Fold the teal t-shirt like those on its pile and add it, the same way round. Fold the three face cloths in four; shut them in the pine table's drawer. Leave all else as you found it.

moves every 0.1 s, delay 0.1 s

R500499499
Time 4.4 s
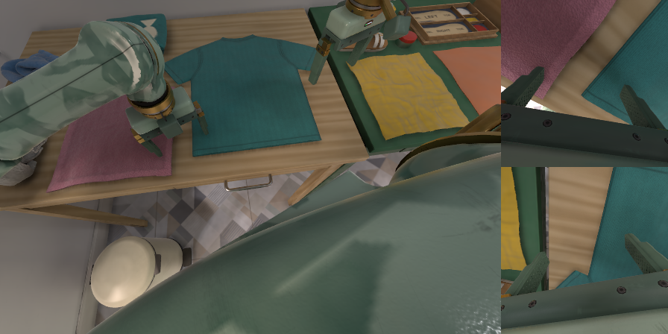C568 R551575343500600499414500449110e611500308 L460592305500600500586500551110e404544259 E469568

E510493
L500499499 E535476
R500500500 E569453
E601432
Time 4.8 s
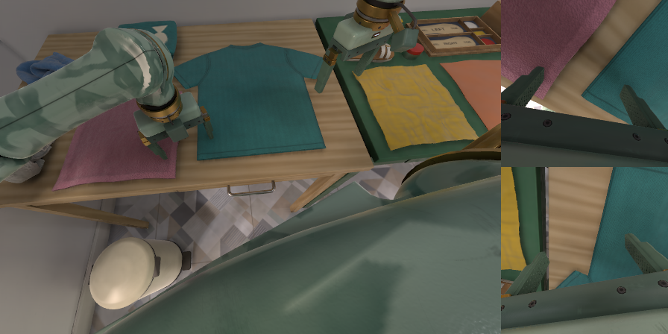C564 R563576335500600499409500459110e619502294 L468594307500600499591500541110e407545268 E476563

E619419
E619419
E599432
E565456
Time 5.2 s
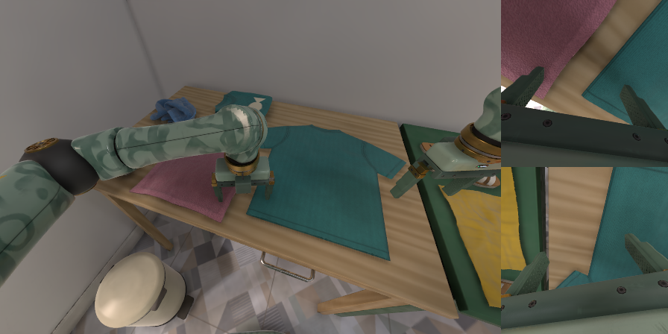C545 R603583289500600499400500506110e634508227 L507600308500600499600500494110e434552301 E503545

hold
hold
hold
hold
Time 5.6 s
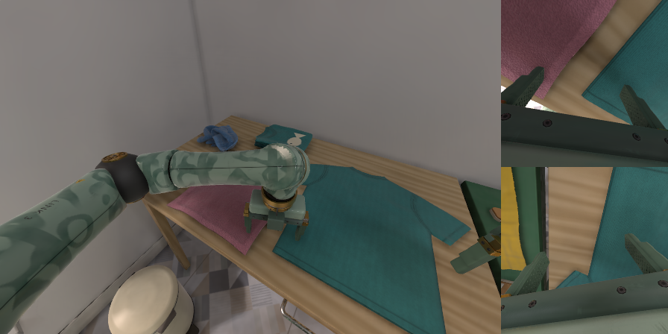C540 R610585275500600499402500518110e633510210 L516602305500600499598500483110e443554307 E510540

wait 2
E499500
E487500
E463500
E430500
E397500
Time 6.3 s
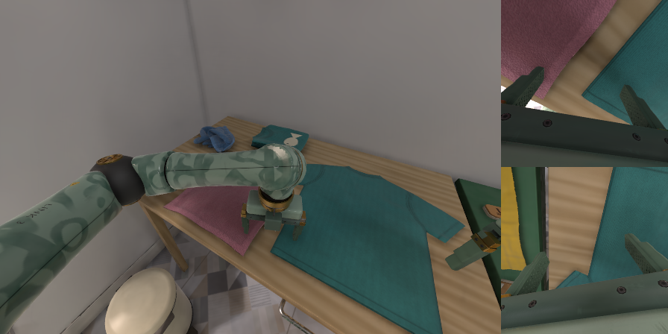C540 R606585284500600499401500510110e634510220 L510602306500600499600500490110e437554302 E506540

E369500
E350500
E342500
E345500
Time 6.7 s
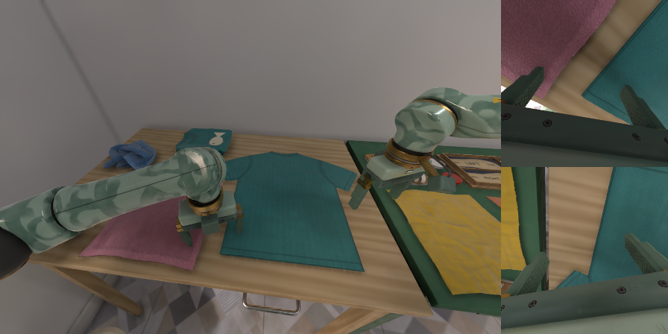C540 R561585329500600499409500458110e618510289 L467602299500600499591500543110e407554259 E475540

E360500
E384500
E416500
hold
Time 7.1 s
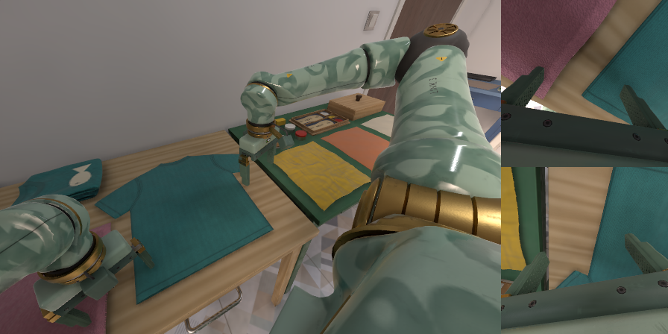C540 R490585345501600499450500413110e560510344 L431602266501600500549500587110e405554198 E440540

hold
hold
hold
hold
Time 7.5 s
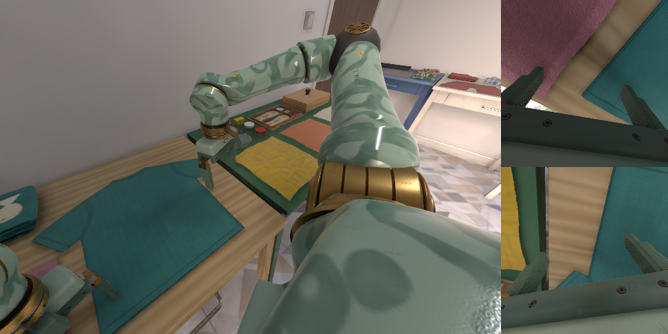C540 R481585343501600499457500410110e550510349 L428602260501600500542500591110e407554191 E435540

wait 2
L490495491502506502493
L479490483504512503486
L473487477505515503500
L473487478504516503492
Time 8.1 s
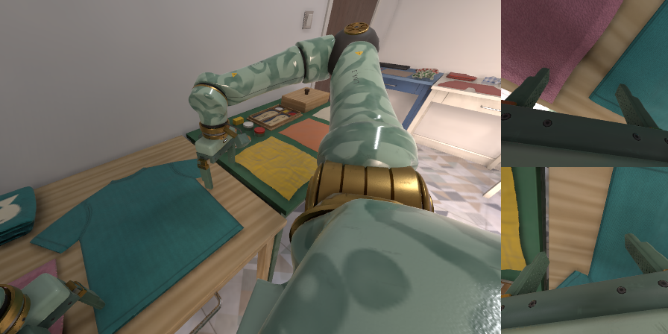C540 R481585343501600499457500410110e550510349 L421599255498600505554497584096e405554182 E435540

L473488478504516504500e497505469
L473488478504515504493e499507469
L473488477504515504500
L473487478504515504493
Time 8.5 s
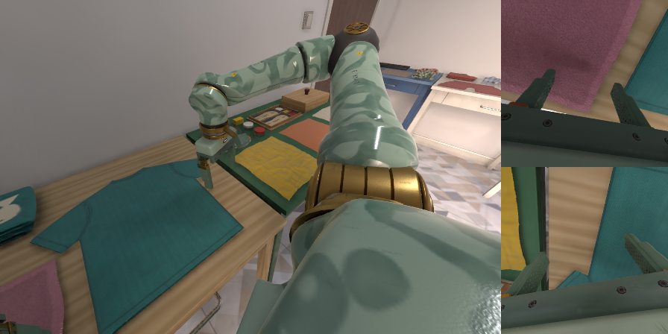C540 R481585343501600499457500410110e550510349 L411595247495599511570496571081e404556169 E435540

L473488478504515504500
L473488478504515503493
L474488479504515503500
L474487479504515504492e505507477
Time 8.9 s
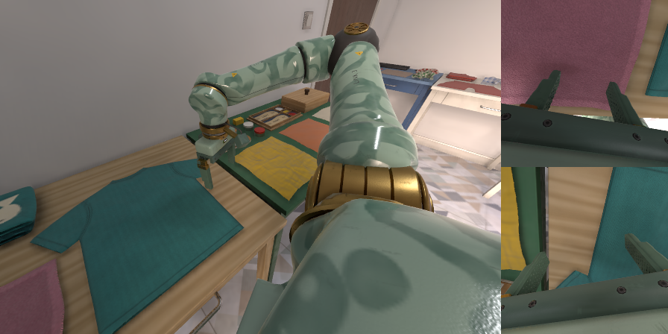C540 R481585343501600499457500410110e550510349 L399590238494598519584495554067e405558157 E435540

L474487478504516504500
L473488478504516504493
L473488478504515504500
L473487478504515504493
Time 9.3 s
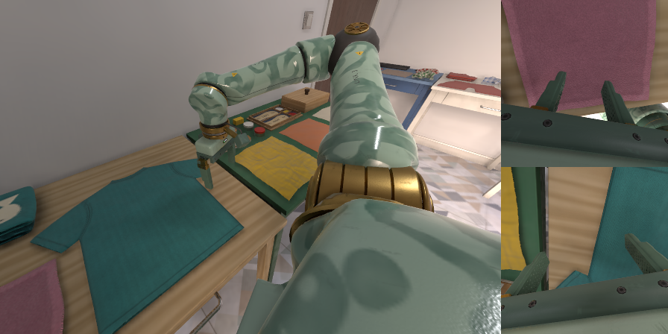C540 R481585343501600499457500410110e550510349 L386584228494596527595497531052e408560149 E435540

L473487478505515503500
L476488480504514503500
L485493487503509503500
hold
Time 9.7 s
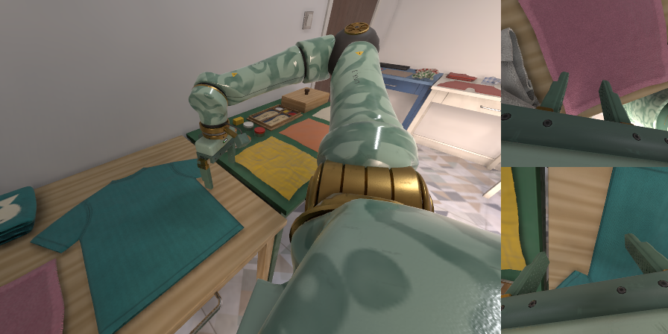C540 R481585343501600499457500410110e550510349 L377580221496594534599500514045e409560144 E435540

hold
L500499500
E502500
E516497
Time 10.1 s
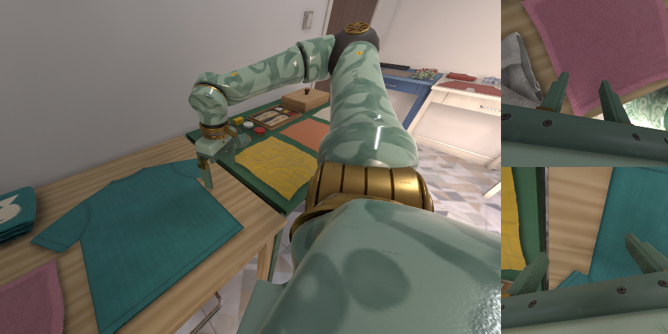C540 R481585343501600499457500410110e550510349 L377580220495594535599500512045e409560143 E435540

E543493
E578487
E611482
E634478
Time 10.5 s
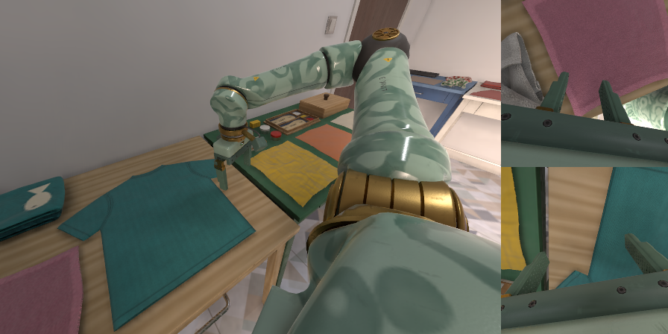C538 R511586344501600499436500423110e580511332 L379581251504594535599500487045e392561169 E450538

E645476
E641476
E624479
E595484
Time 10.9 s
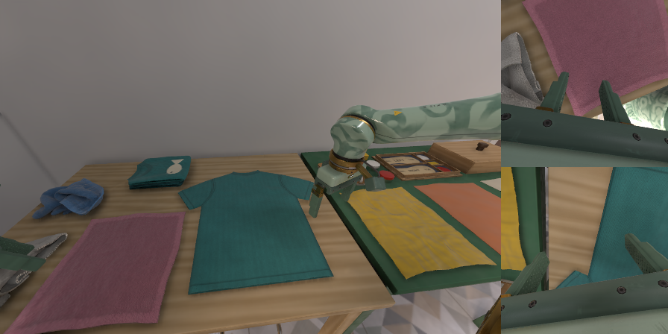C533 R570588322500600499406500466110e623514277 L409583308521594528579500439045e378563230 E480533

E559490
hold
hold
hold
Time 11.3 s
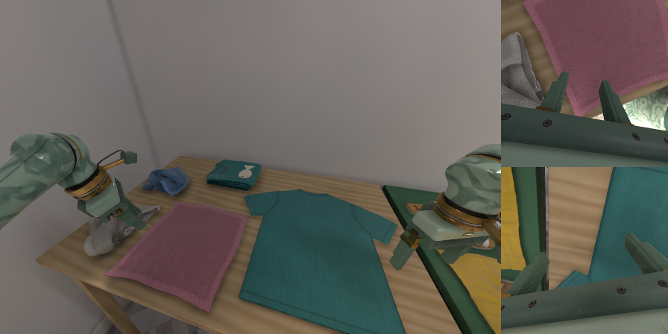C530 R593589300500600499400500491110e632515243 L434584328527594521561500421045e384564261 E495530

hold
hold
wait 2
R499500499500501501500
R496500498500503503500
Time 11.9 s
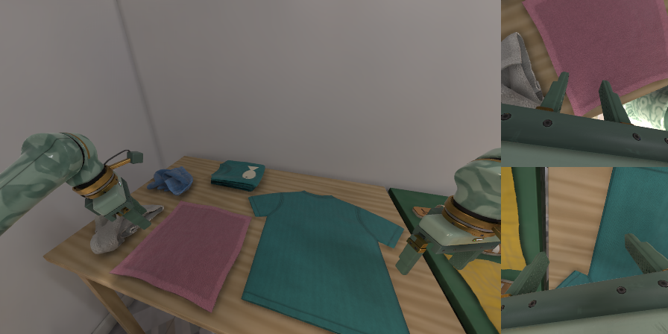C530 R593589300499600499400499492110e633515242 L435584329528594521560500420045e385564262 E495530

R492501498500505506500e502503497
R488503497499508509500e503505497
R483503497499511512500e504509496
R477503497498515516500e506514494
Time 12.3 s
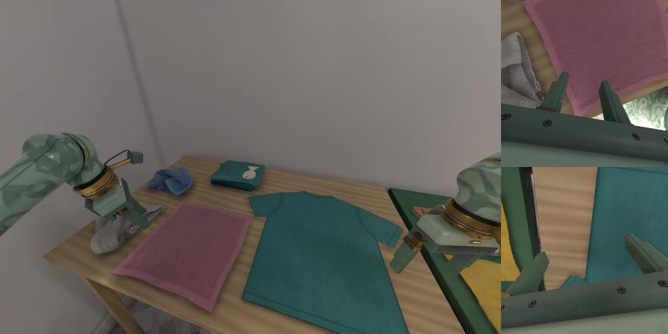C530 R587591299485599499401485506110e634518241 L435584329528594521560500420045e385564262 E495530

R472501498497518520500e506517494
R468499500496520523500e507520493
R464495501494523526500e507523493
R460491503491526529500e507526493
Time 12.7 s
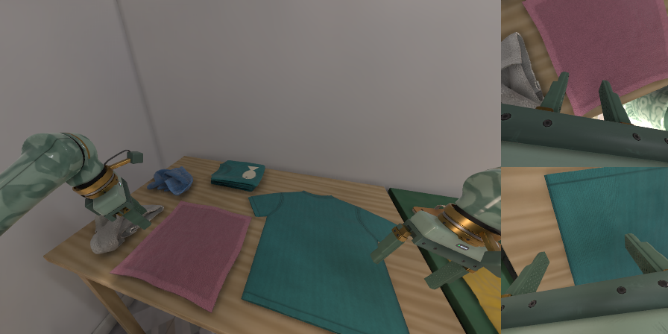C530 R575591299457590501415459533110e637526238 L435584329528594521560500420045e385565262 E495530

R457485506488528532500e506530494
R455479510484530535500e504533496
R455472514480530538500e503534498
R458467518475530540500e501537500
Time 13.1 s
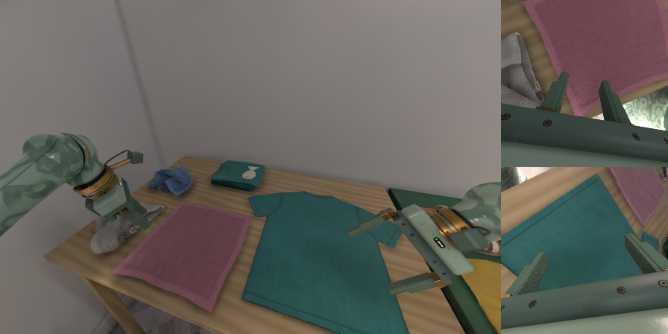C530 R557582303422562510463441571110e639538236 L435584329528594521560500420045e385565262 E495530

R463462522470530543500e498537503
R467460526464528545500e496540507
R472460529459525546500e493541510
R476464532454521547500e491541513
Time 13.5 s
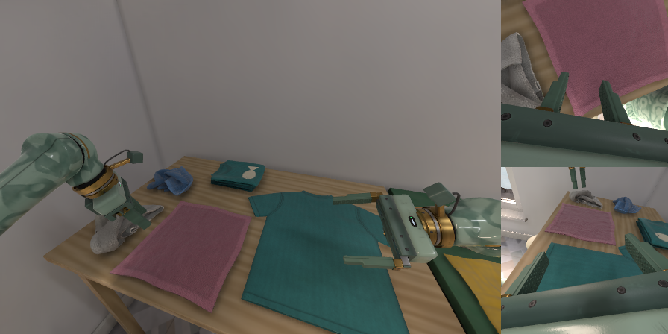C530 R543567313405516527524481595110e637554239 L435584329528594521560500420045e385565262 E495530

R480470534449518547500e487540516
R480478534445513547500e483539521
R477488532441508546500e479537524
R470499529438503544500
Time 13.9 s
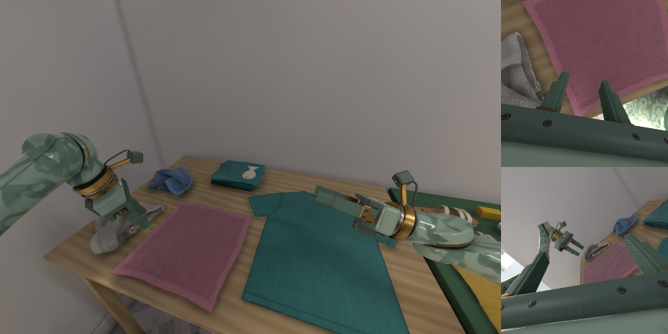C530 R534558327414484548524569568110e631569247 L435584329527594521560500420045e385564262 E495530

R461508524436498540500
R451515516435494536500
R441520508434492530500
R431524496435489523500e459516541
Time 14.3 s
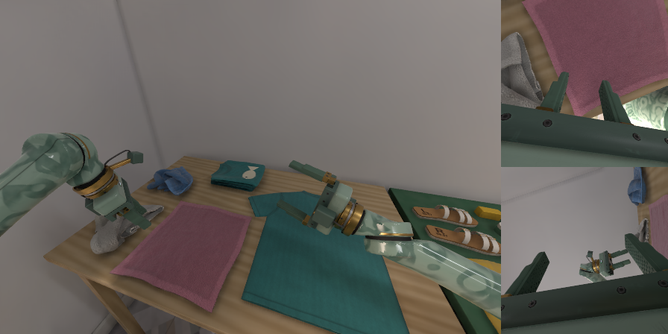C530 R514563334418490557476595483110e618580262 L435584329527594521560500420045e385565262 E495530

R424524483436487515500
R420524467439485507500
R422523450442484499500
R428522435446483492500
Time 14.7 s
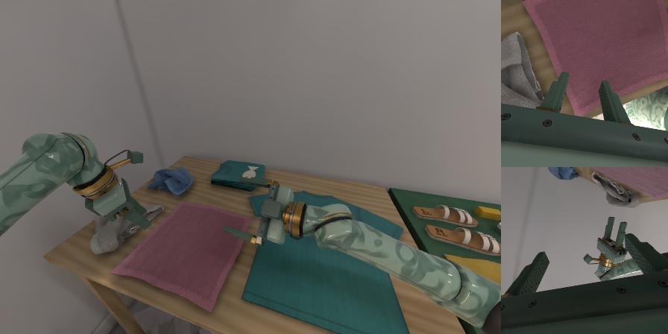C530 R479574319408525530479534408110e598582279 L435584329527594521560500420045e385564262 E495530

R440520424452482484500
R454520419459483477500e448475534
R468519420467484471500e446471529
R480516430476486468500e444467525
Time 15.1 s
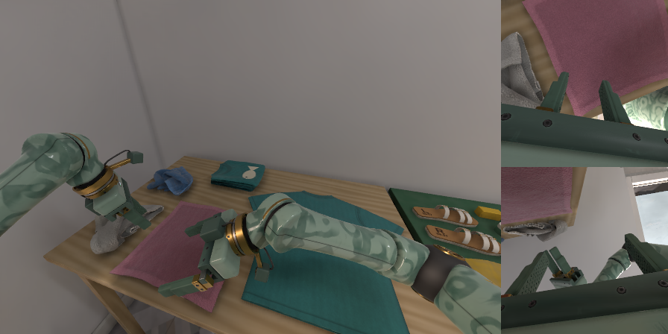C530 R462582291417555491501486401110e577574293 L435584329527594521560500420045e385564262 E495530

R490512445487489467500e445462520
R496509460497491468500e447461514
R500505473504492471500e450461508
R503502481507493473500e455463503
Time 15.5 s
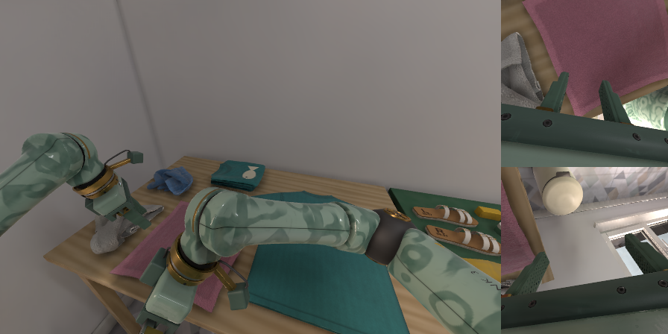C530 R460586272455586477505477403110e555558299 L435584329528594521560500420045e385565262 E495530

R505500486509494476500e459465500
R505499489510495479500e464469497
R505498492510496482500e468473494
R504497495510497484500e472476492
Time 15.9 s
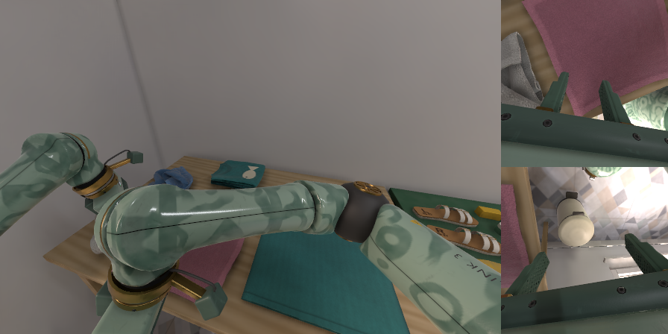C530 R461586268481597486506487401110e540545298 L435584329528594521560500420045e385564262 E495530

R504497496509498487500e476480492
R504497497508498490500e481484493
R503497498507498492500e486487494
R502497499505499494500
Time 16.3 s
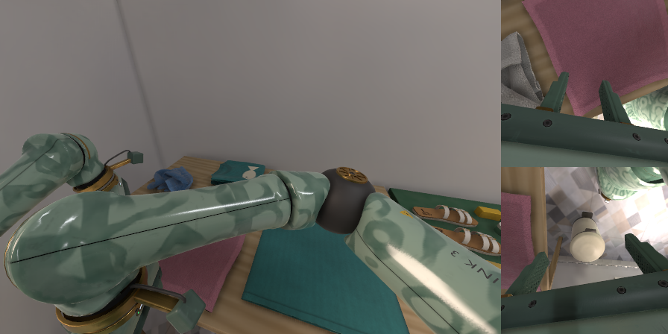C530 R463585267497600497508498400110e532538295 L435584329528594521560500420045e385565262 E495530

R501498499503500497500
R501499499501500499500
hold
hold
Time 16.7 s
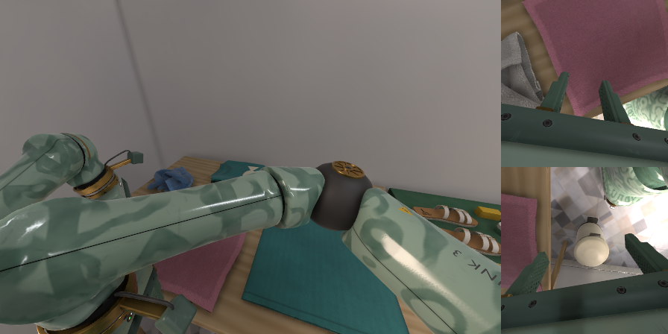C530 R463584267500600500508500400110e530537294 L435585329528594521560500420045e385565262 E495530

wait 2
B501500499
B503499494
B506498486
B509496478
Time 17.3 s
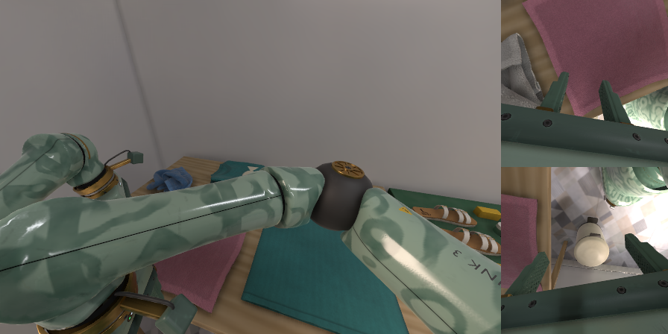C530 R463584268500600500508500400110e531537295 L435585329528594521560500420045e385565262 E495530

B513495470
B516494464
B519494459
B520493455
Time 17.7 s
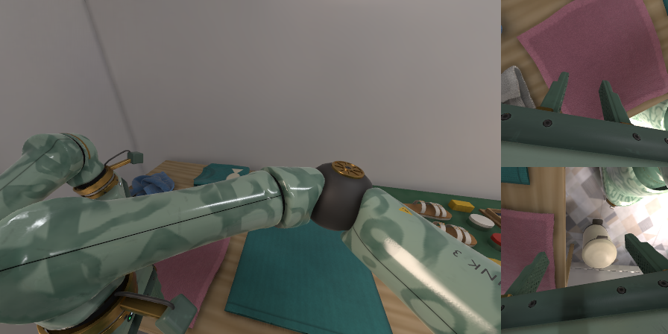C530 R463584267500600500508500400110e532537295 L435585329528594521560500420045e386565265 E495530

B521492453
B521492452
B521492453
B519493456
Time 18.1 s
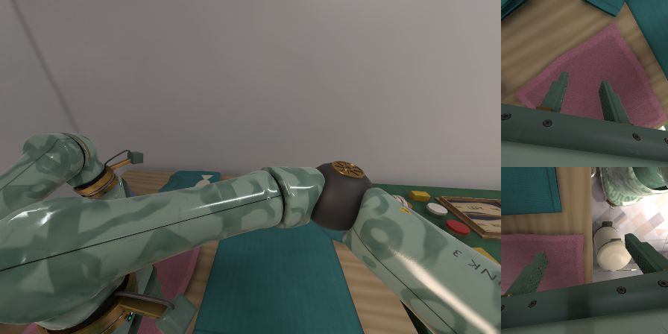C530 R463584267500600500508500400110e533537295 L435585329528594521560500420045e386565265 E495530

B517494461
B515495466
B513495472
B509496479
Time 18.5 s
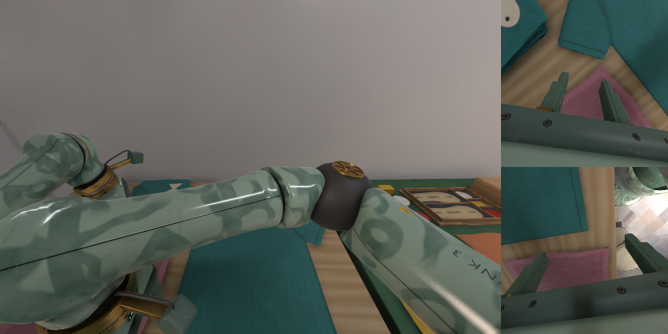C530 R463584267500600500508500400110e531537294 L435585329528594521560500420045e385565262 E495530

B505498488
L500498498500500500500
hold
hold
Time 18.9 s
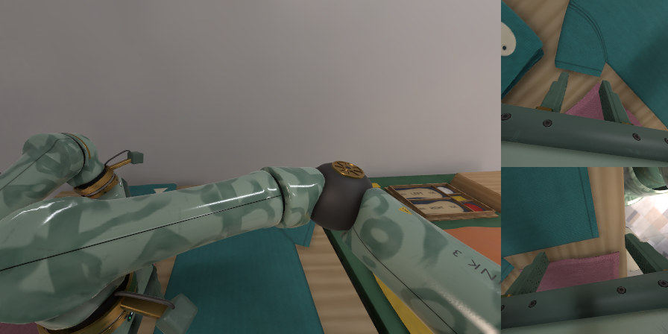C530 R463584267500600500508500400110e531537295 L435584329527594521560500420045e385564262 E495530

L501500500
hold
hold
hold
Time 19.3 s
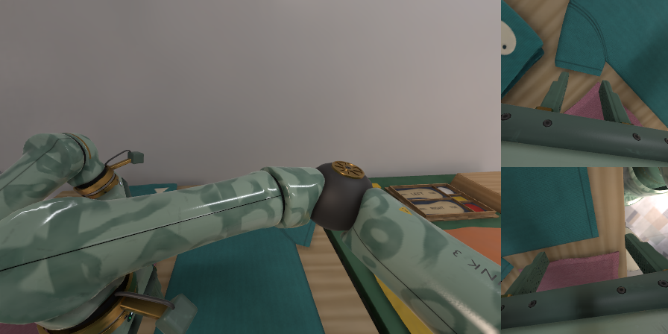C530 R463584267500600500508500400110e531537294 L435584329527594521560500420045e385564262 E495530

E501506
E506526
E513554
E518574
E519574
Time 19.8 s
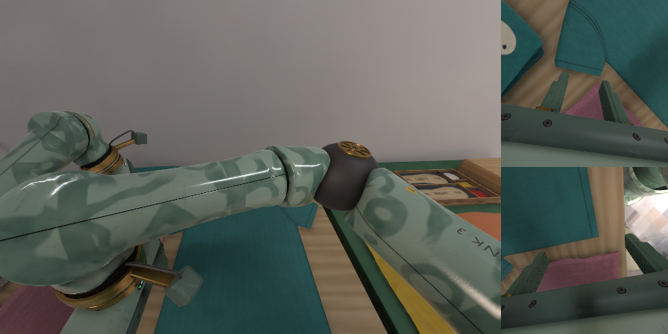C540 R465580271500600500504500400110e533532295 L439580333528594520557500418045e386560268 E497539

E513553
hold
hold
hold
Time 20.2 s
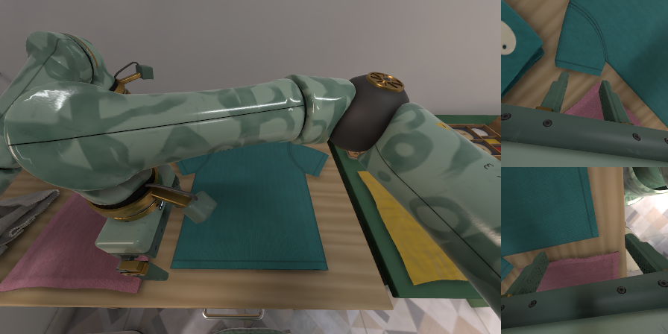C550 R467576275500600500500500400110e536528296 L444576339529594519553500415045e388556276 E500550

hold
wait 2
R497512501500500500480 L501511501503500496500
R494524502500500500460 L502523503505500492503
R491531503 L501531505506499490500
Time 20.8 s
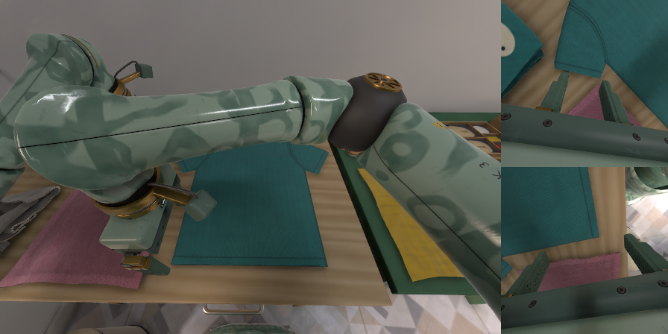C551 R466581276500600500500500400077e535532296 L444580339534591522553500415048e388561274 E500550

R491530503500500500473 L502529505507499490500
R492530503 L503529504507500490500
R493529503e495526496 L502528504506500491500
R495523502e497522496 L502523503504499494500
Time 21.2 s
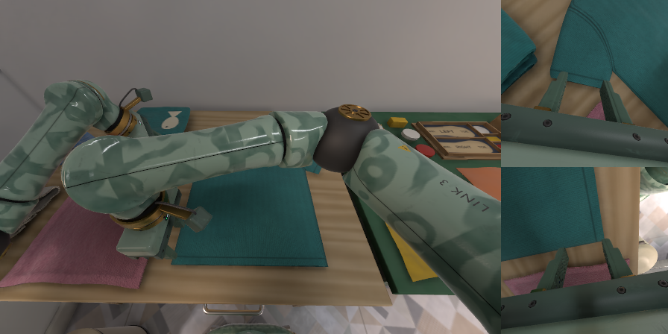C551 R462593277500600500500500400050e533541295 L445593341547583530554500416048e388573265 E500550

R499517500e499515497 L503516502502499498503
R500513499e501510498 L503511501
R501512499e501510499 L503511500
R500507500 L501507500
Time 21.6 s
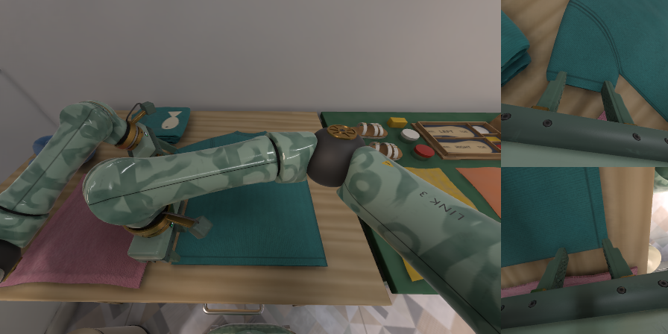C551 R462600277500600500500500400050e533547294 L446599342548582532555500416051e390577263 E500550

hold
L500499499
hold
hold
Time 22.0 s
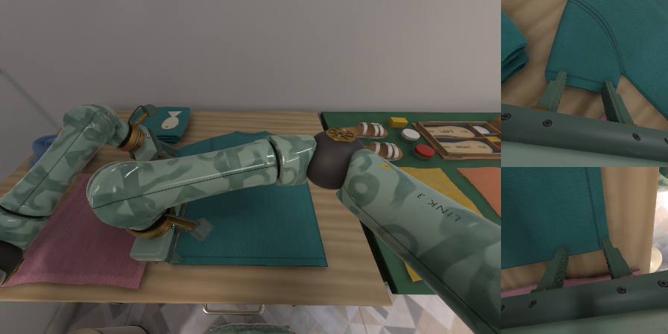C551 R462600277500600500500500400050e533547294 L446600342548582532555500416051e390577263 E500550

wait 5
L500498500
hold
hold
hold
R500502500 L502501500
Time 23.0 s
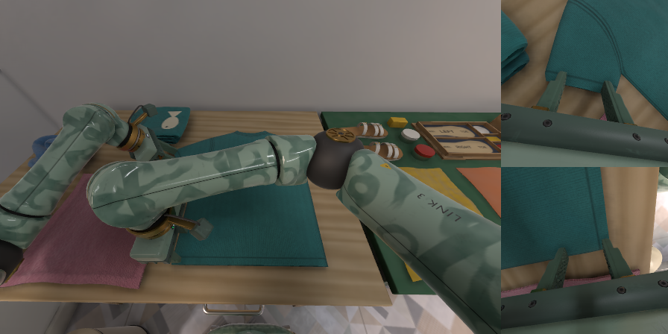C551 R462600277500600500500500400050e533547294 L446599342548582531555500416051e390577263 E500550

R501504500 L503503501
R501505500 L503504501
R500504500 L502503501
R500504500 L502503501
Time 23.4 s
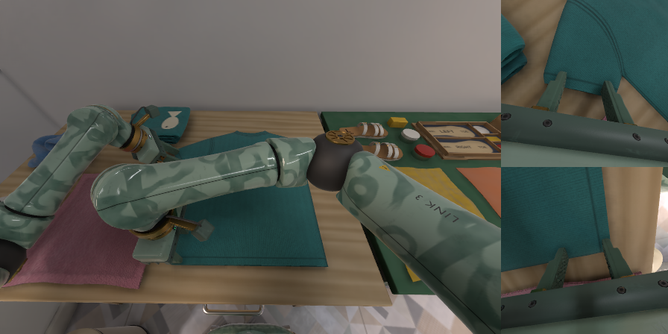C551 R462603278500600500500500400050e533549294 L447601343548582532555500416051e391578263 E500550

R500504500 L502503501
R501503500 L502502500
L501500500500500500497
hold
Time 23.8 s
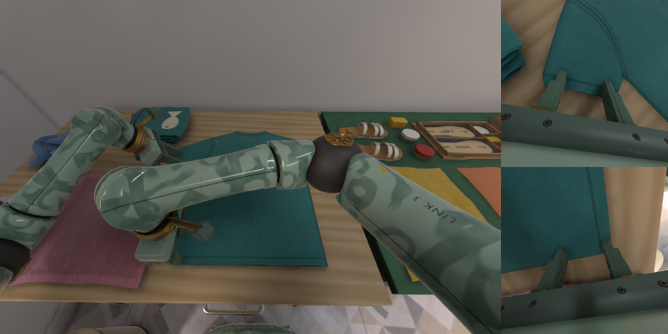C551 R462603278500600500500500400050e533550294 L448602343548582531555500416048e392579264 E500550

hold
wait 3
L500500499500500500503
hold
L500500500500500500497
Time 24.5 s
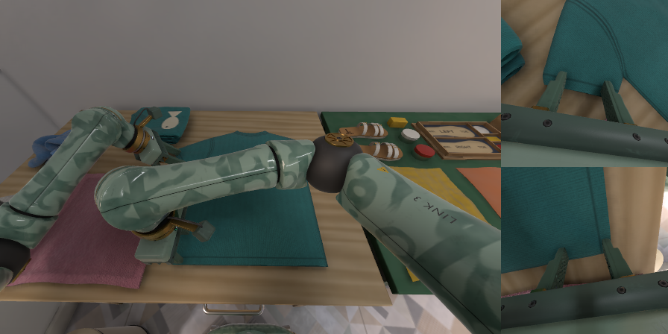C551 R462603278500600500500500400050e533550294 L448602343548582531555500416051e392579264 E500550

L500499500
hold
hold
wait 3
L500500500500500500503
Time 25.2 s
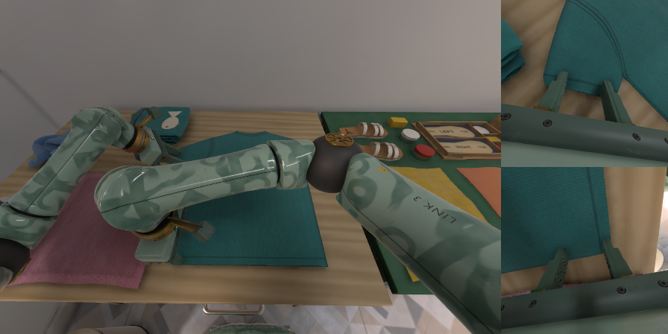C551 R462603278500600500500500400050e533550294 L448602343548582531555500416048e392579264 E500550

L500501500
hold
R500501500500500500490 L501501499500500500490
R500501501500500500490 L501501499500500500490
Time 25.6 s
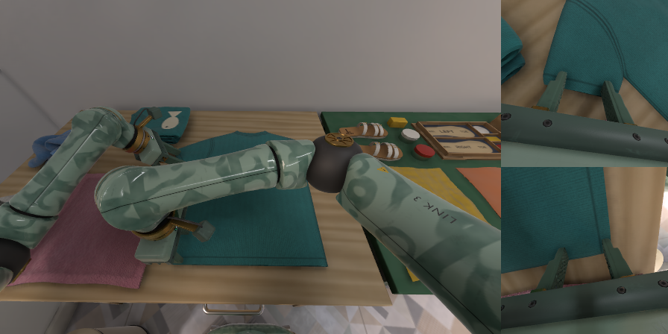C551 R462603278500600500500500400040e533550294 L448602343548582531555500416041e392579264 E500550

R501501501500500500496 L500501500500500500495
R501501502 L500501500
R500501503501500500490 L500501500500500500494
R500501503
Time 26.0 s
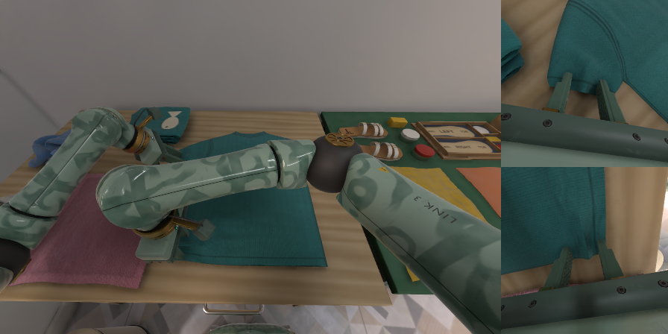C551 R462603278500600500500500400029e533550294 L448602343548582532555500416030e392579264 E500550

R500501503500500500496 L500501500500500500493
R500501503
R500501503500500500493 L500501500500500500495
R501501503
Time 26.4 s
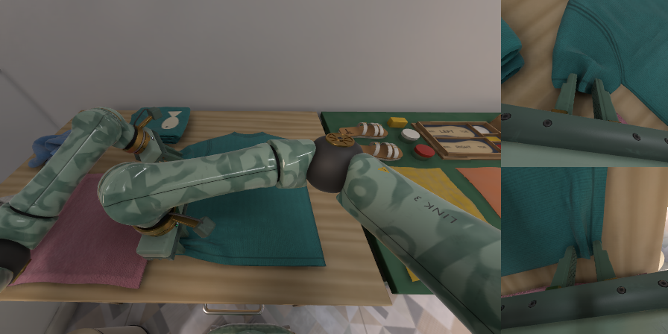C551 R462603280500600500500500400018e534550294 L448602343548582532555500416019e392579263 E500550

R501501503500500500494 L500501500500500500493
R501501503
R500501503500501500494 L500501500499500500494
R500501504501501500494 L500501499499500500494e503503500
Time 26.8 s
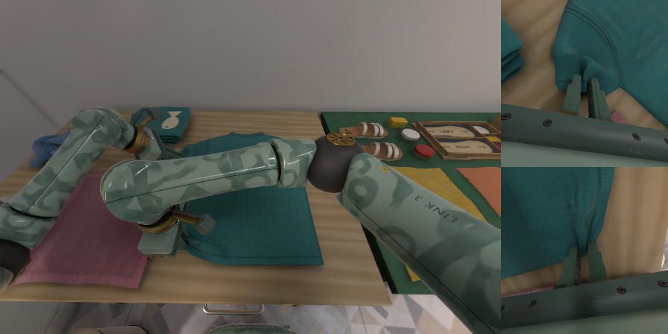C551 R462603281500600500500500400004e534550294 L448602343548582531554500416004e392579264 E500550

R500501504
hold
R501501501500500500500 L500501500
hold
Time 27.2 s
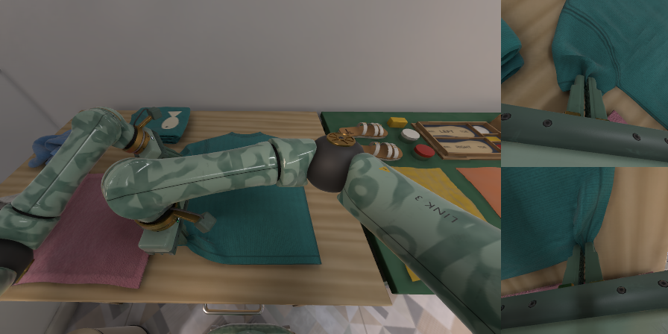C551 R462603282500600500500500400004e534550294 L448602343549582531554500416004e393580264 E500550

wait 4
R502497500500500502500 L503493500498504505500
R503492500500500505500 L506484500495508509500
R505490500500500507500 L509479500494510511500
R505490499500500507500 L511480499494510511500
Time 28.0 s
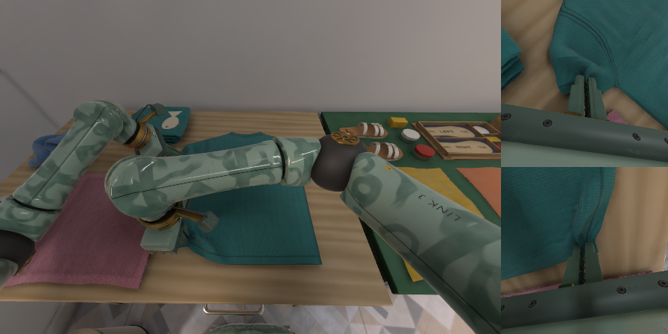C551 R463601282495600500500500400004e538550295 L450598343544587524548500412004e394573271 E500550

R505491499500500507500 L512482499495510511500
R506491500500500507500 L513482500495510511500
R507491500500500507500 L515483500495510511500
R507491499500500506500 L517484500496510511500
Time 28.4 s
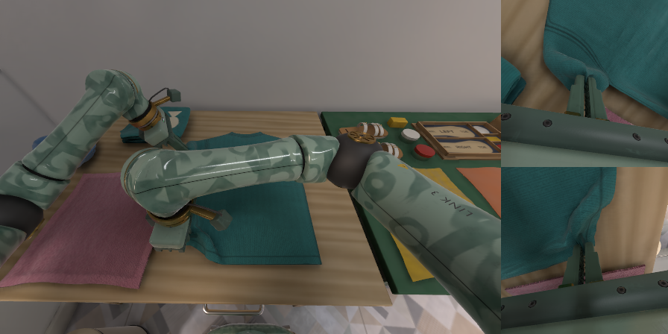C551 R465597282484599500500500400004e545551297 L455590343530595510533500406004e400564282 E500550

R508492499500500506500 L518485499497510511500
R508493499500500507500 L519485499497510512500
R509493499500500507500e519511500 L520487500497509512500
R509493499500500507500 L521488500498509512500
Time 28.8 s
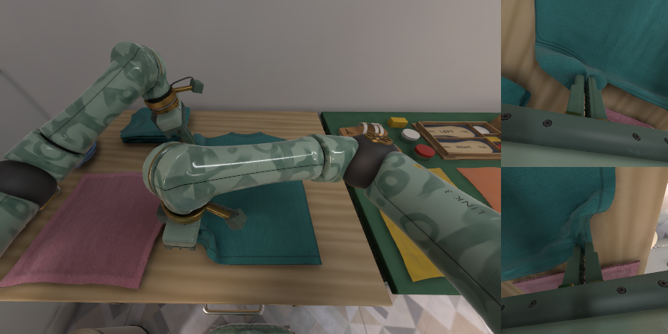C551 R469594281474597500500500400004e553554297 L463584343515599503520500402004e409554291 E500550

R509495499500500506500 L521490499499510512500
R509495499500500506500 L522491499499510512500
R510496499500500507500 L523493500499510512500
R511497499500500507500 L523495500499510512500
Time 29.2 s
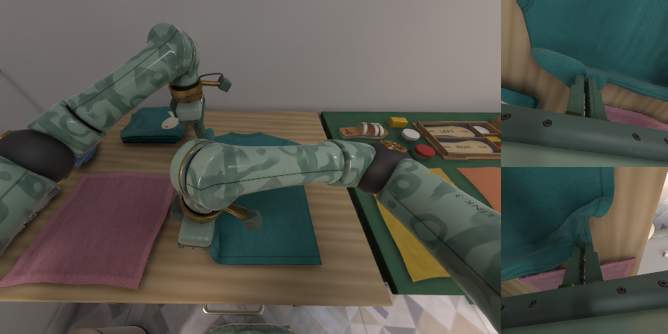C551 R473592281465594500500500400004e561558297 L472581343498600500505500400004e421545297 E500550

R510498499500500507500 L523497499500510512500
R510498499500500506500 L523498499501510512500e531483507
R509499499500500506500 L523500499501510512500e532483505
R510500499500500507500 L522502500501510512500e533485503
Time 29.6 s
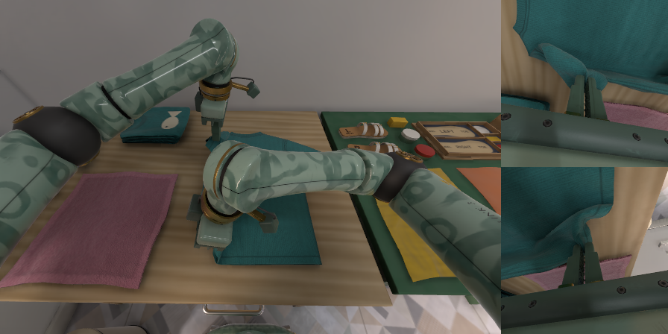C551 R476591281457590500500500400004e569563294 L480580343482598502493500400004e434538300 E500550

R509500499500500507500 L522504499502510511500e533491502
R509501499501500507500 L521505499502510511500e533493501
R509502499501500506500 L520506499503510511500e532495500
R509503499500500506500 L520508500503510512500e532498497
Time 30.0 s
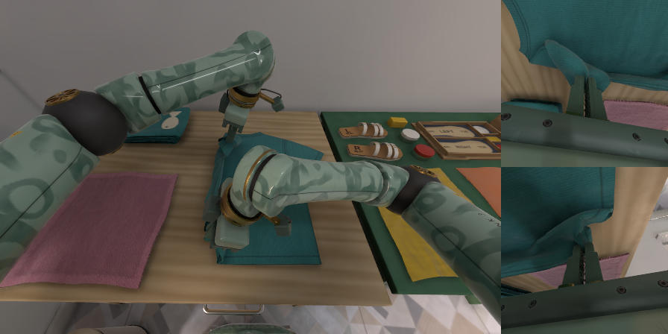C551 R480592281448586500500500400004e577569290 L489582343466594507478500402004e448535301 E500550

R508504499499500507500 L519510500504510512500e531504495
R507504500500500507500 L517511500504510511500e529509495
R506505499500500507500 L515512499504510511500
R505506499500500507500 L514513499505510511500
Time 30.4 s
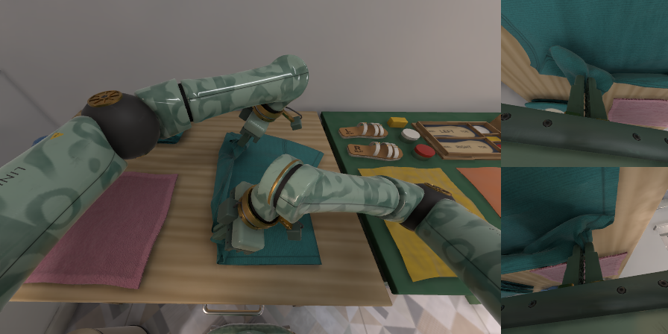C551 R484594281440580500500500400004e585576284 L497587343452585519463500407004e460538298 E500550

R505506499500500507500 L513514500505510511500
R505506499500500507500 L511515499506510511500
R504506500500500507500 L509515500506510510500
R503506499500500506500 L508515500506509509500
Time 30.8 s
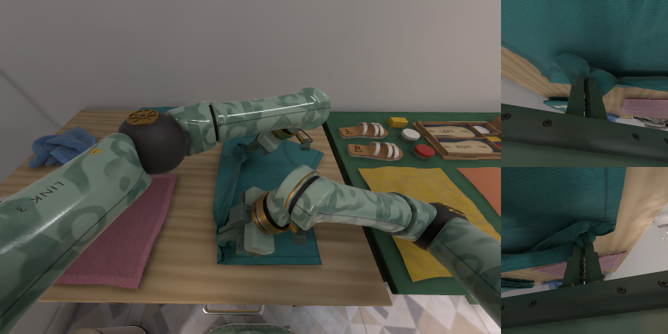C551 R485596281433574500500500400004e591581276 L502593343443576531452500413004e468543295 E500550

R502504499500500504500 L505510499504506506500
hold
hold
hold
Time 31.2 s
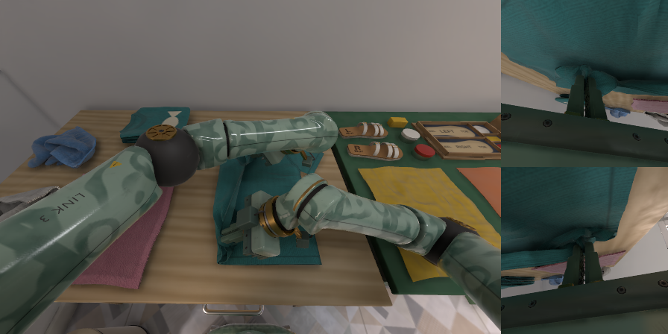C551 R486598281429571500500500400004e593583274 L503596343441571539446500416004e469546294 E500550

hold
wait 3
R500499498
hold
hold
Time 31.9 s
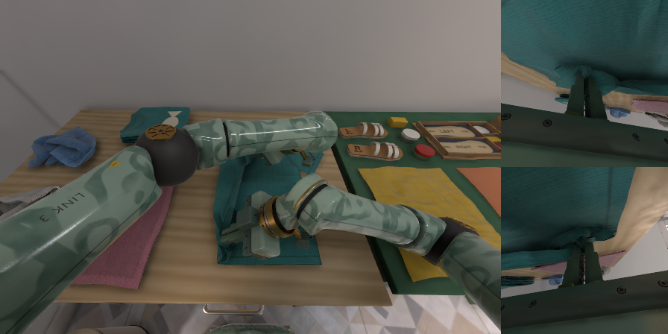C551 R486597280429571500500500400004e593583274 L503596343441571539446500416004e469546294 E500550

R500500500
hold
R498498499500500502500 L499498500501501502500
R496496498500500506500 L497497500503501506500
R494494498500500509500 L497495499505501508500
R494493498500500510500 L496495499506501509500
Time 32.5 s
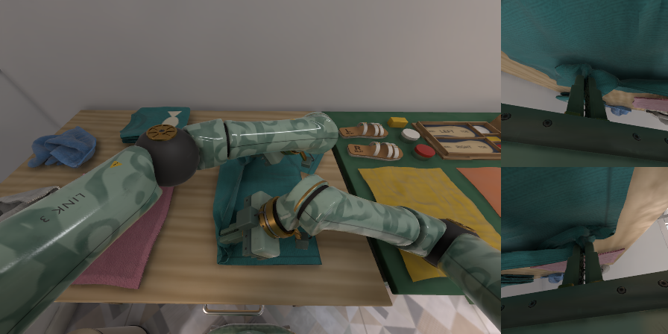C551 R485596280424566500500500400004e594585271 L503595343437565542445500417004e471546294 E500550

R493493497500500510500 L496495500507501509500
R493493497501500509500 L496495500507501509500
R494493497500500509500 L496494499506501509500e507494497
R494496494499500510500 L497495499506501510500e507493498
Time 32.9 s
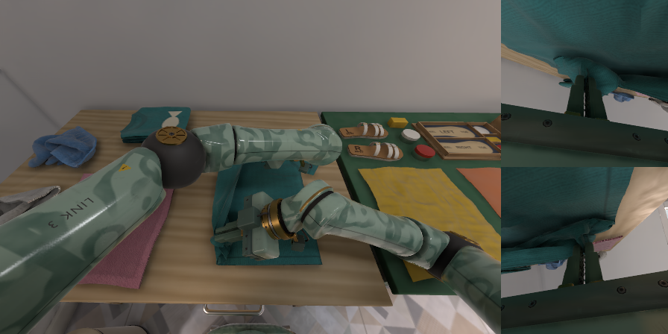C551 R483594281418557501500502400004e596588267 L501594343431554548444501417004e474545292 E500550

R502498499500500501500 L504498499499500498500e498502501 B500500500
Le494505502
R502499498500500500500
hold
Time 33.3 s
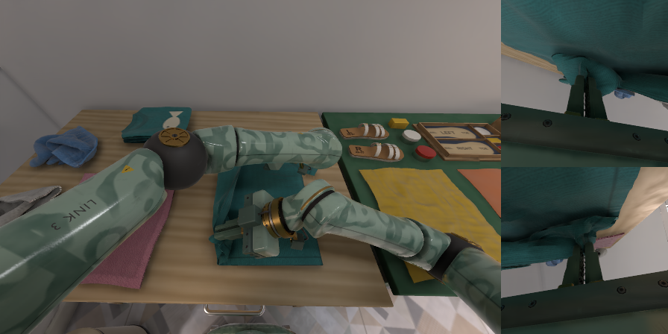C551 R483593281418557501500502400004e596588268 L501594343431555548444501417004e474546293 E500550

hold
hold
Re502496503
Re508483513
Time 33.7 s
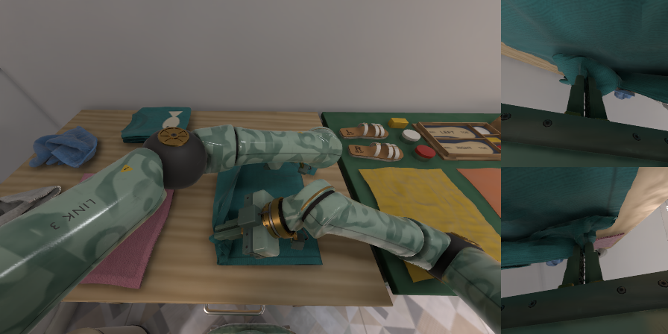C551 R483593281418557502500502400004e596587268 L501594343431554548444501417004e473546293 E500550

Re512469522
R499499500e512462524
R499499499e510461523 L499500499
Re507461522
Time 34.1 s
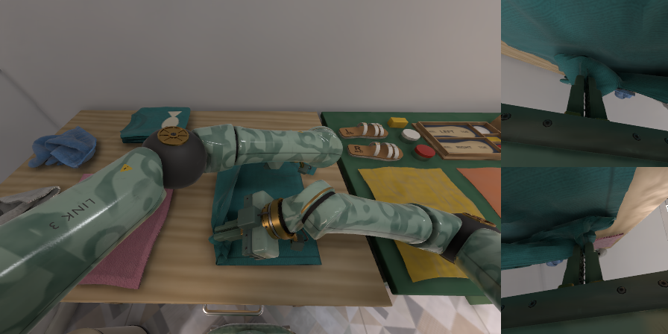C551 R483593281418557502500502400004e600574278 L501593343431554548444501417004e473546293 E500550

Re504462521
Re502462520
Re499462518
Re496463516
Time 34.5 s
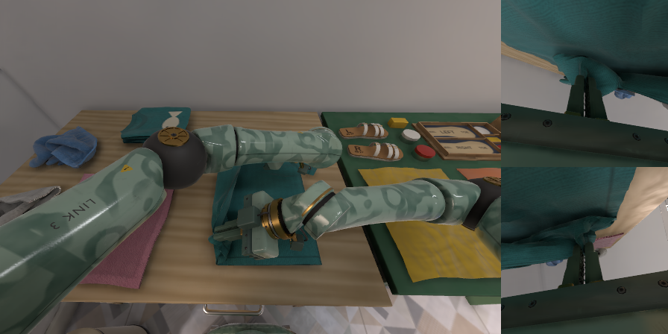C551 R483593281418557502500502400004e601558286 L501594343431554548443501417004e473546293 E500550

R499499499e495466514
Re496478509
hold
hold
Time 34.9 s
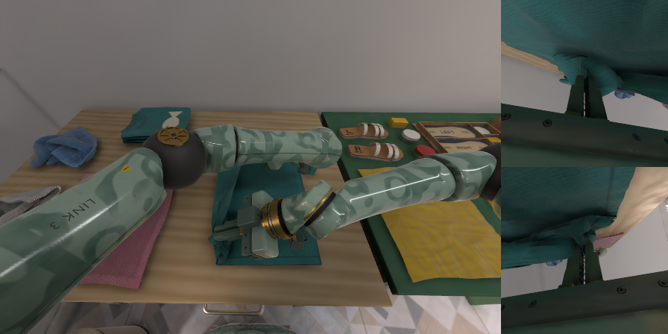C551 R483593281418557501500502400004e599549289 L501594343431554548444501417004e473546293 E500550

hold
L502495500502501502500
L505490499503503504500
L507488499503504505500
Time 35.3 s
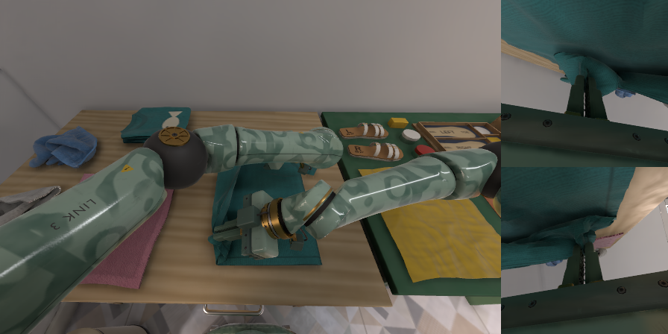C551 R483593281418557501500502400004e599549289 L502592343430551550442501418004e474545292 E500550

L506489499503503505532
L503493500
hold
hold
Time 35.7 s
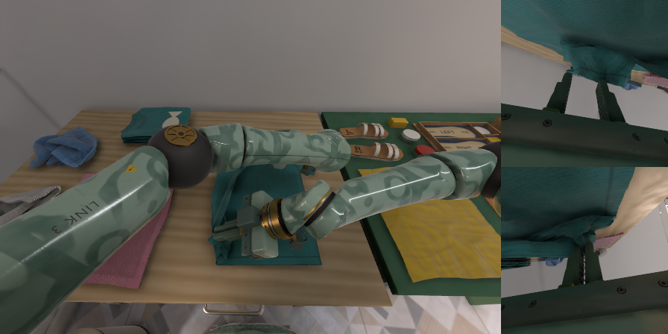C551 R483593281418557501500502400004e599549289 L504589343429547553440500420036e476544292 E500550

L501499498500501499504
L506495496497501495500
L511489494493500491505e498484503
L513486493491500489500e499478503
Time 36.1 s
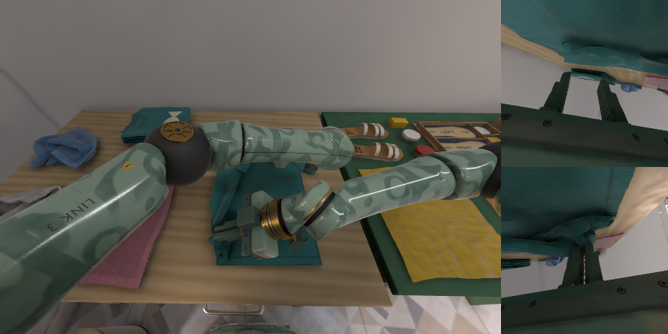C551 R483593281418557501500502400004e599549289 L506587342433554551439500420045e475540292 E500550

L513487492492500489500e498479502
L508491495495500493500e498487501
hold
hold
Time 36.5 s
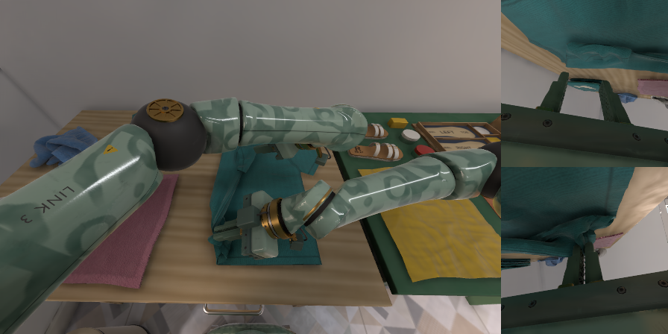C551 R483593281418557501500502400004e599549289 L510583340439564547439500421045e475535293 E500550

hold
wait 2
L499500499
L499501499
hold
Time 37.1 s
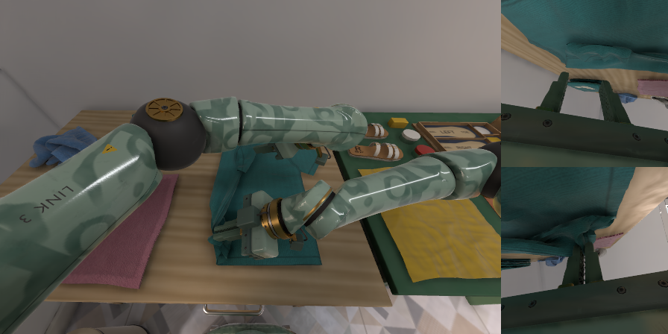C551 R483593281418557501500502400004e599549289 L509584340439564547439500420045e474535293 E500550

hold
hold
R497499499500500496500 L490495498498496495500
R493498499499500493500 L480491496496491491500
R490497500499500490500 L473489496494489489500
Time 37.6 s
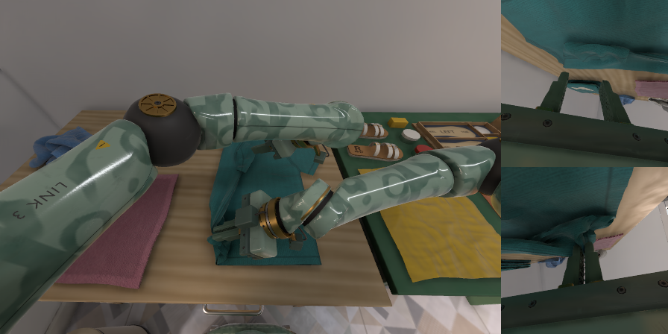C551 R481593281422562501500501400004e596546292 L504582339441570540446502416045e470532295 E500550

R490497500499500490500 L474490495494489489500
R491497499499500490500 L475489496494490489500
R491497499500500490500 L474489496495490489500
R491497499500500490500 L474489495495489489500
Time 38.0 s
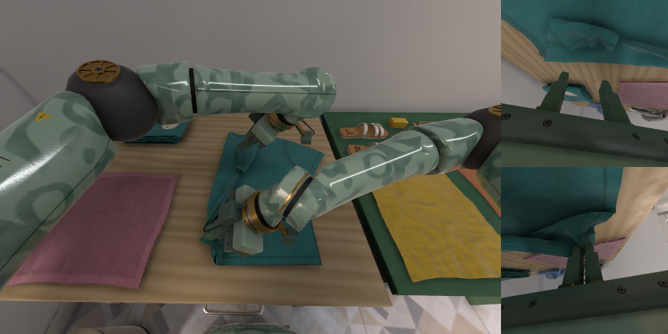C551 R478592281430572500500501400004e585537297 L495578338447580527457503410045e455525299 E500550

R491497499499500490500 L475490495494489489500
R491497499499500490500 L475490495494489489500
R491497499500500490500 L474490496495489489500
R491499499500500490500 L475493496496489490500
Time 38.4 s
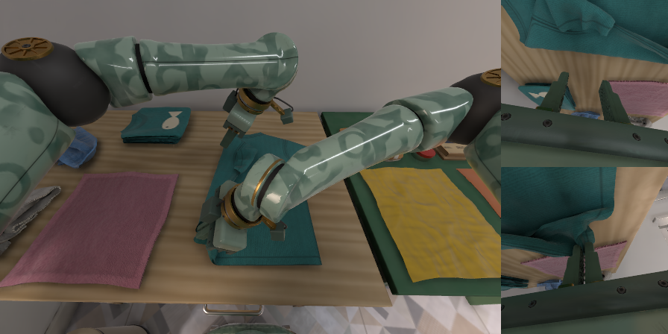C551 R473591281443582500500500400004e574527299 L483574336459591512474501403045e441521300 E500550

R491502500500500490500 L476495496498489490497e465501498
R492505500500500489500 L476497496499488490500
R492505500500500489500 L475497495500488490500
R491504500500500489500 L476497495500488491500
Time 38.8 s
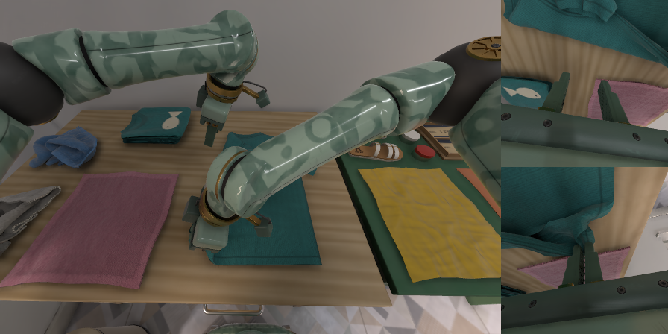C551 R470593281456590500500500400004e562520300 L473573335472596505491503400042e426521298 E500550

R491505500500500489500 L476497496499488491500
R492505500500500489500 L476497496499488490500
R492505500500500489500 L476498496499488490500
R492504499500500489500 L476497495500488490497
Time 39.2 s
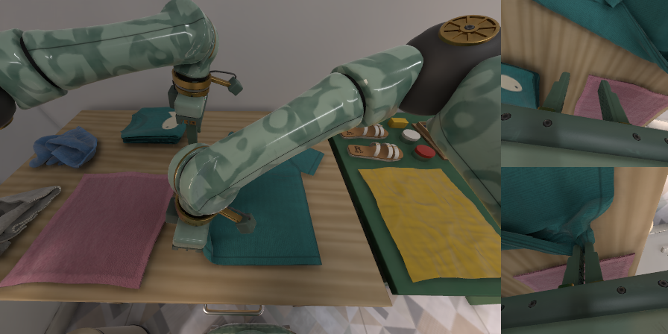C551 R466595281471596499500499400004e550516298 L463572333485599500509502400042e412522294 E500550

R492505499500500489500 L477497495500488491500
R492506500500500490500 L477498495500487493500
R494508500500500492500 L479499496500486496500
R495508501500500493500 L479500495501485497500
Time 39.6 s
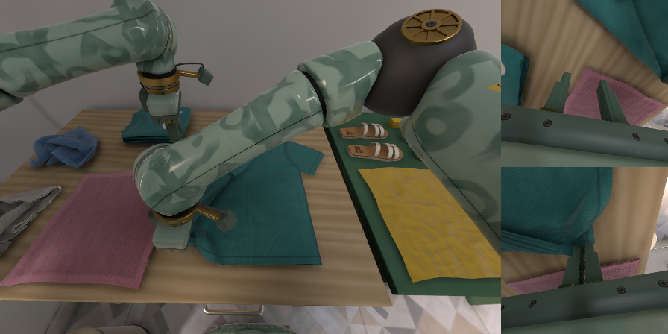C551 R464598281483599499500499400004e539516295 L455571332493600499525501403039e400523289 E500550

R495508500500500493500 L480499495501485497497
R494509500501500493500 L479499495501485497500
R495509500501500493500 L479499495501485498500
R495508501500500493500 L479500494501485498500
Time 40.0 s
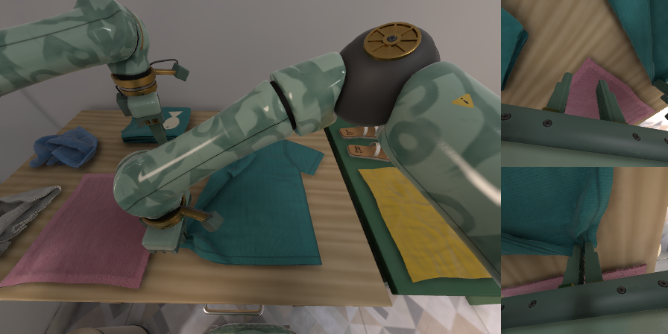C551 R462601282493600500500500400004e531517293 L446571330498600500546501411036e392523283 E500550

R495508500500500493508 L480500494501486497500
R497505497e489510497 L484500494500487498500
R499502495500500498512e499509501 L489499494500487499496
R501500495500500500500 L492499494500488500500
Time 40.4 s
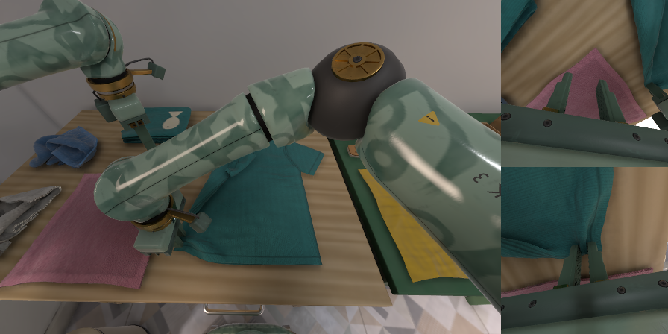C551 R460604281500600499500499400024e527521292 L439571328501600500564500423032e386523278 E500550

R500500496500500500512 L492499494500488500500
R500500495 L491499493500488500500
R500500495500500500512e501505501 L491500493500488500500
R500500494e502506502 L491500493500488500500
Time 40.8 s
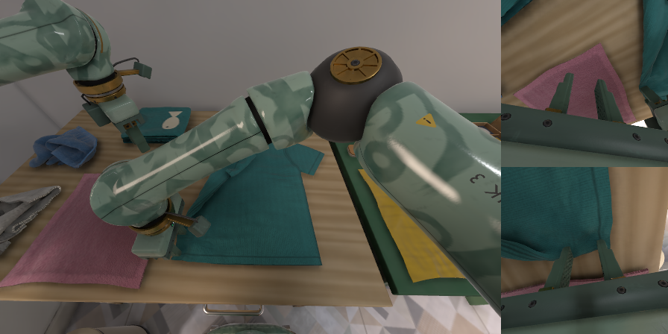C551 R460604279500600500500500400048e527522292 L435572325500600501577500436032e383523275 E500550

R500499495e501502501 L492499494500488500497
R502493497 L494499494500488500500
R503486498 L497499494500488500500
R504481500 L499499493499488500500
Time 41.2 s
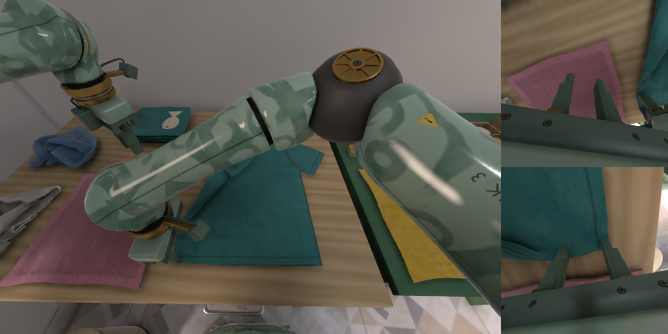C551 R461600278500600500500500400048e528520292 L433571323500600501587500450029e381522272 E500550

R504482500 L500500493499489500500
R502489500 L500500496500493500500
R501496499
hold
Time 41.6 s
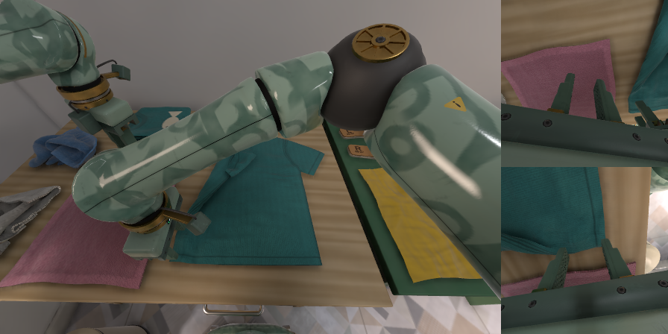C551 R462596278500600499500499400048e529517292 L432571321500600500591500458029e380521271 E500550

hold
L500499499
hold
R500500499500496500500
R500500498500488500500
R500501498500482501496
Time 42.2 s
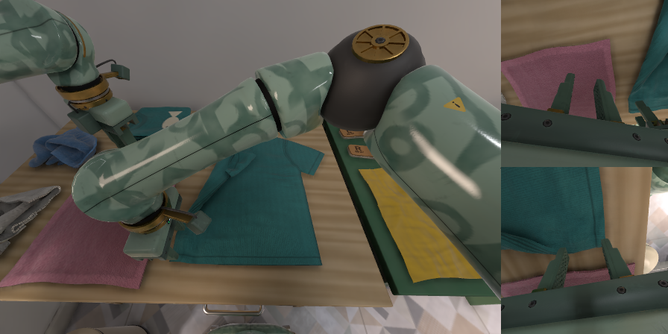C551 R462596278500600499507499400048e529518292 L432571321500600500591500457029e380521270 E500550

R501501498500480501500
R501501498501480500500
R500501497500481500500
R500502497500481500497
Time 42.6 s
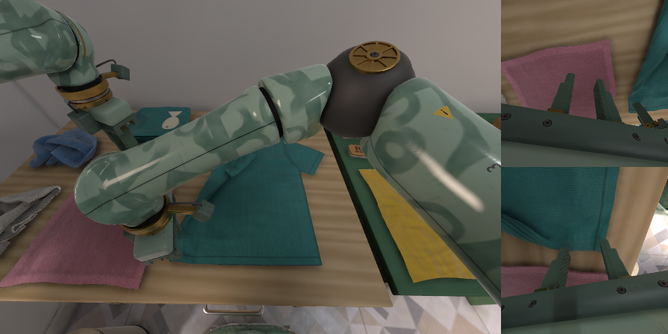C551 R462597277500600499535500406044e530521293 L432571321500600500591500457029e380521270 E500550

R501502498500481500500
R501502498501480500500
R500501497500480500500
R500501497500480500496
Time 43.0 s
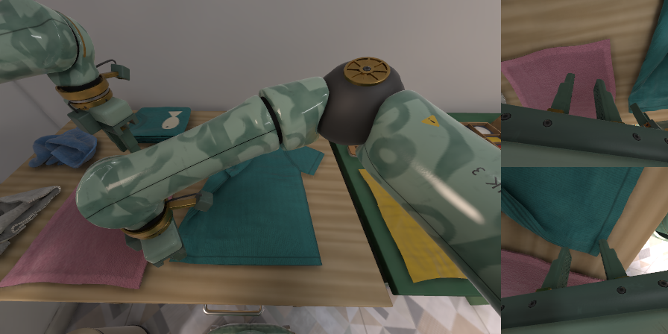C551 R462598276500600499563499422037e531525294 L432571321500600500590500457029e380521270 E500550

R501501498500481500500
R501502498500480500500
R500502497500480501500
R500501497501480501496
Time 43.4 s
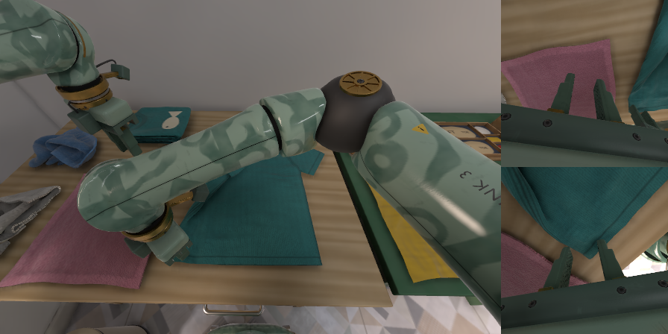C551 R462598275500600499582500443033e531529294 L432571321500600500590500457029e380521270 E500550

R501501498501481500500
R501501498500481500500
R500502498500481500500
R500502498500480500497
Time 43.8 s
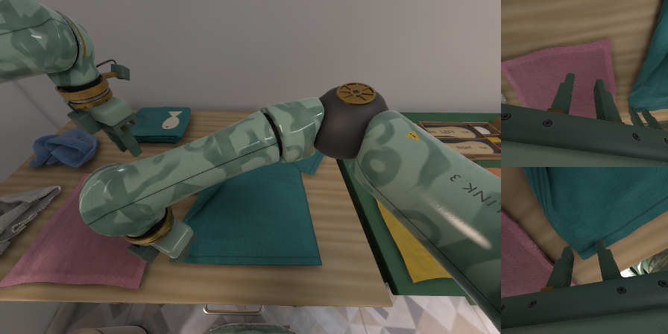C551 R462599274500600499594500465033e532532295 L432571321500600500590500457029e380521270 E500550

R500501497500480500500
R501501497500481500500
R501501498501481500500
R501501498500485500500
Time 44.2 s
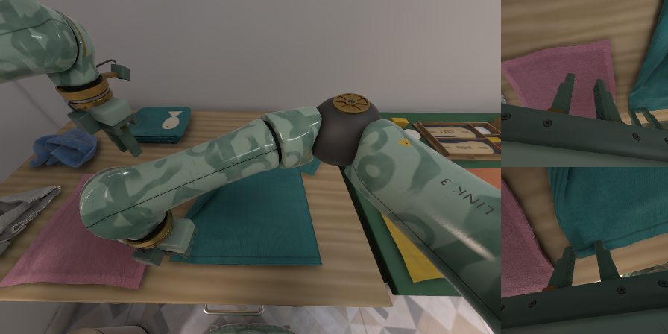C551 R462600274500600500600500493030e532535295 L432571321500600500590500457029e380521270 E500550

R500500499500492500500
R500500500500498500497
R500500499500500500497
hold
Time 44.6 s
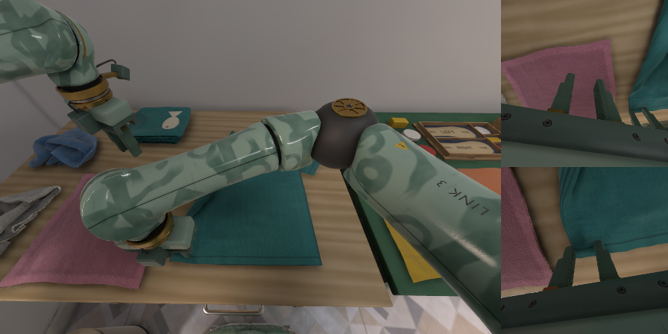C551 R462600273500600499600500500027e532536295 L432571321500600500590500457029e380521270 E500550

hold
hold
R500503498
R500506497
R500508496
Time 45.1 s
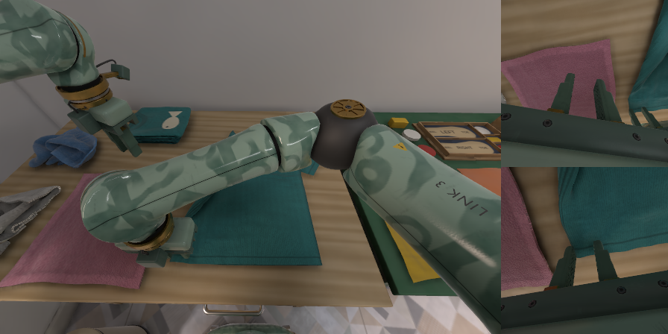C551 R462601273500600499600500500027e531537295 L432571321500600500590500457029e380521270 E500550

R500508496
R500505497
hold
hold
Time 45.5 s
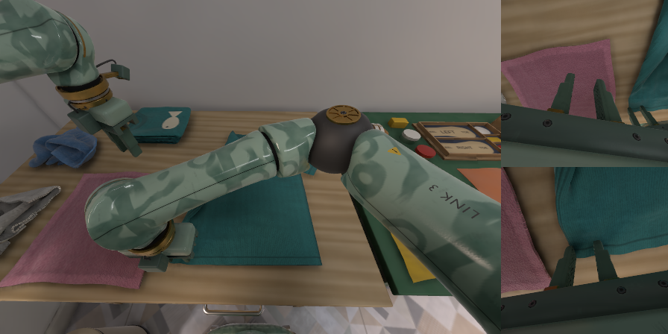C551 R462603272500600500600500500027e531538294 L432571321500600500590500457029e380521270 E500550

hold
R502501499500500501494
R503501499500500501490
R503501500500500500500
R503501500500500500495
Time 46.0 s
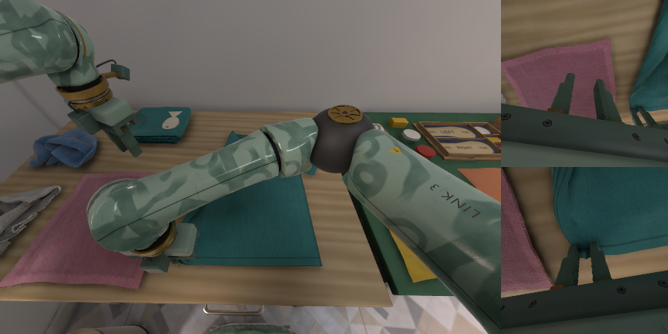C551 R463603272500600500600500500017e532538295 L432571321500600500590500457029e380521271 E500550

R503501500
R503501500500501500494
R505501500500500500494
R505501500500500500500
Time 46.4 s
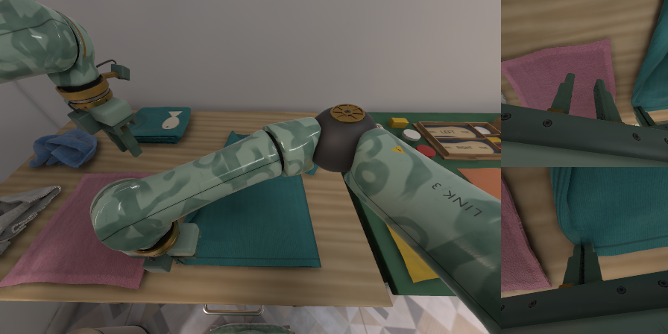C551 R464603272500600500600500500003e533538295 L432571321500600500590500457029e380521271 E500550

R504501499
hold
R501501500
hold
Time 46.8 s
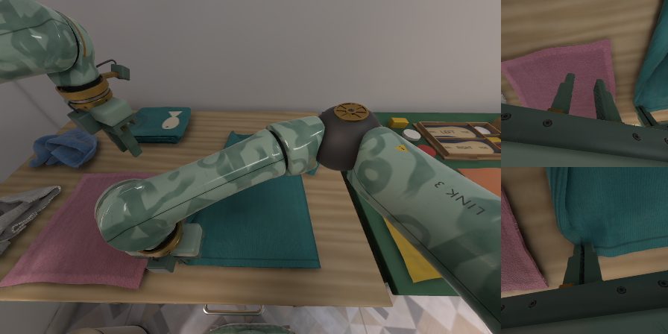C551 R465603272499600500600501500003e534538296 L432571321500600500590500457029e380521271 E500550

hold
R503496500500500503500
R505492500500500506500
R507490500500500507500
R508490499500500507500
R509490499500500507500
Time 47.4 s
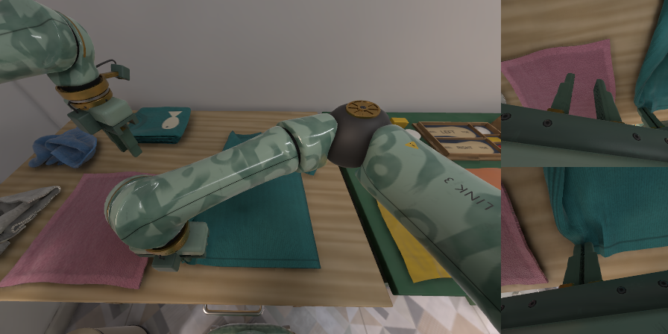C551 R467600272492600499600508500003e541538298 L432571321500600500590500457029e380521270 E500550

R510491500500500507500
R511493499500500507500
R512494499500500507500
R513494499500500507495
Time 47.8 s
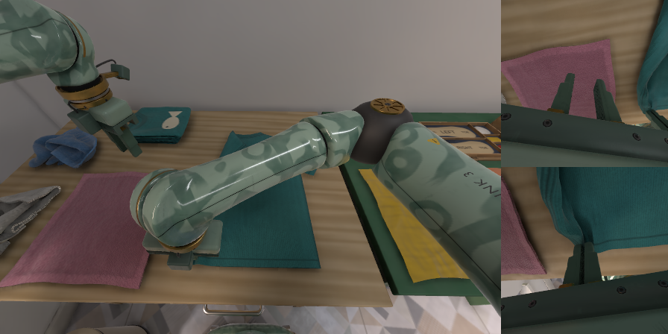C551 R471597272481598500598519500003e550539300 L432571321500600500590500457029e380521270 E500550

R513495499500500507500
R513497499500500507500
R513498499500500507500
R513500499500500507500
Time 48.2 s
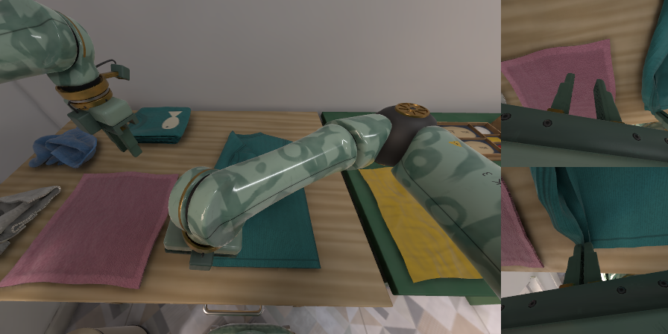C551 R478595271470595500595530500002e561543300 L432571321500600500590500457029e380521270 E500550

R512501499500500507500
R511502499500500507500
R510503499500500507500
R509504499500500508500
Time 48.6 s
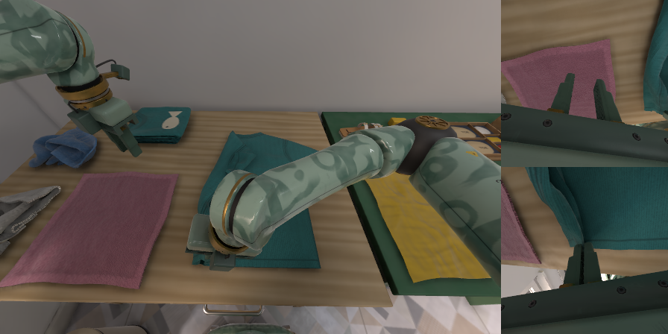C551 R482596271462592499592538500002e571548299 L432571321500600500590500457029e380521270 E500550

R508505499500500508500
R507506500500500507500
R506506500500500507500
hold
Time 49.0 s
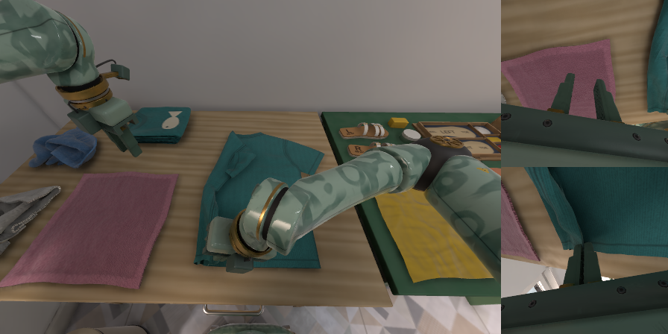C551 R485598271452588499588548500002e581556295 L432571321500600500590500457029e380521270 E500550

R501501499
hold
hold
hold
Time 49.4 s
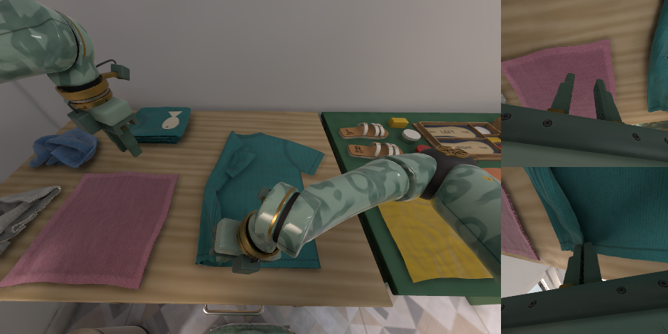C551 R485599271450587499587550500002e582557294 L432571321500600500590500457029e380521270 E500550

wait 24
L503500500
L517504505500497500500
L532509511500495500500
L541511514500494500500
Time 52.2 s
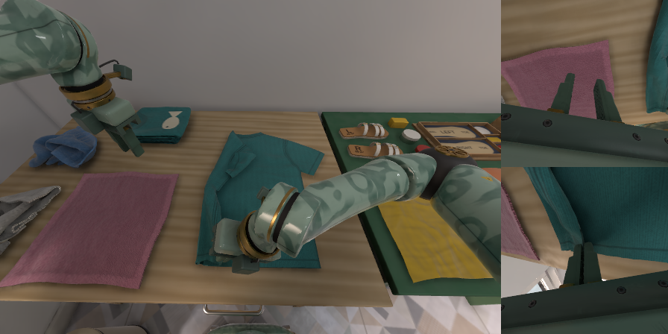C551 R485599271450587499587550500002e582557294 L437572323500600500592500460029e384521275 E500550

L542511514500494500500
L541511514500494500500
L541512514500494500500
L542512514501493500500
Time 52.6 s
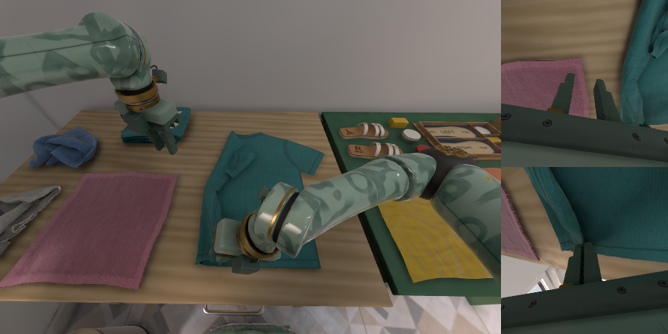C551 R485599271450587499587550500002e582557294 L454577329500600500595500468029e397521287 E500550

L542511514501493500500
L542511515501494499500
L539511514500494499500
L525507508
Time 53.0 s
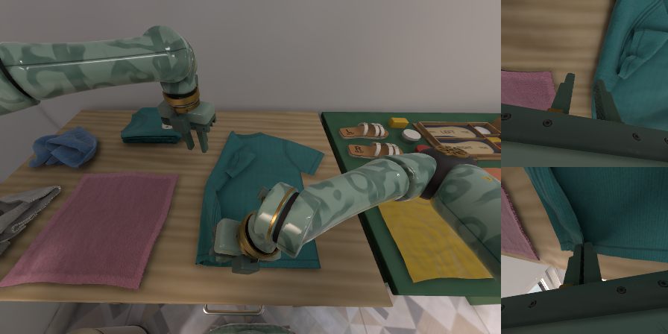C551 R485599271450587499587550500002e582557294 L471582335500600500597500476029e413522295 E500550

hold
hold
hold
hold
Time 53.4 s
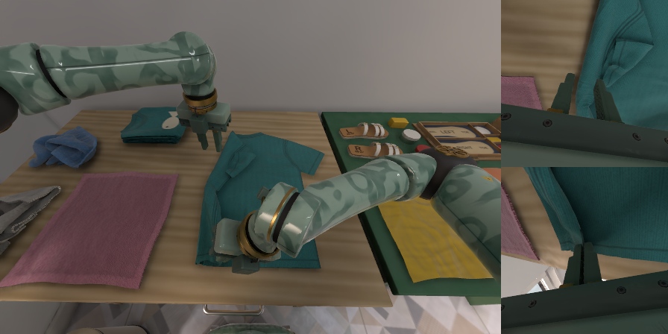C551 R485599271450587499587550500002e582557294 L475584336500600500598500479029e415523296 E500550

hold
L511509505501498500500
L522520510500496500500
L528526512500495500500
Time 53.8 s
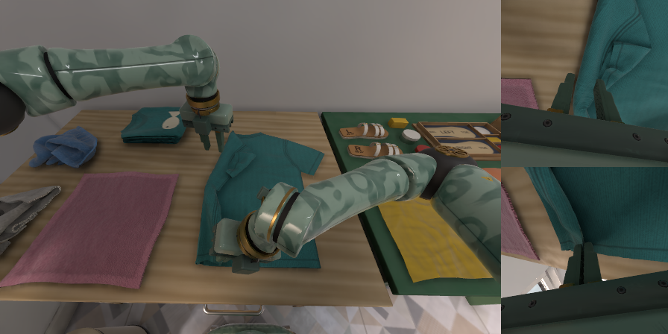C551 R485599271450587499587550500002e582557294 L480587338500600500598500481029e420525298 E500550

L526523511500495500500
L516514506
L507505502
hold
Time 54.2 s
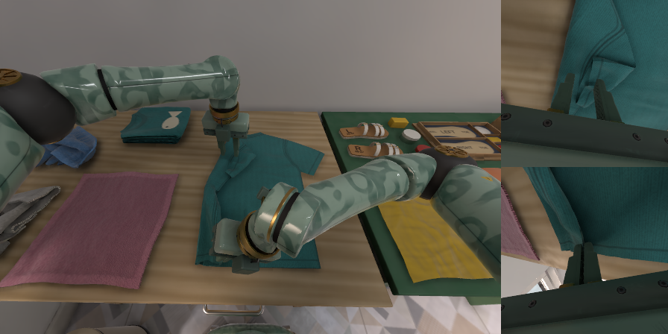C551 R485599271450587499587550500002e582557294 L487594341500600500599500486029e427529300 E500550

hold
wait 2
L505511501500500500507
L509520503
L508519502
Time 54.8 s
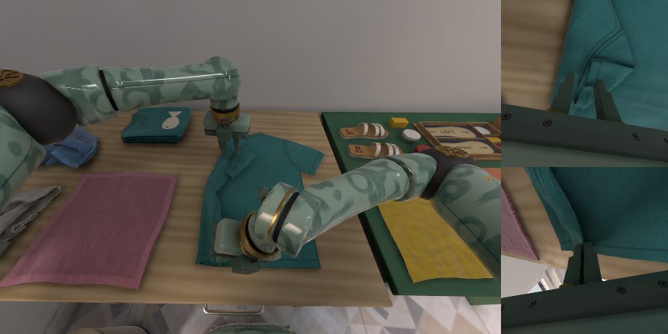C551 R485599271450587499587550500002e582557294 L489598342500600500599500486036e430532300 E500550

L503510501
L500506500501500500500
L500505499
hold
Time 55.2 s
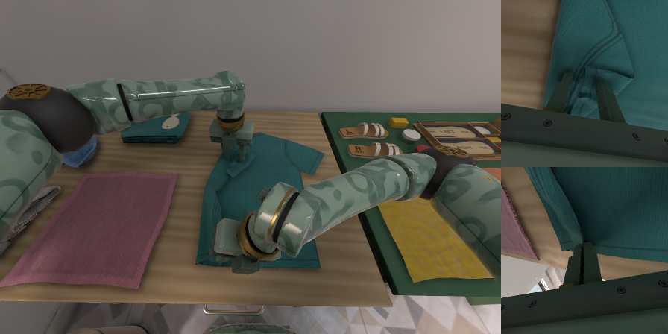C551 R485599271450587499587550500002e582557294 L489602342500600500599500486036e431534300 E500550

hold
L500500500
hold
L500500499500500500490
L501500499
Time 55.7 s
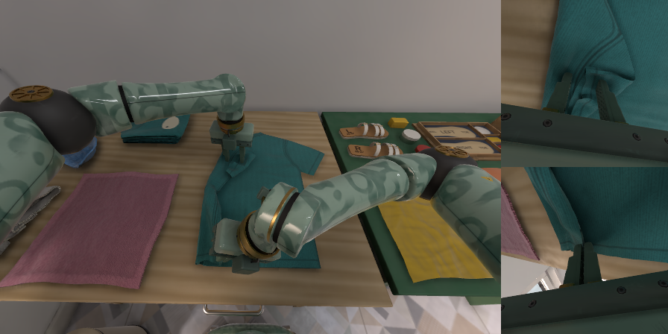C551 R485599271450587499587550500002e582557294 L490602342500600500599500486036e431535300 E500550

L502500499500500500497
L503500499
L504500499500500500493
L504500499
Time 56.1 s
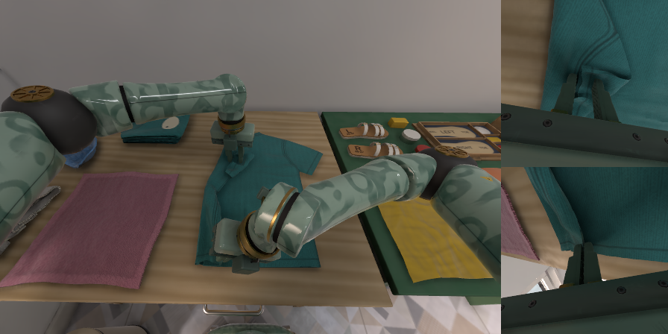C551 R485599271450587499587550500002e582557294 L491602342500600500599500486017e432535300 E500550

L503500499500500500496
L503500499
L504500499500500500494
L505500499500500500494
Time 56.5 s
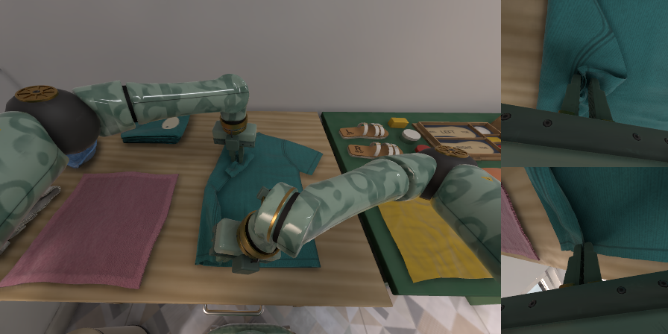C551 R485599271450587499587550500002e582557294 L492602342500600500599500486005e433535300 E500550

L506500499500500500495
L504500499
L502500499
hold
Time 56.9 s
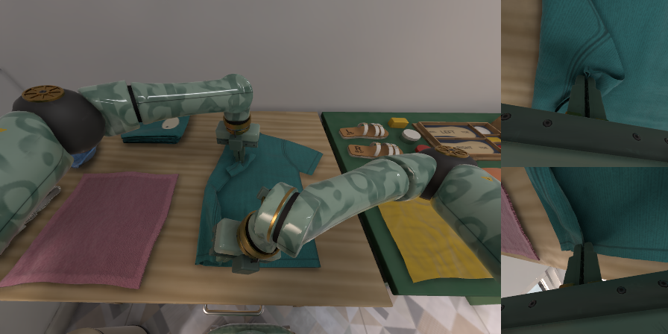C551 R485599271450587499587550500002e582557294 L494602341500600500599500486003e434535301 E500550

hold
L499490500500499500500
L498480501500498500500
L497475501500497500500
L496475501500497500500
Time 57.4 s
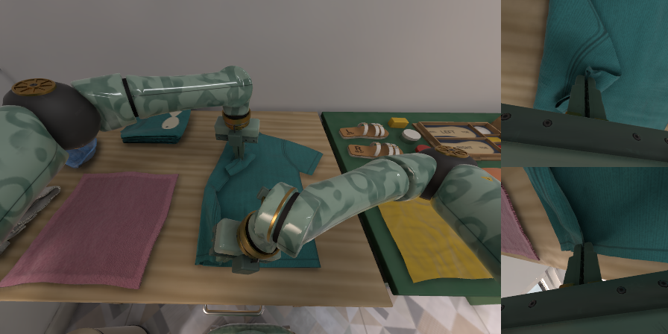C551 R485599271450587499587550500002e582557294 L493596342500600500599500488003e434531300 E500550

L492477502500497500500
L489478503500496500500
L487479503500495500500
L487479502500495500500
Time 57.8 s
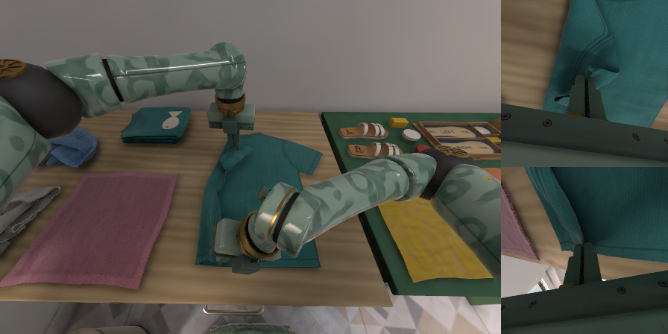C551 R485599271450587499587550500002e582557294 L489587343500600500600500494003e430525300 E500550

L487479502500495500500
L486481502500495500500
L483487503500493500500
L480493503500491501500
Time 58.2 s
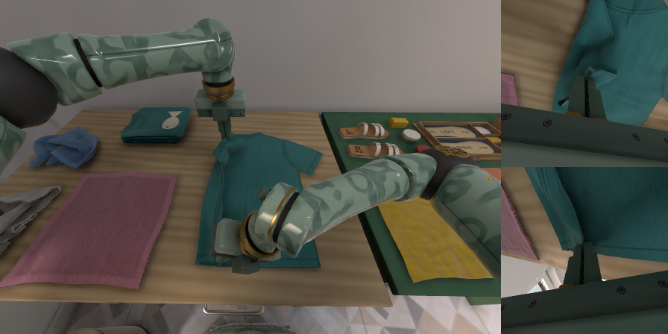C551 R485599271450587499587550500002e582557294 L483580344500600500600500501003e426521298 E500550

L478496503500490500500
L478497502500490500500
L478497502500491500500
L478498502500491500500
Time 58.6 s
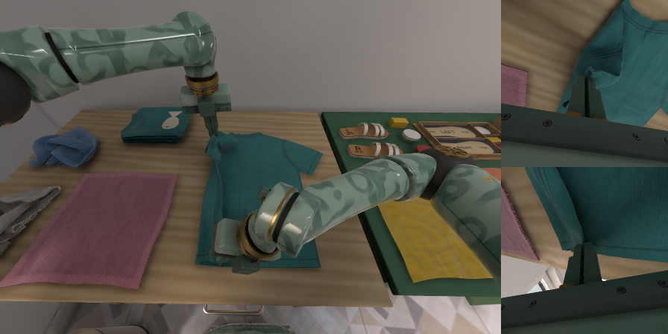C551 R485599271450587499587550500002e582557294 L474578346500600500599500515003e420520297 E500550

L479502502500491500500
L480508502500491500500
L481511501500491501500
L481512501500492500500
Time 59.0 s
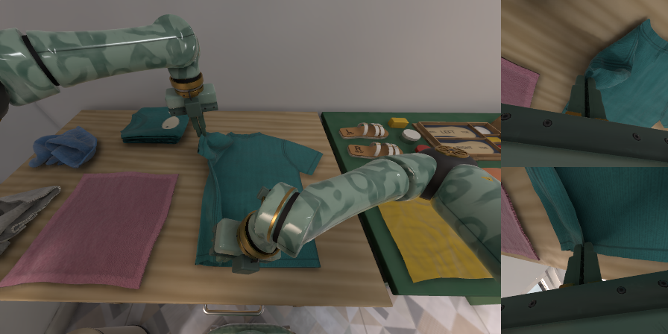C551 R485599271450587499587550500002e582557294 L465582347500600500596500529003e414521295 E500550

L481511501500492500500
L482511501500492500500
L489507500
hold
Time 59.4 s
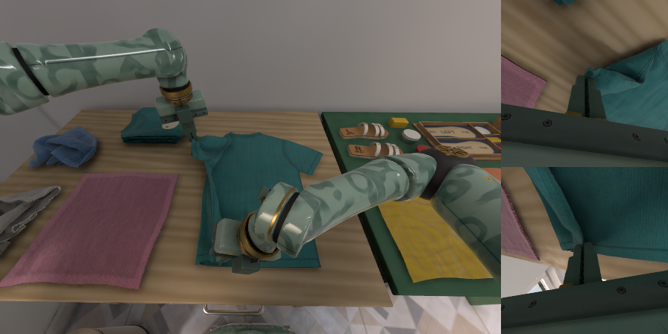C551 R485599271450587499587550500002e582557294 L458586347500600500593500537003e409523294 E500550

hold
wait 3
L501498500
hold
hold
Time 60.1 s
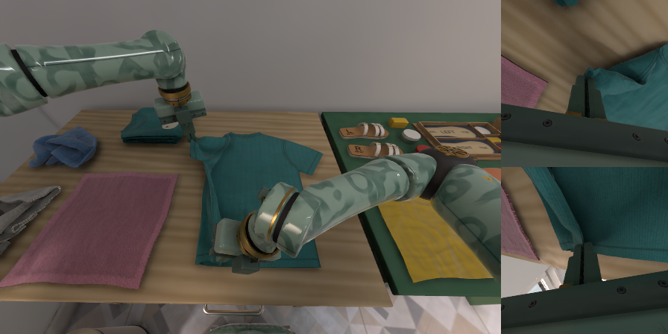C551 R485599271450587499587550500002e582557294 L459585347500600500593500537003e410523294 E500550

hold
R496497500500500496500 L492504499500497500500
R492495501500500491500 L484509498500495500500
R489493501500500488500 L480512498500494500500
R490493501500500487500 L481512498500494500500
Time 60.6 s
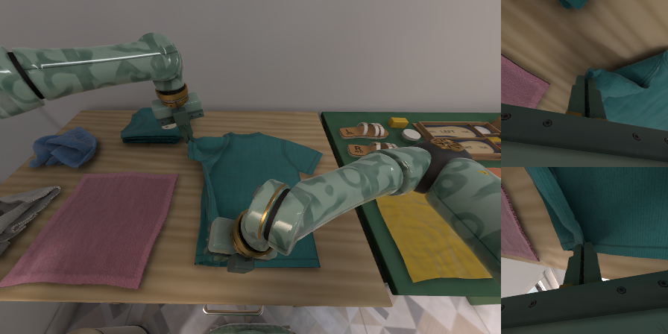C551 R483598271457590499590543500002e573550298 L455588347500600500591500541003e406524292 E500550

R491494501500500488500 L484512498500495500500
R491495501500500488500 L485513498500495500500
R490496501500500488500 L486513498500496500500
R491496500501500489500 L487511498500496500500
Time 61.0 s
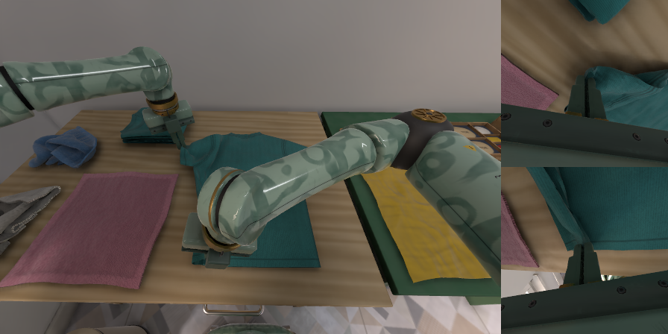C551 R479596272474597499597526500002e559539300 L448593347500600500588500548003e402527290 E500550

R495497500501500493500 L492507499
R498498500500500497500
hold
R500500499
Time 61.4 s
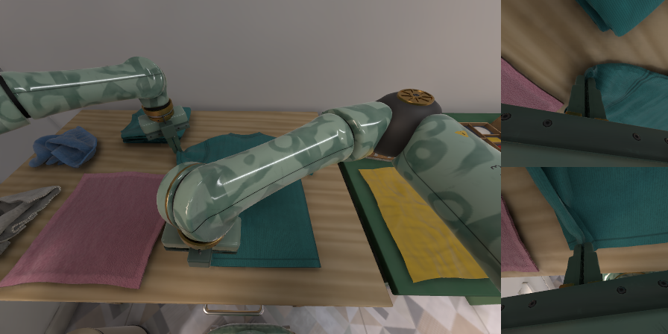C551 R477595272482598499598518500002e554536300 L445596346500600500587500550003e401528290 E500550

hold
hold
hold
hold
R500498500 L504490499499504502500
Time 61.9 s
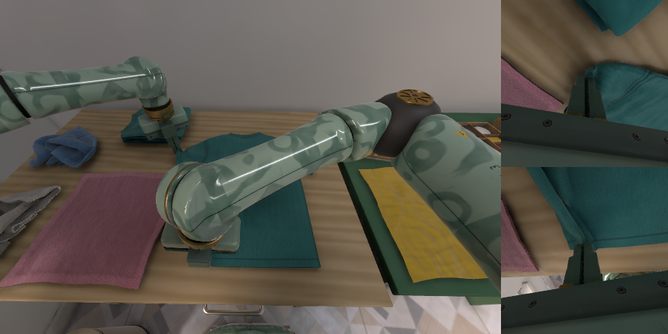C551 R477595272482598499598518500002e554536300 L445596346500600500587500549003e401528290 E500550

R501496500 L508480500498509504500
R501495500 L512476500498511505500
R500495499 L514478500498511505500
R500496499 L516480500498510505500
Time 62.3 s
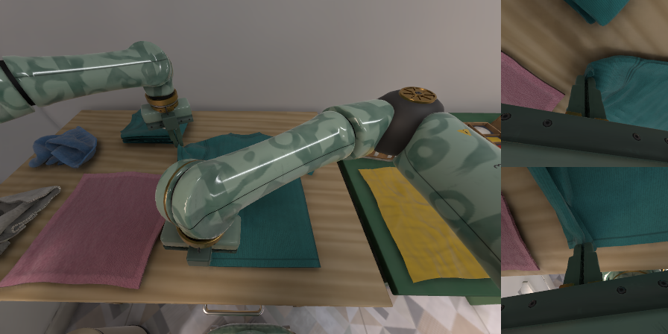C551 R477593272482598499598518500002e554535300 L449588347494600498593507537003e406523292 E500550

R500496499 L518481500498511505500
R500496500 L520483500498511505500
R500497500 L521485500499511505500
R502498499500500502500e505505500 L523487500499511505500
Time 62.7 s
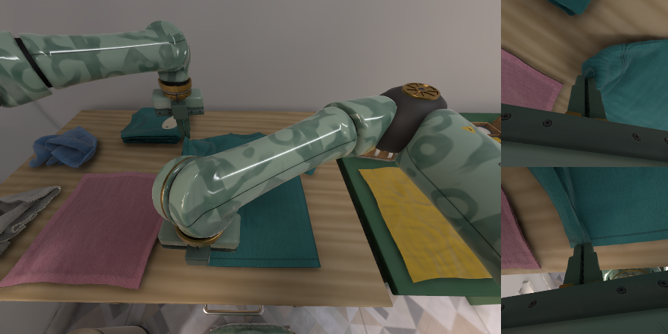C551 R477592272482598499598518500002e554534300 L457581347486599497597514522003e415519295 E500550

R505499498500500503500e510508500 L525489500499511505500
R507500498500500504500 L526492500499511505500
R507500499500500505500 L526494500500511505500
R506501499500500505500 L526496500500511505500
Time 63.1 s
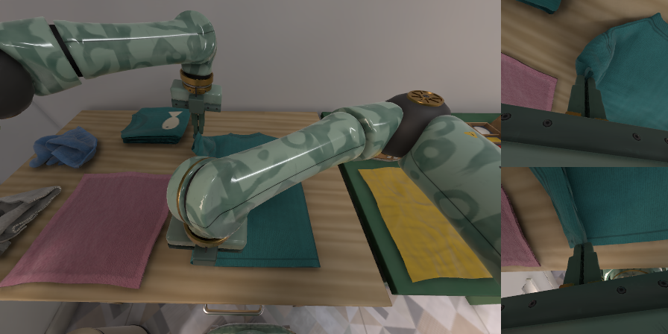C551 R480592272477597499597523500002e560538301 L468578347479598499598521507003e427517298 E500550

R506501499500500505500 L526497501500511505500
R507502499500500504500 L526500500501511506500
R507503499500500505500 L526502500501511506500
R507503499500500505500 L526505500501511505500
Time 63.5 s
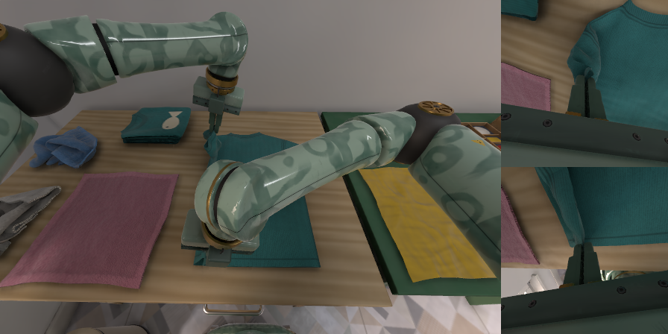C551 R483594272469595499595531500002e566542300 L480578348470595504595530490003e439518299 E500550

R507503498501500505500 L525507501501511505500
R506503498501500505500 L524509501501511505500
R506504499500500505500 L523510500501511505500
R507505500500500505500 L522512500502511505500
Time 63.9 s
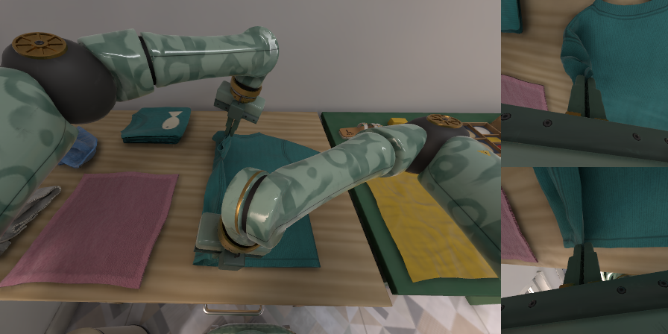C551 R485595272462593500593538500002e573547299 L490582348465593510590537475003e450521299 E500550

R507505499500500505500 L520514501502511505500
R506505498500500505500 L518516501502511505500
R506505498500500504500 L516518500502511505500
R507505499500500504500 L514519500503511505500
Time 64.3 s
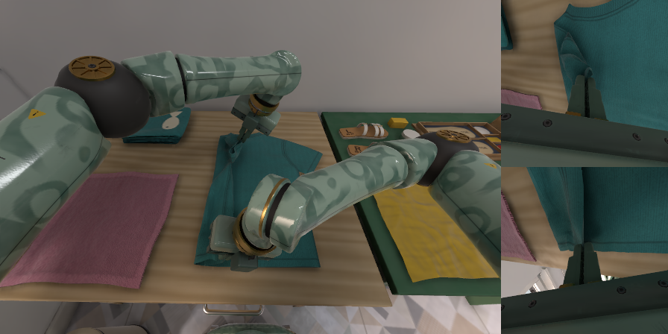C551 R488598271456590500590544500002e580552296 L497589348460590518582544463003e459527298 E500550

R507505499500500505500 L512520501503511504500
R507503499500500506500 L510522500502511504500
R506502499500500505500 L507521500502510504500
L504513500502507503500
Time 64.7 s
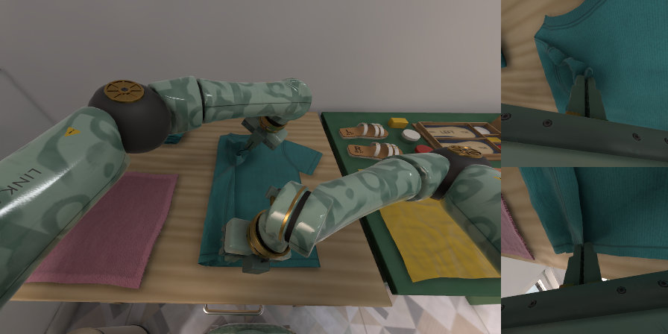C551 R491599271451587500587549500002e587557292 L501597349458587526574549454003e463533298 E500550

R501500499 L501504500
hold
hold
hold
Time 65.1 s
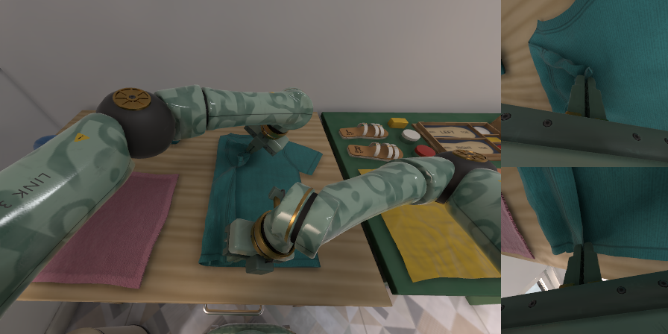C551 R491599271450587499587550500002e588557292 L501598349458586528572550453003e463534298 E500550

R502501499500500502500 L503500499501500502500
R505502499500500503500 L506501498502500503500
R507502499500500504500 L509502497503500504500
R507501498500500504510 L508501498503500504510
R504501499500500503508 L505500498502500503507
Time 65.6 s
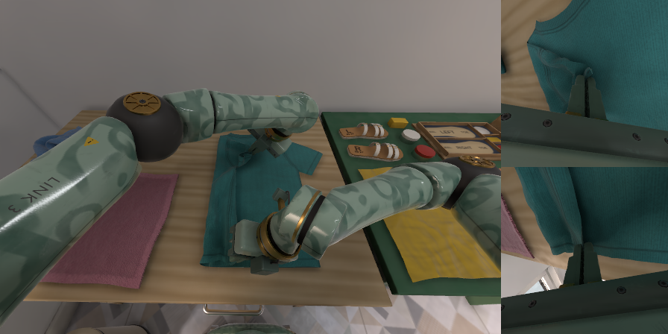C551 R493600271447585499585553500005e593560289 L504599348455584530570555454008e468535296 E500550

R501500499500500501508 L502500499501500501508
L500500499500500500500
hold
R500499500
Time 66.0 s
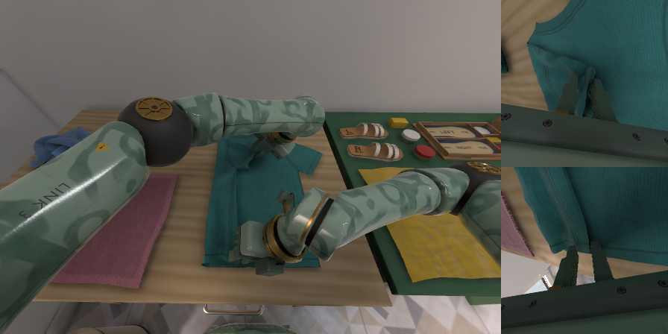C551 R494600271445584499584555500020e594561288 L505599348453583531569556455021e469536295 E500550

R501498500 L501498499
R503493502500500496500 L504493497498501497500
R506487503500500491504 L508487494497502495503
R507483504500500489500 L509483493496502494500
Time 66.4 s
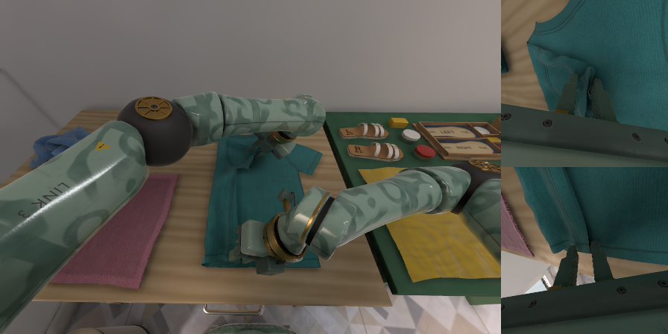C551 R494598271448586499586552500020e592555291 L506597347455584530570554453021e468534296 E500550

R509483505500501489505 L507483493496503494500
R514484512500503490500 L497483491494508493500
R519485518499505490500 L485483487493512493500
R521485521499507490500 L478483486492514493500
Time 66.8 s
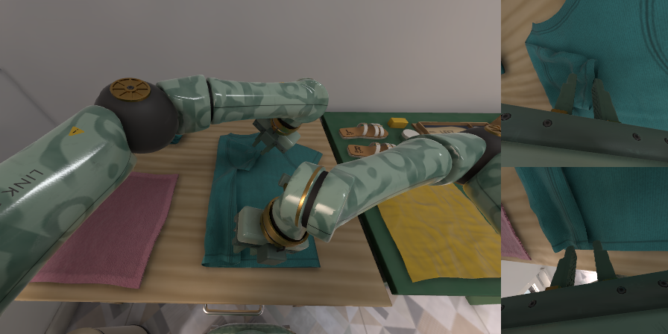C551 R501591277464593501593536496025e591542294 L505590343468591527570542442024e457528299 E500550

R521485521499507490500 L477483485491515493503
R522486521499507490500 L478483486491515493500
R522486522499507490503 L478483486492515493500
R522485522499508490500 L478483486492515493500
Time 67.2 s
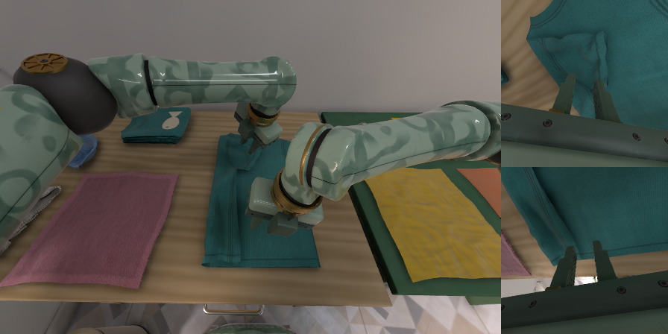C551 R509586285475597502596525487025e595531293 L498584338481596522560529426027e438525300 E500550

R522486522499507490500 L478484485492515493500
R523492524499507493500 L479489485493517496500
R524498527499507496500 L481494486494518499500
R525501528499507497500 L483496486495519500500
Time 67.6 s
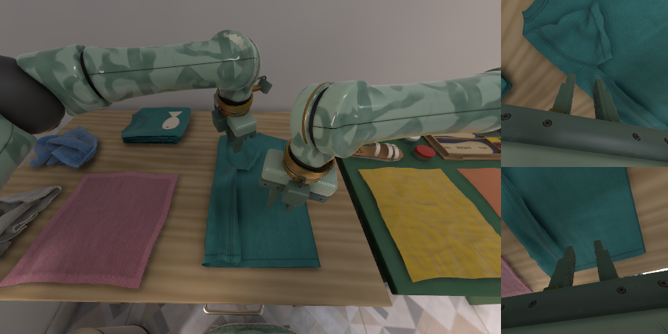C551 R519581296487599502596513475028e599525291 L488578332493599515540516410027e423525299 E500550

R525502529499507497500 L483496486496519500500
R524501529499508497500 L482497485496519500500
R524501528499508497500 L482497485496519501500
R525501528499507497500 L483497486496519501500
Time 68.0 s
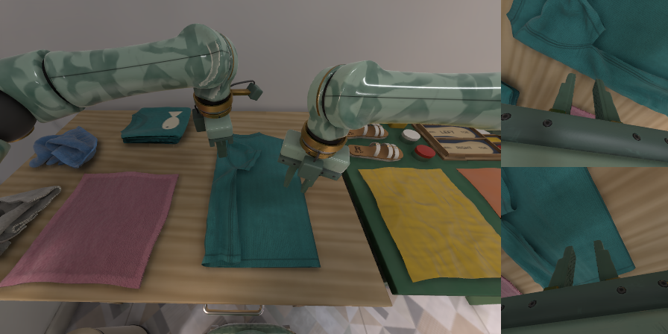C551 R528582307491600502594509466028e605526287 L482577327497599511517512402027e414527296 E500550

R525502528500507497500 L483496486496518500500
R525502529500507497500 L482496486496518500500
R524501529500507497500 L482496486497519500500
R524501529499507497500 L483497486496519500500
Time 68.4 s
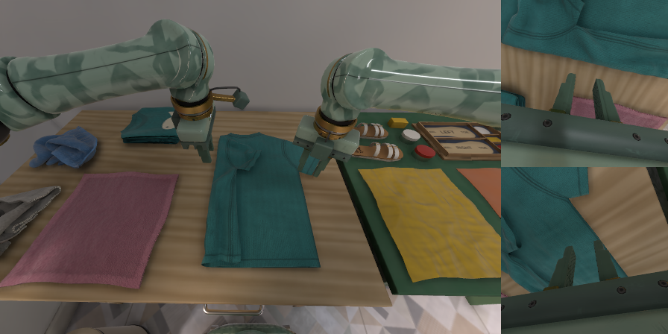C551 R539583319495600501590505457028e607526286 L474575321499600507490507401027e406529292 E500550

R525501528499507497500 L483496486496519500500
R525501528499507498500 L483496485496519501500
R523501526500507498500 L484496486497517501500
R514500517500505498500 L490498491498511500500
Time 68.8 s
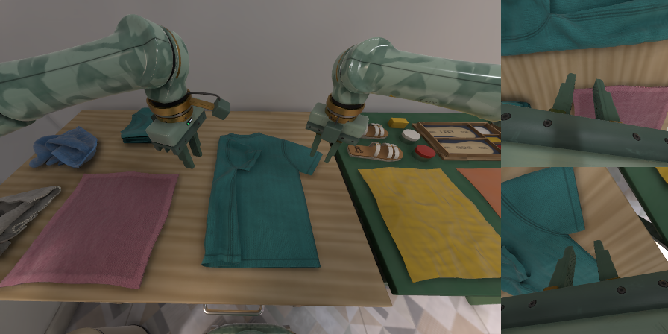C551 R549584331498600499585501448028e607527286 L467574315500600502463502407027e399530289 E500550

L496499497499504500500
hold
R500499499501500500500
hold
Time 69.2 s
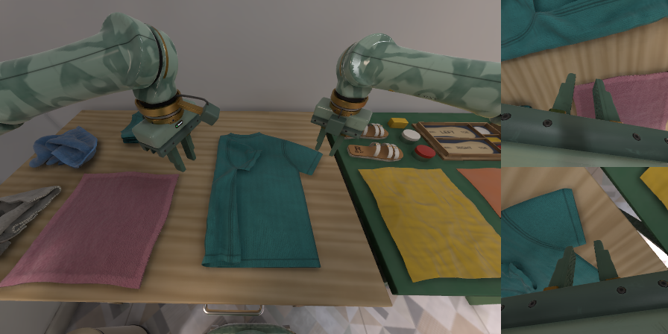C551 R552584334500600499584499445028e607527286 L465574314500600500457500410027e398530288 E500550

R500500500 L502500498500501500500
R500502502 L514503490500505500500
R500503504 L527506482500511500500e518507511
R500504505 L533508478500514500500
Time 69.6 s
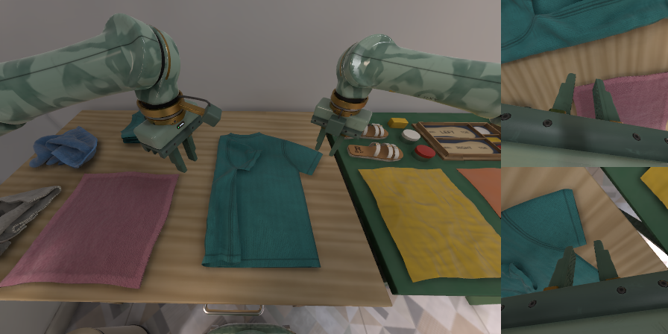C551 R552584335500600500584500445028e606528286 L469575312500600500453500412027e402531290 E500550

R500505506500499500500 L534508478500514500500
R499505505 L534508478500514500500
R500504505 L534507477500514500500
R500504505 L534507477500514500500
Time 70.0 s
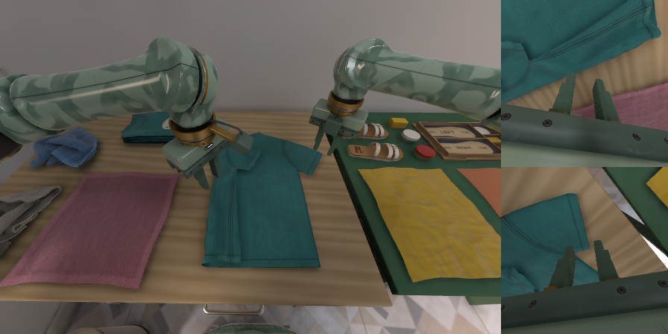C551 R552587337500600499584500446028e605529288 L483578302500600500436500423027e413533296 E500550

R500504506 L534507478500514500500
R500505506 L534508478500514500500e535511509
R500505505 L534508477500514500500
R499504505500499500500 L534508477500514499500
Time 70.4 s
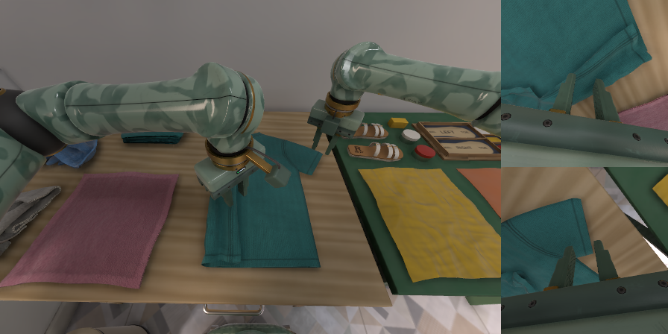C551 R552589340500600499584500446028e603531289 L499582292499600500420500440027e428537300 E500550

R499504505 L534508478500514499500
R499507505 L533512480500515500500
R500510504 L532516481500517500500
R500511503 L531518482500518500500e534524496
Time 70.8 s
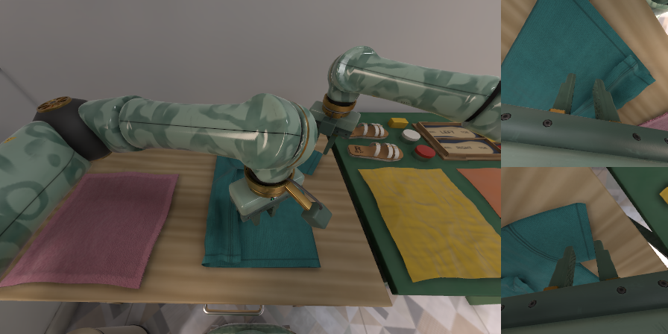C551 R551592342500600499585499447028e602533290 L511586285499600500410500456027e443541300 E500550

R499510503501500500500 L531519482500518499500
R499510503 L531519482500518499500
R500511503 L531519482500518500500
R500511503 L531518482500518500500
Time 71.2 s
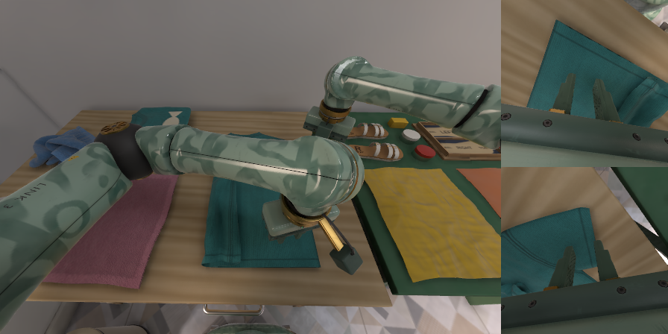C551 R551597343500600500585500447028e601536290 L526595276500600500401500484027e457551297 E500550

R500510503 L529517483500517499500
R499506502 L518511489500511499500
hold
hold
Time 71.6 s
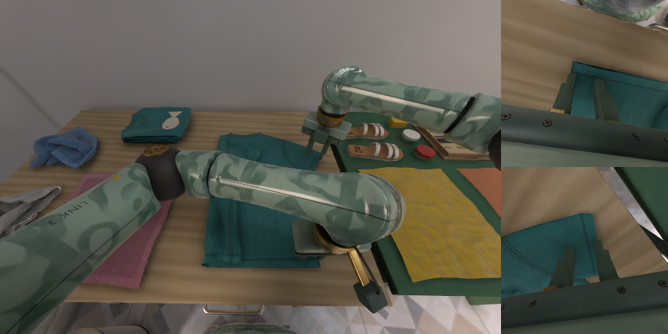C551 R551600344500600500585500447028e599538291 L534600271500600500400500501027e465556293 E500550

R500500499
hold
hold
Le500496501
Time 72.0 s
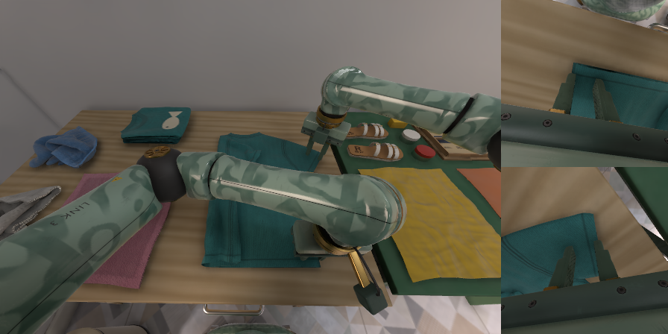C551 R551600344500600500585500447028e600538291 L534600271500600500400500500027e465556293 E500550

Le500481505
Le500468508
L501499500e501461508
Le503460506
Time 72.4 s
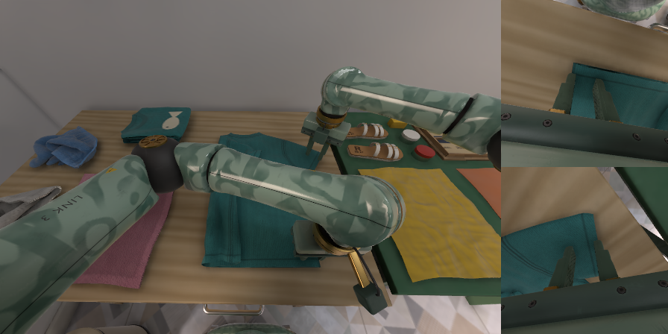C551 R551600345500600500585500447028e600538291 L534600272500600500400500500027e465545296 E500550

L500499499e504459503
Le504460500
Le504470498
hold
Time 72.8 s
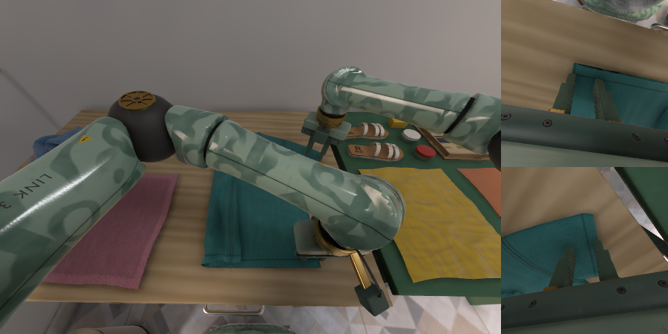C551 R551600344500600500585500447028e600538291 L534600272500600500400500500027e467530296 E500550

hold
hold
hold
R500503499 L500503497
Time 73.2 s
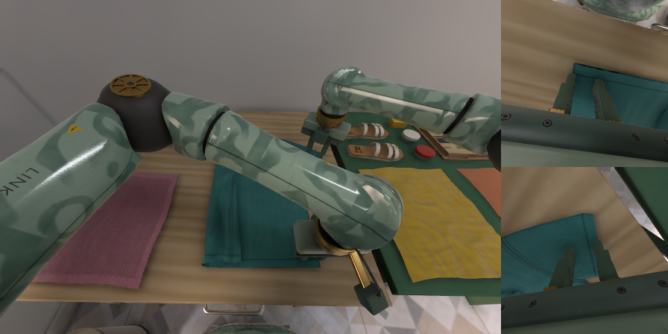C551 R551600344500600500585500447028e600538291 L534600272500600500400500500027e467529296 E500550

R501507500 L500508495
R501510500 L500511494
R501509499 L500510495
R500505499 L500506496
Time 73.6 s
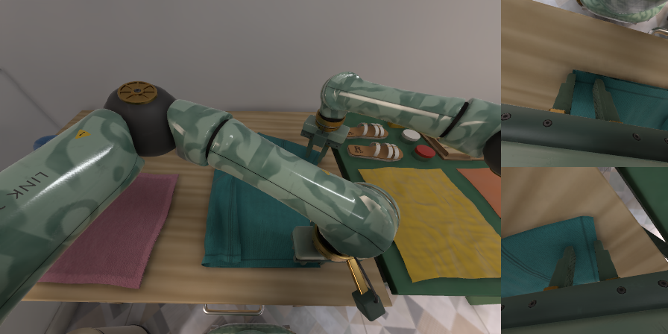C551 R552604344500600500585500447028e600540290 L534604270500600500400500500027e468532296 E500550

hold
hold
R500501499
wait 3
R499501500500500500493 L499503499500500500495
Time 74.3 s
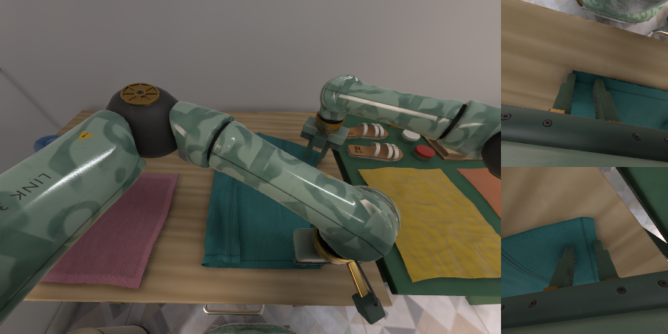C551 R552604345500600500585500447028e600540291 L534604270500600500400500500027e468532296 E500550

R498501501500500500490 L498503499500500500490
R498501501 L497502499500500500490
R497501501500500500494 L497502500500500499496
R497501501 L497502500
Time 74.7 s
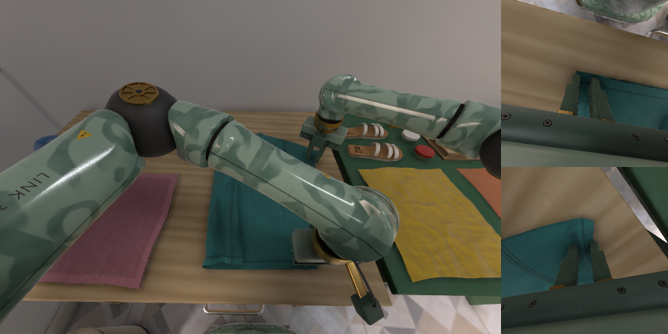C551 R551604345500600500585500447012e599540291 L533603269500600500400500501013e467531296 E500550

R497501501500500500494 L496502500500500500493
R496501502500500500494 L495502500500500500493
R496501502 L495502500500500500495
R497501502 L496502500
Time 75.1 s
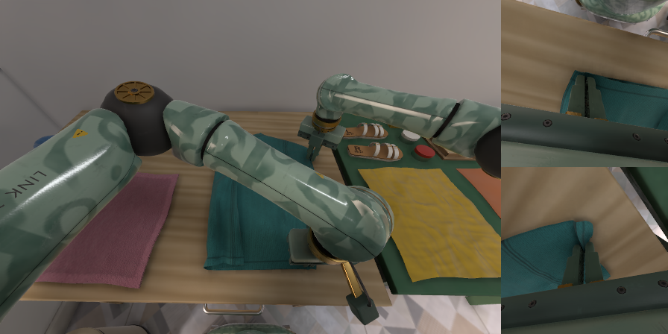C551 R549604346500600500585500447005e597540292 L532603269501600500400501501000e466531297 E500550

hold
hold
hold
L499497500
L500492500500500501540
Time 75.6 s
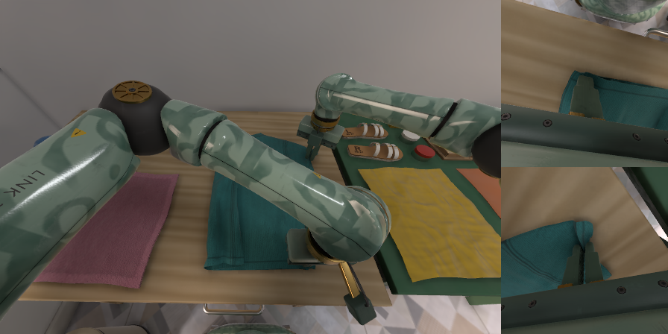C551 R549604346500600500585500447005e597540292 L531603269500600500400500501000e466531297 E500550

L502491500
L504493499
hold
hold
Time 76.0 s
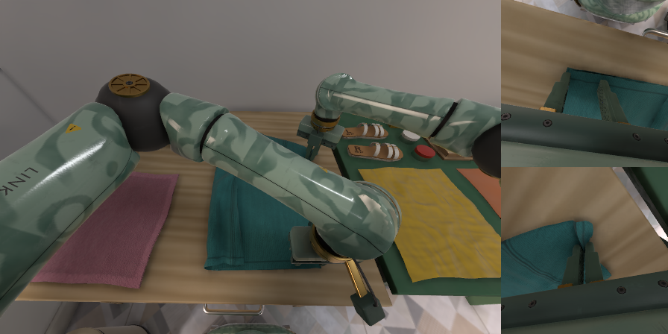C551 R549604346500600500585500447005e597540292 L532600269500600500400500501040e467529296 E500550

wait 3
L501503500
L501506500
L502508500
L502508500
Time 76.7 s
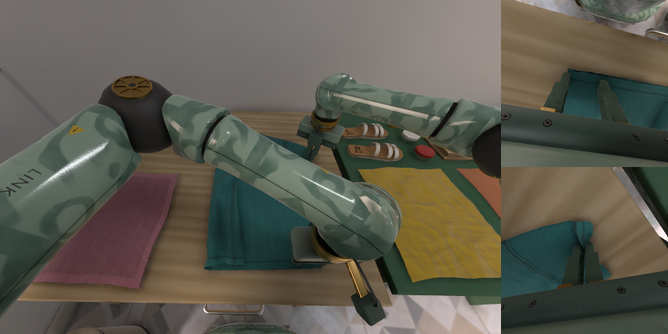C551 R549604346500600500585500447005e597540292 L533602269500600500400500501040e467531296 E500550

L501505500
L500502500
hold
hold
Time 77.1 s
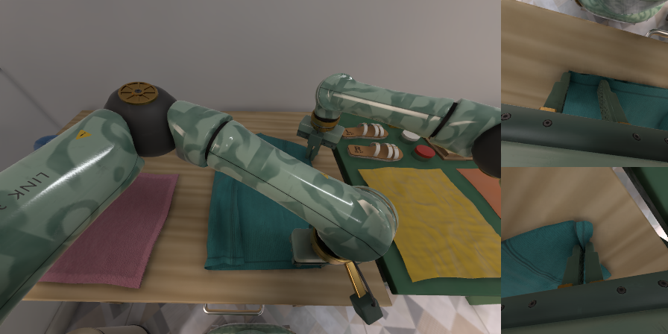C551 R549604346500600500585500447005e597540292 L533604269499600500400499501040e468531296 E500550

L499502500500500499494
L498502500500500499490
L498502500
L498502500500500500497
L497502500
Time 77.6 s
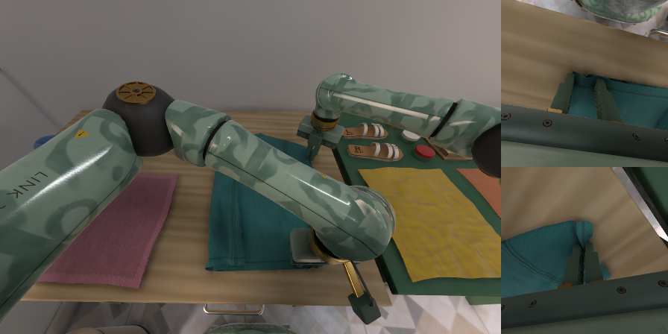C551 R549604346500600500585500447005e597540292 L532603269500600500400500501027e467531296 E500550

L497502500500500500496
L497502500
L497502500501500500497
L497502500
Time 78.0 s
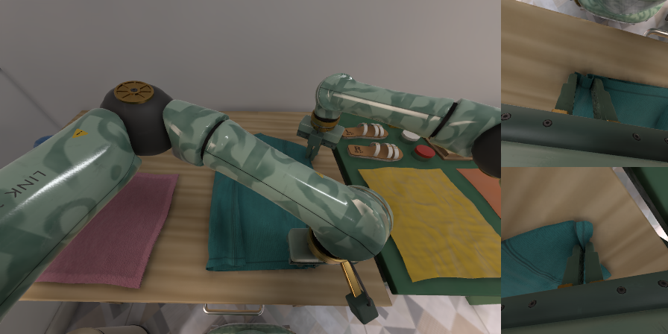C551 R549604346500600500585500447005e597540292 L532603269500600500400500501020e466531297 E500550

L497502500500500500496
L497502500
L497502500500500500496
L496502500
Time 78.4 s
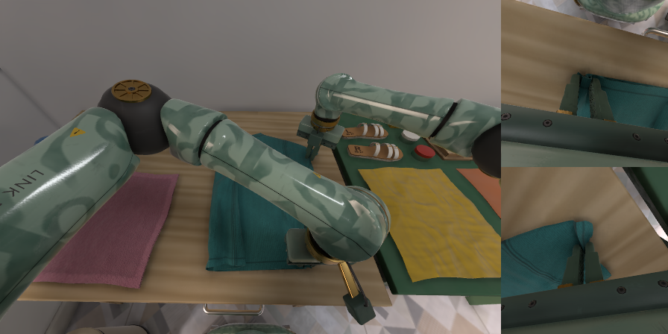C551 R549604346500600500585500447005e597540292 L531603269500600500400500501012e465531297 E500550

L496502500500499500494
L495502500500499500494
L495502500500500500500
hold
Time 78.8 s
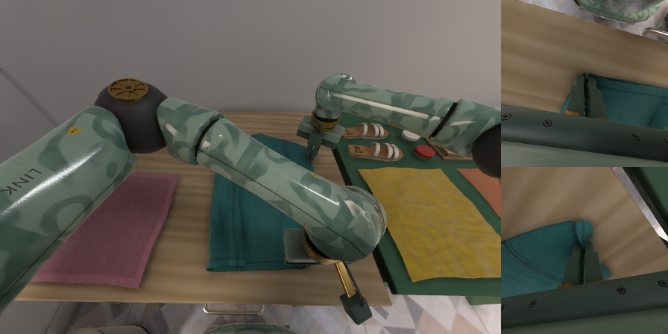C551 R549604346500600500585500447005e597540292 L529603269500600500400500500004e464531297 E500550

L497502500
hold
hold
hold
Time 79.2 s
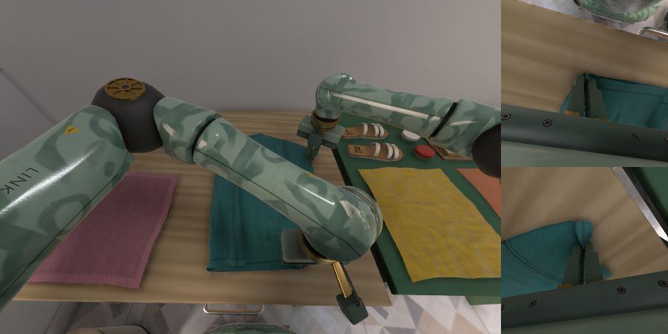C551 R549604346500600500585500447005e597540292 L529603269500600500400500500004e464531297 E500550

R498490500501496502500 L498499500500500498500
R496479500502492504500 L497497499500500496500
R494474500502491504500 L496495499500500495500
R493474499502491504500 L497494499500500495500
R490477499502490504500 L496494499500500495500
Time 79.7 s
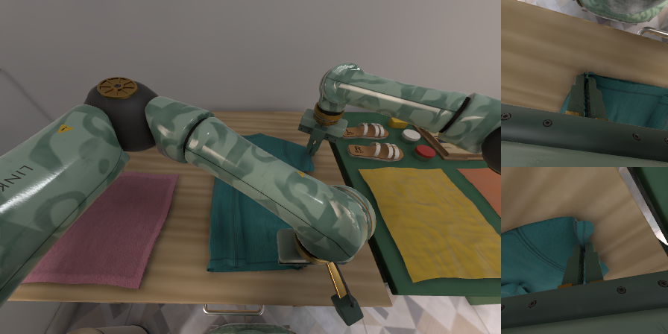C551 R547596346496600502590505456005e599537291 L528602269506600500400506500004e459531299 E500550

R488478500502490504500 L496495499500500495500
R486480500501490504500 L495495499500500495500
R484481500501490505500 L495495499500500495500
R483484500501490505500 L495495500500500495500
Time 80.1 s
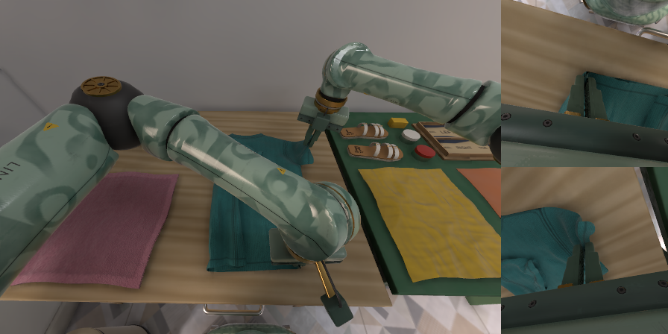C551 R542588346489599503595511469005e598535292 L526600269513599500401513500004e453532300 E500550

R481485500501491504500 L494495499500500495500
R479487500501491504500 L494496499500500495500
R478488499501490505500 L493496499500500495500
R478491499501490505500 L494497499500500495500
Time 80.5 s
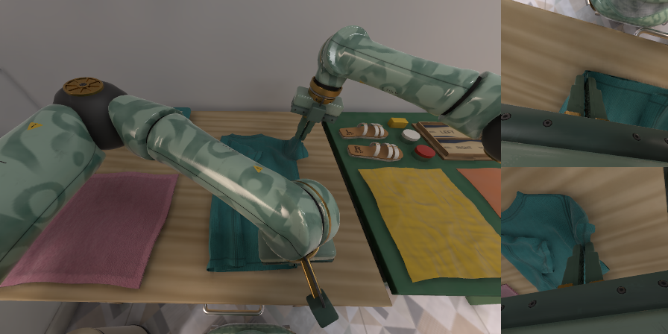C551 R533581346481598502597519485005e594534294 L523598269521598500402521500004e447533301 E500550

R477493500501490505500 L494497499500500495500
R476494500501491505500 L493497499500500495500
R475496500500491504500 L492497499500501495500
R475498500500490504500 L493498499500501495500
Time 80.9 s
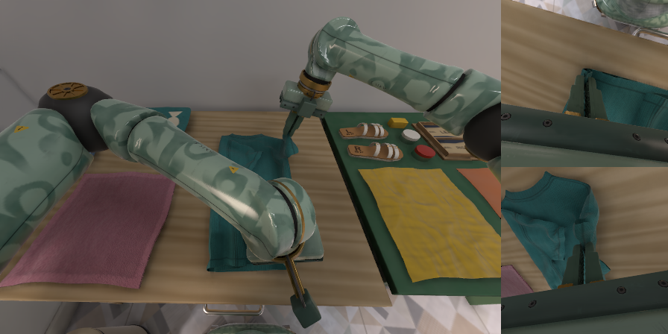C551 R523579347475597500597525498005e588535296 L520597269528596500404528500004e440535301 E500550

R475500500500490505500e484502505 L493499499500500495500
R476501500500491505500 L494499499500500495500
R476502500500491505500 L494499499500500495500
R476505499500490505500 L493500499500500495500
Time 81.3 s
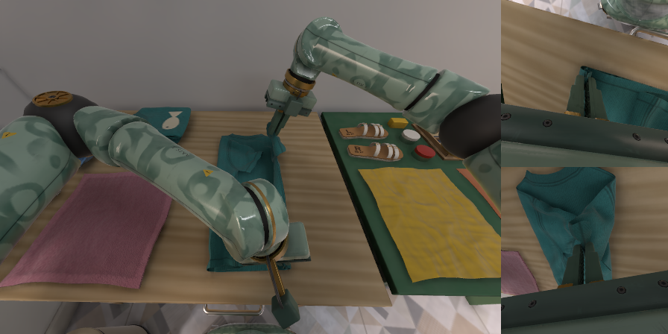C551 R513580347469595495594532511005e581536298 L518597269535594500406535501004e433538300 E500550

R477507500500490505500 L493500499500500495500
R479509500500491504500 L494501499500500496500
R480510500499491504500 L494501499500500496500
R481512499499490505500 L494502499500500495500
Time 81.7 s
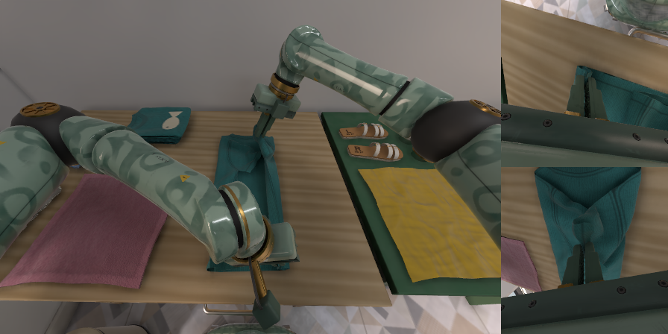C551 R504583347464593490590538524005e573540300 L515597269541591500409541500004e427542299 E500550

R482513500499490505500 L495502499500500495500
R484514500499491504500 L496503499501500495500
R486516500499491504500 L496503499500500495500
R487517500499491504500 L496503499500500495500
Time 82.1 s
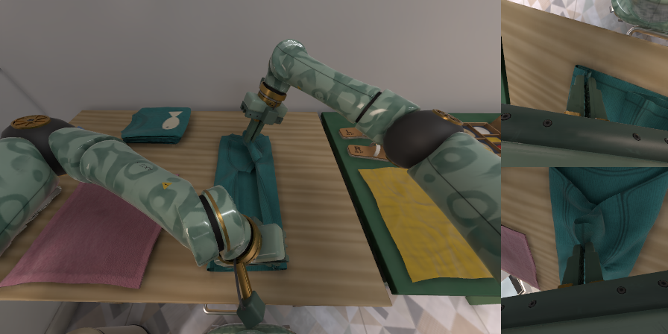C551 R498588347460590483584543534005e564545300 L513598268547588500412547501004e420547297 E500550

R489518501499490504500 L496503500500500495500
R492519500498490504500 L497503499500500495500
R494519500498491504500 L498503499500500495500
R496512500 L499502499
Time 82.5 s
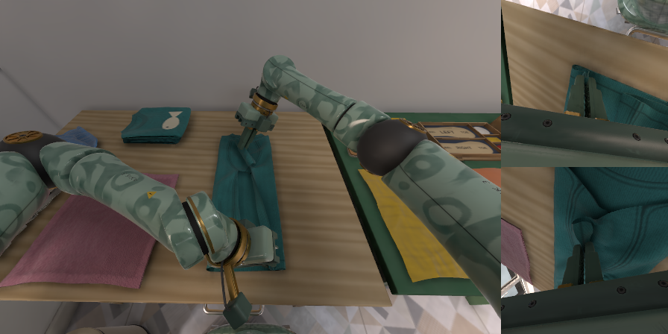C551 R494596347458587475575549544005e554548299 L512599268553585500415553500004e414551294 E500550

hold
R500500499
hold
hold
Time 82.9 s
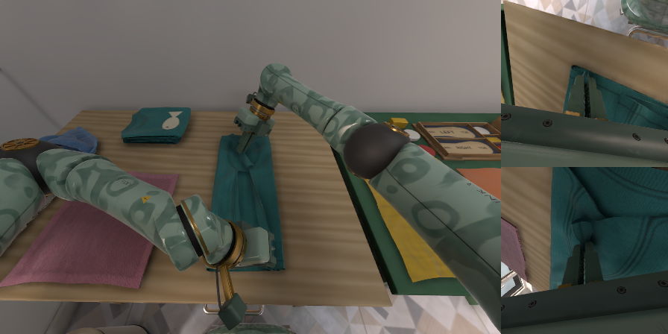C551 R493599347458587473574550545005e552548299 L512600268554584500416554501004e414552294 E500550

R500499500504500494500 L500500500500500499500
R500499500508500487500
R499499499510500484500 L500500499500500499500
R499499499510500484500 L500500499500500499500
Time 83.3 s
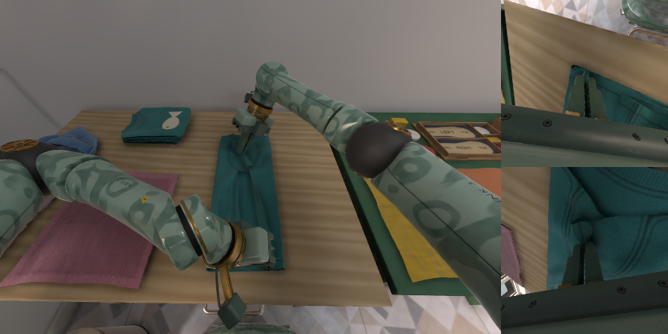C551 R493599347471594481580535549005e553547299 L512600269555583500417555501004e413553293 E500550

R500500499510500484500 L500500499500500499500
R500500499510500484500e492488501 L500500500500500499500
R499499499510500484500 L500500500500500499500
R500499499510500483500 L500500499500500499500
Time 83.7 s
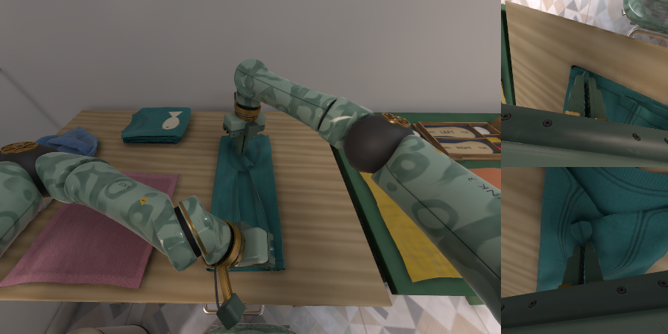C551 R493599347490599494584512552005e549542299 L512600269556583500417556501004e412554293 E500550

R499500499510499483500 L500499499500500498500
R500500499510500484500
R500500499510500484500 L501500500
R500500499510500484500 L501500499500500499500
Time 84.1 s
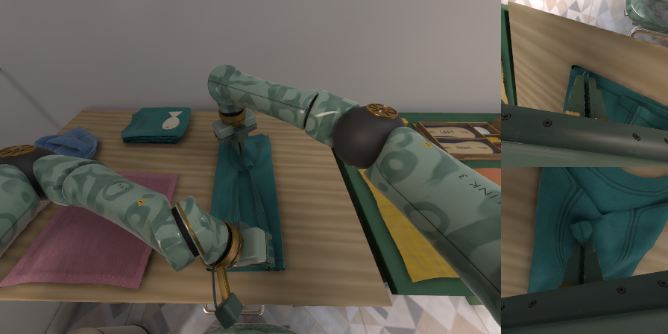C551 R493599347514599508584484552005e542540298 L512600269558582500418558500004e411554292 E500550

R499500499510500484500
R499500499510500485507 L500500499500500499507
R499499499506500490500 L500500499
R500498499502500496511 L499499500500500500511
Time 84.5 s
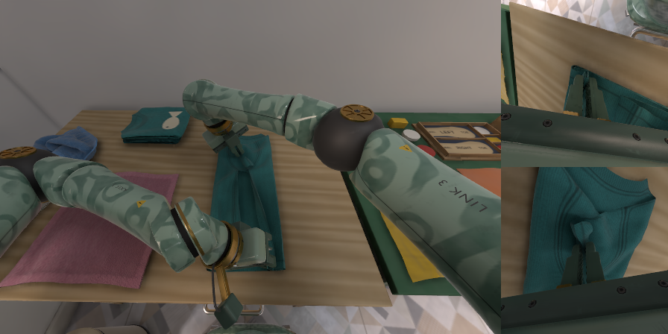C551 R492599347535591522577459548011e533539295 L512600268559581500419559500011e411555292 E500550

R499498499 L499498500
R499497499 L498498500
R496492497498501504500 L495493502500500505500
R494486495496502507504 L492487504500500509504
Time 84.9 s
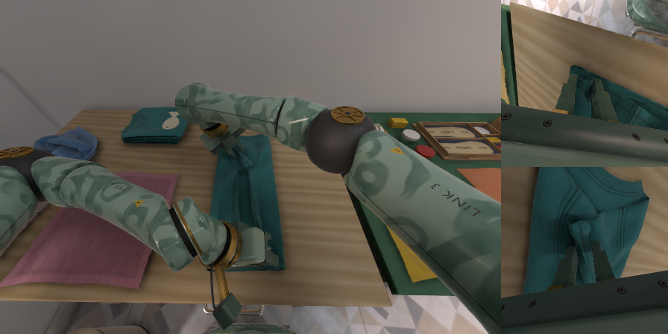C551 R492598346535591521577459548022e533538295 L511600268558581500419558500022e411553292 E500550

R494483495495502509500 L491484505501500512500
R495483495495503509500 L489484506500499512500
R505484495496507509500 L485484511499495512500
R516485495497512507500 L480483515498491511500
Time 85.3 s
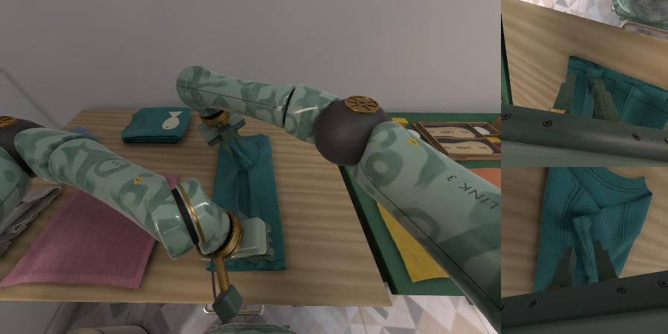C551 R489592344524596514584472547026e538535297 L507593271544590500410544499026e414538296 E500550

R523485495497515507500 L478483517498488511500
R523486495497515506503e533487506 L477483518498488511503
R523486496498515506500 L476484518498488511500
R523486496498516506500 L476484518498488511500
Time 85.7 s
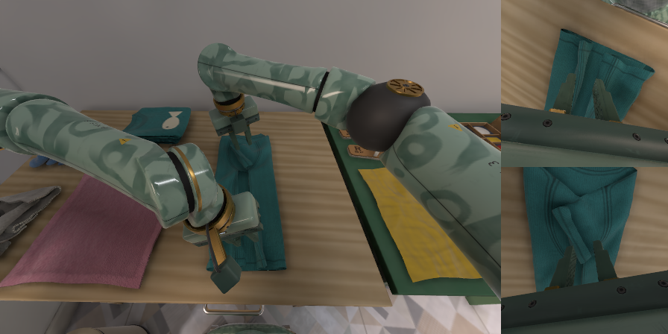C551 R500585343516599506595483527029e552530300 L496586280527596504406528481029e411524294 E500550

R523485496497516506500 L477484518498488511500
R524486495497515506500 L477485518498488511503
R526490494499516505500 L476489520498486508500
R529494493500517503504 L475493522498483505500
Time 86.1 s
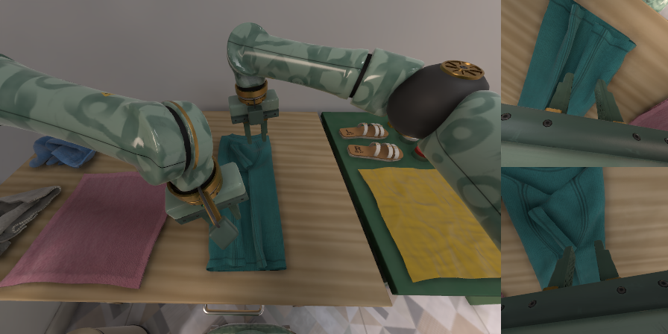C551 R510580341508600501600492505029e566526300 L486580288513599505408514463032e407514291 E500550

R530497491500518502500 L474496523498482503500
R530497491500518502500 L474497523498482502503
R530496491500518501500 L474497524498482502500
R530496492500518501503 L474497524498482503500
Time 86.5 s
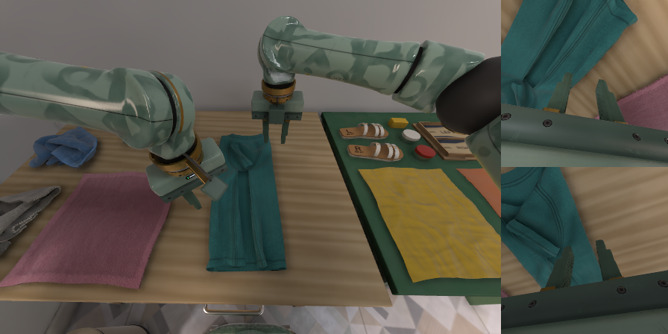C551 R522579338505600500598495479033e580524298 L476579298509600504420509440035e399513286 E500550

R530496491500518502500 L474496523498482503500
R530497491500518502500 L474496523498482503503
R530497491500518502500 L474496523498482503500
R530496492500518502504 L474497523498482503500
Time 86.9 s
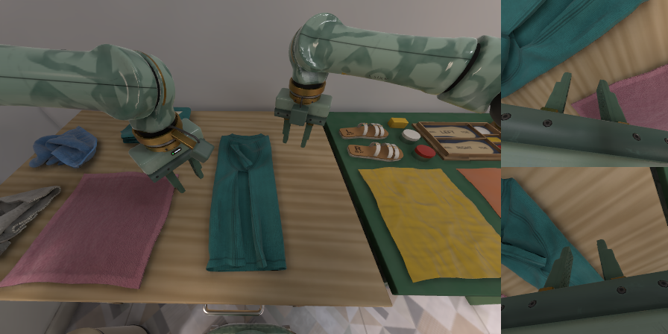C551 R533578335503600499590497457036e593522293 L466577307504600503436505423038e395512282 E500550

R530496492500518502500 L475497523498482503500
R528497492500516501500 L476496522498484502500
R518498494500510500500 L484497514499489501500
R506498497500504500500 L494499505500496501503
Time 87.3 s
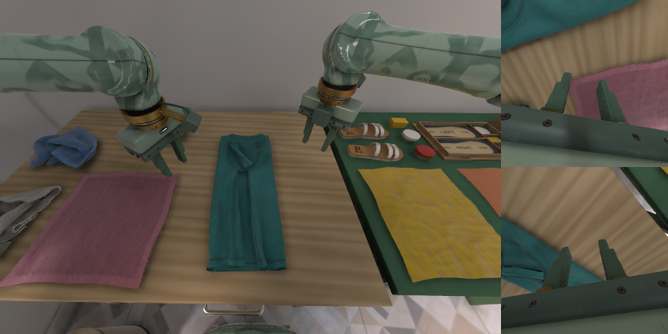C551 R545577332500600500577500437040e603521287 L456576316501600500456500410038e392511280 E500550

R500499499
hold
hold
hold
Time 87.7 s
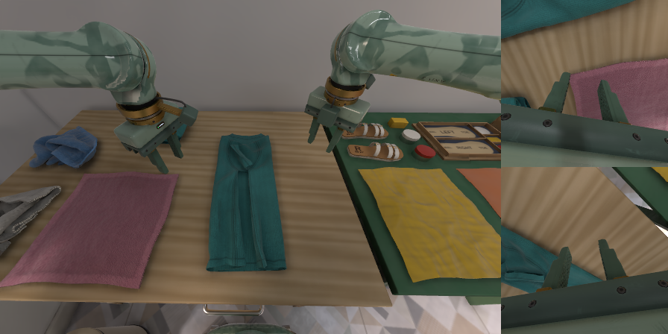C551 R545576331500600500576500436040e604520287 L455576317500600500457500410041e393511280 E500550

hold
B502501500
B506502500
B511503500
B515505500
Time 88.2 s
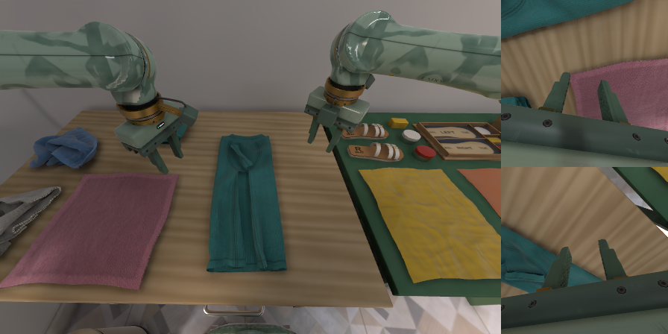C550 R545576331500600500577500436040e603521288 L455576317500600500457500410041e392511281 E500550

B517506500
B517506499
L499499499 B516505499
L500499499 B514504500
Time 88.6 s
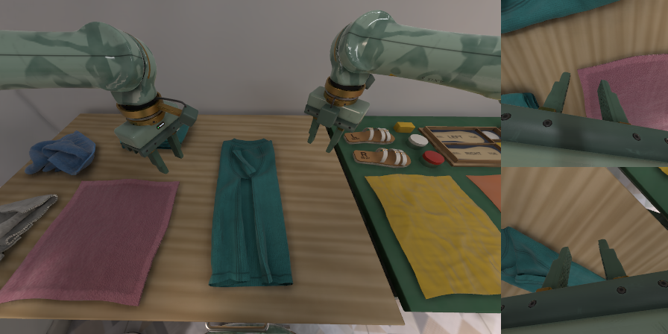C551 R545576331500600500577500436040e603520288 L455576317500600500457500410041e393511281 E500550

B510503500
B506502500
hold
hold
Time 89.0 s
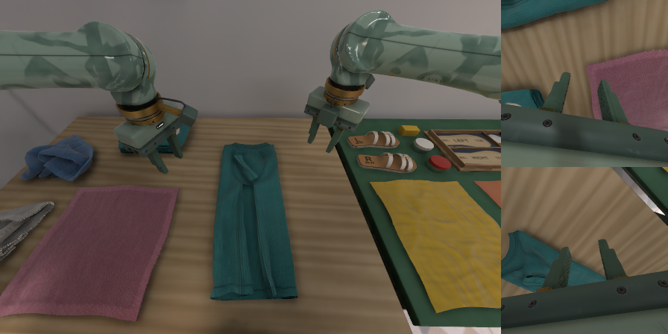C551 R545576331500600500577500436040e604520287 L455576316500600500457500410041e393511280 E500550

hold
R501499501500502500500 L512503505500494500500
R503499503500505500500 L523506510500487500500
R504500504500506500500 L530508513500484500500
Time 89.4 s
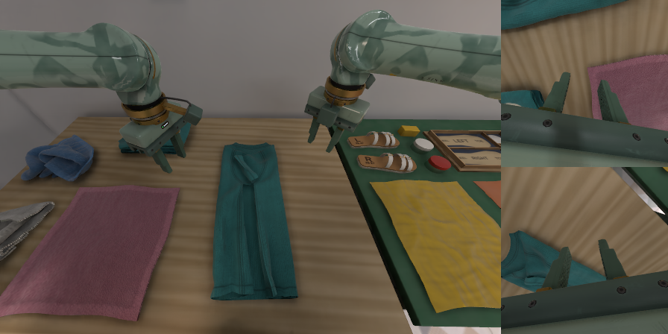C551 R546576332500600500575500433040e604520287 L460578319500600500465500406041e397511284 E500550

R504500504500506500500 L530508513500484500500
R503499503500506500500 L529508513500484500500
R503499504500506500500 L529508513500483500500
R503499504500506500500 L529508513501483499500
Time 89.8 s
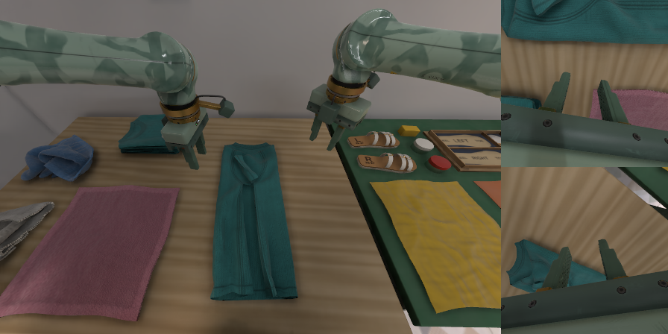C551 R547576334500600499568500427040e603520287 L472581324500600499488499401041e410510291 E500550

R503499504500506500500 L529508512501484499503
R503499503501506500500 L529508512500484500500
R503499503501506500500 L529508513500484500500
R504499504500506500500 L530508513501484500500
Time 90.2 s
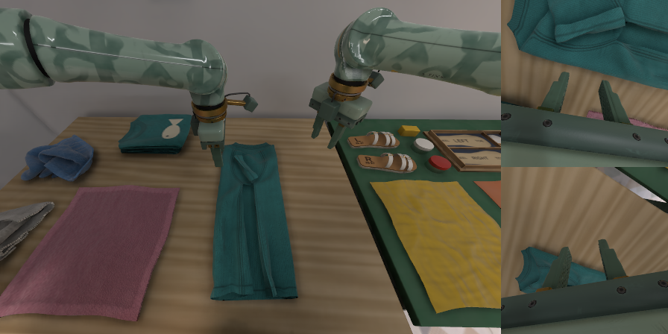C551 R549576336500600500561500421040e603520287 L486585330500600499515499401044e423511296 E500550

R503499504500506500500 L529508513501484500500
R504499504500507500500 L526510510501485500500
R506499505500508500500 L523512508500486499500
R506499506500508500500 L522513507500486499500e525506503
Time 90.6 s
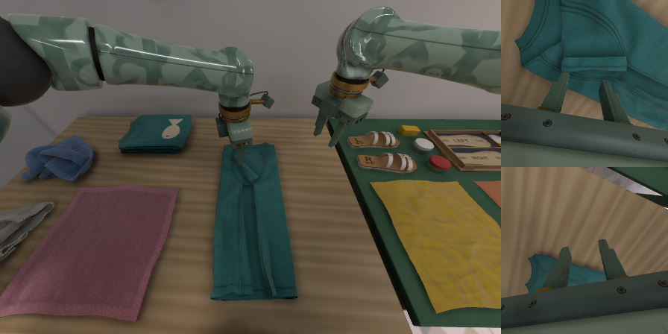C551 R551576338500600500552500415040e603519287 L497590335500600499536499407044e435514298 E500550

R506499505500508500500 L522513507501485500500
R506499505500508500500 L522513507501486500500
R505499505500508500500 L520513506500487500500
R503499504500506500500 L511512503500491500500
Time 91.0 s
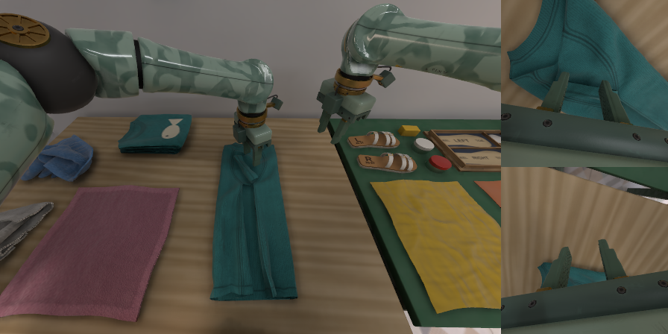C551 R553576340500600500543500410040e603519287 L504595337500600499552500414044e446518299 E500550

R501499502500505500500 L503511500
R500499501501504500500 L498510499
R499500501501503500500 L497509498
R499500501500503501500 L493506495
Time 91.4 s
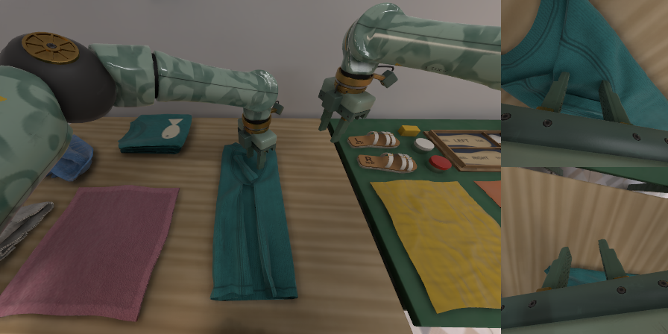C551 R553576341500600500537500407040e603519287 L505600337500600500555500416044e447520299 E500550

R498500501499504502500 L489502492
R497500501500504503500 L487499490
R496500502500504504500 L486499490
R497500502500504504500 L486500490
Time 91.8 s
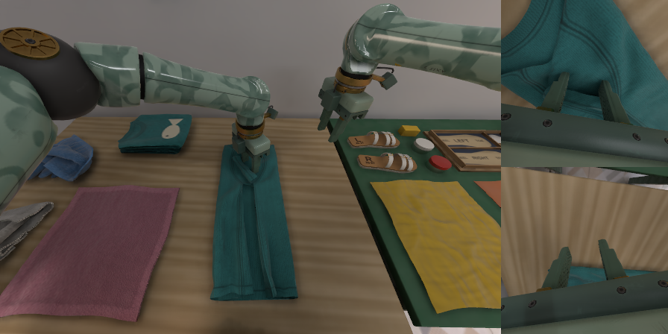C551 R552576342495600500532501405040e603519287 L499600333500600500555500416044e441518299 E500550

R497500502500504503500 L486500490
R497500502500504503500 L486499491
R497500502500504503500 L487499491
R497501502499504503500 L487500490e488492497
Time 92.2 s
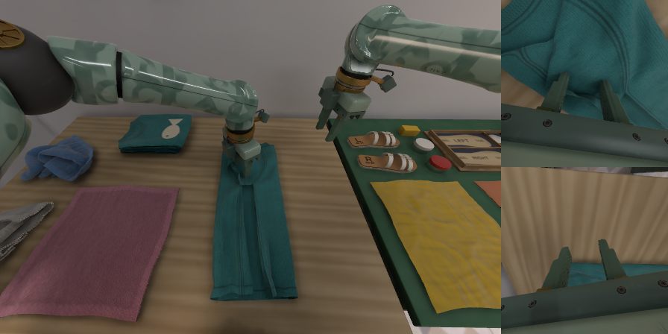C551 R551576343491600500527502404040e603520287 L494600330500600500555500416044e435516299 E500550

R497501502499504503497 L486500490
R497500501500504504500 L486499490
R496500502500504504500 L486498491500501500500
R491502503500505505500 L486491498500504500500
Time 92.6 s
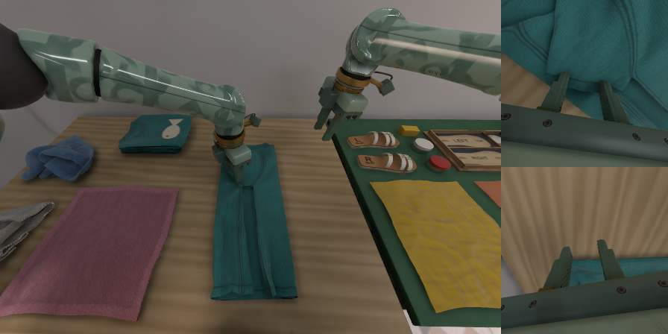C551 R549577344485599500520503402037e603521288 L488600326500600500554500416044e429514298 E500550

R485504504499506506500 L486484504500507500500
R482505505499507507500 L486480507500509500500
R482505506499507507500 L486480508500510499500
R482505505499506506500 L489482513501511496500
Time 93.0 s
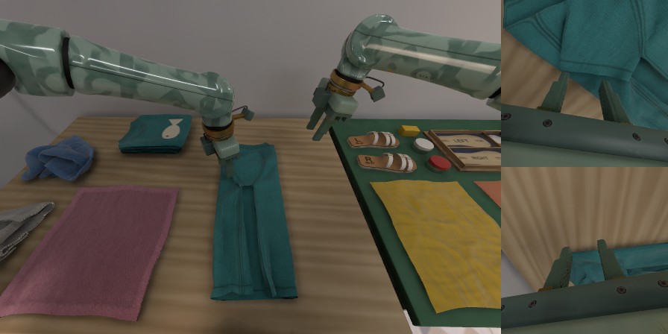C551 R543579346477597500511503401037e601524289 L483594329501600500544500410044e423512296 E500550

R482505503499504505500 L493486518502512492497
R482504502499504504500 L495489520502512490500
R482503502499503503500 L496490521502512489500
R482503502499503504500 L496489521502512489500
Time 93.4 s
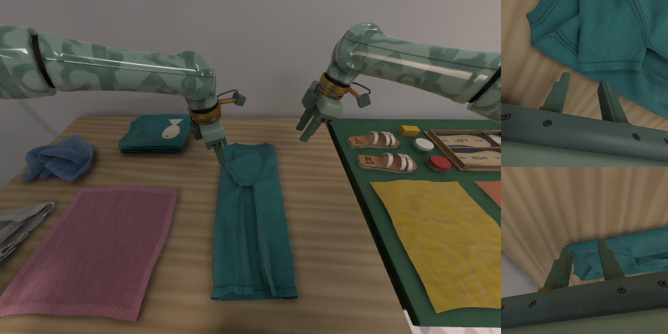C551 R534582348471596500505501400037e597526292 L480588338516599501525497403041e415516295 E500550

R482503503499504504500 L495489520502511489497
R482504503499504504500e490500505 L495489520502511489500
R483504502499503503500e491500504 L496490519502511490500
R489502501500502502500 L497493512502507494500
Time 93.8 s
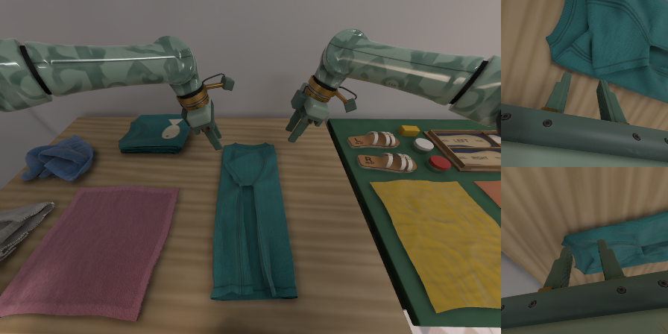C551 R528583349467594500500500400037e594527294 L478584346529596500511497401038e412522294 E500550

L499497504
hold
L500499499500500500500
hold
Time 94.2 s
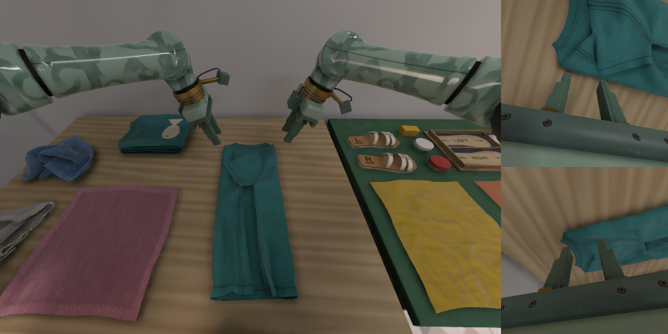C551 R527584349466594500500500400037e593527294 L478583347531595500508497400038e411522294 E500550

hold
R500499499 B499500500
B491500500
B475500499
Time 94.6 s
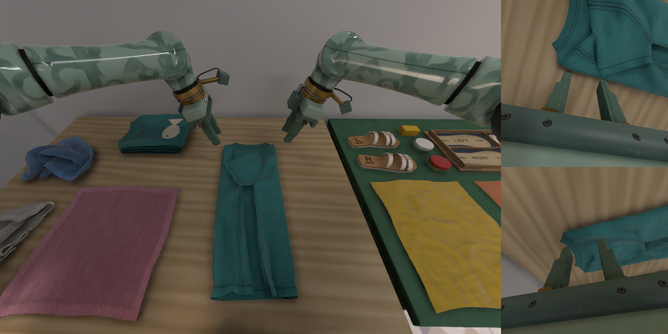C551 R527584349466594500500500400037e593527294 L478584346531595499508497400038e411522294 E500550

B460500499
B452500499
L500496495 B453500499
B463500499
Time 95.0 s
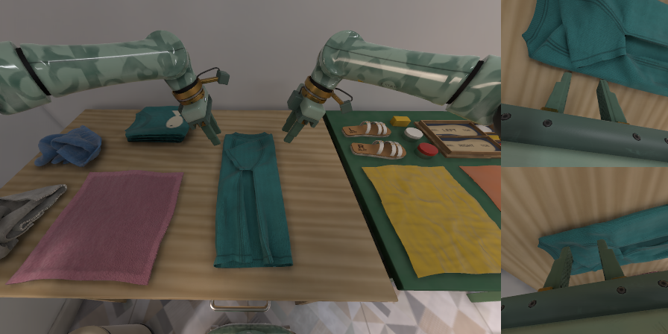C550 R527583350466594501500501400037e593527297 L478583347531595500508498400038e411522298 E500550

B480500499
hold
hold
hold
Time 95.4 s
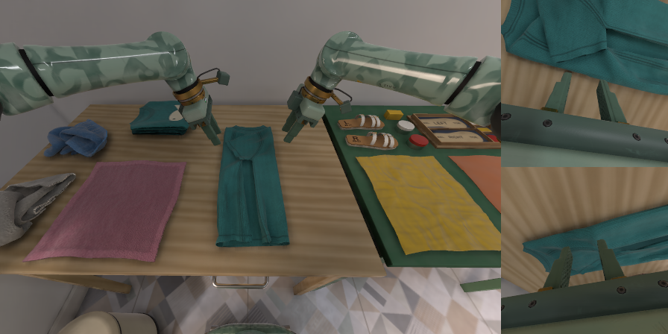C551 R527584349466594500500500400037e593527293 L478584347531595500508497400038e411522294 E500550

hold
R498499482500500499500 L502499483
R496501466500500498500 L504500468501501501500
R496500458 L505500460501502501500
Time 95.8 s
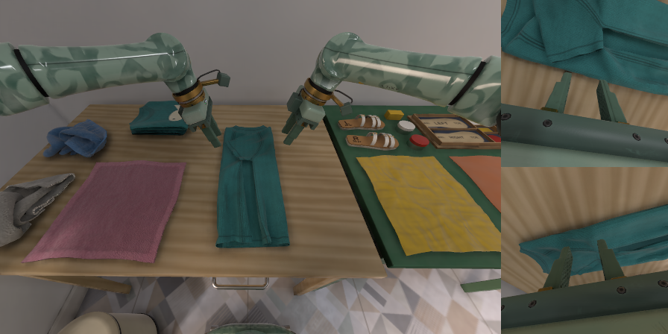C551 R526584341468595500500500400037e597526292 L479584339530595501508498400038e408521293 E500550

R496499458500500498500 L505500459500503501500
R495501459 L505501460500502501500
R495501458500499498503 L505501461500502501500e491490493
R495500457500499498500e509491493 L505500461500502502500
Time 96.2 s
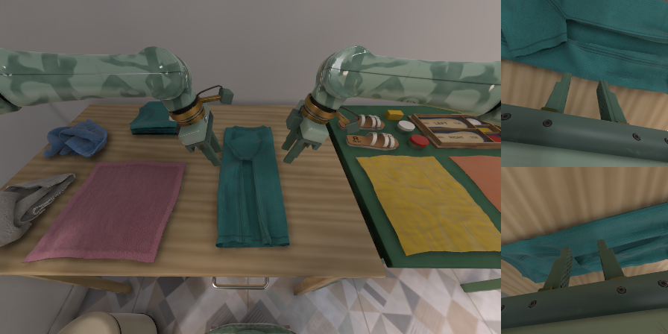C551 R524584324470595501500501400040e603524288 L481584322529596500505499400038e402518289 E500550

R495500458499500498500e506489494 L505500460500502502500
R495500459499500498500 L505500460501502501500
R495501459499500498500 L505501461500502501503
R496501458500499498500 L506501461500502501500
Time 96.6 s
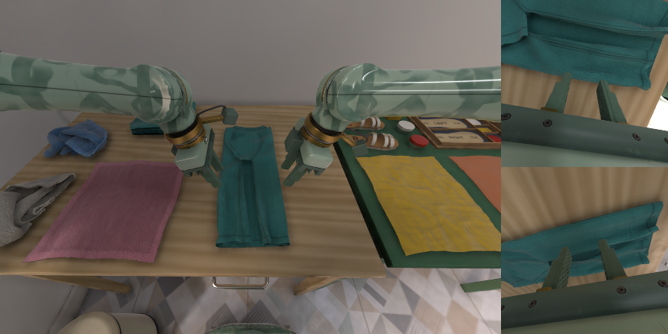C551 R522584309472596500500500400040e606520286 L483584308527596501502500400041e400514287 E500550

R496503459500499498500 L506503461500502501500
R495511461 L505511462
R494521464499500499500 L505520464
R495526466 L505526466
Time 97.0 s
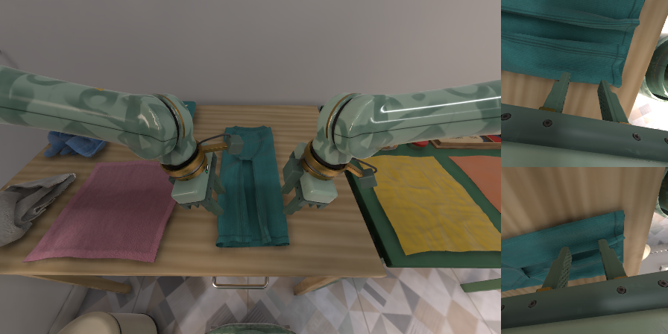C551 R520591291474597500500500400040e605520286 L486590291526597500501500400041e401514288 E500550

R496525468 L505525468
R498515478 L503516479
R499505491 L501505491
hold
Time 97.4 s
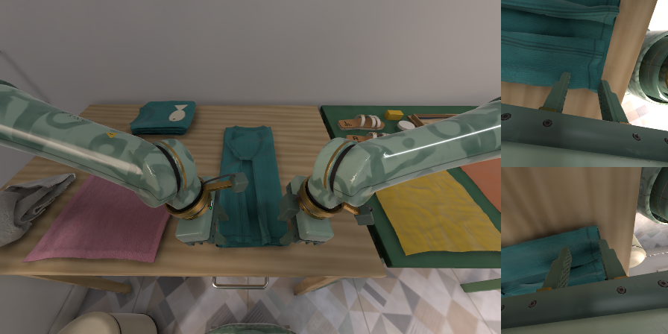C551 R519596284474597500500500400040e603524288 L486596284526597500501500400041e404518290 E500550

hold
hold
hold
R500500501 L500500501
hold
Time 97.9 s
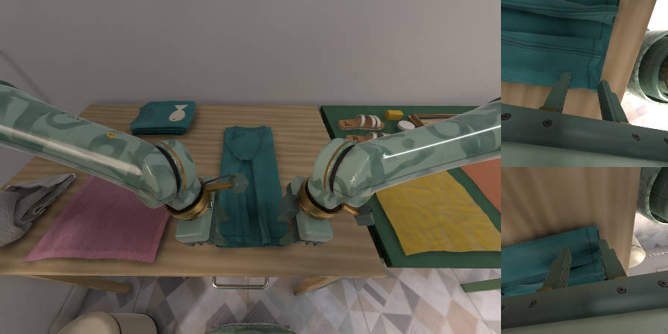C551 R519596284474597500500500400040e603524288 L486596284526597500501500400041e404518290 E500550

hold
hold
R500504500 L500504500
R500508501 L501509500
R500511501 L502511499
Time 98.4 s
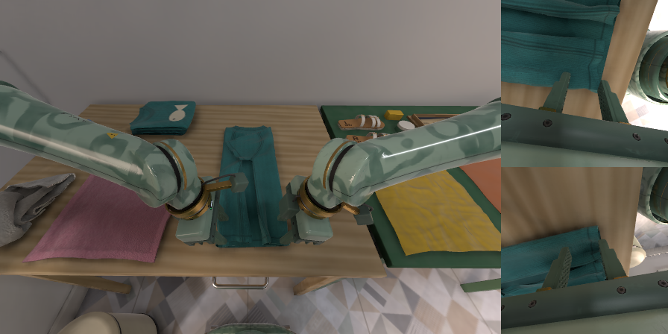C551 R519598285474597500500500400040e603525288 L487598284526597500501500400041e404519291 E500550

R499511501 L502510499
R499510501 L501510499500500500497
R500509501 L501509500500500500496
R500506501 L501506500500500500508
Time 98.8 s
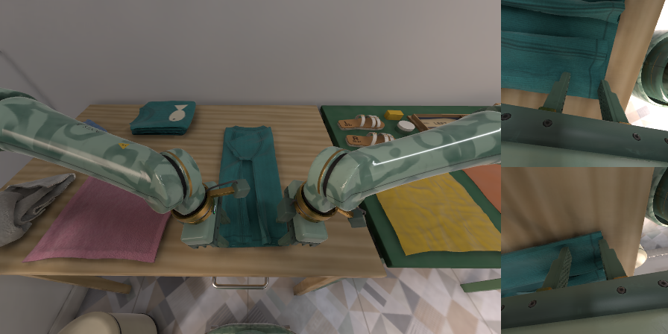C551 R519602285474597500501500400040e603529289 L487602284526597500500500400037e405523292 E500550

L501502500501500500503
L500500499
hold
hold
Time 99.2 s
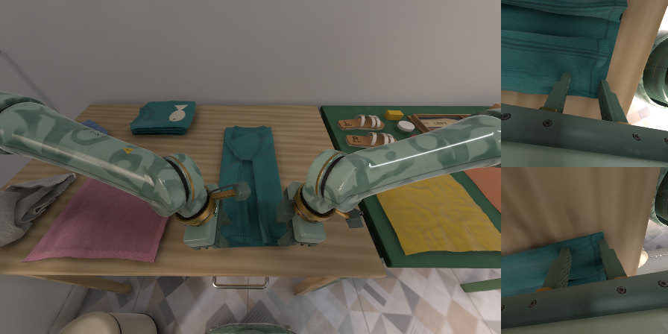C551 R519603285474597500501500400040e603529289 L487603284526597501500501400040e406523292 E500550

hold
R500501500500500500493 L500500501500500500494
R500501501 L500500502500500500490
R500500502500500500497 L500500502
R500500503500500500492 L500500502500500500497
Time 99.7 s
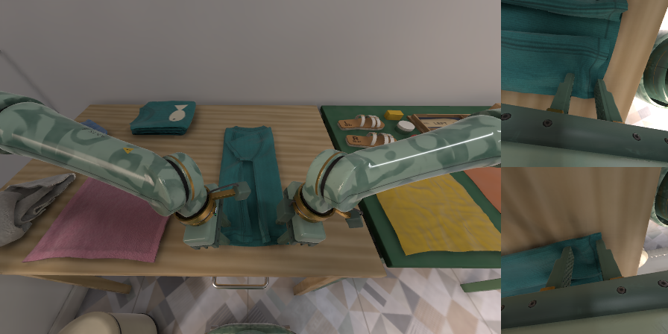C551 R519603286474597500501500400031e603529289 L487603285526597501500500400030e406523292 E500550

R500501503 L500500502
R500501502500500500497 L500500503500500500495
R500500502 L500500503
R500500502500500500496 L500500502500500500497
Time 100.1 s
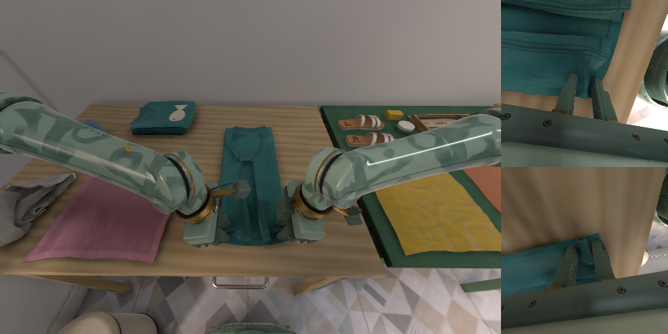C551 R519603287474597500501500400023e603529289 L487603286526597500500500400022e405523292 E500550

R500500503 L500500502
R500500502500500500496 L500500502500500500495
R500500502 L500500502
R500500502500500500493 L500500502500500500493
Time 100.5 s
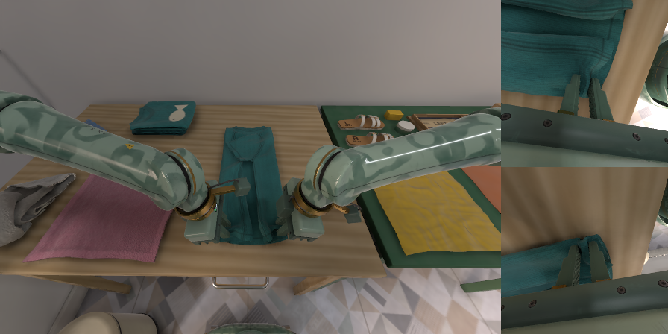C551 R519603288474597500501500400015e603529289 L487603287526597500500500400014e405523292 E500550

R500500504500500500493 L500500504500500500493
R500500505 L500500505
hold
hold
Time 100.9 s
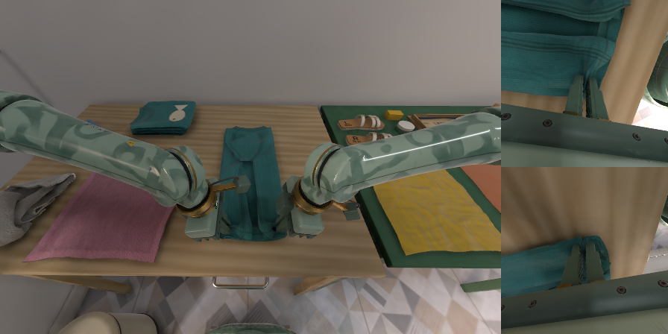C551 R519603290474597500501500400007e603529289 L487602288526597500500500400007e405523292 E500550

hold
R500485502 L500485502
R500470505 L499470505
R499462508501500500495 L499462508
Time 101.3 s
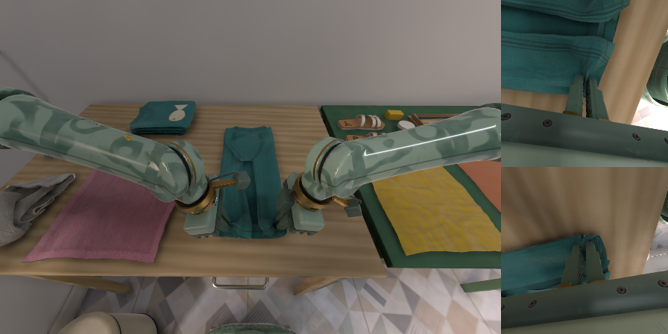C551 R519595291474597500501500400007e603525288 L487595290526597500500500400007e404519290 E500550

R499464510 L499464510
R499466513 L499466514
R499467516 L499467517
R499469518 L499469519
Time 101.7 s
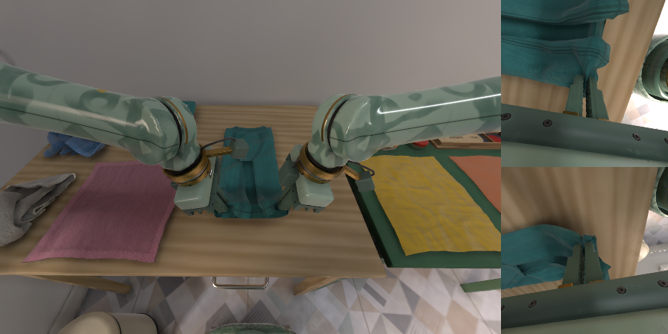C551 R518581297474597500501500400004e604516286 L487581296526597500500500400007e402511287 E500550

R499471521 L499471522
R499474523 L499474524
R499475525 L499476526
R499478527 L499478527
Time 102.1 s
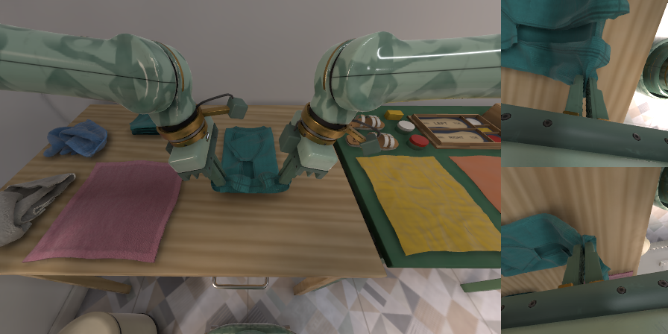C551 R518570307474597500501500400004e602511286 L486570307526597500500500400007e402507286 E500550

R499480529 L499480529
R499483530e489493504 L499483530
R500486528e490495504 L499487529
R500492518e494499503 L500492519
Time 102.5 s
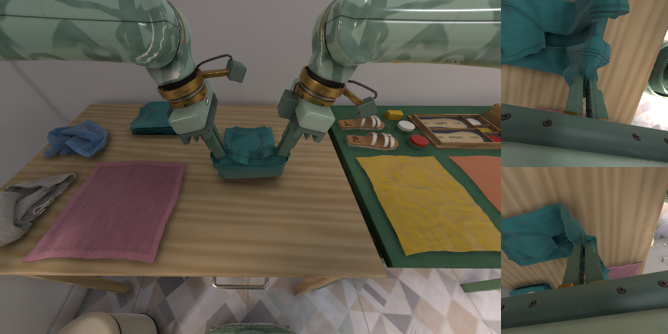C551 R518563319474597500501500400004e598509287 L486564319526597500500500400007e405506287 E500550

Re499501501
hold
hold
hold
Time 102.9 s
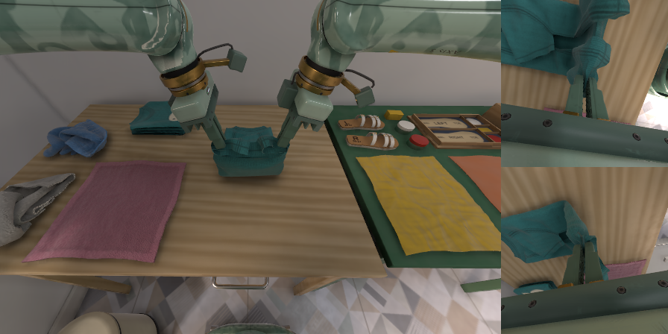C551 R518563320474597500500501400004e598509288 L486563319526597500500500400007e406506287 E500550

hold
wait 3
B502500500
B506500500
B509500500
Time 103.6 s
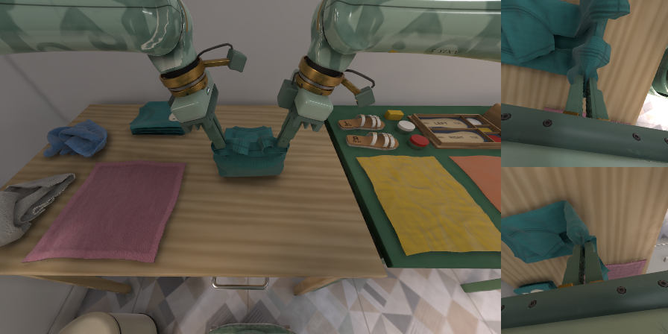C550 R518563320474597501500501400004e598509288 L486563319526597500501500400007e406506288 E500550

B511500501
B514501501
B516501501
B518501500
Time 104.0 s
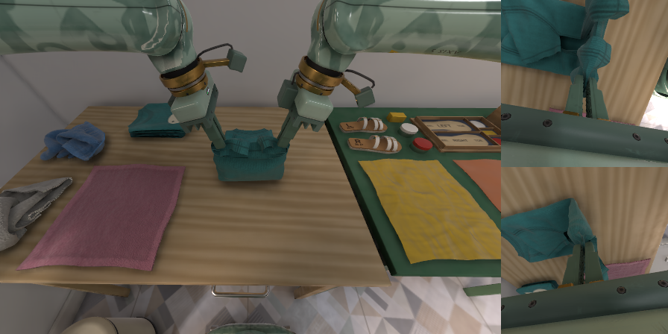C550 R518563320474597501500501400004e597509289 L486563319526597500501500400007e406506288 E500550

B519500500
B520500501
B520500501
B521501501
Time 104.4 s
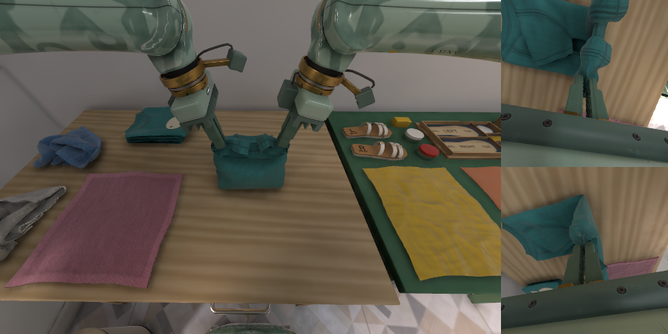C551 R518563320474597500500501400004e597509289 L486563319526597500501500400007e406506288 E500550

B520501501
B519501501
B517500500
B516500500
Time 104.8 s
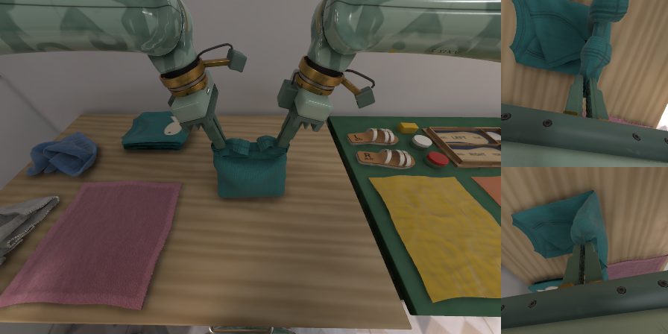C551 R518563320474597500500500400004e598509288 L486563319526597500501500400007e406506288 E500550

B514500501
B511500501
B508500500
B505500500
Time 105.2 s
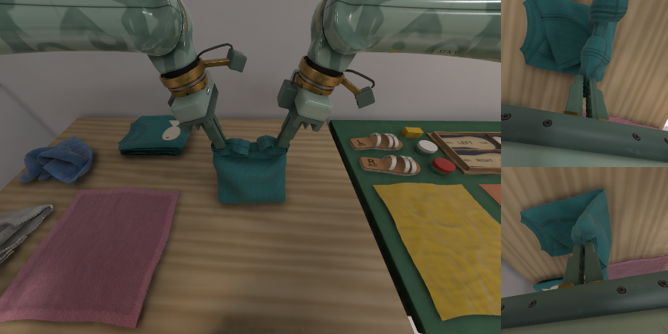C551 R518563320474597500500500400004e598509288 L486564319526597500501500400007e406506287 E500550

hold
hold
hold
hold
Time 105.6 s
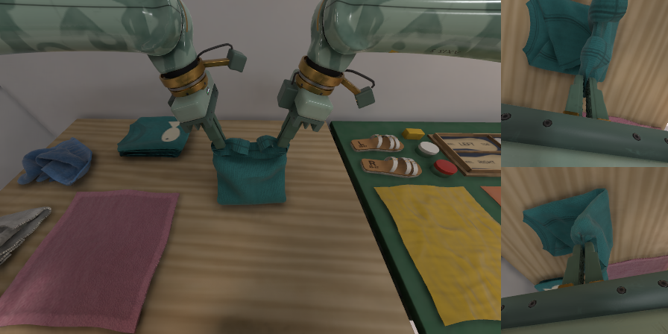C551 R518563320474597500500500400004e598509288 L486563319526597500501500400007e406506287 E500550

hold
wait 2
R500503507 L500503507
R500507516499501500500 L500507515500501500500
R500511522 L500511521
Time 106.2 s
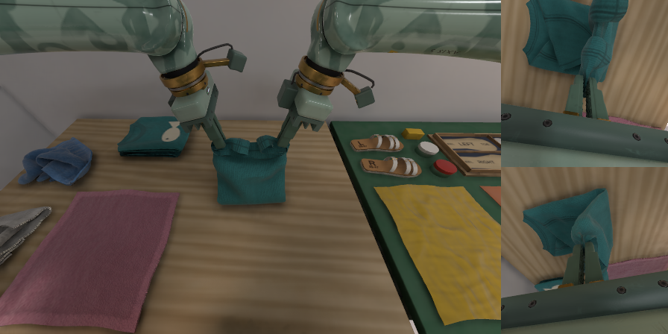C550 R518564322474597500500500400004e596511289 L486564321526597500500500400007e407507289 E500550

R500512523 L500513523
R500513522 L500514523
R499515522 L500515522
R500517522 L500517521
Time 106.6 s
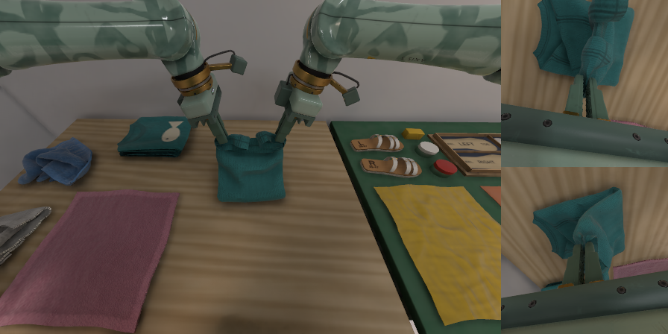C551 R518570331474597499500499400004e592515292 L486570331526597500499500400007e411513292 E500550

R500518520 L499518519
R500519518 L500519517
R499521516 L500520517
R499522515 L500522516
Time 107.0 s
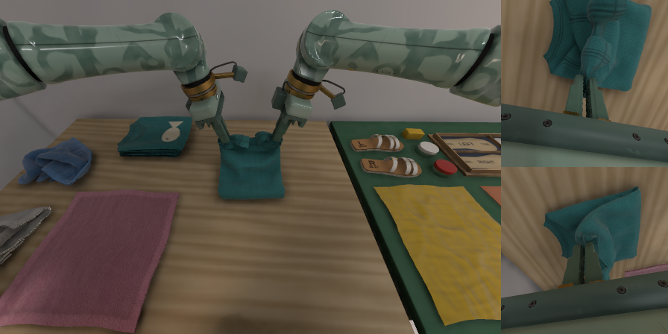C551 R518578339475597499500499400004e588522295 L486578339526597500499500400007e414519295 E500550

R500523514 L499523514
R500524512 L499524512e507512504
R500525511 L500525510
R500525509 L500526508
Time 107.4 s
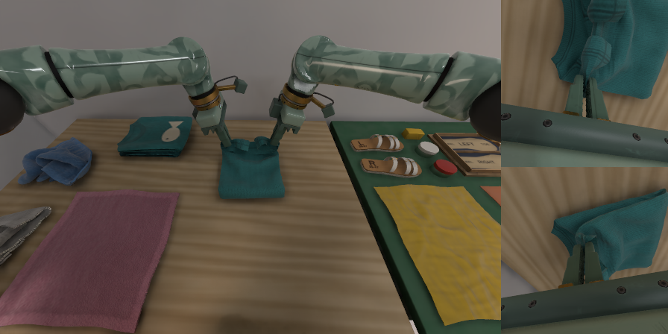C551 R518588345475597499500499400004e585528297 L486588345526597500499500400007e418525297 E500550

R500524507e494512502 L499524506
R500515503 L500515503
R500505500 L500505501
hold
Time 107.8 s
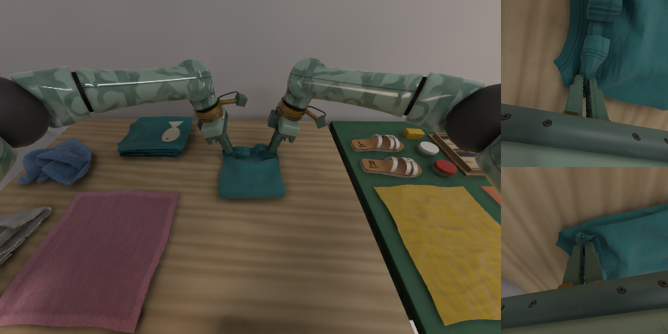C551 R517596348475597500500500400004e583532297 L486597347526597500499500400007e419529298 E500550

hold
hold
hold
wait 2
L500499499
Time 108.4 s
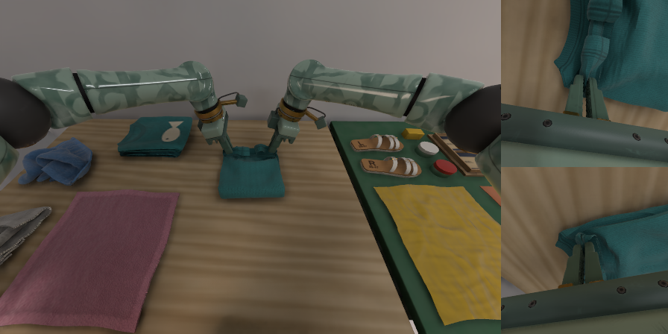C551 R517596347475597500500500400004e583532298 L486596347526597500500500400007e419529298 E500550

R500499499
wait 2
R499502499 L502502499
R498505499500500500510 L503504499500500500506
R497505500500500500509 L503505500
R497503501500500500518 L502503502500500500517
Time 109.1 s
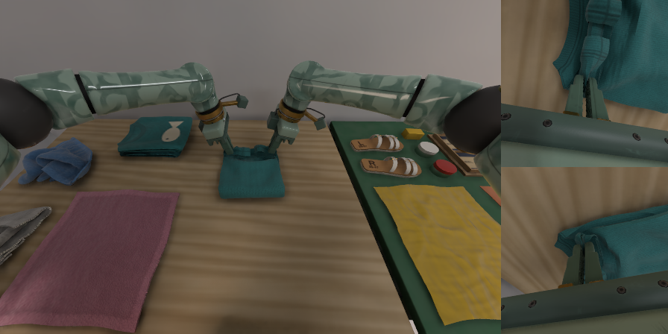C551 R517598347475597500500500400013e583533298 L487598347526597500500500400013e420530298 E500550

R498501502 L502502502
R498501503 L503501502
R499501506 L502501505
R499500508 L501500509
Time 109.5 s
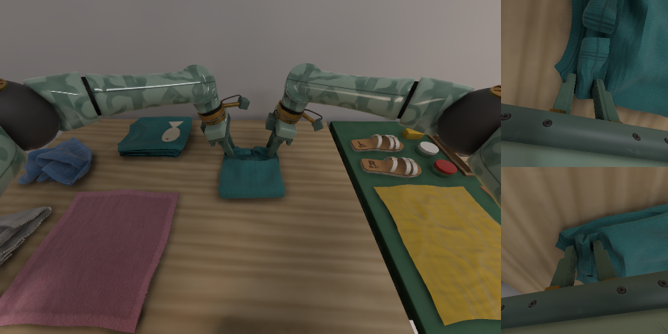C551 R516599349474597500500500400026e581534298 L487599348526597500500500400026e422531299 E500550

R500500510 L500500511
R500500511 L501499511
R500500511 L501499511
R499499511 L500500511
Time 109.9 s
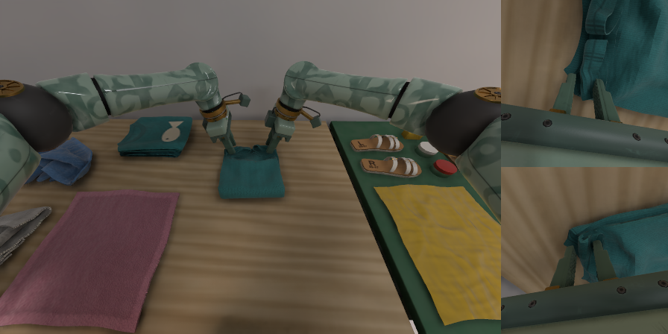C551 R516599354475597499500499400026e577535299 L488599353526597500500500400026e426533299 E500550

R499499511 L500500511
R499499511 L500499511
R500500511 L501499511
R500500511 L501500511
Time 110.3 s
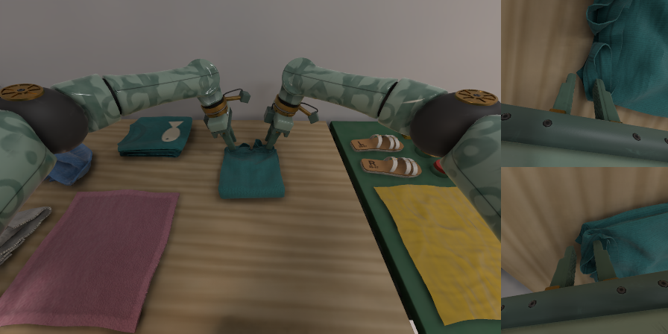C551 R516599358474597499500499400026e572536300 L488599357526596500500500400026e431534300 E500550

R500500511 L500500511
R500499511 L500500511
R499499511 L501499511
R501498509501500500505 L499497510500500500505
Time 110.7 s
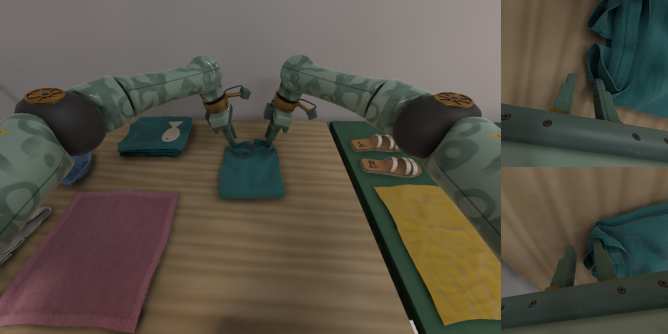C551 R516599363474597499500499400026e565538300 L488599362526596500499500400026e437536301 E500550

R508487503 L491486504
R516474497501500500508 L484474497501500500505
R521466493 L479466493e469477498
R520467489e530478496 L480468489e471477496
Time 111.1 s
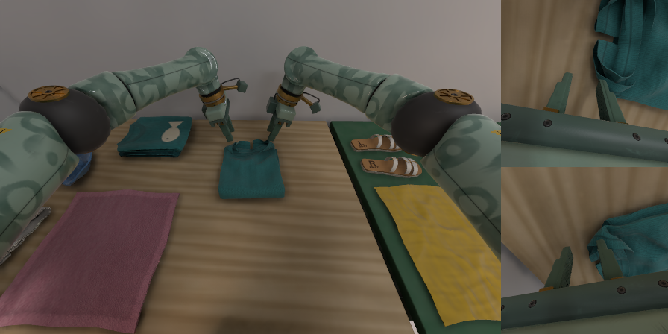C551 R520592363474597500500500400036e572533300 L484592363526596500499500400036e431531300 E500550

R516476477e538480492 L484477478
R511485463499500500504e544484488 L489485464499500500504
R508490455 L492490455
R507490454 L493490454
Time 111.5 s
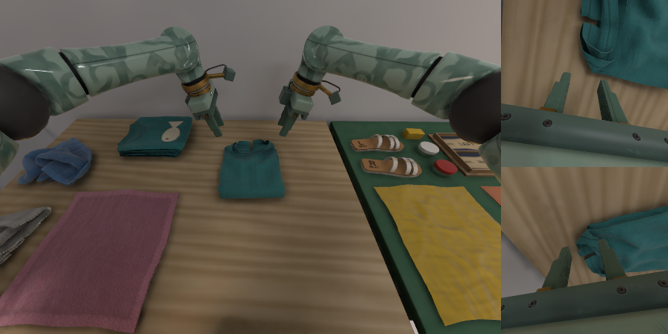C551 R526583353474597501500501400040e588526295 L478584353526597500500501400040e415524296 E500550

R508491454 L492491455
R508491454499500500504 L492491455499500500504
R507491454 L492491455e472487482
R506492457 L493491458
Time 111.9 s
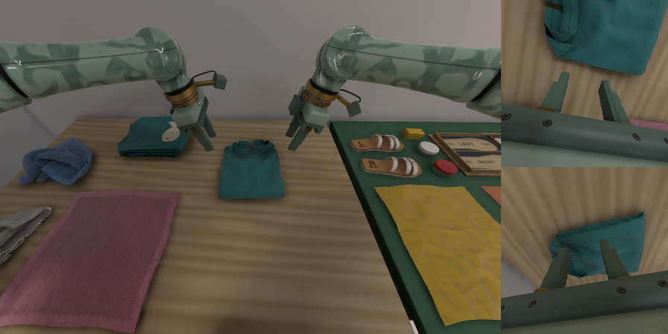C551 R529579332474597501499501400044e602522288 L474579332526596501500501400044e401519289 E500550

R504495472 L496494472
R502498489
R500500498
hold
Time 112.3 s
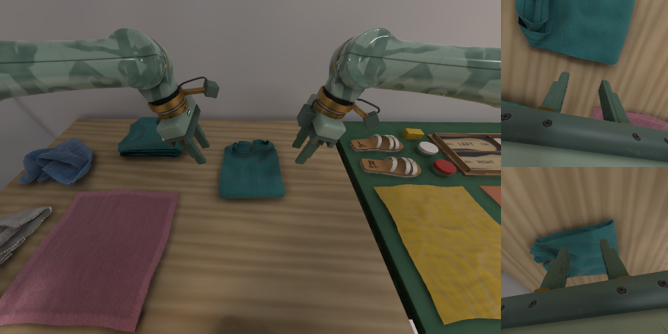C551 R530578325474597500499500400044e606521286 L473578326526597500500500400044e398517286 E500550

L501500499500499500504
R502500498 L508503502501494499500
R504501497 L516506505501488497504
R505501496 L520507506502485496500
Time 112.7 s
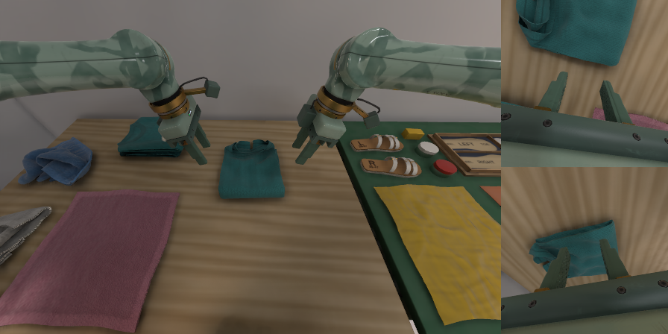C551 R531578325474597500500500400044e607521285 L476579327528596503508500400051e399518287 E500550

R505500495500500500503 L520507506502484496504
R505500495 L520507506502484496500
R505500496 L520507507501484496503
R505501496 L520507507501484496500
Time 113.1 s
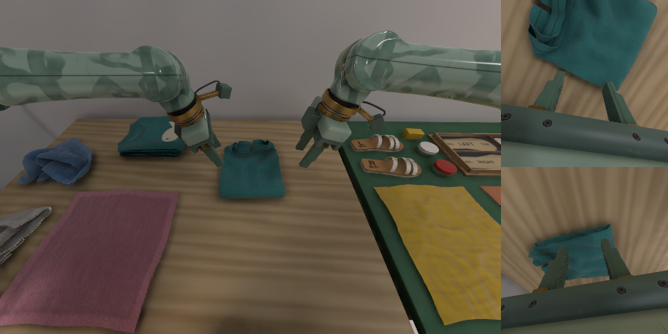C551 R533579323474597500499500400047e609521284 L484583330531594512531501405058e404518290 E500550

R505501495 L520507507502484496504
R505500495 L520507506502484496500e514496506
R505500495 L520507506502484495504
R505500495 L519507506502484496500
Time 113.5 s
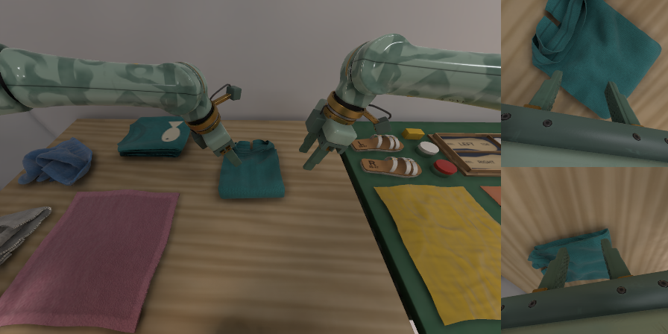C551 R535579322474597500499500400047e611522282 L492586332533592520550501413066e410517293 E500550

R504501495500500500503 L519509506501485496500
R503501495 L516514506501490498500
R501502494 L513519506
R500503494 L511522506
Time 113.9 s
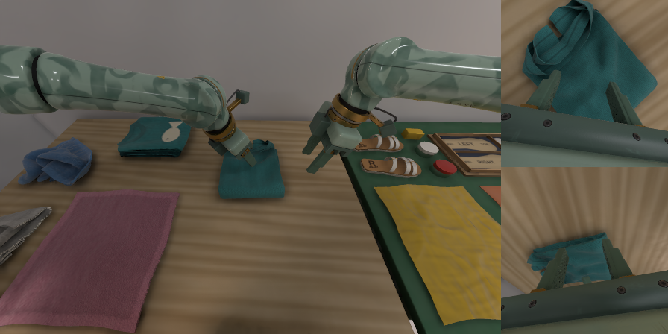C551 R537580320474597500499500400050e612522281 L499591335532591527564500423066e417520296 E500550

R500502494 L510522506
R500501495 L506514509
L501505514
R500499498 L500500516
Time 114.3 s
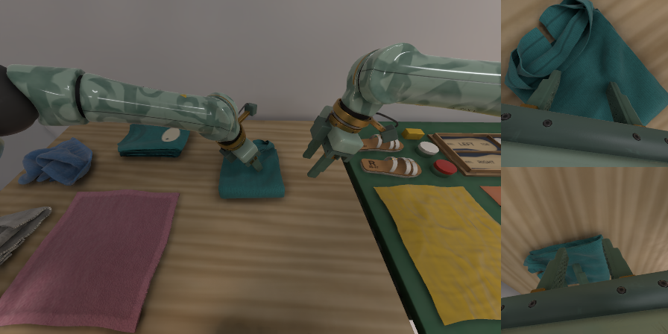C551 R536581318474597500500500400050e613523280 L502598338532591527564500423066e421525298 E500550

R500500498 L500500516
R500500498 L500499516
R500499498e499496500 L500499516
R500499498 L500500516
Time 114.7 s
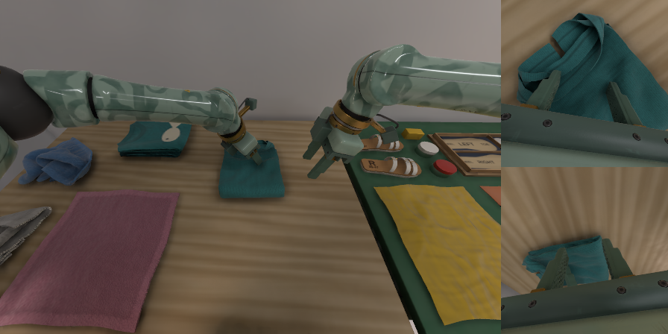C551 R536581317474597500499500400050e613522280 L502598345532591527564500423066e423527299 E500550

R500499498 L500500516
R500500498 L500500516
R499499498 L500500516
R499499498 L500500516e508503501
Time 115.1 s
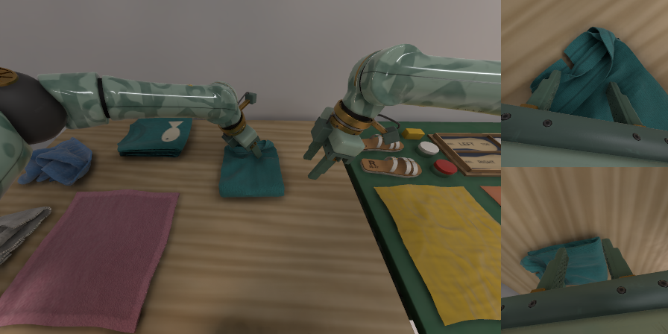C551 R537580316474597500499500400050e614521280 L503599353532591527564500423066e426530299 E500550

R500499498 L500500517e509503501
L499499517e509505502
L500500516e510507502
R500500499 L500500517e510507501
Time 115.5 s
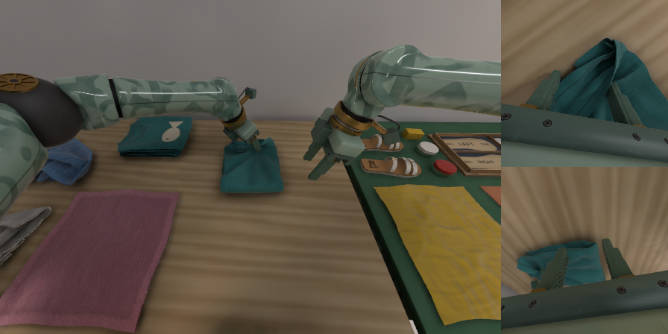C551 R537580316474597500500500400050e614521280 L502599359532591527564500423066e430532300 E500550

R500499498 L500500517e512507501
L500500516e512507501
R500499499 L500500516e513507501
R500500498 L500500517e515507500
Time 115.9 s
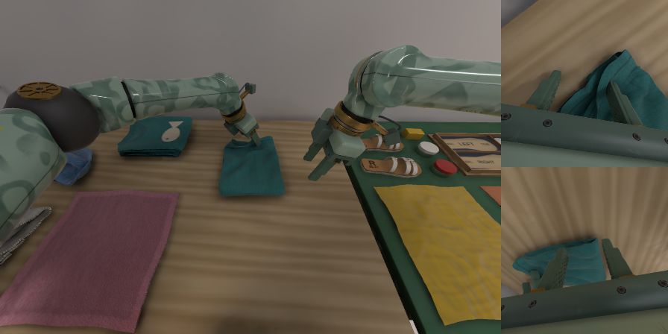C551 R537580316474597500500500400050e614521279 L503599366532591527564500423066e435535301 E500550

R499500498 L499497515500500500497
R497501497 L493486503
R495501497 L486474491
R494502496 L482466485501500499497
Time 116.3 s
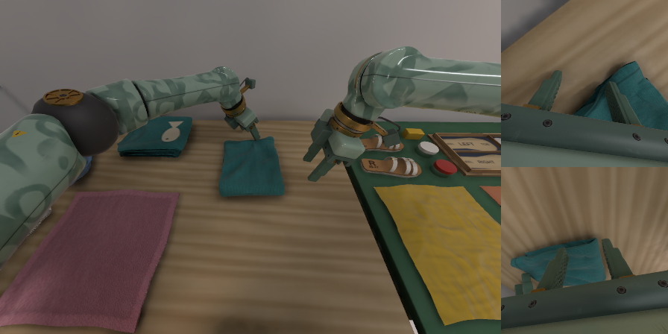C551 R535581315474597500499500400050e613521280 L500594369532591527564500423063e434533300 E500550

R494502496 L483467482500501500495
R493502497 L486478474499506502500e471480493
R492501497 L488490465498512503500e472486493
R491500497 L488497459498516504500e472491492
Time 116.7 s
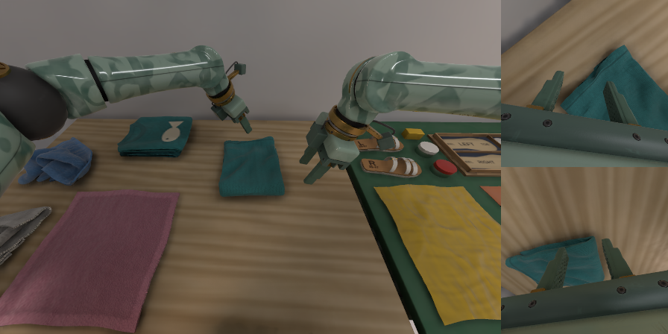C551 R533582314474597500500500400050e612522281 L494585361533591525560501420058e422525298 E500550

R490500497 L488498458498517504497e473495491
R490500497 L489497458498517504500e475494490
R491501497 L489498458498517504500
R492501498 L489499458498516504500
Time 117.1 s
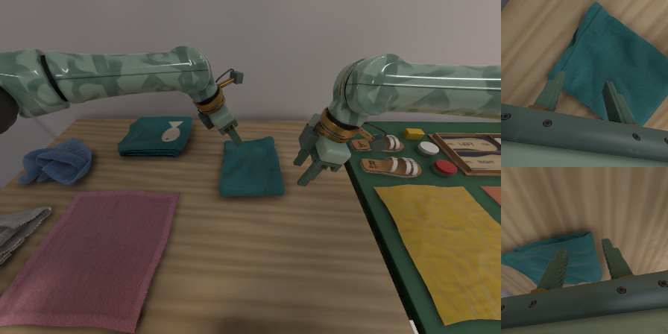C551 R529582313474597500500500400050e609521283 L490584345532593516539502408055e411522294 E500550

R492500498 L489498459498516504496
R491500497 L489498458498517504500
R491500497 L489498458498517505500
R491501498 L488498458498517505500
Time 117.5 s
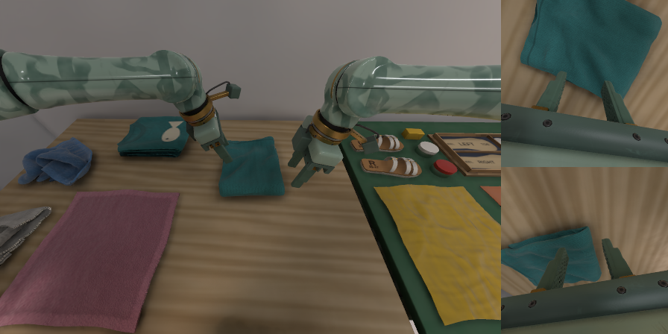C551 R525583312474597500500500400050e607521285 L484584326529595506514502401051e404521290 E500550

R492500498 L489498461498515504500
R494500498 L493499474498510502500
hold
hold
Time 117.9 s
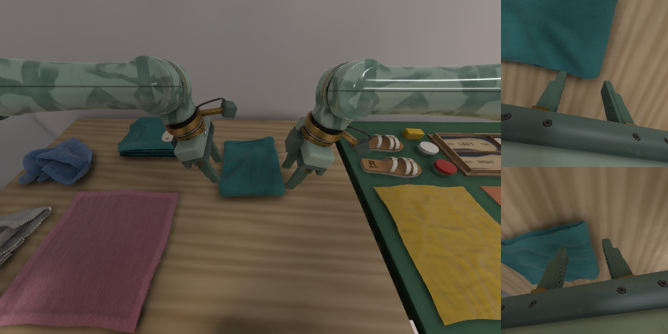C551 R523583312474597500500500400050e605521287 L481583316526596501500501400051e400520288 E500550

hold
hold
hold
R498504501500500502500 L502504498500500507497
R496508502500500505500 L504509496500500513500e525485511
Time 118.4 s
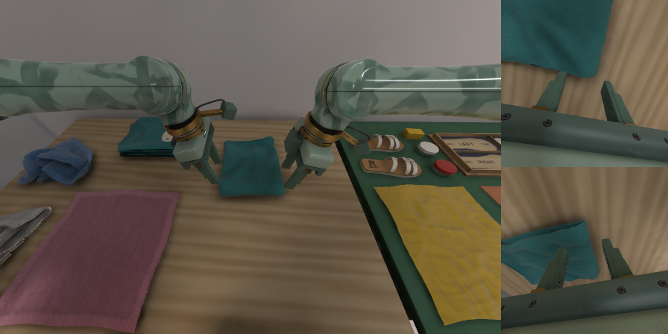C551 R523583312474597500500500400050e605522286 L481583316526597500500500400051e402520289 E500550

R496511503501500506500 L505511496500500515500
R495511503501500506500 L504510496501500515500
R494510503500500506500 L504510496501500515500
R495510503500500507500 L504511496500500515497
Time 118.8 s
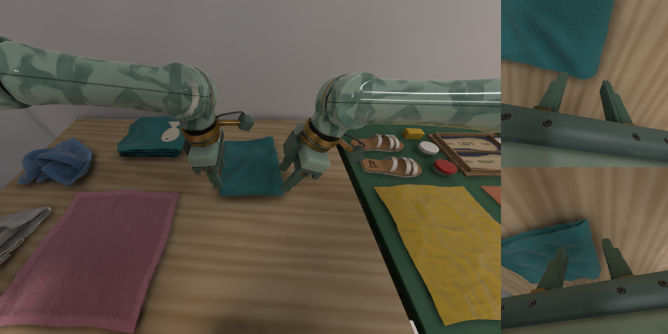C551 R520588313466594500500500400050e607527286 L483588314505600500499500400048e415514294 E500550

R495511503500500507500 L504511496500500515500
R495510503500500506500 L504510496500500515500
R497506501 L502505497500500509500
R499502500 L501501499
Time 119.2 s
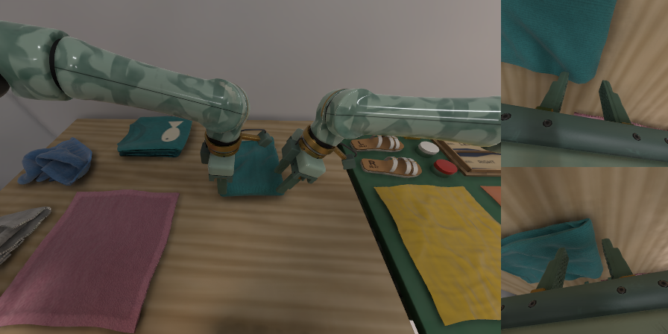C551 R518592314458591500500500400050e608533285 L485592312484599500499500400045e428511297 E500550

hold
L500500499500500500500
hold
R500503500 L500504499
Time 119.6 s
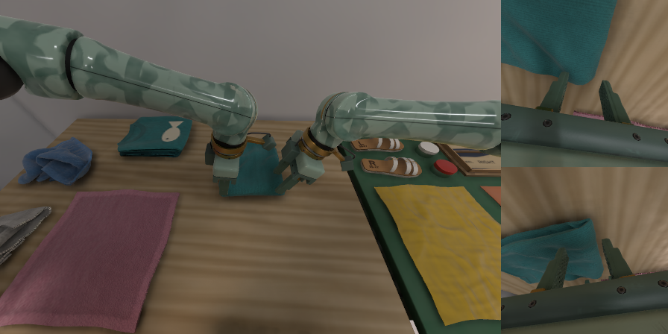C551 R518592314458591500500500400050e608533285 L485593312483598500499500400045e428511297 E500550

R499507500 L500508499
R499509499 L500510499
R500509499 L500510500
R500509499 L500510499
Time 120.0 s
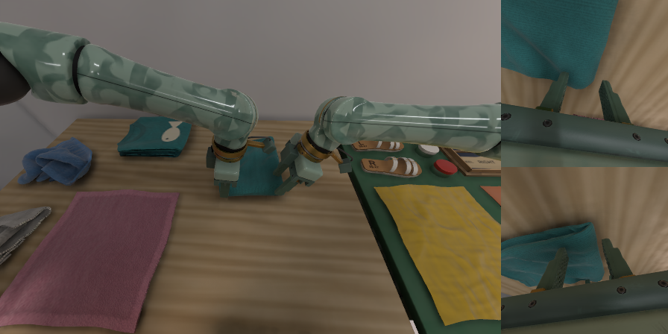C551 R518595314458591500500500400050e608535286 L485596312483599500499500400045e429514297 E500550

R499509500 L500510499
R499509500 L500510499
R500508500 L500509500
R500506500 L500506500
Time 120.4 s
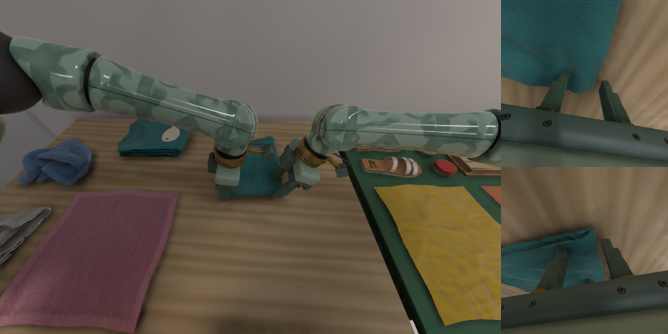C551 R518599314458591500500500400050e607537286 L485600312483599500499500400045e429517298 E500550

R500502500
hold
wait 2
R500501500 L499501499
L499502499
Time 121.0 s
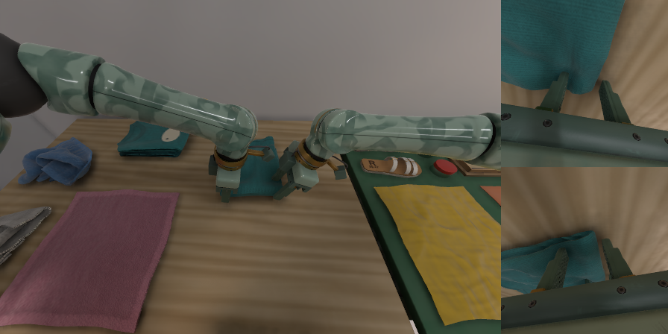C551 R518600314458591500500500400050e607538286 L485601312483599500499500400045e429517298 E500550

R500502499
R500502500500500500494 L500502500500500500495
R500502501
R500501502500500500493 L500502501499500500495
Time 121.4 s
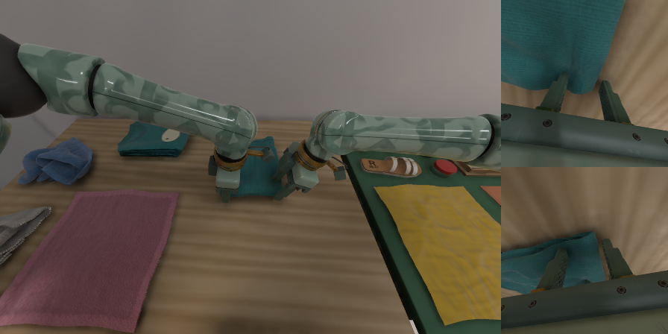C551 R518601315458591500500500400044e607538286 L485601313483599501499501400040e429517298 E500550

R500500502 L500502501
R500500502500500500492 L500502502499500501493
R500501503 L499502502
R500501503500500500497 L499502502499500500497
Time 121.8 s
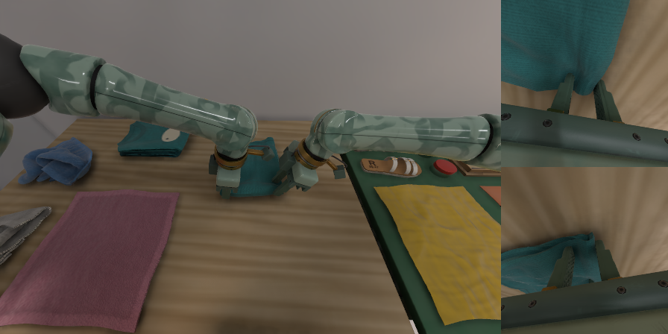C551 R518601316458591500500500400031e607538286 L485602314483598501499500400029e430518299 E500550

R500501503 L499502502
R500501503500500500493 L500502502500500500495
R500501503 L500502503
R500501503499500500495 L499502502500500500495
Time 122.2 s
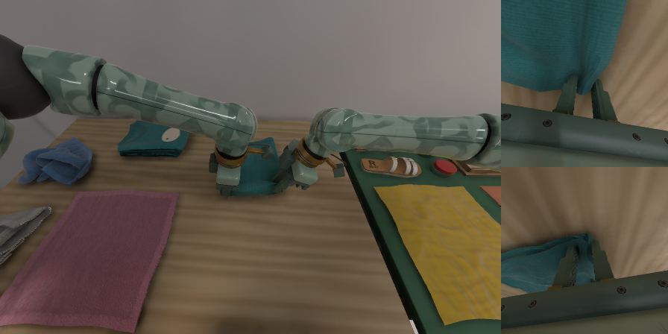C550 R518601317458591501500501400021e606538286 L485602315483599501499501400021e429518299 E500550

R500501503 L499502503
R500501503500500500492 L499502503499500500491
R500501503 L500502503
R500501503500500500495 L500502502
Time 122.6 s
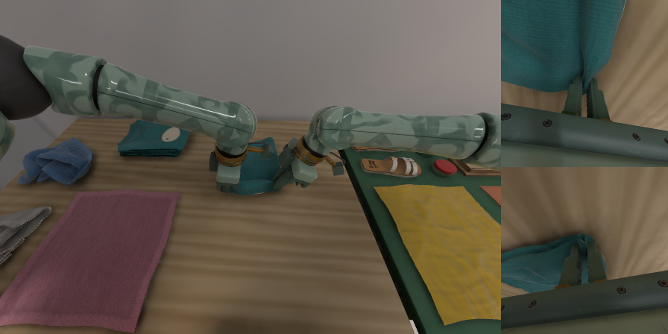C550 R518601318457590500500500400010e606538287 L485602316483599500499500400009e429518299 E500550

R500501503500500499495 L499502503
R500502503 L499502503
hold
R501501501500500500500
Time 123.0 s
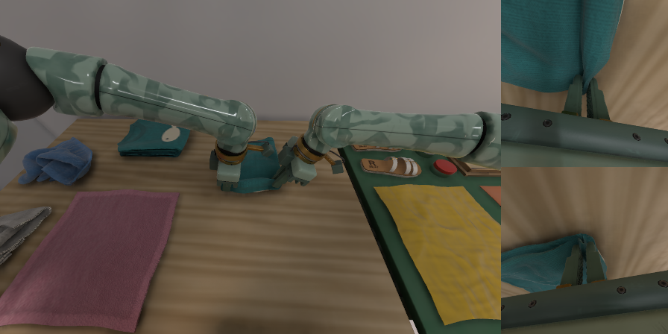C550 R518601319458591500500500400007e605538287 L485601317483599500499500400009e430519299 E500550

R501501501
hold
hold
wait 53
R500492501 L499492502
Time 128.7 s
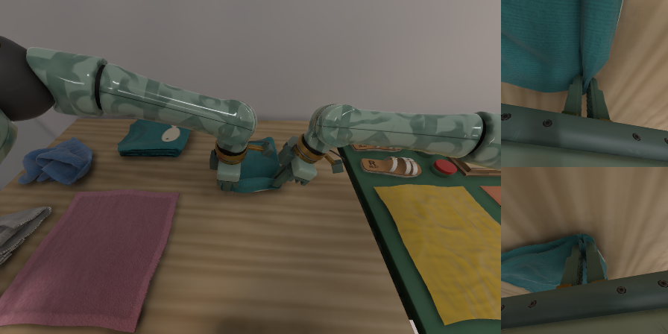C550 R518601319457590500500500400007e606538287 L485601317483599500499500400008e430519299 E500550

R501482501 L499482504
R501475502 L499476504
R500474501e500482500 L499475504
R500475505 L499475506
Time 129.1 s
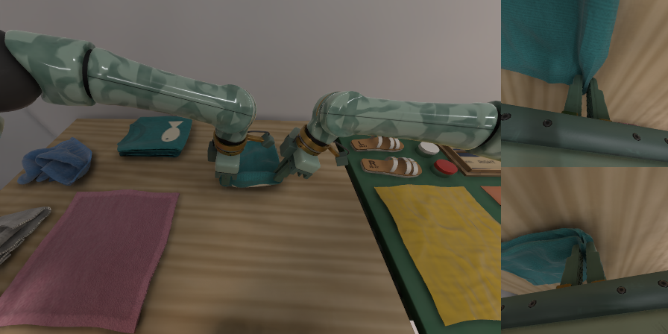C551 R518592320458591500500500400007e606533287 L485593318483599500499500400008e429514297 E500550

R500476508 L499476509
R500477510 L499477511
R500477510 L500477511
R500477510 L500477511
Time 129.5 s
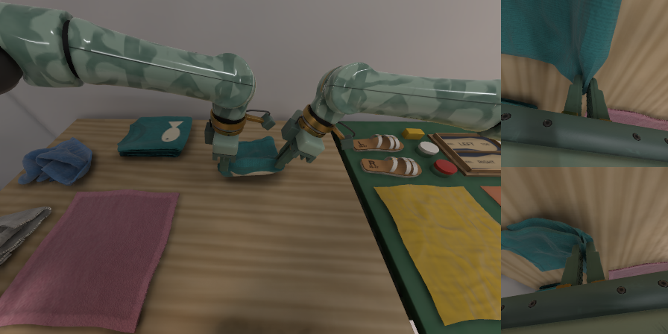C551 R518583324458591500500500400007e605528287 L485583323483599500499500400008e429509296 E500550

R501478510 L500477511
R500477510 L499477511
R500477509 L499477510
R500477510 L500476510
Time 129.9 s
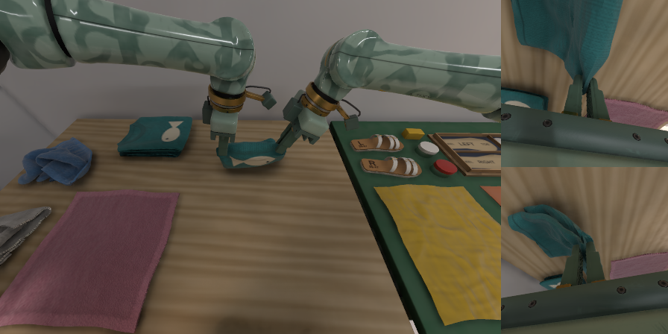C551 R518572329458591500500500400007e603524288 L484573328483599500499500400008e430505295 E500550

R500477510 L500477511
R500477511 L500477512
R500477511 L499477512
R500477511 L499477513
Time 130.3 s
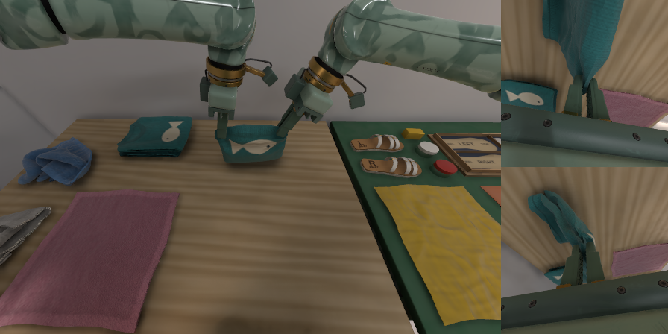C551 R518563334458591500500500400007e600519289 L484563333483599500499500400008e433502294 E500550

R500477511 L500477513
R500478512 L500477513
R501477512 L500478512
R500477511 L500478513
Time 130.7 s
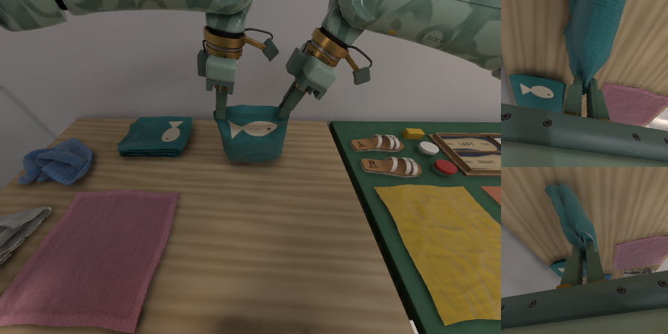C551 R518555338458591500500500400007e596515290 L485555338483599500499500400008e437499293 E500550

R500477511e489485501 L499477512
R500478508 L499477508
R500478504 L499479504
R500479502 L500480502
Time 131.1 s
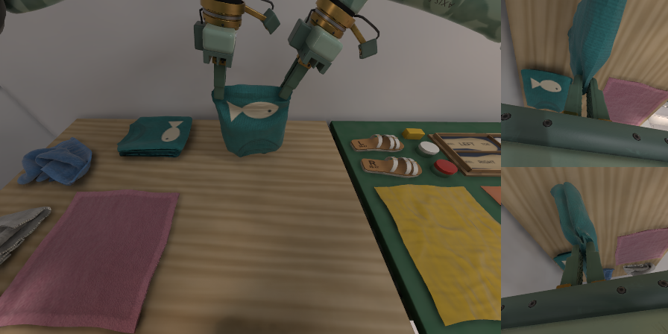C551 R518546342458591500500500400007e592510291 L484546342483599500499500400008e441497292 E500550

R501480502 L500480502
R500480502 L500479502e508498499
R500480501 L500481502e507501500
R500487500 L499488501
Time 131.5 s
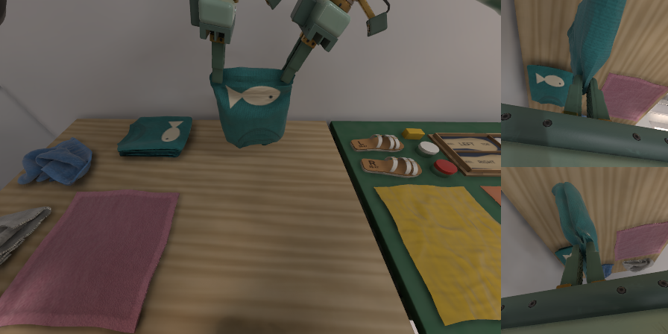C551 R518538343458591500499500400007e589506290 L485538343483599500499500400008e444496291 E500550

hold
hold
hold
hold
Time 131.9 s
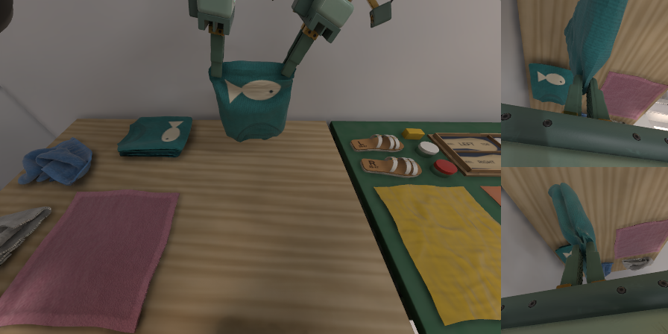C551 R518537343458591500499500400007e588505290 L484537343483599500499500400008e445496291 E500550

hold
hold
hold
hold
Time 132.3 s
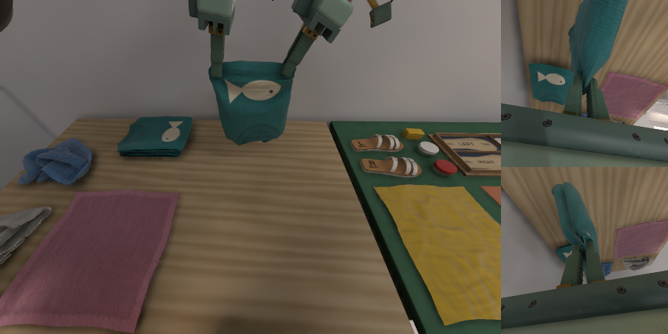C551 R518537343458591500499500400007e589505290 L484537343483599500499500400008e445496291 E500550

hold
hold
hold
hold
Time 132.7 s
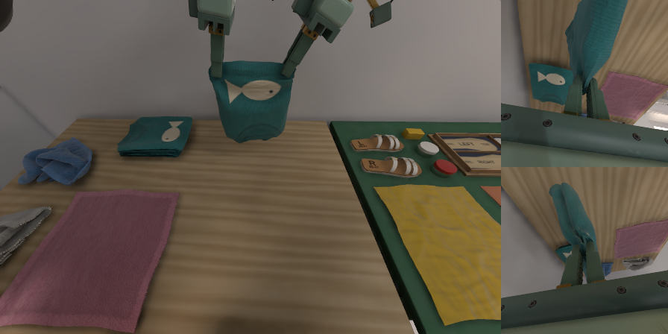C551 R518537343458591500499500400007e589505290 L484537343483599500499500400008e445496291 E500550

hold
hold
hold
hold
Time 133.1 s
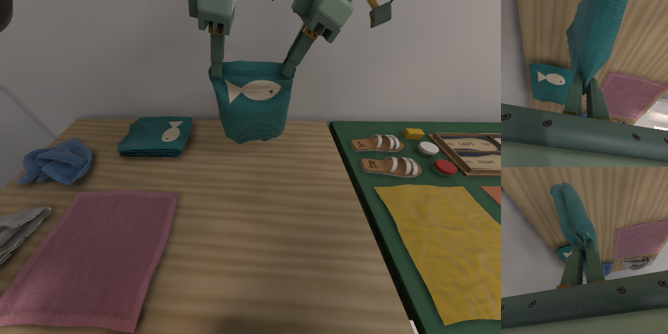C551 R518537343458591500499500400007e589505290 L484537343483599500499500400008e445496291 E500550

hold
hold
B501508502
B503523506
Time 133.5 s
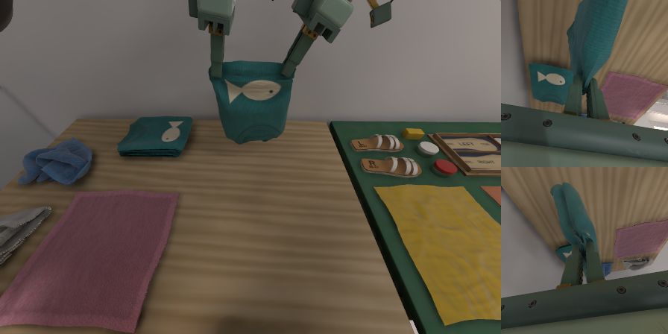C551 R518537343457590500499500400007e589506290 L484537343482598500499500400008e445496291 E500550

R497499500 B505539509
B506550512
B506553513
L500499499 B506548511
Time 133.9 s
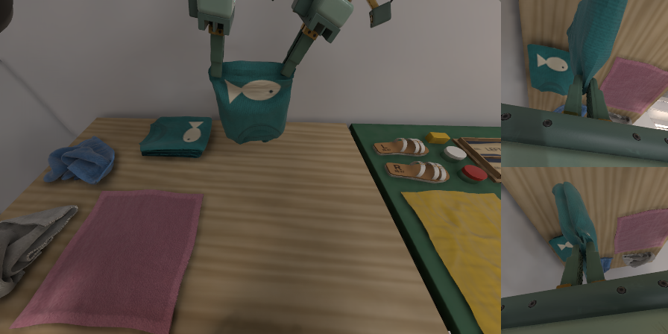C551 R518537343458591500499500400007e589505290 L484537343483599500499500400008e445496291 E500550

B504537509
B502521505
hold
hold
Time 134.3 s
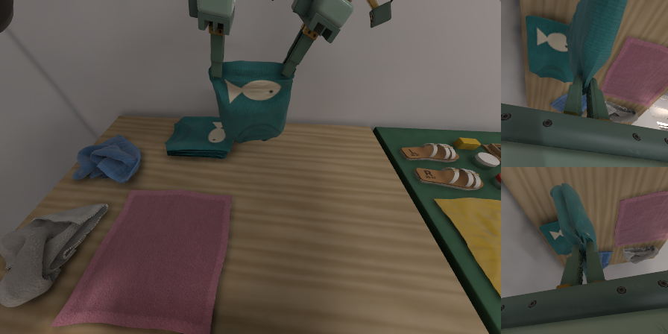C551 R518537343458591500499500400007e589505290 L485537343483599500499500400008e445496291 E500550

hold
hold
hold
hold
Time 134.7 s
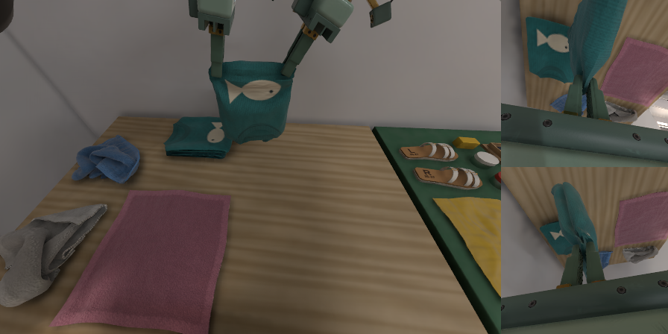C551 R518537343458591500499500400007e589505290 L484537343483599500499500400008e445496291 E500550

hold
hold
hold
hold
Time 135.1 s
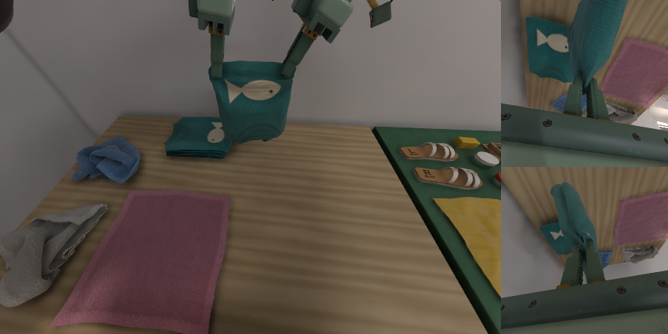C551 R518537343458591500499500400007e588505290 L484537343483599500499500400008e445496291 E500550

hold
hold
hold
E508491
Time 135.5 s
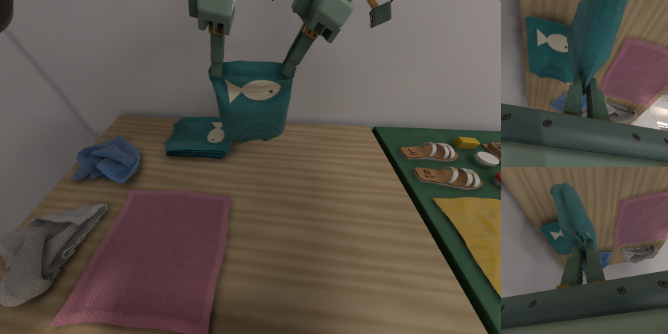C551 R518537343458591500499500400007e588505290 L484537343483599500499500400008e445496291 E500550

E530470
E556444
E571429
E564436
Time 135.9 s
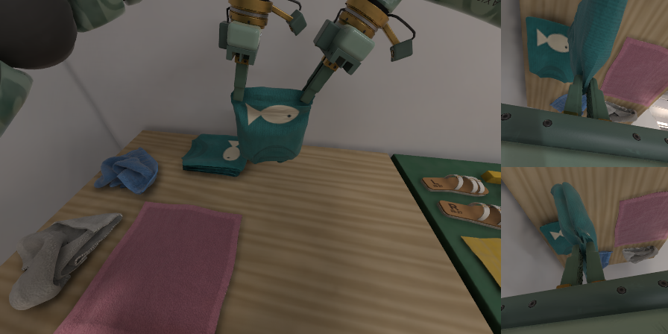C538 R542542334459591509478500402007e600511267 L509542341483599504478500402008e459501298 E512538

hold
hold
hold
hold
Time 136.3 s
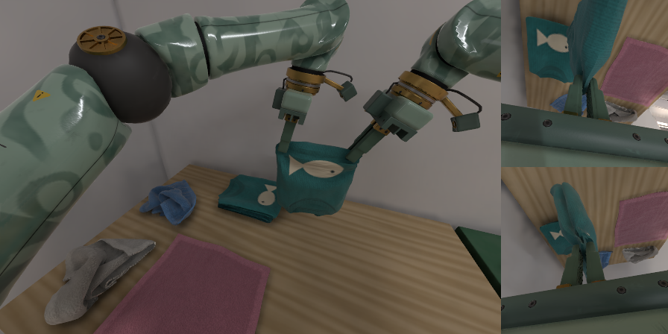C533 R553544328460591513468500405007e603513256 L521545338484599505468500405008e467503301 E518532

hold
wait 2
R494500501499502502500 L496499505501503500500
R488500503498504505500e498507504 L492499511502506501500
R483501504498507506500e498510506 L488500516502509501500
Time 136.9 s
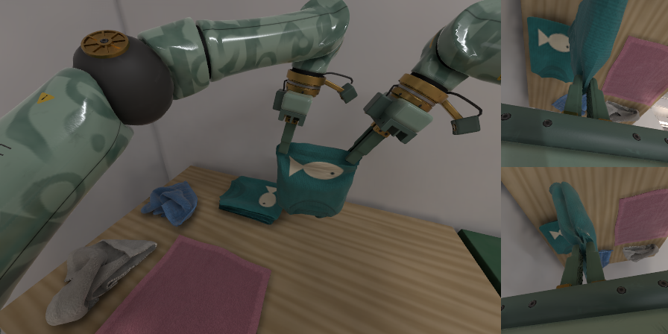C532 R551544329457589513466498406007e603514257 L520545341484598507464501407008e466504302 E518532

R482501505498508507500e498510506 L487500517503511501500
R483499504498507507500 L489500515503510501500
R486500503498506506500 L490500512502508501500
R488500503498505505500 L492500512502507501500
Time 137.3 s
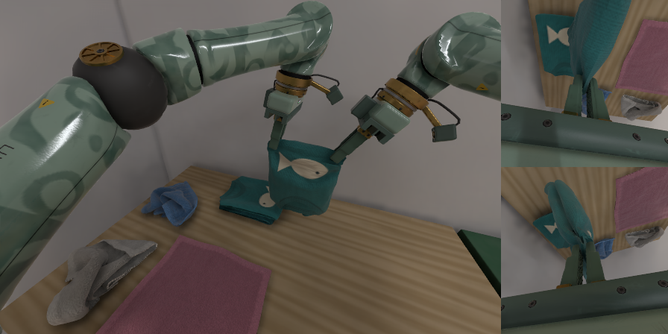C532 R544545331451586515457491410007e602518259 L515545347484598512452503412008e463506304 E518532

R487500503498505505500 L492500512502508501500
R486499503499506505500 L491500512502508501500
R485500504499506505500 L491500512502508501500
R485500504498506505500e497509505 L492500513503508501500
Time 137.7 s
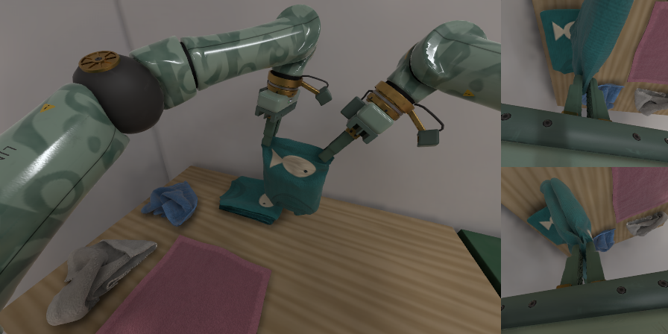C532 R539546332446583518451486414007e601519260 L512546353484597516442504418008e461508306 E518532

R485500504498506506500 L491500513503509501500
R484500504498507506500 L491500513502509501500
R483499505498507506500 L491500513502509501500
R482499504498507506500 L491500514503509501500
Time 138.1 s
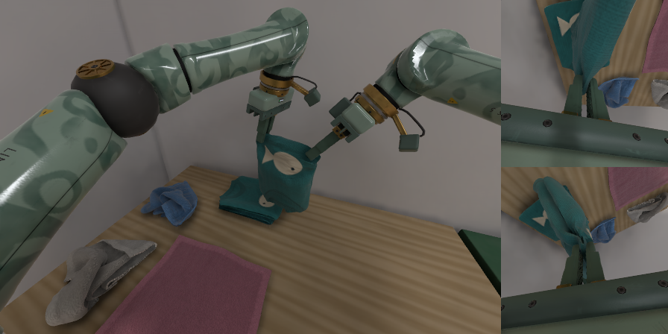C532 R532546334442579520444479420007e599521262 L509546358485597521432506427008e458510308 E518532

R483500505498507506500 L491501514503509501500
R482500506498507506500 L491500514502510501500
R481500506497507507500 L491499514502510501500
R481500506497507507500 L490500514503510501500
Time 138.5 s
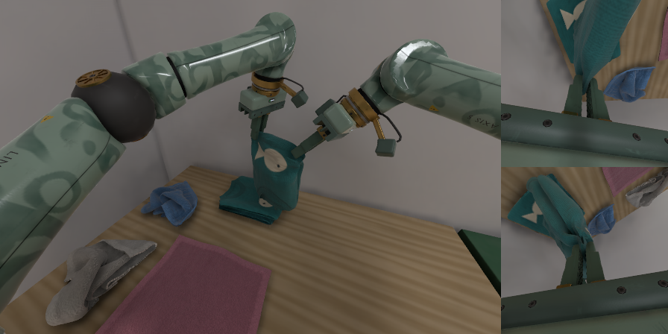C532 R523546338436573524438470427007e597523264 L505546365488596526422507438008e455513309 E518532

R481500506498507507500 L491501514503510501500
R481500507498508507500 L491500513503510501500
R480500507498508507500 L491500513503510501500
R480500507498508507500 L492500513503510501500
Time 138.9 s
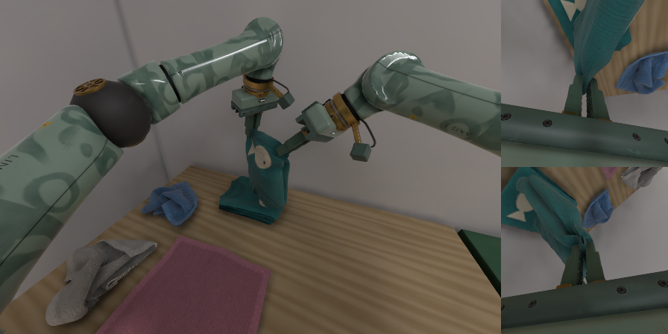C532 R515547341433568529434462435007e594524266 L501547371491594532413508451008e451516311 E518532

R480500507498507507500 L492500513503510501500
R480500508497507507500 L492500513503510501500
R479500508497508507500 L491500513503510501500
R479499508498508507500e490496504 L491500512502510501500
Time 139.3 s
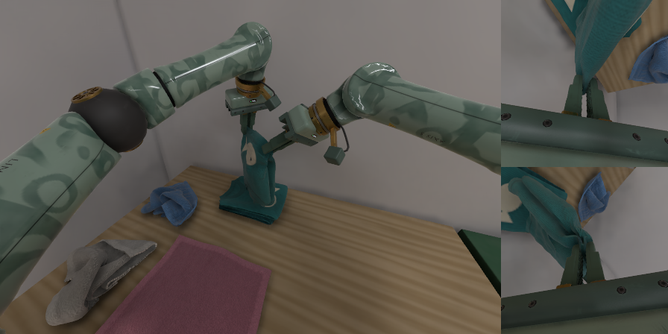C532 R507547344430562534431453444007e590526269 L498547376494593536407508464008e449519312 E518532

R479499508498508506500e489497504 L492501512502511501500
R480499509498508506500e488500505 L493500512503511501500
R480501509498507507500e488502506 L492500511503510501500
R480500509498507507500 L492500511503510501500
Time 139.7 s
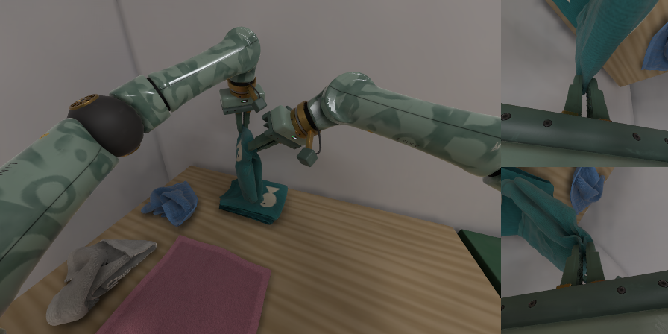C532 R499548348428558539431446452007e585525271 L495547381498592539403508477008e446521313 E518532

R480500509498507507500 L493500511503510501500
R480499509498507507500 L492500510503509501500
R480500509498507506500 L493500509503509500500
R481500510497507506500 L493500509502510500500
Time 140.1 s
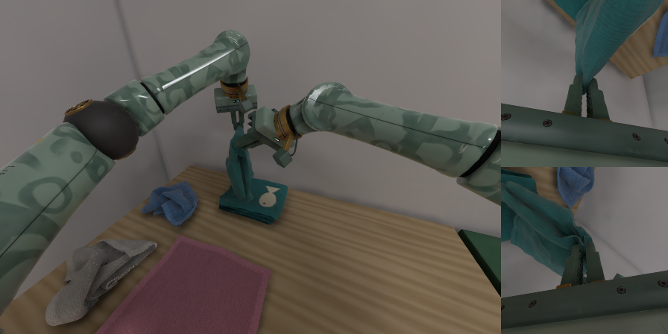C532 R491548352427552544432439460007e579526273 L492548385503591542401507491008e443523313 E518532

R481499510498507506500 L493500509502510501500
R482500510498507506500 L493500509502509501500
R482500509498507506500 L493500508503508501500
R483500509498507506500 L494499507503508501500
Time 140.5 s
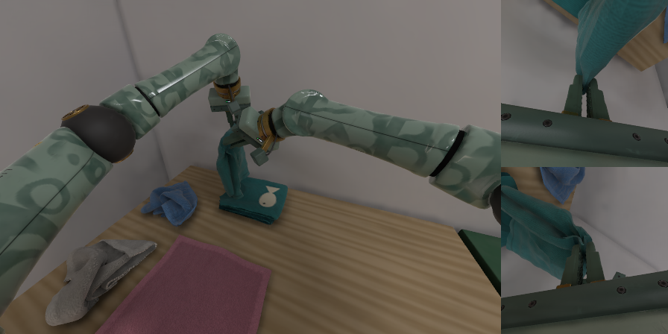C532 R483548357428547550434431470007e572526275 L489548390508589544400506506008e441525314 E518532

R483499509498506506500 L494500507502509501500
R484499509498506505500 L494500507502508500500
R484500509499506505500 L494500506502507500500
R484500509499506505500 L494500506502507501500
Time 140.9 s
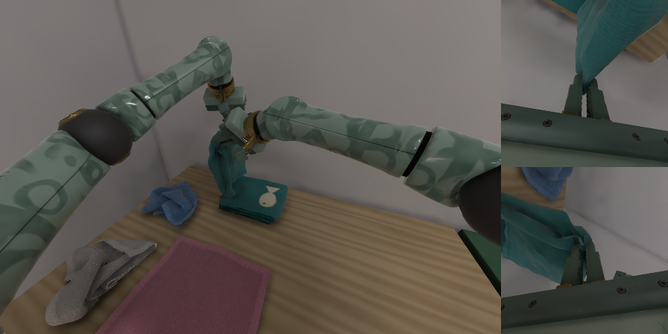C532 R477548360429544555437426477007e565526276 L487548392512589545401505516008e439526314 E518532

R485500509498506505500 L494500506502508501500
R485500510498507506500e479497500 L491500508503509501500
R484500511498508507500 L486500510503511501500
R485500510498507507500 L485500510502510501500
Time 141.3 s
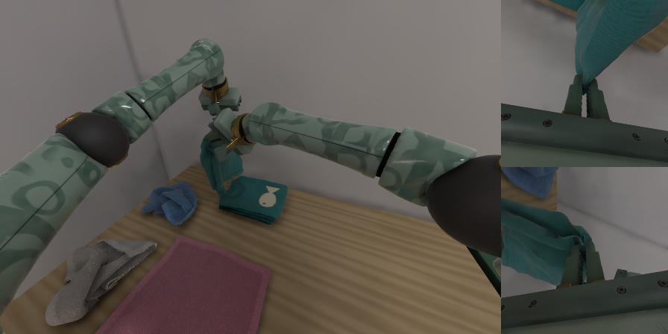C532 R471549365431540560441421485007e556526276 L483549396516587546404503529008e437527314 E518532

R488500508498506506500 L488500509502509500500
R494500505498504503500 L494499505
hold
hold
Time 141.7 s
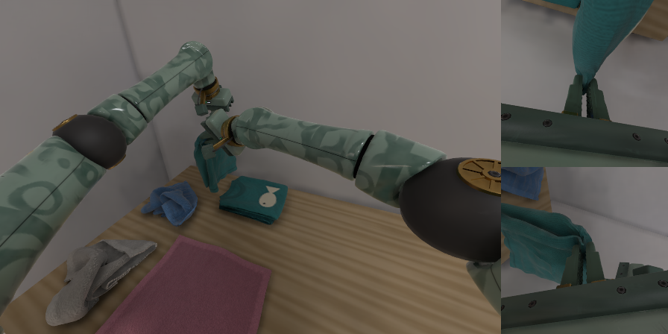C532 R467549368432538563444417490007e551527276 L479549399520587546407502536008e436528314 E518532

hold
hold
hold
hold
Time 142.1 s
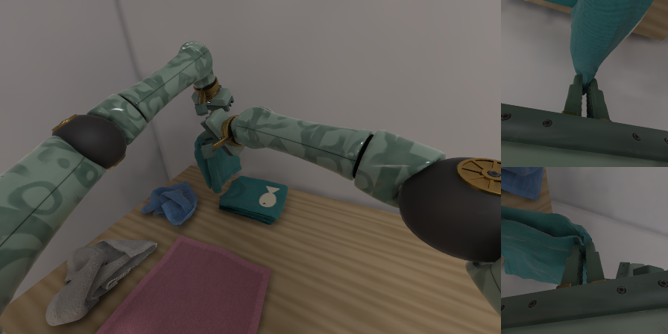C532 R467549368433538563444418490007e551527276 L479549399520587546407502536008e436528314 E518532

hold
hold
hold
hold
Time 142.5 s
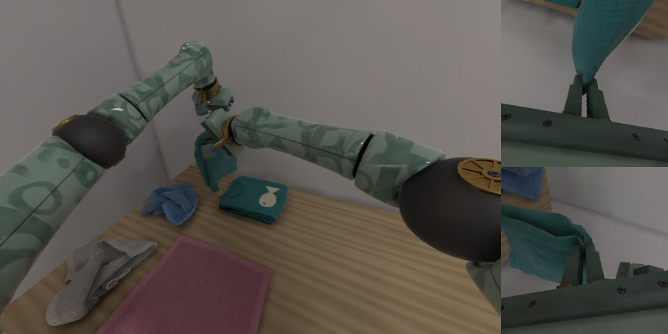C532 R467549368433538563444418490007e551527276 L479549399520587546407502536008e436528314 E518532

hold
hold
hold
hold
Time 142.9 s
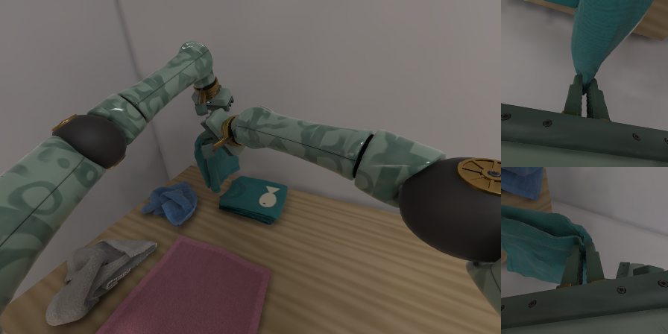C532 R467549368433538563444418490007e551527276 L479549399520587546407502536008e436528314 E518532

hold
hold
hold
hold
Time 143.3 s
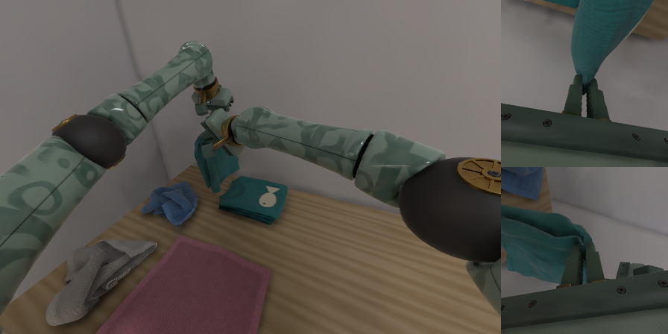C532 R467549368433538563444418490007e551527276 L479549399520587546407502536008e436528314 E518532

hold
hold
hold
hold
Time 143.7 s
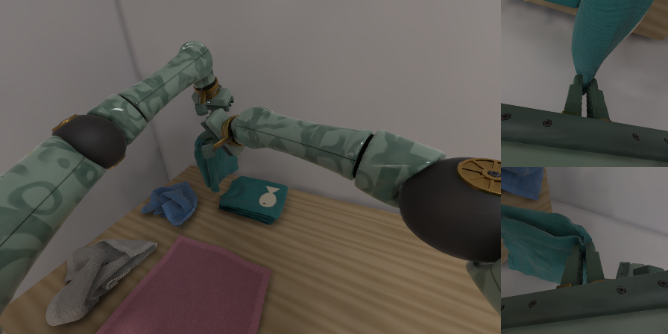C532 R467549368433538563444418490007e551527276 L479549399520587546407502536008e436528314 E518532

hold
hold
hold
R499502499500500501500 L495502500501500501500
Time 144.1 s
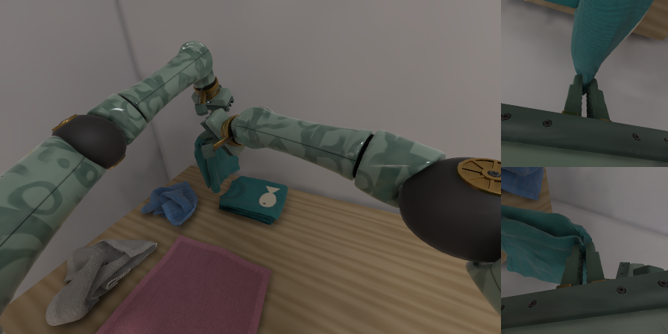C532 R467549368432538563444417490007e551527276 L479549399520587546407502536008e436528314 E518532

R498505500 L490505501502500501500
R497507501501500501500 L487507502502500501500
R497506501 L487507503502500501500
R497506500 L487506502502500501500e486503498
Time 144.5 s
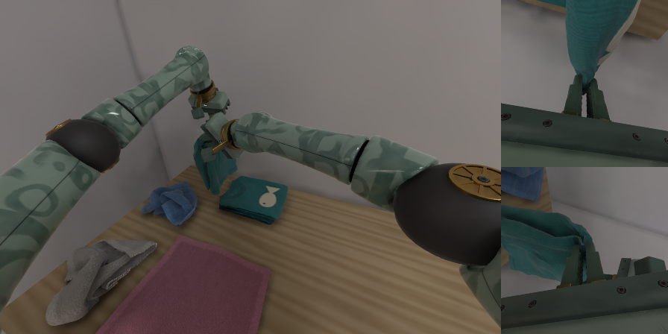C532 R466552368432536564445417489007e550529277 L474552400518586548407499536008e431530314 E518532

R497507500 L488506502503500501500
R498509500 L490508501
R498511499 L495512501
R499512499 L497513501
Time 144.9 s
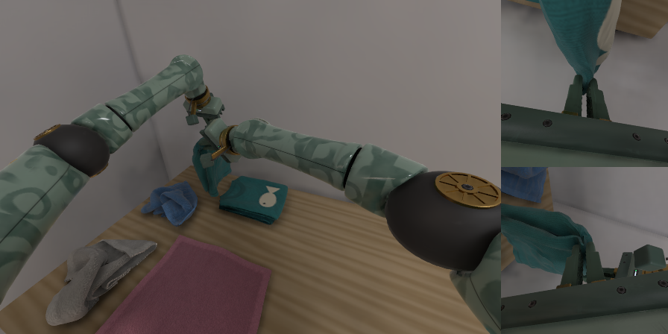C532 R466556368432536564445417489007e549532277 L471556401517585550407498536008e427532313 E518532

R499513499 L498513500501500499500
R499513500 L497512500
R499512499 L497512500
R499507499 L498507500501500500500
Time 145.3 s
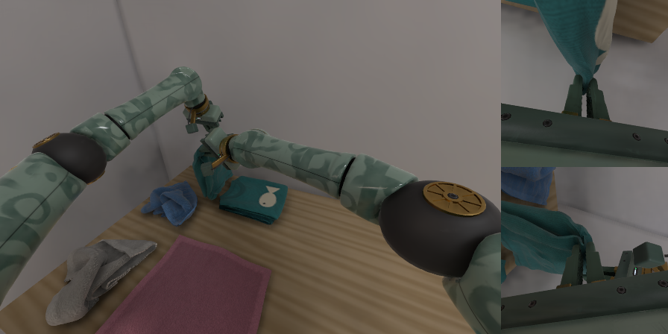C532 R465561368432536564445417489007e549535277 L470561401518584551407498536008e424536313 E518532

hold
hold
hold
hold
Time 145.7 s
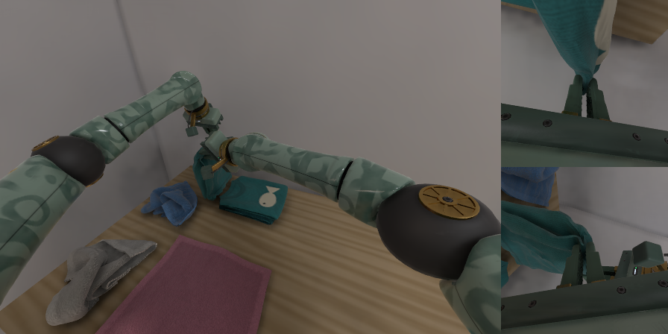C532 R465562368432536564445417489007e548535277 L470562401518584552407498536008e423537313 E518532

hold
hold
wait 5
R503499498 L506500498499500500500
R506500497499501499500 L512500496497500500500
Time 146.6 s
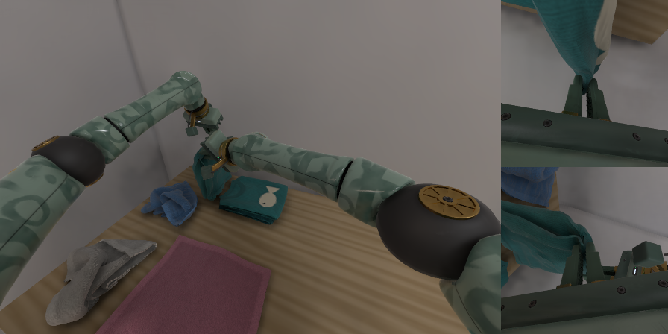C532 R465562368432536564445417489007e549535277 L470562401518584551407498536008e424536313 E518532

R509500497498501498500 L515500495497501499500
R508500496498501498500 L515499495497501499500
R507500496498501498500 L514500495497501499500
R508500496498501498500 L515500495497501500500
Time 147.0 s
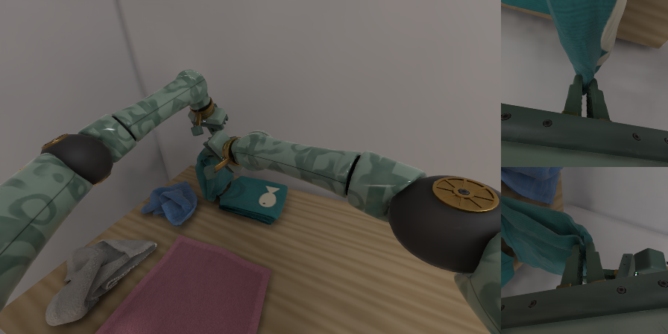C532 R468562367434539564443418491007e552531277 L476562399519586547407501536008e429536314 E518532

R510501496498501498500 L514501495498500500500
R510502495499500498500e507486498 L514502495499500500500
R510503495499500498500e507487498 L514503494
R511503495499501498500e508489498 L514503494
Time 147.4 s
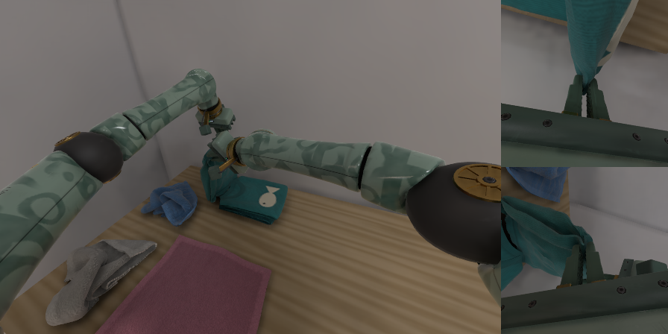C532 R472563366435542563441420493007e555526276 L481564397519587545407502537008e432536315 E518532

R511504494498501498500 L514503495499500500500
R511504494498501498500 L513503495
R511504495498501498500 L513504494
R511504495499501498500 L513504494
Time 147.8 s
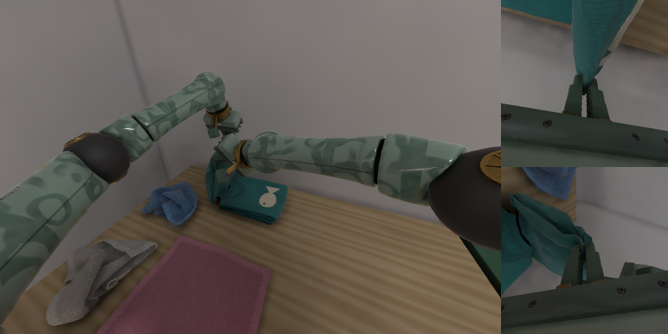C532 R477565364437546563438421496007e558523276 L487565396519588544407502536008e435536315 E518532

R512505494498501498500 L514506494499500500500
R513508494498501497500 L515508494
R513509494498501497500 L515509494
R512509494498501497500 L515509494
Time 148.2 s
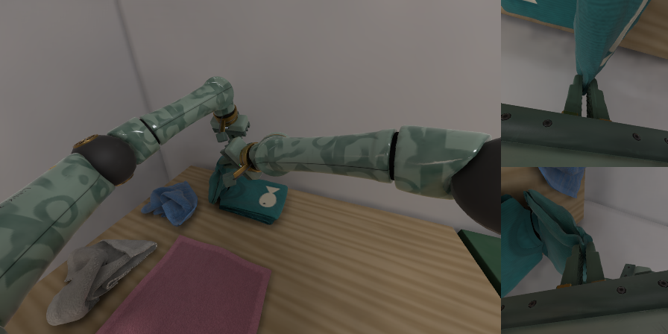C532 R482569362440549563435424499007e560519274 L494569393519588543407502536008e438538315 E518532

R513509494498501497500 L515508494499501500500
R512509494498501497500 L514508494
R508506496498501498500 L509505496
L503502498
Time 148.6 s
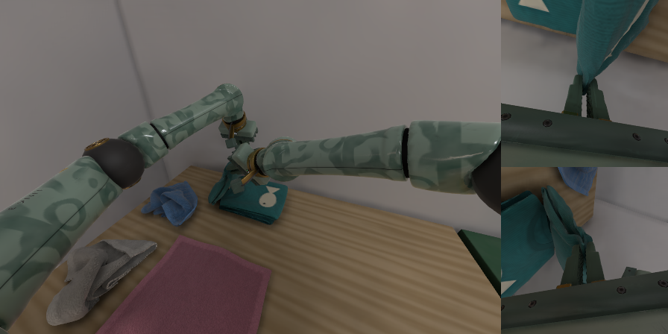C532 R487572360443553563433426501007e562516273 L499572391519589542407503537008e440539316 E518532

hold
hold
hold
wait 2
R505503497500501499500 L505503497
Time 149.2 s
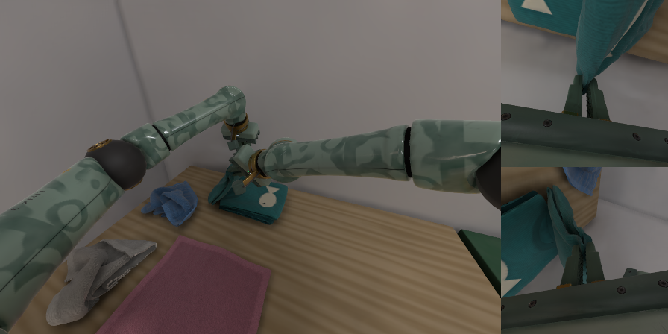C532 R487573360443554562432426502007e562516273 L499573391519589542407503537008e441539315 E518532

R510507495499501498500 L510507495499500500500
R512509494498501498500 L513509494
R513509495498501497500 L513508495
R513509494498501497500 L513509495e507501501
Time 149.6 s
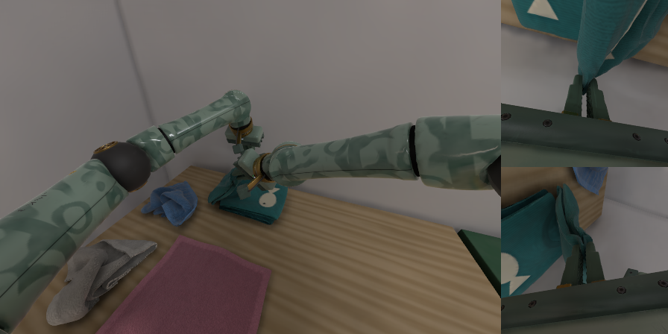C532 R491576358446556562430428504007e563513272 L504576389519589541407503537008e443541315 E518532

R513509494498501497500 L512509494499500500500
R512509494498501498500 L513508494
R513509495498501497500 L513508495
R512509494498501497500 L512509495
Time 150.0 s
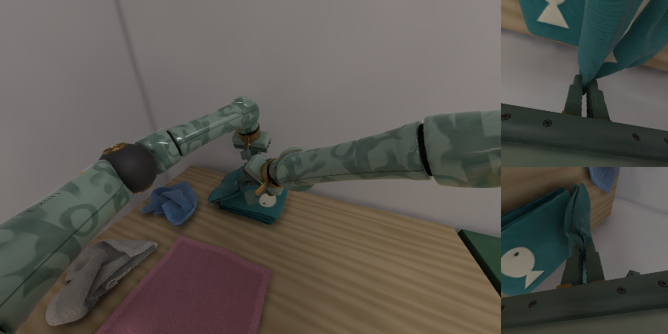C532 R498580356449560561427432507007e564511271 L510580387519590540407503537008e447542315 E518532

R513510494498501497500 L513510494499500500500
R512511494498501498500 L513510494
R513511494498502498500 L512510495
R512510494498502497500 L512510495
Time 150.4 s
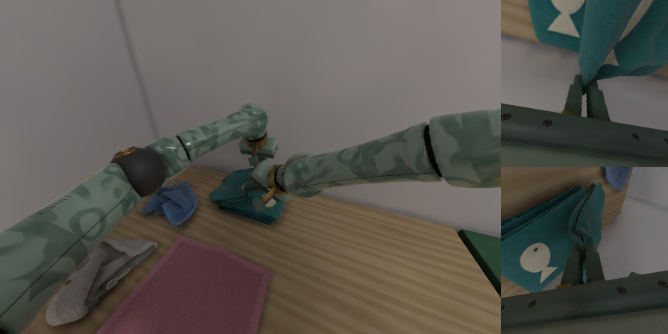C532 R502585354451563561426434510007e564509271 L514584385519590539407503537008e450544315 E518532

R511510494498501497500 L512510494499500500500
R512510494498501497500 L513511494
R513511494498501497500 L513511495
R512510494499501497500 L512510495
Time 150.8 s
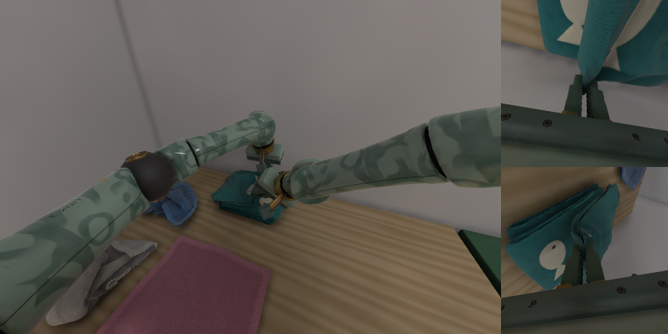C532 R507589352455566560423437512007e563508270 L519589383518591538407503537008e454546314 E518532

R512511494498501497500 L512509495499500500500
R512511495498501497500 L512510495
R512510495498501497500e504501501 L512510495
R509508495498501497500e503501501 L509508496
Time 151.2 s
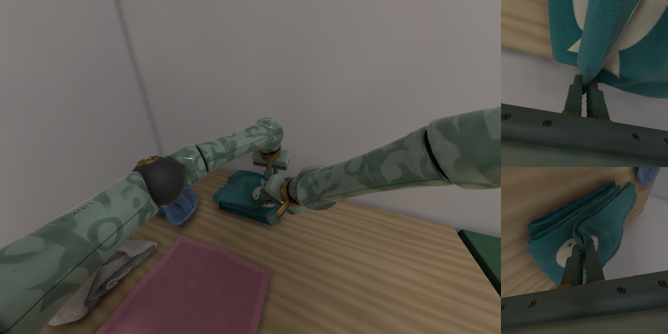C532 R513594350459570559421441515007e563508270 L525595381518591537407503536008e459548313 E518532

R506506496498501498500e503502501 L507505496499501500500
R505506497e503502501 L506505497
R506504498499500499500e505502501 L506504498
R504502498e505501501 L504503498
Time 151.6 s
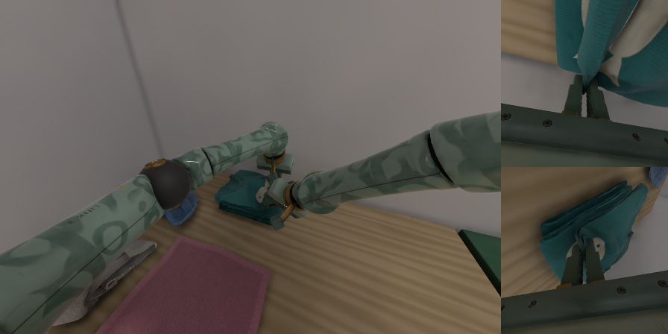C532 R515596349460571558420442516007e564508270 L527596380518591536407504537008e462548312 E518532

Re501501501
L500500499
hold
hold
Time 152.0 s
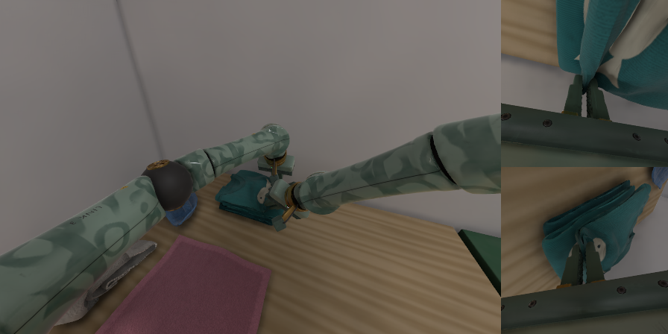C532 R515596349460571557420442516007e565508270 L528597380518591536407504537008e462548312 E518532

hold
R500502498498500497500 L501501499
R502503498496501494500e492498500 L502503499
R503503498496502493500e495500501 L503504498
R503502498496502494500e503504502 L503503498
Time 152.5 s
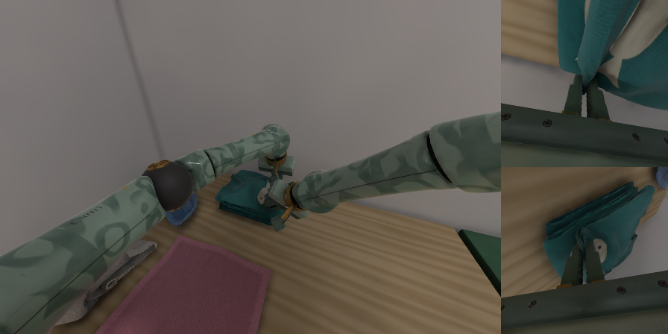C532 R516597348465576555417448519007e563508270 L528598380518591536407504537008e463549312 E518532

R503503499496502494500e508508503 L503504498
R502502499496501495506 L503504499500500500505
R501502499
R500499499499500498513e503504500 L500499499500500500513
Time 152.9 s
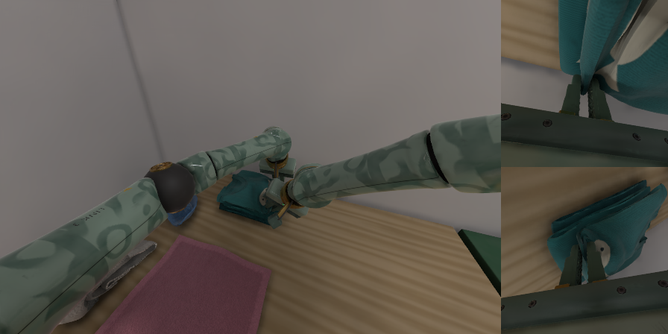C532 R517598348471581552414454523013e566510271 L529599379518591536407504537014e464549312 E518532

R500498499500500499500e504502500
R501498499e505502500 L500500499
R504500498499500499500e506502500 L504500498
R508500495498500498500e509501499 L508500496
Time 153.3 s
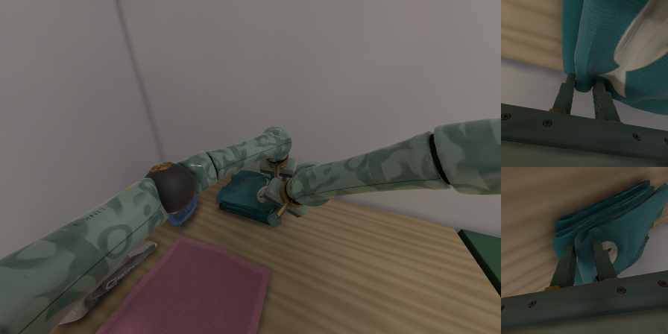C532 R517598348472581552414455523026e568512271 L529599379518591536407504537027e464550312 E518532

R510500494498500498500e510500498 L510499496
R510499495498500498500e511502499 L510499496
R510500495498500498500e510502499 L511499495
R510500494498501497500e510501498 L510500495
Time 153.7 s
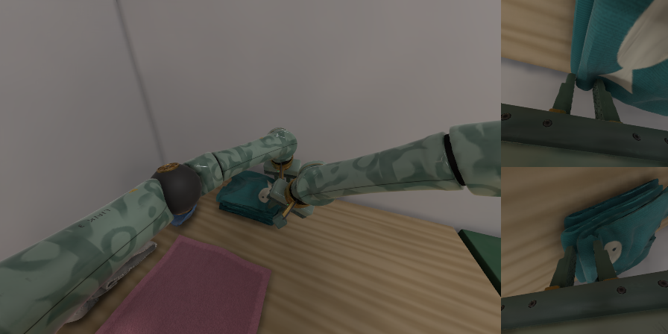C532 R522599346475584549412459525026e572512271 L534599377518591536407504537027e468549311 E518532

R510500494498501497500e510501498 L511500495
R511499495498501497500e512503498 L510499495
R511500495498500498500 L510500496
R510498493498500498504 L510497495500500500504
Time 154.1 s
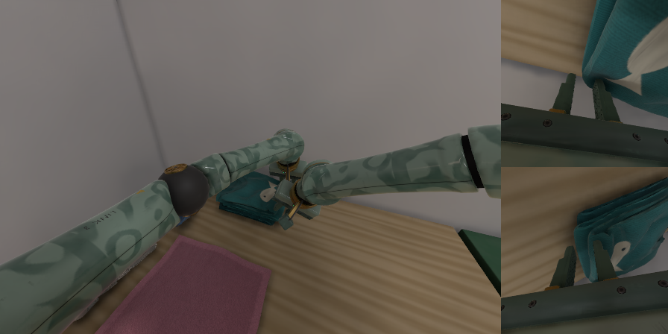C532 R526598344479586547411463527026e577513270 L538599375518591536407504537027e472549309 E518532

R512490487497498497500e518498494 L504488492
R515480481497496495506e526494489 L499478489500500500504
R516475477496494495500e524487485 L495472488e491494505
R515474475496493495503e519483484 L492472486500499500500e480489507
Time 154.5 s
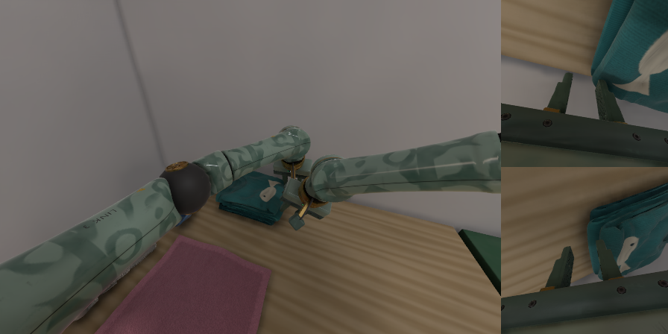C532 R531594338481588543408468525034e585509265 L539594372518591536407503537035e470547310 E518532

R516478470495490494500 L480476483497493499500
R517484466494485493500 L467480481494487498505
R517484465495482493500 L462478479493483497500
R516484463495482493505 L460478477492482497500
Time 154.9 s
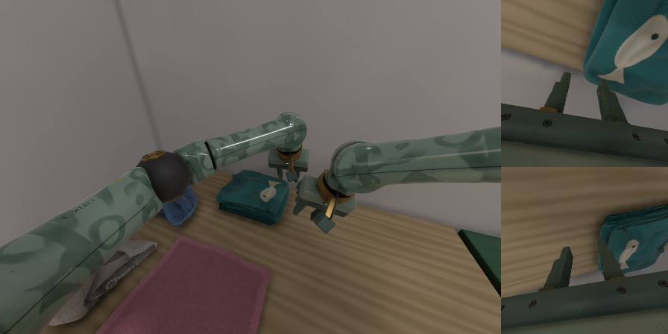C532 R539585324482593532403479508037e595505257 L528583364515593534403508522040e455542314 E518532

R516484463494482493500 L460479478492483497500
R516485463494482493500 L460480479491483497505
R517485463494482493500 L460480479491483497500
R517485464495482493504 L461480478491482497500
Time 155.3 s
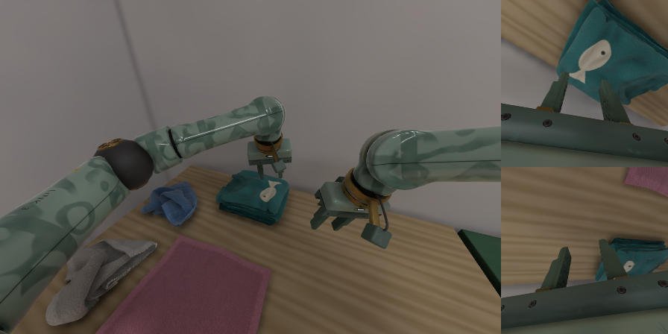C532 R546579310485597521402488484042e603502249 L512574356513596527401514497045e438537315 E518532

R514490469496482494500 L464486480492482498500
R511495474497483495500 L468493483493483499500
R509497477497483496500 L471498484493483500500
R509497477498483497500 L471498484493483500503
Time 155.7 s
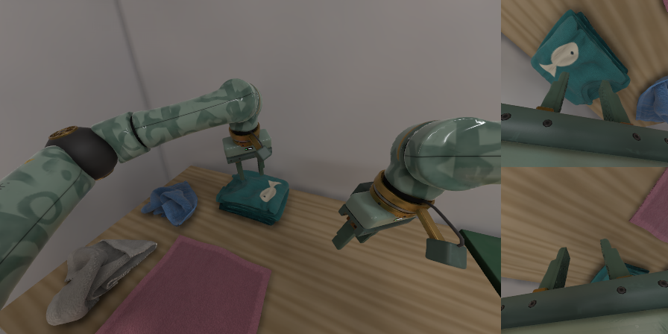C532 R551576300488598514407493464046e609502243 L500571350510597521405515475045e426532313 E518532

R510497477498483497500e510500487 L470497484493483500500
R510498477498483496503 L470497485494483499500
R509498478499483496500 L470498485494483499500
R509497478499483497500 L471498484493483499503
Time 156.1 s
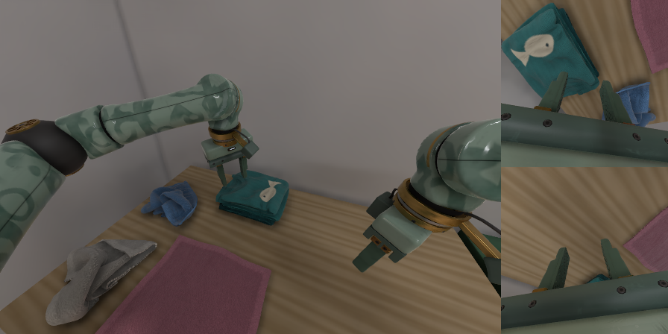C532 R555575290489599509418497442049e613502237 L488569344507599515414513451048e416528310 E518532

R510497478498484497500 L471497484493483500500
R509498479498485496500 L473497485494484500500
R505499486499490497500 L482498491496490500500
L493500496
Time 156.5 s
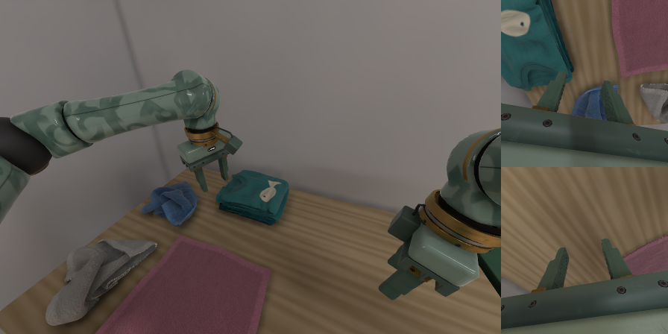C532 R558574282492600505434499425049e617504233 L476569338505600508428509432051e407526306 E518532

hold
L500500500
hold
hold
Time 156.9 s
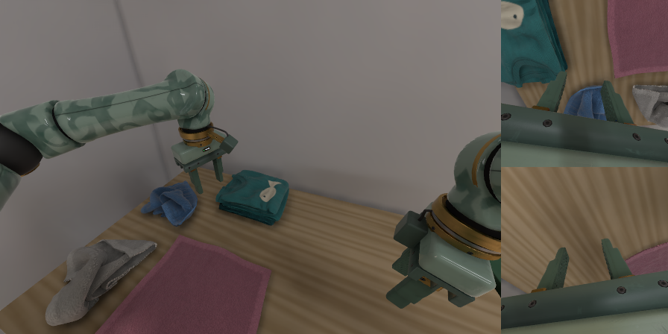C532 R558574281493600505434499425049e617503233 L476569338504600508428508431051e407526306 E518532

R500499500 E507509
E527532
E553561
E571582
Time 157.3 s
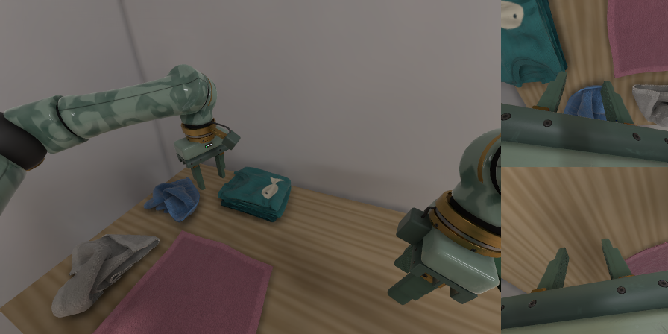C536 R561572279493600505430499428049e617502227 L482567339505600507424508435051e411525311 E521536

E572583
E553561
hold
hold
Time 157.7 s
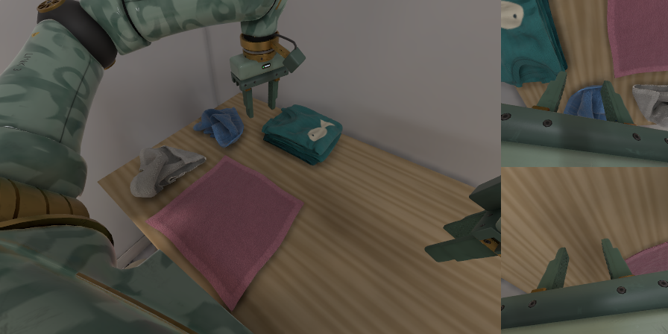C554 R574565266494600507414499450049e614494201 L513560345506600506410508458051e438517337 E537553

hold
hold
hold
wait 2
B493501508
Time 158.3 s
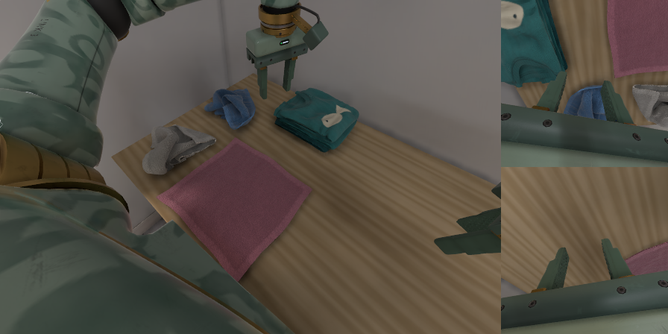C556 R575564264495600507412499452049e613494198 L516559345507600506409508460051e441517339 E538555

B480502525
B465502543
B456502556
B454502558
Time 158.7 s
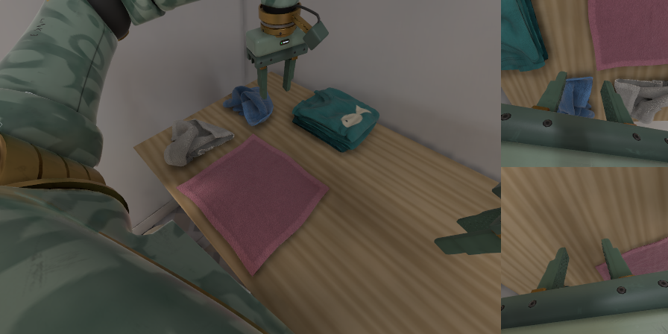C556 R575564264495600507412499452049e613494198 L516559345507600506409508460051e441516339 E538555

B461503549
B473502532
hold
hold
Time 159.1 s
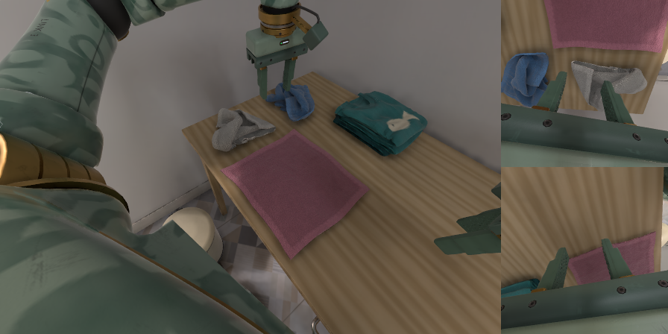C555 R575564264495600507412499452049e614494199 L517559345507600506409509460051e442517339 E538555

hold
hold
hold
hold
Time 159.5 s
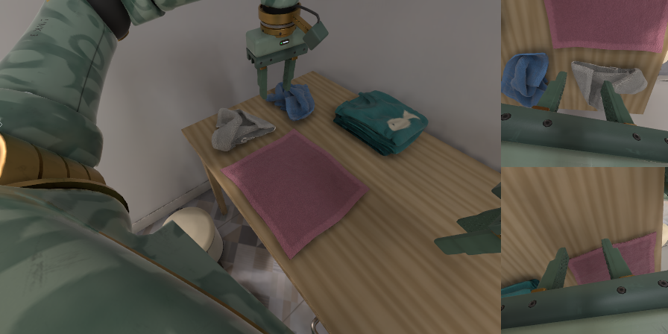C555 R575564264495600507412499452049e613494199 L516559345507600506409508460051e441517339 E538555

hold
hold
hold
R485505501499498499500 L491507492499497501497
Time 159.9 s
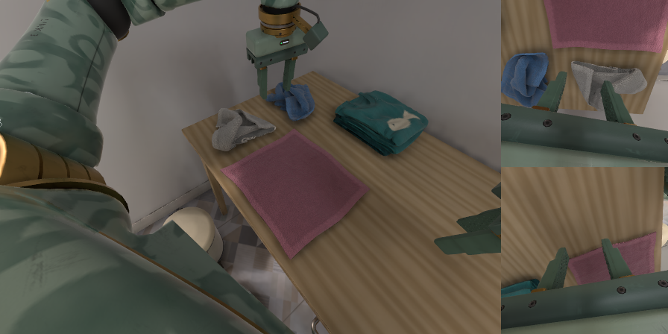C555 R575564265495600507412499452049e613494199 L516559345506600506409508460051e441517339 E538555

R470511504499497499497 L483515484499495501500
R461514505498496498500 L477519481498494501500
R461514504498496498500 L477519481498494502500
R463514504498496499500 L478519480498494502500
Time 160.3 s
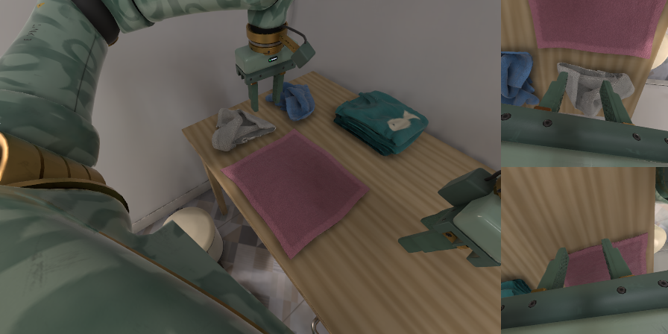C556 R559570267498600504415500447046e608491212 L507567337504600504413505452048e434519338 E538555

R463514504499496499500 L478519480498494502496
R462513505499496499500 L478519480497493502500
R462513505498496499496 L478518481498493502500
R463514504498496499500 L478518481498494502500
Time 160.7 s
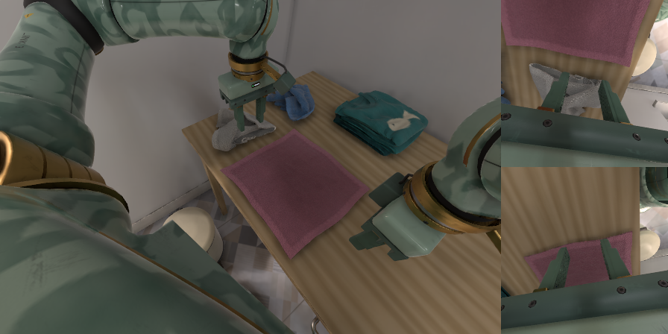C556 R544576269499600501419500442042e599490227 L498575330501600502418502443044e426522336 E538555

R464515504499497499500 L479520481498494502500
R466522502 L480525482
R470530500500499500500 L482531483
R473535499 L483535484
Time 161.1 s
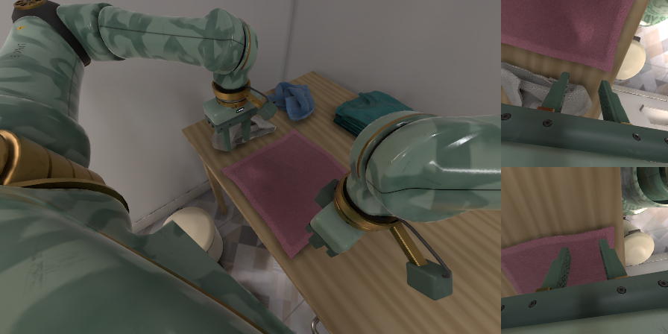C555 R532585270501600500420501440042e588493241 L491585323500600500420500440044e419527334 E538555

R475533499 L484533486
R483521498 L490521491
L496507496
hold
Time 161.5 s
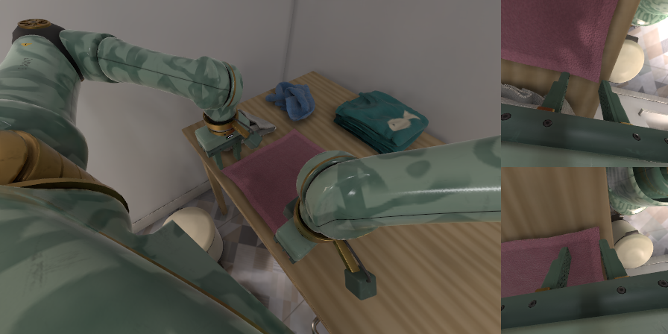C556 R524594269500600500420501440042e581498249 L487594319500600500420500440044e416532333 E538555

hold
hold
hold
R500503499 L501503499
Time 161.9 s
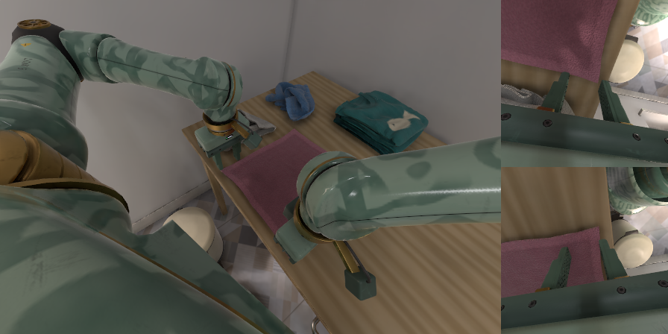C556 R525594269500600500420500440042e581498249 L487594319500600500420500440044e416532333 E538555

R501507499 L502507498
R501509499 L502509498
R501509499 L502509498
R501509498 L502509498
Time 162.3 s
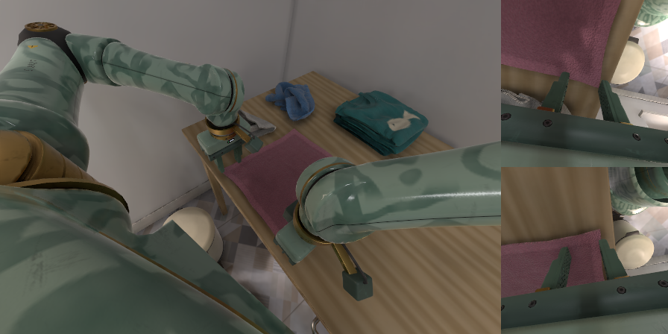C556 R525598269500600500420500440042e581500250 L488598319500600500420500440044e417533333 E538555

R501509498 L502509498
R501509498 L502509498
R501508499 L501508498
R500505499
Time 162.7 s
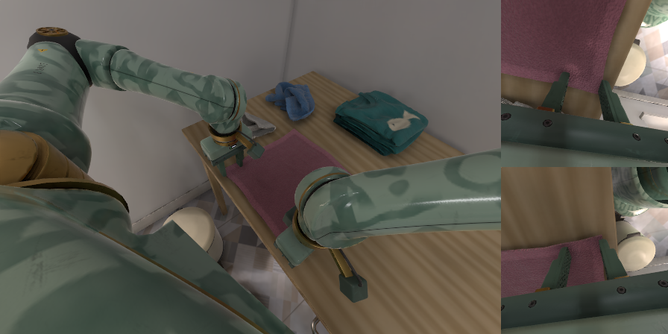C555 R525601268500600500420500440042e581502251 L488601318500600500420500440043e418535334 E538555

L500502499500500500497
hold
hold
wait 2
R501501500499500500494 L500502500499500500496
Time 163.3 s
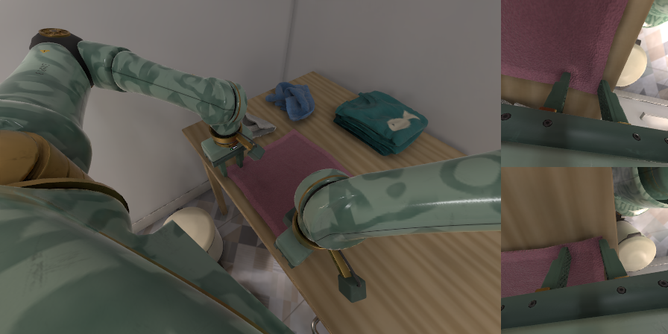C555 R525601268500600501420501440042e581502251 L488601318500600501420500440041e418535334 E538555

R502501501499500500490 L501502501499500500490
L502502501
R502501501500500500496 L502502501500500500497
R503502502 L502502502
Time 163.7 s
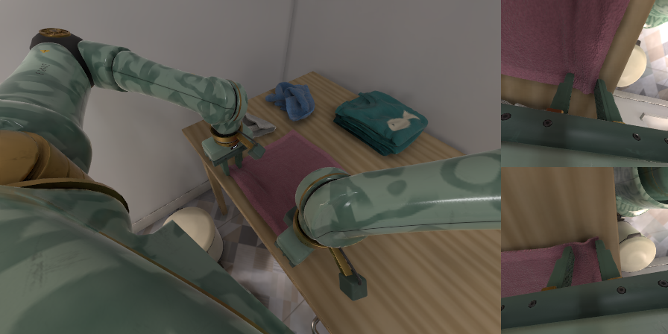C555 R526601269500600500420500440028e582503251 L489601319500600500420500440028e419535334 E538555

R503501502500500500496 L502502502500500500496
R503501502 L503502502
R503502502500500500495 L502502502500500500495
R503501502 L502502502
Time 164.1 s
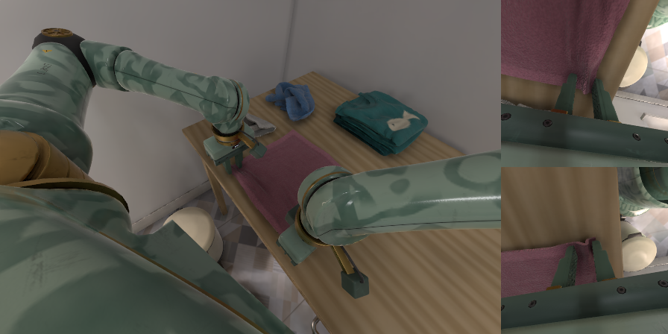C555 R527601270500600500420500439019e582503251 L490601319500600500420500440019e420535335 E538555

R503501502500500500496 L502502501500500500496
R503502502 L503502502
R503501502500500500493 L503502502500500500492
R504501503500500500493 L504502503500500500493
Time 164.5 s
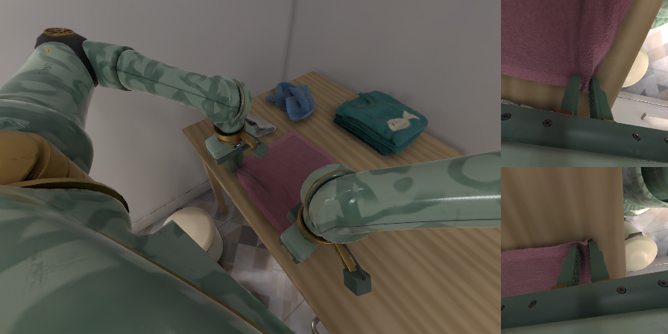C555 R528601270500600501420500439008e583503250 L491601320500600500420500440008e421535335 E538555

R505502503 L504502504500500500495
R504502502
hold
hold
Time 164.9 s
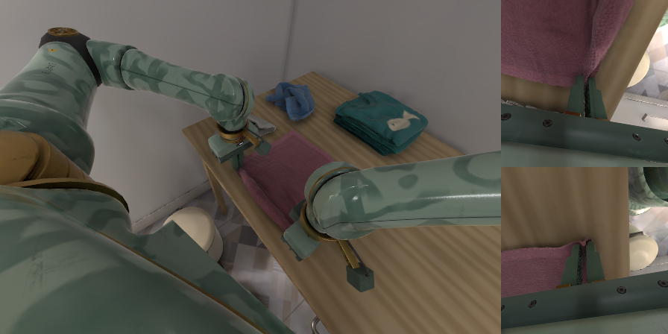C555 R529601271500600501420500439008e584503250 L492601321500600500420500440004e421535335 E538555

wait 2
R503489502 L502489502
R506477503 L504477504
R508472505500500500495 L507472505
R509474505 L509474506
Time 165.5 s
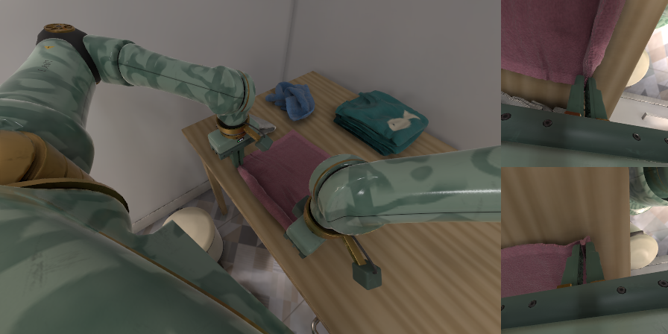C556 R530595272500600500420500440007e586499246 L493595322501600500420501440004e422532335 E538555

R511477508 L511477508
R513479510 L513479510
R515481510 L515481511e514487504
R516483511 L516483512
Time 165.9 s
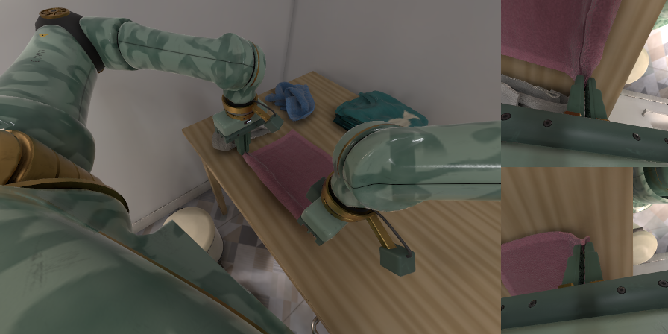C556 R535586276500600500420500440004e590495241 L498586325500600500420500440004e427527337 E538555

R518486513 L517486513
R518489513 L518489514500500500500
R519492514 L519492514
R520495514 L519494514
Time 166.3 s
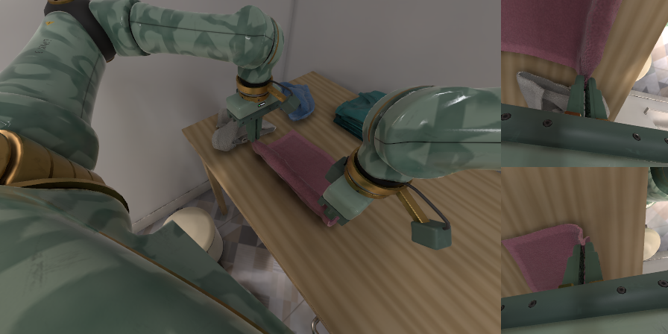C556 R543581281500600500420500440004e594495238 L506581331500600500420500440004e434524339 E538555

R520498514 L519497515
R520500514 L520500515
R520502515 L520503515
R520505514 L519505515
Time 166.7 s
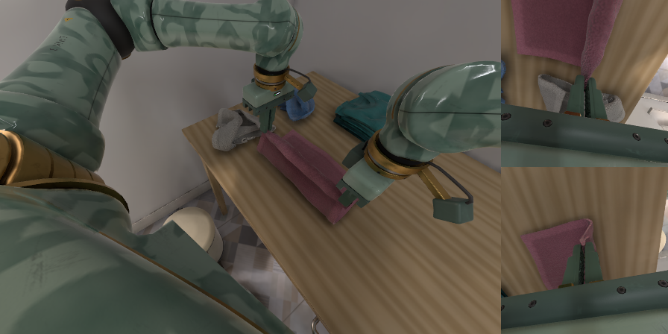C556 R551580287500600500420500440004e597498237 L514580337500600499420500440004e442524340 E538555

R519508514 L518508514
R518511513 L518510513
R517513512e502509503 L517513513
R516515511e502511504 L516515512
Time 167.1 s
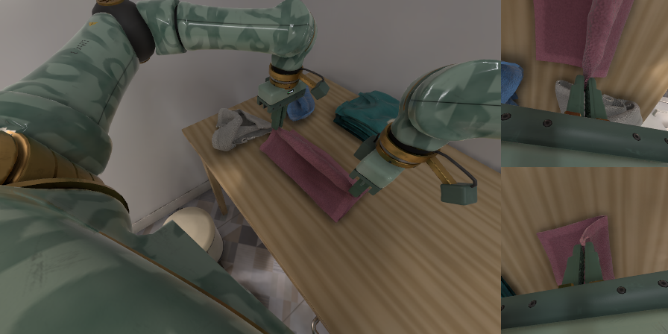C556 R559584293500600500420500440004e599503238 L522584343500600500420500440004e450527341 E538555

R514517511 L514518511
R513520510 L512520510
R511522508 L510522509
R509522506 L508522507
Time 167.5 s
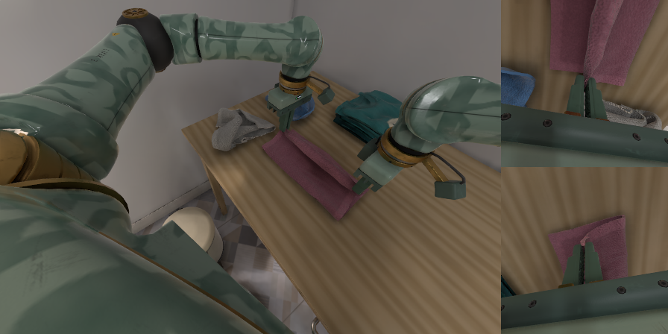C556 R565591297500600500420500440004e600510240 L527592347500600500420500440004e455532341 E538555

R505515503 L505514503
hold
hold
L499499500
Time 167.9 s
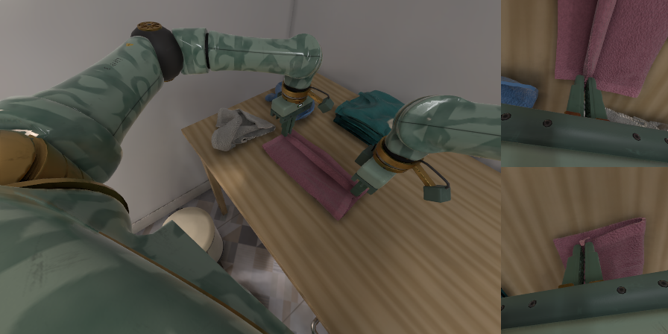C556 R567597299500600500420500440004e600513240 L529597349500600500420500440004e457535340 E538555

hold
R500500499 L500500500
R499501497 L500501498
R499502496 L500502497
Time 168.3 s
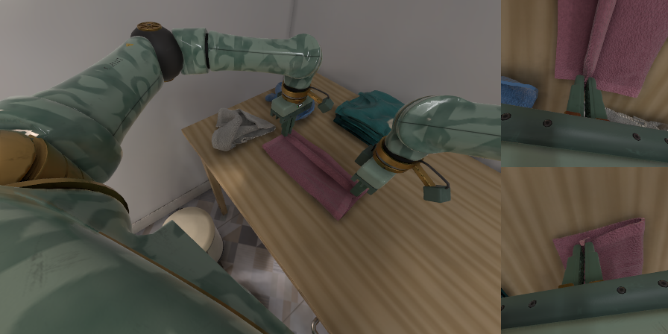C556 R567597299500600500420500440004e600513240 L529597349500600500420500440004e457535340 E538555

R499503496 L501503497
R499503496500500500510 L501503497500500500510
R499502497500500500508 L501502497500500500508
R499501500500500500510 L501501498500500500514
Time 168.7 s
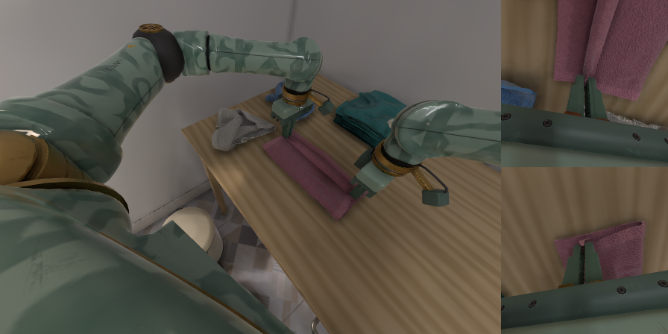C556 R566598297500600500420500440014e601513240 L530598348500600500420500440013e457536340 E538555

R499501502 L502501498
R500501502 L502501499
R503500504 L505500501
R506499507 L508499503
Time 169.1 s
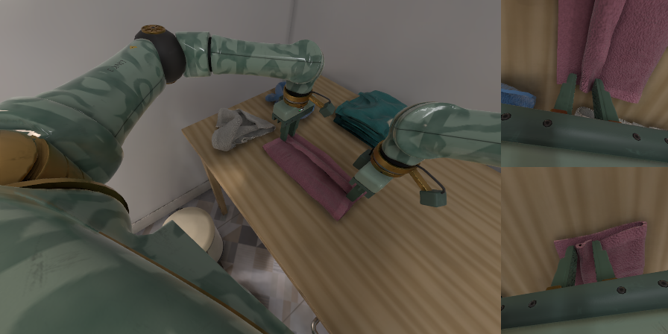C556 R566599298500600500420500439024e600514241 L531599347500600500420500440025e459536340 E538555

R508500508 L510500503
R509500508 L510500503
R509499508 L509499504
R509499509 L509499504
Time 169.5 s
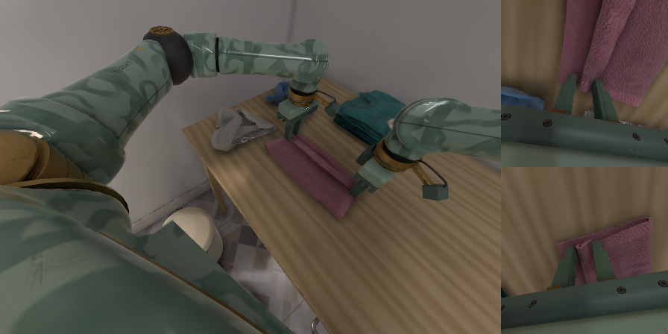C556 R570599301500600500420500440024e600516241 L535599349500600500420500440025e463536340 E538555

R509500509 L510500504
R509500508 L510500504
R509499508 L510499503
R508499508 L509499503
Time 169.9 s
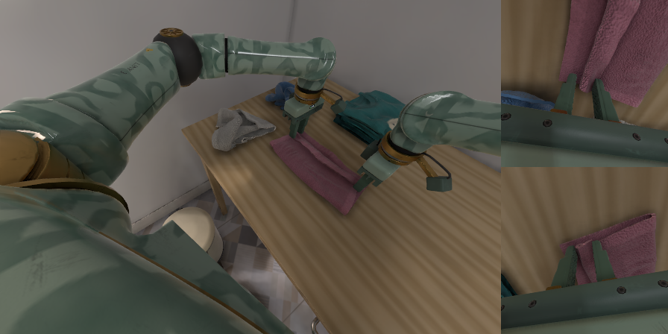C556 R574599306500600500420500439024e600517242 L539599351500600500420500440025e468537339 E538555

R508500508 L510500504
R508499507500500500503 L509499504500499500503
R506491502 L506491501500495500500
R503482496500500500503 L501482498501491500503
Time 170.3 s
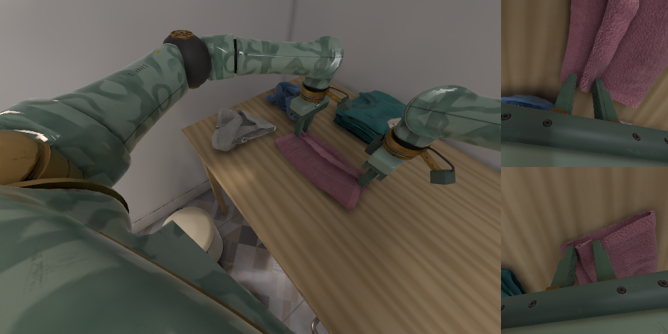C556 R577598308500600500420500440027e599518243 L543598352500600499422500438028e472536337 E538555

R500477492e503482491 L498478496501489500500
R500478490e503482491 L498479497500487500500
R502483485500501500500 L496485497500485500500
R504488479500502500503 L494491496500482500503
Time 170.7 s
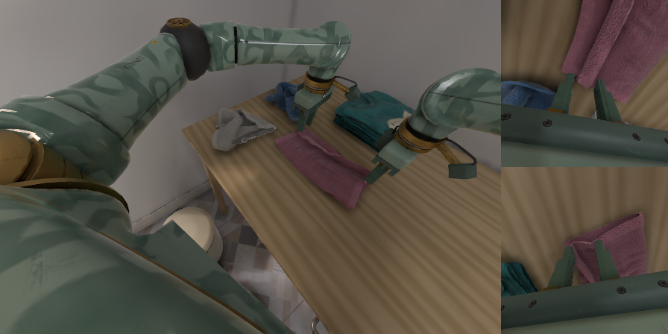C556 R578590305500600500420500440030e602512239 L543591352500600500432500426030e471531338 E538555

R506489475500503500500 L493495495500481500500
R505489474500503500500 L493495495500481500500
R505489474500502500500 L492495495500481500500
R505490474500502500503 L492495496500481500503
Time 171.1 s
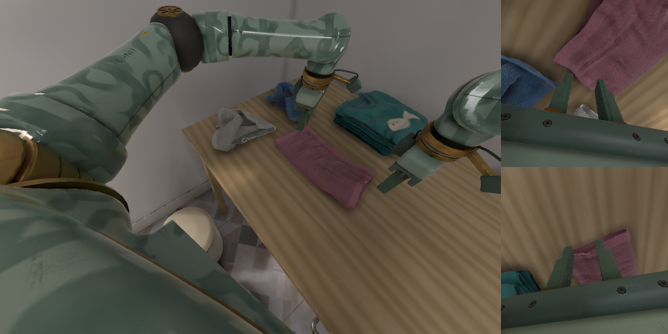C556 R580586295500600501418500443033e607507230 L540589350500600500455500411033e467528339 E538555

R505490474499502500500 L492495495499481500500e492489501
R505489474499502500500 L492495495499481500500
R505489474499502500500 L492495496500481500500
R505489474500503500503 L493495495500481500500
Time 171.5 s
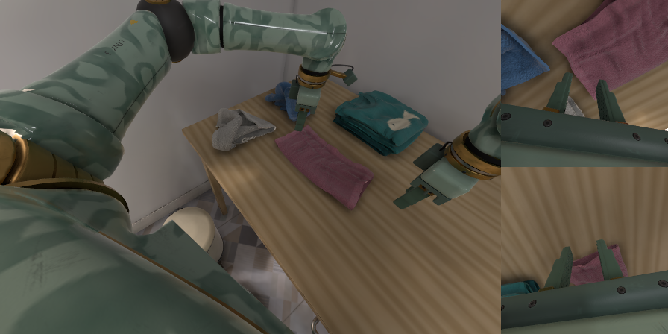C556 R582581283500600500416500445036e611503220 L536586348500600500484500401036e464524339 E538555

R505490475500503500500 L493495495500481500500
R505490475500502500500 L493495495500481500504
R505490474499502500500e504489475 L492496496500481500500
R505489474499502500503e503490475 L492495496500481500500
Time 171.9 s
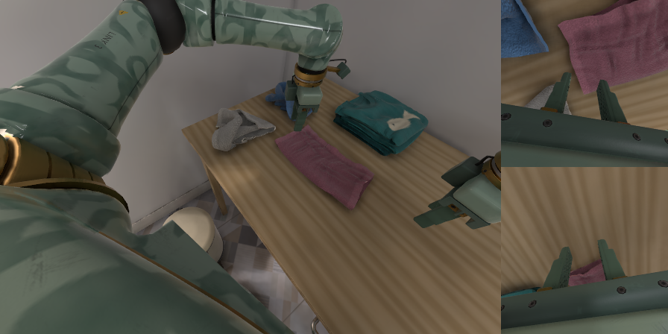C556 R585577273500600501414500449039e614500209 L533585346500600500512500401040e461521339 E538555

R505489474499503500500 L492495495500481500500
R505490474 L492496495500481500503
R506490475500502500500 L493495496499481500500
R505489474500502500500 L493495496499481500500
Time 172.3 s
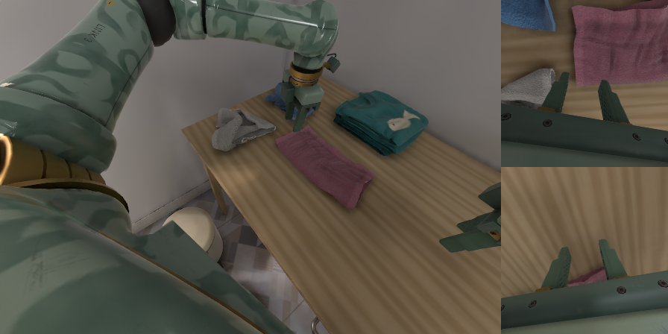C556 R587572262500600501413500452042e615498197 L530583345500600500539500408043e458517339 E538555

R505489474500503500500e503503473 L493495495500481500500
R505490476499503500503e505508474 L493495496500482500500
R503494485 L495496497500488500500
hold
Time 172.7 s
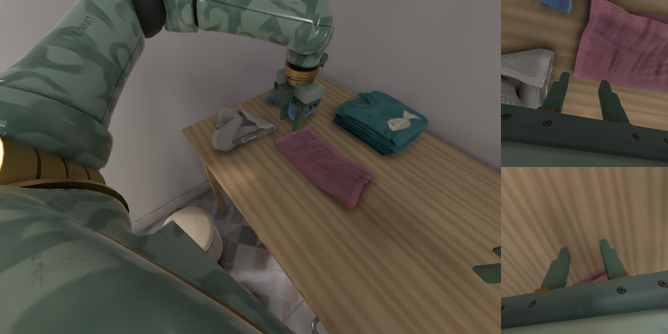C555 R589569254500600500411500455045e617500187 L528581343500600500560500420043e456514339 E538555

hold
R500500500
hold
hold
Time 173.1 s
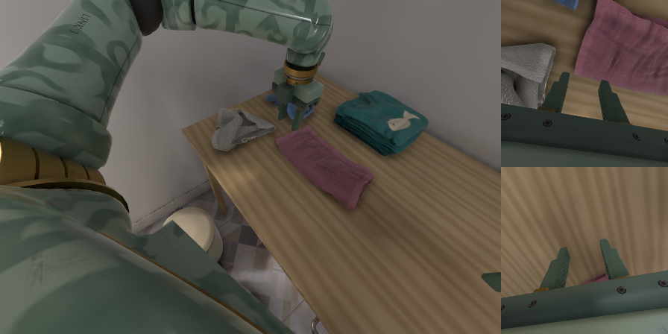C556 R589569253500600500411500455045e617500187 L528581343500600500560500420043e456514339 E538555

hold
L511513504500503500500
L523526508500505500500
L529534510500506500500
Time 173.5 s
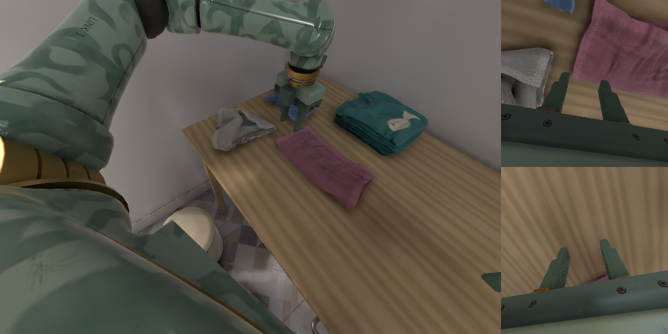C555 R589569253500600500411500455045e617500187 L532587345500600500557500418043e461518339 E538555

L527531510500505500500
R499499499 L516519506501504499500
L506507502
hold
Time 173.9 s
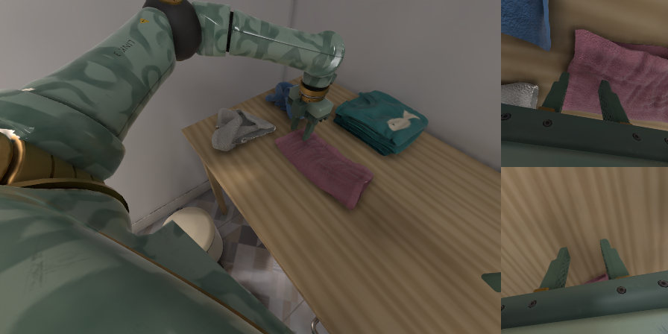C556 R589569253500600500411500455045e617500187 L539595347500600500553500415043e469524338 E538555

hold
L500503500
L500507500
L500509500
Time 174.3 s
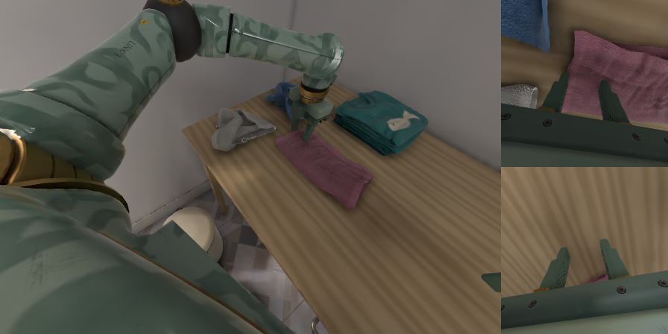C556 R589569253500600500411500455045e617500187 L539597347500600500553500415043e469525338 E538555

L499508500
L499508499
L500508499
L500505500
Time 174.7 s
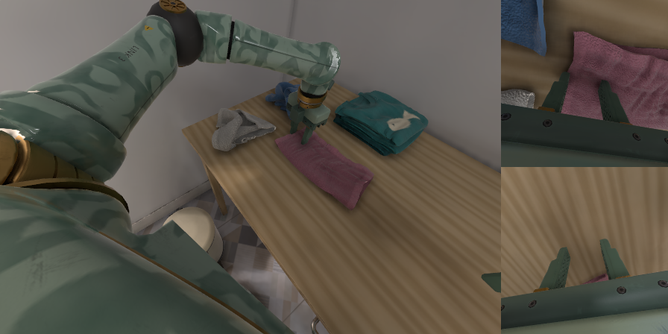C556 R589569253500600500411500455045e617500187 L539600347500600500553500415043e469527338 E538555

hold
hold
hold
L500501499500500500495
L501501498500500500490
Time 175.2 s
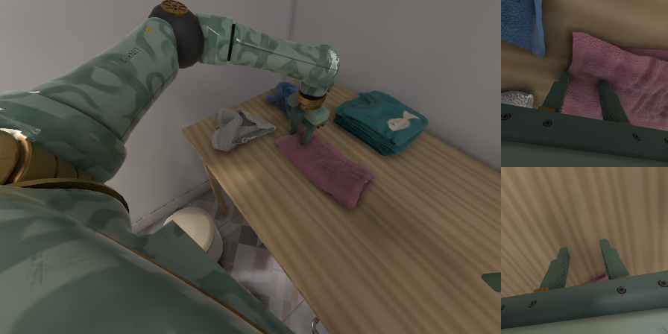C555 R589569253500600500411500455045e617500187 L540601347500600500553500415038e469527339 E538555

L501501497
L501501497500500501497
L501501497
L501501497500500500495
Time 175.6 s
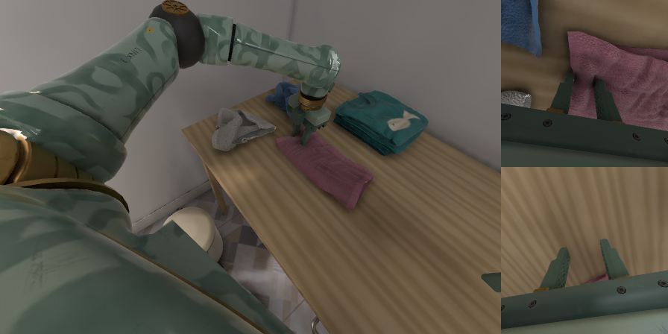C555 R589569253500600500411500455045e617500187 L540601347500600500553500415030e470527338 E538555

L501501497
L501501497500500500496
L501501497
L501501497500500500496
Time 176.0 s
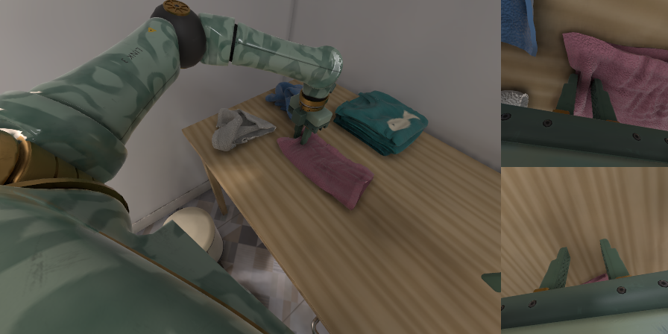C555 R589569253500600500411500455045e617500187 L541601346500600500553500415021e470527338 E538555

L501501497
L501501497500500500491
L501501497
L501501497500500500495
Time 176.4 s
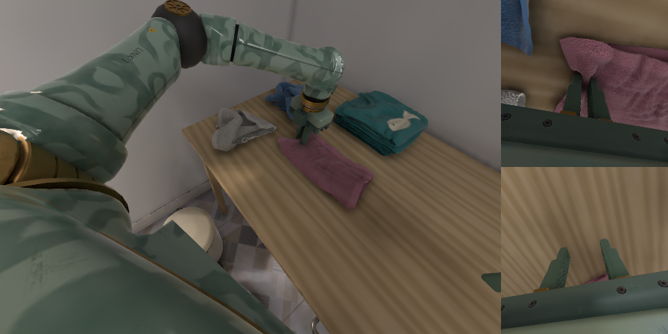C555 R589569253500600500411500455045e617500187 L541601345500600500553500415010e471527338 E538555

L501501497500500500495
L501501496
hold
hold
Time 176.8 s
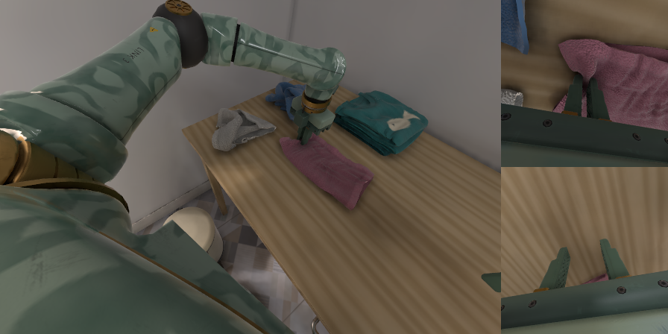C555 R589569253500600500411500455045e617500187 L542600344500600500553500415008e471527338 E538555

hold
L501492498
L502483496500499500500
L503477495500498500500
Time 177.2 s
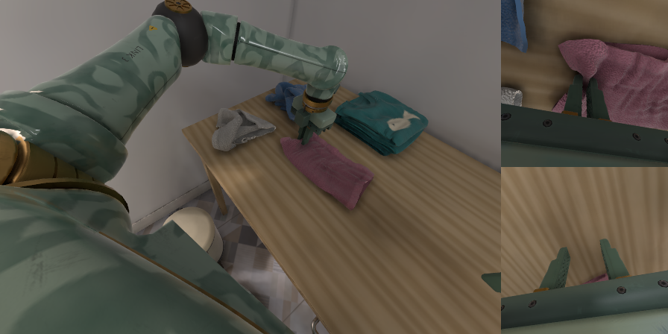C556 R589569253500600500411500455045e617500187 L542596343500600501554500416008e471525338 E538555

L504477493
L506479491500498500500
L507481489
L508482488500498501500
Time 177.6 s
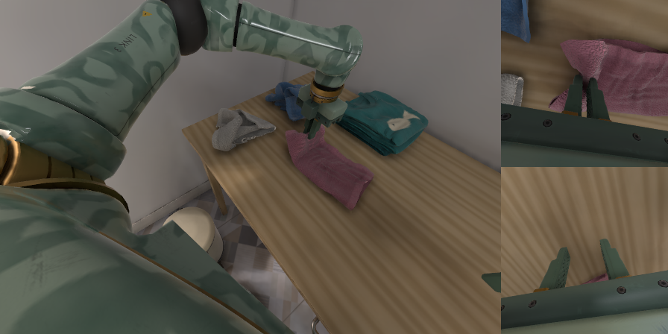C556 R589569253500600500411500455045e617500187 L545588339500600500556500417008e473520337 E538555

L509484487499498501500e510486494
L511486486499498500500
L511488485500498500500
L512489484500498500500
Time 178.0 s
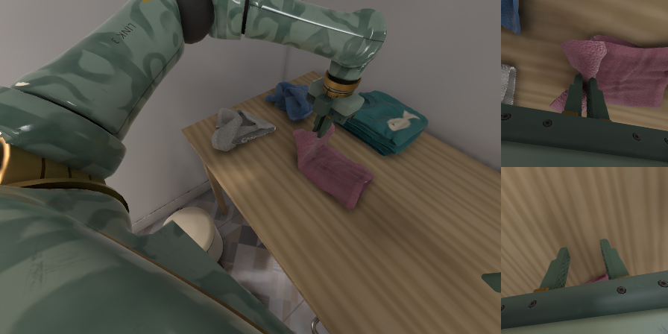C556 R589569253500600500411500455045e617500187 L549583334500600500558500419008e477515334 E538555

L511492485500498500500
L507495490
hold
hold
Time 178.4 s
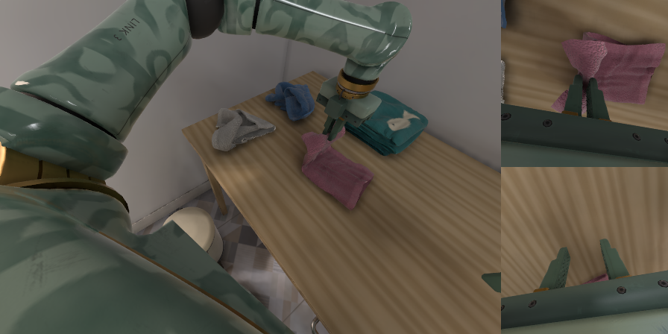C556 R589569253500600500411500455045e617500187 L552581330500600500559500419008e480513332 E538555

hold
hold
L505499493504498503500
L510498486509497506500
L513499481511497508500
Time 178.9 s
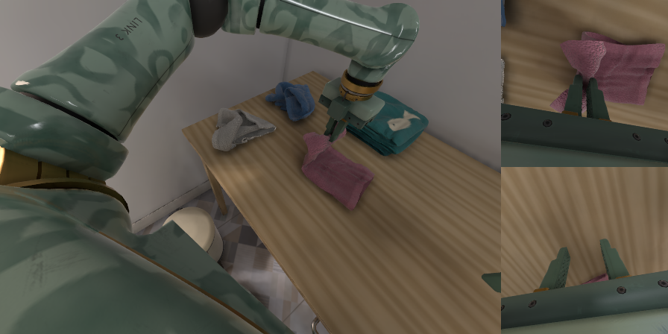C556 R589569253500600500411500455045e617500187 L554581327496600506561507421008e485511330 E538555

L513501482511497508500
L512503483511498508500
L512505483511498509500
L512508483511498509500
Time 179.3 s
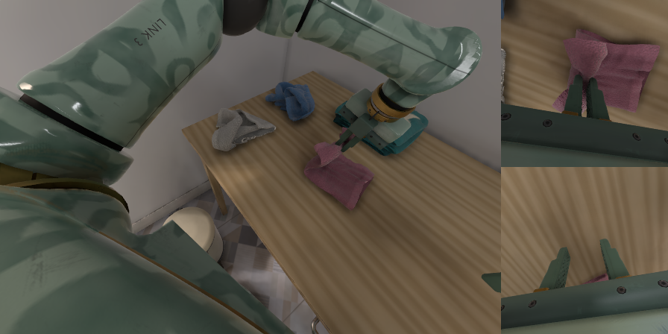C556 R589569253500600500411500455045e617500187 L559582320483596520561526425008e499509319 E538555

L512510484510498509500
L511512486510498509500
L510514487510498508500e528522474
L508516488511498508500e526528475
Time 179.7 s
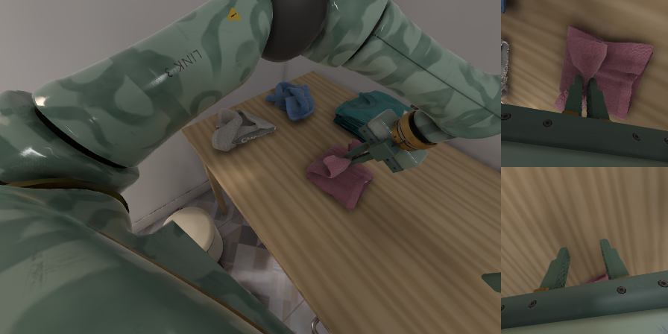C555 R589569253500600500411500455045e617500187 L565588313469589535558546433008e512514307 E538555

L507518490511498509500e524532473
L506518491510498509500e520533472
L505516493508498507500e516532475
L503510496505499504500
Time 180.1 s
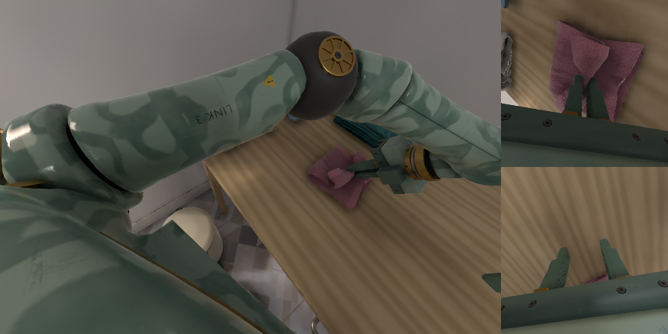C555 R589569253500600500411500455045e617500187 L567595310458580544554561442008e521528296 E538555

hold
hold
L499499500
hold
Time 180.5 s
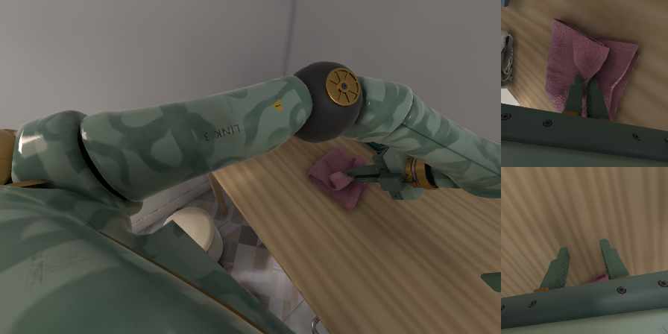C555 R589569253500600500411500455045e617500187 L567596310458579545554561442008e522530295 E538555

L499499500501500500500
hold
hold
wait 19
L501500496496501497500e496500509
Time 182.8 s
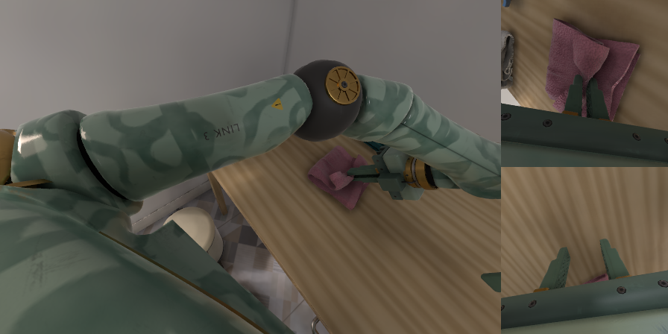C555 R589569253500600500411500455045e617500187 L567596310458579545554561442008e522529295 E538555

L503501493493502494500e492500517
L504500492491502492500e490498520
L505500492491502492507
L503499494
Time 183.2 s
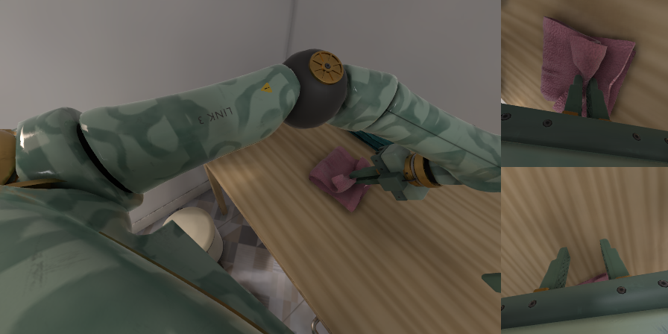C556 R589569253500600500411500455045e617500187 L569596307467587537557549435015e518528302 E538555

L500499497498501498515
hold
L500498500499500499500
L502492496496500497500
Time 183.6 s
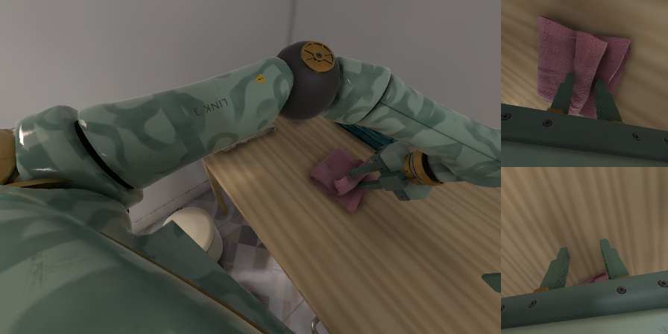C556 R589569253500600500411500455045e617500187 L569595306469588535558547433030e517528303 E538555

L503485493493500494504
L504481492492500492500
L502480493491500492503
L492482502490503493500
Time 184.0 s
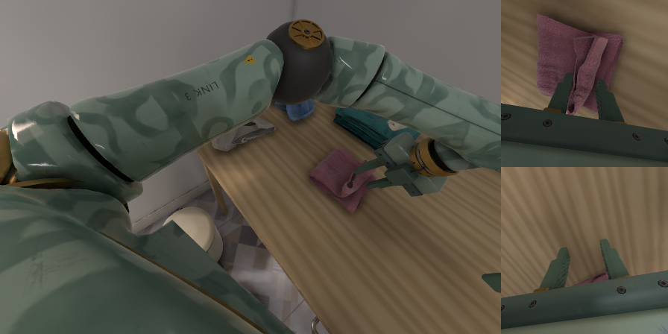C555 R589569253500600500411500455045e617500187 L570589303478594525562533429037e513523308 E538555

L480483513491506493500
L472483520491508494500
L471483521491509494505
L472483520491509494500
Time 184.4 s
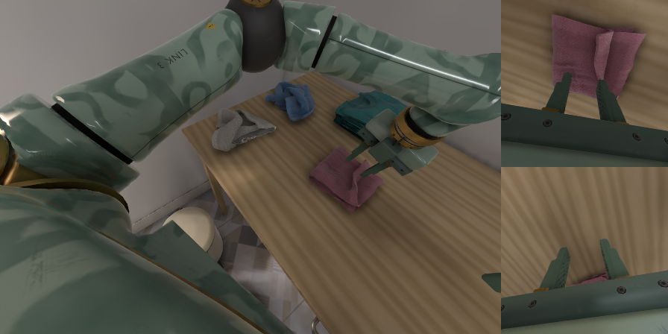C555 R589569253500600500411500455045e617500187 L560581311491599513555516418042e497520324 E538555

L471483520491508495500
L471483520491508495500
L471484520491509495500
L470487520494512497500
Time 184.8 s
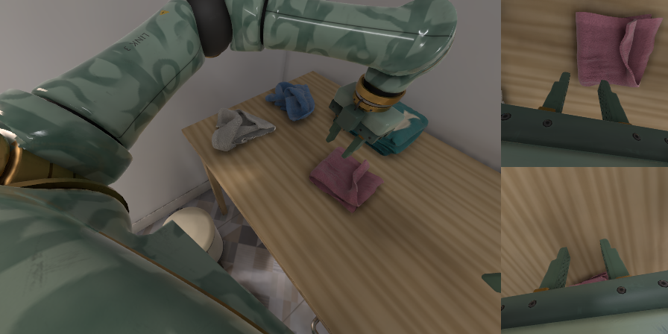C556 R589569253500600500411500455045e617500187 L548574320500600501544501410042e479520335 E538555

L469490521498514500503
L469492521500515501500
L469492521500516501500e469506508
L468492521500516500500
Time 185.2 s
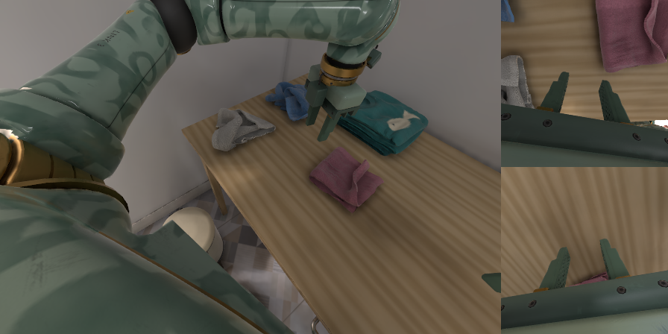C555 R589569253500600500411500455045e617500187 L535570329500600500523500403045e465522339 E538555

L470492519500515500500
L481495512500510501500
L492498504
hold
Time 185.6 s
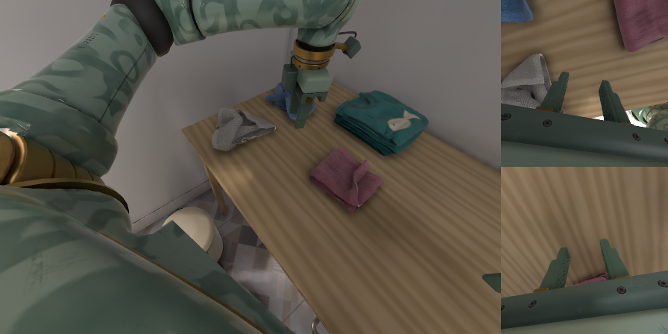C556 R589569253500600500411500455045e617500187 L529569333500600500512499401045e457523340 E538555

hold
R494501517500498499496
R490504534500497499493
R487506544500496500500 L500500501
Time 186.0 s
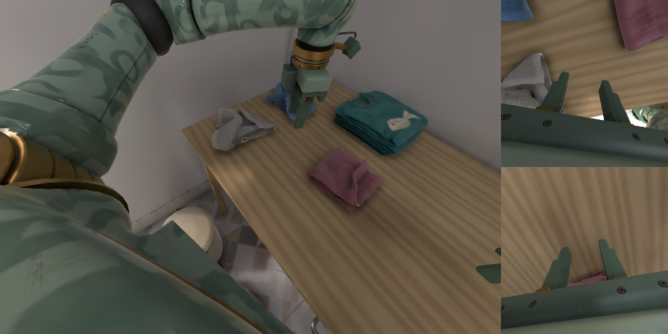C555 R587570260501600500412500453038e616499195 L529569333500600500512500401045e457523340 E538555

R487505544501496501497
R487505543501496500500
R486505543501496500497
R486505544501496500500
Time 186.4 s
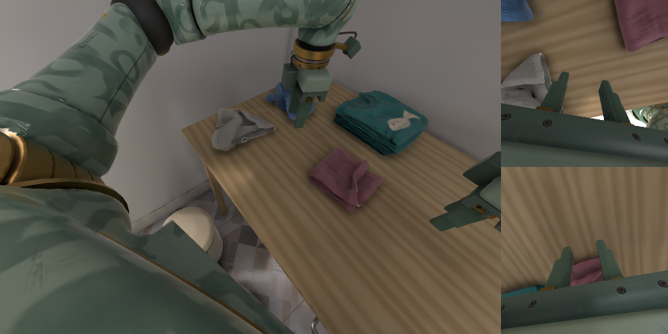C556 R581572280500600500415500447032e612499214 L529569333500600500512500401045e457523340 E538555

R487505544501496500497
R487505543501496500500
R487505543501496500497
R487506543500496500500
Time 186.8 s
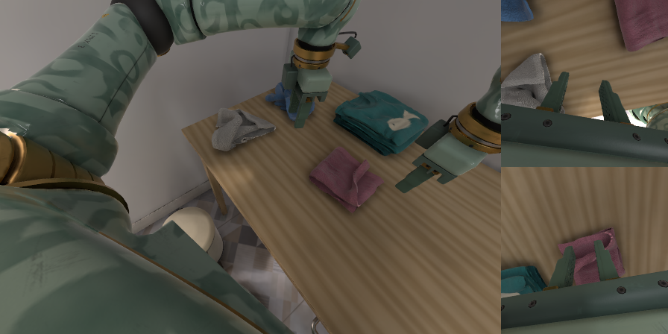C556 R576575298500600500418500442026e605503230 L529569333500600500512500401045e457523340 E538555

R486507543500496500500
R485512541501497500500
R484517539
R483520537e470520532
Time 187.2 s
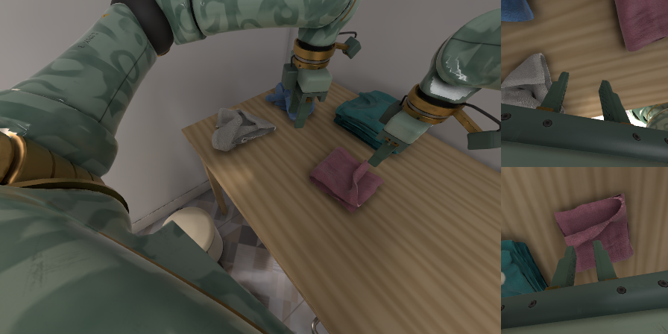C556 R571579313500600499420499440026e594510245 L529569333500600500512500401045e457523340 E538555

R484520535
R490521523
R497522509
R501521502
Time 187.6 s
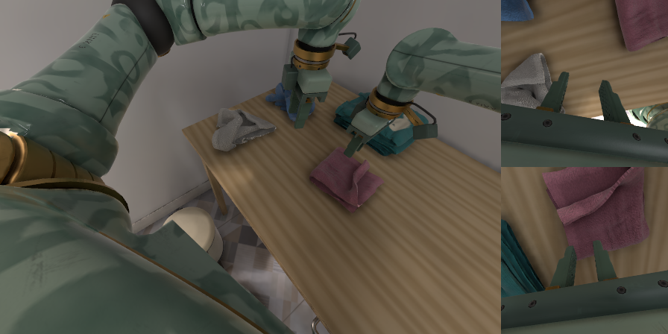C556 R567589323500600500420500440026e586519254 L529569333500600500512500401045e457523340 E538555

R501519500
R503513496
R506505491
R508500488
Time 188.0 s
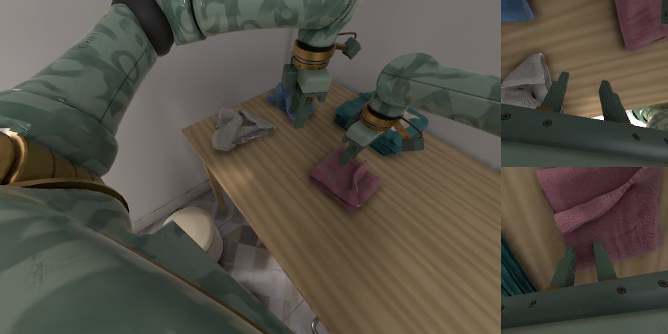C556 R569594321500600500420500439026e588522253 L529569333500600500512500401045e457523340 E538555

R508499488
R508500489
R508500489
R509500488e510494491
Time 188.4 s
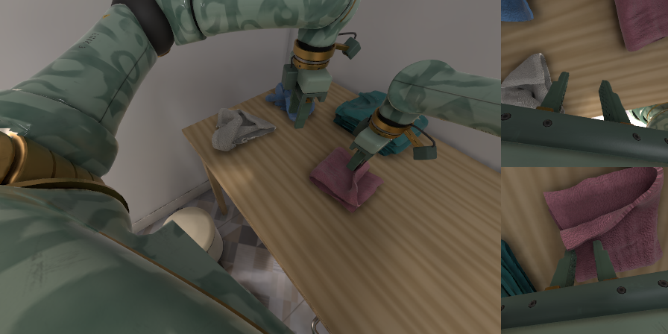C556 R572595316500600500420500439026e593520249 L529569333500600500512500401045e457523340 E538555

R508500488
R508500488
R508500488
R508500489
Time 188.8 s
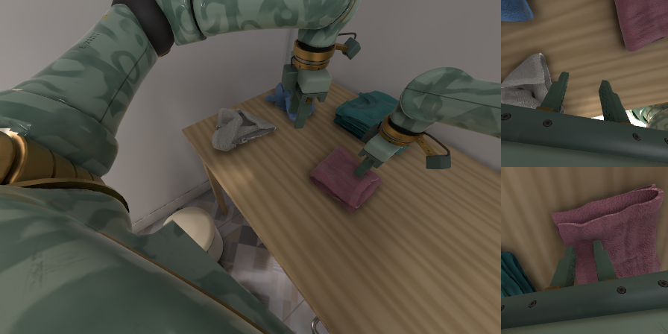C556 R575595312500600500420500439026e597518245 L529569333500600500512500401045e457523340 E538555

R508500489
R508500488
R508499487500500500503
R508492482
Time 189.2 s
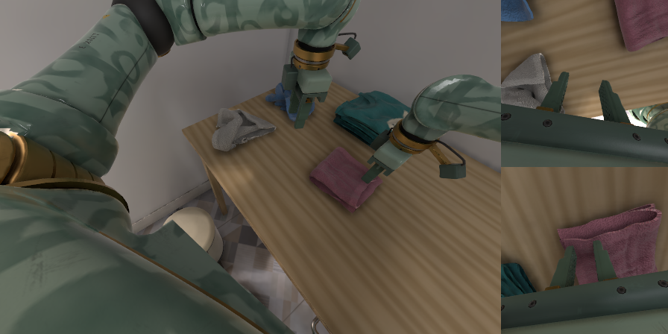C556 R579595307500600500420500439029e601518241 L529569333500600500512500401045e457523340 E538555

R508483476
R508478472
R507478470500501500505
R503480465499504500500e512477471
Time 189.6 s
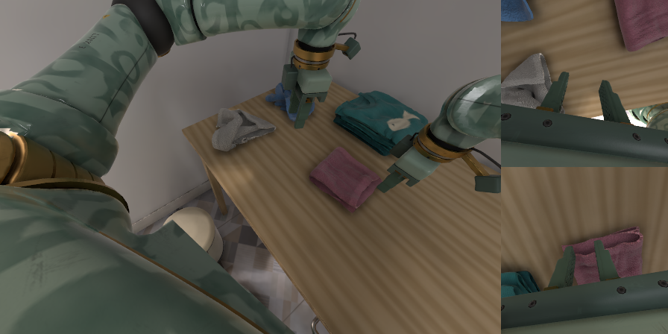C556 R582588297500600501420501440034e607511231 L529569333500600500512500401045e457523340 E538555

R498481460499507500504
R495482457499509500500
R495482456499510500504
R496483456499510500500
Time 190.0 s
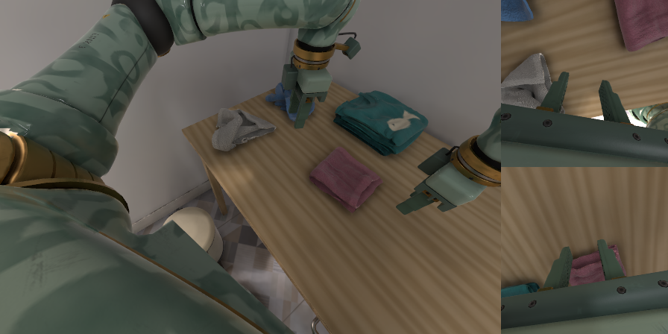C556 R581579278500600501413501451042e612502217 L529569333500600500512500401045e457523340 E538555

R495483457499510500504
R495483457499510500500
R495483456499510500504
R495483456499510501500
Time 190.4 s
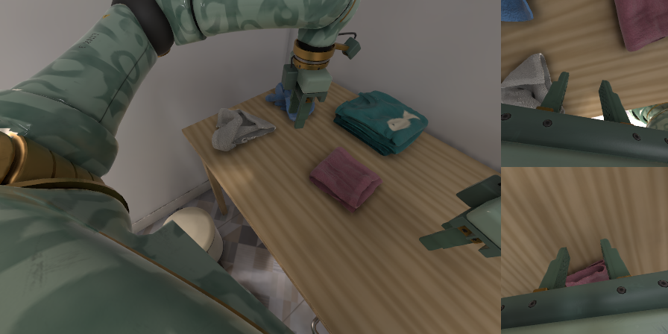C556 R579573262501600501407501462050e614496201 L529569333500600500512500401045e457523340 E538555

R496484459499509501500e504499461
R497490474499506500500e505504475
R499496490
hold
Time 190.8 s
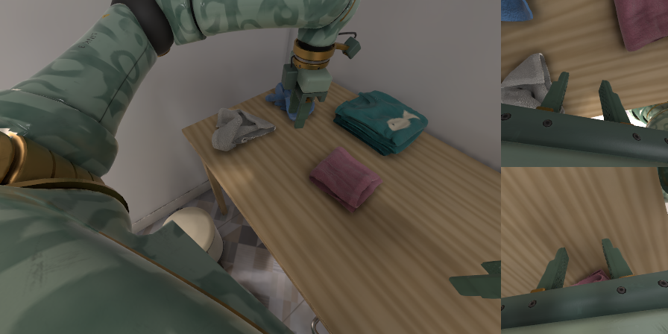C555 R578569251500600501404500471050e615496191 L529569333500600500512500401045e457523340 E538555

hold
E502498
E517488
E546470
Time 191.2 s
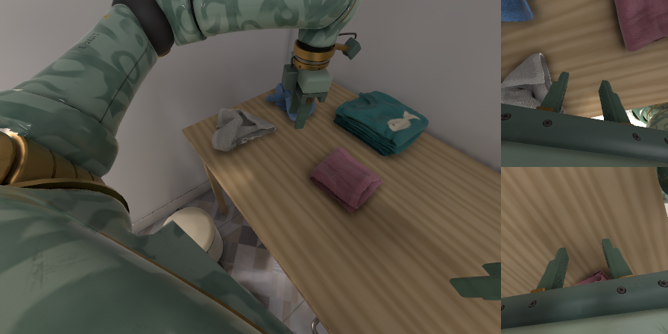C554 R579569248500600500404500474050e614496187 L532570332500600500509500400045e460523341 E540554

E581448
E611429
E628419
E628419
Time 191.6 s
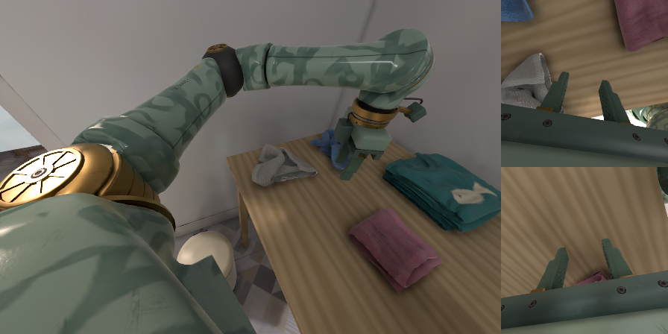C541 R581575215500600500401500511050e591502145 L567575310500600500472500404045e504529344 E561540

E611429
E579449
R499500500
hold
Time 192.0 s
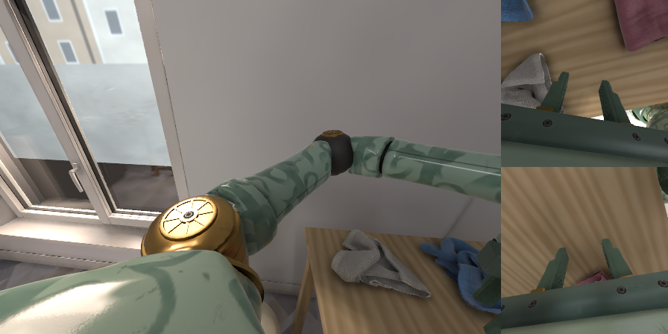C526 R571581183500600500412500548050e553508114 L595582275500600500437500422045e549535331 E584526

hold
hold
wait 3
E496500
E484500
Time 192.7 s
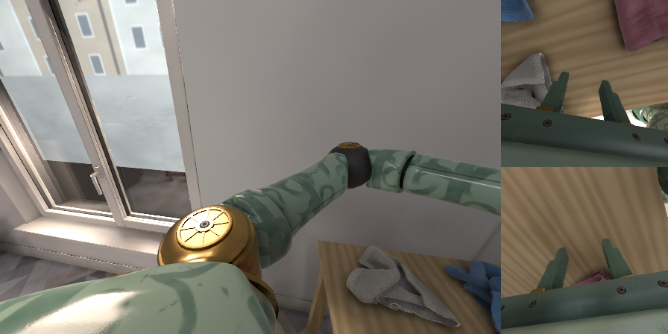C525 R570582181500600500413500550050e551509113 L596582273500600500436500423045e552536330 E585525

E465500
E442500
E418500
E395500
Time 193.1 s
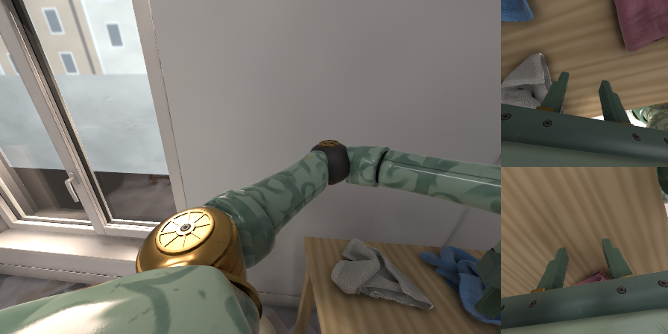C525 R576582195500600500405500532050e571509125 L584582291500600500452500412045e530536338 E574525

E374500
E356500
E340500
E327500
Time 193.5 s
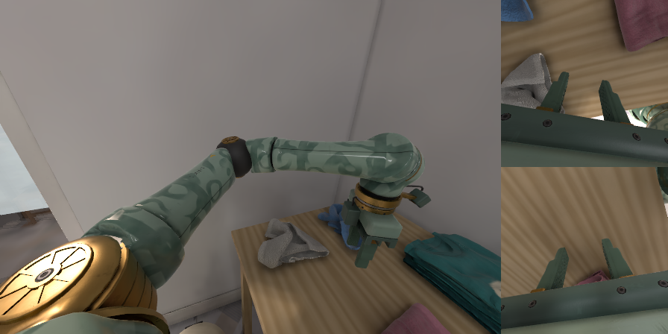C525 R579582240500600500403500476050e613509178 L534582325500600500506500400045e463536335 E541525

E318500
E312500
E309500
E310500
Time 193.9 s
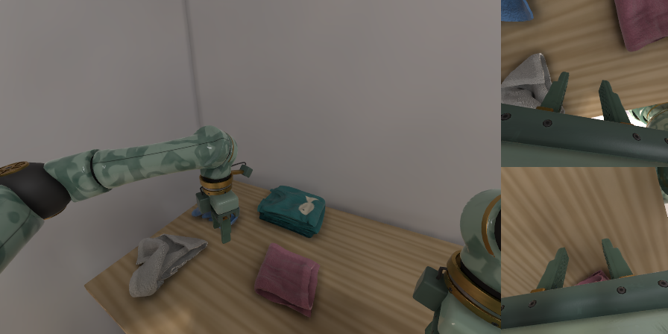C525 R551582285500600500439500421050e616509258 L463582323500600500567500426045e401536287 E502525

E315500
E323500
E335500
E349500
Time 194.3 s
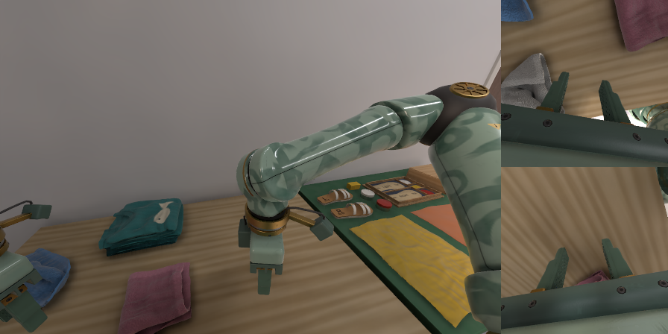C525 R486582301500600500521500402050e549509333 L400582259500600500600500503045e387536188 E453525

E366500
E387500
E409500
E433500
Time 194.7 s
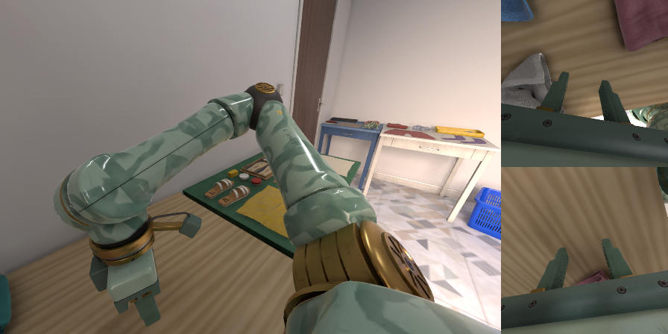C525 R452582286500600500563500422050e494509343 L394582209500600500588500548045e415536140 E426525

E458500
hold
hold
hold
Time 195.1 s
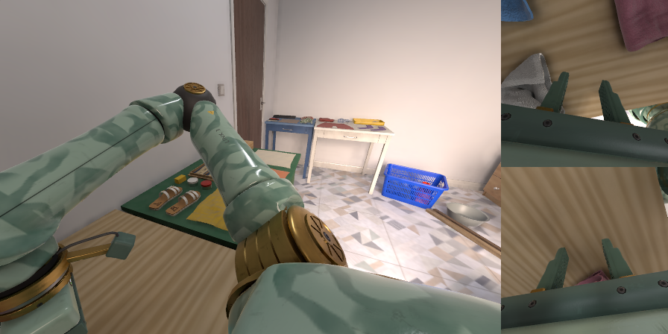C525 R441582276500600500576500435050e472509339 L399582190500600500577500564045e432536125 E415525

hold
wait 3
E508503
E527507
E556514
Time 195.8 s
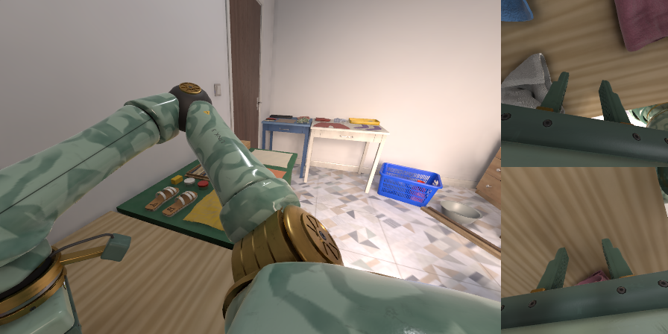C526 R441582276500600500576500435050e473509339 L398582191500600500578500563045e431536126 E416525

E587522
E616529
E640535
E658539
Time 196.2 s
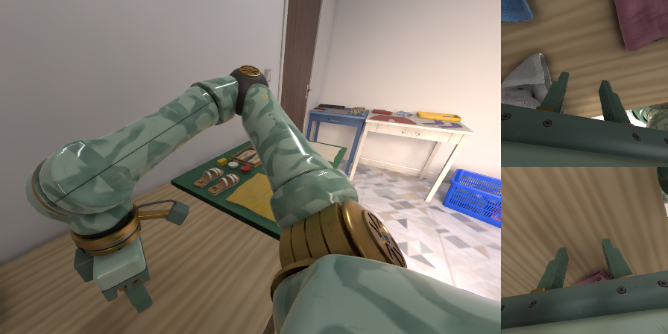C532 R470579297500600500541500409050e525506341 L395579238500600500597500524045e397533166 E441531

E669542
E672543
E667542
E654539
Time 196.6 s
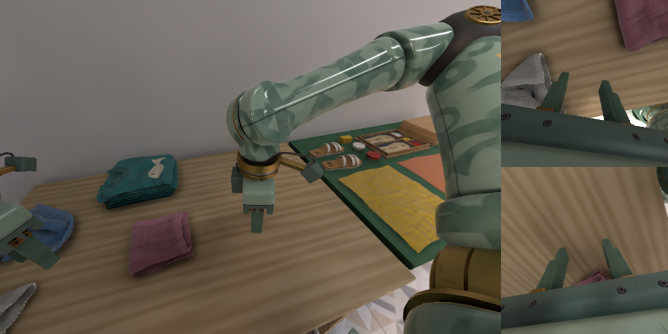C541 R519575303500600500480500402050e589502307 L423575299500600500593500463045e383529239 E477540

E635534
E609527
E578519
E545511
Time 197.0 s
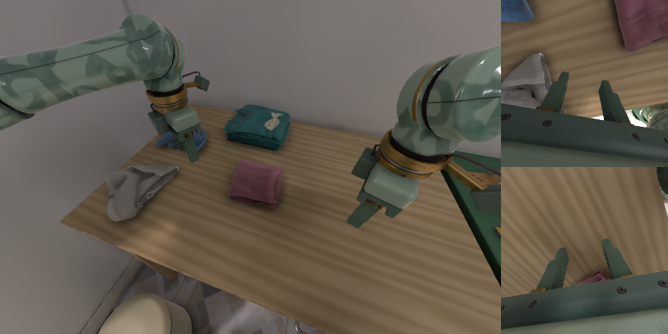C549 R557571284500600500431500427050e619498250 L474572331500600500559500419045e408525302 E509548

hold
hold
hold
hold
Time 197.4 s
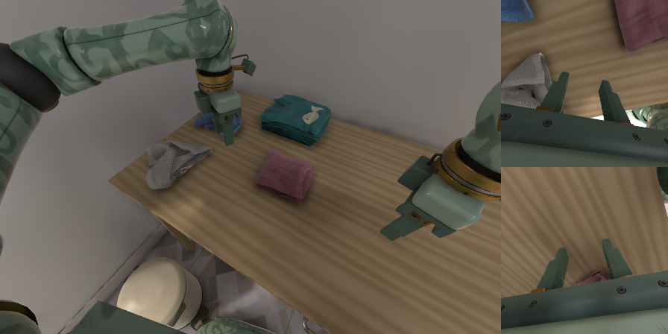C550 R563571278500600500424500436050e621498237 L486571334500600500550500413045e417525312 E515550

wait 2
L508504500499494498500
L516508500498488497500
L520510499497486496500
L520509499497486496500
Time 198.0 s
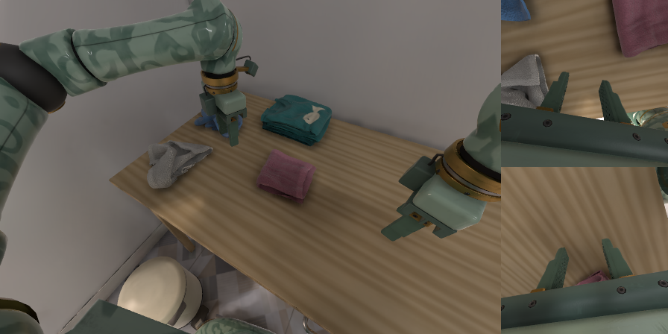C550 R563571278500600500424500436050e621498237 L491574334503600497561496421045e420526313 E515550

L519509500496486495500
L519509500496485495497
L520509500497485496500
L520509500497486496500
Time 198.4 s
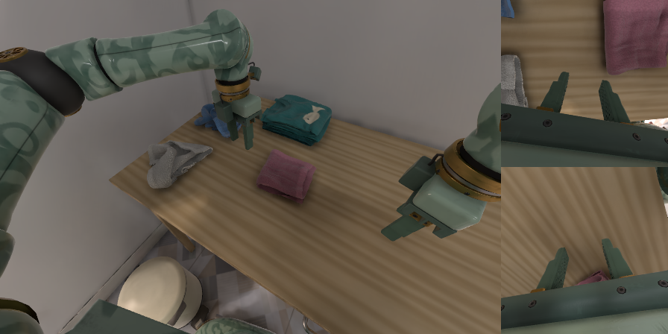C550 R563571278500600500424500436050e621498237 L499578334510599493576488436042e425528315 E515550

L520509500497486496500
L519509500497486496500
L519509499497486495500
L518510499497487495500
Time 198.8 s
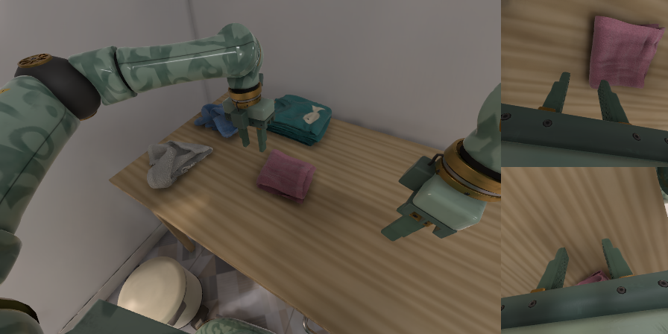C550 R563571278500600500424500436050e621498237 L508582334517598491586481453042e429531316 E515550

L515515500498491497500
L512519500
L509522500
L508520500
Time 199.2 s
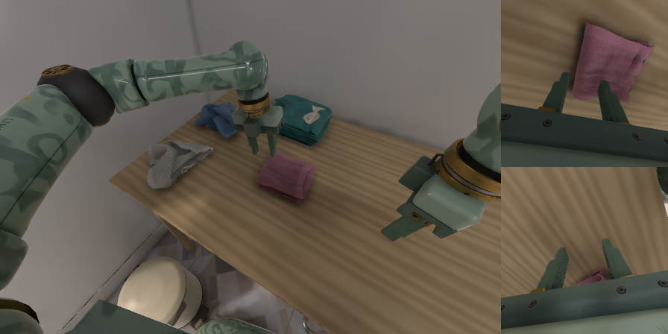C550 R563571278500600500424500436050e621498237 L513588334520597491589478461042e433536316 E515550

L505513500
hold
L500500499
hold
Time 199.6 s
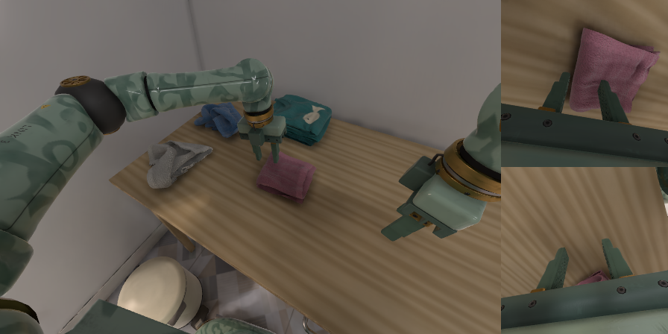C550 R563571278500600500424500436050e621498237 L514593335520597491589478460042e434538316 E515550

hold
hold
L501504499
L501508499
L502511499
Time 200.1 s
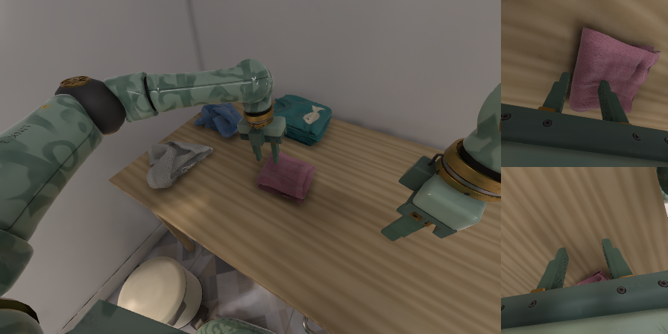C550 R563571278500600500424500436050e621498237 L515595334521597491589478460042e434539316 E515550

L502510500
L502510499
L502510498
L502510499
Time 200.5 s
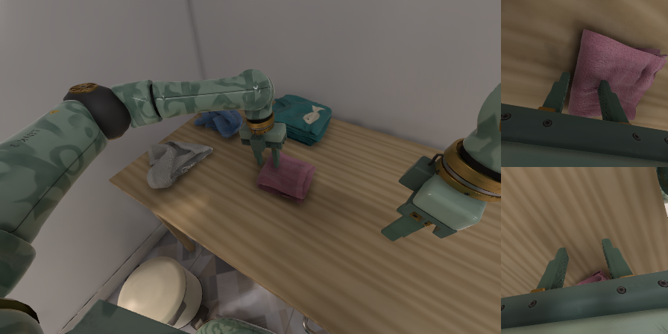C550 R563571278500600500424500436050e621498237 L515599334521597491589478460042e435542316 E515550

L502510499
hold
L501502499
hold
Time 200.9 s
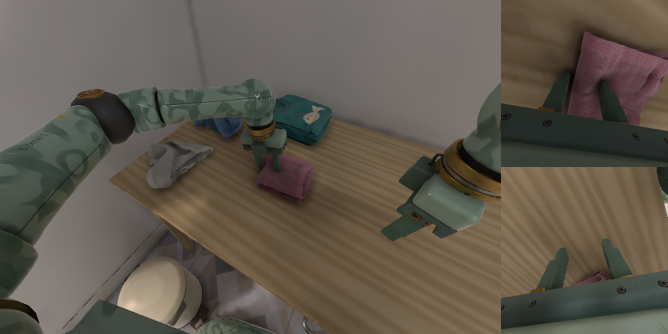C550 R563571278500600500424500436050e621498237 L516602334521597491589477460042e436543316 E515550

hold
L501500500500500500497
L501500499500500500493
L502500499
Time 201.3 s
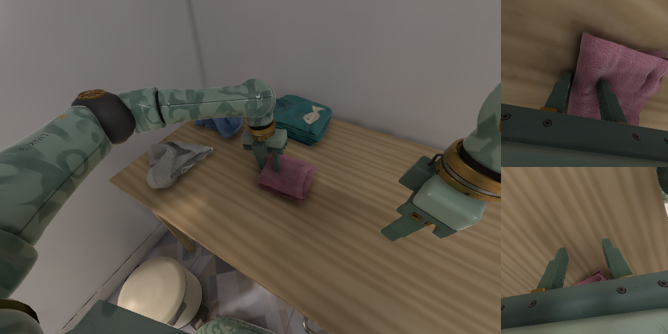C550 R563571278500600500424500436050e621498237 L517602334521597491589477460035e436544316 E515550

L501500499500500500495
L502500499
L502500499500500501496
L502500499
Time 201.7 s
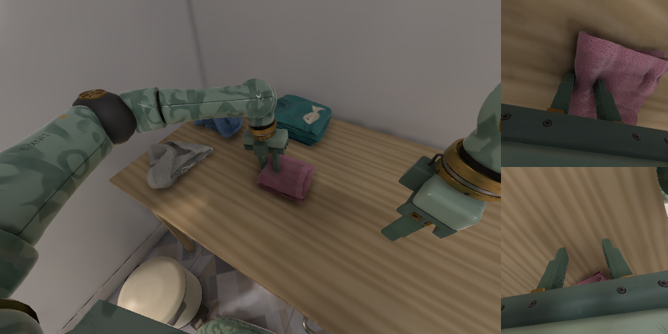C550 R563571278500600500424500436050e621498237 L518602333520597491589478460026e437543316 E515550

L502500499500500500497
L502500498
L502500498500500500490
hold
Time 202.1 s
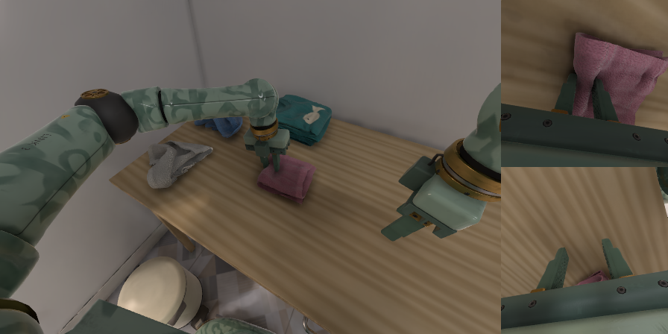C550 R563571278500600500424500436050e621498237 L518601333521597491589477460015e438543316 E515550

L502501499500500500493
L502500499500500500493
L502500499501500500495
L502501499501500500495
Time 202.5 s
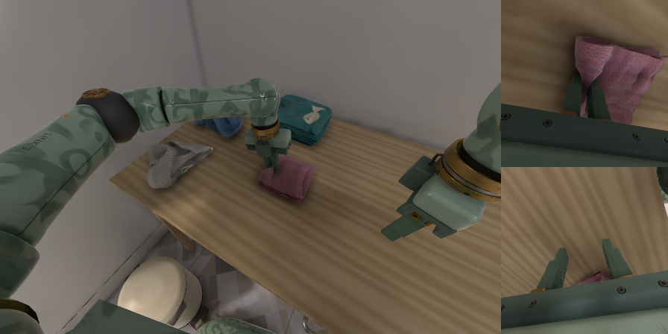C550 R563571278500600500424500436050e621498237 L519601333521597491589477460010e438543316 E515550

L501501499500500500495
hold
hold
hold
L501493499501500503500
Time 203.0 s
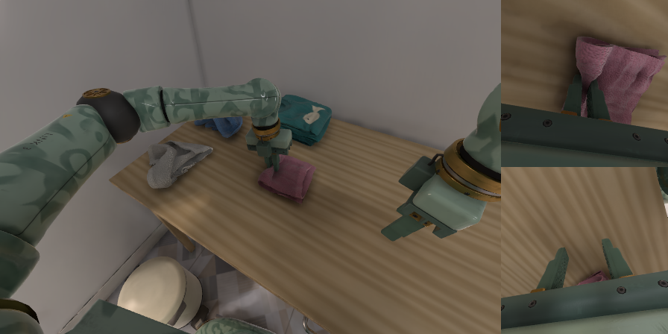C550 R563571278500600500424500436050e621498237 L519601333521597491589477460009e438543316 E515550

L501486498502500505500
L502481498503500506500
L502480497503500505500
L504479496502500505500
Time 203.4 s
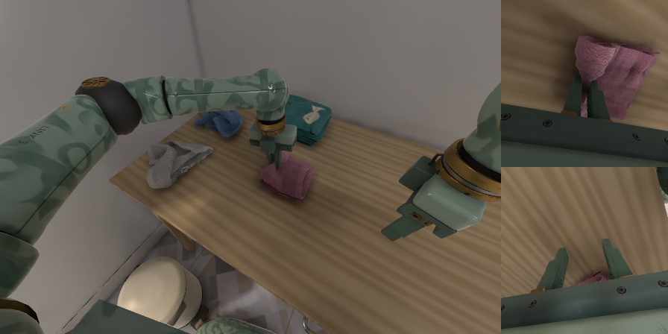C550 R563571278500600500424500436050e621498237 L520595332514599494590485460009e442537317 E515550

L507479494502500505500
L509478494502500505500
L509478493502500505500
L508478493502500505500
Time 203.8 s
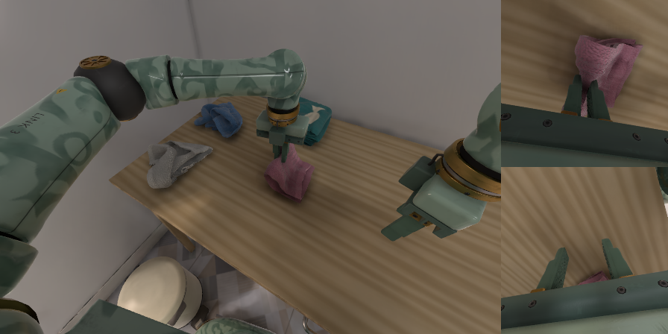C550 R563571278500600500424500436050e621498237 L523586330508600497591492459009e448529316 E515550

L508479494502500505500
L509478494502500505500
L508478493502500505500
L507476493
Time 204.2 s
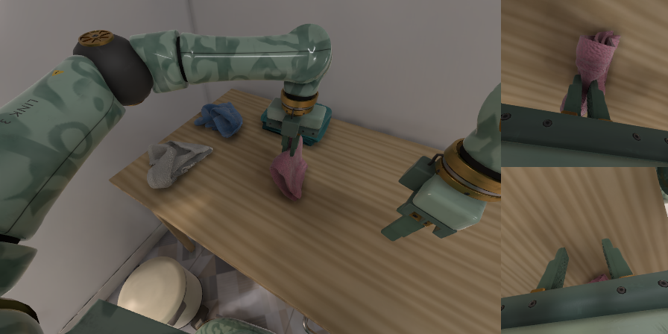C550 R563571278500600500424500436050e621498237 L527576327500600500591500459009e454521315 E515550

L505473493
L504471493
L504471493
L504472493
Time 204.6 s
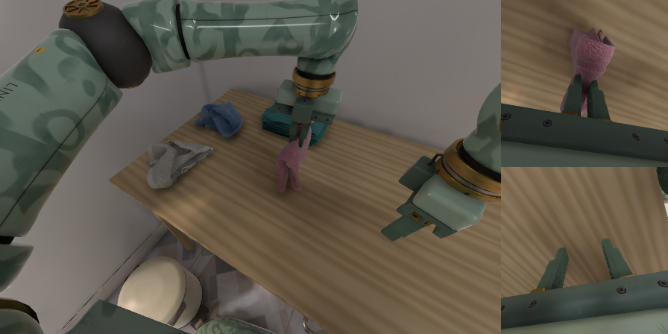C550 R563571278500600500424500436050e621498237 L529564324500600500591500459009e457513312 E515550

L503474494
L502483496
Le502499499
L500499499
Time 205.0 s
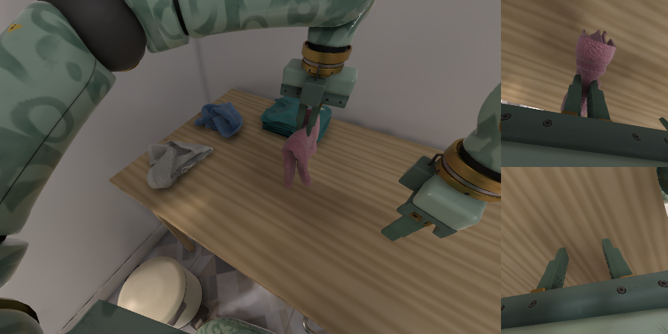C550 R563571278500600500424500436050e621498237 L530559323500600500591500459009e458509311 E515550

hold
hold
hold
hold
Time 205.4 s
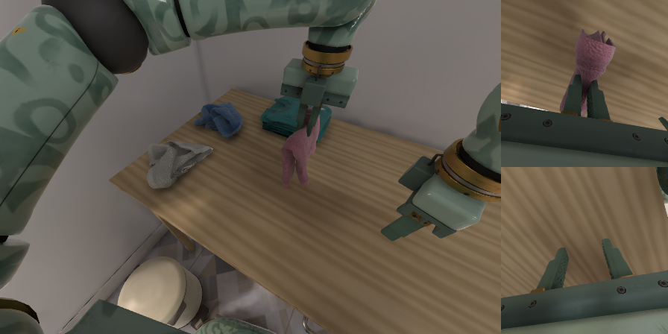C550 R563571278500600500424500436050e621498237 L530559323500600500591500459009e458510311 E515550

hold
hold
hold
hold
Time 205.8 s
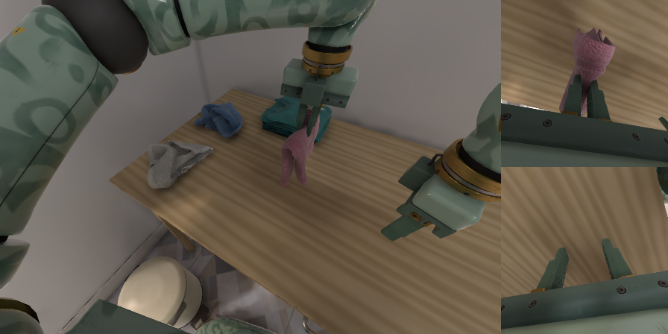C550 R563571278500600500424500436050e621498237 L530559323500600500591500459009e458510311 E515550

hold
hold
hold
hold
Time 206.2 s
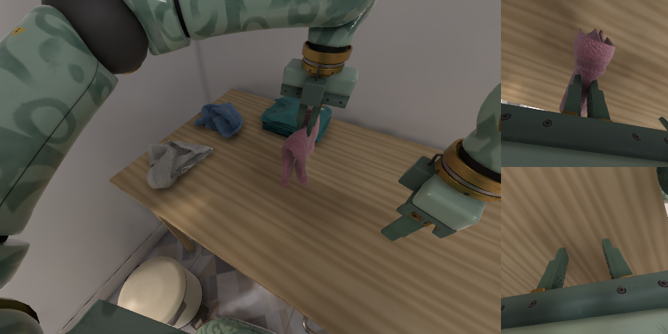C550 R563571278500600500424500436050e621498237 L530559323500600500591500459009e458510311 E515550

hold
hold
hold
hold
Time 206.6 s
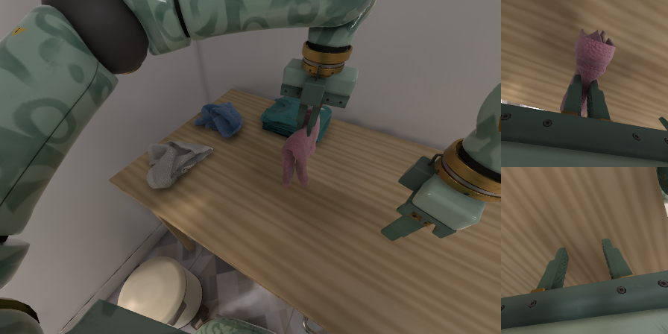C550 R563571278500600500424500436050e621498237 L530559323500600500591500459009e458510311 E515550

hold
hold
B496500500
B485500500
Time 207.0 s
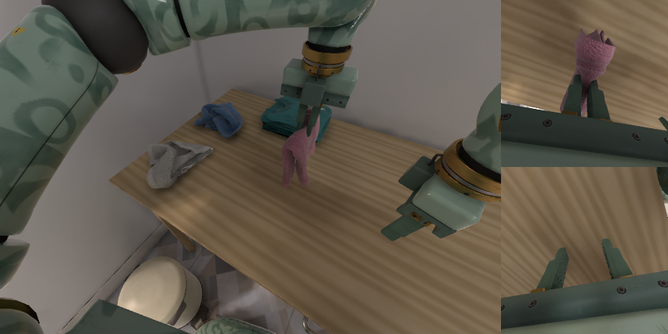C551 R563571278500600500424500436050e621498237 L530559323500600499591500459009e458510311 E515550

B470500500
B456500499
B446500499
B441500499
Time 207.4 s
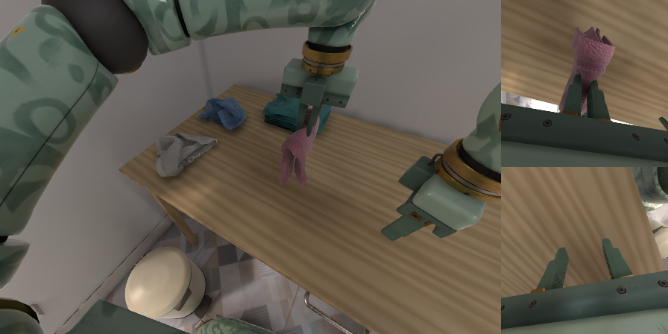C550 R563571278500600500424500436050e622498240 L530559323500600500591500459009e459510314 E515550

B443500500
B450500500
B461500500
B476500499
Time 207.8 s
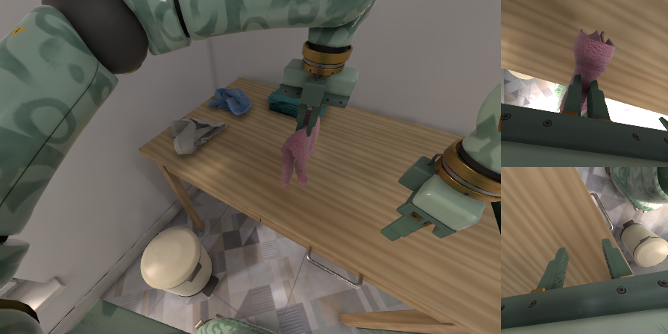C550 R563571278500600500424500436050e621498238 L530559323500600500591500459009e458510312 E515550

B489501498
B491502495
B481505488
B467509481
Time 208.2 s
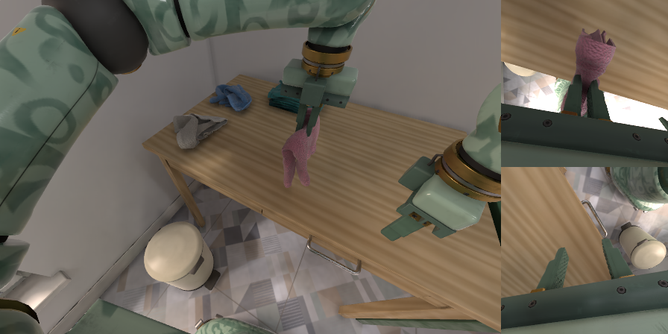C551 R563571278500600499424500436050e621498236 L530559323500600499591500459009e458509309 E515550

B455514473
B447520464
B441522461
B437519464
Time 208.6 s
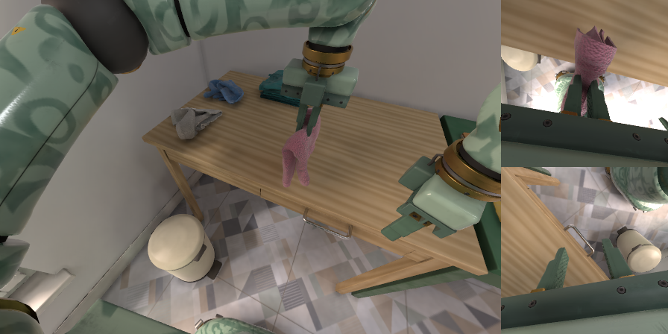C550 R563571278500600500424500435050e622498242 L530559323500600500591500460009e459510313 E515550

B436517464
B438516465
B442514468
B449513471
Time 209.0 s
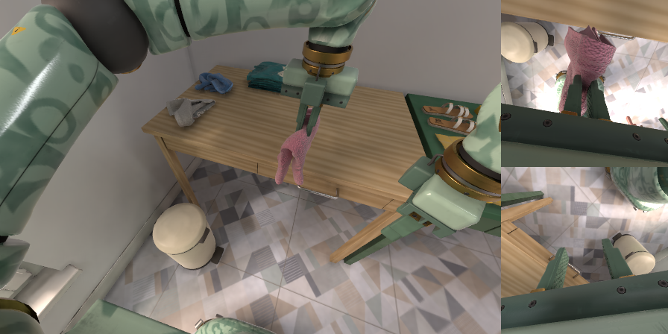C550 R563571278500600500424500436050e621498238 L530559323500600500591500460009e458510311 E515550

B458511476
B469508482
L500501501500501500500 B481505489
hold
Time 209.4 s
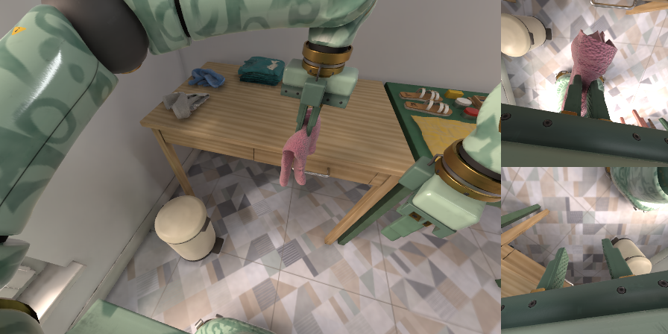C550 R563571278500600500424500436050e621498238 L530559323500600500591500460009e459510312 E515550

hold
hold
hold
hold
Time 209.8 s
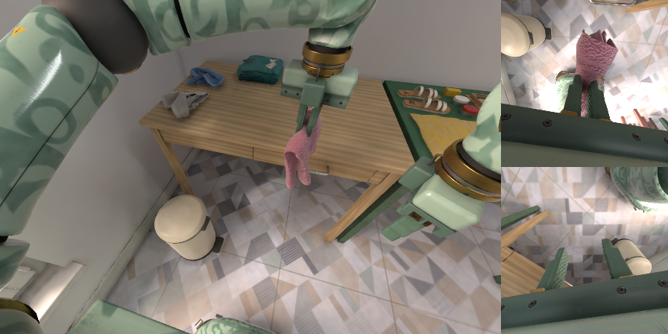C550 R563571278500600500424500436050e621498237 L530559323500600500591500459009e458510311 E515550

hold
hold
hold
hold
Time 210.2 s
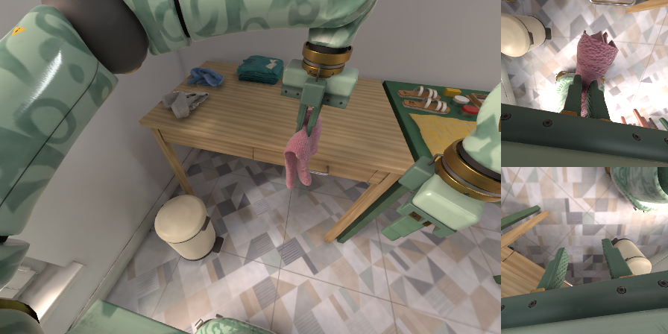C550 R563571278500600500424500436050e621498237 L530559323500600500591500459009e458510311 E515550

hold
hold
E493497
E472485
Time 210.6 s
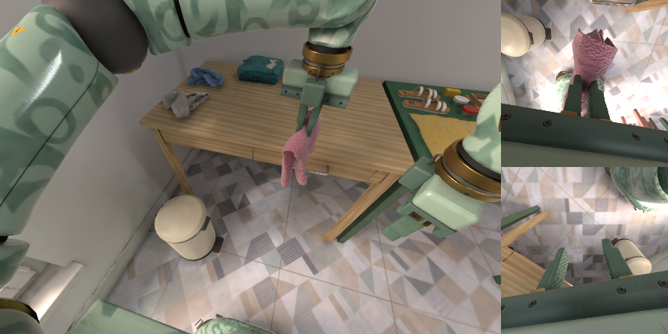C550 R563571278500600500424500435050e621498238 L530559323500600500592500460009e458510311 E515550

E442470
E420458
E416456
E437467
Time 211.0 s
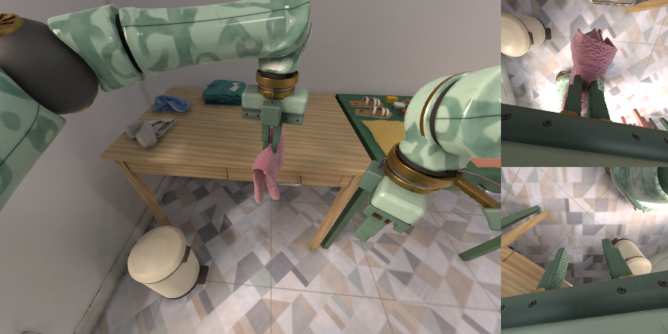C541 R545575292500600500447500415050e612502271 L499563325500600500599500490009e435514291 E497541

hold
hold
hold
hold
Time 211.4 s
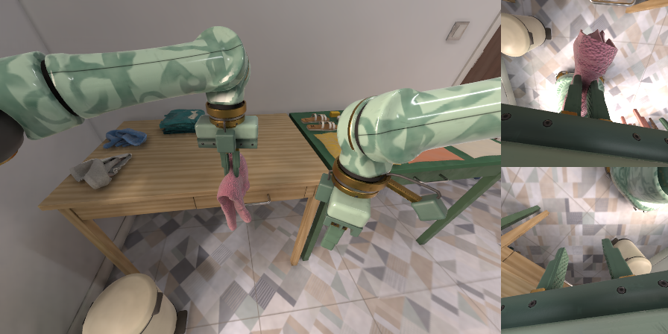C539 R539576295500600500454500411050e608503280 L491564324500600500600500498009e429515285 E492538

hold
hold
hold
R495507507507498499500 L490498498500499500500
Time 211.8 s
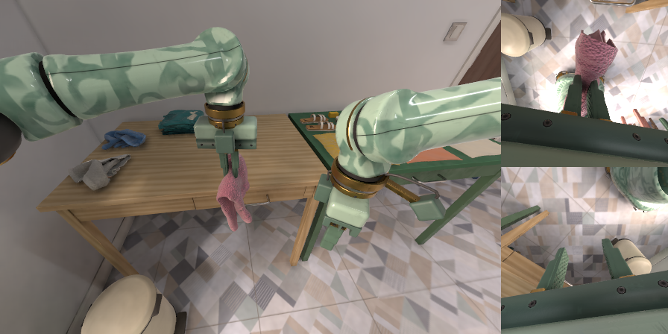C538 R539576295500600500455500411050e608503280 L491564324500600500600500498009e429515285 E492538

R490514516513496498500 L480497496500497500500
R486517519516494497500 L474497495500495500500
R486517520516494497500 L475497495500495500500
R487517519517494498500 L476497495500496500500
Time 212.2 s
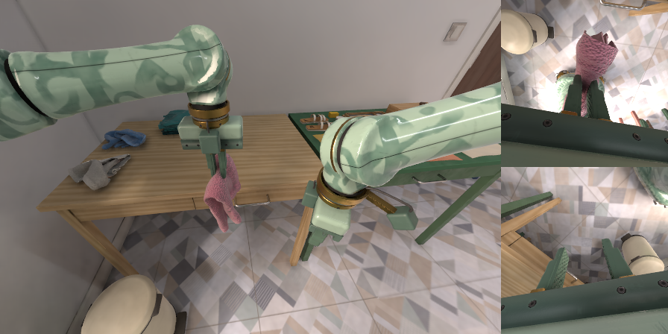C538 R534584304504597523463523410050e600503286 L481563322500600500600500505009e421513282 E492538

R488518519517494498500 L476497495500495500500
R487517519517494498500 L475497494499495500500
R487517520516494497500 L475497494499495501500
R487517519516494497500 L475498495500495501500
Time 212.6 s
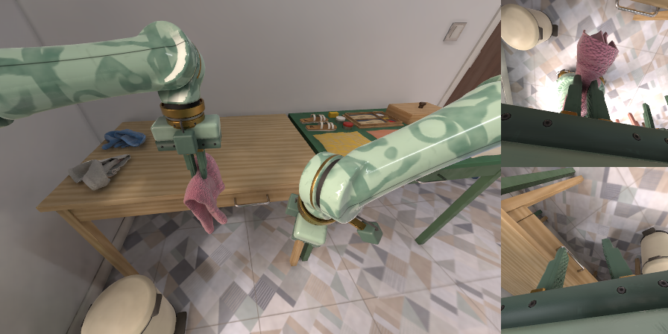C538 R529590311504591542471542414050e591506293 L471562320500600500599500511009e412512279 E492538

R487517520517494498500 L476497495500495500500
R487517519517494498500 L476497495500495500500
R487518519517494498500 L476497495500495500500
R487519519517494498500e476526515 L477498494
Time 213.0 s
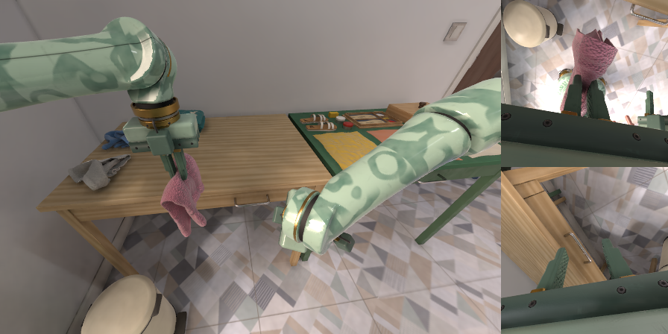C538 R523598319502578562480562424050e580513299 L461561319500600500598500517009e403512274 E492538

R488520518517494497500e483539515 L478499493
R488521518516495497500e489549513 L479500492500501501500
R488522517516495498500e494555509 L479499492
R487521517517494498500e497556504 L479499493
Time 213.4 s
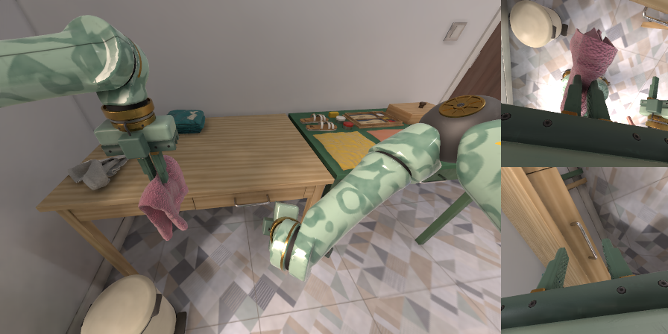C538 R517608327498560580488579440050e574531304 L451561315500600500599500517009e396513269 E492538

R488521517517494497500e499555500 L479499492499500500500
R488521518517494497500e499553497 L479500492499501500500
R488522518517494497500e498549494 L479500492500501500500
R488522518517494497500e497545492 L479499492
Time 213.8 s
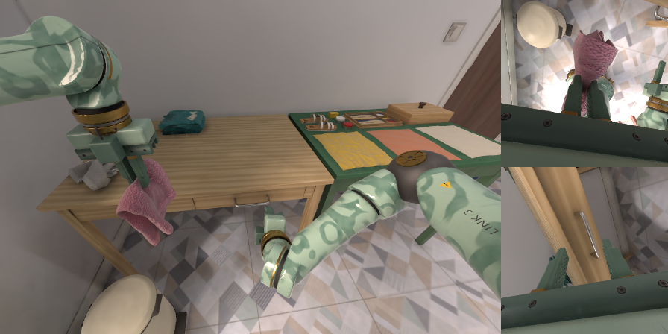C538 R512617334493540592496592460050e573552304 L442561312500600500599500515009e389514264 E492538

R489521517517494497500e495541490 L479498492500501500500
R489522517517494497500e493538489 L479499492
R489521516516494497500e489530490 L480500493500501501500
R493513510510496498500 L487500495
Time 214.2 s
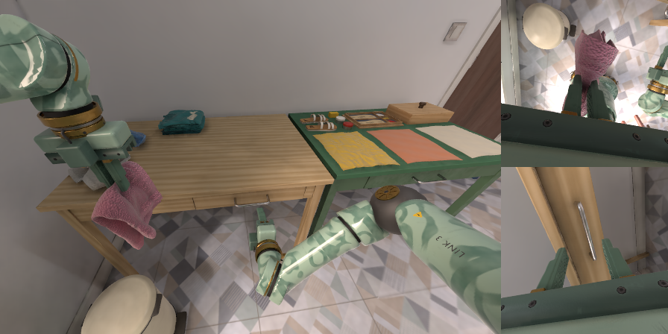C538 R507626341486519597502598481050e570568300 L434561310500600500599500514009e384516258 E492538

R498504504
hold
hold
hold
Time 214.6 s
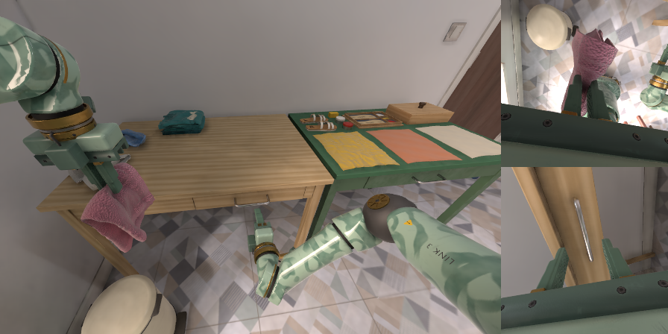C538 R506626342486518597503598483050e569569299 L433561310500600500599500514009e383516258 E492538

L500499499500499500500
R501500500
hold
hold
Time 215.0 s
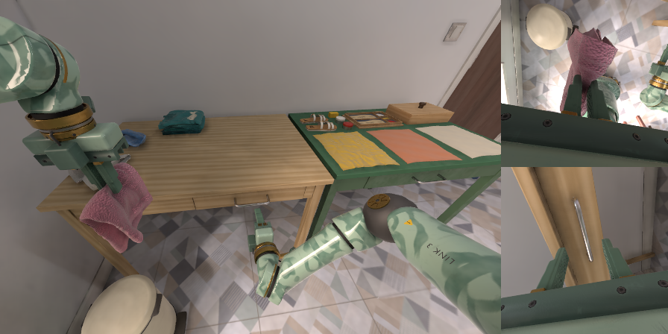C538 R507626342486518597503598483050e569569299 L433561310500600500599500514009e383516258 E492538

hold
hold
hold
R500500500
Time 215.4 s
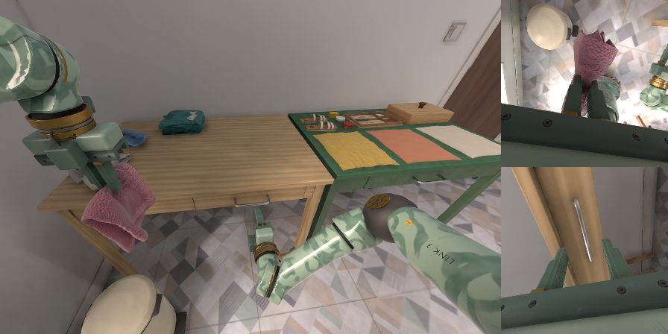C538 R507626342486518597503598483050e569569299 L433561310500600500599500514009e383516258 E492538

hold
hold
hold
hold
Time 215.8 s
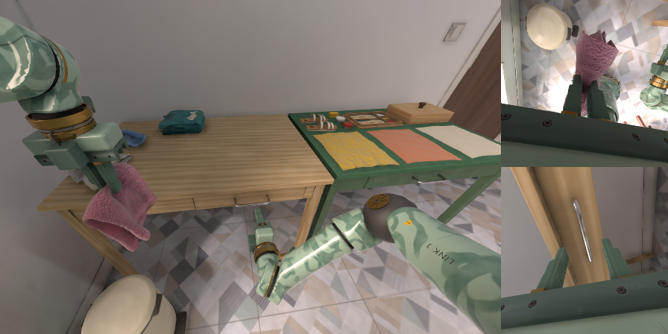C538 R507626342486518597503598483050e569569299 L433561310500600500599500514009e383516258 E492538

hold
hold
hold
hold
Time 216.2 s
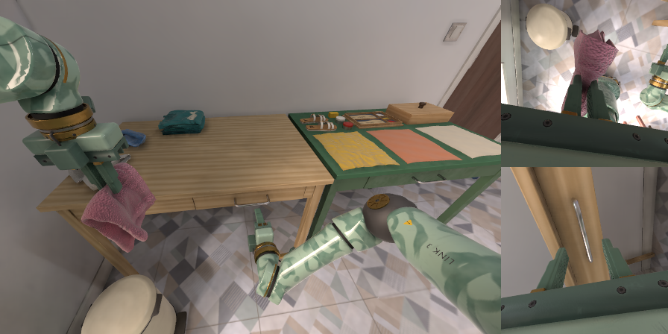C538 R507626342486518597503598482050e569569299 L433561310500600500599500514009e383516258 E492538

hold
hold
hold
hold
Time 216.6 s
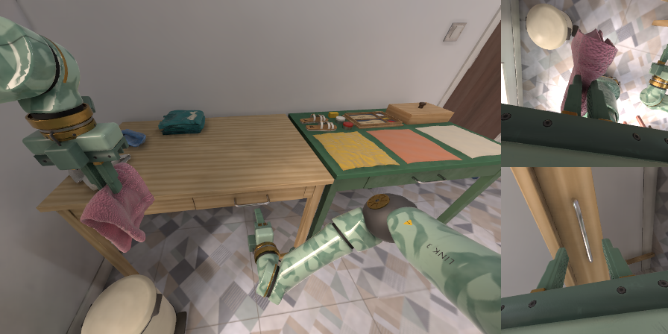C538 R507626342486518597503598483050e569569299 L433561310500600500599500514009e383516258 E492538

hold
hold
hold
hold
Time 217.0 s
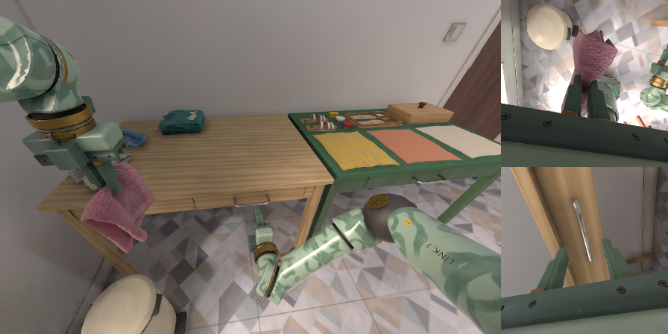C538 R507626342486518597503598483050e569569299 L433561310500600500599500514009e383516258 E492538

R500499501500500500496
R499500510e500501500
R497501520500500500496e499502500
R496503526
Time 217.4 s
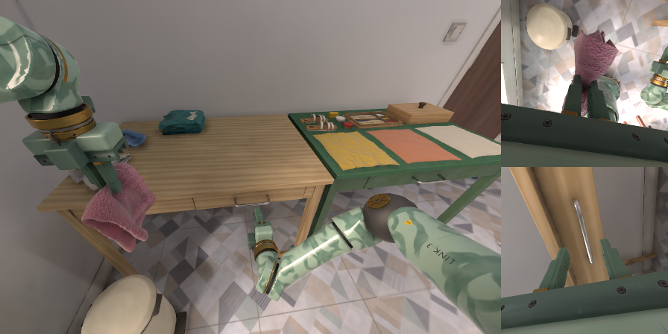C538 R506627346486518597503598482042e569569299 L433561310500600500599500514009e383516258 E492538

R495502526
R496502521e496502499
R498502516
R499502514
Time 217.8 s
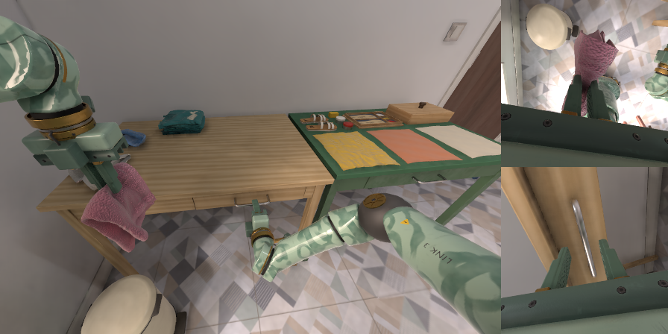C538 R504628356486518597503598482042e567570299 L433561310500600500599500514009e383516258 E492538

R498501515
R498502515
R498502514
R499501508
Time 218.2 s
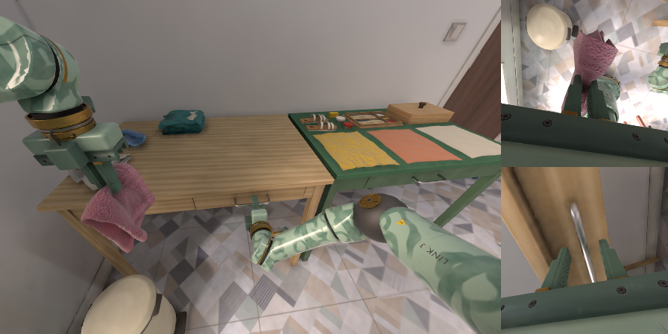C538 R504629362486518597503598483042e564569299 L433561310500600500599500514009e383516258 E492538

hold
hold
R500499500
R500499500
R500499500501500500479
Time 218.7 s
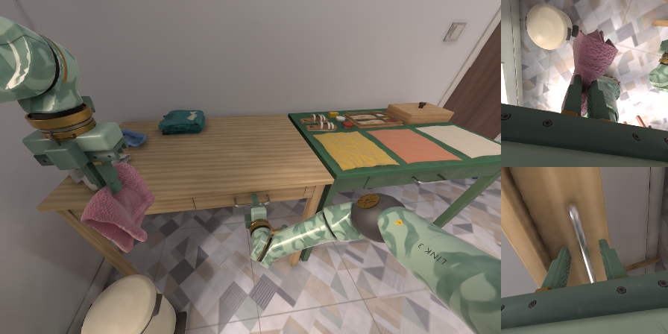C538 R503629363486518597503598482042e563569299 L433561310500600500599500514009e383516258 E492538

R500499499
hold
hold
R500499500500500500479
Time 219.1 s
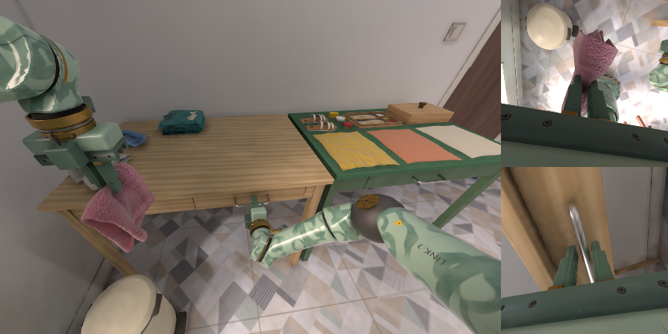C538 R503629362486517598503599483021e563569299 L433561310500600500599500514009e383516258 E492538

hold
R500497500500500501500
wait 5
R500497498
R501497495
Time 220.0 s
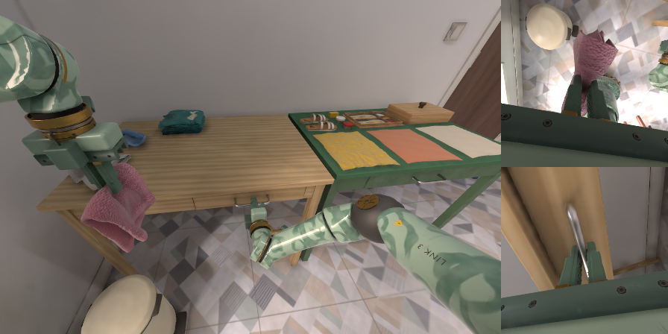C539 R504630362486518597503598483010e564569299 L433561309500600500599500514009e383516257 E492538

R501497493
R501497490
R502497483
R503497476
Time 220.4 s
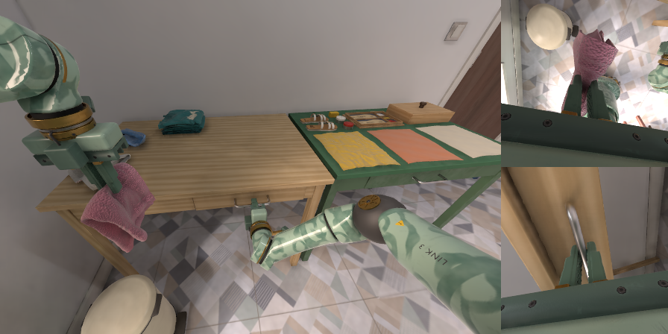C539 R504630358486518597503598482010e565570298 L433561309500600500599500514009e383516257 E492538

R504497473
R504497473
R504497474
R504497474
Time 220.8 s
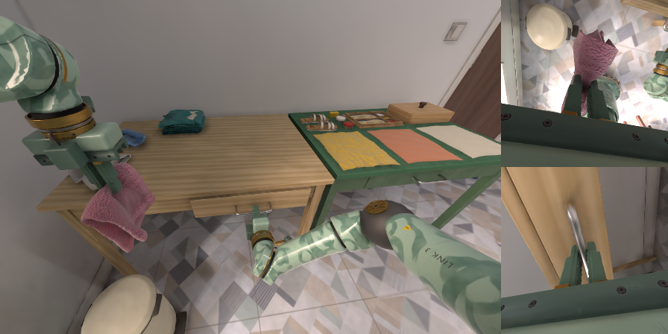C539 R505630349486518597503598482010e569573297 L433561309500600500599500514009e383516257 E492538

R504497474
R504497474e508507495
R504497474e508507495
R505497473e508508494
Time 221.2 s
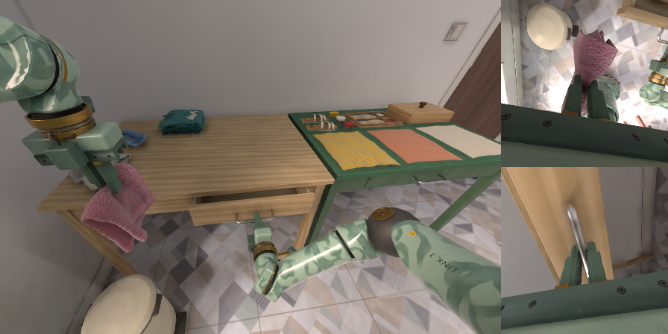C539 R507630340486518597503598482010e572576295 L433561309500600500599500514009e383516257 E492538

R505497473
R505497475
R504497483
R503497490
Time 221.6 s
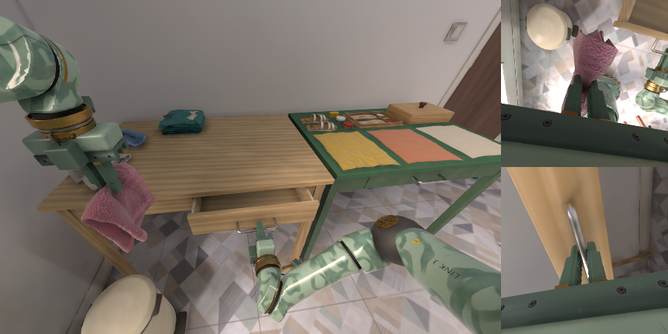C539 R507630334486518597503598482010e575579293 L433561310500600500599500514009e383516257 E492538

R502497495
hold
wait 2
R503498489
R504500482
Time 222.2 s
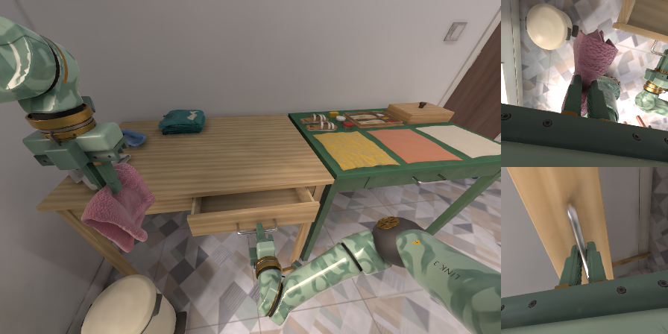C539 R508630332486518597503598483010e575580292 L433561309500600500599500514009e383516257 E492538

R505500476
R505500475e506509493
R505500476500500500500
R505500476
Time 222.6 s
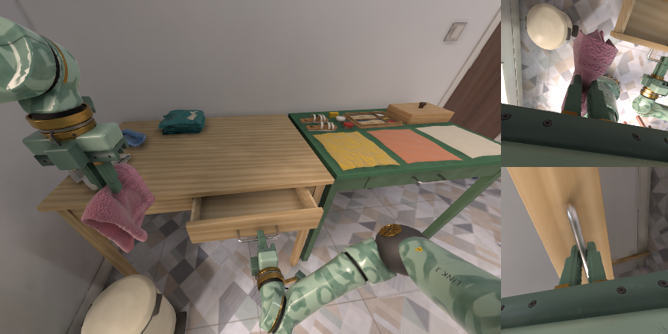C539 R509630325486517598503599483010e577583290 L433561309500600500599500514009e383516257 E492538

R506500475
R506500475
R506500476
R506500476
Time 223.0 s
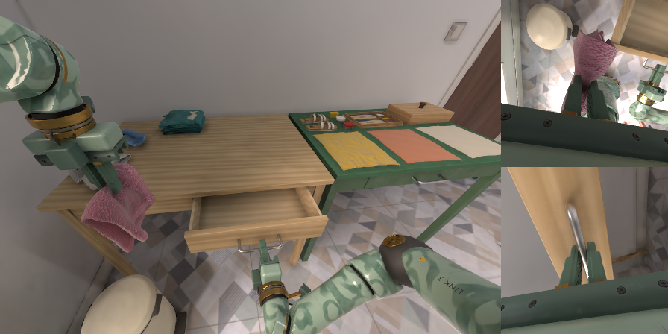C539 R510630316486517598503599483010e579587286 L433561309500600500599500514009e383516257 E492538

R506501475e505509490
R506501475e504509490
R506501475e505510489
R507501475e506511488
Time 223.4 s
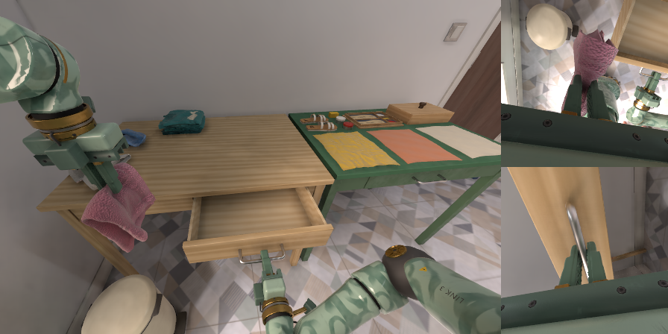C538 R511630309486517598503599483010e580591282 L433561310500600500599500514009e383516258 E492538

R507501476
R507501477
R506501483
hold
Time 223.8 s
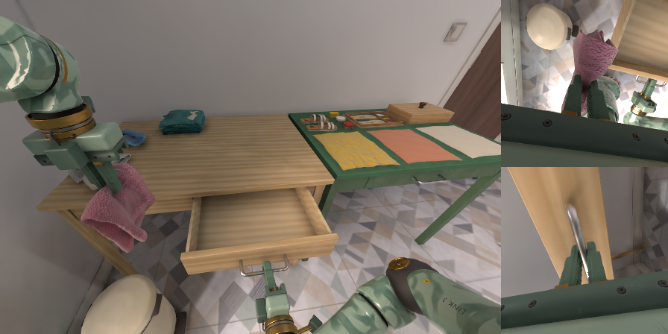C538 R512629302486517598503599484010e581595278 L433561310500600500599500514009e383516258 E492538

hold
hold
hold
R504501496499500500510
R503501497499500500518
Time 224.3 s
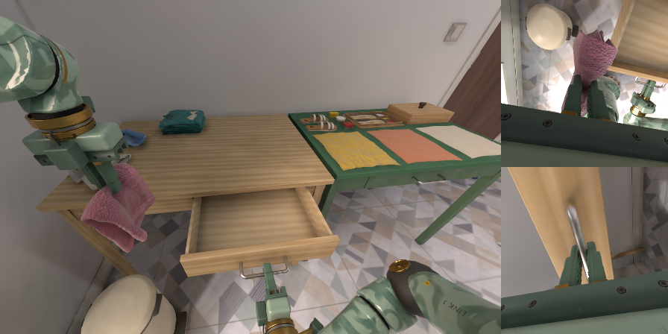C538 R512630301486517598503599483028e581595278 L433561310500600500599500514009e383516258 E492538

R501501498 L501499500
R499501500500500501514
R498500501
R499500498
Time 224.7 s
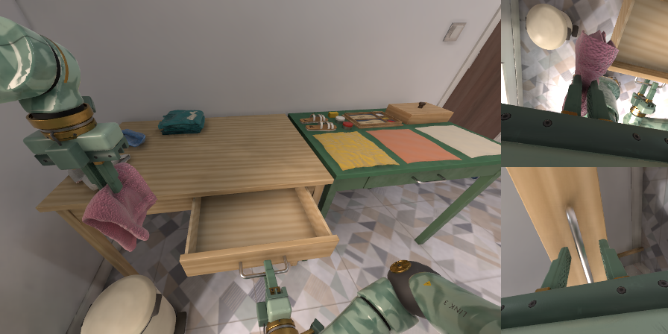C538 R512630302486517598502599483042e581595278 L433561310500600500599500514009e383516258 E492538

R502499488
R505499477 L500500500
R506498472 L500500500
R508498473499499500500 L500500500
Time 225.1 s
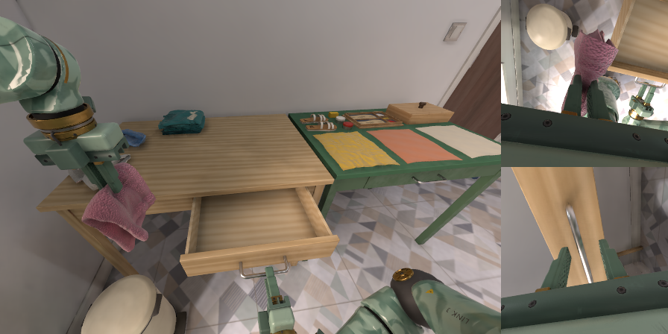C538 R513630294486517598502598483042e583598273 L433561310500600500599500514009e383516258 E492538

R517498484497496503500 L500501500
R527497496495493507500 L500502501
R533496503493492510500 L500502501
R534496503492492510500e542462512 L500501501
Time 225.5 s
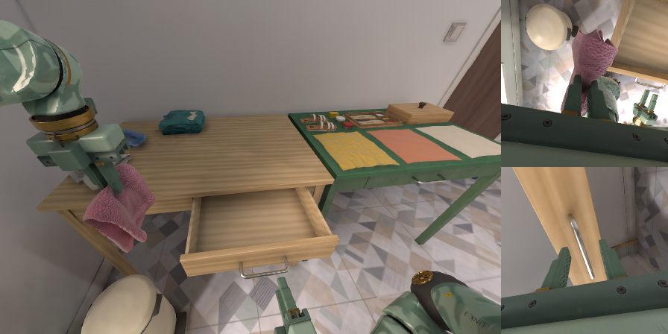C538 R525628291475524594494596474042e594591275 L433563310500600500599500514009e383517258 E492538

R534497503492491510500e545460504 L499501500
R534497503493491510500e547458497 L499501501
R534496504493491510500e546457490 L500502501
R534496504493491510500e545455483 L500502501
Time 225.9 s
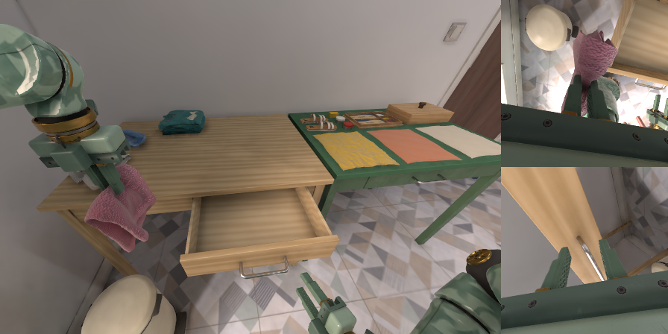C538 R537627292461528588486592464042e613574274 L433563311500600500599500514009e383517258 E492538

R534496503493491510500e543455475 L500502500
R533495503492491509500e541456466 L499501500
R530491503489492505500e540454455 L499502500
R527486503485493501500e537454440 L500503501
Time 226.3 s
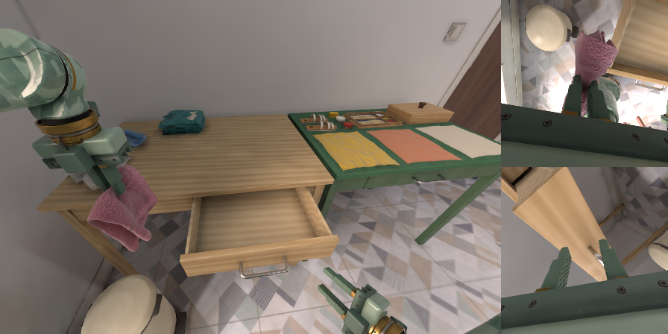C538 R551625293448534578481585451042e630555261 L433564311500600500599500514009e383518259 E492538

R525483503484494498500e531460428 L500503501
R525483503484494498500e520471427 L500503501
R526484502483494498500e511474438 L499503501e499501500
R526484502483494498500e504473459 L500503501e500504502
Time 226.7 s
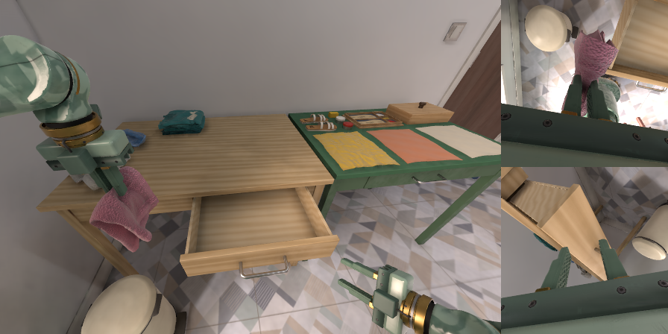C538 R562619296443552564488572431042e640542233 L433566312500600500599500514009e383519259 E492538

R523485501485495499500 L500503501
R519486502487496499500 L500503502
R517485504488496499500 L500501501
R519485504487495499500 L500502500
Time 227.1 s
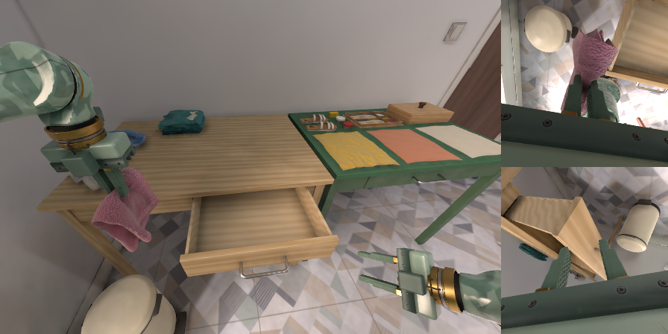C538 R572612296441566547494554416042e639528230 L433567313500600500599500514009e383520260 E492538

R521483504486495497500 L499503501
R514479504487496494500e488458516 L499504502
R505476502489498490500e482453520 L499504501
R500476502491499488500 L499504501
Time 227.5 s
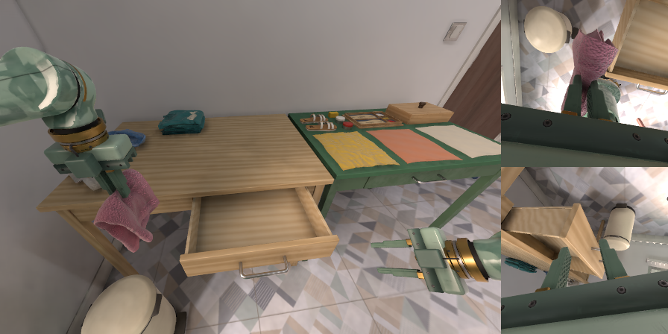C538 R577605297445577533501540408042e634510236 L433569313500600500599500514009e383521260 E492538

R499476501491499488500 L499503501
R499476501491498489500 L500504501
R500475501491498488500e469461514 L500504501
R500476501490499488500 L499504501
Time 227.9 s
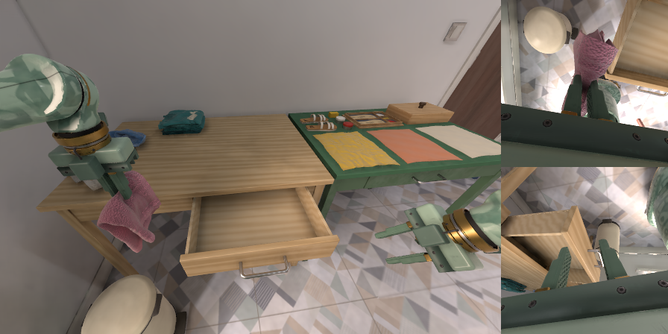C538 R577595298459589521509526404042e622491244 L432571314500600500599500514009e383523261 E492538

R498476500490499488500e469470509 L499504501
R489477494492500487500e467471505 L499504501
R481478489494500486500e464471503 L500504501
R476478485494500486500e469477502 L500503501
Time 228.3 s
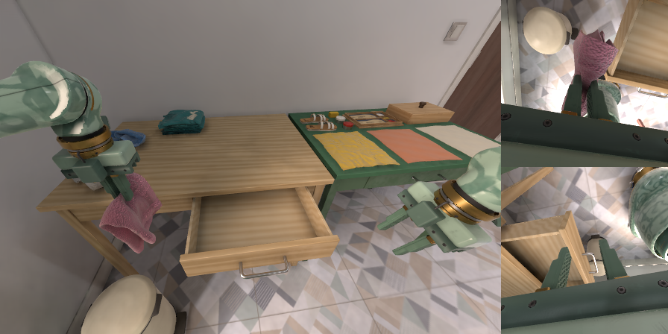C538 R573585297477597509513513402042e607478247 L432573315500600500599500514009e383524261 E492538

R476479484494500486500e481487500 L500504501
R477479485494500485500e491495502 L500504501
R480480487495500486500e495499506 L500504501
R487487492497500492500e498500506
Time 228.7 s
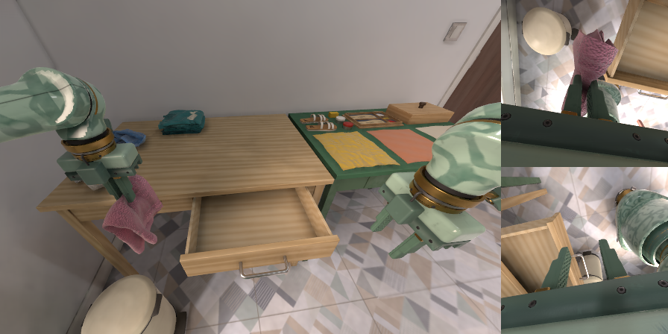C538 R564576291498600501514502401042e601474248 L432575315500600500599500514009e383525261 E492538

Re501501503
hold
hold
hold
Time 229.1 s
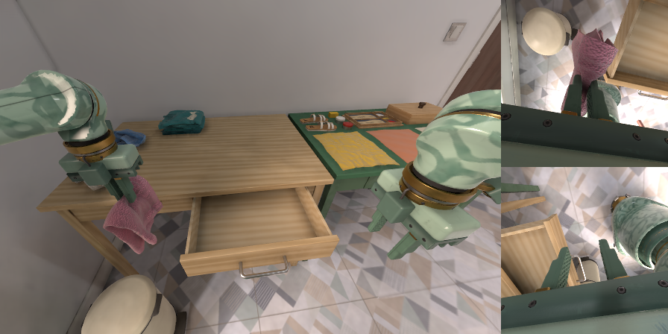C538 R563575290500600500514500401042e601474249 L432575315500600500599500514009e383525261 E492538

hold
hold
hold
B502494500
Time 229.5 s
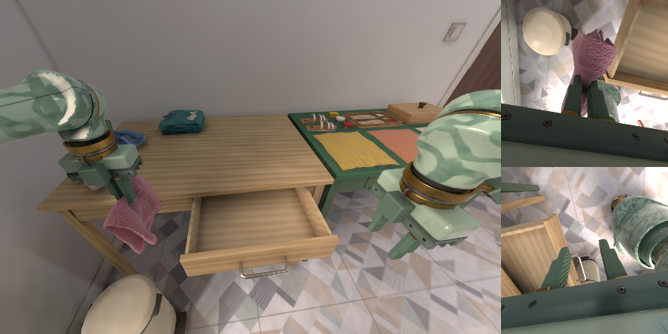C538 R563575290500600500514500401042e601474249 L432575315500600500599500514009e383525261 E492538

B505481501
B510465502
B513452502
B515445502
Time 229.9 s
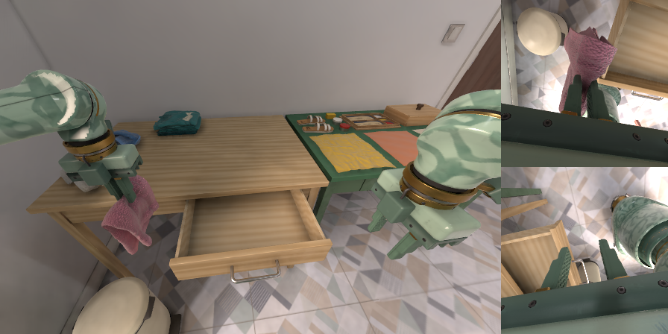C538 R563575290500600500514500401042e598474248 L432575315500600500599500514009e380525260 E492538

B515445502
B514450502
B512459502
B508473502
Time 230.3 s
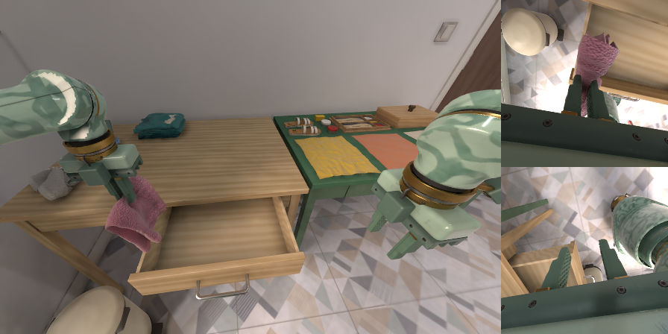C539 R562575290500600500514500401042e600474249 L432575315500600500599500514009e383525261 E492538

hold
hold
hold
hold
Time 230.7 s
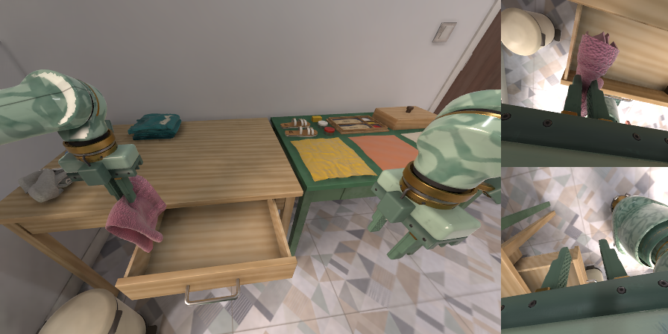C538 R563575290500600500514500401042e601474249 L432575316500600500599500514009e384525262 E492538

hold
hold
hold
hold
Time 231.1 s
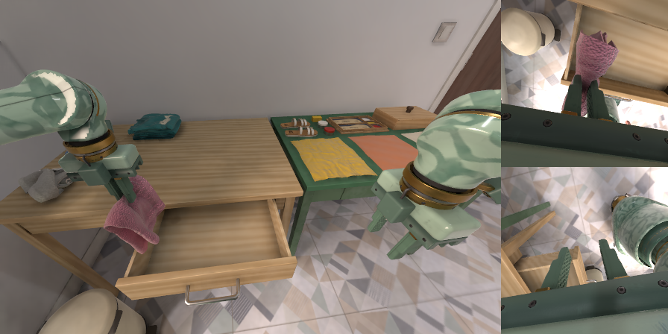C538 R563575290500600500514500401042e601474249 L432575315500600500599500514009e383525261 E492538

hold
hold
hold
hold
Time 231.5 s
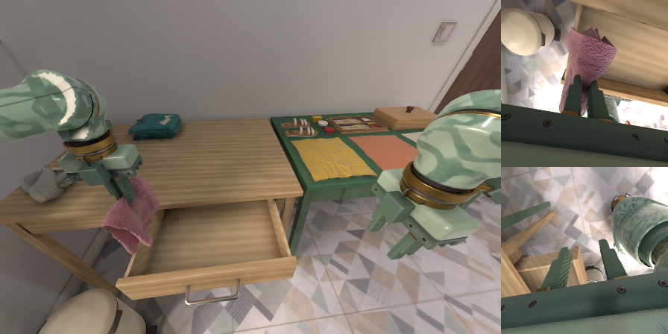C538 R563575290500600500514500401042e601474249 L432575315500600500599500514009e383525261 E492538

hold
hold
hold
hold
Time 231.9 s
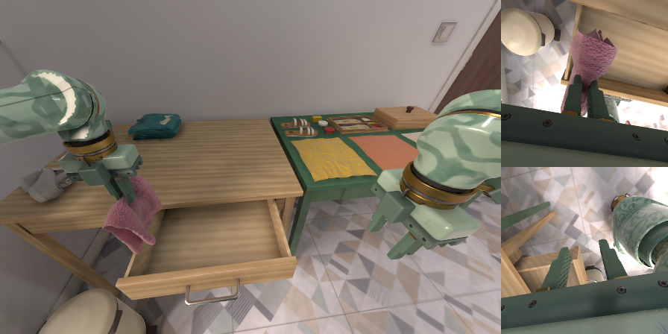C538 R563575290500600500514500401042e601474249 L432575315500600500599500514009e383525261 E492538

hold
hold
hold
hold
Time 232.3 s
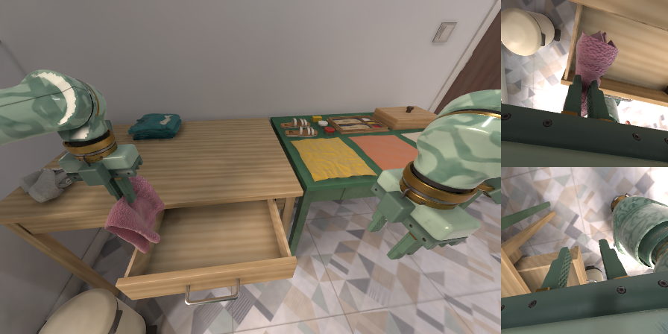C538 R563575290500600500514500401042e601474249 L432575315500600500599500514009e383525261 E492538

hold
hold
hold
hold
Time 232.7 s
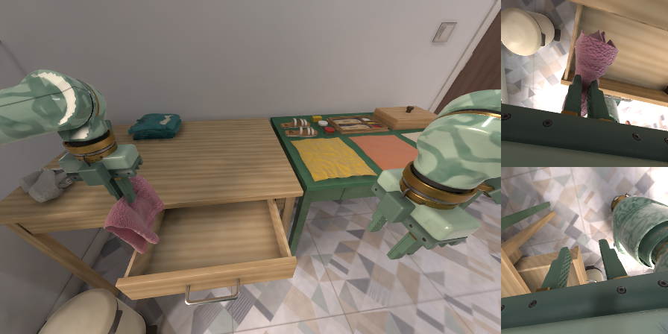C538 R563575290500600500514500401042e601474249 L432575315500600500599500514009e383525261 E492538

hold
hold
hold
hold
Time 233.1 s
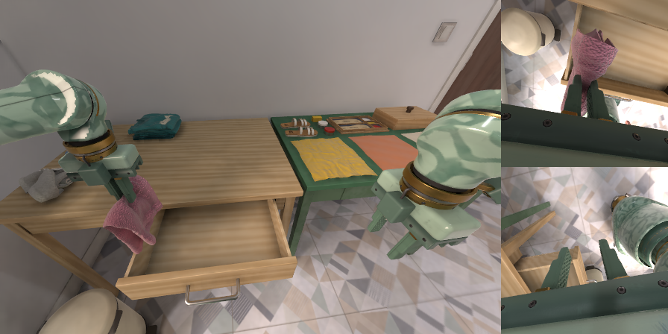C538 R563575290500600500514500401042e601474249 L432575315500600500599500514009e383525261 E492538

hold
hold
hold
hold
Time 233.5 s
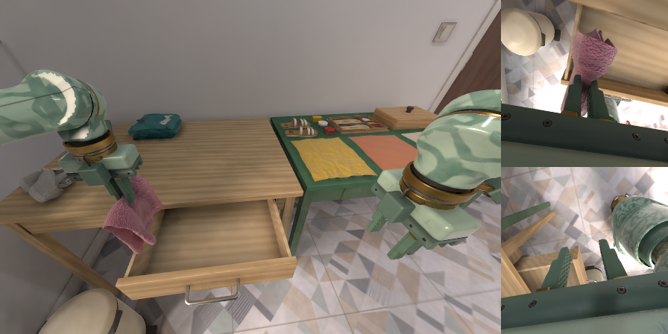C538 R563575290500600500514500401042e601474249 L432575315500600500599500514009e383525261 E492538

hold
hold
hold
hold
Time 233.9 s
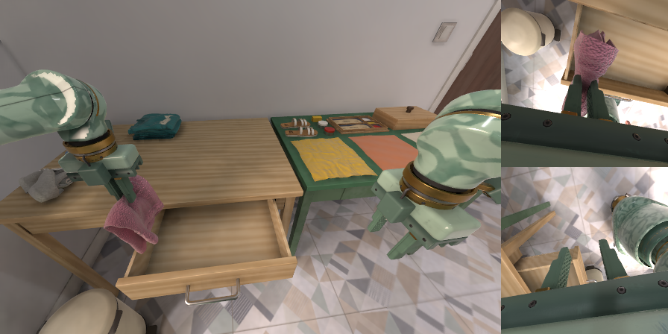C538 R563575290500600500514500401042e601474249 L432575315500600500599500514009e383525261 E492538

hold
hold
hold
hold
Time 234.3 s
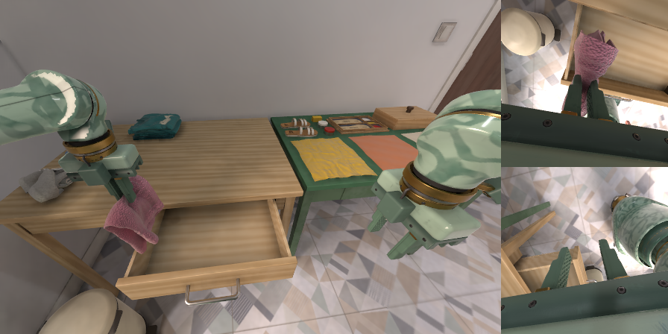C538 R563575290500600500514500401042e601474249 L432575315500600500599500514009e383525261 E492538

hold
hold
hold
hold
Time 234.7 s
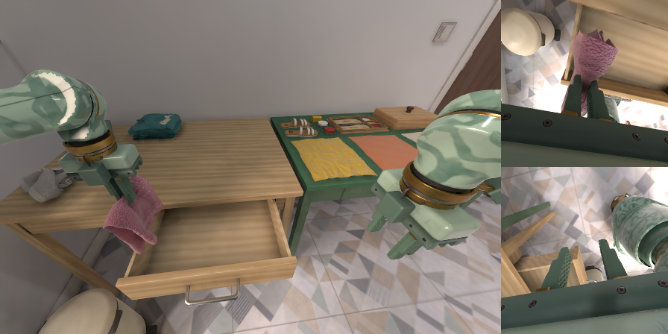C538 R563575290500600500514500401042e601474249 L432575315500600500599500514009e383525261 E492538

hold
hold
hold
hold
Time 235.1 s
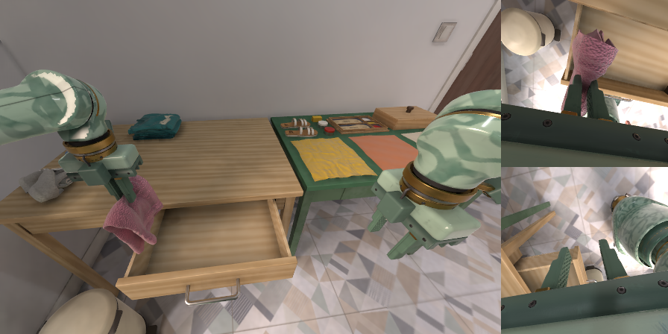C538 R563575290500600500514500401042e601474249 L432575315500600500599500514009e383525261 E492538

L502508500500500503500
L505517501499500506500
L507522501499500508500
L506521502499500509500
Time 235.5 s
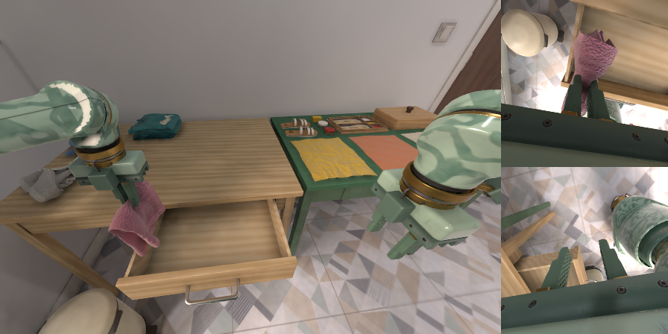C538 R563575290500600500514500401042e601474249 L434582316492600499599509514009e386526265 E492538

L505521501499500509500
L505520501499500509500
L505520501499500509500
L505519501499500510500
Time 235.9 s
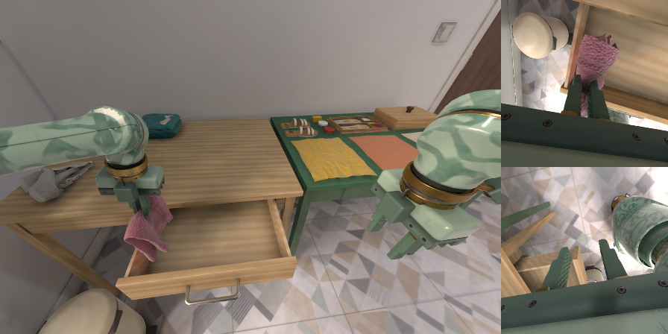C538 R563575290500600500514500401042e601474249 L436590317481598498597519513009e391528270 E492538

L505519501499500511500
L505518501498500511500
L505519500498500511500
L504519500499500511500
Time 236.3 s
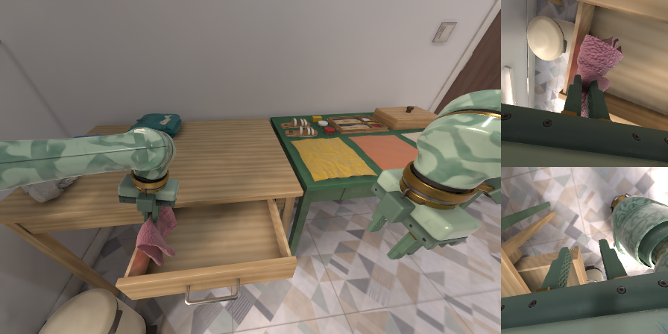C538 R563575290500600500514500401042e601474249 L438598317466594495593534513009e400530277 E492538

L504519500499500512500
L504517501499500511500
L503510500499500507500
hold
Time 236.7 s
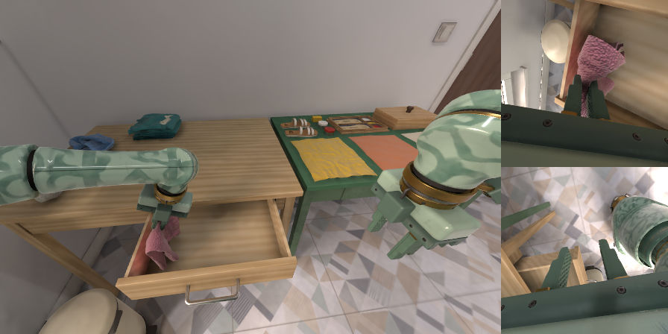C538 R563575290500600500514500401042e601474249 L439605317454588494588547512009e408532281 E492538

L500499499
hold
hold
hold
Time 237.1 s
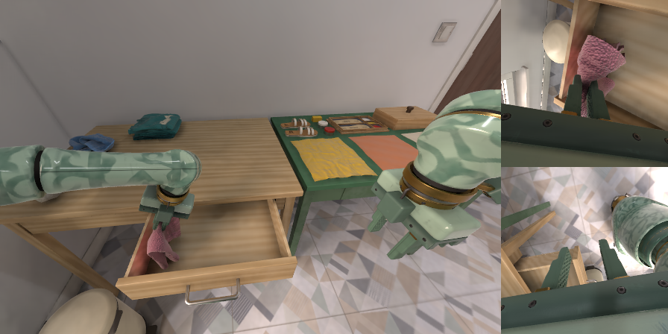C538 R563575290500600500514500401042e601474249 L439605317454588494588547512009e408532282 E492538

hold
hold
hold
hold
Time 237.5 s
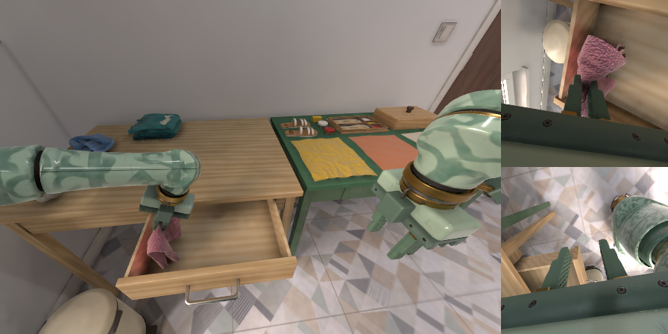C538 R563575290500600500514500401042e601474249 L439605317454588494588547512009e408532282 E492538

hold
hold
hold
hold
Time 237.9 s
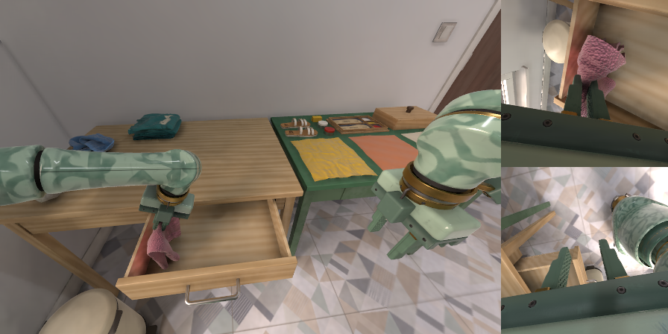C538 R563575290500600500514500401042e601474249 L439605317454588494588547512009e408532282 E492538

hold
hold
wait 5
L500504500500500500500
L500509500500500499500
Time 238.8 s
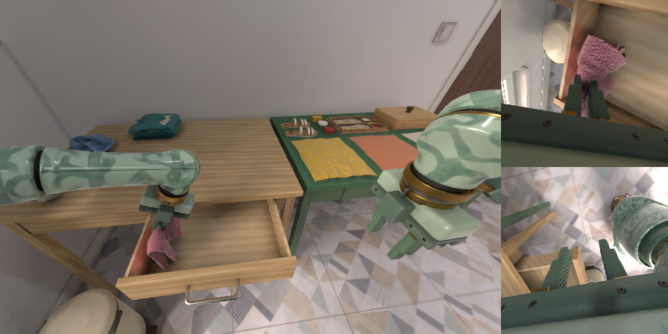C538 R563575290500600500514500401042e601474249 L439605317454588494588547512009e408532282 E492538

L500512499500500498500
L500511499501500498500
L503511500
L506510501501500499500
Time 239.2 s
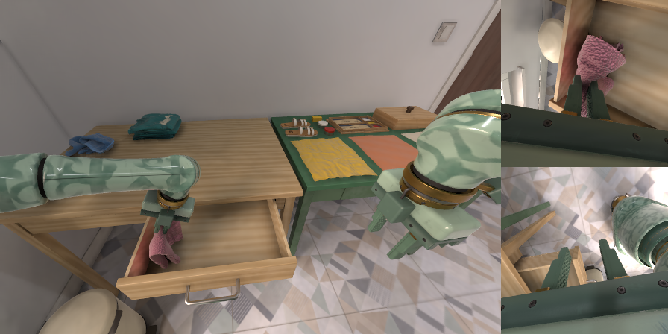C538 R563575290500600500514500401042e601474249 L440610317456590494589544512009e407536281 E492538

L508510501500500499500
L508509501500500499500
L509506501e505509502
L511503501e507507503
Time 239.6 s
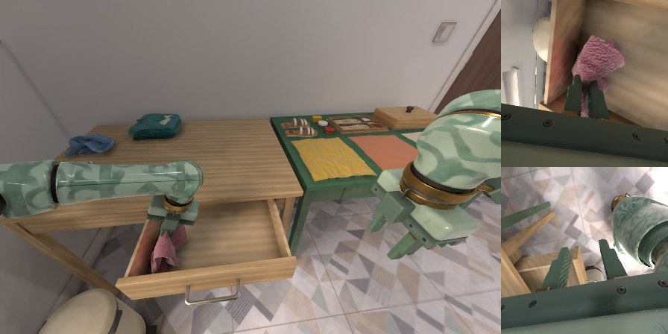C538 R563575290500600500514500401042e601474249 L443614318458590494590543512009e410540283 E492538

L512501501e509503504
L512501501e510501504
L512501501e510501504
L512502501e511501504
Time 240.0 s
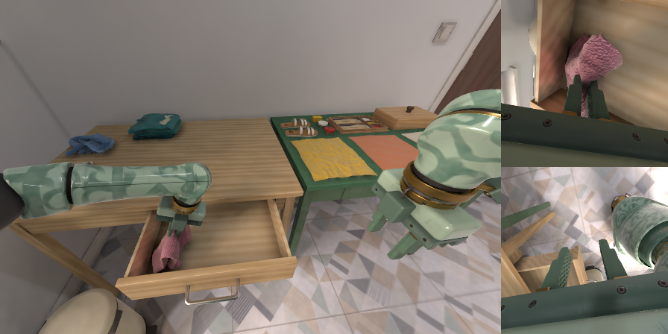C538 R563575290500600500514500401042e601474249 L448615318458590494590543512009e414541284 E492538

L512502501
L512501501500500501500
L513501501
L513501501500500502500
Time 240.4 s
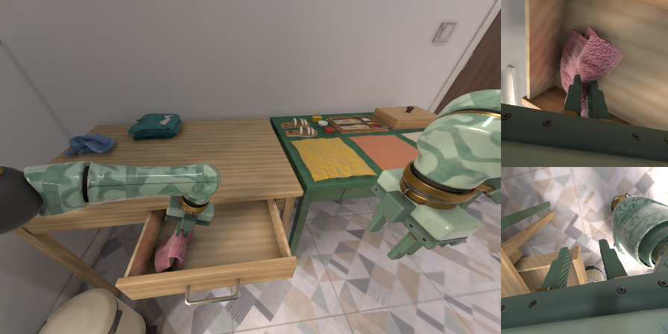C538 R563575290500600500514500401042e601474249 L453616319457590494589543512009e419541286 E492538

L513502502
L511501501500500502500
L507500500
L503499500
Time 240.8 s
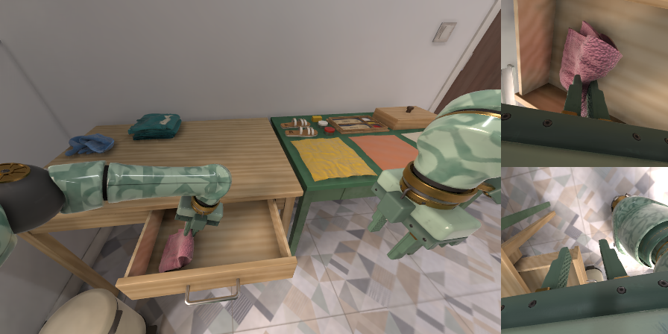C538 R563575290500600500514500401042e601474249 L458617320455589494588545512009e424542287 E492538

hold
hold
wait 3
L504505500500500502500
L509509501499500504500
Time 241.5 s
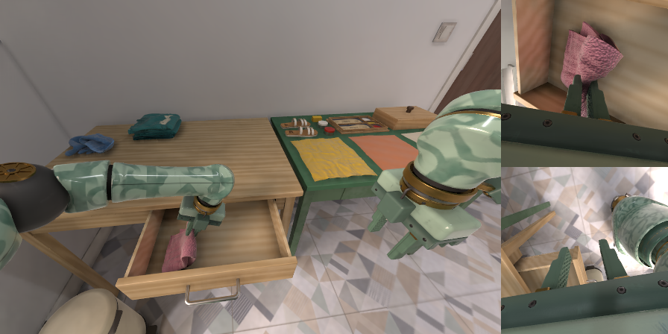C538 R563575290500600500514500401042e601474249 L459617320455589494588546512009e425542288 E492538

L512512501499500505500
L512511501500500504500
L510513501500500504500
L509513501500500505500
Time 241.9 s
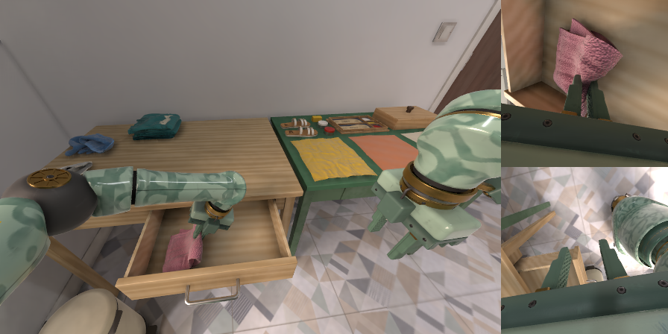C538 R563575290500600500514500401042e601474249 L463622320450586493585551512009e434546289 E492538

L509514501500500505500
L508514501500501505500
L506514500500501504500
L505513500500500503500
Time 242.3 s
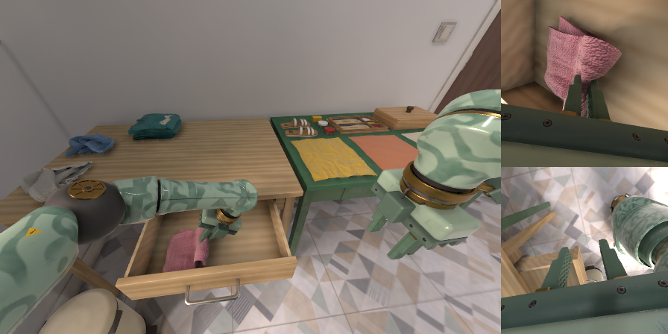C538 R563575290500600500514500401042e601474249 L467628321444583493582556511009e442551288 E492538

L504512500499500503500
L503511500500500503500
hold
L500502500
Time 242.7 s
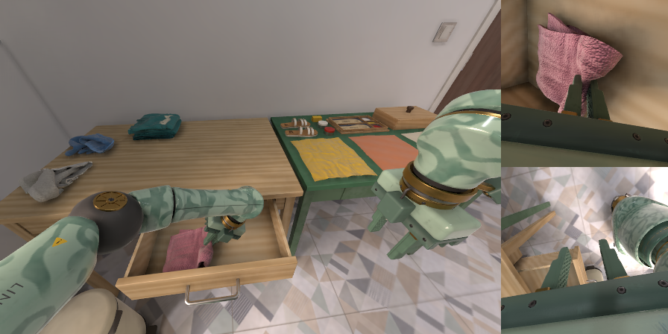C538 R563575290500600500514500401042e601474249 L468633321442581493580559511009e447555287 E492538

hold
hold
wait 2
L500499500499500500510
L501498500499500500509
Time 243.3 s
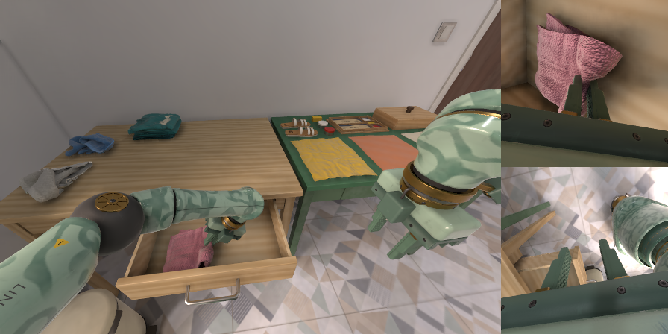C538 R563575290500600500514500401042e601474249 L468633321442581492580559511016e447556287 E492538

L502498500500500500500
L502498500501500500508
L502498500
L503497500
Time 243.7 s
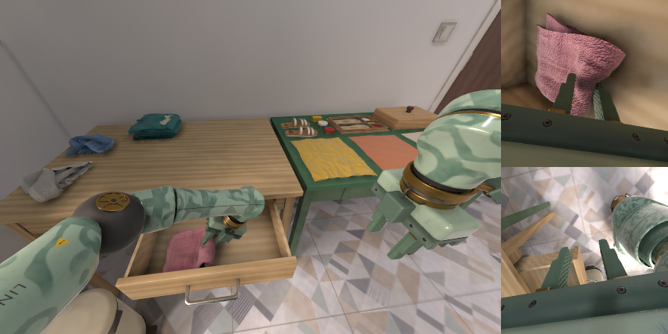C538 R563575290500600500514500401042e601474249 L469632321442581493580559511027e448555287 E492538

L508497500500500500497
L512498501500500499500
L515499502
L515499502500500498500
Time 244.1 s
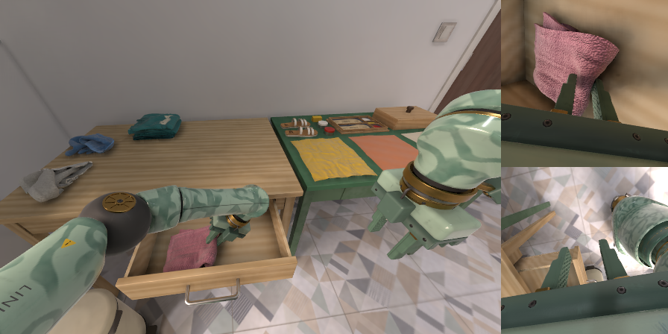C538 R563575290500600500514500401042e601474249 L473632322443582492581558511024e452556287 E492538

L515498501500500498500
L514496501501500497505
L510486500501500495500
L506475500501500491504
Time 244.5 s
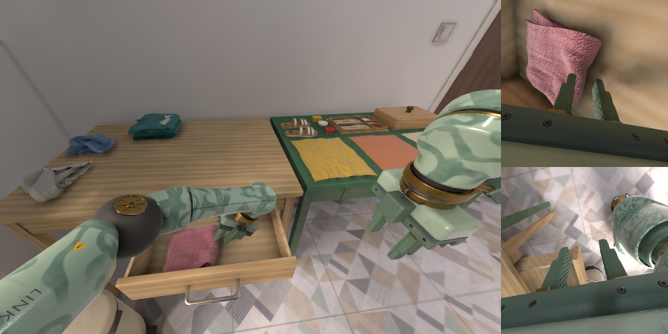C538 R563575290500600500514500401042e601474249 L479629322446584493583554511029e454554287 E492538

L503469499502500489500
L502469498502500489503
L496472497501500490500
L490474496501500490500
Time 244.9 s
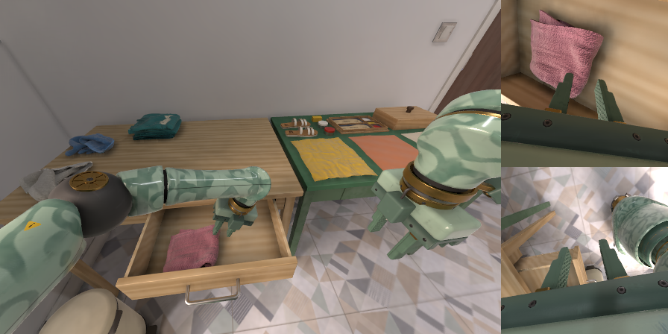C538 R563575290500600500514500401042e601474249 L479617322460591495591540512033e441544289 E492538

L487475494501500491500
L487475493501500491505
L488475494501500491500
L487476495501500490500
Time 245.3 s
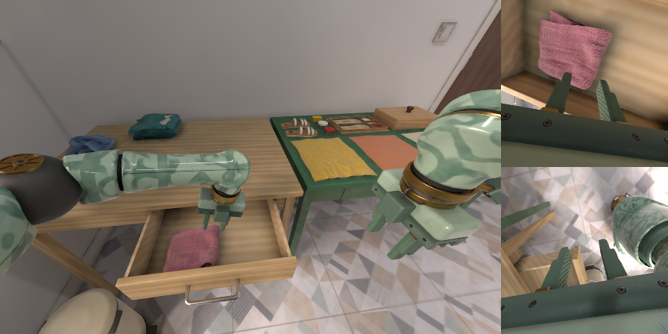C538 R563575290500600500514500401042e601474249 L474607320473596497595527512038e426537288 E492538

L487476494501500490500
L487476494501500491504e468493490
L487476494501499491500e470495489
L488478494500499491500
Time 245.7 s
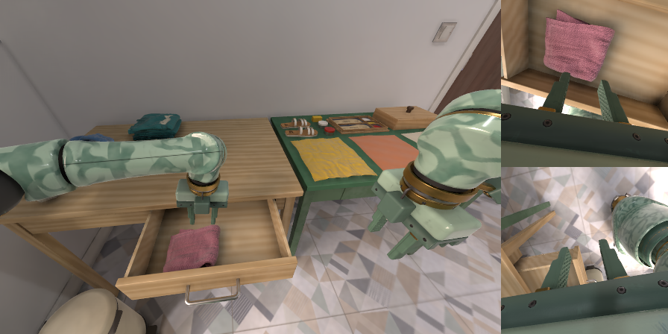C538 R563575290500600500514500401042e601474249 L468596317488599499598512513042e412534284 E492538

L492485496500500494500
hold
hold
hold
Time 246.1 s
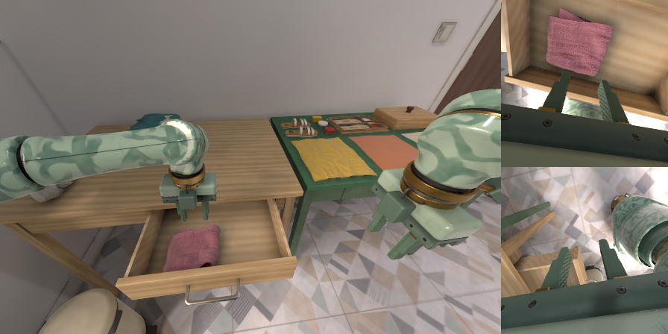C538 R563575290500600500514500401042e601474249 L467593317492600499599508513042e408533281 E492538

hold
L500499499
L497497496500503500500
L492494490500509499500
L487491486500514499500
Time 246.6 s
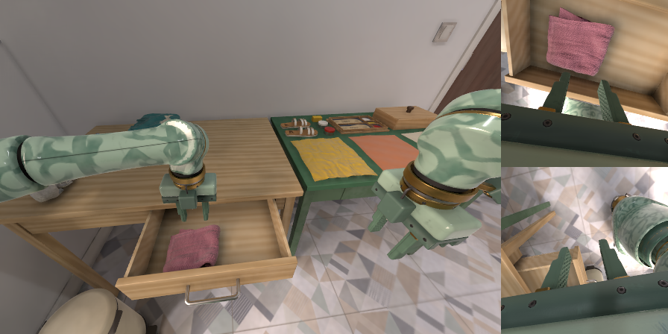C538 R563575290500600500514500401042e601474249 L465592315492600499599508508042e406533280 E492538

L485490484499516499500
L485490484499516498500
L486490484499515498500
L486490484499515499500
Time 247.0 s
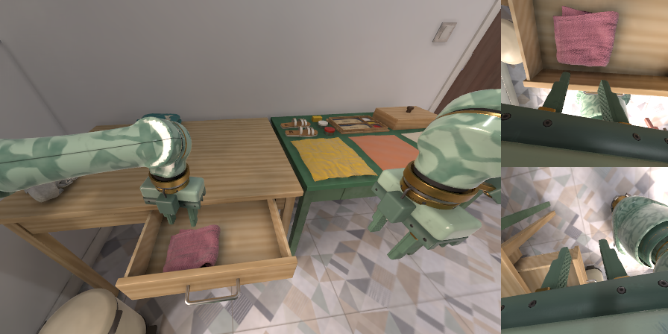C538 R563575290500600500514500401042e601474249 L460589309494600500599506488042e397532275 E492538

L486490484499515499500
L485491484499515499500
L485491484500515498500
L486491483500516498500
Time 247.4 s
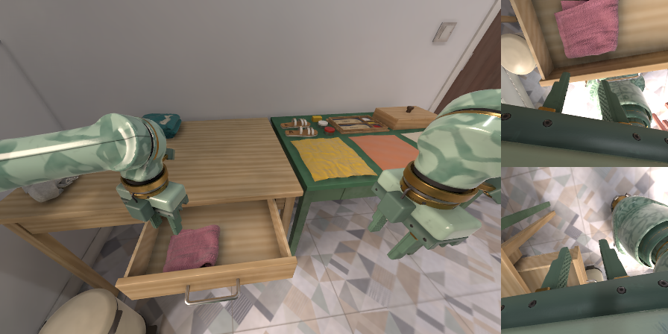C538 R563575290500600500514500401042e601474249 L454585303496600501594504466042e390532269 E492538

L486490484499516499500
L486490484499515499500
L486490484499515499500
L485492483499516499500
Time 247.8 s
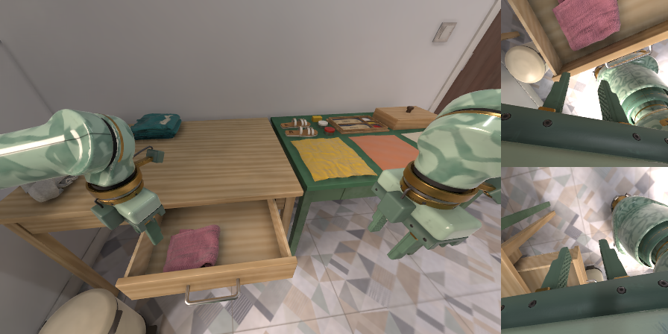C538 R563575290500600500514500401042e601474249 L447581296500600501583501444042e383532262 E492538

L485493481499517500500
L486494480499517500500
L486493480500518500500
L486494479500518500500e488504481
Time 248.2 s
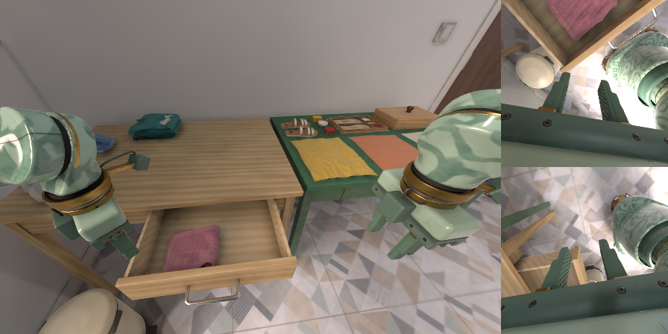C538 R563575290500600500514500401042e601474249 L442578289500600500568500427042e377532254 E492538

L485494479500518501500e487505480
L485494479500518501500
L485494479499518501500
L485494479499517500500
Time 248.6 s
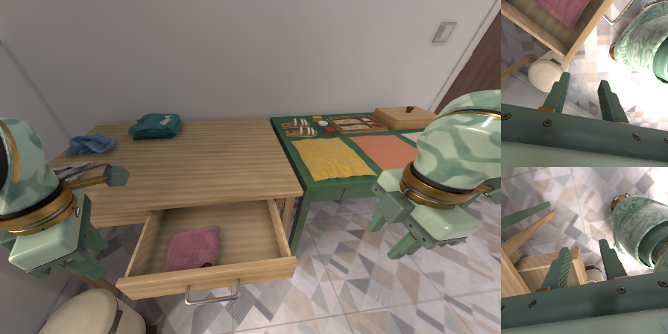C538 R563575290500600500514500401042e601474249 L435576279500600500544500410042e372534246 E492538

L486494480500517500500
L485494480500518501500
L485494479499518501500
L489495483499514500500
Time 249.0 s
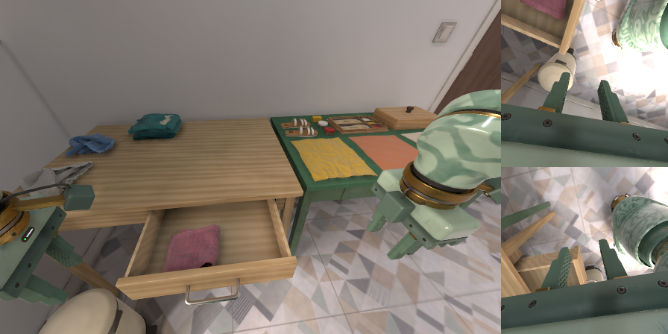C538 R563575290500600500514500401042e601474249 L429573272500600501523501403042e367534235 E492538

L495497492500507500500
L499499498
hold
hold
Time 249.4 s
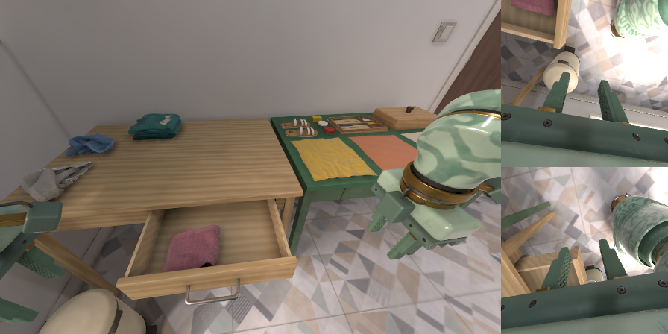C538 R563575290500600500514500401042e601474249 L427572269500600500513500401042e367534232 E492538

hold
R502498500500499500500
R506497500501496500500
R511495499502494501500
R514493498502491501500
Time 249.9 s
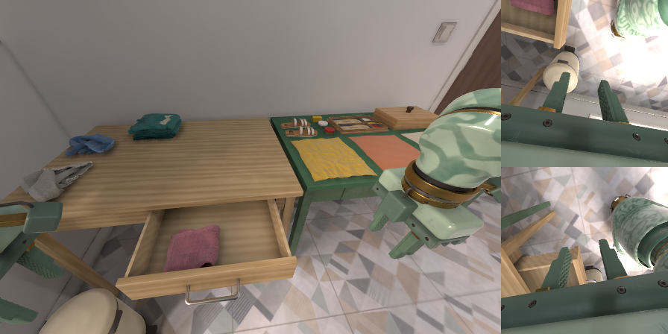C538 R565574290499600502519502402042e603475246 L427572269500600500513500401042e367534232 E492538

R517491498502488501500e523512480
R519492497502485502500e528517478
R520493496502483503500e531521475
R520494494502479503500e531525475
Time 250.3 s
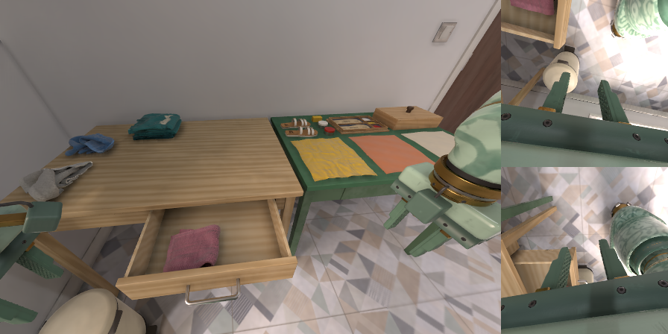C538 R571571289496600504535505407042e614481237 L427572269500600500514500401042e367534232 E492538

R518497492503475503500e532531475
R515500491503472504500e532537477
R512503490503468504500e531543482
R507505491503465505500e529548488
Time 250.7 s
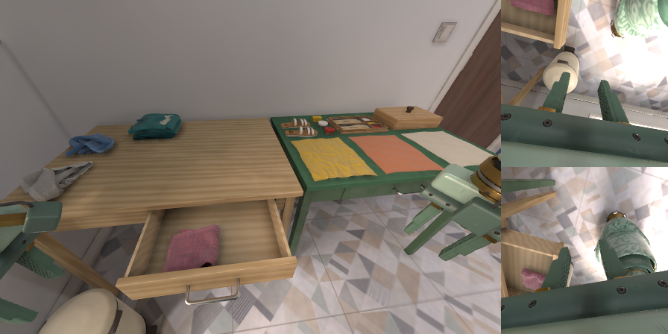C538 R578571286488599505566512426042e628496227 L427572269500600500514500401042e367534232 E492538

R501508492504461505500e526551496
R495509494505457505500e523552504
R490509495506455504500e518552513
R486508497507453503500e513550521
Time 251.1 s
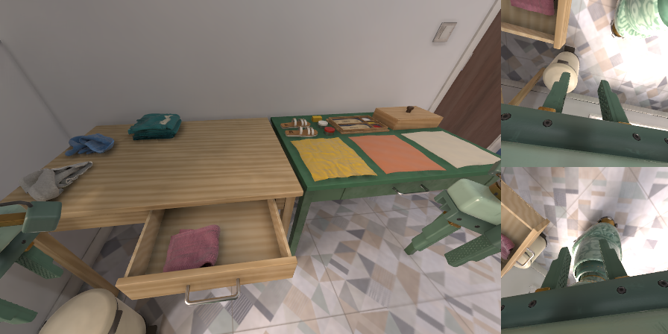C538 R578574284478598502594522475042e637518228 L427572269500600500514500401042e366534232 E492538

R483507499508451502500e507547529
R482505501509450501500e502540534
R481502502509451499500e498531537
R481500502509452498500e494523540
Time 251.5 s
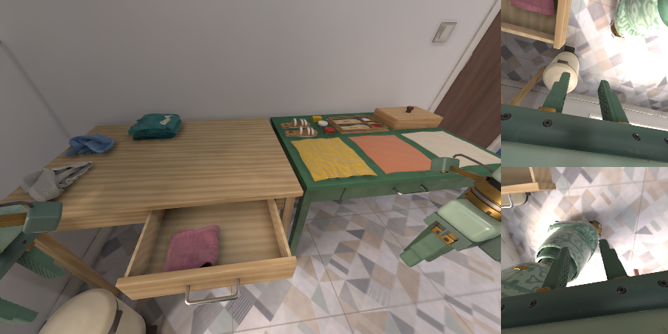C538 R570577283476597497587523544042e639534241 L427572269500600500514500401042e366534232 E492538

R482498503508453497500e492516541
R484496503508456495500e489509539
R487495503508460494500e486502536
R489495503507464493500e487498532
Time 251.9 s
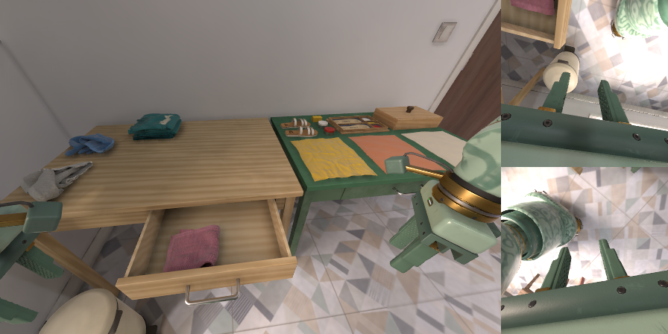C538 R563576285486599495536510593042e634539257 L427573269500600500513500401042e367534232 E492538

R491494503505468493500e487495529
R493494503504473493500e489494524
R494494502504478494500e490494519
R496495501503484496500e492495513
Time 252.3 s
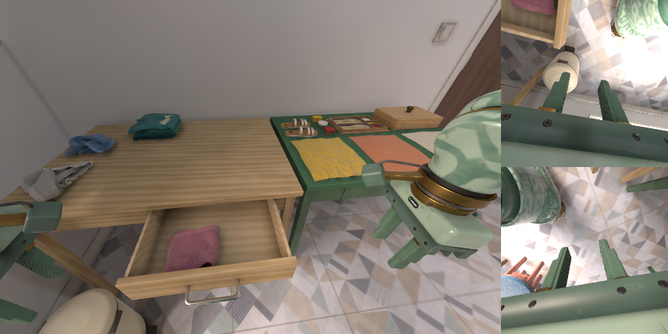C538 R559573286497600499497501600042e629536267 L427572269500600500513500401042e367534232 E492538

R498497501502489497500e495496508
R499498501501494498500
hold
hold
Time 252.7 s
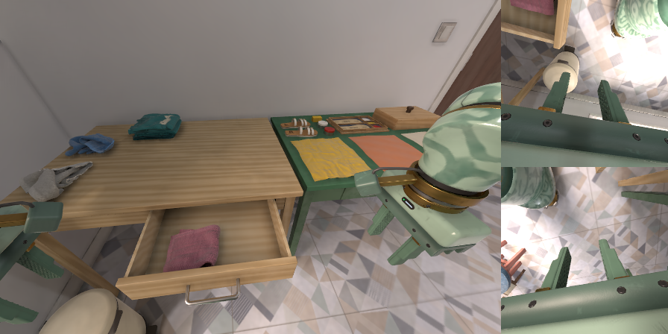C538 R559572287500600500486500599042e627535270 L427572269500600500514500401042e367534232 E492538

hold
B500499500
B501494500
B502485500
B504474500
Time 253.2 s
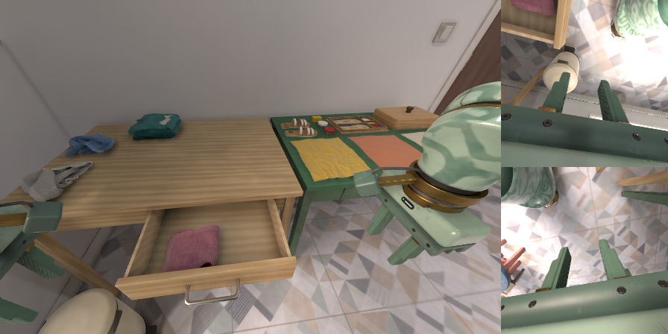C538 R559572287500600500487500599042e629535270 L428573269500600500514500401042e368534233 E492538

B505464500
B506455501
B507448501
B508441501
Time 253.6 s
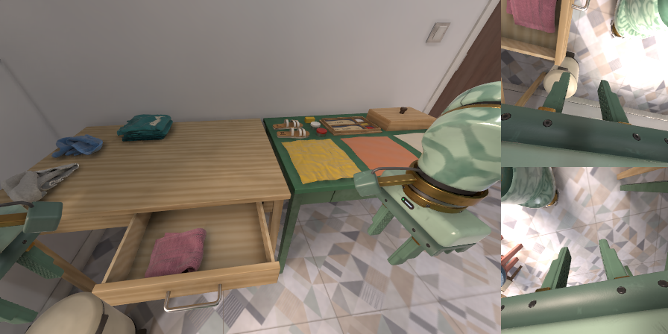C538 R559572287500600500487500599042e628535270 L427572269500600500514500401042e367534233 E492538

B509436500
B509432501
B510430501
B510429501
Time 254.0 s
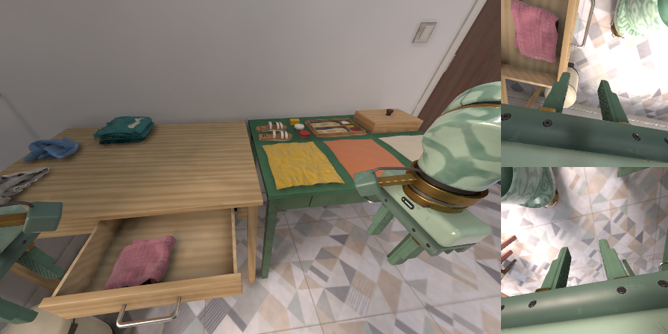C538 R559572287500600500487500599042e627535270 L427572269500600500514500401042e367534233 E492538

B510429500
B509431501
B509435501
B508441501
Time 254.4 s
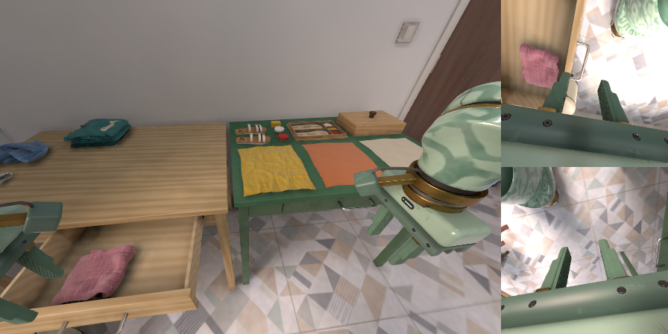C538 R559573287500600500487500599042e630535271 L427572269500600500514500401042e369534233 E492538

B507448500
B506455500
B505463500
B504472501
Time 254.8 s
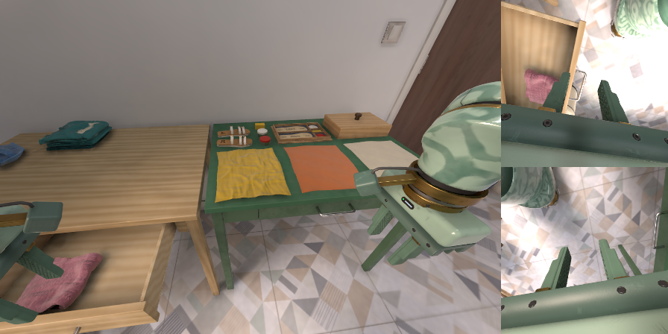C538 R559573287500600500487500599042e627535270 L427572269500600500514500401042e366534232 E492538

B503482500
hold
B501498500
B503497501
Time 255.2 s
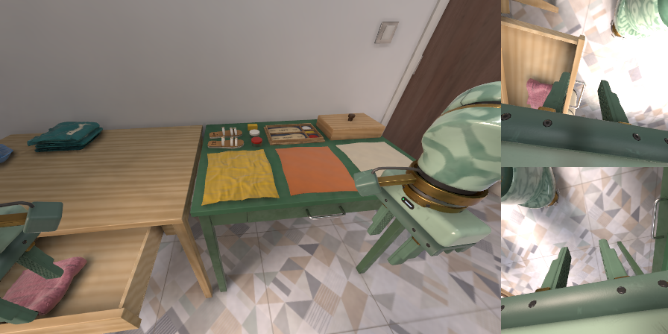C538 R559573287500600500487500599042e627535270 L427572269500600500514500401042e366534232 E492538

B505494500
B507491500
B510488500
B512486500
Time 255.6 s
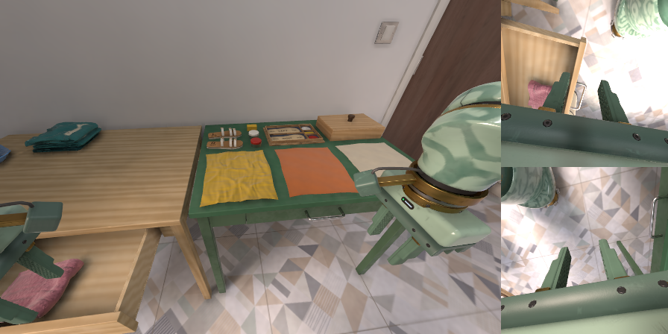C538 R559572287500600500487500599042e627535270 L427572269500600500514500401042e367534233 E492538

B514484500
B516481500
B518479500
B519477500
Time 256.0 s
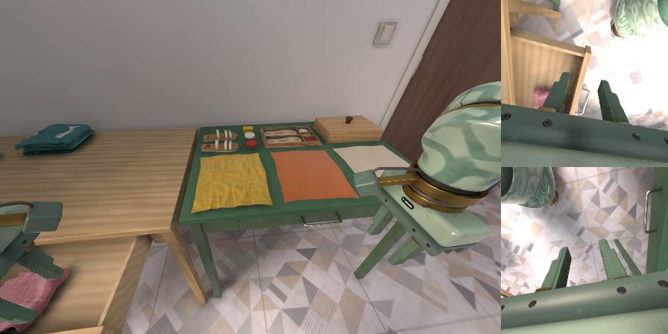C538 R559572287500600500487500599042e629535271 L427572269500600500514500401042e368534234 E492538

B521475500
B523473501
B524472500
B525470500
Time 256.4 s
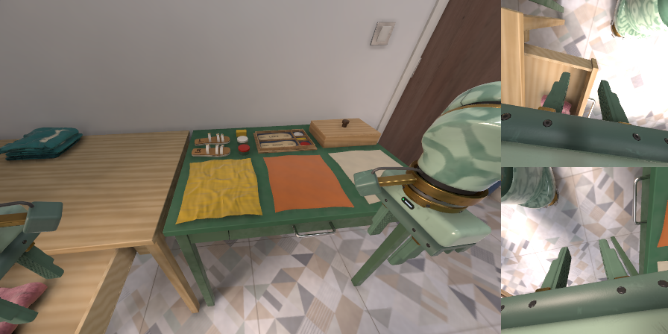C538 R559572287500600500487500599042e627535270 L427572269500600500514500401042e367534232 E492538

B526469500
B527468501
B528467500
B528466500
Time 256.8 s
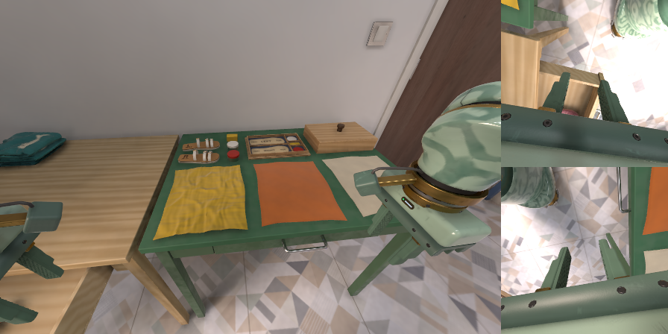C538 R559572287500600500487500599042e629535272 L427572269500600500514500401042e368534234 E492538

B529466500
B529466500
B529466500
B529466501
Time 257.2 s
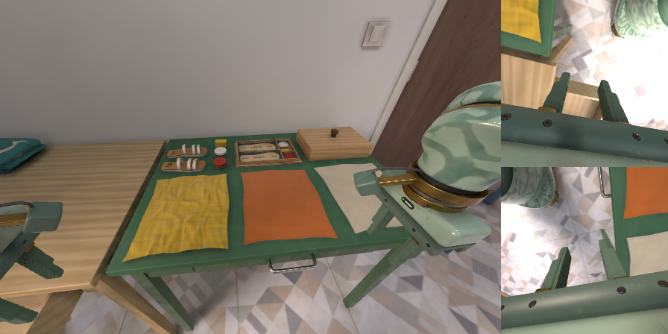C538 R559572287500600500487500599042e629535272 L427572269500600500514500401042e368534234 E492538

B529466501
B528467500
B527467500
B527468500
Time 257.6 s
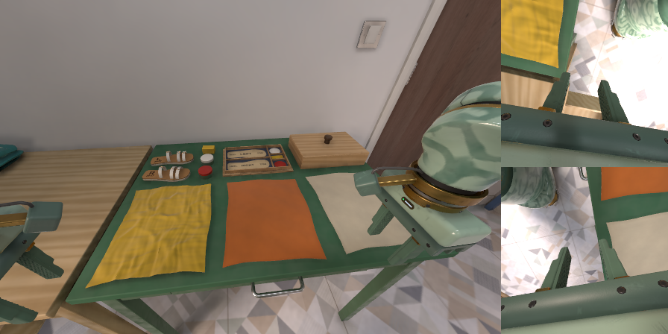C538 R559572287500600500487500599042e629535271 L427572269500600500514500401042e368534234 E492538

B526470500
B525471500
B523472500
B522474500
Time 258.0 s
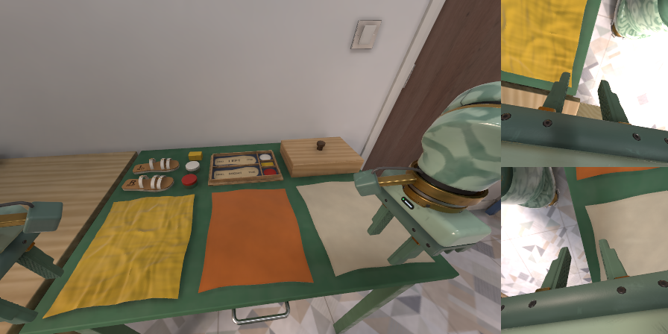C538 R559572287500600500487500599042e629535271 L427572269500600500514500401042e368534234 E492538

B520476500
B519478500
B517480500
B515483500
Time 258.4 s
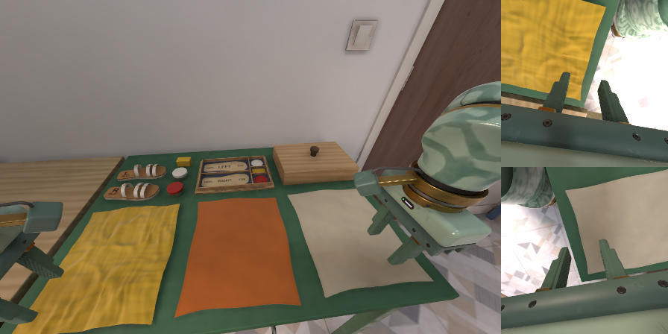C538 R559572287500600500487500599042e628535271 L427572269500600500514500401042e367534233 E492538

B513485501
B511487501
B508490500
B506493500
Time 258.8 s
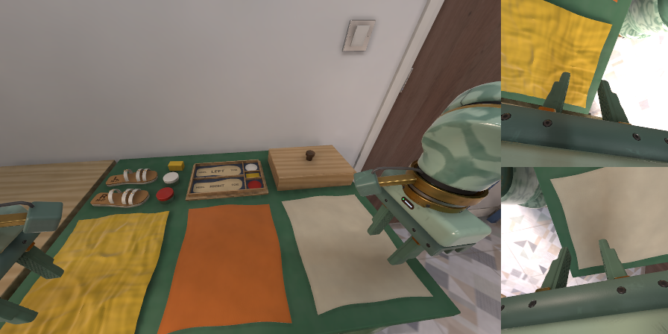C539 R559573287500600500487500599042e627535270 L427572269500600500514500401042e366534232 E492538

B504495500
hold
hold
hold
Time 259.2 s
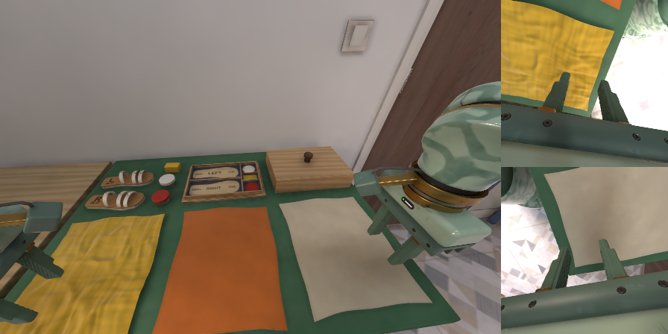C538 R559573287500600500487500599042e627535270 L427572269500600500514500401042e366534232 E492538

hold
hold
hold
B498502500
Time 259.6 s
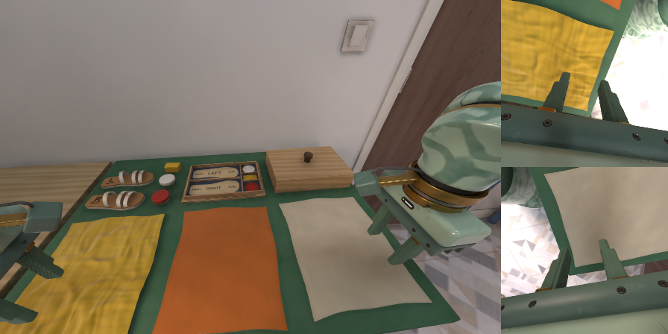C538 R559572287500600500487500599042e627535270 L427572269500600500514500401042e367534232 E492538

B495505500
B491510500
B487515500
B482520499
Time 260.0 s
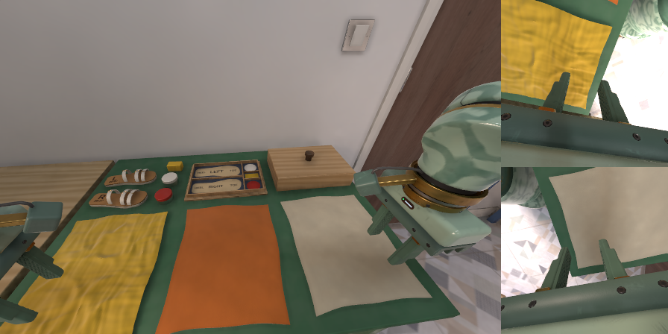C538 R559572287500600500487500599042e628535271 L427572269500600500514500401042e367534233 E492538

B478524499
B475528499
B472532499
B469535499
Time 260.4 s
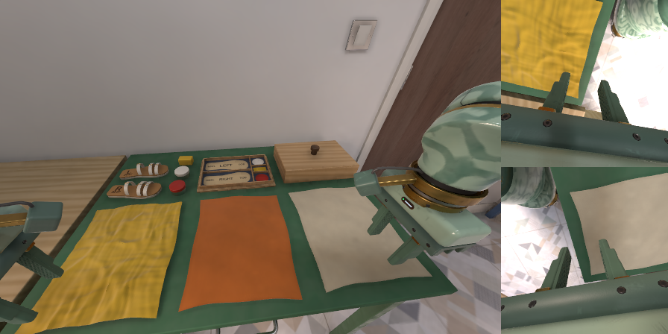C538 R559573287500600500487500599042e629535272 L427572269500600500514500401042e368534234 E492538

B466537499
B463540499
B462542499
B461544499
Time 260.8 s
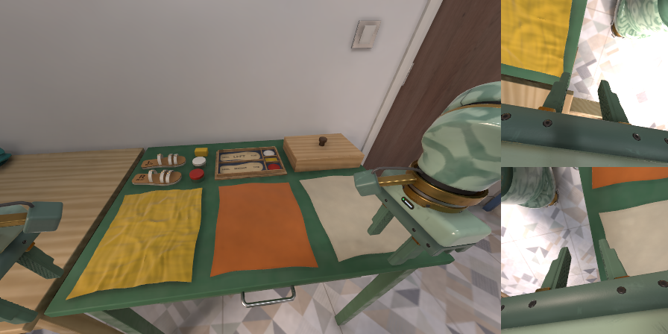C538 R559572287500600500487500599042e627535270 L427572269500600500514500401042e366534233 E492538

B460545499
B459545499
B459545499
B460544499
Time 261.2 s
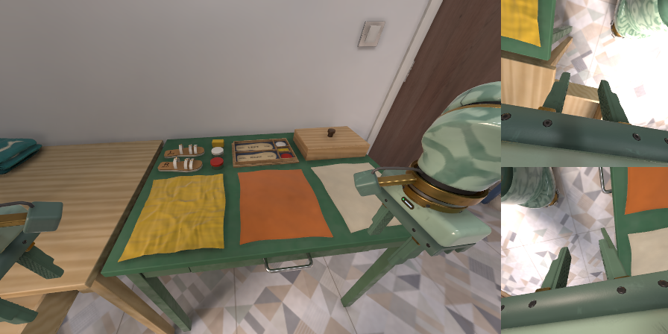C538 R559572287500600500487500599042e629535273 L427572269500600500514500401042e369534235 E492538

B461543499
B462542499
B464540499
B467537499
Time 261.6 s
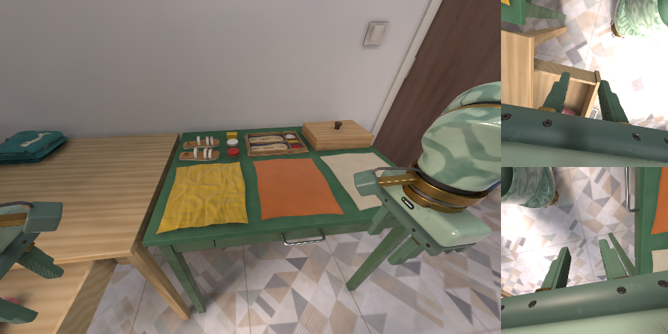C538 R559572287500600500487500599042e629535272 L427572269500600500514500401042e368534235 E492538

B470534499
B473531499
B476527499
B479523499
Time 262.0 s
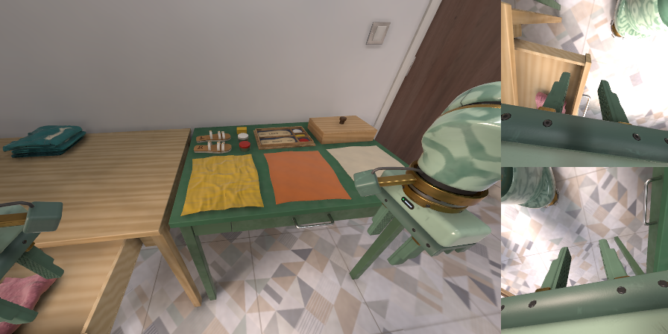C538 R559572287500600500487500599042e628535270 L427572269500600500514500401042e367534233 E492538

B483518499
B488513500
B492509500
hold
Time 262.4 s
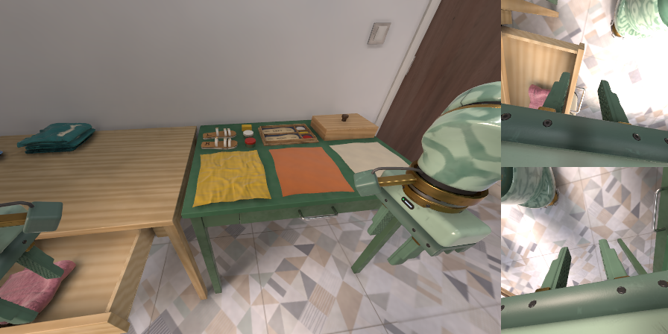C538 R559572287500600500487500599042e627535270 L427572269500600500514500401042e367534233 E492538

B498504500
B497509500
B495517500
B493525500
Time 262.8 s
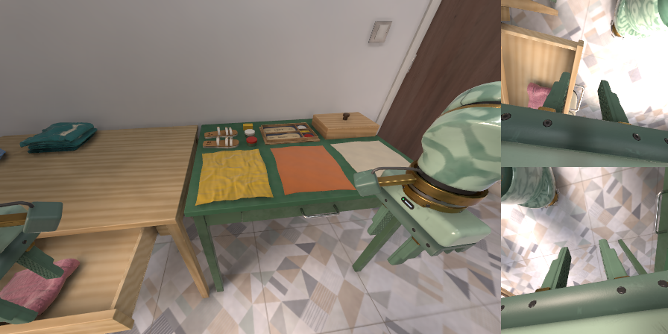C538 R559573287500600500487500599042e627535270 L427572269500600500514500401042e366534232 E492538

B491533500
B489539500
B487544500
B486549500
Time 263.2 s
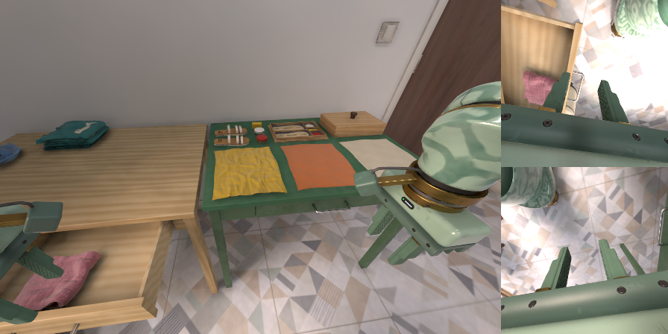C538 R559572287500600500487500599042e627535270 L427572269500600500514500401042e367534232 E492538

B485553499
B485555499
B484556500
B484556500
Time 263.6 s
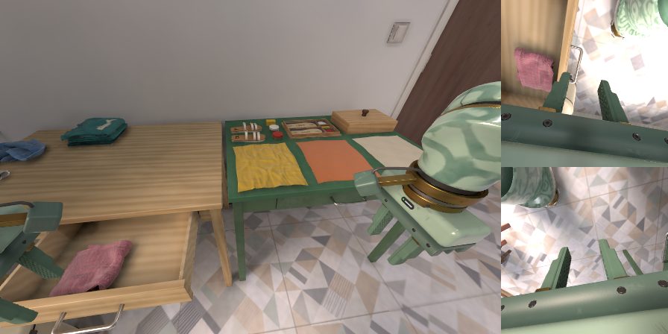C538 R559572287500600500487500599042e630535271 L427572269500600500514500401042e369534234 E492538

B484554500
B485552500
B486549500
B488544500
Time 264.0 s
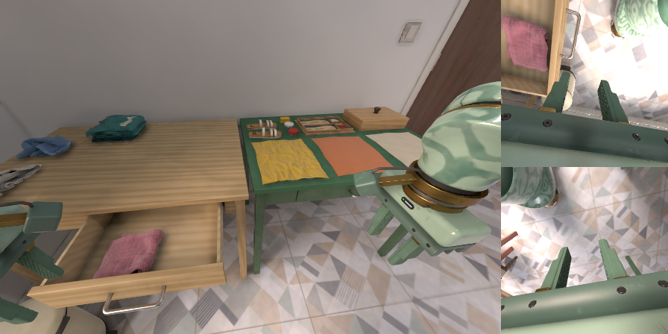C538 R559572287500600500487500599042e627535270 L427572269500600500514500401042e367534233 E492538

B489538500
B491531500
B493525500
B495517500
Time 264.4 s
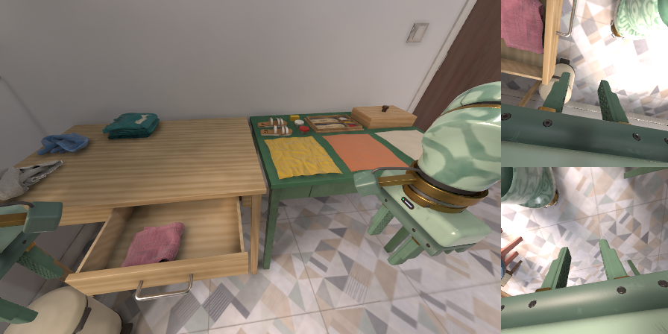C538 R559572287500600500487500599042e628535270 L427572269500600500514500401042e367534233 E492538

B497509500
hold
hold
hold
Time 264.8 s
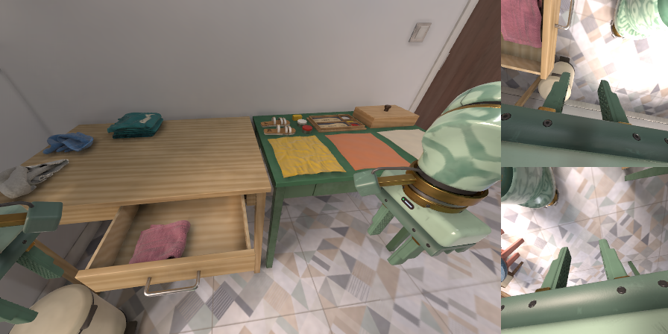C538 R559572287500600500487500599042e627535270 L427572269500600500514500401042e366534232 E492538

hold
hold
hold
L508515503500500500490
L516530506500500500479
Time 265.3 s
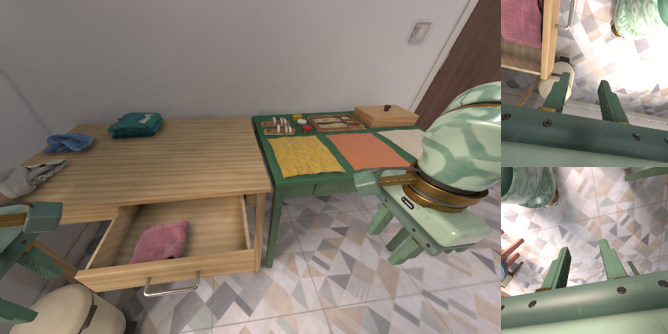C538 R559572287500600500487500599042e627535270 L428573269500600500514500401042e367535234 E492538

L521537507
L521536507500500500490
L521537507
L520537507501500500489
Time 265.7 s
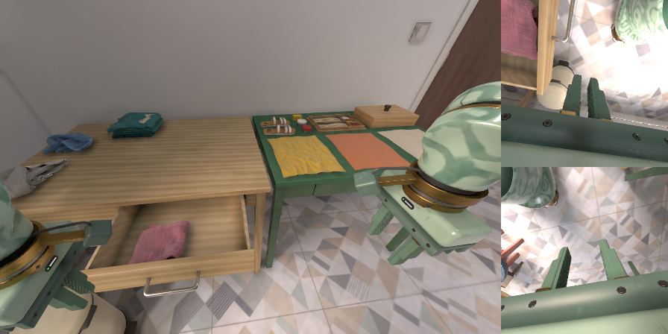C538 R559572287500600500487500599042e627535270 L436588272500600500514500401011e371543244 E492538

L520537507
L520537507
L519538507
L516539506501500500500
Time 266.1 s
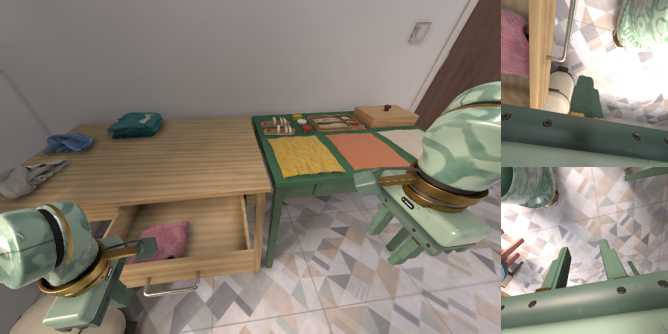C538 R559572287500600500487500599042e627535270 L445606275499600500514500401000e377554251 E492538

L515540505502500500500
L515540505503500500500
L515540506
L513539506502500500500e514531498
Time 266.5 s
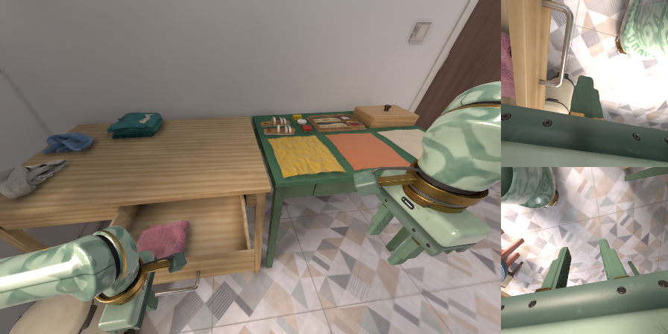C538 R559572287500600500487500599042e627535270 L450620277499600502514502401000e382566254 E492538

L508532509503500500500
L502522511505500500500
L499511508
hold
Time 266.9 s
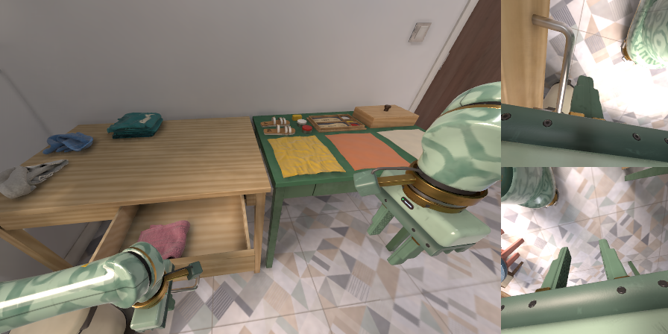C538 R559573287500600500487500599042e627535270 L453632281499600506514506401000e385574252 E492538

hold
hold
L498500512503500501500
L497500524506500501500
L496500531508500501500
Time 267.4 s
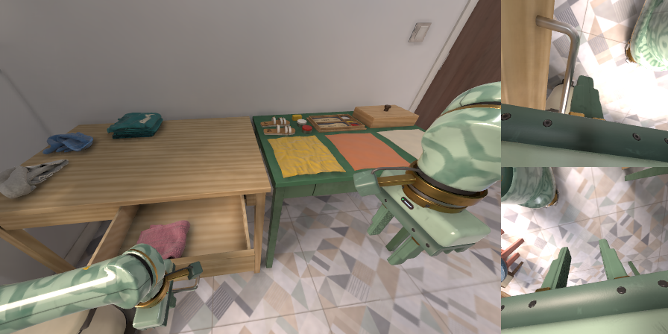C538 R559573287500600500487500599042e627535270 L452633284498600509514509401000e386574253 E492538

L495499533509500501500
L495499534509500501500
L495499534509500501500
L495499534509500502500
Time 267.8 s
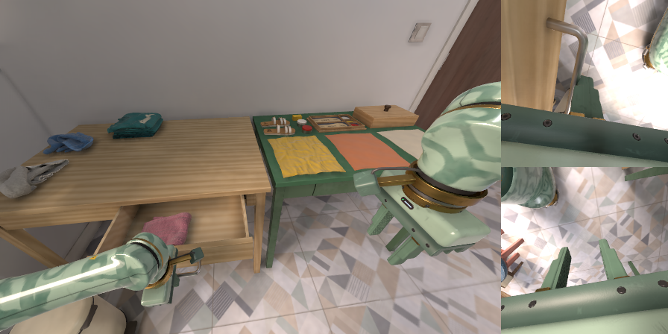C538 R559573287500600500487500599042e627535270 L451633298497598521513521403000e387575254 E492538

L495498534509500502500
L494498534509500501500
L494498534509500501500
L494498533509500502500
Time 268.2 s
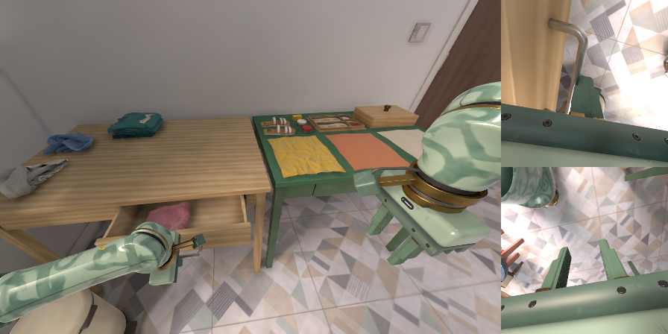C538 R559573287500600500487500599042e627535270 L449633309496595531513531406000e389576256 E492538

L494498533509500502500
L494498533509499502500
L494498533509499502500
L494498533509500501500
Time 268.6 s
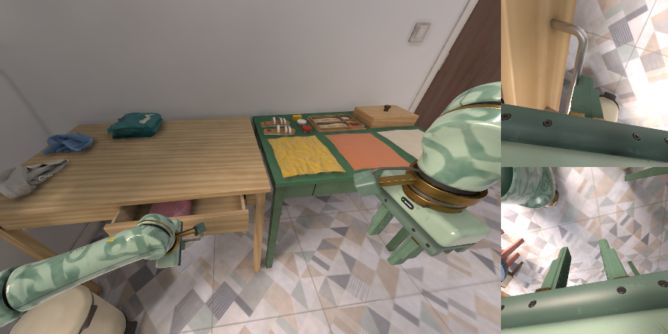C538 R559573287500600500487500599042e627535270 L448634322494591541512541410000e392577258 E492538

L493497533509500501500
L493497533509500502500
L493497532509499502500
L494497525507499501500
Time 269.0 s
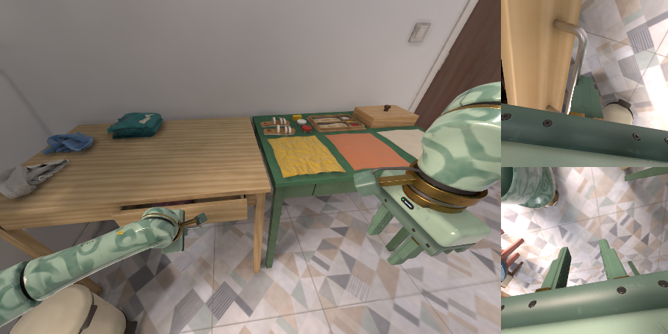C538 R559573287500600500487500599042e627535270 L446634336493585552511552416000e395578260 E492538

L495497517
L496497513503500501500
L496497513
L495497513503499501500
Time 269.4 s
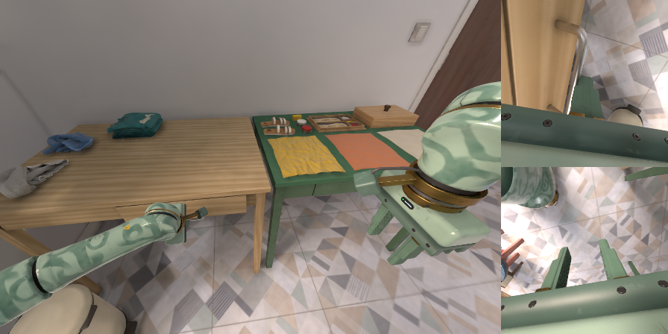C538 R559573287500600500487500599042e627535270 L445634340493583555511555417000e396578261 E492538

L496497512503499501500
L496497508
hold
hold
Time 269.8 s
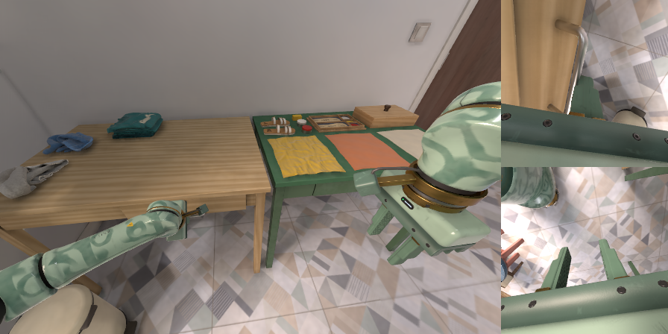C538 R559573287500600500487500599042e627535270 L445634343493583556511556418000e397578262 E492538

L496490493500499501500
L495483483499499501500
L497479476498500500500
L496480474497500500510
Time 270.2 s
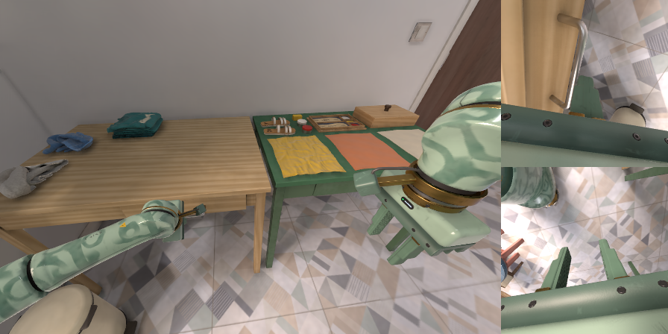C538 R559573287500600500487500599042e627535270 L444628337492583555511555417000e393576260 E492538

L489477473495500500508
L481472472493500499509
L476468470492500499500
L475468470491499499506
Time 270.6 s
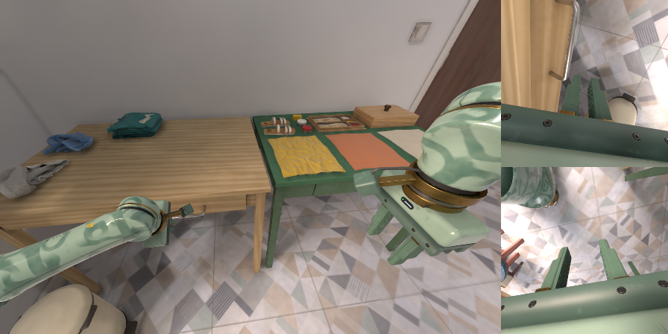C538 R559573287500600500487500599042e627535270 L436616325493588547512547413018e384569254 E492538

L475469470491499499500
L475468471491500499506
L474468470491500499500
L474468470491500499506
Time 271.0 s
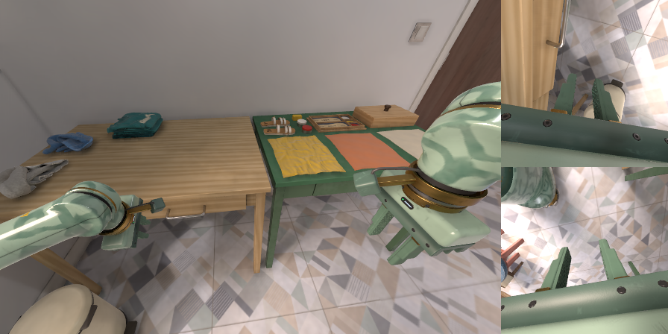C538 R559573287500600500487500599042e627535270 L425603313494593536513536408030e375559247 E492538

L475468470491500499500
L474469469491500499500
L471474466492500499500
L466480461493500499504
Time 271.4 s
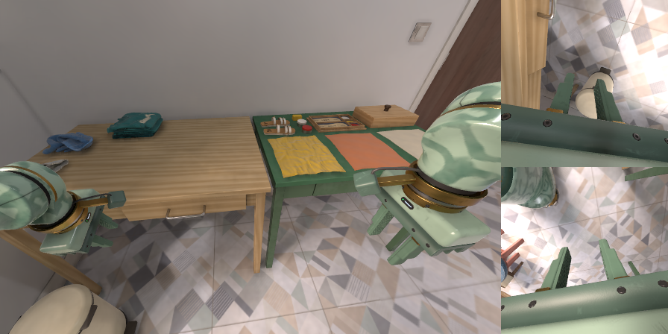C538 R559573287500600500487500599042e627535270 L416593302496596527513527405030e368549235 E492538

L463483459494500499500
L463483458494500499500
L463483459494500499500
L463484459494500499504
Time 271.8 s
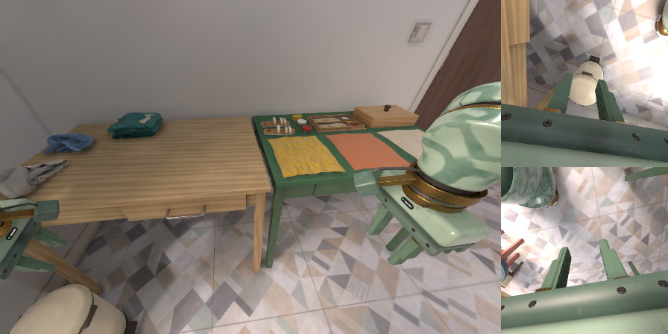C538 R559573287500600500487500599042e627535270 L400586286497598519514519403034e364540214 E492538

L463484459494500499500
L463483458494500500500
L463483459494500500500e509486455
L463483459494499499504e511490458
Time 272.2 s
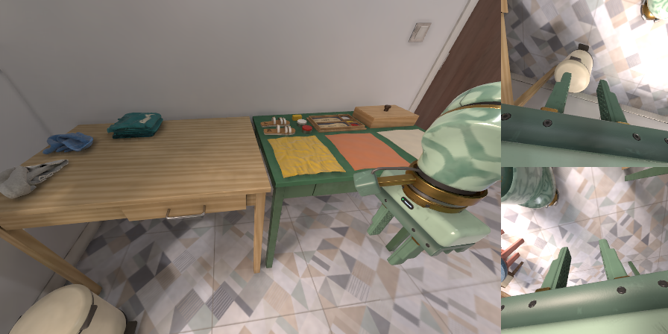C538 R559572287500600500487500599042e627535270 L385579270498599512514512402038e366532194 E492538

L464484459494500499500
L463484459494500500500
L463484459494500500500
L466484462495500499500
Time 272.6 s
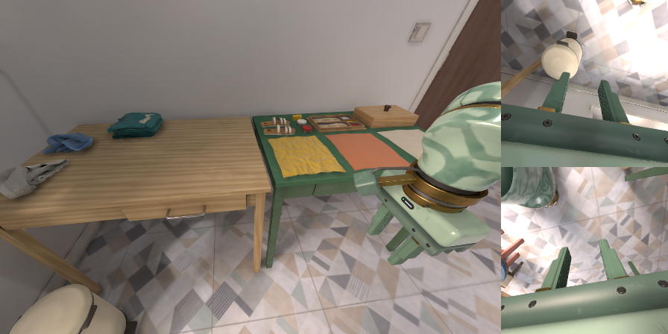C538 R559573287500600500487500599042e627535270 L370572253499600504514504401042e371528179 E492538

L478490475
L491496489
hold
hold
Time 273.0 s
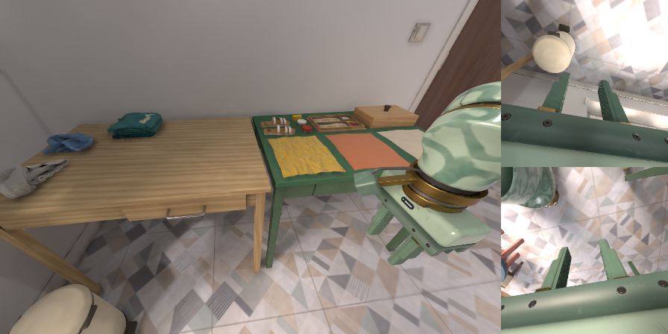C538 R559573287500600500487500599042e627535270 L364570247500600502514502401042e374526174 E492538

hold
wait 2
B503502500
B507505500
B510509500
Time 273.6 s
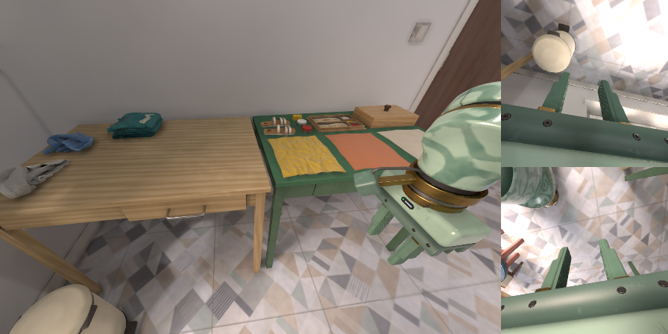C538 R559573287500600500487500599042e627535271 L364570247499600502514502401042e373526175 E492538

B513511500
B516514500
B519516500
B522518500
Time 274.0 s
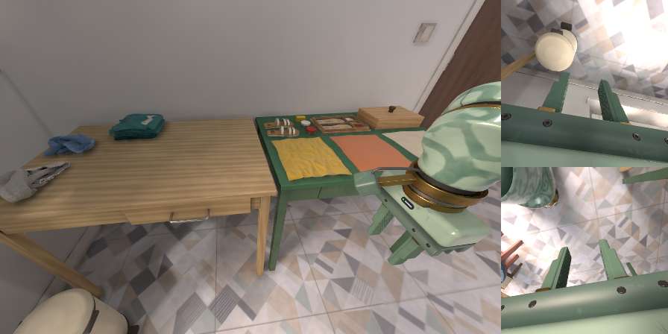C538 R559573287500600500487500599042e627535270 L364570247500600502514502401042e374526174 E492538

B524520500
B526522500
B528523499
B530524500
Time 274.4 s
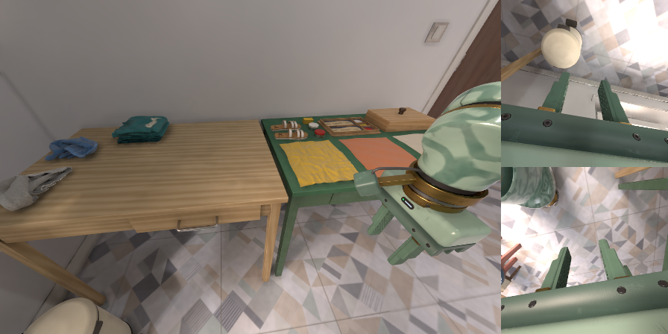C538 R559572287500600500487500599042e626535271 L364570247500600502514502401042e372526176 E492538

B531525500
B531526500
B531527499
B531527500
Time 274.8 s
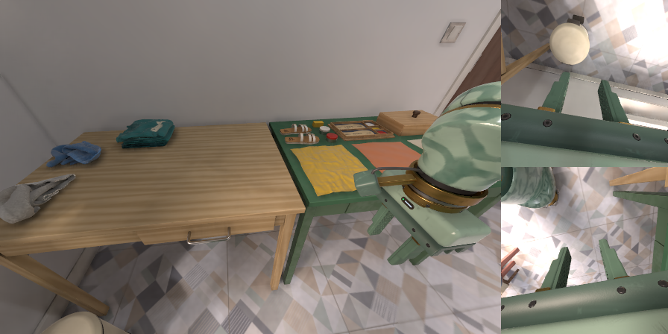C538 R559572287500600500487500599042e627535270 L364570247500600502514502401042e374526174 E492538

B531526500
B530525500
B529524500
B528523500
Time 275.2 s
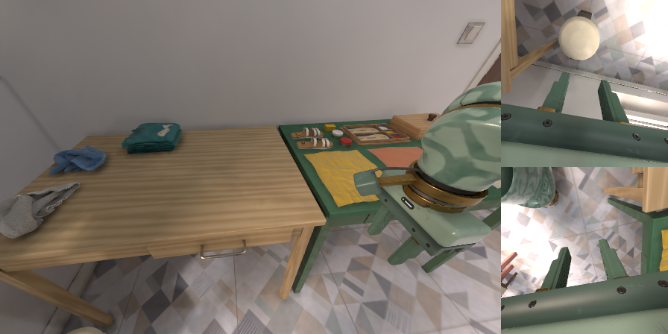C538 R559572287500600500487500599042e627535270 L364570247500600502514502401042e374526174 E492538

B526521500
B523519500
B520517500
B517515500
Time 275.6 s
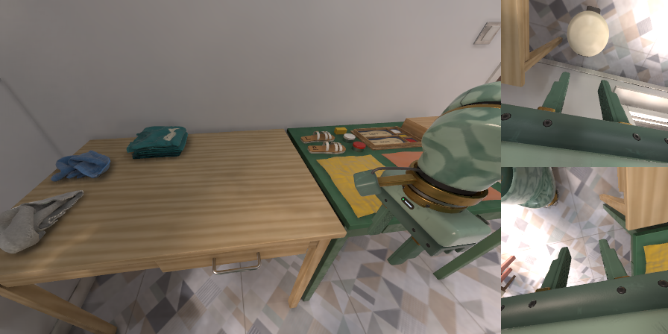C538 R559572287500600500487500599042e626535271 L364570247500600502514502401042e373526175 E492538

B515512500
B512509500
B508507499
B504504499
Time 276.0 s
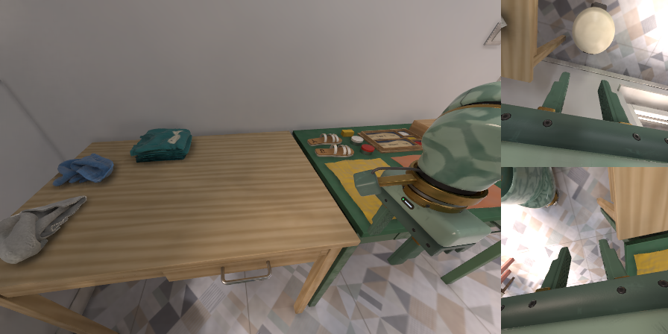C539 R559572287500600500487500599042e627535270 L364570247500600502514502401042e373526174 E492538

B502502500
B503500501
B505500500
B508501500
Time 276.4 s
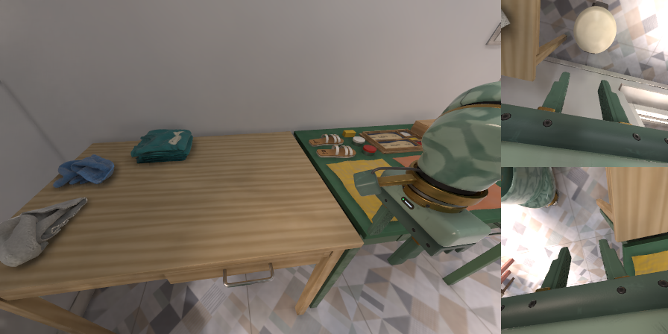C538 R559572287500600500487500599042e627535271 L364570247500600502514502401042e374526175 E492538

B511502500
B514503500
B517503500
B520503500
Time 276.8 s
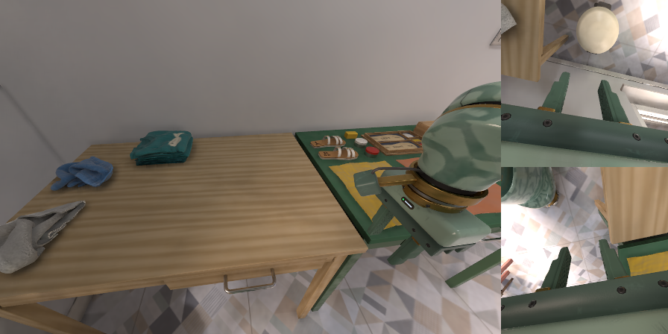C538 R559572287500600500487500599042e627535271 L364570247500600502514502401042e373526175 E492538

B522503500
B524504500
B526504500
B528504500
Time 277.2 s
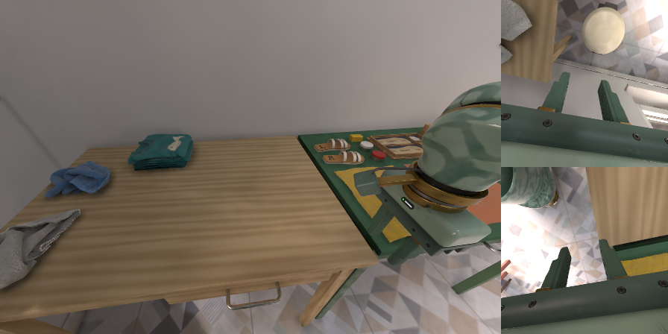C538 R559572287500600500487500599042e627535272 L364570247500600502514502401042e373526176 E492538

B529504500
B530505500
B531505500
B532505499
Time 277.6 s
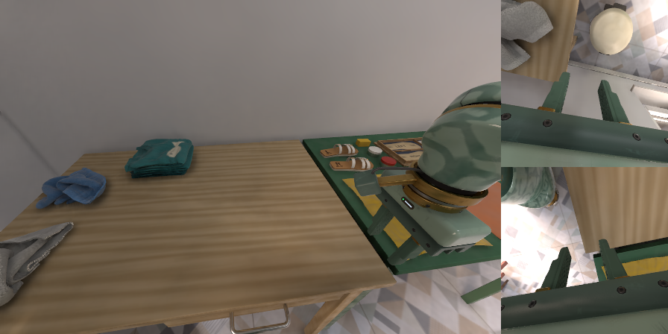C538 R559572287500600500487500599042e627535270 L364570247500600502514502401042e374526174 E492538

B532505499
B532505500
B531505500
B530505500
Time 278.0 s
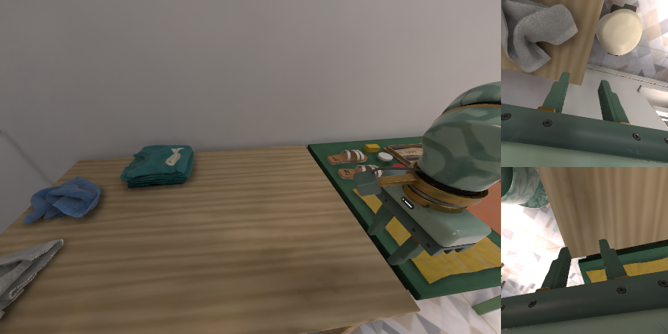C538 R559572287500600500487500599042e627535270 L364570247500600502514502401042e374526174 E492538

B529505500
B528504500
B527504500
B525504500
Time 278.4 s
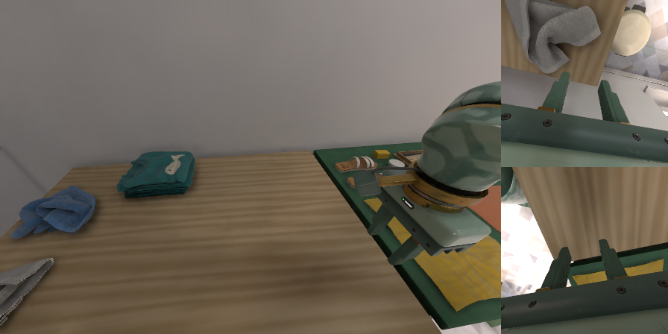C538 R559572287500600500487500599042e627535271 L364570247500600502514502401042e373526176 E492538

B523504500
B520503500
B518503500
B515502500
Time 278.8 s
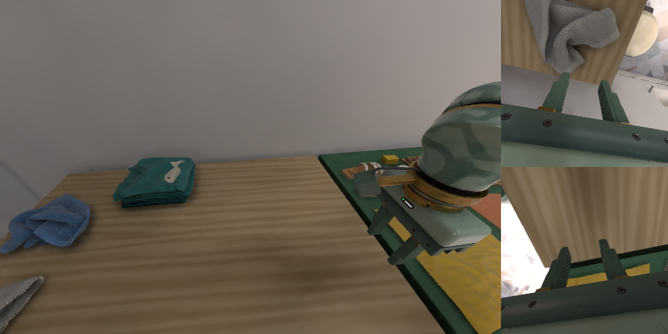C538 R559573287500600500487500599042e627535270 L364570247500600502514502401042e374526174 E492538

B512502500
B509501500
B506501500
hold
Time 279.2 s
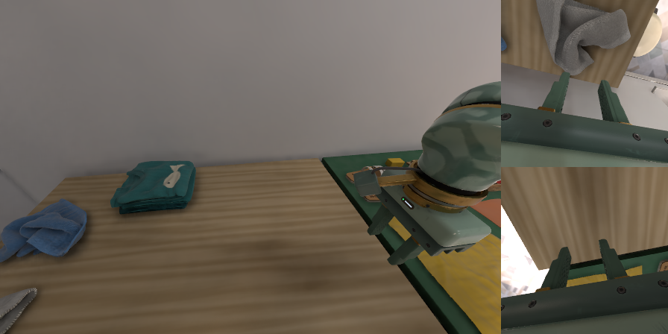C538 R559572287500600500487500599042e627535270 L364570247500600502514502401042e374526175 E492538

hold
hold
E504500
E522502
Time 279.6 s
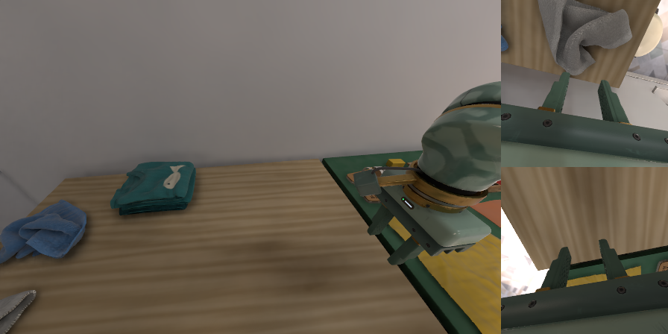C538 R559572287500600500487500599042e627535270 L364570247500600502514502401042e374526175 E492538

E553504
E588507
E616510
E631511
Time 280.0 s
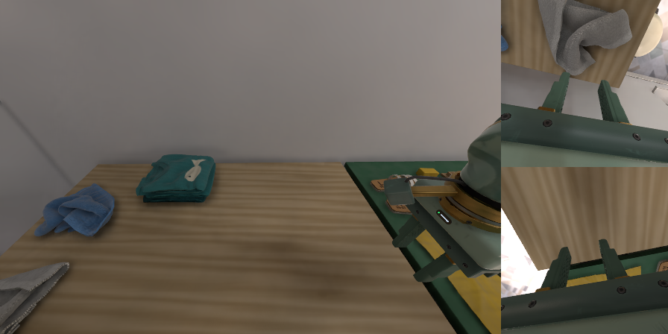C540 R574572268500600500516500599042e635534232 L376569286500600502485502401042e365526214 E509539

E628511
E609509
E575506
hold
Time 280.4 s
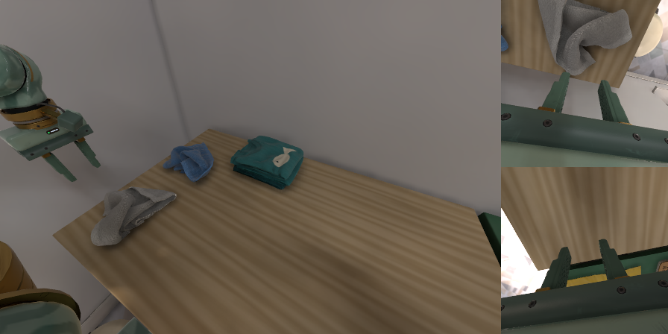C542 R586571232500600500557500582042e625533174 L415568334501600502443502418042e373525274 E534542

hold
hold
hold
hold
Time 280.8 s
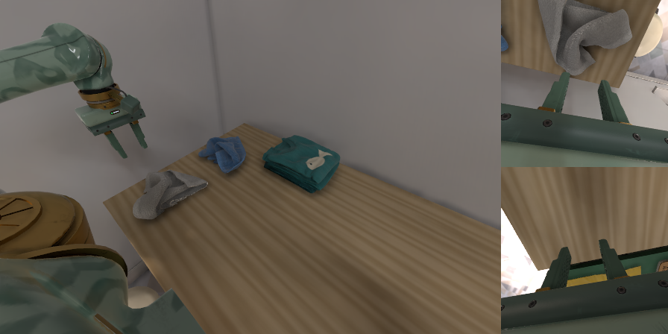C542 R586571224500600500565500576042e619533162 L426568342501600501436502423042e378525286 E540542

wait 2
B495500500
B482500501
B466500501
B454500501
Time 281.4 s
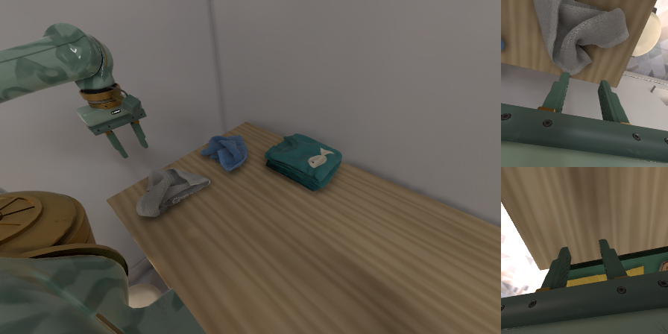C542 R586571224500600500565500576042e621533164 L426568342501600501436502423042e380524288 E540542

B449500501
B452499502
B462499501
B479500501
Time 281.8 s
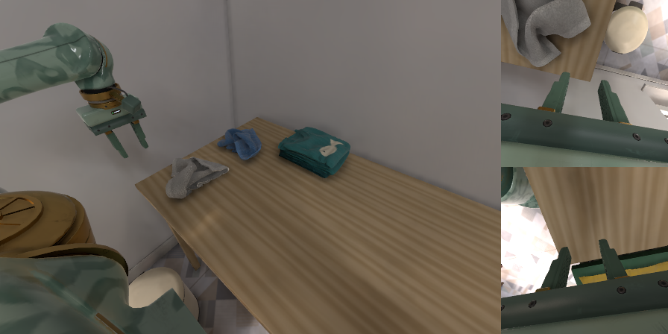C542 R586571224500600500565500576042e620533163 L426568342501600502436502423042e379525287 E540542

hold
hold
hold
hold
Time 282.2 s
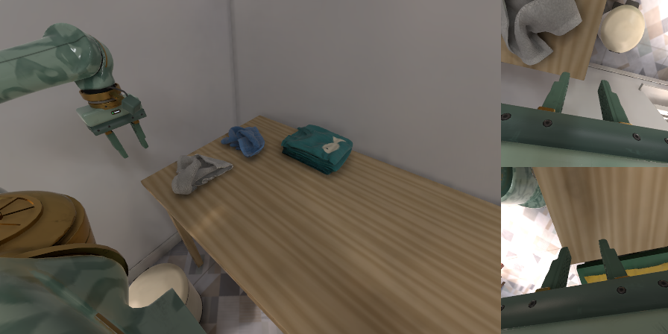C542 R586571224500600500565500576042e619533162 L426568342501600501436502423042e378524286 E540542

hold
hold
hold
hold
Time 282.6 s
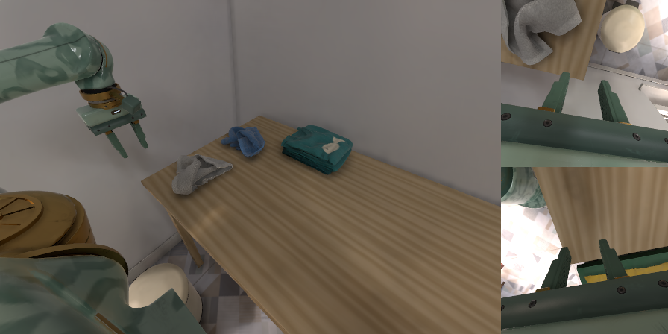C542 R586571224500600500565500576042e619533162 L426568342501600501436502423042e378525286 E540542

L500501501501500499497
L505509508505500496500
L510518515509500492497
L513523520511500490500
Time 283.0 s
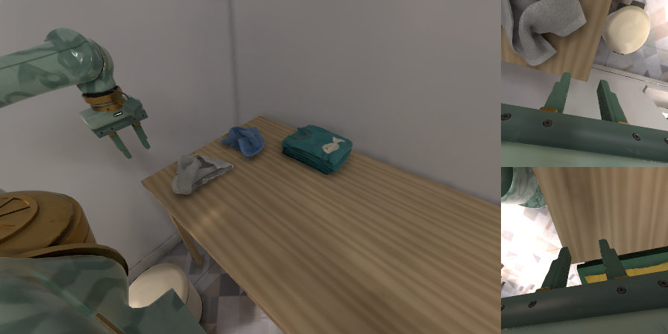C542 R586571224500600500565500576042e619533162 L428572345507599508436510424036e378528286 E540542

L513524521512500490496
L513524520512501490500
L512524519513501490500
L509527517513500489500
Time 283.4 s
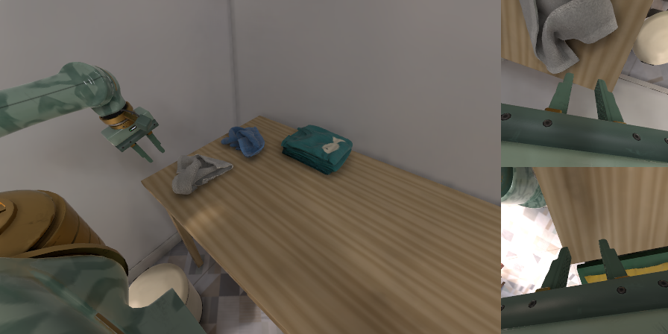C542 R586571224500600500565500576042e619533162 L434584355522594526439534428032e377535284 E540542

L507530513514500488500e496524482
L505532511515500488500e497527480
L505530510514500489500e497525480
L503519506509500492500
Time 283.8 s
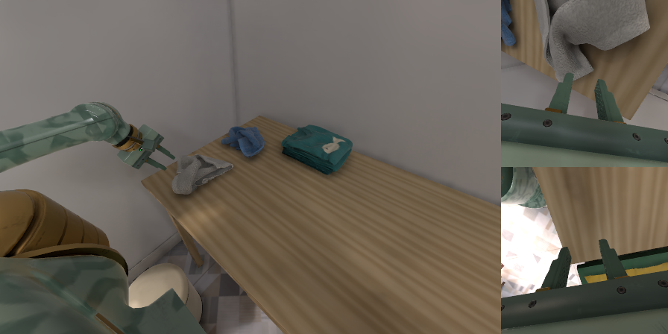C542 R586571224500600500565500576042e620533162 L436597359536583542446556437032e375545277 E540542

hold
hold
hold
L500504501
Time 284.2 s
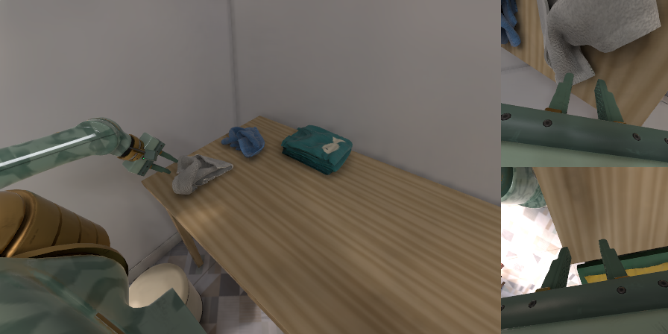C542 R586571224500600500565500576042e619533162 L436597360537582544447557438032e375546275 E540542

L500509502
L501512502
L501511502
L501511502
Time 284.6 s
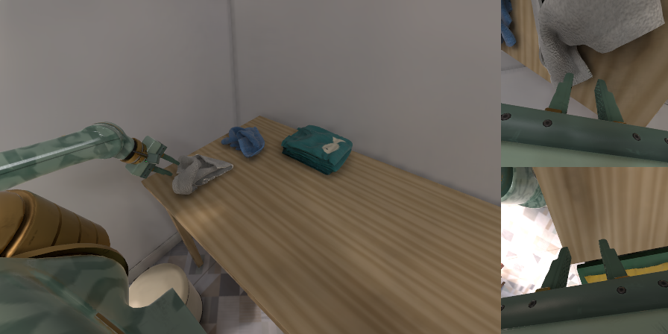C542 R586571224500600500565500576042e619533162 L436602360537582543447557438032e375547277 E540542

L501510502
L501507500
Le501504500
L500502500
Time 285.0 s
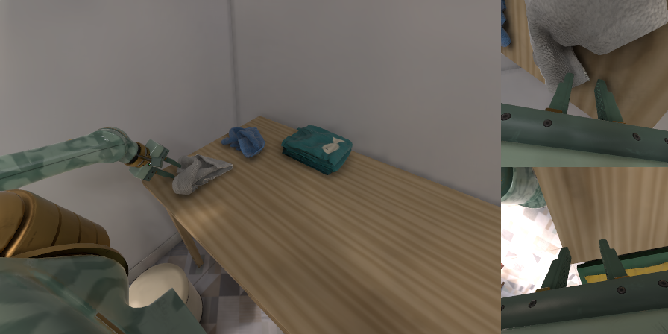C542 R586571224500600500565500576042e619533162 L436603361537582544447558438032e376547277 E540542

hold
L500502500500499500496
L501503501
L503502503500500500495
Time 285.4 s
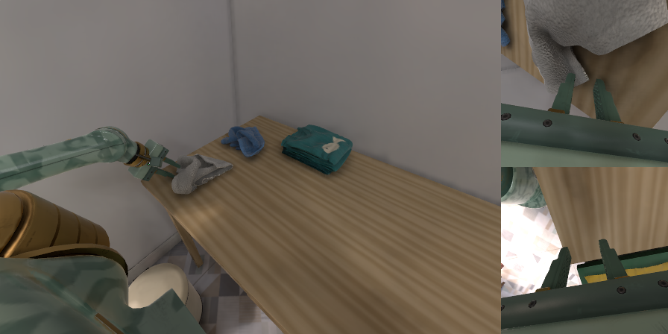C542 R586570224500600500565500576042e619533162 L436604361537582544447557437028e376547277 E540542

L504503504
L503502504500500500495
L503503504
L503502504500500500496
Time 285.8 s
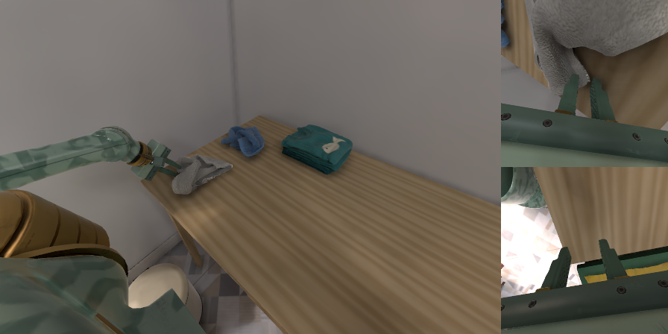C542 R586570224500600500565500576042e619533162 L438604362537582543447557437018e376547280 E540542

L503503505
L503502505501500499494
L504503505
L503502504501500500495
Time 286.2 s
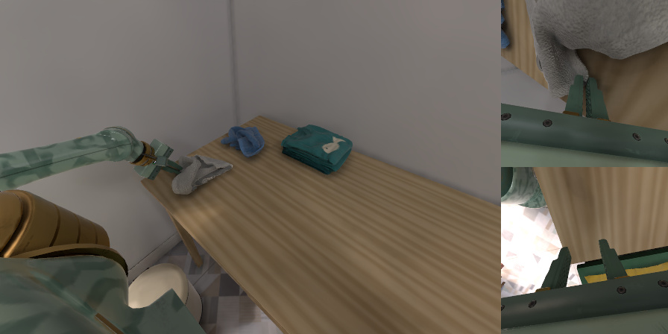C542 R586570224500600500565500576042e619533162 L439605364537582544447557437002e377547281 E540542

L503503504500500500500
L503502503
hold
hold
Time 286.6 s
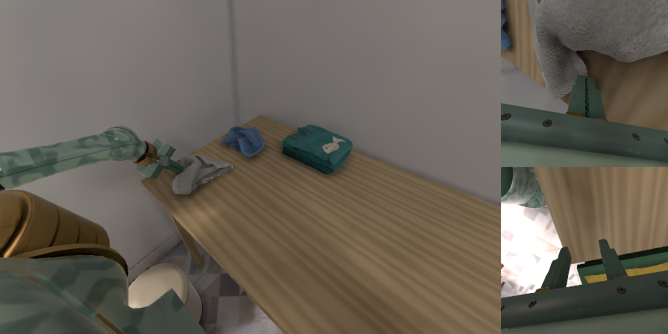C542 R586570224500600500565500576042e619533162 L440606365537582544447557437002e377547283 E540542

hold
E492498
E467493
E435486
E406480
E394477
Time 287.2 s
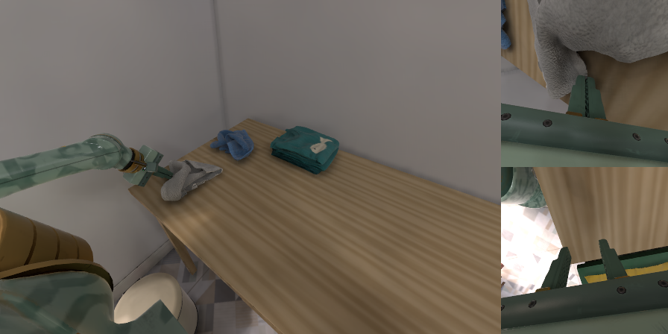C540 R585571237500600500552500585042e628534180 L419606354530582549457557430002e370547264 E531540

E403479
E432485
hold
hold
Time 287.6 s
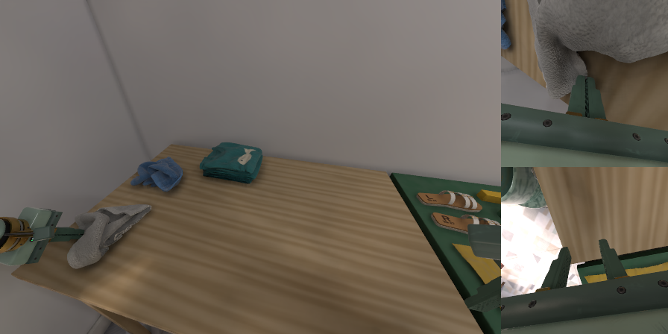C536 R575573266500600500517500598042e635536229 L378608313510582556486557419002e365549211 E510535

L500502502
hold
hold
hold
L503488502499500500500e500501501
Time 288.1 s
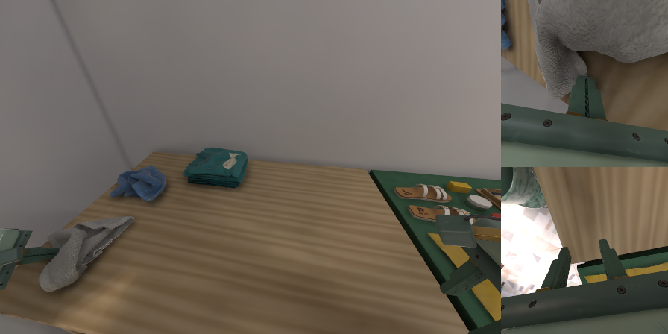C535 R573573268500600500514500599042e635536233 L375608310508582557489557419002e365550207 E508535

L505474503
L506464502499500500500
L506464501498500500500
L506464501e498493505
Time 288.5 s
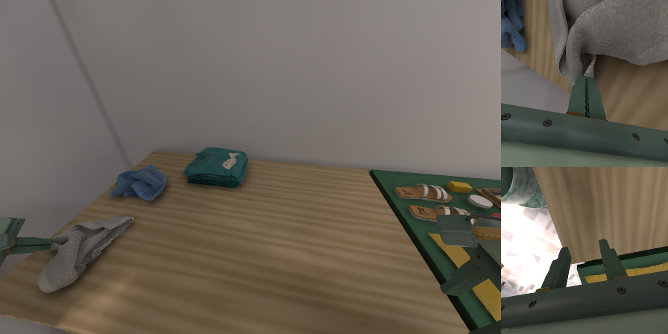C535 R573573268500600500514500599042e635536233 L377596310508583555489556418002e365547208 E508535

L507465502498500501500e498497508
L511465503499500500500
L518466505
L521466506500501499500
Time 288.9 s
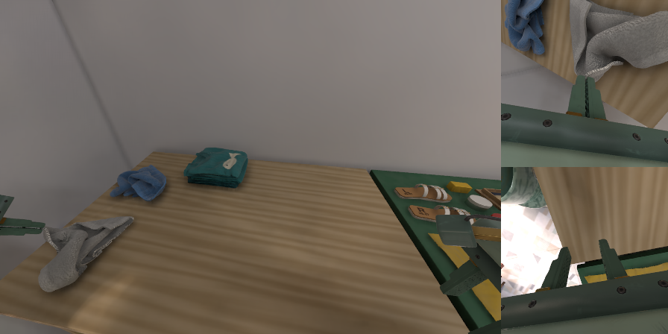C535 R573573268500600500514500599042e635536233 L382581312508584554489554417002e364545211 E508535

L521467505500501499500
L521467505500501498500
L522467505
L522466505499500498500
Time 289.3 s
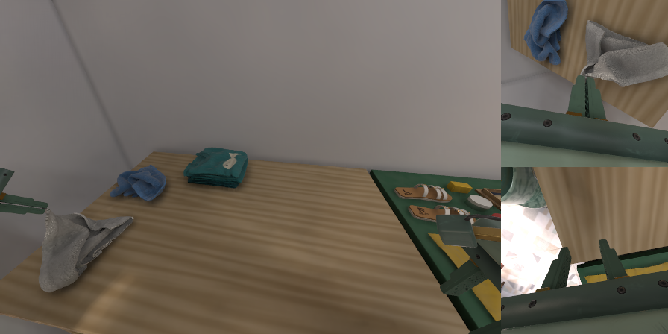C535 R573573268500600500514500599042e635536233 L392566314510584554489554417002e363541218 E508535

L521466505e498495527
L521466506500501499500
L522467506500501499500
L527470504499501497500
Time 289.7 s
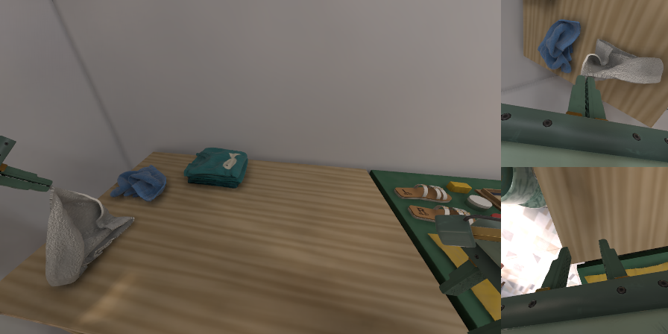C535 R574574268500600500514500599042e635536233 L400554317512584553489554417002e362539230 E508535

L533472503498501495500
L536473503497502495500
L536474503497502495500
L537474503497502494500
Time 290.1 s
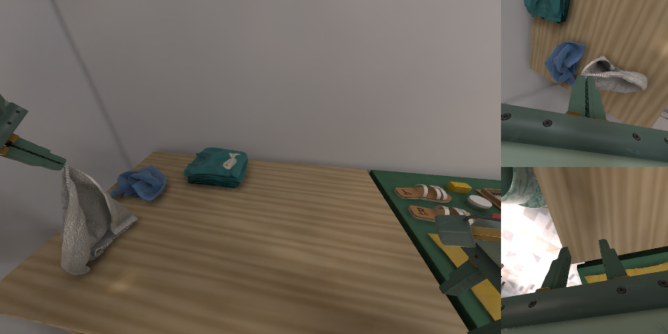C535 R574574268500600500514500599042e635536233 L415543318519585549491552415002e364535244 E508535

L537474502497502494500
Re500501500 L537474503497502495500e513484534
L537473503497502495500
L536473503497502495500
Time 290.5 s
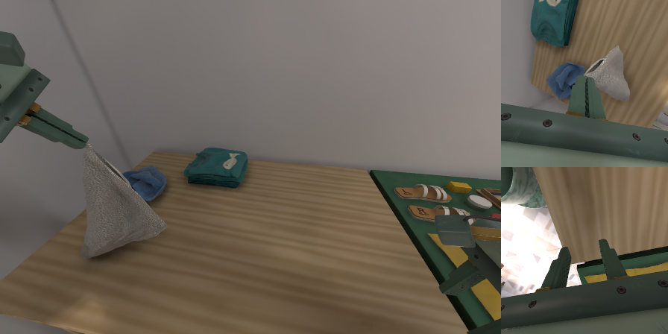C535 R574574268500600500514500599042e635537233 L430532319526585545492548413002e370529259 E508535

L536474502497502494500
L537474503497501494500
L537474502497501495500
L540479502498502495500
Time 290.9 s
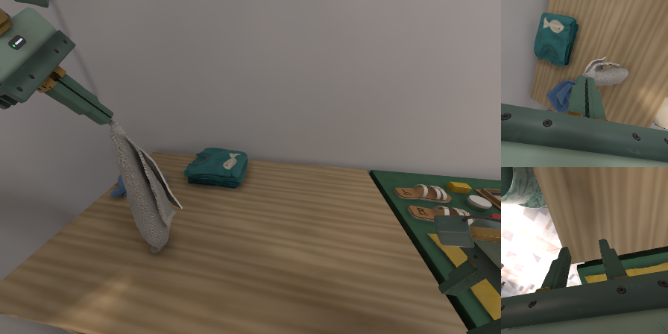C535 R574574268500600500514500599042e635537233 L445521320533585540494544411002e378521271 E508535

L542485501498502495500
L543487501498501495500
L544487501498501495500
L544487500498502495500
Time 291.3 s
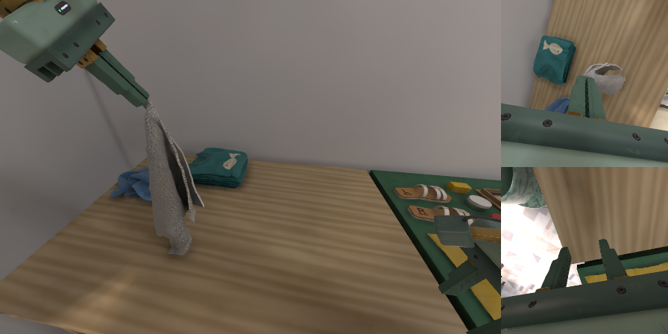C535 R574574268500600500514500599042e635537233 L463516321539584537495542409002e388514280 E508535

L543488500498502496500
L543487501498501496500
L544487501498501495500
L544487501497501495500
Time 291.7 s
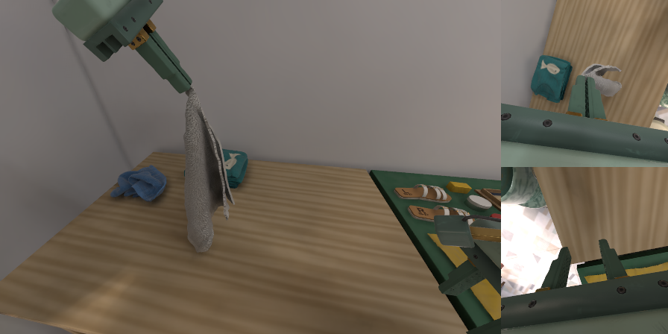C535 R574574268500600500514500599042e635537233 L482511321545583533495539408002e401508287 E508535

L540488500498501495500
L525492500499501497500
L509497499
L500499499
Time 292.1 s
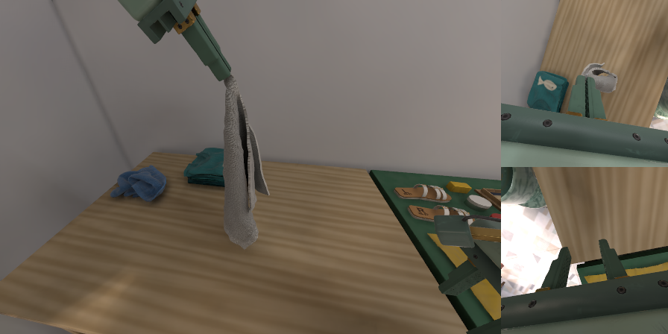C535 R573574268500600500514500599042e635537233 L493508322548582530496537407002e409506291 E508535

hold
hold
hold
hold
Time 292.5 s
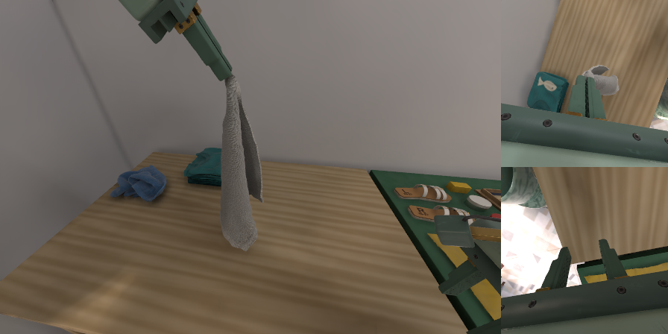C535 R574574268500600500514500599042e635537233 L493508322549582530496537407002e409506291 E508535

hold
hold
hold
hold
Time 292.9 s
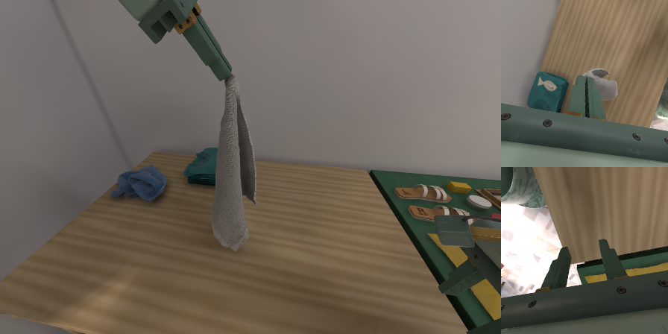C535 R574574268500600500514500599042e635537233 L493508322549582530496537407002e409506291 E508535

hold
hold
hold
hold
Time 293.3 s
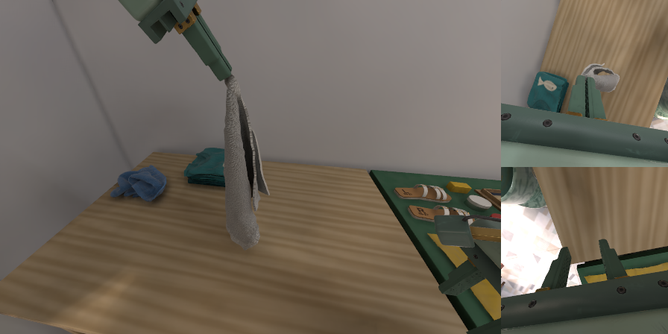C535 R574574268500600500514500599042e635537233 L493508322549582530496537407002e409506291 E508535

hold
hold
hold
hold
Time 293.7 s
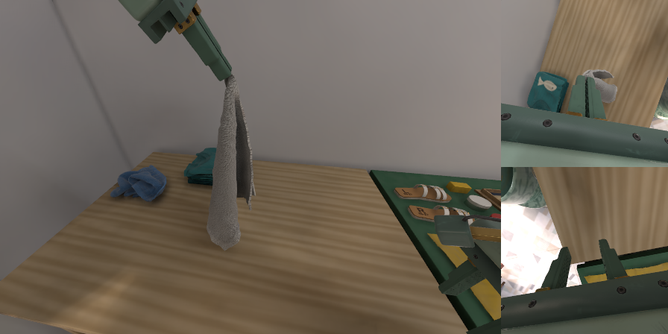C535 R574574268500600500514500599042e635537233 L493508322549582530496537407002e409506291 E508535

hold
hold
hold
hold
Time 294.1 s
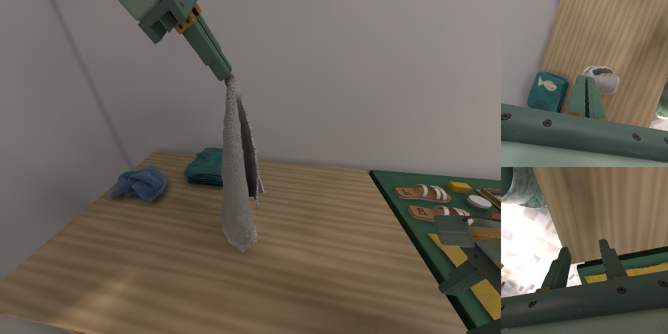C535 R574574268500600500514500599042e635537233 L493508322549582530496537407002e409506291 E508535

hold
hold
hold
hold
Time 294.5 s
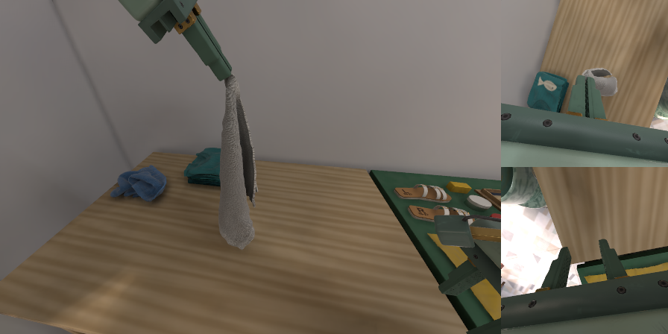C535 R574574268500600500514500599042e635537233 L493508322549582530496537407002e409506291 E508535

hold
hold
hold
hold
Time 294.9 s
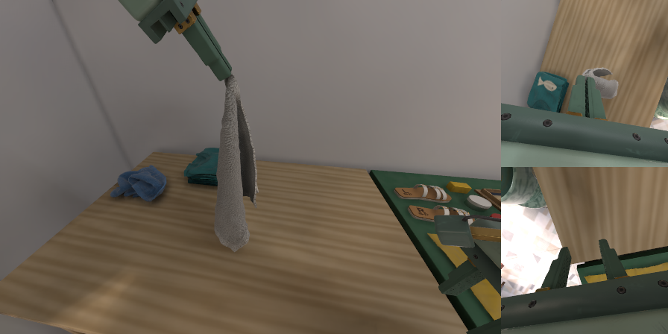C535 R574574268500600500514500599042e635537233 L493508322549582530496537407002e409506291 E508535

hold
hold
hold
hold
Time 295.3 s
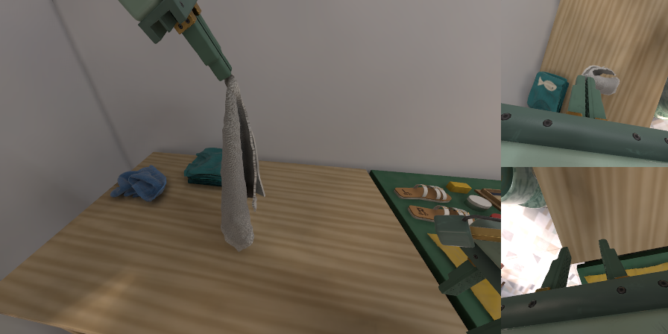C535 R574574268500600500514500599042e635537233 L493508322549582530496537407002e409506291 E508535

hold
hold
hold
hold
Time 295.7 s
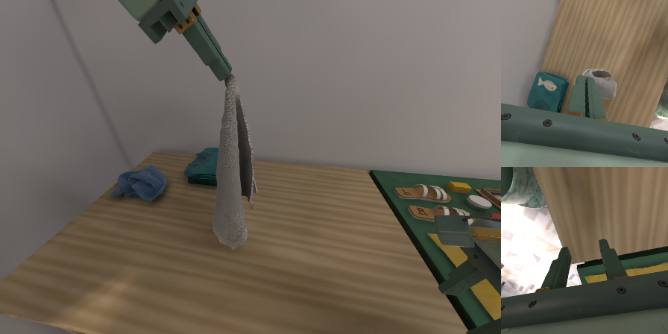C535 R574574268500600500514500599042e635537233 L493508322549582530496537407002e409506291 E508535

hold
hold
hold
hold
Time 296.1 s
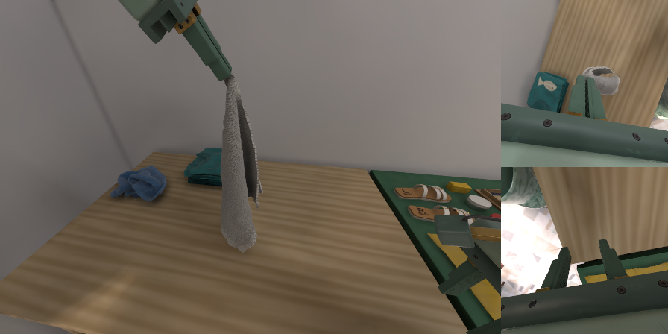C535 R574574268500600500514500599042e635537233 L493508322549582530496537407002e409506291 E508535

hold
hold
hold
hold
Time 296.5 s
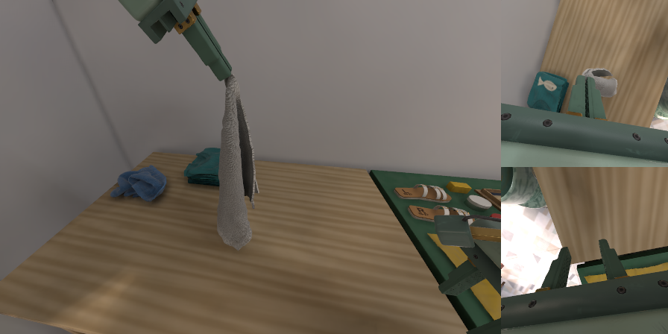C535 R574574268500600500514500599042e635537233 L493508322549582530496537407002e409506291 E508535

hold
hold
hold
hold
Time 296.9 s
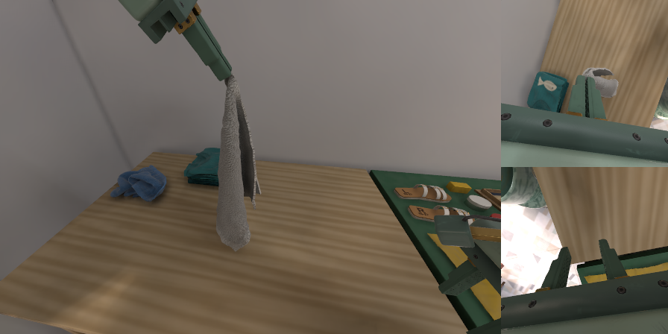C535 R574574268500600500514500599042e635537233 L493508322549582530496537407002e409506291 E508535

hold
hold
hold
hold
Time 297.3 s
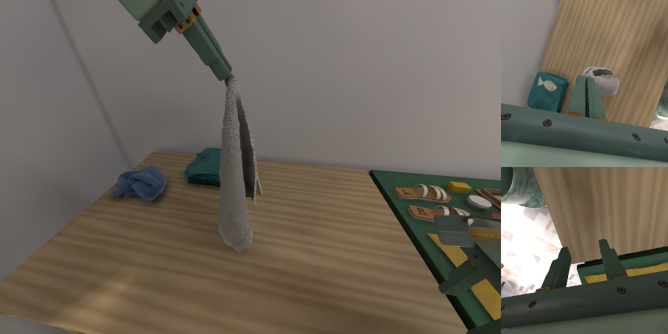C535 R574574268500600500514500599042e635537233 L493508322549582530496537407002e409506291 E508535

hold
hold
hold
hold
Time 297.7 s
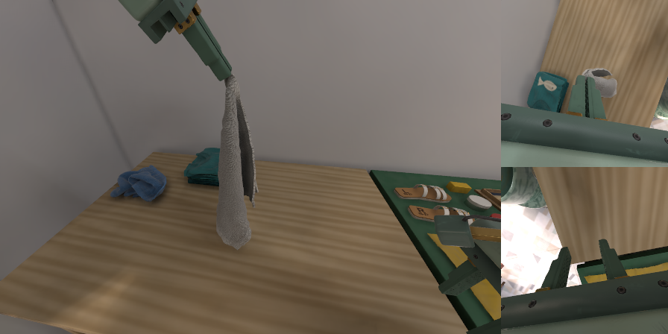C535 R574574268500600500514500599042e635537233 L493508322549582530496537407002e409506291 E508535

hold
hold
hold
hold
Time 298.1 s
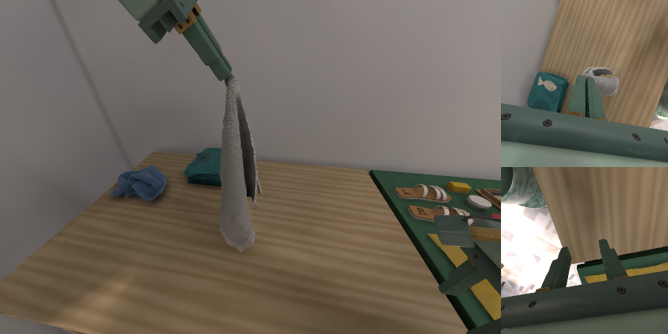C535 R574574268500600500514500599042e635537233 L493508322549582530496537407002e409506291 E508535

hold
hold
hold
hold
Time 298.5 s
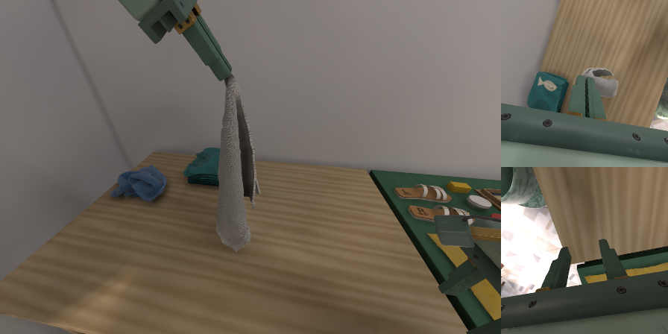C535 R574574268500600500514500599042e635537233 L493508322549582530496537407002e409506291 E508535

hold
hold
hold
hold
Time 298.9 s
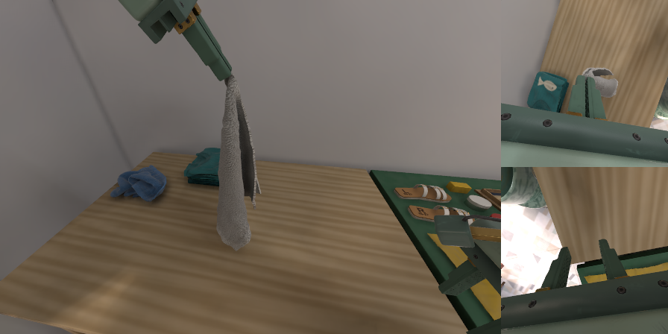C535 R574574268500600500514500599042e635537233 L493508322549582530496537407002e409506291 E508535

hold
hold
hold
hold
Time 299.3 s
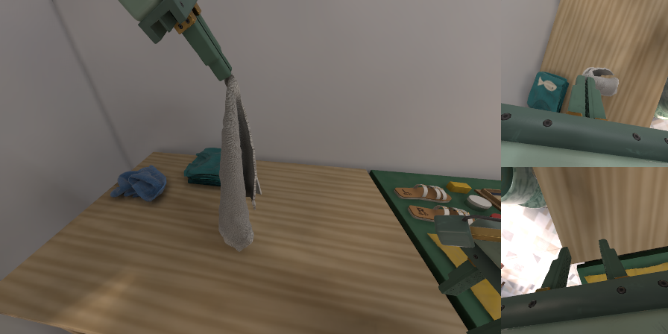C535 R574574268500600500514500599042e635537233 L493508322549582530496537407002e409506291 E508535

hold
hold
hold
hold
R495496510501500507503
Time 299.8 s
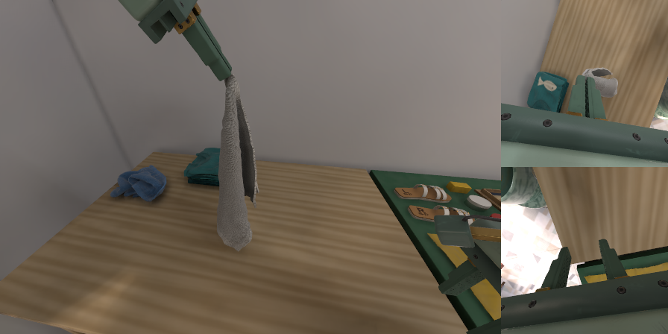C535 R574574268500600500514500599042e635537233 L493508322549582530496537407002e409506291 E508535

R489493521502500513500
R487492526503500517500
R486492526503500517500
R487492526503500517500
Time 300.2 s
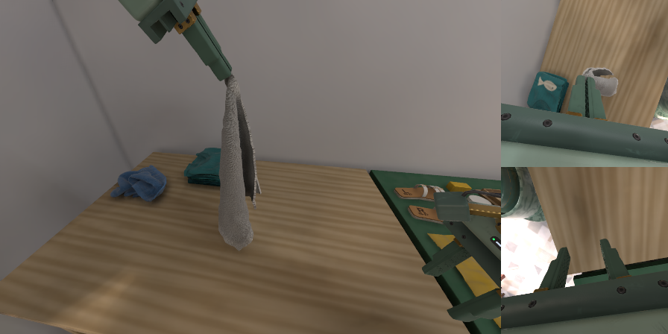C535 R569572276482598503514500599045e635539233 L493508322549582530496537407002e409506290 E508535

R486492526503500517504
R487492526503500517500
R487491526503500517500
R487492526503500517500
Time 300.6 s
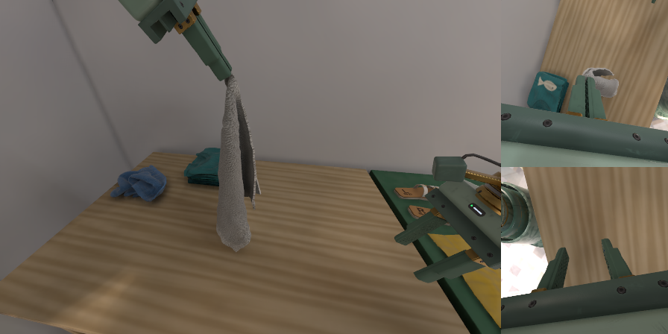C535 R563568289456590506514500599049e634543235 L493508322549582530496537407002e409506291 E508535

R486492526503500517500
R483494524502500517500
R480497522503500516500
R479498521503500516500
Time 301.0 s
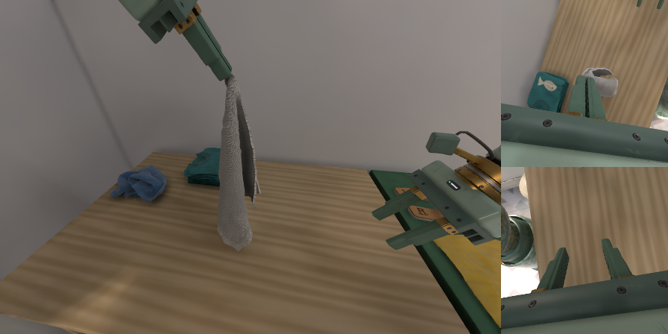C535 R557566298438578508514501599049e632548239 L493508322549582530496537407002e409506291 E508535

R479498521503500516500e494513510
R479498521503500516500
R479498521502500516500
R479498521502500516500
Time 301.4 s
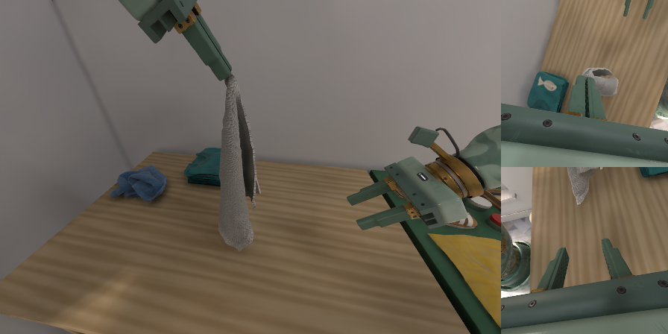C535 R549566307422562511514500599049e629554244 L493507322549582530496537407002e409506290 E508535

R479498522503500516500
R479498521503501516500
R481498520502501515500
R488499512501500509500
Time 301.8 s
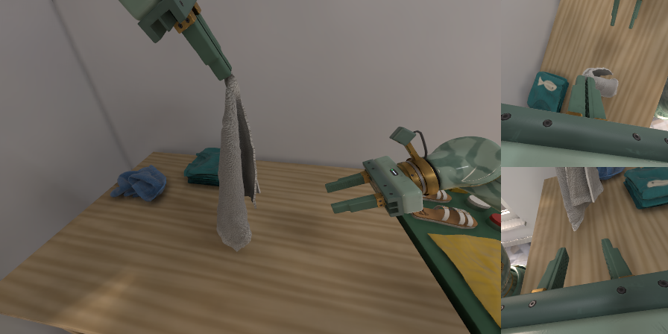C535 R540565316410543513514500599049e624563249 L493507321549582530496537407002e409506290 E508535

R495499505501500504500
hold
hold
hold
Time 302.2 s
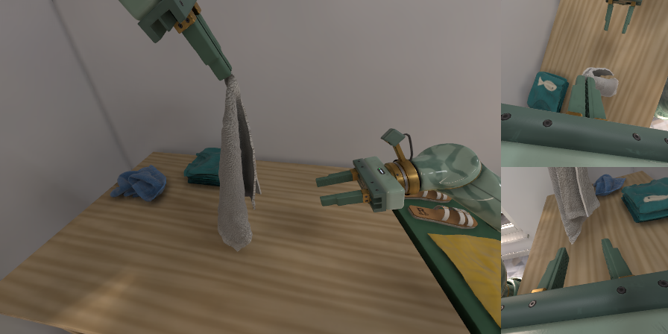C535 R538565318408537513514500599049e623564250 L493507321549582530496537407002e409506291 E508535

hold
R499499498
hold
hold
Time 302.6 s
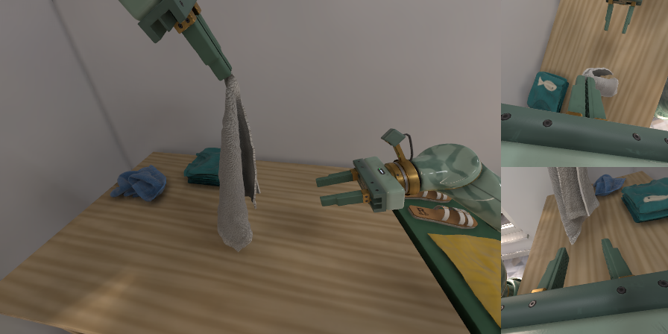C535 R537565318408537513514500599049e623564250 L493508322549582530496537407002e409506291 E508535

hold
R488500502500503500497
R477501504500506500500
R471501505501507501494
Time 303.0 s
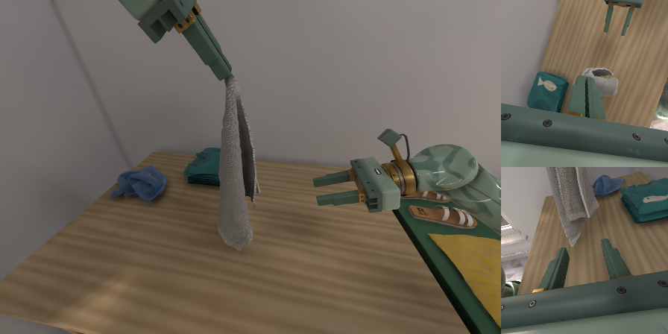C535 R532565319409537518519500598042e622565252 L493508322549582530496537407002e409506290 E508535

R472500506501507502491
R472501505500507502500
R471501505500508501495
R471501505501508501500
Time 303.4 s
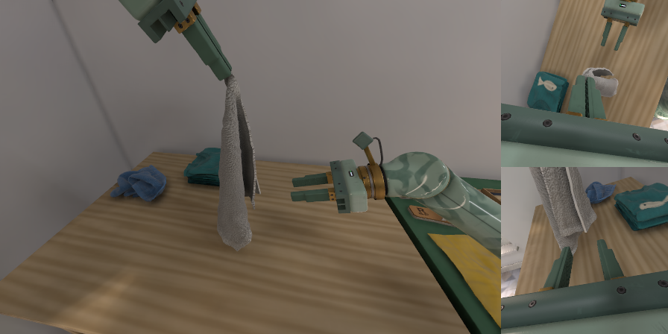C535 R521566322410535526528500596032e617567256 L493508322549582530496537407002e409506290 E508535

R472501505501507501500
R477502505500504501500
R482504505
R485506506
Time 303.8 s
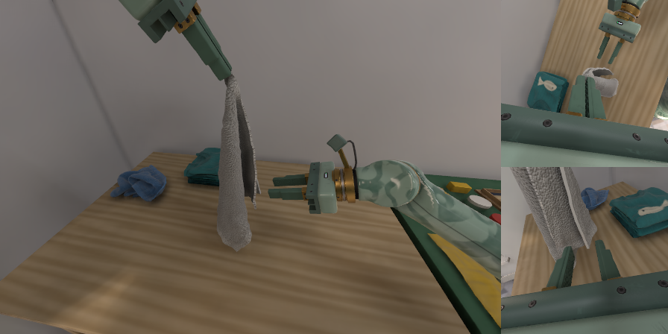C535 R511567324412534532534500594032e612569261 L493507321549582530496537407002e409506290 E508535

R485506505500500500497
R485505505
R484505505
R484505506
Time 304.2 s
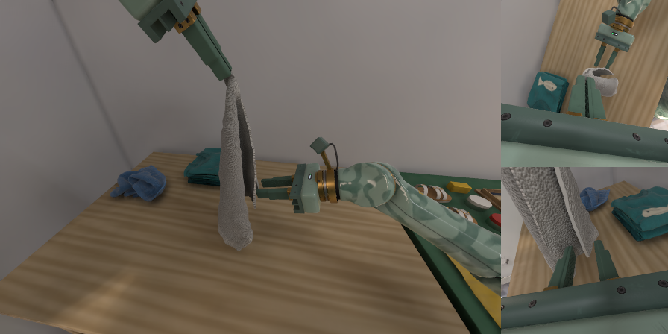C535 R504570327412534532534500594029e607570265 L493507321549582530496537407002e409506291 E508535

R485505505
R491503503
hold
hold
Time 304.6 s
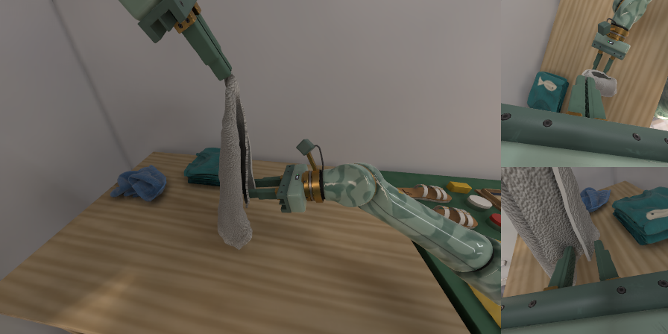C535 R500571328412534532534500594029e604571267 L493507321549582530496537407002e409506290 E508535

R500499499
hold
hold
hold
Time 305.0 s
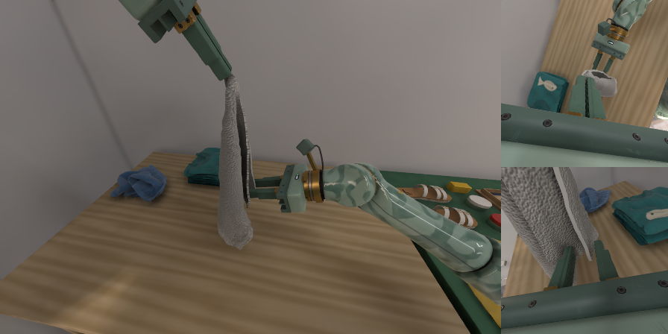C535 R500571328412534532534500594029e604571267 L493508322549582530496537407002e409506290 E508535

hold
hold
hold
hold
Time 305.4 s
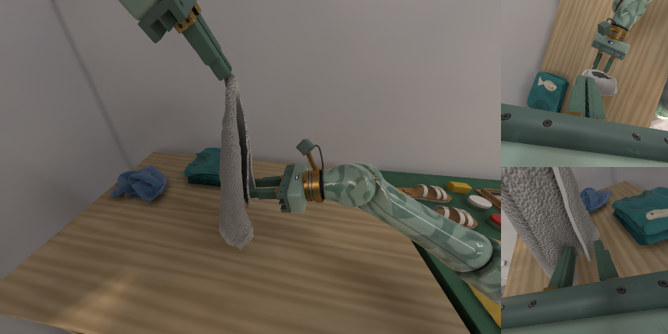C535 R500571328412534532534500594029e604571267 L493508322549582530496537407002e409506290 E508535

hold
hold
hold
hold
hold
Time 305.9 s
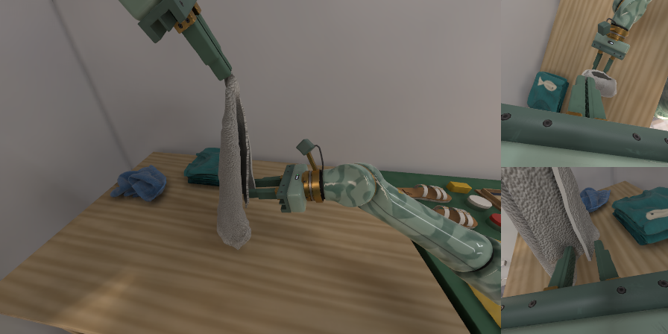C535 R500571328412534532534500594029e604571267 L493507322549582530496537407002e409506290 E508535

hold
hold
hold
R500500499500500500490
hold
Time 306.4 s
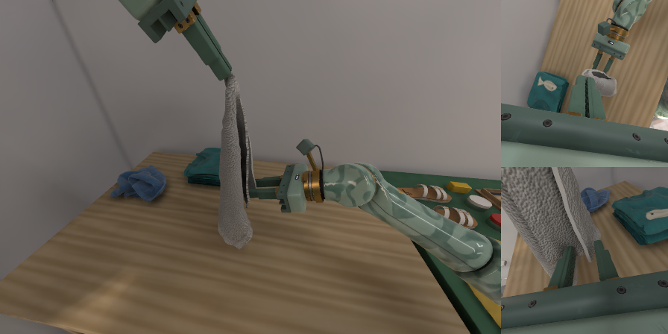C535 R500571328412534532534500594027e604571267 L493507322549582530496537407002e409506290 E508535

hold
R499499500
R499499500500500500491
hold
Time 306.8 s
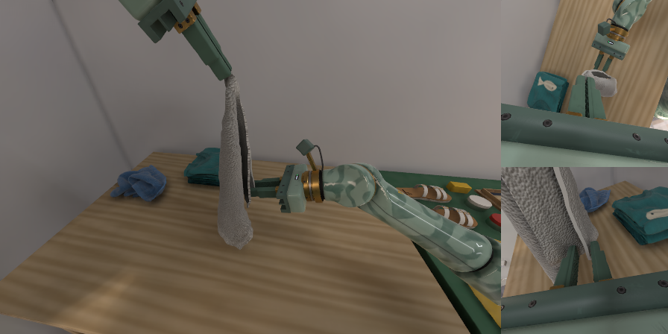C535 R500571328412534532534500594010e604571267 L493508322549582530496537407002e409506290 E508535

R500500499500500500495
R499500499500500500495
hold
hold
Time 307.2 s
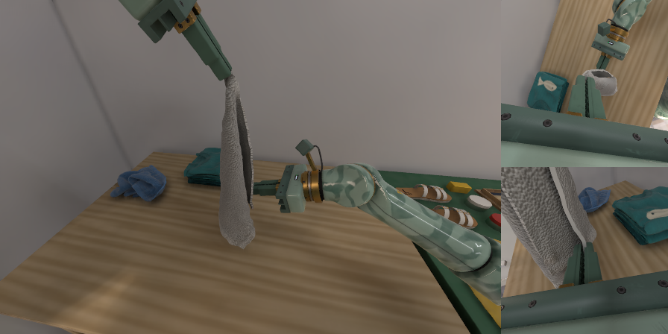C535 R500571328412535532534500594003e604571267 L493508322549582530496537407002e409506290 E508535

R500499500
hold
hold
hold
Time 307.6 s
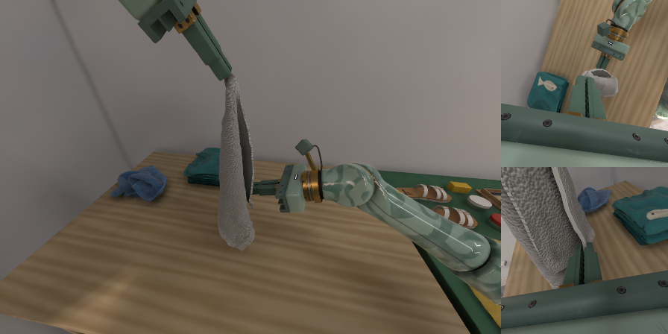C535 R500571328412535532534500594003e604571267 L493508322549582530496537407002e409506290 E508535

hold
hold
hold
hold
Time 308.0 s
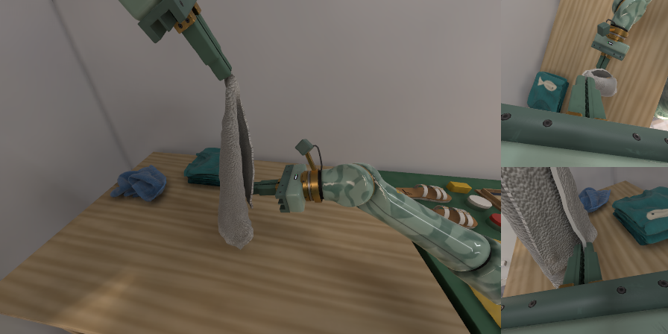C535 R500571328412535532534500594003e604571267 L493507322549582530496537407002e409506290 E508535

hold
hold
hold
hold
hold
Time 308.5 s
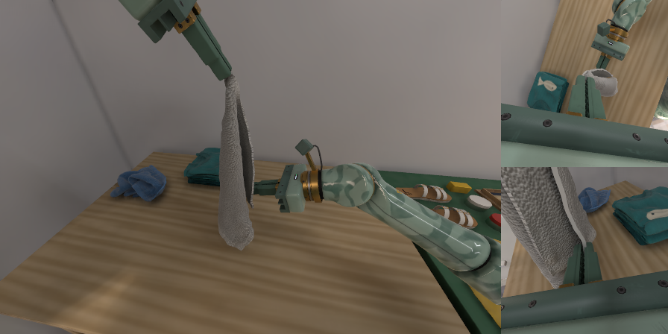C535 R500571328412535532534500594003e604571267 L493507322549582530496537407002e409506290 E508535

hold
hold
hold
hold
hold
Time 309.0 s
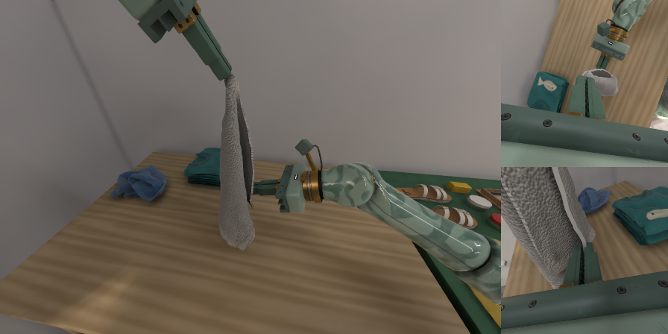C535 R500571328412535532534500594003e604571267 L493507322549582530496537407002e409506290 E508535

hold
hold
hold
hold
hold
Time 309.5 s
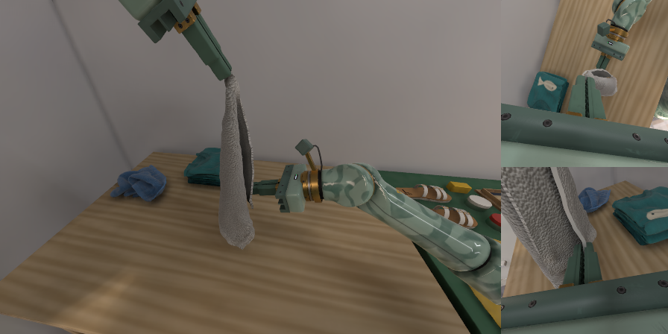C535 R500571328412535532534500594003e604571267 L493507322549582530496537407002e409506290 E508535

hold
hold
hold
hold
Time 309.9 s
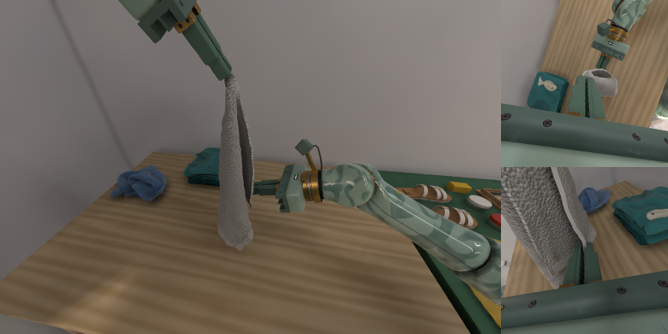C535 R500571328412535532534500594003e604571267 L493507321549582530496537407002e409506290 E508535

hold
hold
hold
hold
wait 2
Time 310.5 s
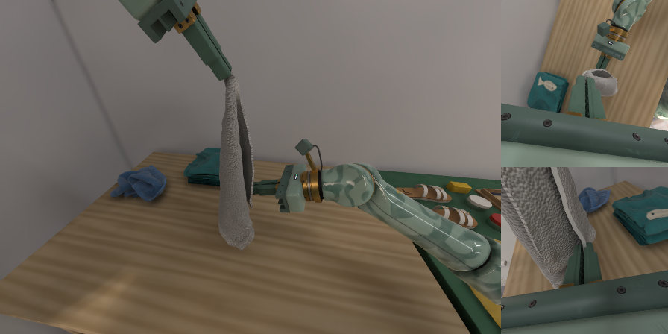C535 R500571328412535532534500594003e604571267 L493507322549582530496537407002e409506290 E508535

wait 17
R507498498501501497500 L500500500503505502500
R514496498501501495500 L499500501507510504500
R517494498501501494500 L499500501508513505500
R517494497501501493500 L499501500508513505500
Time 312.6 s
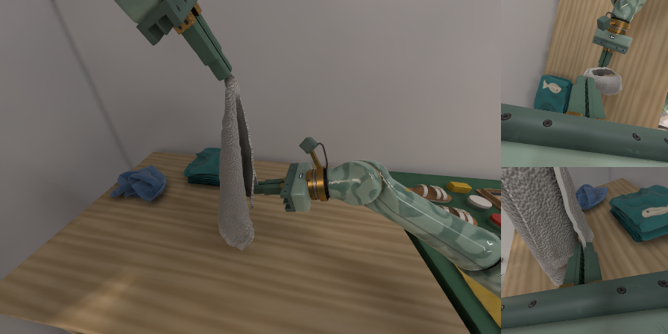C535 R505570328415540534535497594003e607568266 L492508322549582531481544412002e410507291 E508535

R517495497501501493500 L500501500508513505500
R517495497501500493500 L500501500509513505500
R516494497501500493500 L500501501509513506500
R515493498501501493500 L499501501509513506500
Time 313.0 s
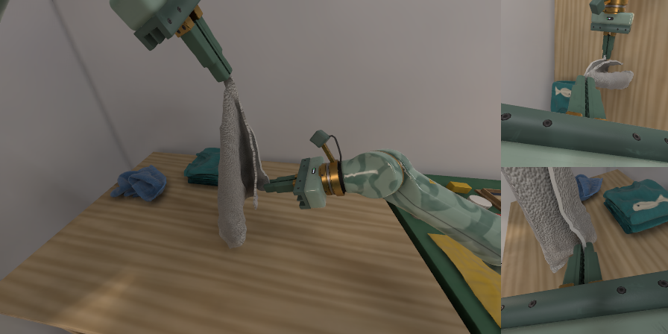C535 R512568327419547535535492593003e612562265 L492508322549581532464552422002e410509293 E508535

R515493499501501493500 L499502502509513506500
R515493499501501493500 L499502502508513505500
R514493498501501493500 L499502502508513505500
R514493498501501493500 L499502501509513505500
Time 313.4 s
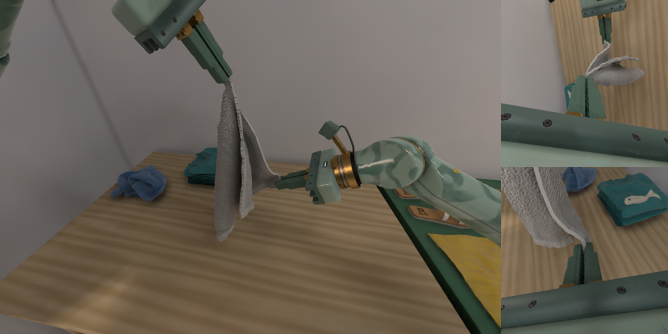C535 R518565326424554536536488593003e615556264 L492509324548581532447557437002e411512294 E508535

R514493498501500493500 L499502501509513506500
R514492499501500493500 L498502502508512506500
R513492499501501493500 L498502503508512506500
R512492499501501493500 L499502503509513505500
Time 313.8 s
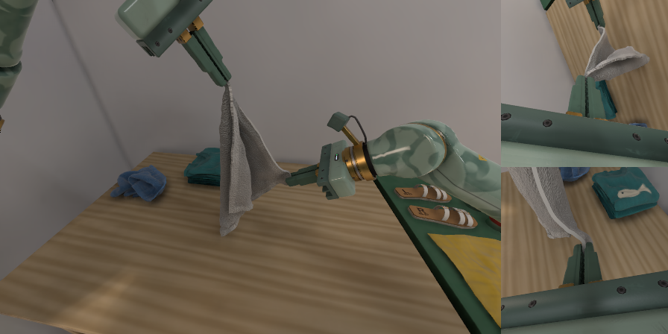C535 R524562326430561538535483592003e617551263 L491511325548581533432558455002e412514296 E508535

R512492499501501493500 L499502502509513505500
R513491500501501493500 L499503502508513506500
R512491500501501493500 L499503502508513506500
R511491499501501493500 L499503503509513506500
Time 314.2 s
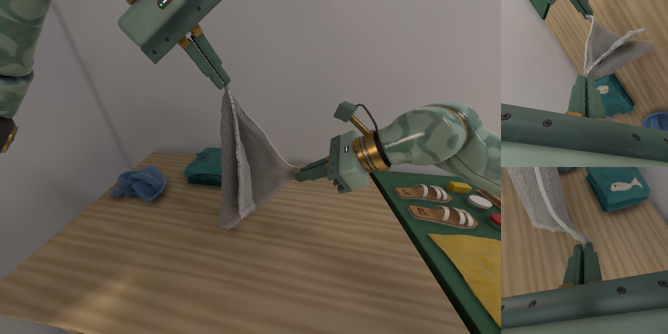C535 R529559326438568540534478591003e618545262 L491512326548581534420556479002e413517297 E508535

R510491499501500493500 L498503503509512506500
R510490500501500493500 L498503503508512506500
R511490500501501494500 L498503503508513506500
R511490500501501493500 L498503503509513506500
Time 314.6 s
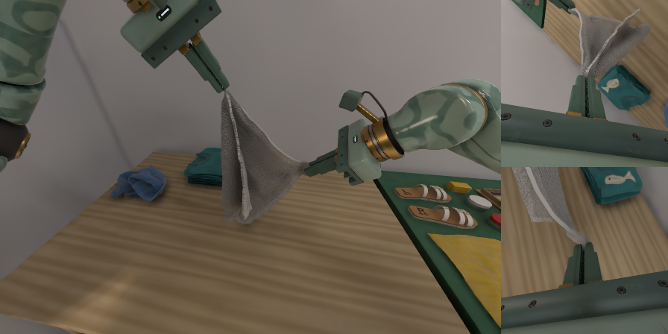C535 R533555326444572541533474591003e619540262 L490513328547581535414551498002e414520298 E508535

R510490500501501493500 L498503503509513506500
R509490500501501493500 L499503503508512506500
R508490500501501493500 L499504504508512506500
R508490500501501493500 L499504504508513506500
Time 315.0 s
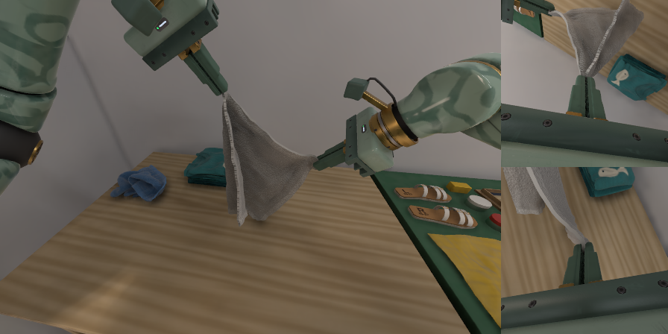C535 R538552327452577542531470590003e618534262 L490515329547580536412543520002e415524300 E508535

R508489500501500493500 L498503503509513506500
R508489500502500493500 L498503503509512506500
R508489500502501493500 L498504503508512506500
R507489501501501493500 L498504504508513507500
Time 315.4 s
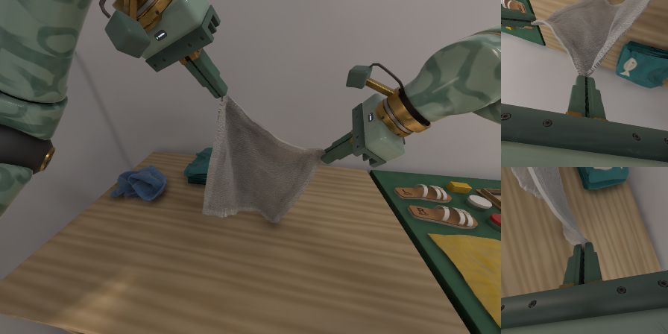C535 R541547327461581545528465589003e618529262 L489517331547580537415530543002e416527301 E508535

R506488501501501493500 L498504504508513506500
R506489501501501493500 L498504504508512506500
R506489501501501493500 L498504504508512506500
R506488501501501494500 L498504504509513507500
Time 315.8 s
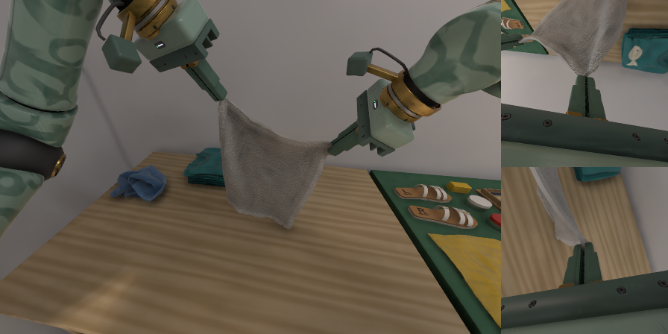C535 R544542328470584546526461588003e616523263 L488519333547580538422517561002e418531302 E508535

R505488501501501494500 L498504504509513507500
R505488501501501493500 L498504504508512507500e501506501
R504488501501501493500 L499504504508512507500e502506501
R504487501501500493500 L498504504508512506500e502507501
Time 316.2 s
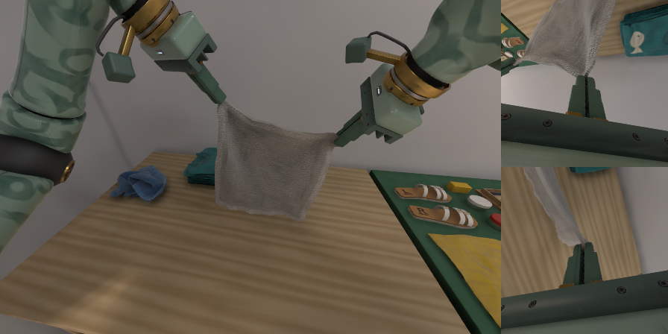C535 R546538328477585547523458588003e613517263 L488521335546580539432504573002e419534302 E508535

R504487501501500493500 L498504504508513506500e500507500
R504488501501501493500 L498505504508513507500e498505500
R502487502502501493500 L498505505508512507500e500505500
R501487502502501493500 L498505505508512507500
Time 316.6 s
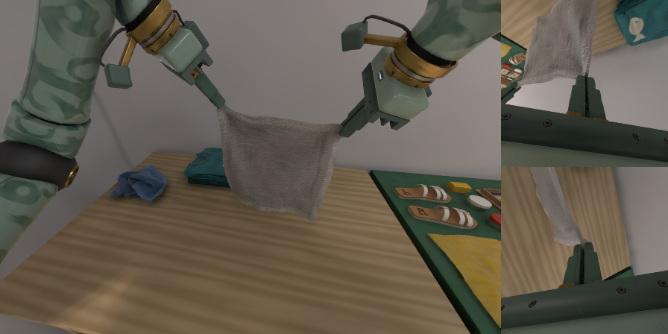C535 R547533329486587548520455587003e610511263 L487523337546579540447489584002e419537302 E508535

R501486502501501493500 L498504505508512507500e501506500
R501487502501501493500 L498505504508513507500e498505500
R501487502501500493500 L497505505508513507500
R500488501501501494500 L497504504508512506500
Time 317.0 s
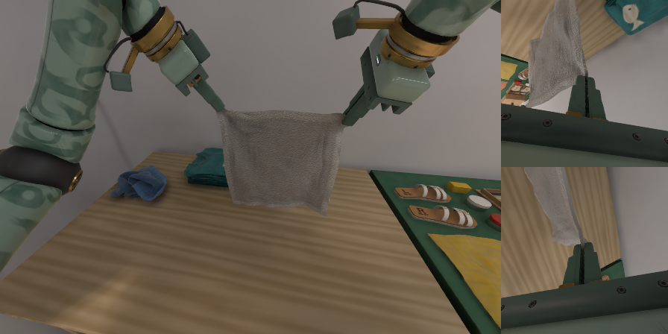C535 R548527331496587549515452586003e606505263 L486526340546579540467473590002e419539302 E508535

R500491500501501496500 L499502502505507504500
hold
R501499500
hold
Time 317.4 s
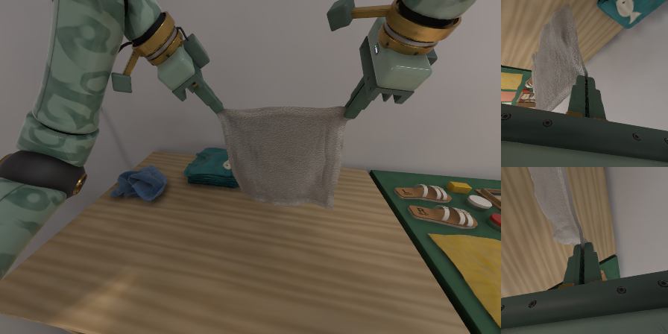C535 R548526331499587550515451586003e604503263 L486526340546579541471469591002e420540303 E508535

hold
hold
hold
hold
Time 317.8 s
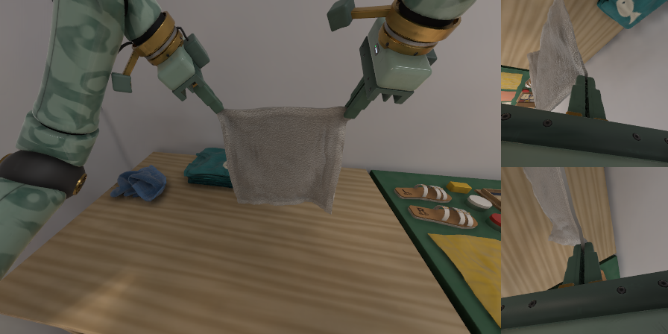C535 R548526331499587550515451586003e604503263 L486526340546579541471470591002e420540303 E508535

hold
hold
hold
hold
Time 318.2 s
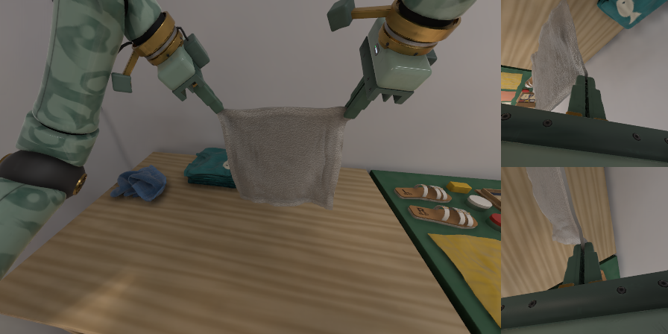C535 R548526331499587550515451586003e604503263 L486526340546579541471470591002e420540303 E508535

hold
hold
hold
hold
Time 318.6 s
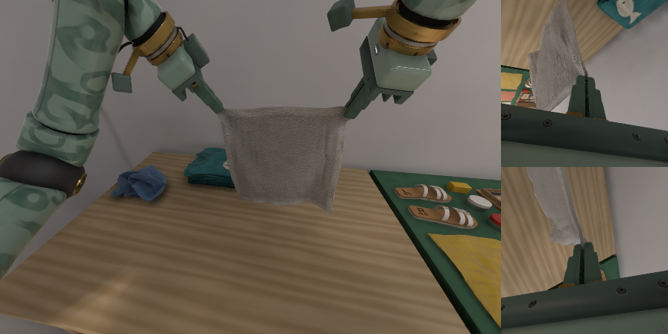C535 R548526331499587550515451586003e604503263 L486526340546579541471470591002e420540303 E508535

hold
hold
hold
hold
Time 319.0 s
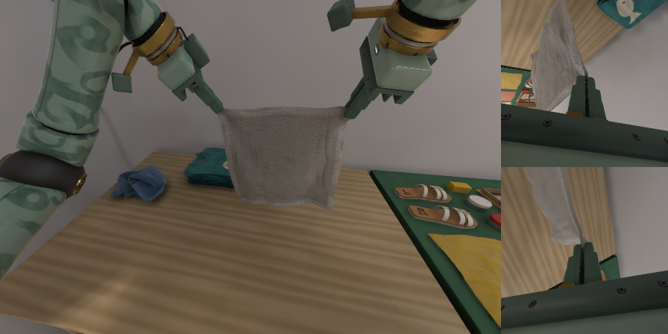C535 R548526331499587550515451586003e604503263 L486526340546579541471470591002e420540303 E508535

hold
hold
hold
hold
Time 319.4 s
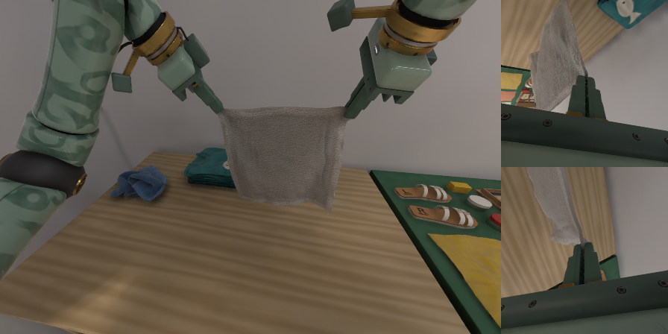C535 R548526331499587550515451586003e604503263 L486526340546579541471470591002e420540303 E508535

hold
hold
hold
hold
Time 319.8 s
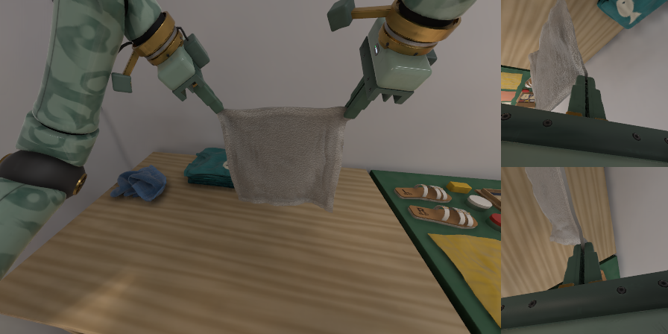C535 R548526331499587550515451586003e604503263 L486526340546579541471470591002e420540303 E508535

hold
hold
hold
hold
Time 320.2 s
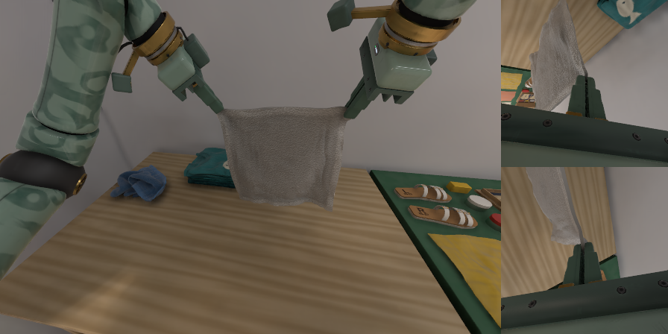C535 R548526331499587550515451586003e604503263 L486526340546579541471470591002e420540303 E508535

hold
R501507503499499500500 L500506503499500502500
R502514507497499500500 L500513507498500504500
R503518510496500500500 L500518510498500506500
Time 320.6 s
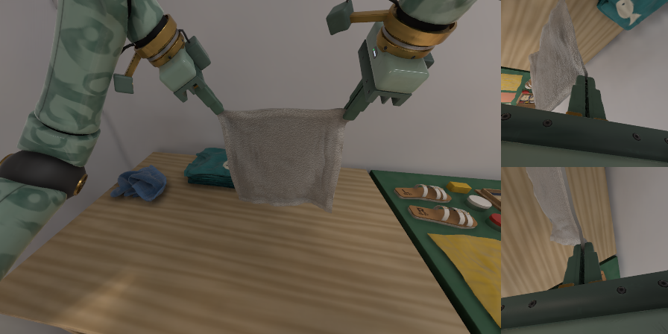C535 R548529332498588548514452587003e604504265 L486529342543581540472470591002e420541303 E508535

R502518510496501499500 L500518510498499506500
R502517509497500499500 L500517510498499506500
R502517508497500499500 L500516509498500505500
R502516505497500500500 L500516505497500505500
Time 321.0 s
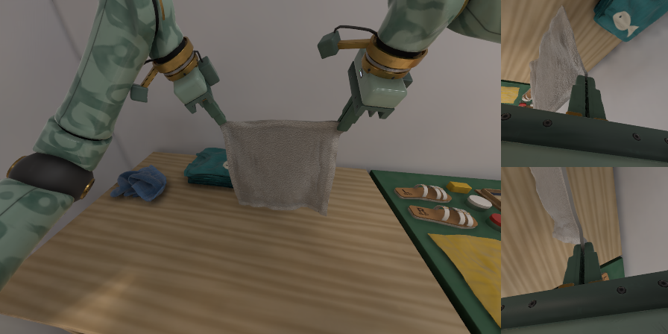C535 R549536337499590544514457589003e603507267 L486536346537585537474471592002e423543303 E508535

R501515501496500500500 L499515501497499505500
R501514499496500501500 L499514499497499504500
R500512497497500501500 L499513498497500504500
R499509489498500500500 L498509490498500503500
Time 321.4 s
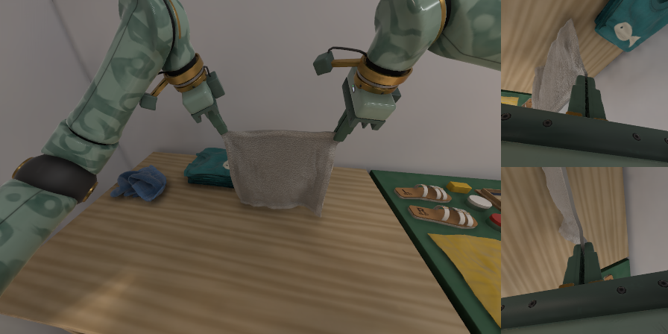C535 R549543337499592539515462591003e603510269 L486543346531589533475474593002e423544303 E508535

R497504480498500500500 L497503480499500503500e484491496
R496500473 L496500473e481488495
R496500473499500500500 L496501472499500502500
R497501474498500500500 L496502473498500502500
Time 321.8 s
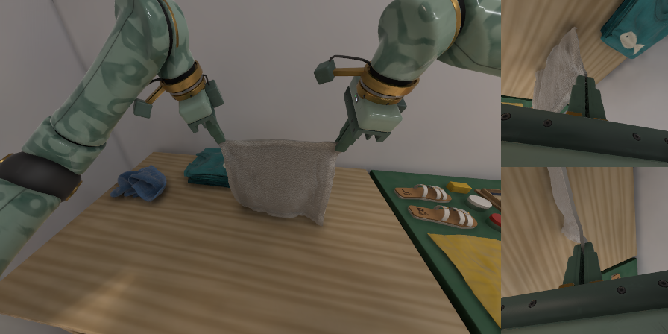C535 R548544328499593537515463592003e607510266 L485544337528590533475474593002e416541302 E508535

R497501474 L496501474498500502500
R497501474 L496500473499500502500
R496502474498500500500 L497501473499500502500
R497507476497500500500 L497507475498500502500
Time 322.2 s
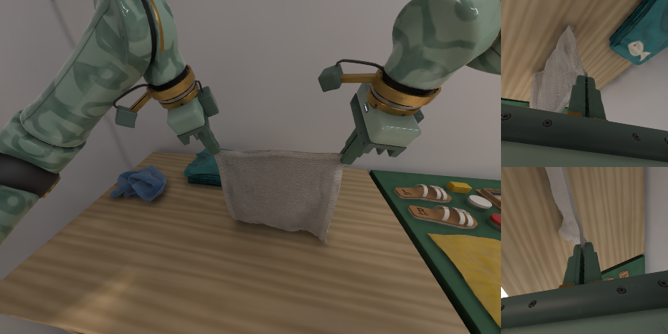C535 R547545317498593536515465593003e610510263 L483545327526591532476474594002e411537300 E508535

R497512477497500500500 L497512477497500502500
R497516478497499500500 L497515478496501502500
R497516479497499500500 L497516478497501502500
R498516479496500501500 L497516478497500502500
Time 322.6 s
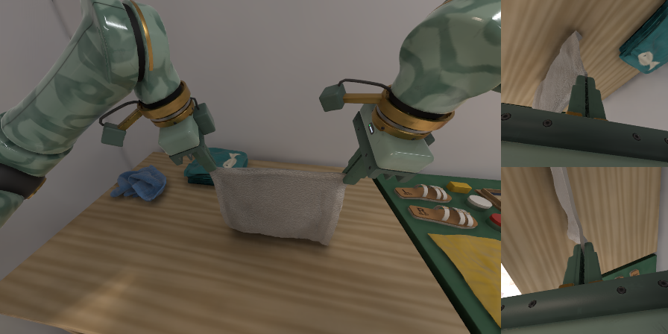C535 R545552307498595532514469594003e612513262 L482552317523593528477478595002e407537298 E508535

R497516479496500501500 L497516479497500502500
R497516479496500500500 L497516479496500502500
R497517479497500500500 L496517479497500502500
R498518481497500500500 L497518481497500501500
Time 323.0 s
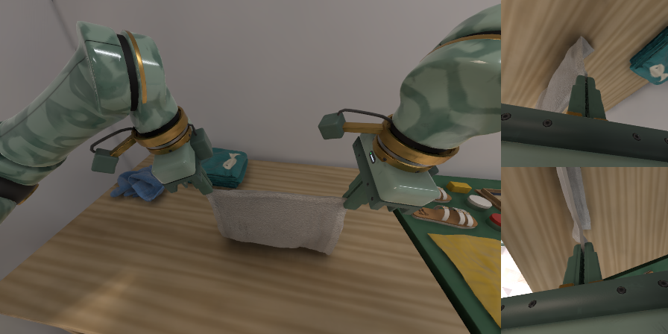C535 R544559299497596527515473595003e614516262 L481559308521595524477481595002e405539297 E508535

R498520483497500501500 L498520483497501501500e497515498
R498522484496500501500 L498522485496501501500
R498522485496500500500 L498522485
R498522485497500500500 L497522484497500501500
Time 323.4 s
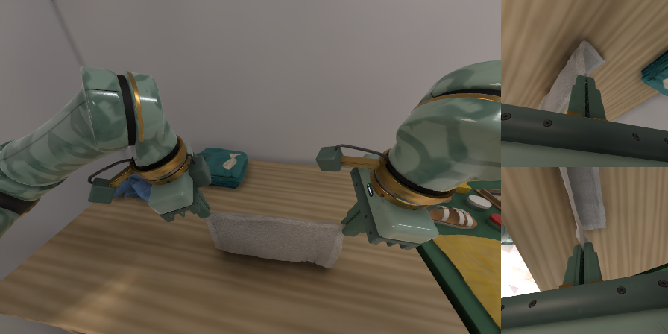C535 R543568293496597523515478596003e615521263 L480568302520596520478485596002e403545296 E508535

R498522485497500500500 L497522484497500501500
R498522484497500500500 L498522485496500501500
R498522485496500501500 L498522486496501500500
R499521487495500501500 L498521487496501500500
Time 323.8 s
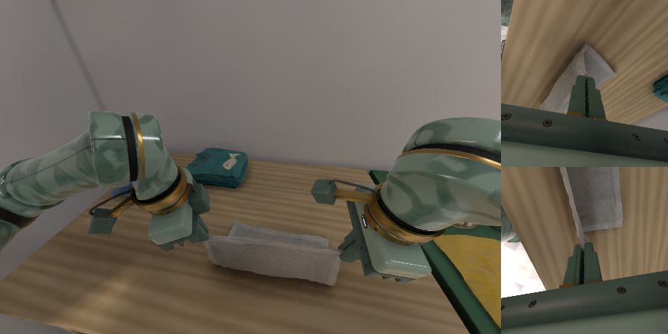C535 R542576287496598519515482597003e616526264 L479577297520597515478489597002e402551294 E508535

R499521489494499501500 L498520489495501501500
R499520490494499501500 L498520490494500502500
R499519491495500501500 L499519492494500501500
R499512494497500500500 L499512494
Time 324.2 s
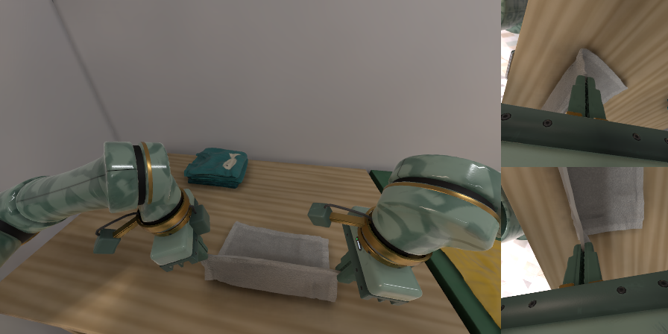C535 R542585283494599511515490598003e616532264 L478585293518598507479497598002e401557292 E508535

hold
hold
hold
L500500500
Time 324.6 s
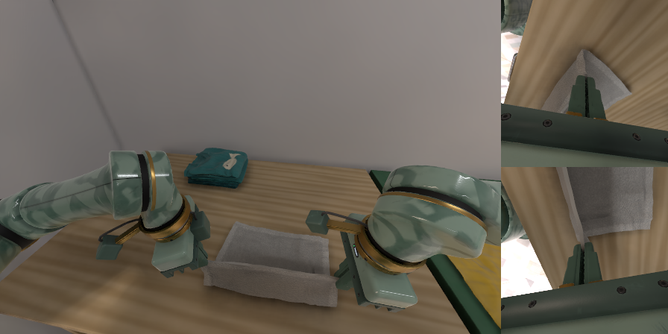C535 R542586283494599510514491599003e616533264 L478586292519598507479497598002e400558292 E508535

hold
R501499500
hold
hold
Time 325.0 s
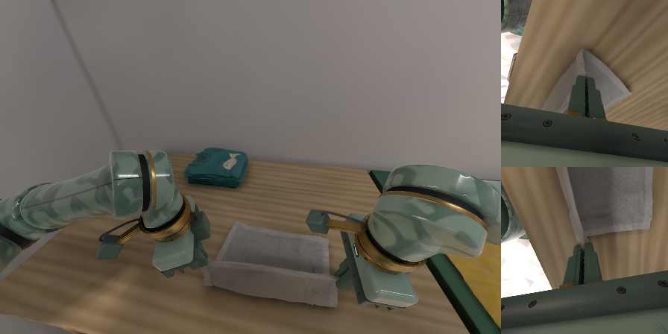C535 R542586283494599510514491599003e616532264 L478586292519598507479497598002e400559292 E508535

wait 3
R501496502497501500500 L501496505497501501500
R502493505495501501500 L503493512495502501500
R503492506494501501500 L504491516495502501500
R503492505494501501500 L504491516495502501500
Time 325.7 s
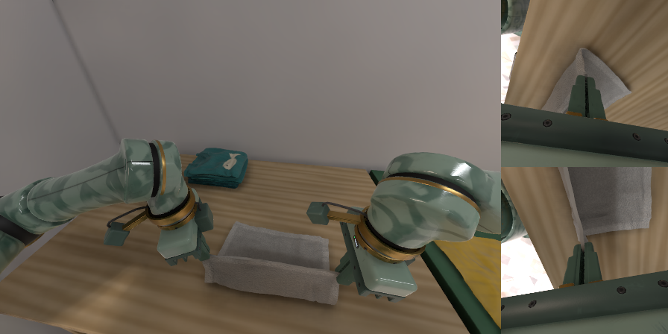C535 R542584285494600505515496599003e617532264 L479584296518598501481503598002e402557293 E508535

R502491505494502501500 L504491515495502501500
R502492507494502501500 L504493515495502501500
R504497513494501501500 L505498518495502500500
R506503519494501500500 L507503521494502500500e514507506
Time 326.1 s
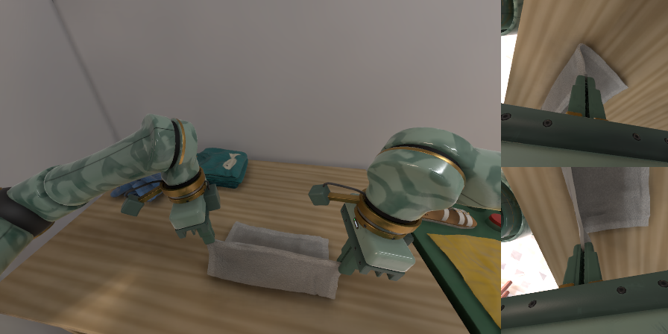C535 R544582288492600496518505598003e616531265 L481582303516598493484510598002e406555296 E508535

R507506522494502500500 L507506523494502501500
R507506523494502501500 L508506523494502501500
R507506523494501501500 L508506522495502500500
R507507522494501501500 L507507522495502500500
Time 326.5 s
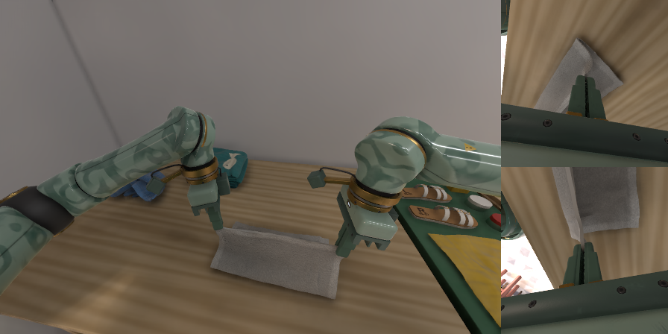C535 R546584298491599487520514597003e614532267 L485584312515597483487519597002e413557298 E508535

R506510520494501501500 L506510521495502501500
R505513518494501501500 L506513518494502501500
R505515517494501500500 L506515516494502500500
R505515517494501500500 L505516517495502500500
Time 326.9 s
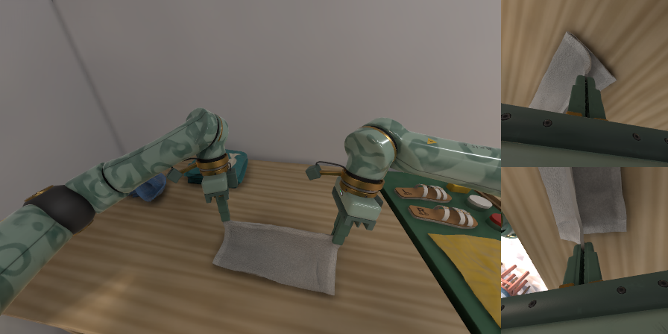C535 R549590307490597477521525595003e610534270 L487590321514595473490528595002e420559300 E508535

R505515517494500501500 L505515518495502500500
R505516517494500501500 L506515517494502500500
R504518514493500501500 L505518514493502501500
R503521511491500501500 L504521511492501501500
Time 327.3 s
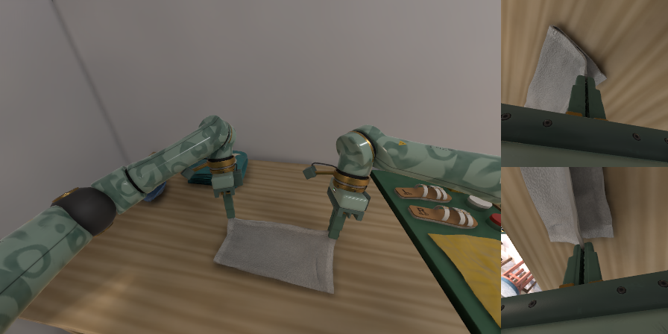C535 R551596312489594469521533592003e605537275 L489597328512593465492536593002e428561301 E508535

R503523510491500501500 L503523509491501501500
R503521509492500501500 L503521508492501501500
R502513505495500501500 L502513505495500501500
hold
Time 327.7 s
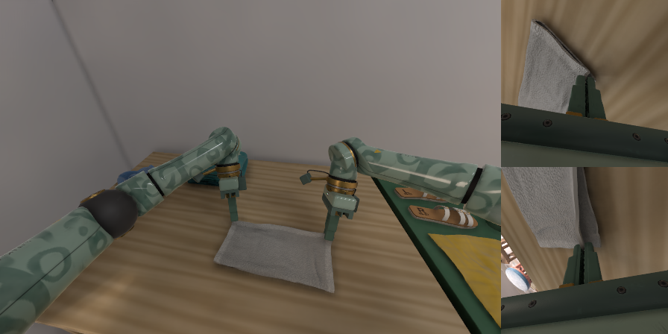C535 R552605316487590458520544587003e598541279 L491605331510588454492547588002e437563302 E508535

R500500499
hold
hold
hold
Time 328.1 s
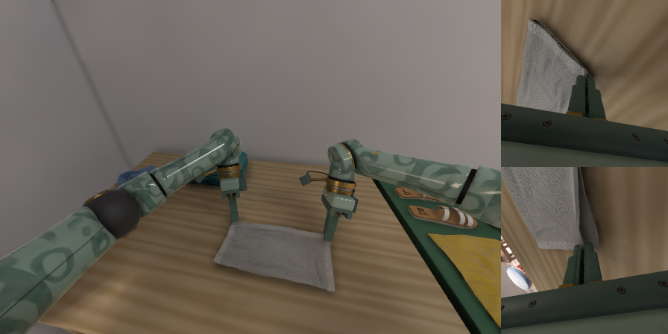C535 R552605316487590458520544588003e598541279 L491605331510589455492546588002e437563302 E508535

R500500499 L501501496
R500501500500500500506 L502502494500500500510
R500500500 L501501496500500500507
R500499501500500500507 L501498500500500500503
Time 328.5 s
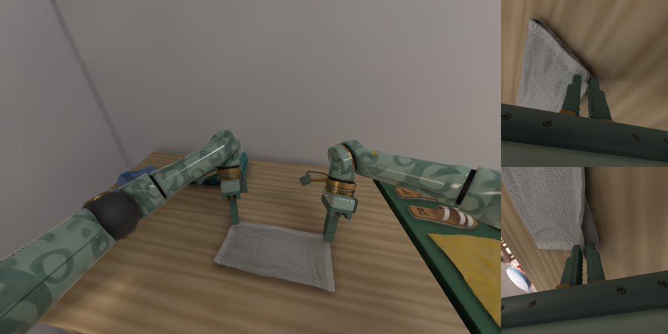C535 R552605316487590458520544588008e598542279 L491606330510589455492546588008e436564301 E508535

R500498501 L500497502
R500498501500500500507 L500498502500500500508
R500498501 L500498501
R500498502 L501498502
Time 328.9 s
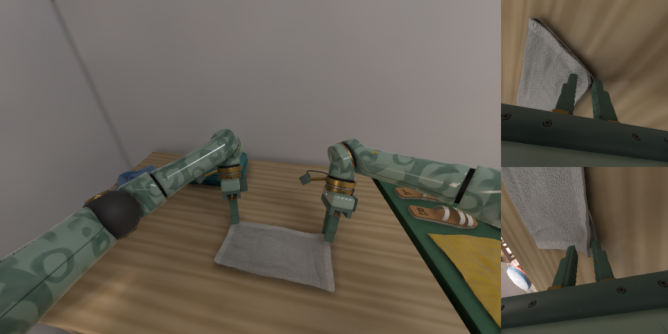C535 R552605317487590458520544588022e597541279 L491605331510589455492546588022e437563302 E508535

R501497505 L501497505
R502496509500500500504 L500496508500500500504
R503495511 L500495510
R503495510 L500495510
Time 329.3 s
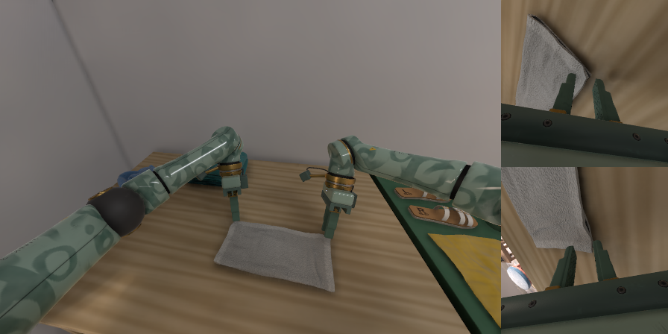C535 R553604320487590458520544587026e595540281 L491604334510588454492546588026e440561303 E508535

R501496506
hold
hold
L500499500
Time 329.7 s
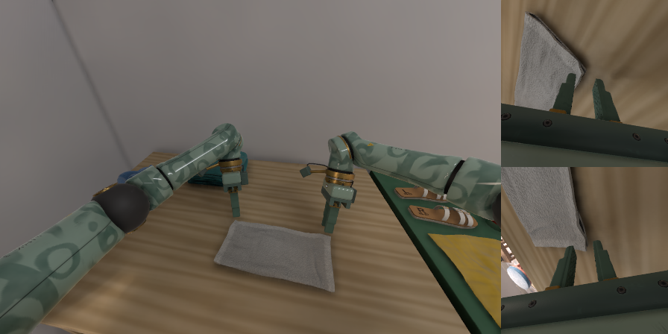C535 R553603322487590458520544587026e593540281 L492603335510588455492546588026e442560303 E508535

hold
hold
R509488494504500501504 L504489496503494503503
R518476489507501501507 L509479493506488507507
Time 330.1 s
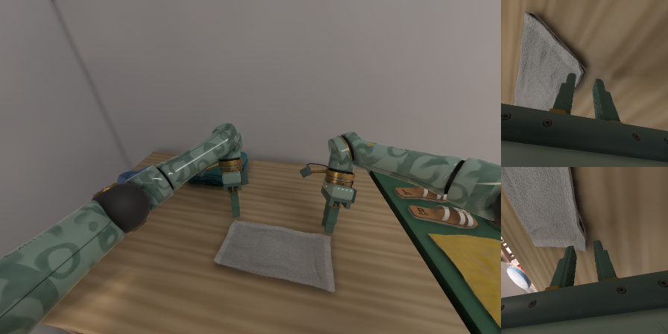C535 R555602321487590459520543588030e596539280 L492602335510589456488545589029e441559303 E508535

R523468486509501502500 L513473490508485509500
R523469486509501502503 L513474490508484509503
R522470488509501502500 L512475492508484508500
R521472487509501501500 L513476491507484508500
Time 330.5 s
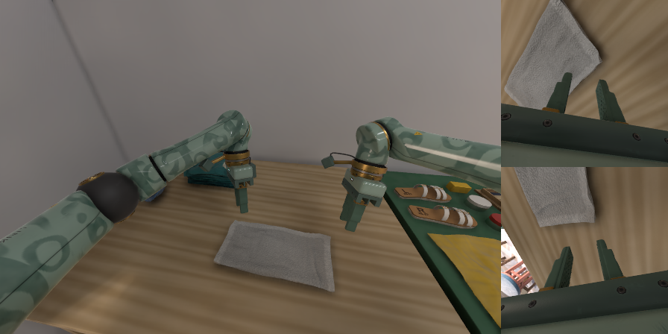C535 R565588316483595474520530593036e611532269 L498590331506595471461530587036e437552304 E508535

R519479486508500501500 L517484489506484506500
R518487485506499500500 L521494486505484504500
R516492485504499499500 L524501485504484503500
R516492485505499499503 L524501485504483503503
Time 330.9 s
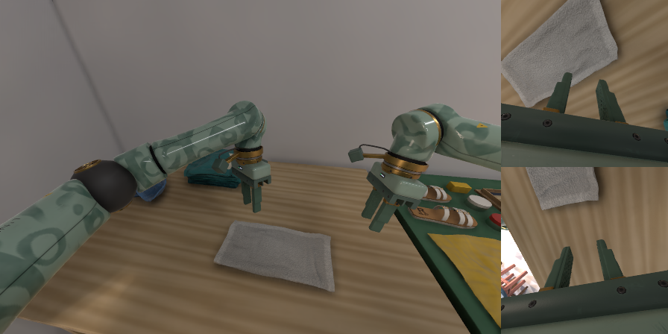C535 R572583310484597481520522596036e620530259 L505588327506597478442521579036e439548305 E508535

R516492485505498500500 L524501485505483503500
R516492485505498500500 L524501485505483503503
R515493485505499499500 L524501485504484503500
R516493485505499499500 L524501485504484503500
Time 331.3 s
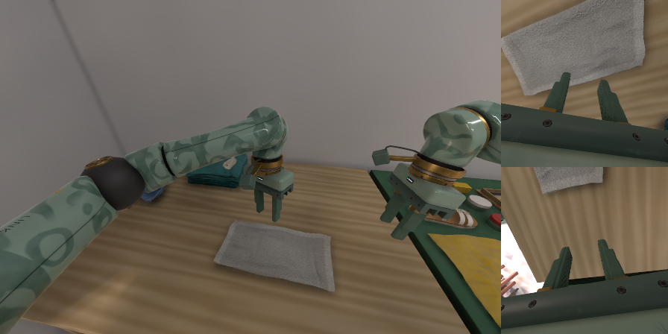C535 R579579304485598490518513598039e627529250 L517589320505599487422512561041e444546305 E508535

R516492485505499499500 L524501485505483503500
R516492485505498499503 L524501485505483503500
R516493485505498499500 L523501485505483503500
R516493485505499499500 L523501485505484503503
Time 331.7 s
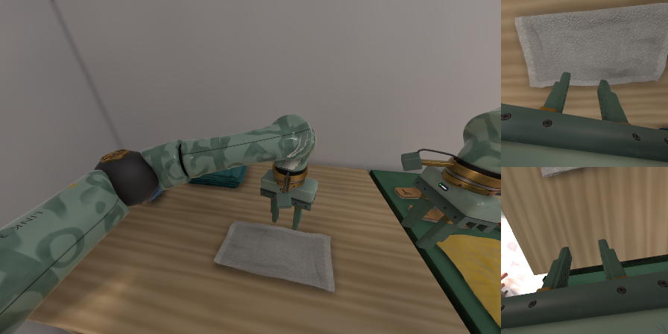C535 R585577299486599496516506599042e632530240 L525589315503600494410505544041e453542304 E508535

R516492485505499500500 L524501485504484503500
R515492484505499500500 L524502485504484502500
R514493485 L525506486503490501500
R513494486 L526511488
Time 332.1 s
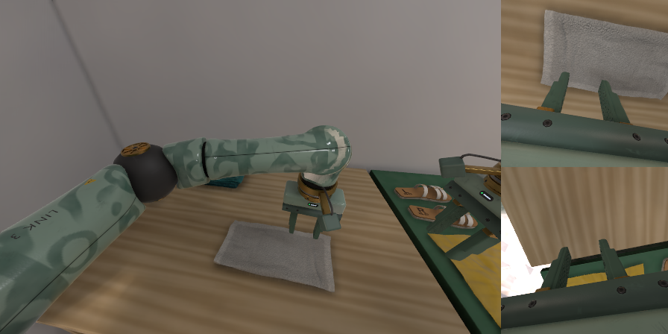C535 R592573292486599502514500599042e636531229 L537591308500600500403500524044e463539302 E508535

R513495486 L526514490500500500500
R512496486 L524514490
R507497491 L515508493
hold
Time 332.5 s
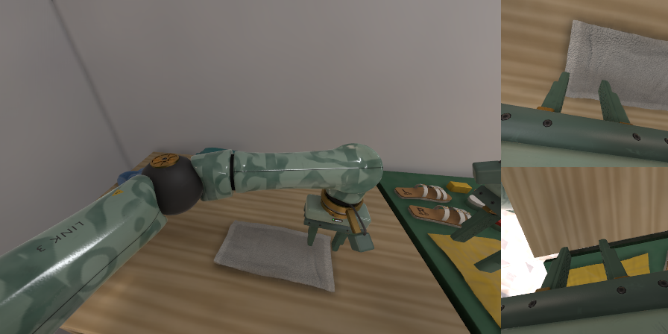C535 R596572288486599502515500599042e637532223 L545596305500600500403500525044e472543299 E508535

R500499500 L500500500
hold
L500501499
L498508500
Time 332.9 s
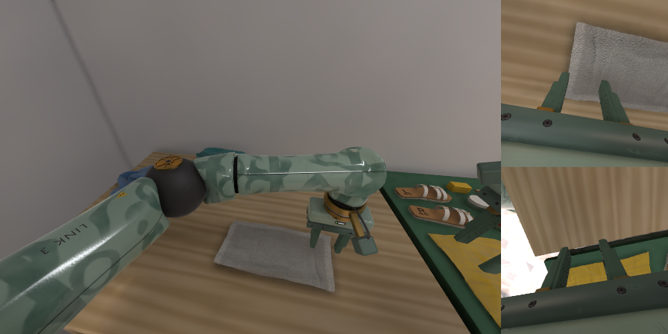C535 R596572288486599502515500599042e637532223 L545597305500600500403500525044e472543299 E508535

L497518501
L496523500
L496523500
L497517500
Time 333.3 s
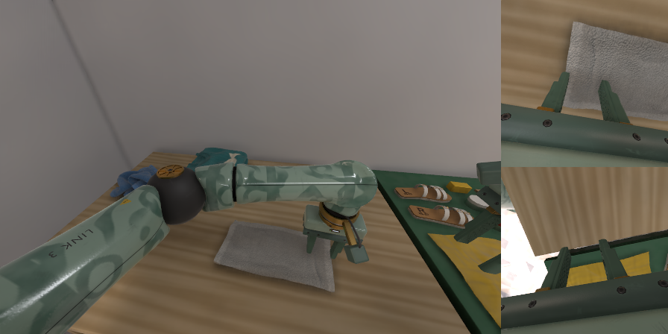C535 R596572288486599502515500599042e637532223 L544605305500600500403500525044e471549299 E508535

L499510500
L500507499
L500506499
hold
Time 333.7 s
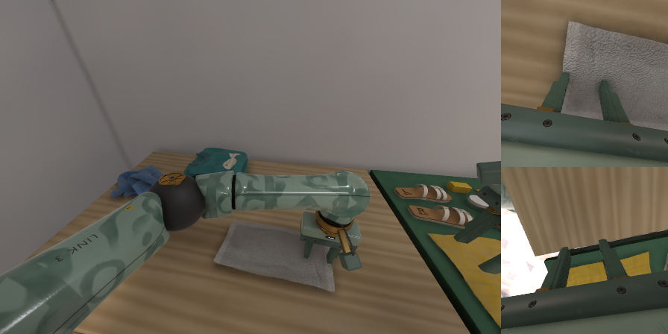C535 R596572288486599502515500599042e637532223 L543609305500600500403500525043e471551298 E508535

hold
hold
L499501500500500500492
L497501500
L497501500500500500497
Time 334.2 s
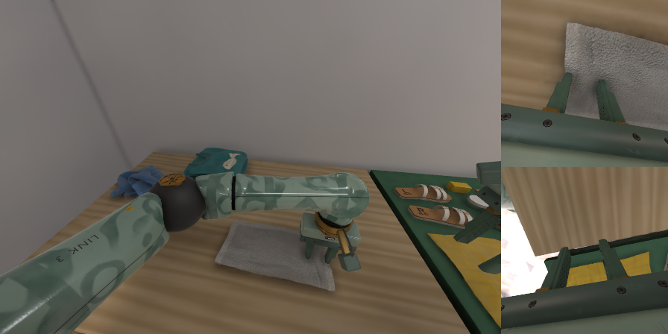C535 R596572288486599502515500599042e637532223 L543609305500600500403500525036e470551299 E508535

L497501500500500500490
L497501500500500500495
L496501500500500500497
L496501501500500501490
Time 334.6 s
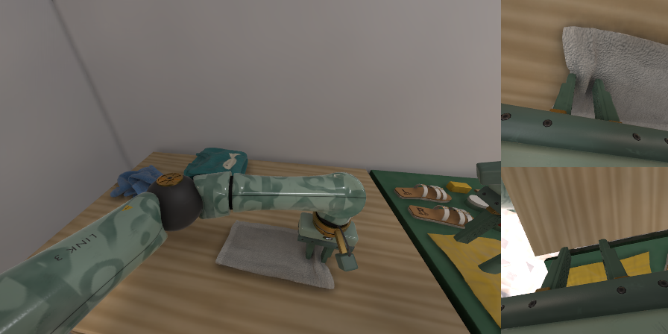C535 R596572288486599502515500599042e637532223 L542609305500600500403500525016e469551299 E508535

L496501501500500501495
L497501500500500500504
L496501500500499500496
L496501500
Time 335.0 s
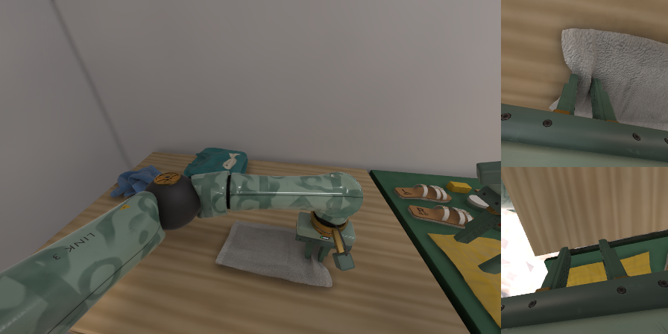C535 R596572288486599502515500599042e637532223 L541609306500600500403500524016e468551300 E508535

L496501501499500500492
L496501501500500500492
L495501501500500500495
L496501500500500500495
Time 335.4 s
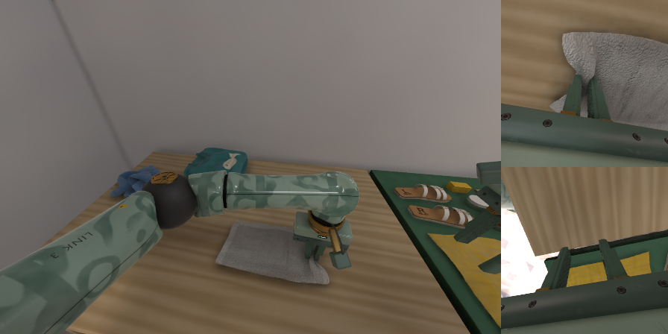C535 R596572288486599502515500599042e637532223 L540609306500600500403500524009e467551300 E508535

hold
L499501500
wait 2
L496490500
L493478501
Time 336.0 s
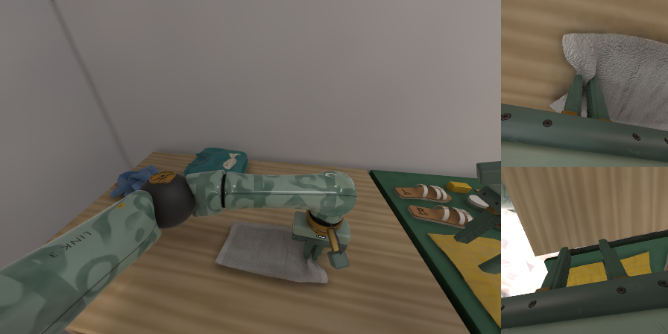C535 R596572288486599502515500599042e637532223 L539608306500600500403500524009e466550301 E508535

L492471502
L492472501
L489476502
L486481502
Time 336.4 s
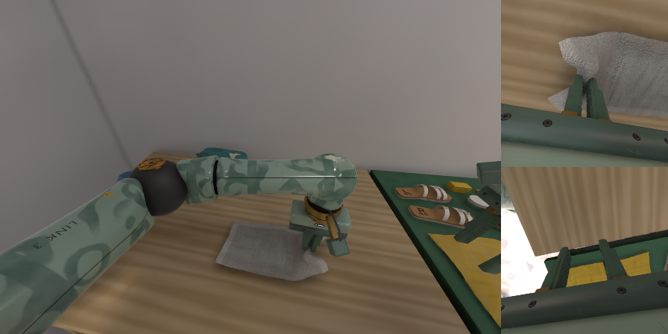C535 R596572288486599502515500599042e637532223 L536598307500600500403500524008e462543302 E508535

L484484502
L484484503
L484484503
L484485503
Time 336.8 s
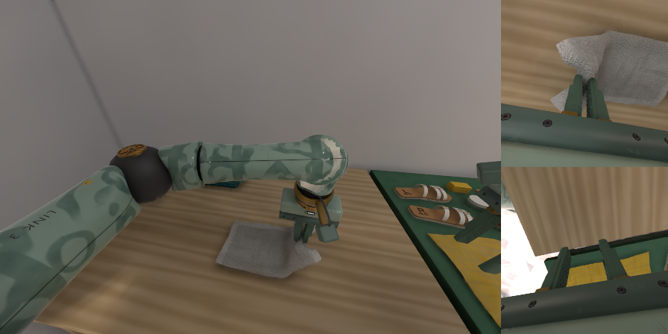C535 R596572288486599502515500599042e637532223 L529590308501600500403501524008e456539304 E508535

L482489503499500498500
L479493504498500494500
L478496504498500492500
L478496504498500492500
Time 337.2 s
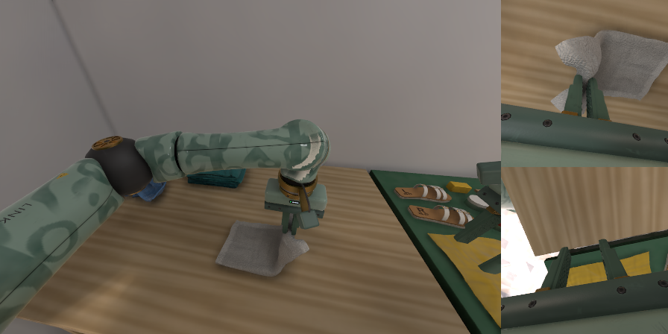C535 R596572288486599502515500599042e637532223 L522587310506600499403506524008e444539305 E508535

L478496504498501493500
L478496504498500493500
L478501504498500492500
L478505504498500492500
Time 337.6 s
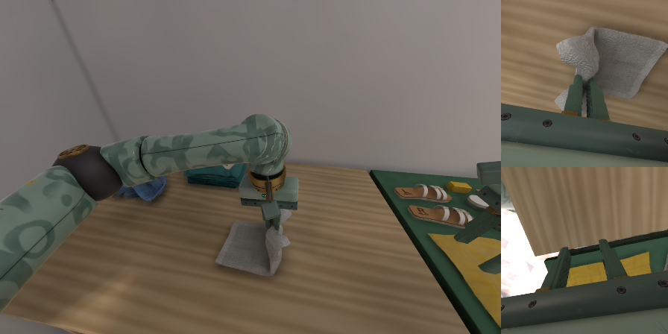C535 R596572288486599502515500599042e637532223 L512586312518598496405519524008e430543305 E508535

L478508504498500492500
L479507504498500492500
L479507504498500492500
L479509504498500492500
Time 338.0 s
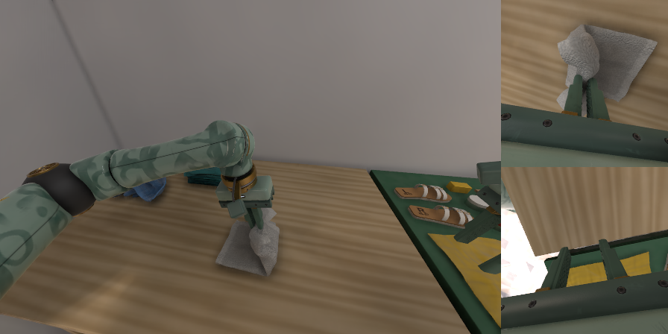C535 R596572288486599502515500599042e637532223 L504588314528596493407529523008e417551301 E508535

L479513504498500492500
L481517504498501491500e475526483
L482519504497500490500e476527481
L483518503498500491500e479523481
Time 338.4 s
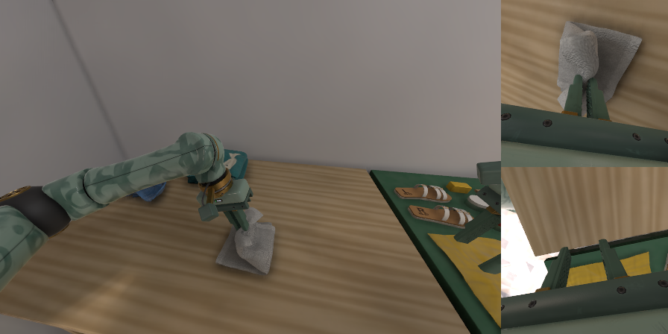C535 R596572288486599502515500599042e637532223 L495596316541591489412542522008e406561294 E508535

L489511502499500495500
L496504500500500498500
R500500499
hold
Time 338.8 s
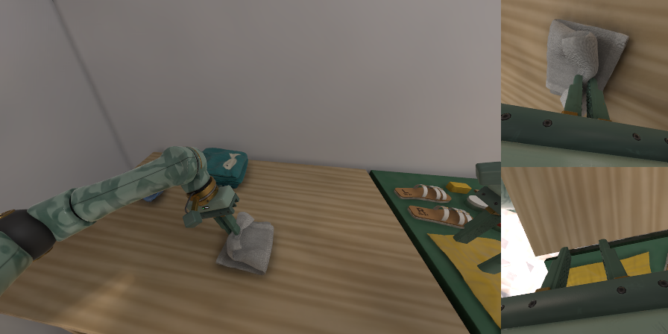C535 R596572288486599502515500599042e637532223 L492599317545588489414547521008e403565291 E508535

hold
hold
L506495498500503500500
L511492496500505499500
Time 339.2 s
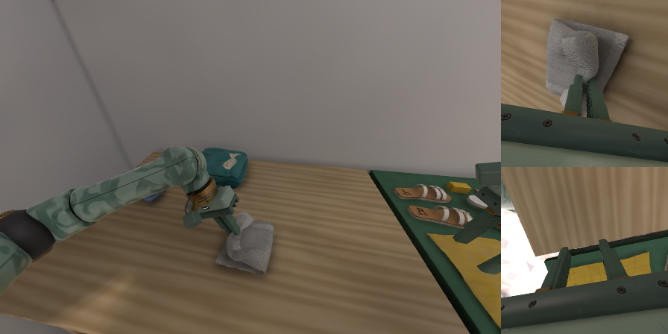C535 R596572288486599502515500599042e637532223 L493598317545588488414547522008e404564292 E508535

L513490496500506499500
L512492496500506499500
L507499498
L502508499500503499500
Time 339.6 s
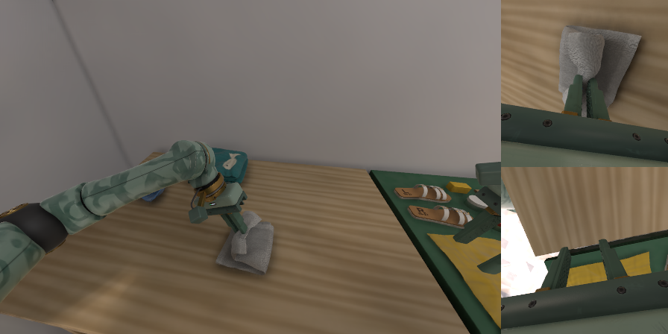C535 R596573288486599502515500599042e637532223 L497596315545588485417547529008e408564294 E508535

L499513500500502498500
L499513500500502498500
L499512500500502498500
L499511500
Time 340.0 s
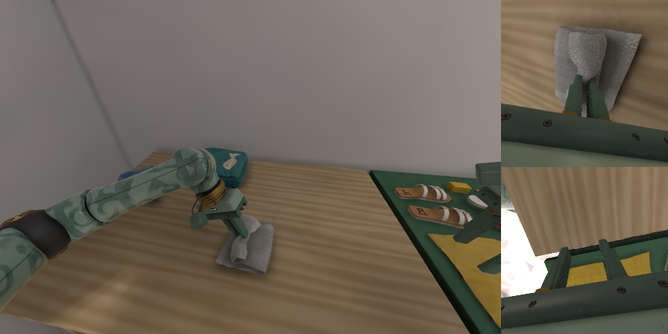C535 R596572288486599502515500599042e637532223 L497602316547587483419550531008e408567293 E508535

L499508500
hold
hold
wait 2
L504492498501499504500
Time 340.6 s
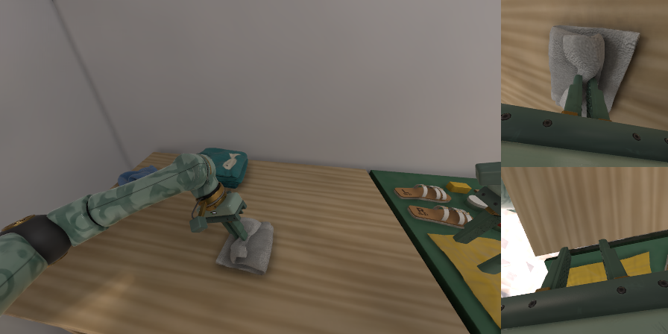C535 R596572288486599502515500599042e637532223 L497603316546587483419549531008e407569292 E508535

L509484497502498507500
L513480497503498509500
L513480497503498509500
L512480496504498509500
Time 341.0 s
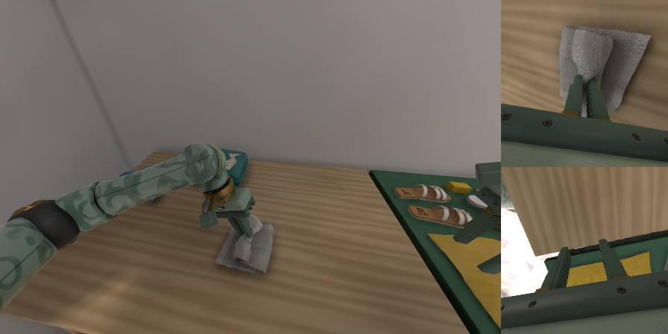C535 R596572288486599502515500599042e637532223 L501596315537592488413539530008e414561298 E508535

L513480496504498509500
L516485496503498509500
L520490495502498510500
L521493495503498510500
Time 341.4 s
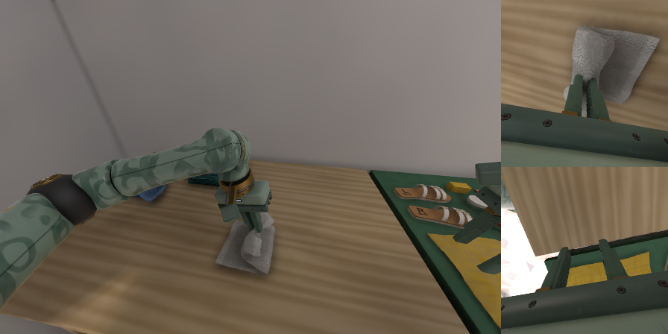C535 R596572288486599502515500599042e637532223 L509590313522597493407523529008e424551303 E508535

L521493495503499510500
L521494494503499510500
L522495494502499510500
L522500494502499508500
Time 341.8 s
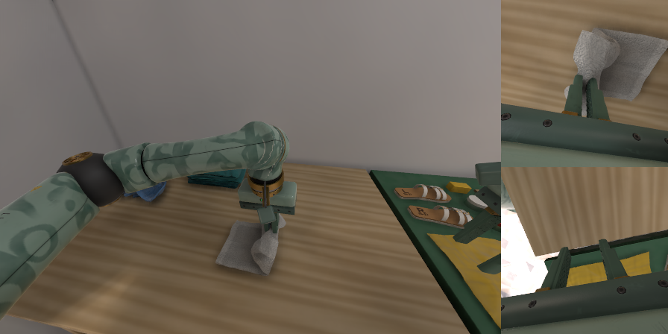C535 R596572288486599502515500599042e637532223 L518588311508600497404509528008e439543305 E508535

L521506495502500507500
L520509495502500506500
L517509496502500504500
L502504499500501498500
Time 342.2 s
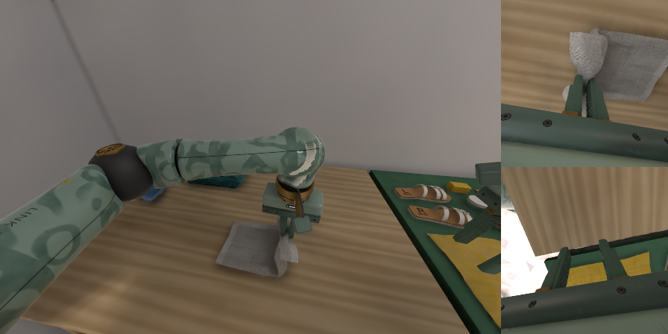C535 R596573288486599502515500599042e637532223 L525592309501600500404501528008e451541305 E508535

L486497502498502492500
L476494505497502489500
L476494505497502488500
L479497504497502489500
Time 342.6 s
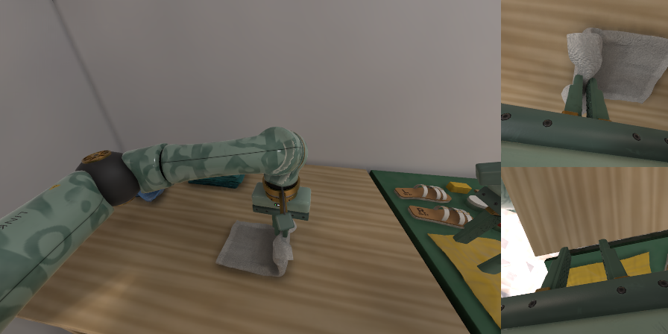C535 R596572288486599502515500599042e637532223 L518590311515599496406515530008e438546305 E508535

L480501504497502490500
L481503503497502491500
L482503503497502491500
L483503503497502491500
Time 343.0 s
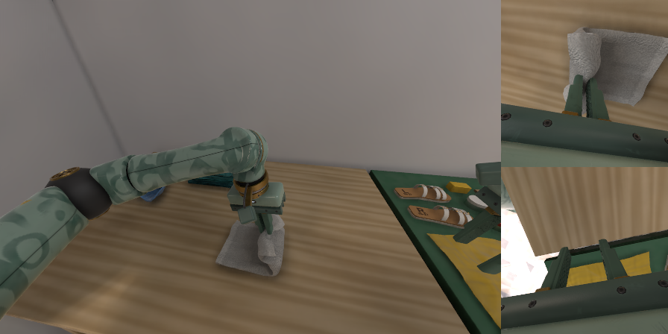C535 R596572288486599502515500599042e637532223 L510591312528596491410529532007e425553303 E508535

L482504504497502491500
L482509504497502490500
L483514503496501489500
L484516503495501488500
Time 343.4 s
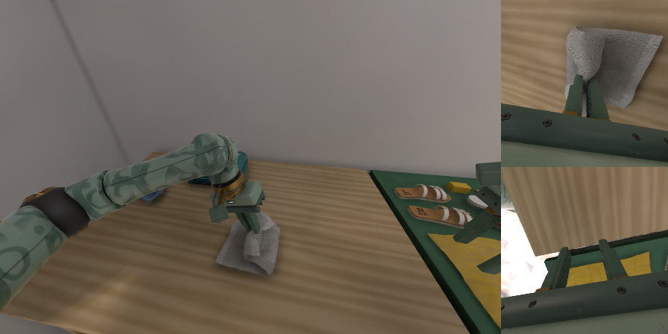C535 R596572288486599502515500599042e637532223 L503595314541590486416543532007e414561298 E508535

L484516504496501489500
L488518503496501490500
L492519501497501492500
L496513500
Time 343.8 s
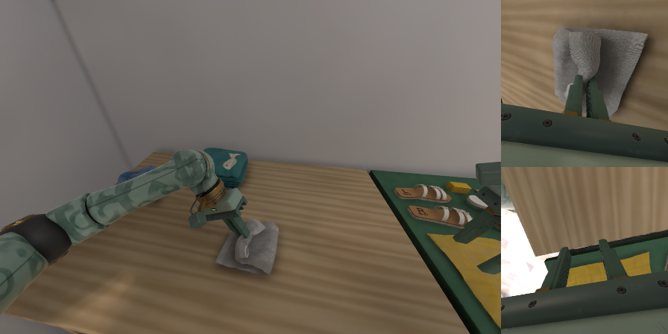C535 R596572288486599502515500599042e637532223 L498602315553582480423557530007e407570291 E508535

hold
hold
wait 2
L500500499500500500505
L499500499500500501509
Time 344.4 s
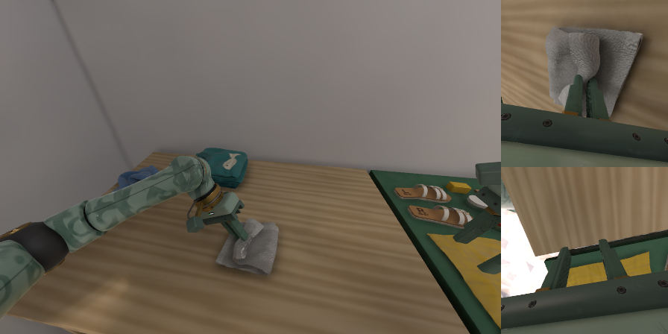C535 R596572288486599502515500599042e637532223 L497603315554582480424557530007e406571290 E508535

L499501500
L498501500501500502508
hold
L497501500501500501500
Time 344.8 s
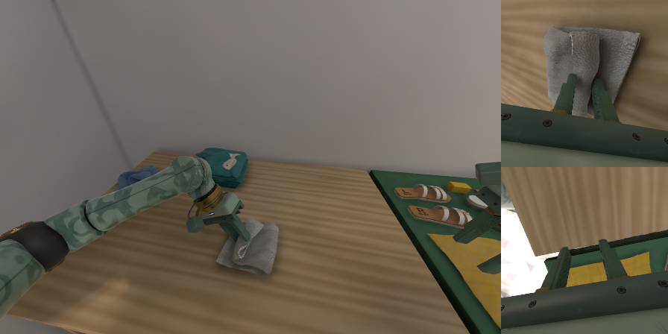C535 R596572288486599502515500599042e637532223 L497604315552583481422555530024e406571290 E508535

L491501502
L485500504
L481499505
L480500506
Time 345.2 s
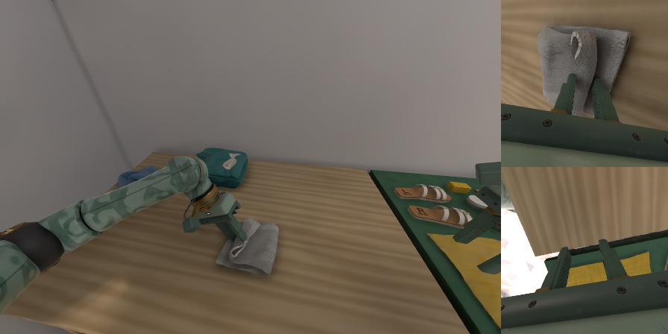C535 R596572288486599502515500599042e637532223 L492604317552584481422555531024e403570289 E508535

L480500506500500501500
L481500505
L481500505
L482498505
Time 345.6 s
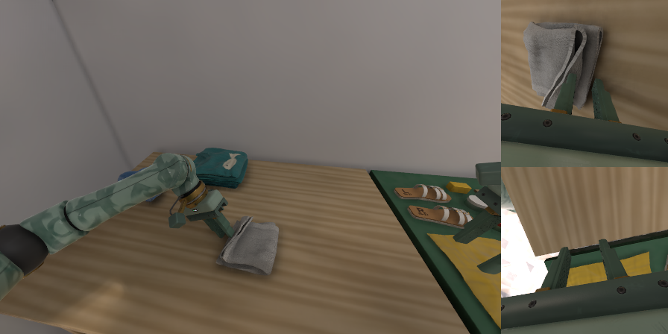C535 R596572288486599502515500599042e637532223 L484604319551584481422554530024e398569286 E508535

L486490504500498503500
L492481501499495505504
L495477500499494507500
L496476500499494507500
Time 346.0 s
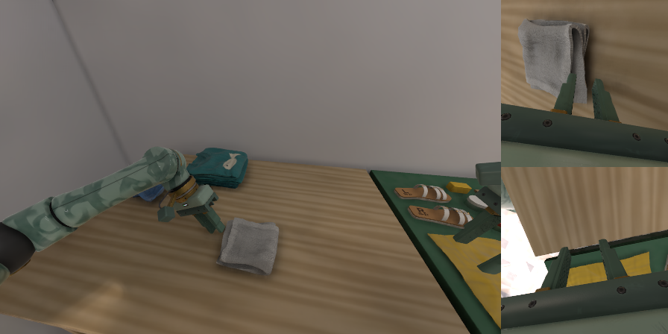C535 R596572288486599502515500599042e637532223 L479600321548586483418551527028e396564287 E508535

L495477501499495507500
L496478500500495507500
L497486500500497505500
L499494500
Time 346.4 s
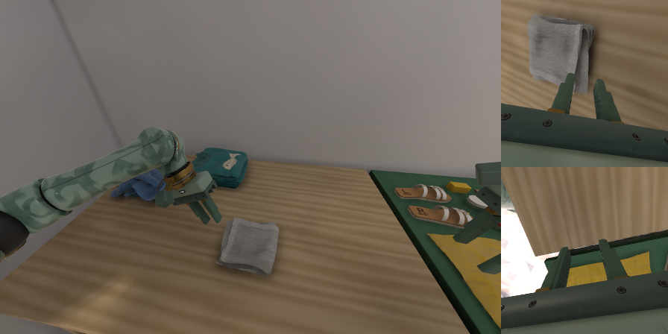C535 R596572288486599502515500599042e637532223 L478590321540591486411542520028e396557290 E508535

L500499500
hold
L498499500501499500500
L485497505505498504500
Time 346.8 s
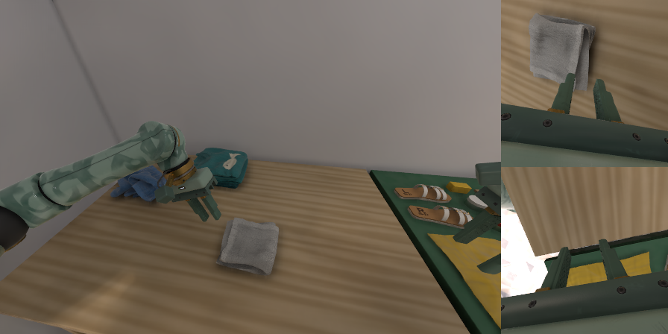C535 R596572288486599502515500599042e637532223 L477590321539591486411542519028e396556290 E508535

L471495510510497509500
L463493513513497511500
L462493514513496511500
L462494514513496512500
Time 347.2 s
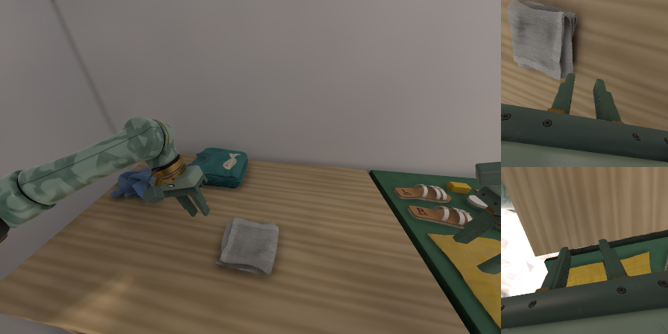C535 R596572288486599502515500599042e637532223 L464588326527596503406526521028e390552286 E508535

L463493514513496512500
L462493514513496512500
L463494514513496511500
L468500513512497511500
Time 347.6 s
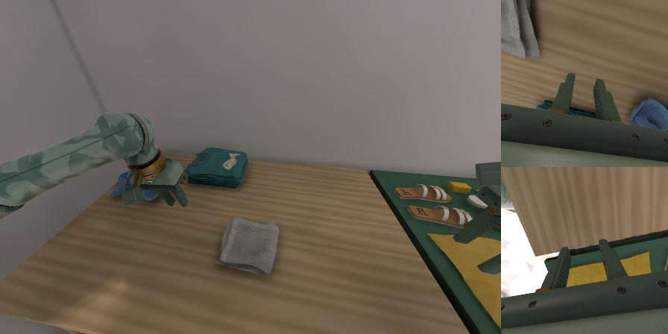C535 R596572288486599502515500599042e637532223 L450586332512597520402508518028e384549281 E508535

L474505513510497512500
L477508514509497512500
L478508514509497512500
L477509513509498512500
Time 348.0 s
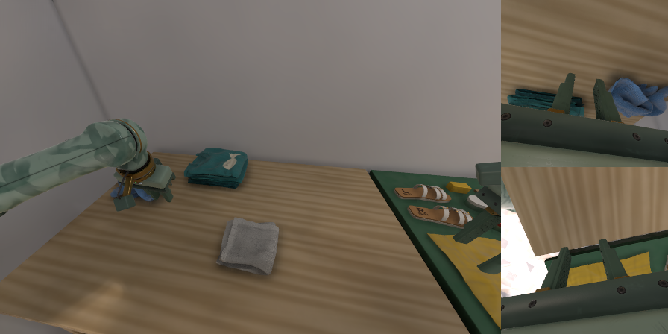C535 R596572288486599502515500599042e637532223 L438588338493593535402488514028e382550279 E508535

L477508513509498512500
L478509514509497511500
L478508514509497511500
L477508514509497511500
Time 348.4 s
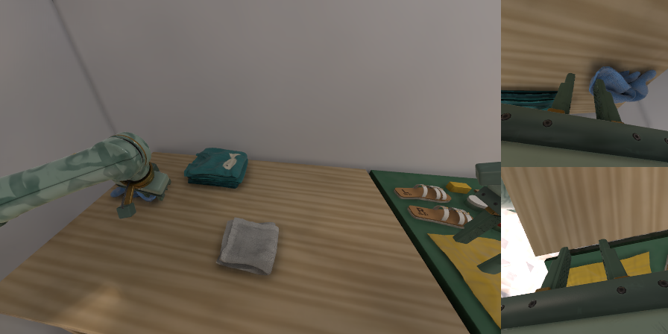C535 R596572288486599502515500599042e637532223 L429592344477586546405470508028e382553278 E508535

L478509514509497511500
L482517516506498507500
L487523517
L492517511
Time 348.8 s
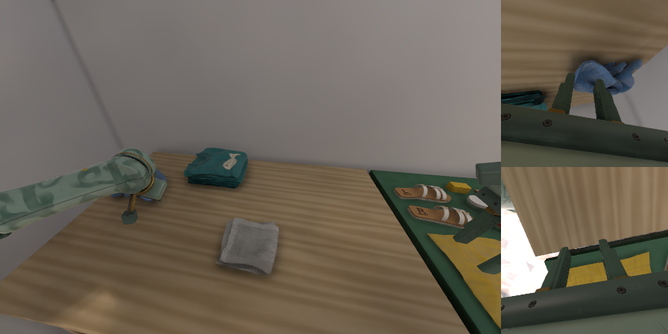C535 R596572288486599502515500599042e637532223 L421599351467579552408460502028e382556277 E508535

hold
hold
hold
L500500500
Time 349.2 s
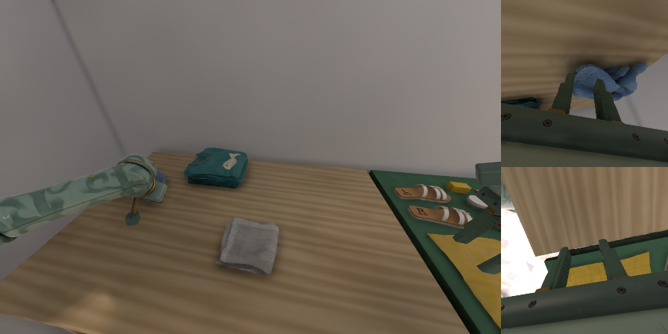C535 R596572288486599502515500599042e637532223 L420601352467579552408460502028e382557277 E508535

L500501500500500500504
L501503501
L501505502
L499507504
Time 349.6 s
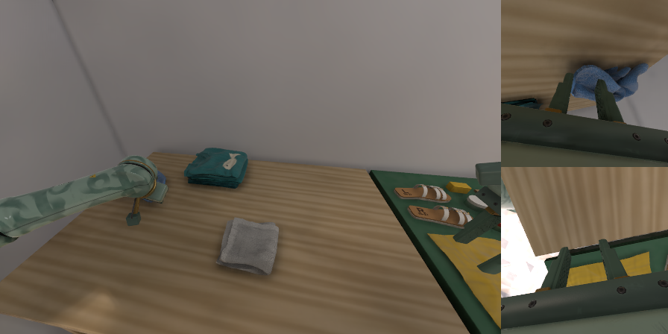C535 R596572288486599502515500599042e637532223 L420602353467579552408460502032e383558277 E508535

L497509506
L496509507
L495508506
L497505503
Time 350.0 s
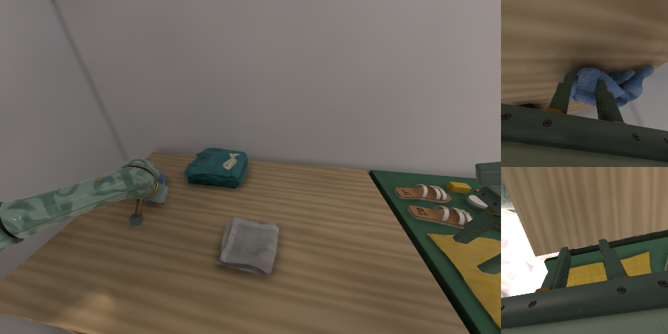C535 R596572288486599502515500599042e637532223 L419606356467579552408460502032e383559277 E508535

hold
hold
L499499500500500500492
hold
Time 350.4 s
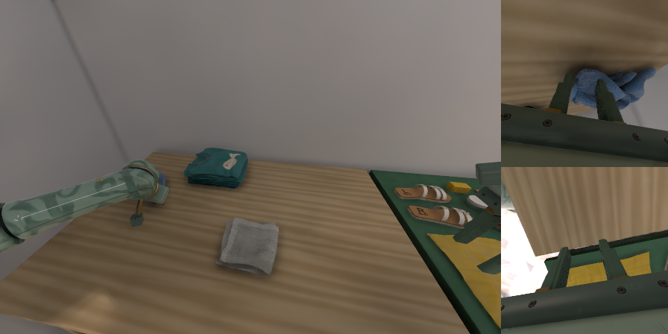C535 R596572288486599502515500599042e637532223 L419606356467579552408460502030e383559277 E508535

hold
hold
L500499499500500500492
hold
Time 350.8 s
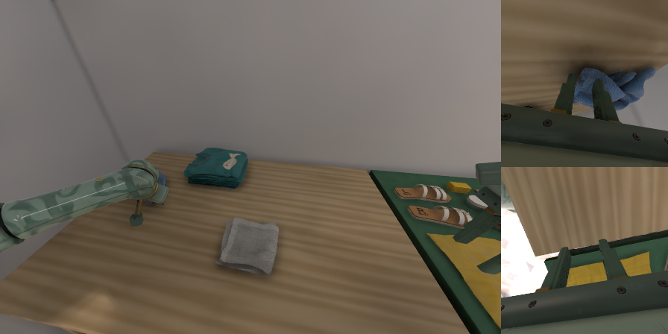C535 R596572288486599502515500599042e637532223 L419606356467579552408460502016e383559277 E508535

L499499500
L499499500500500500493
hold
L499499499500500500497
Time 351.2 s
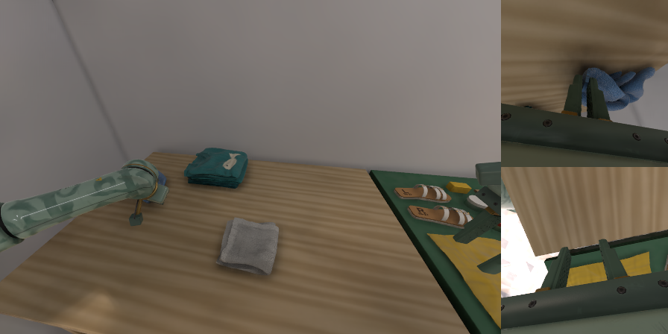C535 R596572288486599502515500599042e637532223 L418606356467579552408460502003e383559277 E508535

hold
L500499500500500500506
hold
hold
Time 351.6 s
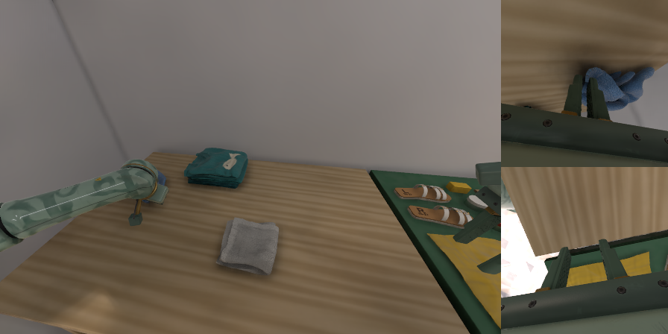C535 R596572288486599502515500599042e637532223 L418606356467579552408460502009e383559277 E508535

L500499499500500500495
hold
L499499499
hold
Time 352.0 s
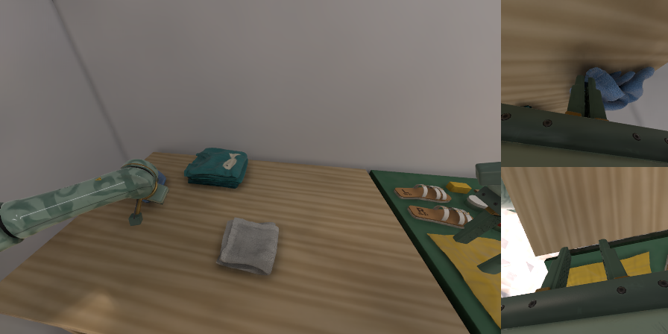C535 R596572288486599502515500599042e637532223 L418606356467579552408460502003e383559277 E508535

hold
L500500500500500500490
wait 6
L499484497501500497500
L498469495501499494500
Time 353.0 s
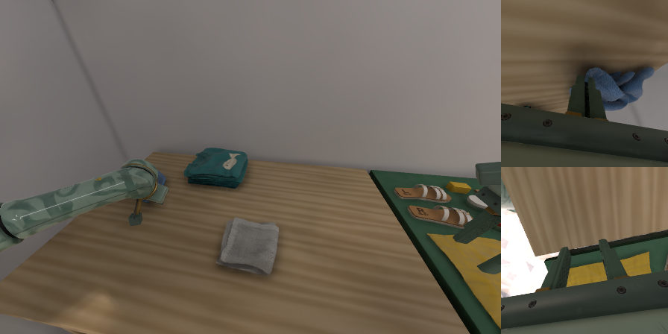C535 R596572288486599502515500599042e637532223 L418606356467579552408461502003e383558277 E508535

L497461494501498492500
L497462494501498492500
L497462494501498493500
L497462494501498492500
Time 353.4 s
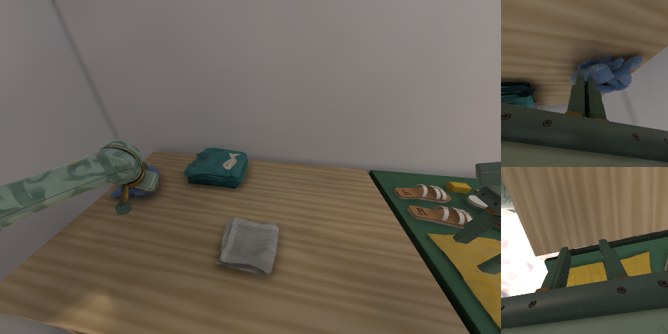C535 R596572288486599502515500599042e637532223 L417590354475581553404471500003e378552274 E508535

L498464493501495490500
L499465493502492487500
L499466494502490485500
L499466494502490485500
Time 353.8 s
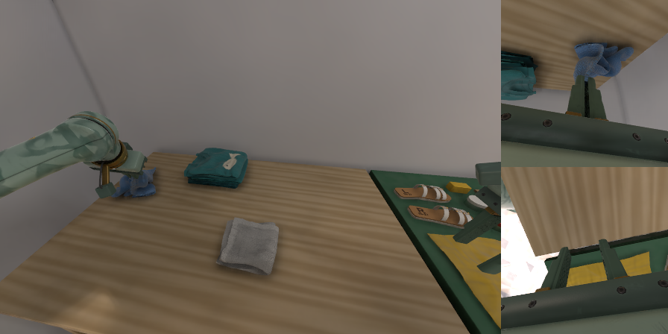C535 R596572288486599502515500599042e637532223 L416574351484583553401489489003e376546271 E508535

L499466494501490485500
L499466493501490485500
L499466493501489485500
L499466493502489486500
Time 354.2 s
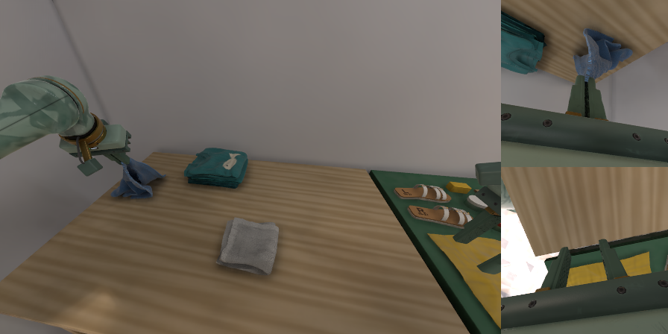C535 R596572288486599502515500599042e637532223 L416561349494585553403507476003e374542269 E508535

L500466494502490486500
L500467494501490486500
L504468493500490486500
L508469492498491487500
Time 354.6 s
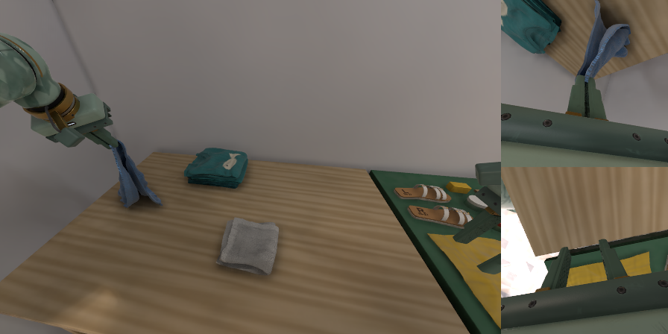C535 R596572288486599502515500599042e637532223 L416548346503584554411527463003e374537269 E508535

L511469492497492487500
L511470492497492487500
L511470492497492487500
L511470492497492487500
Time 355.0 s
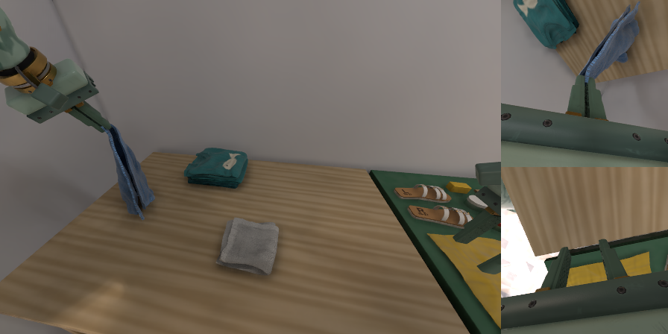C535 R596572288486599502515500599042e637532223 L420535343512585551423540451003e376532272 E508535

L511469492497492487500
L511470492496492487500
L511470492496491487500
L511470492497491487500
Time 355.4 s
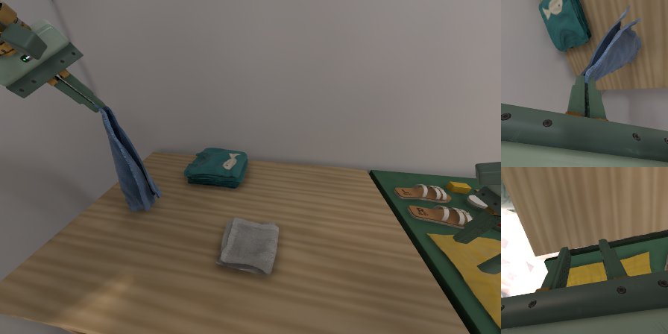C535 R596572288486599502515500599042e637532223 L425521340523585548440551439003e379525274 E508535

L511469492497492487500
L514470491497492487500
L527477490495492488500
L541484489493492489500
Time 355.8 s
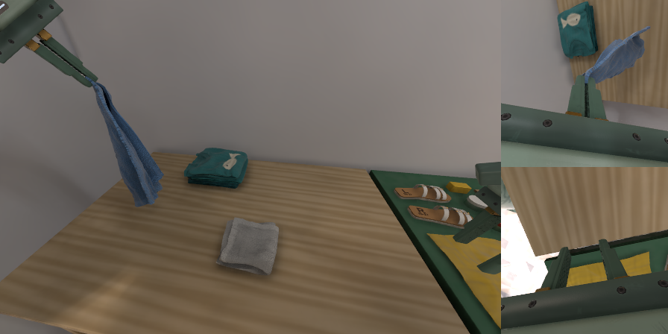C535 R596572288486599502515500599042e637532223 L430510337531582548455557431003e382519275 E508535

L548487489491492489500
L549488488491493488500
L549488487491493488500
L549488487491493489500
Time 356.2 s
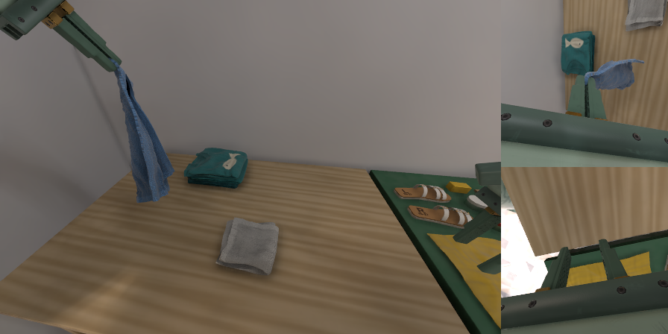C535 R596572288486599502515500599042e637532223 L453505331540582540474552419003e389512280 E508535

L550487488491492489500
L549487488491492488500
L549487488491492488500
L545488488492493489500
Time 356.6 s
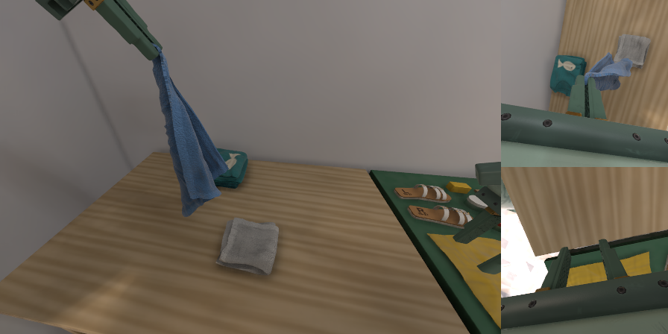C535 R596572288486599502515500599042e637532223 L471500327547581535489545411003e399505284 E508535

L529492492495496493500
L511497497
L500499500499500499500
hold
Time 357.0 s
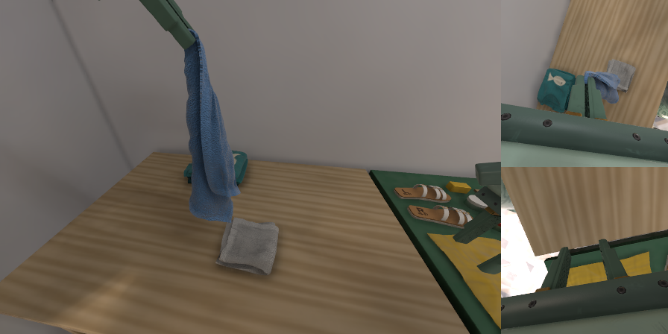C535 R596572288486599502515500599042e637532223 L481498325552579533497540408003e403503285 E508535

hold
hold
hold
hold
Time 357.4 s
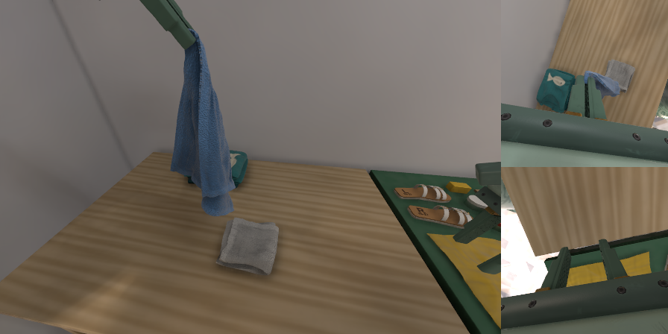C535 R596572288486599502515500599042e637532223 L481498325552579532497539408003e403503285 E508535

hold
B498496500
B494490500
B489481500
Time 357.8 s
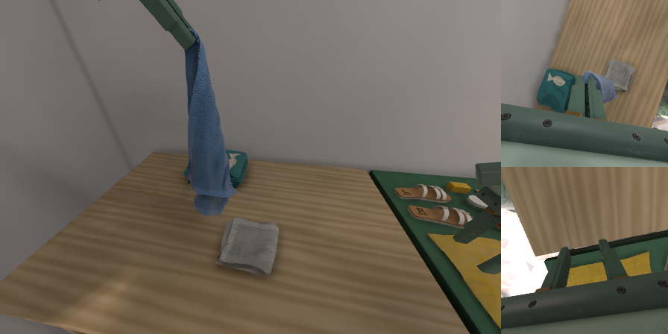C536 R596572287486599502515500599042e637532223 L481498325552579532497539408003e403503285 E508535

B485473499
B481466499
B478462499
B476458499
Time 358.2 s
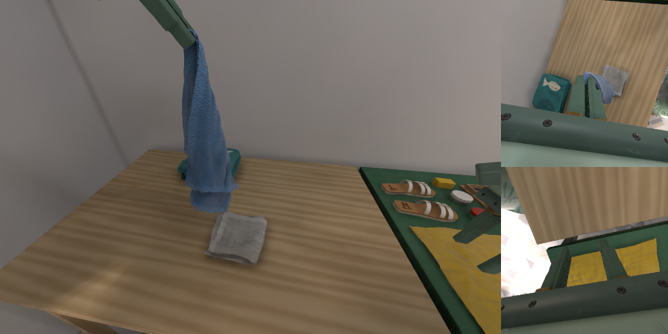C535 R596572288486599502515500599042e639532221 L481498325552579532497539408003e405503284 E508535

B474455499
B474454499
B475456499
B477459498
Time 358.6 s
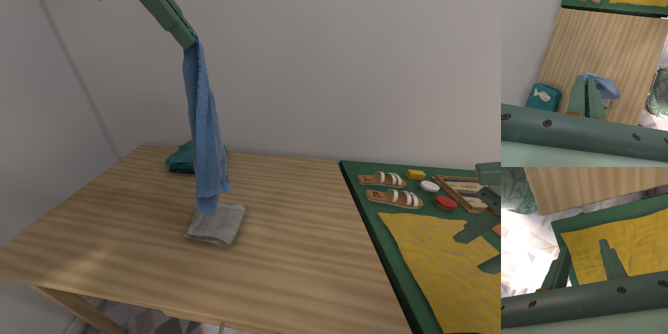C535 R596573288486599502515500599042e637532223 L481498325552579532497539408003e402503285 E508535

L498500500 B478463499
B482468499
B486475499
B490483499
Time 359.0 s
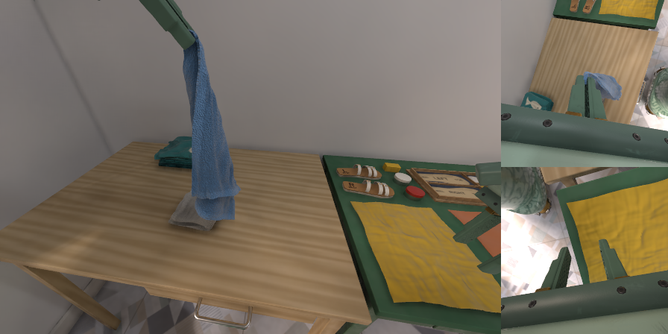C535 R596573288486599502515500599042e638532223 L481497325552579532497539408003e403503285 E508535

B495492500
hold
hold
hold
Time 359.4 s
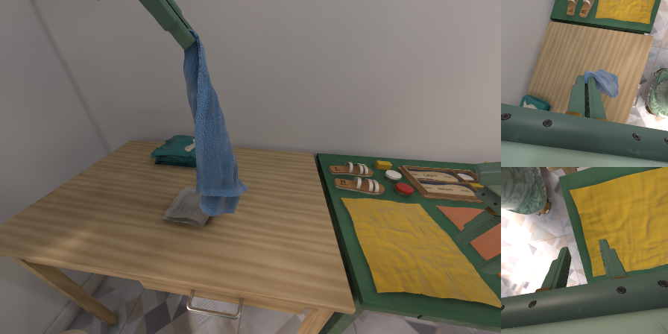C535 R596572288486599502515500599042e637532223 L481498325552579532497539408003e403503285 E508535

hold
hold
hold
hold
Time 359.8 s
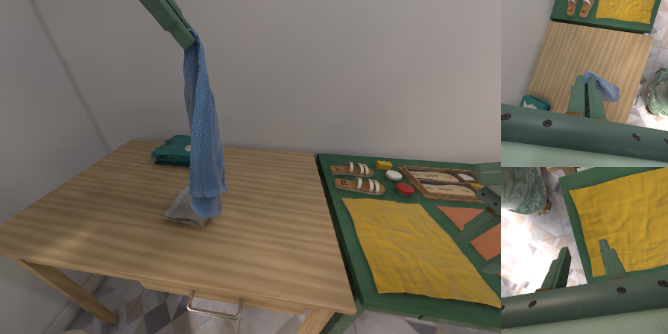C535 R596572288486599502515500599042e637532223 L481498325552579532497539408003e403503285 E508535

hold
hold
hold
hold
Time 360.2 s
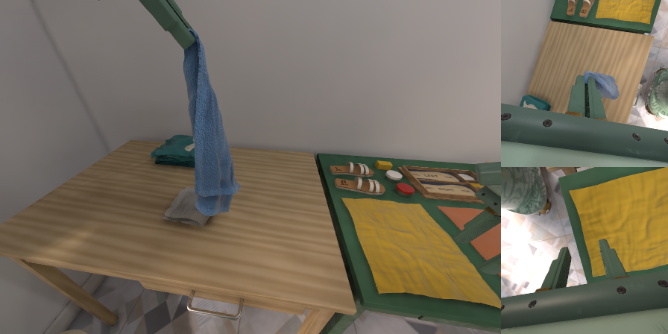C535 R596572288486599502515500599042e637532223 L481498325552579532497539408003e403503285 E508535

hold
hold
hold
hold
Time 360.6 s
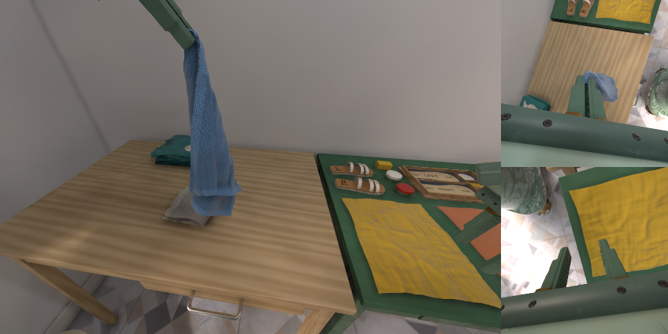C535 R596572288486599502515500599042e637532223 L481498325552579532497539408003e403503285 E508535

hold
hold
hold
hold
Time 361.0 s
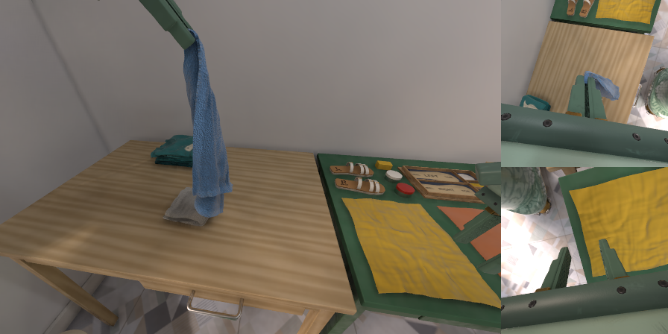C535 R596572288486599502515500599042e637532223 L481498325552579532497539408003e403503285 E508535

hold
hold
hold
hold
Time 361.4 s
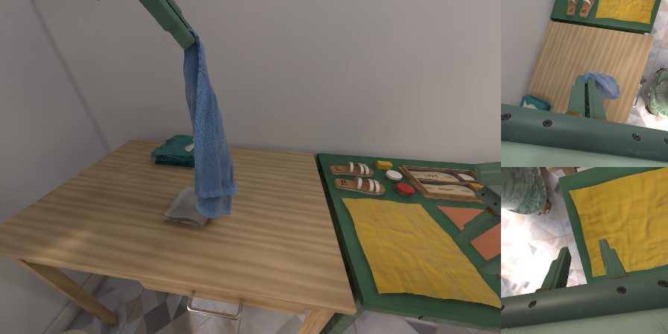C535 R596572288486599502515500599042e637532223 L481498325552579532497539408003e403503285 E508535

hold
hold
hold
hold
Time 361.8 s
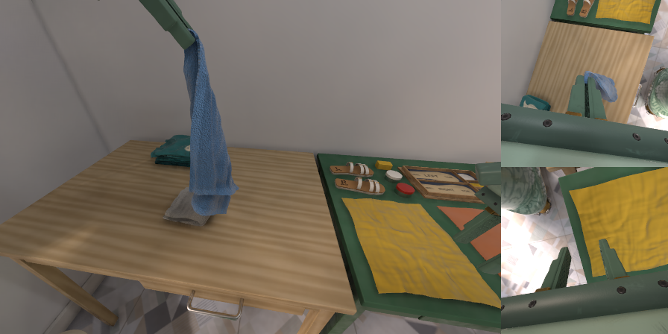C535 R596572288486599502515500599042e637532223 L481498325552579532497539408003e403503285 E508535

hold
hold
hold
hold
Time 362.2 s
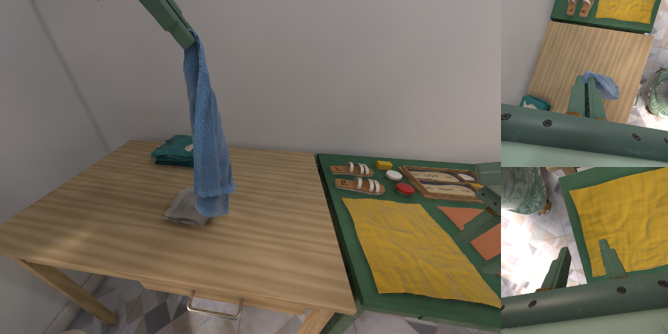C535 R596572288486599502515500599042e637532223 L481498325552579532497539408003e403503285 E508535

hold
hold
hold
hold
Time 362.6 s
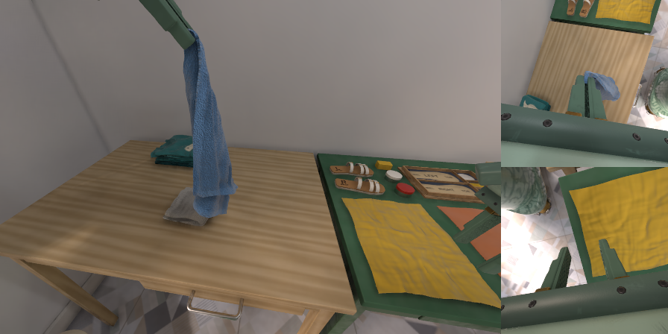C535 R596572288486599502515500599042e637532223 L481498325552579532497539408003e403503285 E508535

hold
hold
hold
hold
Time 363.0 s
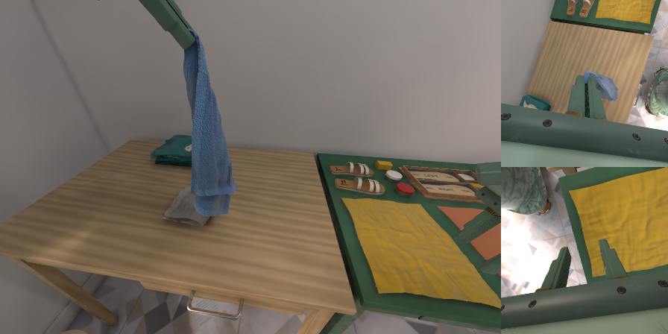C535 R596572288486599502515500599042e637532223 L481498325552579532497539408003e403503285 E508535

hold
hold
hold
hold
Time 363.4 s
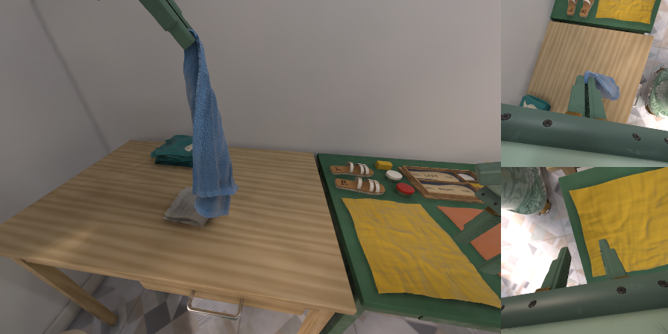C535 R596572288486599502515500599042e637532223 L481498325552579532497539408003e403503285 E508535

hold
hold
hold
hold
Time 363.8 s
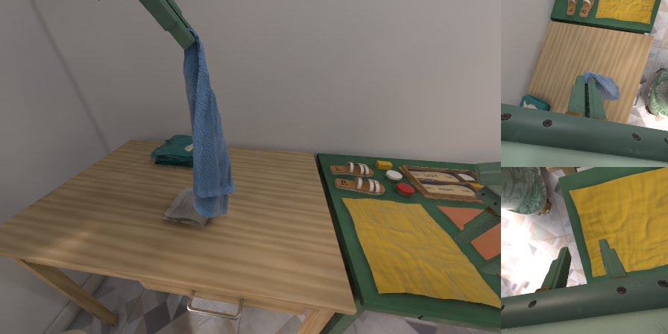C535 R596572288486599502515500599042e637532223 L481498325552579532497539408003e403503285 E508535

hold
hold
hold
hold
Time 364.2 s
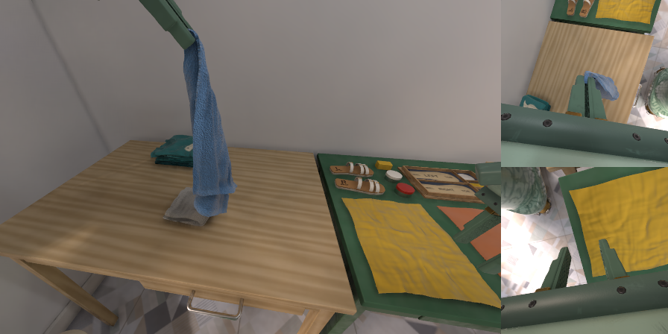C535 R596572288486599502515500599042e637532223 L481498325552579532497539408003e403503285 E508535

hold
hold
hold
hold
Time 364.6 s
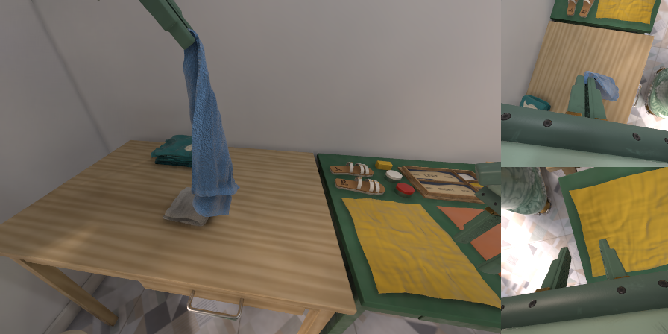C535 R596572288486599502515500599042e637532223 L481498325552579532497539408003e403503285 E508535

hold
hold
hold
hold
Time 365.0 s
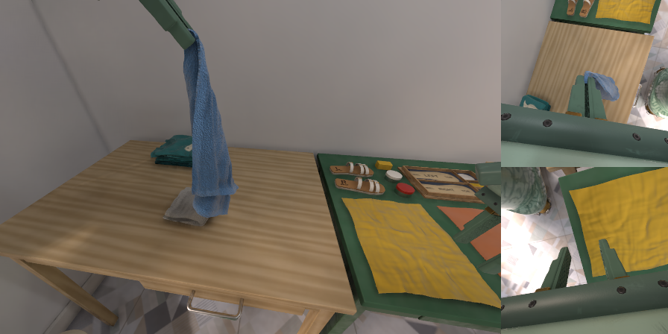C535 R596572288486599502515500599042e637532223 L481498325552579532497539408003e403503285 E508535

hold
hold
hold
hold
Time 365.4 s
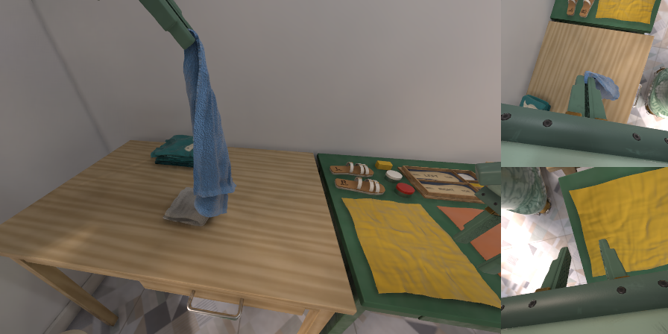C535 R596572288486599502515500599042e637532223 L481498325552579532497539408003e403503285 E508535

R486496506501500506500
R472492512502500512500
R466490515502499515500
R466489515502499516500
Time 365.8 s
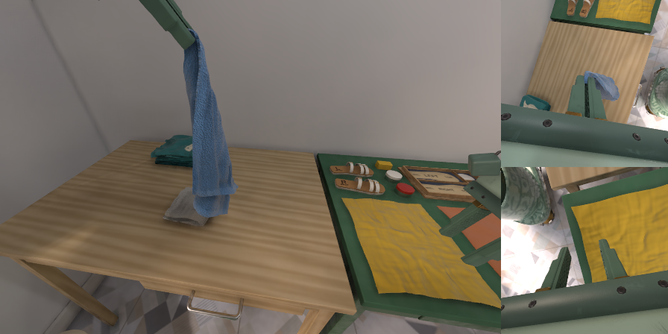C535 R586570293470595504514500599042e636532227 L481498325552579532497539408003e403503285 E508535

R466489515502500516500
R465490515503500516500
R465490515503500516500
R466489515503500516500
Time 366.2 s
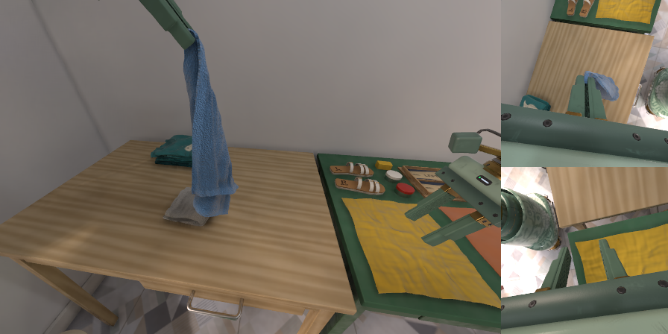C535 R571566299450587507514500599042e635533233 L481498325552579532497539408003e403503285 E508535

R466489516503499516500
R466490516502499516500
R465491515502500516500e494505516
R465492515503500516500e494506515
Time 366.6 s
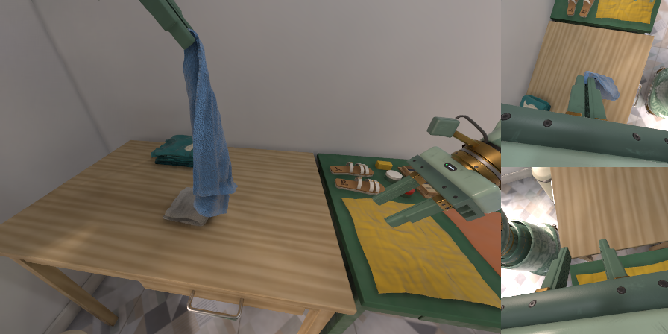C535 R559563305435575508513500599042e633535239 L481498325552579532497539408003e403503285 E508535

R465493515503500516500
R466493515502500516500
R466493515502501516500
R466493515502501516500
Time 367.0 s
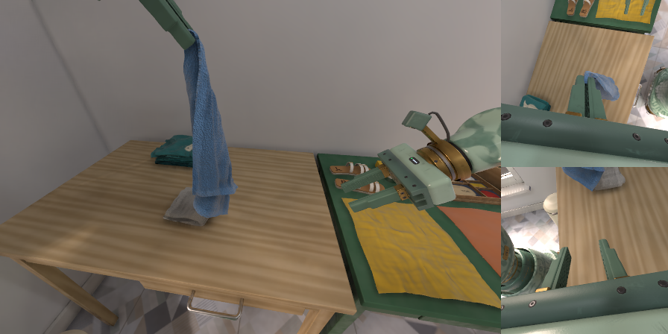C535 R545560311420559510513500599042e630539246 L481498325552579532497539408003e403503285 E508535

R465493515503500516500
R465493515503500516500
R466493515502500516500
R468494514502500515500
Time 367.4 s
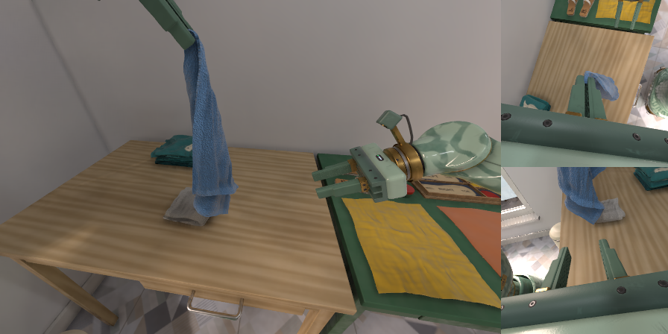C535 R530557318409539512513500599042e625547254 L481498325552579532497539408003e403503285 E508535

R480496509502501510500
R492498503501501504500
hold
hold
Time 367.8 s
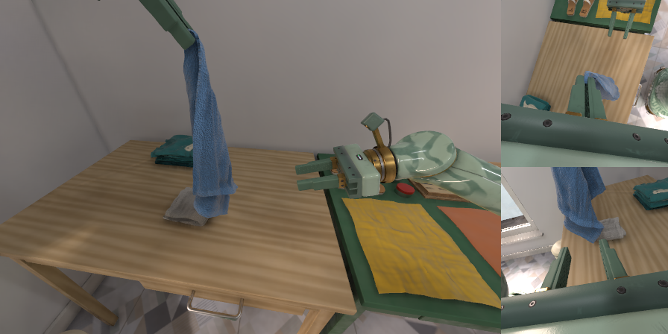C535 R525557320406531513513500599042e622550257 L481498325552579532497539408003e403503285 E508535

hold
hold
hold
hold
hold
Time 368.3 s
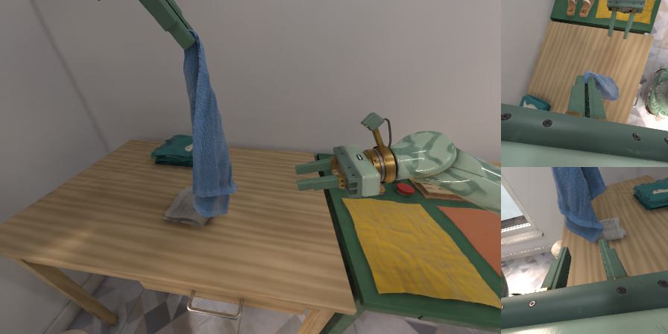C535 R525557320406531513513500599042e622550257 L481498325552579532497539408003e403503285 E508535

hold
hold
hold
hold
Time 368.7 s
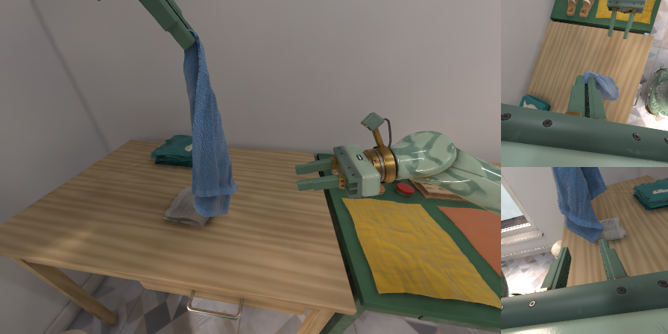C535 R525557320406531513513500599042e622550257 L481498325552579532497539408003e403503285 E508535

L500500500498494499500
L499500500497488497500
L499500500497486497500
L499499500497486497500
L499500501496485497500
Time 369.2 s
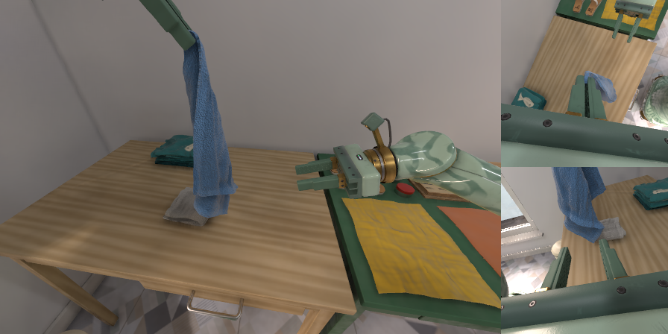C535 R525557320406531513513500599042e622550257 L480498325549579537512536407003e402501284 E508535

L499500501496485497500
L499500500496486497500
L500500500497486496500
L500500500496484496500
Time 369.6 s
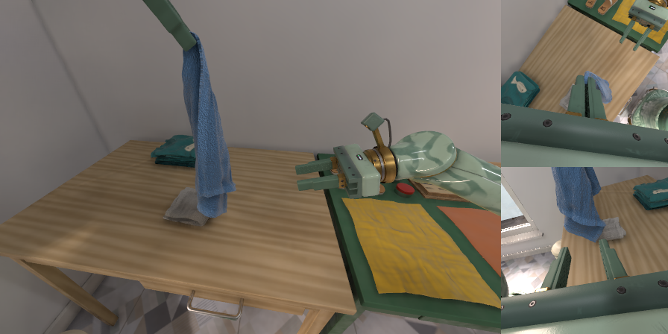C535 R525557320406531513513500599042e622550257 L480498326544579542533529410003e402499282 E508535

L499500501496482495500
L499500500496481495500
L498500500496481495500
L499500501496481495500
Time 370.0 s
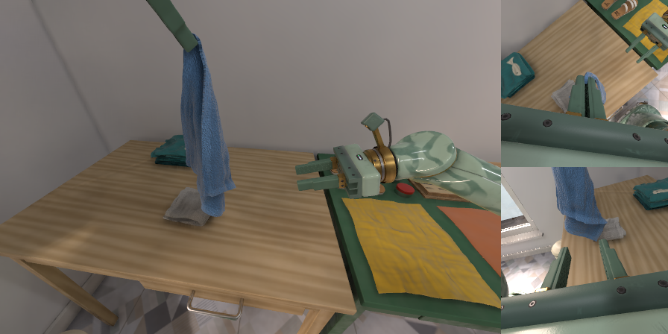C535 R525557320406531513513500599042e622550257 L480499326538579548557522420003e402495279 E508535

L499500501496482495500
L499501501496482495500
L499500500497481495500e504494497
L499500500497481494500
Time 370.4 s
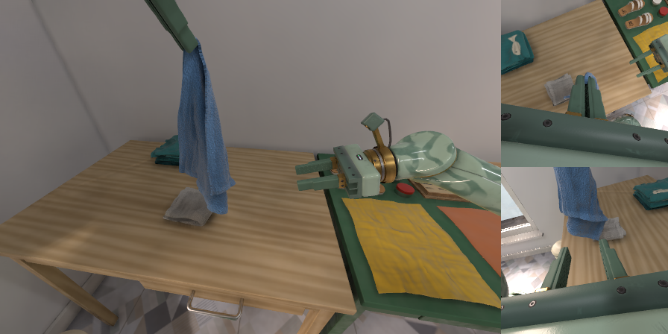C535 R525557320406531513513500599042e622550257 L479499327530580553577513437003e404492277 E508535

L499500501497481494500e506495499
Re501496500 L499501501497481494500e507497502
L499500501498481494500
L499500500498481494500e507495500
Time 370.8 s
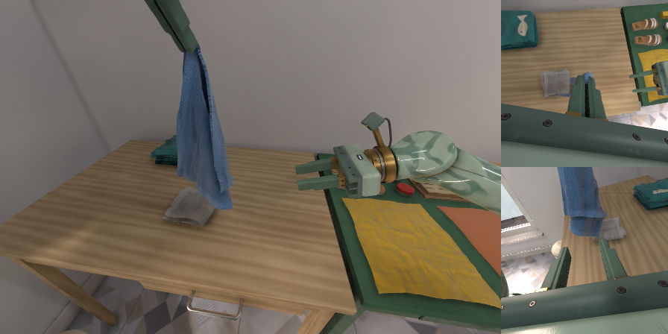C535 R525556320406531513513500599042e622549257 L479500327520580557593502463003e406490277 E508535

L499500500498482494500e507497502
L500501501498482494500
L499500501499481494500e508495500
L499500500499481494500
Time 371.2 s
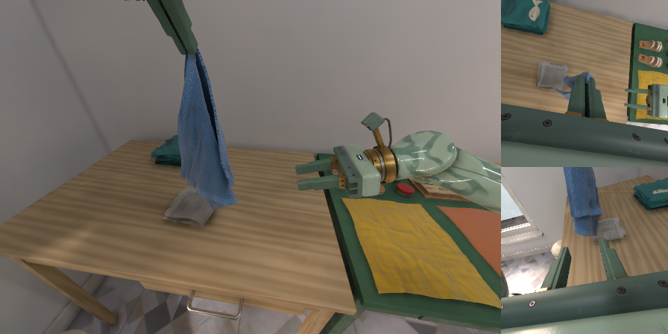C535 R525557320406531513513500599042e622549257 L479500328513580559599495486003e409488277 E508535

L499501501498481494500e509494499
L499500501499481494500
L499500501500481493500e509496501
L499500500500481493500
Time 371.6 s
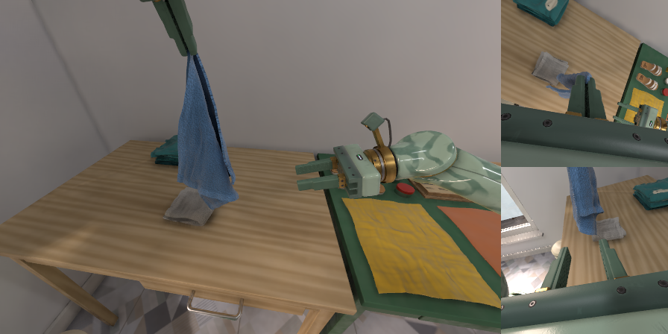C535 R525557320406531513513500599042e622549257 L478500329503580560598486513003e413485277 E508535

L499501501500481494500
L499500501500481494500
L499500500500482494500
L499500500500482493500
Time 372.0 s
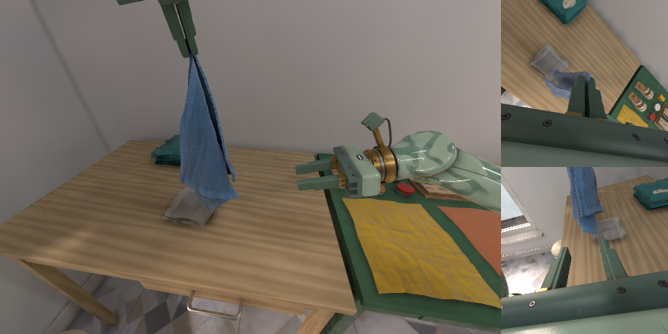C535 R525557320406531513513500599042e622549257 L478501329494580559589478539003e417482274 E508535

L499500501501481493500
L499500500501481494500
L499500500501481494500
L499500501501481494500e512493496
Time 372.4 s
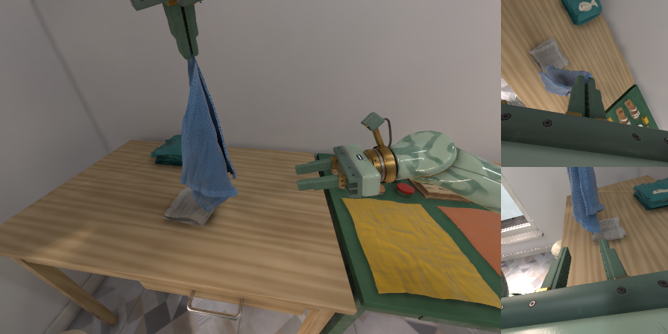C535 R525557320406531513513500599042e622549257 L478501330486581558574470561003e421478271 E508535

L499501501501482494500
L499501500501489497500
L500499499501496499500
hold
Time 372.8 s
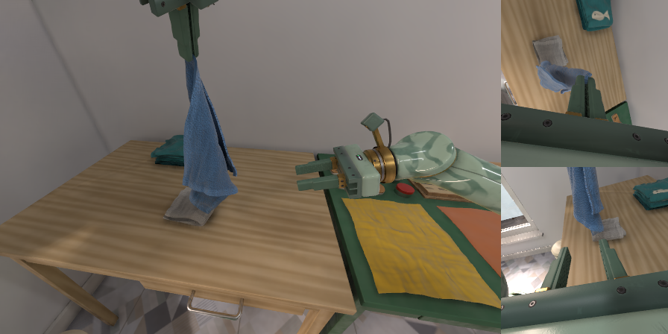C535 R525557320406531513513500599042e622549257 L477502330479581555558465573003e425476270 E508535

hold
hold
hold
hold
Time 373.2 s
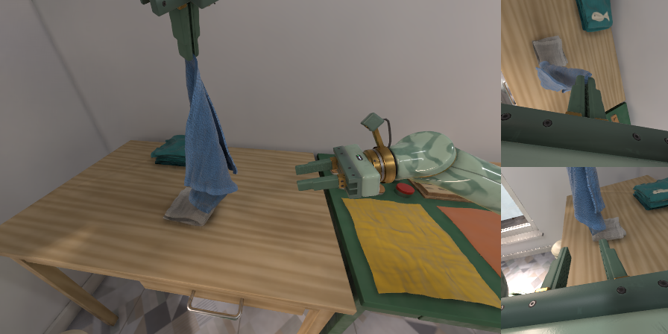C535 R525557320406531513513500599042e622549257 L477502330480581555558464573003e425476270 E508535

hold
hold
hold
hold
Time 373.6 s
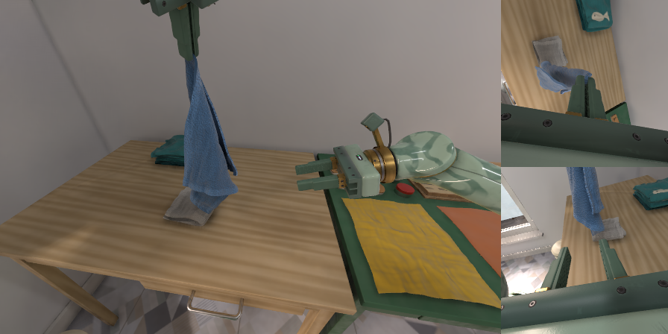C535 R525557320406531513513500599042e622549257 L477502330480581555558465573003e425476270 E508535

hold
hold
hold
hold
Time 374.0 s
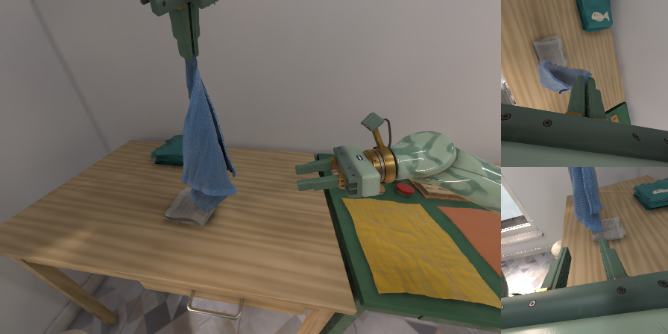C535 R525557320406531513513500599042e622549257 L477502330480581555558465573003e425476270 E508535

hold
hold
hold
hold
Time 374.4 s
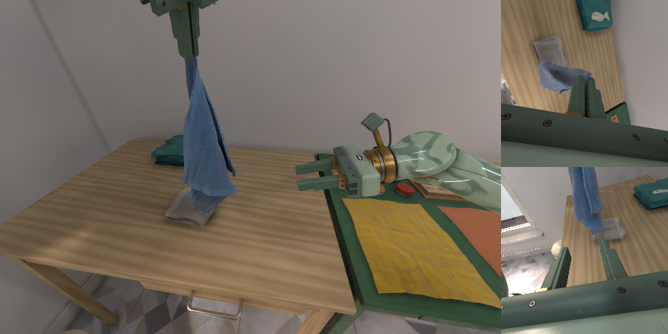C535 R525557320406531513513500599042e622549257 L477502330480581555558465573003e425476270 E508535

hold
hold
hold
hold
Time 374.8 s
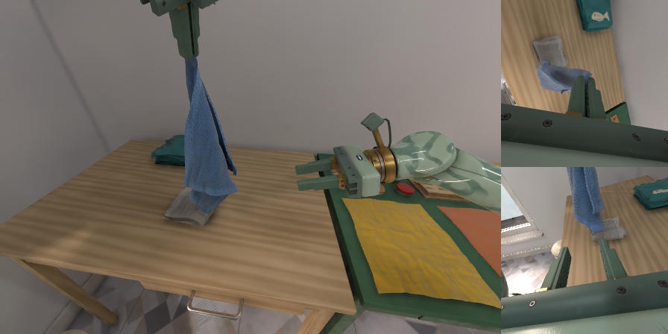C535 R525557320406531513513500599042e622549257 L477502330480581555558465573003e425476270 E508535

hold
hold
hold
hold
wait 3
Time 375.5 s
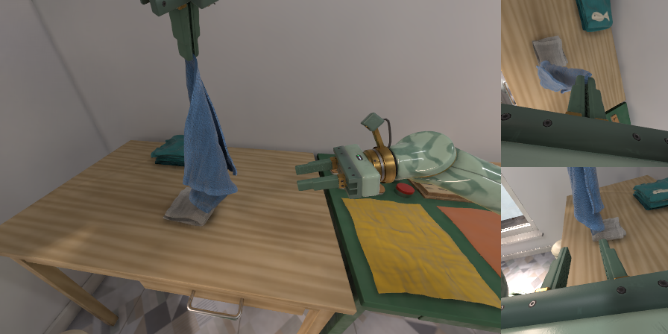C535 R525557320406531513513500599042e622549257 L477502330480581555558465573003e425476270 E508535

hold
hold
hold
R499499499500501500495
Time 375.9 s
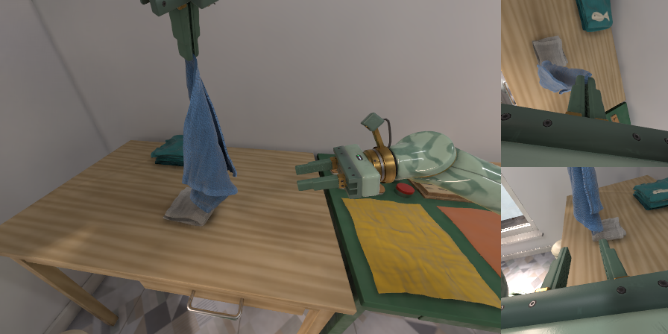C535 R525557320406531513513500599042e622549257 L477502330480581555558465573003e425476270 E508535

R491499500499506498500
R483498502498511496497
R478496502497515496500
R477496502497516496496
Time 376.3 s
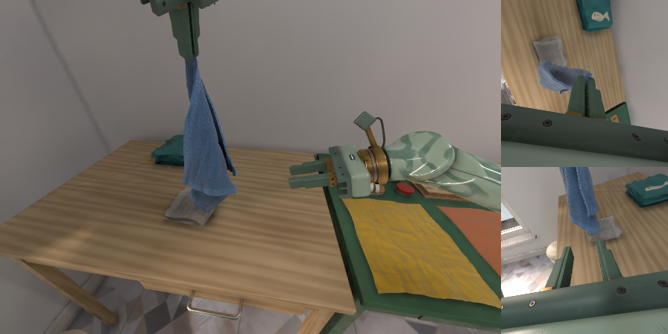C535 R519556321410536524527502596034e622544258 L477502330480581555558465573003e425476270 E508535

R478496502497516496500
R477496502497515496500
R474499504497515496500e481467517
R471502508497515496496e476485523
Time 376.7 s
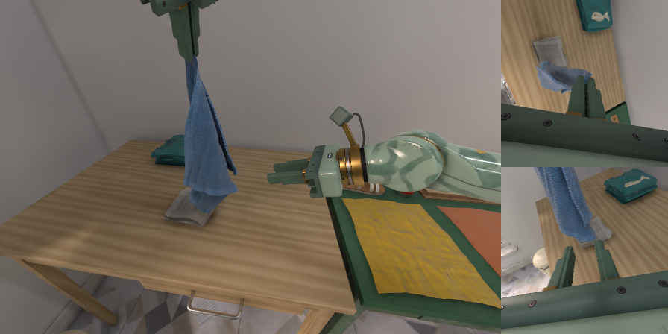C535 R508555323421543543549502587026e617529263 L477502330480581555558465573003e425476270 E508535

R470503512497516497500e471497527
R471503512497515497500e468500527
R478503510498511498500e475501520
R485505509
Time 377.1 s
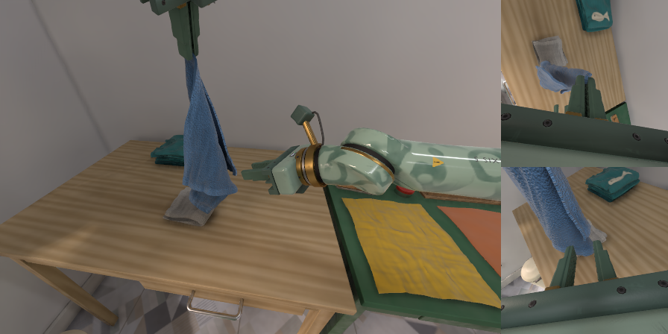C535 R498557327430547554563503578026e605528273 L477501330480581555558465573003e425476270 E508535

R490506509
R491507508
R490506508
R490506508
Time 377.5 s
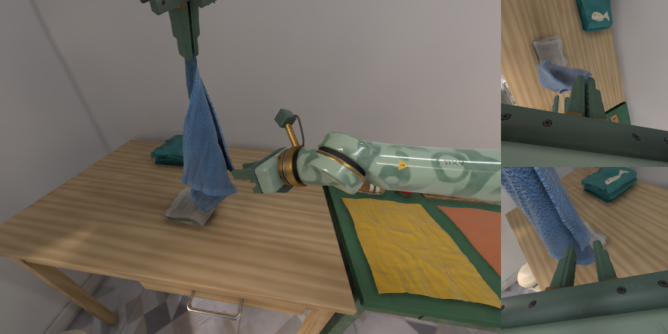C535 R494560331431547555564503577026e600531277 L477501330480581555558465573003e425476270 E508535

R490506508
R491506507
R494504504
hold
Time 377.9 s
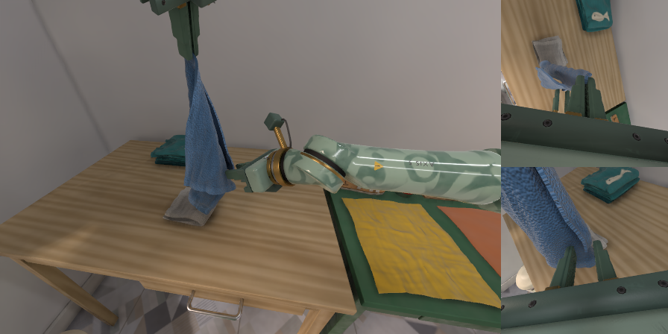C535 R490562334431547555564503577026e597533279 L477501330480581555558465573003e425476270 E508535

R499499499
hold
hold
hold
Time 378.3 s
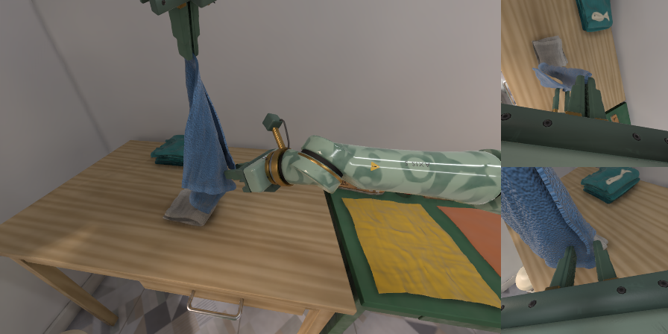C535 R490562334431547555564503577026e596533279 L477501330480581555558465573003e425476270 E508535

hold
hold
hold
hold
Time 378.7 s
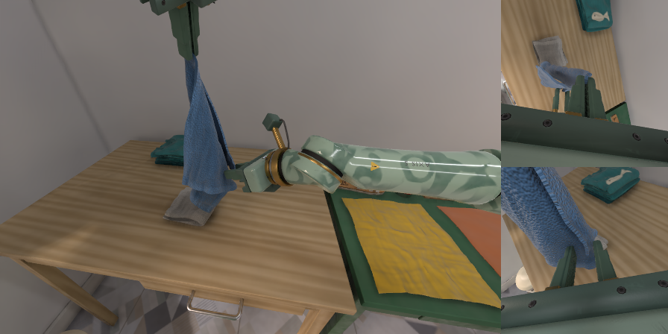C535 R490562334431547555564503577026e596533279 L477501330480581555558465573003e425476270 E508535

hold
hold
hold
hold
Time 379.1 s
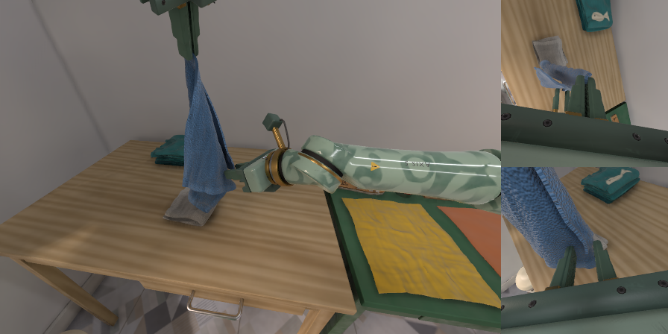C535 R490562334431547555564503577026e596533279 L477501330480581555558465573003e425476270 E508535

hold
hold
hold
hold
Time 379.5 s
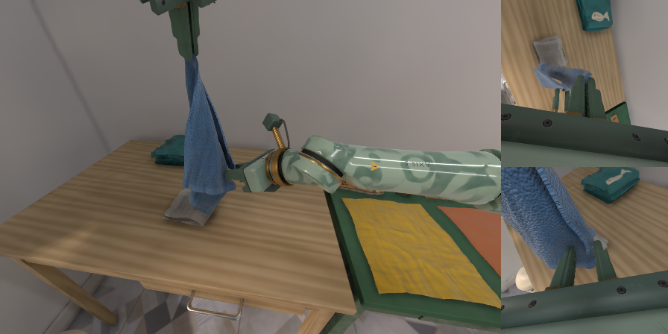C535 R490562334431547555564503577026e596533279 L477501330480581555558465573003e425476270 E508535

hold
hold
hold
hold
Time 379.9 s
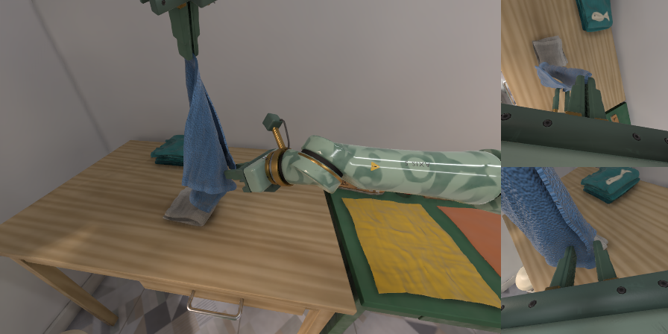C535 R490562334431547555564503577026e596533279 L477501330480581555558465573003e425476270 E508535

hold
hold
hold
hold
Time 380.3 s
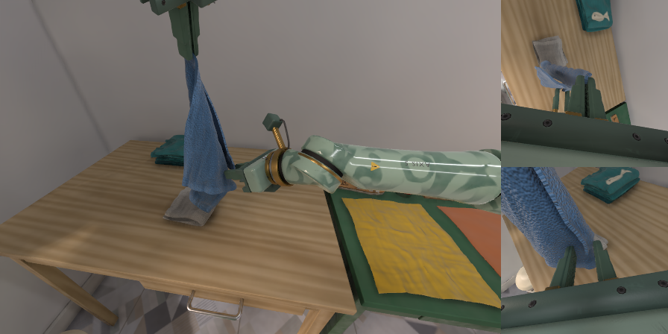C535 R490562334431547555564503577026e596533279 L477501330480581555558465573003e425476270 E508535

hold
hold
hold
hold
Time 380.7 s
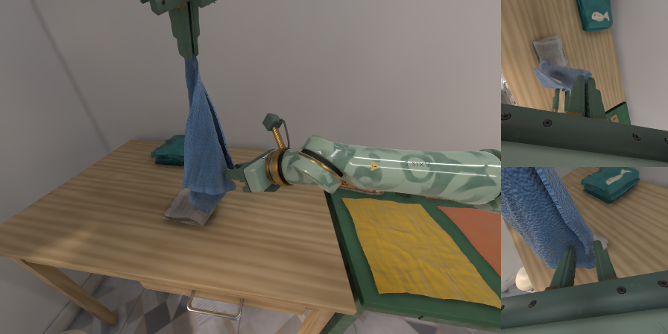C535 R490562334431547555564503577026e596533279 L477501330480581555558465573003e425476270 E508535

hold
hold
hold
hold
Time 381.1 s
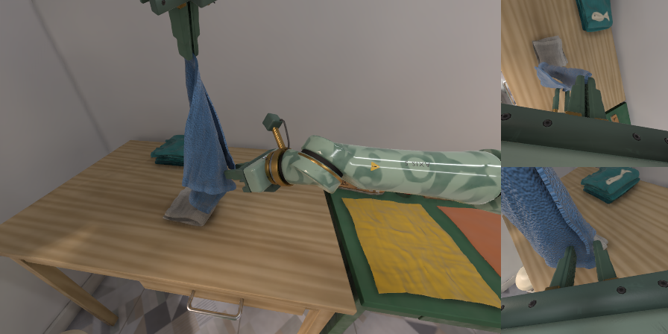C535 R490562334431547555564503577026e596533279 L477501330480581555558465573003e425476270 E508535

hold
hold
hold
hold
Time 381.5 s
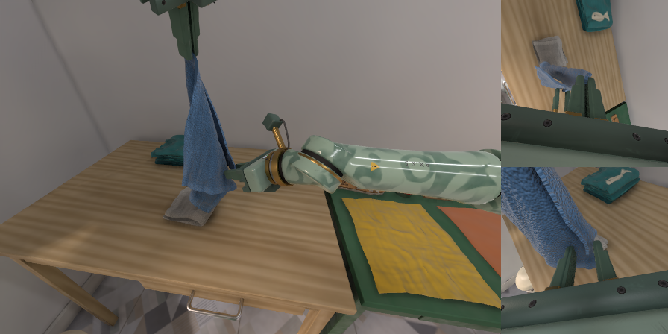C535 R490562334431547555564503577026e596533279 L477501330480581555558465573003e425476270 E508535

hold
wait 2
R496499500500500500503
R491499500500500500504
R488499500
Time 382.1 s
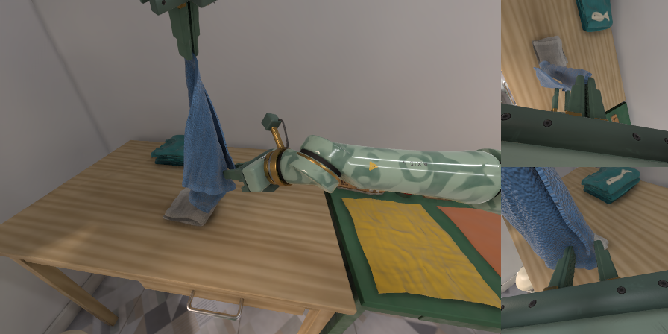C535 R487562334431547555564503577030e595533280 L477501330480581555558465573003e425476270 E508535

R488498501
R488498500
R488499500500500500504e490496504
R488499500
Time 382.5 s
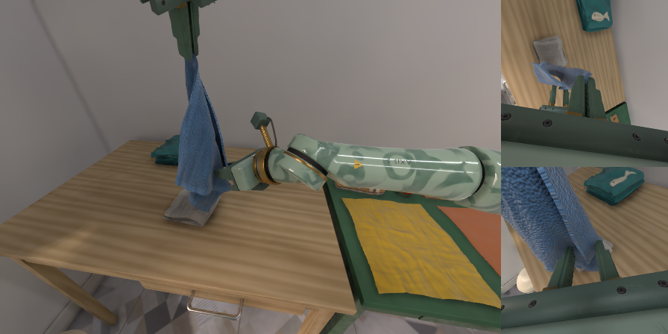C535 R482562334431547555564503577034e590532282 L477501330480581555558465573003e425476270 E508535

R489498500
R492498499
R497499500
hold
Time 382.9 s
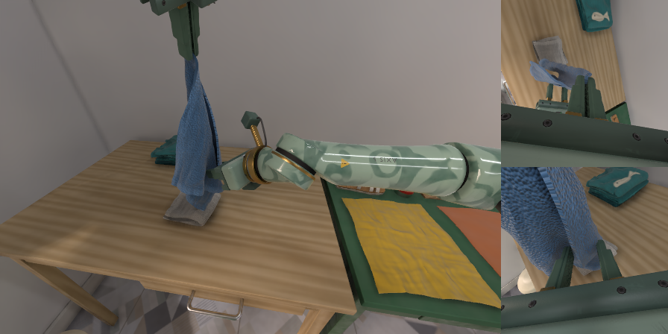C535 R480562334431547555564503577034e588532283 L477502330480581555558465573003e425476270 E508535

hold
hold
hold
hold
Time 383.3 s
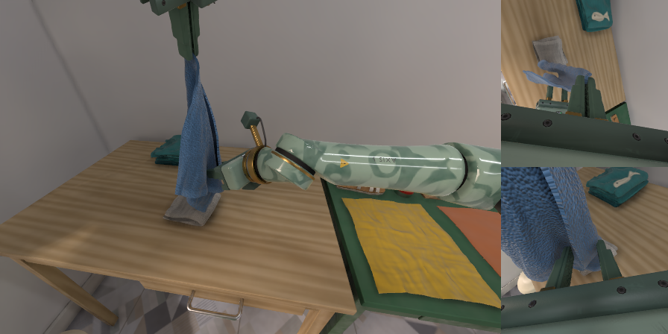C535 R480562334431547555564503577034e588532283 L477502330480581555558465573003e425476270 E508535

hold
hold
hold
hold
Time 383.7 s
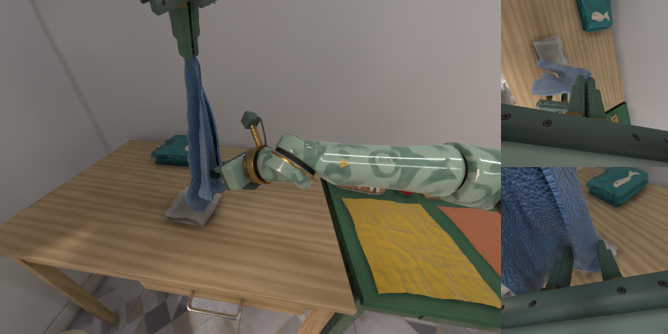C535 R480562334431547555564503577034e588532283 L477501330480581555558465573003e425476270 E508535

hold
hold
hold
hold
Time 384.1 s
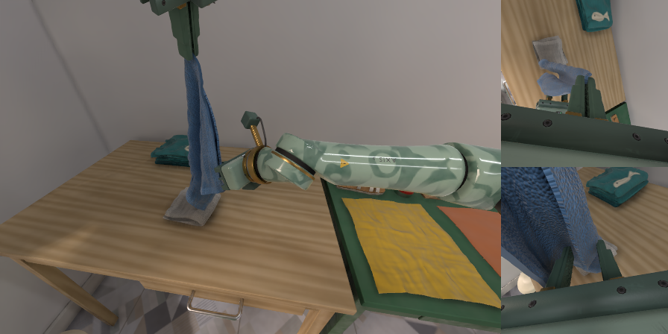C535 R480562334431547555564503577034e588532283 L477501330480581555558465573003e425476270 E508535

hold
hold
hold
hold
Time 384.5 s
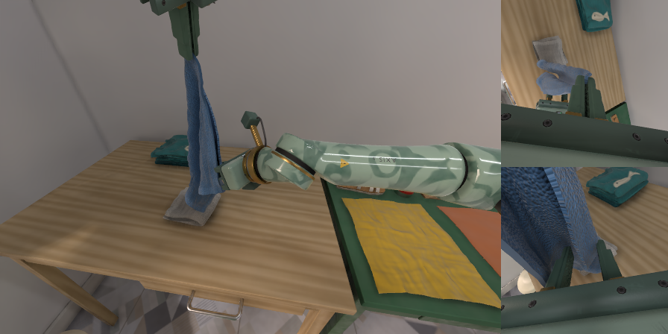C535 R480562334431547555564503577034e588532283 L477501330480581555558465573003e425476270 E508535

hold
hold
hold
hold
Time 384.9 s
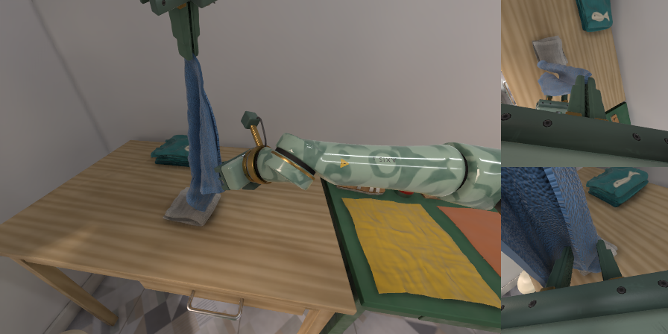C535 R480562334431547555564503577034e588532283 L477501330480581555558465573003e425476270 E508535

hold
hold
hold
hold
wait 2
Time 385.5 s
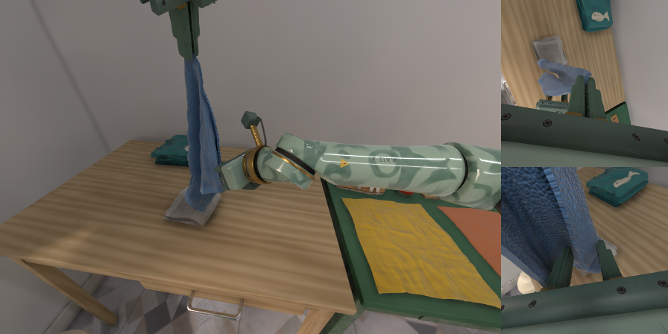C535 R480562334431547555564503577034e588532283 L477501330480581555558465573003e425476270 E508535

hold
hold
hold
hold
R500499499501500500492
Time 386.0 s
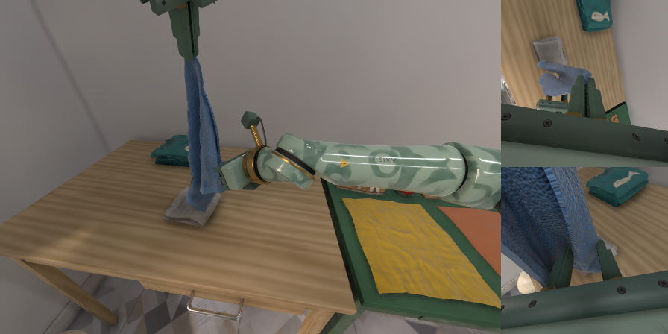C535 R480562334431547555564503577034e588532283 L477501330480581555558465573003e425476270 E508535

R500499498
R500499497500500500490
R499499497
R499499497500500500492
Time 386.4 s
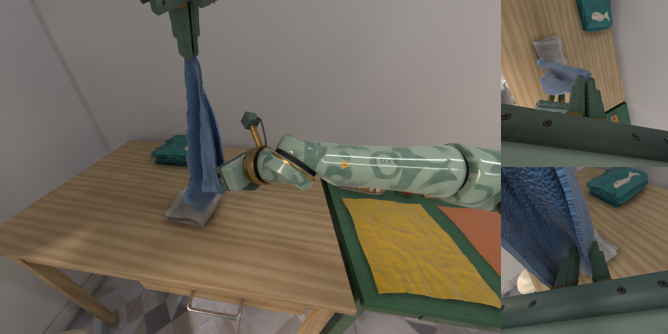C535 R480561334431547555564503577017e588532283 L477501330480581555558465573003e425476270 E508535

R499499496
R499499496
R499498497
R499499497
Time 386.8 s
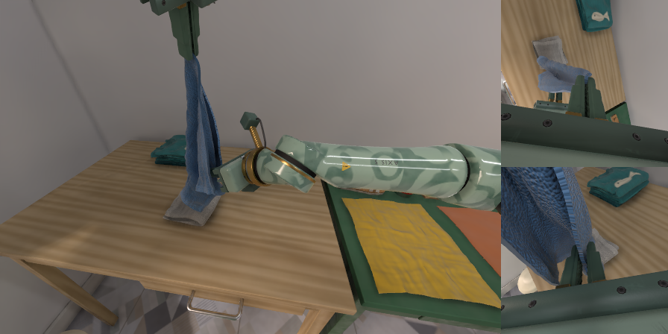C535 R479561332431547555564503577009e588532283 L477501330480581555558465573003e425476270 E508535

R499499498
hold
R500499499
hold
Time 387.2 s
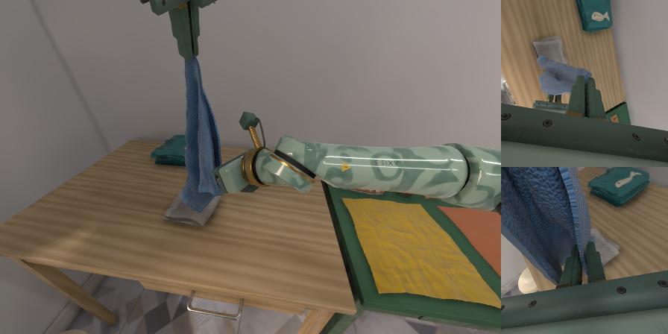C535 R479561332431547555564503577009e588532283 L477501330480581555558465573003e425476270 E508535

hold
hold
hold
hold
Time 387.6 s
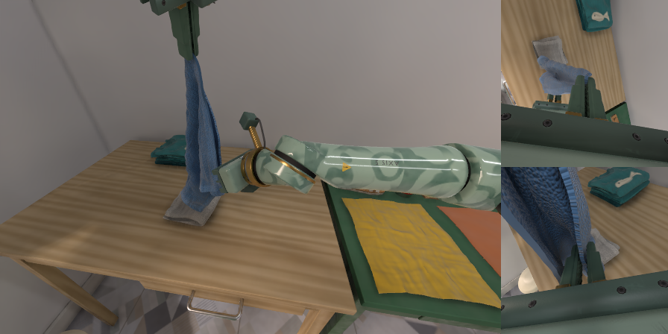C535 R479561332431547555564503577009e588532283 L477501330480581555558465573003e425476270 E508535

hold
hold
hold
hold
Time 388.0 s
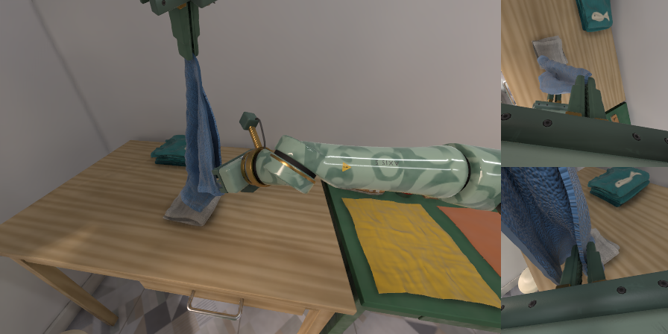C535 R479561332431547555564503577009e588532283 L477501330480581555558465573003e425476270 E508535

hold
hold
hold
hold
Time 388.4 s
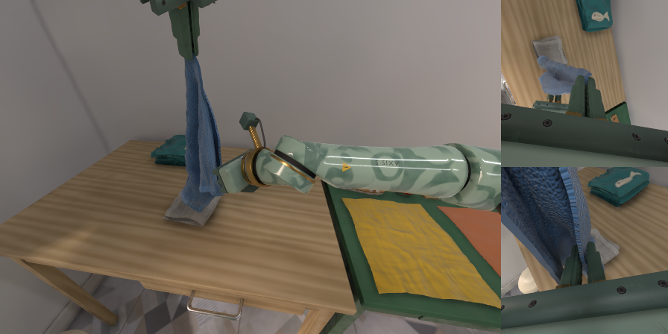C535 R479561332431547555564503577009e588532283 L477501330480581555558465573003e425476270 E508535

hold
hold
hold
hold
R500499499500500500508
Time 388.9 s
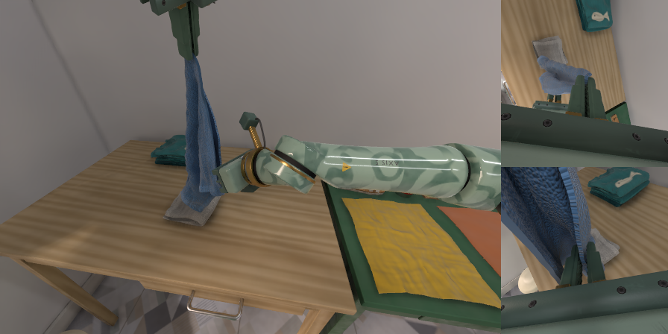C535 R479561332431547555564503577009e588532283 L477501330480581555558465573003e425476270 E508535

hold
hold
R500500500
hold
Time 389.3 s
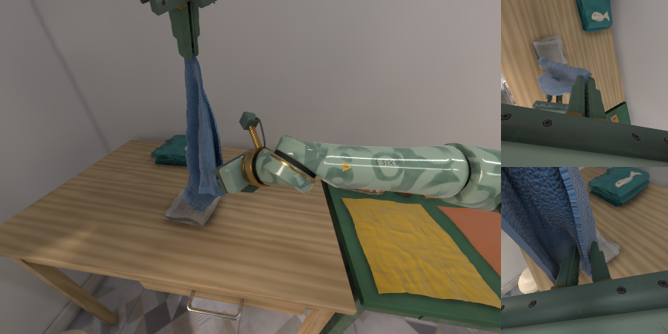C535 R479561332431547555564503577017e588532283 L477501330480581555558465573003e425476270 E508535

hold
hold
hold
hold
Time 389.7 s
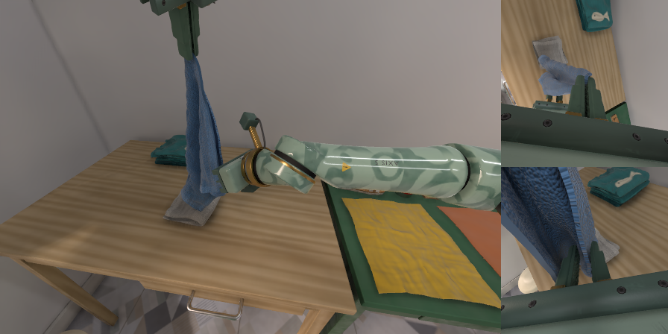C535 R479561332431547555564503577017e588532283 L477501330480581555558465573003e425476270 E508535

hold
hold
hold
hold
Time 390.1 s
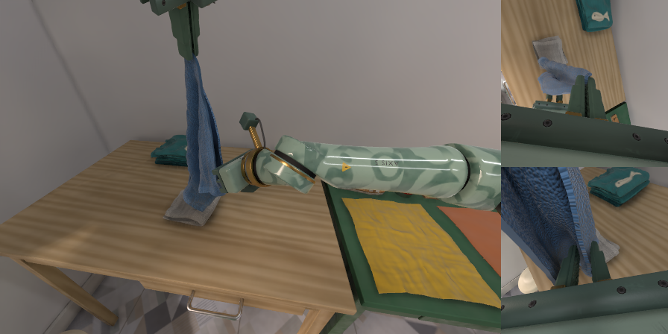C535 R479561332431547555564503577017e588532283 L477501330480581555558465573003e425476270 E508535

hold
hold
hold
hold
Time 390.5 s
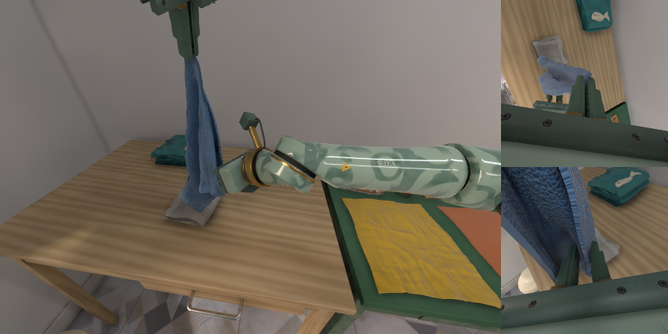C535 R479561332431547555564503577017e588532283 L477501330480581555558465573003e425476270 E508535

hold
hold
hold
hold
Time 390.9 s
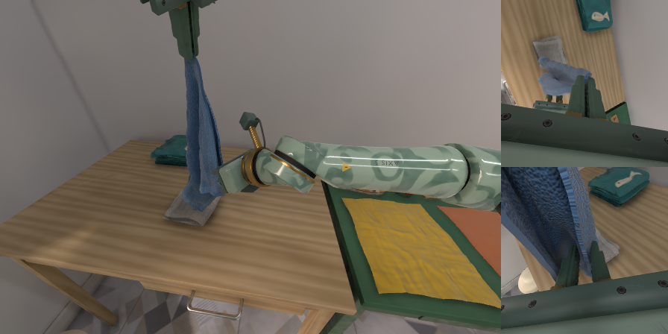C535 R479561332431547555564503577017e588532283 L477501330480581555558465573003e425476270 E508535

hold
hold
hold
hold
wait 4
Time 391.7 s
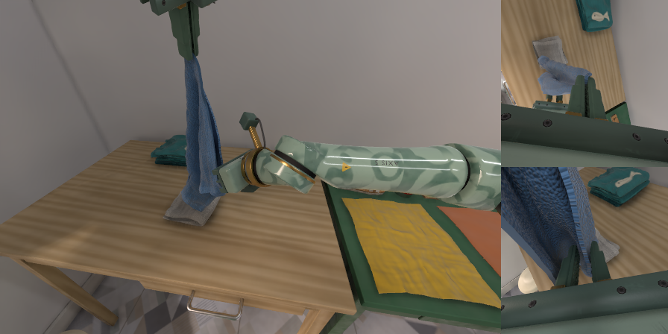C535 R479561332431547555564503577017e588532283 L477501330480581555558465573003e425476270 E508535

hold
hold
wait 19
R501498498
R503497497
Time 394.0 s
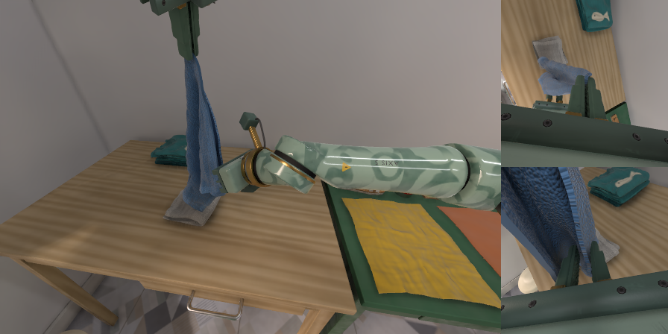C535 R480561332431547555564503577017e588532283 L477502330480581555558465573003e425476270 E508535

R504496496
R505496495
R504497496
R502498498
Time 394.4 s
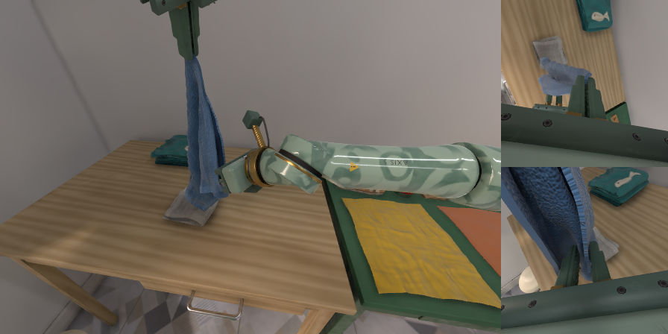C535 R481560330431547555564503577017e590531282 L477501330480581555558465573003e425476270 E508535

hold
hold
hold
hold
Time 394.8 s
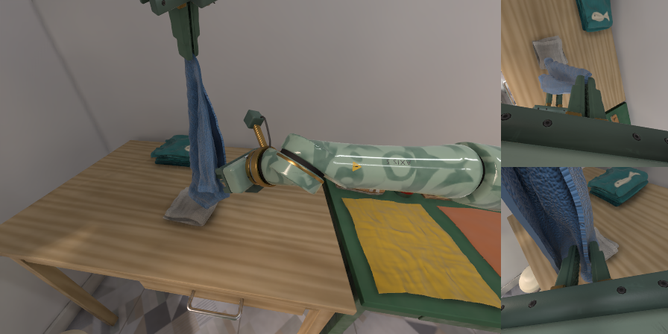C535 R481560330431547555564503577017e590531282 L477501330480581555558465573003e425476270 E508535

hold
hold
hold
hold
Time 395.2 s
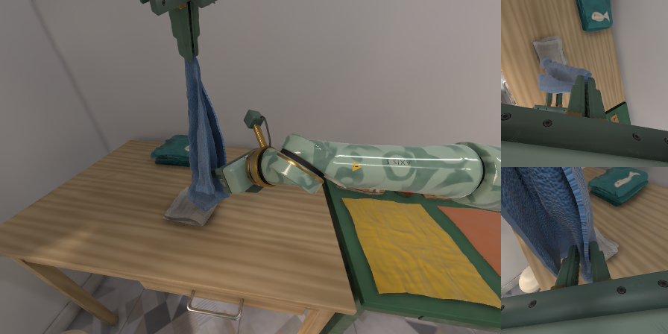C535 R481560330431547555564503577017e590531282 L477501330480581555558465573003e425476270 E508535

hold
hold
hold
hold
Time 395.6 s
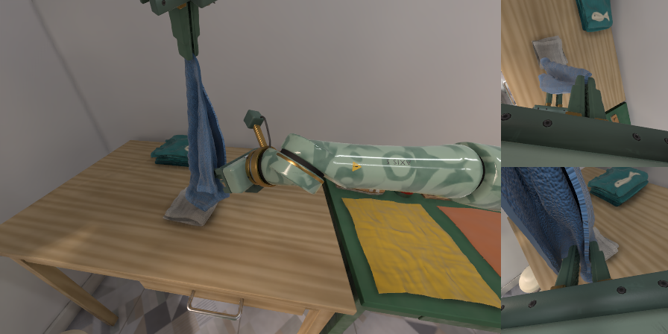C535 R481560330431547555564503577017e590531282 L477501330480581555558465573003e425476270 E508535

hold
hold
hold
hold
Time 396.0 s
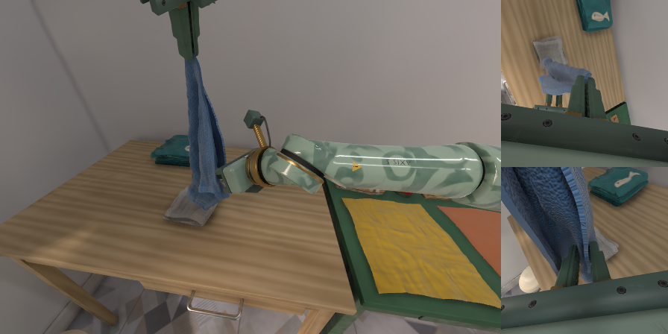C535 R481560330431547555564503577017e590531282 L477501330480581555558465573003e425476270 E508535

hold
hold
hold
hold
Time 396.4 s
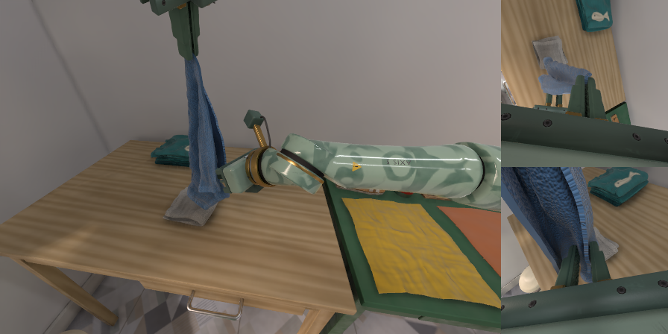C535 R481560330431547555564503577017e590531282 L477501330480581555558465573003e425476270 E508535

hold
hold
hold
hold
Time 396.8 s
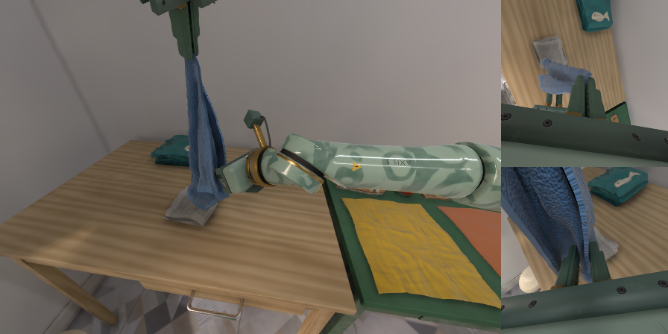C535 R481560330431547555564503577017e590531282 L477501330480581555558465573003e425476270 E508535

hold
hold
R503500497
R506500494
R508500493
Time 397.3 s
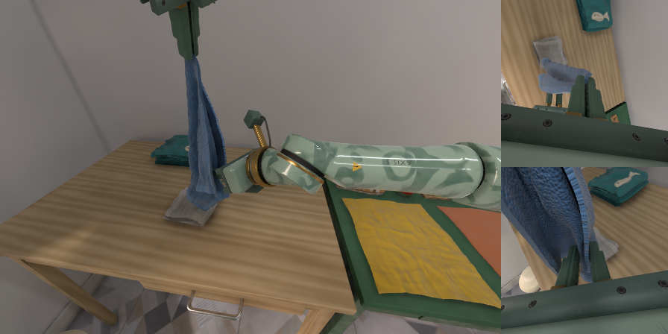C535 R482560330431547555564503577017e591532282 L477502330480581555558465573003e425476270 E508535

R508500494
hold
R501500498
hold
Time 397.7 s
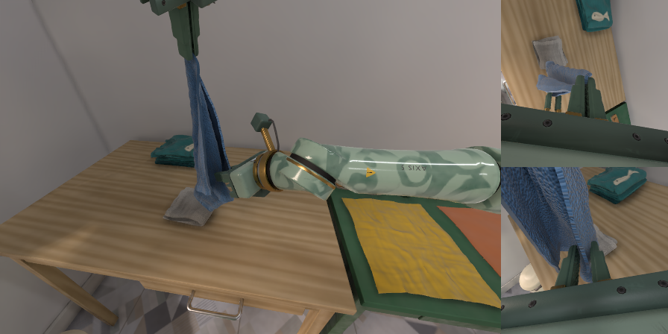C535 R484560328431547555564503577017e593532281 L477501330480581555558465573003e425476270 E508535

hold
hold
hold
hold
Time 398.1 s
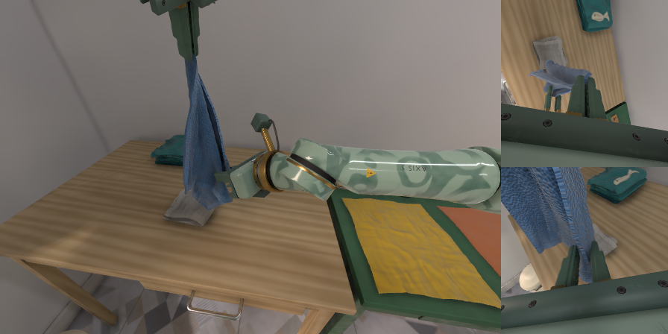C535 R484560328431547555564503577017e593532281 L477501330480581555558465573003e425476270 E508535

hold
hold
hold
hold
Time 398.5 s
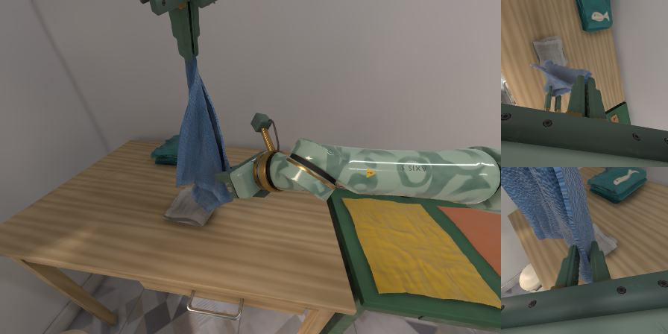C535 R484560328431547555564503577017e593532281 L477501330480581555558465573003e425476270 E508535

hold
hold
hold
hold
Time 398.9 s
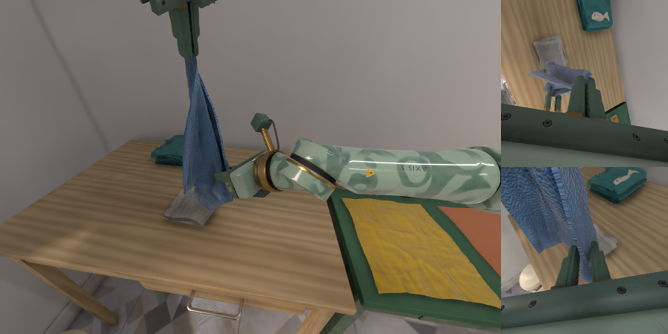C535 R484560328431547555564503577017e593532281 L477501330480581555558465573003e425476270 E508535

hold
hold
hold
hold
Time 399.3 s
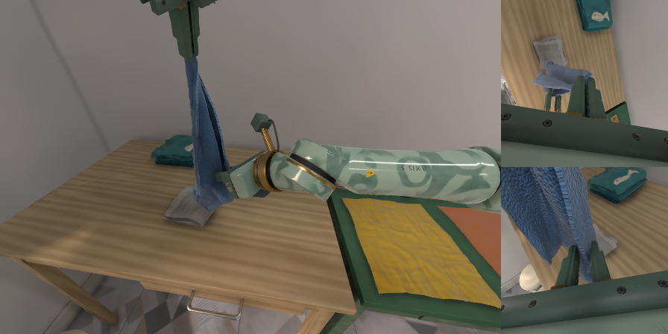C535 R484560328431547555564503577017e593532281 L477501330480581555558465573003e425476270 E508535

hold
hold
hold
hold
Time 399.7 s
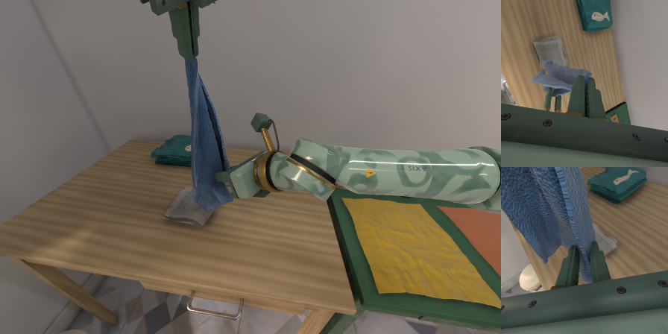C535 R484560328431547555564503577017e593532281 L477501330480581555558465573003e425476270 E508535

hold
hold
hold
hold
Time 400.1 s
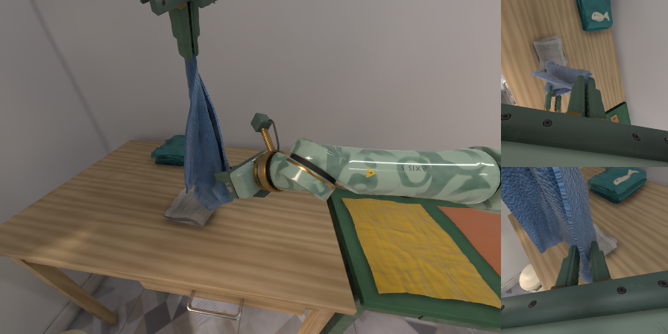C535 R484560328431547555564503577017e593532281 L477501330480581555558465573003e425476270 E508535

hold
hold
hold
hold
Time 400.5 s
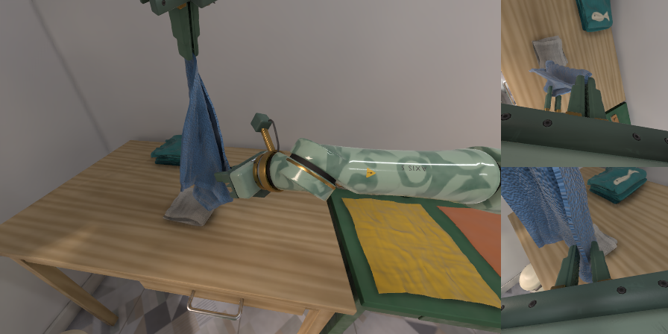C535 R484560328431547555564503577017e593532281 L477501330480581555558465573003e425476270 E508535

hold
hold
hold
hold
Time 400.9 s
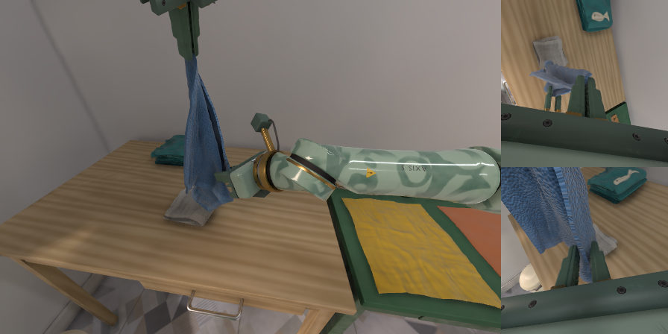C535 R484560328431547555564503577017e593532281 L477501330480581555558465573003e425476270 E508535

hold
hold
hold
hold
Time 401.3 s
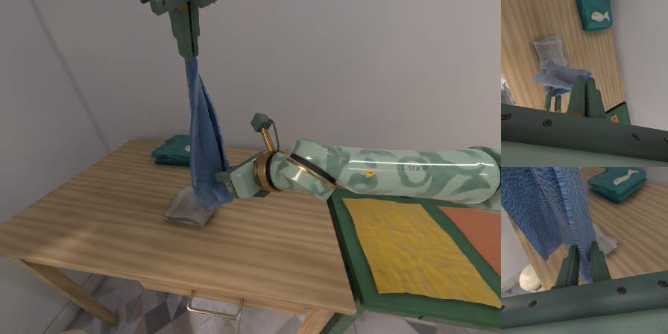C535 R484560328431547555564503577017e593532281 L477501330480581555558465573003e425476270 E508535

hold
R501499500500500500511
R502499501
R505500498
R508501495
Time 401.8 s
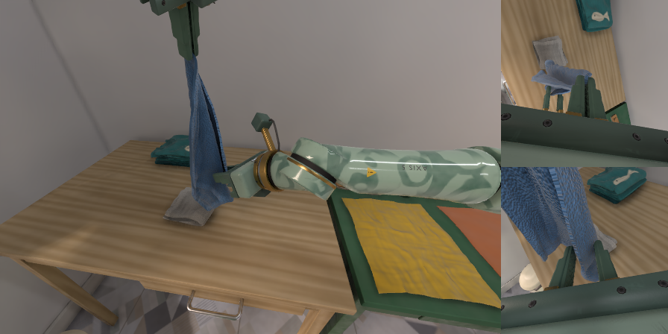C535 R485560328431547555564503577028e594532280 L477502330480581555558465573003e425476270 E508535

R510501493
R510500493e509499495
R506500495e507496496
Re502498499
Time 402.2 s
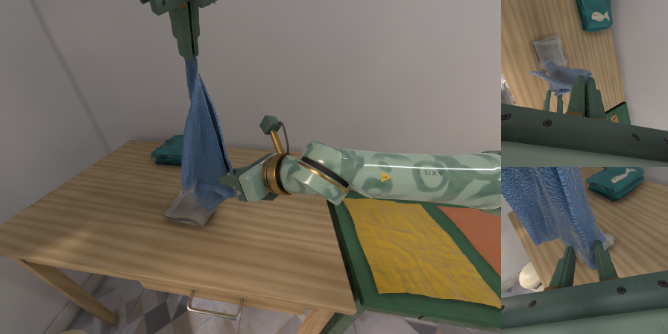C535 R489560326431547555564503577028e598532278 L477501330480581555558465573003e425476270 E508535

hold
hold
hold
hold
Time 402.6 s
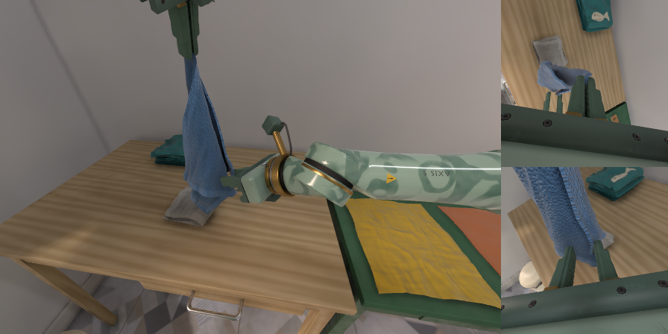C535 R489560325431547555564503577028e598531278 L477501330480581555558465573003e425476270 E508535

hold
hold
hold
hold
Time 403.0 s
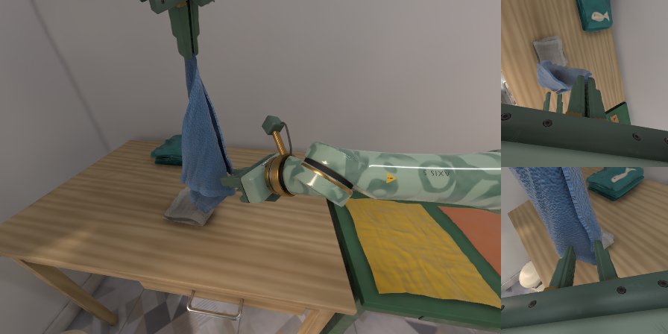C535 R489560325431547555564503577028e598532278 L477501330480581555558465573003e425476270 E508535

hold
hold
hold
hold
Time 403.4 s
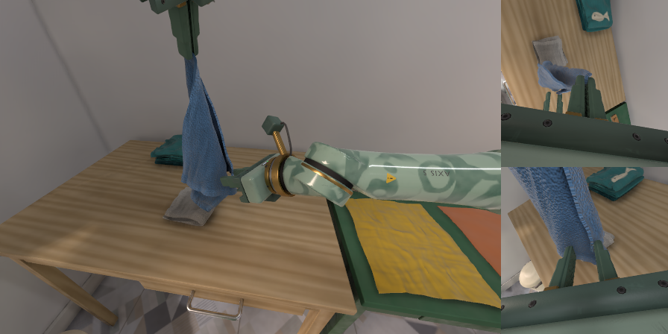C535 R489560325431547555564503577028e598532278 L477501330480581555558465573003e425476270 E508535

hold
hold
hold
hold
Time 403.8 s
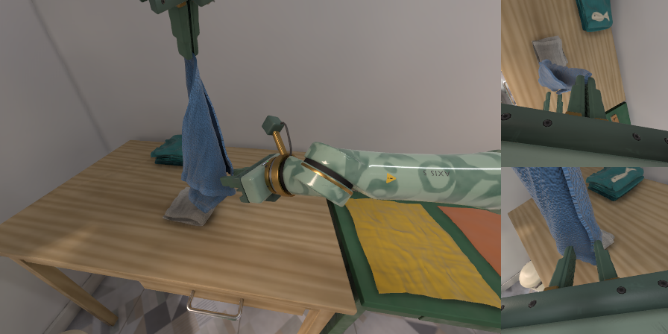C535 R489560325431547555564503577028e598532278 L477501330480581555558465573003e425476270 E508535

hold
hold
hold
hold
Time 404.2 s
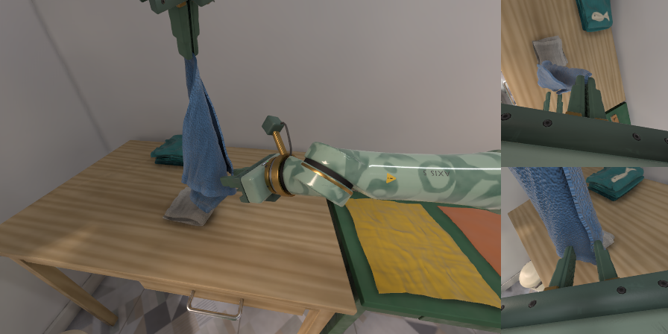C535 R489560325431547555564503577028e598532278 L477501330480581555558465573003e425476270 E508535

hold
R502500501500500500493
R504501503500500500487
R505501503
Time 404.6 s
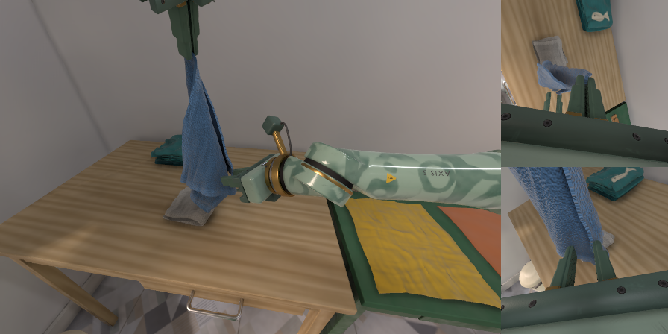C535 R489560326431547555564503577015e598532278 L477501330480581555558465573003e425476270 E508535

R503501503
R500501504
R496500505
R494499505
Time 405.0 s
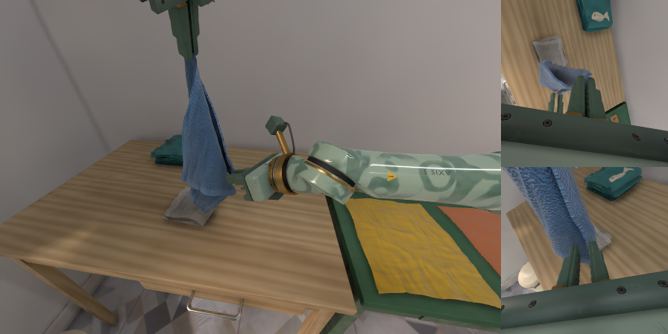C535 R490561328431547555564503577015e598532278 L477501330480581555558465573003e425476270 E508535

R493499505
R493499504
R491499502
R491499502
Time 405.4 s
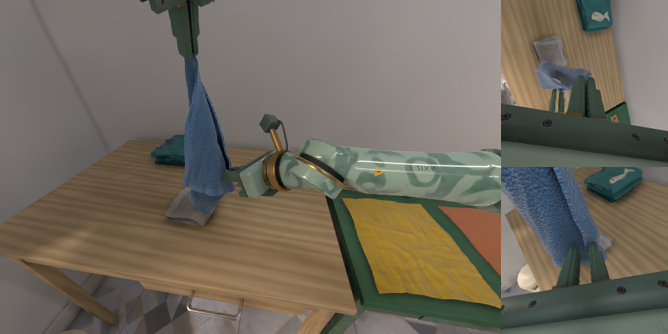C535 R487561330431547555564503577015e595532280 L477501330480581555558465573003e425476270 E508535

R491499502
R494500501
hold
hold
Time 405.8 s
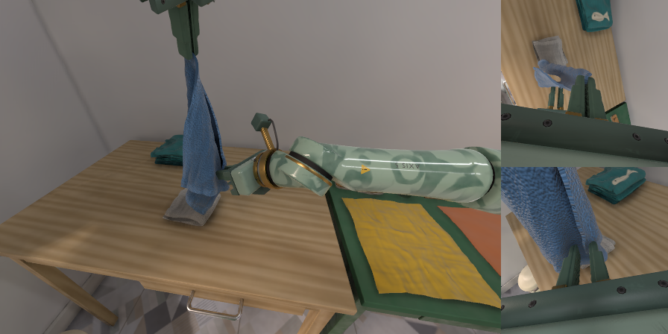C535 R484561331431547555564503577015e593533281 L477501330480581555558465573003e425476270 E508535

hold
R500499499
hold
hold
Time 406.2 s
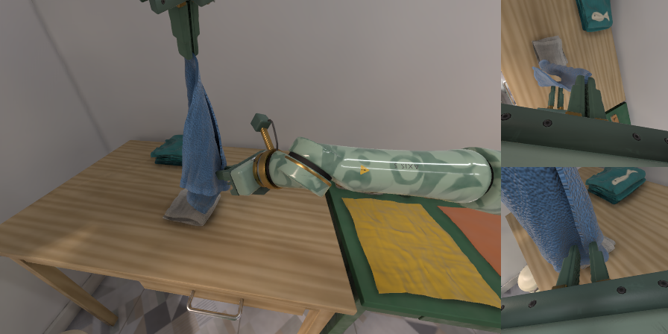C535 R484561331431547555564503577015e593533281 L477501330480581555558465573003e425476270 E508535

hold
hold
hold
hold
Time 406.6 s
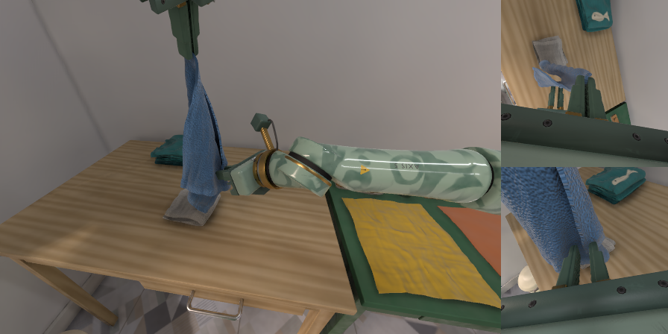C535 R484561331431547555564503577015e593533281 L477501330480581555558465573003e425476270 E508535

hold
hold
hold
hold
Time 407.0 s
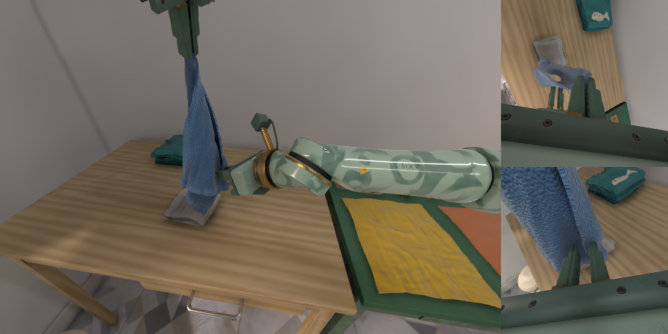C535 R484561331431547555564503577015e593533281 L477501330480581555558465573003e425476270 E508535

hold
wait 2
R508499493500500500503 L500500500
R515499487500500500506e515498492 L500500501
R519500484e520498489 L500499501
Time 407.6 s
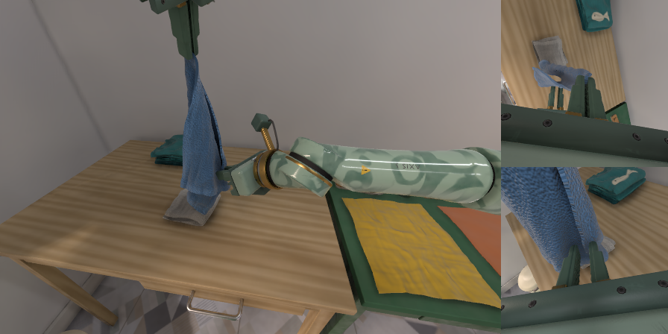C535 R486561329431547555564503577021e596532279 L477501330480581555558465573003e425476270 E508535

R519500484500500500504e519499489 L500499501
R519500484e520500488 L500499501
R518499487e519500488 L501500502500499500500
R517496498501501500500e514499490 L505499507500497499500
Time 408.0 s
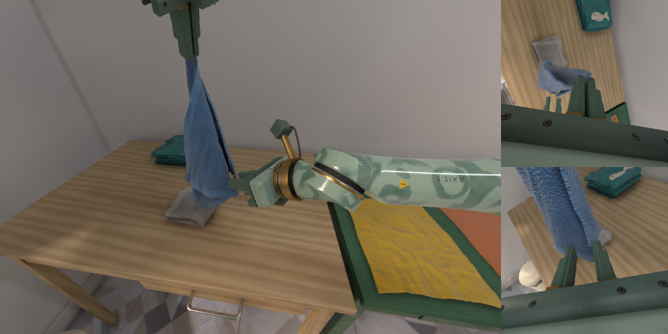C535 R495561322431547555564503577025e604532275 L478502332479581555558465574003e425476271 E508535

R516495509502503501500e510499493 L508499513501495498500
R516494516502505501500 L510499516501493498500
R516493517502505501503 L511500517501493498500
R516491517502505501500 L511499515501493498500
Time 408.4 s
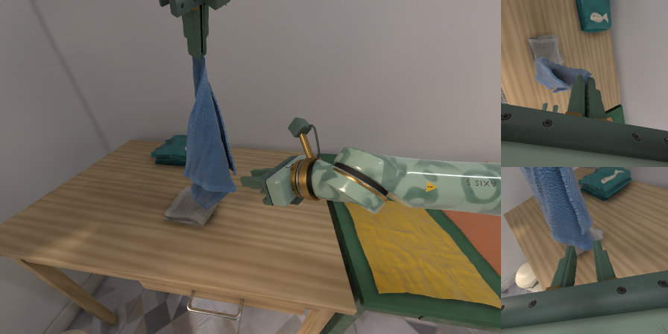C535 R501559326434545560568502574025e608532272 L481501337477581554551463578003e433477273 E508535

R516492516502505501500 L510499515502494498500
R516493517502505500500 L510499516502494498500
R515493517502505500503 L511499516501493498500
R515493517502505501500 L511499516501493498500
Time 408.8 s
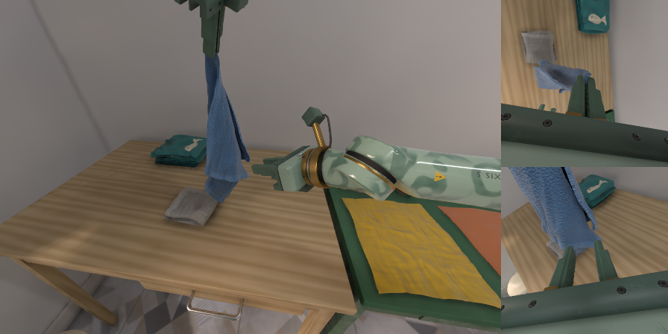C535 R509556335438543566573500568031e610532270 L486501345474581552542461582003e443479276 E508535

R515493515502505501500 L510499515501494498500
R510495509 L506499509501496499500
L502499503
hold
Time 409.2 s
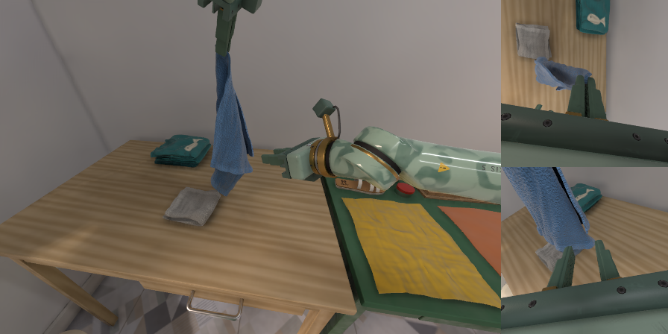C535 R513554339441541569576500565031e611532269 L489501349472581551536459584003e450481278 E508535

hold
L500500499
hold
hold
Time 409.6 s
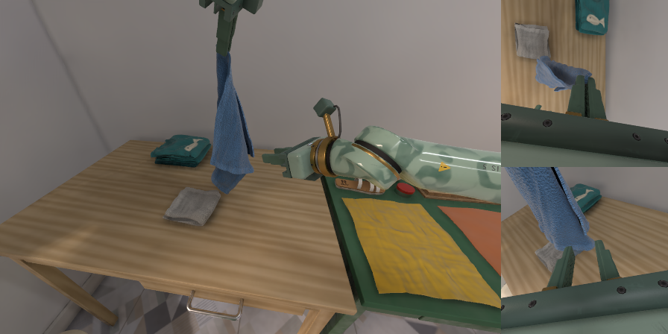C535 R513554339441541569576500565031e611532269 L489501349472581552537459584003e450481278 E508535

R499500499
hold
hold
hold
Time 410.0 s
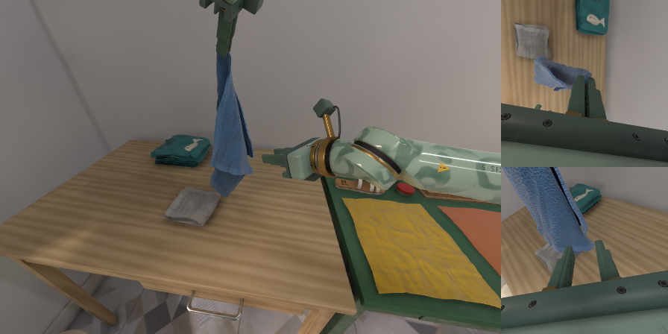C535 R513554339441541569576500565031e611532269 L489501349472581552537459584003e450481278 E508535

R500499499
hold
hold
hold
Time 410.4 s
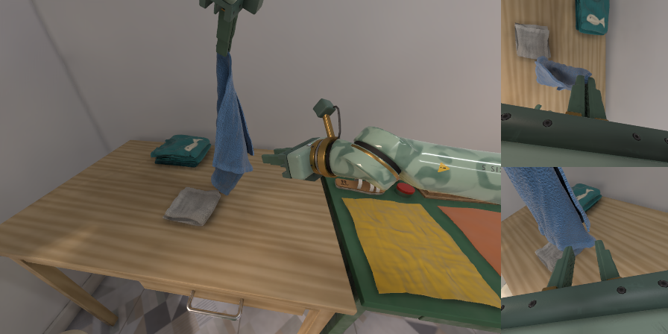C535 R513554339441541569576500565031e611532269 L489501349472581552537459584003e450481278 E508535

hold
hold
hold
hold
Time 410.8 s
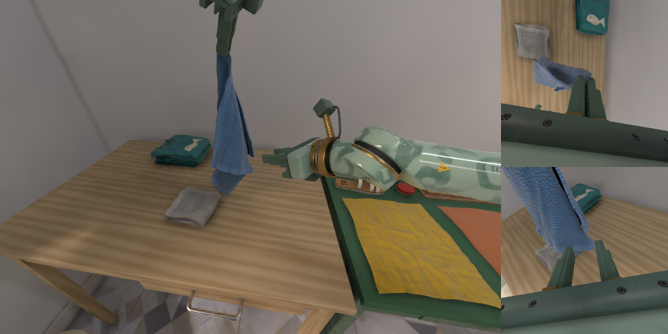C535 R513554339441541569576500565031e611532269 L489501349472581552537459584003e450481278 E508535

hold
hold
hold
hold
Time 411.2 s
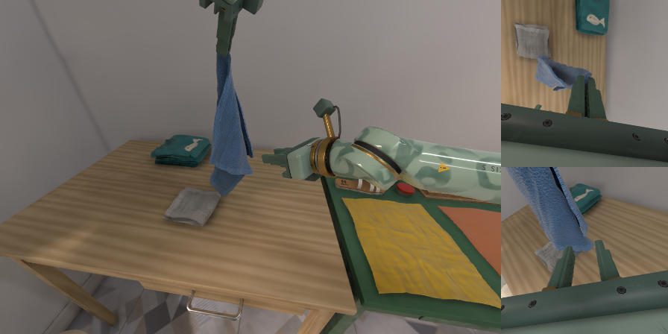C535 R513554339441541569576500565031e611532269 L489501349472581552537459584003e450481278 E508535

hold
hold
hold
hold
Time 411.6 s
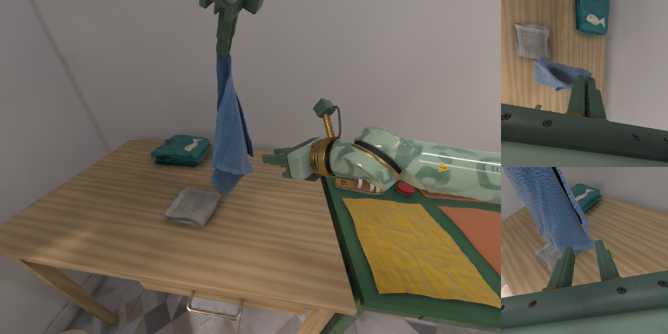C535 R513554339441541569576500565031e611532269 L489501349472581552537459584003e450481278 E508535

hold
hold
hold
hold
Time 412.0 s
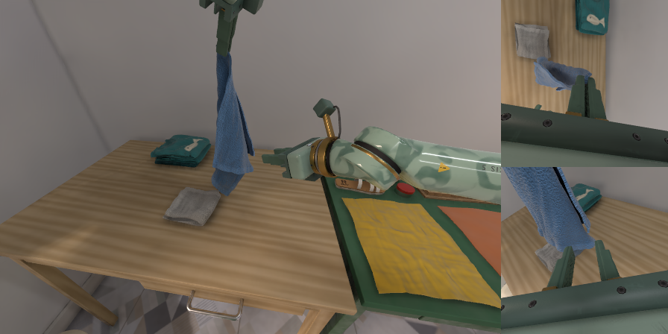C535 R513554339441541569576500565031e611532269 L489501349472581552537459584003e450481278 E508535

hold
hold
hold
hold
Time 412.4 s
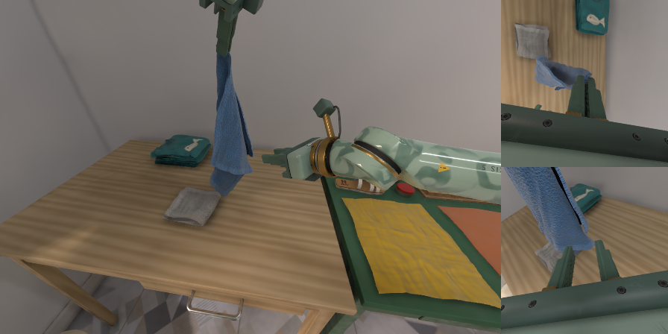C535 R513554339441541569576500565031e611532269 L489501349472581552537459584003e450481278 E508535

hold
hold
hold
hold
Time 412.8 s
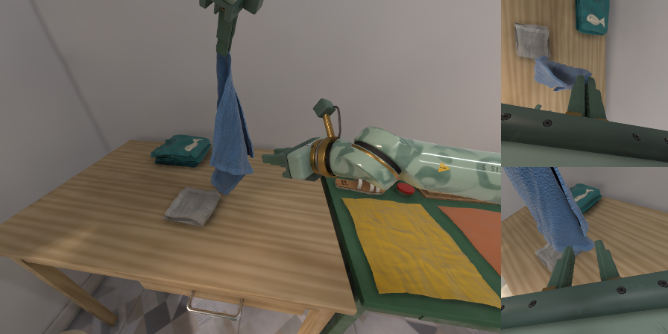C535 R513554339441541569576500565031e611532269 L489501349472581552537459584003e450481278 E508535

hold
hold
hold
hold
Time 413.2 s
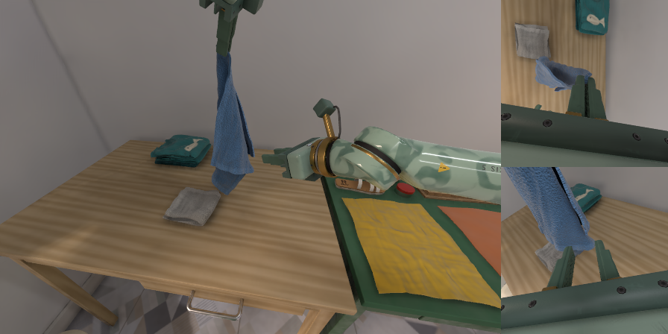C535 R513554339441541569576500565031e611532269 L489501349472581552537459584003e450481278 E508535

hold
hold
hold
hold
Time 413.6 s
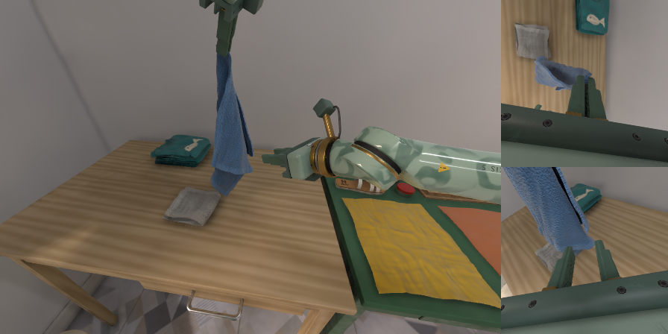C535 R513554339441541569576500565031e611532269 L489501349472581552537459584003e450481278 E508535

hold
R495502506500500500497e495499504
R491506514500500500496e489501509
R488507518e485504512
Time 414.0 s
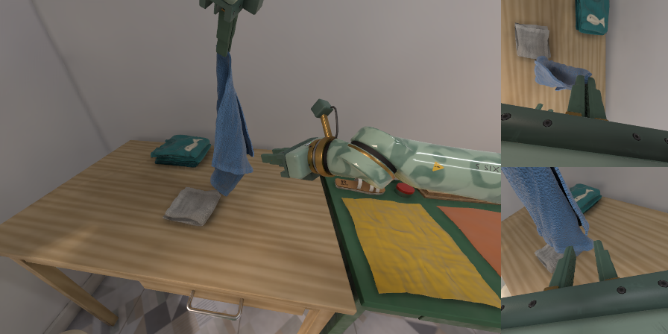C535 R511556342441541569576500565027e609532271 L489501349472581552537459584003e450481278 E508535

R489508517e486505511
R489507516e486504510
R490507516e486505510
R490506513e487505509
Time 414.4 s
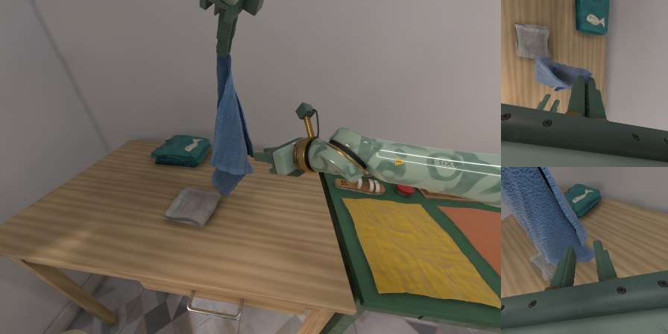C535 R506560350441541569576500565027e603534276 L489502349472581552537459584003e450481279 E508535

R492505510500501500497e490504507
R493504509e490503506
R492504508e491503505
R492504508e491504505
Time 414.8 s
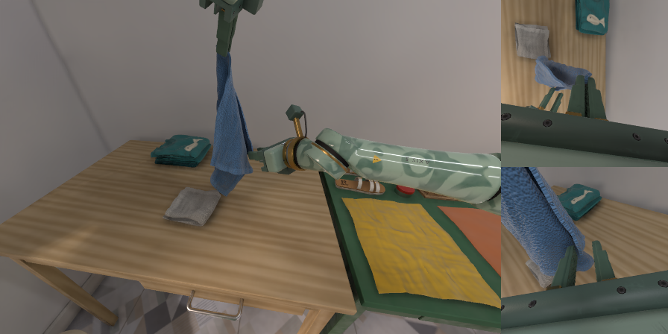C535 R502562354441541569576500565024e598536279 L489502349472581552537459584003e450481278 E508535

R493504507e492504505
R496502505e495502503
Re498500501
hold
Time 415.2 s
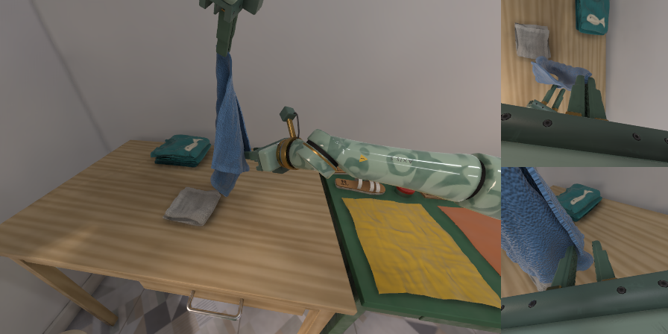C535 R501563356441541570576500565024e596536280 L489501349472581552536459584003e450481278 E508535

hold
hold
hold
hold
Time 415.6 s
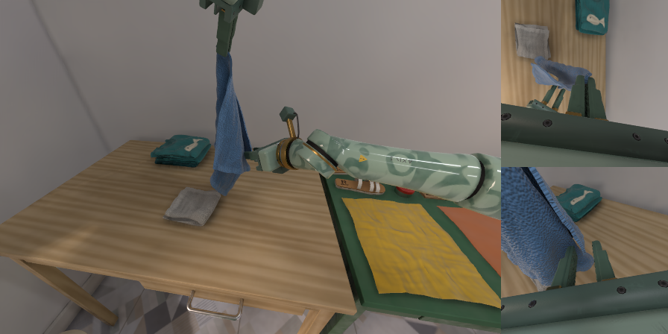C535 R501563356441541570576500565024e596537280 L489502349472581552537459584003e450481278 E508535

hold
hold
hold
hold
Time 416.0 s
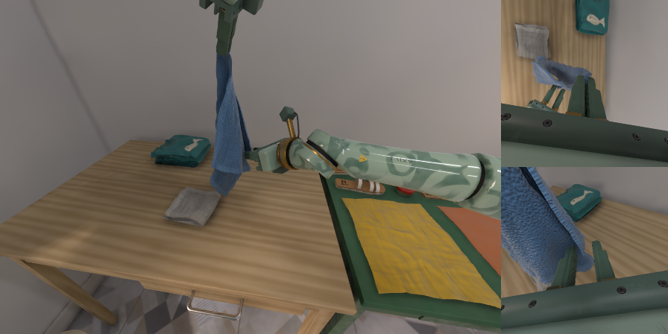C535 R501563356441541570576500565024e596537280 L489501349472581552537459584003e450481278 E508535

hold
hold
hold
hold
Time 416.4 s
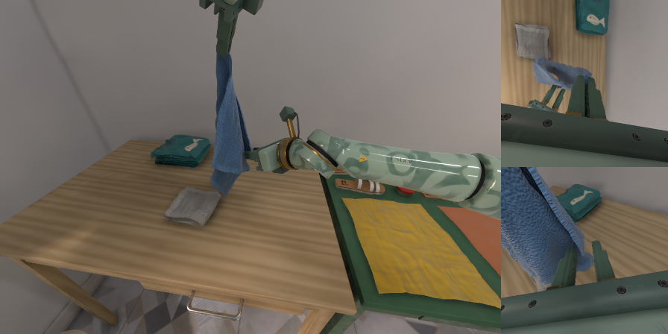C535 R501563356441541570576500565024e596537280 L489501349472581552537459584003e450481278 E508535

hold
hold
hold
hold
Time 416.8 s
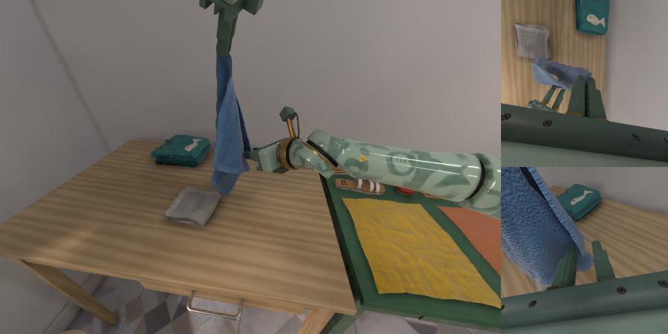C535 R501563356441541570576500565024e596537280 L489501349472581552537459584003e450481278 E508535

hold
hold
hold
hold
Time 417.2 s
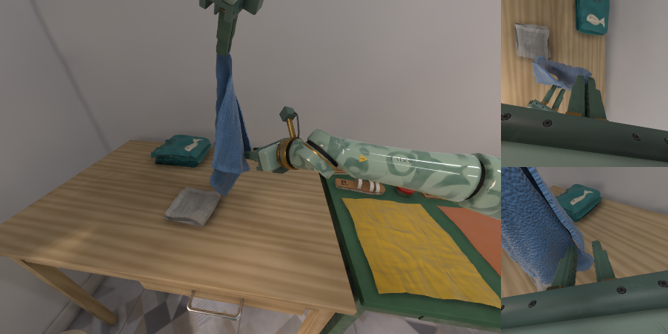C535 R501563356441541570576500565024e596537280 L489501349472581552537459584003e450481278 E508535

hold
hold
hold
hold
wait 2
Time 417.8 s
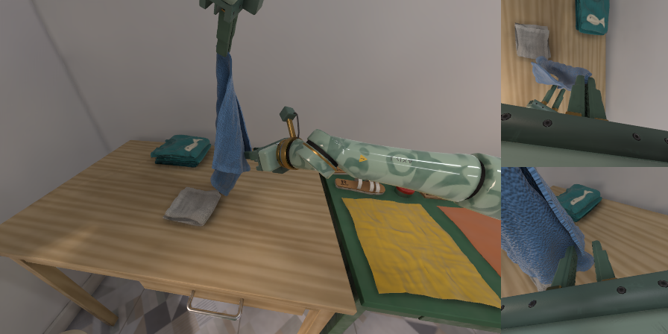C535 R501563356441541570576500565024e596537280 L489501349472581552537459584003e450481278 E508535

hold
hold
hold
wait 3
R499500500500500500495
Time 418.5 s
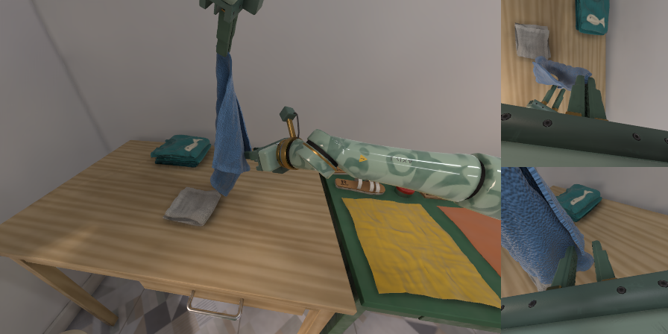C535 R501563356441541570576500565024e596537280 L489501349472581552537459584003e450481278 E508535

R496501501
R493502503500500500491
R494502502
R497501500501500500495
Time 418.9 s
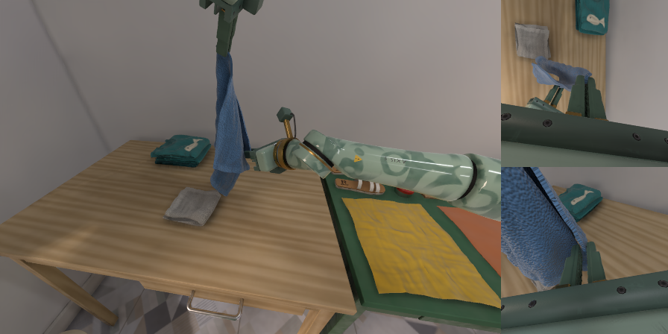C535 R499564357441541570576500565009e594537281 L489501349472581552537459584003e450481278 E508535

R499500499
R499499499
hold
hold
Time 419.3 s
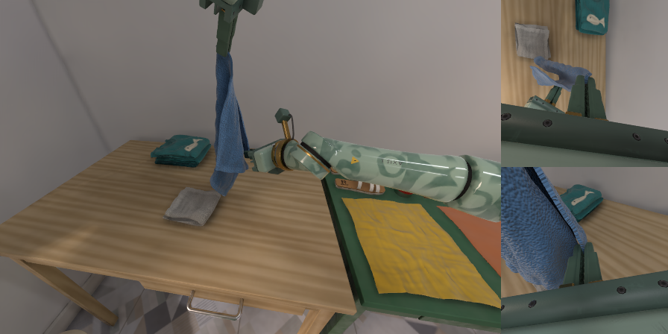C535 R499564356441541570576499565003e594538281 L489501349472581552537459584003e450481278 E508535

hold
hold
hold
hold
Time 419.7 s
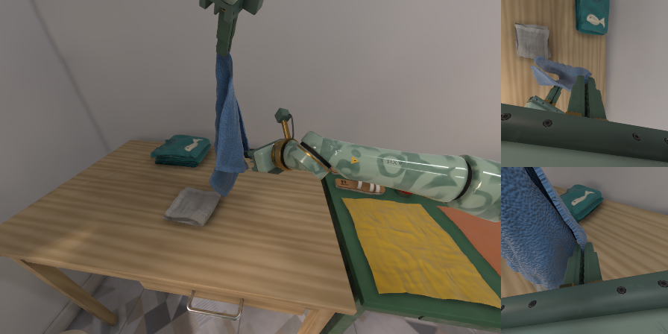C535 R499564356441541570576499565003e594538281 L489501349472581552537459584003e450481278 E508535

hold
hold
hold
hold
hold
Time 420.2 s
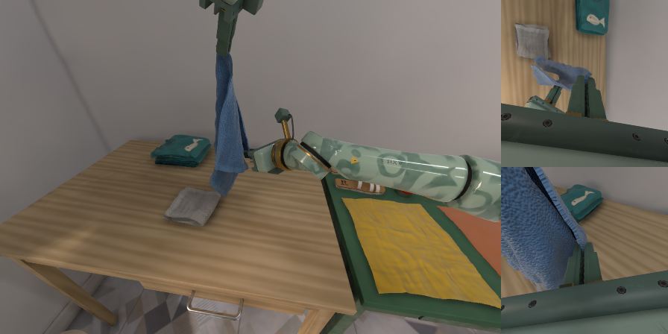C535 R499564356441541570576499565003e594538281 L489501349472581552537459584003e450481278 E508535

hold
hold
R506498498499499498500 L500500499499506502500
R513496496499498495500 L500500499498512504500
R516495496500498494500 L499500499498515505500
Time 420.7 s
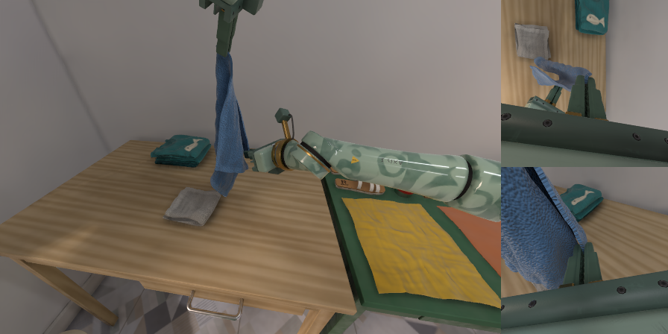C535 R501563356442543569575498566003e595535280 L489502349474581553545462581003e448481279 E508535

R516496496500498493500 L499500499498515505500
R515495496499498493500e508479493 L500501499498515505500
R515494496499497493500e508478492 L500502499498516505500
R515494495499497494500e508482492 L499502499498516505500
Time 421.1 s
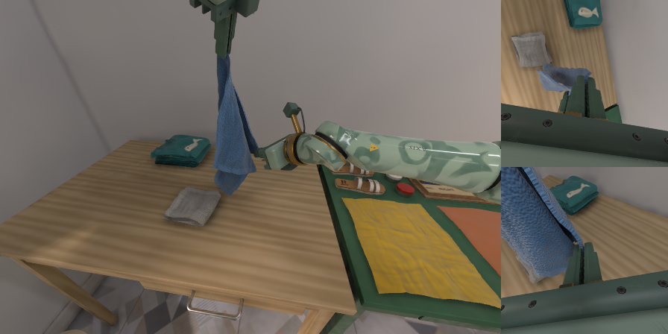C535 R508561355444549567573491568003e599528277 L489502349480581555564468570003e442482281 E508535

R515494496500498494500e506484493 L499502499498516505500
R515495496500498493500e506486493 L499502499498515505500
R514494496499498493500 L499502499499515506500
R514494495499498493500 L499503499499515506500
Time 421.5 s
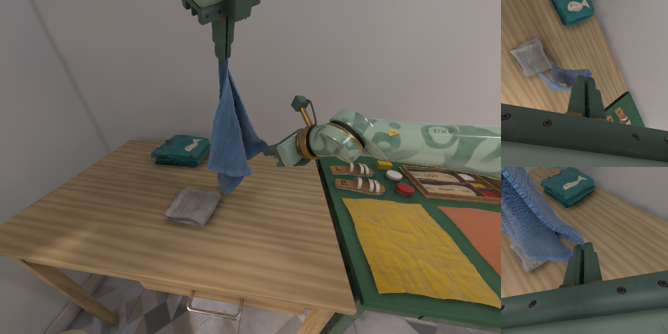C535 R514560353447555565570485570003e602522274 L488504349486581557580475555003e437484283 E508535

R514493496500498493500 L500503499499516505500
R514494496500498493500 L500503499499516505500
R513493496499498493500 L499503499499515506500
R513493496499498493500 L499503499499515506500
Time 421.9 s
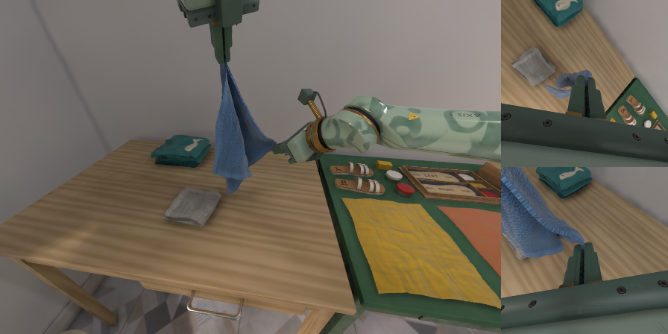C535 R520557352450560563566479572003e604518271 L488505349493581558592482536003e432487285 E508535

R513493496499498494500 L499503499500515505500
R512493496500498494500 L499504499500516505500
R511493496500498493500 L499503499500516506500
R511493496500498493500 L500504499500515506500
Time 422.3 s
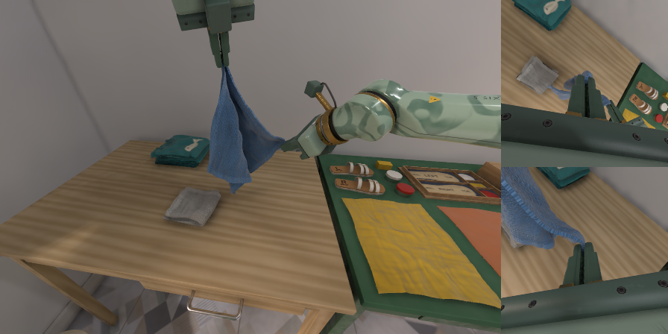C535 R525555351454564561562474574003e605514269 L488507349499581558598489517003e428491287 E508535

R512493496499498493500 L499504499500515506500
R512493496499498493500 L499504499500515506500
R511492496499498494500 L499504499500516506500
R510492495500498494500e501490494 L499504499501516505500
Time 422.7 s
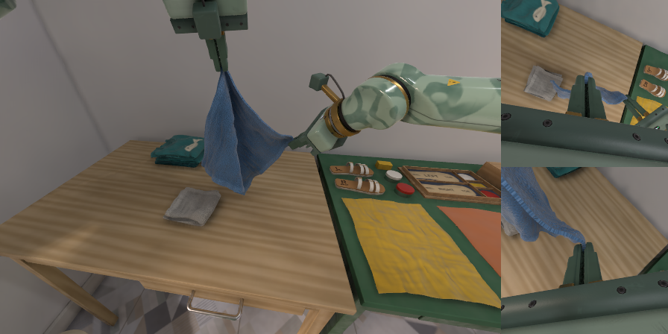C535 R530552349459570559557469576003e606511267 L488509349506581558600498493003e424494289 E508535

R510491495500497493500e500489494 L499504499501515505500
R509492495499497493500e499488494 L499505499501515505500
R510492496499498493500e499492496 L500505499501515506500
R509492496500498493500e499492496 L499505499501515506500
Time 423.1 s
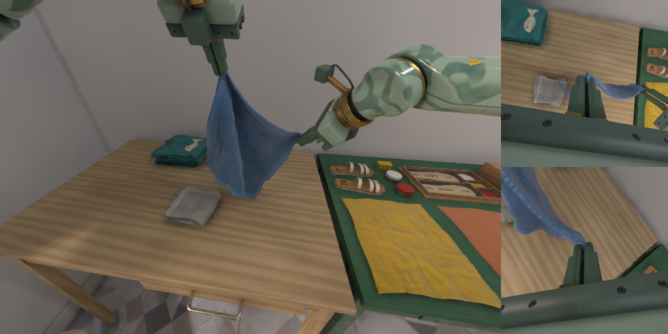C535 R534549348463573557552465578003e606507265 L487511349512581557596505474003e421499291 E508535

R509492496500498494500 L499505499501515506500
R508490496500498494500 L499504499501516505500
R509491495499498493500 L499505499502516505500
R508491496499498493500 L499505500502515505500
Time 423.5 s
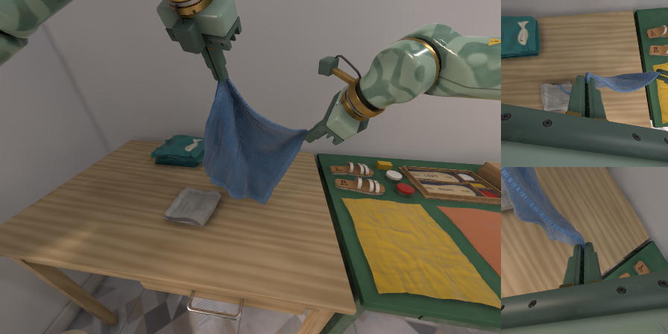C535 R538545346469577555545461580003e606503263 L487514349519581555586514451003e418503293 E508535

R508491496499498493500 L499505499502515505500
R508491496500498493500 L499506498502516505500
R507491496500498493500 L499506499502516505500
R506491496500498494500 L499506499502515506500
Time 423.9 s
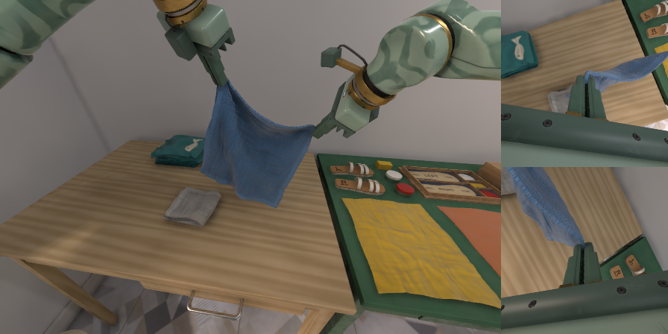C535 R541541345475580554539457582003e605500261 L487516349525581553572521434003e415508294 E508535

R507490496499498494500 L499505499502515506500
R507490496499498493500 L499505499503515505500
R505490495500498493500 L499506499503515504500
R504491496500498493500 L499506499503516505500
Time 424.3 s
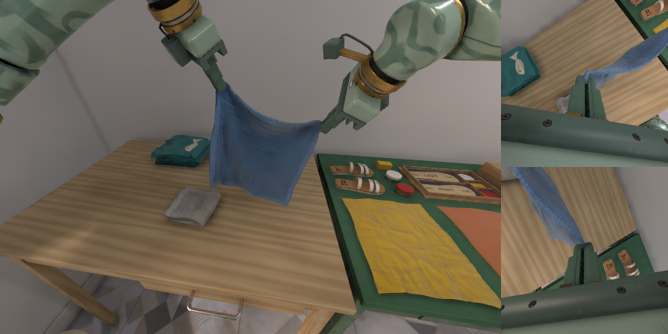C535 R544538343481583553532455583003e603497260 L486519348530581550554528421003e413512295 E508535

R505490496499498493500 L499506499503516505500
R505489496499498493500 L499506499503515505500e498514504
R504490496500498494500 L499506499503515505500
R504490496500498494500 L499507499503515505500
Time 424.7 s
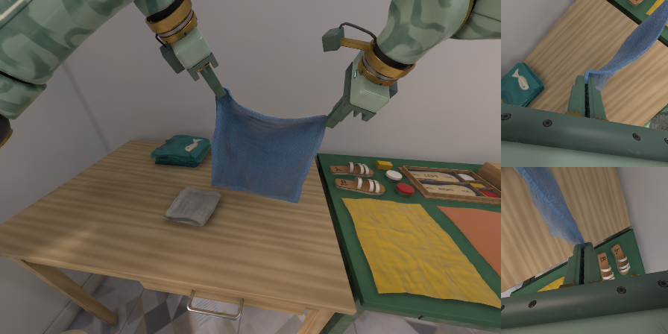C535 R546534342487585552526453584003e601493258 L486522348534582546536534413003e413518297 E508535

R504490496499498493500 L499507499503515504500
R503489496499498493500 L499506499504516504500
R501489496500498493500 L498506499504516504500
R501489496500498493500 L499507499504515504500
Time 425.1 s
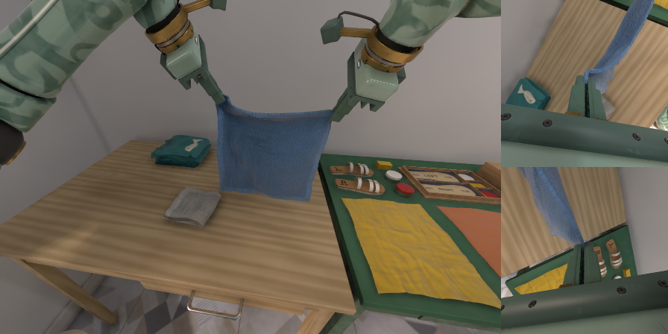C535 R547530341494586551519451585003e598490257 L486525348540582542511541409003e411522298 E508535

R502490496500498494500 L499506499503514504500
R501494497 L500504499502509503500
R501497498500499499500 L500501499501504501500
hold
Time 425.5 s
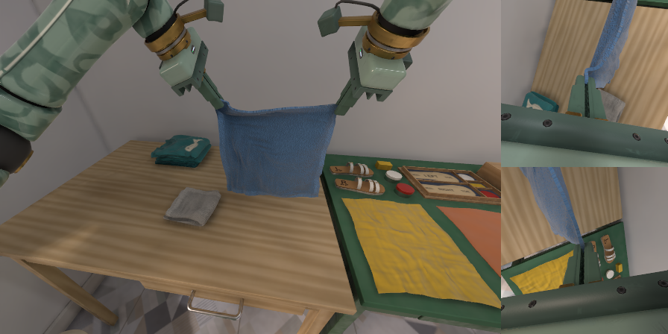C535 R548527340498586550514451586003e596488257 L485527348543582539497544410003e411525298 E508535

hold
hold
hold
hold
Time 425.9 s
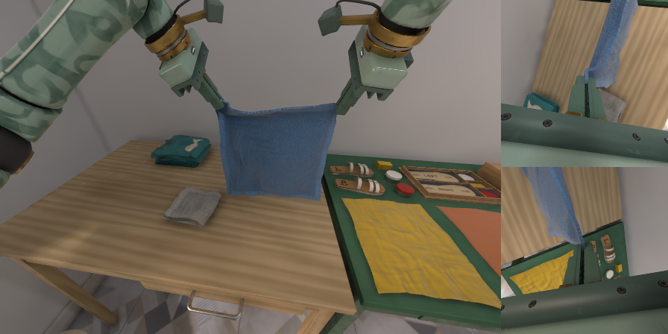C535 R548527340498586550514451586003e596488257 L485527348543582539497544410003e411525298 E508535

hold
hold
hold
hold
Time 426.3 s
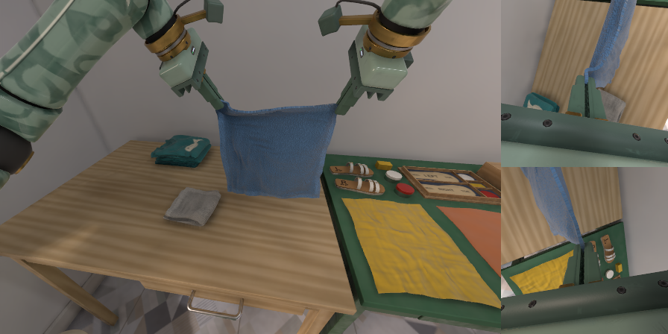C535 R548527340498586550514451586003e596488257 L485527348543582539497544410003e411525298 E508535

hold
hold
hold
hold
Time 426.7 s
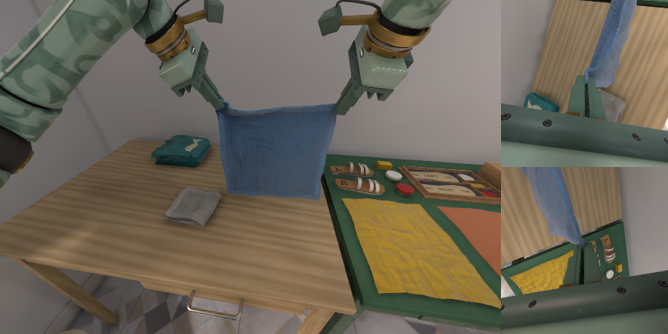C535 R548527340498586550514451586003e596488257 L485527348543582539497544410003e411525298 E508535

hold
hold
hold
hold
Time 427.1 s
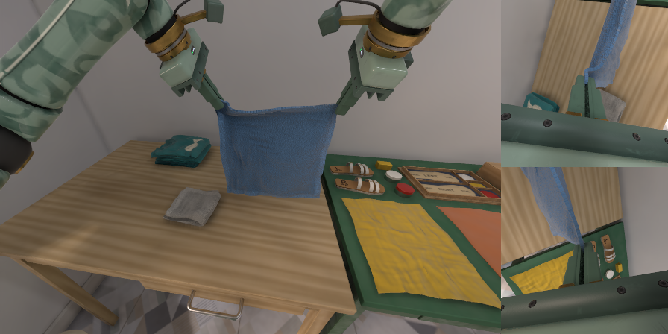C535 R548527340498586550514451586003e596488257 L485527348543582539497544410003e411525298 E508535

hold
hold
R502510504498500499500 L501510503500500501500
R504521508495500499500 L502521508499501501500
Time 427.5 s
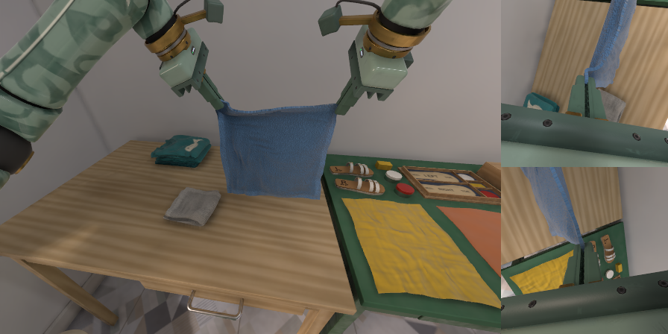C535 R548527340498587550514451586003e596488257 L485527348543582539497544410003e411526299 E508535

R505527510494500499500 L503527511498501501500
R504526509495500499500 L502526510498501501500
R503522504496500500500 L501522504498500501500
R501519500496500500500 L500519499497500501500
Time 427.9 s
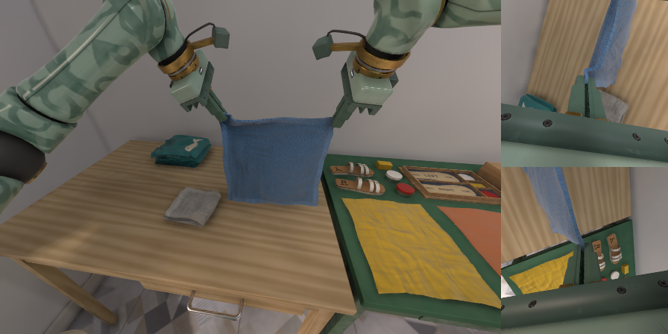C535 R549538344499590543514457589003e595492262 L486538352542583536496541409003e412532300 E508535

R500518498496500500500 L500518498496501501500
R499517496497500500500 L500516496496501501500
R498512488498499500500 L499511489
R497505479498499501500 L497505479499501500500
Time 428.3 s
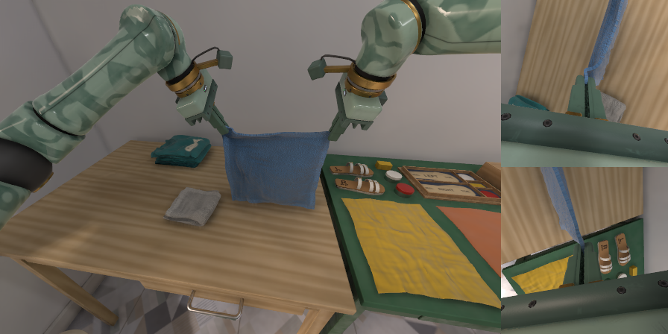C535 R550546343499592539514462591003e596495263 L486545351541586532495537407003e411535299 E508535

R497500473 L496501473499501500500
R497500473498500500500e508493487 L496501473498501500500
R497501474 L497502474
R496501474 L497502474498500501500
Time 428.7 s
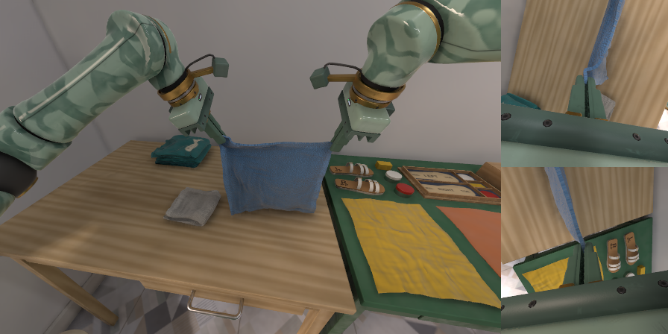C535 R548546333498593537513464592003e600492258 L485546341541586530494536407003e404535297 E508535

R496501474499500500500 L497500474498500501500
R497502474498500500500 L497501474
R497507476497500500500 L497508476497501500500
R497513477497500501500 L496514478496501500500
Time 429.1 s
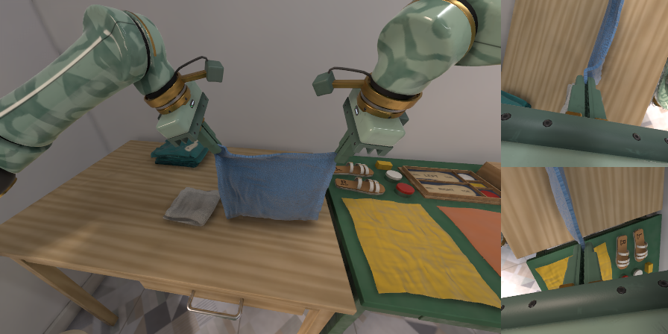C535 R547547322498594535514465593003e603491254 L484547331541587529494534406003e400534294 E508535

R497516478496500501500 L497516478496501501500
R498516479496500500500 L498516478497501501500
R497516479496500500500 L498516478497501501500
R497517478497500500500 L497516479497501501500
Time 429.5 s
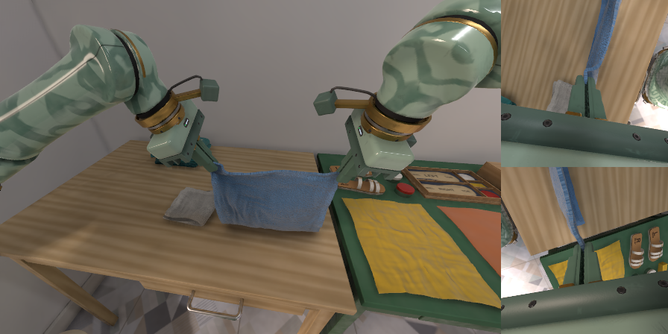C535 R545555312497595530514470594003e606493253 L482555321540588524493529405003e396537292 E508535

R497516478497500501500 L497516479497501501500
R498516479497499501500 L497516479496501500500
R498518481496499500500e503503500 L497518481496501500500
R498521484496500500500e501503502 L498520484496501501500
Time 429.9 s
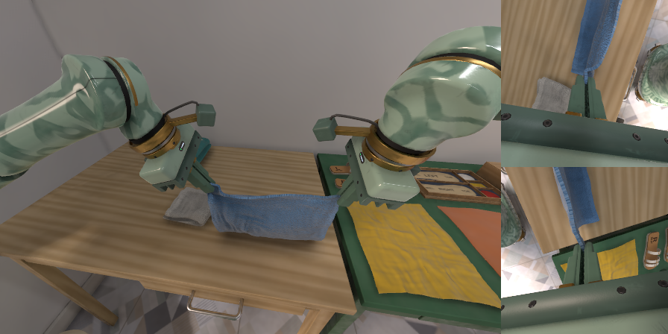C535 R544562304497596526513474596003e608495253 L481562313540589520492525403003e392540289 E508535

R497521485497500501500 L498522485497501501500
R498521485497500501500 L498522485497501501500
R498521484497500500500 L498521484497501500500
R498521484496500500500 L498521485497501500500
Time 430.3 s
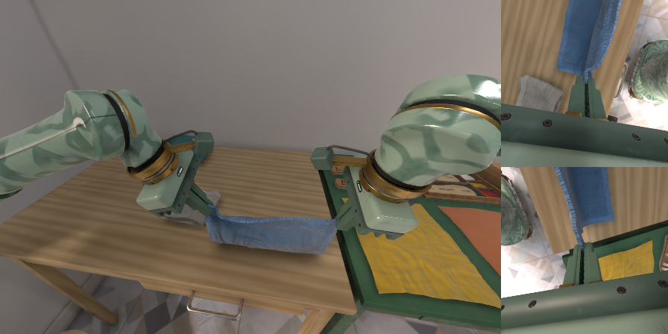C535 R543571298496597522514478597003e609497255 L480571306540590516491521403003e390544287 E508535

R498521485 L498521485496501500500
R498521485497500501500 L498521485496500501500e496514495
R499521487495500501500 L498520486496501501500
R499520489494500501500 L499520489495501501500
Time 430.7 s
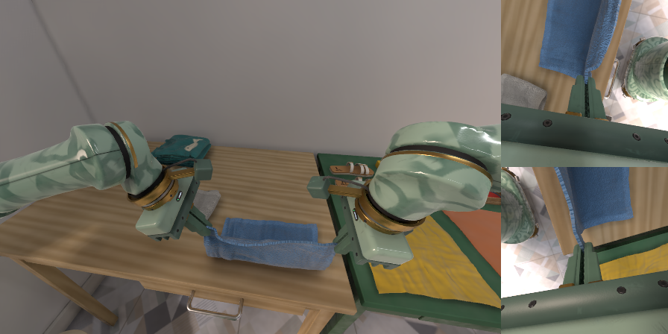C535 R543579292495598518514482597003e609501258 L480579301539591511490517402003e389549285 E508535

R499520491494500501500 L499520491494501501500
R498518492494499501500 L499518492494501501500
R499511494 L499511494
hold
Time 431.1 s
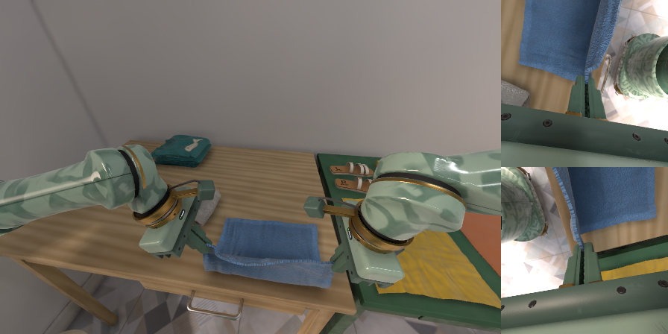C535 R542587289494599510513491599003e609505261 L479587298538592504489509401003e388553284 E508535

hold
hold
hold
hold
R500499500
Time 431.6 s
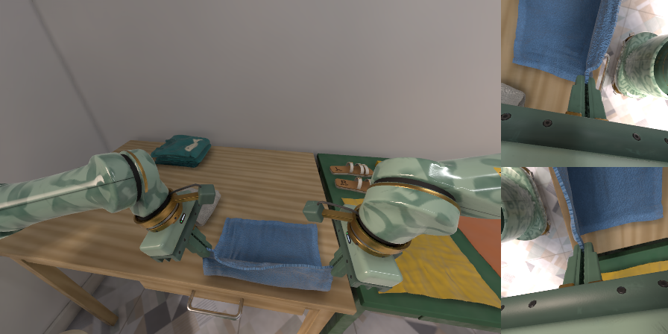C535 R542588289494599510513491599003e609505261 L479587297538592504488509401003e388553284 E508535

hold
R500499500
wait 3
R501496507497500500500 L501496506497501501500
R502492515495500500500 L502492513495501503500
R503490519494500501500 L503490517495501504500
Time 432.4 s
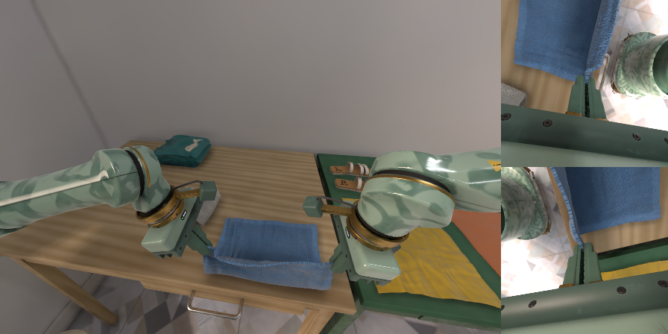C535 R543586292494600506513494599003e609505261 L480586300537593500487505401003e390552286 E508535

R503490519495500501500 L503490517495501504500
R503490518495500501500 L502490516495501504500
R502491518495500501500 L502491516495501504500
R503496518495500501500 L502496517495500503500
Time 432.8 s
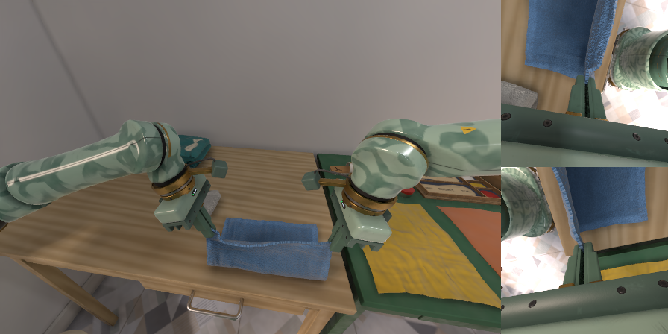C535 R544582300492600499513502599003e607505263 L481582307531595493486497401003e396548291 E508535

R503502518495499500500 L503502517496500501500
R503505518495499500500 L503504516496501501500
R503505517495500501500 L502505516495501501500
R503504517496500501500 L502504516495501501500
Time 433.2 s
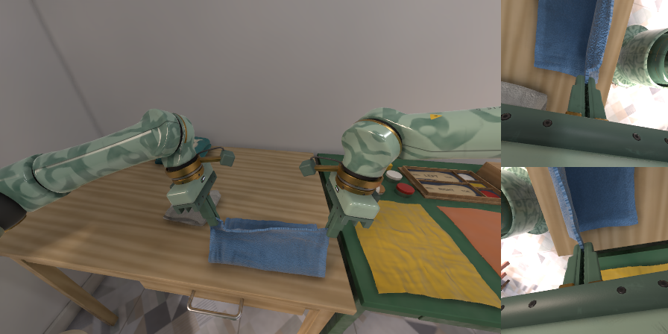C535 R545584308491599490513511599003e604508267 L482584315529595485485489402003e401548294 E508535

R503504517496500501500 L502505516496500500500
R502504517495500500500 L502504516496500500500
R503505517495500500500 L502505517495501500500
R503509517494500501500 L503508516494501501500
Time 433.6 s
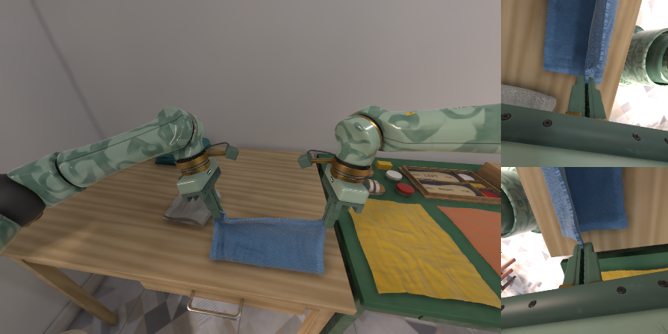C535 R546586315491598484512517598003e599511272 L483586321529594479484483403003e405549297 E508535

R503513517493500501500 L503513515493501501500
R503516516493500501500 L503515515493501501500
R502516516493499501500 L502516515492501501500
R503515516492499501500 L502515515492501501500
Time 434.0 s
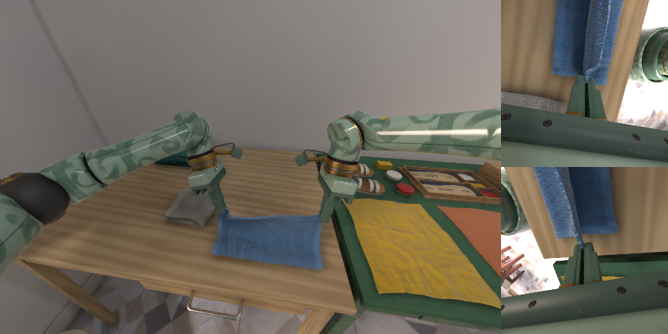C535 R548593322489596472511529595003e593518278 L484592329527591467483471406003e413551300 E508535

R503516516492500501500 L502516514493501501500
R502519512493500501500 L502518511493501501500
R501521507493500501500 L501521507493501501500
R501522505493500501500 L501522505493501501500
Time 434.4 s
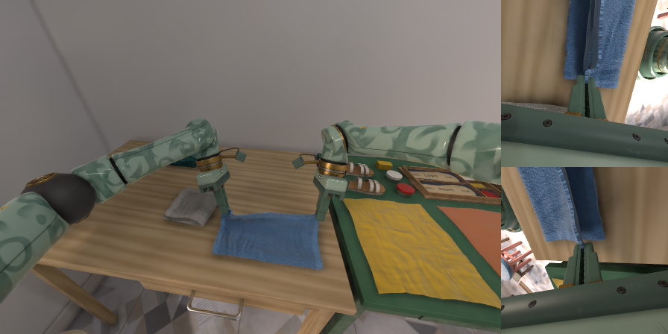C535 R548600327488592463511538592003e584527284 L485599333525587459482462409003e421554302 E508535

R502521505494500501500 L500521504494501501500
R501513503496500500500 L500513502
L500504500
L500499499500500500500
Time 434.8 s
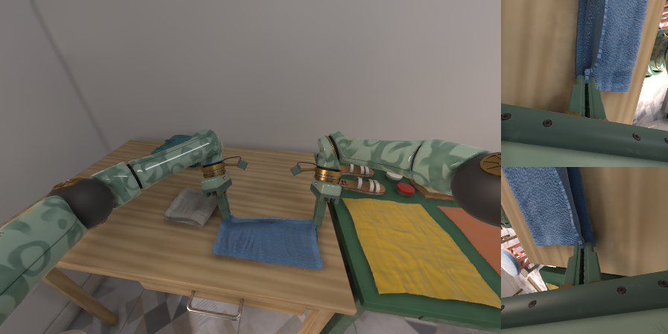C535 R549605328487589457510544589003e578533286 L485605334524585454481457411003e426556302 E508535

hold
hold
hold
hold
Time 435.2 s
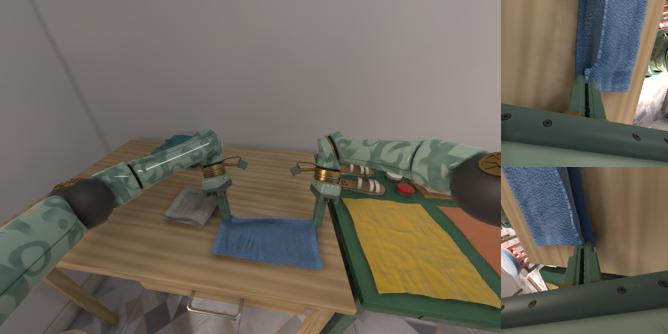C535 R549605328488590457511544589003e579533286 L485605334524585454481457412003e426556302 E508535

hold
R500499499
hold
L500499499
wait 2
R500499499500500500506 L500499499500500500510
L500499500500500500506
hold
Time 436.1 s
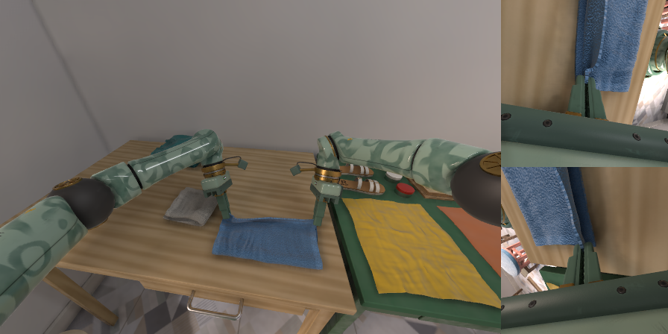C535 R549605328488590457511544589003e579533286 L485605334524585454481457411013e426556302 E508535

hold
hold
hold
R500500499500500500497
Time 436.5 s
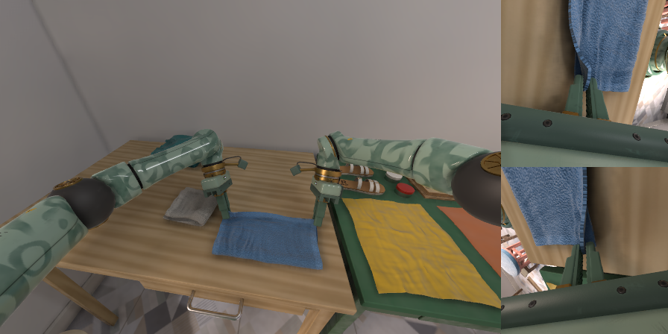C535 R549605328488590457511544589008e579533286 L485605334524585454481457412007e426556302 E508535

hold
R500499499500500500506
hold
R500499500
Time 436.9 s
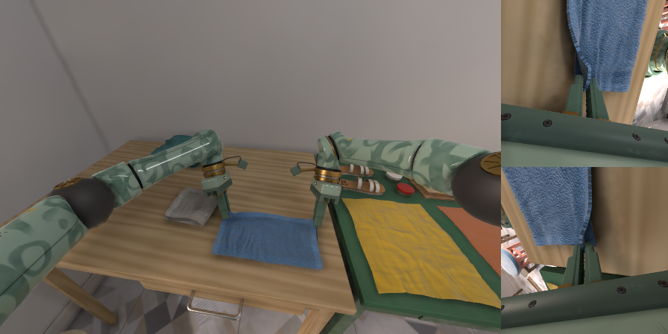C535 R549605328488590457511544589008e579533286 L485605334524585454481457412007e426556302 E508535

R500499500500500500497
hold
R500499499500500500506
hold
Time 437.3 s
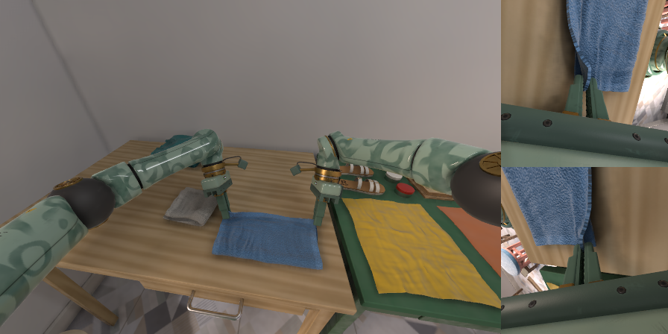C535 R549605328488590457511544589008e579533286 L485605334524585454481457412007e426556302 E508535

R500500499500500500497
hold
R500500500501500500505
R500499500
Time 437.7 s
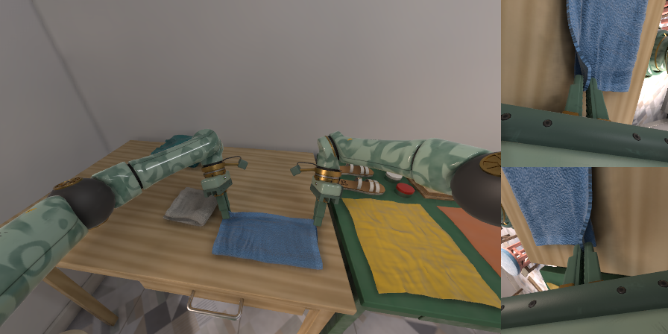C535 R549605328488590457511544589004e579533286 L485605334524585454481457412007e426556302 E508535

hold
hold
hold
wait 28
R500499499500500500508 L500499499500500500506
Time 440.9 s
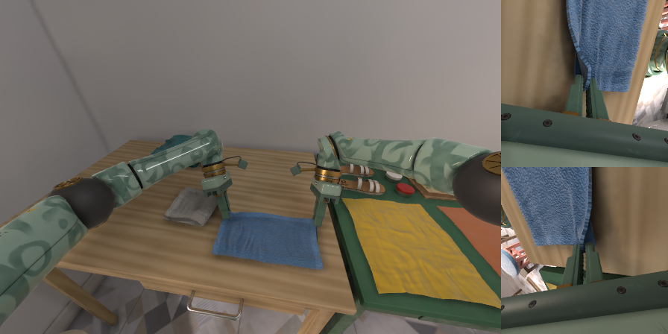C535 R549605328487590458511543589006e579533286 L485605334524585454481457412007e426556302 E508535

hold
hold
hold
R500499500500500500506 L500499500500500500507
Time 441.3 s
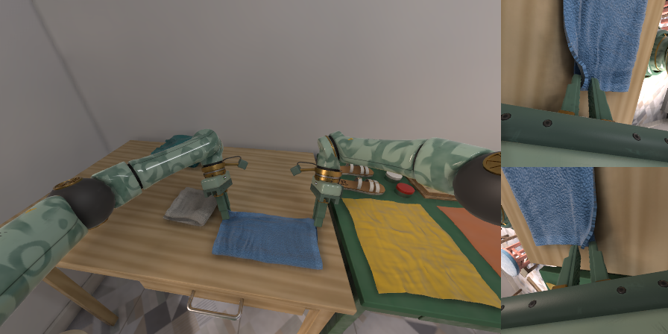C535 R549605328487590458511543589020e579533286 L485605334524585454481457412020e426556302 E508535

hold
hold
hold
R500499502500500500503 L500499502500500500503
R501499506501500500500 L500499506501500500500
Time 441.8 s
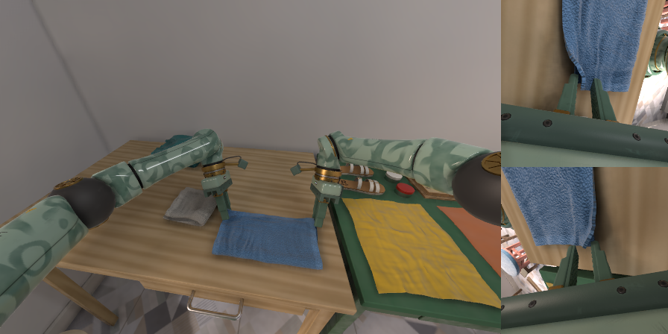C535 R549605328487590458511544589023e578533286 L485605334524585454481457412023e427556303 E508535

R501500509502500500503 L501500510502500500503
R502500510503500500500 L501500511503500500500
R501494510505500499503 L500493510505499499503
R501483508508500498500 L499483508508499499500
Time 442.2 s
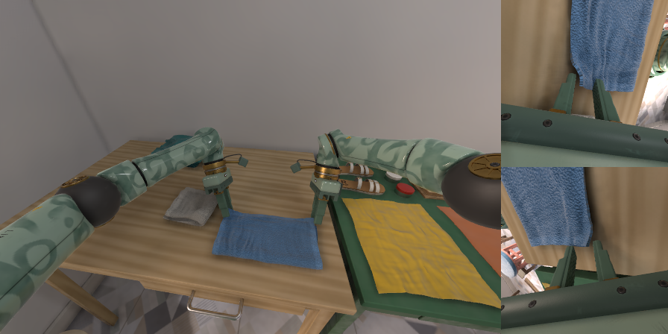C535 R549605332487591461511541591029e576534287 L485605338524586456481459410029e429555303 E508535

R499474505510500498503 L498475506510498499503
R499471504511501499500 L498472505511498499500
R499478503508501500500 L499478504508499499500
R499489501504500500500 L499489502504500499500
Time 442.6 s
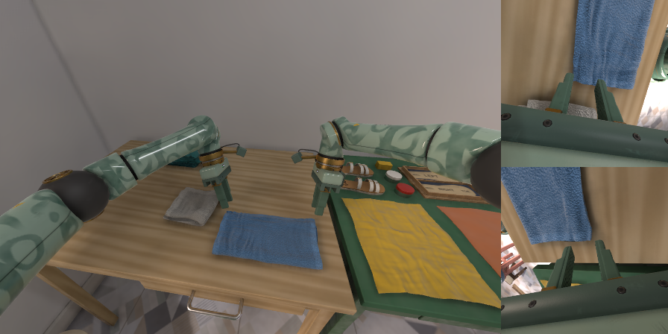C535 R549595335489596474512527596032e583524284 L484595342527592470483474405032e423551303 E508535

hold
R500500500
L500499499
hold
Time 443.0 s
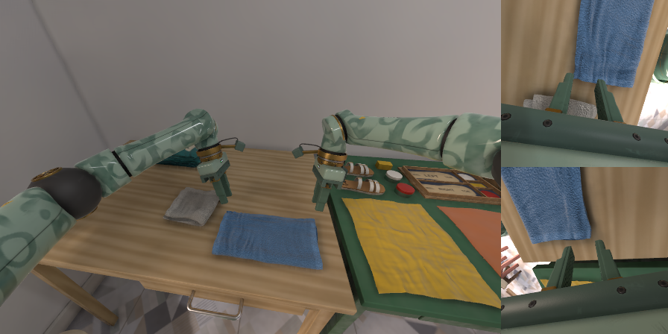C535 R549594335490596475512526596032e583524284 L484594342527592471483475405032e422551303 E508535

R500499499
R498499499501499500500 L499499499500498501500
R490497497503493500500 L493497500501492503500
R482496496506487501503 L485494502502486504503
R476495495507483501500 L481493503503483505500
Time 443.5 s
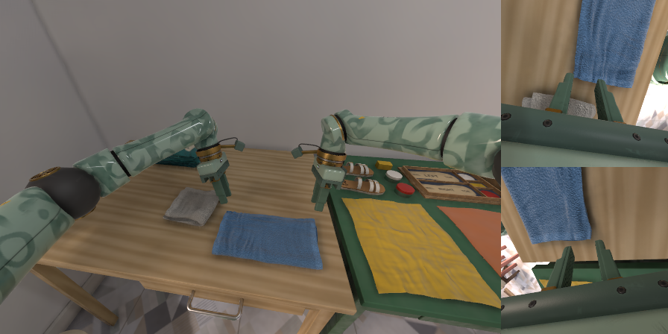C535 R545593334491597478503522598035e582522283 L481593342527593475494475403035e419549302 E508535

R475495494507482501500 L480493503503482506500
R475495495507482501500 L481494503502482506500
R476495495508482502500 L481494503502482506504
R475495495508482502500 L481493503502482506500
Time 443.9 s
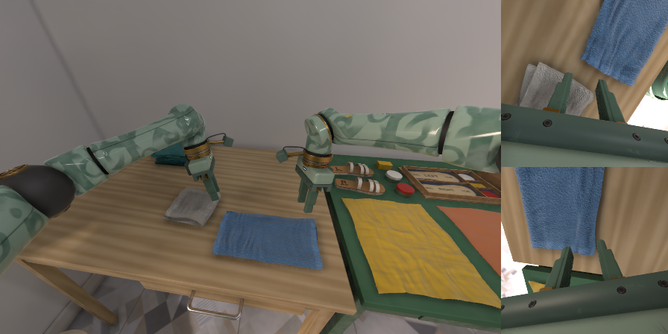C535 R535592333494599487477512597035e581519283 L474591344524596485521480404039e411546299 E508535

R476496494507483502504 L481493503502482506500
R476495495507483501500 L481493504502483506500
R476495495508482501500 L481494503502483506503
R475495495508482502500 L481493503503482506500
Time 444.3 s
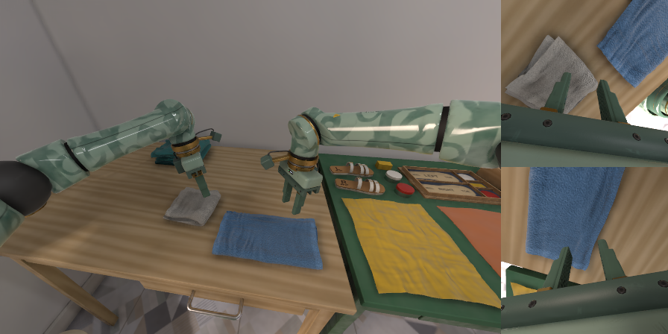C535 R525590331495600496453501588039e578517283 L466588346518598493546485412042e405542297 E508535

R475496494507482502500 L481494503502482505500
R475500494504483500500 L481497503501482504500
R475504493502483499503 L482501503500482504503
R474507493500482499500 L482502502499482504500
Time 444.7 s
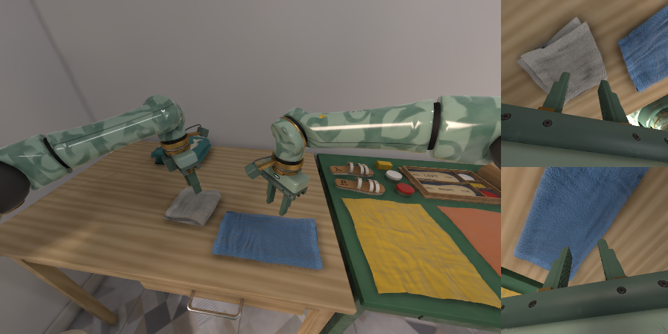C535 R516590329494600501434495575041e573516284 L459587347513599499566490425045e401540295 E508535

R474507493500482499500 L482502502499483503500
R474507493501482498500 L482502502499482503500
R474506492501482498500 L482503502499482503504
R474506493501482499500 L482502502499482503500
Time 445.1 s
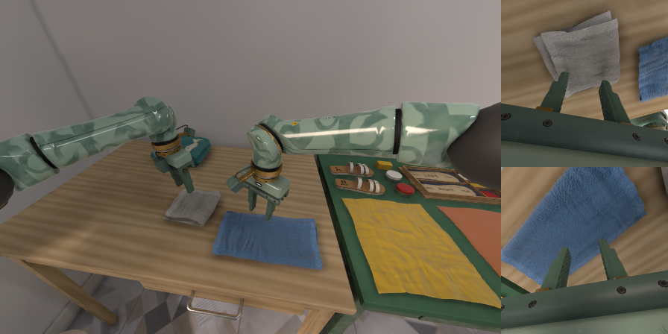C535 R504593326497600500415497553042e563518286 L450589348508600500585493447049e398538293 E508535

R474507493500482499500 L482502503499482503500
R474507493501482499500 L482502503499482504500
R474506493501482498500 L482502502499482504503
R474506493501482498500 L482502502499482503500
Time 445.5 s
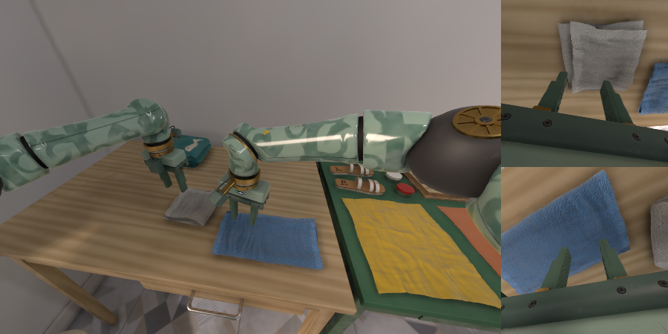C535 R494596323498600500405498532042e553521286 L444590350503600500595497468052e396537292 E508535

R476506493500484499500 L483502502500484502500
R485504495500490500500 L489501501500490502500
R495501498501496500500 L496500500
hold
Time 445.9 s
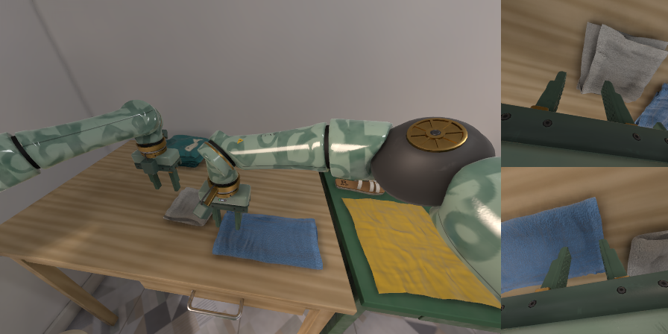C535 R486598321500600500401500514042e547523286 L438590350500600500599500487052e395537291 E508535

L501499499500500500500
hold
hold
hold
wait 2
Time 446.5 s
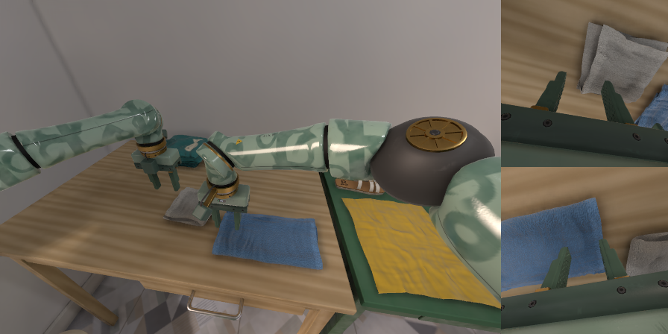C535 R486598322500600500401500513042e547523286 L438590350500600500599500487052e395537291 E508535

R500500500
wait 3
R500507500
R501516501
R501521502
R501520502
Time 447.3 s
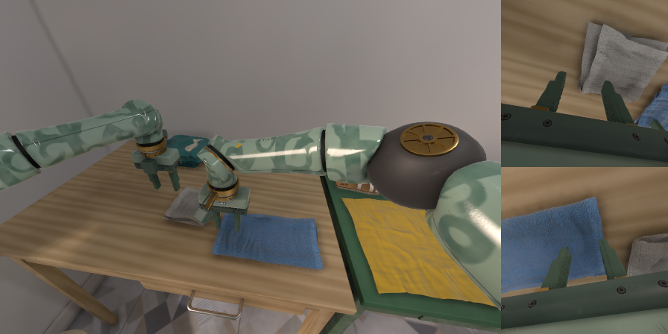C535 R486604322500600500401500513042e546526286 L438590350500600500599500487052e395537291 E508535

R501515501
R501509500500500500500
R500507500
R500506500
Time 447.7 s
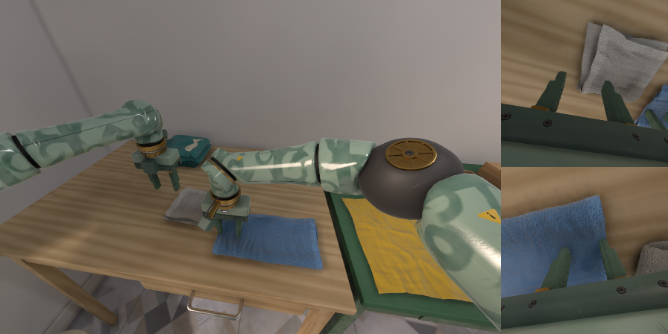C535 R487609323500600500401500513042e546530287 L438590350500600500599500487052e395537291 E508535

R500504499
hold
hold
R501501499500500500495 L500500500
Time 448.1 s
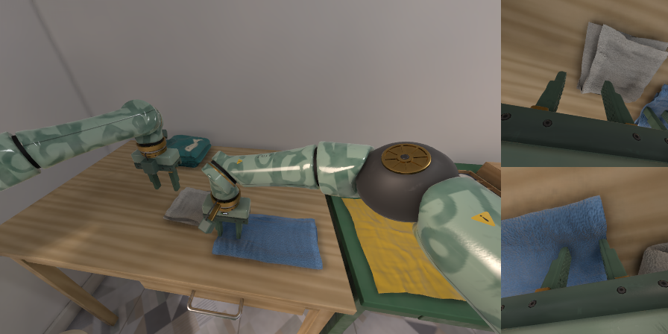C535 R487610323500600500401500513042e546530287 L438590350500600500599500487052e395537291 E508535

R502501499500500500490
R503501499
R503501499500500500496
R503501499
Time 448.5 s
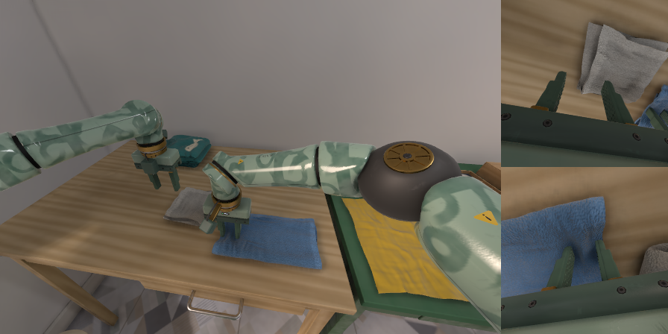C535 R488610322500600500401500513028e547530287 L438591350500600500599500487052e395537291 E508535

R503501499500500500496
R504501499
R504500499500500500495
hold
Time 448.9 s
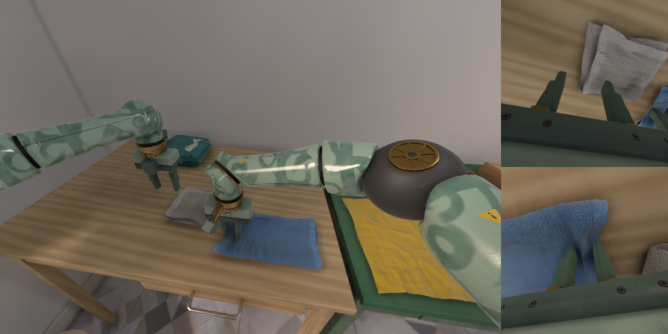C535 R489609322500600501401500513020e548530287 L438590350500600500599500487052e395537291 E508535

R503501499500500500495
R503501499
R504501500500501500492
R505501499500501500492
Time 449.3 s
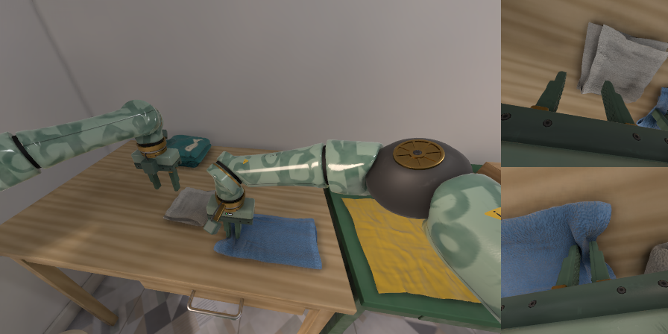C535 R490609322500600501401500513009e549529287 L438590350500600500599500487052e395537291 E508535

R505501499500500500495
R504501499
hold
hold
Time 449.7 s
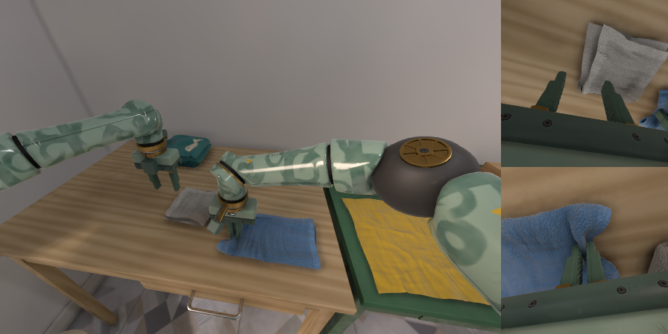C535 R491609322499600501401499513008e550529287 L438590350500600500599500487052e395537291 E508535

hold
R503491499
R506481498
R507474498
R508474498
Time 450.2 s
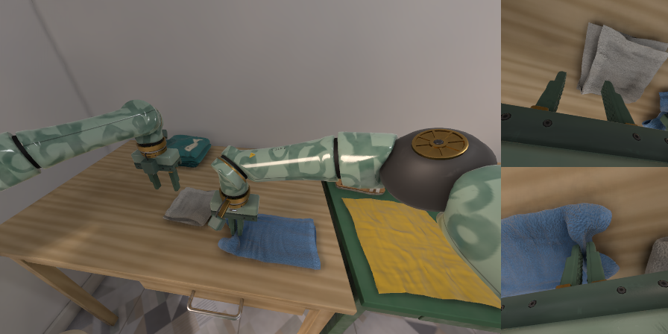C535 R493602322500600501401499513008e553525287 L438590350500600500599500487052e395537291 E508535

R513477497
R519481497
R522483496
R522484496
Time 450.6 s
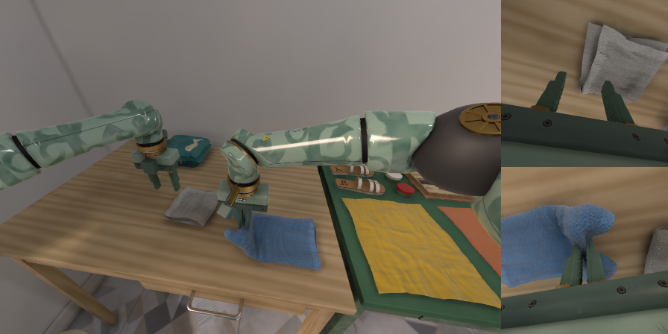C535 R501594321499600501401499513008e560518286 L438590350500600500599500487052e395537291 E508535

R523488496500500504500
R523492497501500509500
R524494496501500512500
R523494496501500512500
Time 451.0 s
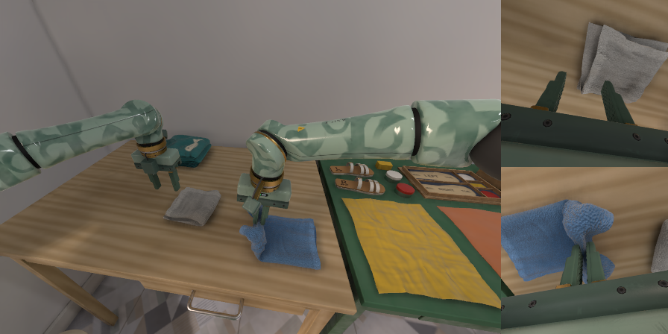C535 R510591319487599502402487513008e576516283 L438590350500600500599500487052e395537291 E508535

R521497496501500511500e541503489
R519500497501500510500
R518502497501500510500
R518503497501500510500
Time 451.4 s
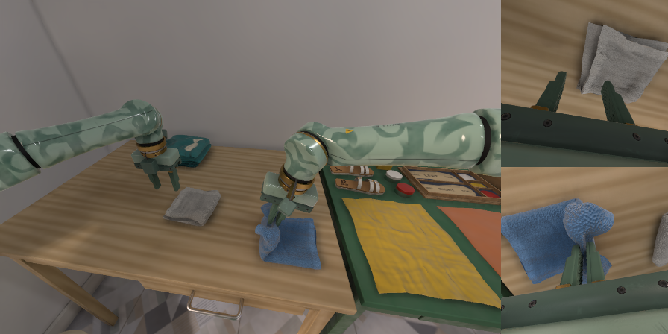C535 R518591318473596503405473513008e591519279 L438590350500600500599500487052e395537291 E508535

R518503497502500510500
R518504497502500510500
R518508497502500511500
R518513497501500512500
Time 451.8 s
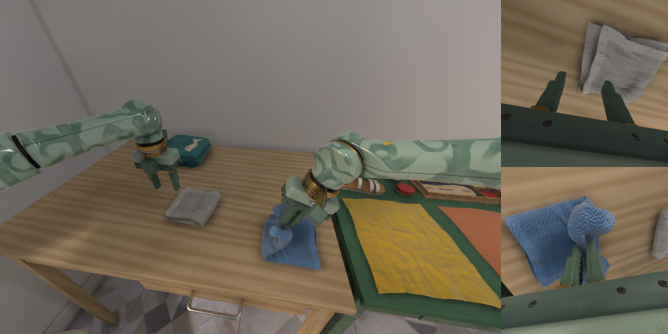C535 R525593317461592506409461512008e604525273 L438590350500600500599500487052e395537291 E508535

R517516498501500513500
R516516498502500512500
R512518498502500511500
R508518498501500508500
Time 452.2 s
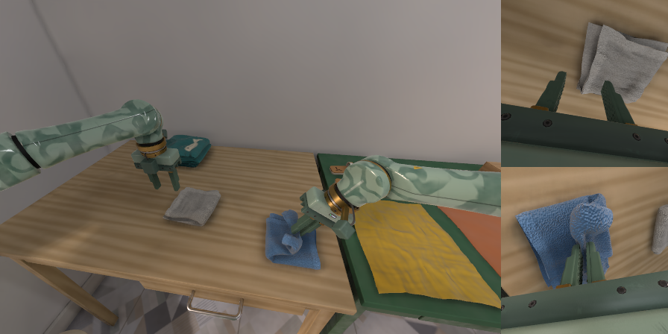C535 R531600316446584507417446511008e615536266 L438590350500600500599500487052e395537291 E508535

R504513499501500505500
hold
R500500500500500500500
hold
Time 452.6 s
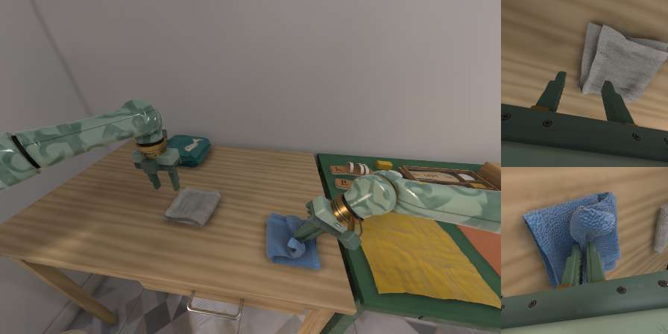C535 R532604316443582508419443511008e616539265 L438590350500600500599500487052e395537291 E508535

hold
R500500499500500500510
R501500499500500499508
R501500499
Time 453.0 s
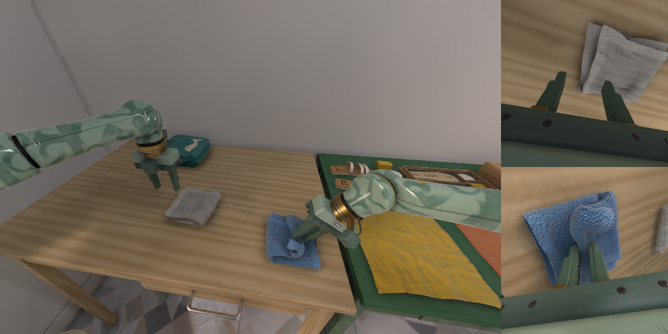C535 R533604316444583507418444511016e616539265 L438590350500600500599500487052e395537291 E508535

R501501499500500499508
R501501498500500499500
R502501498500500498500
R509500498
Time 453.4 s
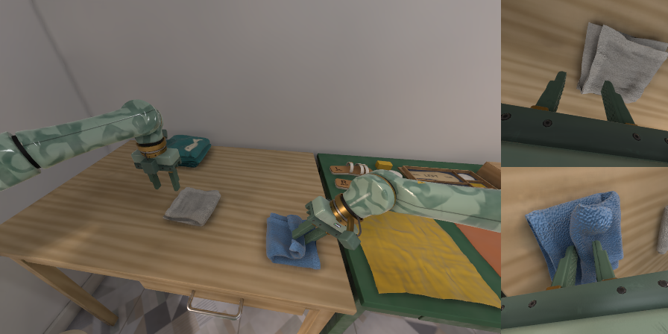C535 R533605316446584507417446511024e616538265 L438590350500600500599500487052e395537291 E508535

R516500497
R520500496
R519500496
R519500496
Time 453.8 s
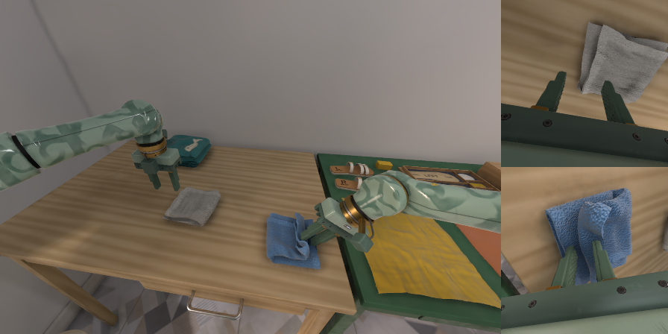C535 R541605314446584507417446511024e620538261 L438590350500600500599500487052e395537291 E508535

R519500496
R520500496
R518498497500500500503
R513490497500500497500
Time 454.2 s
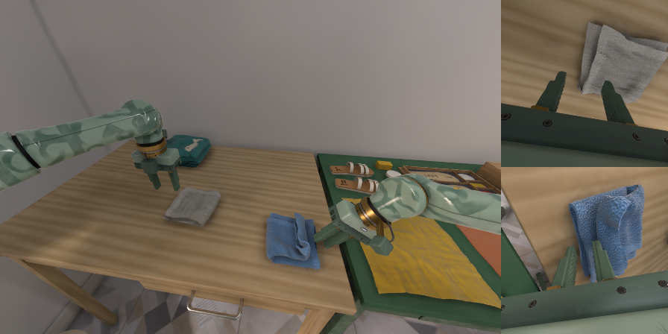C535 R548605313446584507417446511027e624539256 L438590350500600500599500487052e395537291 E508535

R507481498499500495500e500483499
R504477498499500494500
R503477498499500493503
R504477498499500493500
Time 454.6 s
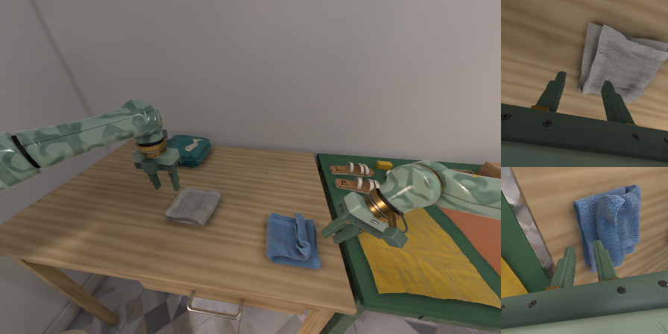C535 R551597313453588506413453512030e624532255 L438590350500600500599500487052e395537291 E508535

R503477498499500494500
R502485498
hold
hold
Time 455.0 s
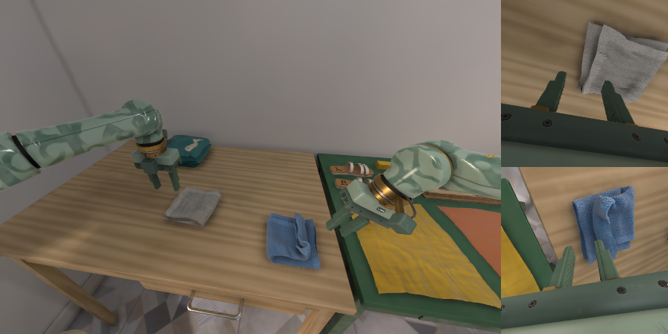C535 R552590312458590506410457512030e623528255 L438590350500600500599500487052e395537291 E508535

hold
R495499500498506499503
R491498500495513498505
R489498501493516498500
R490498501493516498503
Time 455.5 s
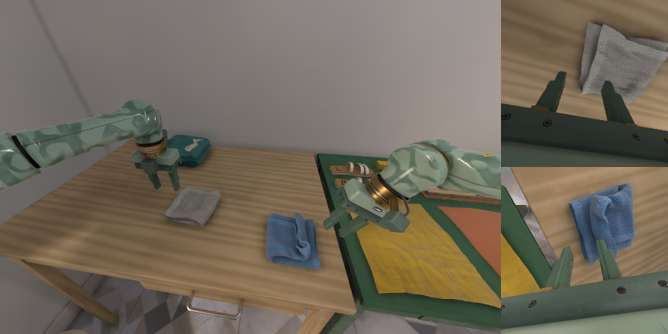C535 R550590312460591506412460524035e621526258 L438590350500600500599500487052e395537291 E508535

R490499501494516498500
R490498500494516498503
R489498500494516498500
R489498500493516498500e490492509
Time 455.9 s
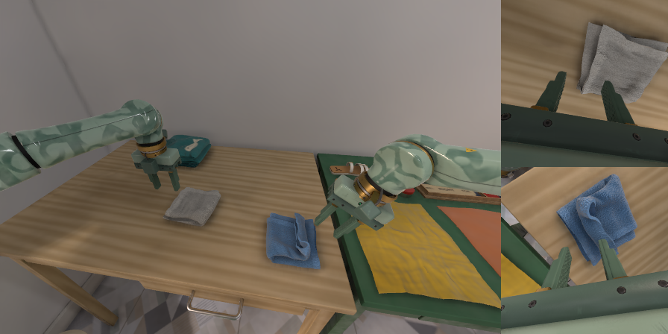C535 R545590313464593507419466548041e617524261 L438590350500600500599500487052e395537291 E508535

R490498501493516498500e488491510
R490498501494516498505
R490498501494516498500
R489498500494516498500
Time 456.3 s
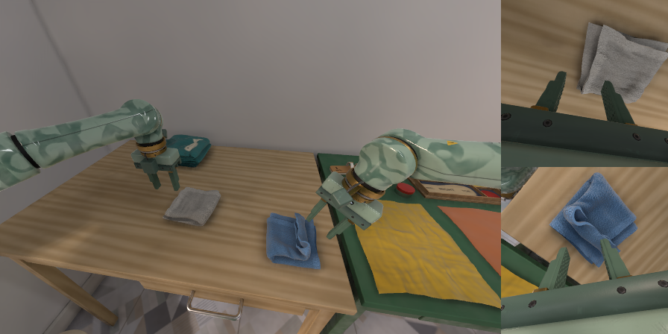C535 R541589314469595505434475570046e613521265 L438590350500600500599500487052e395536291 E508535

R489498500494516498500
R489498501494516498504
R489500501494517498500
R488502501495518498500
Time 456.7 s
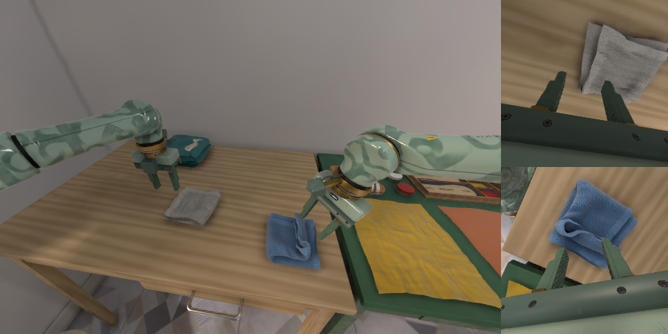C535 R537588314473596504449482584050e608520269 L438590350500600500599500487052e395536291 E508535

R487504500495519497500
R487504501496519497504
R487503501496519497500
R487503501496519497500
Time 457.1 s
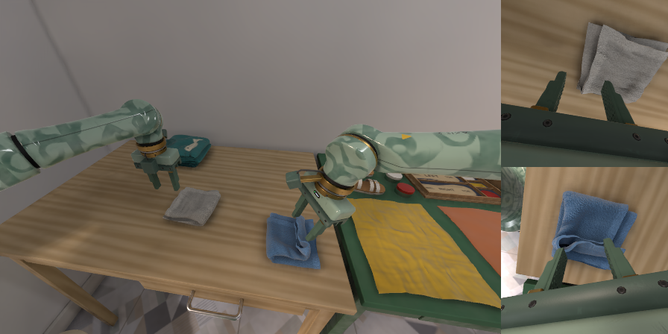C535 R531590315478598504473490596054e602519273 L438590350500600500599500487052e395536291 E508535

R487503501495519497500
R487503501495519497504
R487503501495519497500
R487505500496517497500
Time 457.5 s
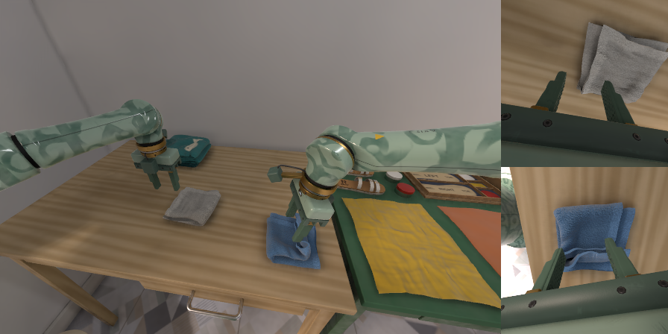C535 R525592315485599502504498600058e594518277 L438590350500600500599500487052e395536291 E508535

R492513500498511499500
R499521500500504501500
R503526499501500503500
R504525499501500504500
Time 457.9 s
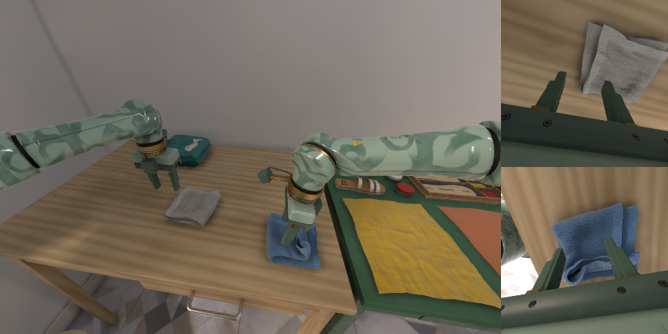C535 R524599315484599502513500599058e593523279 L438590350500600500599500487052e395536291 E508535

R510516498501500506500
R517506497501500510500
R522501497502500512500e536510480
R523501497502500512500
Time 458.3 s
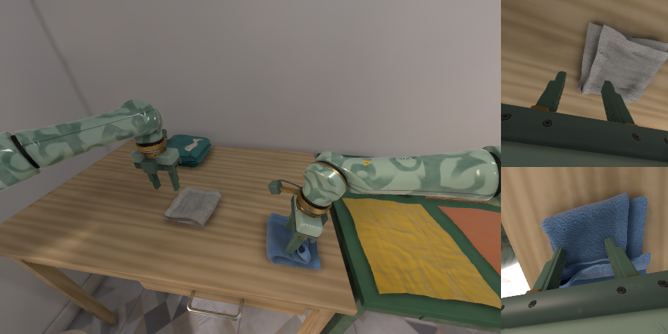C535 R530604315472596504514500599058e603529275 L438590350500600500599500487052e395536291 E508535

R523501497502500510500
R524501496501500508500
R525500496501500506500
R525500496501500506500
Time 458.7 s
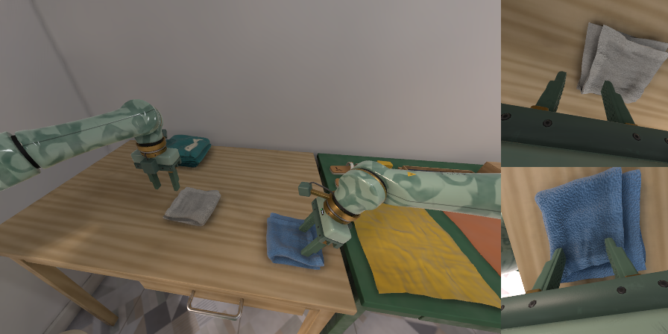C535 R538605314461592506514500599058e615533265 L438590350500600500599500487052e395537291 E508535

R525500496501500506500
R524499496501500505497
R517491497501500501500
R508483497501500496496
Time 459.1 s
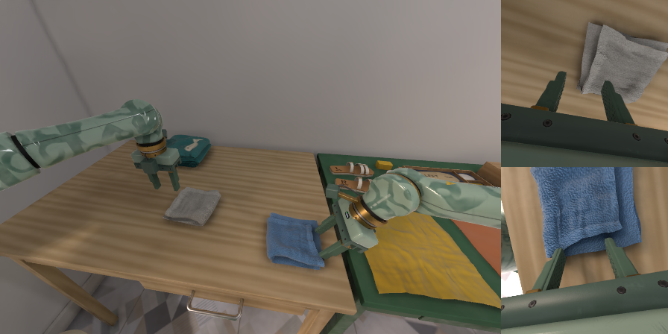C535 R548604312455589507514499599055e622535257 L438590350500600500599500487052e395537291 E508535

R503479497502500494500
R503479497502501493500
R504479497502501493500
R503480497502501493500
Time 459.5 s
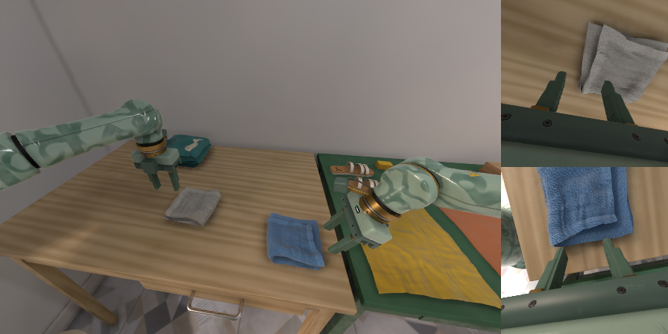C535 R550596311462592510515495599053e622528256 L438590350500600500599500487052e395537291 E508535

R502487498
R501494499501500498497
R500499500500500500500
hold
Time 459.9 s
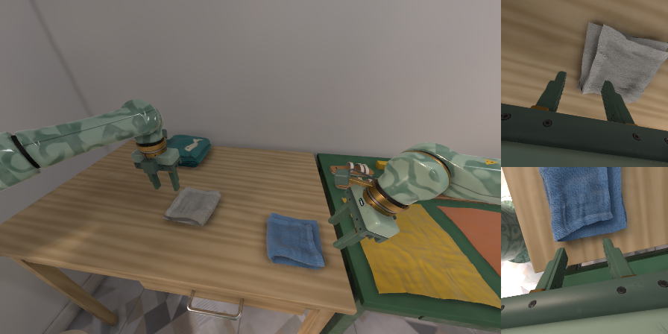C535 R551592311467594512515493599050e622526256 L438590350500600500599500487052e395537291 E508535

hold
R500499499
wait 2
L517501497501502504497
L534502495501505508500
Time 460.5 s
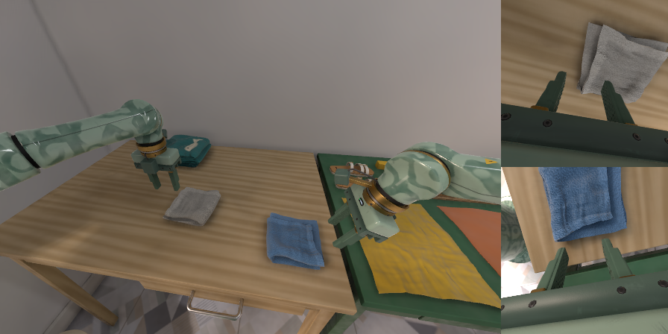C535 R551592311467594512515493599050e622526256 L440590350499600500599501486051e397536292 E508535

L544502495502506510495
L543503495502506509495
L538508495502505508500
L534513495501504507500
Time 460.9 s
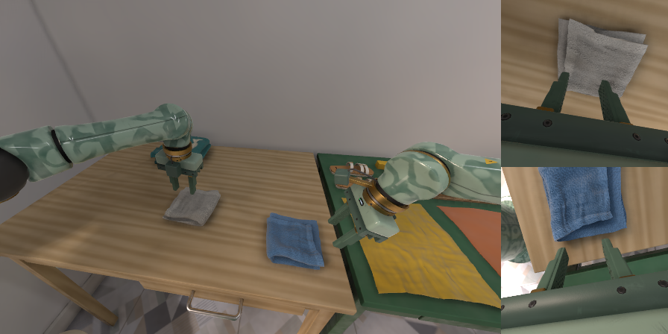C535 R551592311467594511515493599050e622526256 L456592348487599503597513479044e409535299 E508535

L532517495501504506500
L530516496502504505500
L519510497
L507504498500501501497
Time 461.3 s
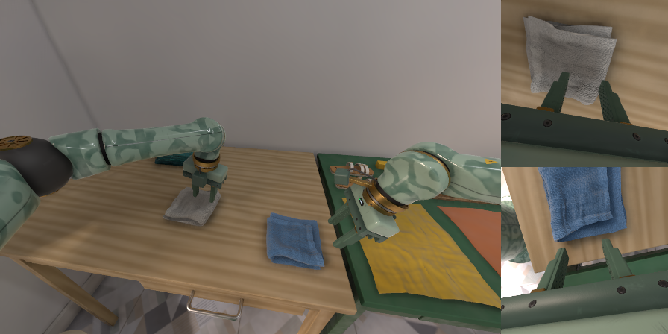C535 R551592311467594511515493599050e622526256 L469599346478597506594523474044e420537303 E508535

L500500499500500500497
hold
hold
hold
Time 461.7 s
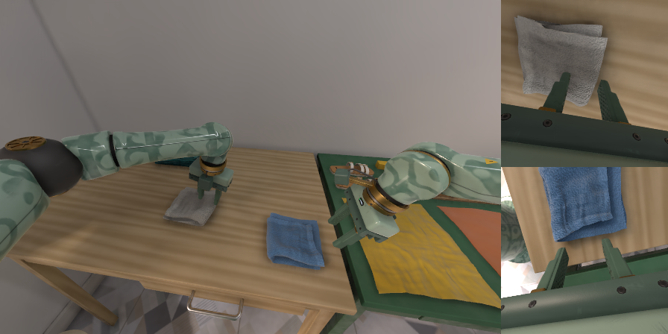C535 R551592311467594512515493599050e622526256 L469599346478597506594523474041e420537303 E508535

L500504500
L500509500
L501512500
L501511500
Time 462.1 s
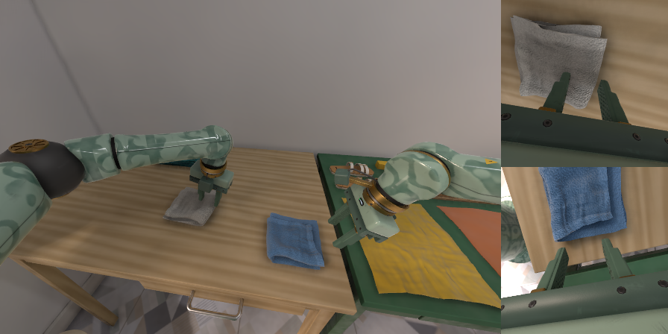C535 R551592311467594511515493599050e622526256 L469603346478597506594523474041e421539303 E508535

L501511500
L501511500
L501511500
L501510500
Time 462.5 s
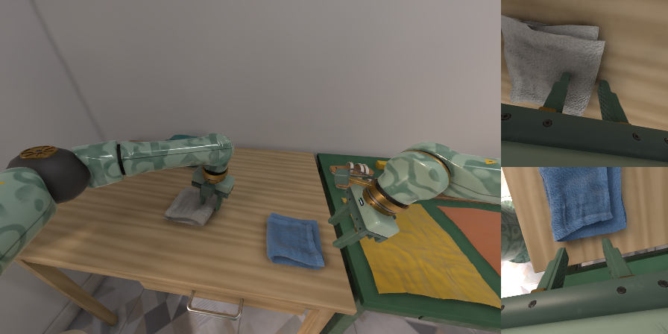C535 R551592311467594512515493599050e622526256 L470608347478597506594523474041e422542303 E508535

L501506500
hold
hold
L499500499500500500497
L498500500500500500494
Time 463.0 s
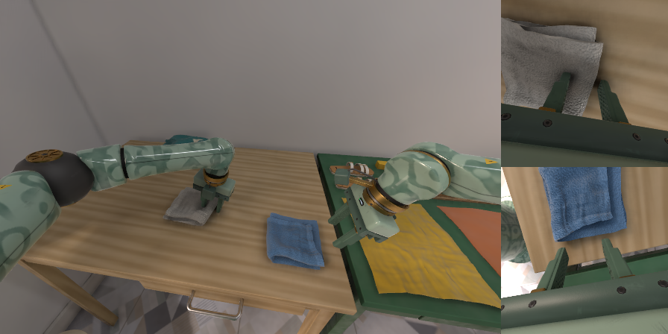C535 R551592311467594512515493599050e622526256 L470609347478597506594523474038e422543303 E508535

L497500500
L498500500500500499496
L498500500
L498500500500500500495
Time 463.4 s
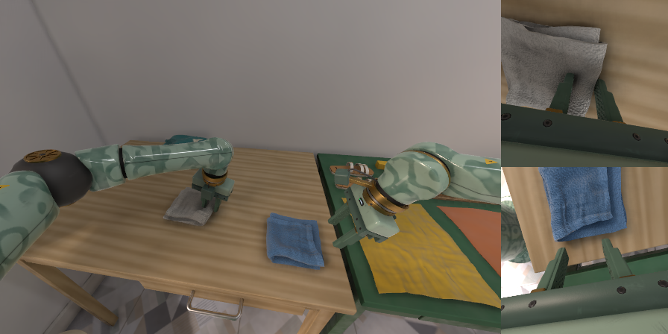C535 R551592311467594512515493599050e622526256 L469609347479597506594522474031e421543303 E508535

L497500500
L497500500500500500497
L497499501
L497500501500500500490
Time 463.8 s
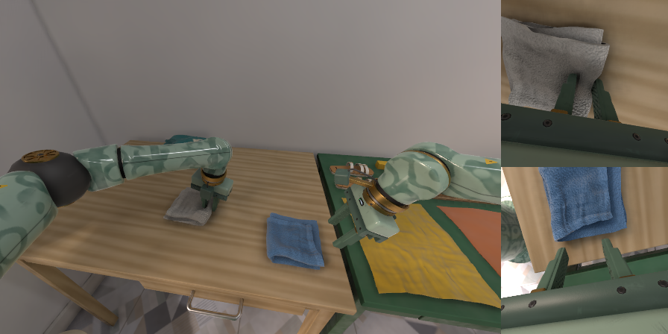C535 R551592311467594512515493599050e622526256 L468608347478597506594522474024e421542303 E508535

L497500500500500500490
L497500500500500500493
L496500500500500500493
L497501500500500500495
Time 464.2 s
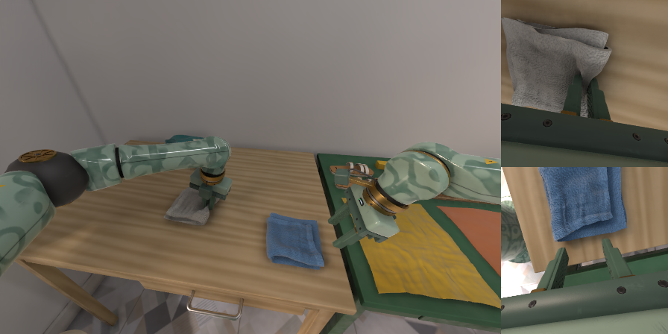C535 R551592311467594512515493599050e622526256 L467608348478597506594523474010e420542303 E508535

L498501500500500500495
hold
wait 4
L498494500499500498500
L497486500498500495500
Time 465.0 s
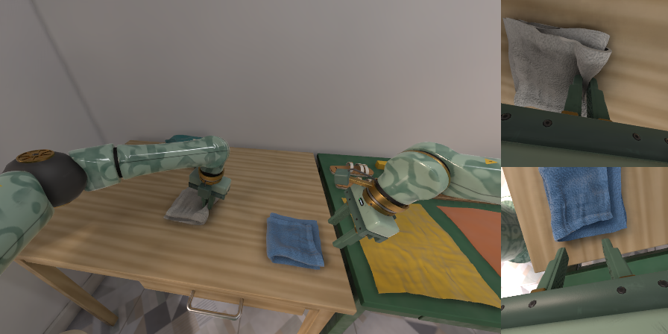C535 R551592311467594512515493599050e622526256 L467608348479598506594522474008e419542303 E508535

L496481500498500494500
L496480500499500494500
L495479500499500495500
L491479500499499495500
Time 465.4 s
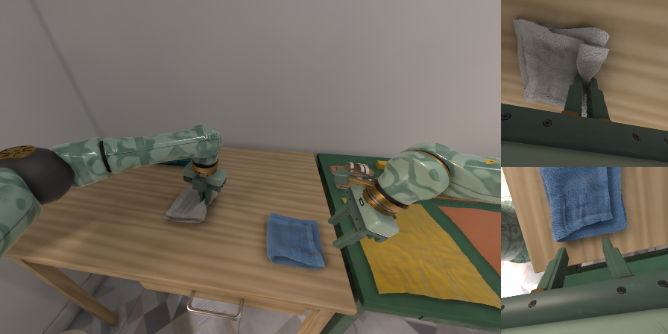C535 R551592311467594512515493599050e622526256 L465600348487599504595514473008e414539301 E508535

L490480501499499495500
L489480501498499495500
L489480501498499496500
L489480500499499496500
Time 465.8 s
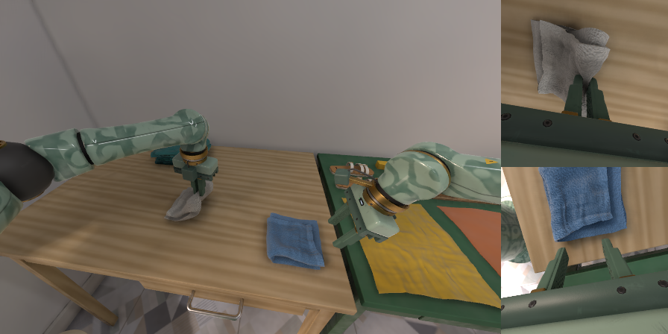C535 R551592311467594512515493599050e622526256 L461592348494600502596507475008e409535299 E508535

L490480500499498495500
L490479500499498495500
L491478499499498497500
L493477498
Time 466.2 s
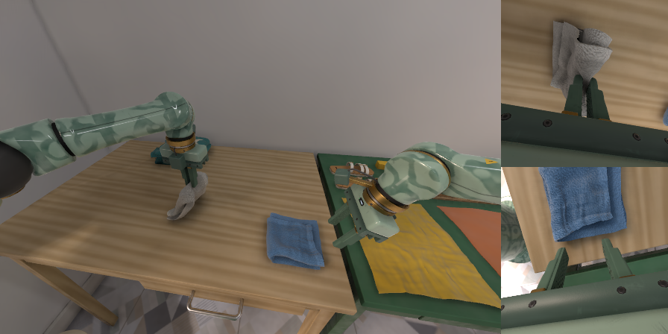C535 R551592311467594511515493599050e622526256 L456583349500600500597500477008e405532297 E508535

L494476497500498500500
L494476497500497500500
L494476497500497500500
L494477497500497500500
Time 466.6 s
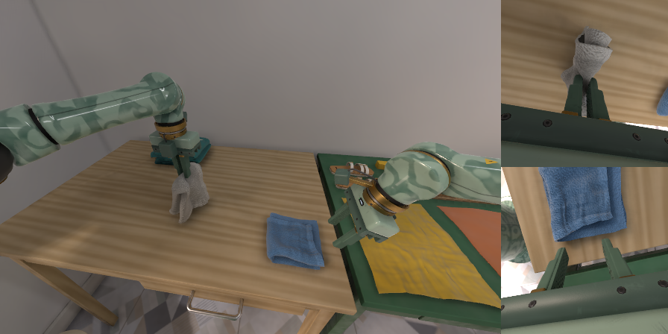C535 R551592311467594512515493599050e622526256 L454573348500600500598500480008e404526295 E508535

L496485498
L499494499
hold
hold
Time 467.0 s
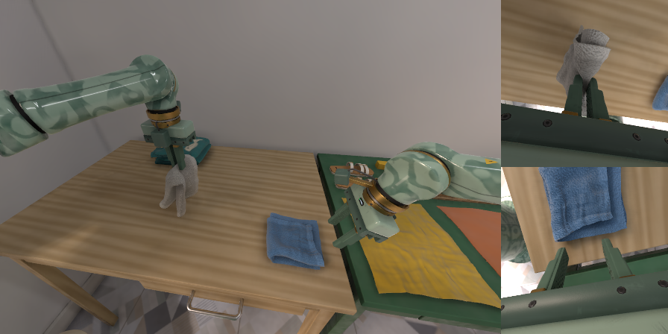C535 R551592311467594512515493599050e622526256 L453569348500600500598500482008e404524295 E508535

L500499499
hold
hold
hold
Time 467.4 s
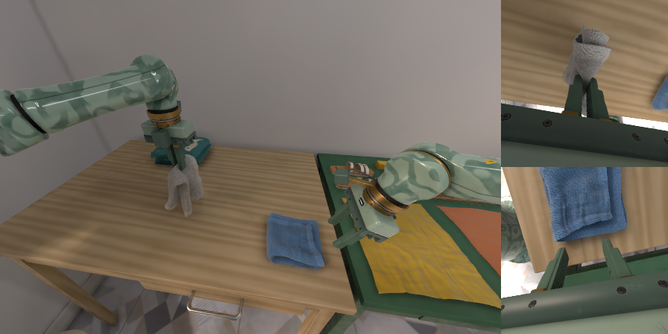C535 R551592311467594512515493599050e622526256 L453569347500600500598500481008e404524295 E508535

hold
hold
hold
hold
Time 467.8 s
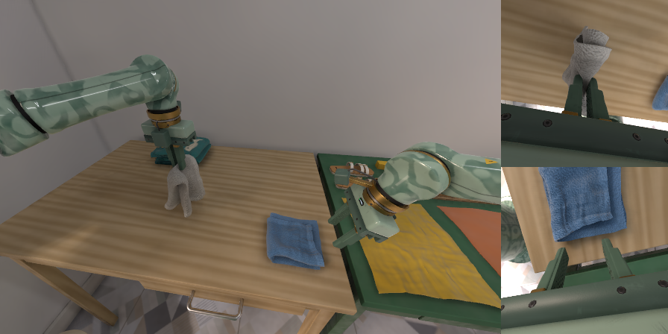C535 R551592311467594512515493599050e622526256 L453569347500600500598500481008e404524295 E508535

hold
hold
hold
hold
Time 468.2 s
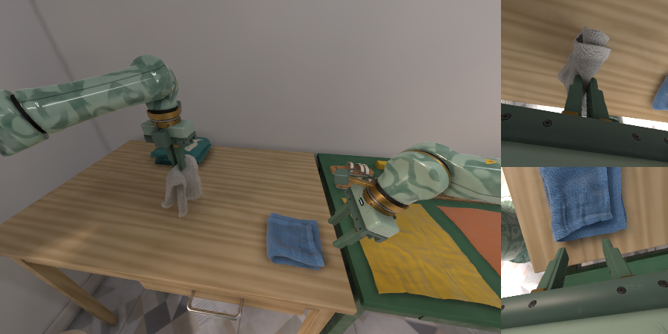C535 R551592311467594512515493599050e622526256 L453569347500600500598500481008e404524295 E508535

hold
hold
hold
hold
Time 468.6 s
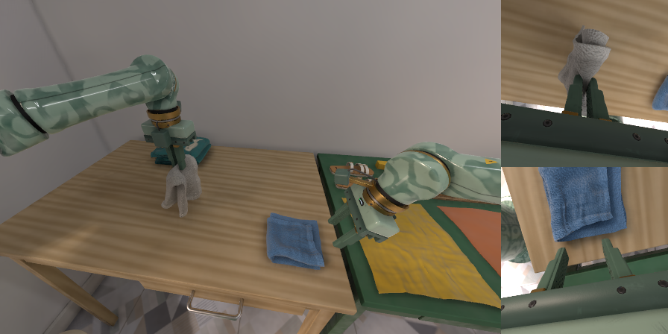C535 R551592311467594512515493599050e622526256 L453569347500600500598500481008e404524295 E508535

hold
hold
hold
B495500500
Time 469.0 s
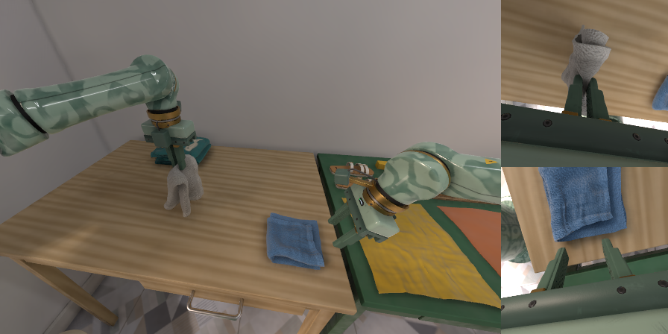C535 R551592311467594512515493599050e622526256 L453569347500600500598500481008e404524295 E508535

B482500500
B466500501
B453500502
B444499502
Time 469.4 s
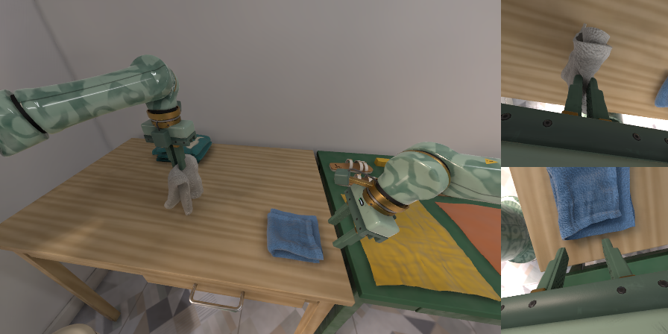C536 R551592310467594511515494599050e622526253 L453569347500600500598500481008e403524291 E508535

B441499502
B443500502
B451500501
B462500501
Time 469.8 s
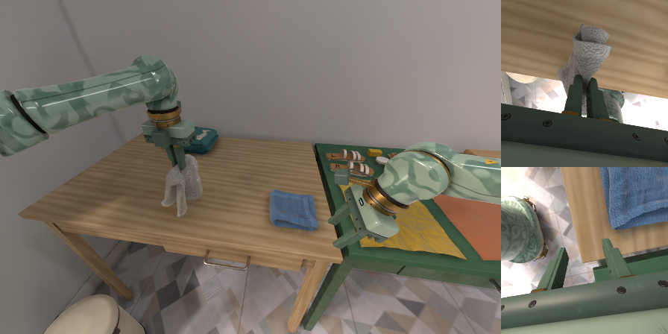C535 R551591311467594512515493599050e622526257 L453569348500600501598500481008e404524295 E508535

B478500501
hold
hold
hold
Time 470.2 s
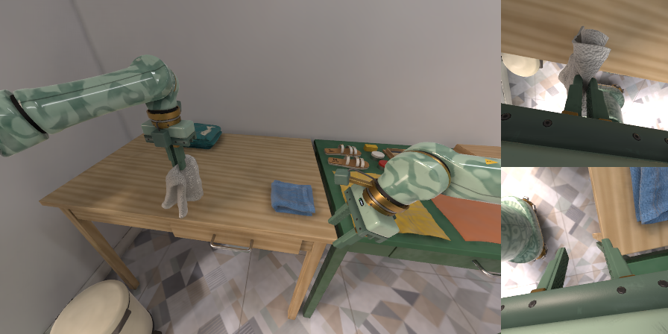C535 R551592311467594512515493599050e622526256 L453569347500600500598500481008e404524294 E508535

hold
hold
hold
hold
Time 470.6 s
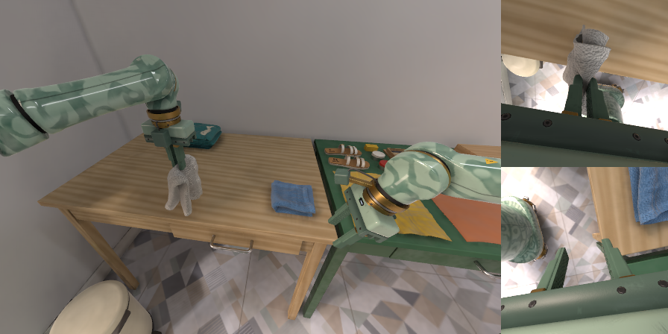C535 R551592311467594512515493599050e622526256 L453569347500600500598500481008e404524295 E508535

hold
hold
hold
hold
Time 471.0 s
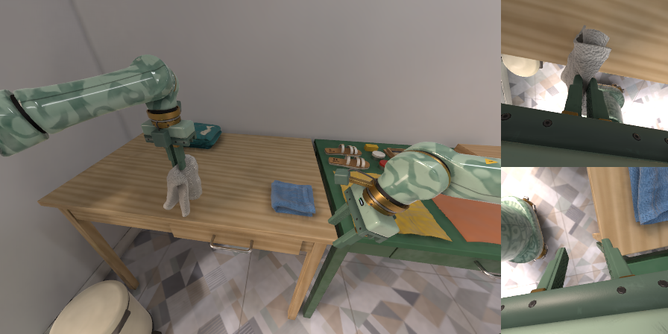C535 R551592311467594512515493599050e622526256 L453569347500600500598500481008e404524295 E508535

E502507
E505523
E508540
E509543
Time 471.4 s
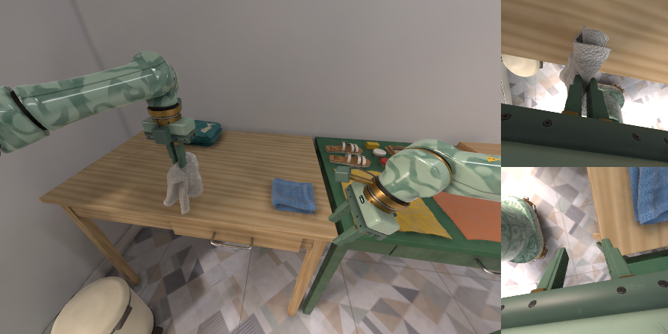C538 R552590311467594512516493599050e622525255 L454568348500600500598500480008e404523296 E509538

hold
hold
hold
hold
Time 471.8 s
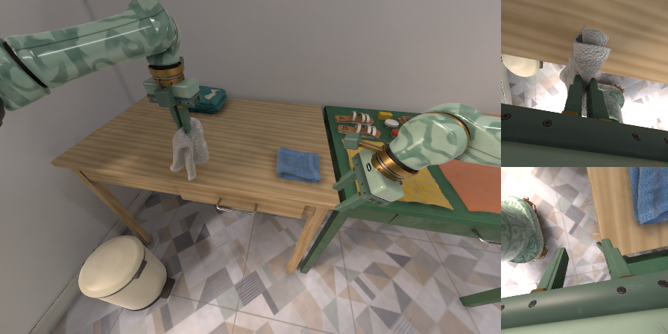C545 R554587311467594513518493598050e623522254 L458565351500600500598500478008e406520300 E510545

hold
hold
hold
hold
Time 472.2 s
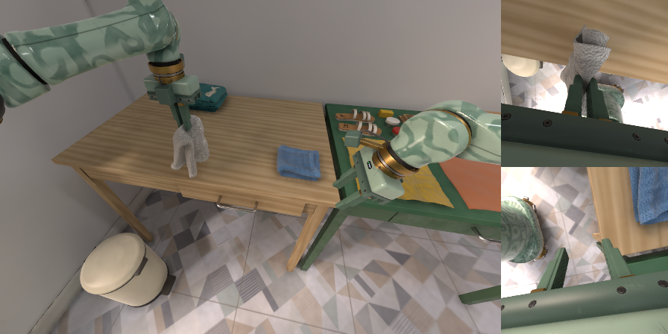C545 R554587311467594513518493598050e623522254 L458565352500600500597500478008e406520301 E510545

hold
hold
hold
hold
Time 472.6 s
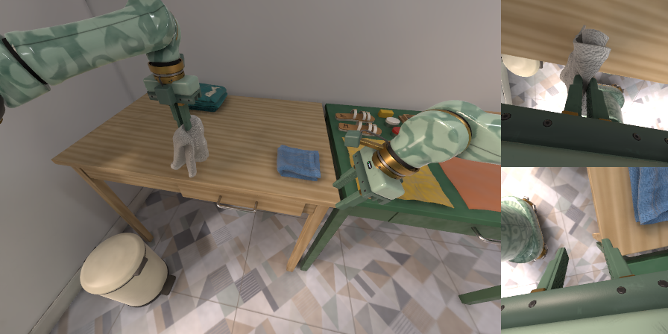C545 R554587311467594513518493598050e623522254 L458565352500600500597500478008e406520301 E510545

hold
hold
hold
hold
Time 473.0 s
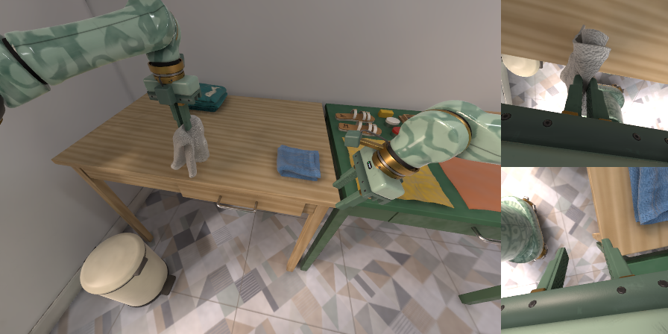C545 R554587311467594513518493598050e623522254 L458565352500600500597500478008e406520301 E510545

hold
hold
hold
hold
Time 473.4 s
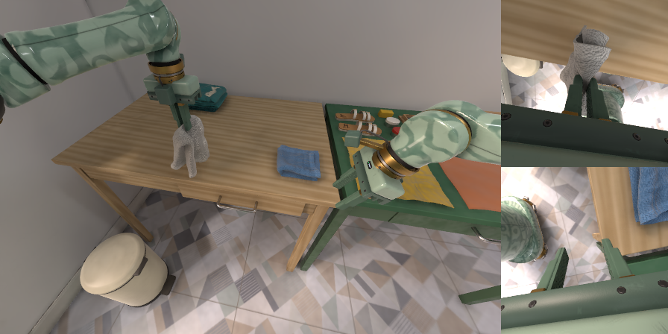C545 R554587311467594513518493598050e623522254 L458565352500600500597500478008e406520301 E510545

hold
hold
hold
hold
hold
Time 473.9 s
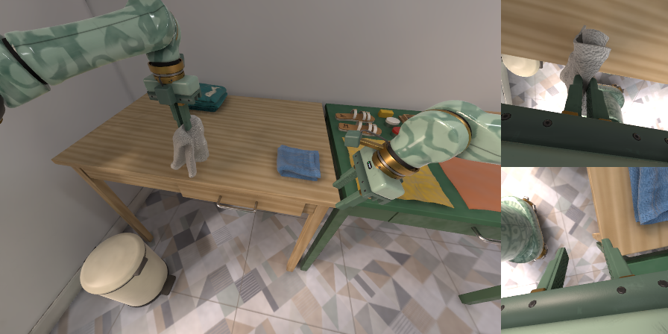C545 R554587311467594513518493598050e623522254 L458565352500600500597500478008e406520301 E510545

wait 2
R484502499505501497497
R467505498510502493495
R458507497512503492500
R458506497512503492497
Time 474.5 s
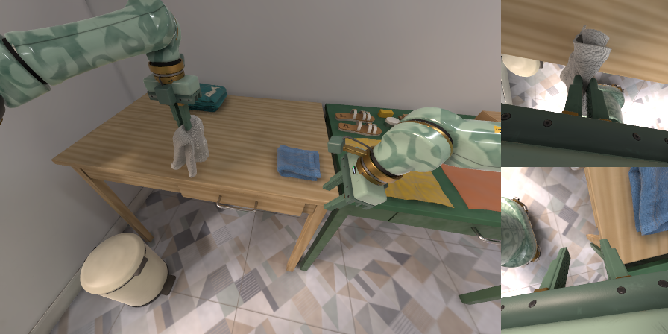C545 R542590311476594526520479596042e618519261 L458565352500600500598500478008e407520301 E510545

R459507497512503492500
R459507497512503492497
R459507497512503492500
R460508498512503492500
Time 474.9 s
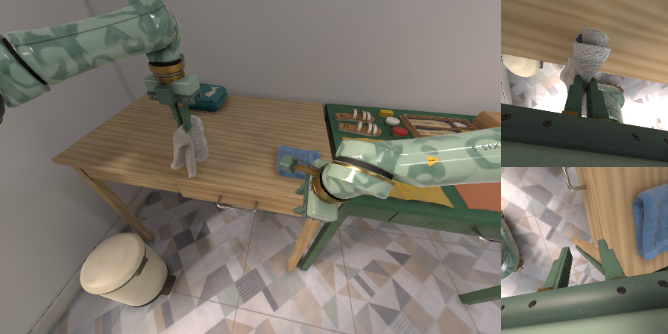C545 R524593310489590542520460590039e600516274 L458565352500600500598500478008e406520301 E510545

R463514502510503492500
R465521506509503493496
R467525509508502493500
R467526509508502493500
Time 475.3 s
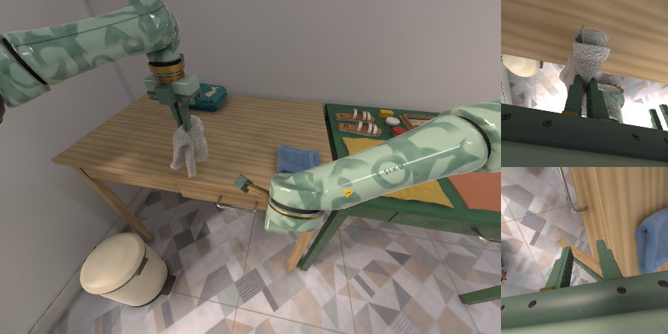C545 R511600312499585553518448584035e577519285 L458565352500600500598500478008e406520300 E510545

R467526509508502493500
R467526508509502493496
R467526509509502493500
R470524508508502494500
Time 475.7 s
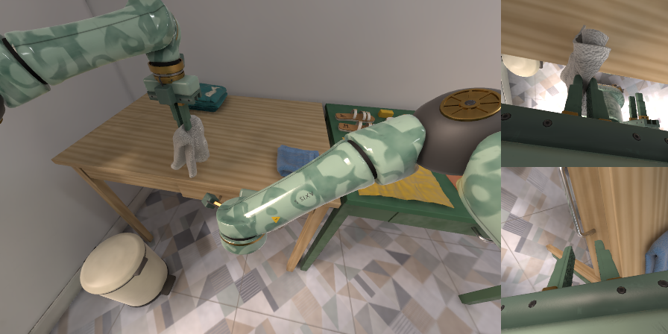C545 R497611316509577563515437576031e552527288 L458565352500600500597500478008e406520301 E510545

R481515505505501496500
hold
hold
R501500500
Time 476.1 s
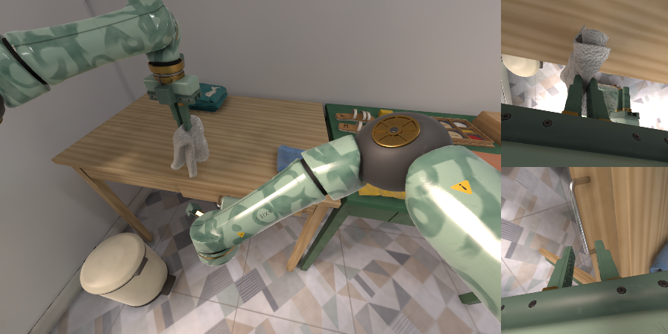C545 R492615317512574566513433573031e544530287 L458565352500600500597500478008e406520301 E510545

hold
hold
hold
hold
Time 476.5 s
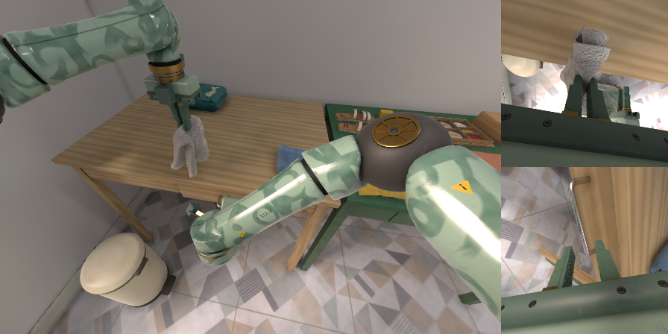C545 R492615318512574566513433573031e544531287 L458565352500600500597500478008e406520301 E510545

hold
hold
hold
hold
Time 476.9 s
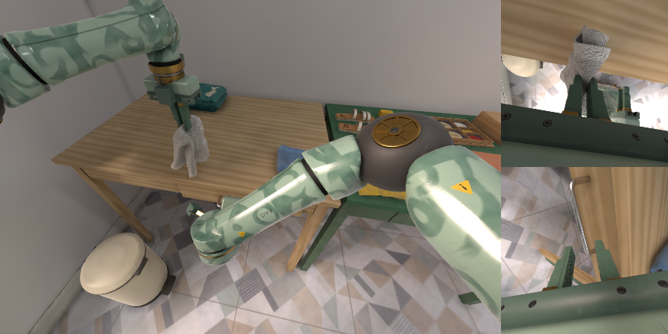C545 R492615318512574566513433573031e544531287 L458565352500600500597500478008e406520301 E510545

hold
hold
hold
R502506505
R503513510
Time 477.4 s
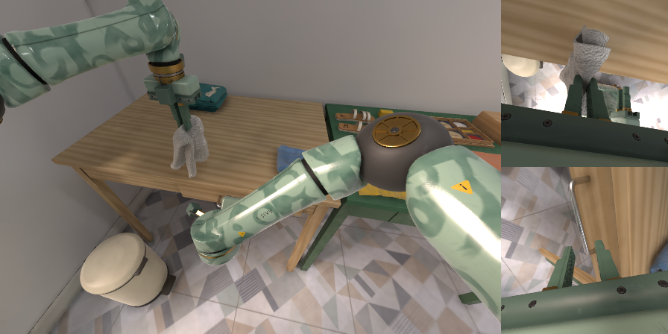C545 R493616318512574566513433573031e544531287 L458565352500600500598500478008e406520301 E510545

R503516512
R502515512
R502515512
R502516512
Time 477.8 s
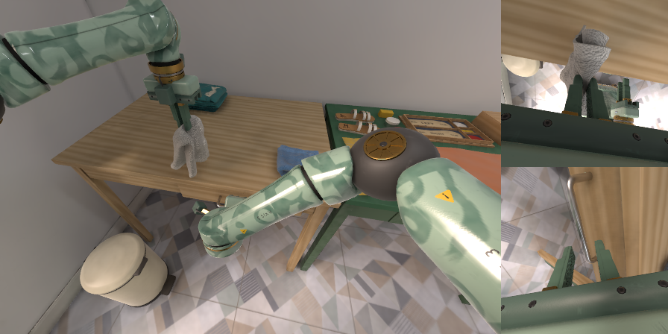C545 R494623324512574566513433573031e545537287 L458565352500600500597500478008e406520301 E510545

R502515512
R502514511500500500500
R502509507
hold
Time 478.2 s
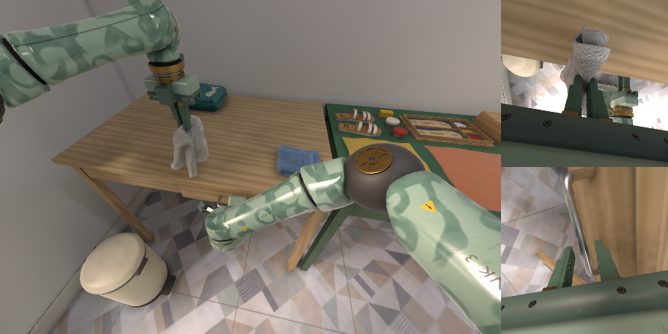C545 R494629328512574566513433573031e545542287 L458565352500600500597500478008e406520300 E510545

hold
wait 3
R500499500500500500485
hold
hold
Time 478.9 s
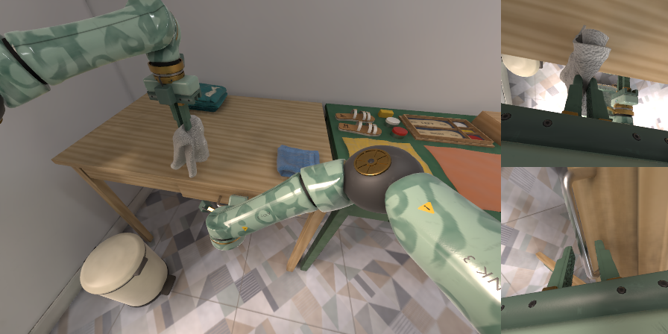C545 R495629328512574566513433573016e545542287 L458565352500600500597500478008e406520301 E510545

hold
R500499499500500500485
hold
hold
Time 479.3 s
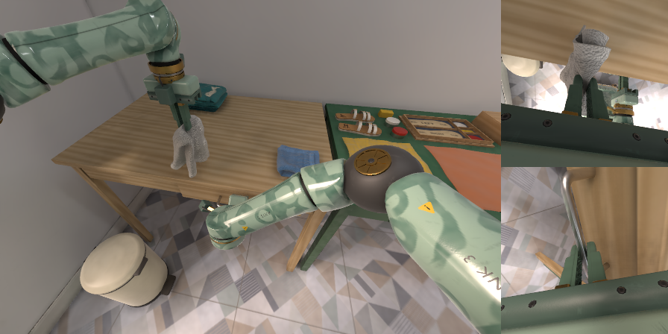C545 R495628328512574566513433573010e545542287 L458565352500600500597500478008e406520300 E510545

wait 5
R499500496
R499500494
R498500491
R498500488
R497500482497501501500
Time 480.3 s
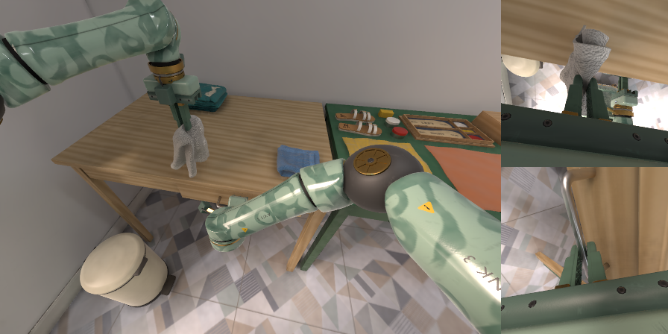C546 R494628327512574566513433573010e545542287 L458565351500600500597500478008e406520300 E510545

R496500477494501502500
R495500474492500502500
R495500474492500502500
R495500473492500502500
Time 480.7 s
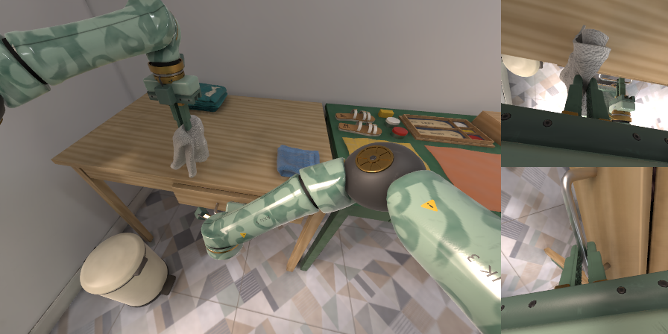C546 R493629319511579560513439578010e545541287 L458565351500600500597500478008e406520300 E510545

R496500474492501502500
R497500482494501502500
hold
hold
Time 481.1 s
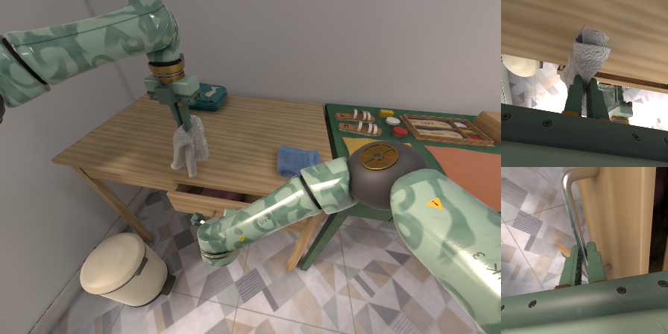C546 R492629313510583554514445582010e546541287 L458565351500600500598500478008e406520300 E510545

hold
R497500481494500502500
R494501467489500503500
R493501459486500503500
R493501460486501503500
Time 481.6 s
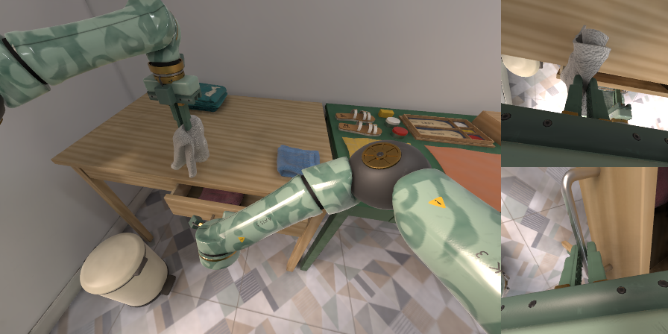C546 R490629305509588547515452587010e547541287 L458565351500600500597500478008e406520300 E510545

R494501460486501503500
R494501460486501503500
R494501459485501503500
R494501459485501503500
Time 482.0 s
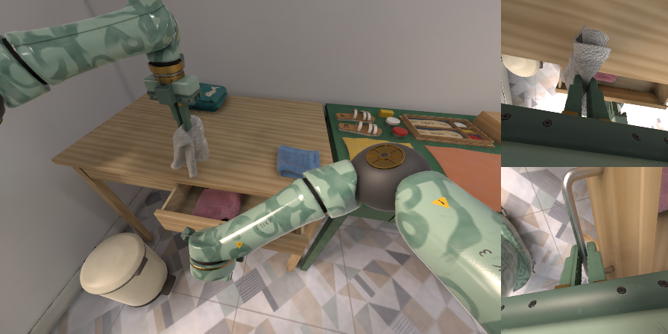C546 R488629291506595530516469594010e548543287 L458565351500600500597500478008e406520300 E510545

R494501459485501504500
R494502460485501504500
R494502460484501503500
R495502462485501502500
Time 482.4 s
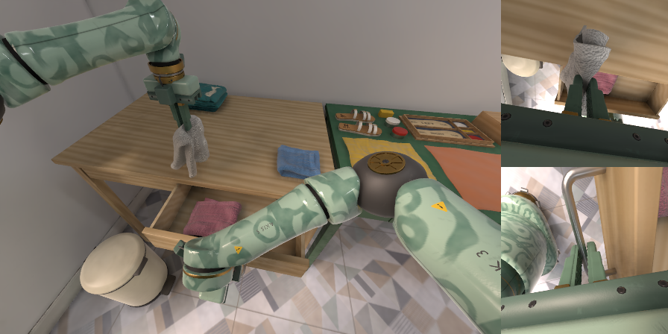C546 R485629276502599511517489598010e549547287 L458565352500600500597500478008e406520300 E510545

R497502474
R500501486495500501500
hold
hold
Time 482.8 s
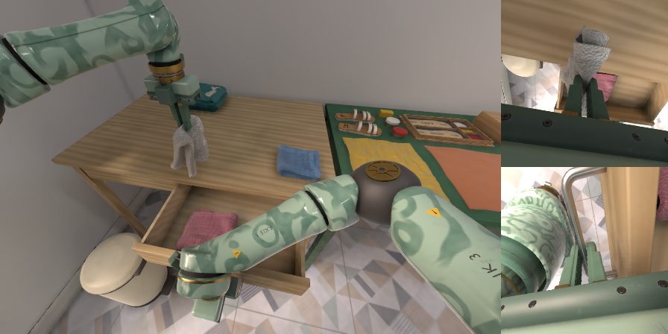C546 R483629269500600501517499598010e550550287 L458565351500600500598500478008e407520300 E510545

R501501496499501500500
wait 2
R502501497499501500510
R502501498499501500518
hold
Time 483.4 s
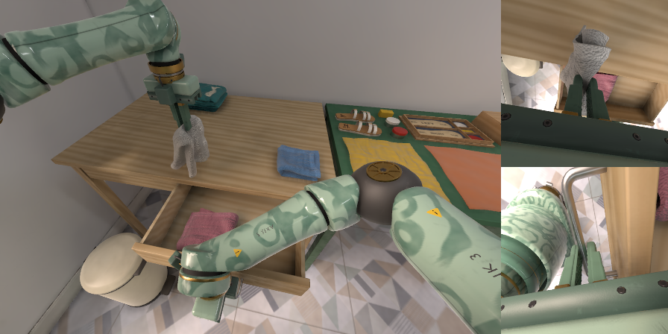C545 R484629268500600500517500598026e550550287 L458565352500600500597500478008e407520300 E510545

R500498501
R500485501500500500500
R500472501
R501464500
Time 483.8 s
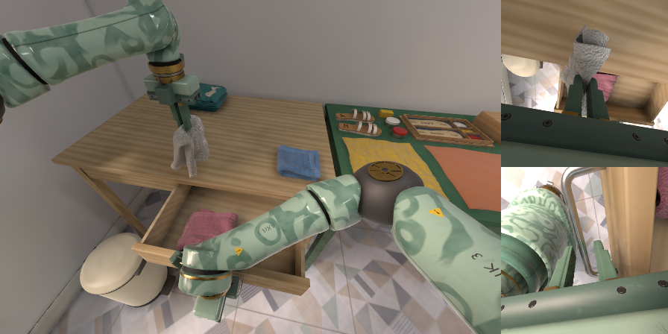C545 R484624269500600500518500598028e551546287 L458565351500600500597500478008e406520300 E510545

R500464499
R500464499
R500466499
R500478499
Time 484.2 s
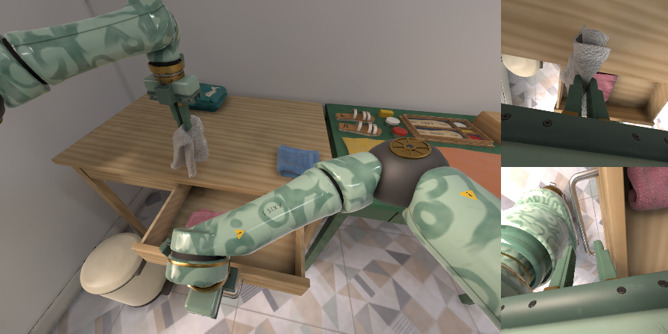C545 R484609269500600500518500598028e552537288 L458565352500600500598500478008e406520301 E510545

hold
R500499500
hold
hold
hold
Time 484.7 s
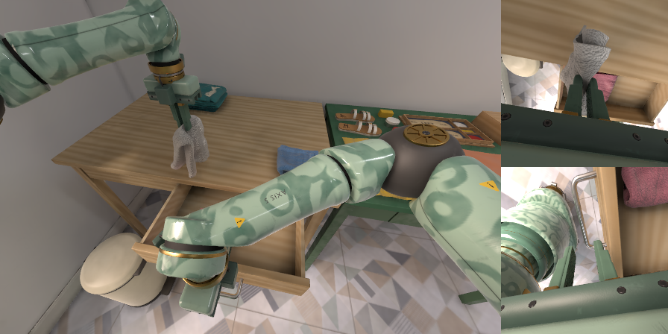C545 R484607269500600500518500598028e552536288 L458565352500600500597500478008e406520301 E510545

hold
hold
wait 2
R516494502500500501497 L498500489500499500500
R531487505501500502500 L497500478
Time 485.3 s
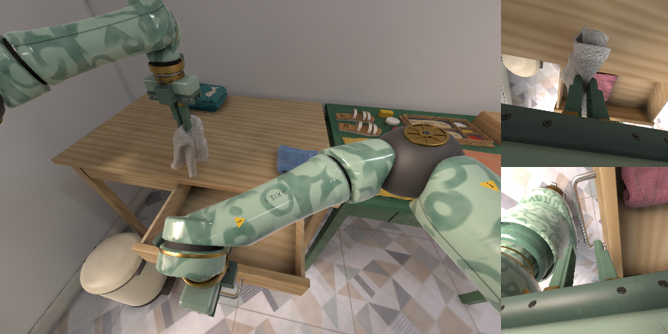C546 R488605270499600500518500598025e555535288 L457565349500600501598500478008e406520300 E510545

R540483506501500502496 L496500472500499501500
R540484505500500502492 L496500472500498501500
R539485506500500502500 L495501473499498501500
R539484506500500502497 L495501474499498501500
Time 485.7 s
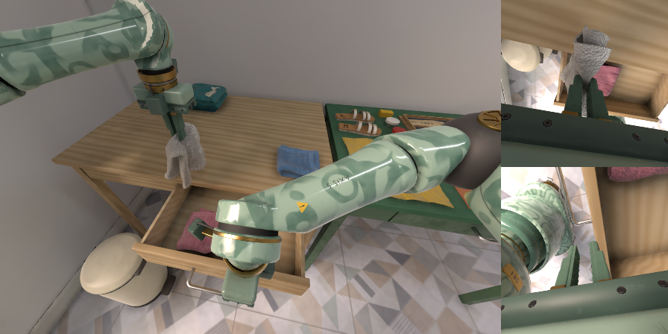C545 R502600272495600501518500598017e574530287 L456565339499600501598502480008e398519295 E510545

R540484506500500502500 L496500474
R540484506501500502496 L496500473500498501500
R539484506501500502500 L496500473
R539485506 L496501474499499501500
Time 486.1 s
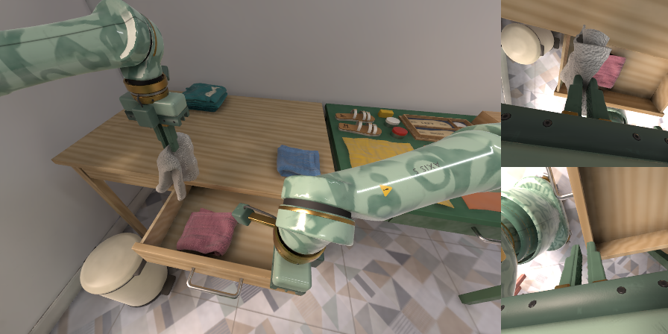C545 R520592275491600502518500598010e594526280 L454566327497600501598503482008e393518291 E510545

R539489506500500501500 L497505480499499502500
R540493506500500502500 L498509487500499504500
R541495507500500502500 L499511490501499504500
R541495507501500502503 L500511491501500504500
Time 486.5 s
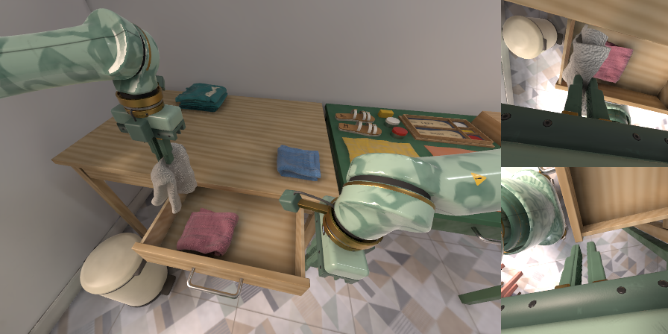C545 R535590278489599502518500598010e613524267 L453569322493600501598507482008e391518290 E510545

R540494507501500502503 L500511491501500504500
R540494507500500502488 L500512491500500504500
R540495507500500502500 L500512490500500504500
R540495507 L499511490501499504500
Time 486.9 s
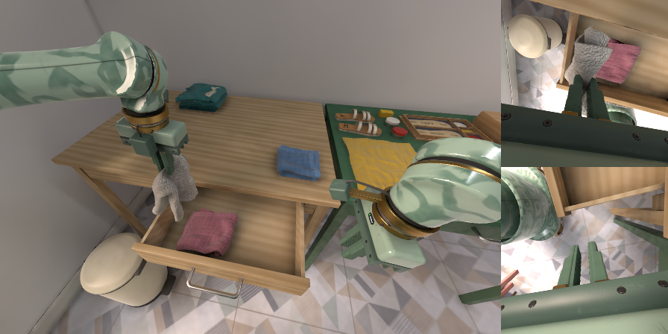C545 R554587281484599502518500598013e626525250 L453575318487599502598513482008e391519291 E510545

R540495507501500501500 L499511490501500505500
R537495506501500502500 L499510492501500504500
R524497504 L500507495500500503500
hold
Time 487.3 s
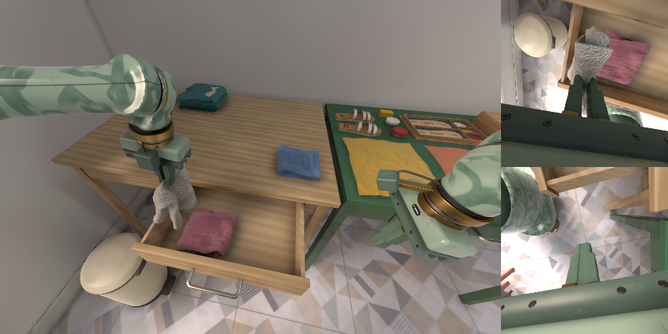C545 R566586283482598503518500598000e633527236 L453578315483598503597517482008e392520292 E510545

hold
hold
hold
L500499499
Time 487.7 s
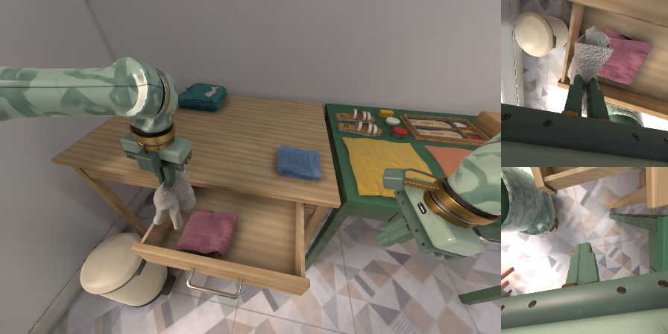C545 R566586284483598503518500598000e633526237 L453578315483598503597518482008e393520292 E510545

hold
hold
hold
hold
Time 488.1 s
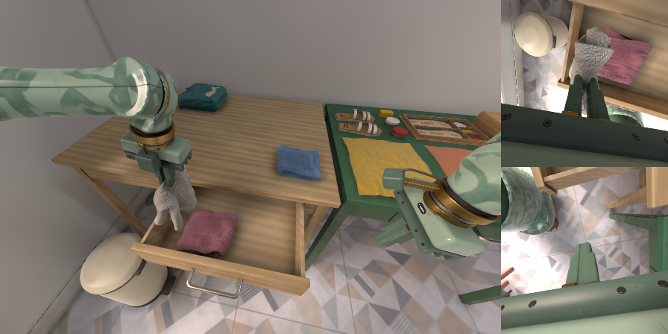C545 R566586284483598503518500598000e633526237 L453578315483598503597517482008e393520292 E510545

hold
hold
hold
hold
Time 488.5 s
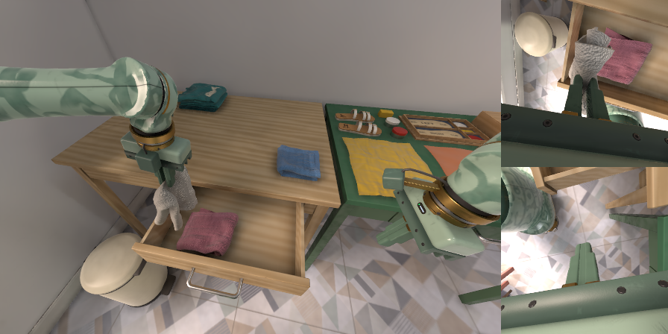C545 R566586284483598503518500598000e633526237 L453578315483598503597517482008e393520292 E510545

hold
hold
hold
hold
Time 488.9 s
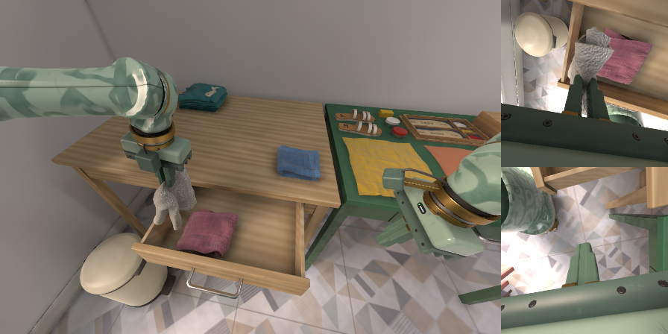C545 R566586284483598503518500598000e633526237 L453578315483598503597517482008e393520292 E510545

hold
hold
hold
hold
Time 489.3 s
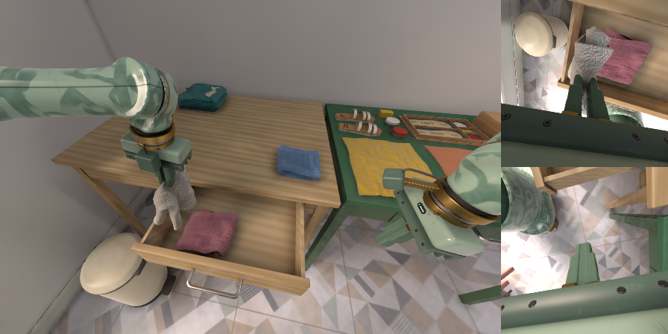C545 R566586284483598503518500598000e633526237 L453578315483598503597517482008e393520292 E510545

hold
hold
hold
L499507499501500504500
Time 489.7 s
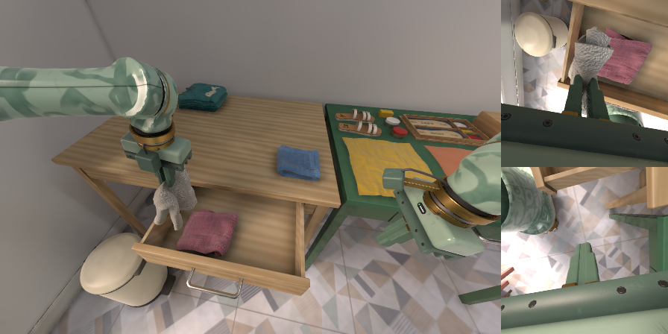C545 R566586284483598503518500598000e633526237 L453578315482598503597518482008e393520292 E510545

L498515499502500507500
L498520499502500508500
L497520499502500508500
L497519499502500508500
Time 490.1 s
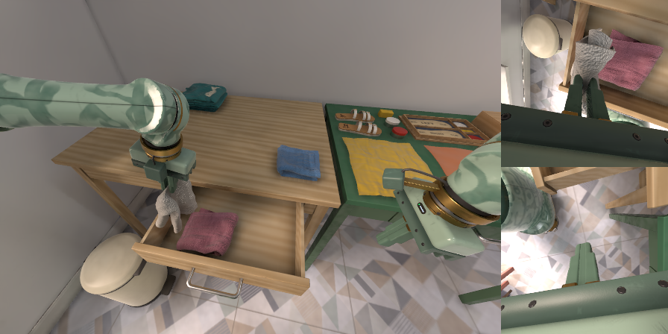C545 R566586284483598503518500598000e633526237 L452586315473596505595528483008e397521295 E510545

L497519499501499508500
L498519499501500508500
L499518499501500507500
L500518499502500506500
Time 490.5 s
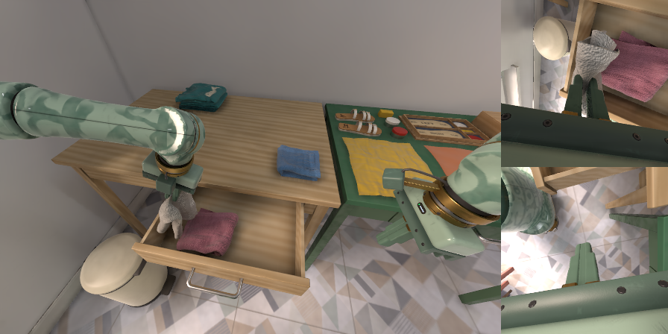C545 R566586284483598503518500598000e633526237 L451594314463593506591538483008e402523299 E510545

L500517500502500506500
L500511500e507509505
hold
hold
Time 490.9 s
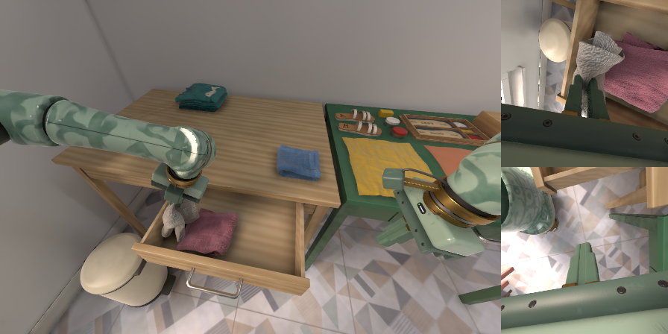C545 R566586284483598503518500598000e633526237 L451599315458591508589542484008e405527301 E510545

hold
hold
hold
hold
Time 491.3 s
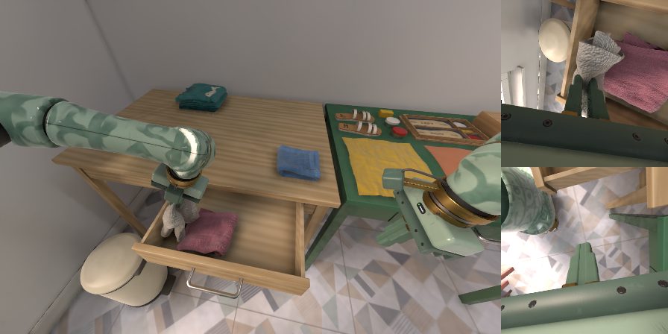C545 R566586284483598503518500598000e633526237 L451599315458591508589542484008e405527301 E510545

hold
hold
hold
L504504499500500501500
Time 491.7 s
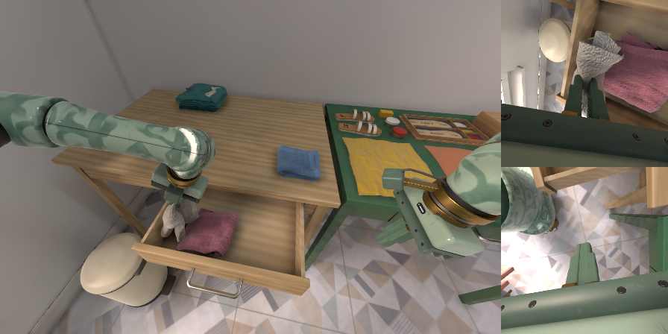C545 R566586284483598503518500598000e633526237 L451599315458591508589542484008e405527301 E510545

L507509498500500502500
L509512498
L509511498
L510508497500500501500
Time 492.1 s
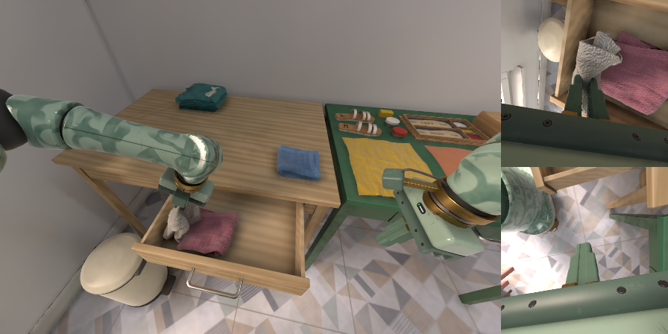C545 R566586284483598503518500598000e633526237 L454603314457590508589544484008e410529303 E510545

L511505497
L511504497
L511505498501500501500
L510505498
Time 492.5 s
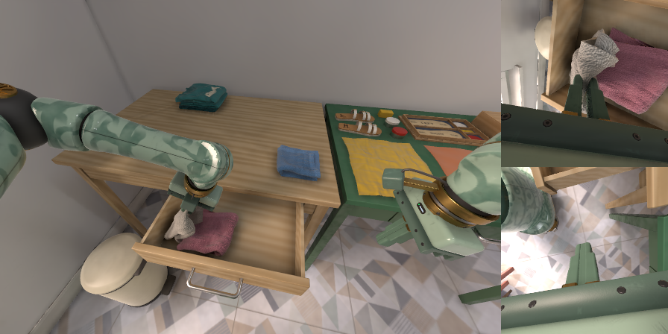C545 R566586284483598503518500598000e633526237 L459606313456590508588545484008e415530306 E510545

L511504498500500501500
L511503497500500501500
L512503497
L512504497500500501500
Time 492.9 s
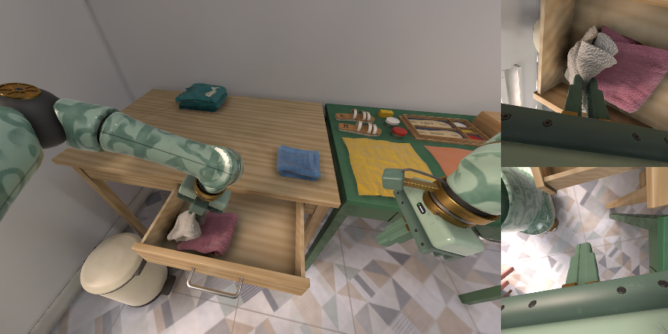C545 R566586284483598503518500598000e633526237 L464608312455589508588546484008e421531307 E510545

L511504498500500502500
L511504498
L511503498
L507502498
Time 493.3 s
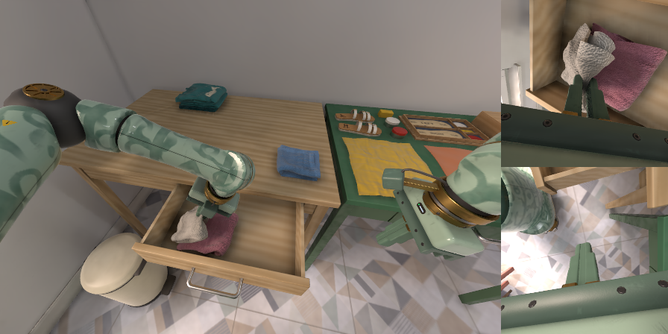C545 R566586284483598503518500598000e633526237 L468609311454588508587547484008e427532309 E510545

hold
hold
hold
L505503499501500502500
L510506498501500503500
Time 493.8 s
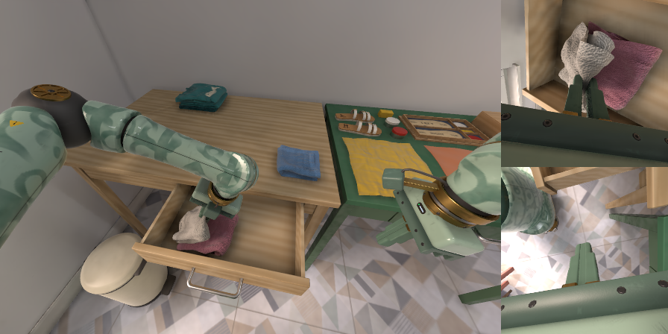C545 R566586284483598503518500598000e633526237 L470610311453588508587547484008e429532309 E510545

R501500499 L513508497501500503500
L513507497500500502500
L510507498500500503500e515509501
L507508498501500503500e514509501
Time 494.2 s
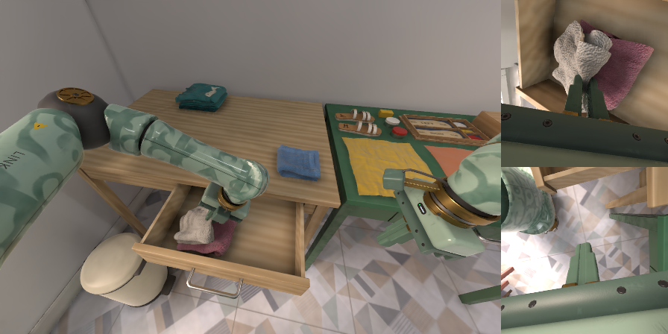C545 R566586283483598503518500598000e633527236 L475614310450586509585551484008e437535310 E510545

L506508498501500503500
L506508498501500503500
L507507499501500504500
L506507499
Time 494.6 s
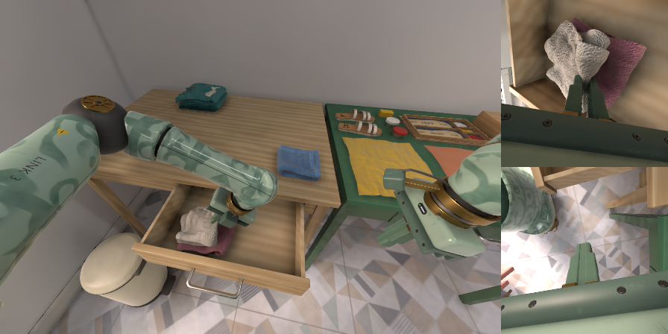C545 R566586283483598503518500598000e633526236 L477617310447584509583554485008e443537310 E510545

L503504499500500502500
L501501499
hold
hold
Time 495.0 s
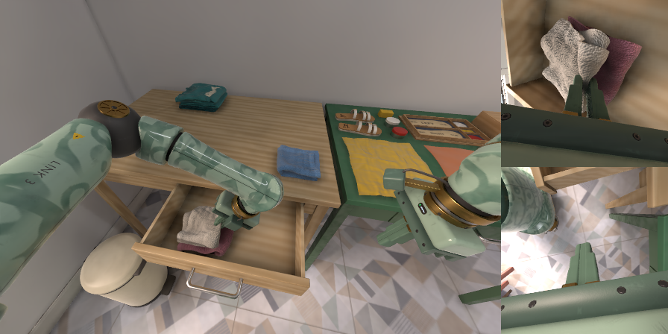C545 R566586283483598503518500598000e633526236 L479618309445583510582556485008e445538310 E510545

L494493501500500499500
L487486502500500497500
L484482502500500495500
L484483502499500496500
L485483502499500496500
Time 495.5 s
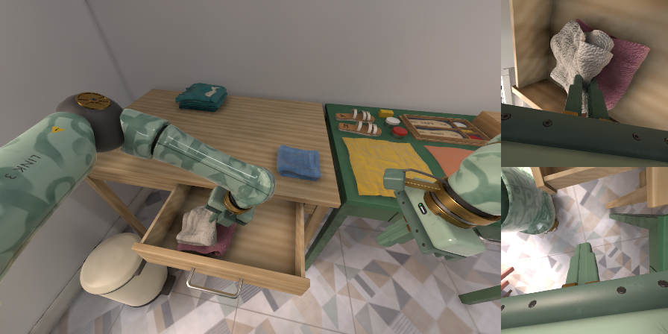C545 R566586283483598503518500598000e633527236 L474613310450586510585551485008e435533310 E510545

L485483502499500496500
L483482502499500496500
L482482502499500497500e472492494
L481482503499500498500
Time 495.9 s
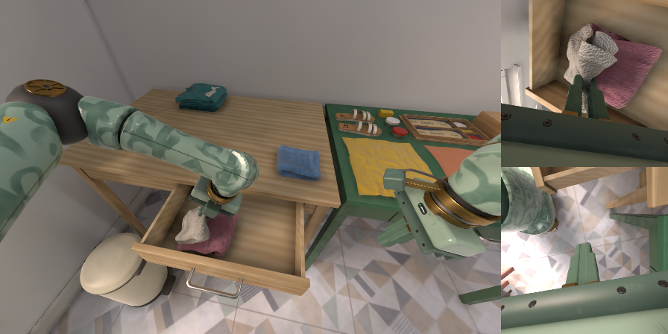C545 R566586283483598503518500598000e633527236 L467606312455589508588546484008e423529308 E510545

L481483503499500498500
L481482503500499497500
L481482502500500497500
L481479503499500497500
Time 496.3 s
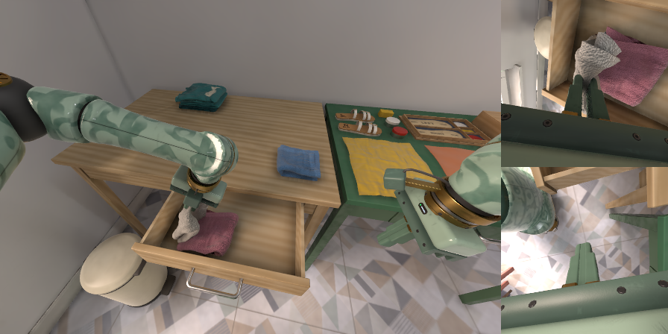C545 R566586283483598503518500598000e633526236 L459598313459591508589542484008e411525304 E510545

L482476503499500497500
L483474502499500497500
L482474502500500497500
L482475503500500497500
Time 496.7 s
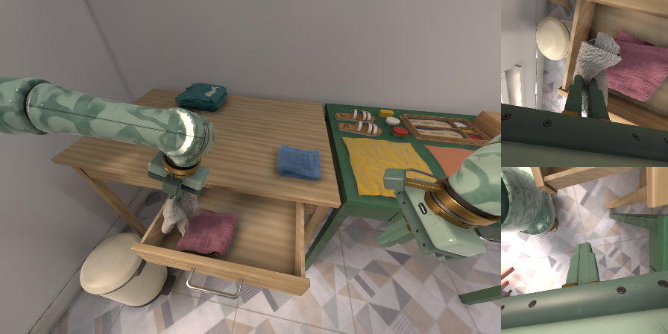C545 R566586283483598503518500598000e633526236 L452589314463593507591538483008e401520298 E510545

L482477503499500497500
L478485503
L474493504500499499500
L472499504500499499500
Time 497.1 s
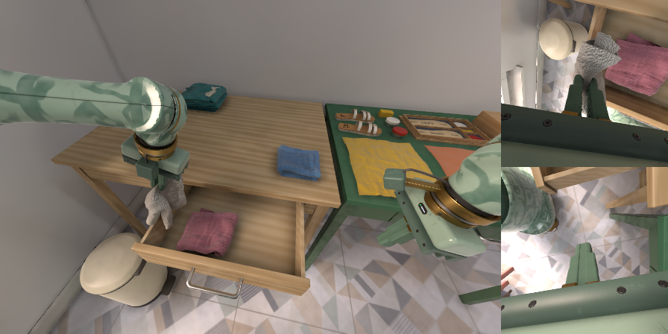C545 R566586283483598503518500598000e633526236 L442581316466594506593534483008e392518291 E510545

L472500505500500499500
L472500504500500499500
L472499504500500499500
L472499504500500499500
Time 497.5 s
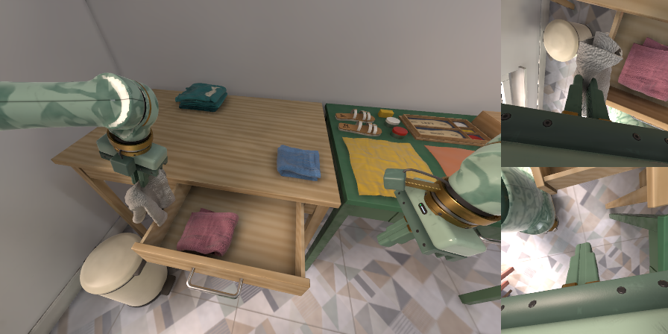C545 R566586283483598503518500598000e633526236 L432581318468595506593533483008e383522283 E510545

L473501504
L481511503
L490521502500500501500
L495526501501500502500
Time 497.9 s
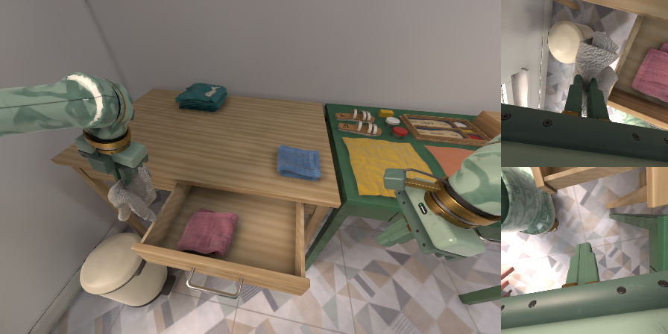C545 R566586283483598503518500598000e633526236 L422584320468595505593532483008e378526278 E510545

L497525500501500502500
L498516499
hold
L500500500500500500500
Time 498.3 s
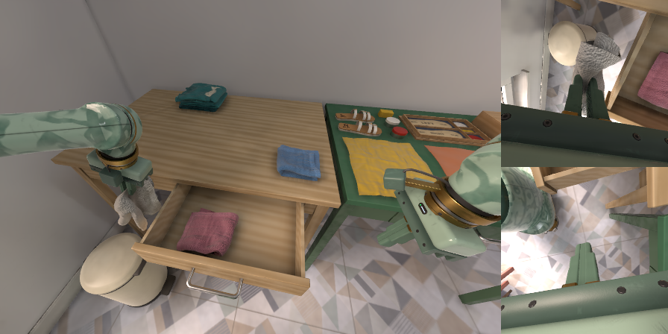C545 R566586283483598503518500598000e633526236 L421593320466594506592534483008e378529279 E510545

hold
hold
hold
hold
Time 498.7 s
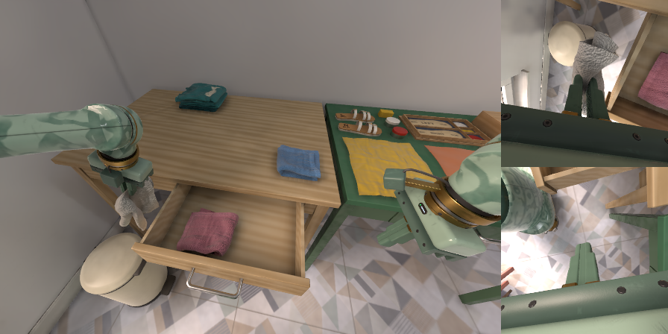C545 R566586283483598503518500598000e633526236 L421593320466594506592535483008e378529279 E510545

hold
hold
hold
hold
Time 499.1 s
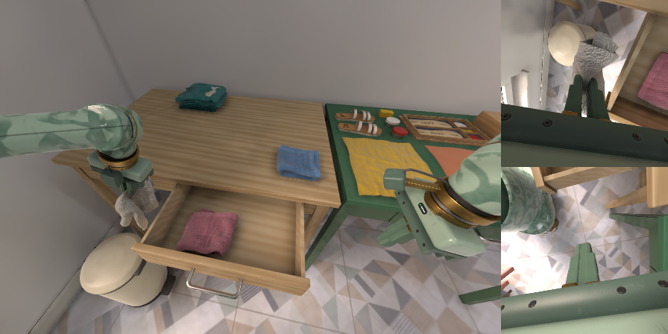C545 R566586283483598503518500598000e633526236 L421593320466594506592535483008e378529279 E510545

hold
hold
hold
hold
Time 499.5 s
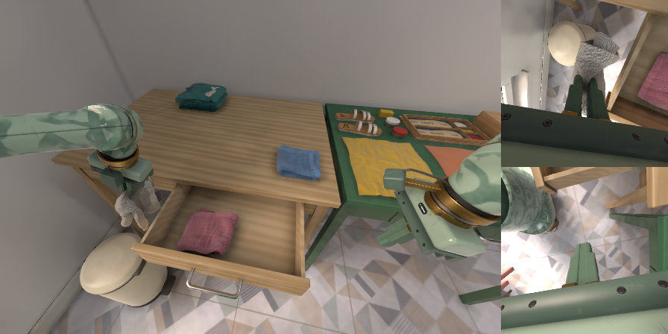C545 R566586283483598503518500598000e633526236 L421593320466594506592535483008e378529279 E510545

hold
hold
hold
hold
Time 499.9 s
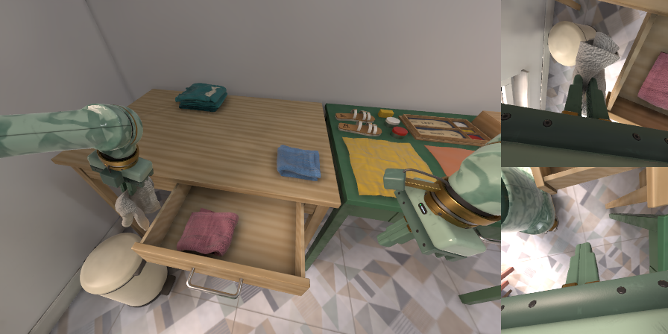C545 R566586283483598503518500598000e633526236 L421593320466594506592535483008e378529279 E510545

hold
hold
hold
hold
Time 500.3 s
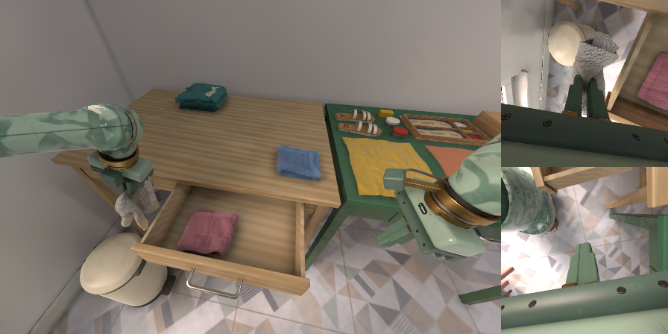C545 R566586283483598503518500598000e633526236 L421593320466594506592535483008e378529279 E510545

hold
hold
hold
hold
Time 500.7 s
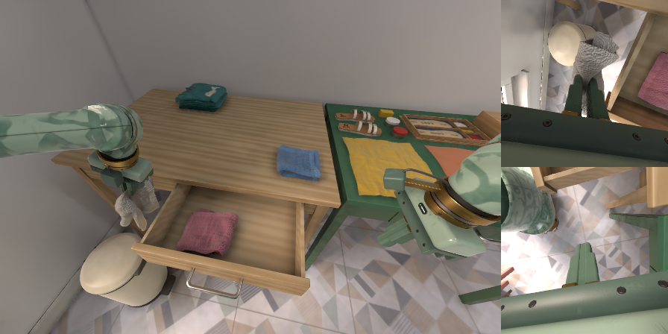C545 R566586283483598503518500598000e633526236 L421593320466594506592535483008e378529279 E510545

hold
hold
hold
hold
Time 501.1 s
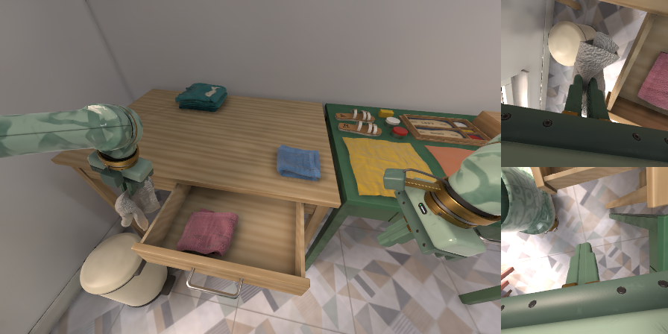C545 R566586283483598503518500598000e633526236 L421593320466594506592535483008e378529279 E510545

hold
hold
hold
L504504499
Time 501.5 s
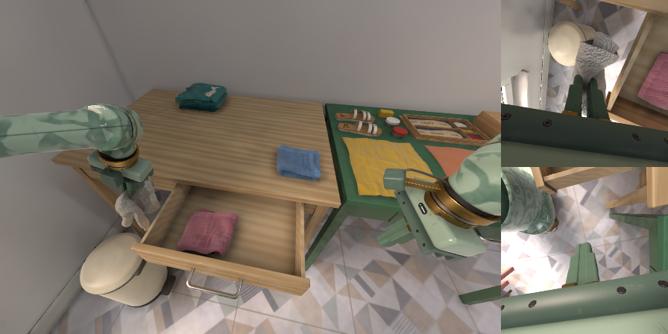C545 R566586283483598503518500598000e633526236 L421593320466594506592535483008e378529279 E510545

L508508498501500501500
L509511498501500502500
L510510498500500502500
L513507497500500502500
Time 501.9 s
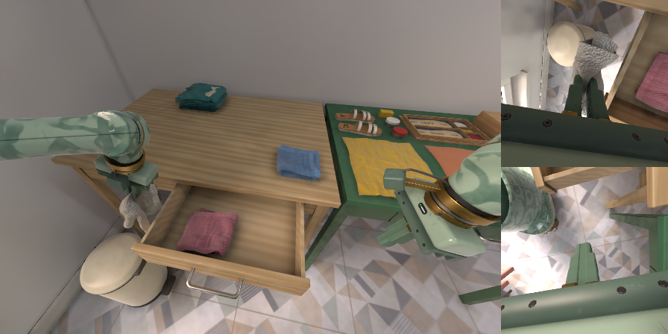C545 R566586283483598503518500598000e633526236 L424596319464593506592537484008e381530283 E510545

L518503496501500502500
L520501496501500503500e517500517
L520500496
L520501496500500502500
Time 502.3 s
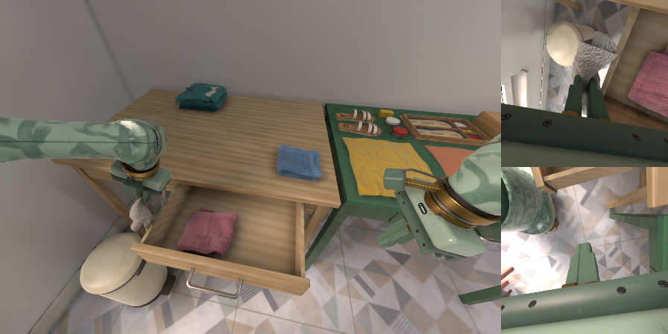C545 R566586283483598503518500598000e633526236 L431598318461592507590540484008e388530289 E510545

L519501496500500502500
L519501496500500503500
L519501496501500503500
L518501497501500503500
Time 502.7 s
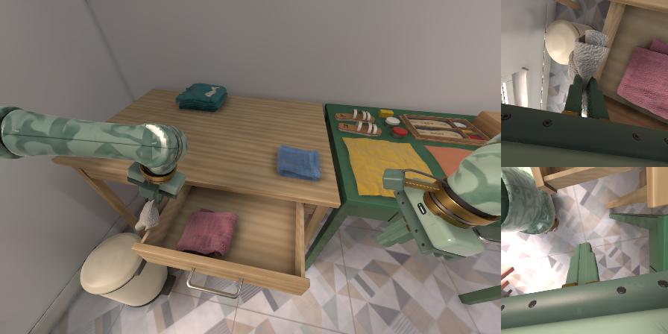C545 R566586283483598503518500598000e633527236 L439599317458590507589543484008e396528296 E510545

L516502497
L515503497500500502500
L514504497500500503500
L514504497500500503500
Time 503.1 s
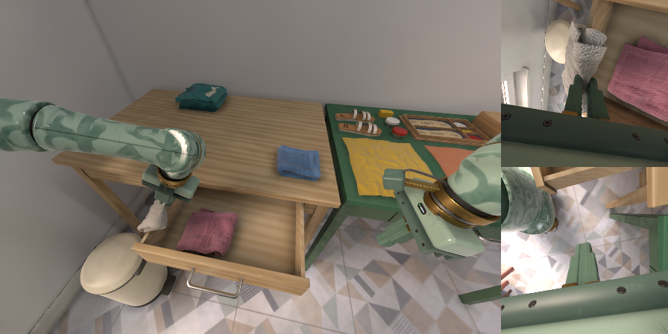C545 R566586283483598503518500598000e633527236 L447600315454588508587547484008e404527301 E510545

L515504497501501503500
L515507497501501503500
L514510497501500503500
L514512497501500503500
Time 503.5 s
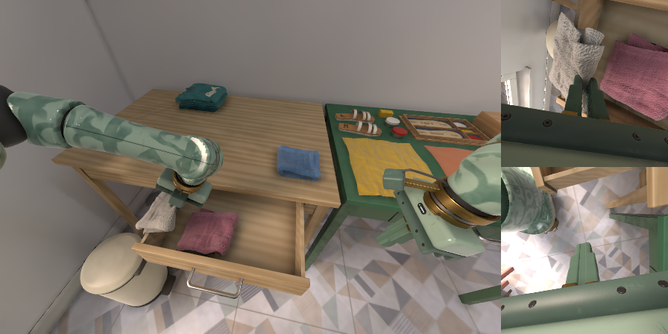C545 R566586283483598503518500598000e633527236 L453603314450586509585550484008e413528305 E510545

L514512497501500503500
L509507498
L503502499500500501500
hold
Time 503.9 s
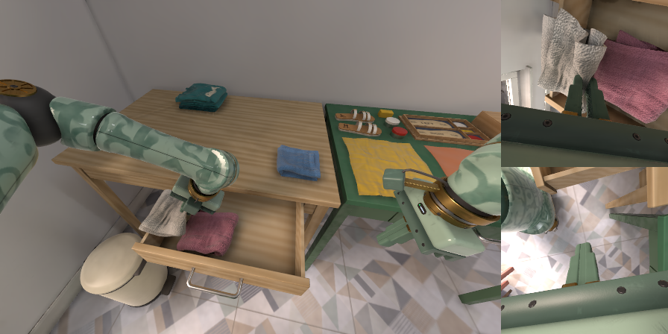C545 R566586283483598503518500598000e633526236 L457607314448585510584553485008e419529307 E510545

hold
L500500499500500501500
hold
L500499500
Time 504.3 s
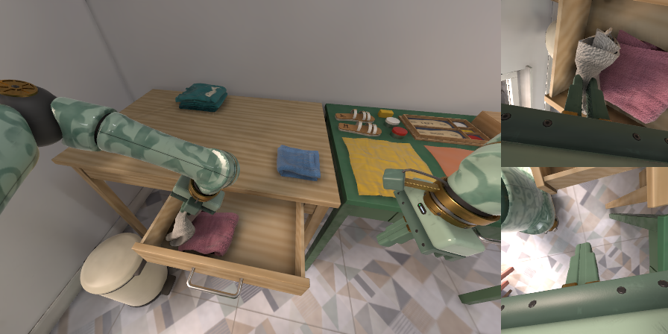C545 R566586283483598503518500598000e633527236 L457607313448585509583553485008e419529307 E510545

hold
hold
hold
L504500498503500500500
L509500498505500500500
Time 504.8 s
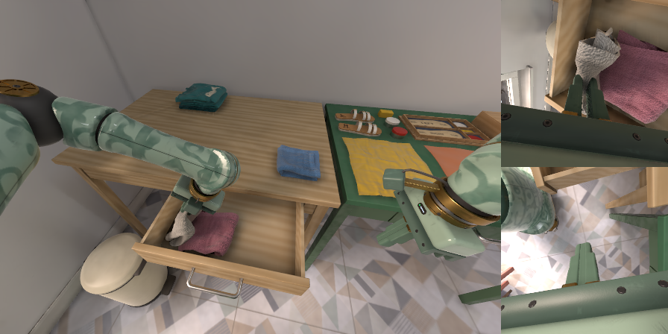C545 R566586283483598503518500598000e633527236 L457607313448585510584553485008e420529307 E510545

L511500498506500499500
L511500498506500499500e509502503
L511500497507500499500
L511500497507500499500
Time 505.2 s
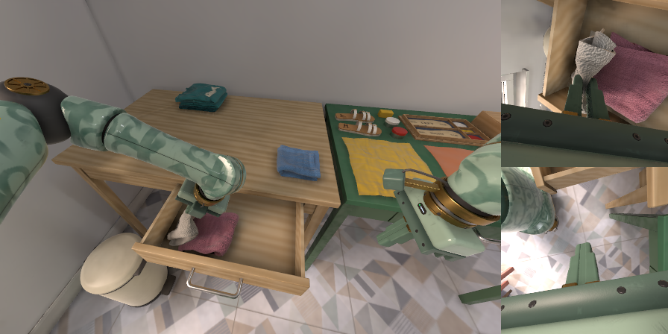C545 R566586283483598503518500598000e633527236 L461607313449584517584553489008e424529308 E510545

L511501497506500499500
L510503496505500499500
L510505496505500499500
L510505496505499499500
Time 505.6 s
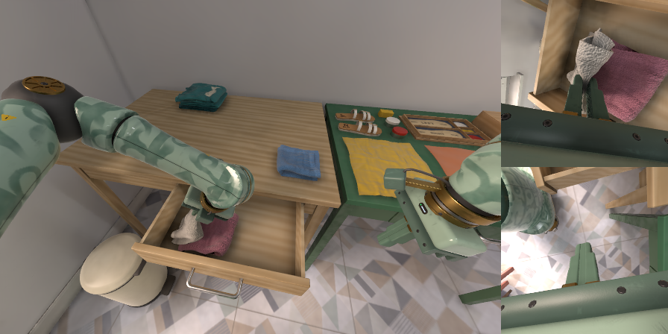C545 R566586283483598503518500598000e633526236 L466608311451584524585552493008e429529309 E510545

L510504496505499500500
L509503496505500500500
L506502498503500499500
hold
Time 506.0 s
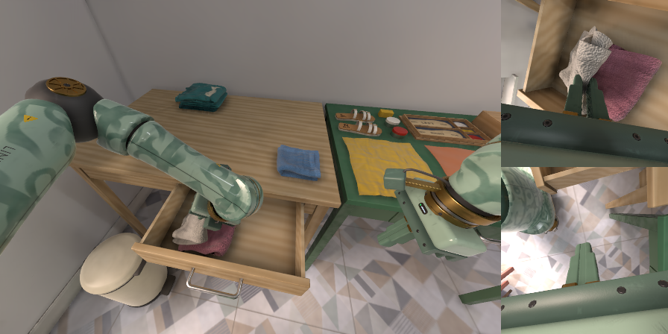C545 R566586283483598503518500598000e633526236 L470610310451582530586552497008e434530310 E510545

hold
hold
hold
hold
L505503498499499501500
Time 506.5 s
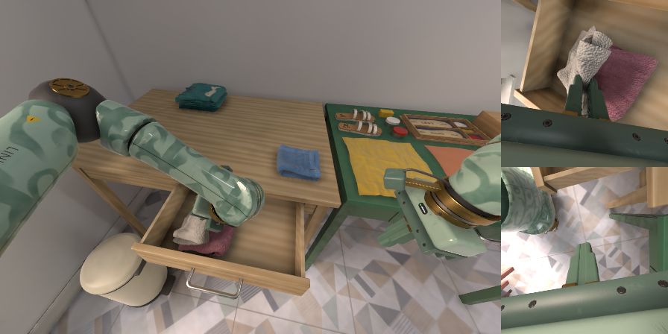C545 R566586283483598503518500598000e633526236 L470610310452583529586551497008e434530310 E510545

L510506498497499502500
L513508497496500503500
L513508497496500502500
L512510498495500502500
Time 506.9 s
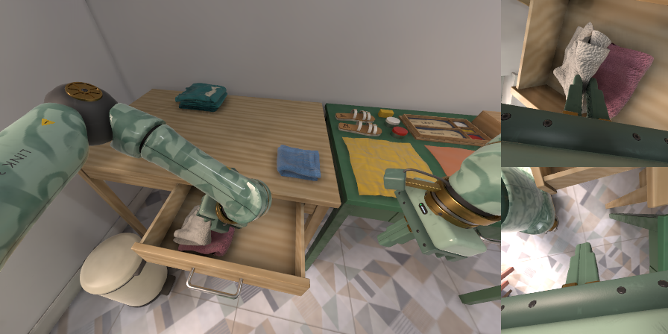C545 R566586283483598503518500598000e633526236 L475613309449582525584554495008e441532310 E510545

L510511499494499503500e512515499
L509512500493499504500
L508512499493500504500
L506512499495500503500
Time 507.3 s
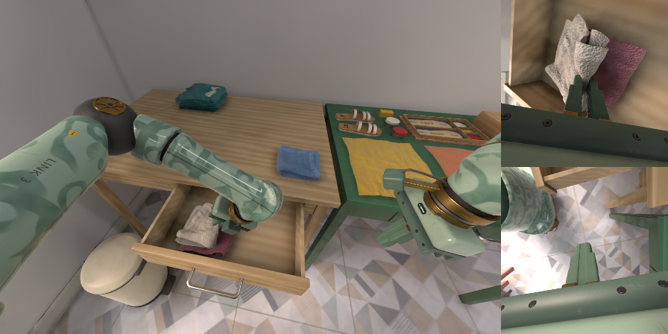C545 R567586284483598503518500598000e633527237 L478618309445582517582557491008e446539310 E510545

L504511500496500502500
L503510500496500502500
L502509500496500502500
L501506500497500501500
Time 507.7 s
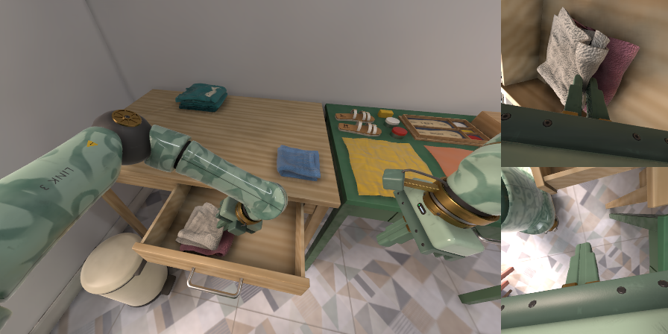C545 R566586284483598503518500598000e633527236 L480623309442581511580559487008e449543309 E510545

hold
hold
L500499499500501501500
hold
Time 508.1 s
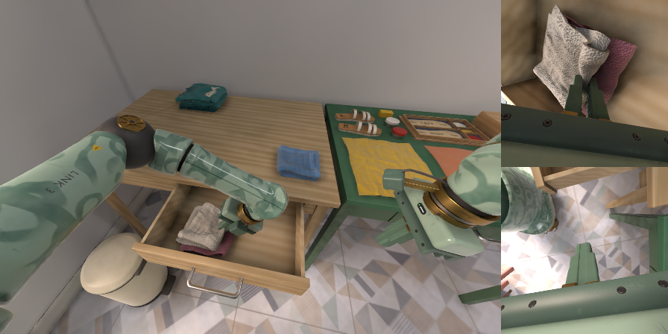C545 R566586284483598503518500598000e633527236 L480624309442581510580558486008e449544309 E510545

hold
hold
hold
L501499500500500500510
L501498500
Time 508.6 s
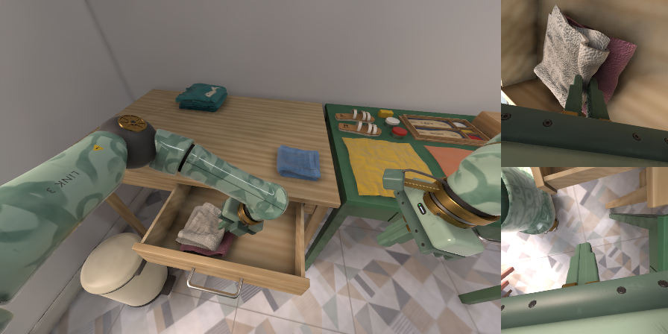C545 R566586284483598503518500598000e633527236 L480624309442581510580559485018e449544309 E510545

L502498500
L502498499500500500508
L501498499
L502497499
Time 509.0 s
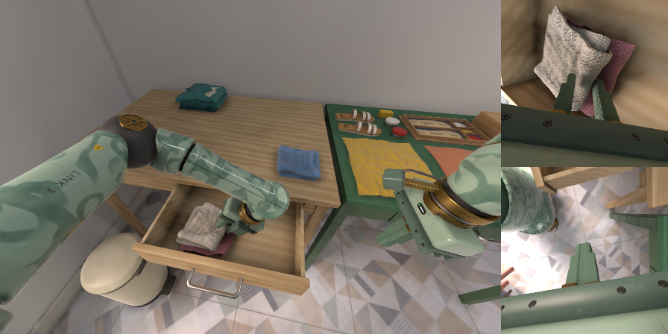C545 R566586284483598503518500598000e633527236 L481623309442581510580559485026e450543309 E510545

L507497499500500499500
L512497498
L514497497500500499500
L515497497500500498500
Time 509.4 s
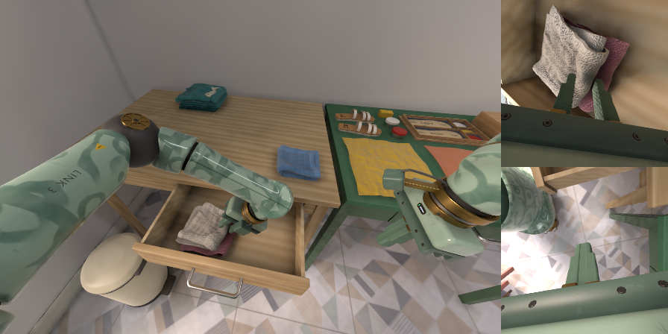C545 R566586284483598503518500598000e633527236 L485622308443581510580558485026e453542309 E510545

L515497497
L514495497499500498503
L510485497499500495500e494493502
L505475498499500491500
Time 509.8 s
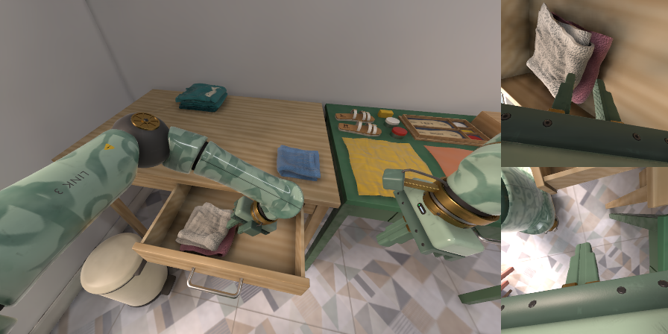C545 R566586283483598503518500598000e633527236 L491619307446584509583554485029e455541309 E510545

L502469498498500489500
L501468498498500489505
L502469500499500487500
L502470502500500485504
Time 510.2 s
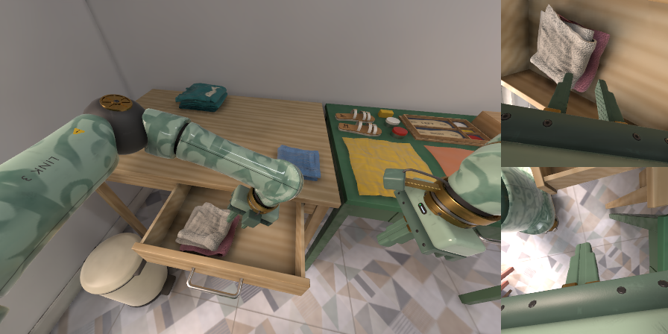C545 R566586283483598503518500598000e633527236 L492606307461592508590539484034e444533310 E510545

L502470504500500484500e465493499
L502470504500501484504e465496498
L503470504500501484500e466497496
L502472504501501485500
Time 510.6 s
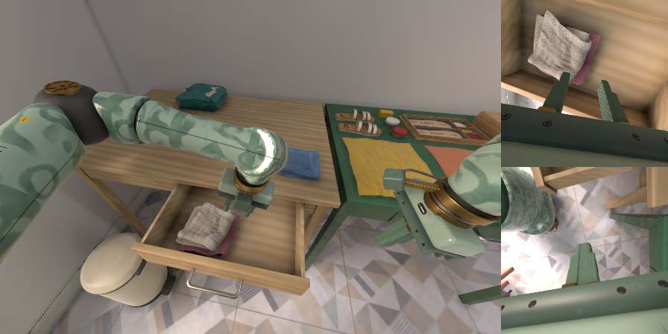C545 R566586283483598503518500598000e633526236 L493595308481598508596520483042e430530309 E510545

L501482503501500490500
L500494500
hold
R500499500
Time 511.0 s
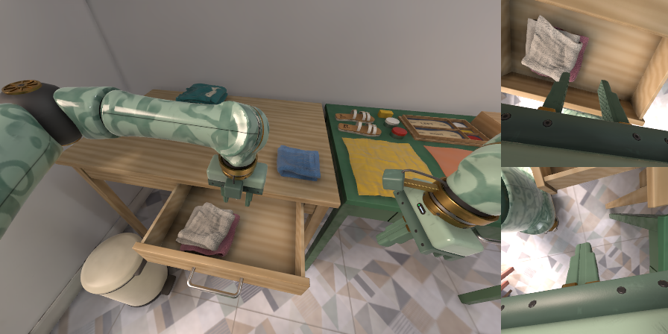C545 R566586284483598503518500598000e633527236 L493590309493599509598509483042e425530308 E510545

L500499500
hold
L495500500499504499500
L486502501499511497500
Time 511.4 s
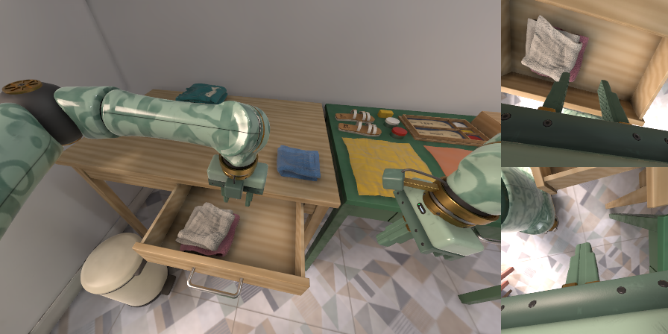C545 R566586284483598503518500598000e633527237 L493590310493599508598508481042e424530308 E510545

L478504502499516495500
L476504503499518494500
L477504502499518495500
L477504502499518495500
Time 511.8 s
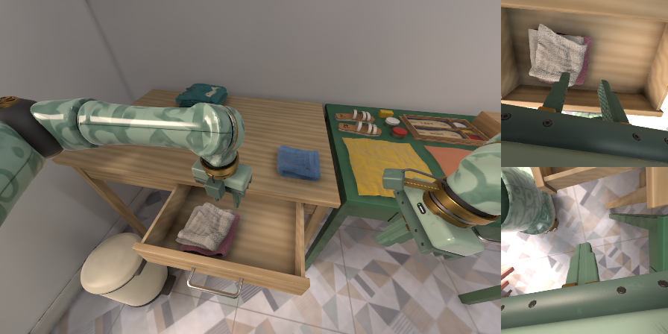C545 R566586284483598503518500598000e633527236 L485591311502600507592501461042e409538304 E510545

L477504503498519495500
L476504503498519495500
L477504502499518495500
L477503502499518494500e472514479
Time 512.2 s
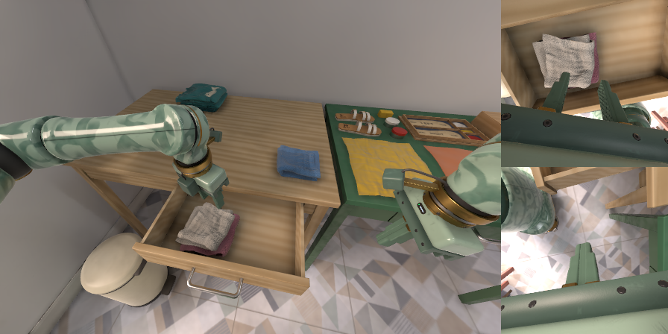C545 R566586284483598503518500598000e633527236 L474593312512599503576493435042e396543296 E510545

L477503502498518494500
L477504503498519495500
L479505503500519495503
L481506502503518495500
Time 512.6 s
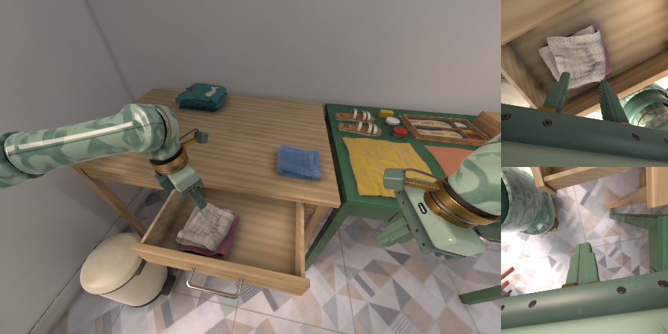C545 R566586283483598503518500598000e633526236 L465595313521598497555485418045e387547287 E510545

L482508501505517494503
L483508501505517494500
L483508501505517494503
L483508502505517494500
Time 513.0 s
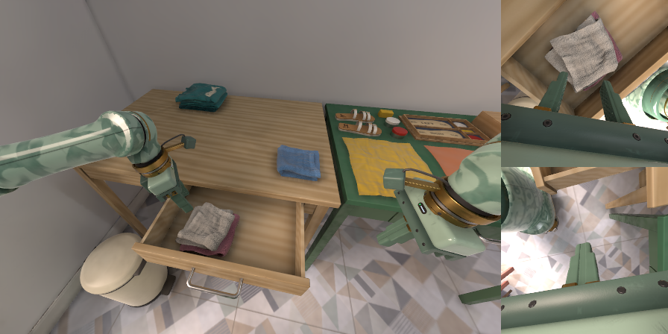C545 R566586283483598503518500598000e633526236 L458598314529596497532487406051e379549279 E510545

L483508502505517494503
L483508502505518494500
L483508501505518494503
L483508501505517494500
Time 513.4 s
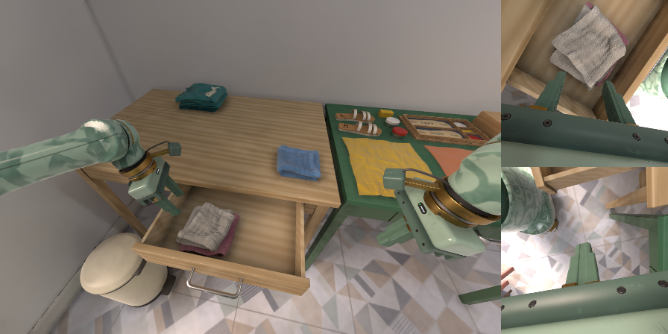C545 R566586283483598503518500598000e633526236 L452601315535593496510492401057e374549271 E510545

L483508501505517494503
L483508502505517494500
L487506501504514495500
hold
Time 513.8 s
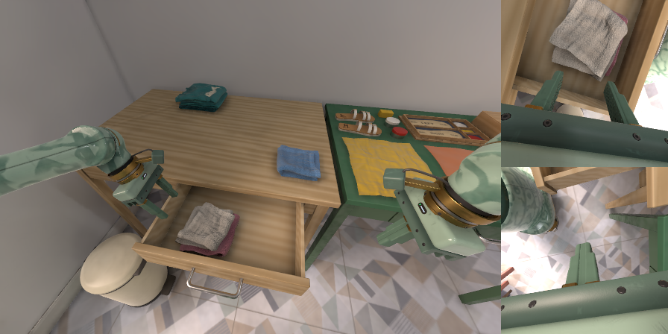C545 R566586283483598503518500598000e633526236 L445605316542590493486499401060e372548266 E510545

hold
L500500500
L500500500
R502500500 L504496502499497501497
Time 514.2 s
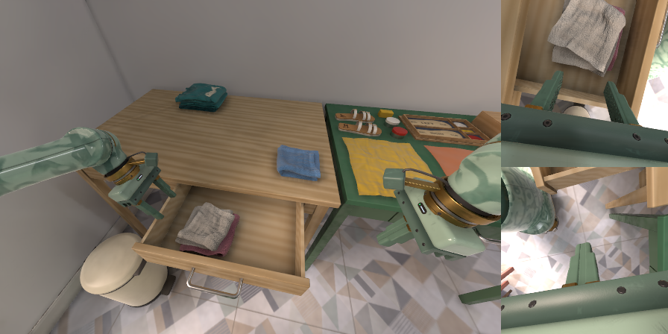C545 R566586283483598503518500598000e633526236 L444605316543590492483500401059e372548266 E510545

R505499500 L513490505498491503500
R508499500 L519485507497486504497
R510499500500500499500 L521484507497485505500
R510499500 L521484508497484505497
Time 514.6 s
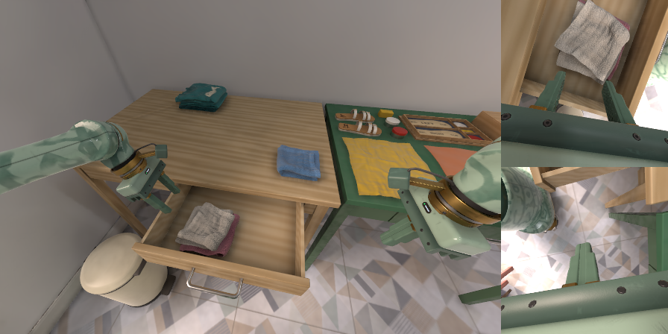C545 R570586284483599503518500598000e634527234 L451599319538592496502495400051e375549272 E510545

R509499500 L521484508497484504500
R509499500 L521484508497484504497
R509499500 L521484508497485505500
R509499500 L521484509497485505497
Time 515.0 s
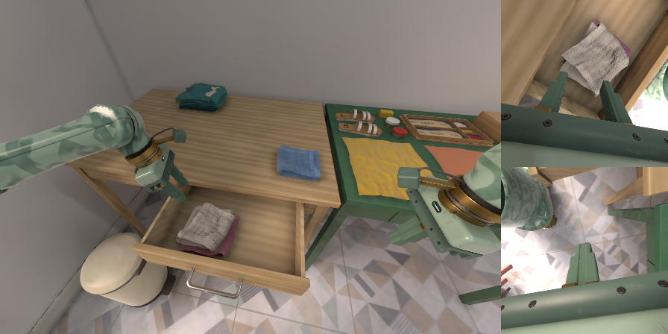C545 R573585284483599503518500598000e635527232 L459594322533594500522492403048e381549281 E510545

R509499500500500499500 L521484508497484504500
R509499500 L520484508497484504497
R509499500 L520484508497484504500
R510499500 L524487511497484503500
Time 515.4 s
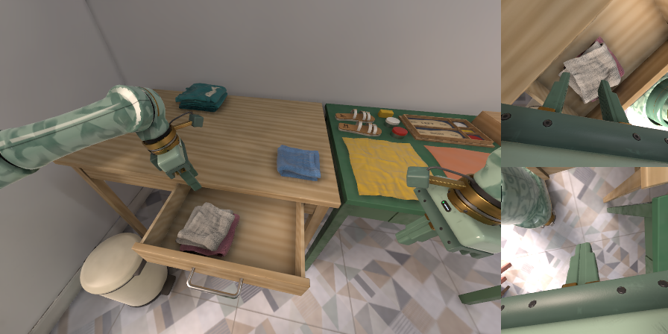C545 R577585284484599503518500598000e635528229 L469587326526597502546490412042e390546290 E510545

R510498500 L530493515497483501500
R510498500500500499500 L535498518497481499500
R510499500 L536500520498480499500
R510499500 L536499520498481498500
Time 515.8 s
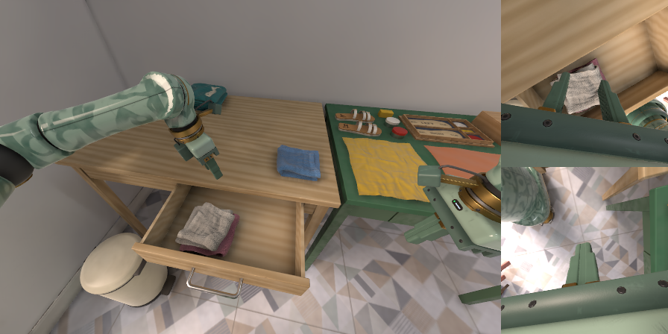C545 R582585284485599503518500598000e636528226 L483586334525597505568486428042e402544300 E510545

R510499500 L536499519498481498500
R510498500 L536499520498480498500
R510498500 L536500520498480498500
R510499500500500499500 L536499520498481498500
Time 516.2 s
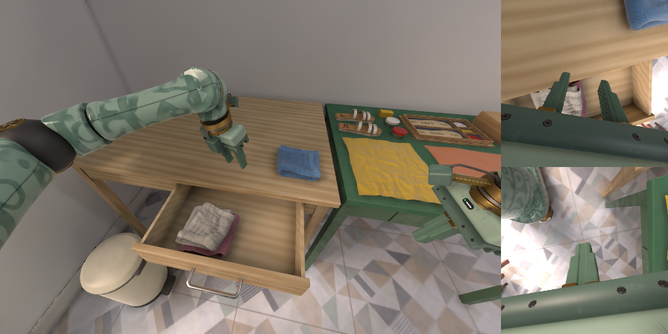C545 R585584284485599503518500598000e636529224 L496586341525597508583483447042e417543306 E510545

R510499500 L536499520499481498500
R510498500 L537500520499481499500
R510498500 L537500520498480498500
R511499500 L534504521498484498500
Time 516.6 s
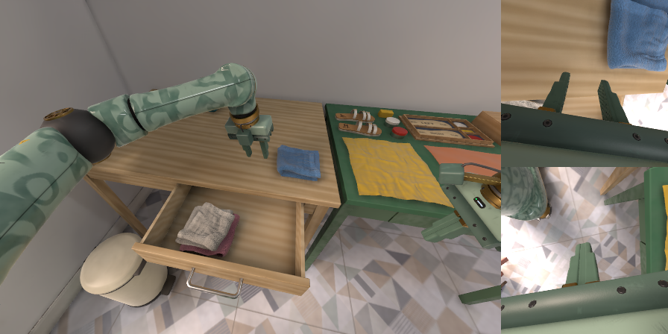C545 R590584285486599503518500598000e637529222 L513586350523597512595480476042e434540310 E510545

R514499501 L530511524499490498500
R516498502 L528518525499495498500
R517498502 L528520526499497498500
R513498501 L521517520500498499500
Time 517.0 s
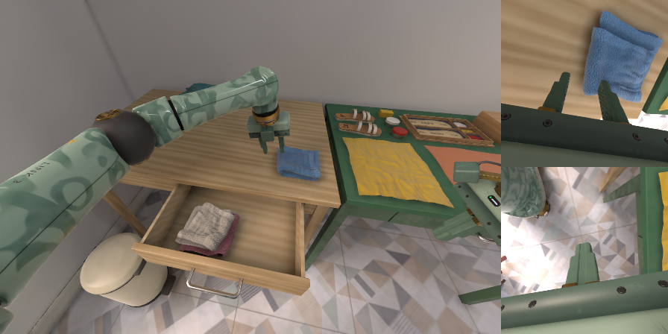C545 R596583285486599503518500598000e637530219 L524592359524596511596478483042e453543309 E510545

L510509510
hold
R499499499
hold
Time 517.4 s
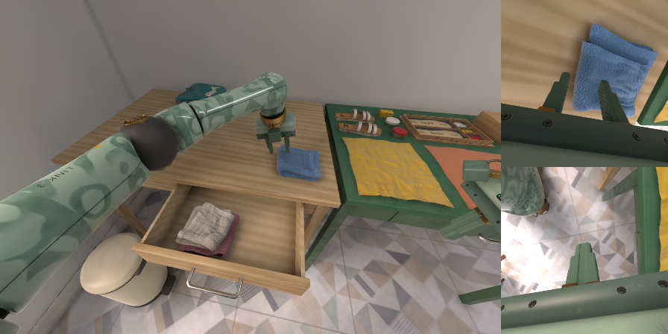C545 R598583285486599503518500598000e637530218 L526594362524596512596478484042e458543308 E510545

hold
L501504500499500500500
L502509501
L504511501498500500500
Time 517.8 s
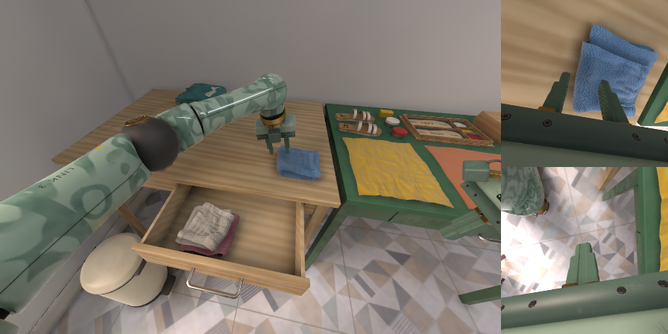C545 R598583285486599503518500598000e637530218 L527597362524596511596478484042e460544307 E510545

L503511501
L503511501498501500500
L503511501
L504511501498501500500
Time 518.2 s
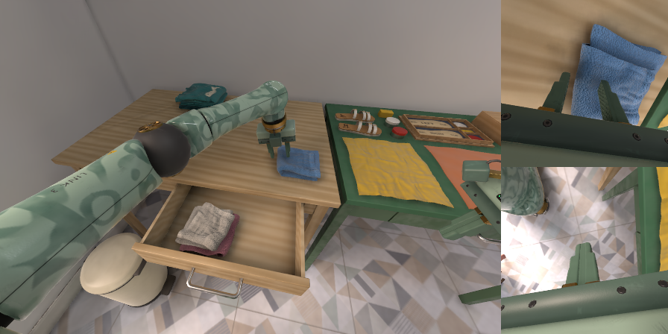C545 R598583285486599503518500598000e637530218 L528601363524597508596477484042e465546305 E510545

L503510501
L502506500
hold
hold
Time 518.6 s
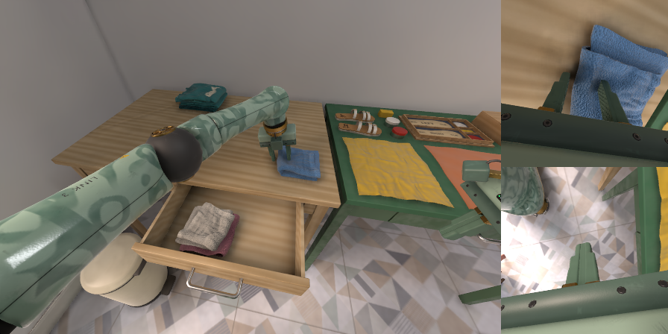C545 R598583285486599503518500598000e637530218 L529604363524597507596477484042e469546304 E510545

hold
L500500499500500501497
L501500499500500501493
L502499499500500500500
L502499499500500500494
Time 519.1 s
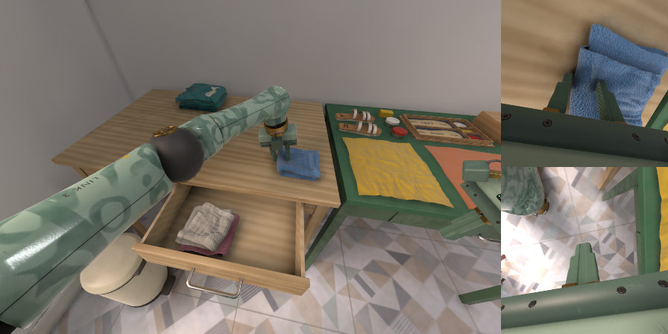C545 R598583285486599503518500598000e637530218 L529604363524597507596478484035e470546304 E510545

L502500499
L502500499500500500497
L502500499
L502499500500500500497
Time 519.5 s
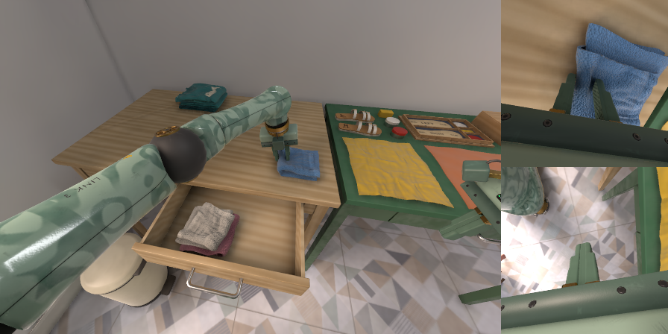C545 R598583285486599503518500598000e637530218 L530604363524597507596478484026e471546303 E510545

L503499499
L502500499500500500490
L502500499
L502500499500500500493
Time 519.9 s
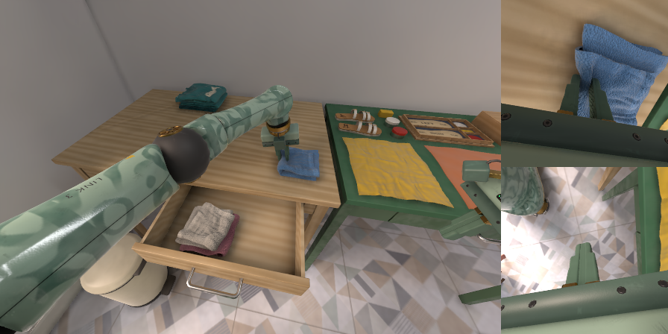C545 R598583285486599503518500598000e637530218 L531604363524597507596477484015e473545303 E510545

L503500499500500500493
L503501499500500500495
L502501500500500500495
L501502500500500500495
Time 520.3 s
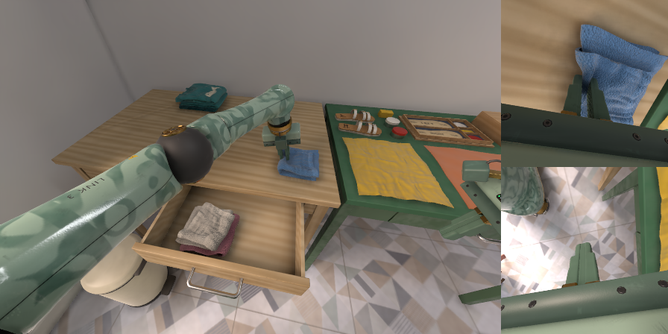C545 R598583285486599503518500598000e637530218 L532603363524597507596478484009e475544302 E510545

L501502499500500500495
hold
hold
L501495499502500502500
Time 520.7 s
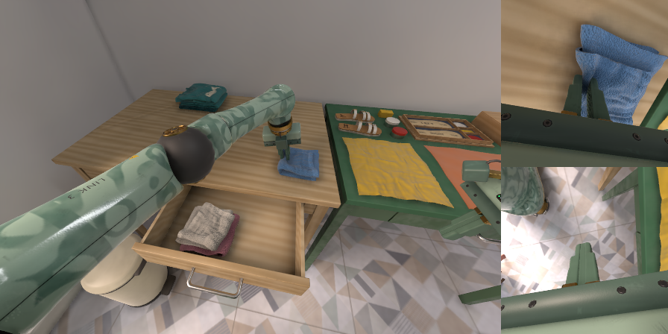C545 R598583285486599503518500598000e637530218 L532603363523597507596478484009e475544302 E510545

L502488499504499504500
L502483499506499505500
L502480498506499505500
L505477496505499504500
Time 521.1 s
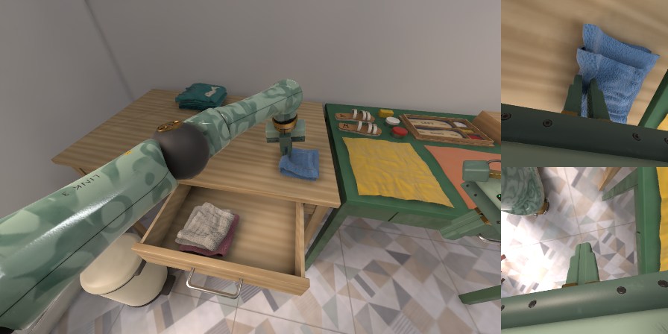C545 R598583285486599503518500598000e637530218 L533596362516598515598486484009e472542303 E510545

L510474494505499503500
L511473493504500503500
L511473494504500503500
L512473494504499503500
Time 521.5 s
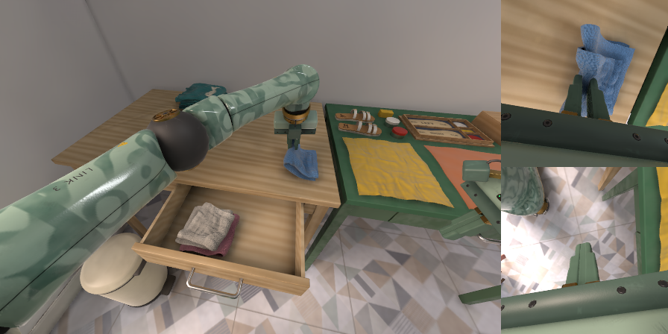C545 R598583285486599503518500598000e637530218 L537586360513597520598490483009e474537302 E510545

L511474493505499503500
L509475488503500501500e498485500
L505476483501501500500
L503477480500502500500
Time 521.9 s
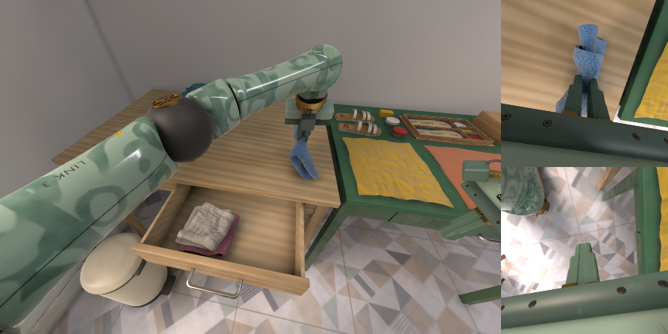C545 R598583285486599503518500598000e637530218 L541575354511596525598493483009e475531302 E510545

L504478479500502499500
L504478480499502499500
L504479481499502500500
L503486488
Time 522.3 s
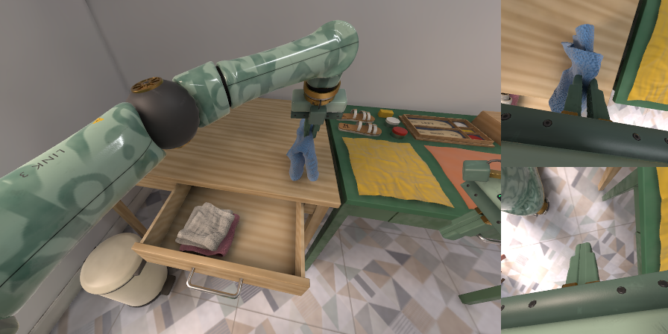C545 R598583285486599503518500598000e637530218 L543566347513596524598492481009e471526303 E510545

L501494495500501500500
L500499499
hold
hold
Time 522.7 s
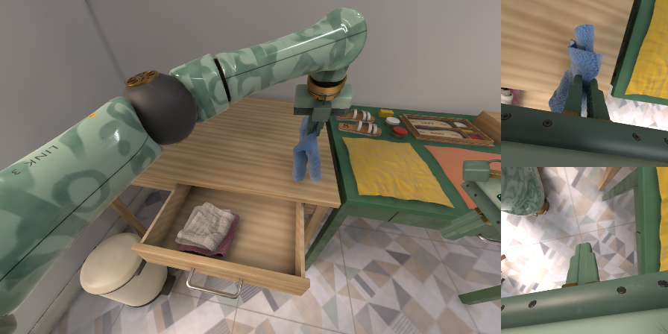C545 R598583285486599503518500598000e637530218 L543566346513596524598492480009e471526303 E510545

hold
hold
hold
hold
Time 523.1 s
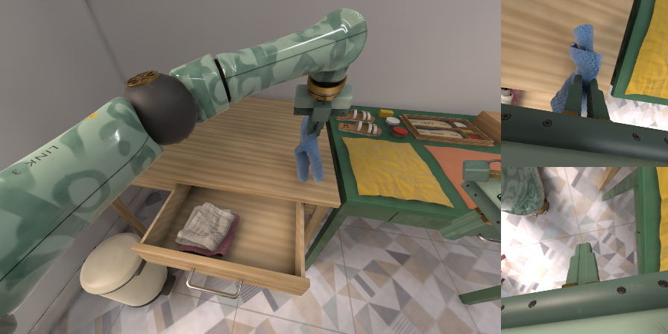C545 R598583285486599503518500598000e637530218 L543566346513596524598492480009e471526303 E510545

hold
hold
hold
hold
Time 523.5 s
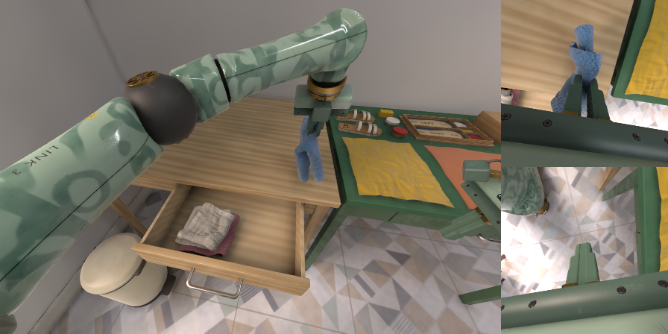C545 R598583285486599503518500598000e637530218 L543566346513596524598492480009e471526303 E510545

hold
hold
hold
hold
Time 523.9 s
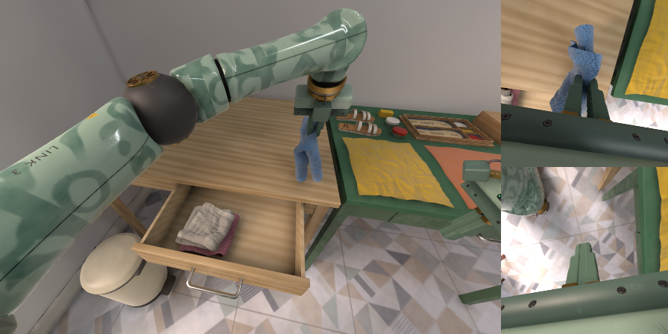C545 R598583285486599503518500598000e637530218 L543566346513596524598492480009e471526303 E510545

hold
hold
hold
hold
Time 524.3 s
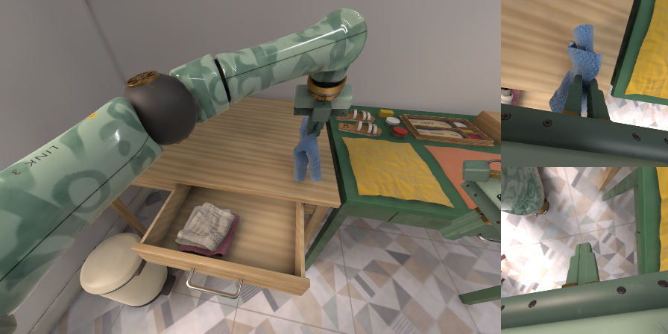C545 R598583285486599503518500598000e637530218 L543566346513596524598492480009e471526303 E510545

hold
hold
hold
hold
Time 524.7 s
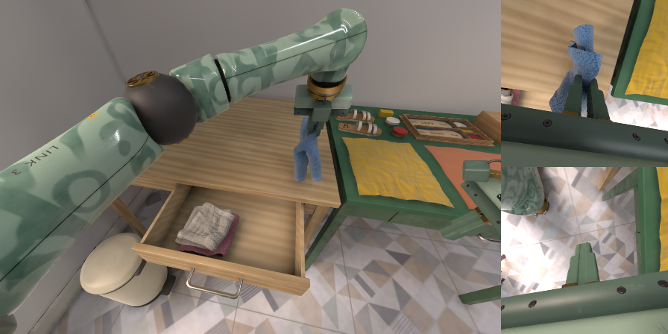C545 R598583285486599503518500598000e637530218 L543566346513596524598492480009e471526303 E510545

hold
hold
hold
hold
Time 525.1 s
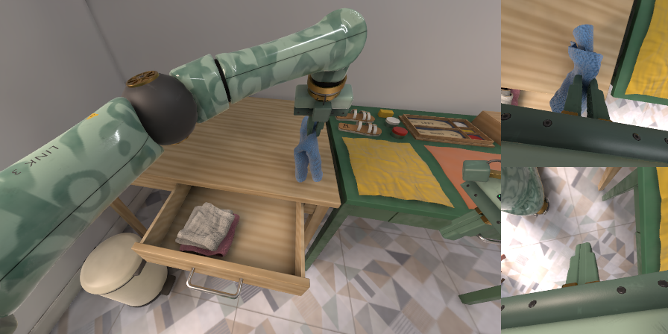C545 R598583285486599503518500598000e637530218 L543566346513596524598492480009e471526303 E510545

hold
hold
hold
hold
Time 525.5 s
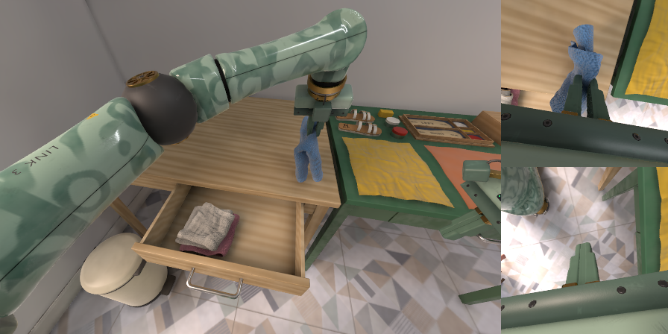C545 R598583285486599503518500598000e637530218 L543566346513596524598492480009e471526303 E510545

hold
hold
hold
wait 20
L502500485499501499500
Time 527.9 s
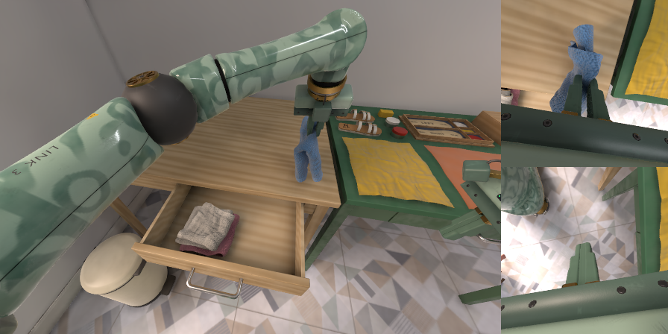C545 R598583285486599503518500598000e637530218 L543566346513596524598492480009e471526303 E510545

L504500471498501497500
L504500464497501496500
L504500464496501496500
L505501464496501497500
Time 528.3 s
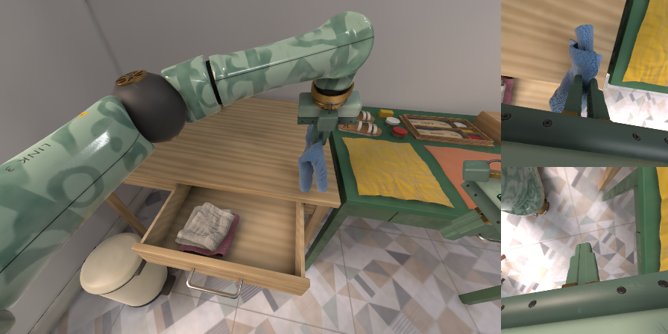C545 R598583285486599503518500598000e637530218 L545566333518596520597486479009e466526305 E510545

L505501464496501497500
L505501464497501496500
L505501464496501496500
L505501464496502496500
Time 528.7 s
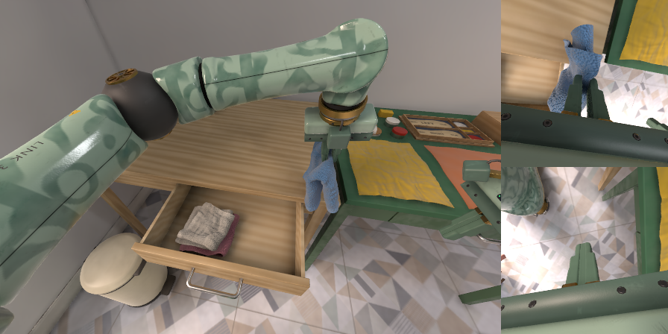C545 R598583285486599503518500598000e637530218 L548567317523596515596480479009e463526306 E510545

L505501465497502496500
L505508470497501496500
L505515475497501497500
L506519477497501497500
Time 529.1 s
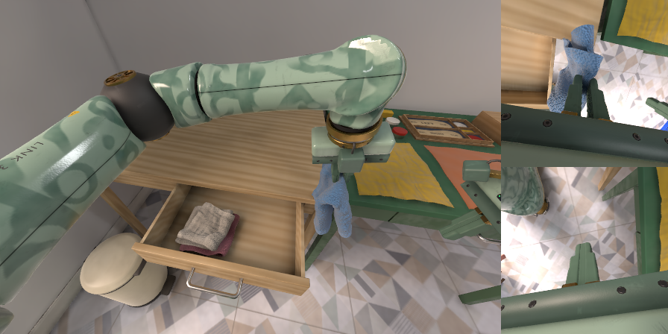C545 R598583285486599503518500598000e637530218 L549570306527596511595475479009e462528307 E510545

L506519477498501496500
L505519477498501496500
L504520479498500497500
L503524487498500497500
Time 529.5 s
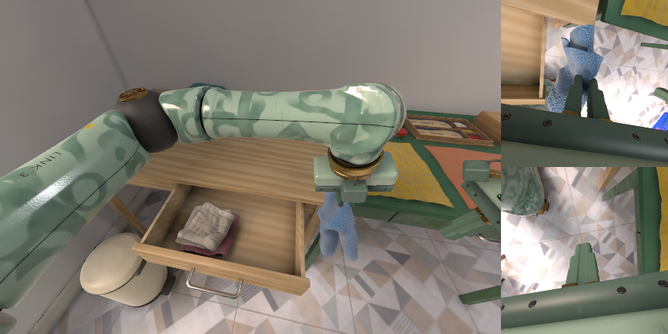C545 R598583285486599503518500598000e637530218 L552579297532595508593471479009e463534307 E510545

L501526495499501496500
L499528499499501496500
L498528500499501496500
L499528500499500497500
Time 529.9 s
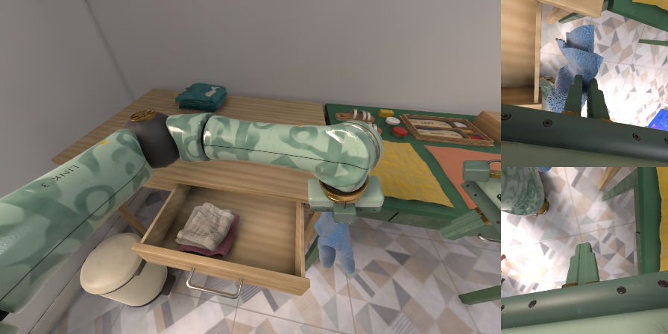C545 R598583285486599503518500598000e637530218 L552590296536593506592466478009e461543307 E510545

L499526500500500497500
L499517500
hold
hold
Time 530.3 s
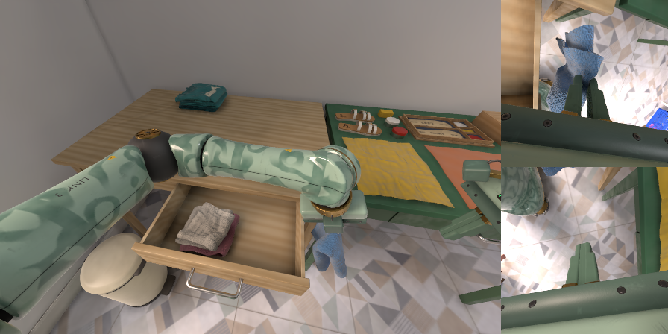C545 R598583285486599503518500598000e637530218 L551598296538592506591464478009e459549307 E510545

hold
L500499499499500499500
hold
hold
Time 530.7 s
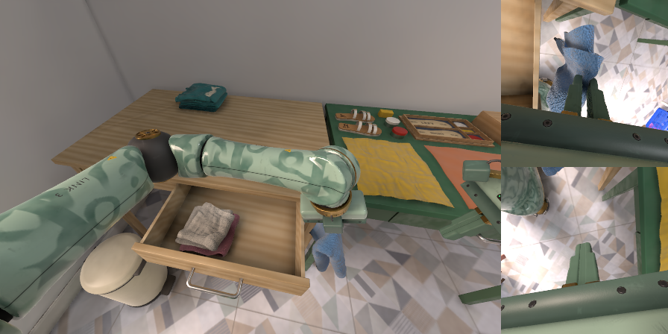C545 R598583285486599503518500598000e637530218 L551598296539592506591463479009e459550307 E510545

hold
hold
hold
hold
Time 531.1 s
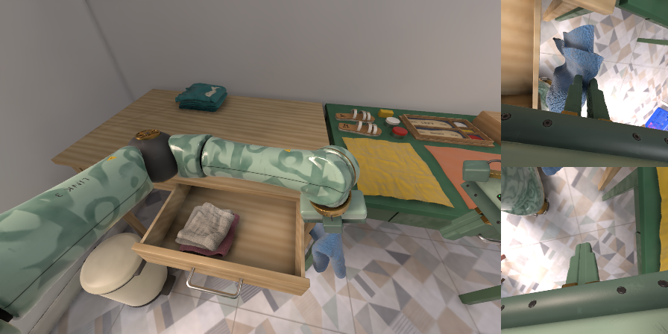C545 R598583285486599503518500598000e637530218 L551598296539592506591463479009e459550307 E510545

L494501501501500498500
L487503502e484509501
L484504502500501497500
L484503502500501497500
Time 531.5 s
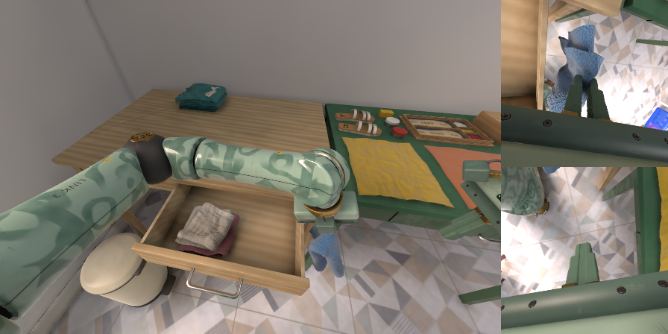C545 R598583285486599503518500598000e637530218 L548599297541591506590461478009e454553307 E510545

L484504502
L484504503501500498500
L485504503501500498500
L485504502501500498500
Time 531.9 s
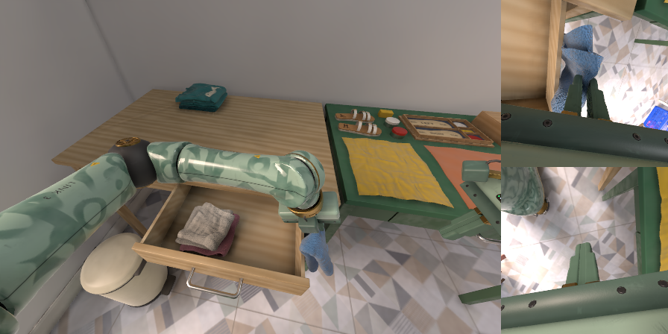C545 R598584285486599503518500598000e637530218 L541601298543590507588459478009e446555307 E510545

L485503502501501498500
L484504502500501497500
L484506502500501497500
L485509502500500497500
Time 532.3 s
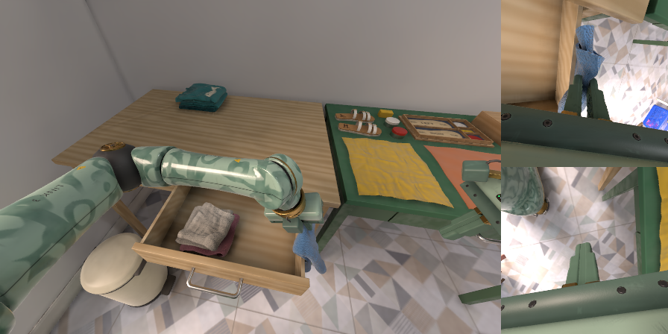C545 R598583285486599503518500598000e637530218 L534603299547588507587456476009e437558307 E510545

L486511502500500497500
L486511502499501496500
L486510502499501496500
L486510502499501497500
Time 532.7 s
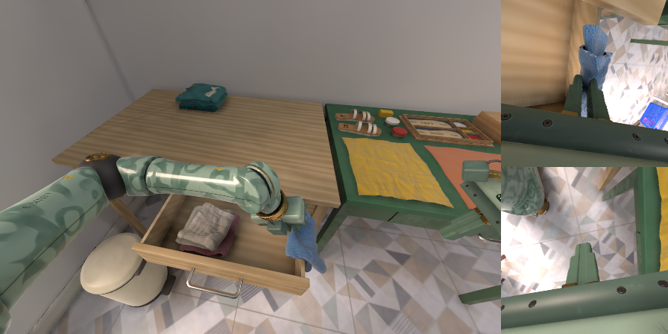C545 R598583285486599503518500598000e637530218 L528608300551586506584451477009e429563304 E510545

L489512501499501498500
L492512501499500498500
L493512501499500498500
L493512501
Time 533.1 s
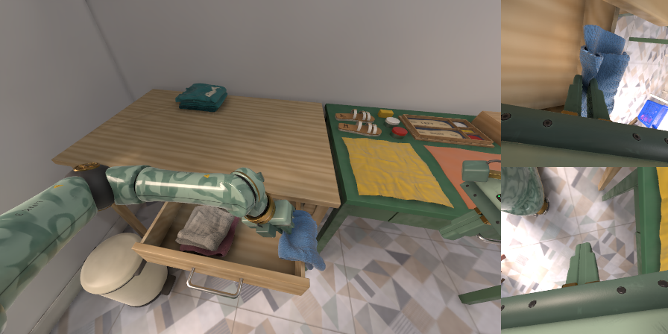C545 R598583285486599503518500598000e637530218 L525612301553585504583449477009e423566302 E510545

L493513501500500499500
L494512501499500499500
L496507500
hold
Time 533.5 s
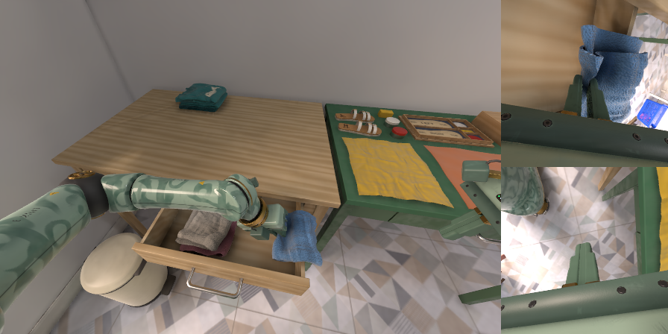C545 R598583285486599503518500598000e637530218 L523617301554584504582448477009e420569299 E510545

L500499499500500499500
hold
hold
hold
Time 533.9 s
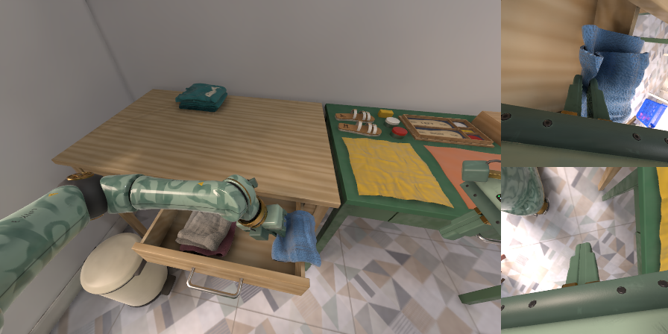C545 R598583285486599503518500598000e637530218 L523617301554584504582448477009e420569299 E510545

hold
hold
hold
hold
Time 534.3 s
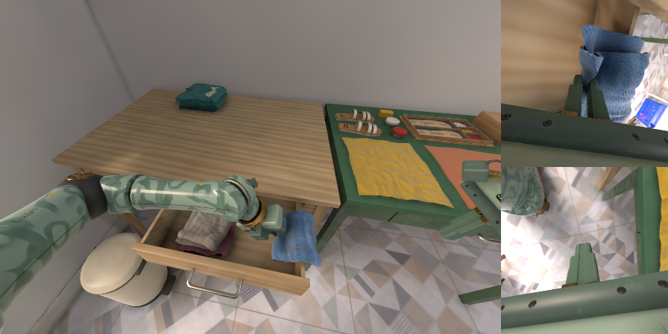C545 R598583285486599503518500598000e637530218 L523617301554584504582448477009e420569299 E510545

hold
hold
hold
hold
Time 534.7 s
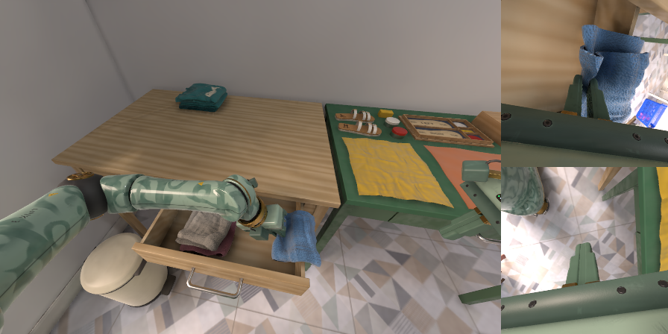C545 R598583285486599503518500598000e637530218 L523617301554584504582448477009e420569299 E510545

hold
hold
hold
hold
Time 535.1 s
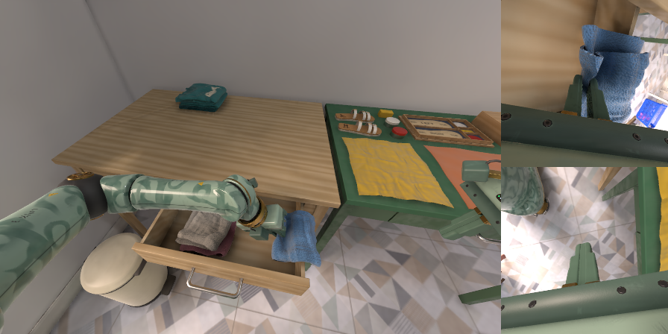C545 R598583285486599503518500598000e637530218 L523617301554584504582448477009e420569299 E510545

L497503500
L495507500
L494509501499500500500
L494509501
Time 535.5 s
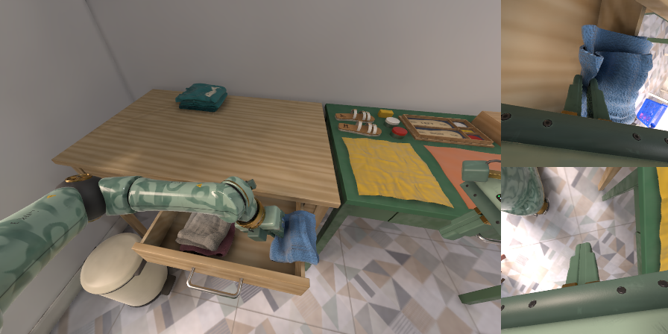C545 R598583285486599503518500598000e637530218 L521620301554584503582448478009e419570298 E510545

L494508501
L493508500499500500500
L492507501498500501500
L491506501498500502500
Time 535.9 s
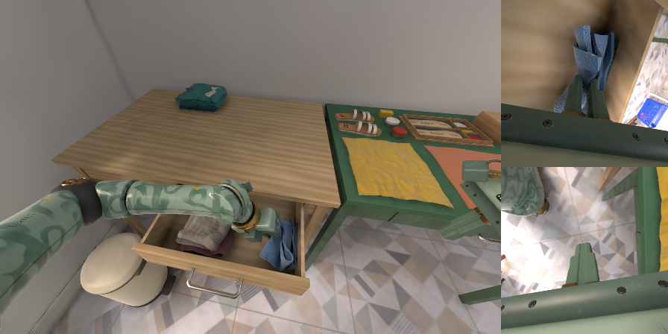C545 R598583285486599503518500598000e637530218 L518623302553585502583448478009e416571297 E510545

L490505501498500502500
L490505501498500502500
L490505501498500502500
L490505502498500503500
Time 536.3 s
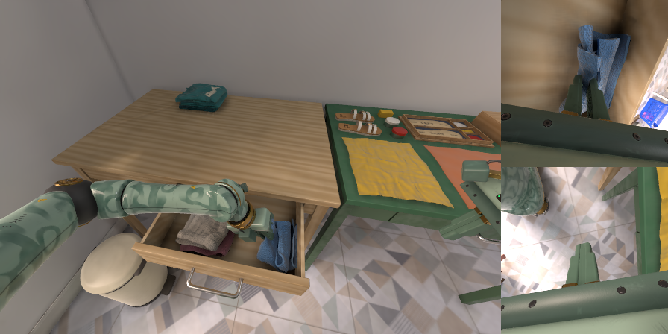C545 R598583285486599503518500598000e637530218 L514626303551586500584450480009e414570297 E510545

L489504502498499504500
L487504502498499504500
L487503502498500504500
L487503502498500504500
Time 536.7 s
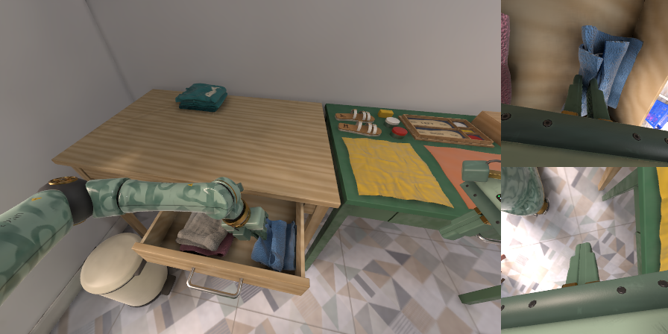C545 R598583285486599503518500598000e637530218 L509627304546589497587454481009e412569297 E510545

L487503502498499505500
L487504502498499505500
L492502501
hold
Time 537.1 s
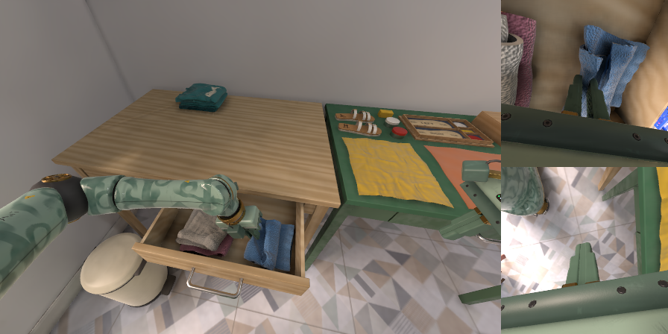C545 R598583285486599503518500598000e637530218 L505629304541591495590459483009e411568297 E510545

hold
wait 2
L499500499501500500510
L498500500501500500509
L498499500500500501500
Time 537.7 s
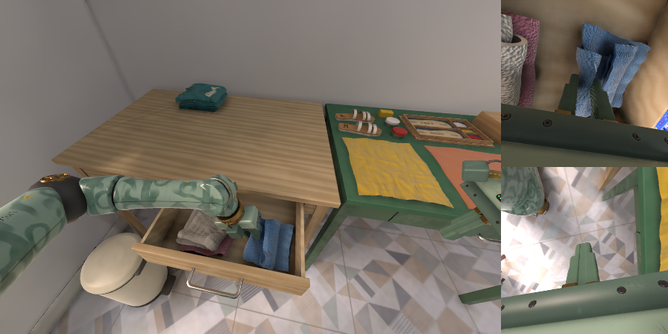C545 R598583285486599503518500598000e637530218 L504629304541591496590459483018e410568296 E510545

L498499500500500501508
L498499500500500500500
L497499500
L493498501500500501500
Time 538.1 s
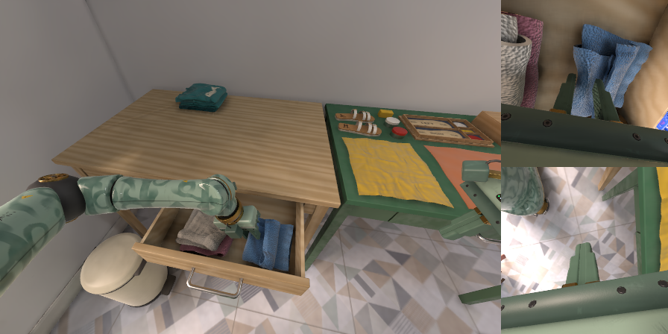C545 R598583285486599503518500598000e637530218 L503629305541591496590459483026e410567296 E510545

L488497502500500502500
L485497502500500502500
L486495502500500503504
L491489501501500505500
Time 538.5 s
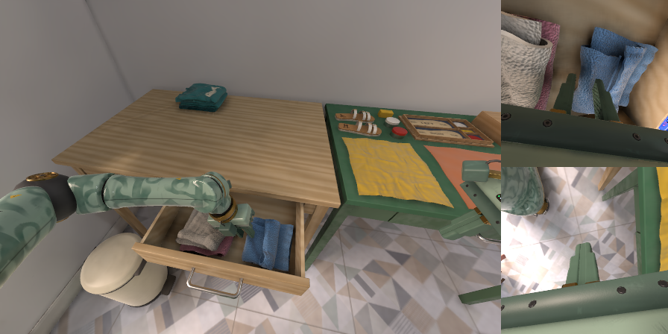C545 R598583285486599503518500598000e637530218 L498627306538593496591462483030e406565296 E510545

L496483500500500507503
L499480498500500508500
L500479498500500508503
L500479499500500508500
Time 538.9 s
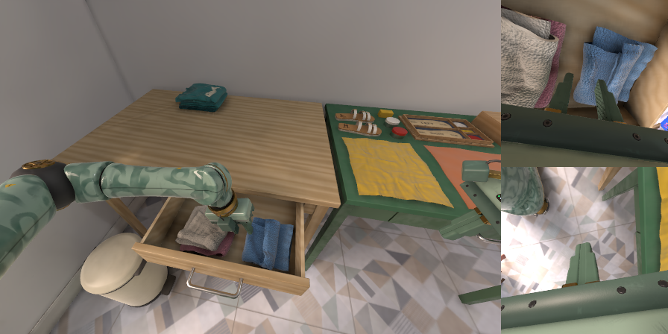C545 R598583285486599503518500598000e637530218 L497620305528596497594472483036e410558300 E510545

L500481499499500508500
L500487499500500505500
L500495499500500502500
hold
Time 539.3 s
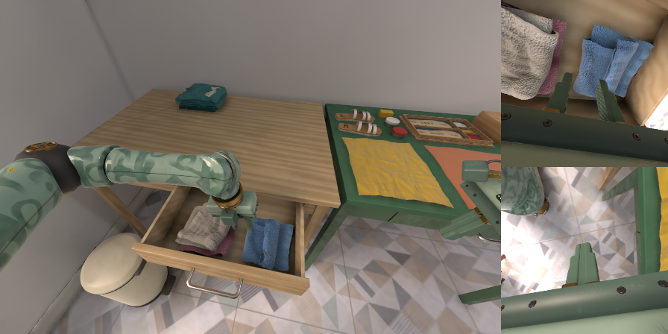C545 R598583286486599503518500598000e637530218 L497615305521598496596479483036e413553303 E510545

L500500500
L500499500500501500504
L502498499501507500500
L503497499503514500505
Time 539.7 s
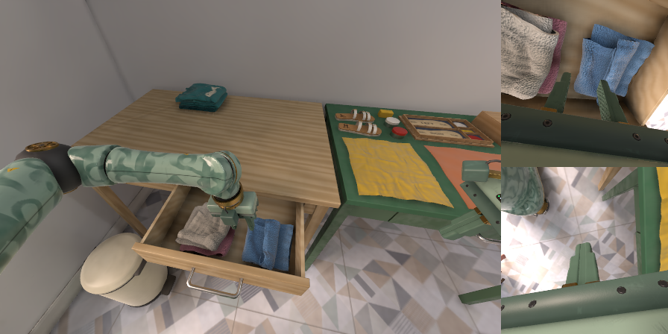C545 R598583285486599503518500598000e637530218 L497614305520598496596479479040e414553303 E510545

L503497499504517500500
L503497498504518500504
L503497498504518501500
L504497498503518501504
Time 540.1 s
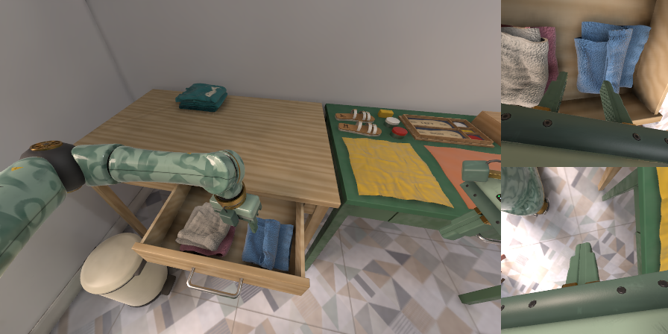C545 R598583285486599503518500598000e637530218 L499613305519598496587481454048e416553304 E510545

L504497498503517500500
L503497498504517500504
L503497498504518500500
L503497498503518500504
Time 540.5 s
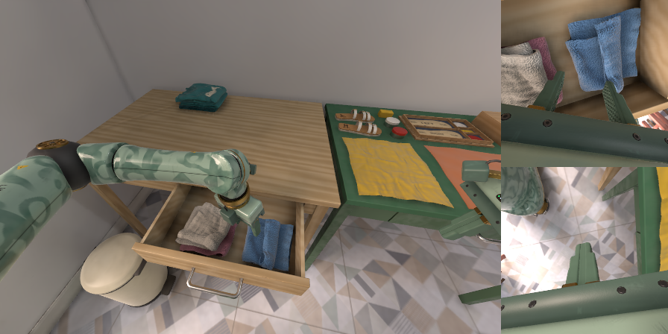C545 R598583285486599503518500598000e637530218 L500612304518598496570485431060e418553305 E510545

L503497499503518500500
L503497499504517500503
L503499498504517500500
L503502498503518500503
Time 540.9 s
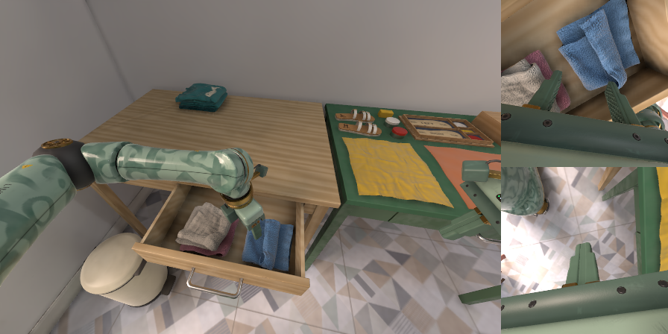C545 R598583285486599503518500598000e637530218 L501612304517598497553488416063e419553305 E510545

L502504498503518500500
L502503498503518499504
L502503498503517499500
L502503499503517500503
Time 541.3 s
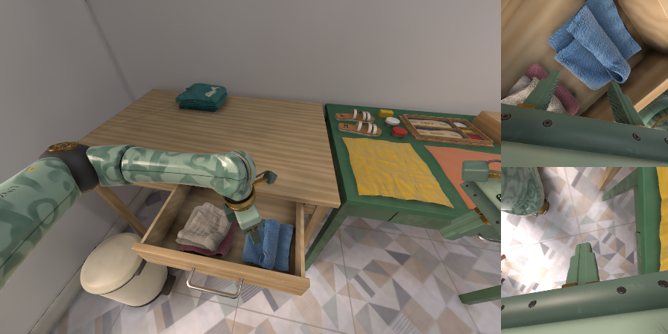C545 R598583285486599503518500598000e637530218 L502613303517598496530491405070e420555305 E510545

L502503499503517500500
L502503498503518499503
L502503498503518499500
L502503498503518499504
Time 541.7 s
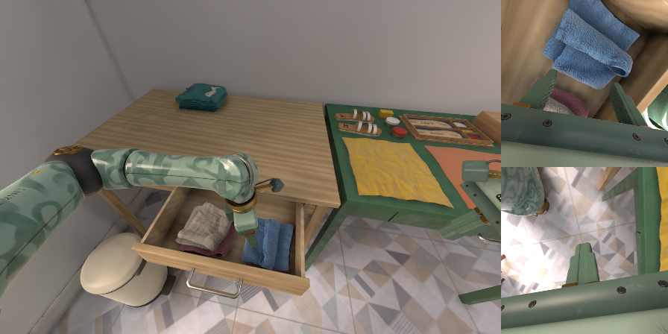C545 R598583285486599503518500598000e637530218 L503615302517598496504495400076e421557304 E510545

L502503499504517500500
L502503499503516500500
L501502499502510500500
hold
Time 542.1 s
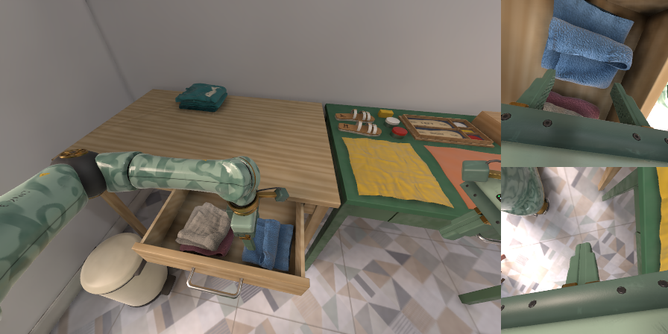C545 R598583285486599503518500598000e637530218 L504616302517599497483500402080e422559304 E510545

hold
L500499499500500500500
L500501499500500500494
L501509499
L502518499500500500493
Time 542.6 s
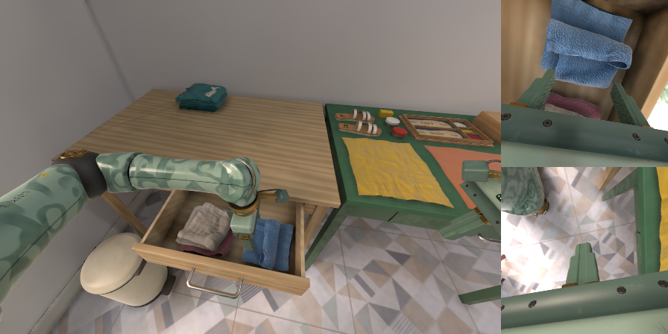C545 R598583286486599503518500598000e637530218 L504617302517599497483500402074e422560304 E510545

L503523498
L503523499
L504522499
L504519499
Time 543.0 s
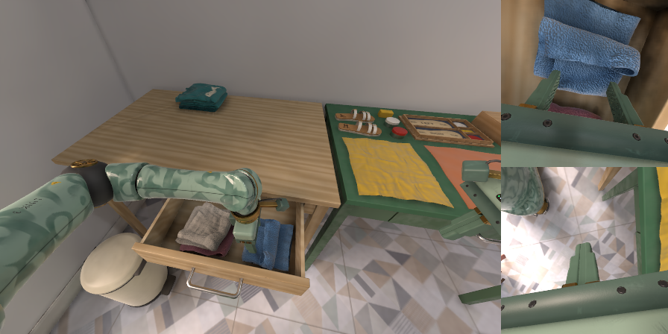C545 R598583285486599503518500598000e637530218 L505626302517599497482500402068e424566302 E510545

L503512499
hold
hold
hold
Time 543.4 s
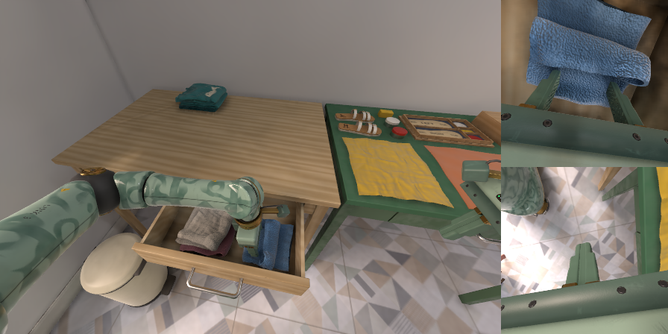C545 R598583286486599503518500598000e637530218 L507630301517599497482500402068e425568301 E510545

L506499498500500501500
L512499497500500502500
L515498497501500503500
L515498498501500503500
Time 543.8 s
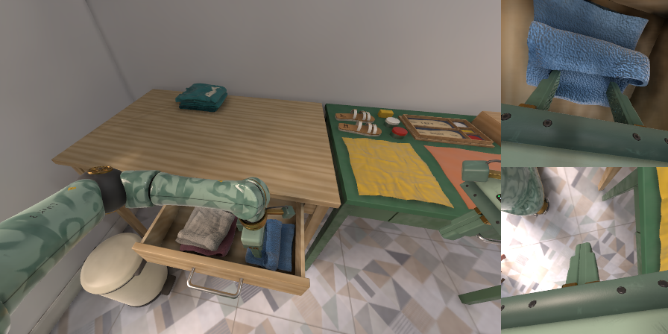C545 R598584285486599503518500598000e637530218 L510630301514599497482500402068e430567302 E510545

L515499497501500503500
L515499497501500503500
L514499497501500504500
L514498497501500505500
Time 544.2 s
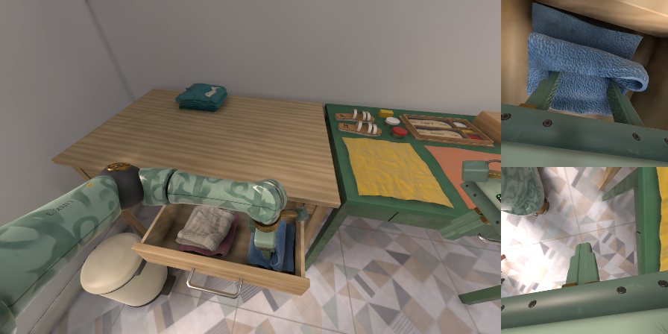C545 R598583285486599503518500598000e637530218 L517630299509600498482500402068e439566304 E510545

L514498497501500505500
L514498497501500505500
L513499497501500505500
L513499497501500505500
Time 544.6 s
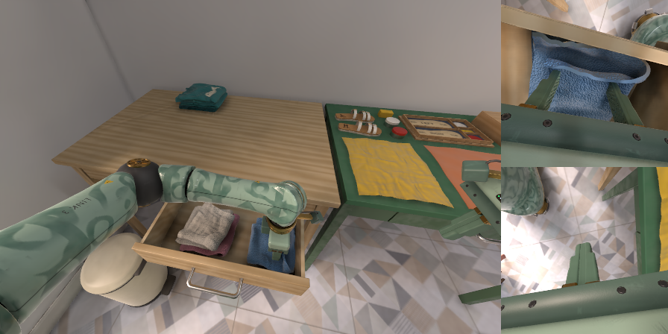C545 R598583285486599503518500598000e637530218 L522629298501600500482500402068e449564304 E510545

L514498497501500505500
L513498498501500505500
L508499498
L502499499500500501500
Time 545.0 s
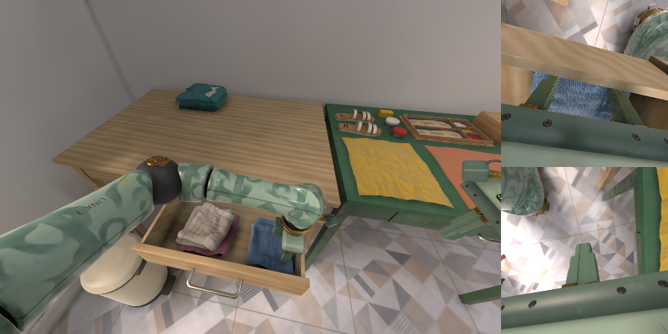C545 R598584286486599503518500598000e637530218 L527629298495600501482500402068e458562303 E510545

hold
L500499500
L500498500
L500489499
L499479499500500500497
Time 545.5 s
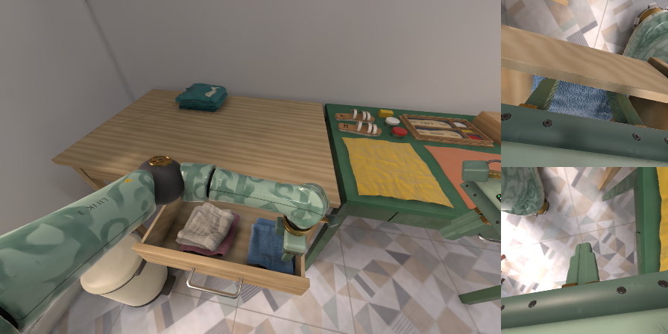C545 R598583285486599503518500598000e637530218 L527627297495600500482499402068e458561304 E510545

L496473500500500499500
L492472501500500498500e488486507
L489472501500500498500e485486507
L489471500499500498495
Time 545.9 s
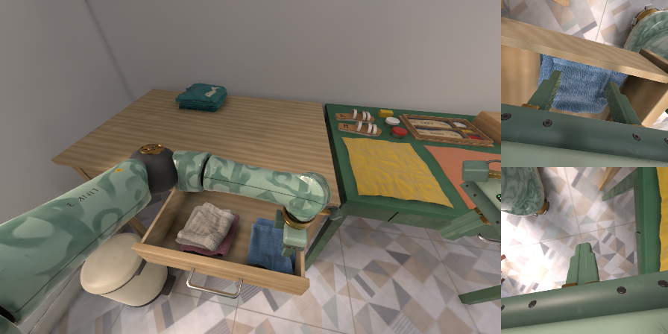C545 R598583285486599503518500598000e637530218 L524616298497600501482500402065e454555307 E510545

L489472500499500498500
L490473501500500498500
L494483500500500499500
hold
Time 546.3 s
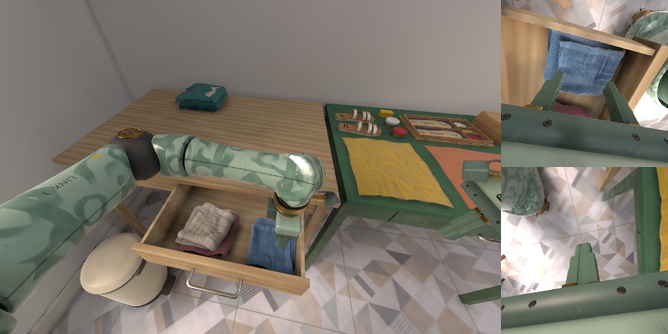C545 R598583285486599503518500598000e637530218 L521606298500600500482500402060e449548309 E510545

hold
L500500500
hold
hold
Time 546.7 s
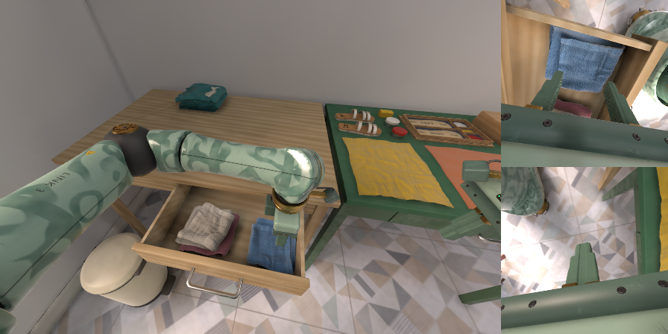C545 R598583285486599503518500598000e637530218 L521606298500600500482500402060e449548309 E510545

L483500507502500498488
L466501515505500496477
R499499500 L457501520506500495500
L458501519506500495488e447510493
L459502519505500495500
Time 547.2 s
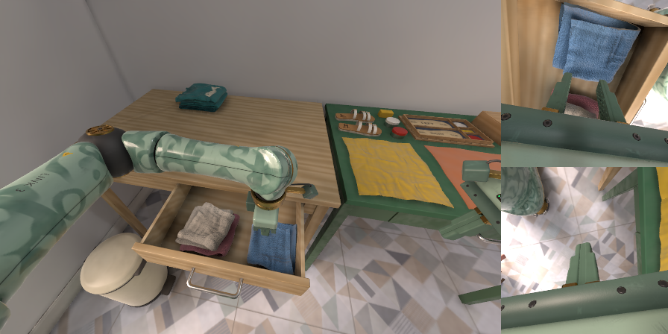C545 R598583286486599503518500598000e637530218 L508606305506600506482507402026e430550308 E510545

L459503519505500495492
L464508518506500495500
L469513517506500495492
L472517518506500496500
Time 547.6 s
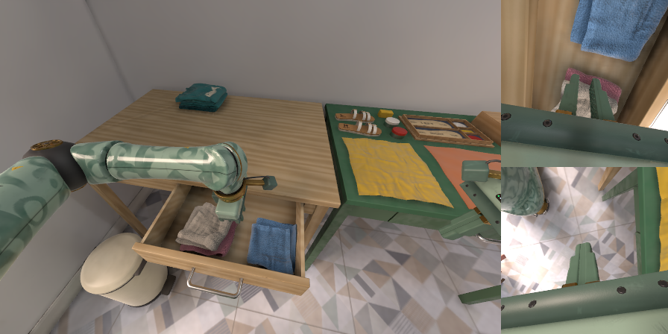C545 R598584286486599503518500598000e637530218 L491610313514598515484517403008e410556301 E510545

L472517518506500496492
L472517518506500495500
L474515517506500495500
L483509510
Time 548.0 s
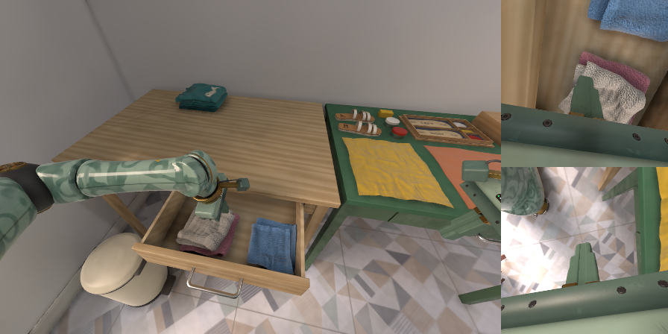C545 R598584286486599503518500598000e637530218 L480616320520596522485525404000e397560292 E510545

L493503504
hold
hold
L500505499
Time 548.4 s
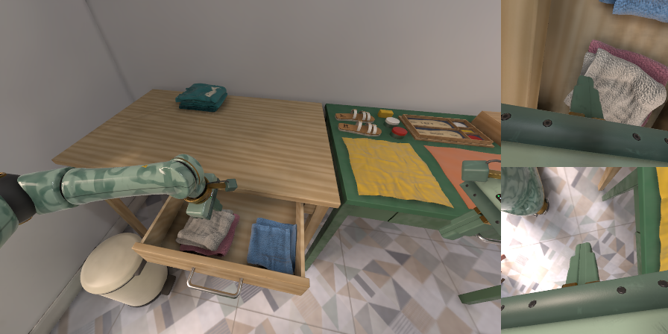C545 R598584286486599503518500598000e637530218 L477618322521595524485527405000e395560291 E510545

L500511499
L500514499
L499514499
L499514499
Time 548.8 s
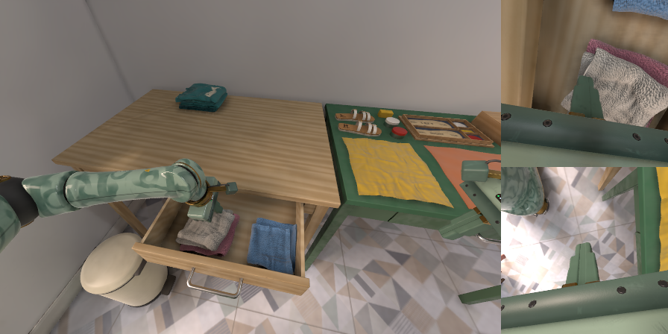C545 R598584286486599503518500598000e637530218 L478623322521595524485527405000e396563290 E510545

L498513499
L495508499
L492503500
L490500500
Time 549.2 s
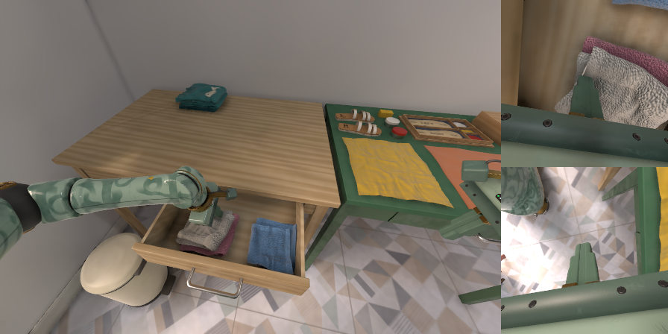C545 R598584286486599503518500598000e637530218 L476627322521595524485527405000e395564288 E510545

L489500500
L489500500
L489500501
L490500501
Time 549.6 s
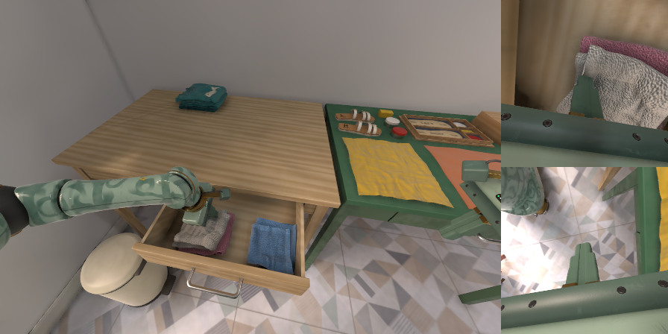C545 R598584286486599503518500598000e637530218 L472627322521595524485527405000e391563286 E510545

L490500500
L493500500
hold
hold
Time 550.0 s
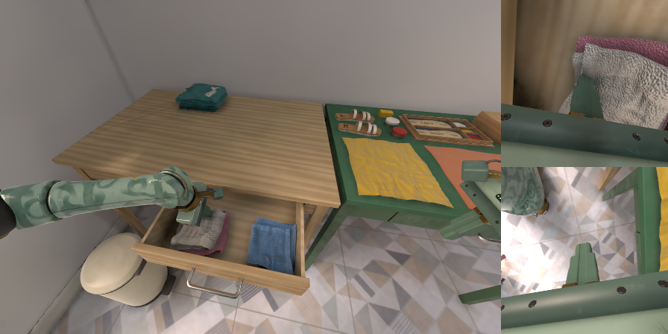C545 R598584286486599503518500598000e637530218 L469627322522595524485527405000e389562285 E510545

hold
L499489499
L498478498
L497473498
L496473498499500500513
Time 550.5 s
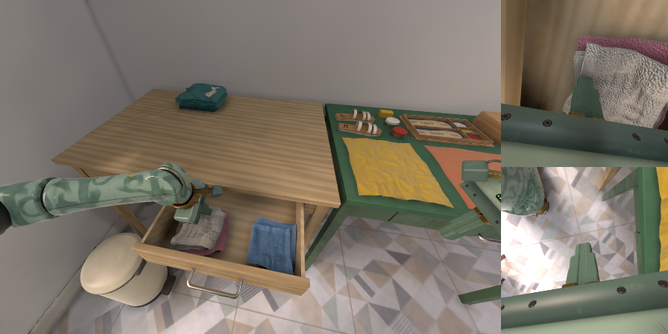C545 R598584286486599503518500598000e637530218 L468620322521595524485527405000e388559285 E510545

L489475496497500501500
L480477495495500502513
L475479493493500502500
L475479493493500502513
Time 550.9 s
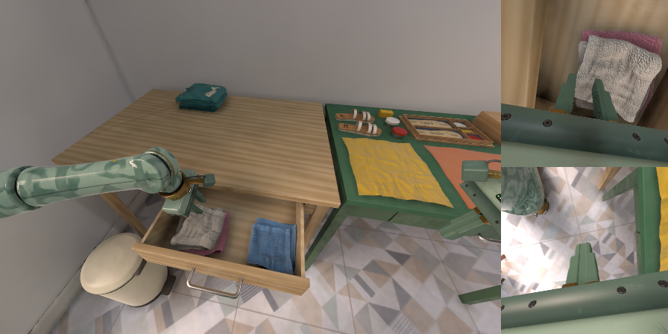C545 R598584286486599503518500598000e637530218 L461610320519596518485521403025e383552282 E510545

L475479493493501502500
L475479493493501503512
L475479493493501503500
L477480494493500503500
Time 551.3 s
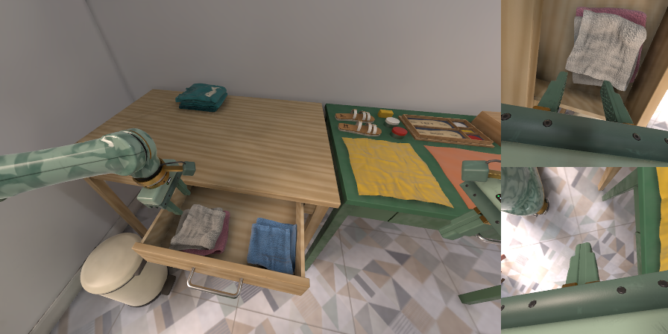C545 R598584286486599503518500598000e637530218 L452603318517598510483512402050e378546277 E510545

L485487496
L494495499498500501500
hold
L500500500
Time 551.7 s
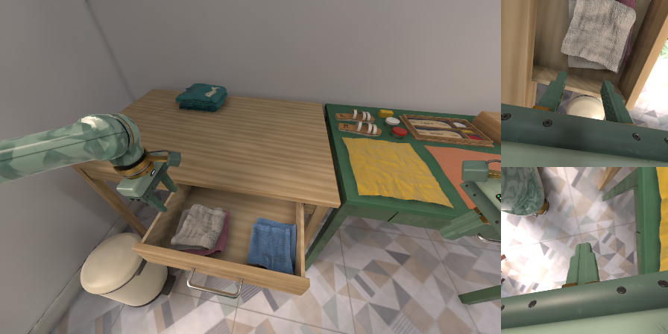C545 R598584286486599503518500598000e637530218 L447598317515599504483507402050e376544276 E510545

hold
hold
R480502497500500499500 L495496500500500500504
R461504494499500498500e497492520 L490492501500500500507
R451505492 L486489502
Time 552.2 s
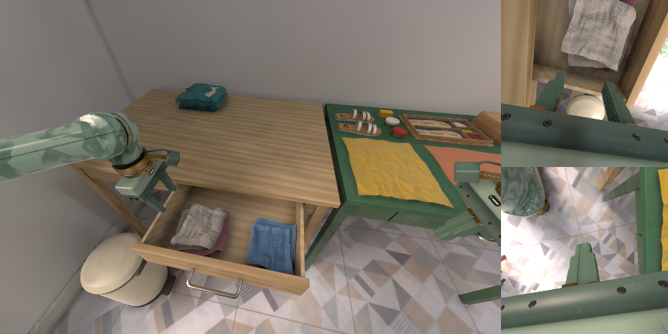C545 R588584284488599502518500598000e637528222 L444596317515599504483507402057e375543275 E510545

R451505491500500499500 L486489502500500500503
R451506491500500499500 L487489502
R451506491499500499500 L487490502500500500504
R451506492499500499500 L487490502
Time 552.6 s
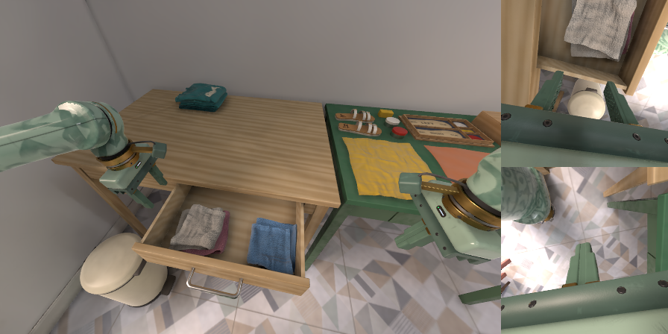C545 R568587281490599502518500598000e633526236 L438592318515599504483507402064e373541271 E510545

R451506492500500499500 L487490502500500500503
R450506492500500499500e474496548 L487490502
R450505492500500499500e470495548 L487490501500500500503
R451505492499500499500 L487490501
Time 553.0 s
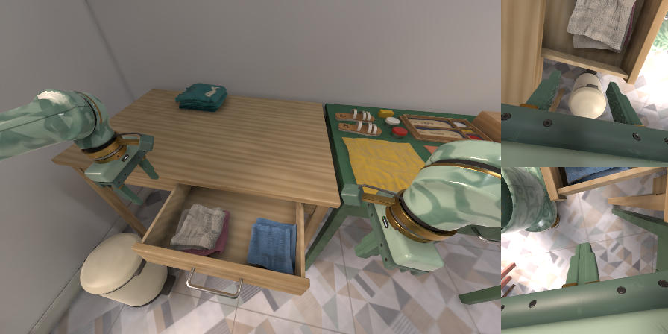C545 R547590278493600502518500598000e623524256 L433588319515599504483507402070e371539268 E510545

R452506491 L488490502
R453509490499500499500 L490491502
R454511489499500499500 L492492501500500500504
R455512489498500499500 L493493500
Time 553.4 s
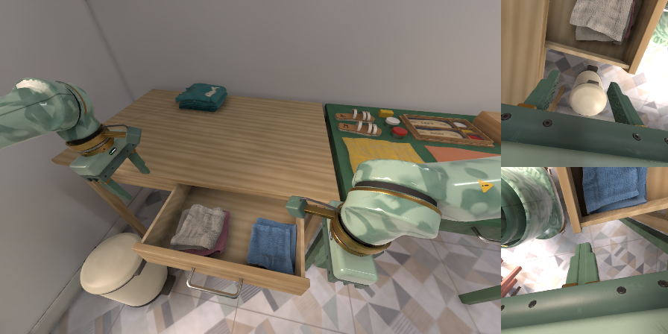C545 R530593274495600500518501598000e605526273 L429585320515599504483507402074e370538266 E510545

R456513488498500499500 L493494500
R456513488498500499500 L493494501
R456513488498500499500 L493493501500500500504
R456513488499500499500 L493493501
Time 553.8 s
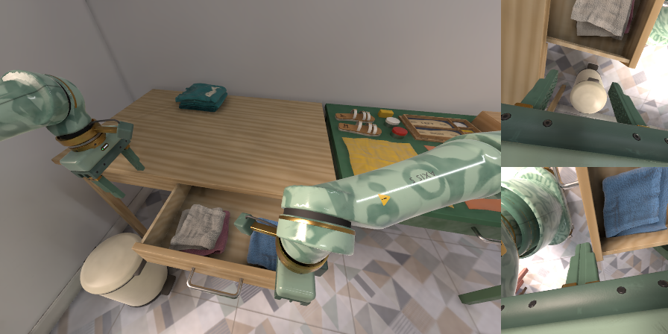C545 R512598270497600497518503598000e584531285 L427582320515599504483507402078e369537264 E510545

R456513488499500499500 L493493501
R456513488498500499500 L493494501
R457514489498500499500 L493494500
R464521491 L495495500
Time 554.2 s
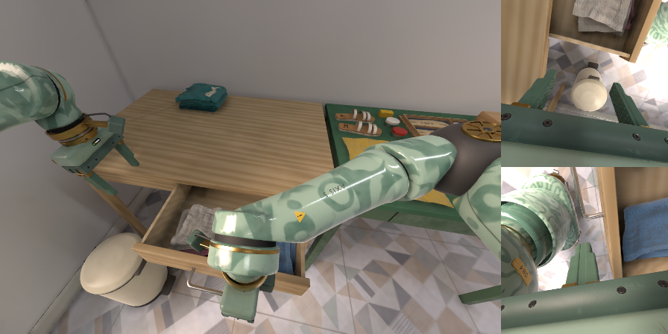C545 R494604265499600495518505598000e563536289 L424580321515599504483507402078e369536263 E510545

R471528494 L497496500500500500503
R475532496 L498497500
R478533496 L498497500
R485531498
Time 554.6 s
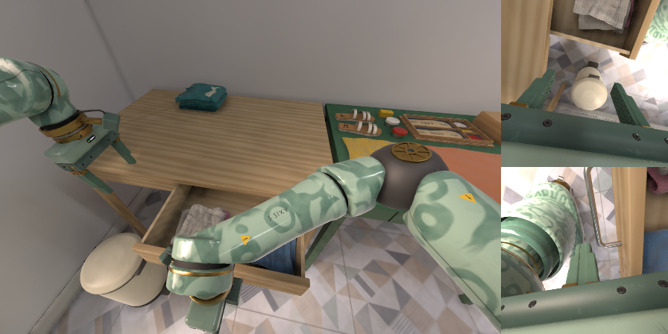C545 R482618262500600495518505598000e551545288 L422579321515599504483507402081e369536263 E510545

R494530500
R499529501501500500500 L500499500
R500527501502500500500
R500517501 L499499499
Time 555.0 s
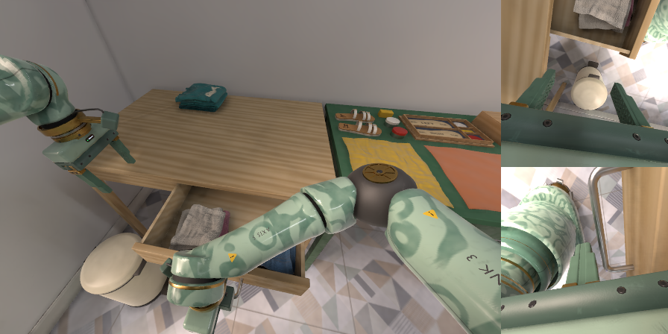C545 R481630263500600496518504598000e548552286 L422578321515599504483507402081e369536263 E510545

hold
R500500500
hold
R500499501501500500500
R502499511504500499500
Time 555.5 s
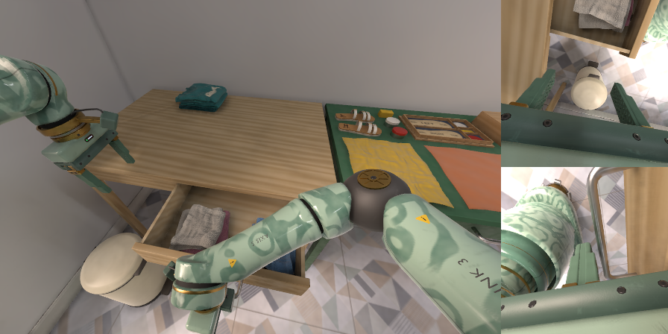C545 R481630264500600497518503598000e548553286 L422578321515599504483507402081e369536263 E510545

R504500523508500499500
R506500529510500498500
R506500534511501498500
R506500535511501498500
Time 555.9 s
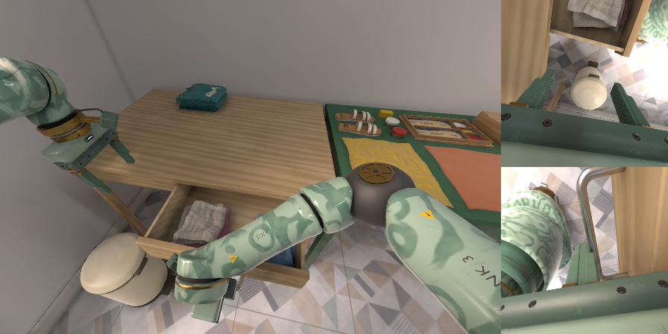C545 R483631275502599510518489598000e547549287 L422578321515599504483507402081e369536263 E510545

R506500535512500498500
R506500534512500498500
R506499534512501498500
R506499534511501498500
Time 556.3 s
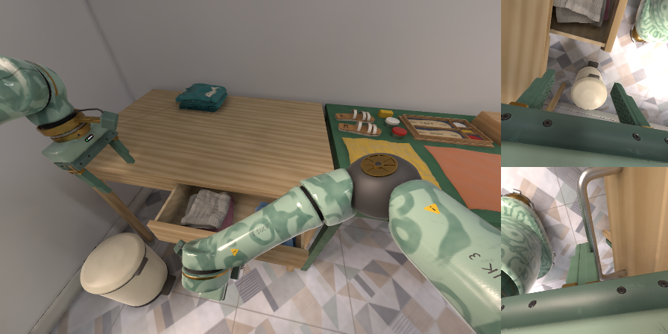C545 R486631286505597524517476595000e547545287 L422578321515599504483507402081e369536263 E510545

R506499534511500498500
R505499532511500499500
R505499530510500499500
R504499529509500499500
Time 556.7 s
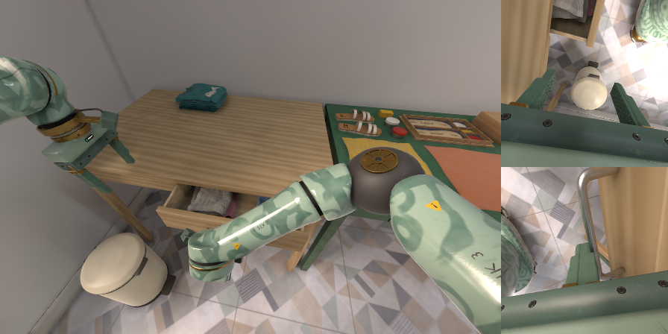C545 R488631298507592538516461591000e546543287 L422578321515599504483507402081e369536263 E510545

R504499530509500499500
R504499529509501499500
R504499529510501498500
R504499529510500498500
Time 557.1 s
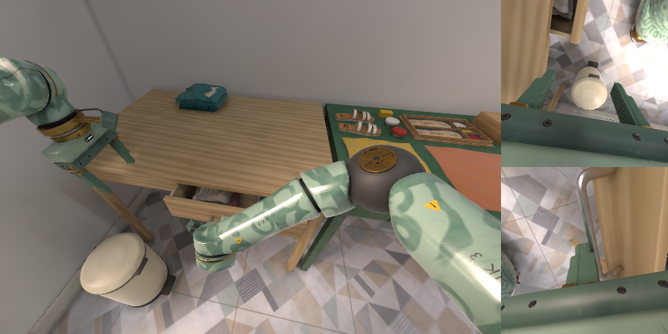C545 R490631308509588547516452586000e545542287 L422578321515599504483507402081e369536263 E510545

R504499529509500499500
R504499529509500499500
R504499527508500499500
R503499522507500499500
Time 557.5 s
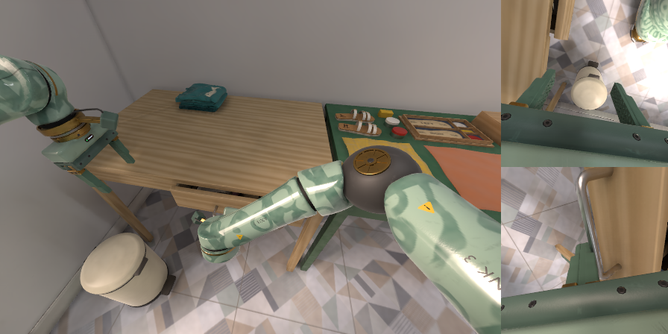C545 R492631318511581557514442580000e544543287 L422578321515599504483507402081e369536263 E510545

R502499517505500500500
R501499514504500500500
R501499514503500500500
R501499513503500499500
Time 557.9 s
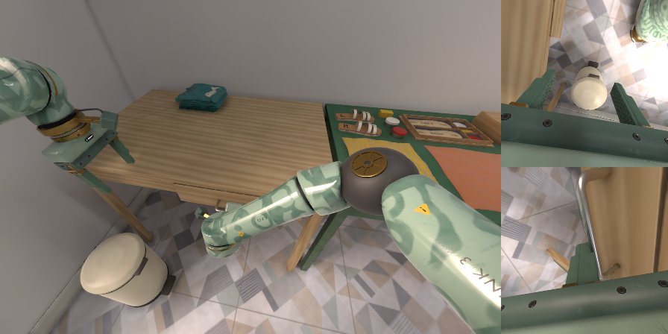C545 R492631323511578561514438577000e544543287 L422578321515599504483507402081e369536263 E510545

R501498512
R501498509502500500500
hold
L500499500
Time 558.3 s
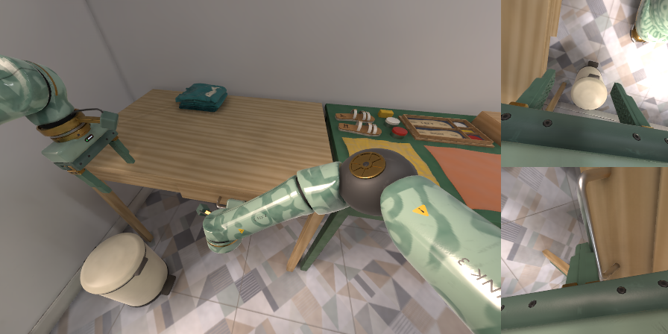C545 R493631325512577562514436576000e544543287 L422578321515599504483507402081e369536263 E510545

hold
R499498504
R500498506
R500499508
R501499509
R500499508
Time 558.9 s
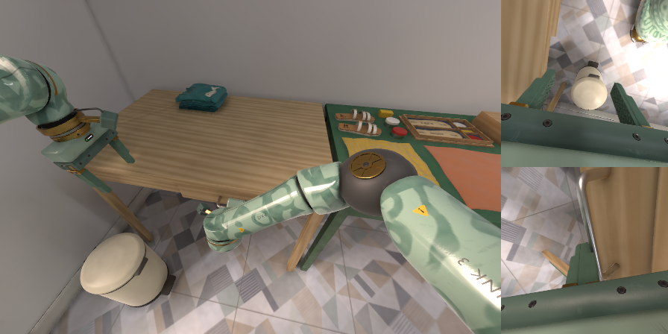C545 R493631327512577563514436576000e544544287 L422578321515599504483507402081e369536263 E510545

R500498507
hold
hold
hold
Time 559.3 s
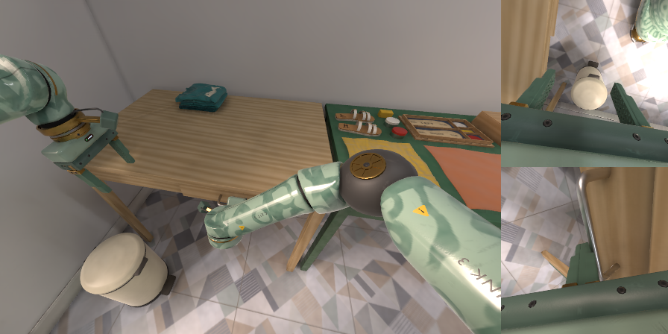C545 R493631327512577562514436576000e544544287 L422578321515599504483507402081e369536263 E510545

R500498505
R500498506
R500498507
R500498506
hold
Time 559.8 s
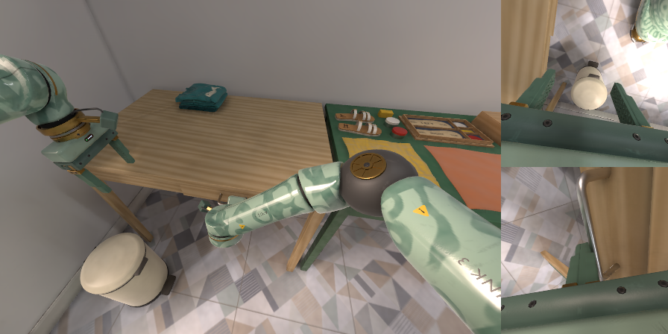C545 R493631328512577562514436576000e544544287 L422578321515599504483507402081e369536263 E510545

hold
R500498505
R500498506
R500498507
hold
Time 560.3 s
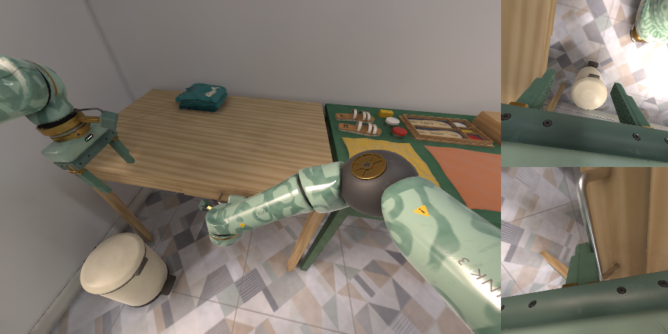C545 R494631329512577562514436576000e544544287 L422578321515599504483507402081e369536263 E510545

R500498505
hold
hold
R500498505
R500498506
R500498507
R500499508
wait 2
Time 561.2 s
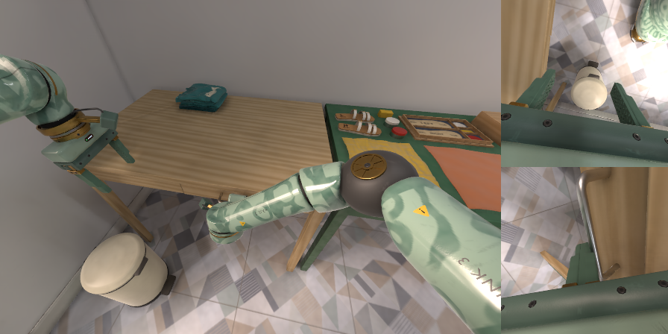C545 R494631330512577562514437576000e545544287 L422578321515599504483507402081e369536263 E510545

hold
R497491491
R495482474501500500515
R500471463497500501500
R509465465493500501520
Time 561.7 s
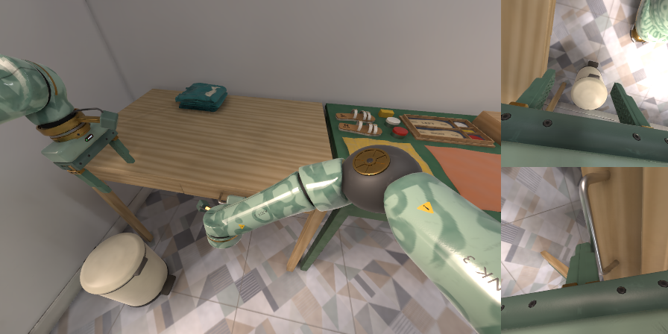C545 R493625321511578562514437577015e545538287 L422578321515599504483507402081e369536263 E510545

R513461469491500502500e526469503
R515462470490500502508
R525467474490500502500
R536474479489499503507
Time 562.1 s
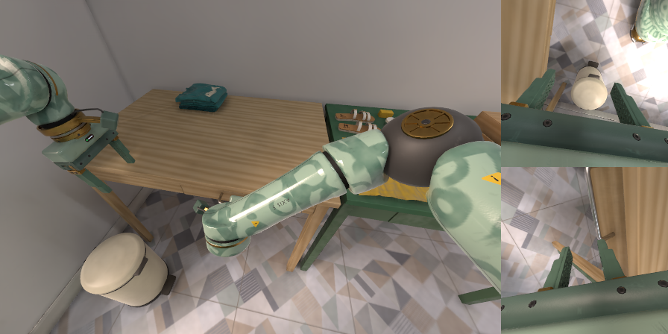C545 R498611310509585553515447583038e558526288 L422579321515599504483507402081e369536263 E510545

R542478482489499505500
R544479482489499505507
R543479481489499504500
R542479481489499504507
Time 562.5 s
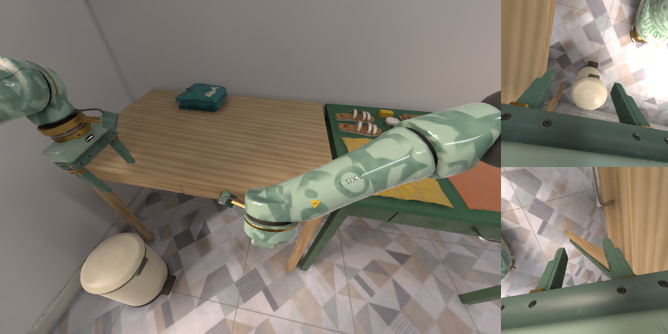C545 R517601302502593538517463591052e582519284 L422579321515599504483507402081e369536263 E510545

R543479482489499504500
R543479482489500505507
R543479481489500505500
R543479481489499504507
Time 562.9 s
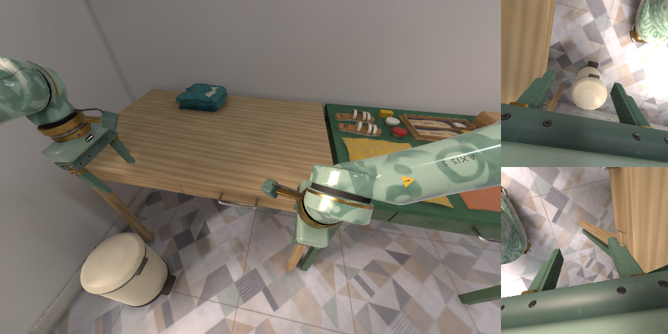C545 R535593295495597524519478596066e606516271 L422579321515599504483507402081e369536263 E510545

R543479481489499504500
R543479482489499504507
R543479481489499504500
R539480482490499504500
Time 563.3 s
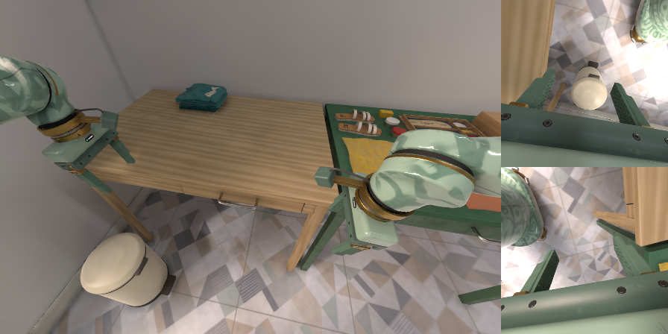C545 R553584288489599509518493598080e623515252 L422578321515599504483507402081e369536263 E510545

R525487488493499503500
hold
hold
hold
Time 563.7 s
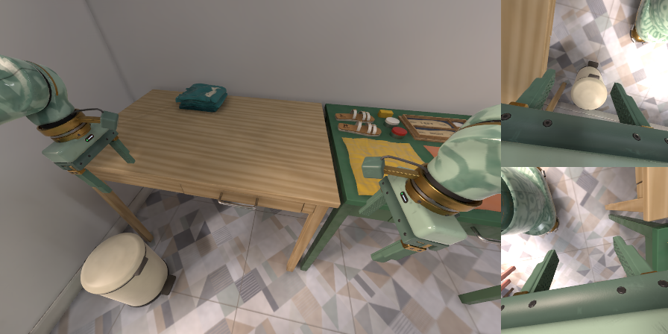C545 R559581285486599502517500598080e627516245 L422579321515599504483507402081e369536263 E510545

hold
hold
hold
hold
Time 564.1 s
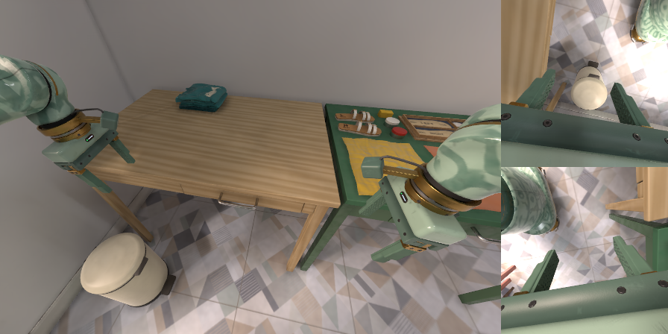C545 R559581285486599502518500598080e627516245 L422578321515599504483507402081e369536263 E510545

hold
hold
hold
hold
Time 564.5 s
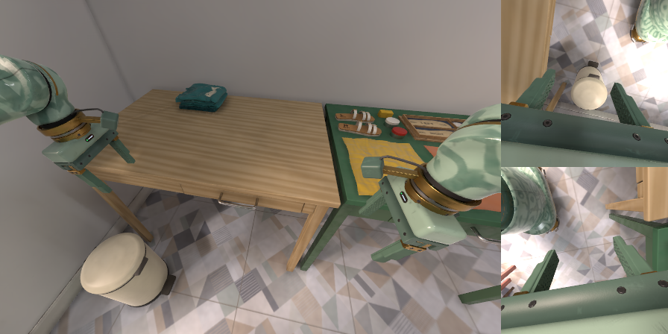C545 R559581285486599502518500598080e627516245 L422578321515599504483507402081e369536263 E510545

done
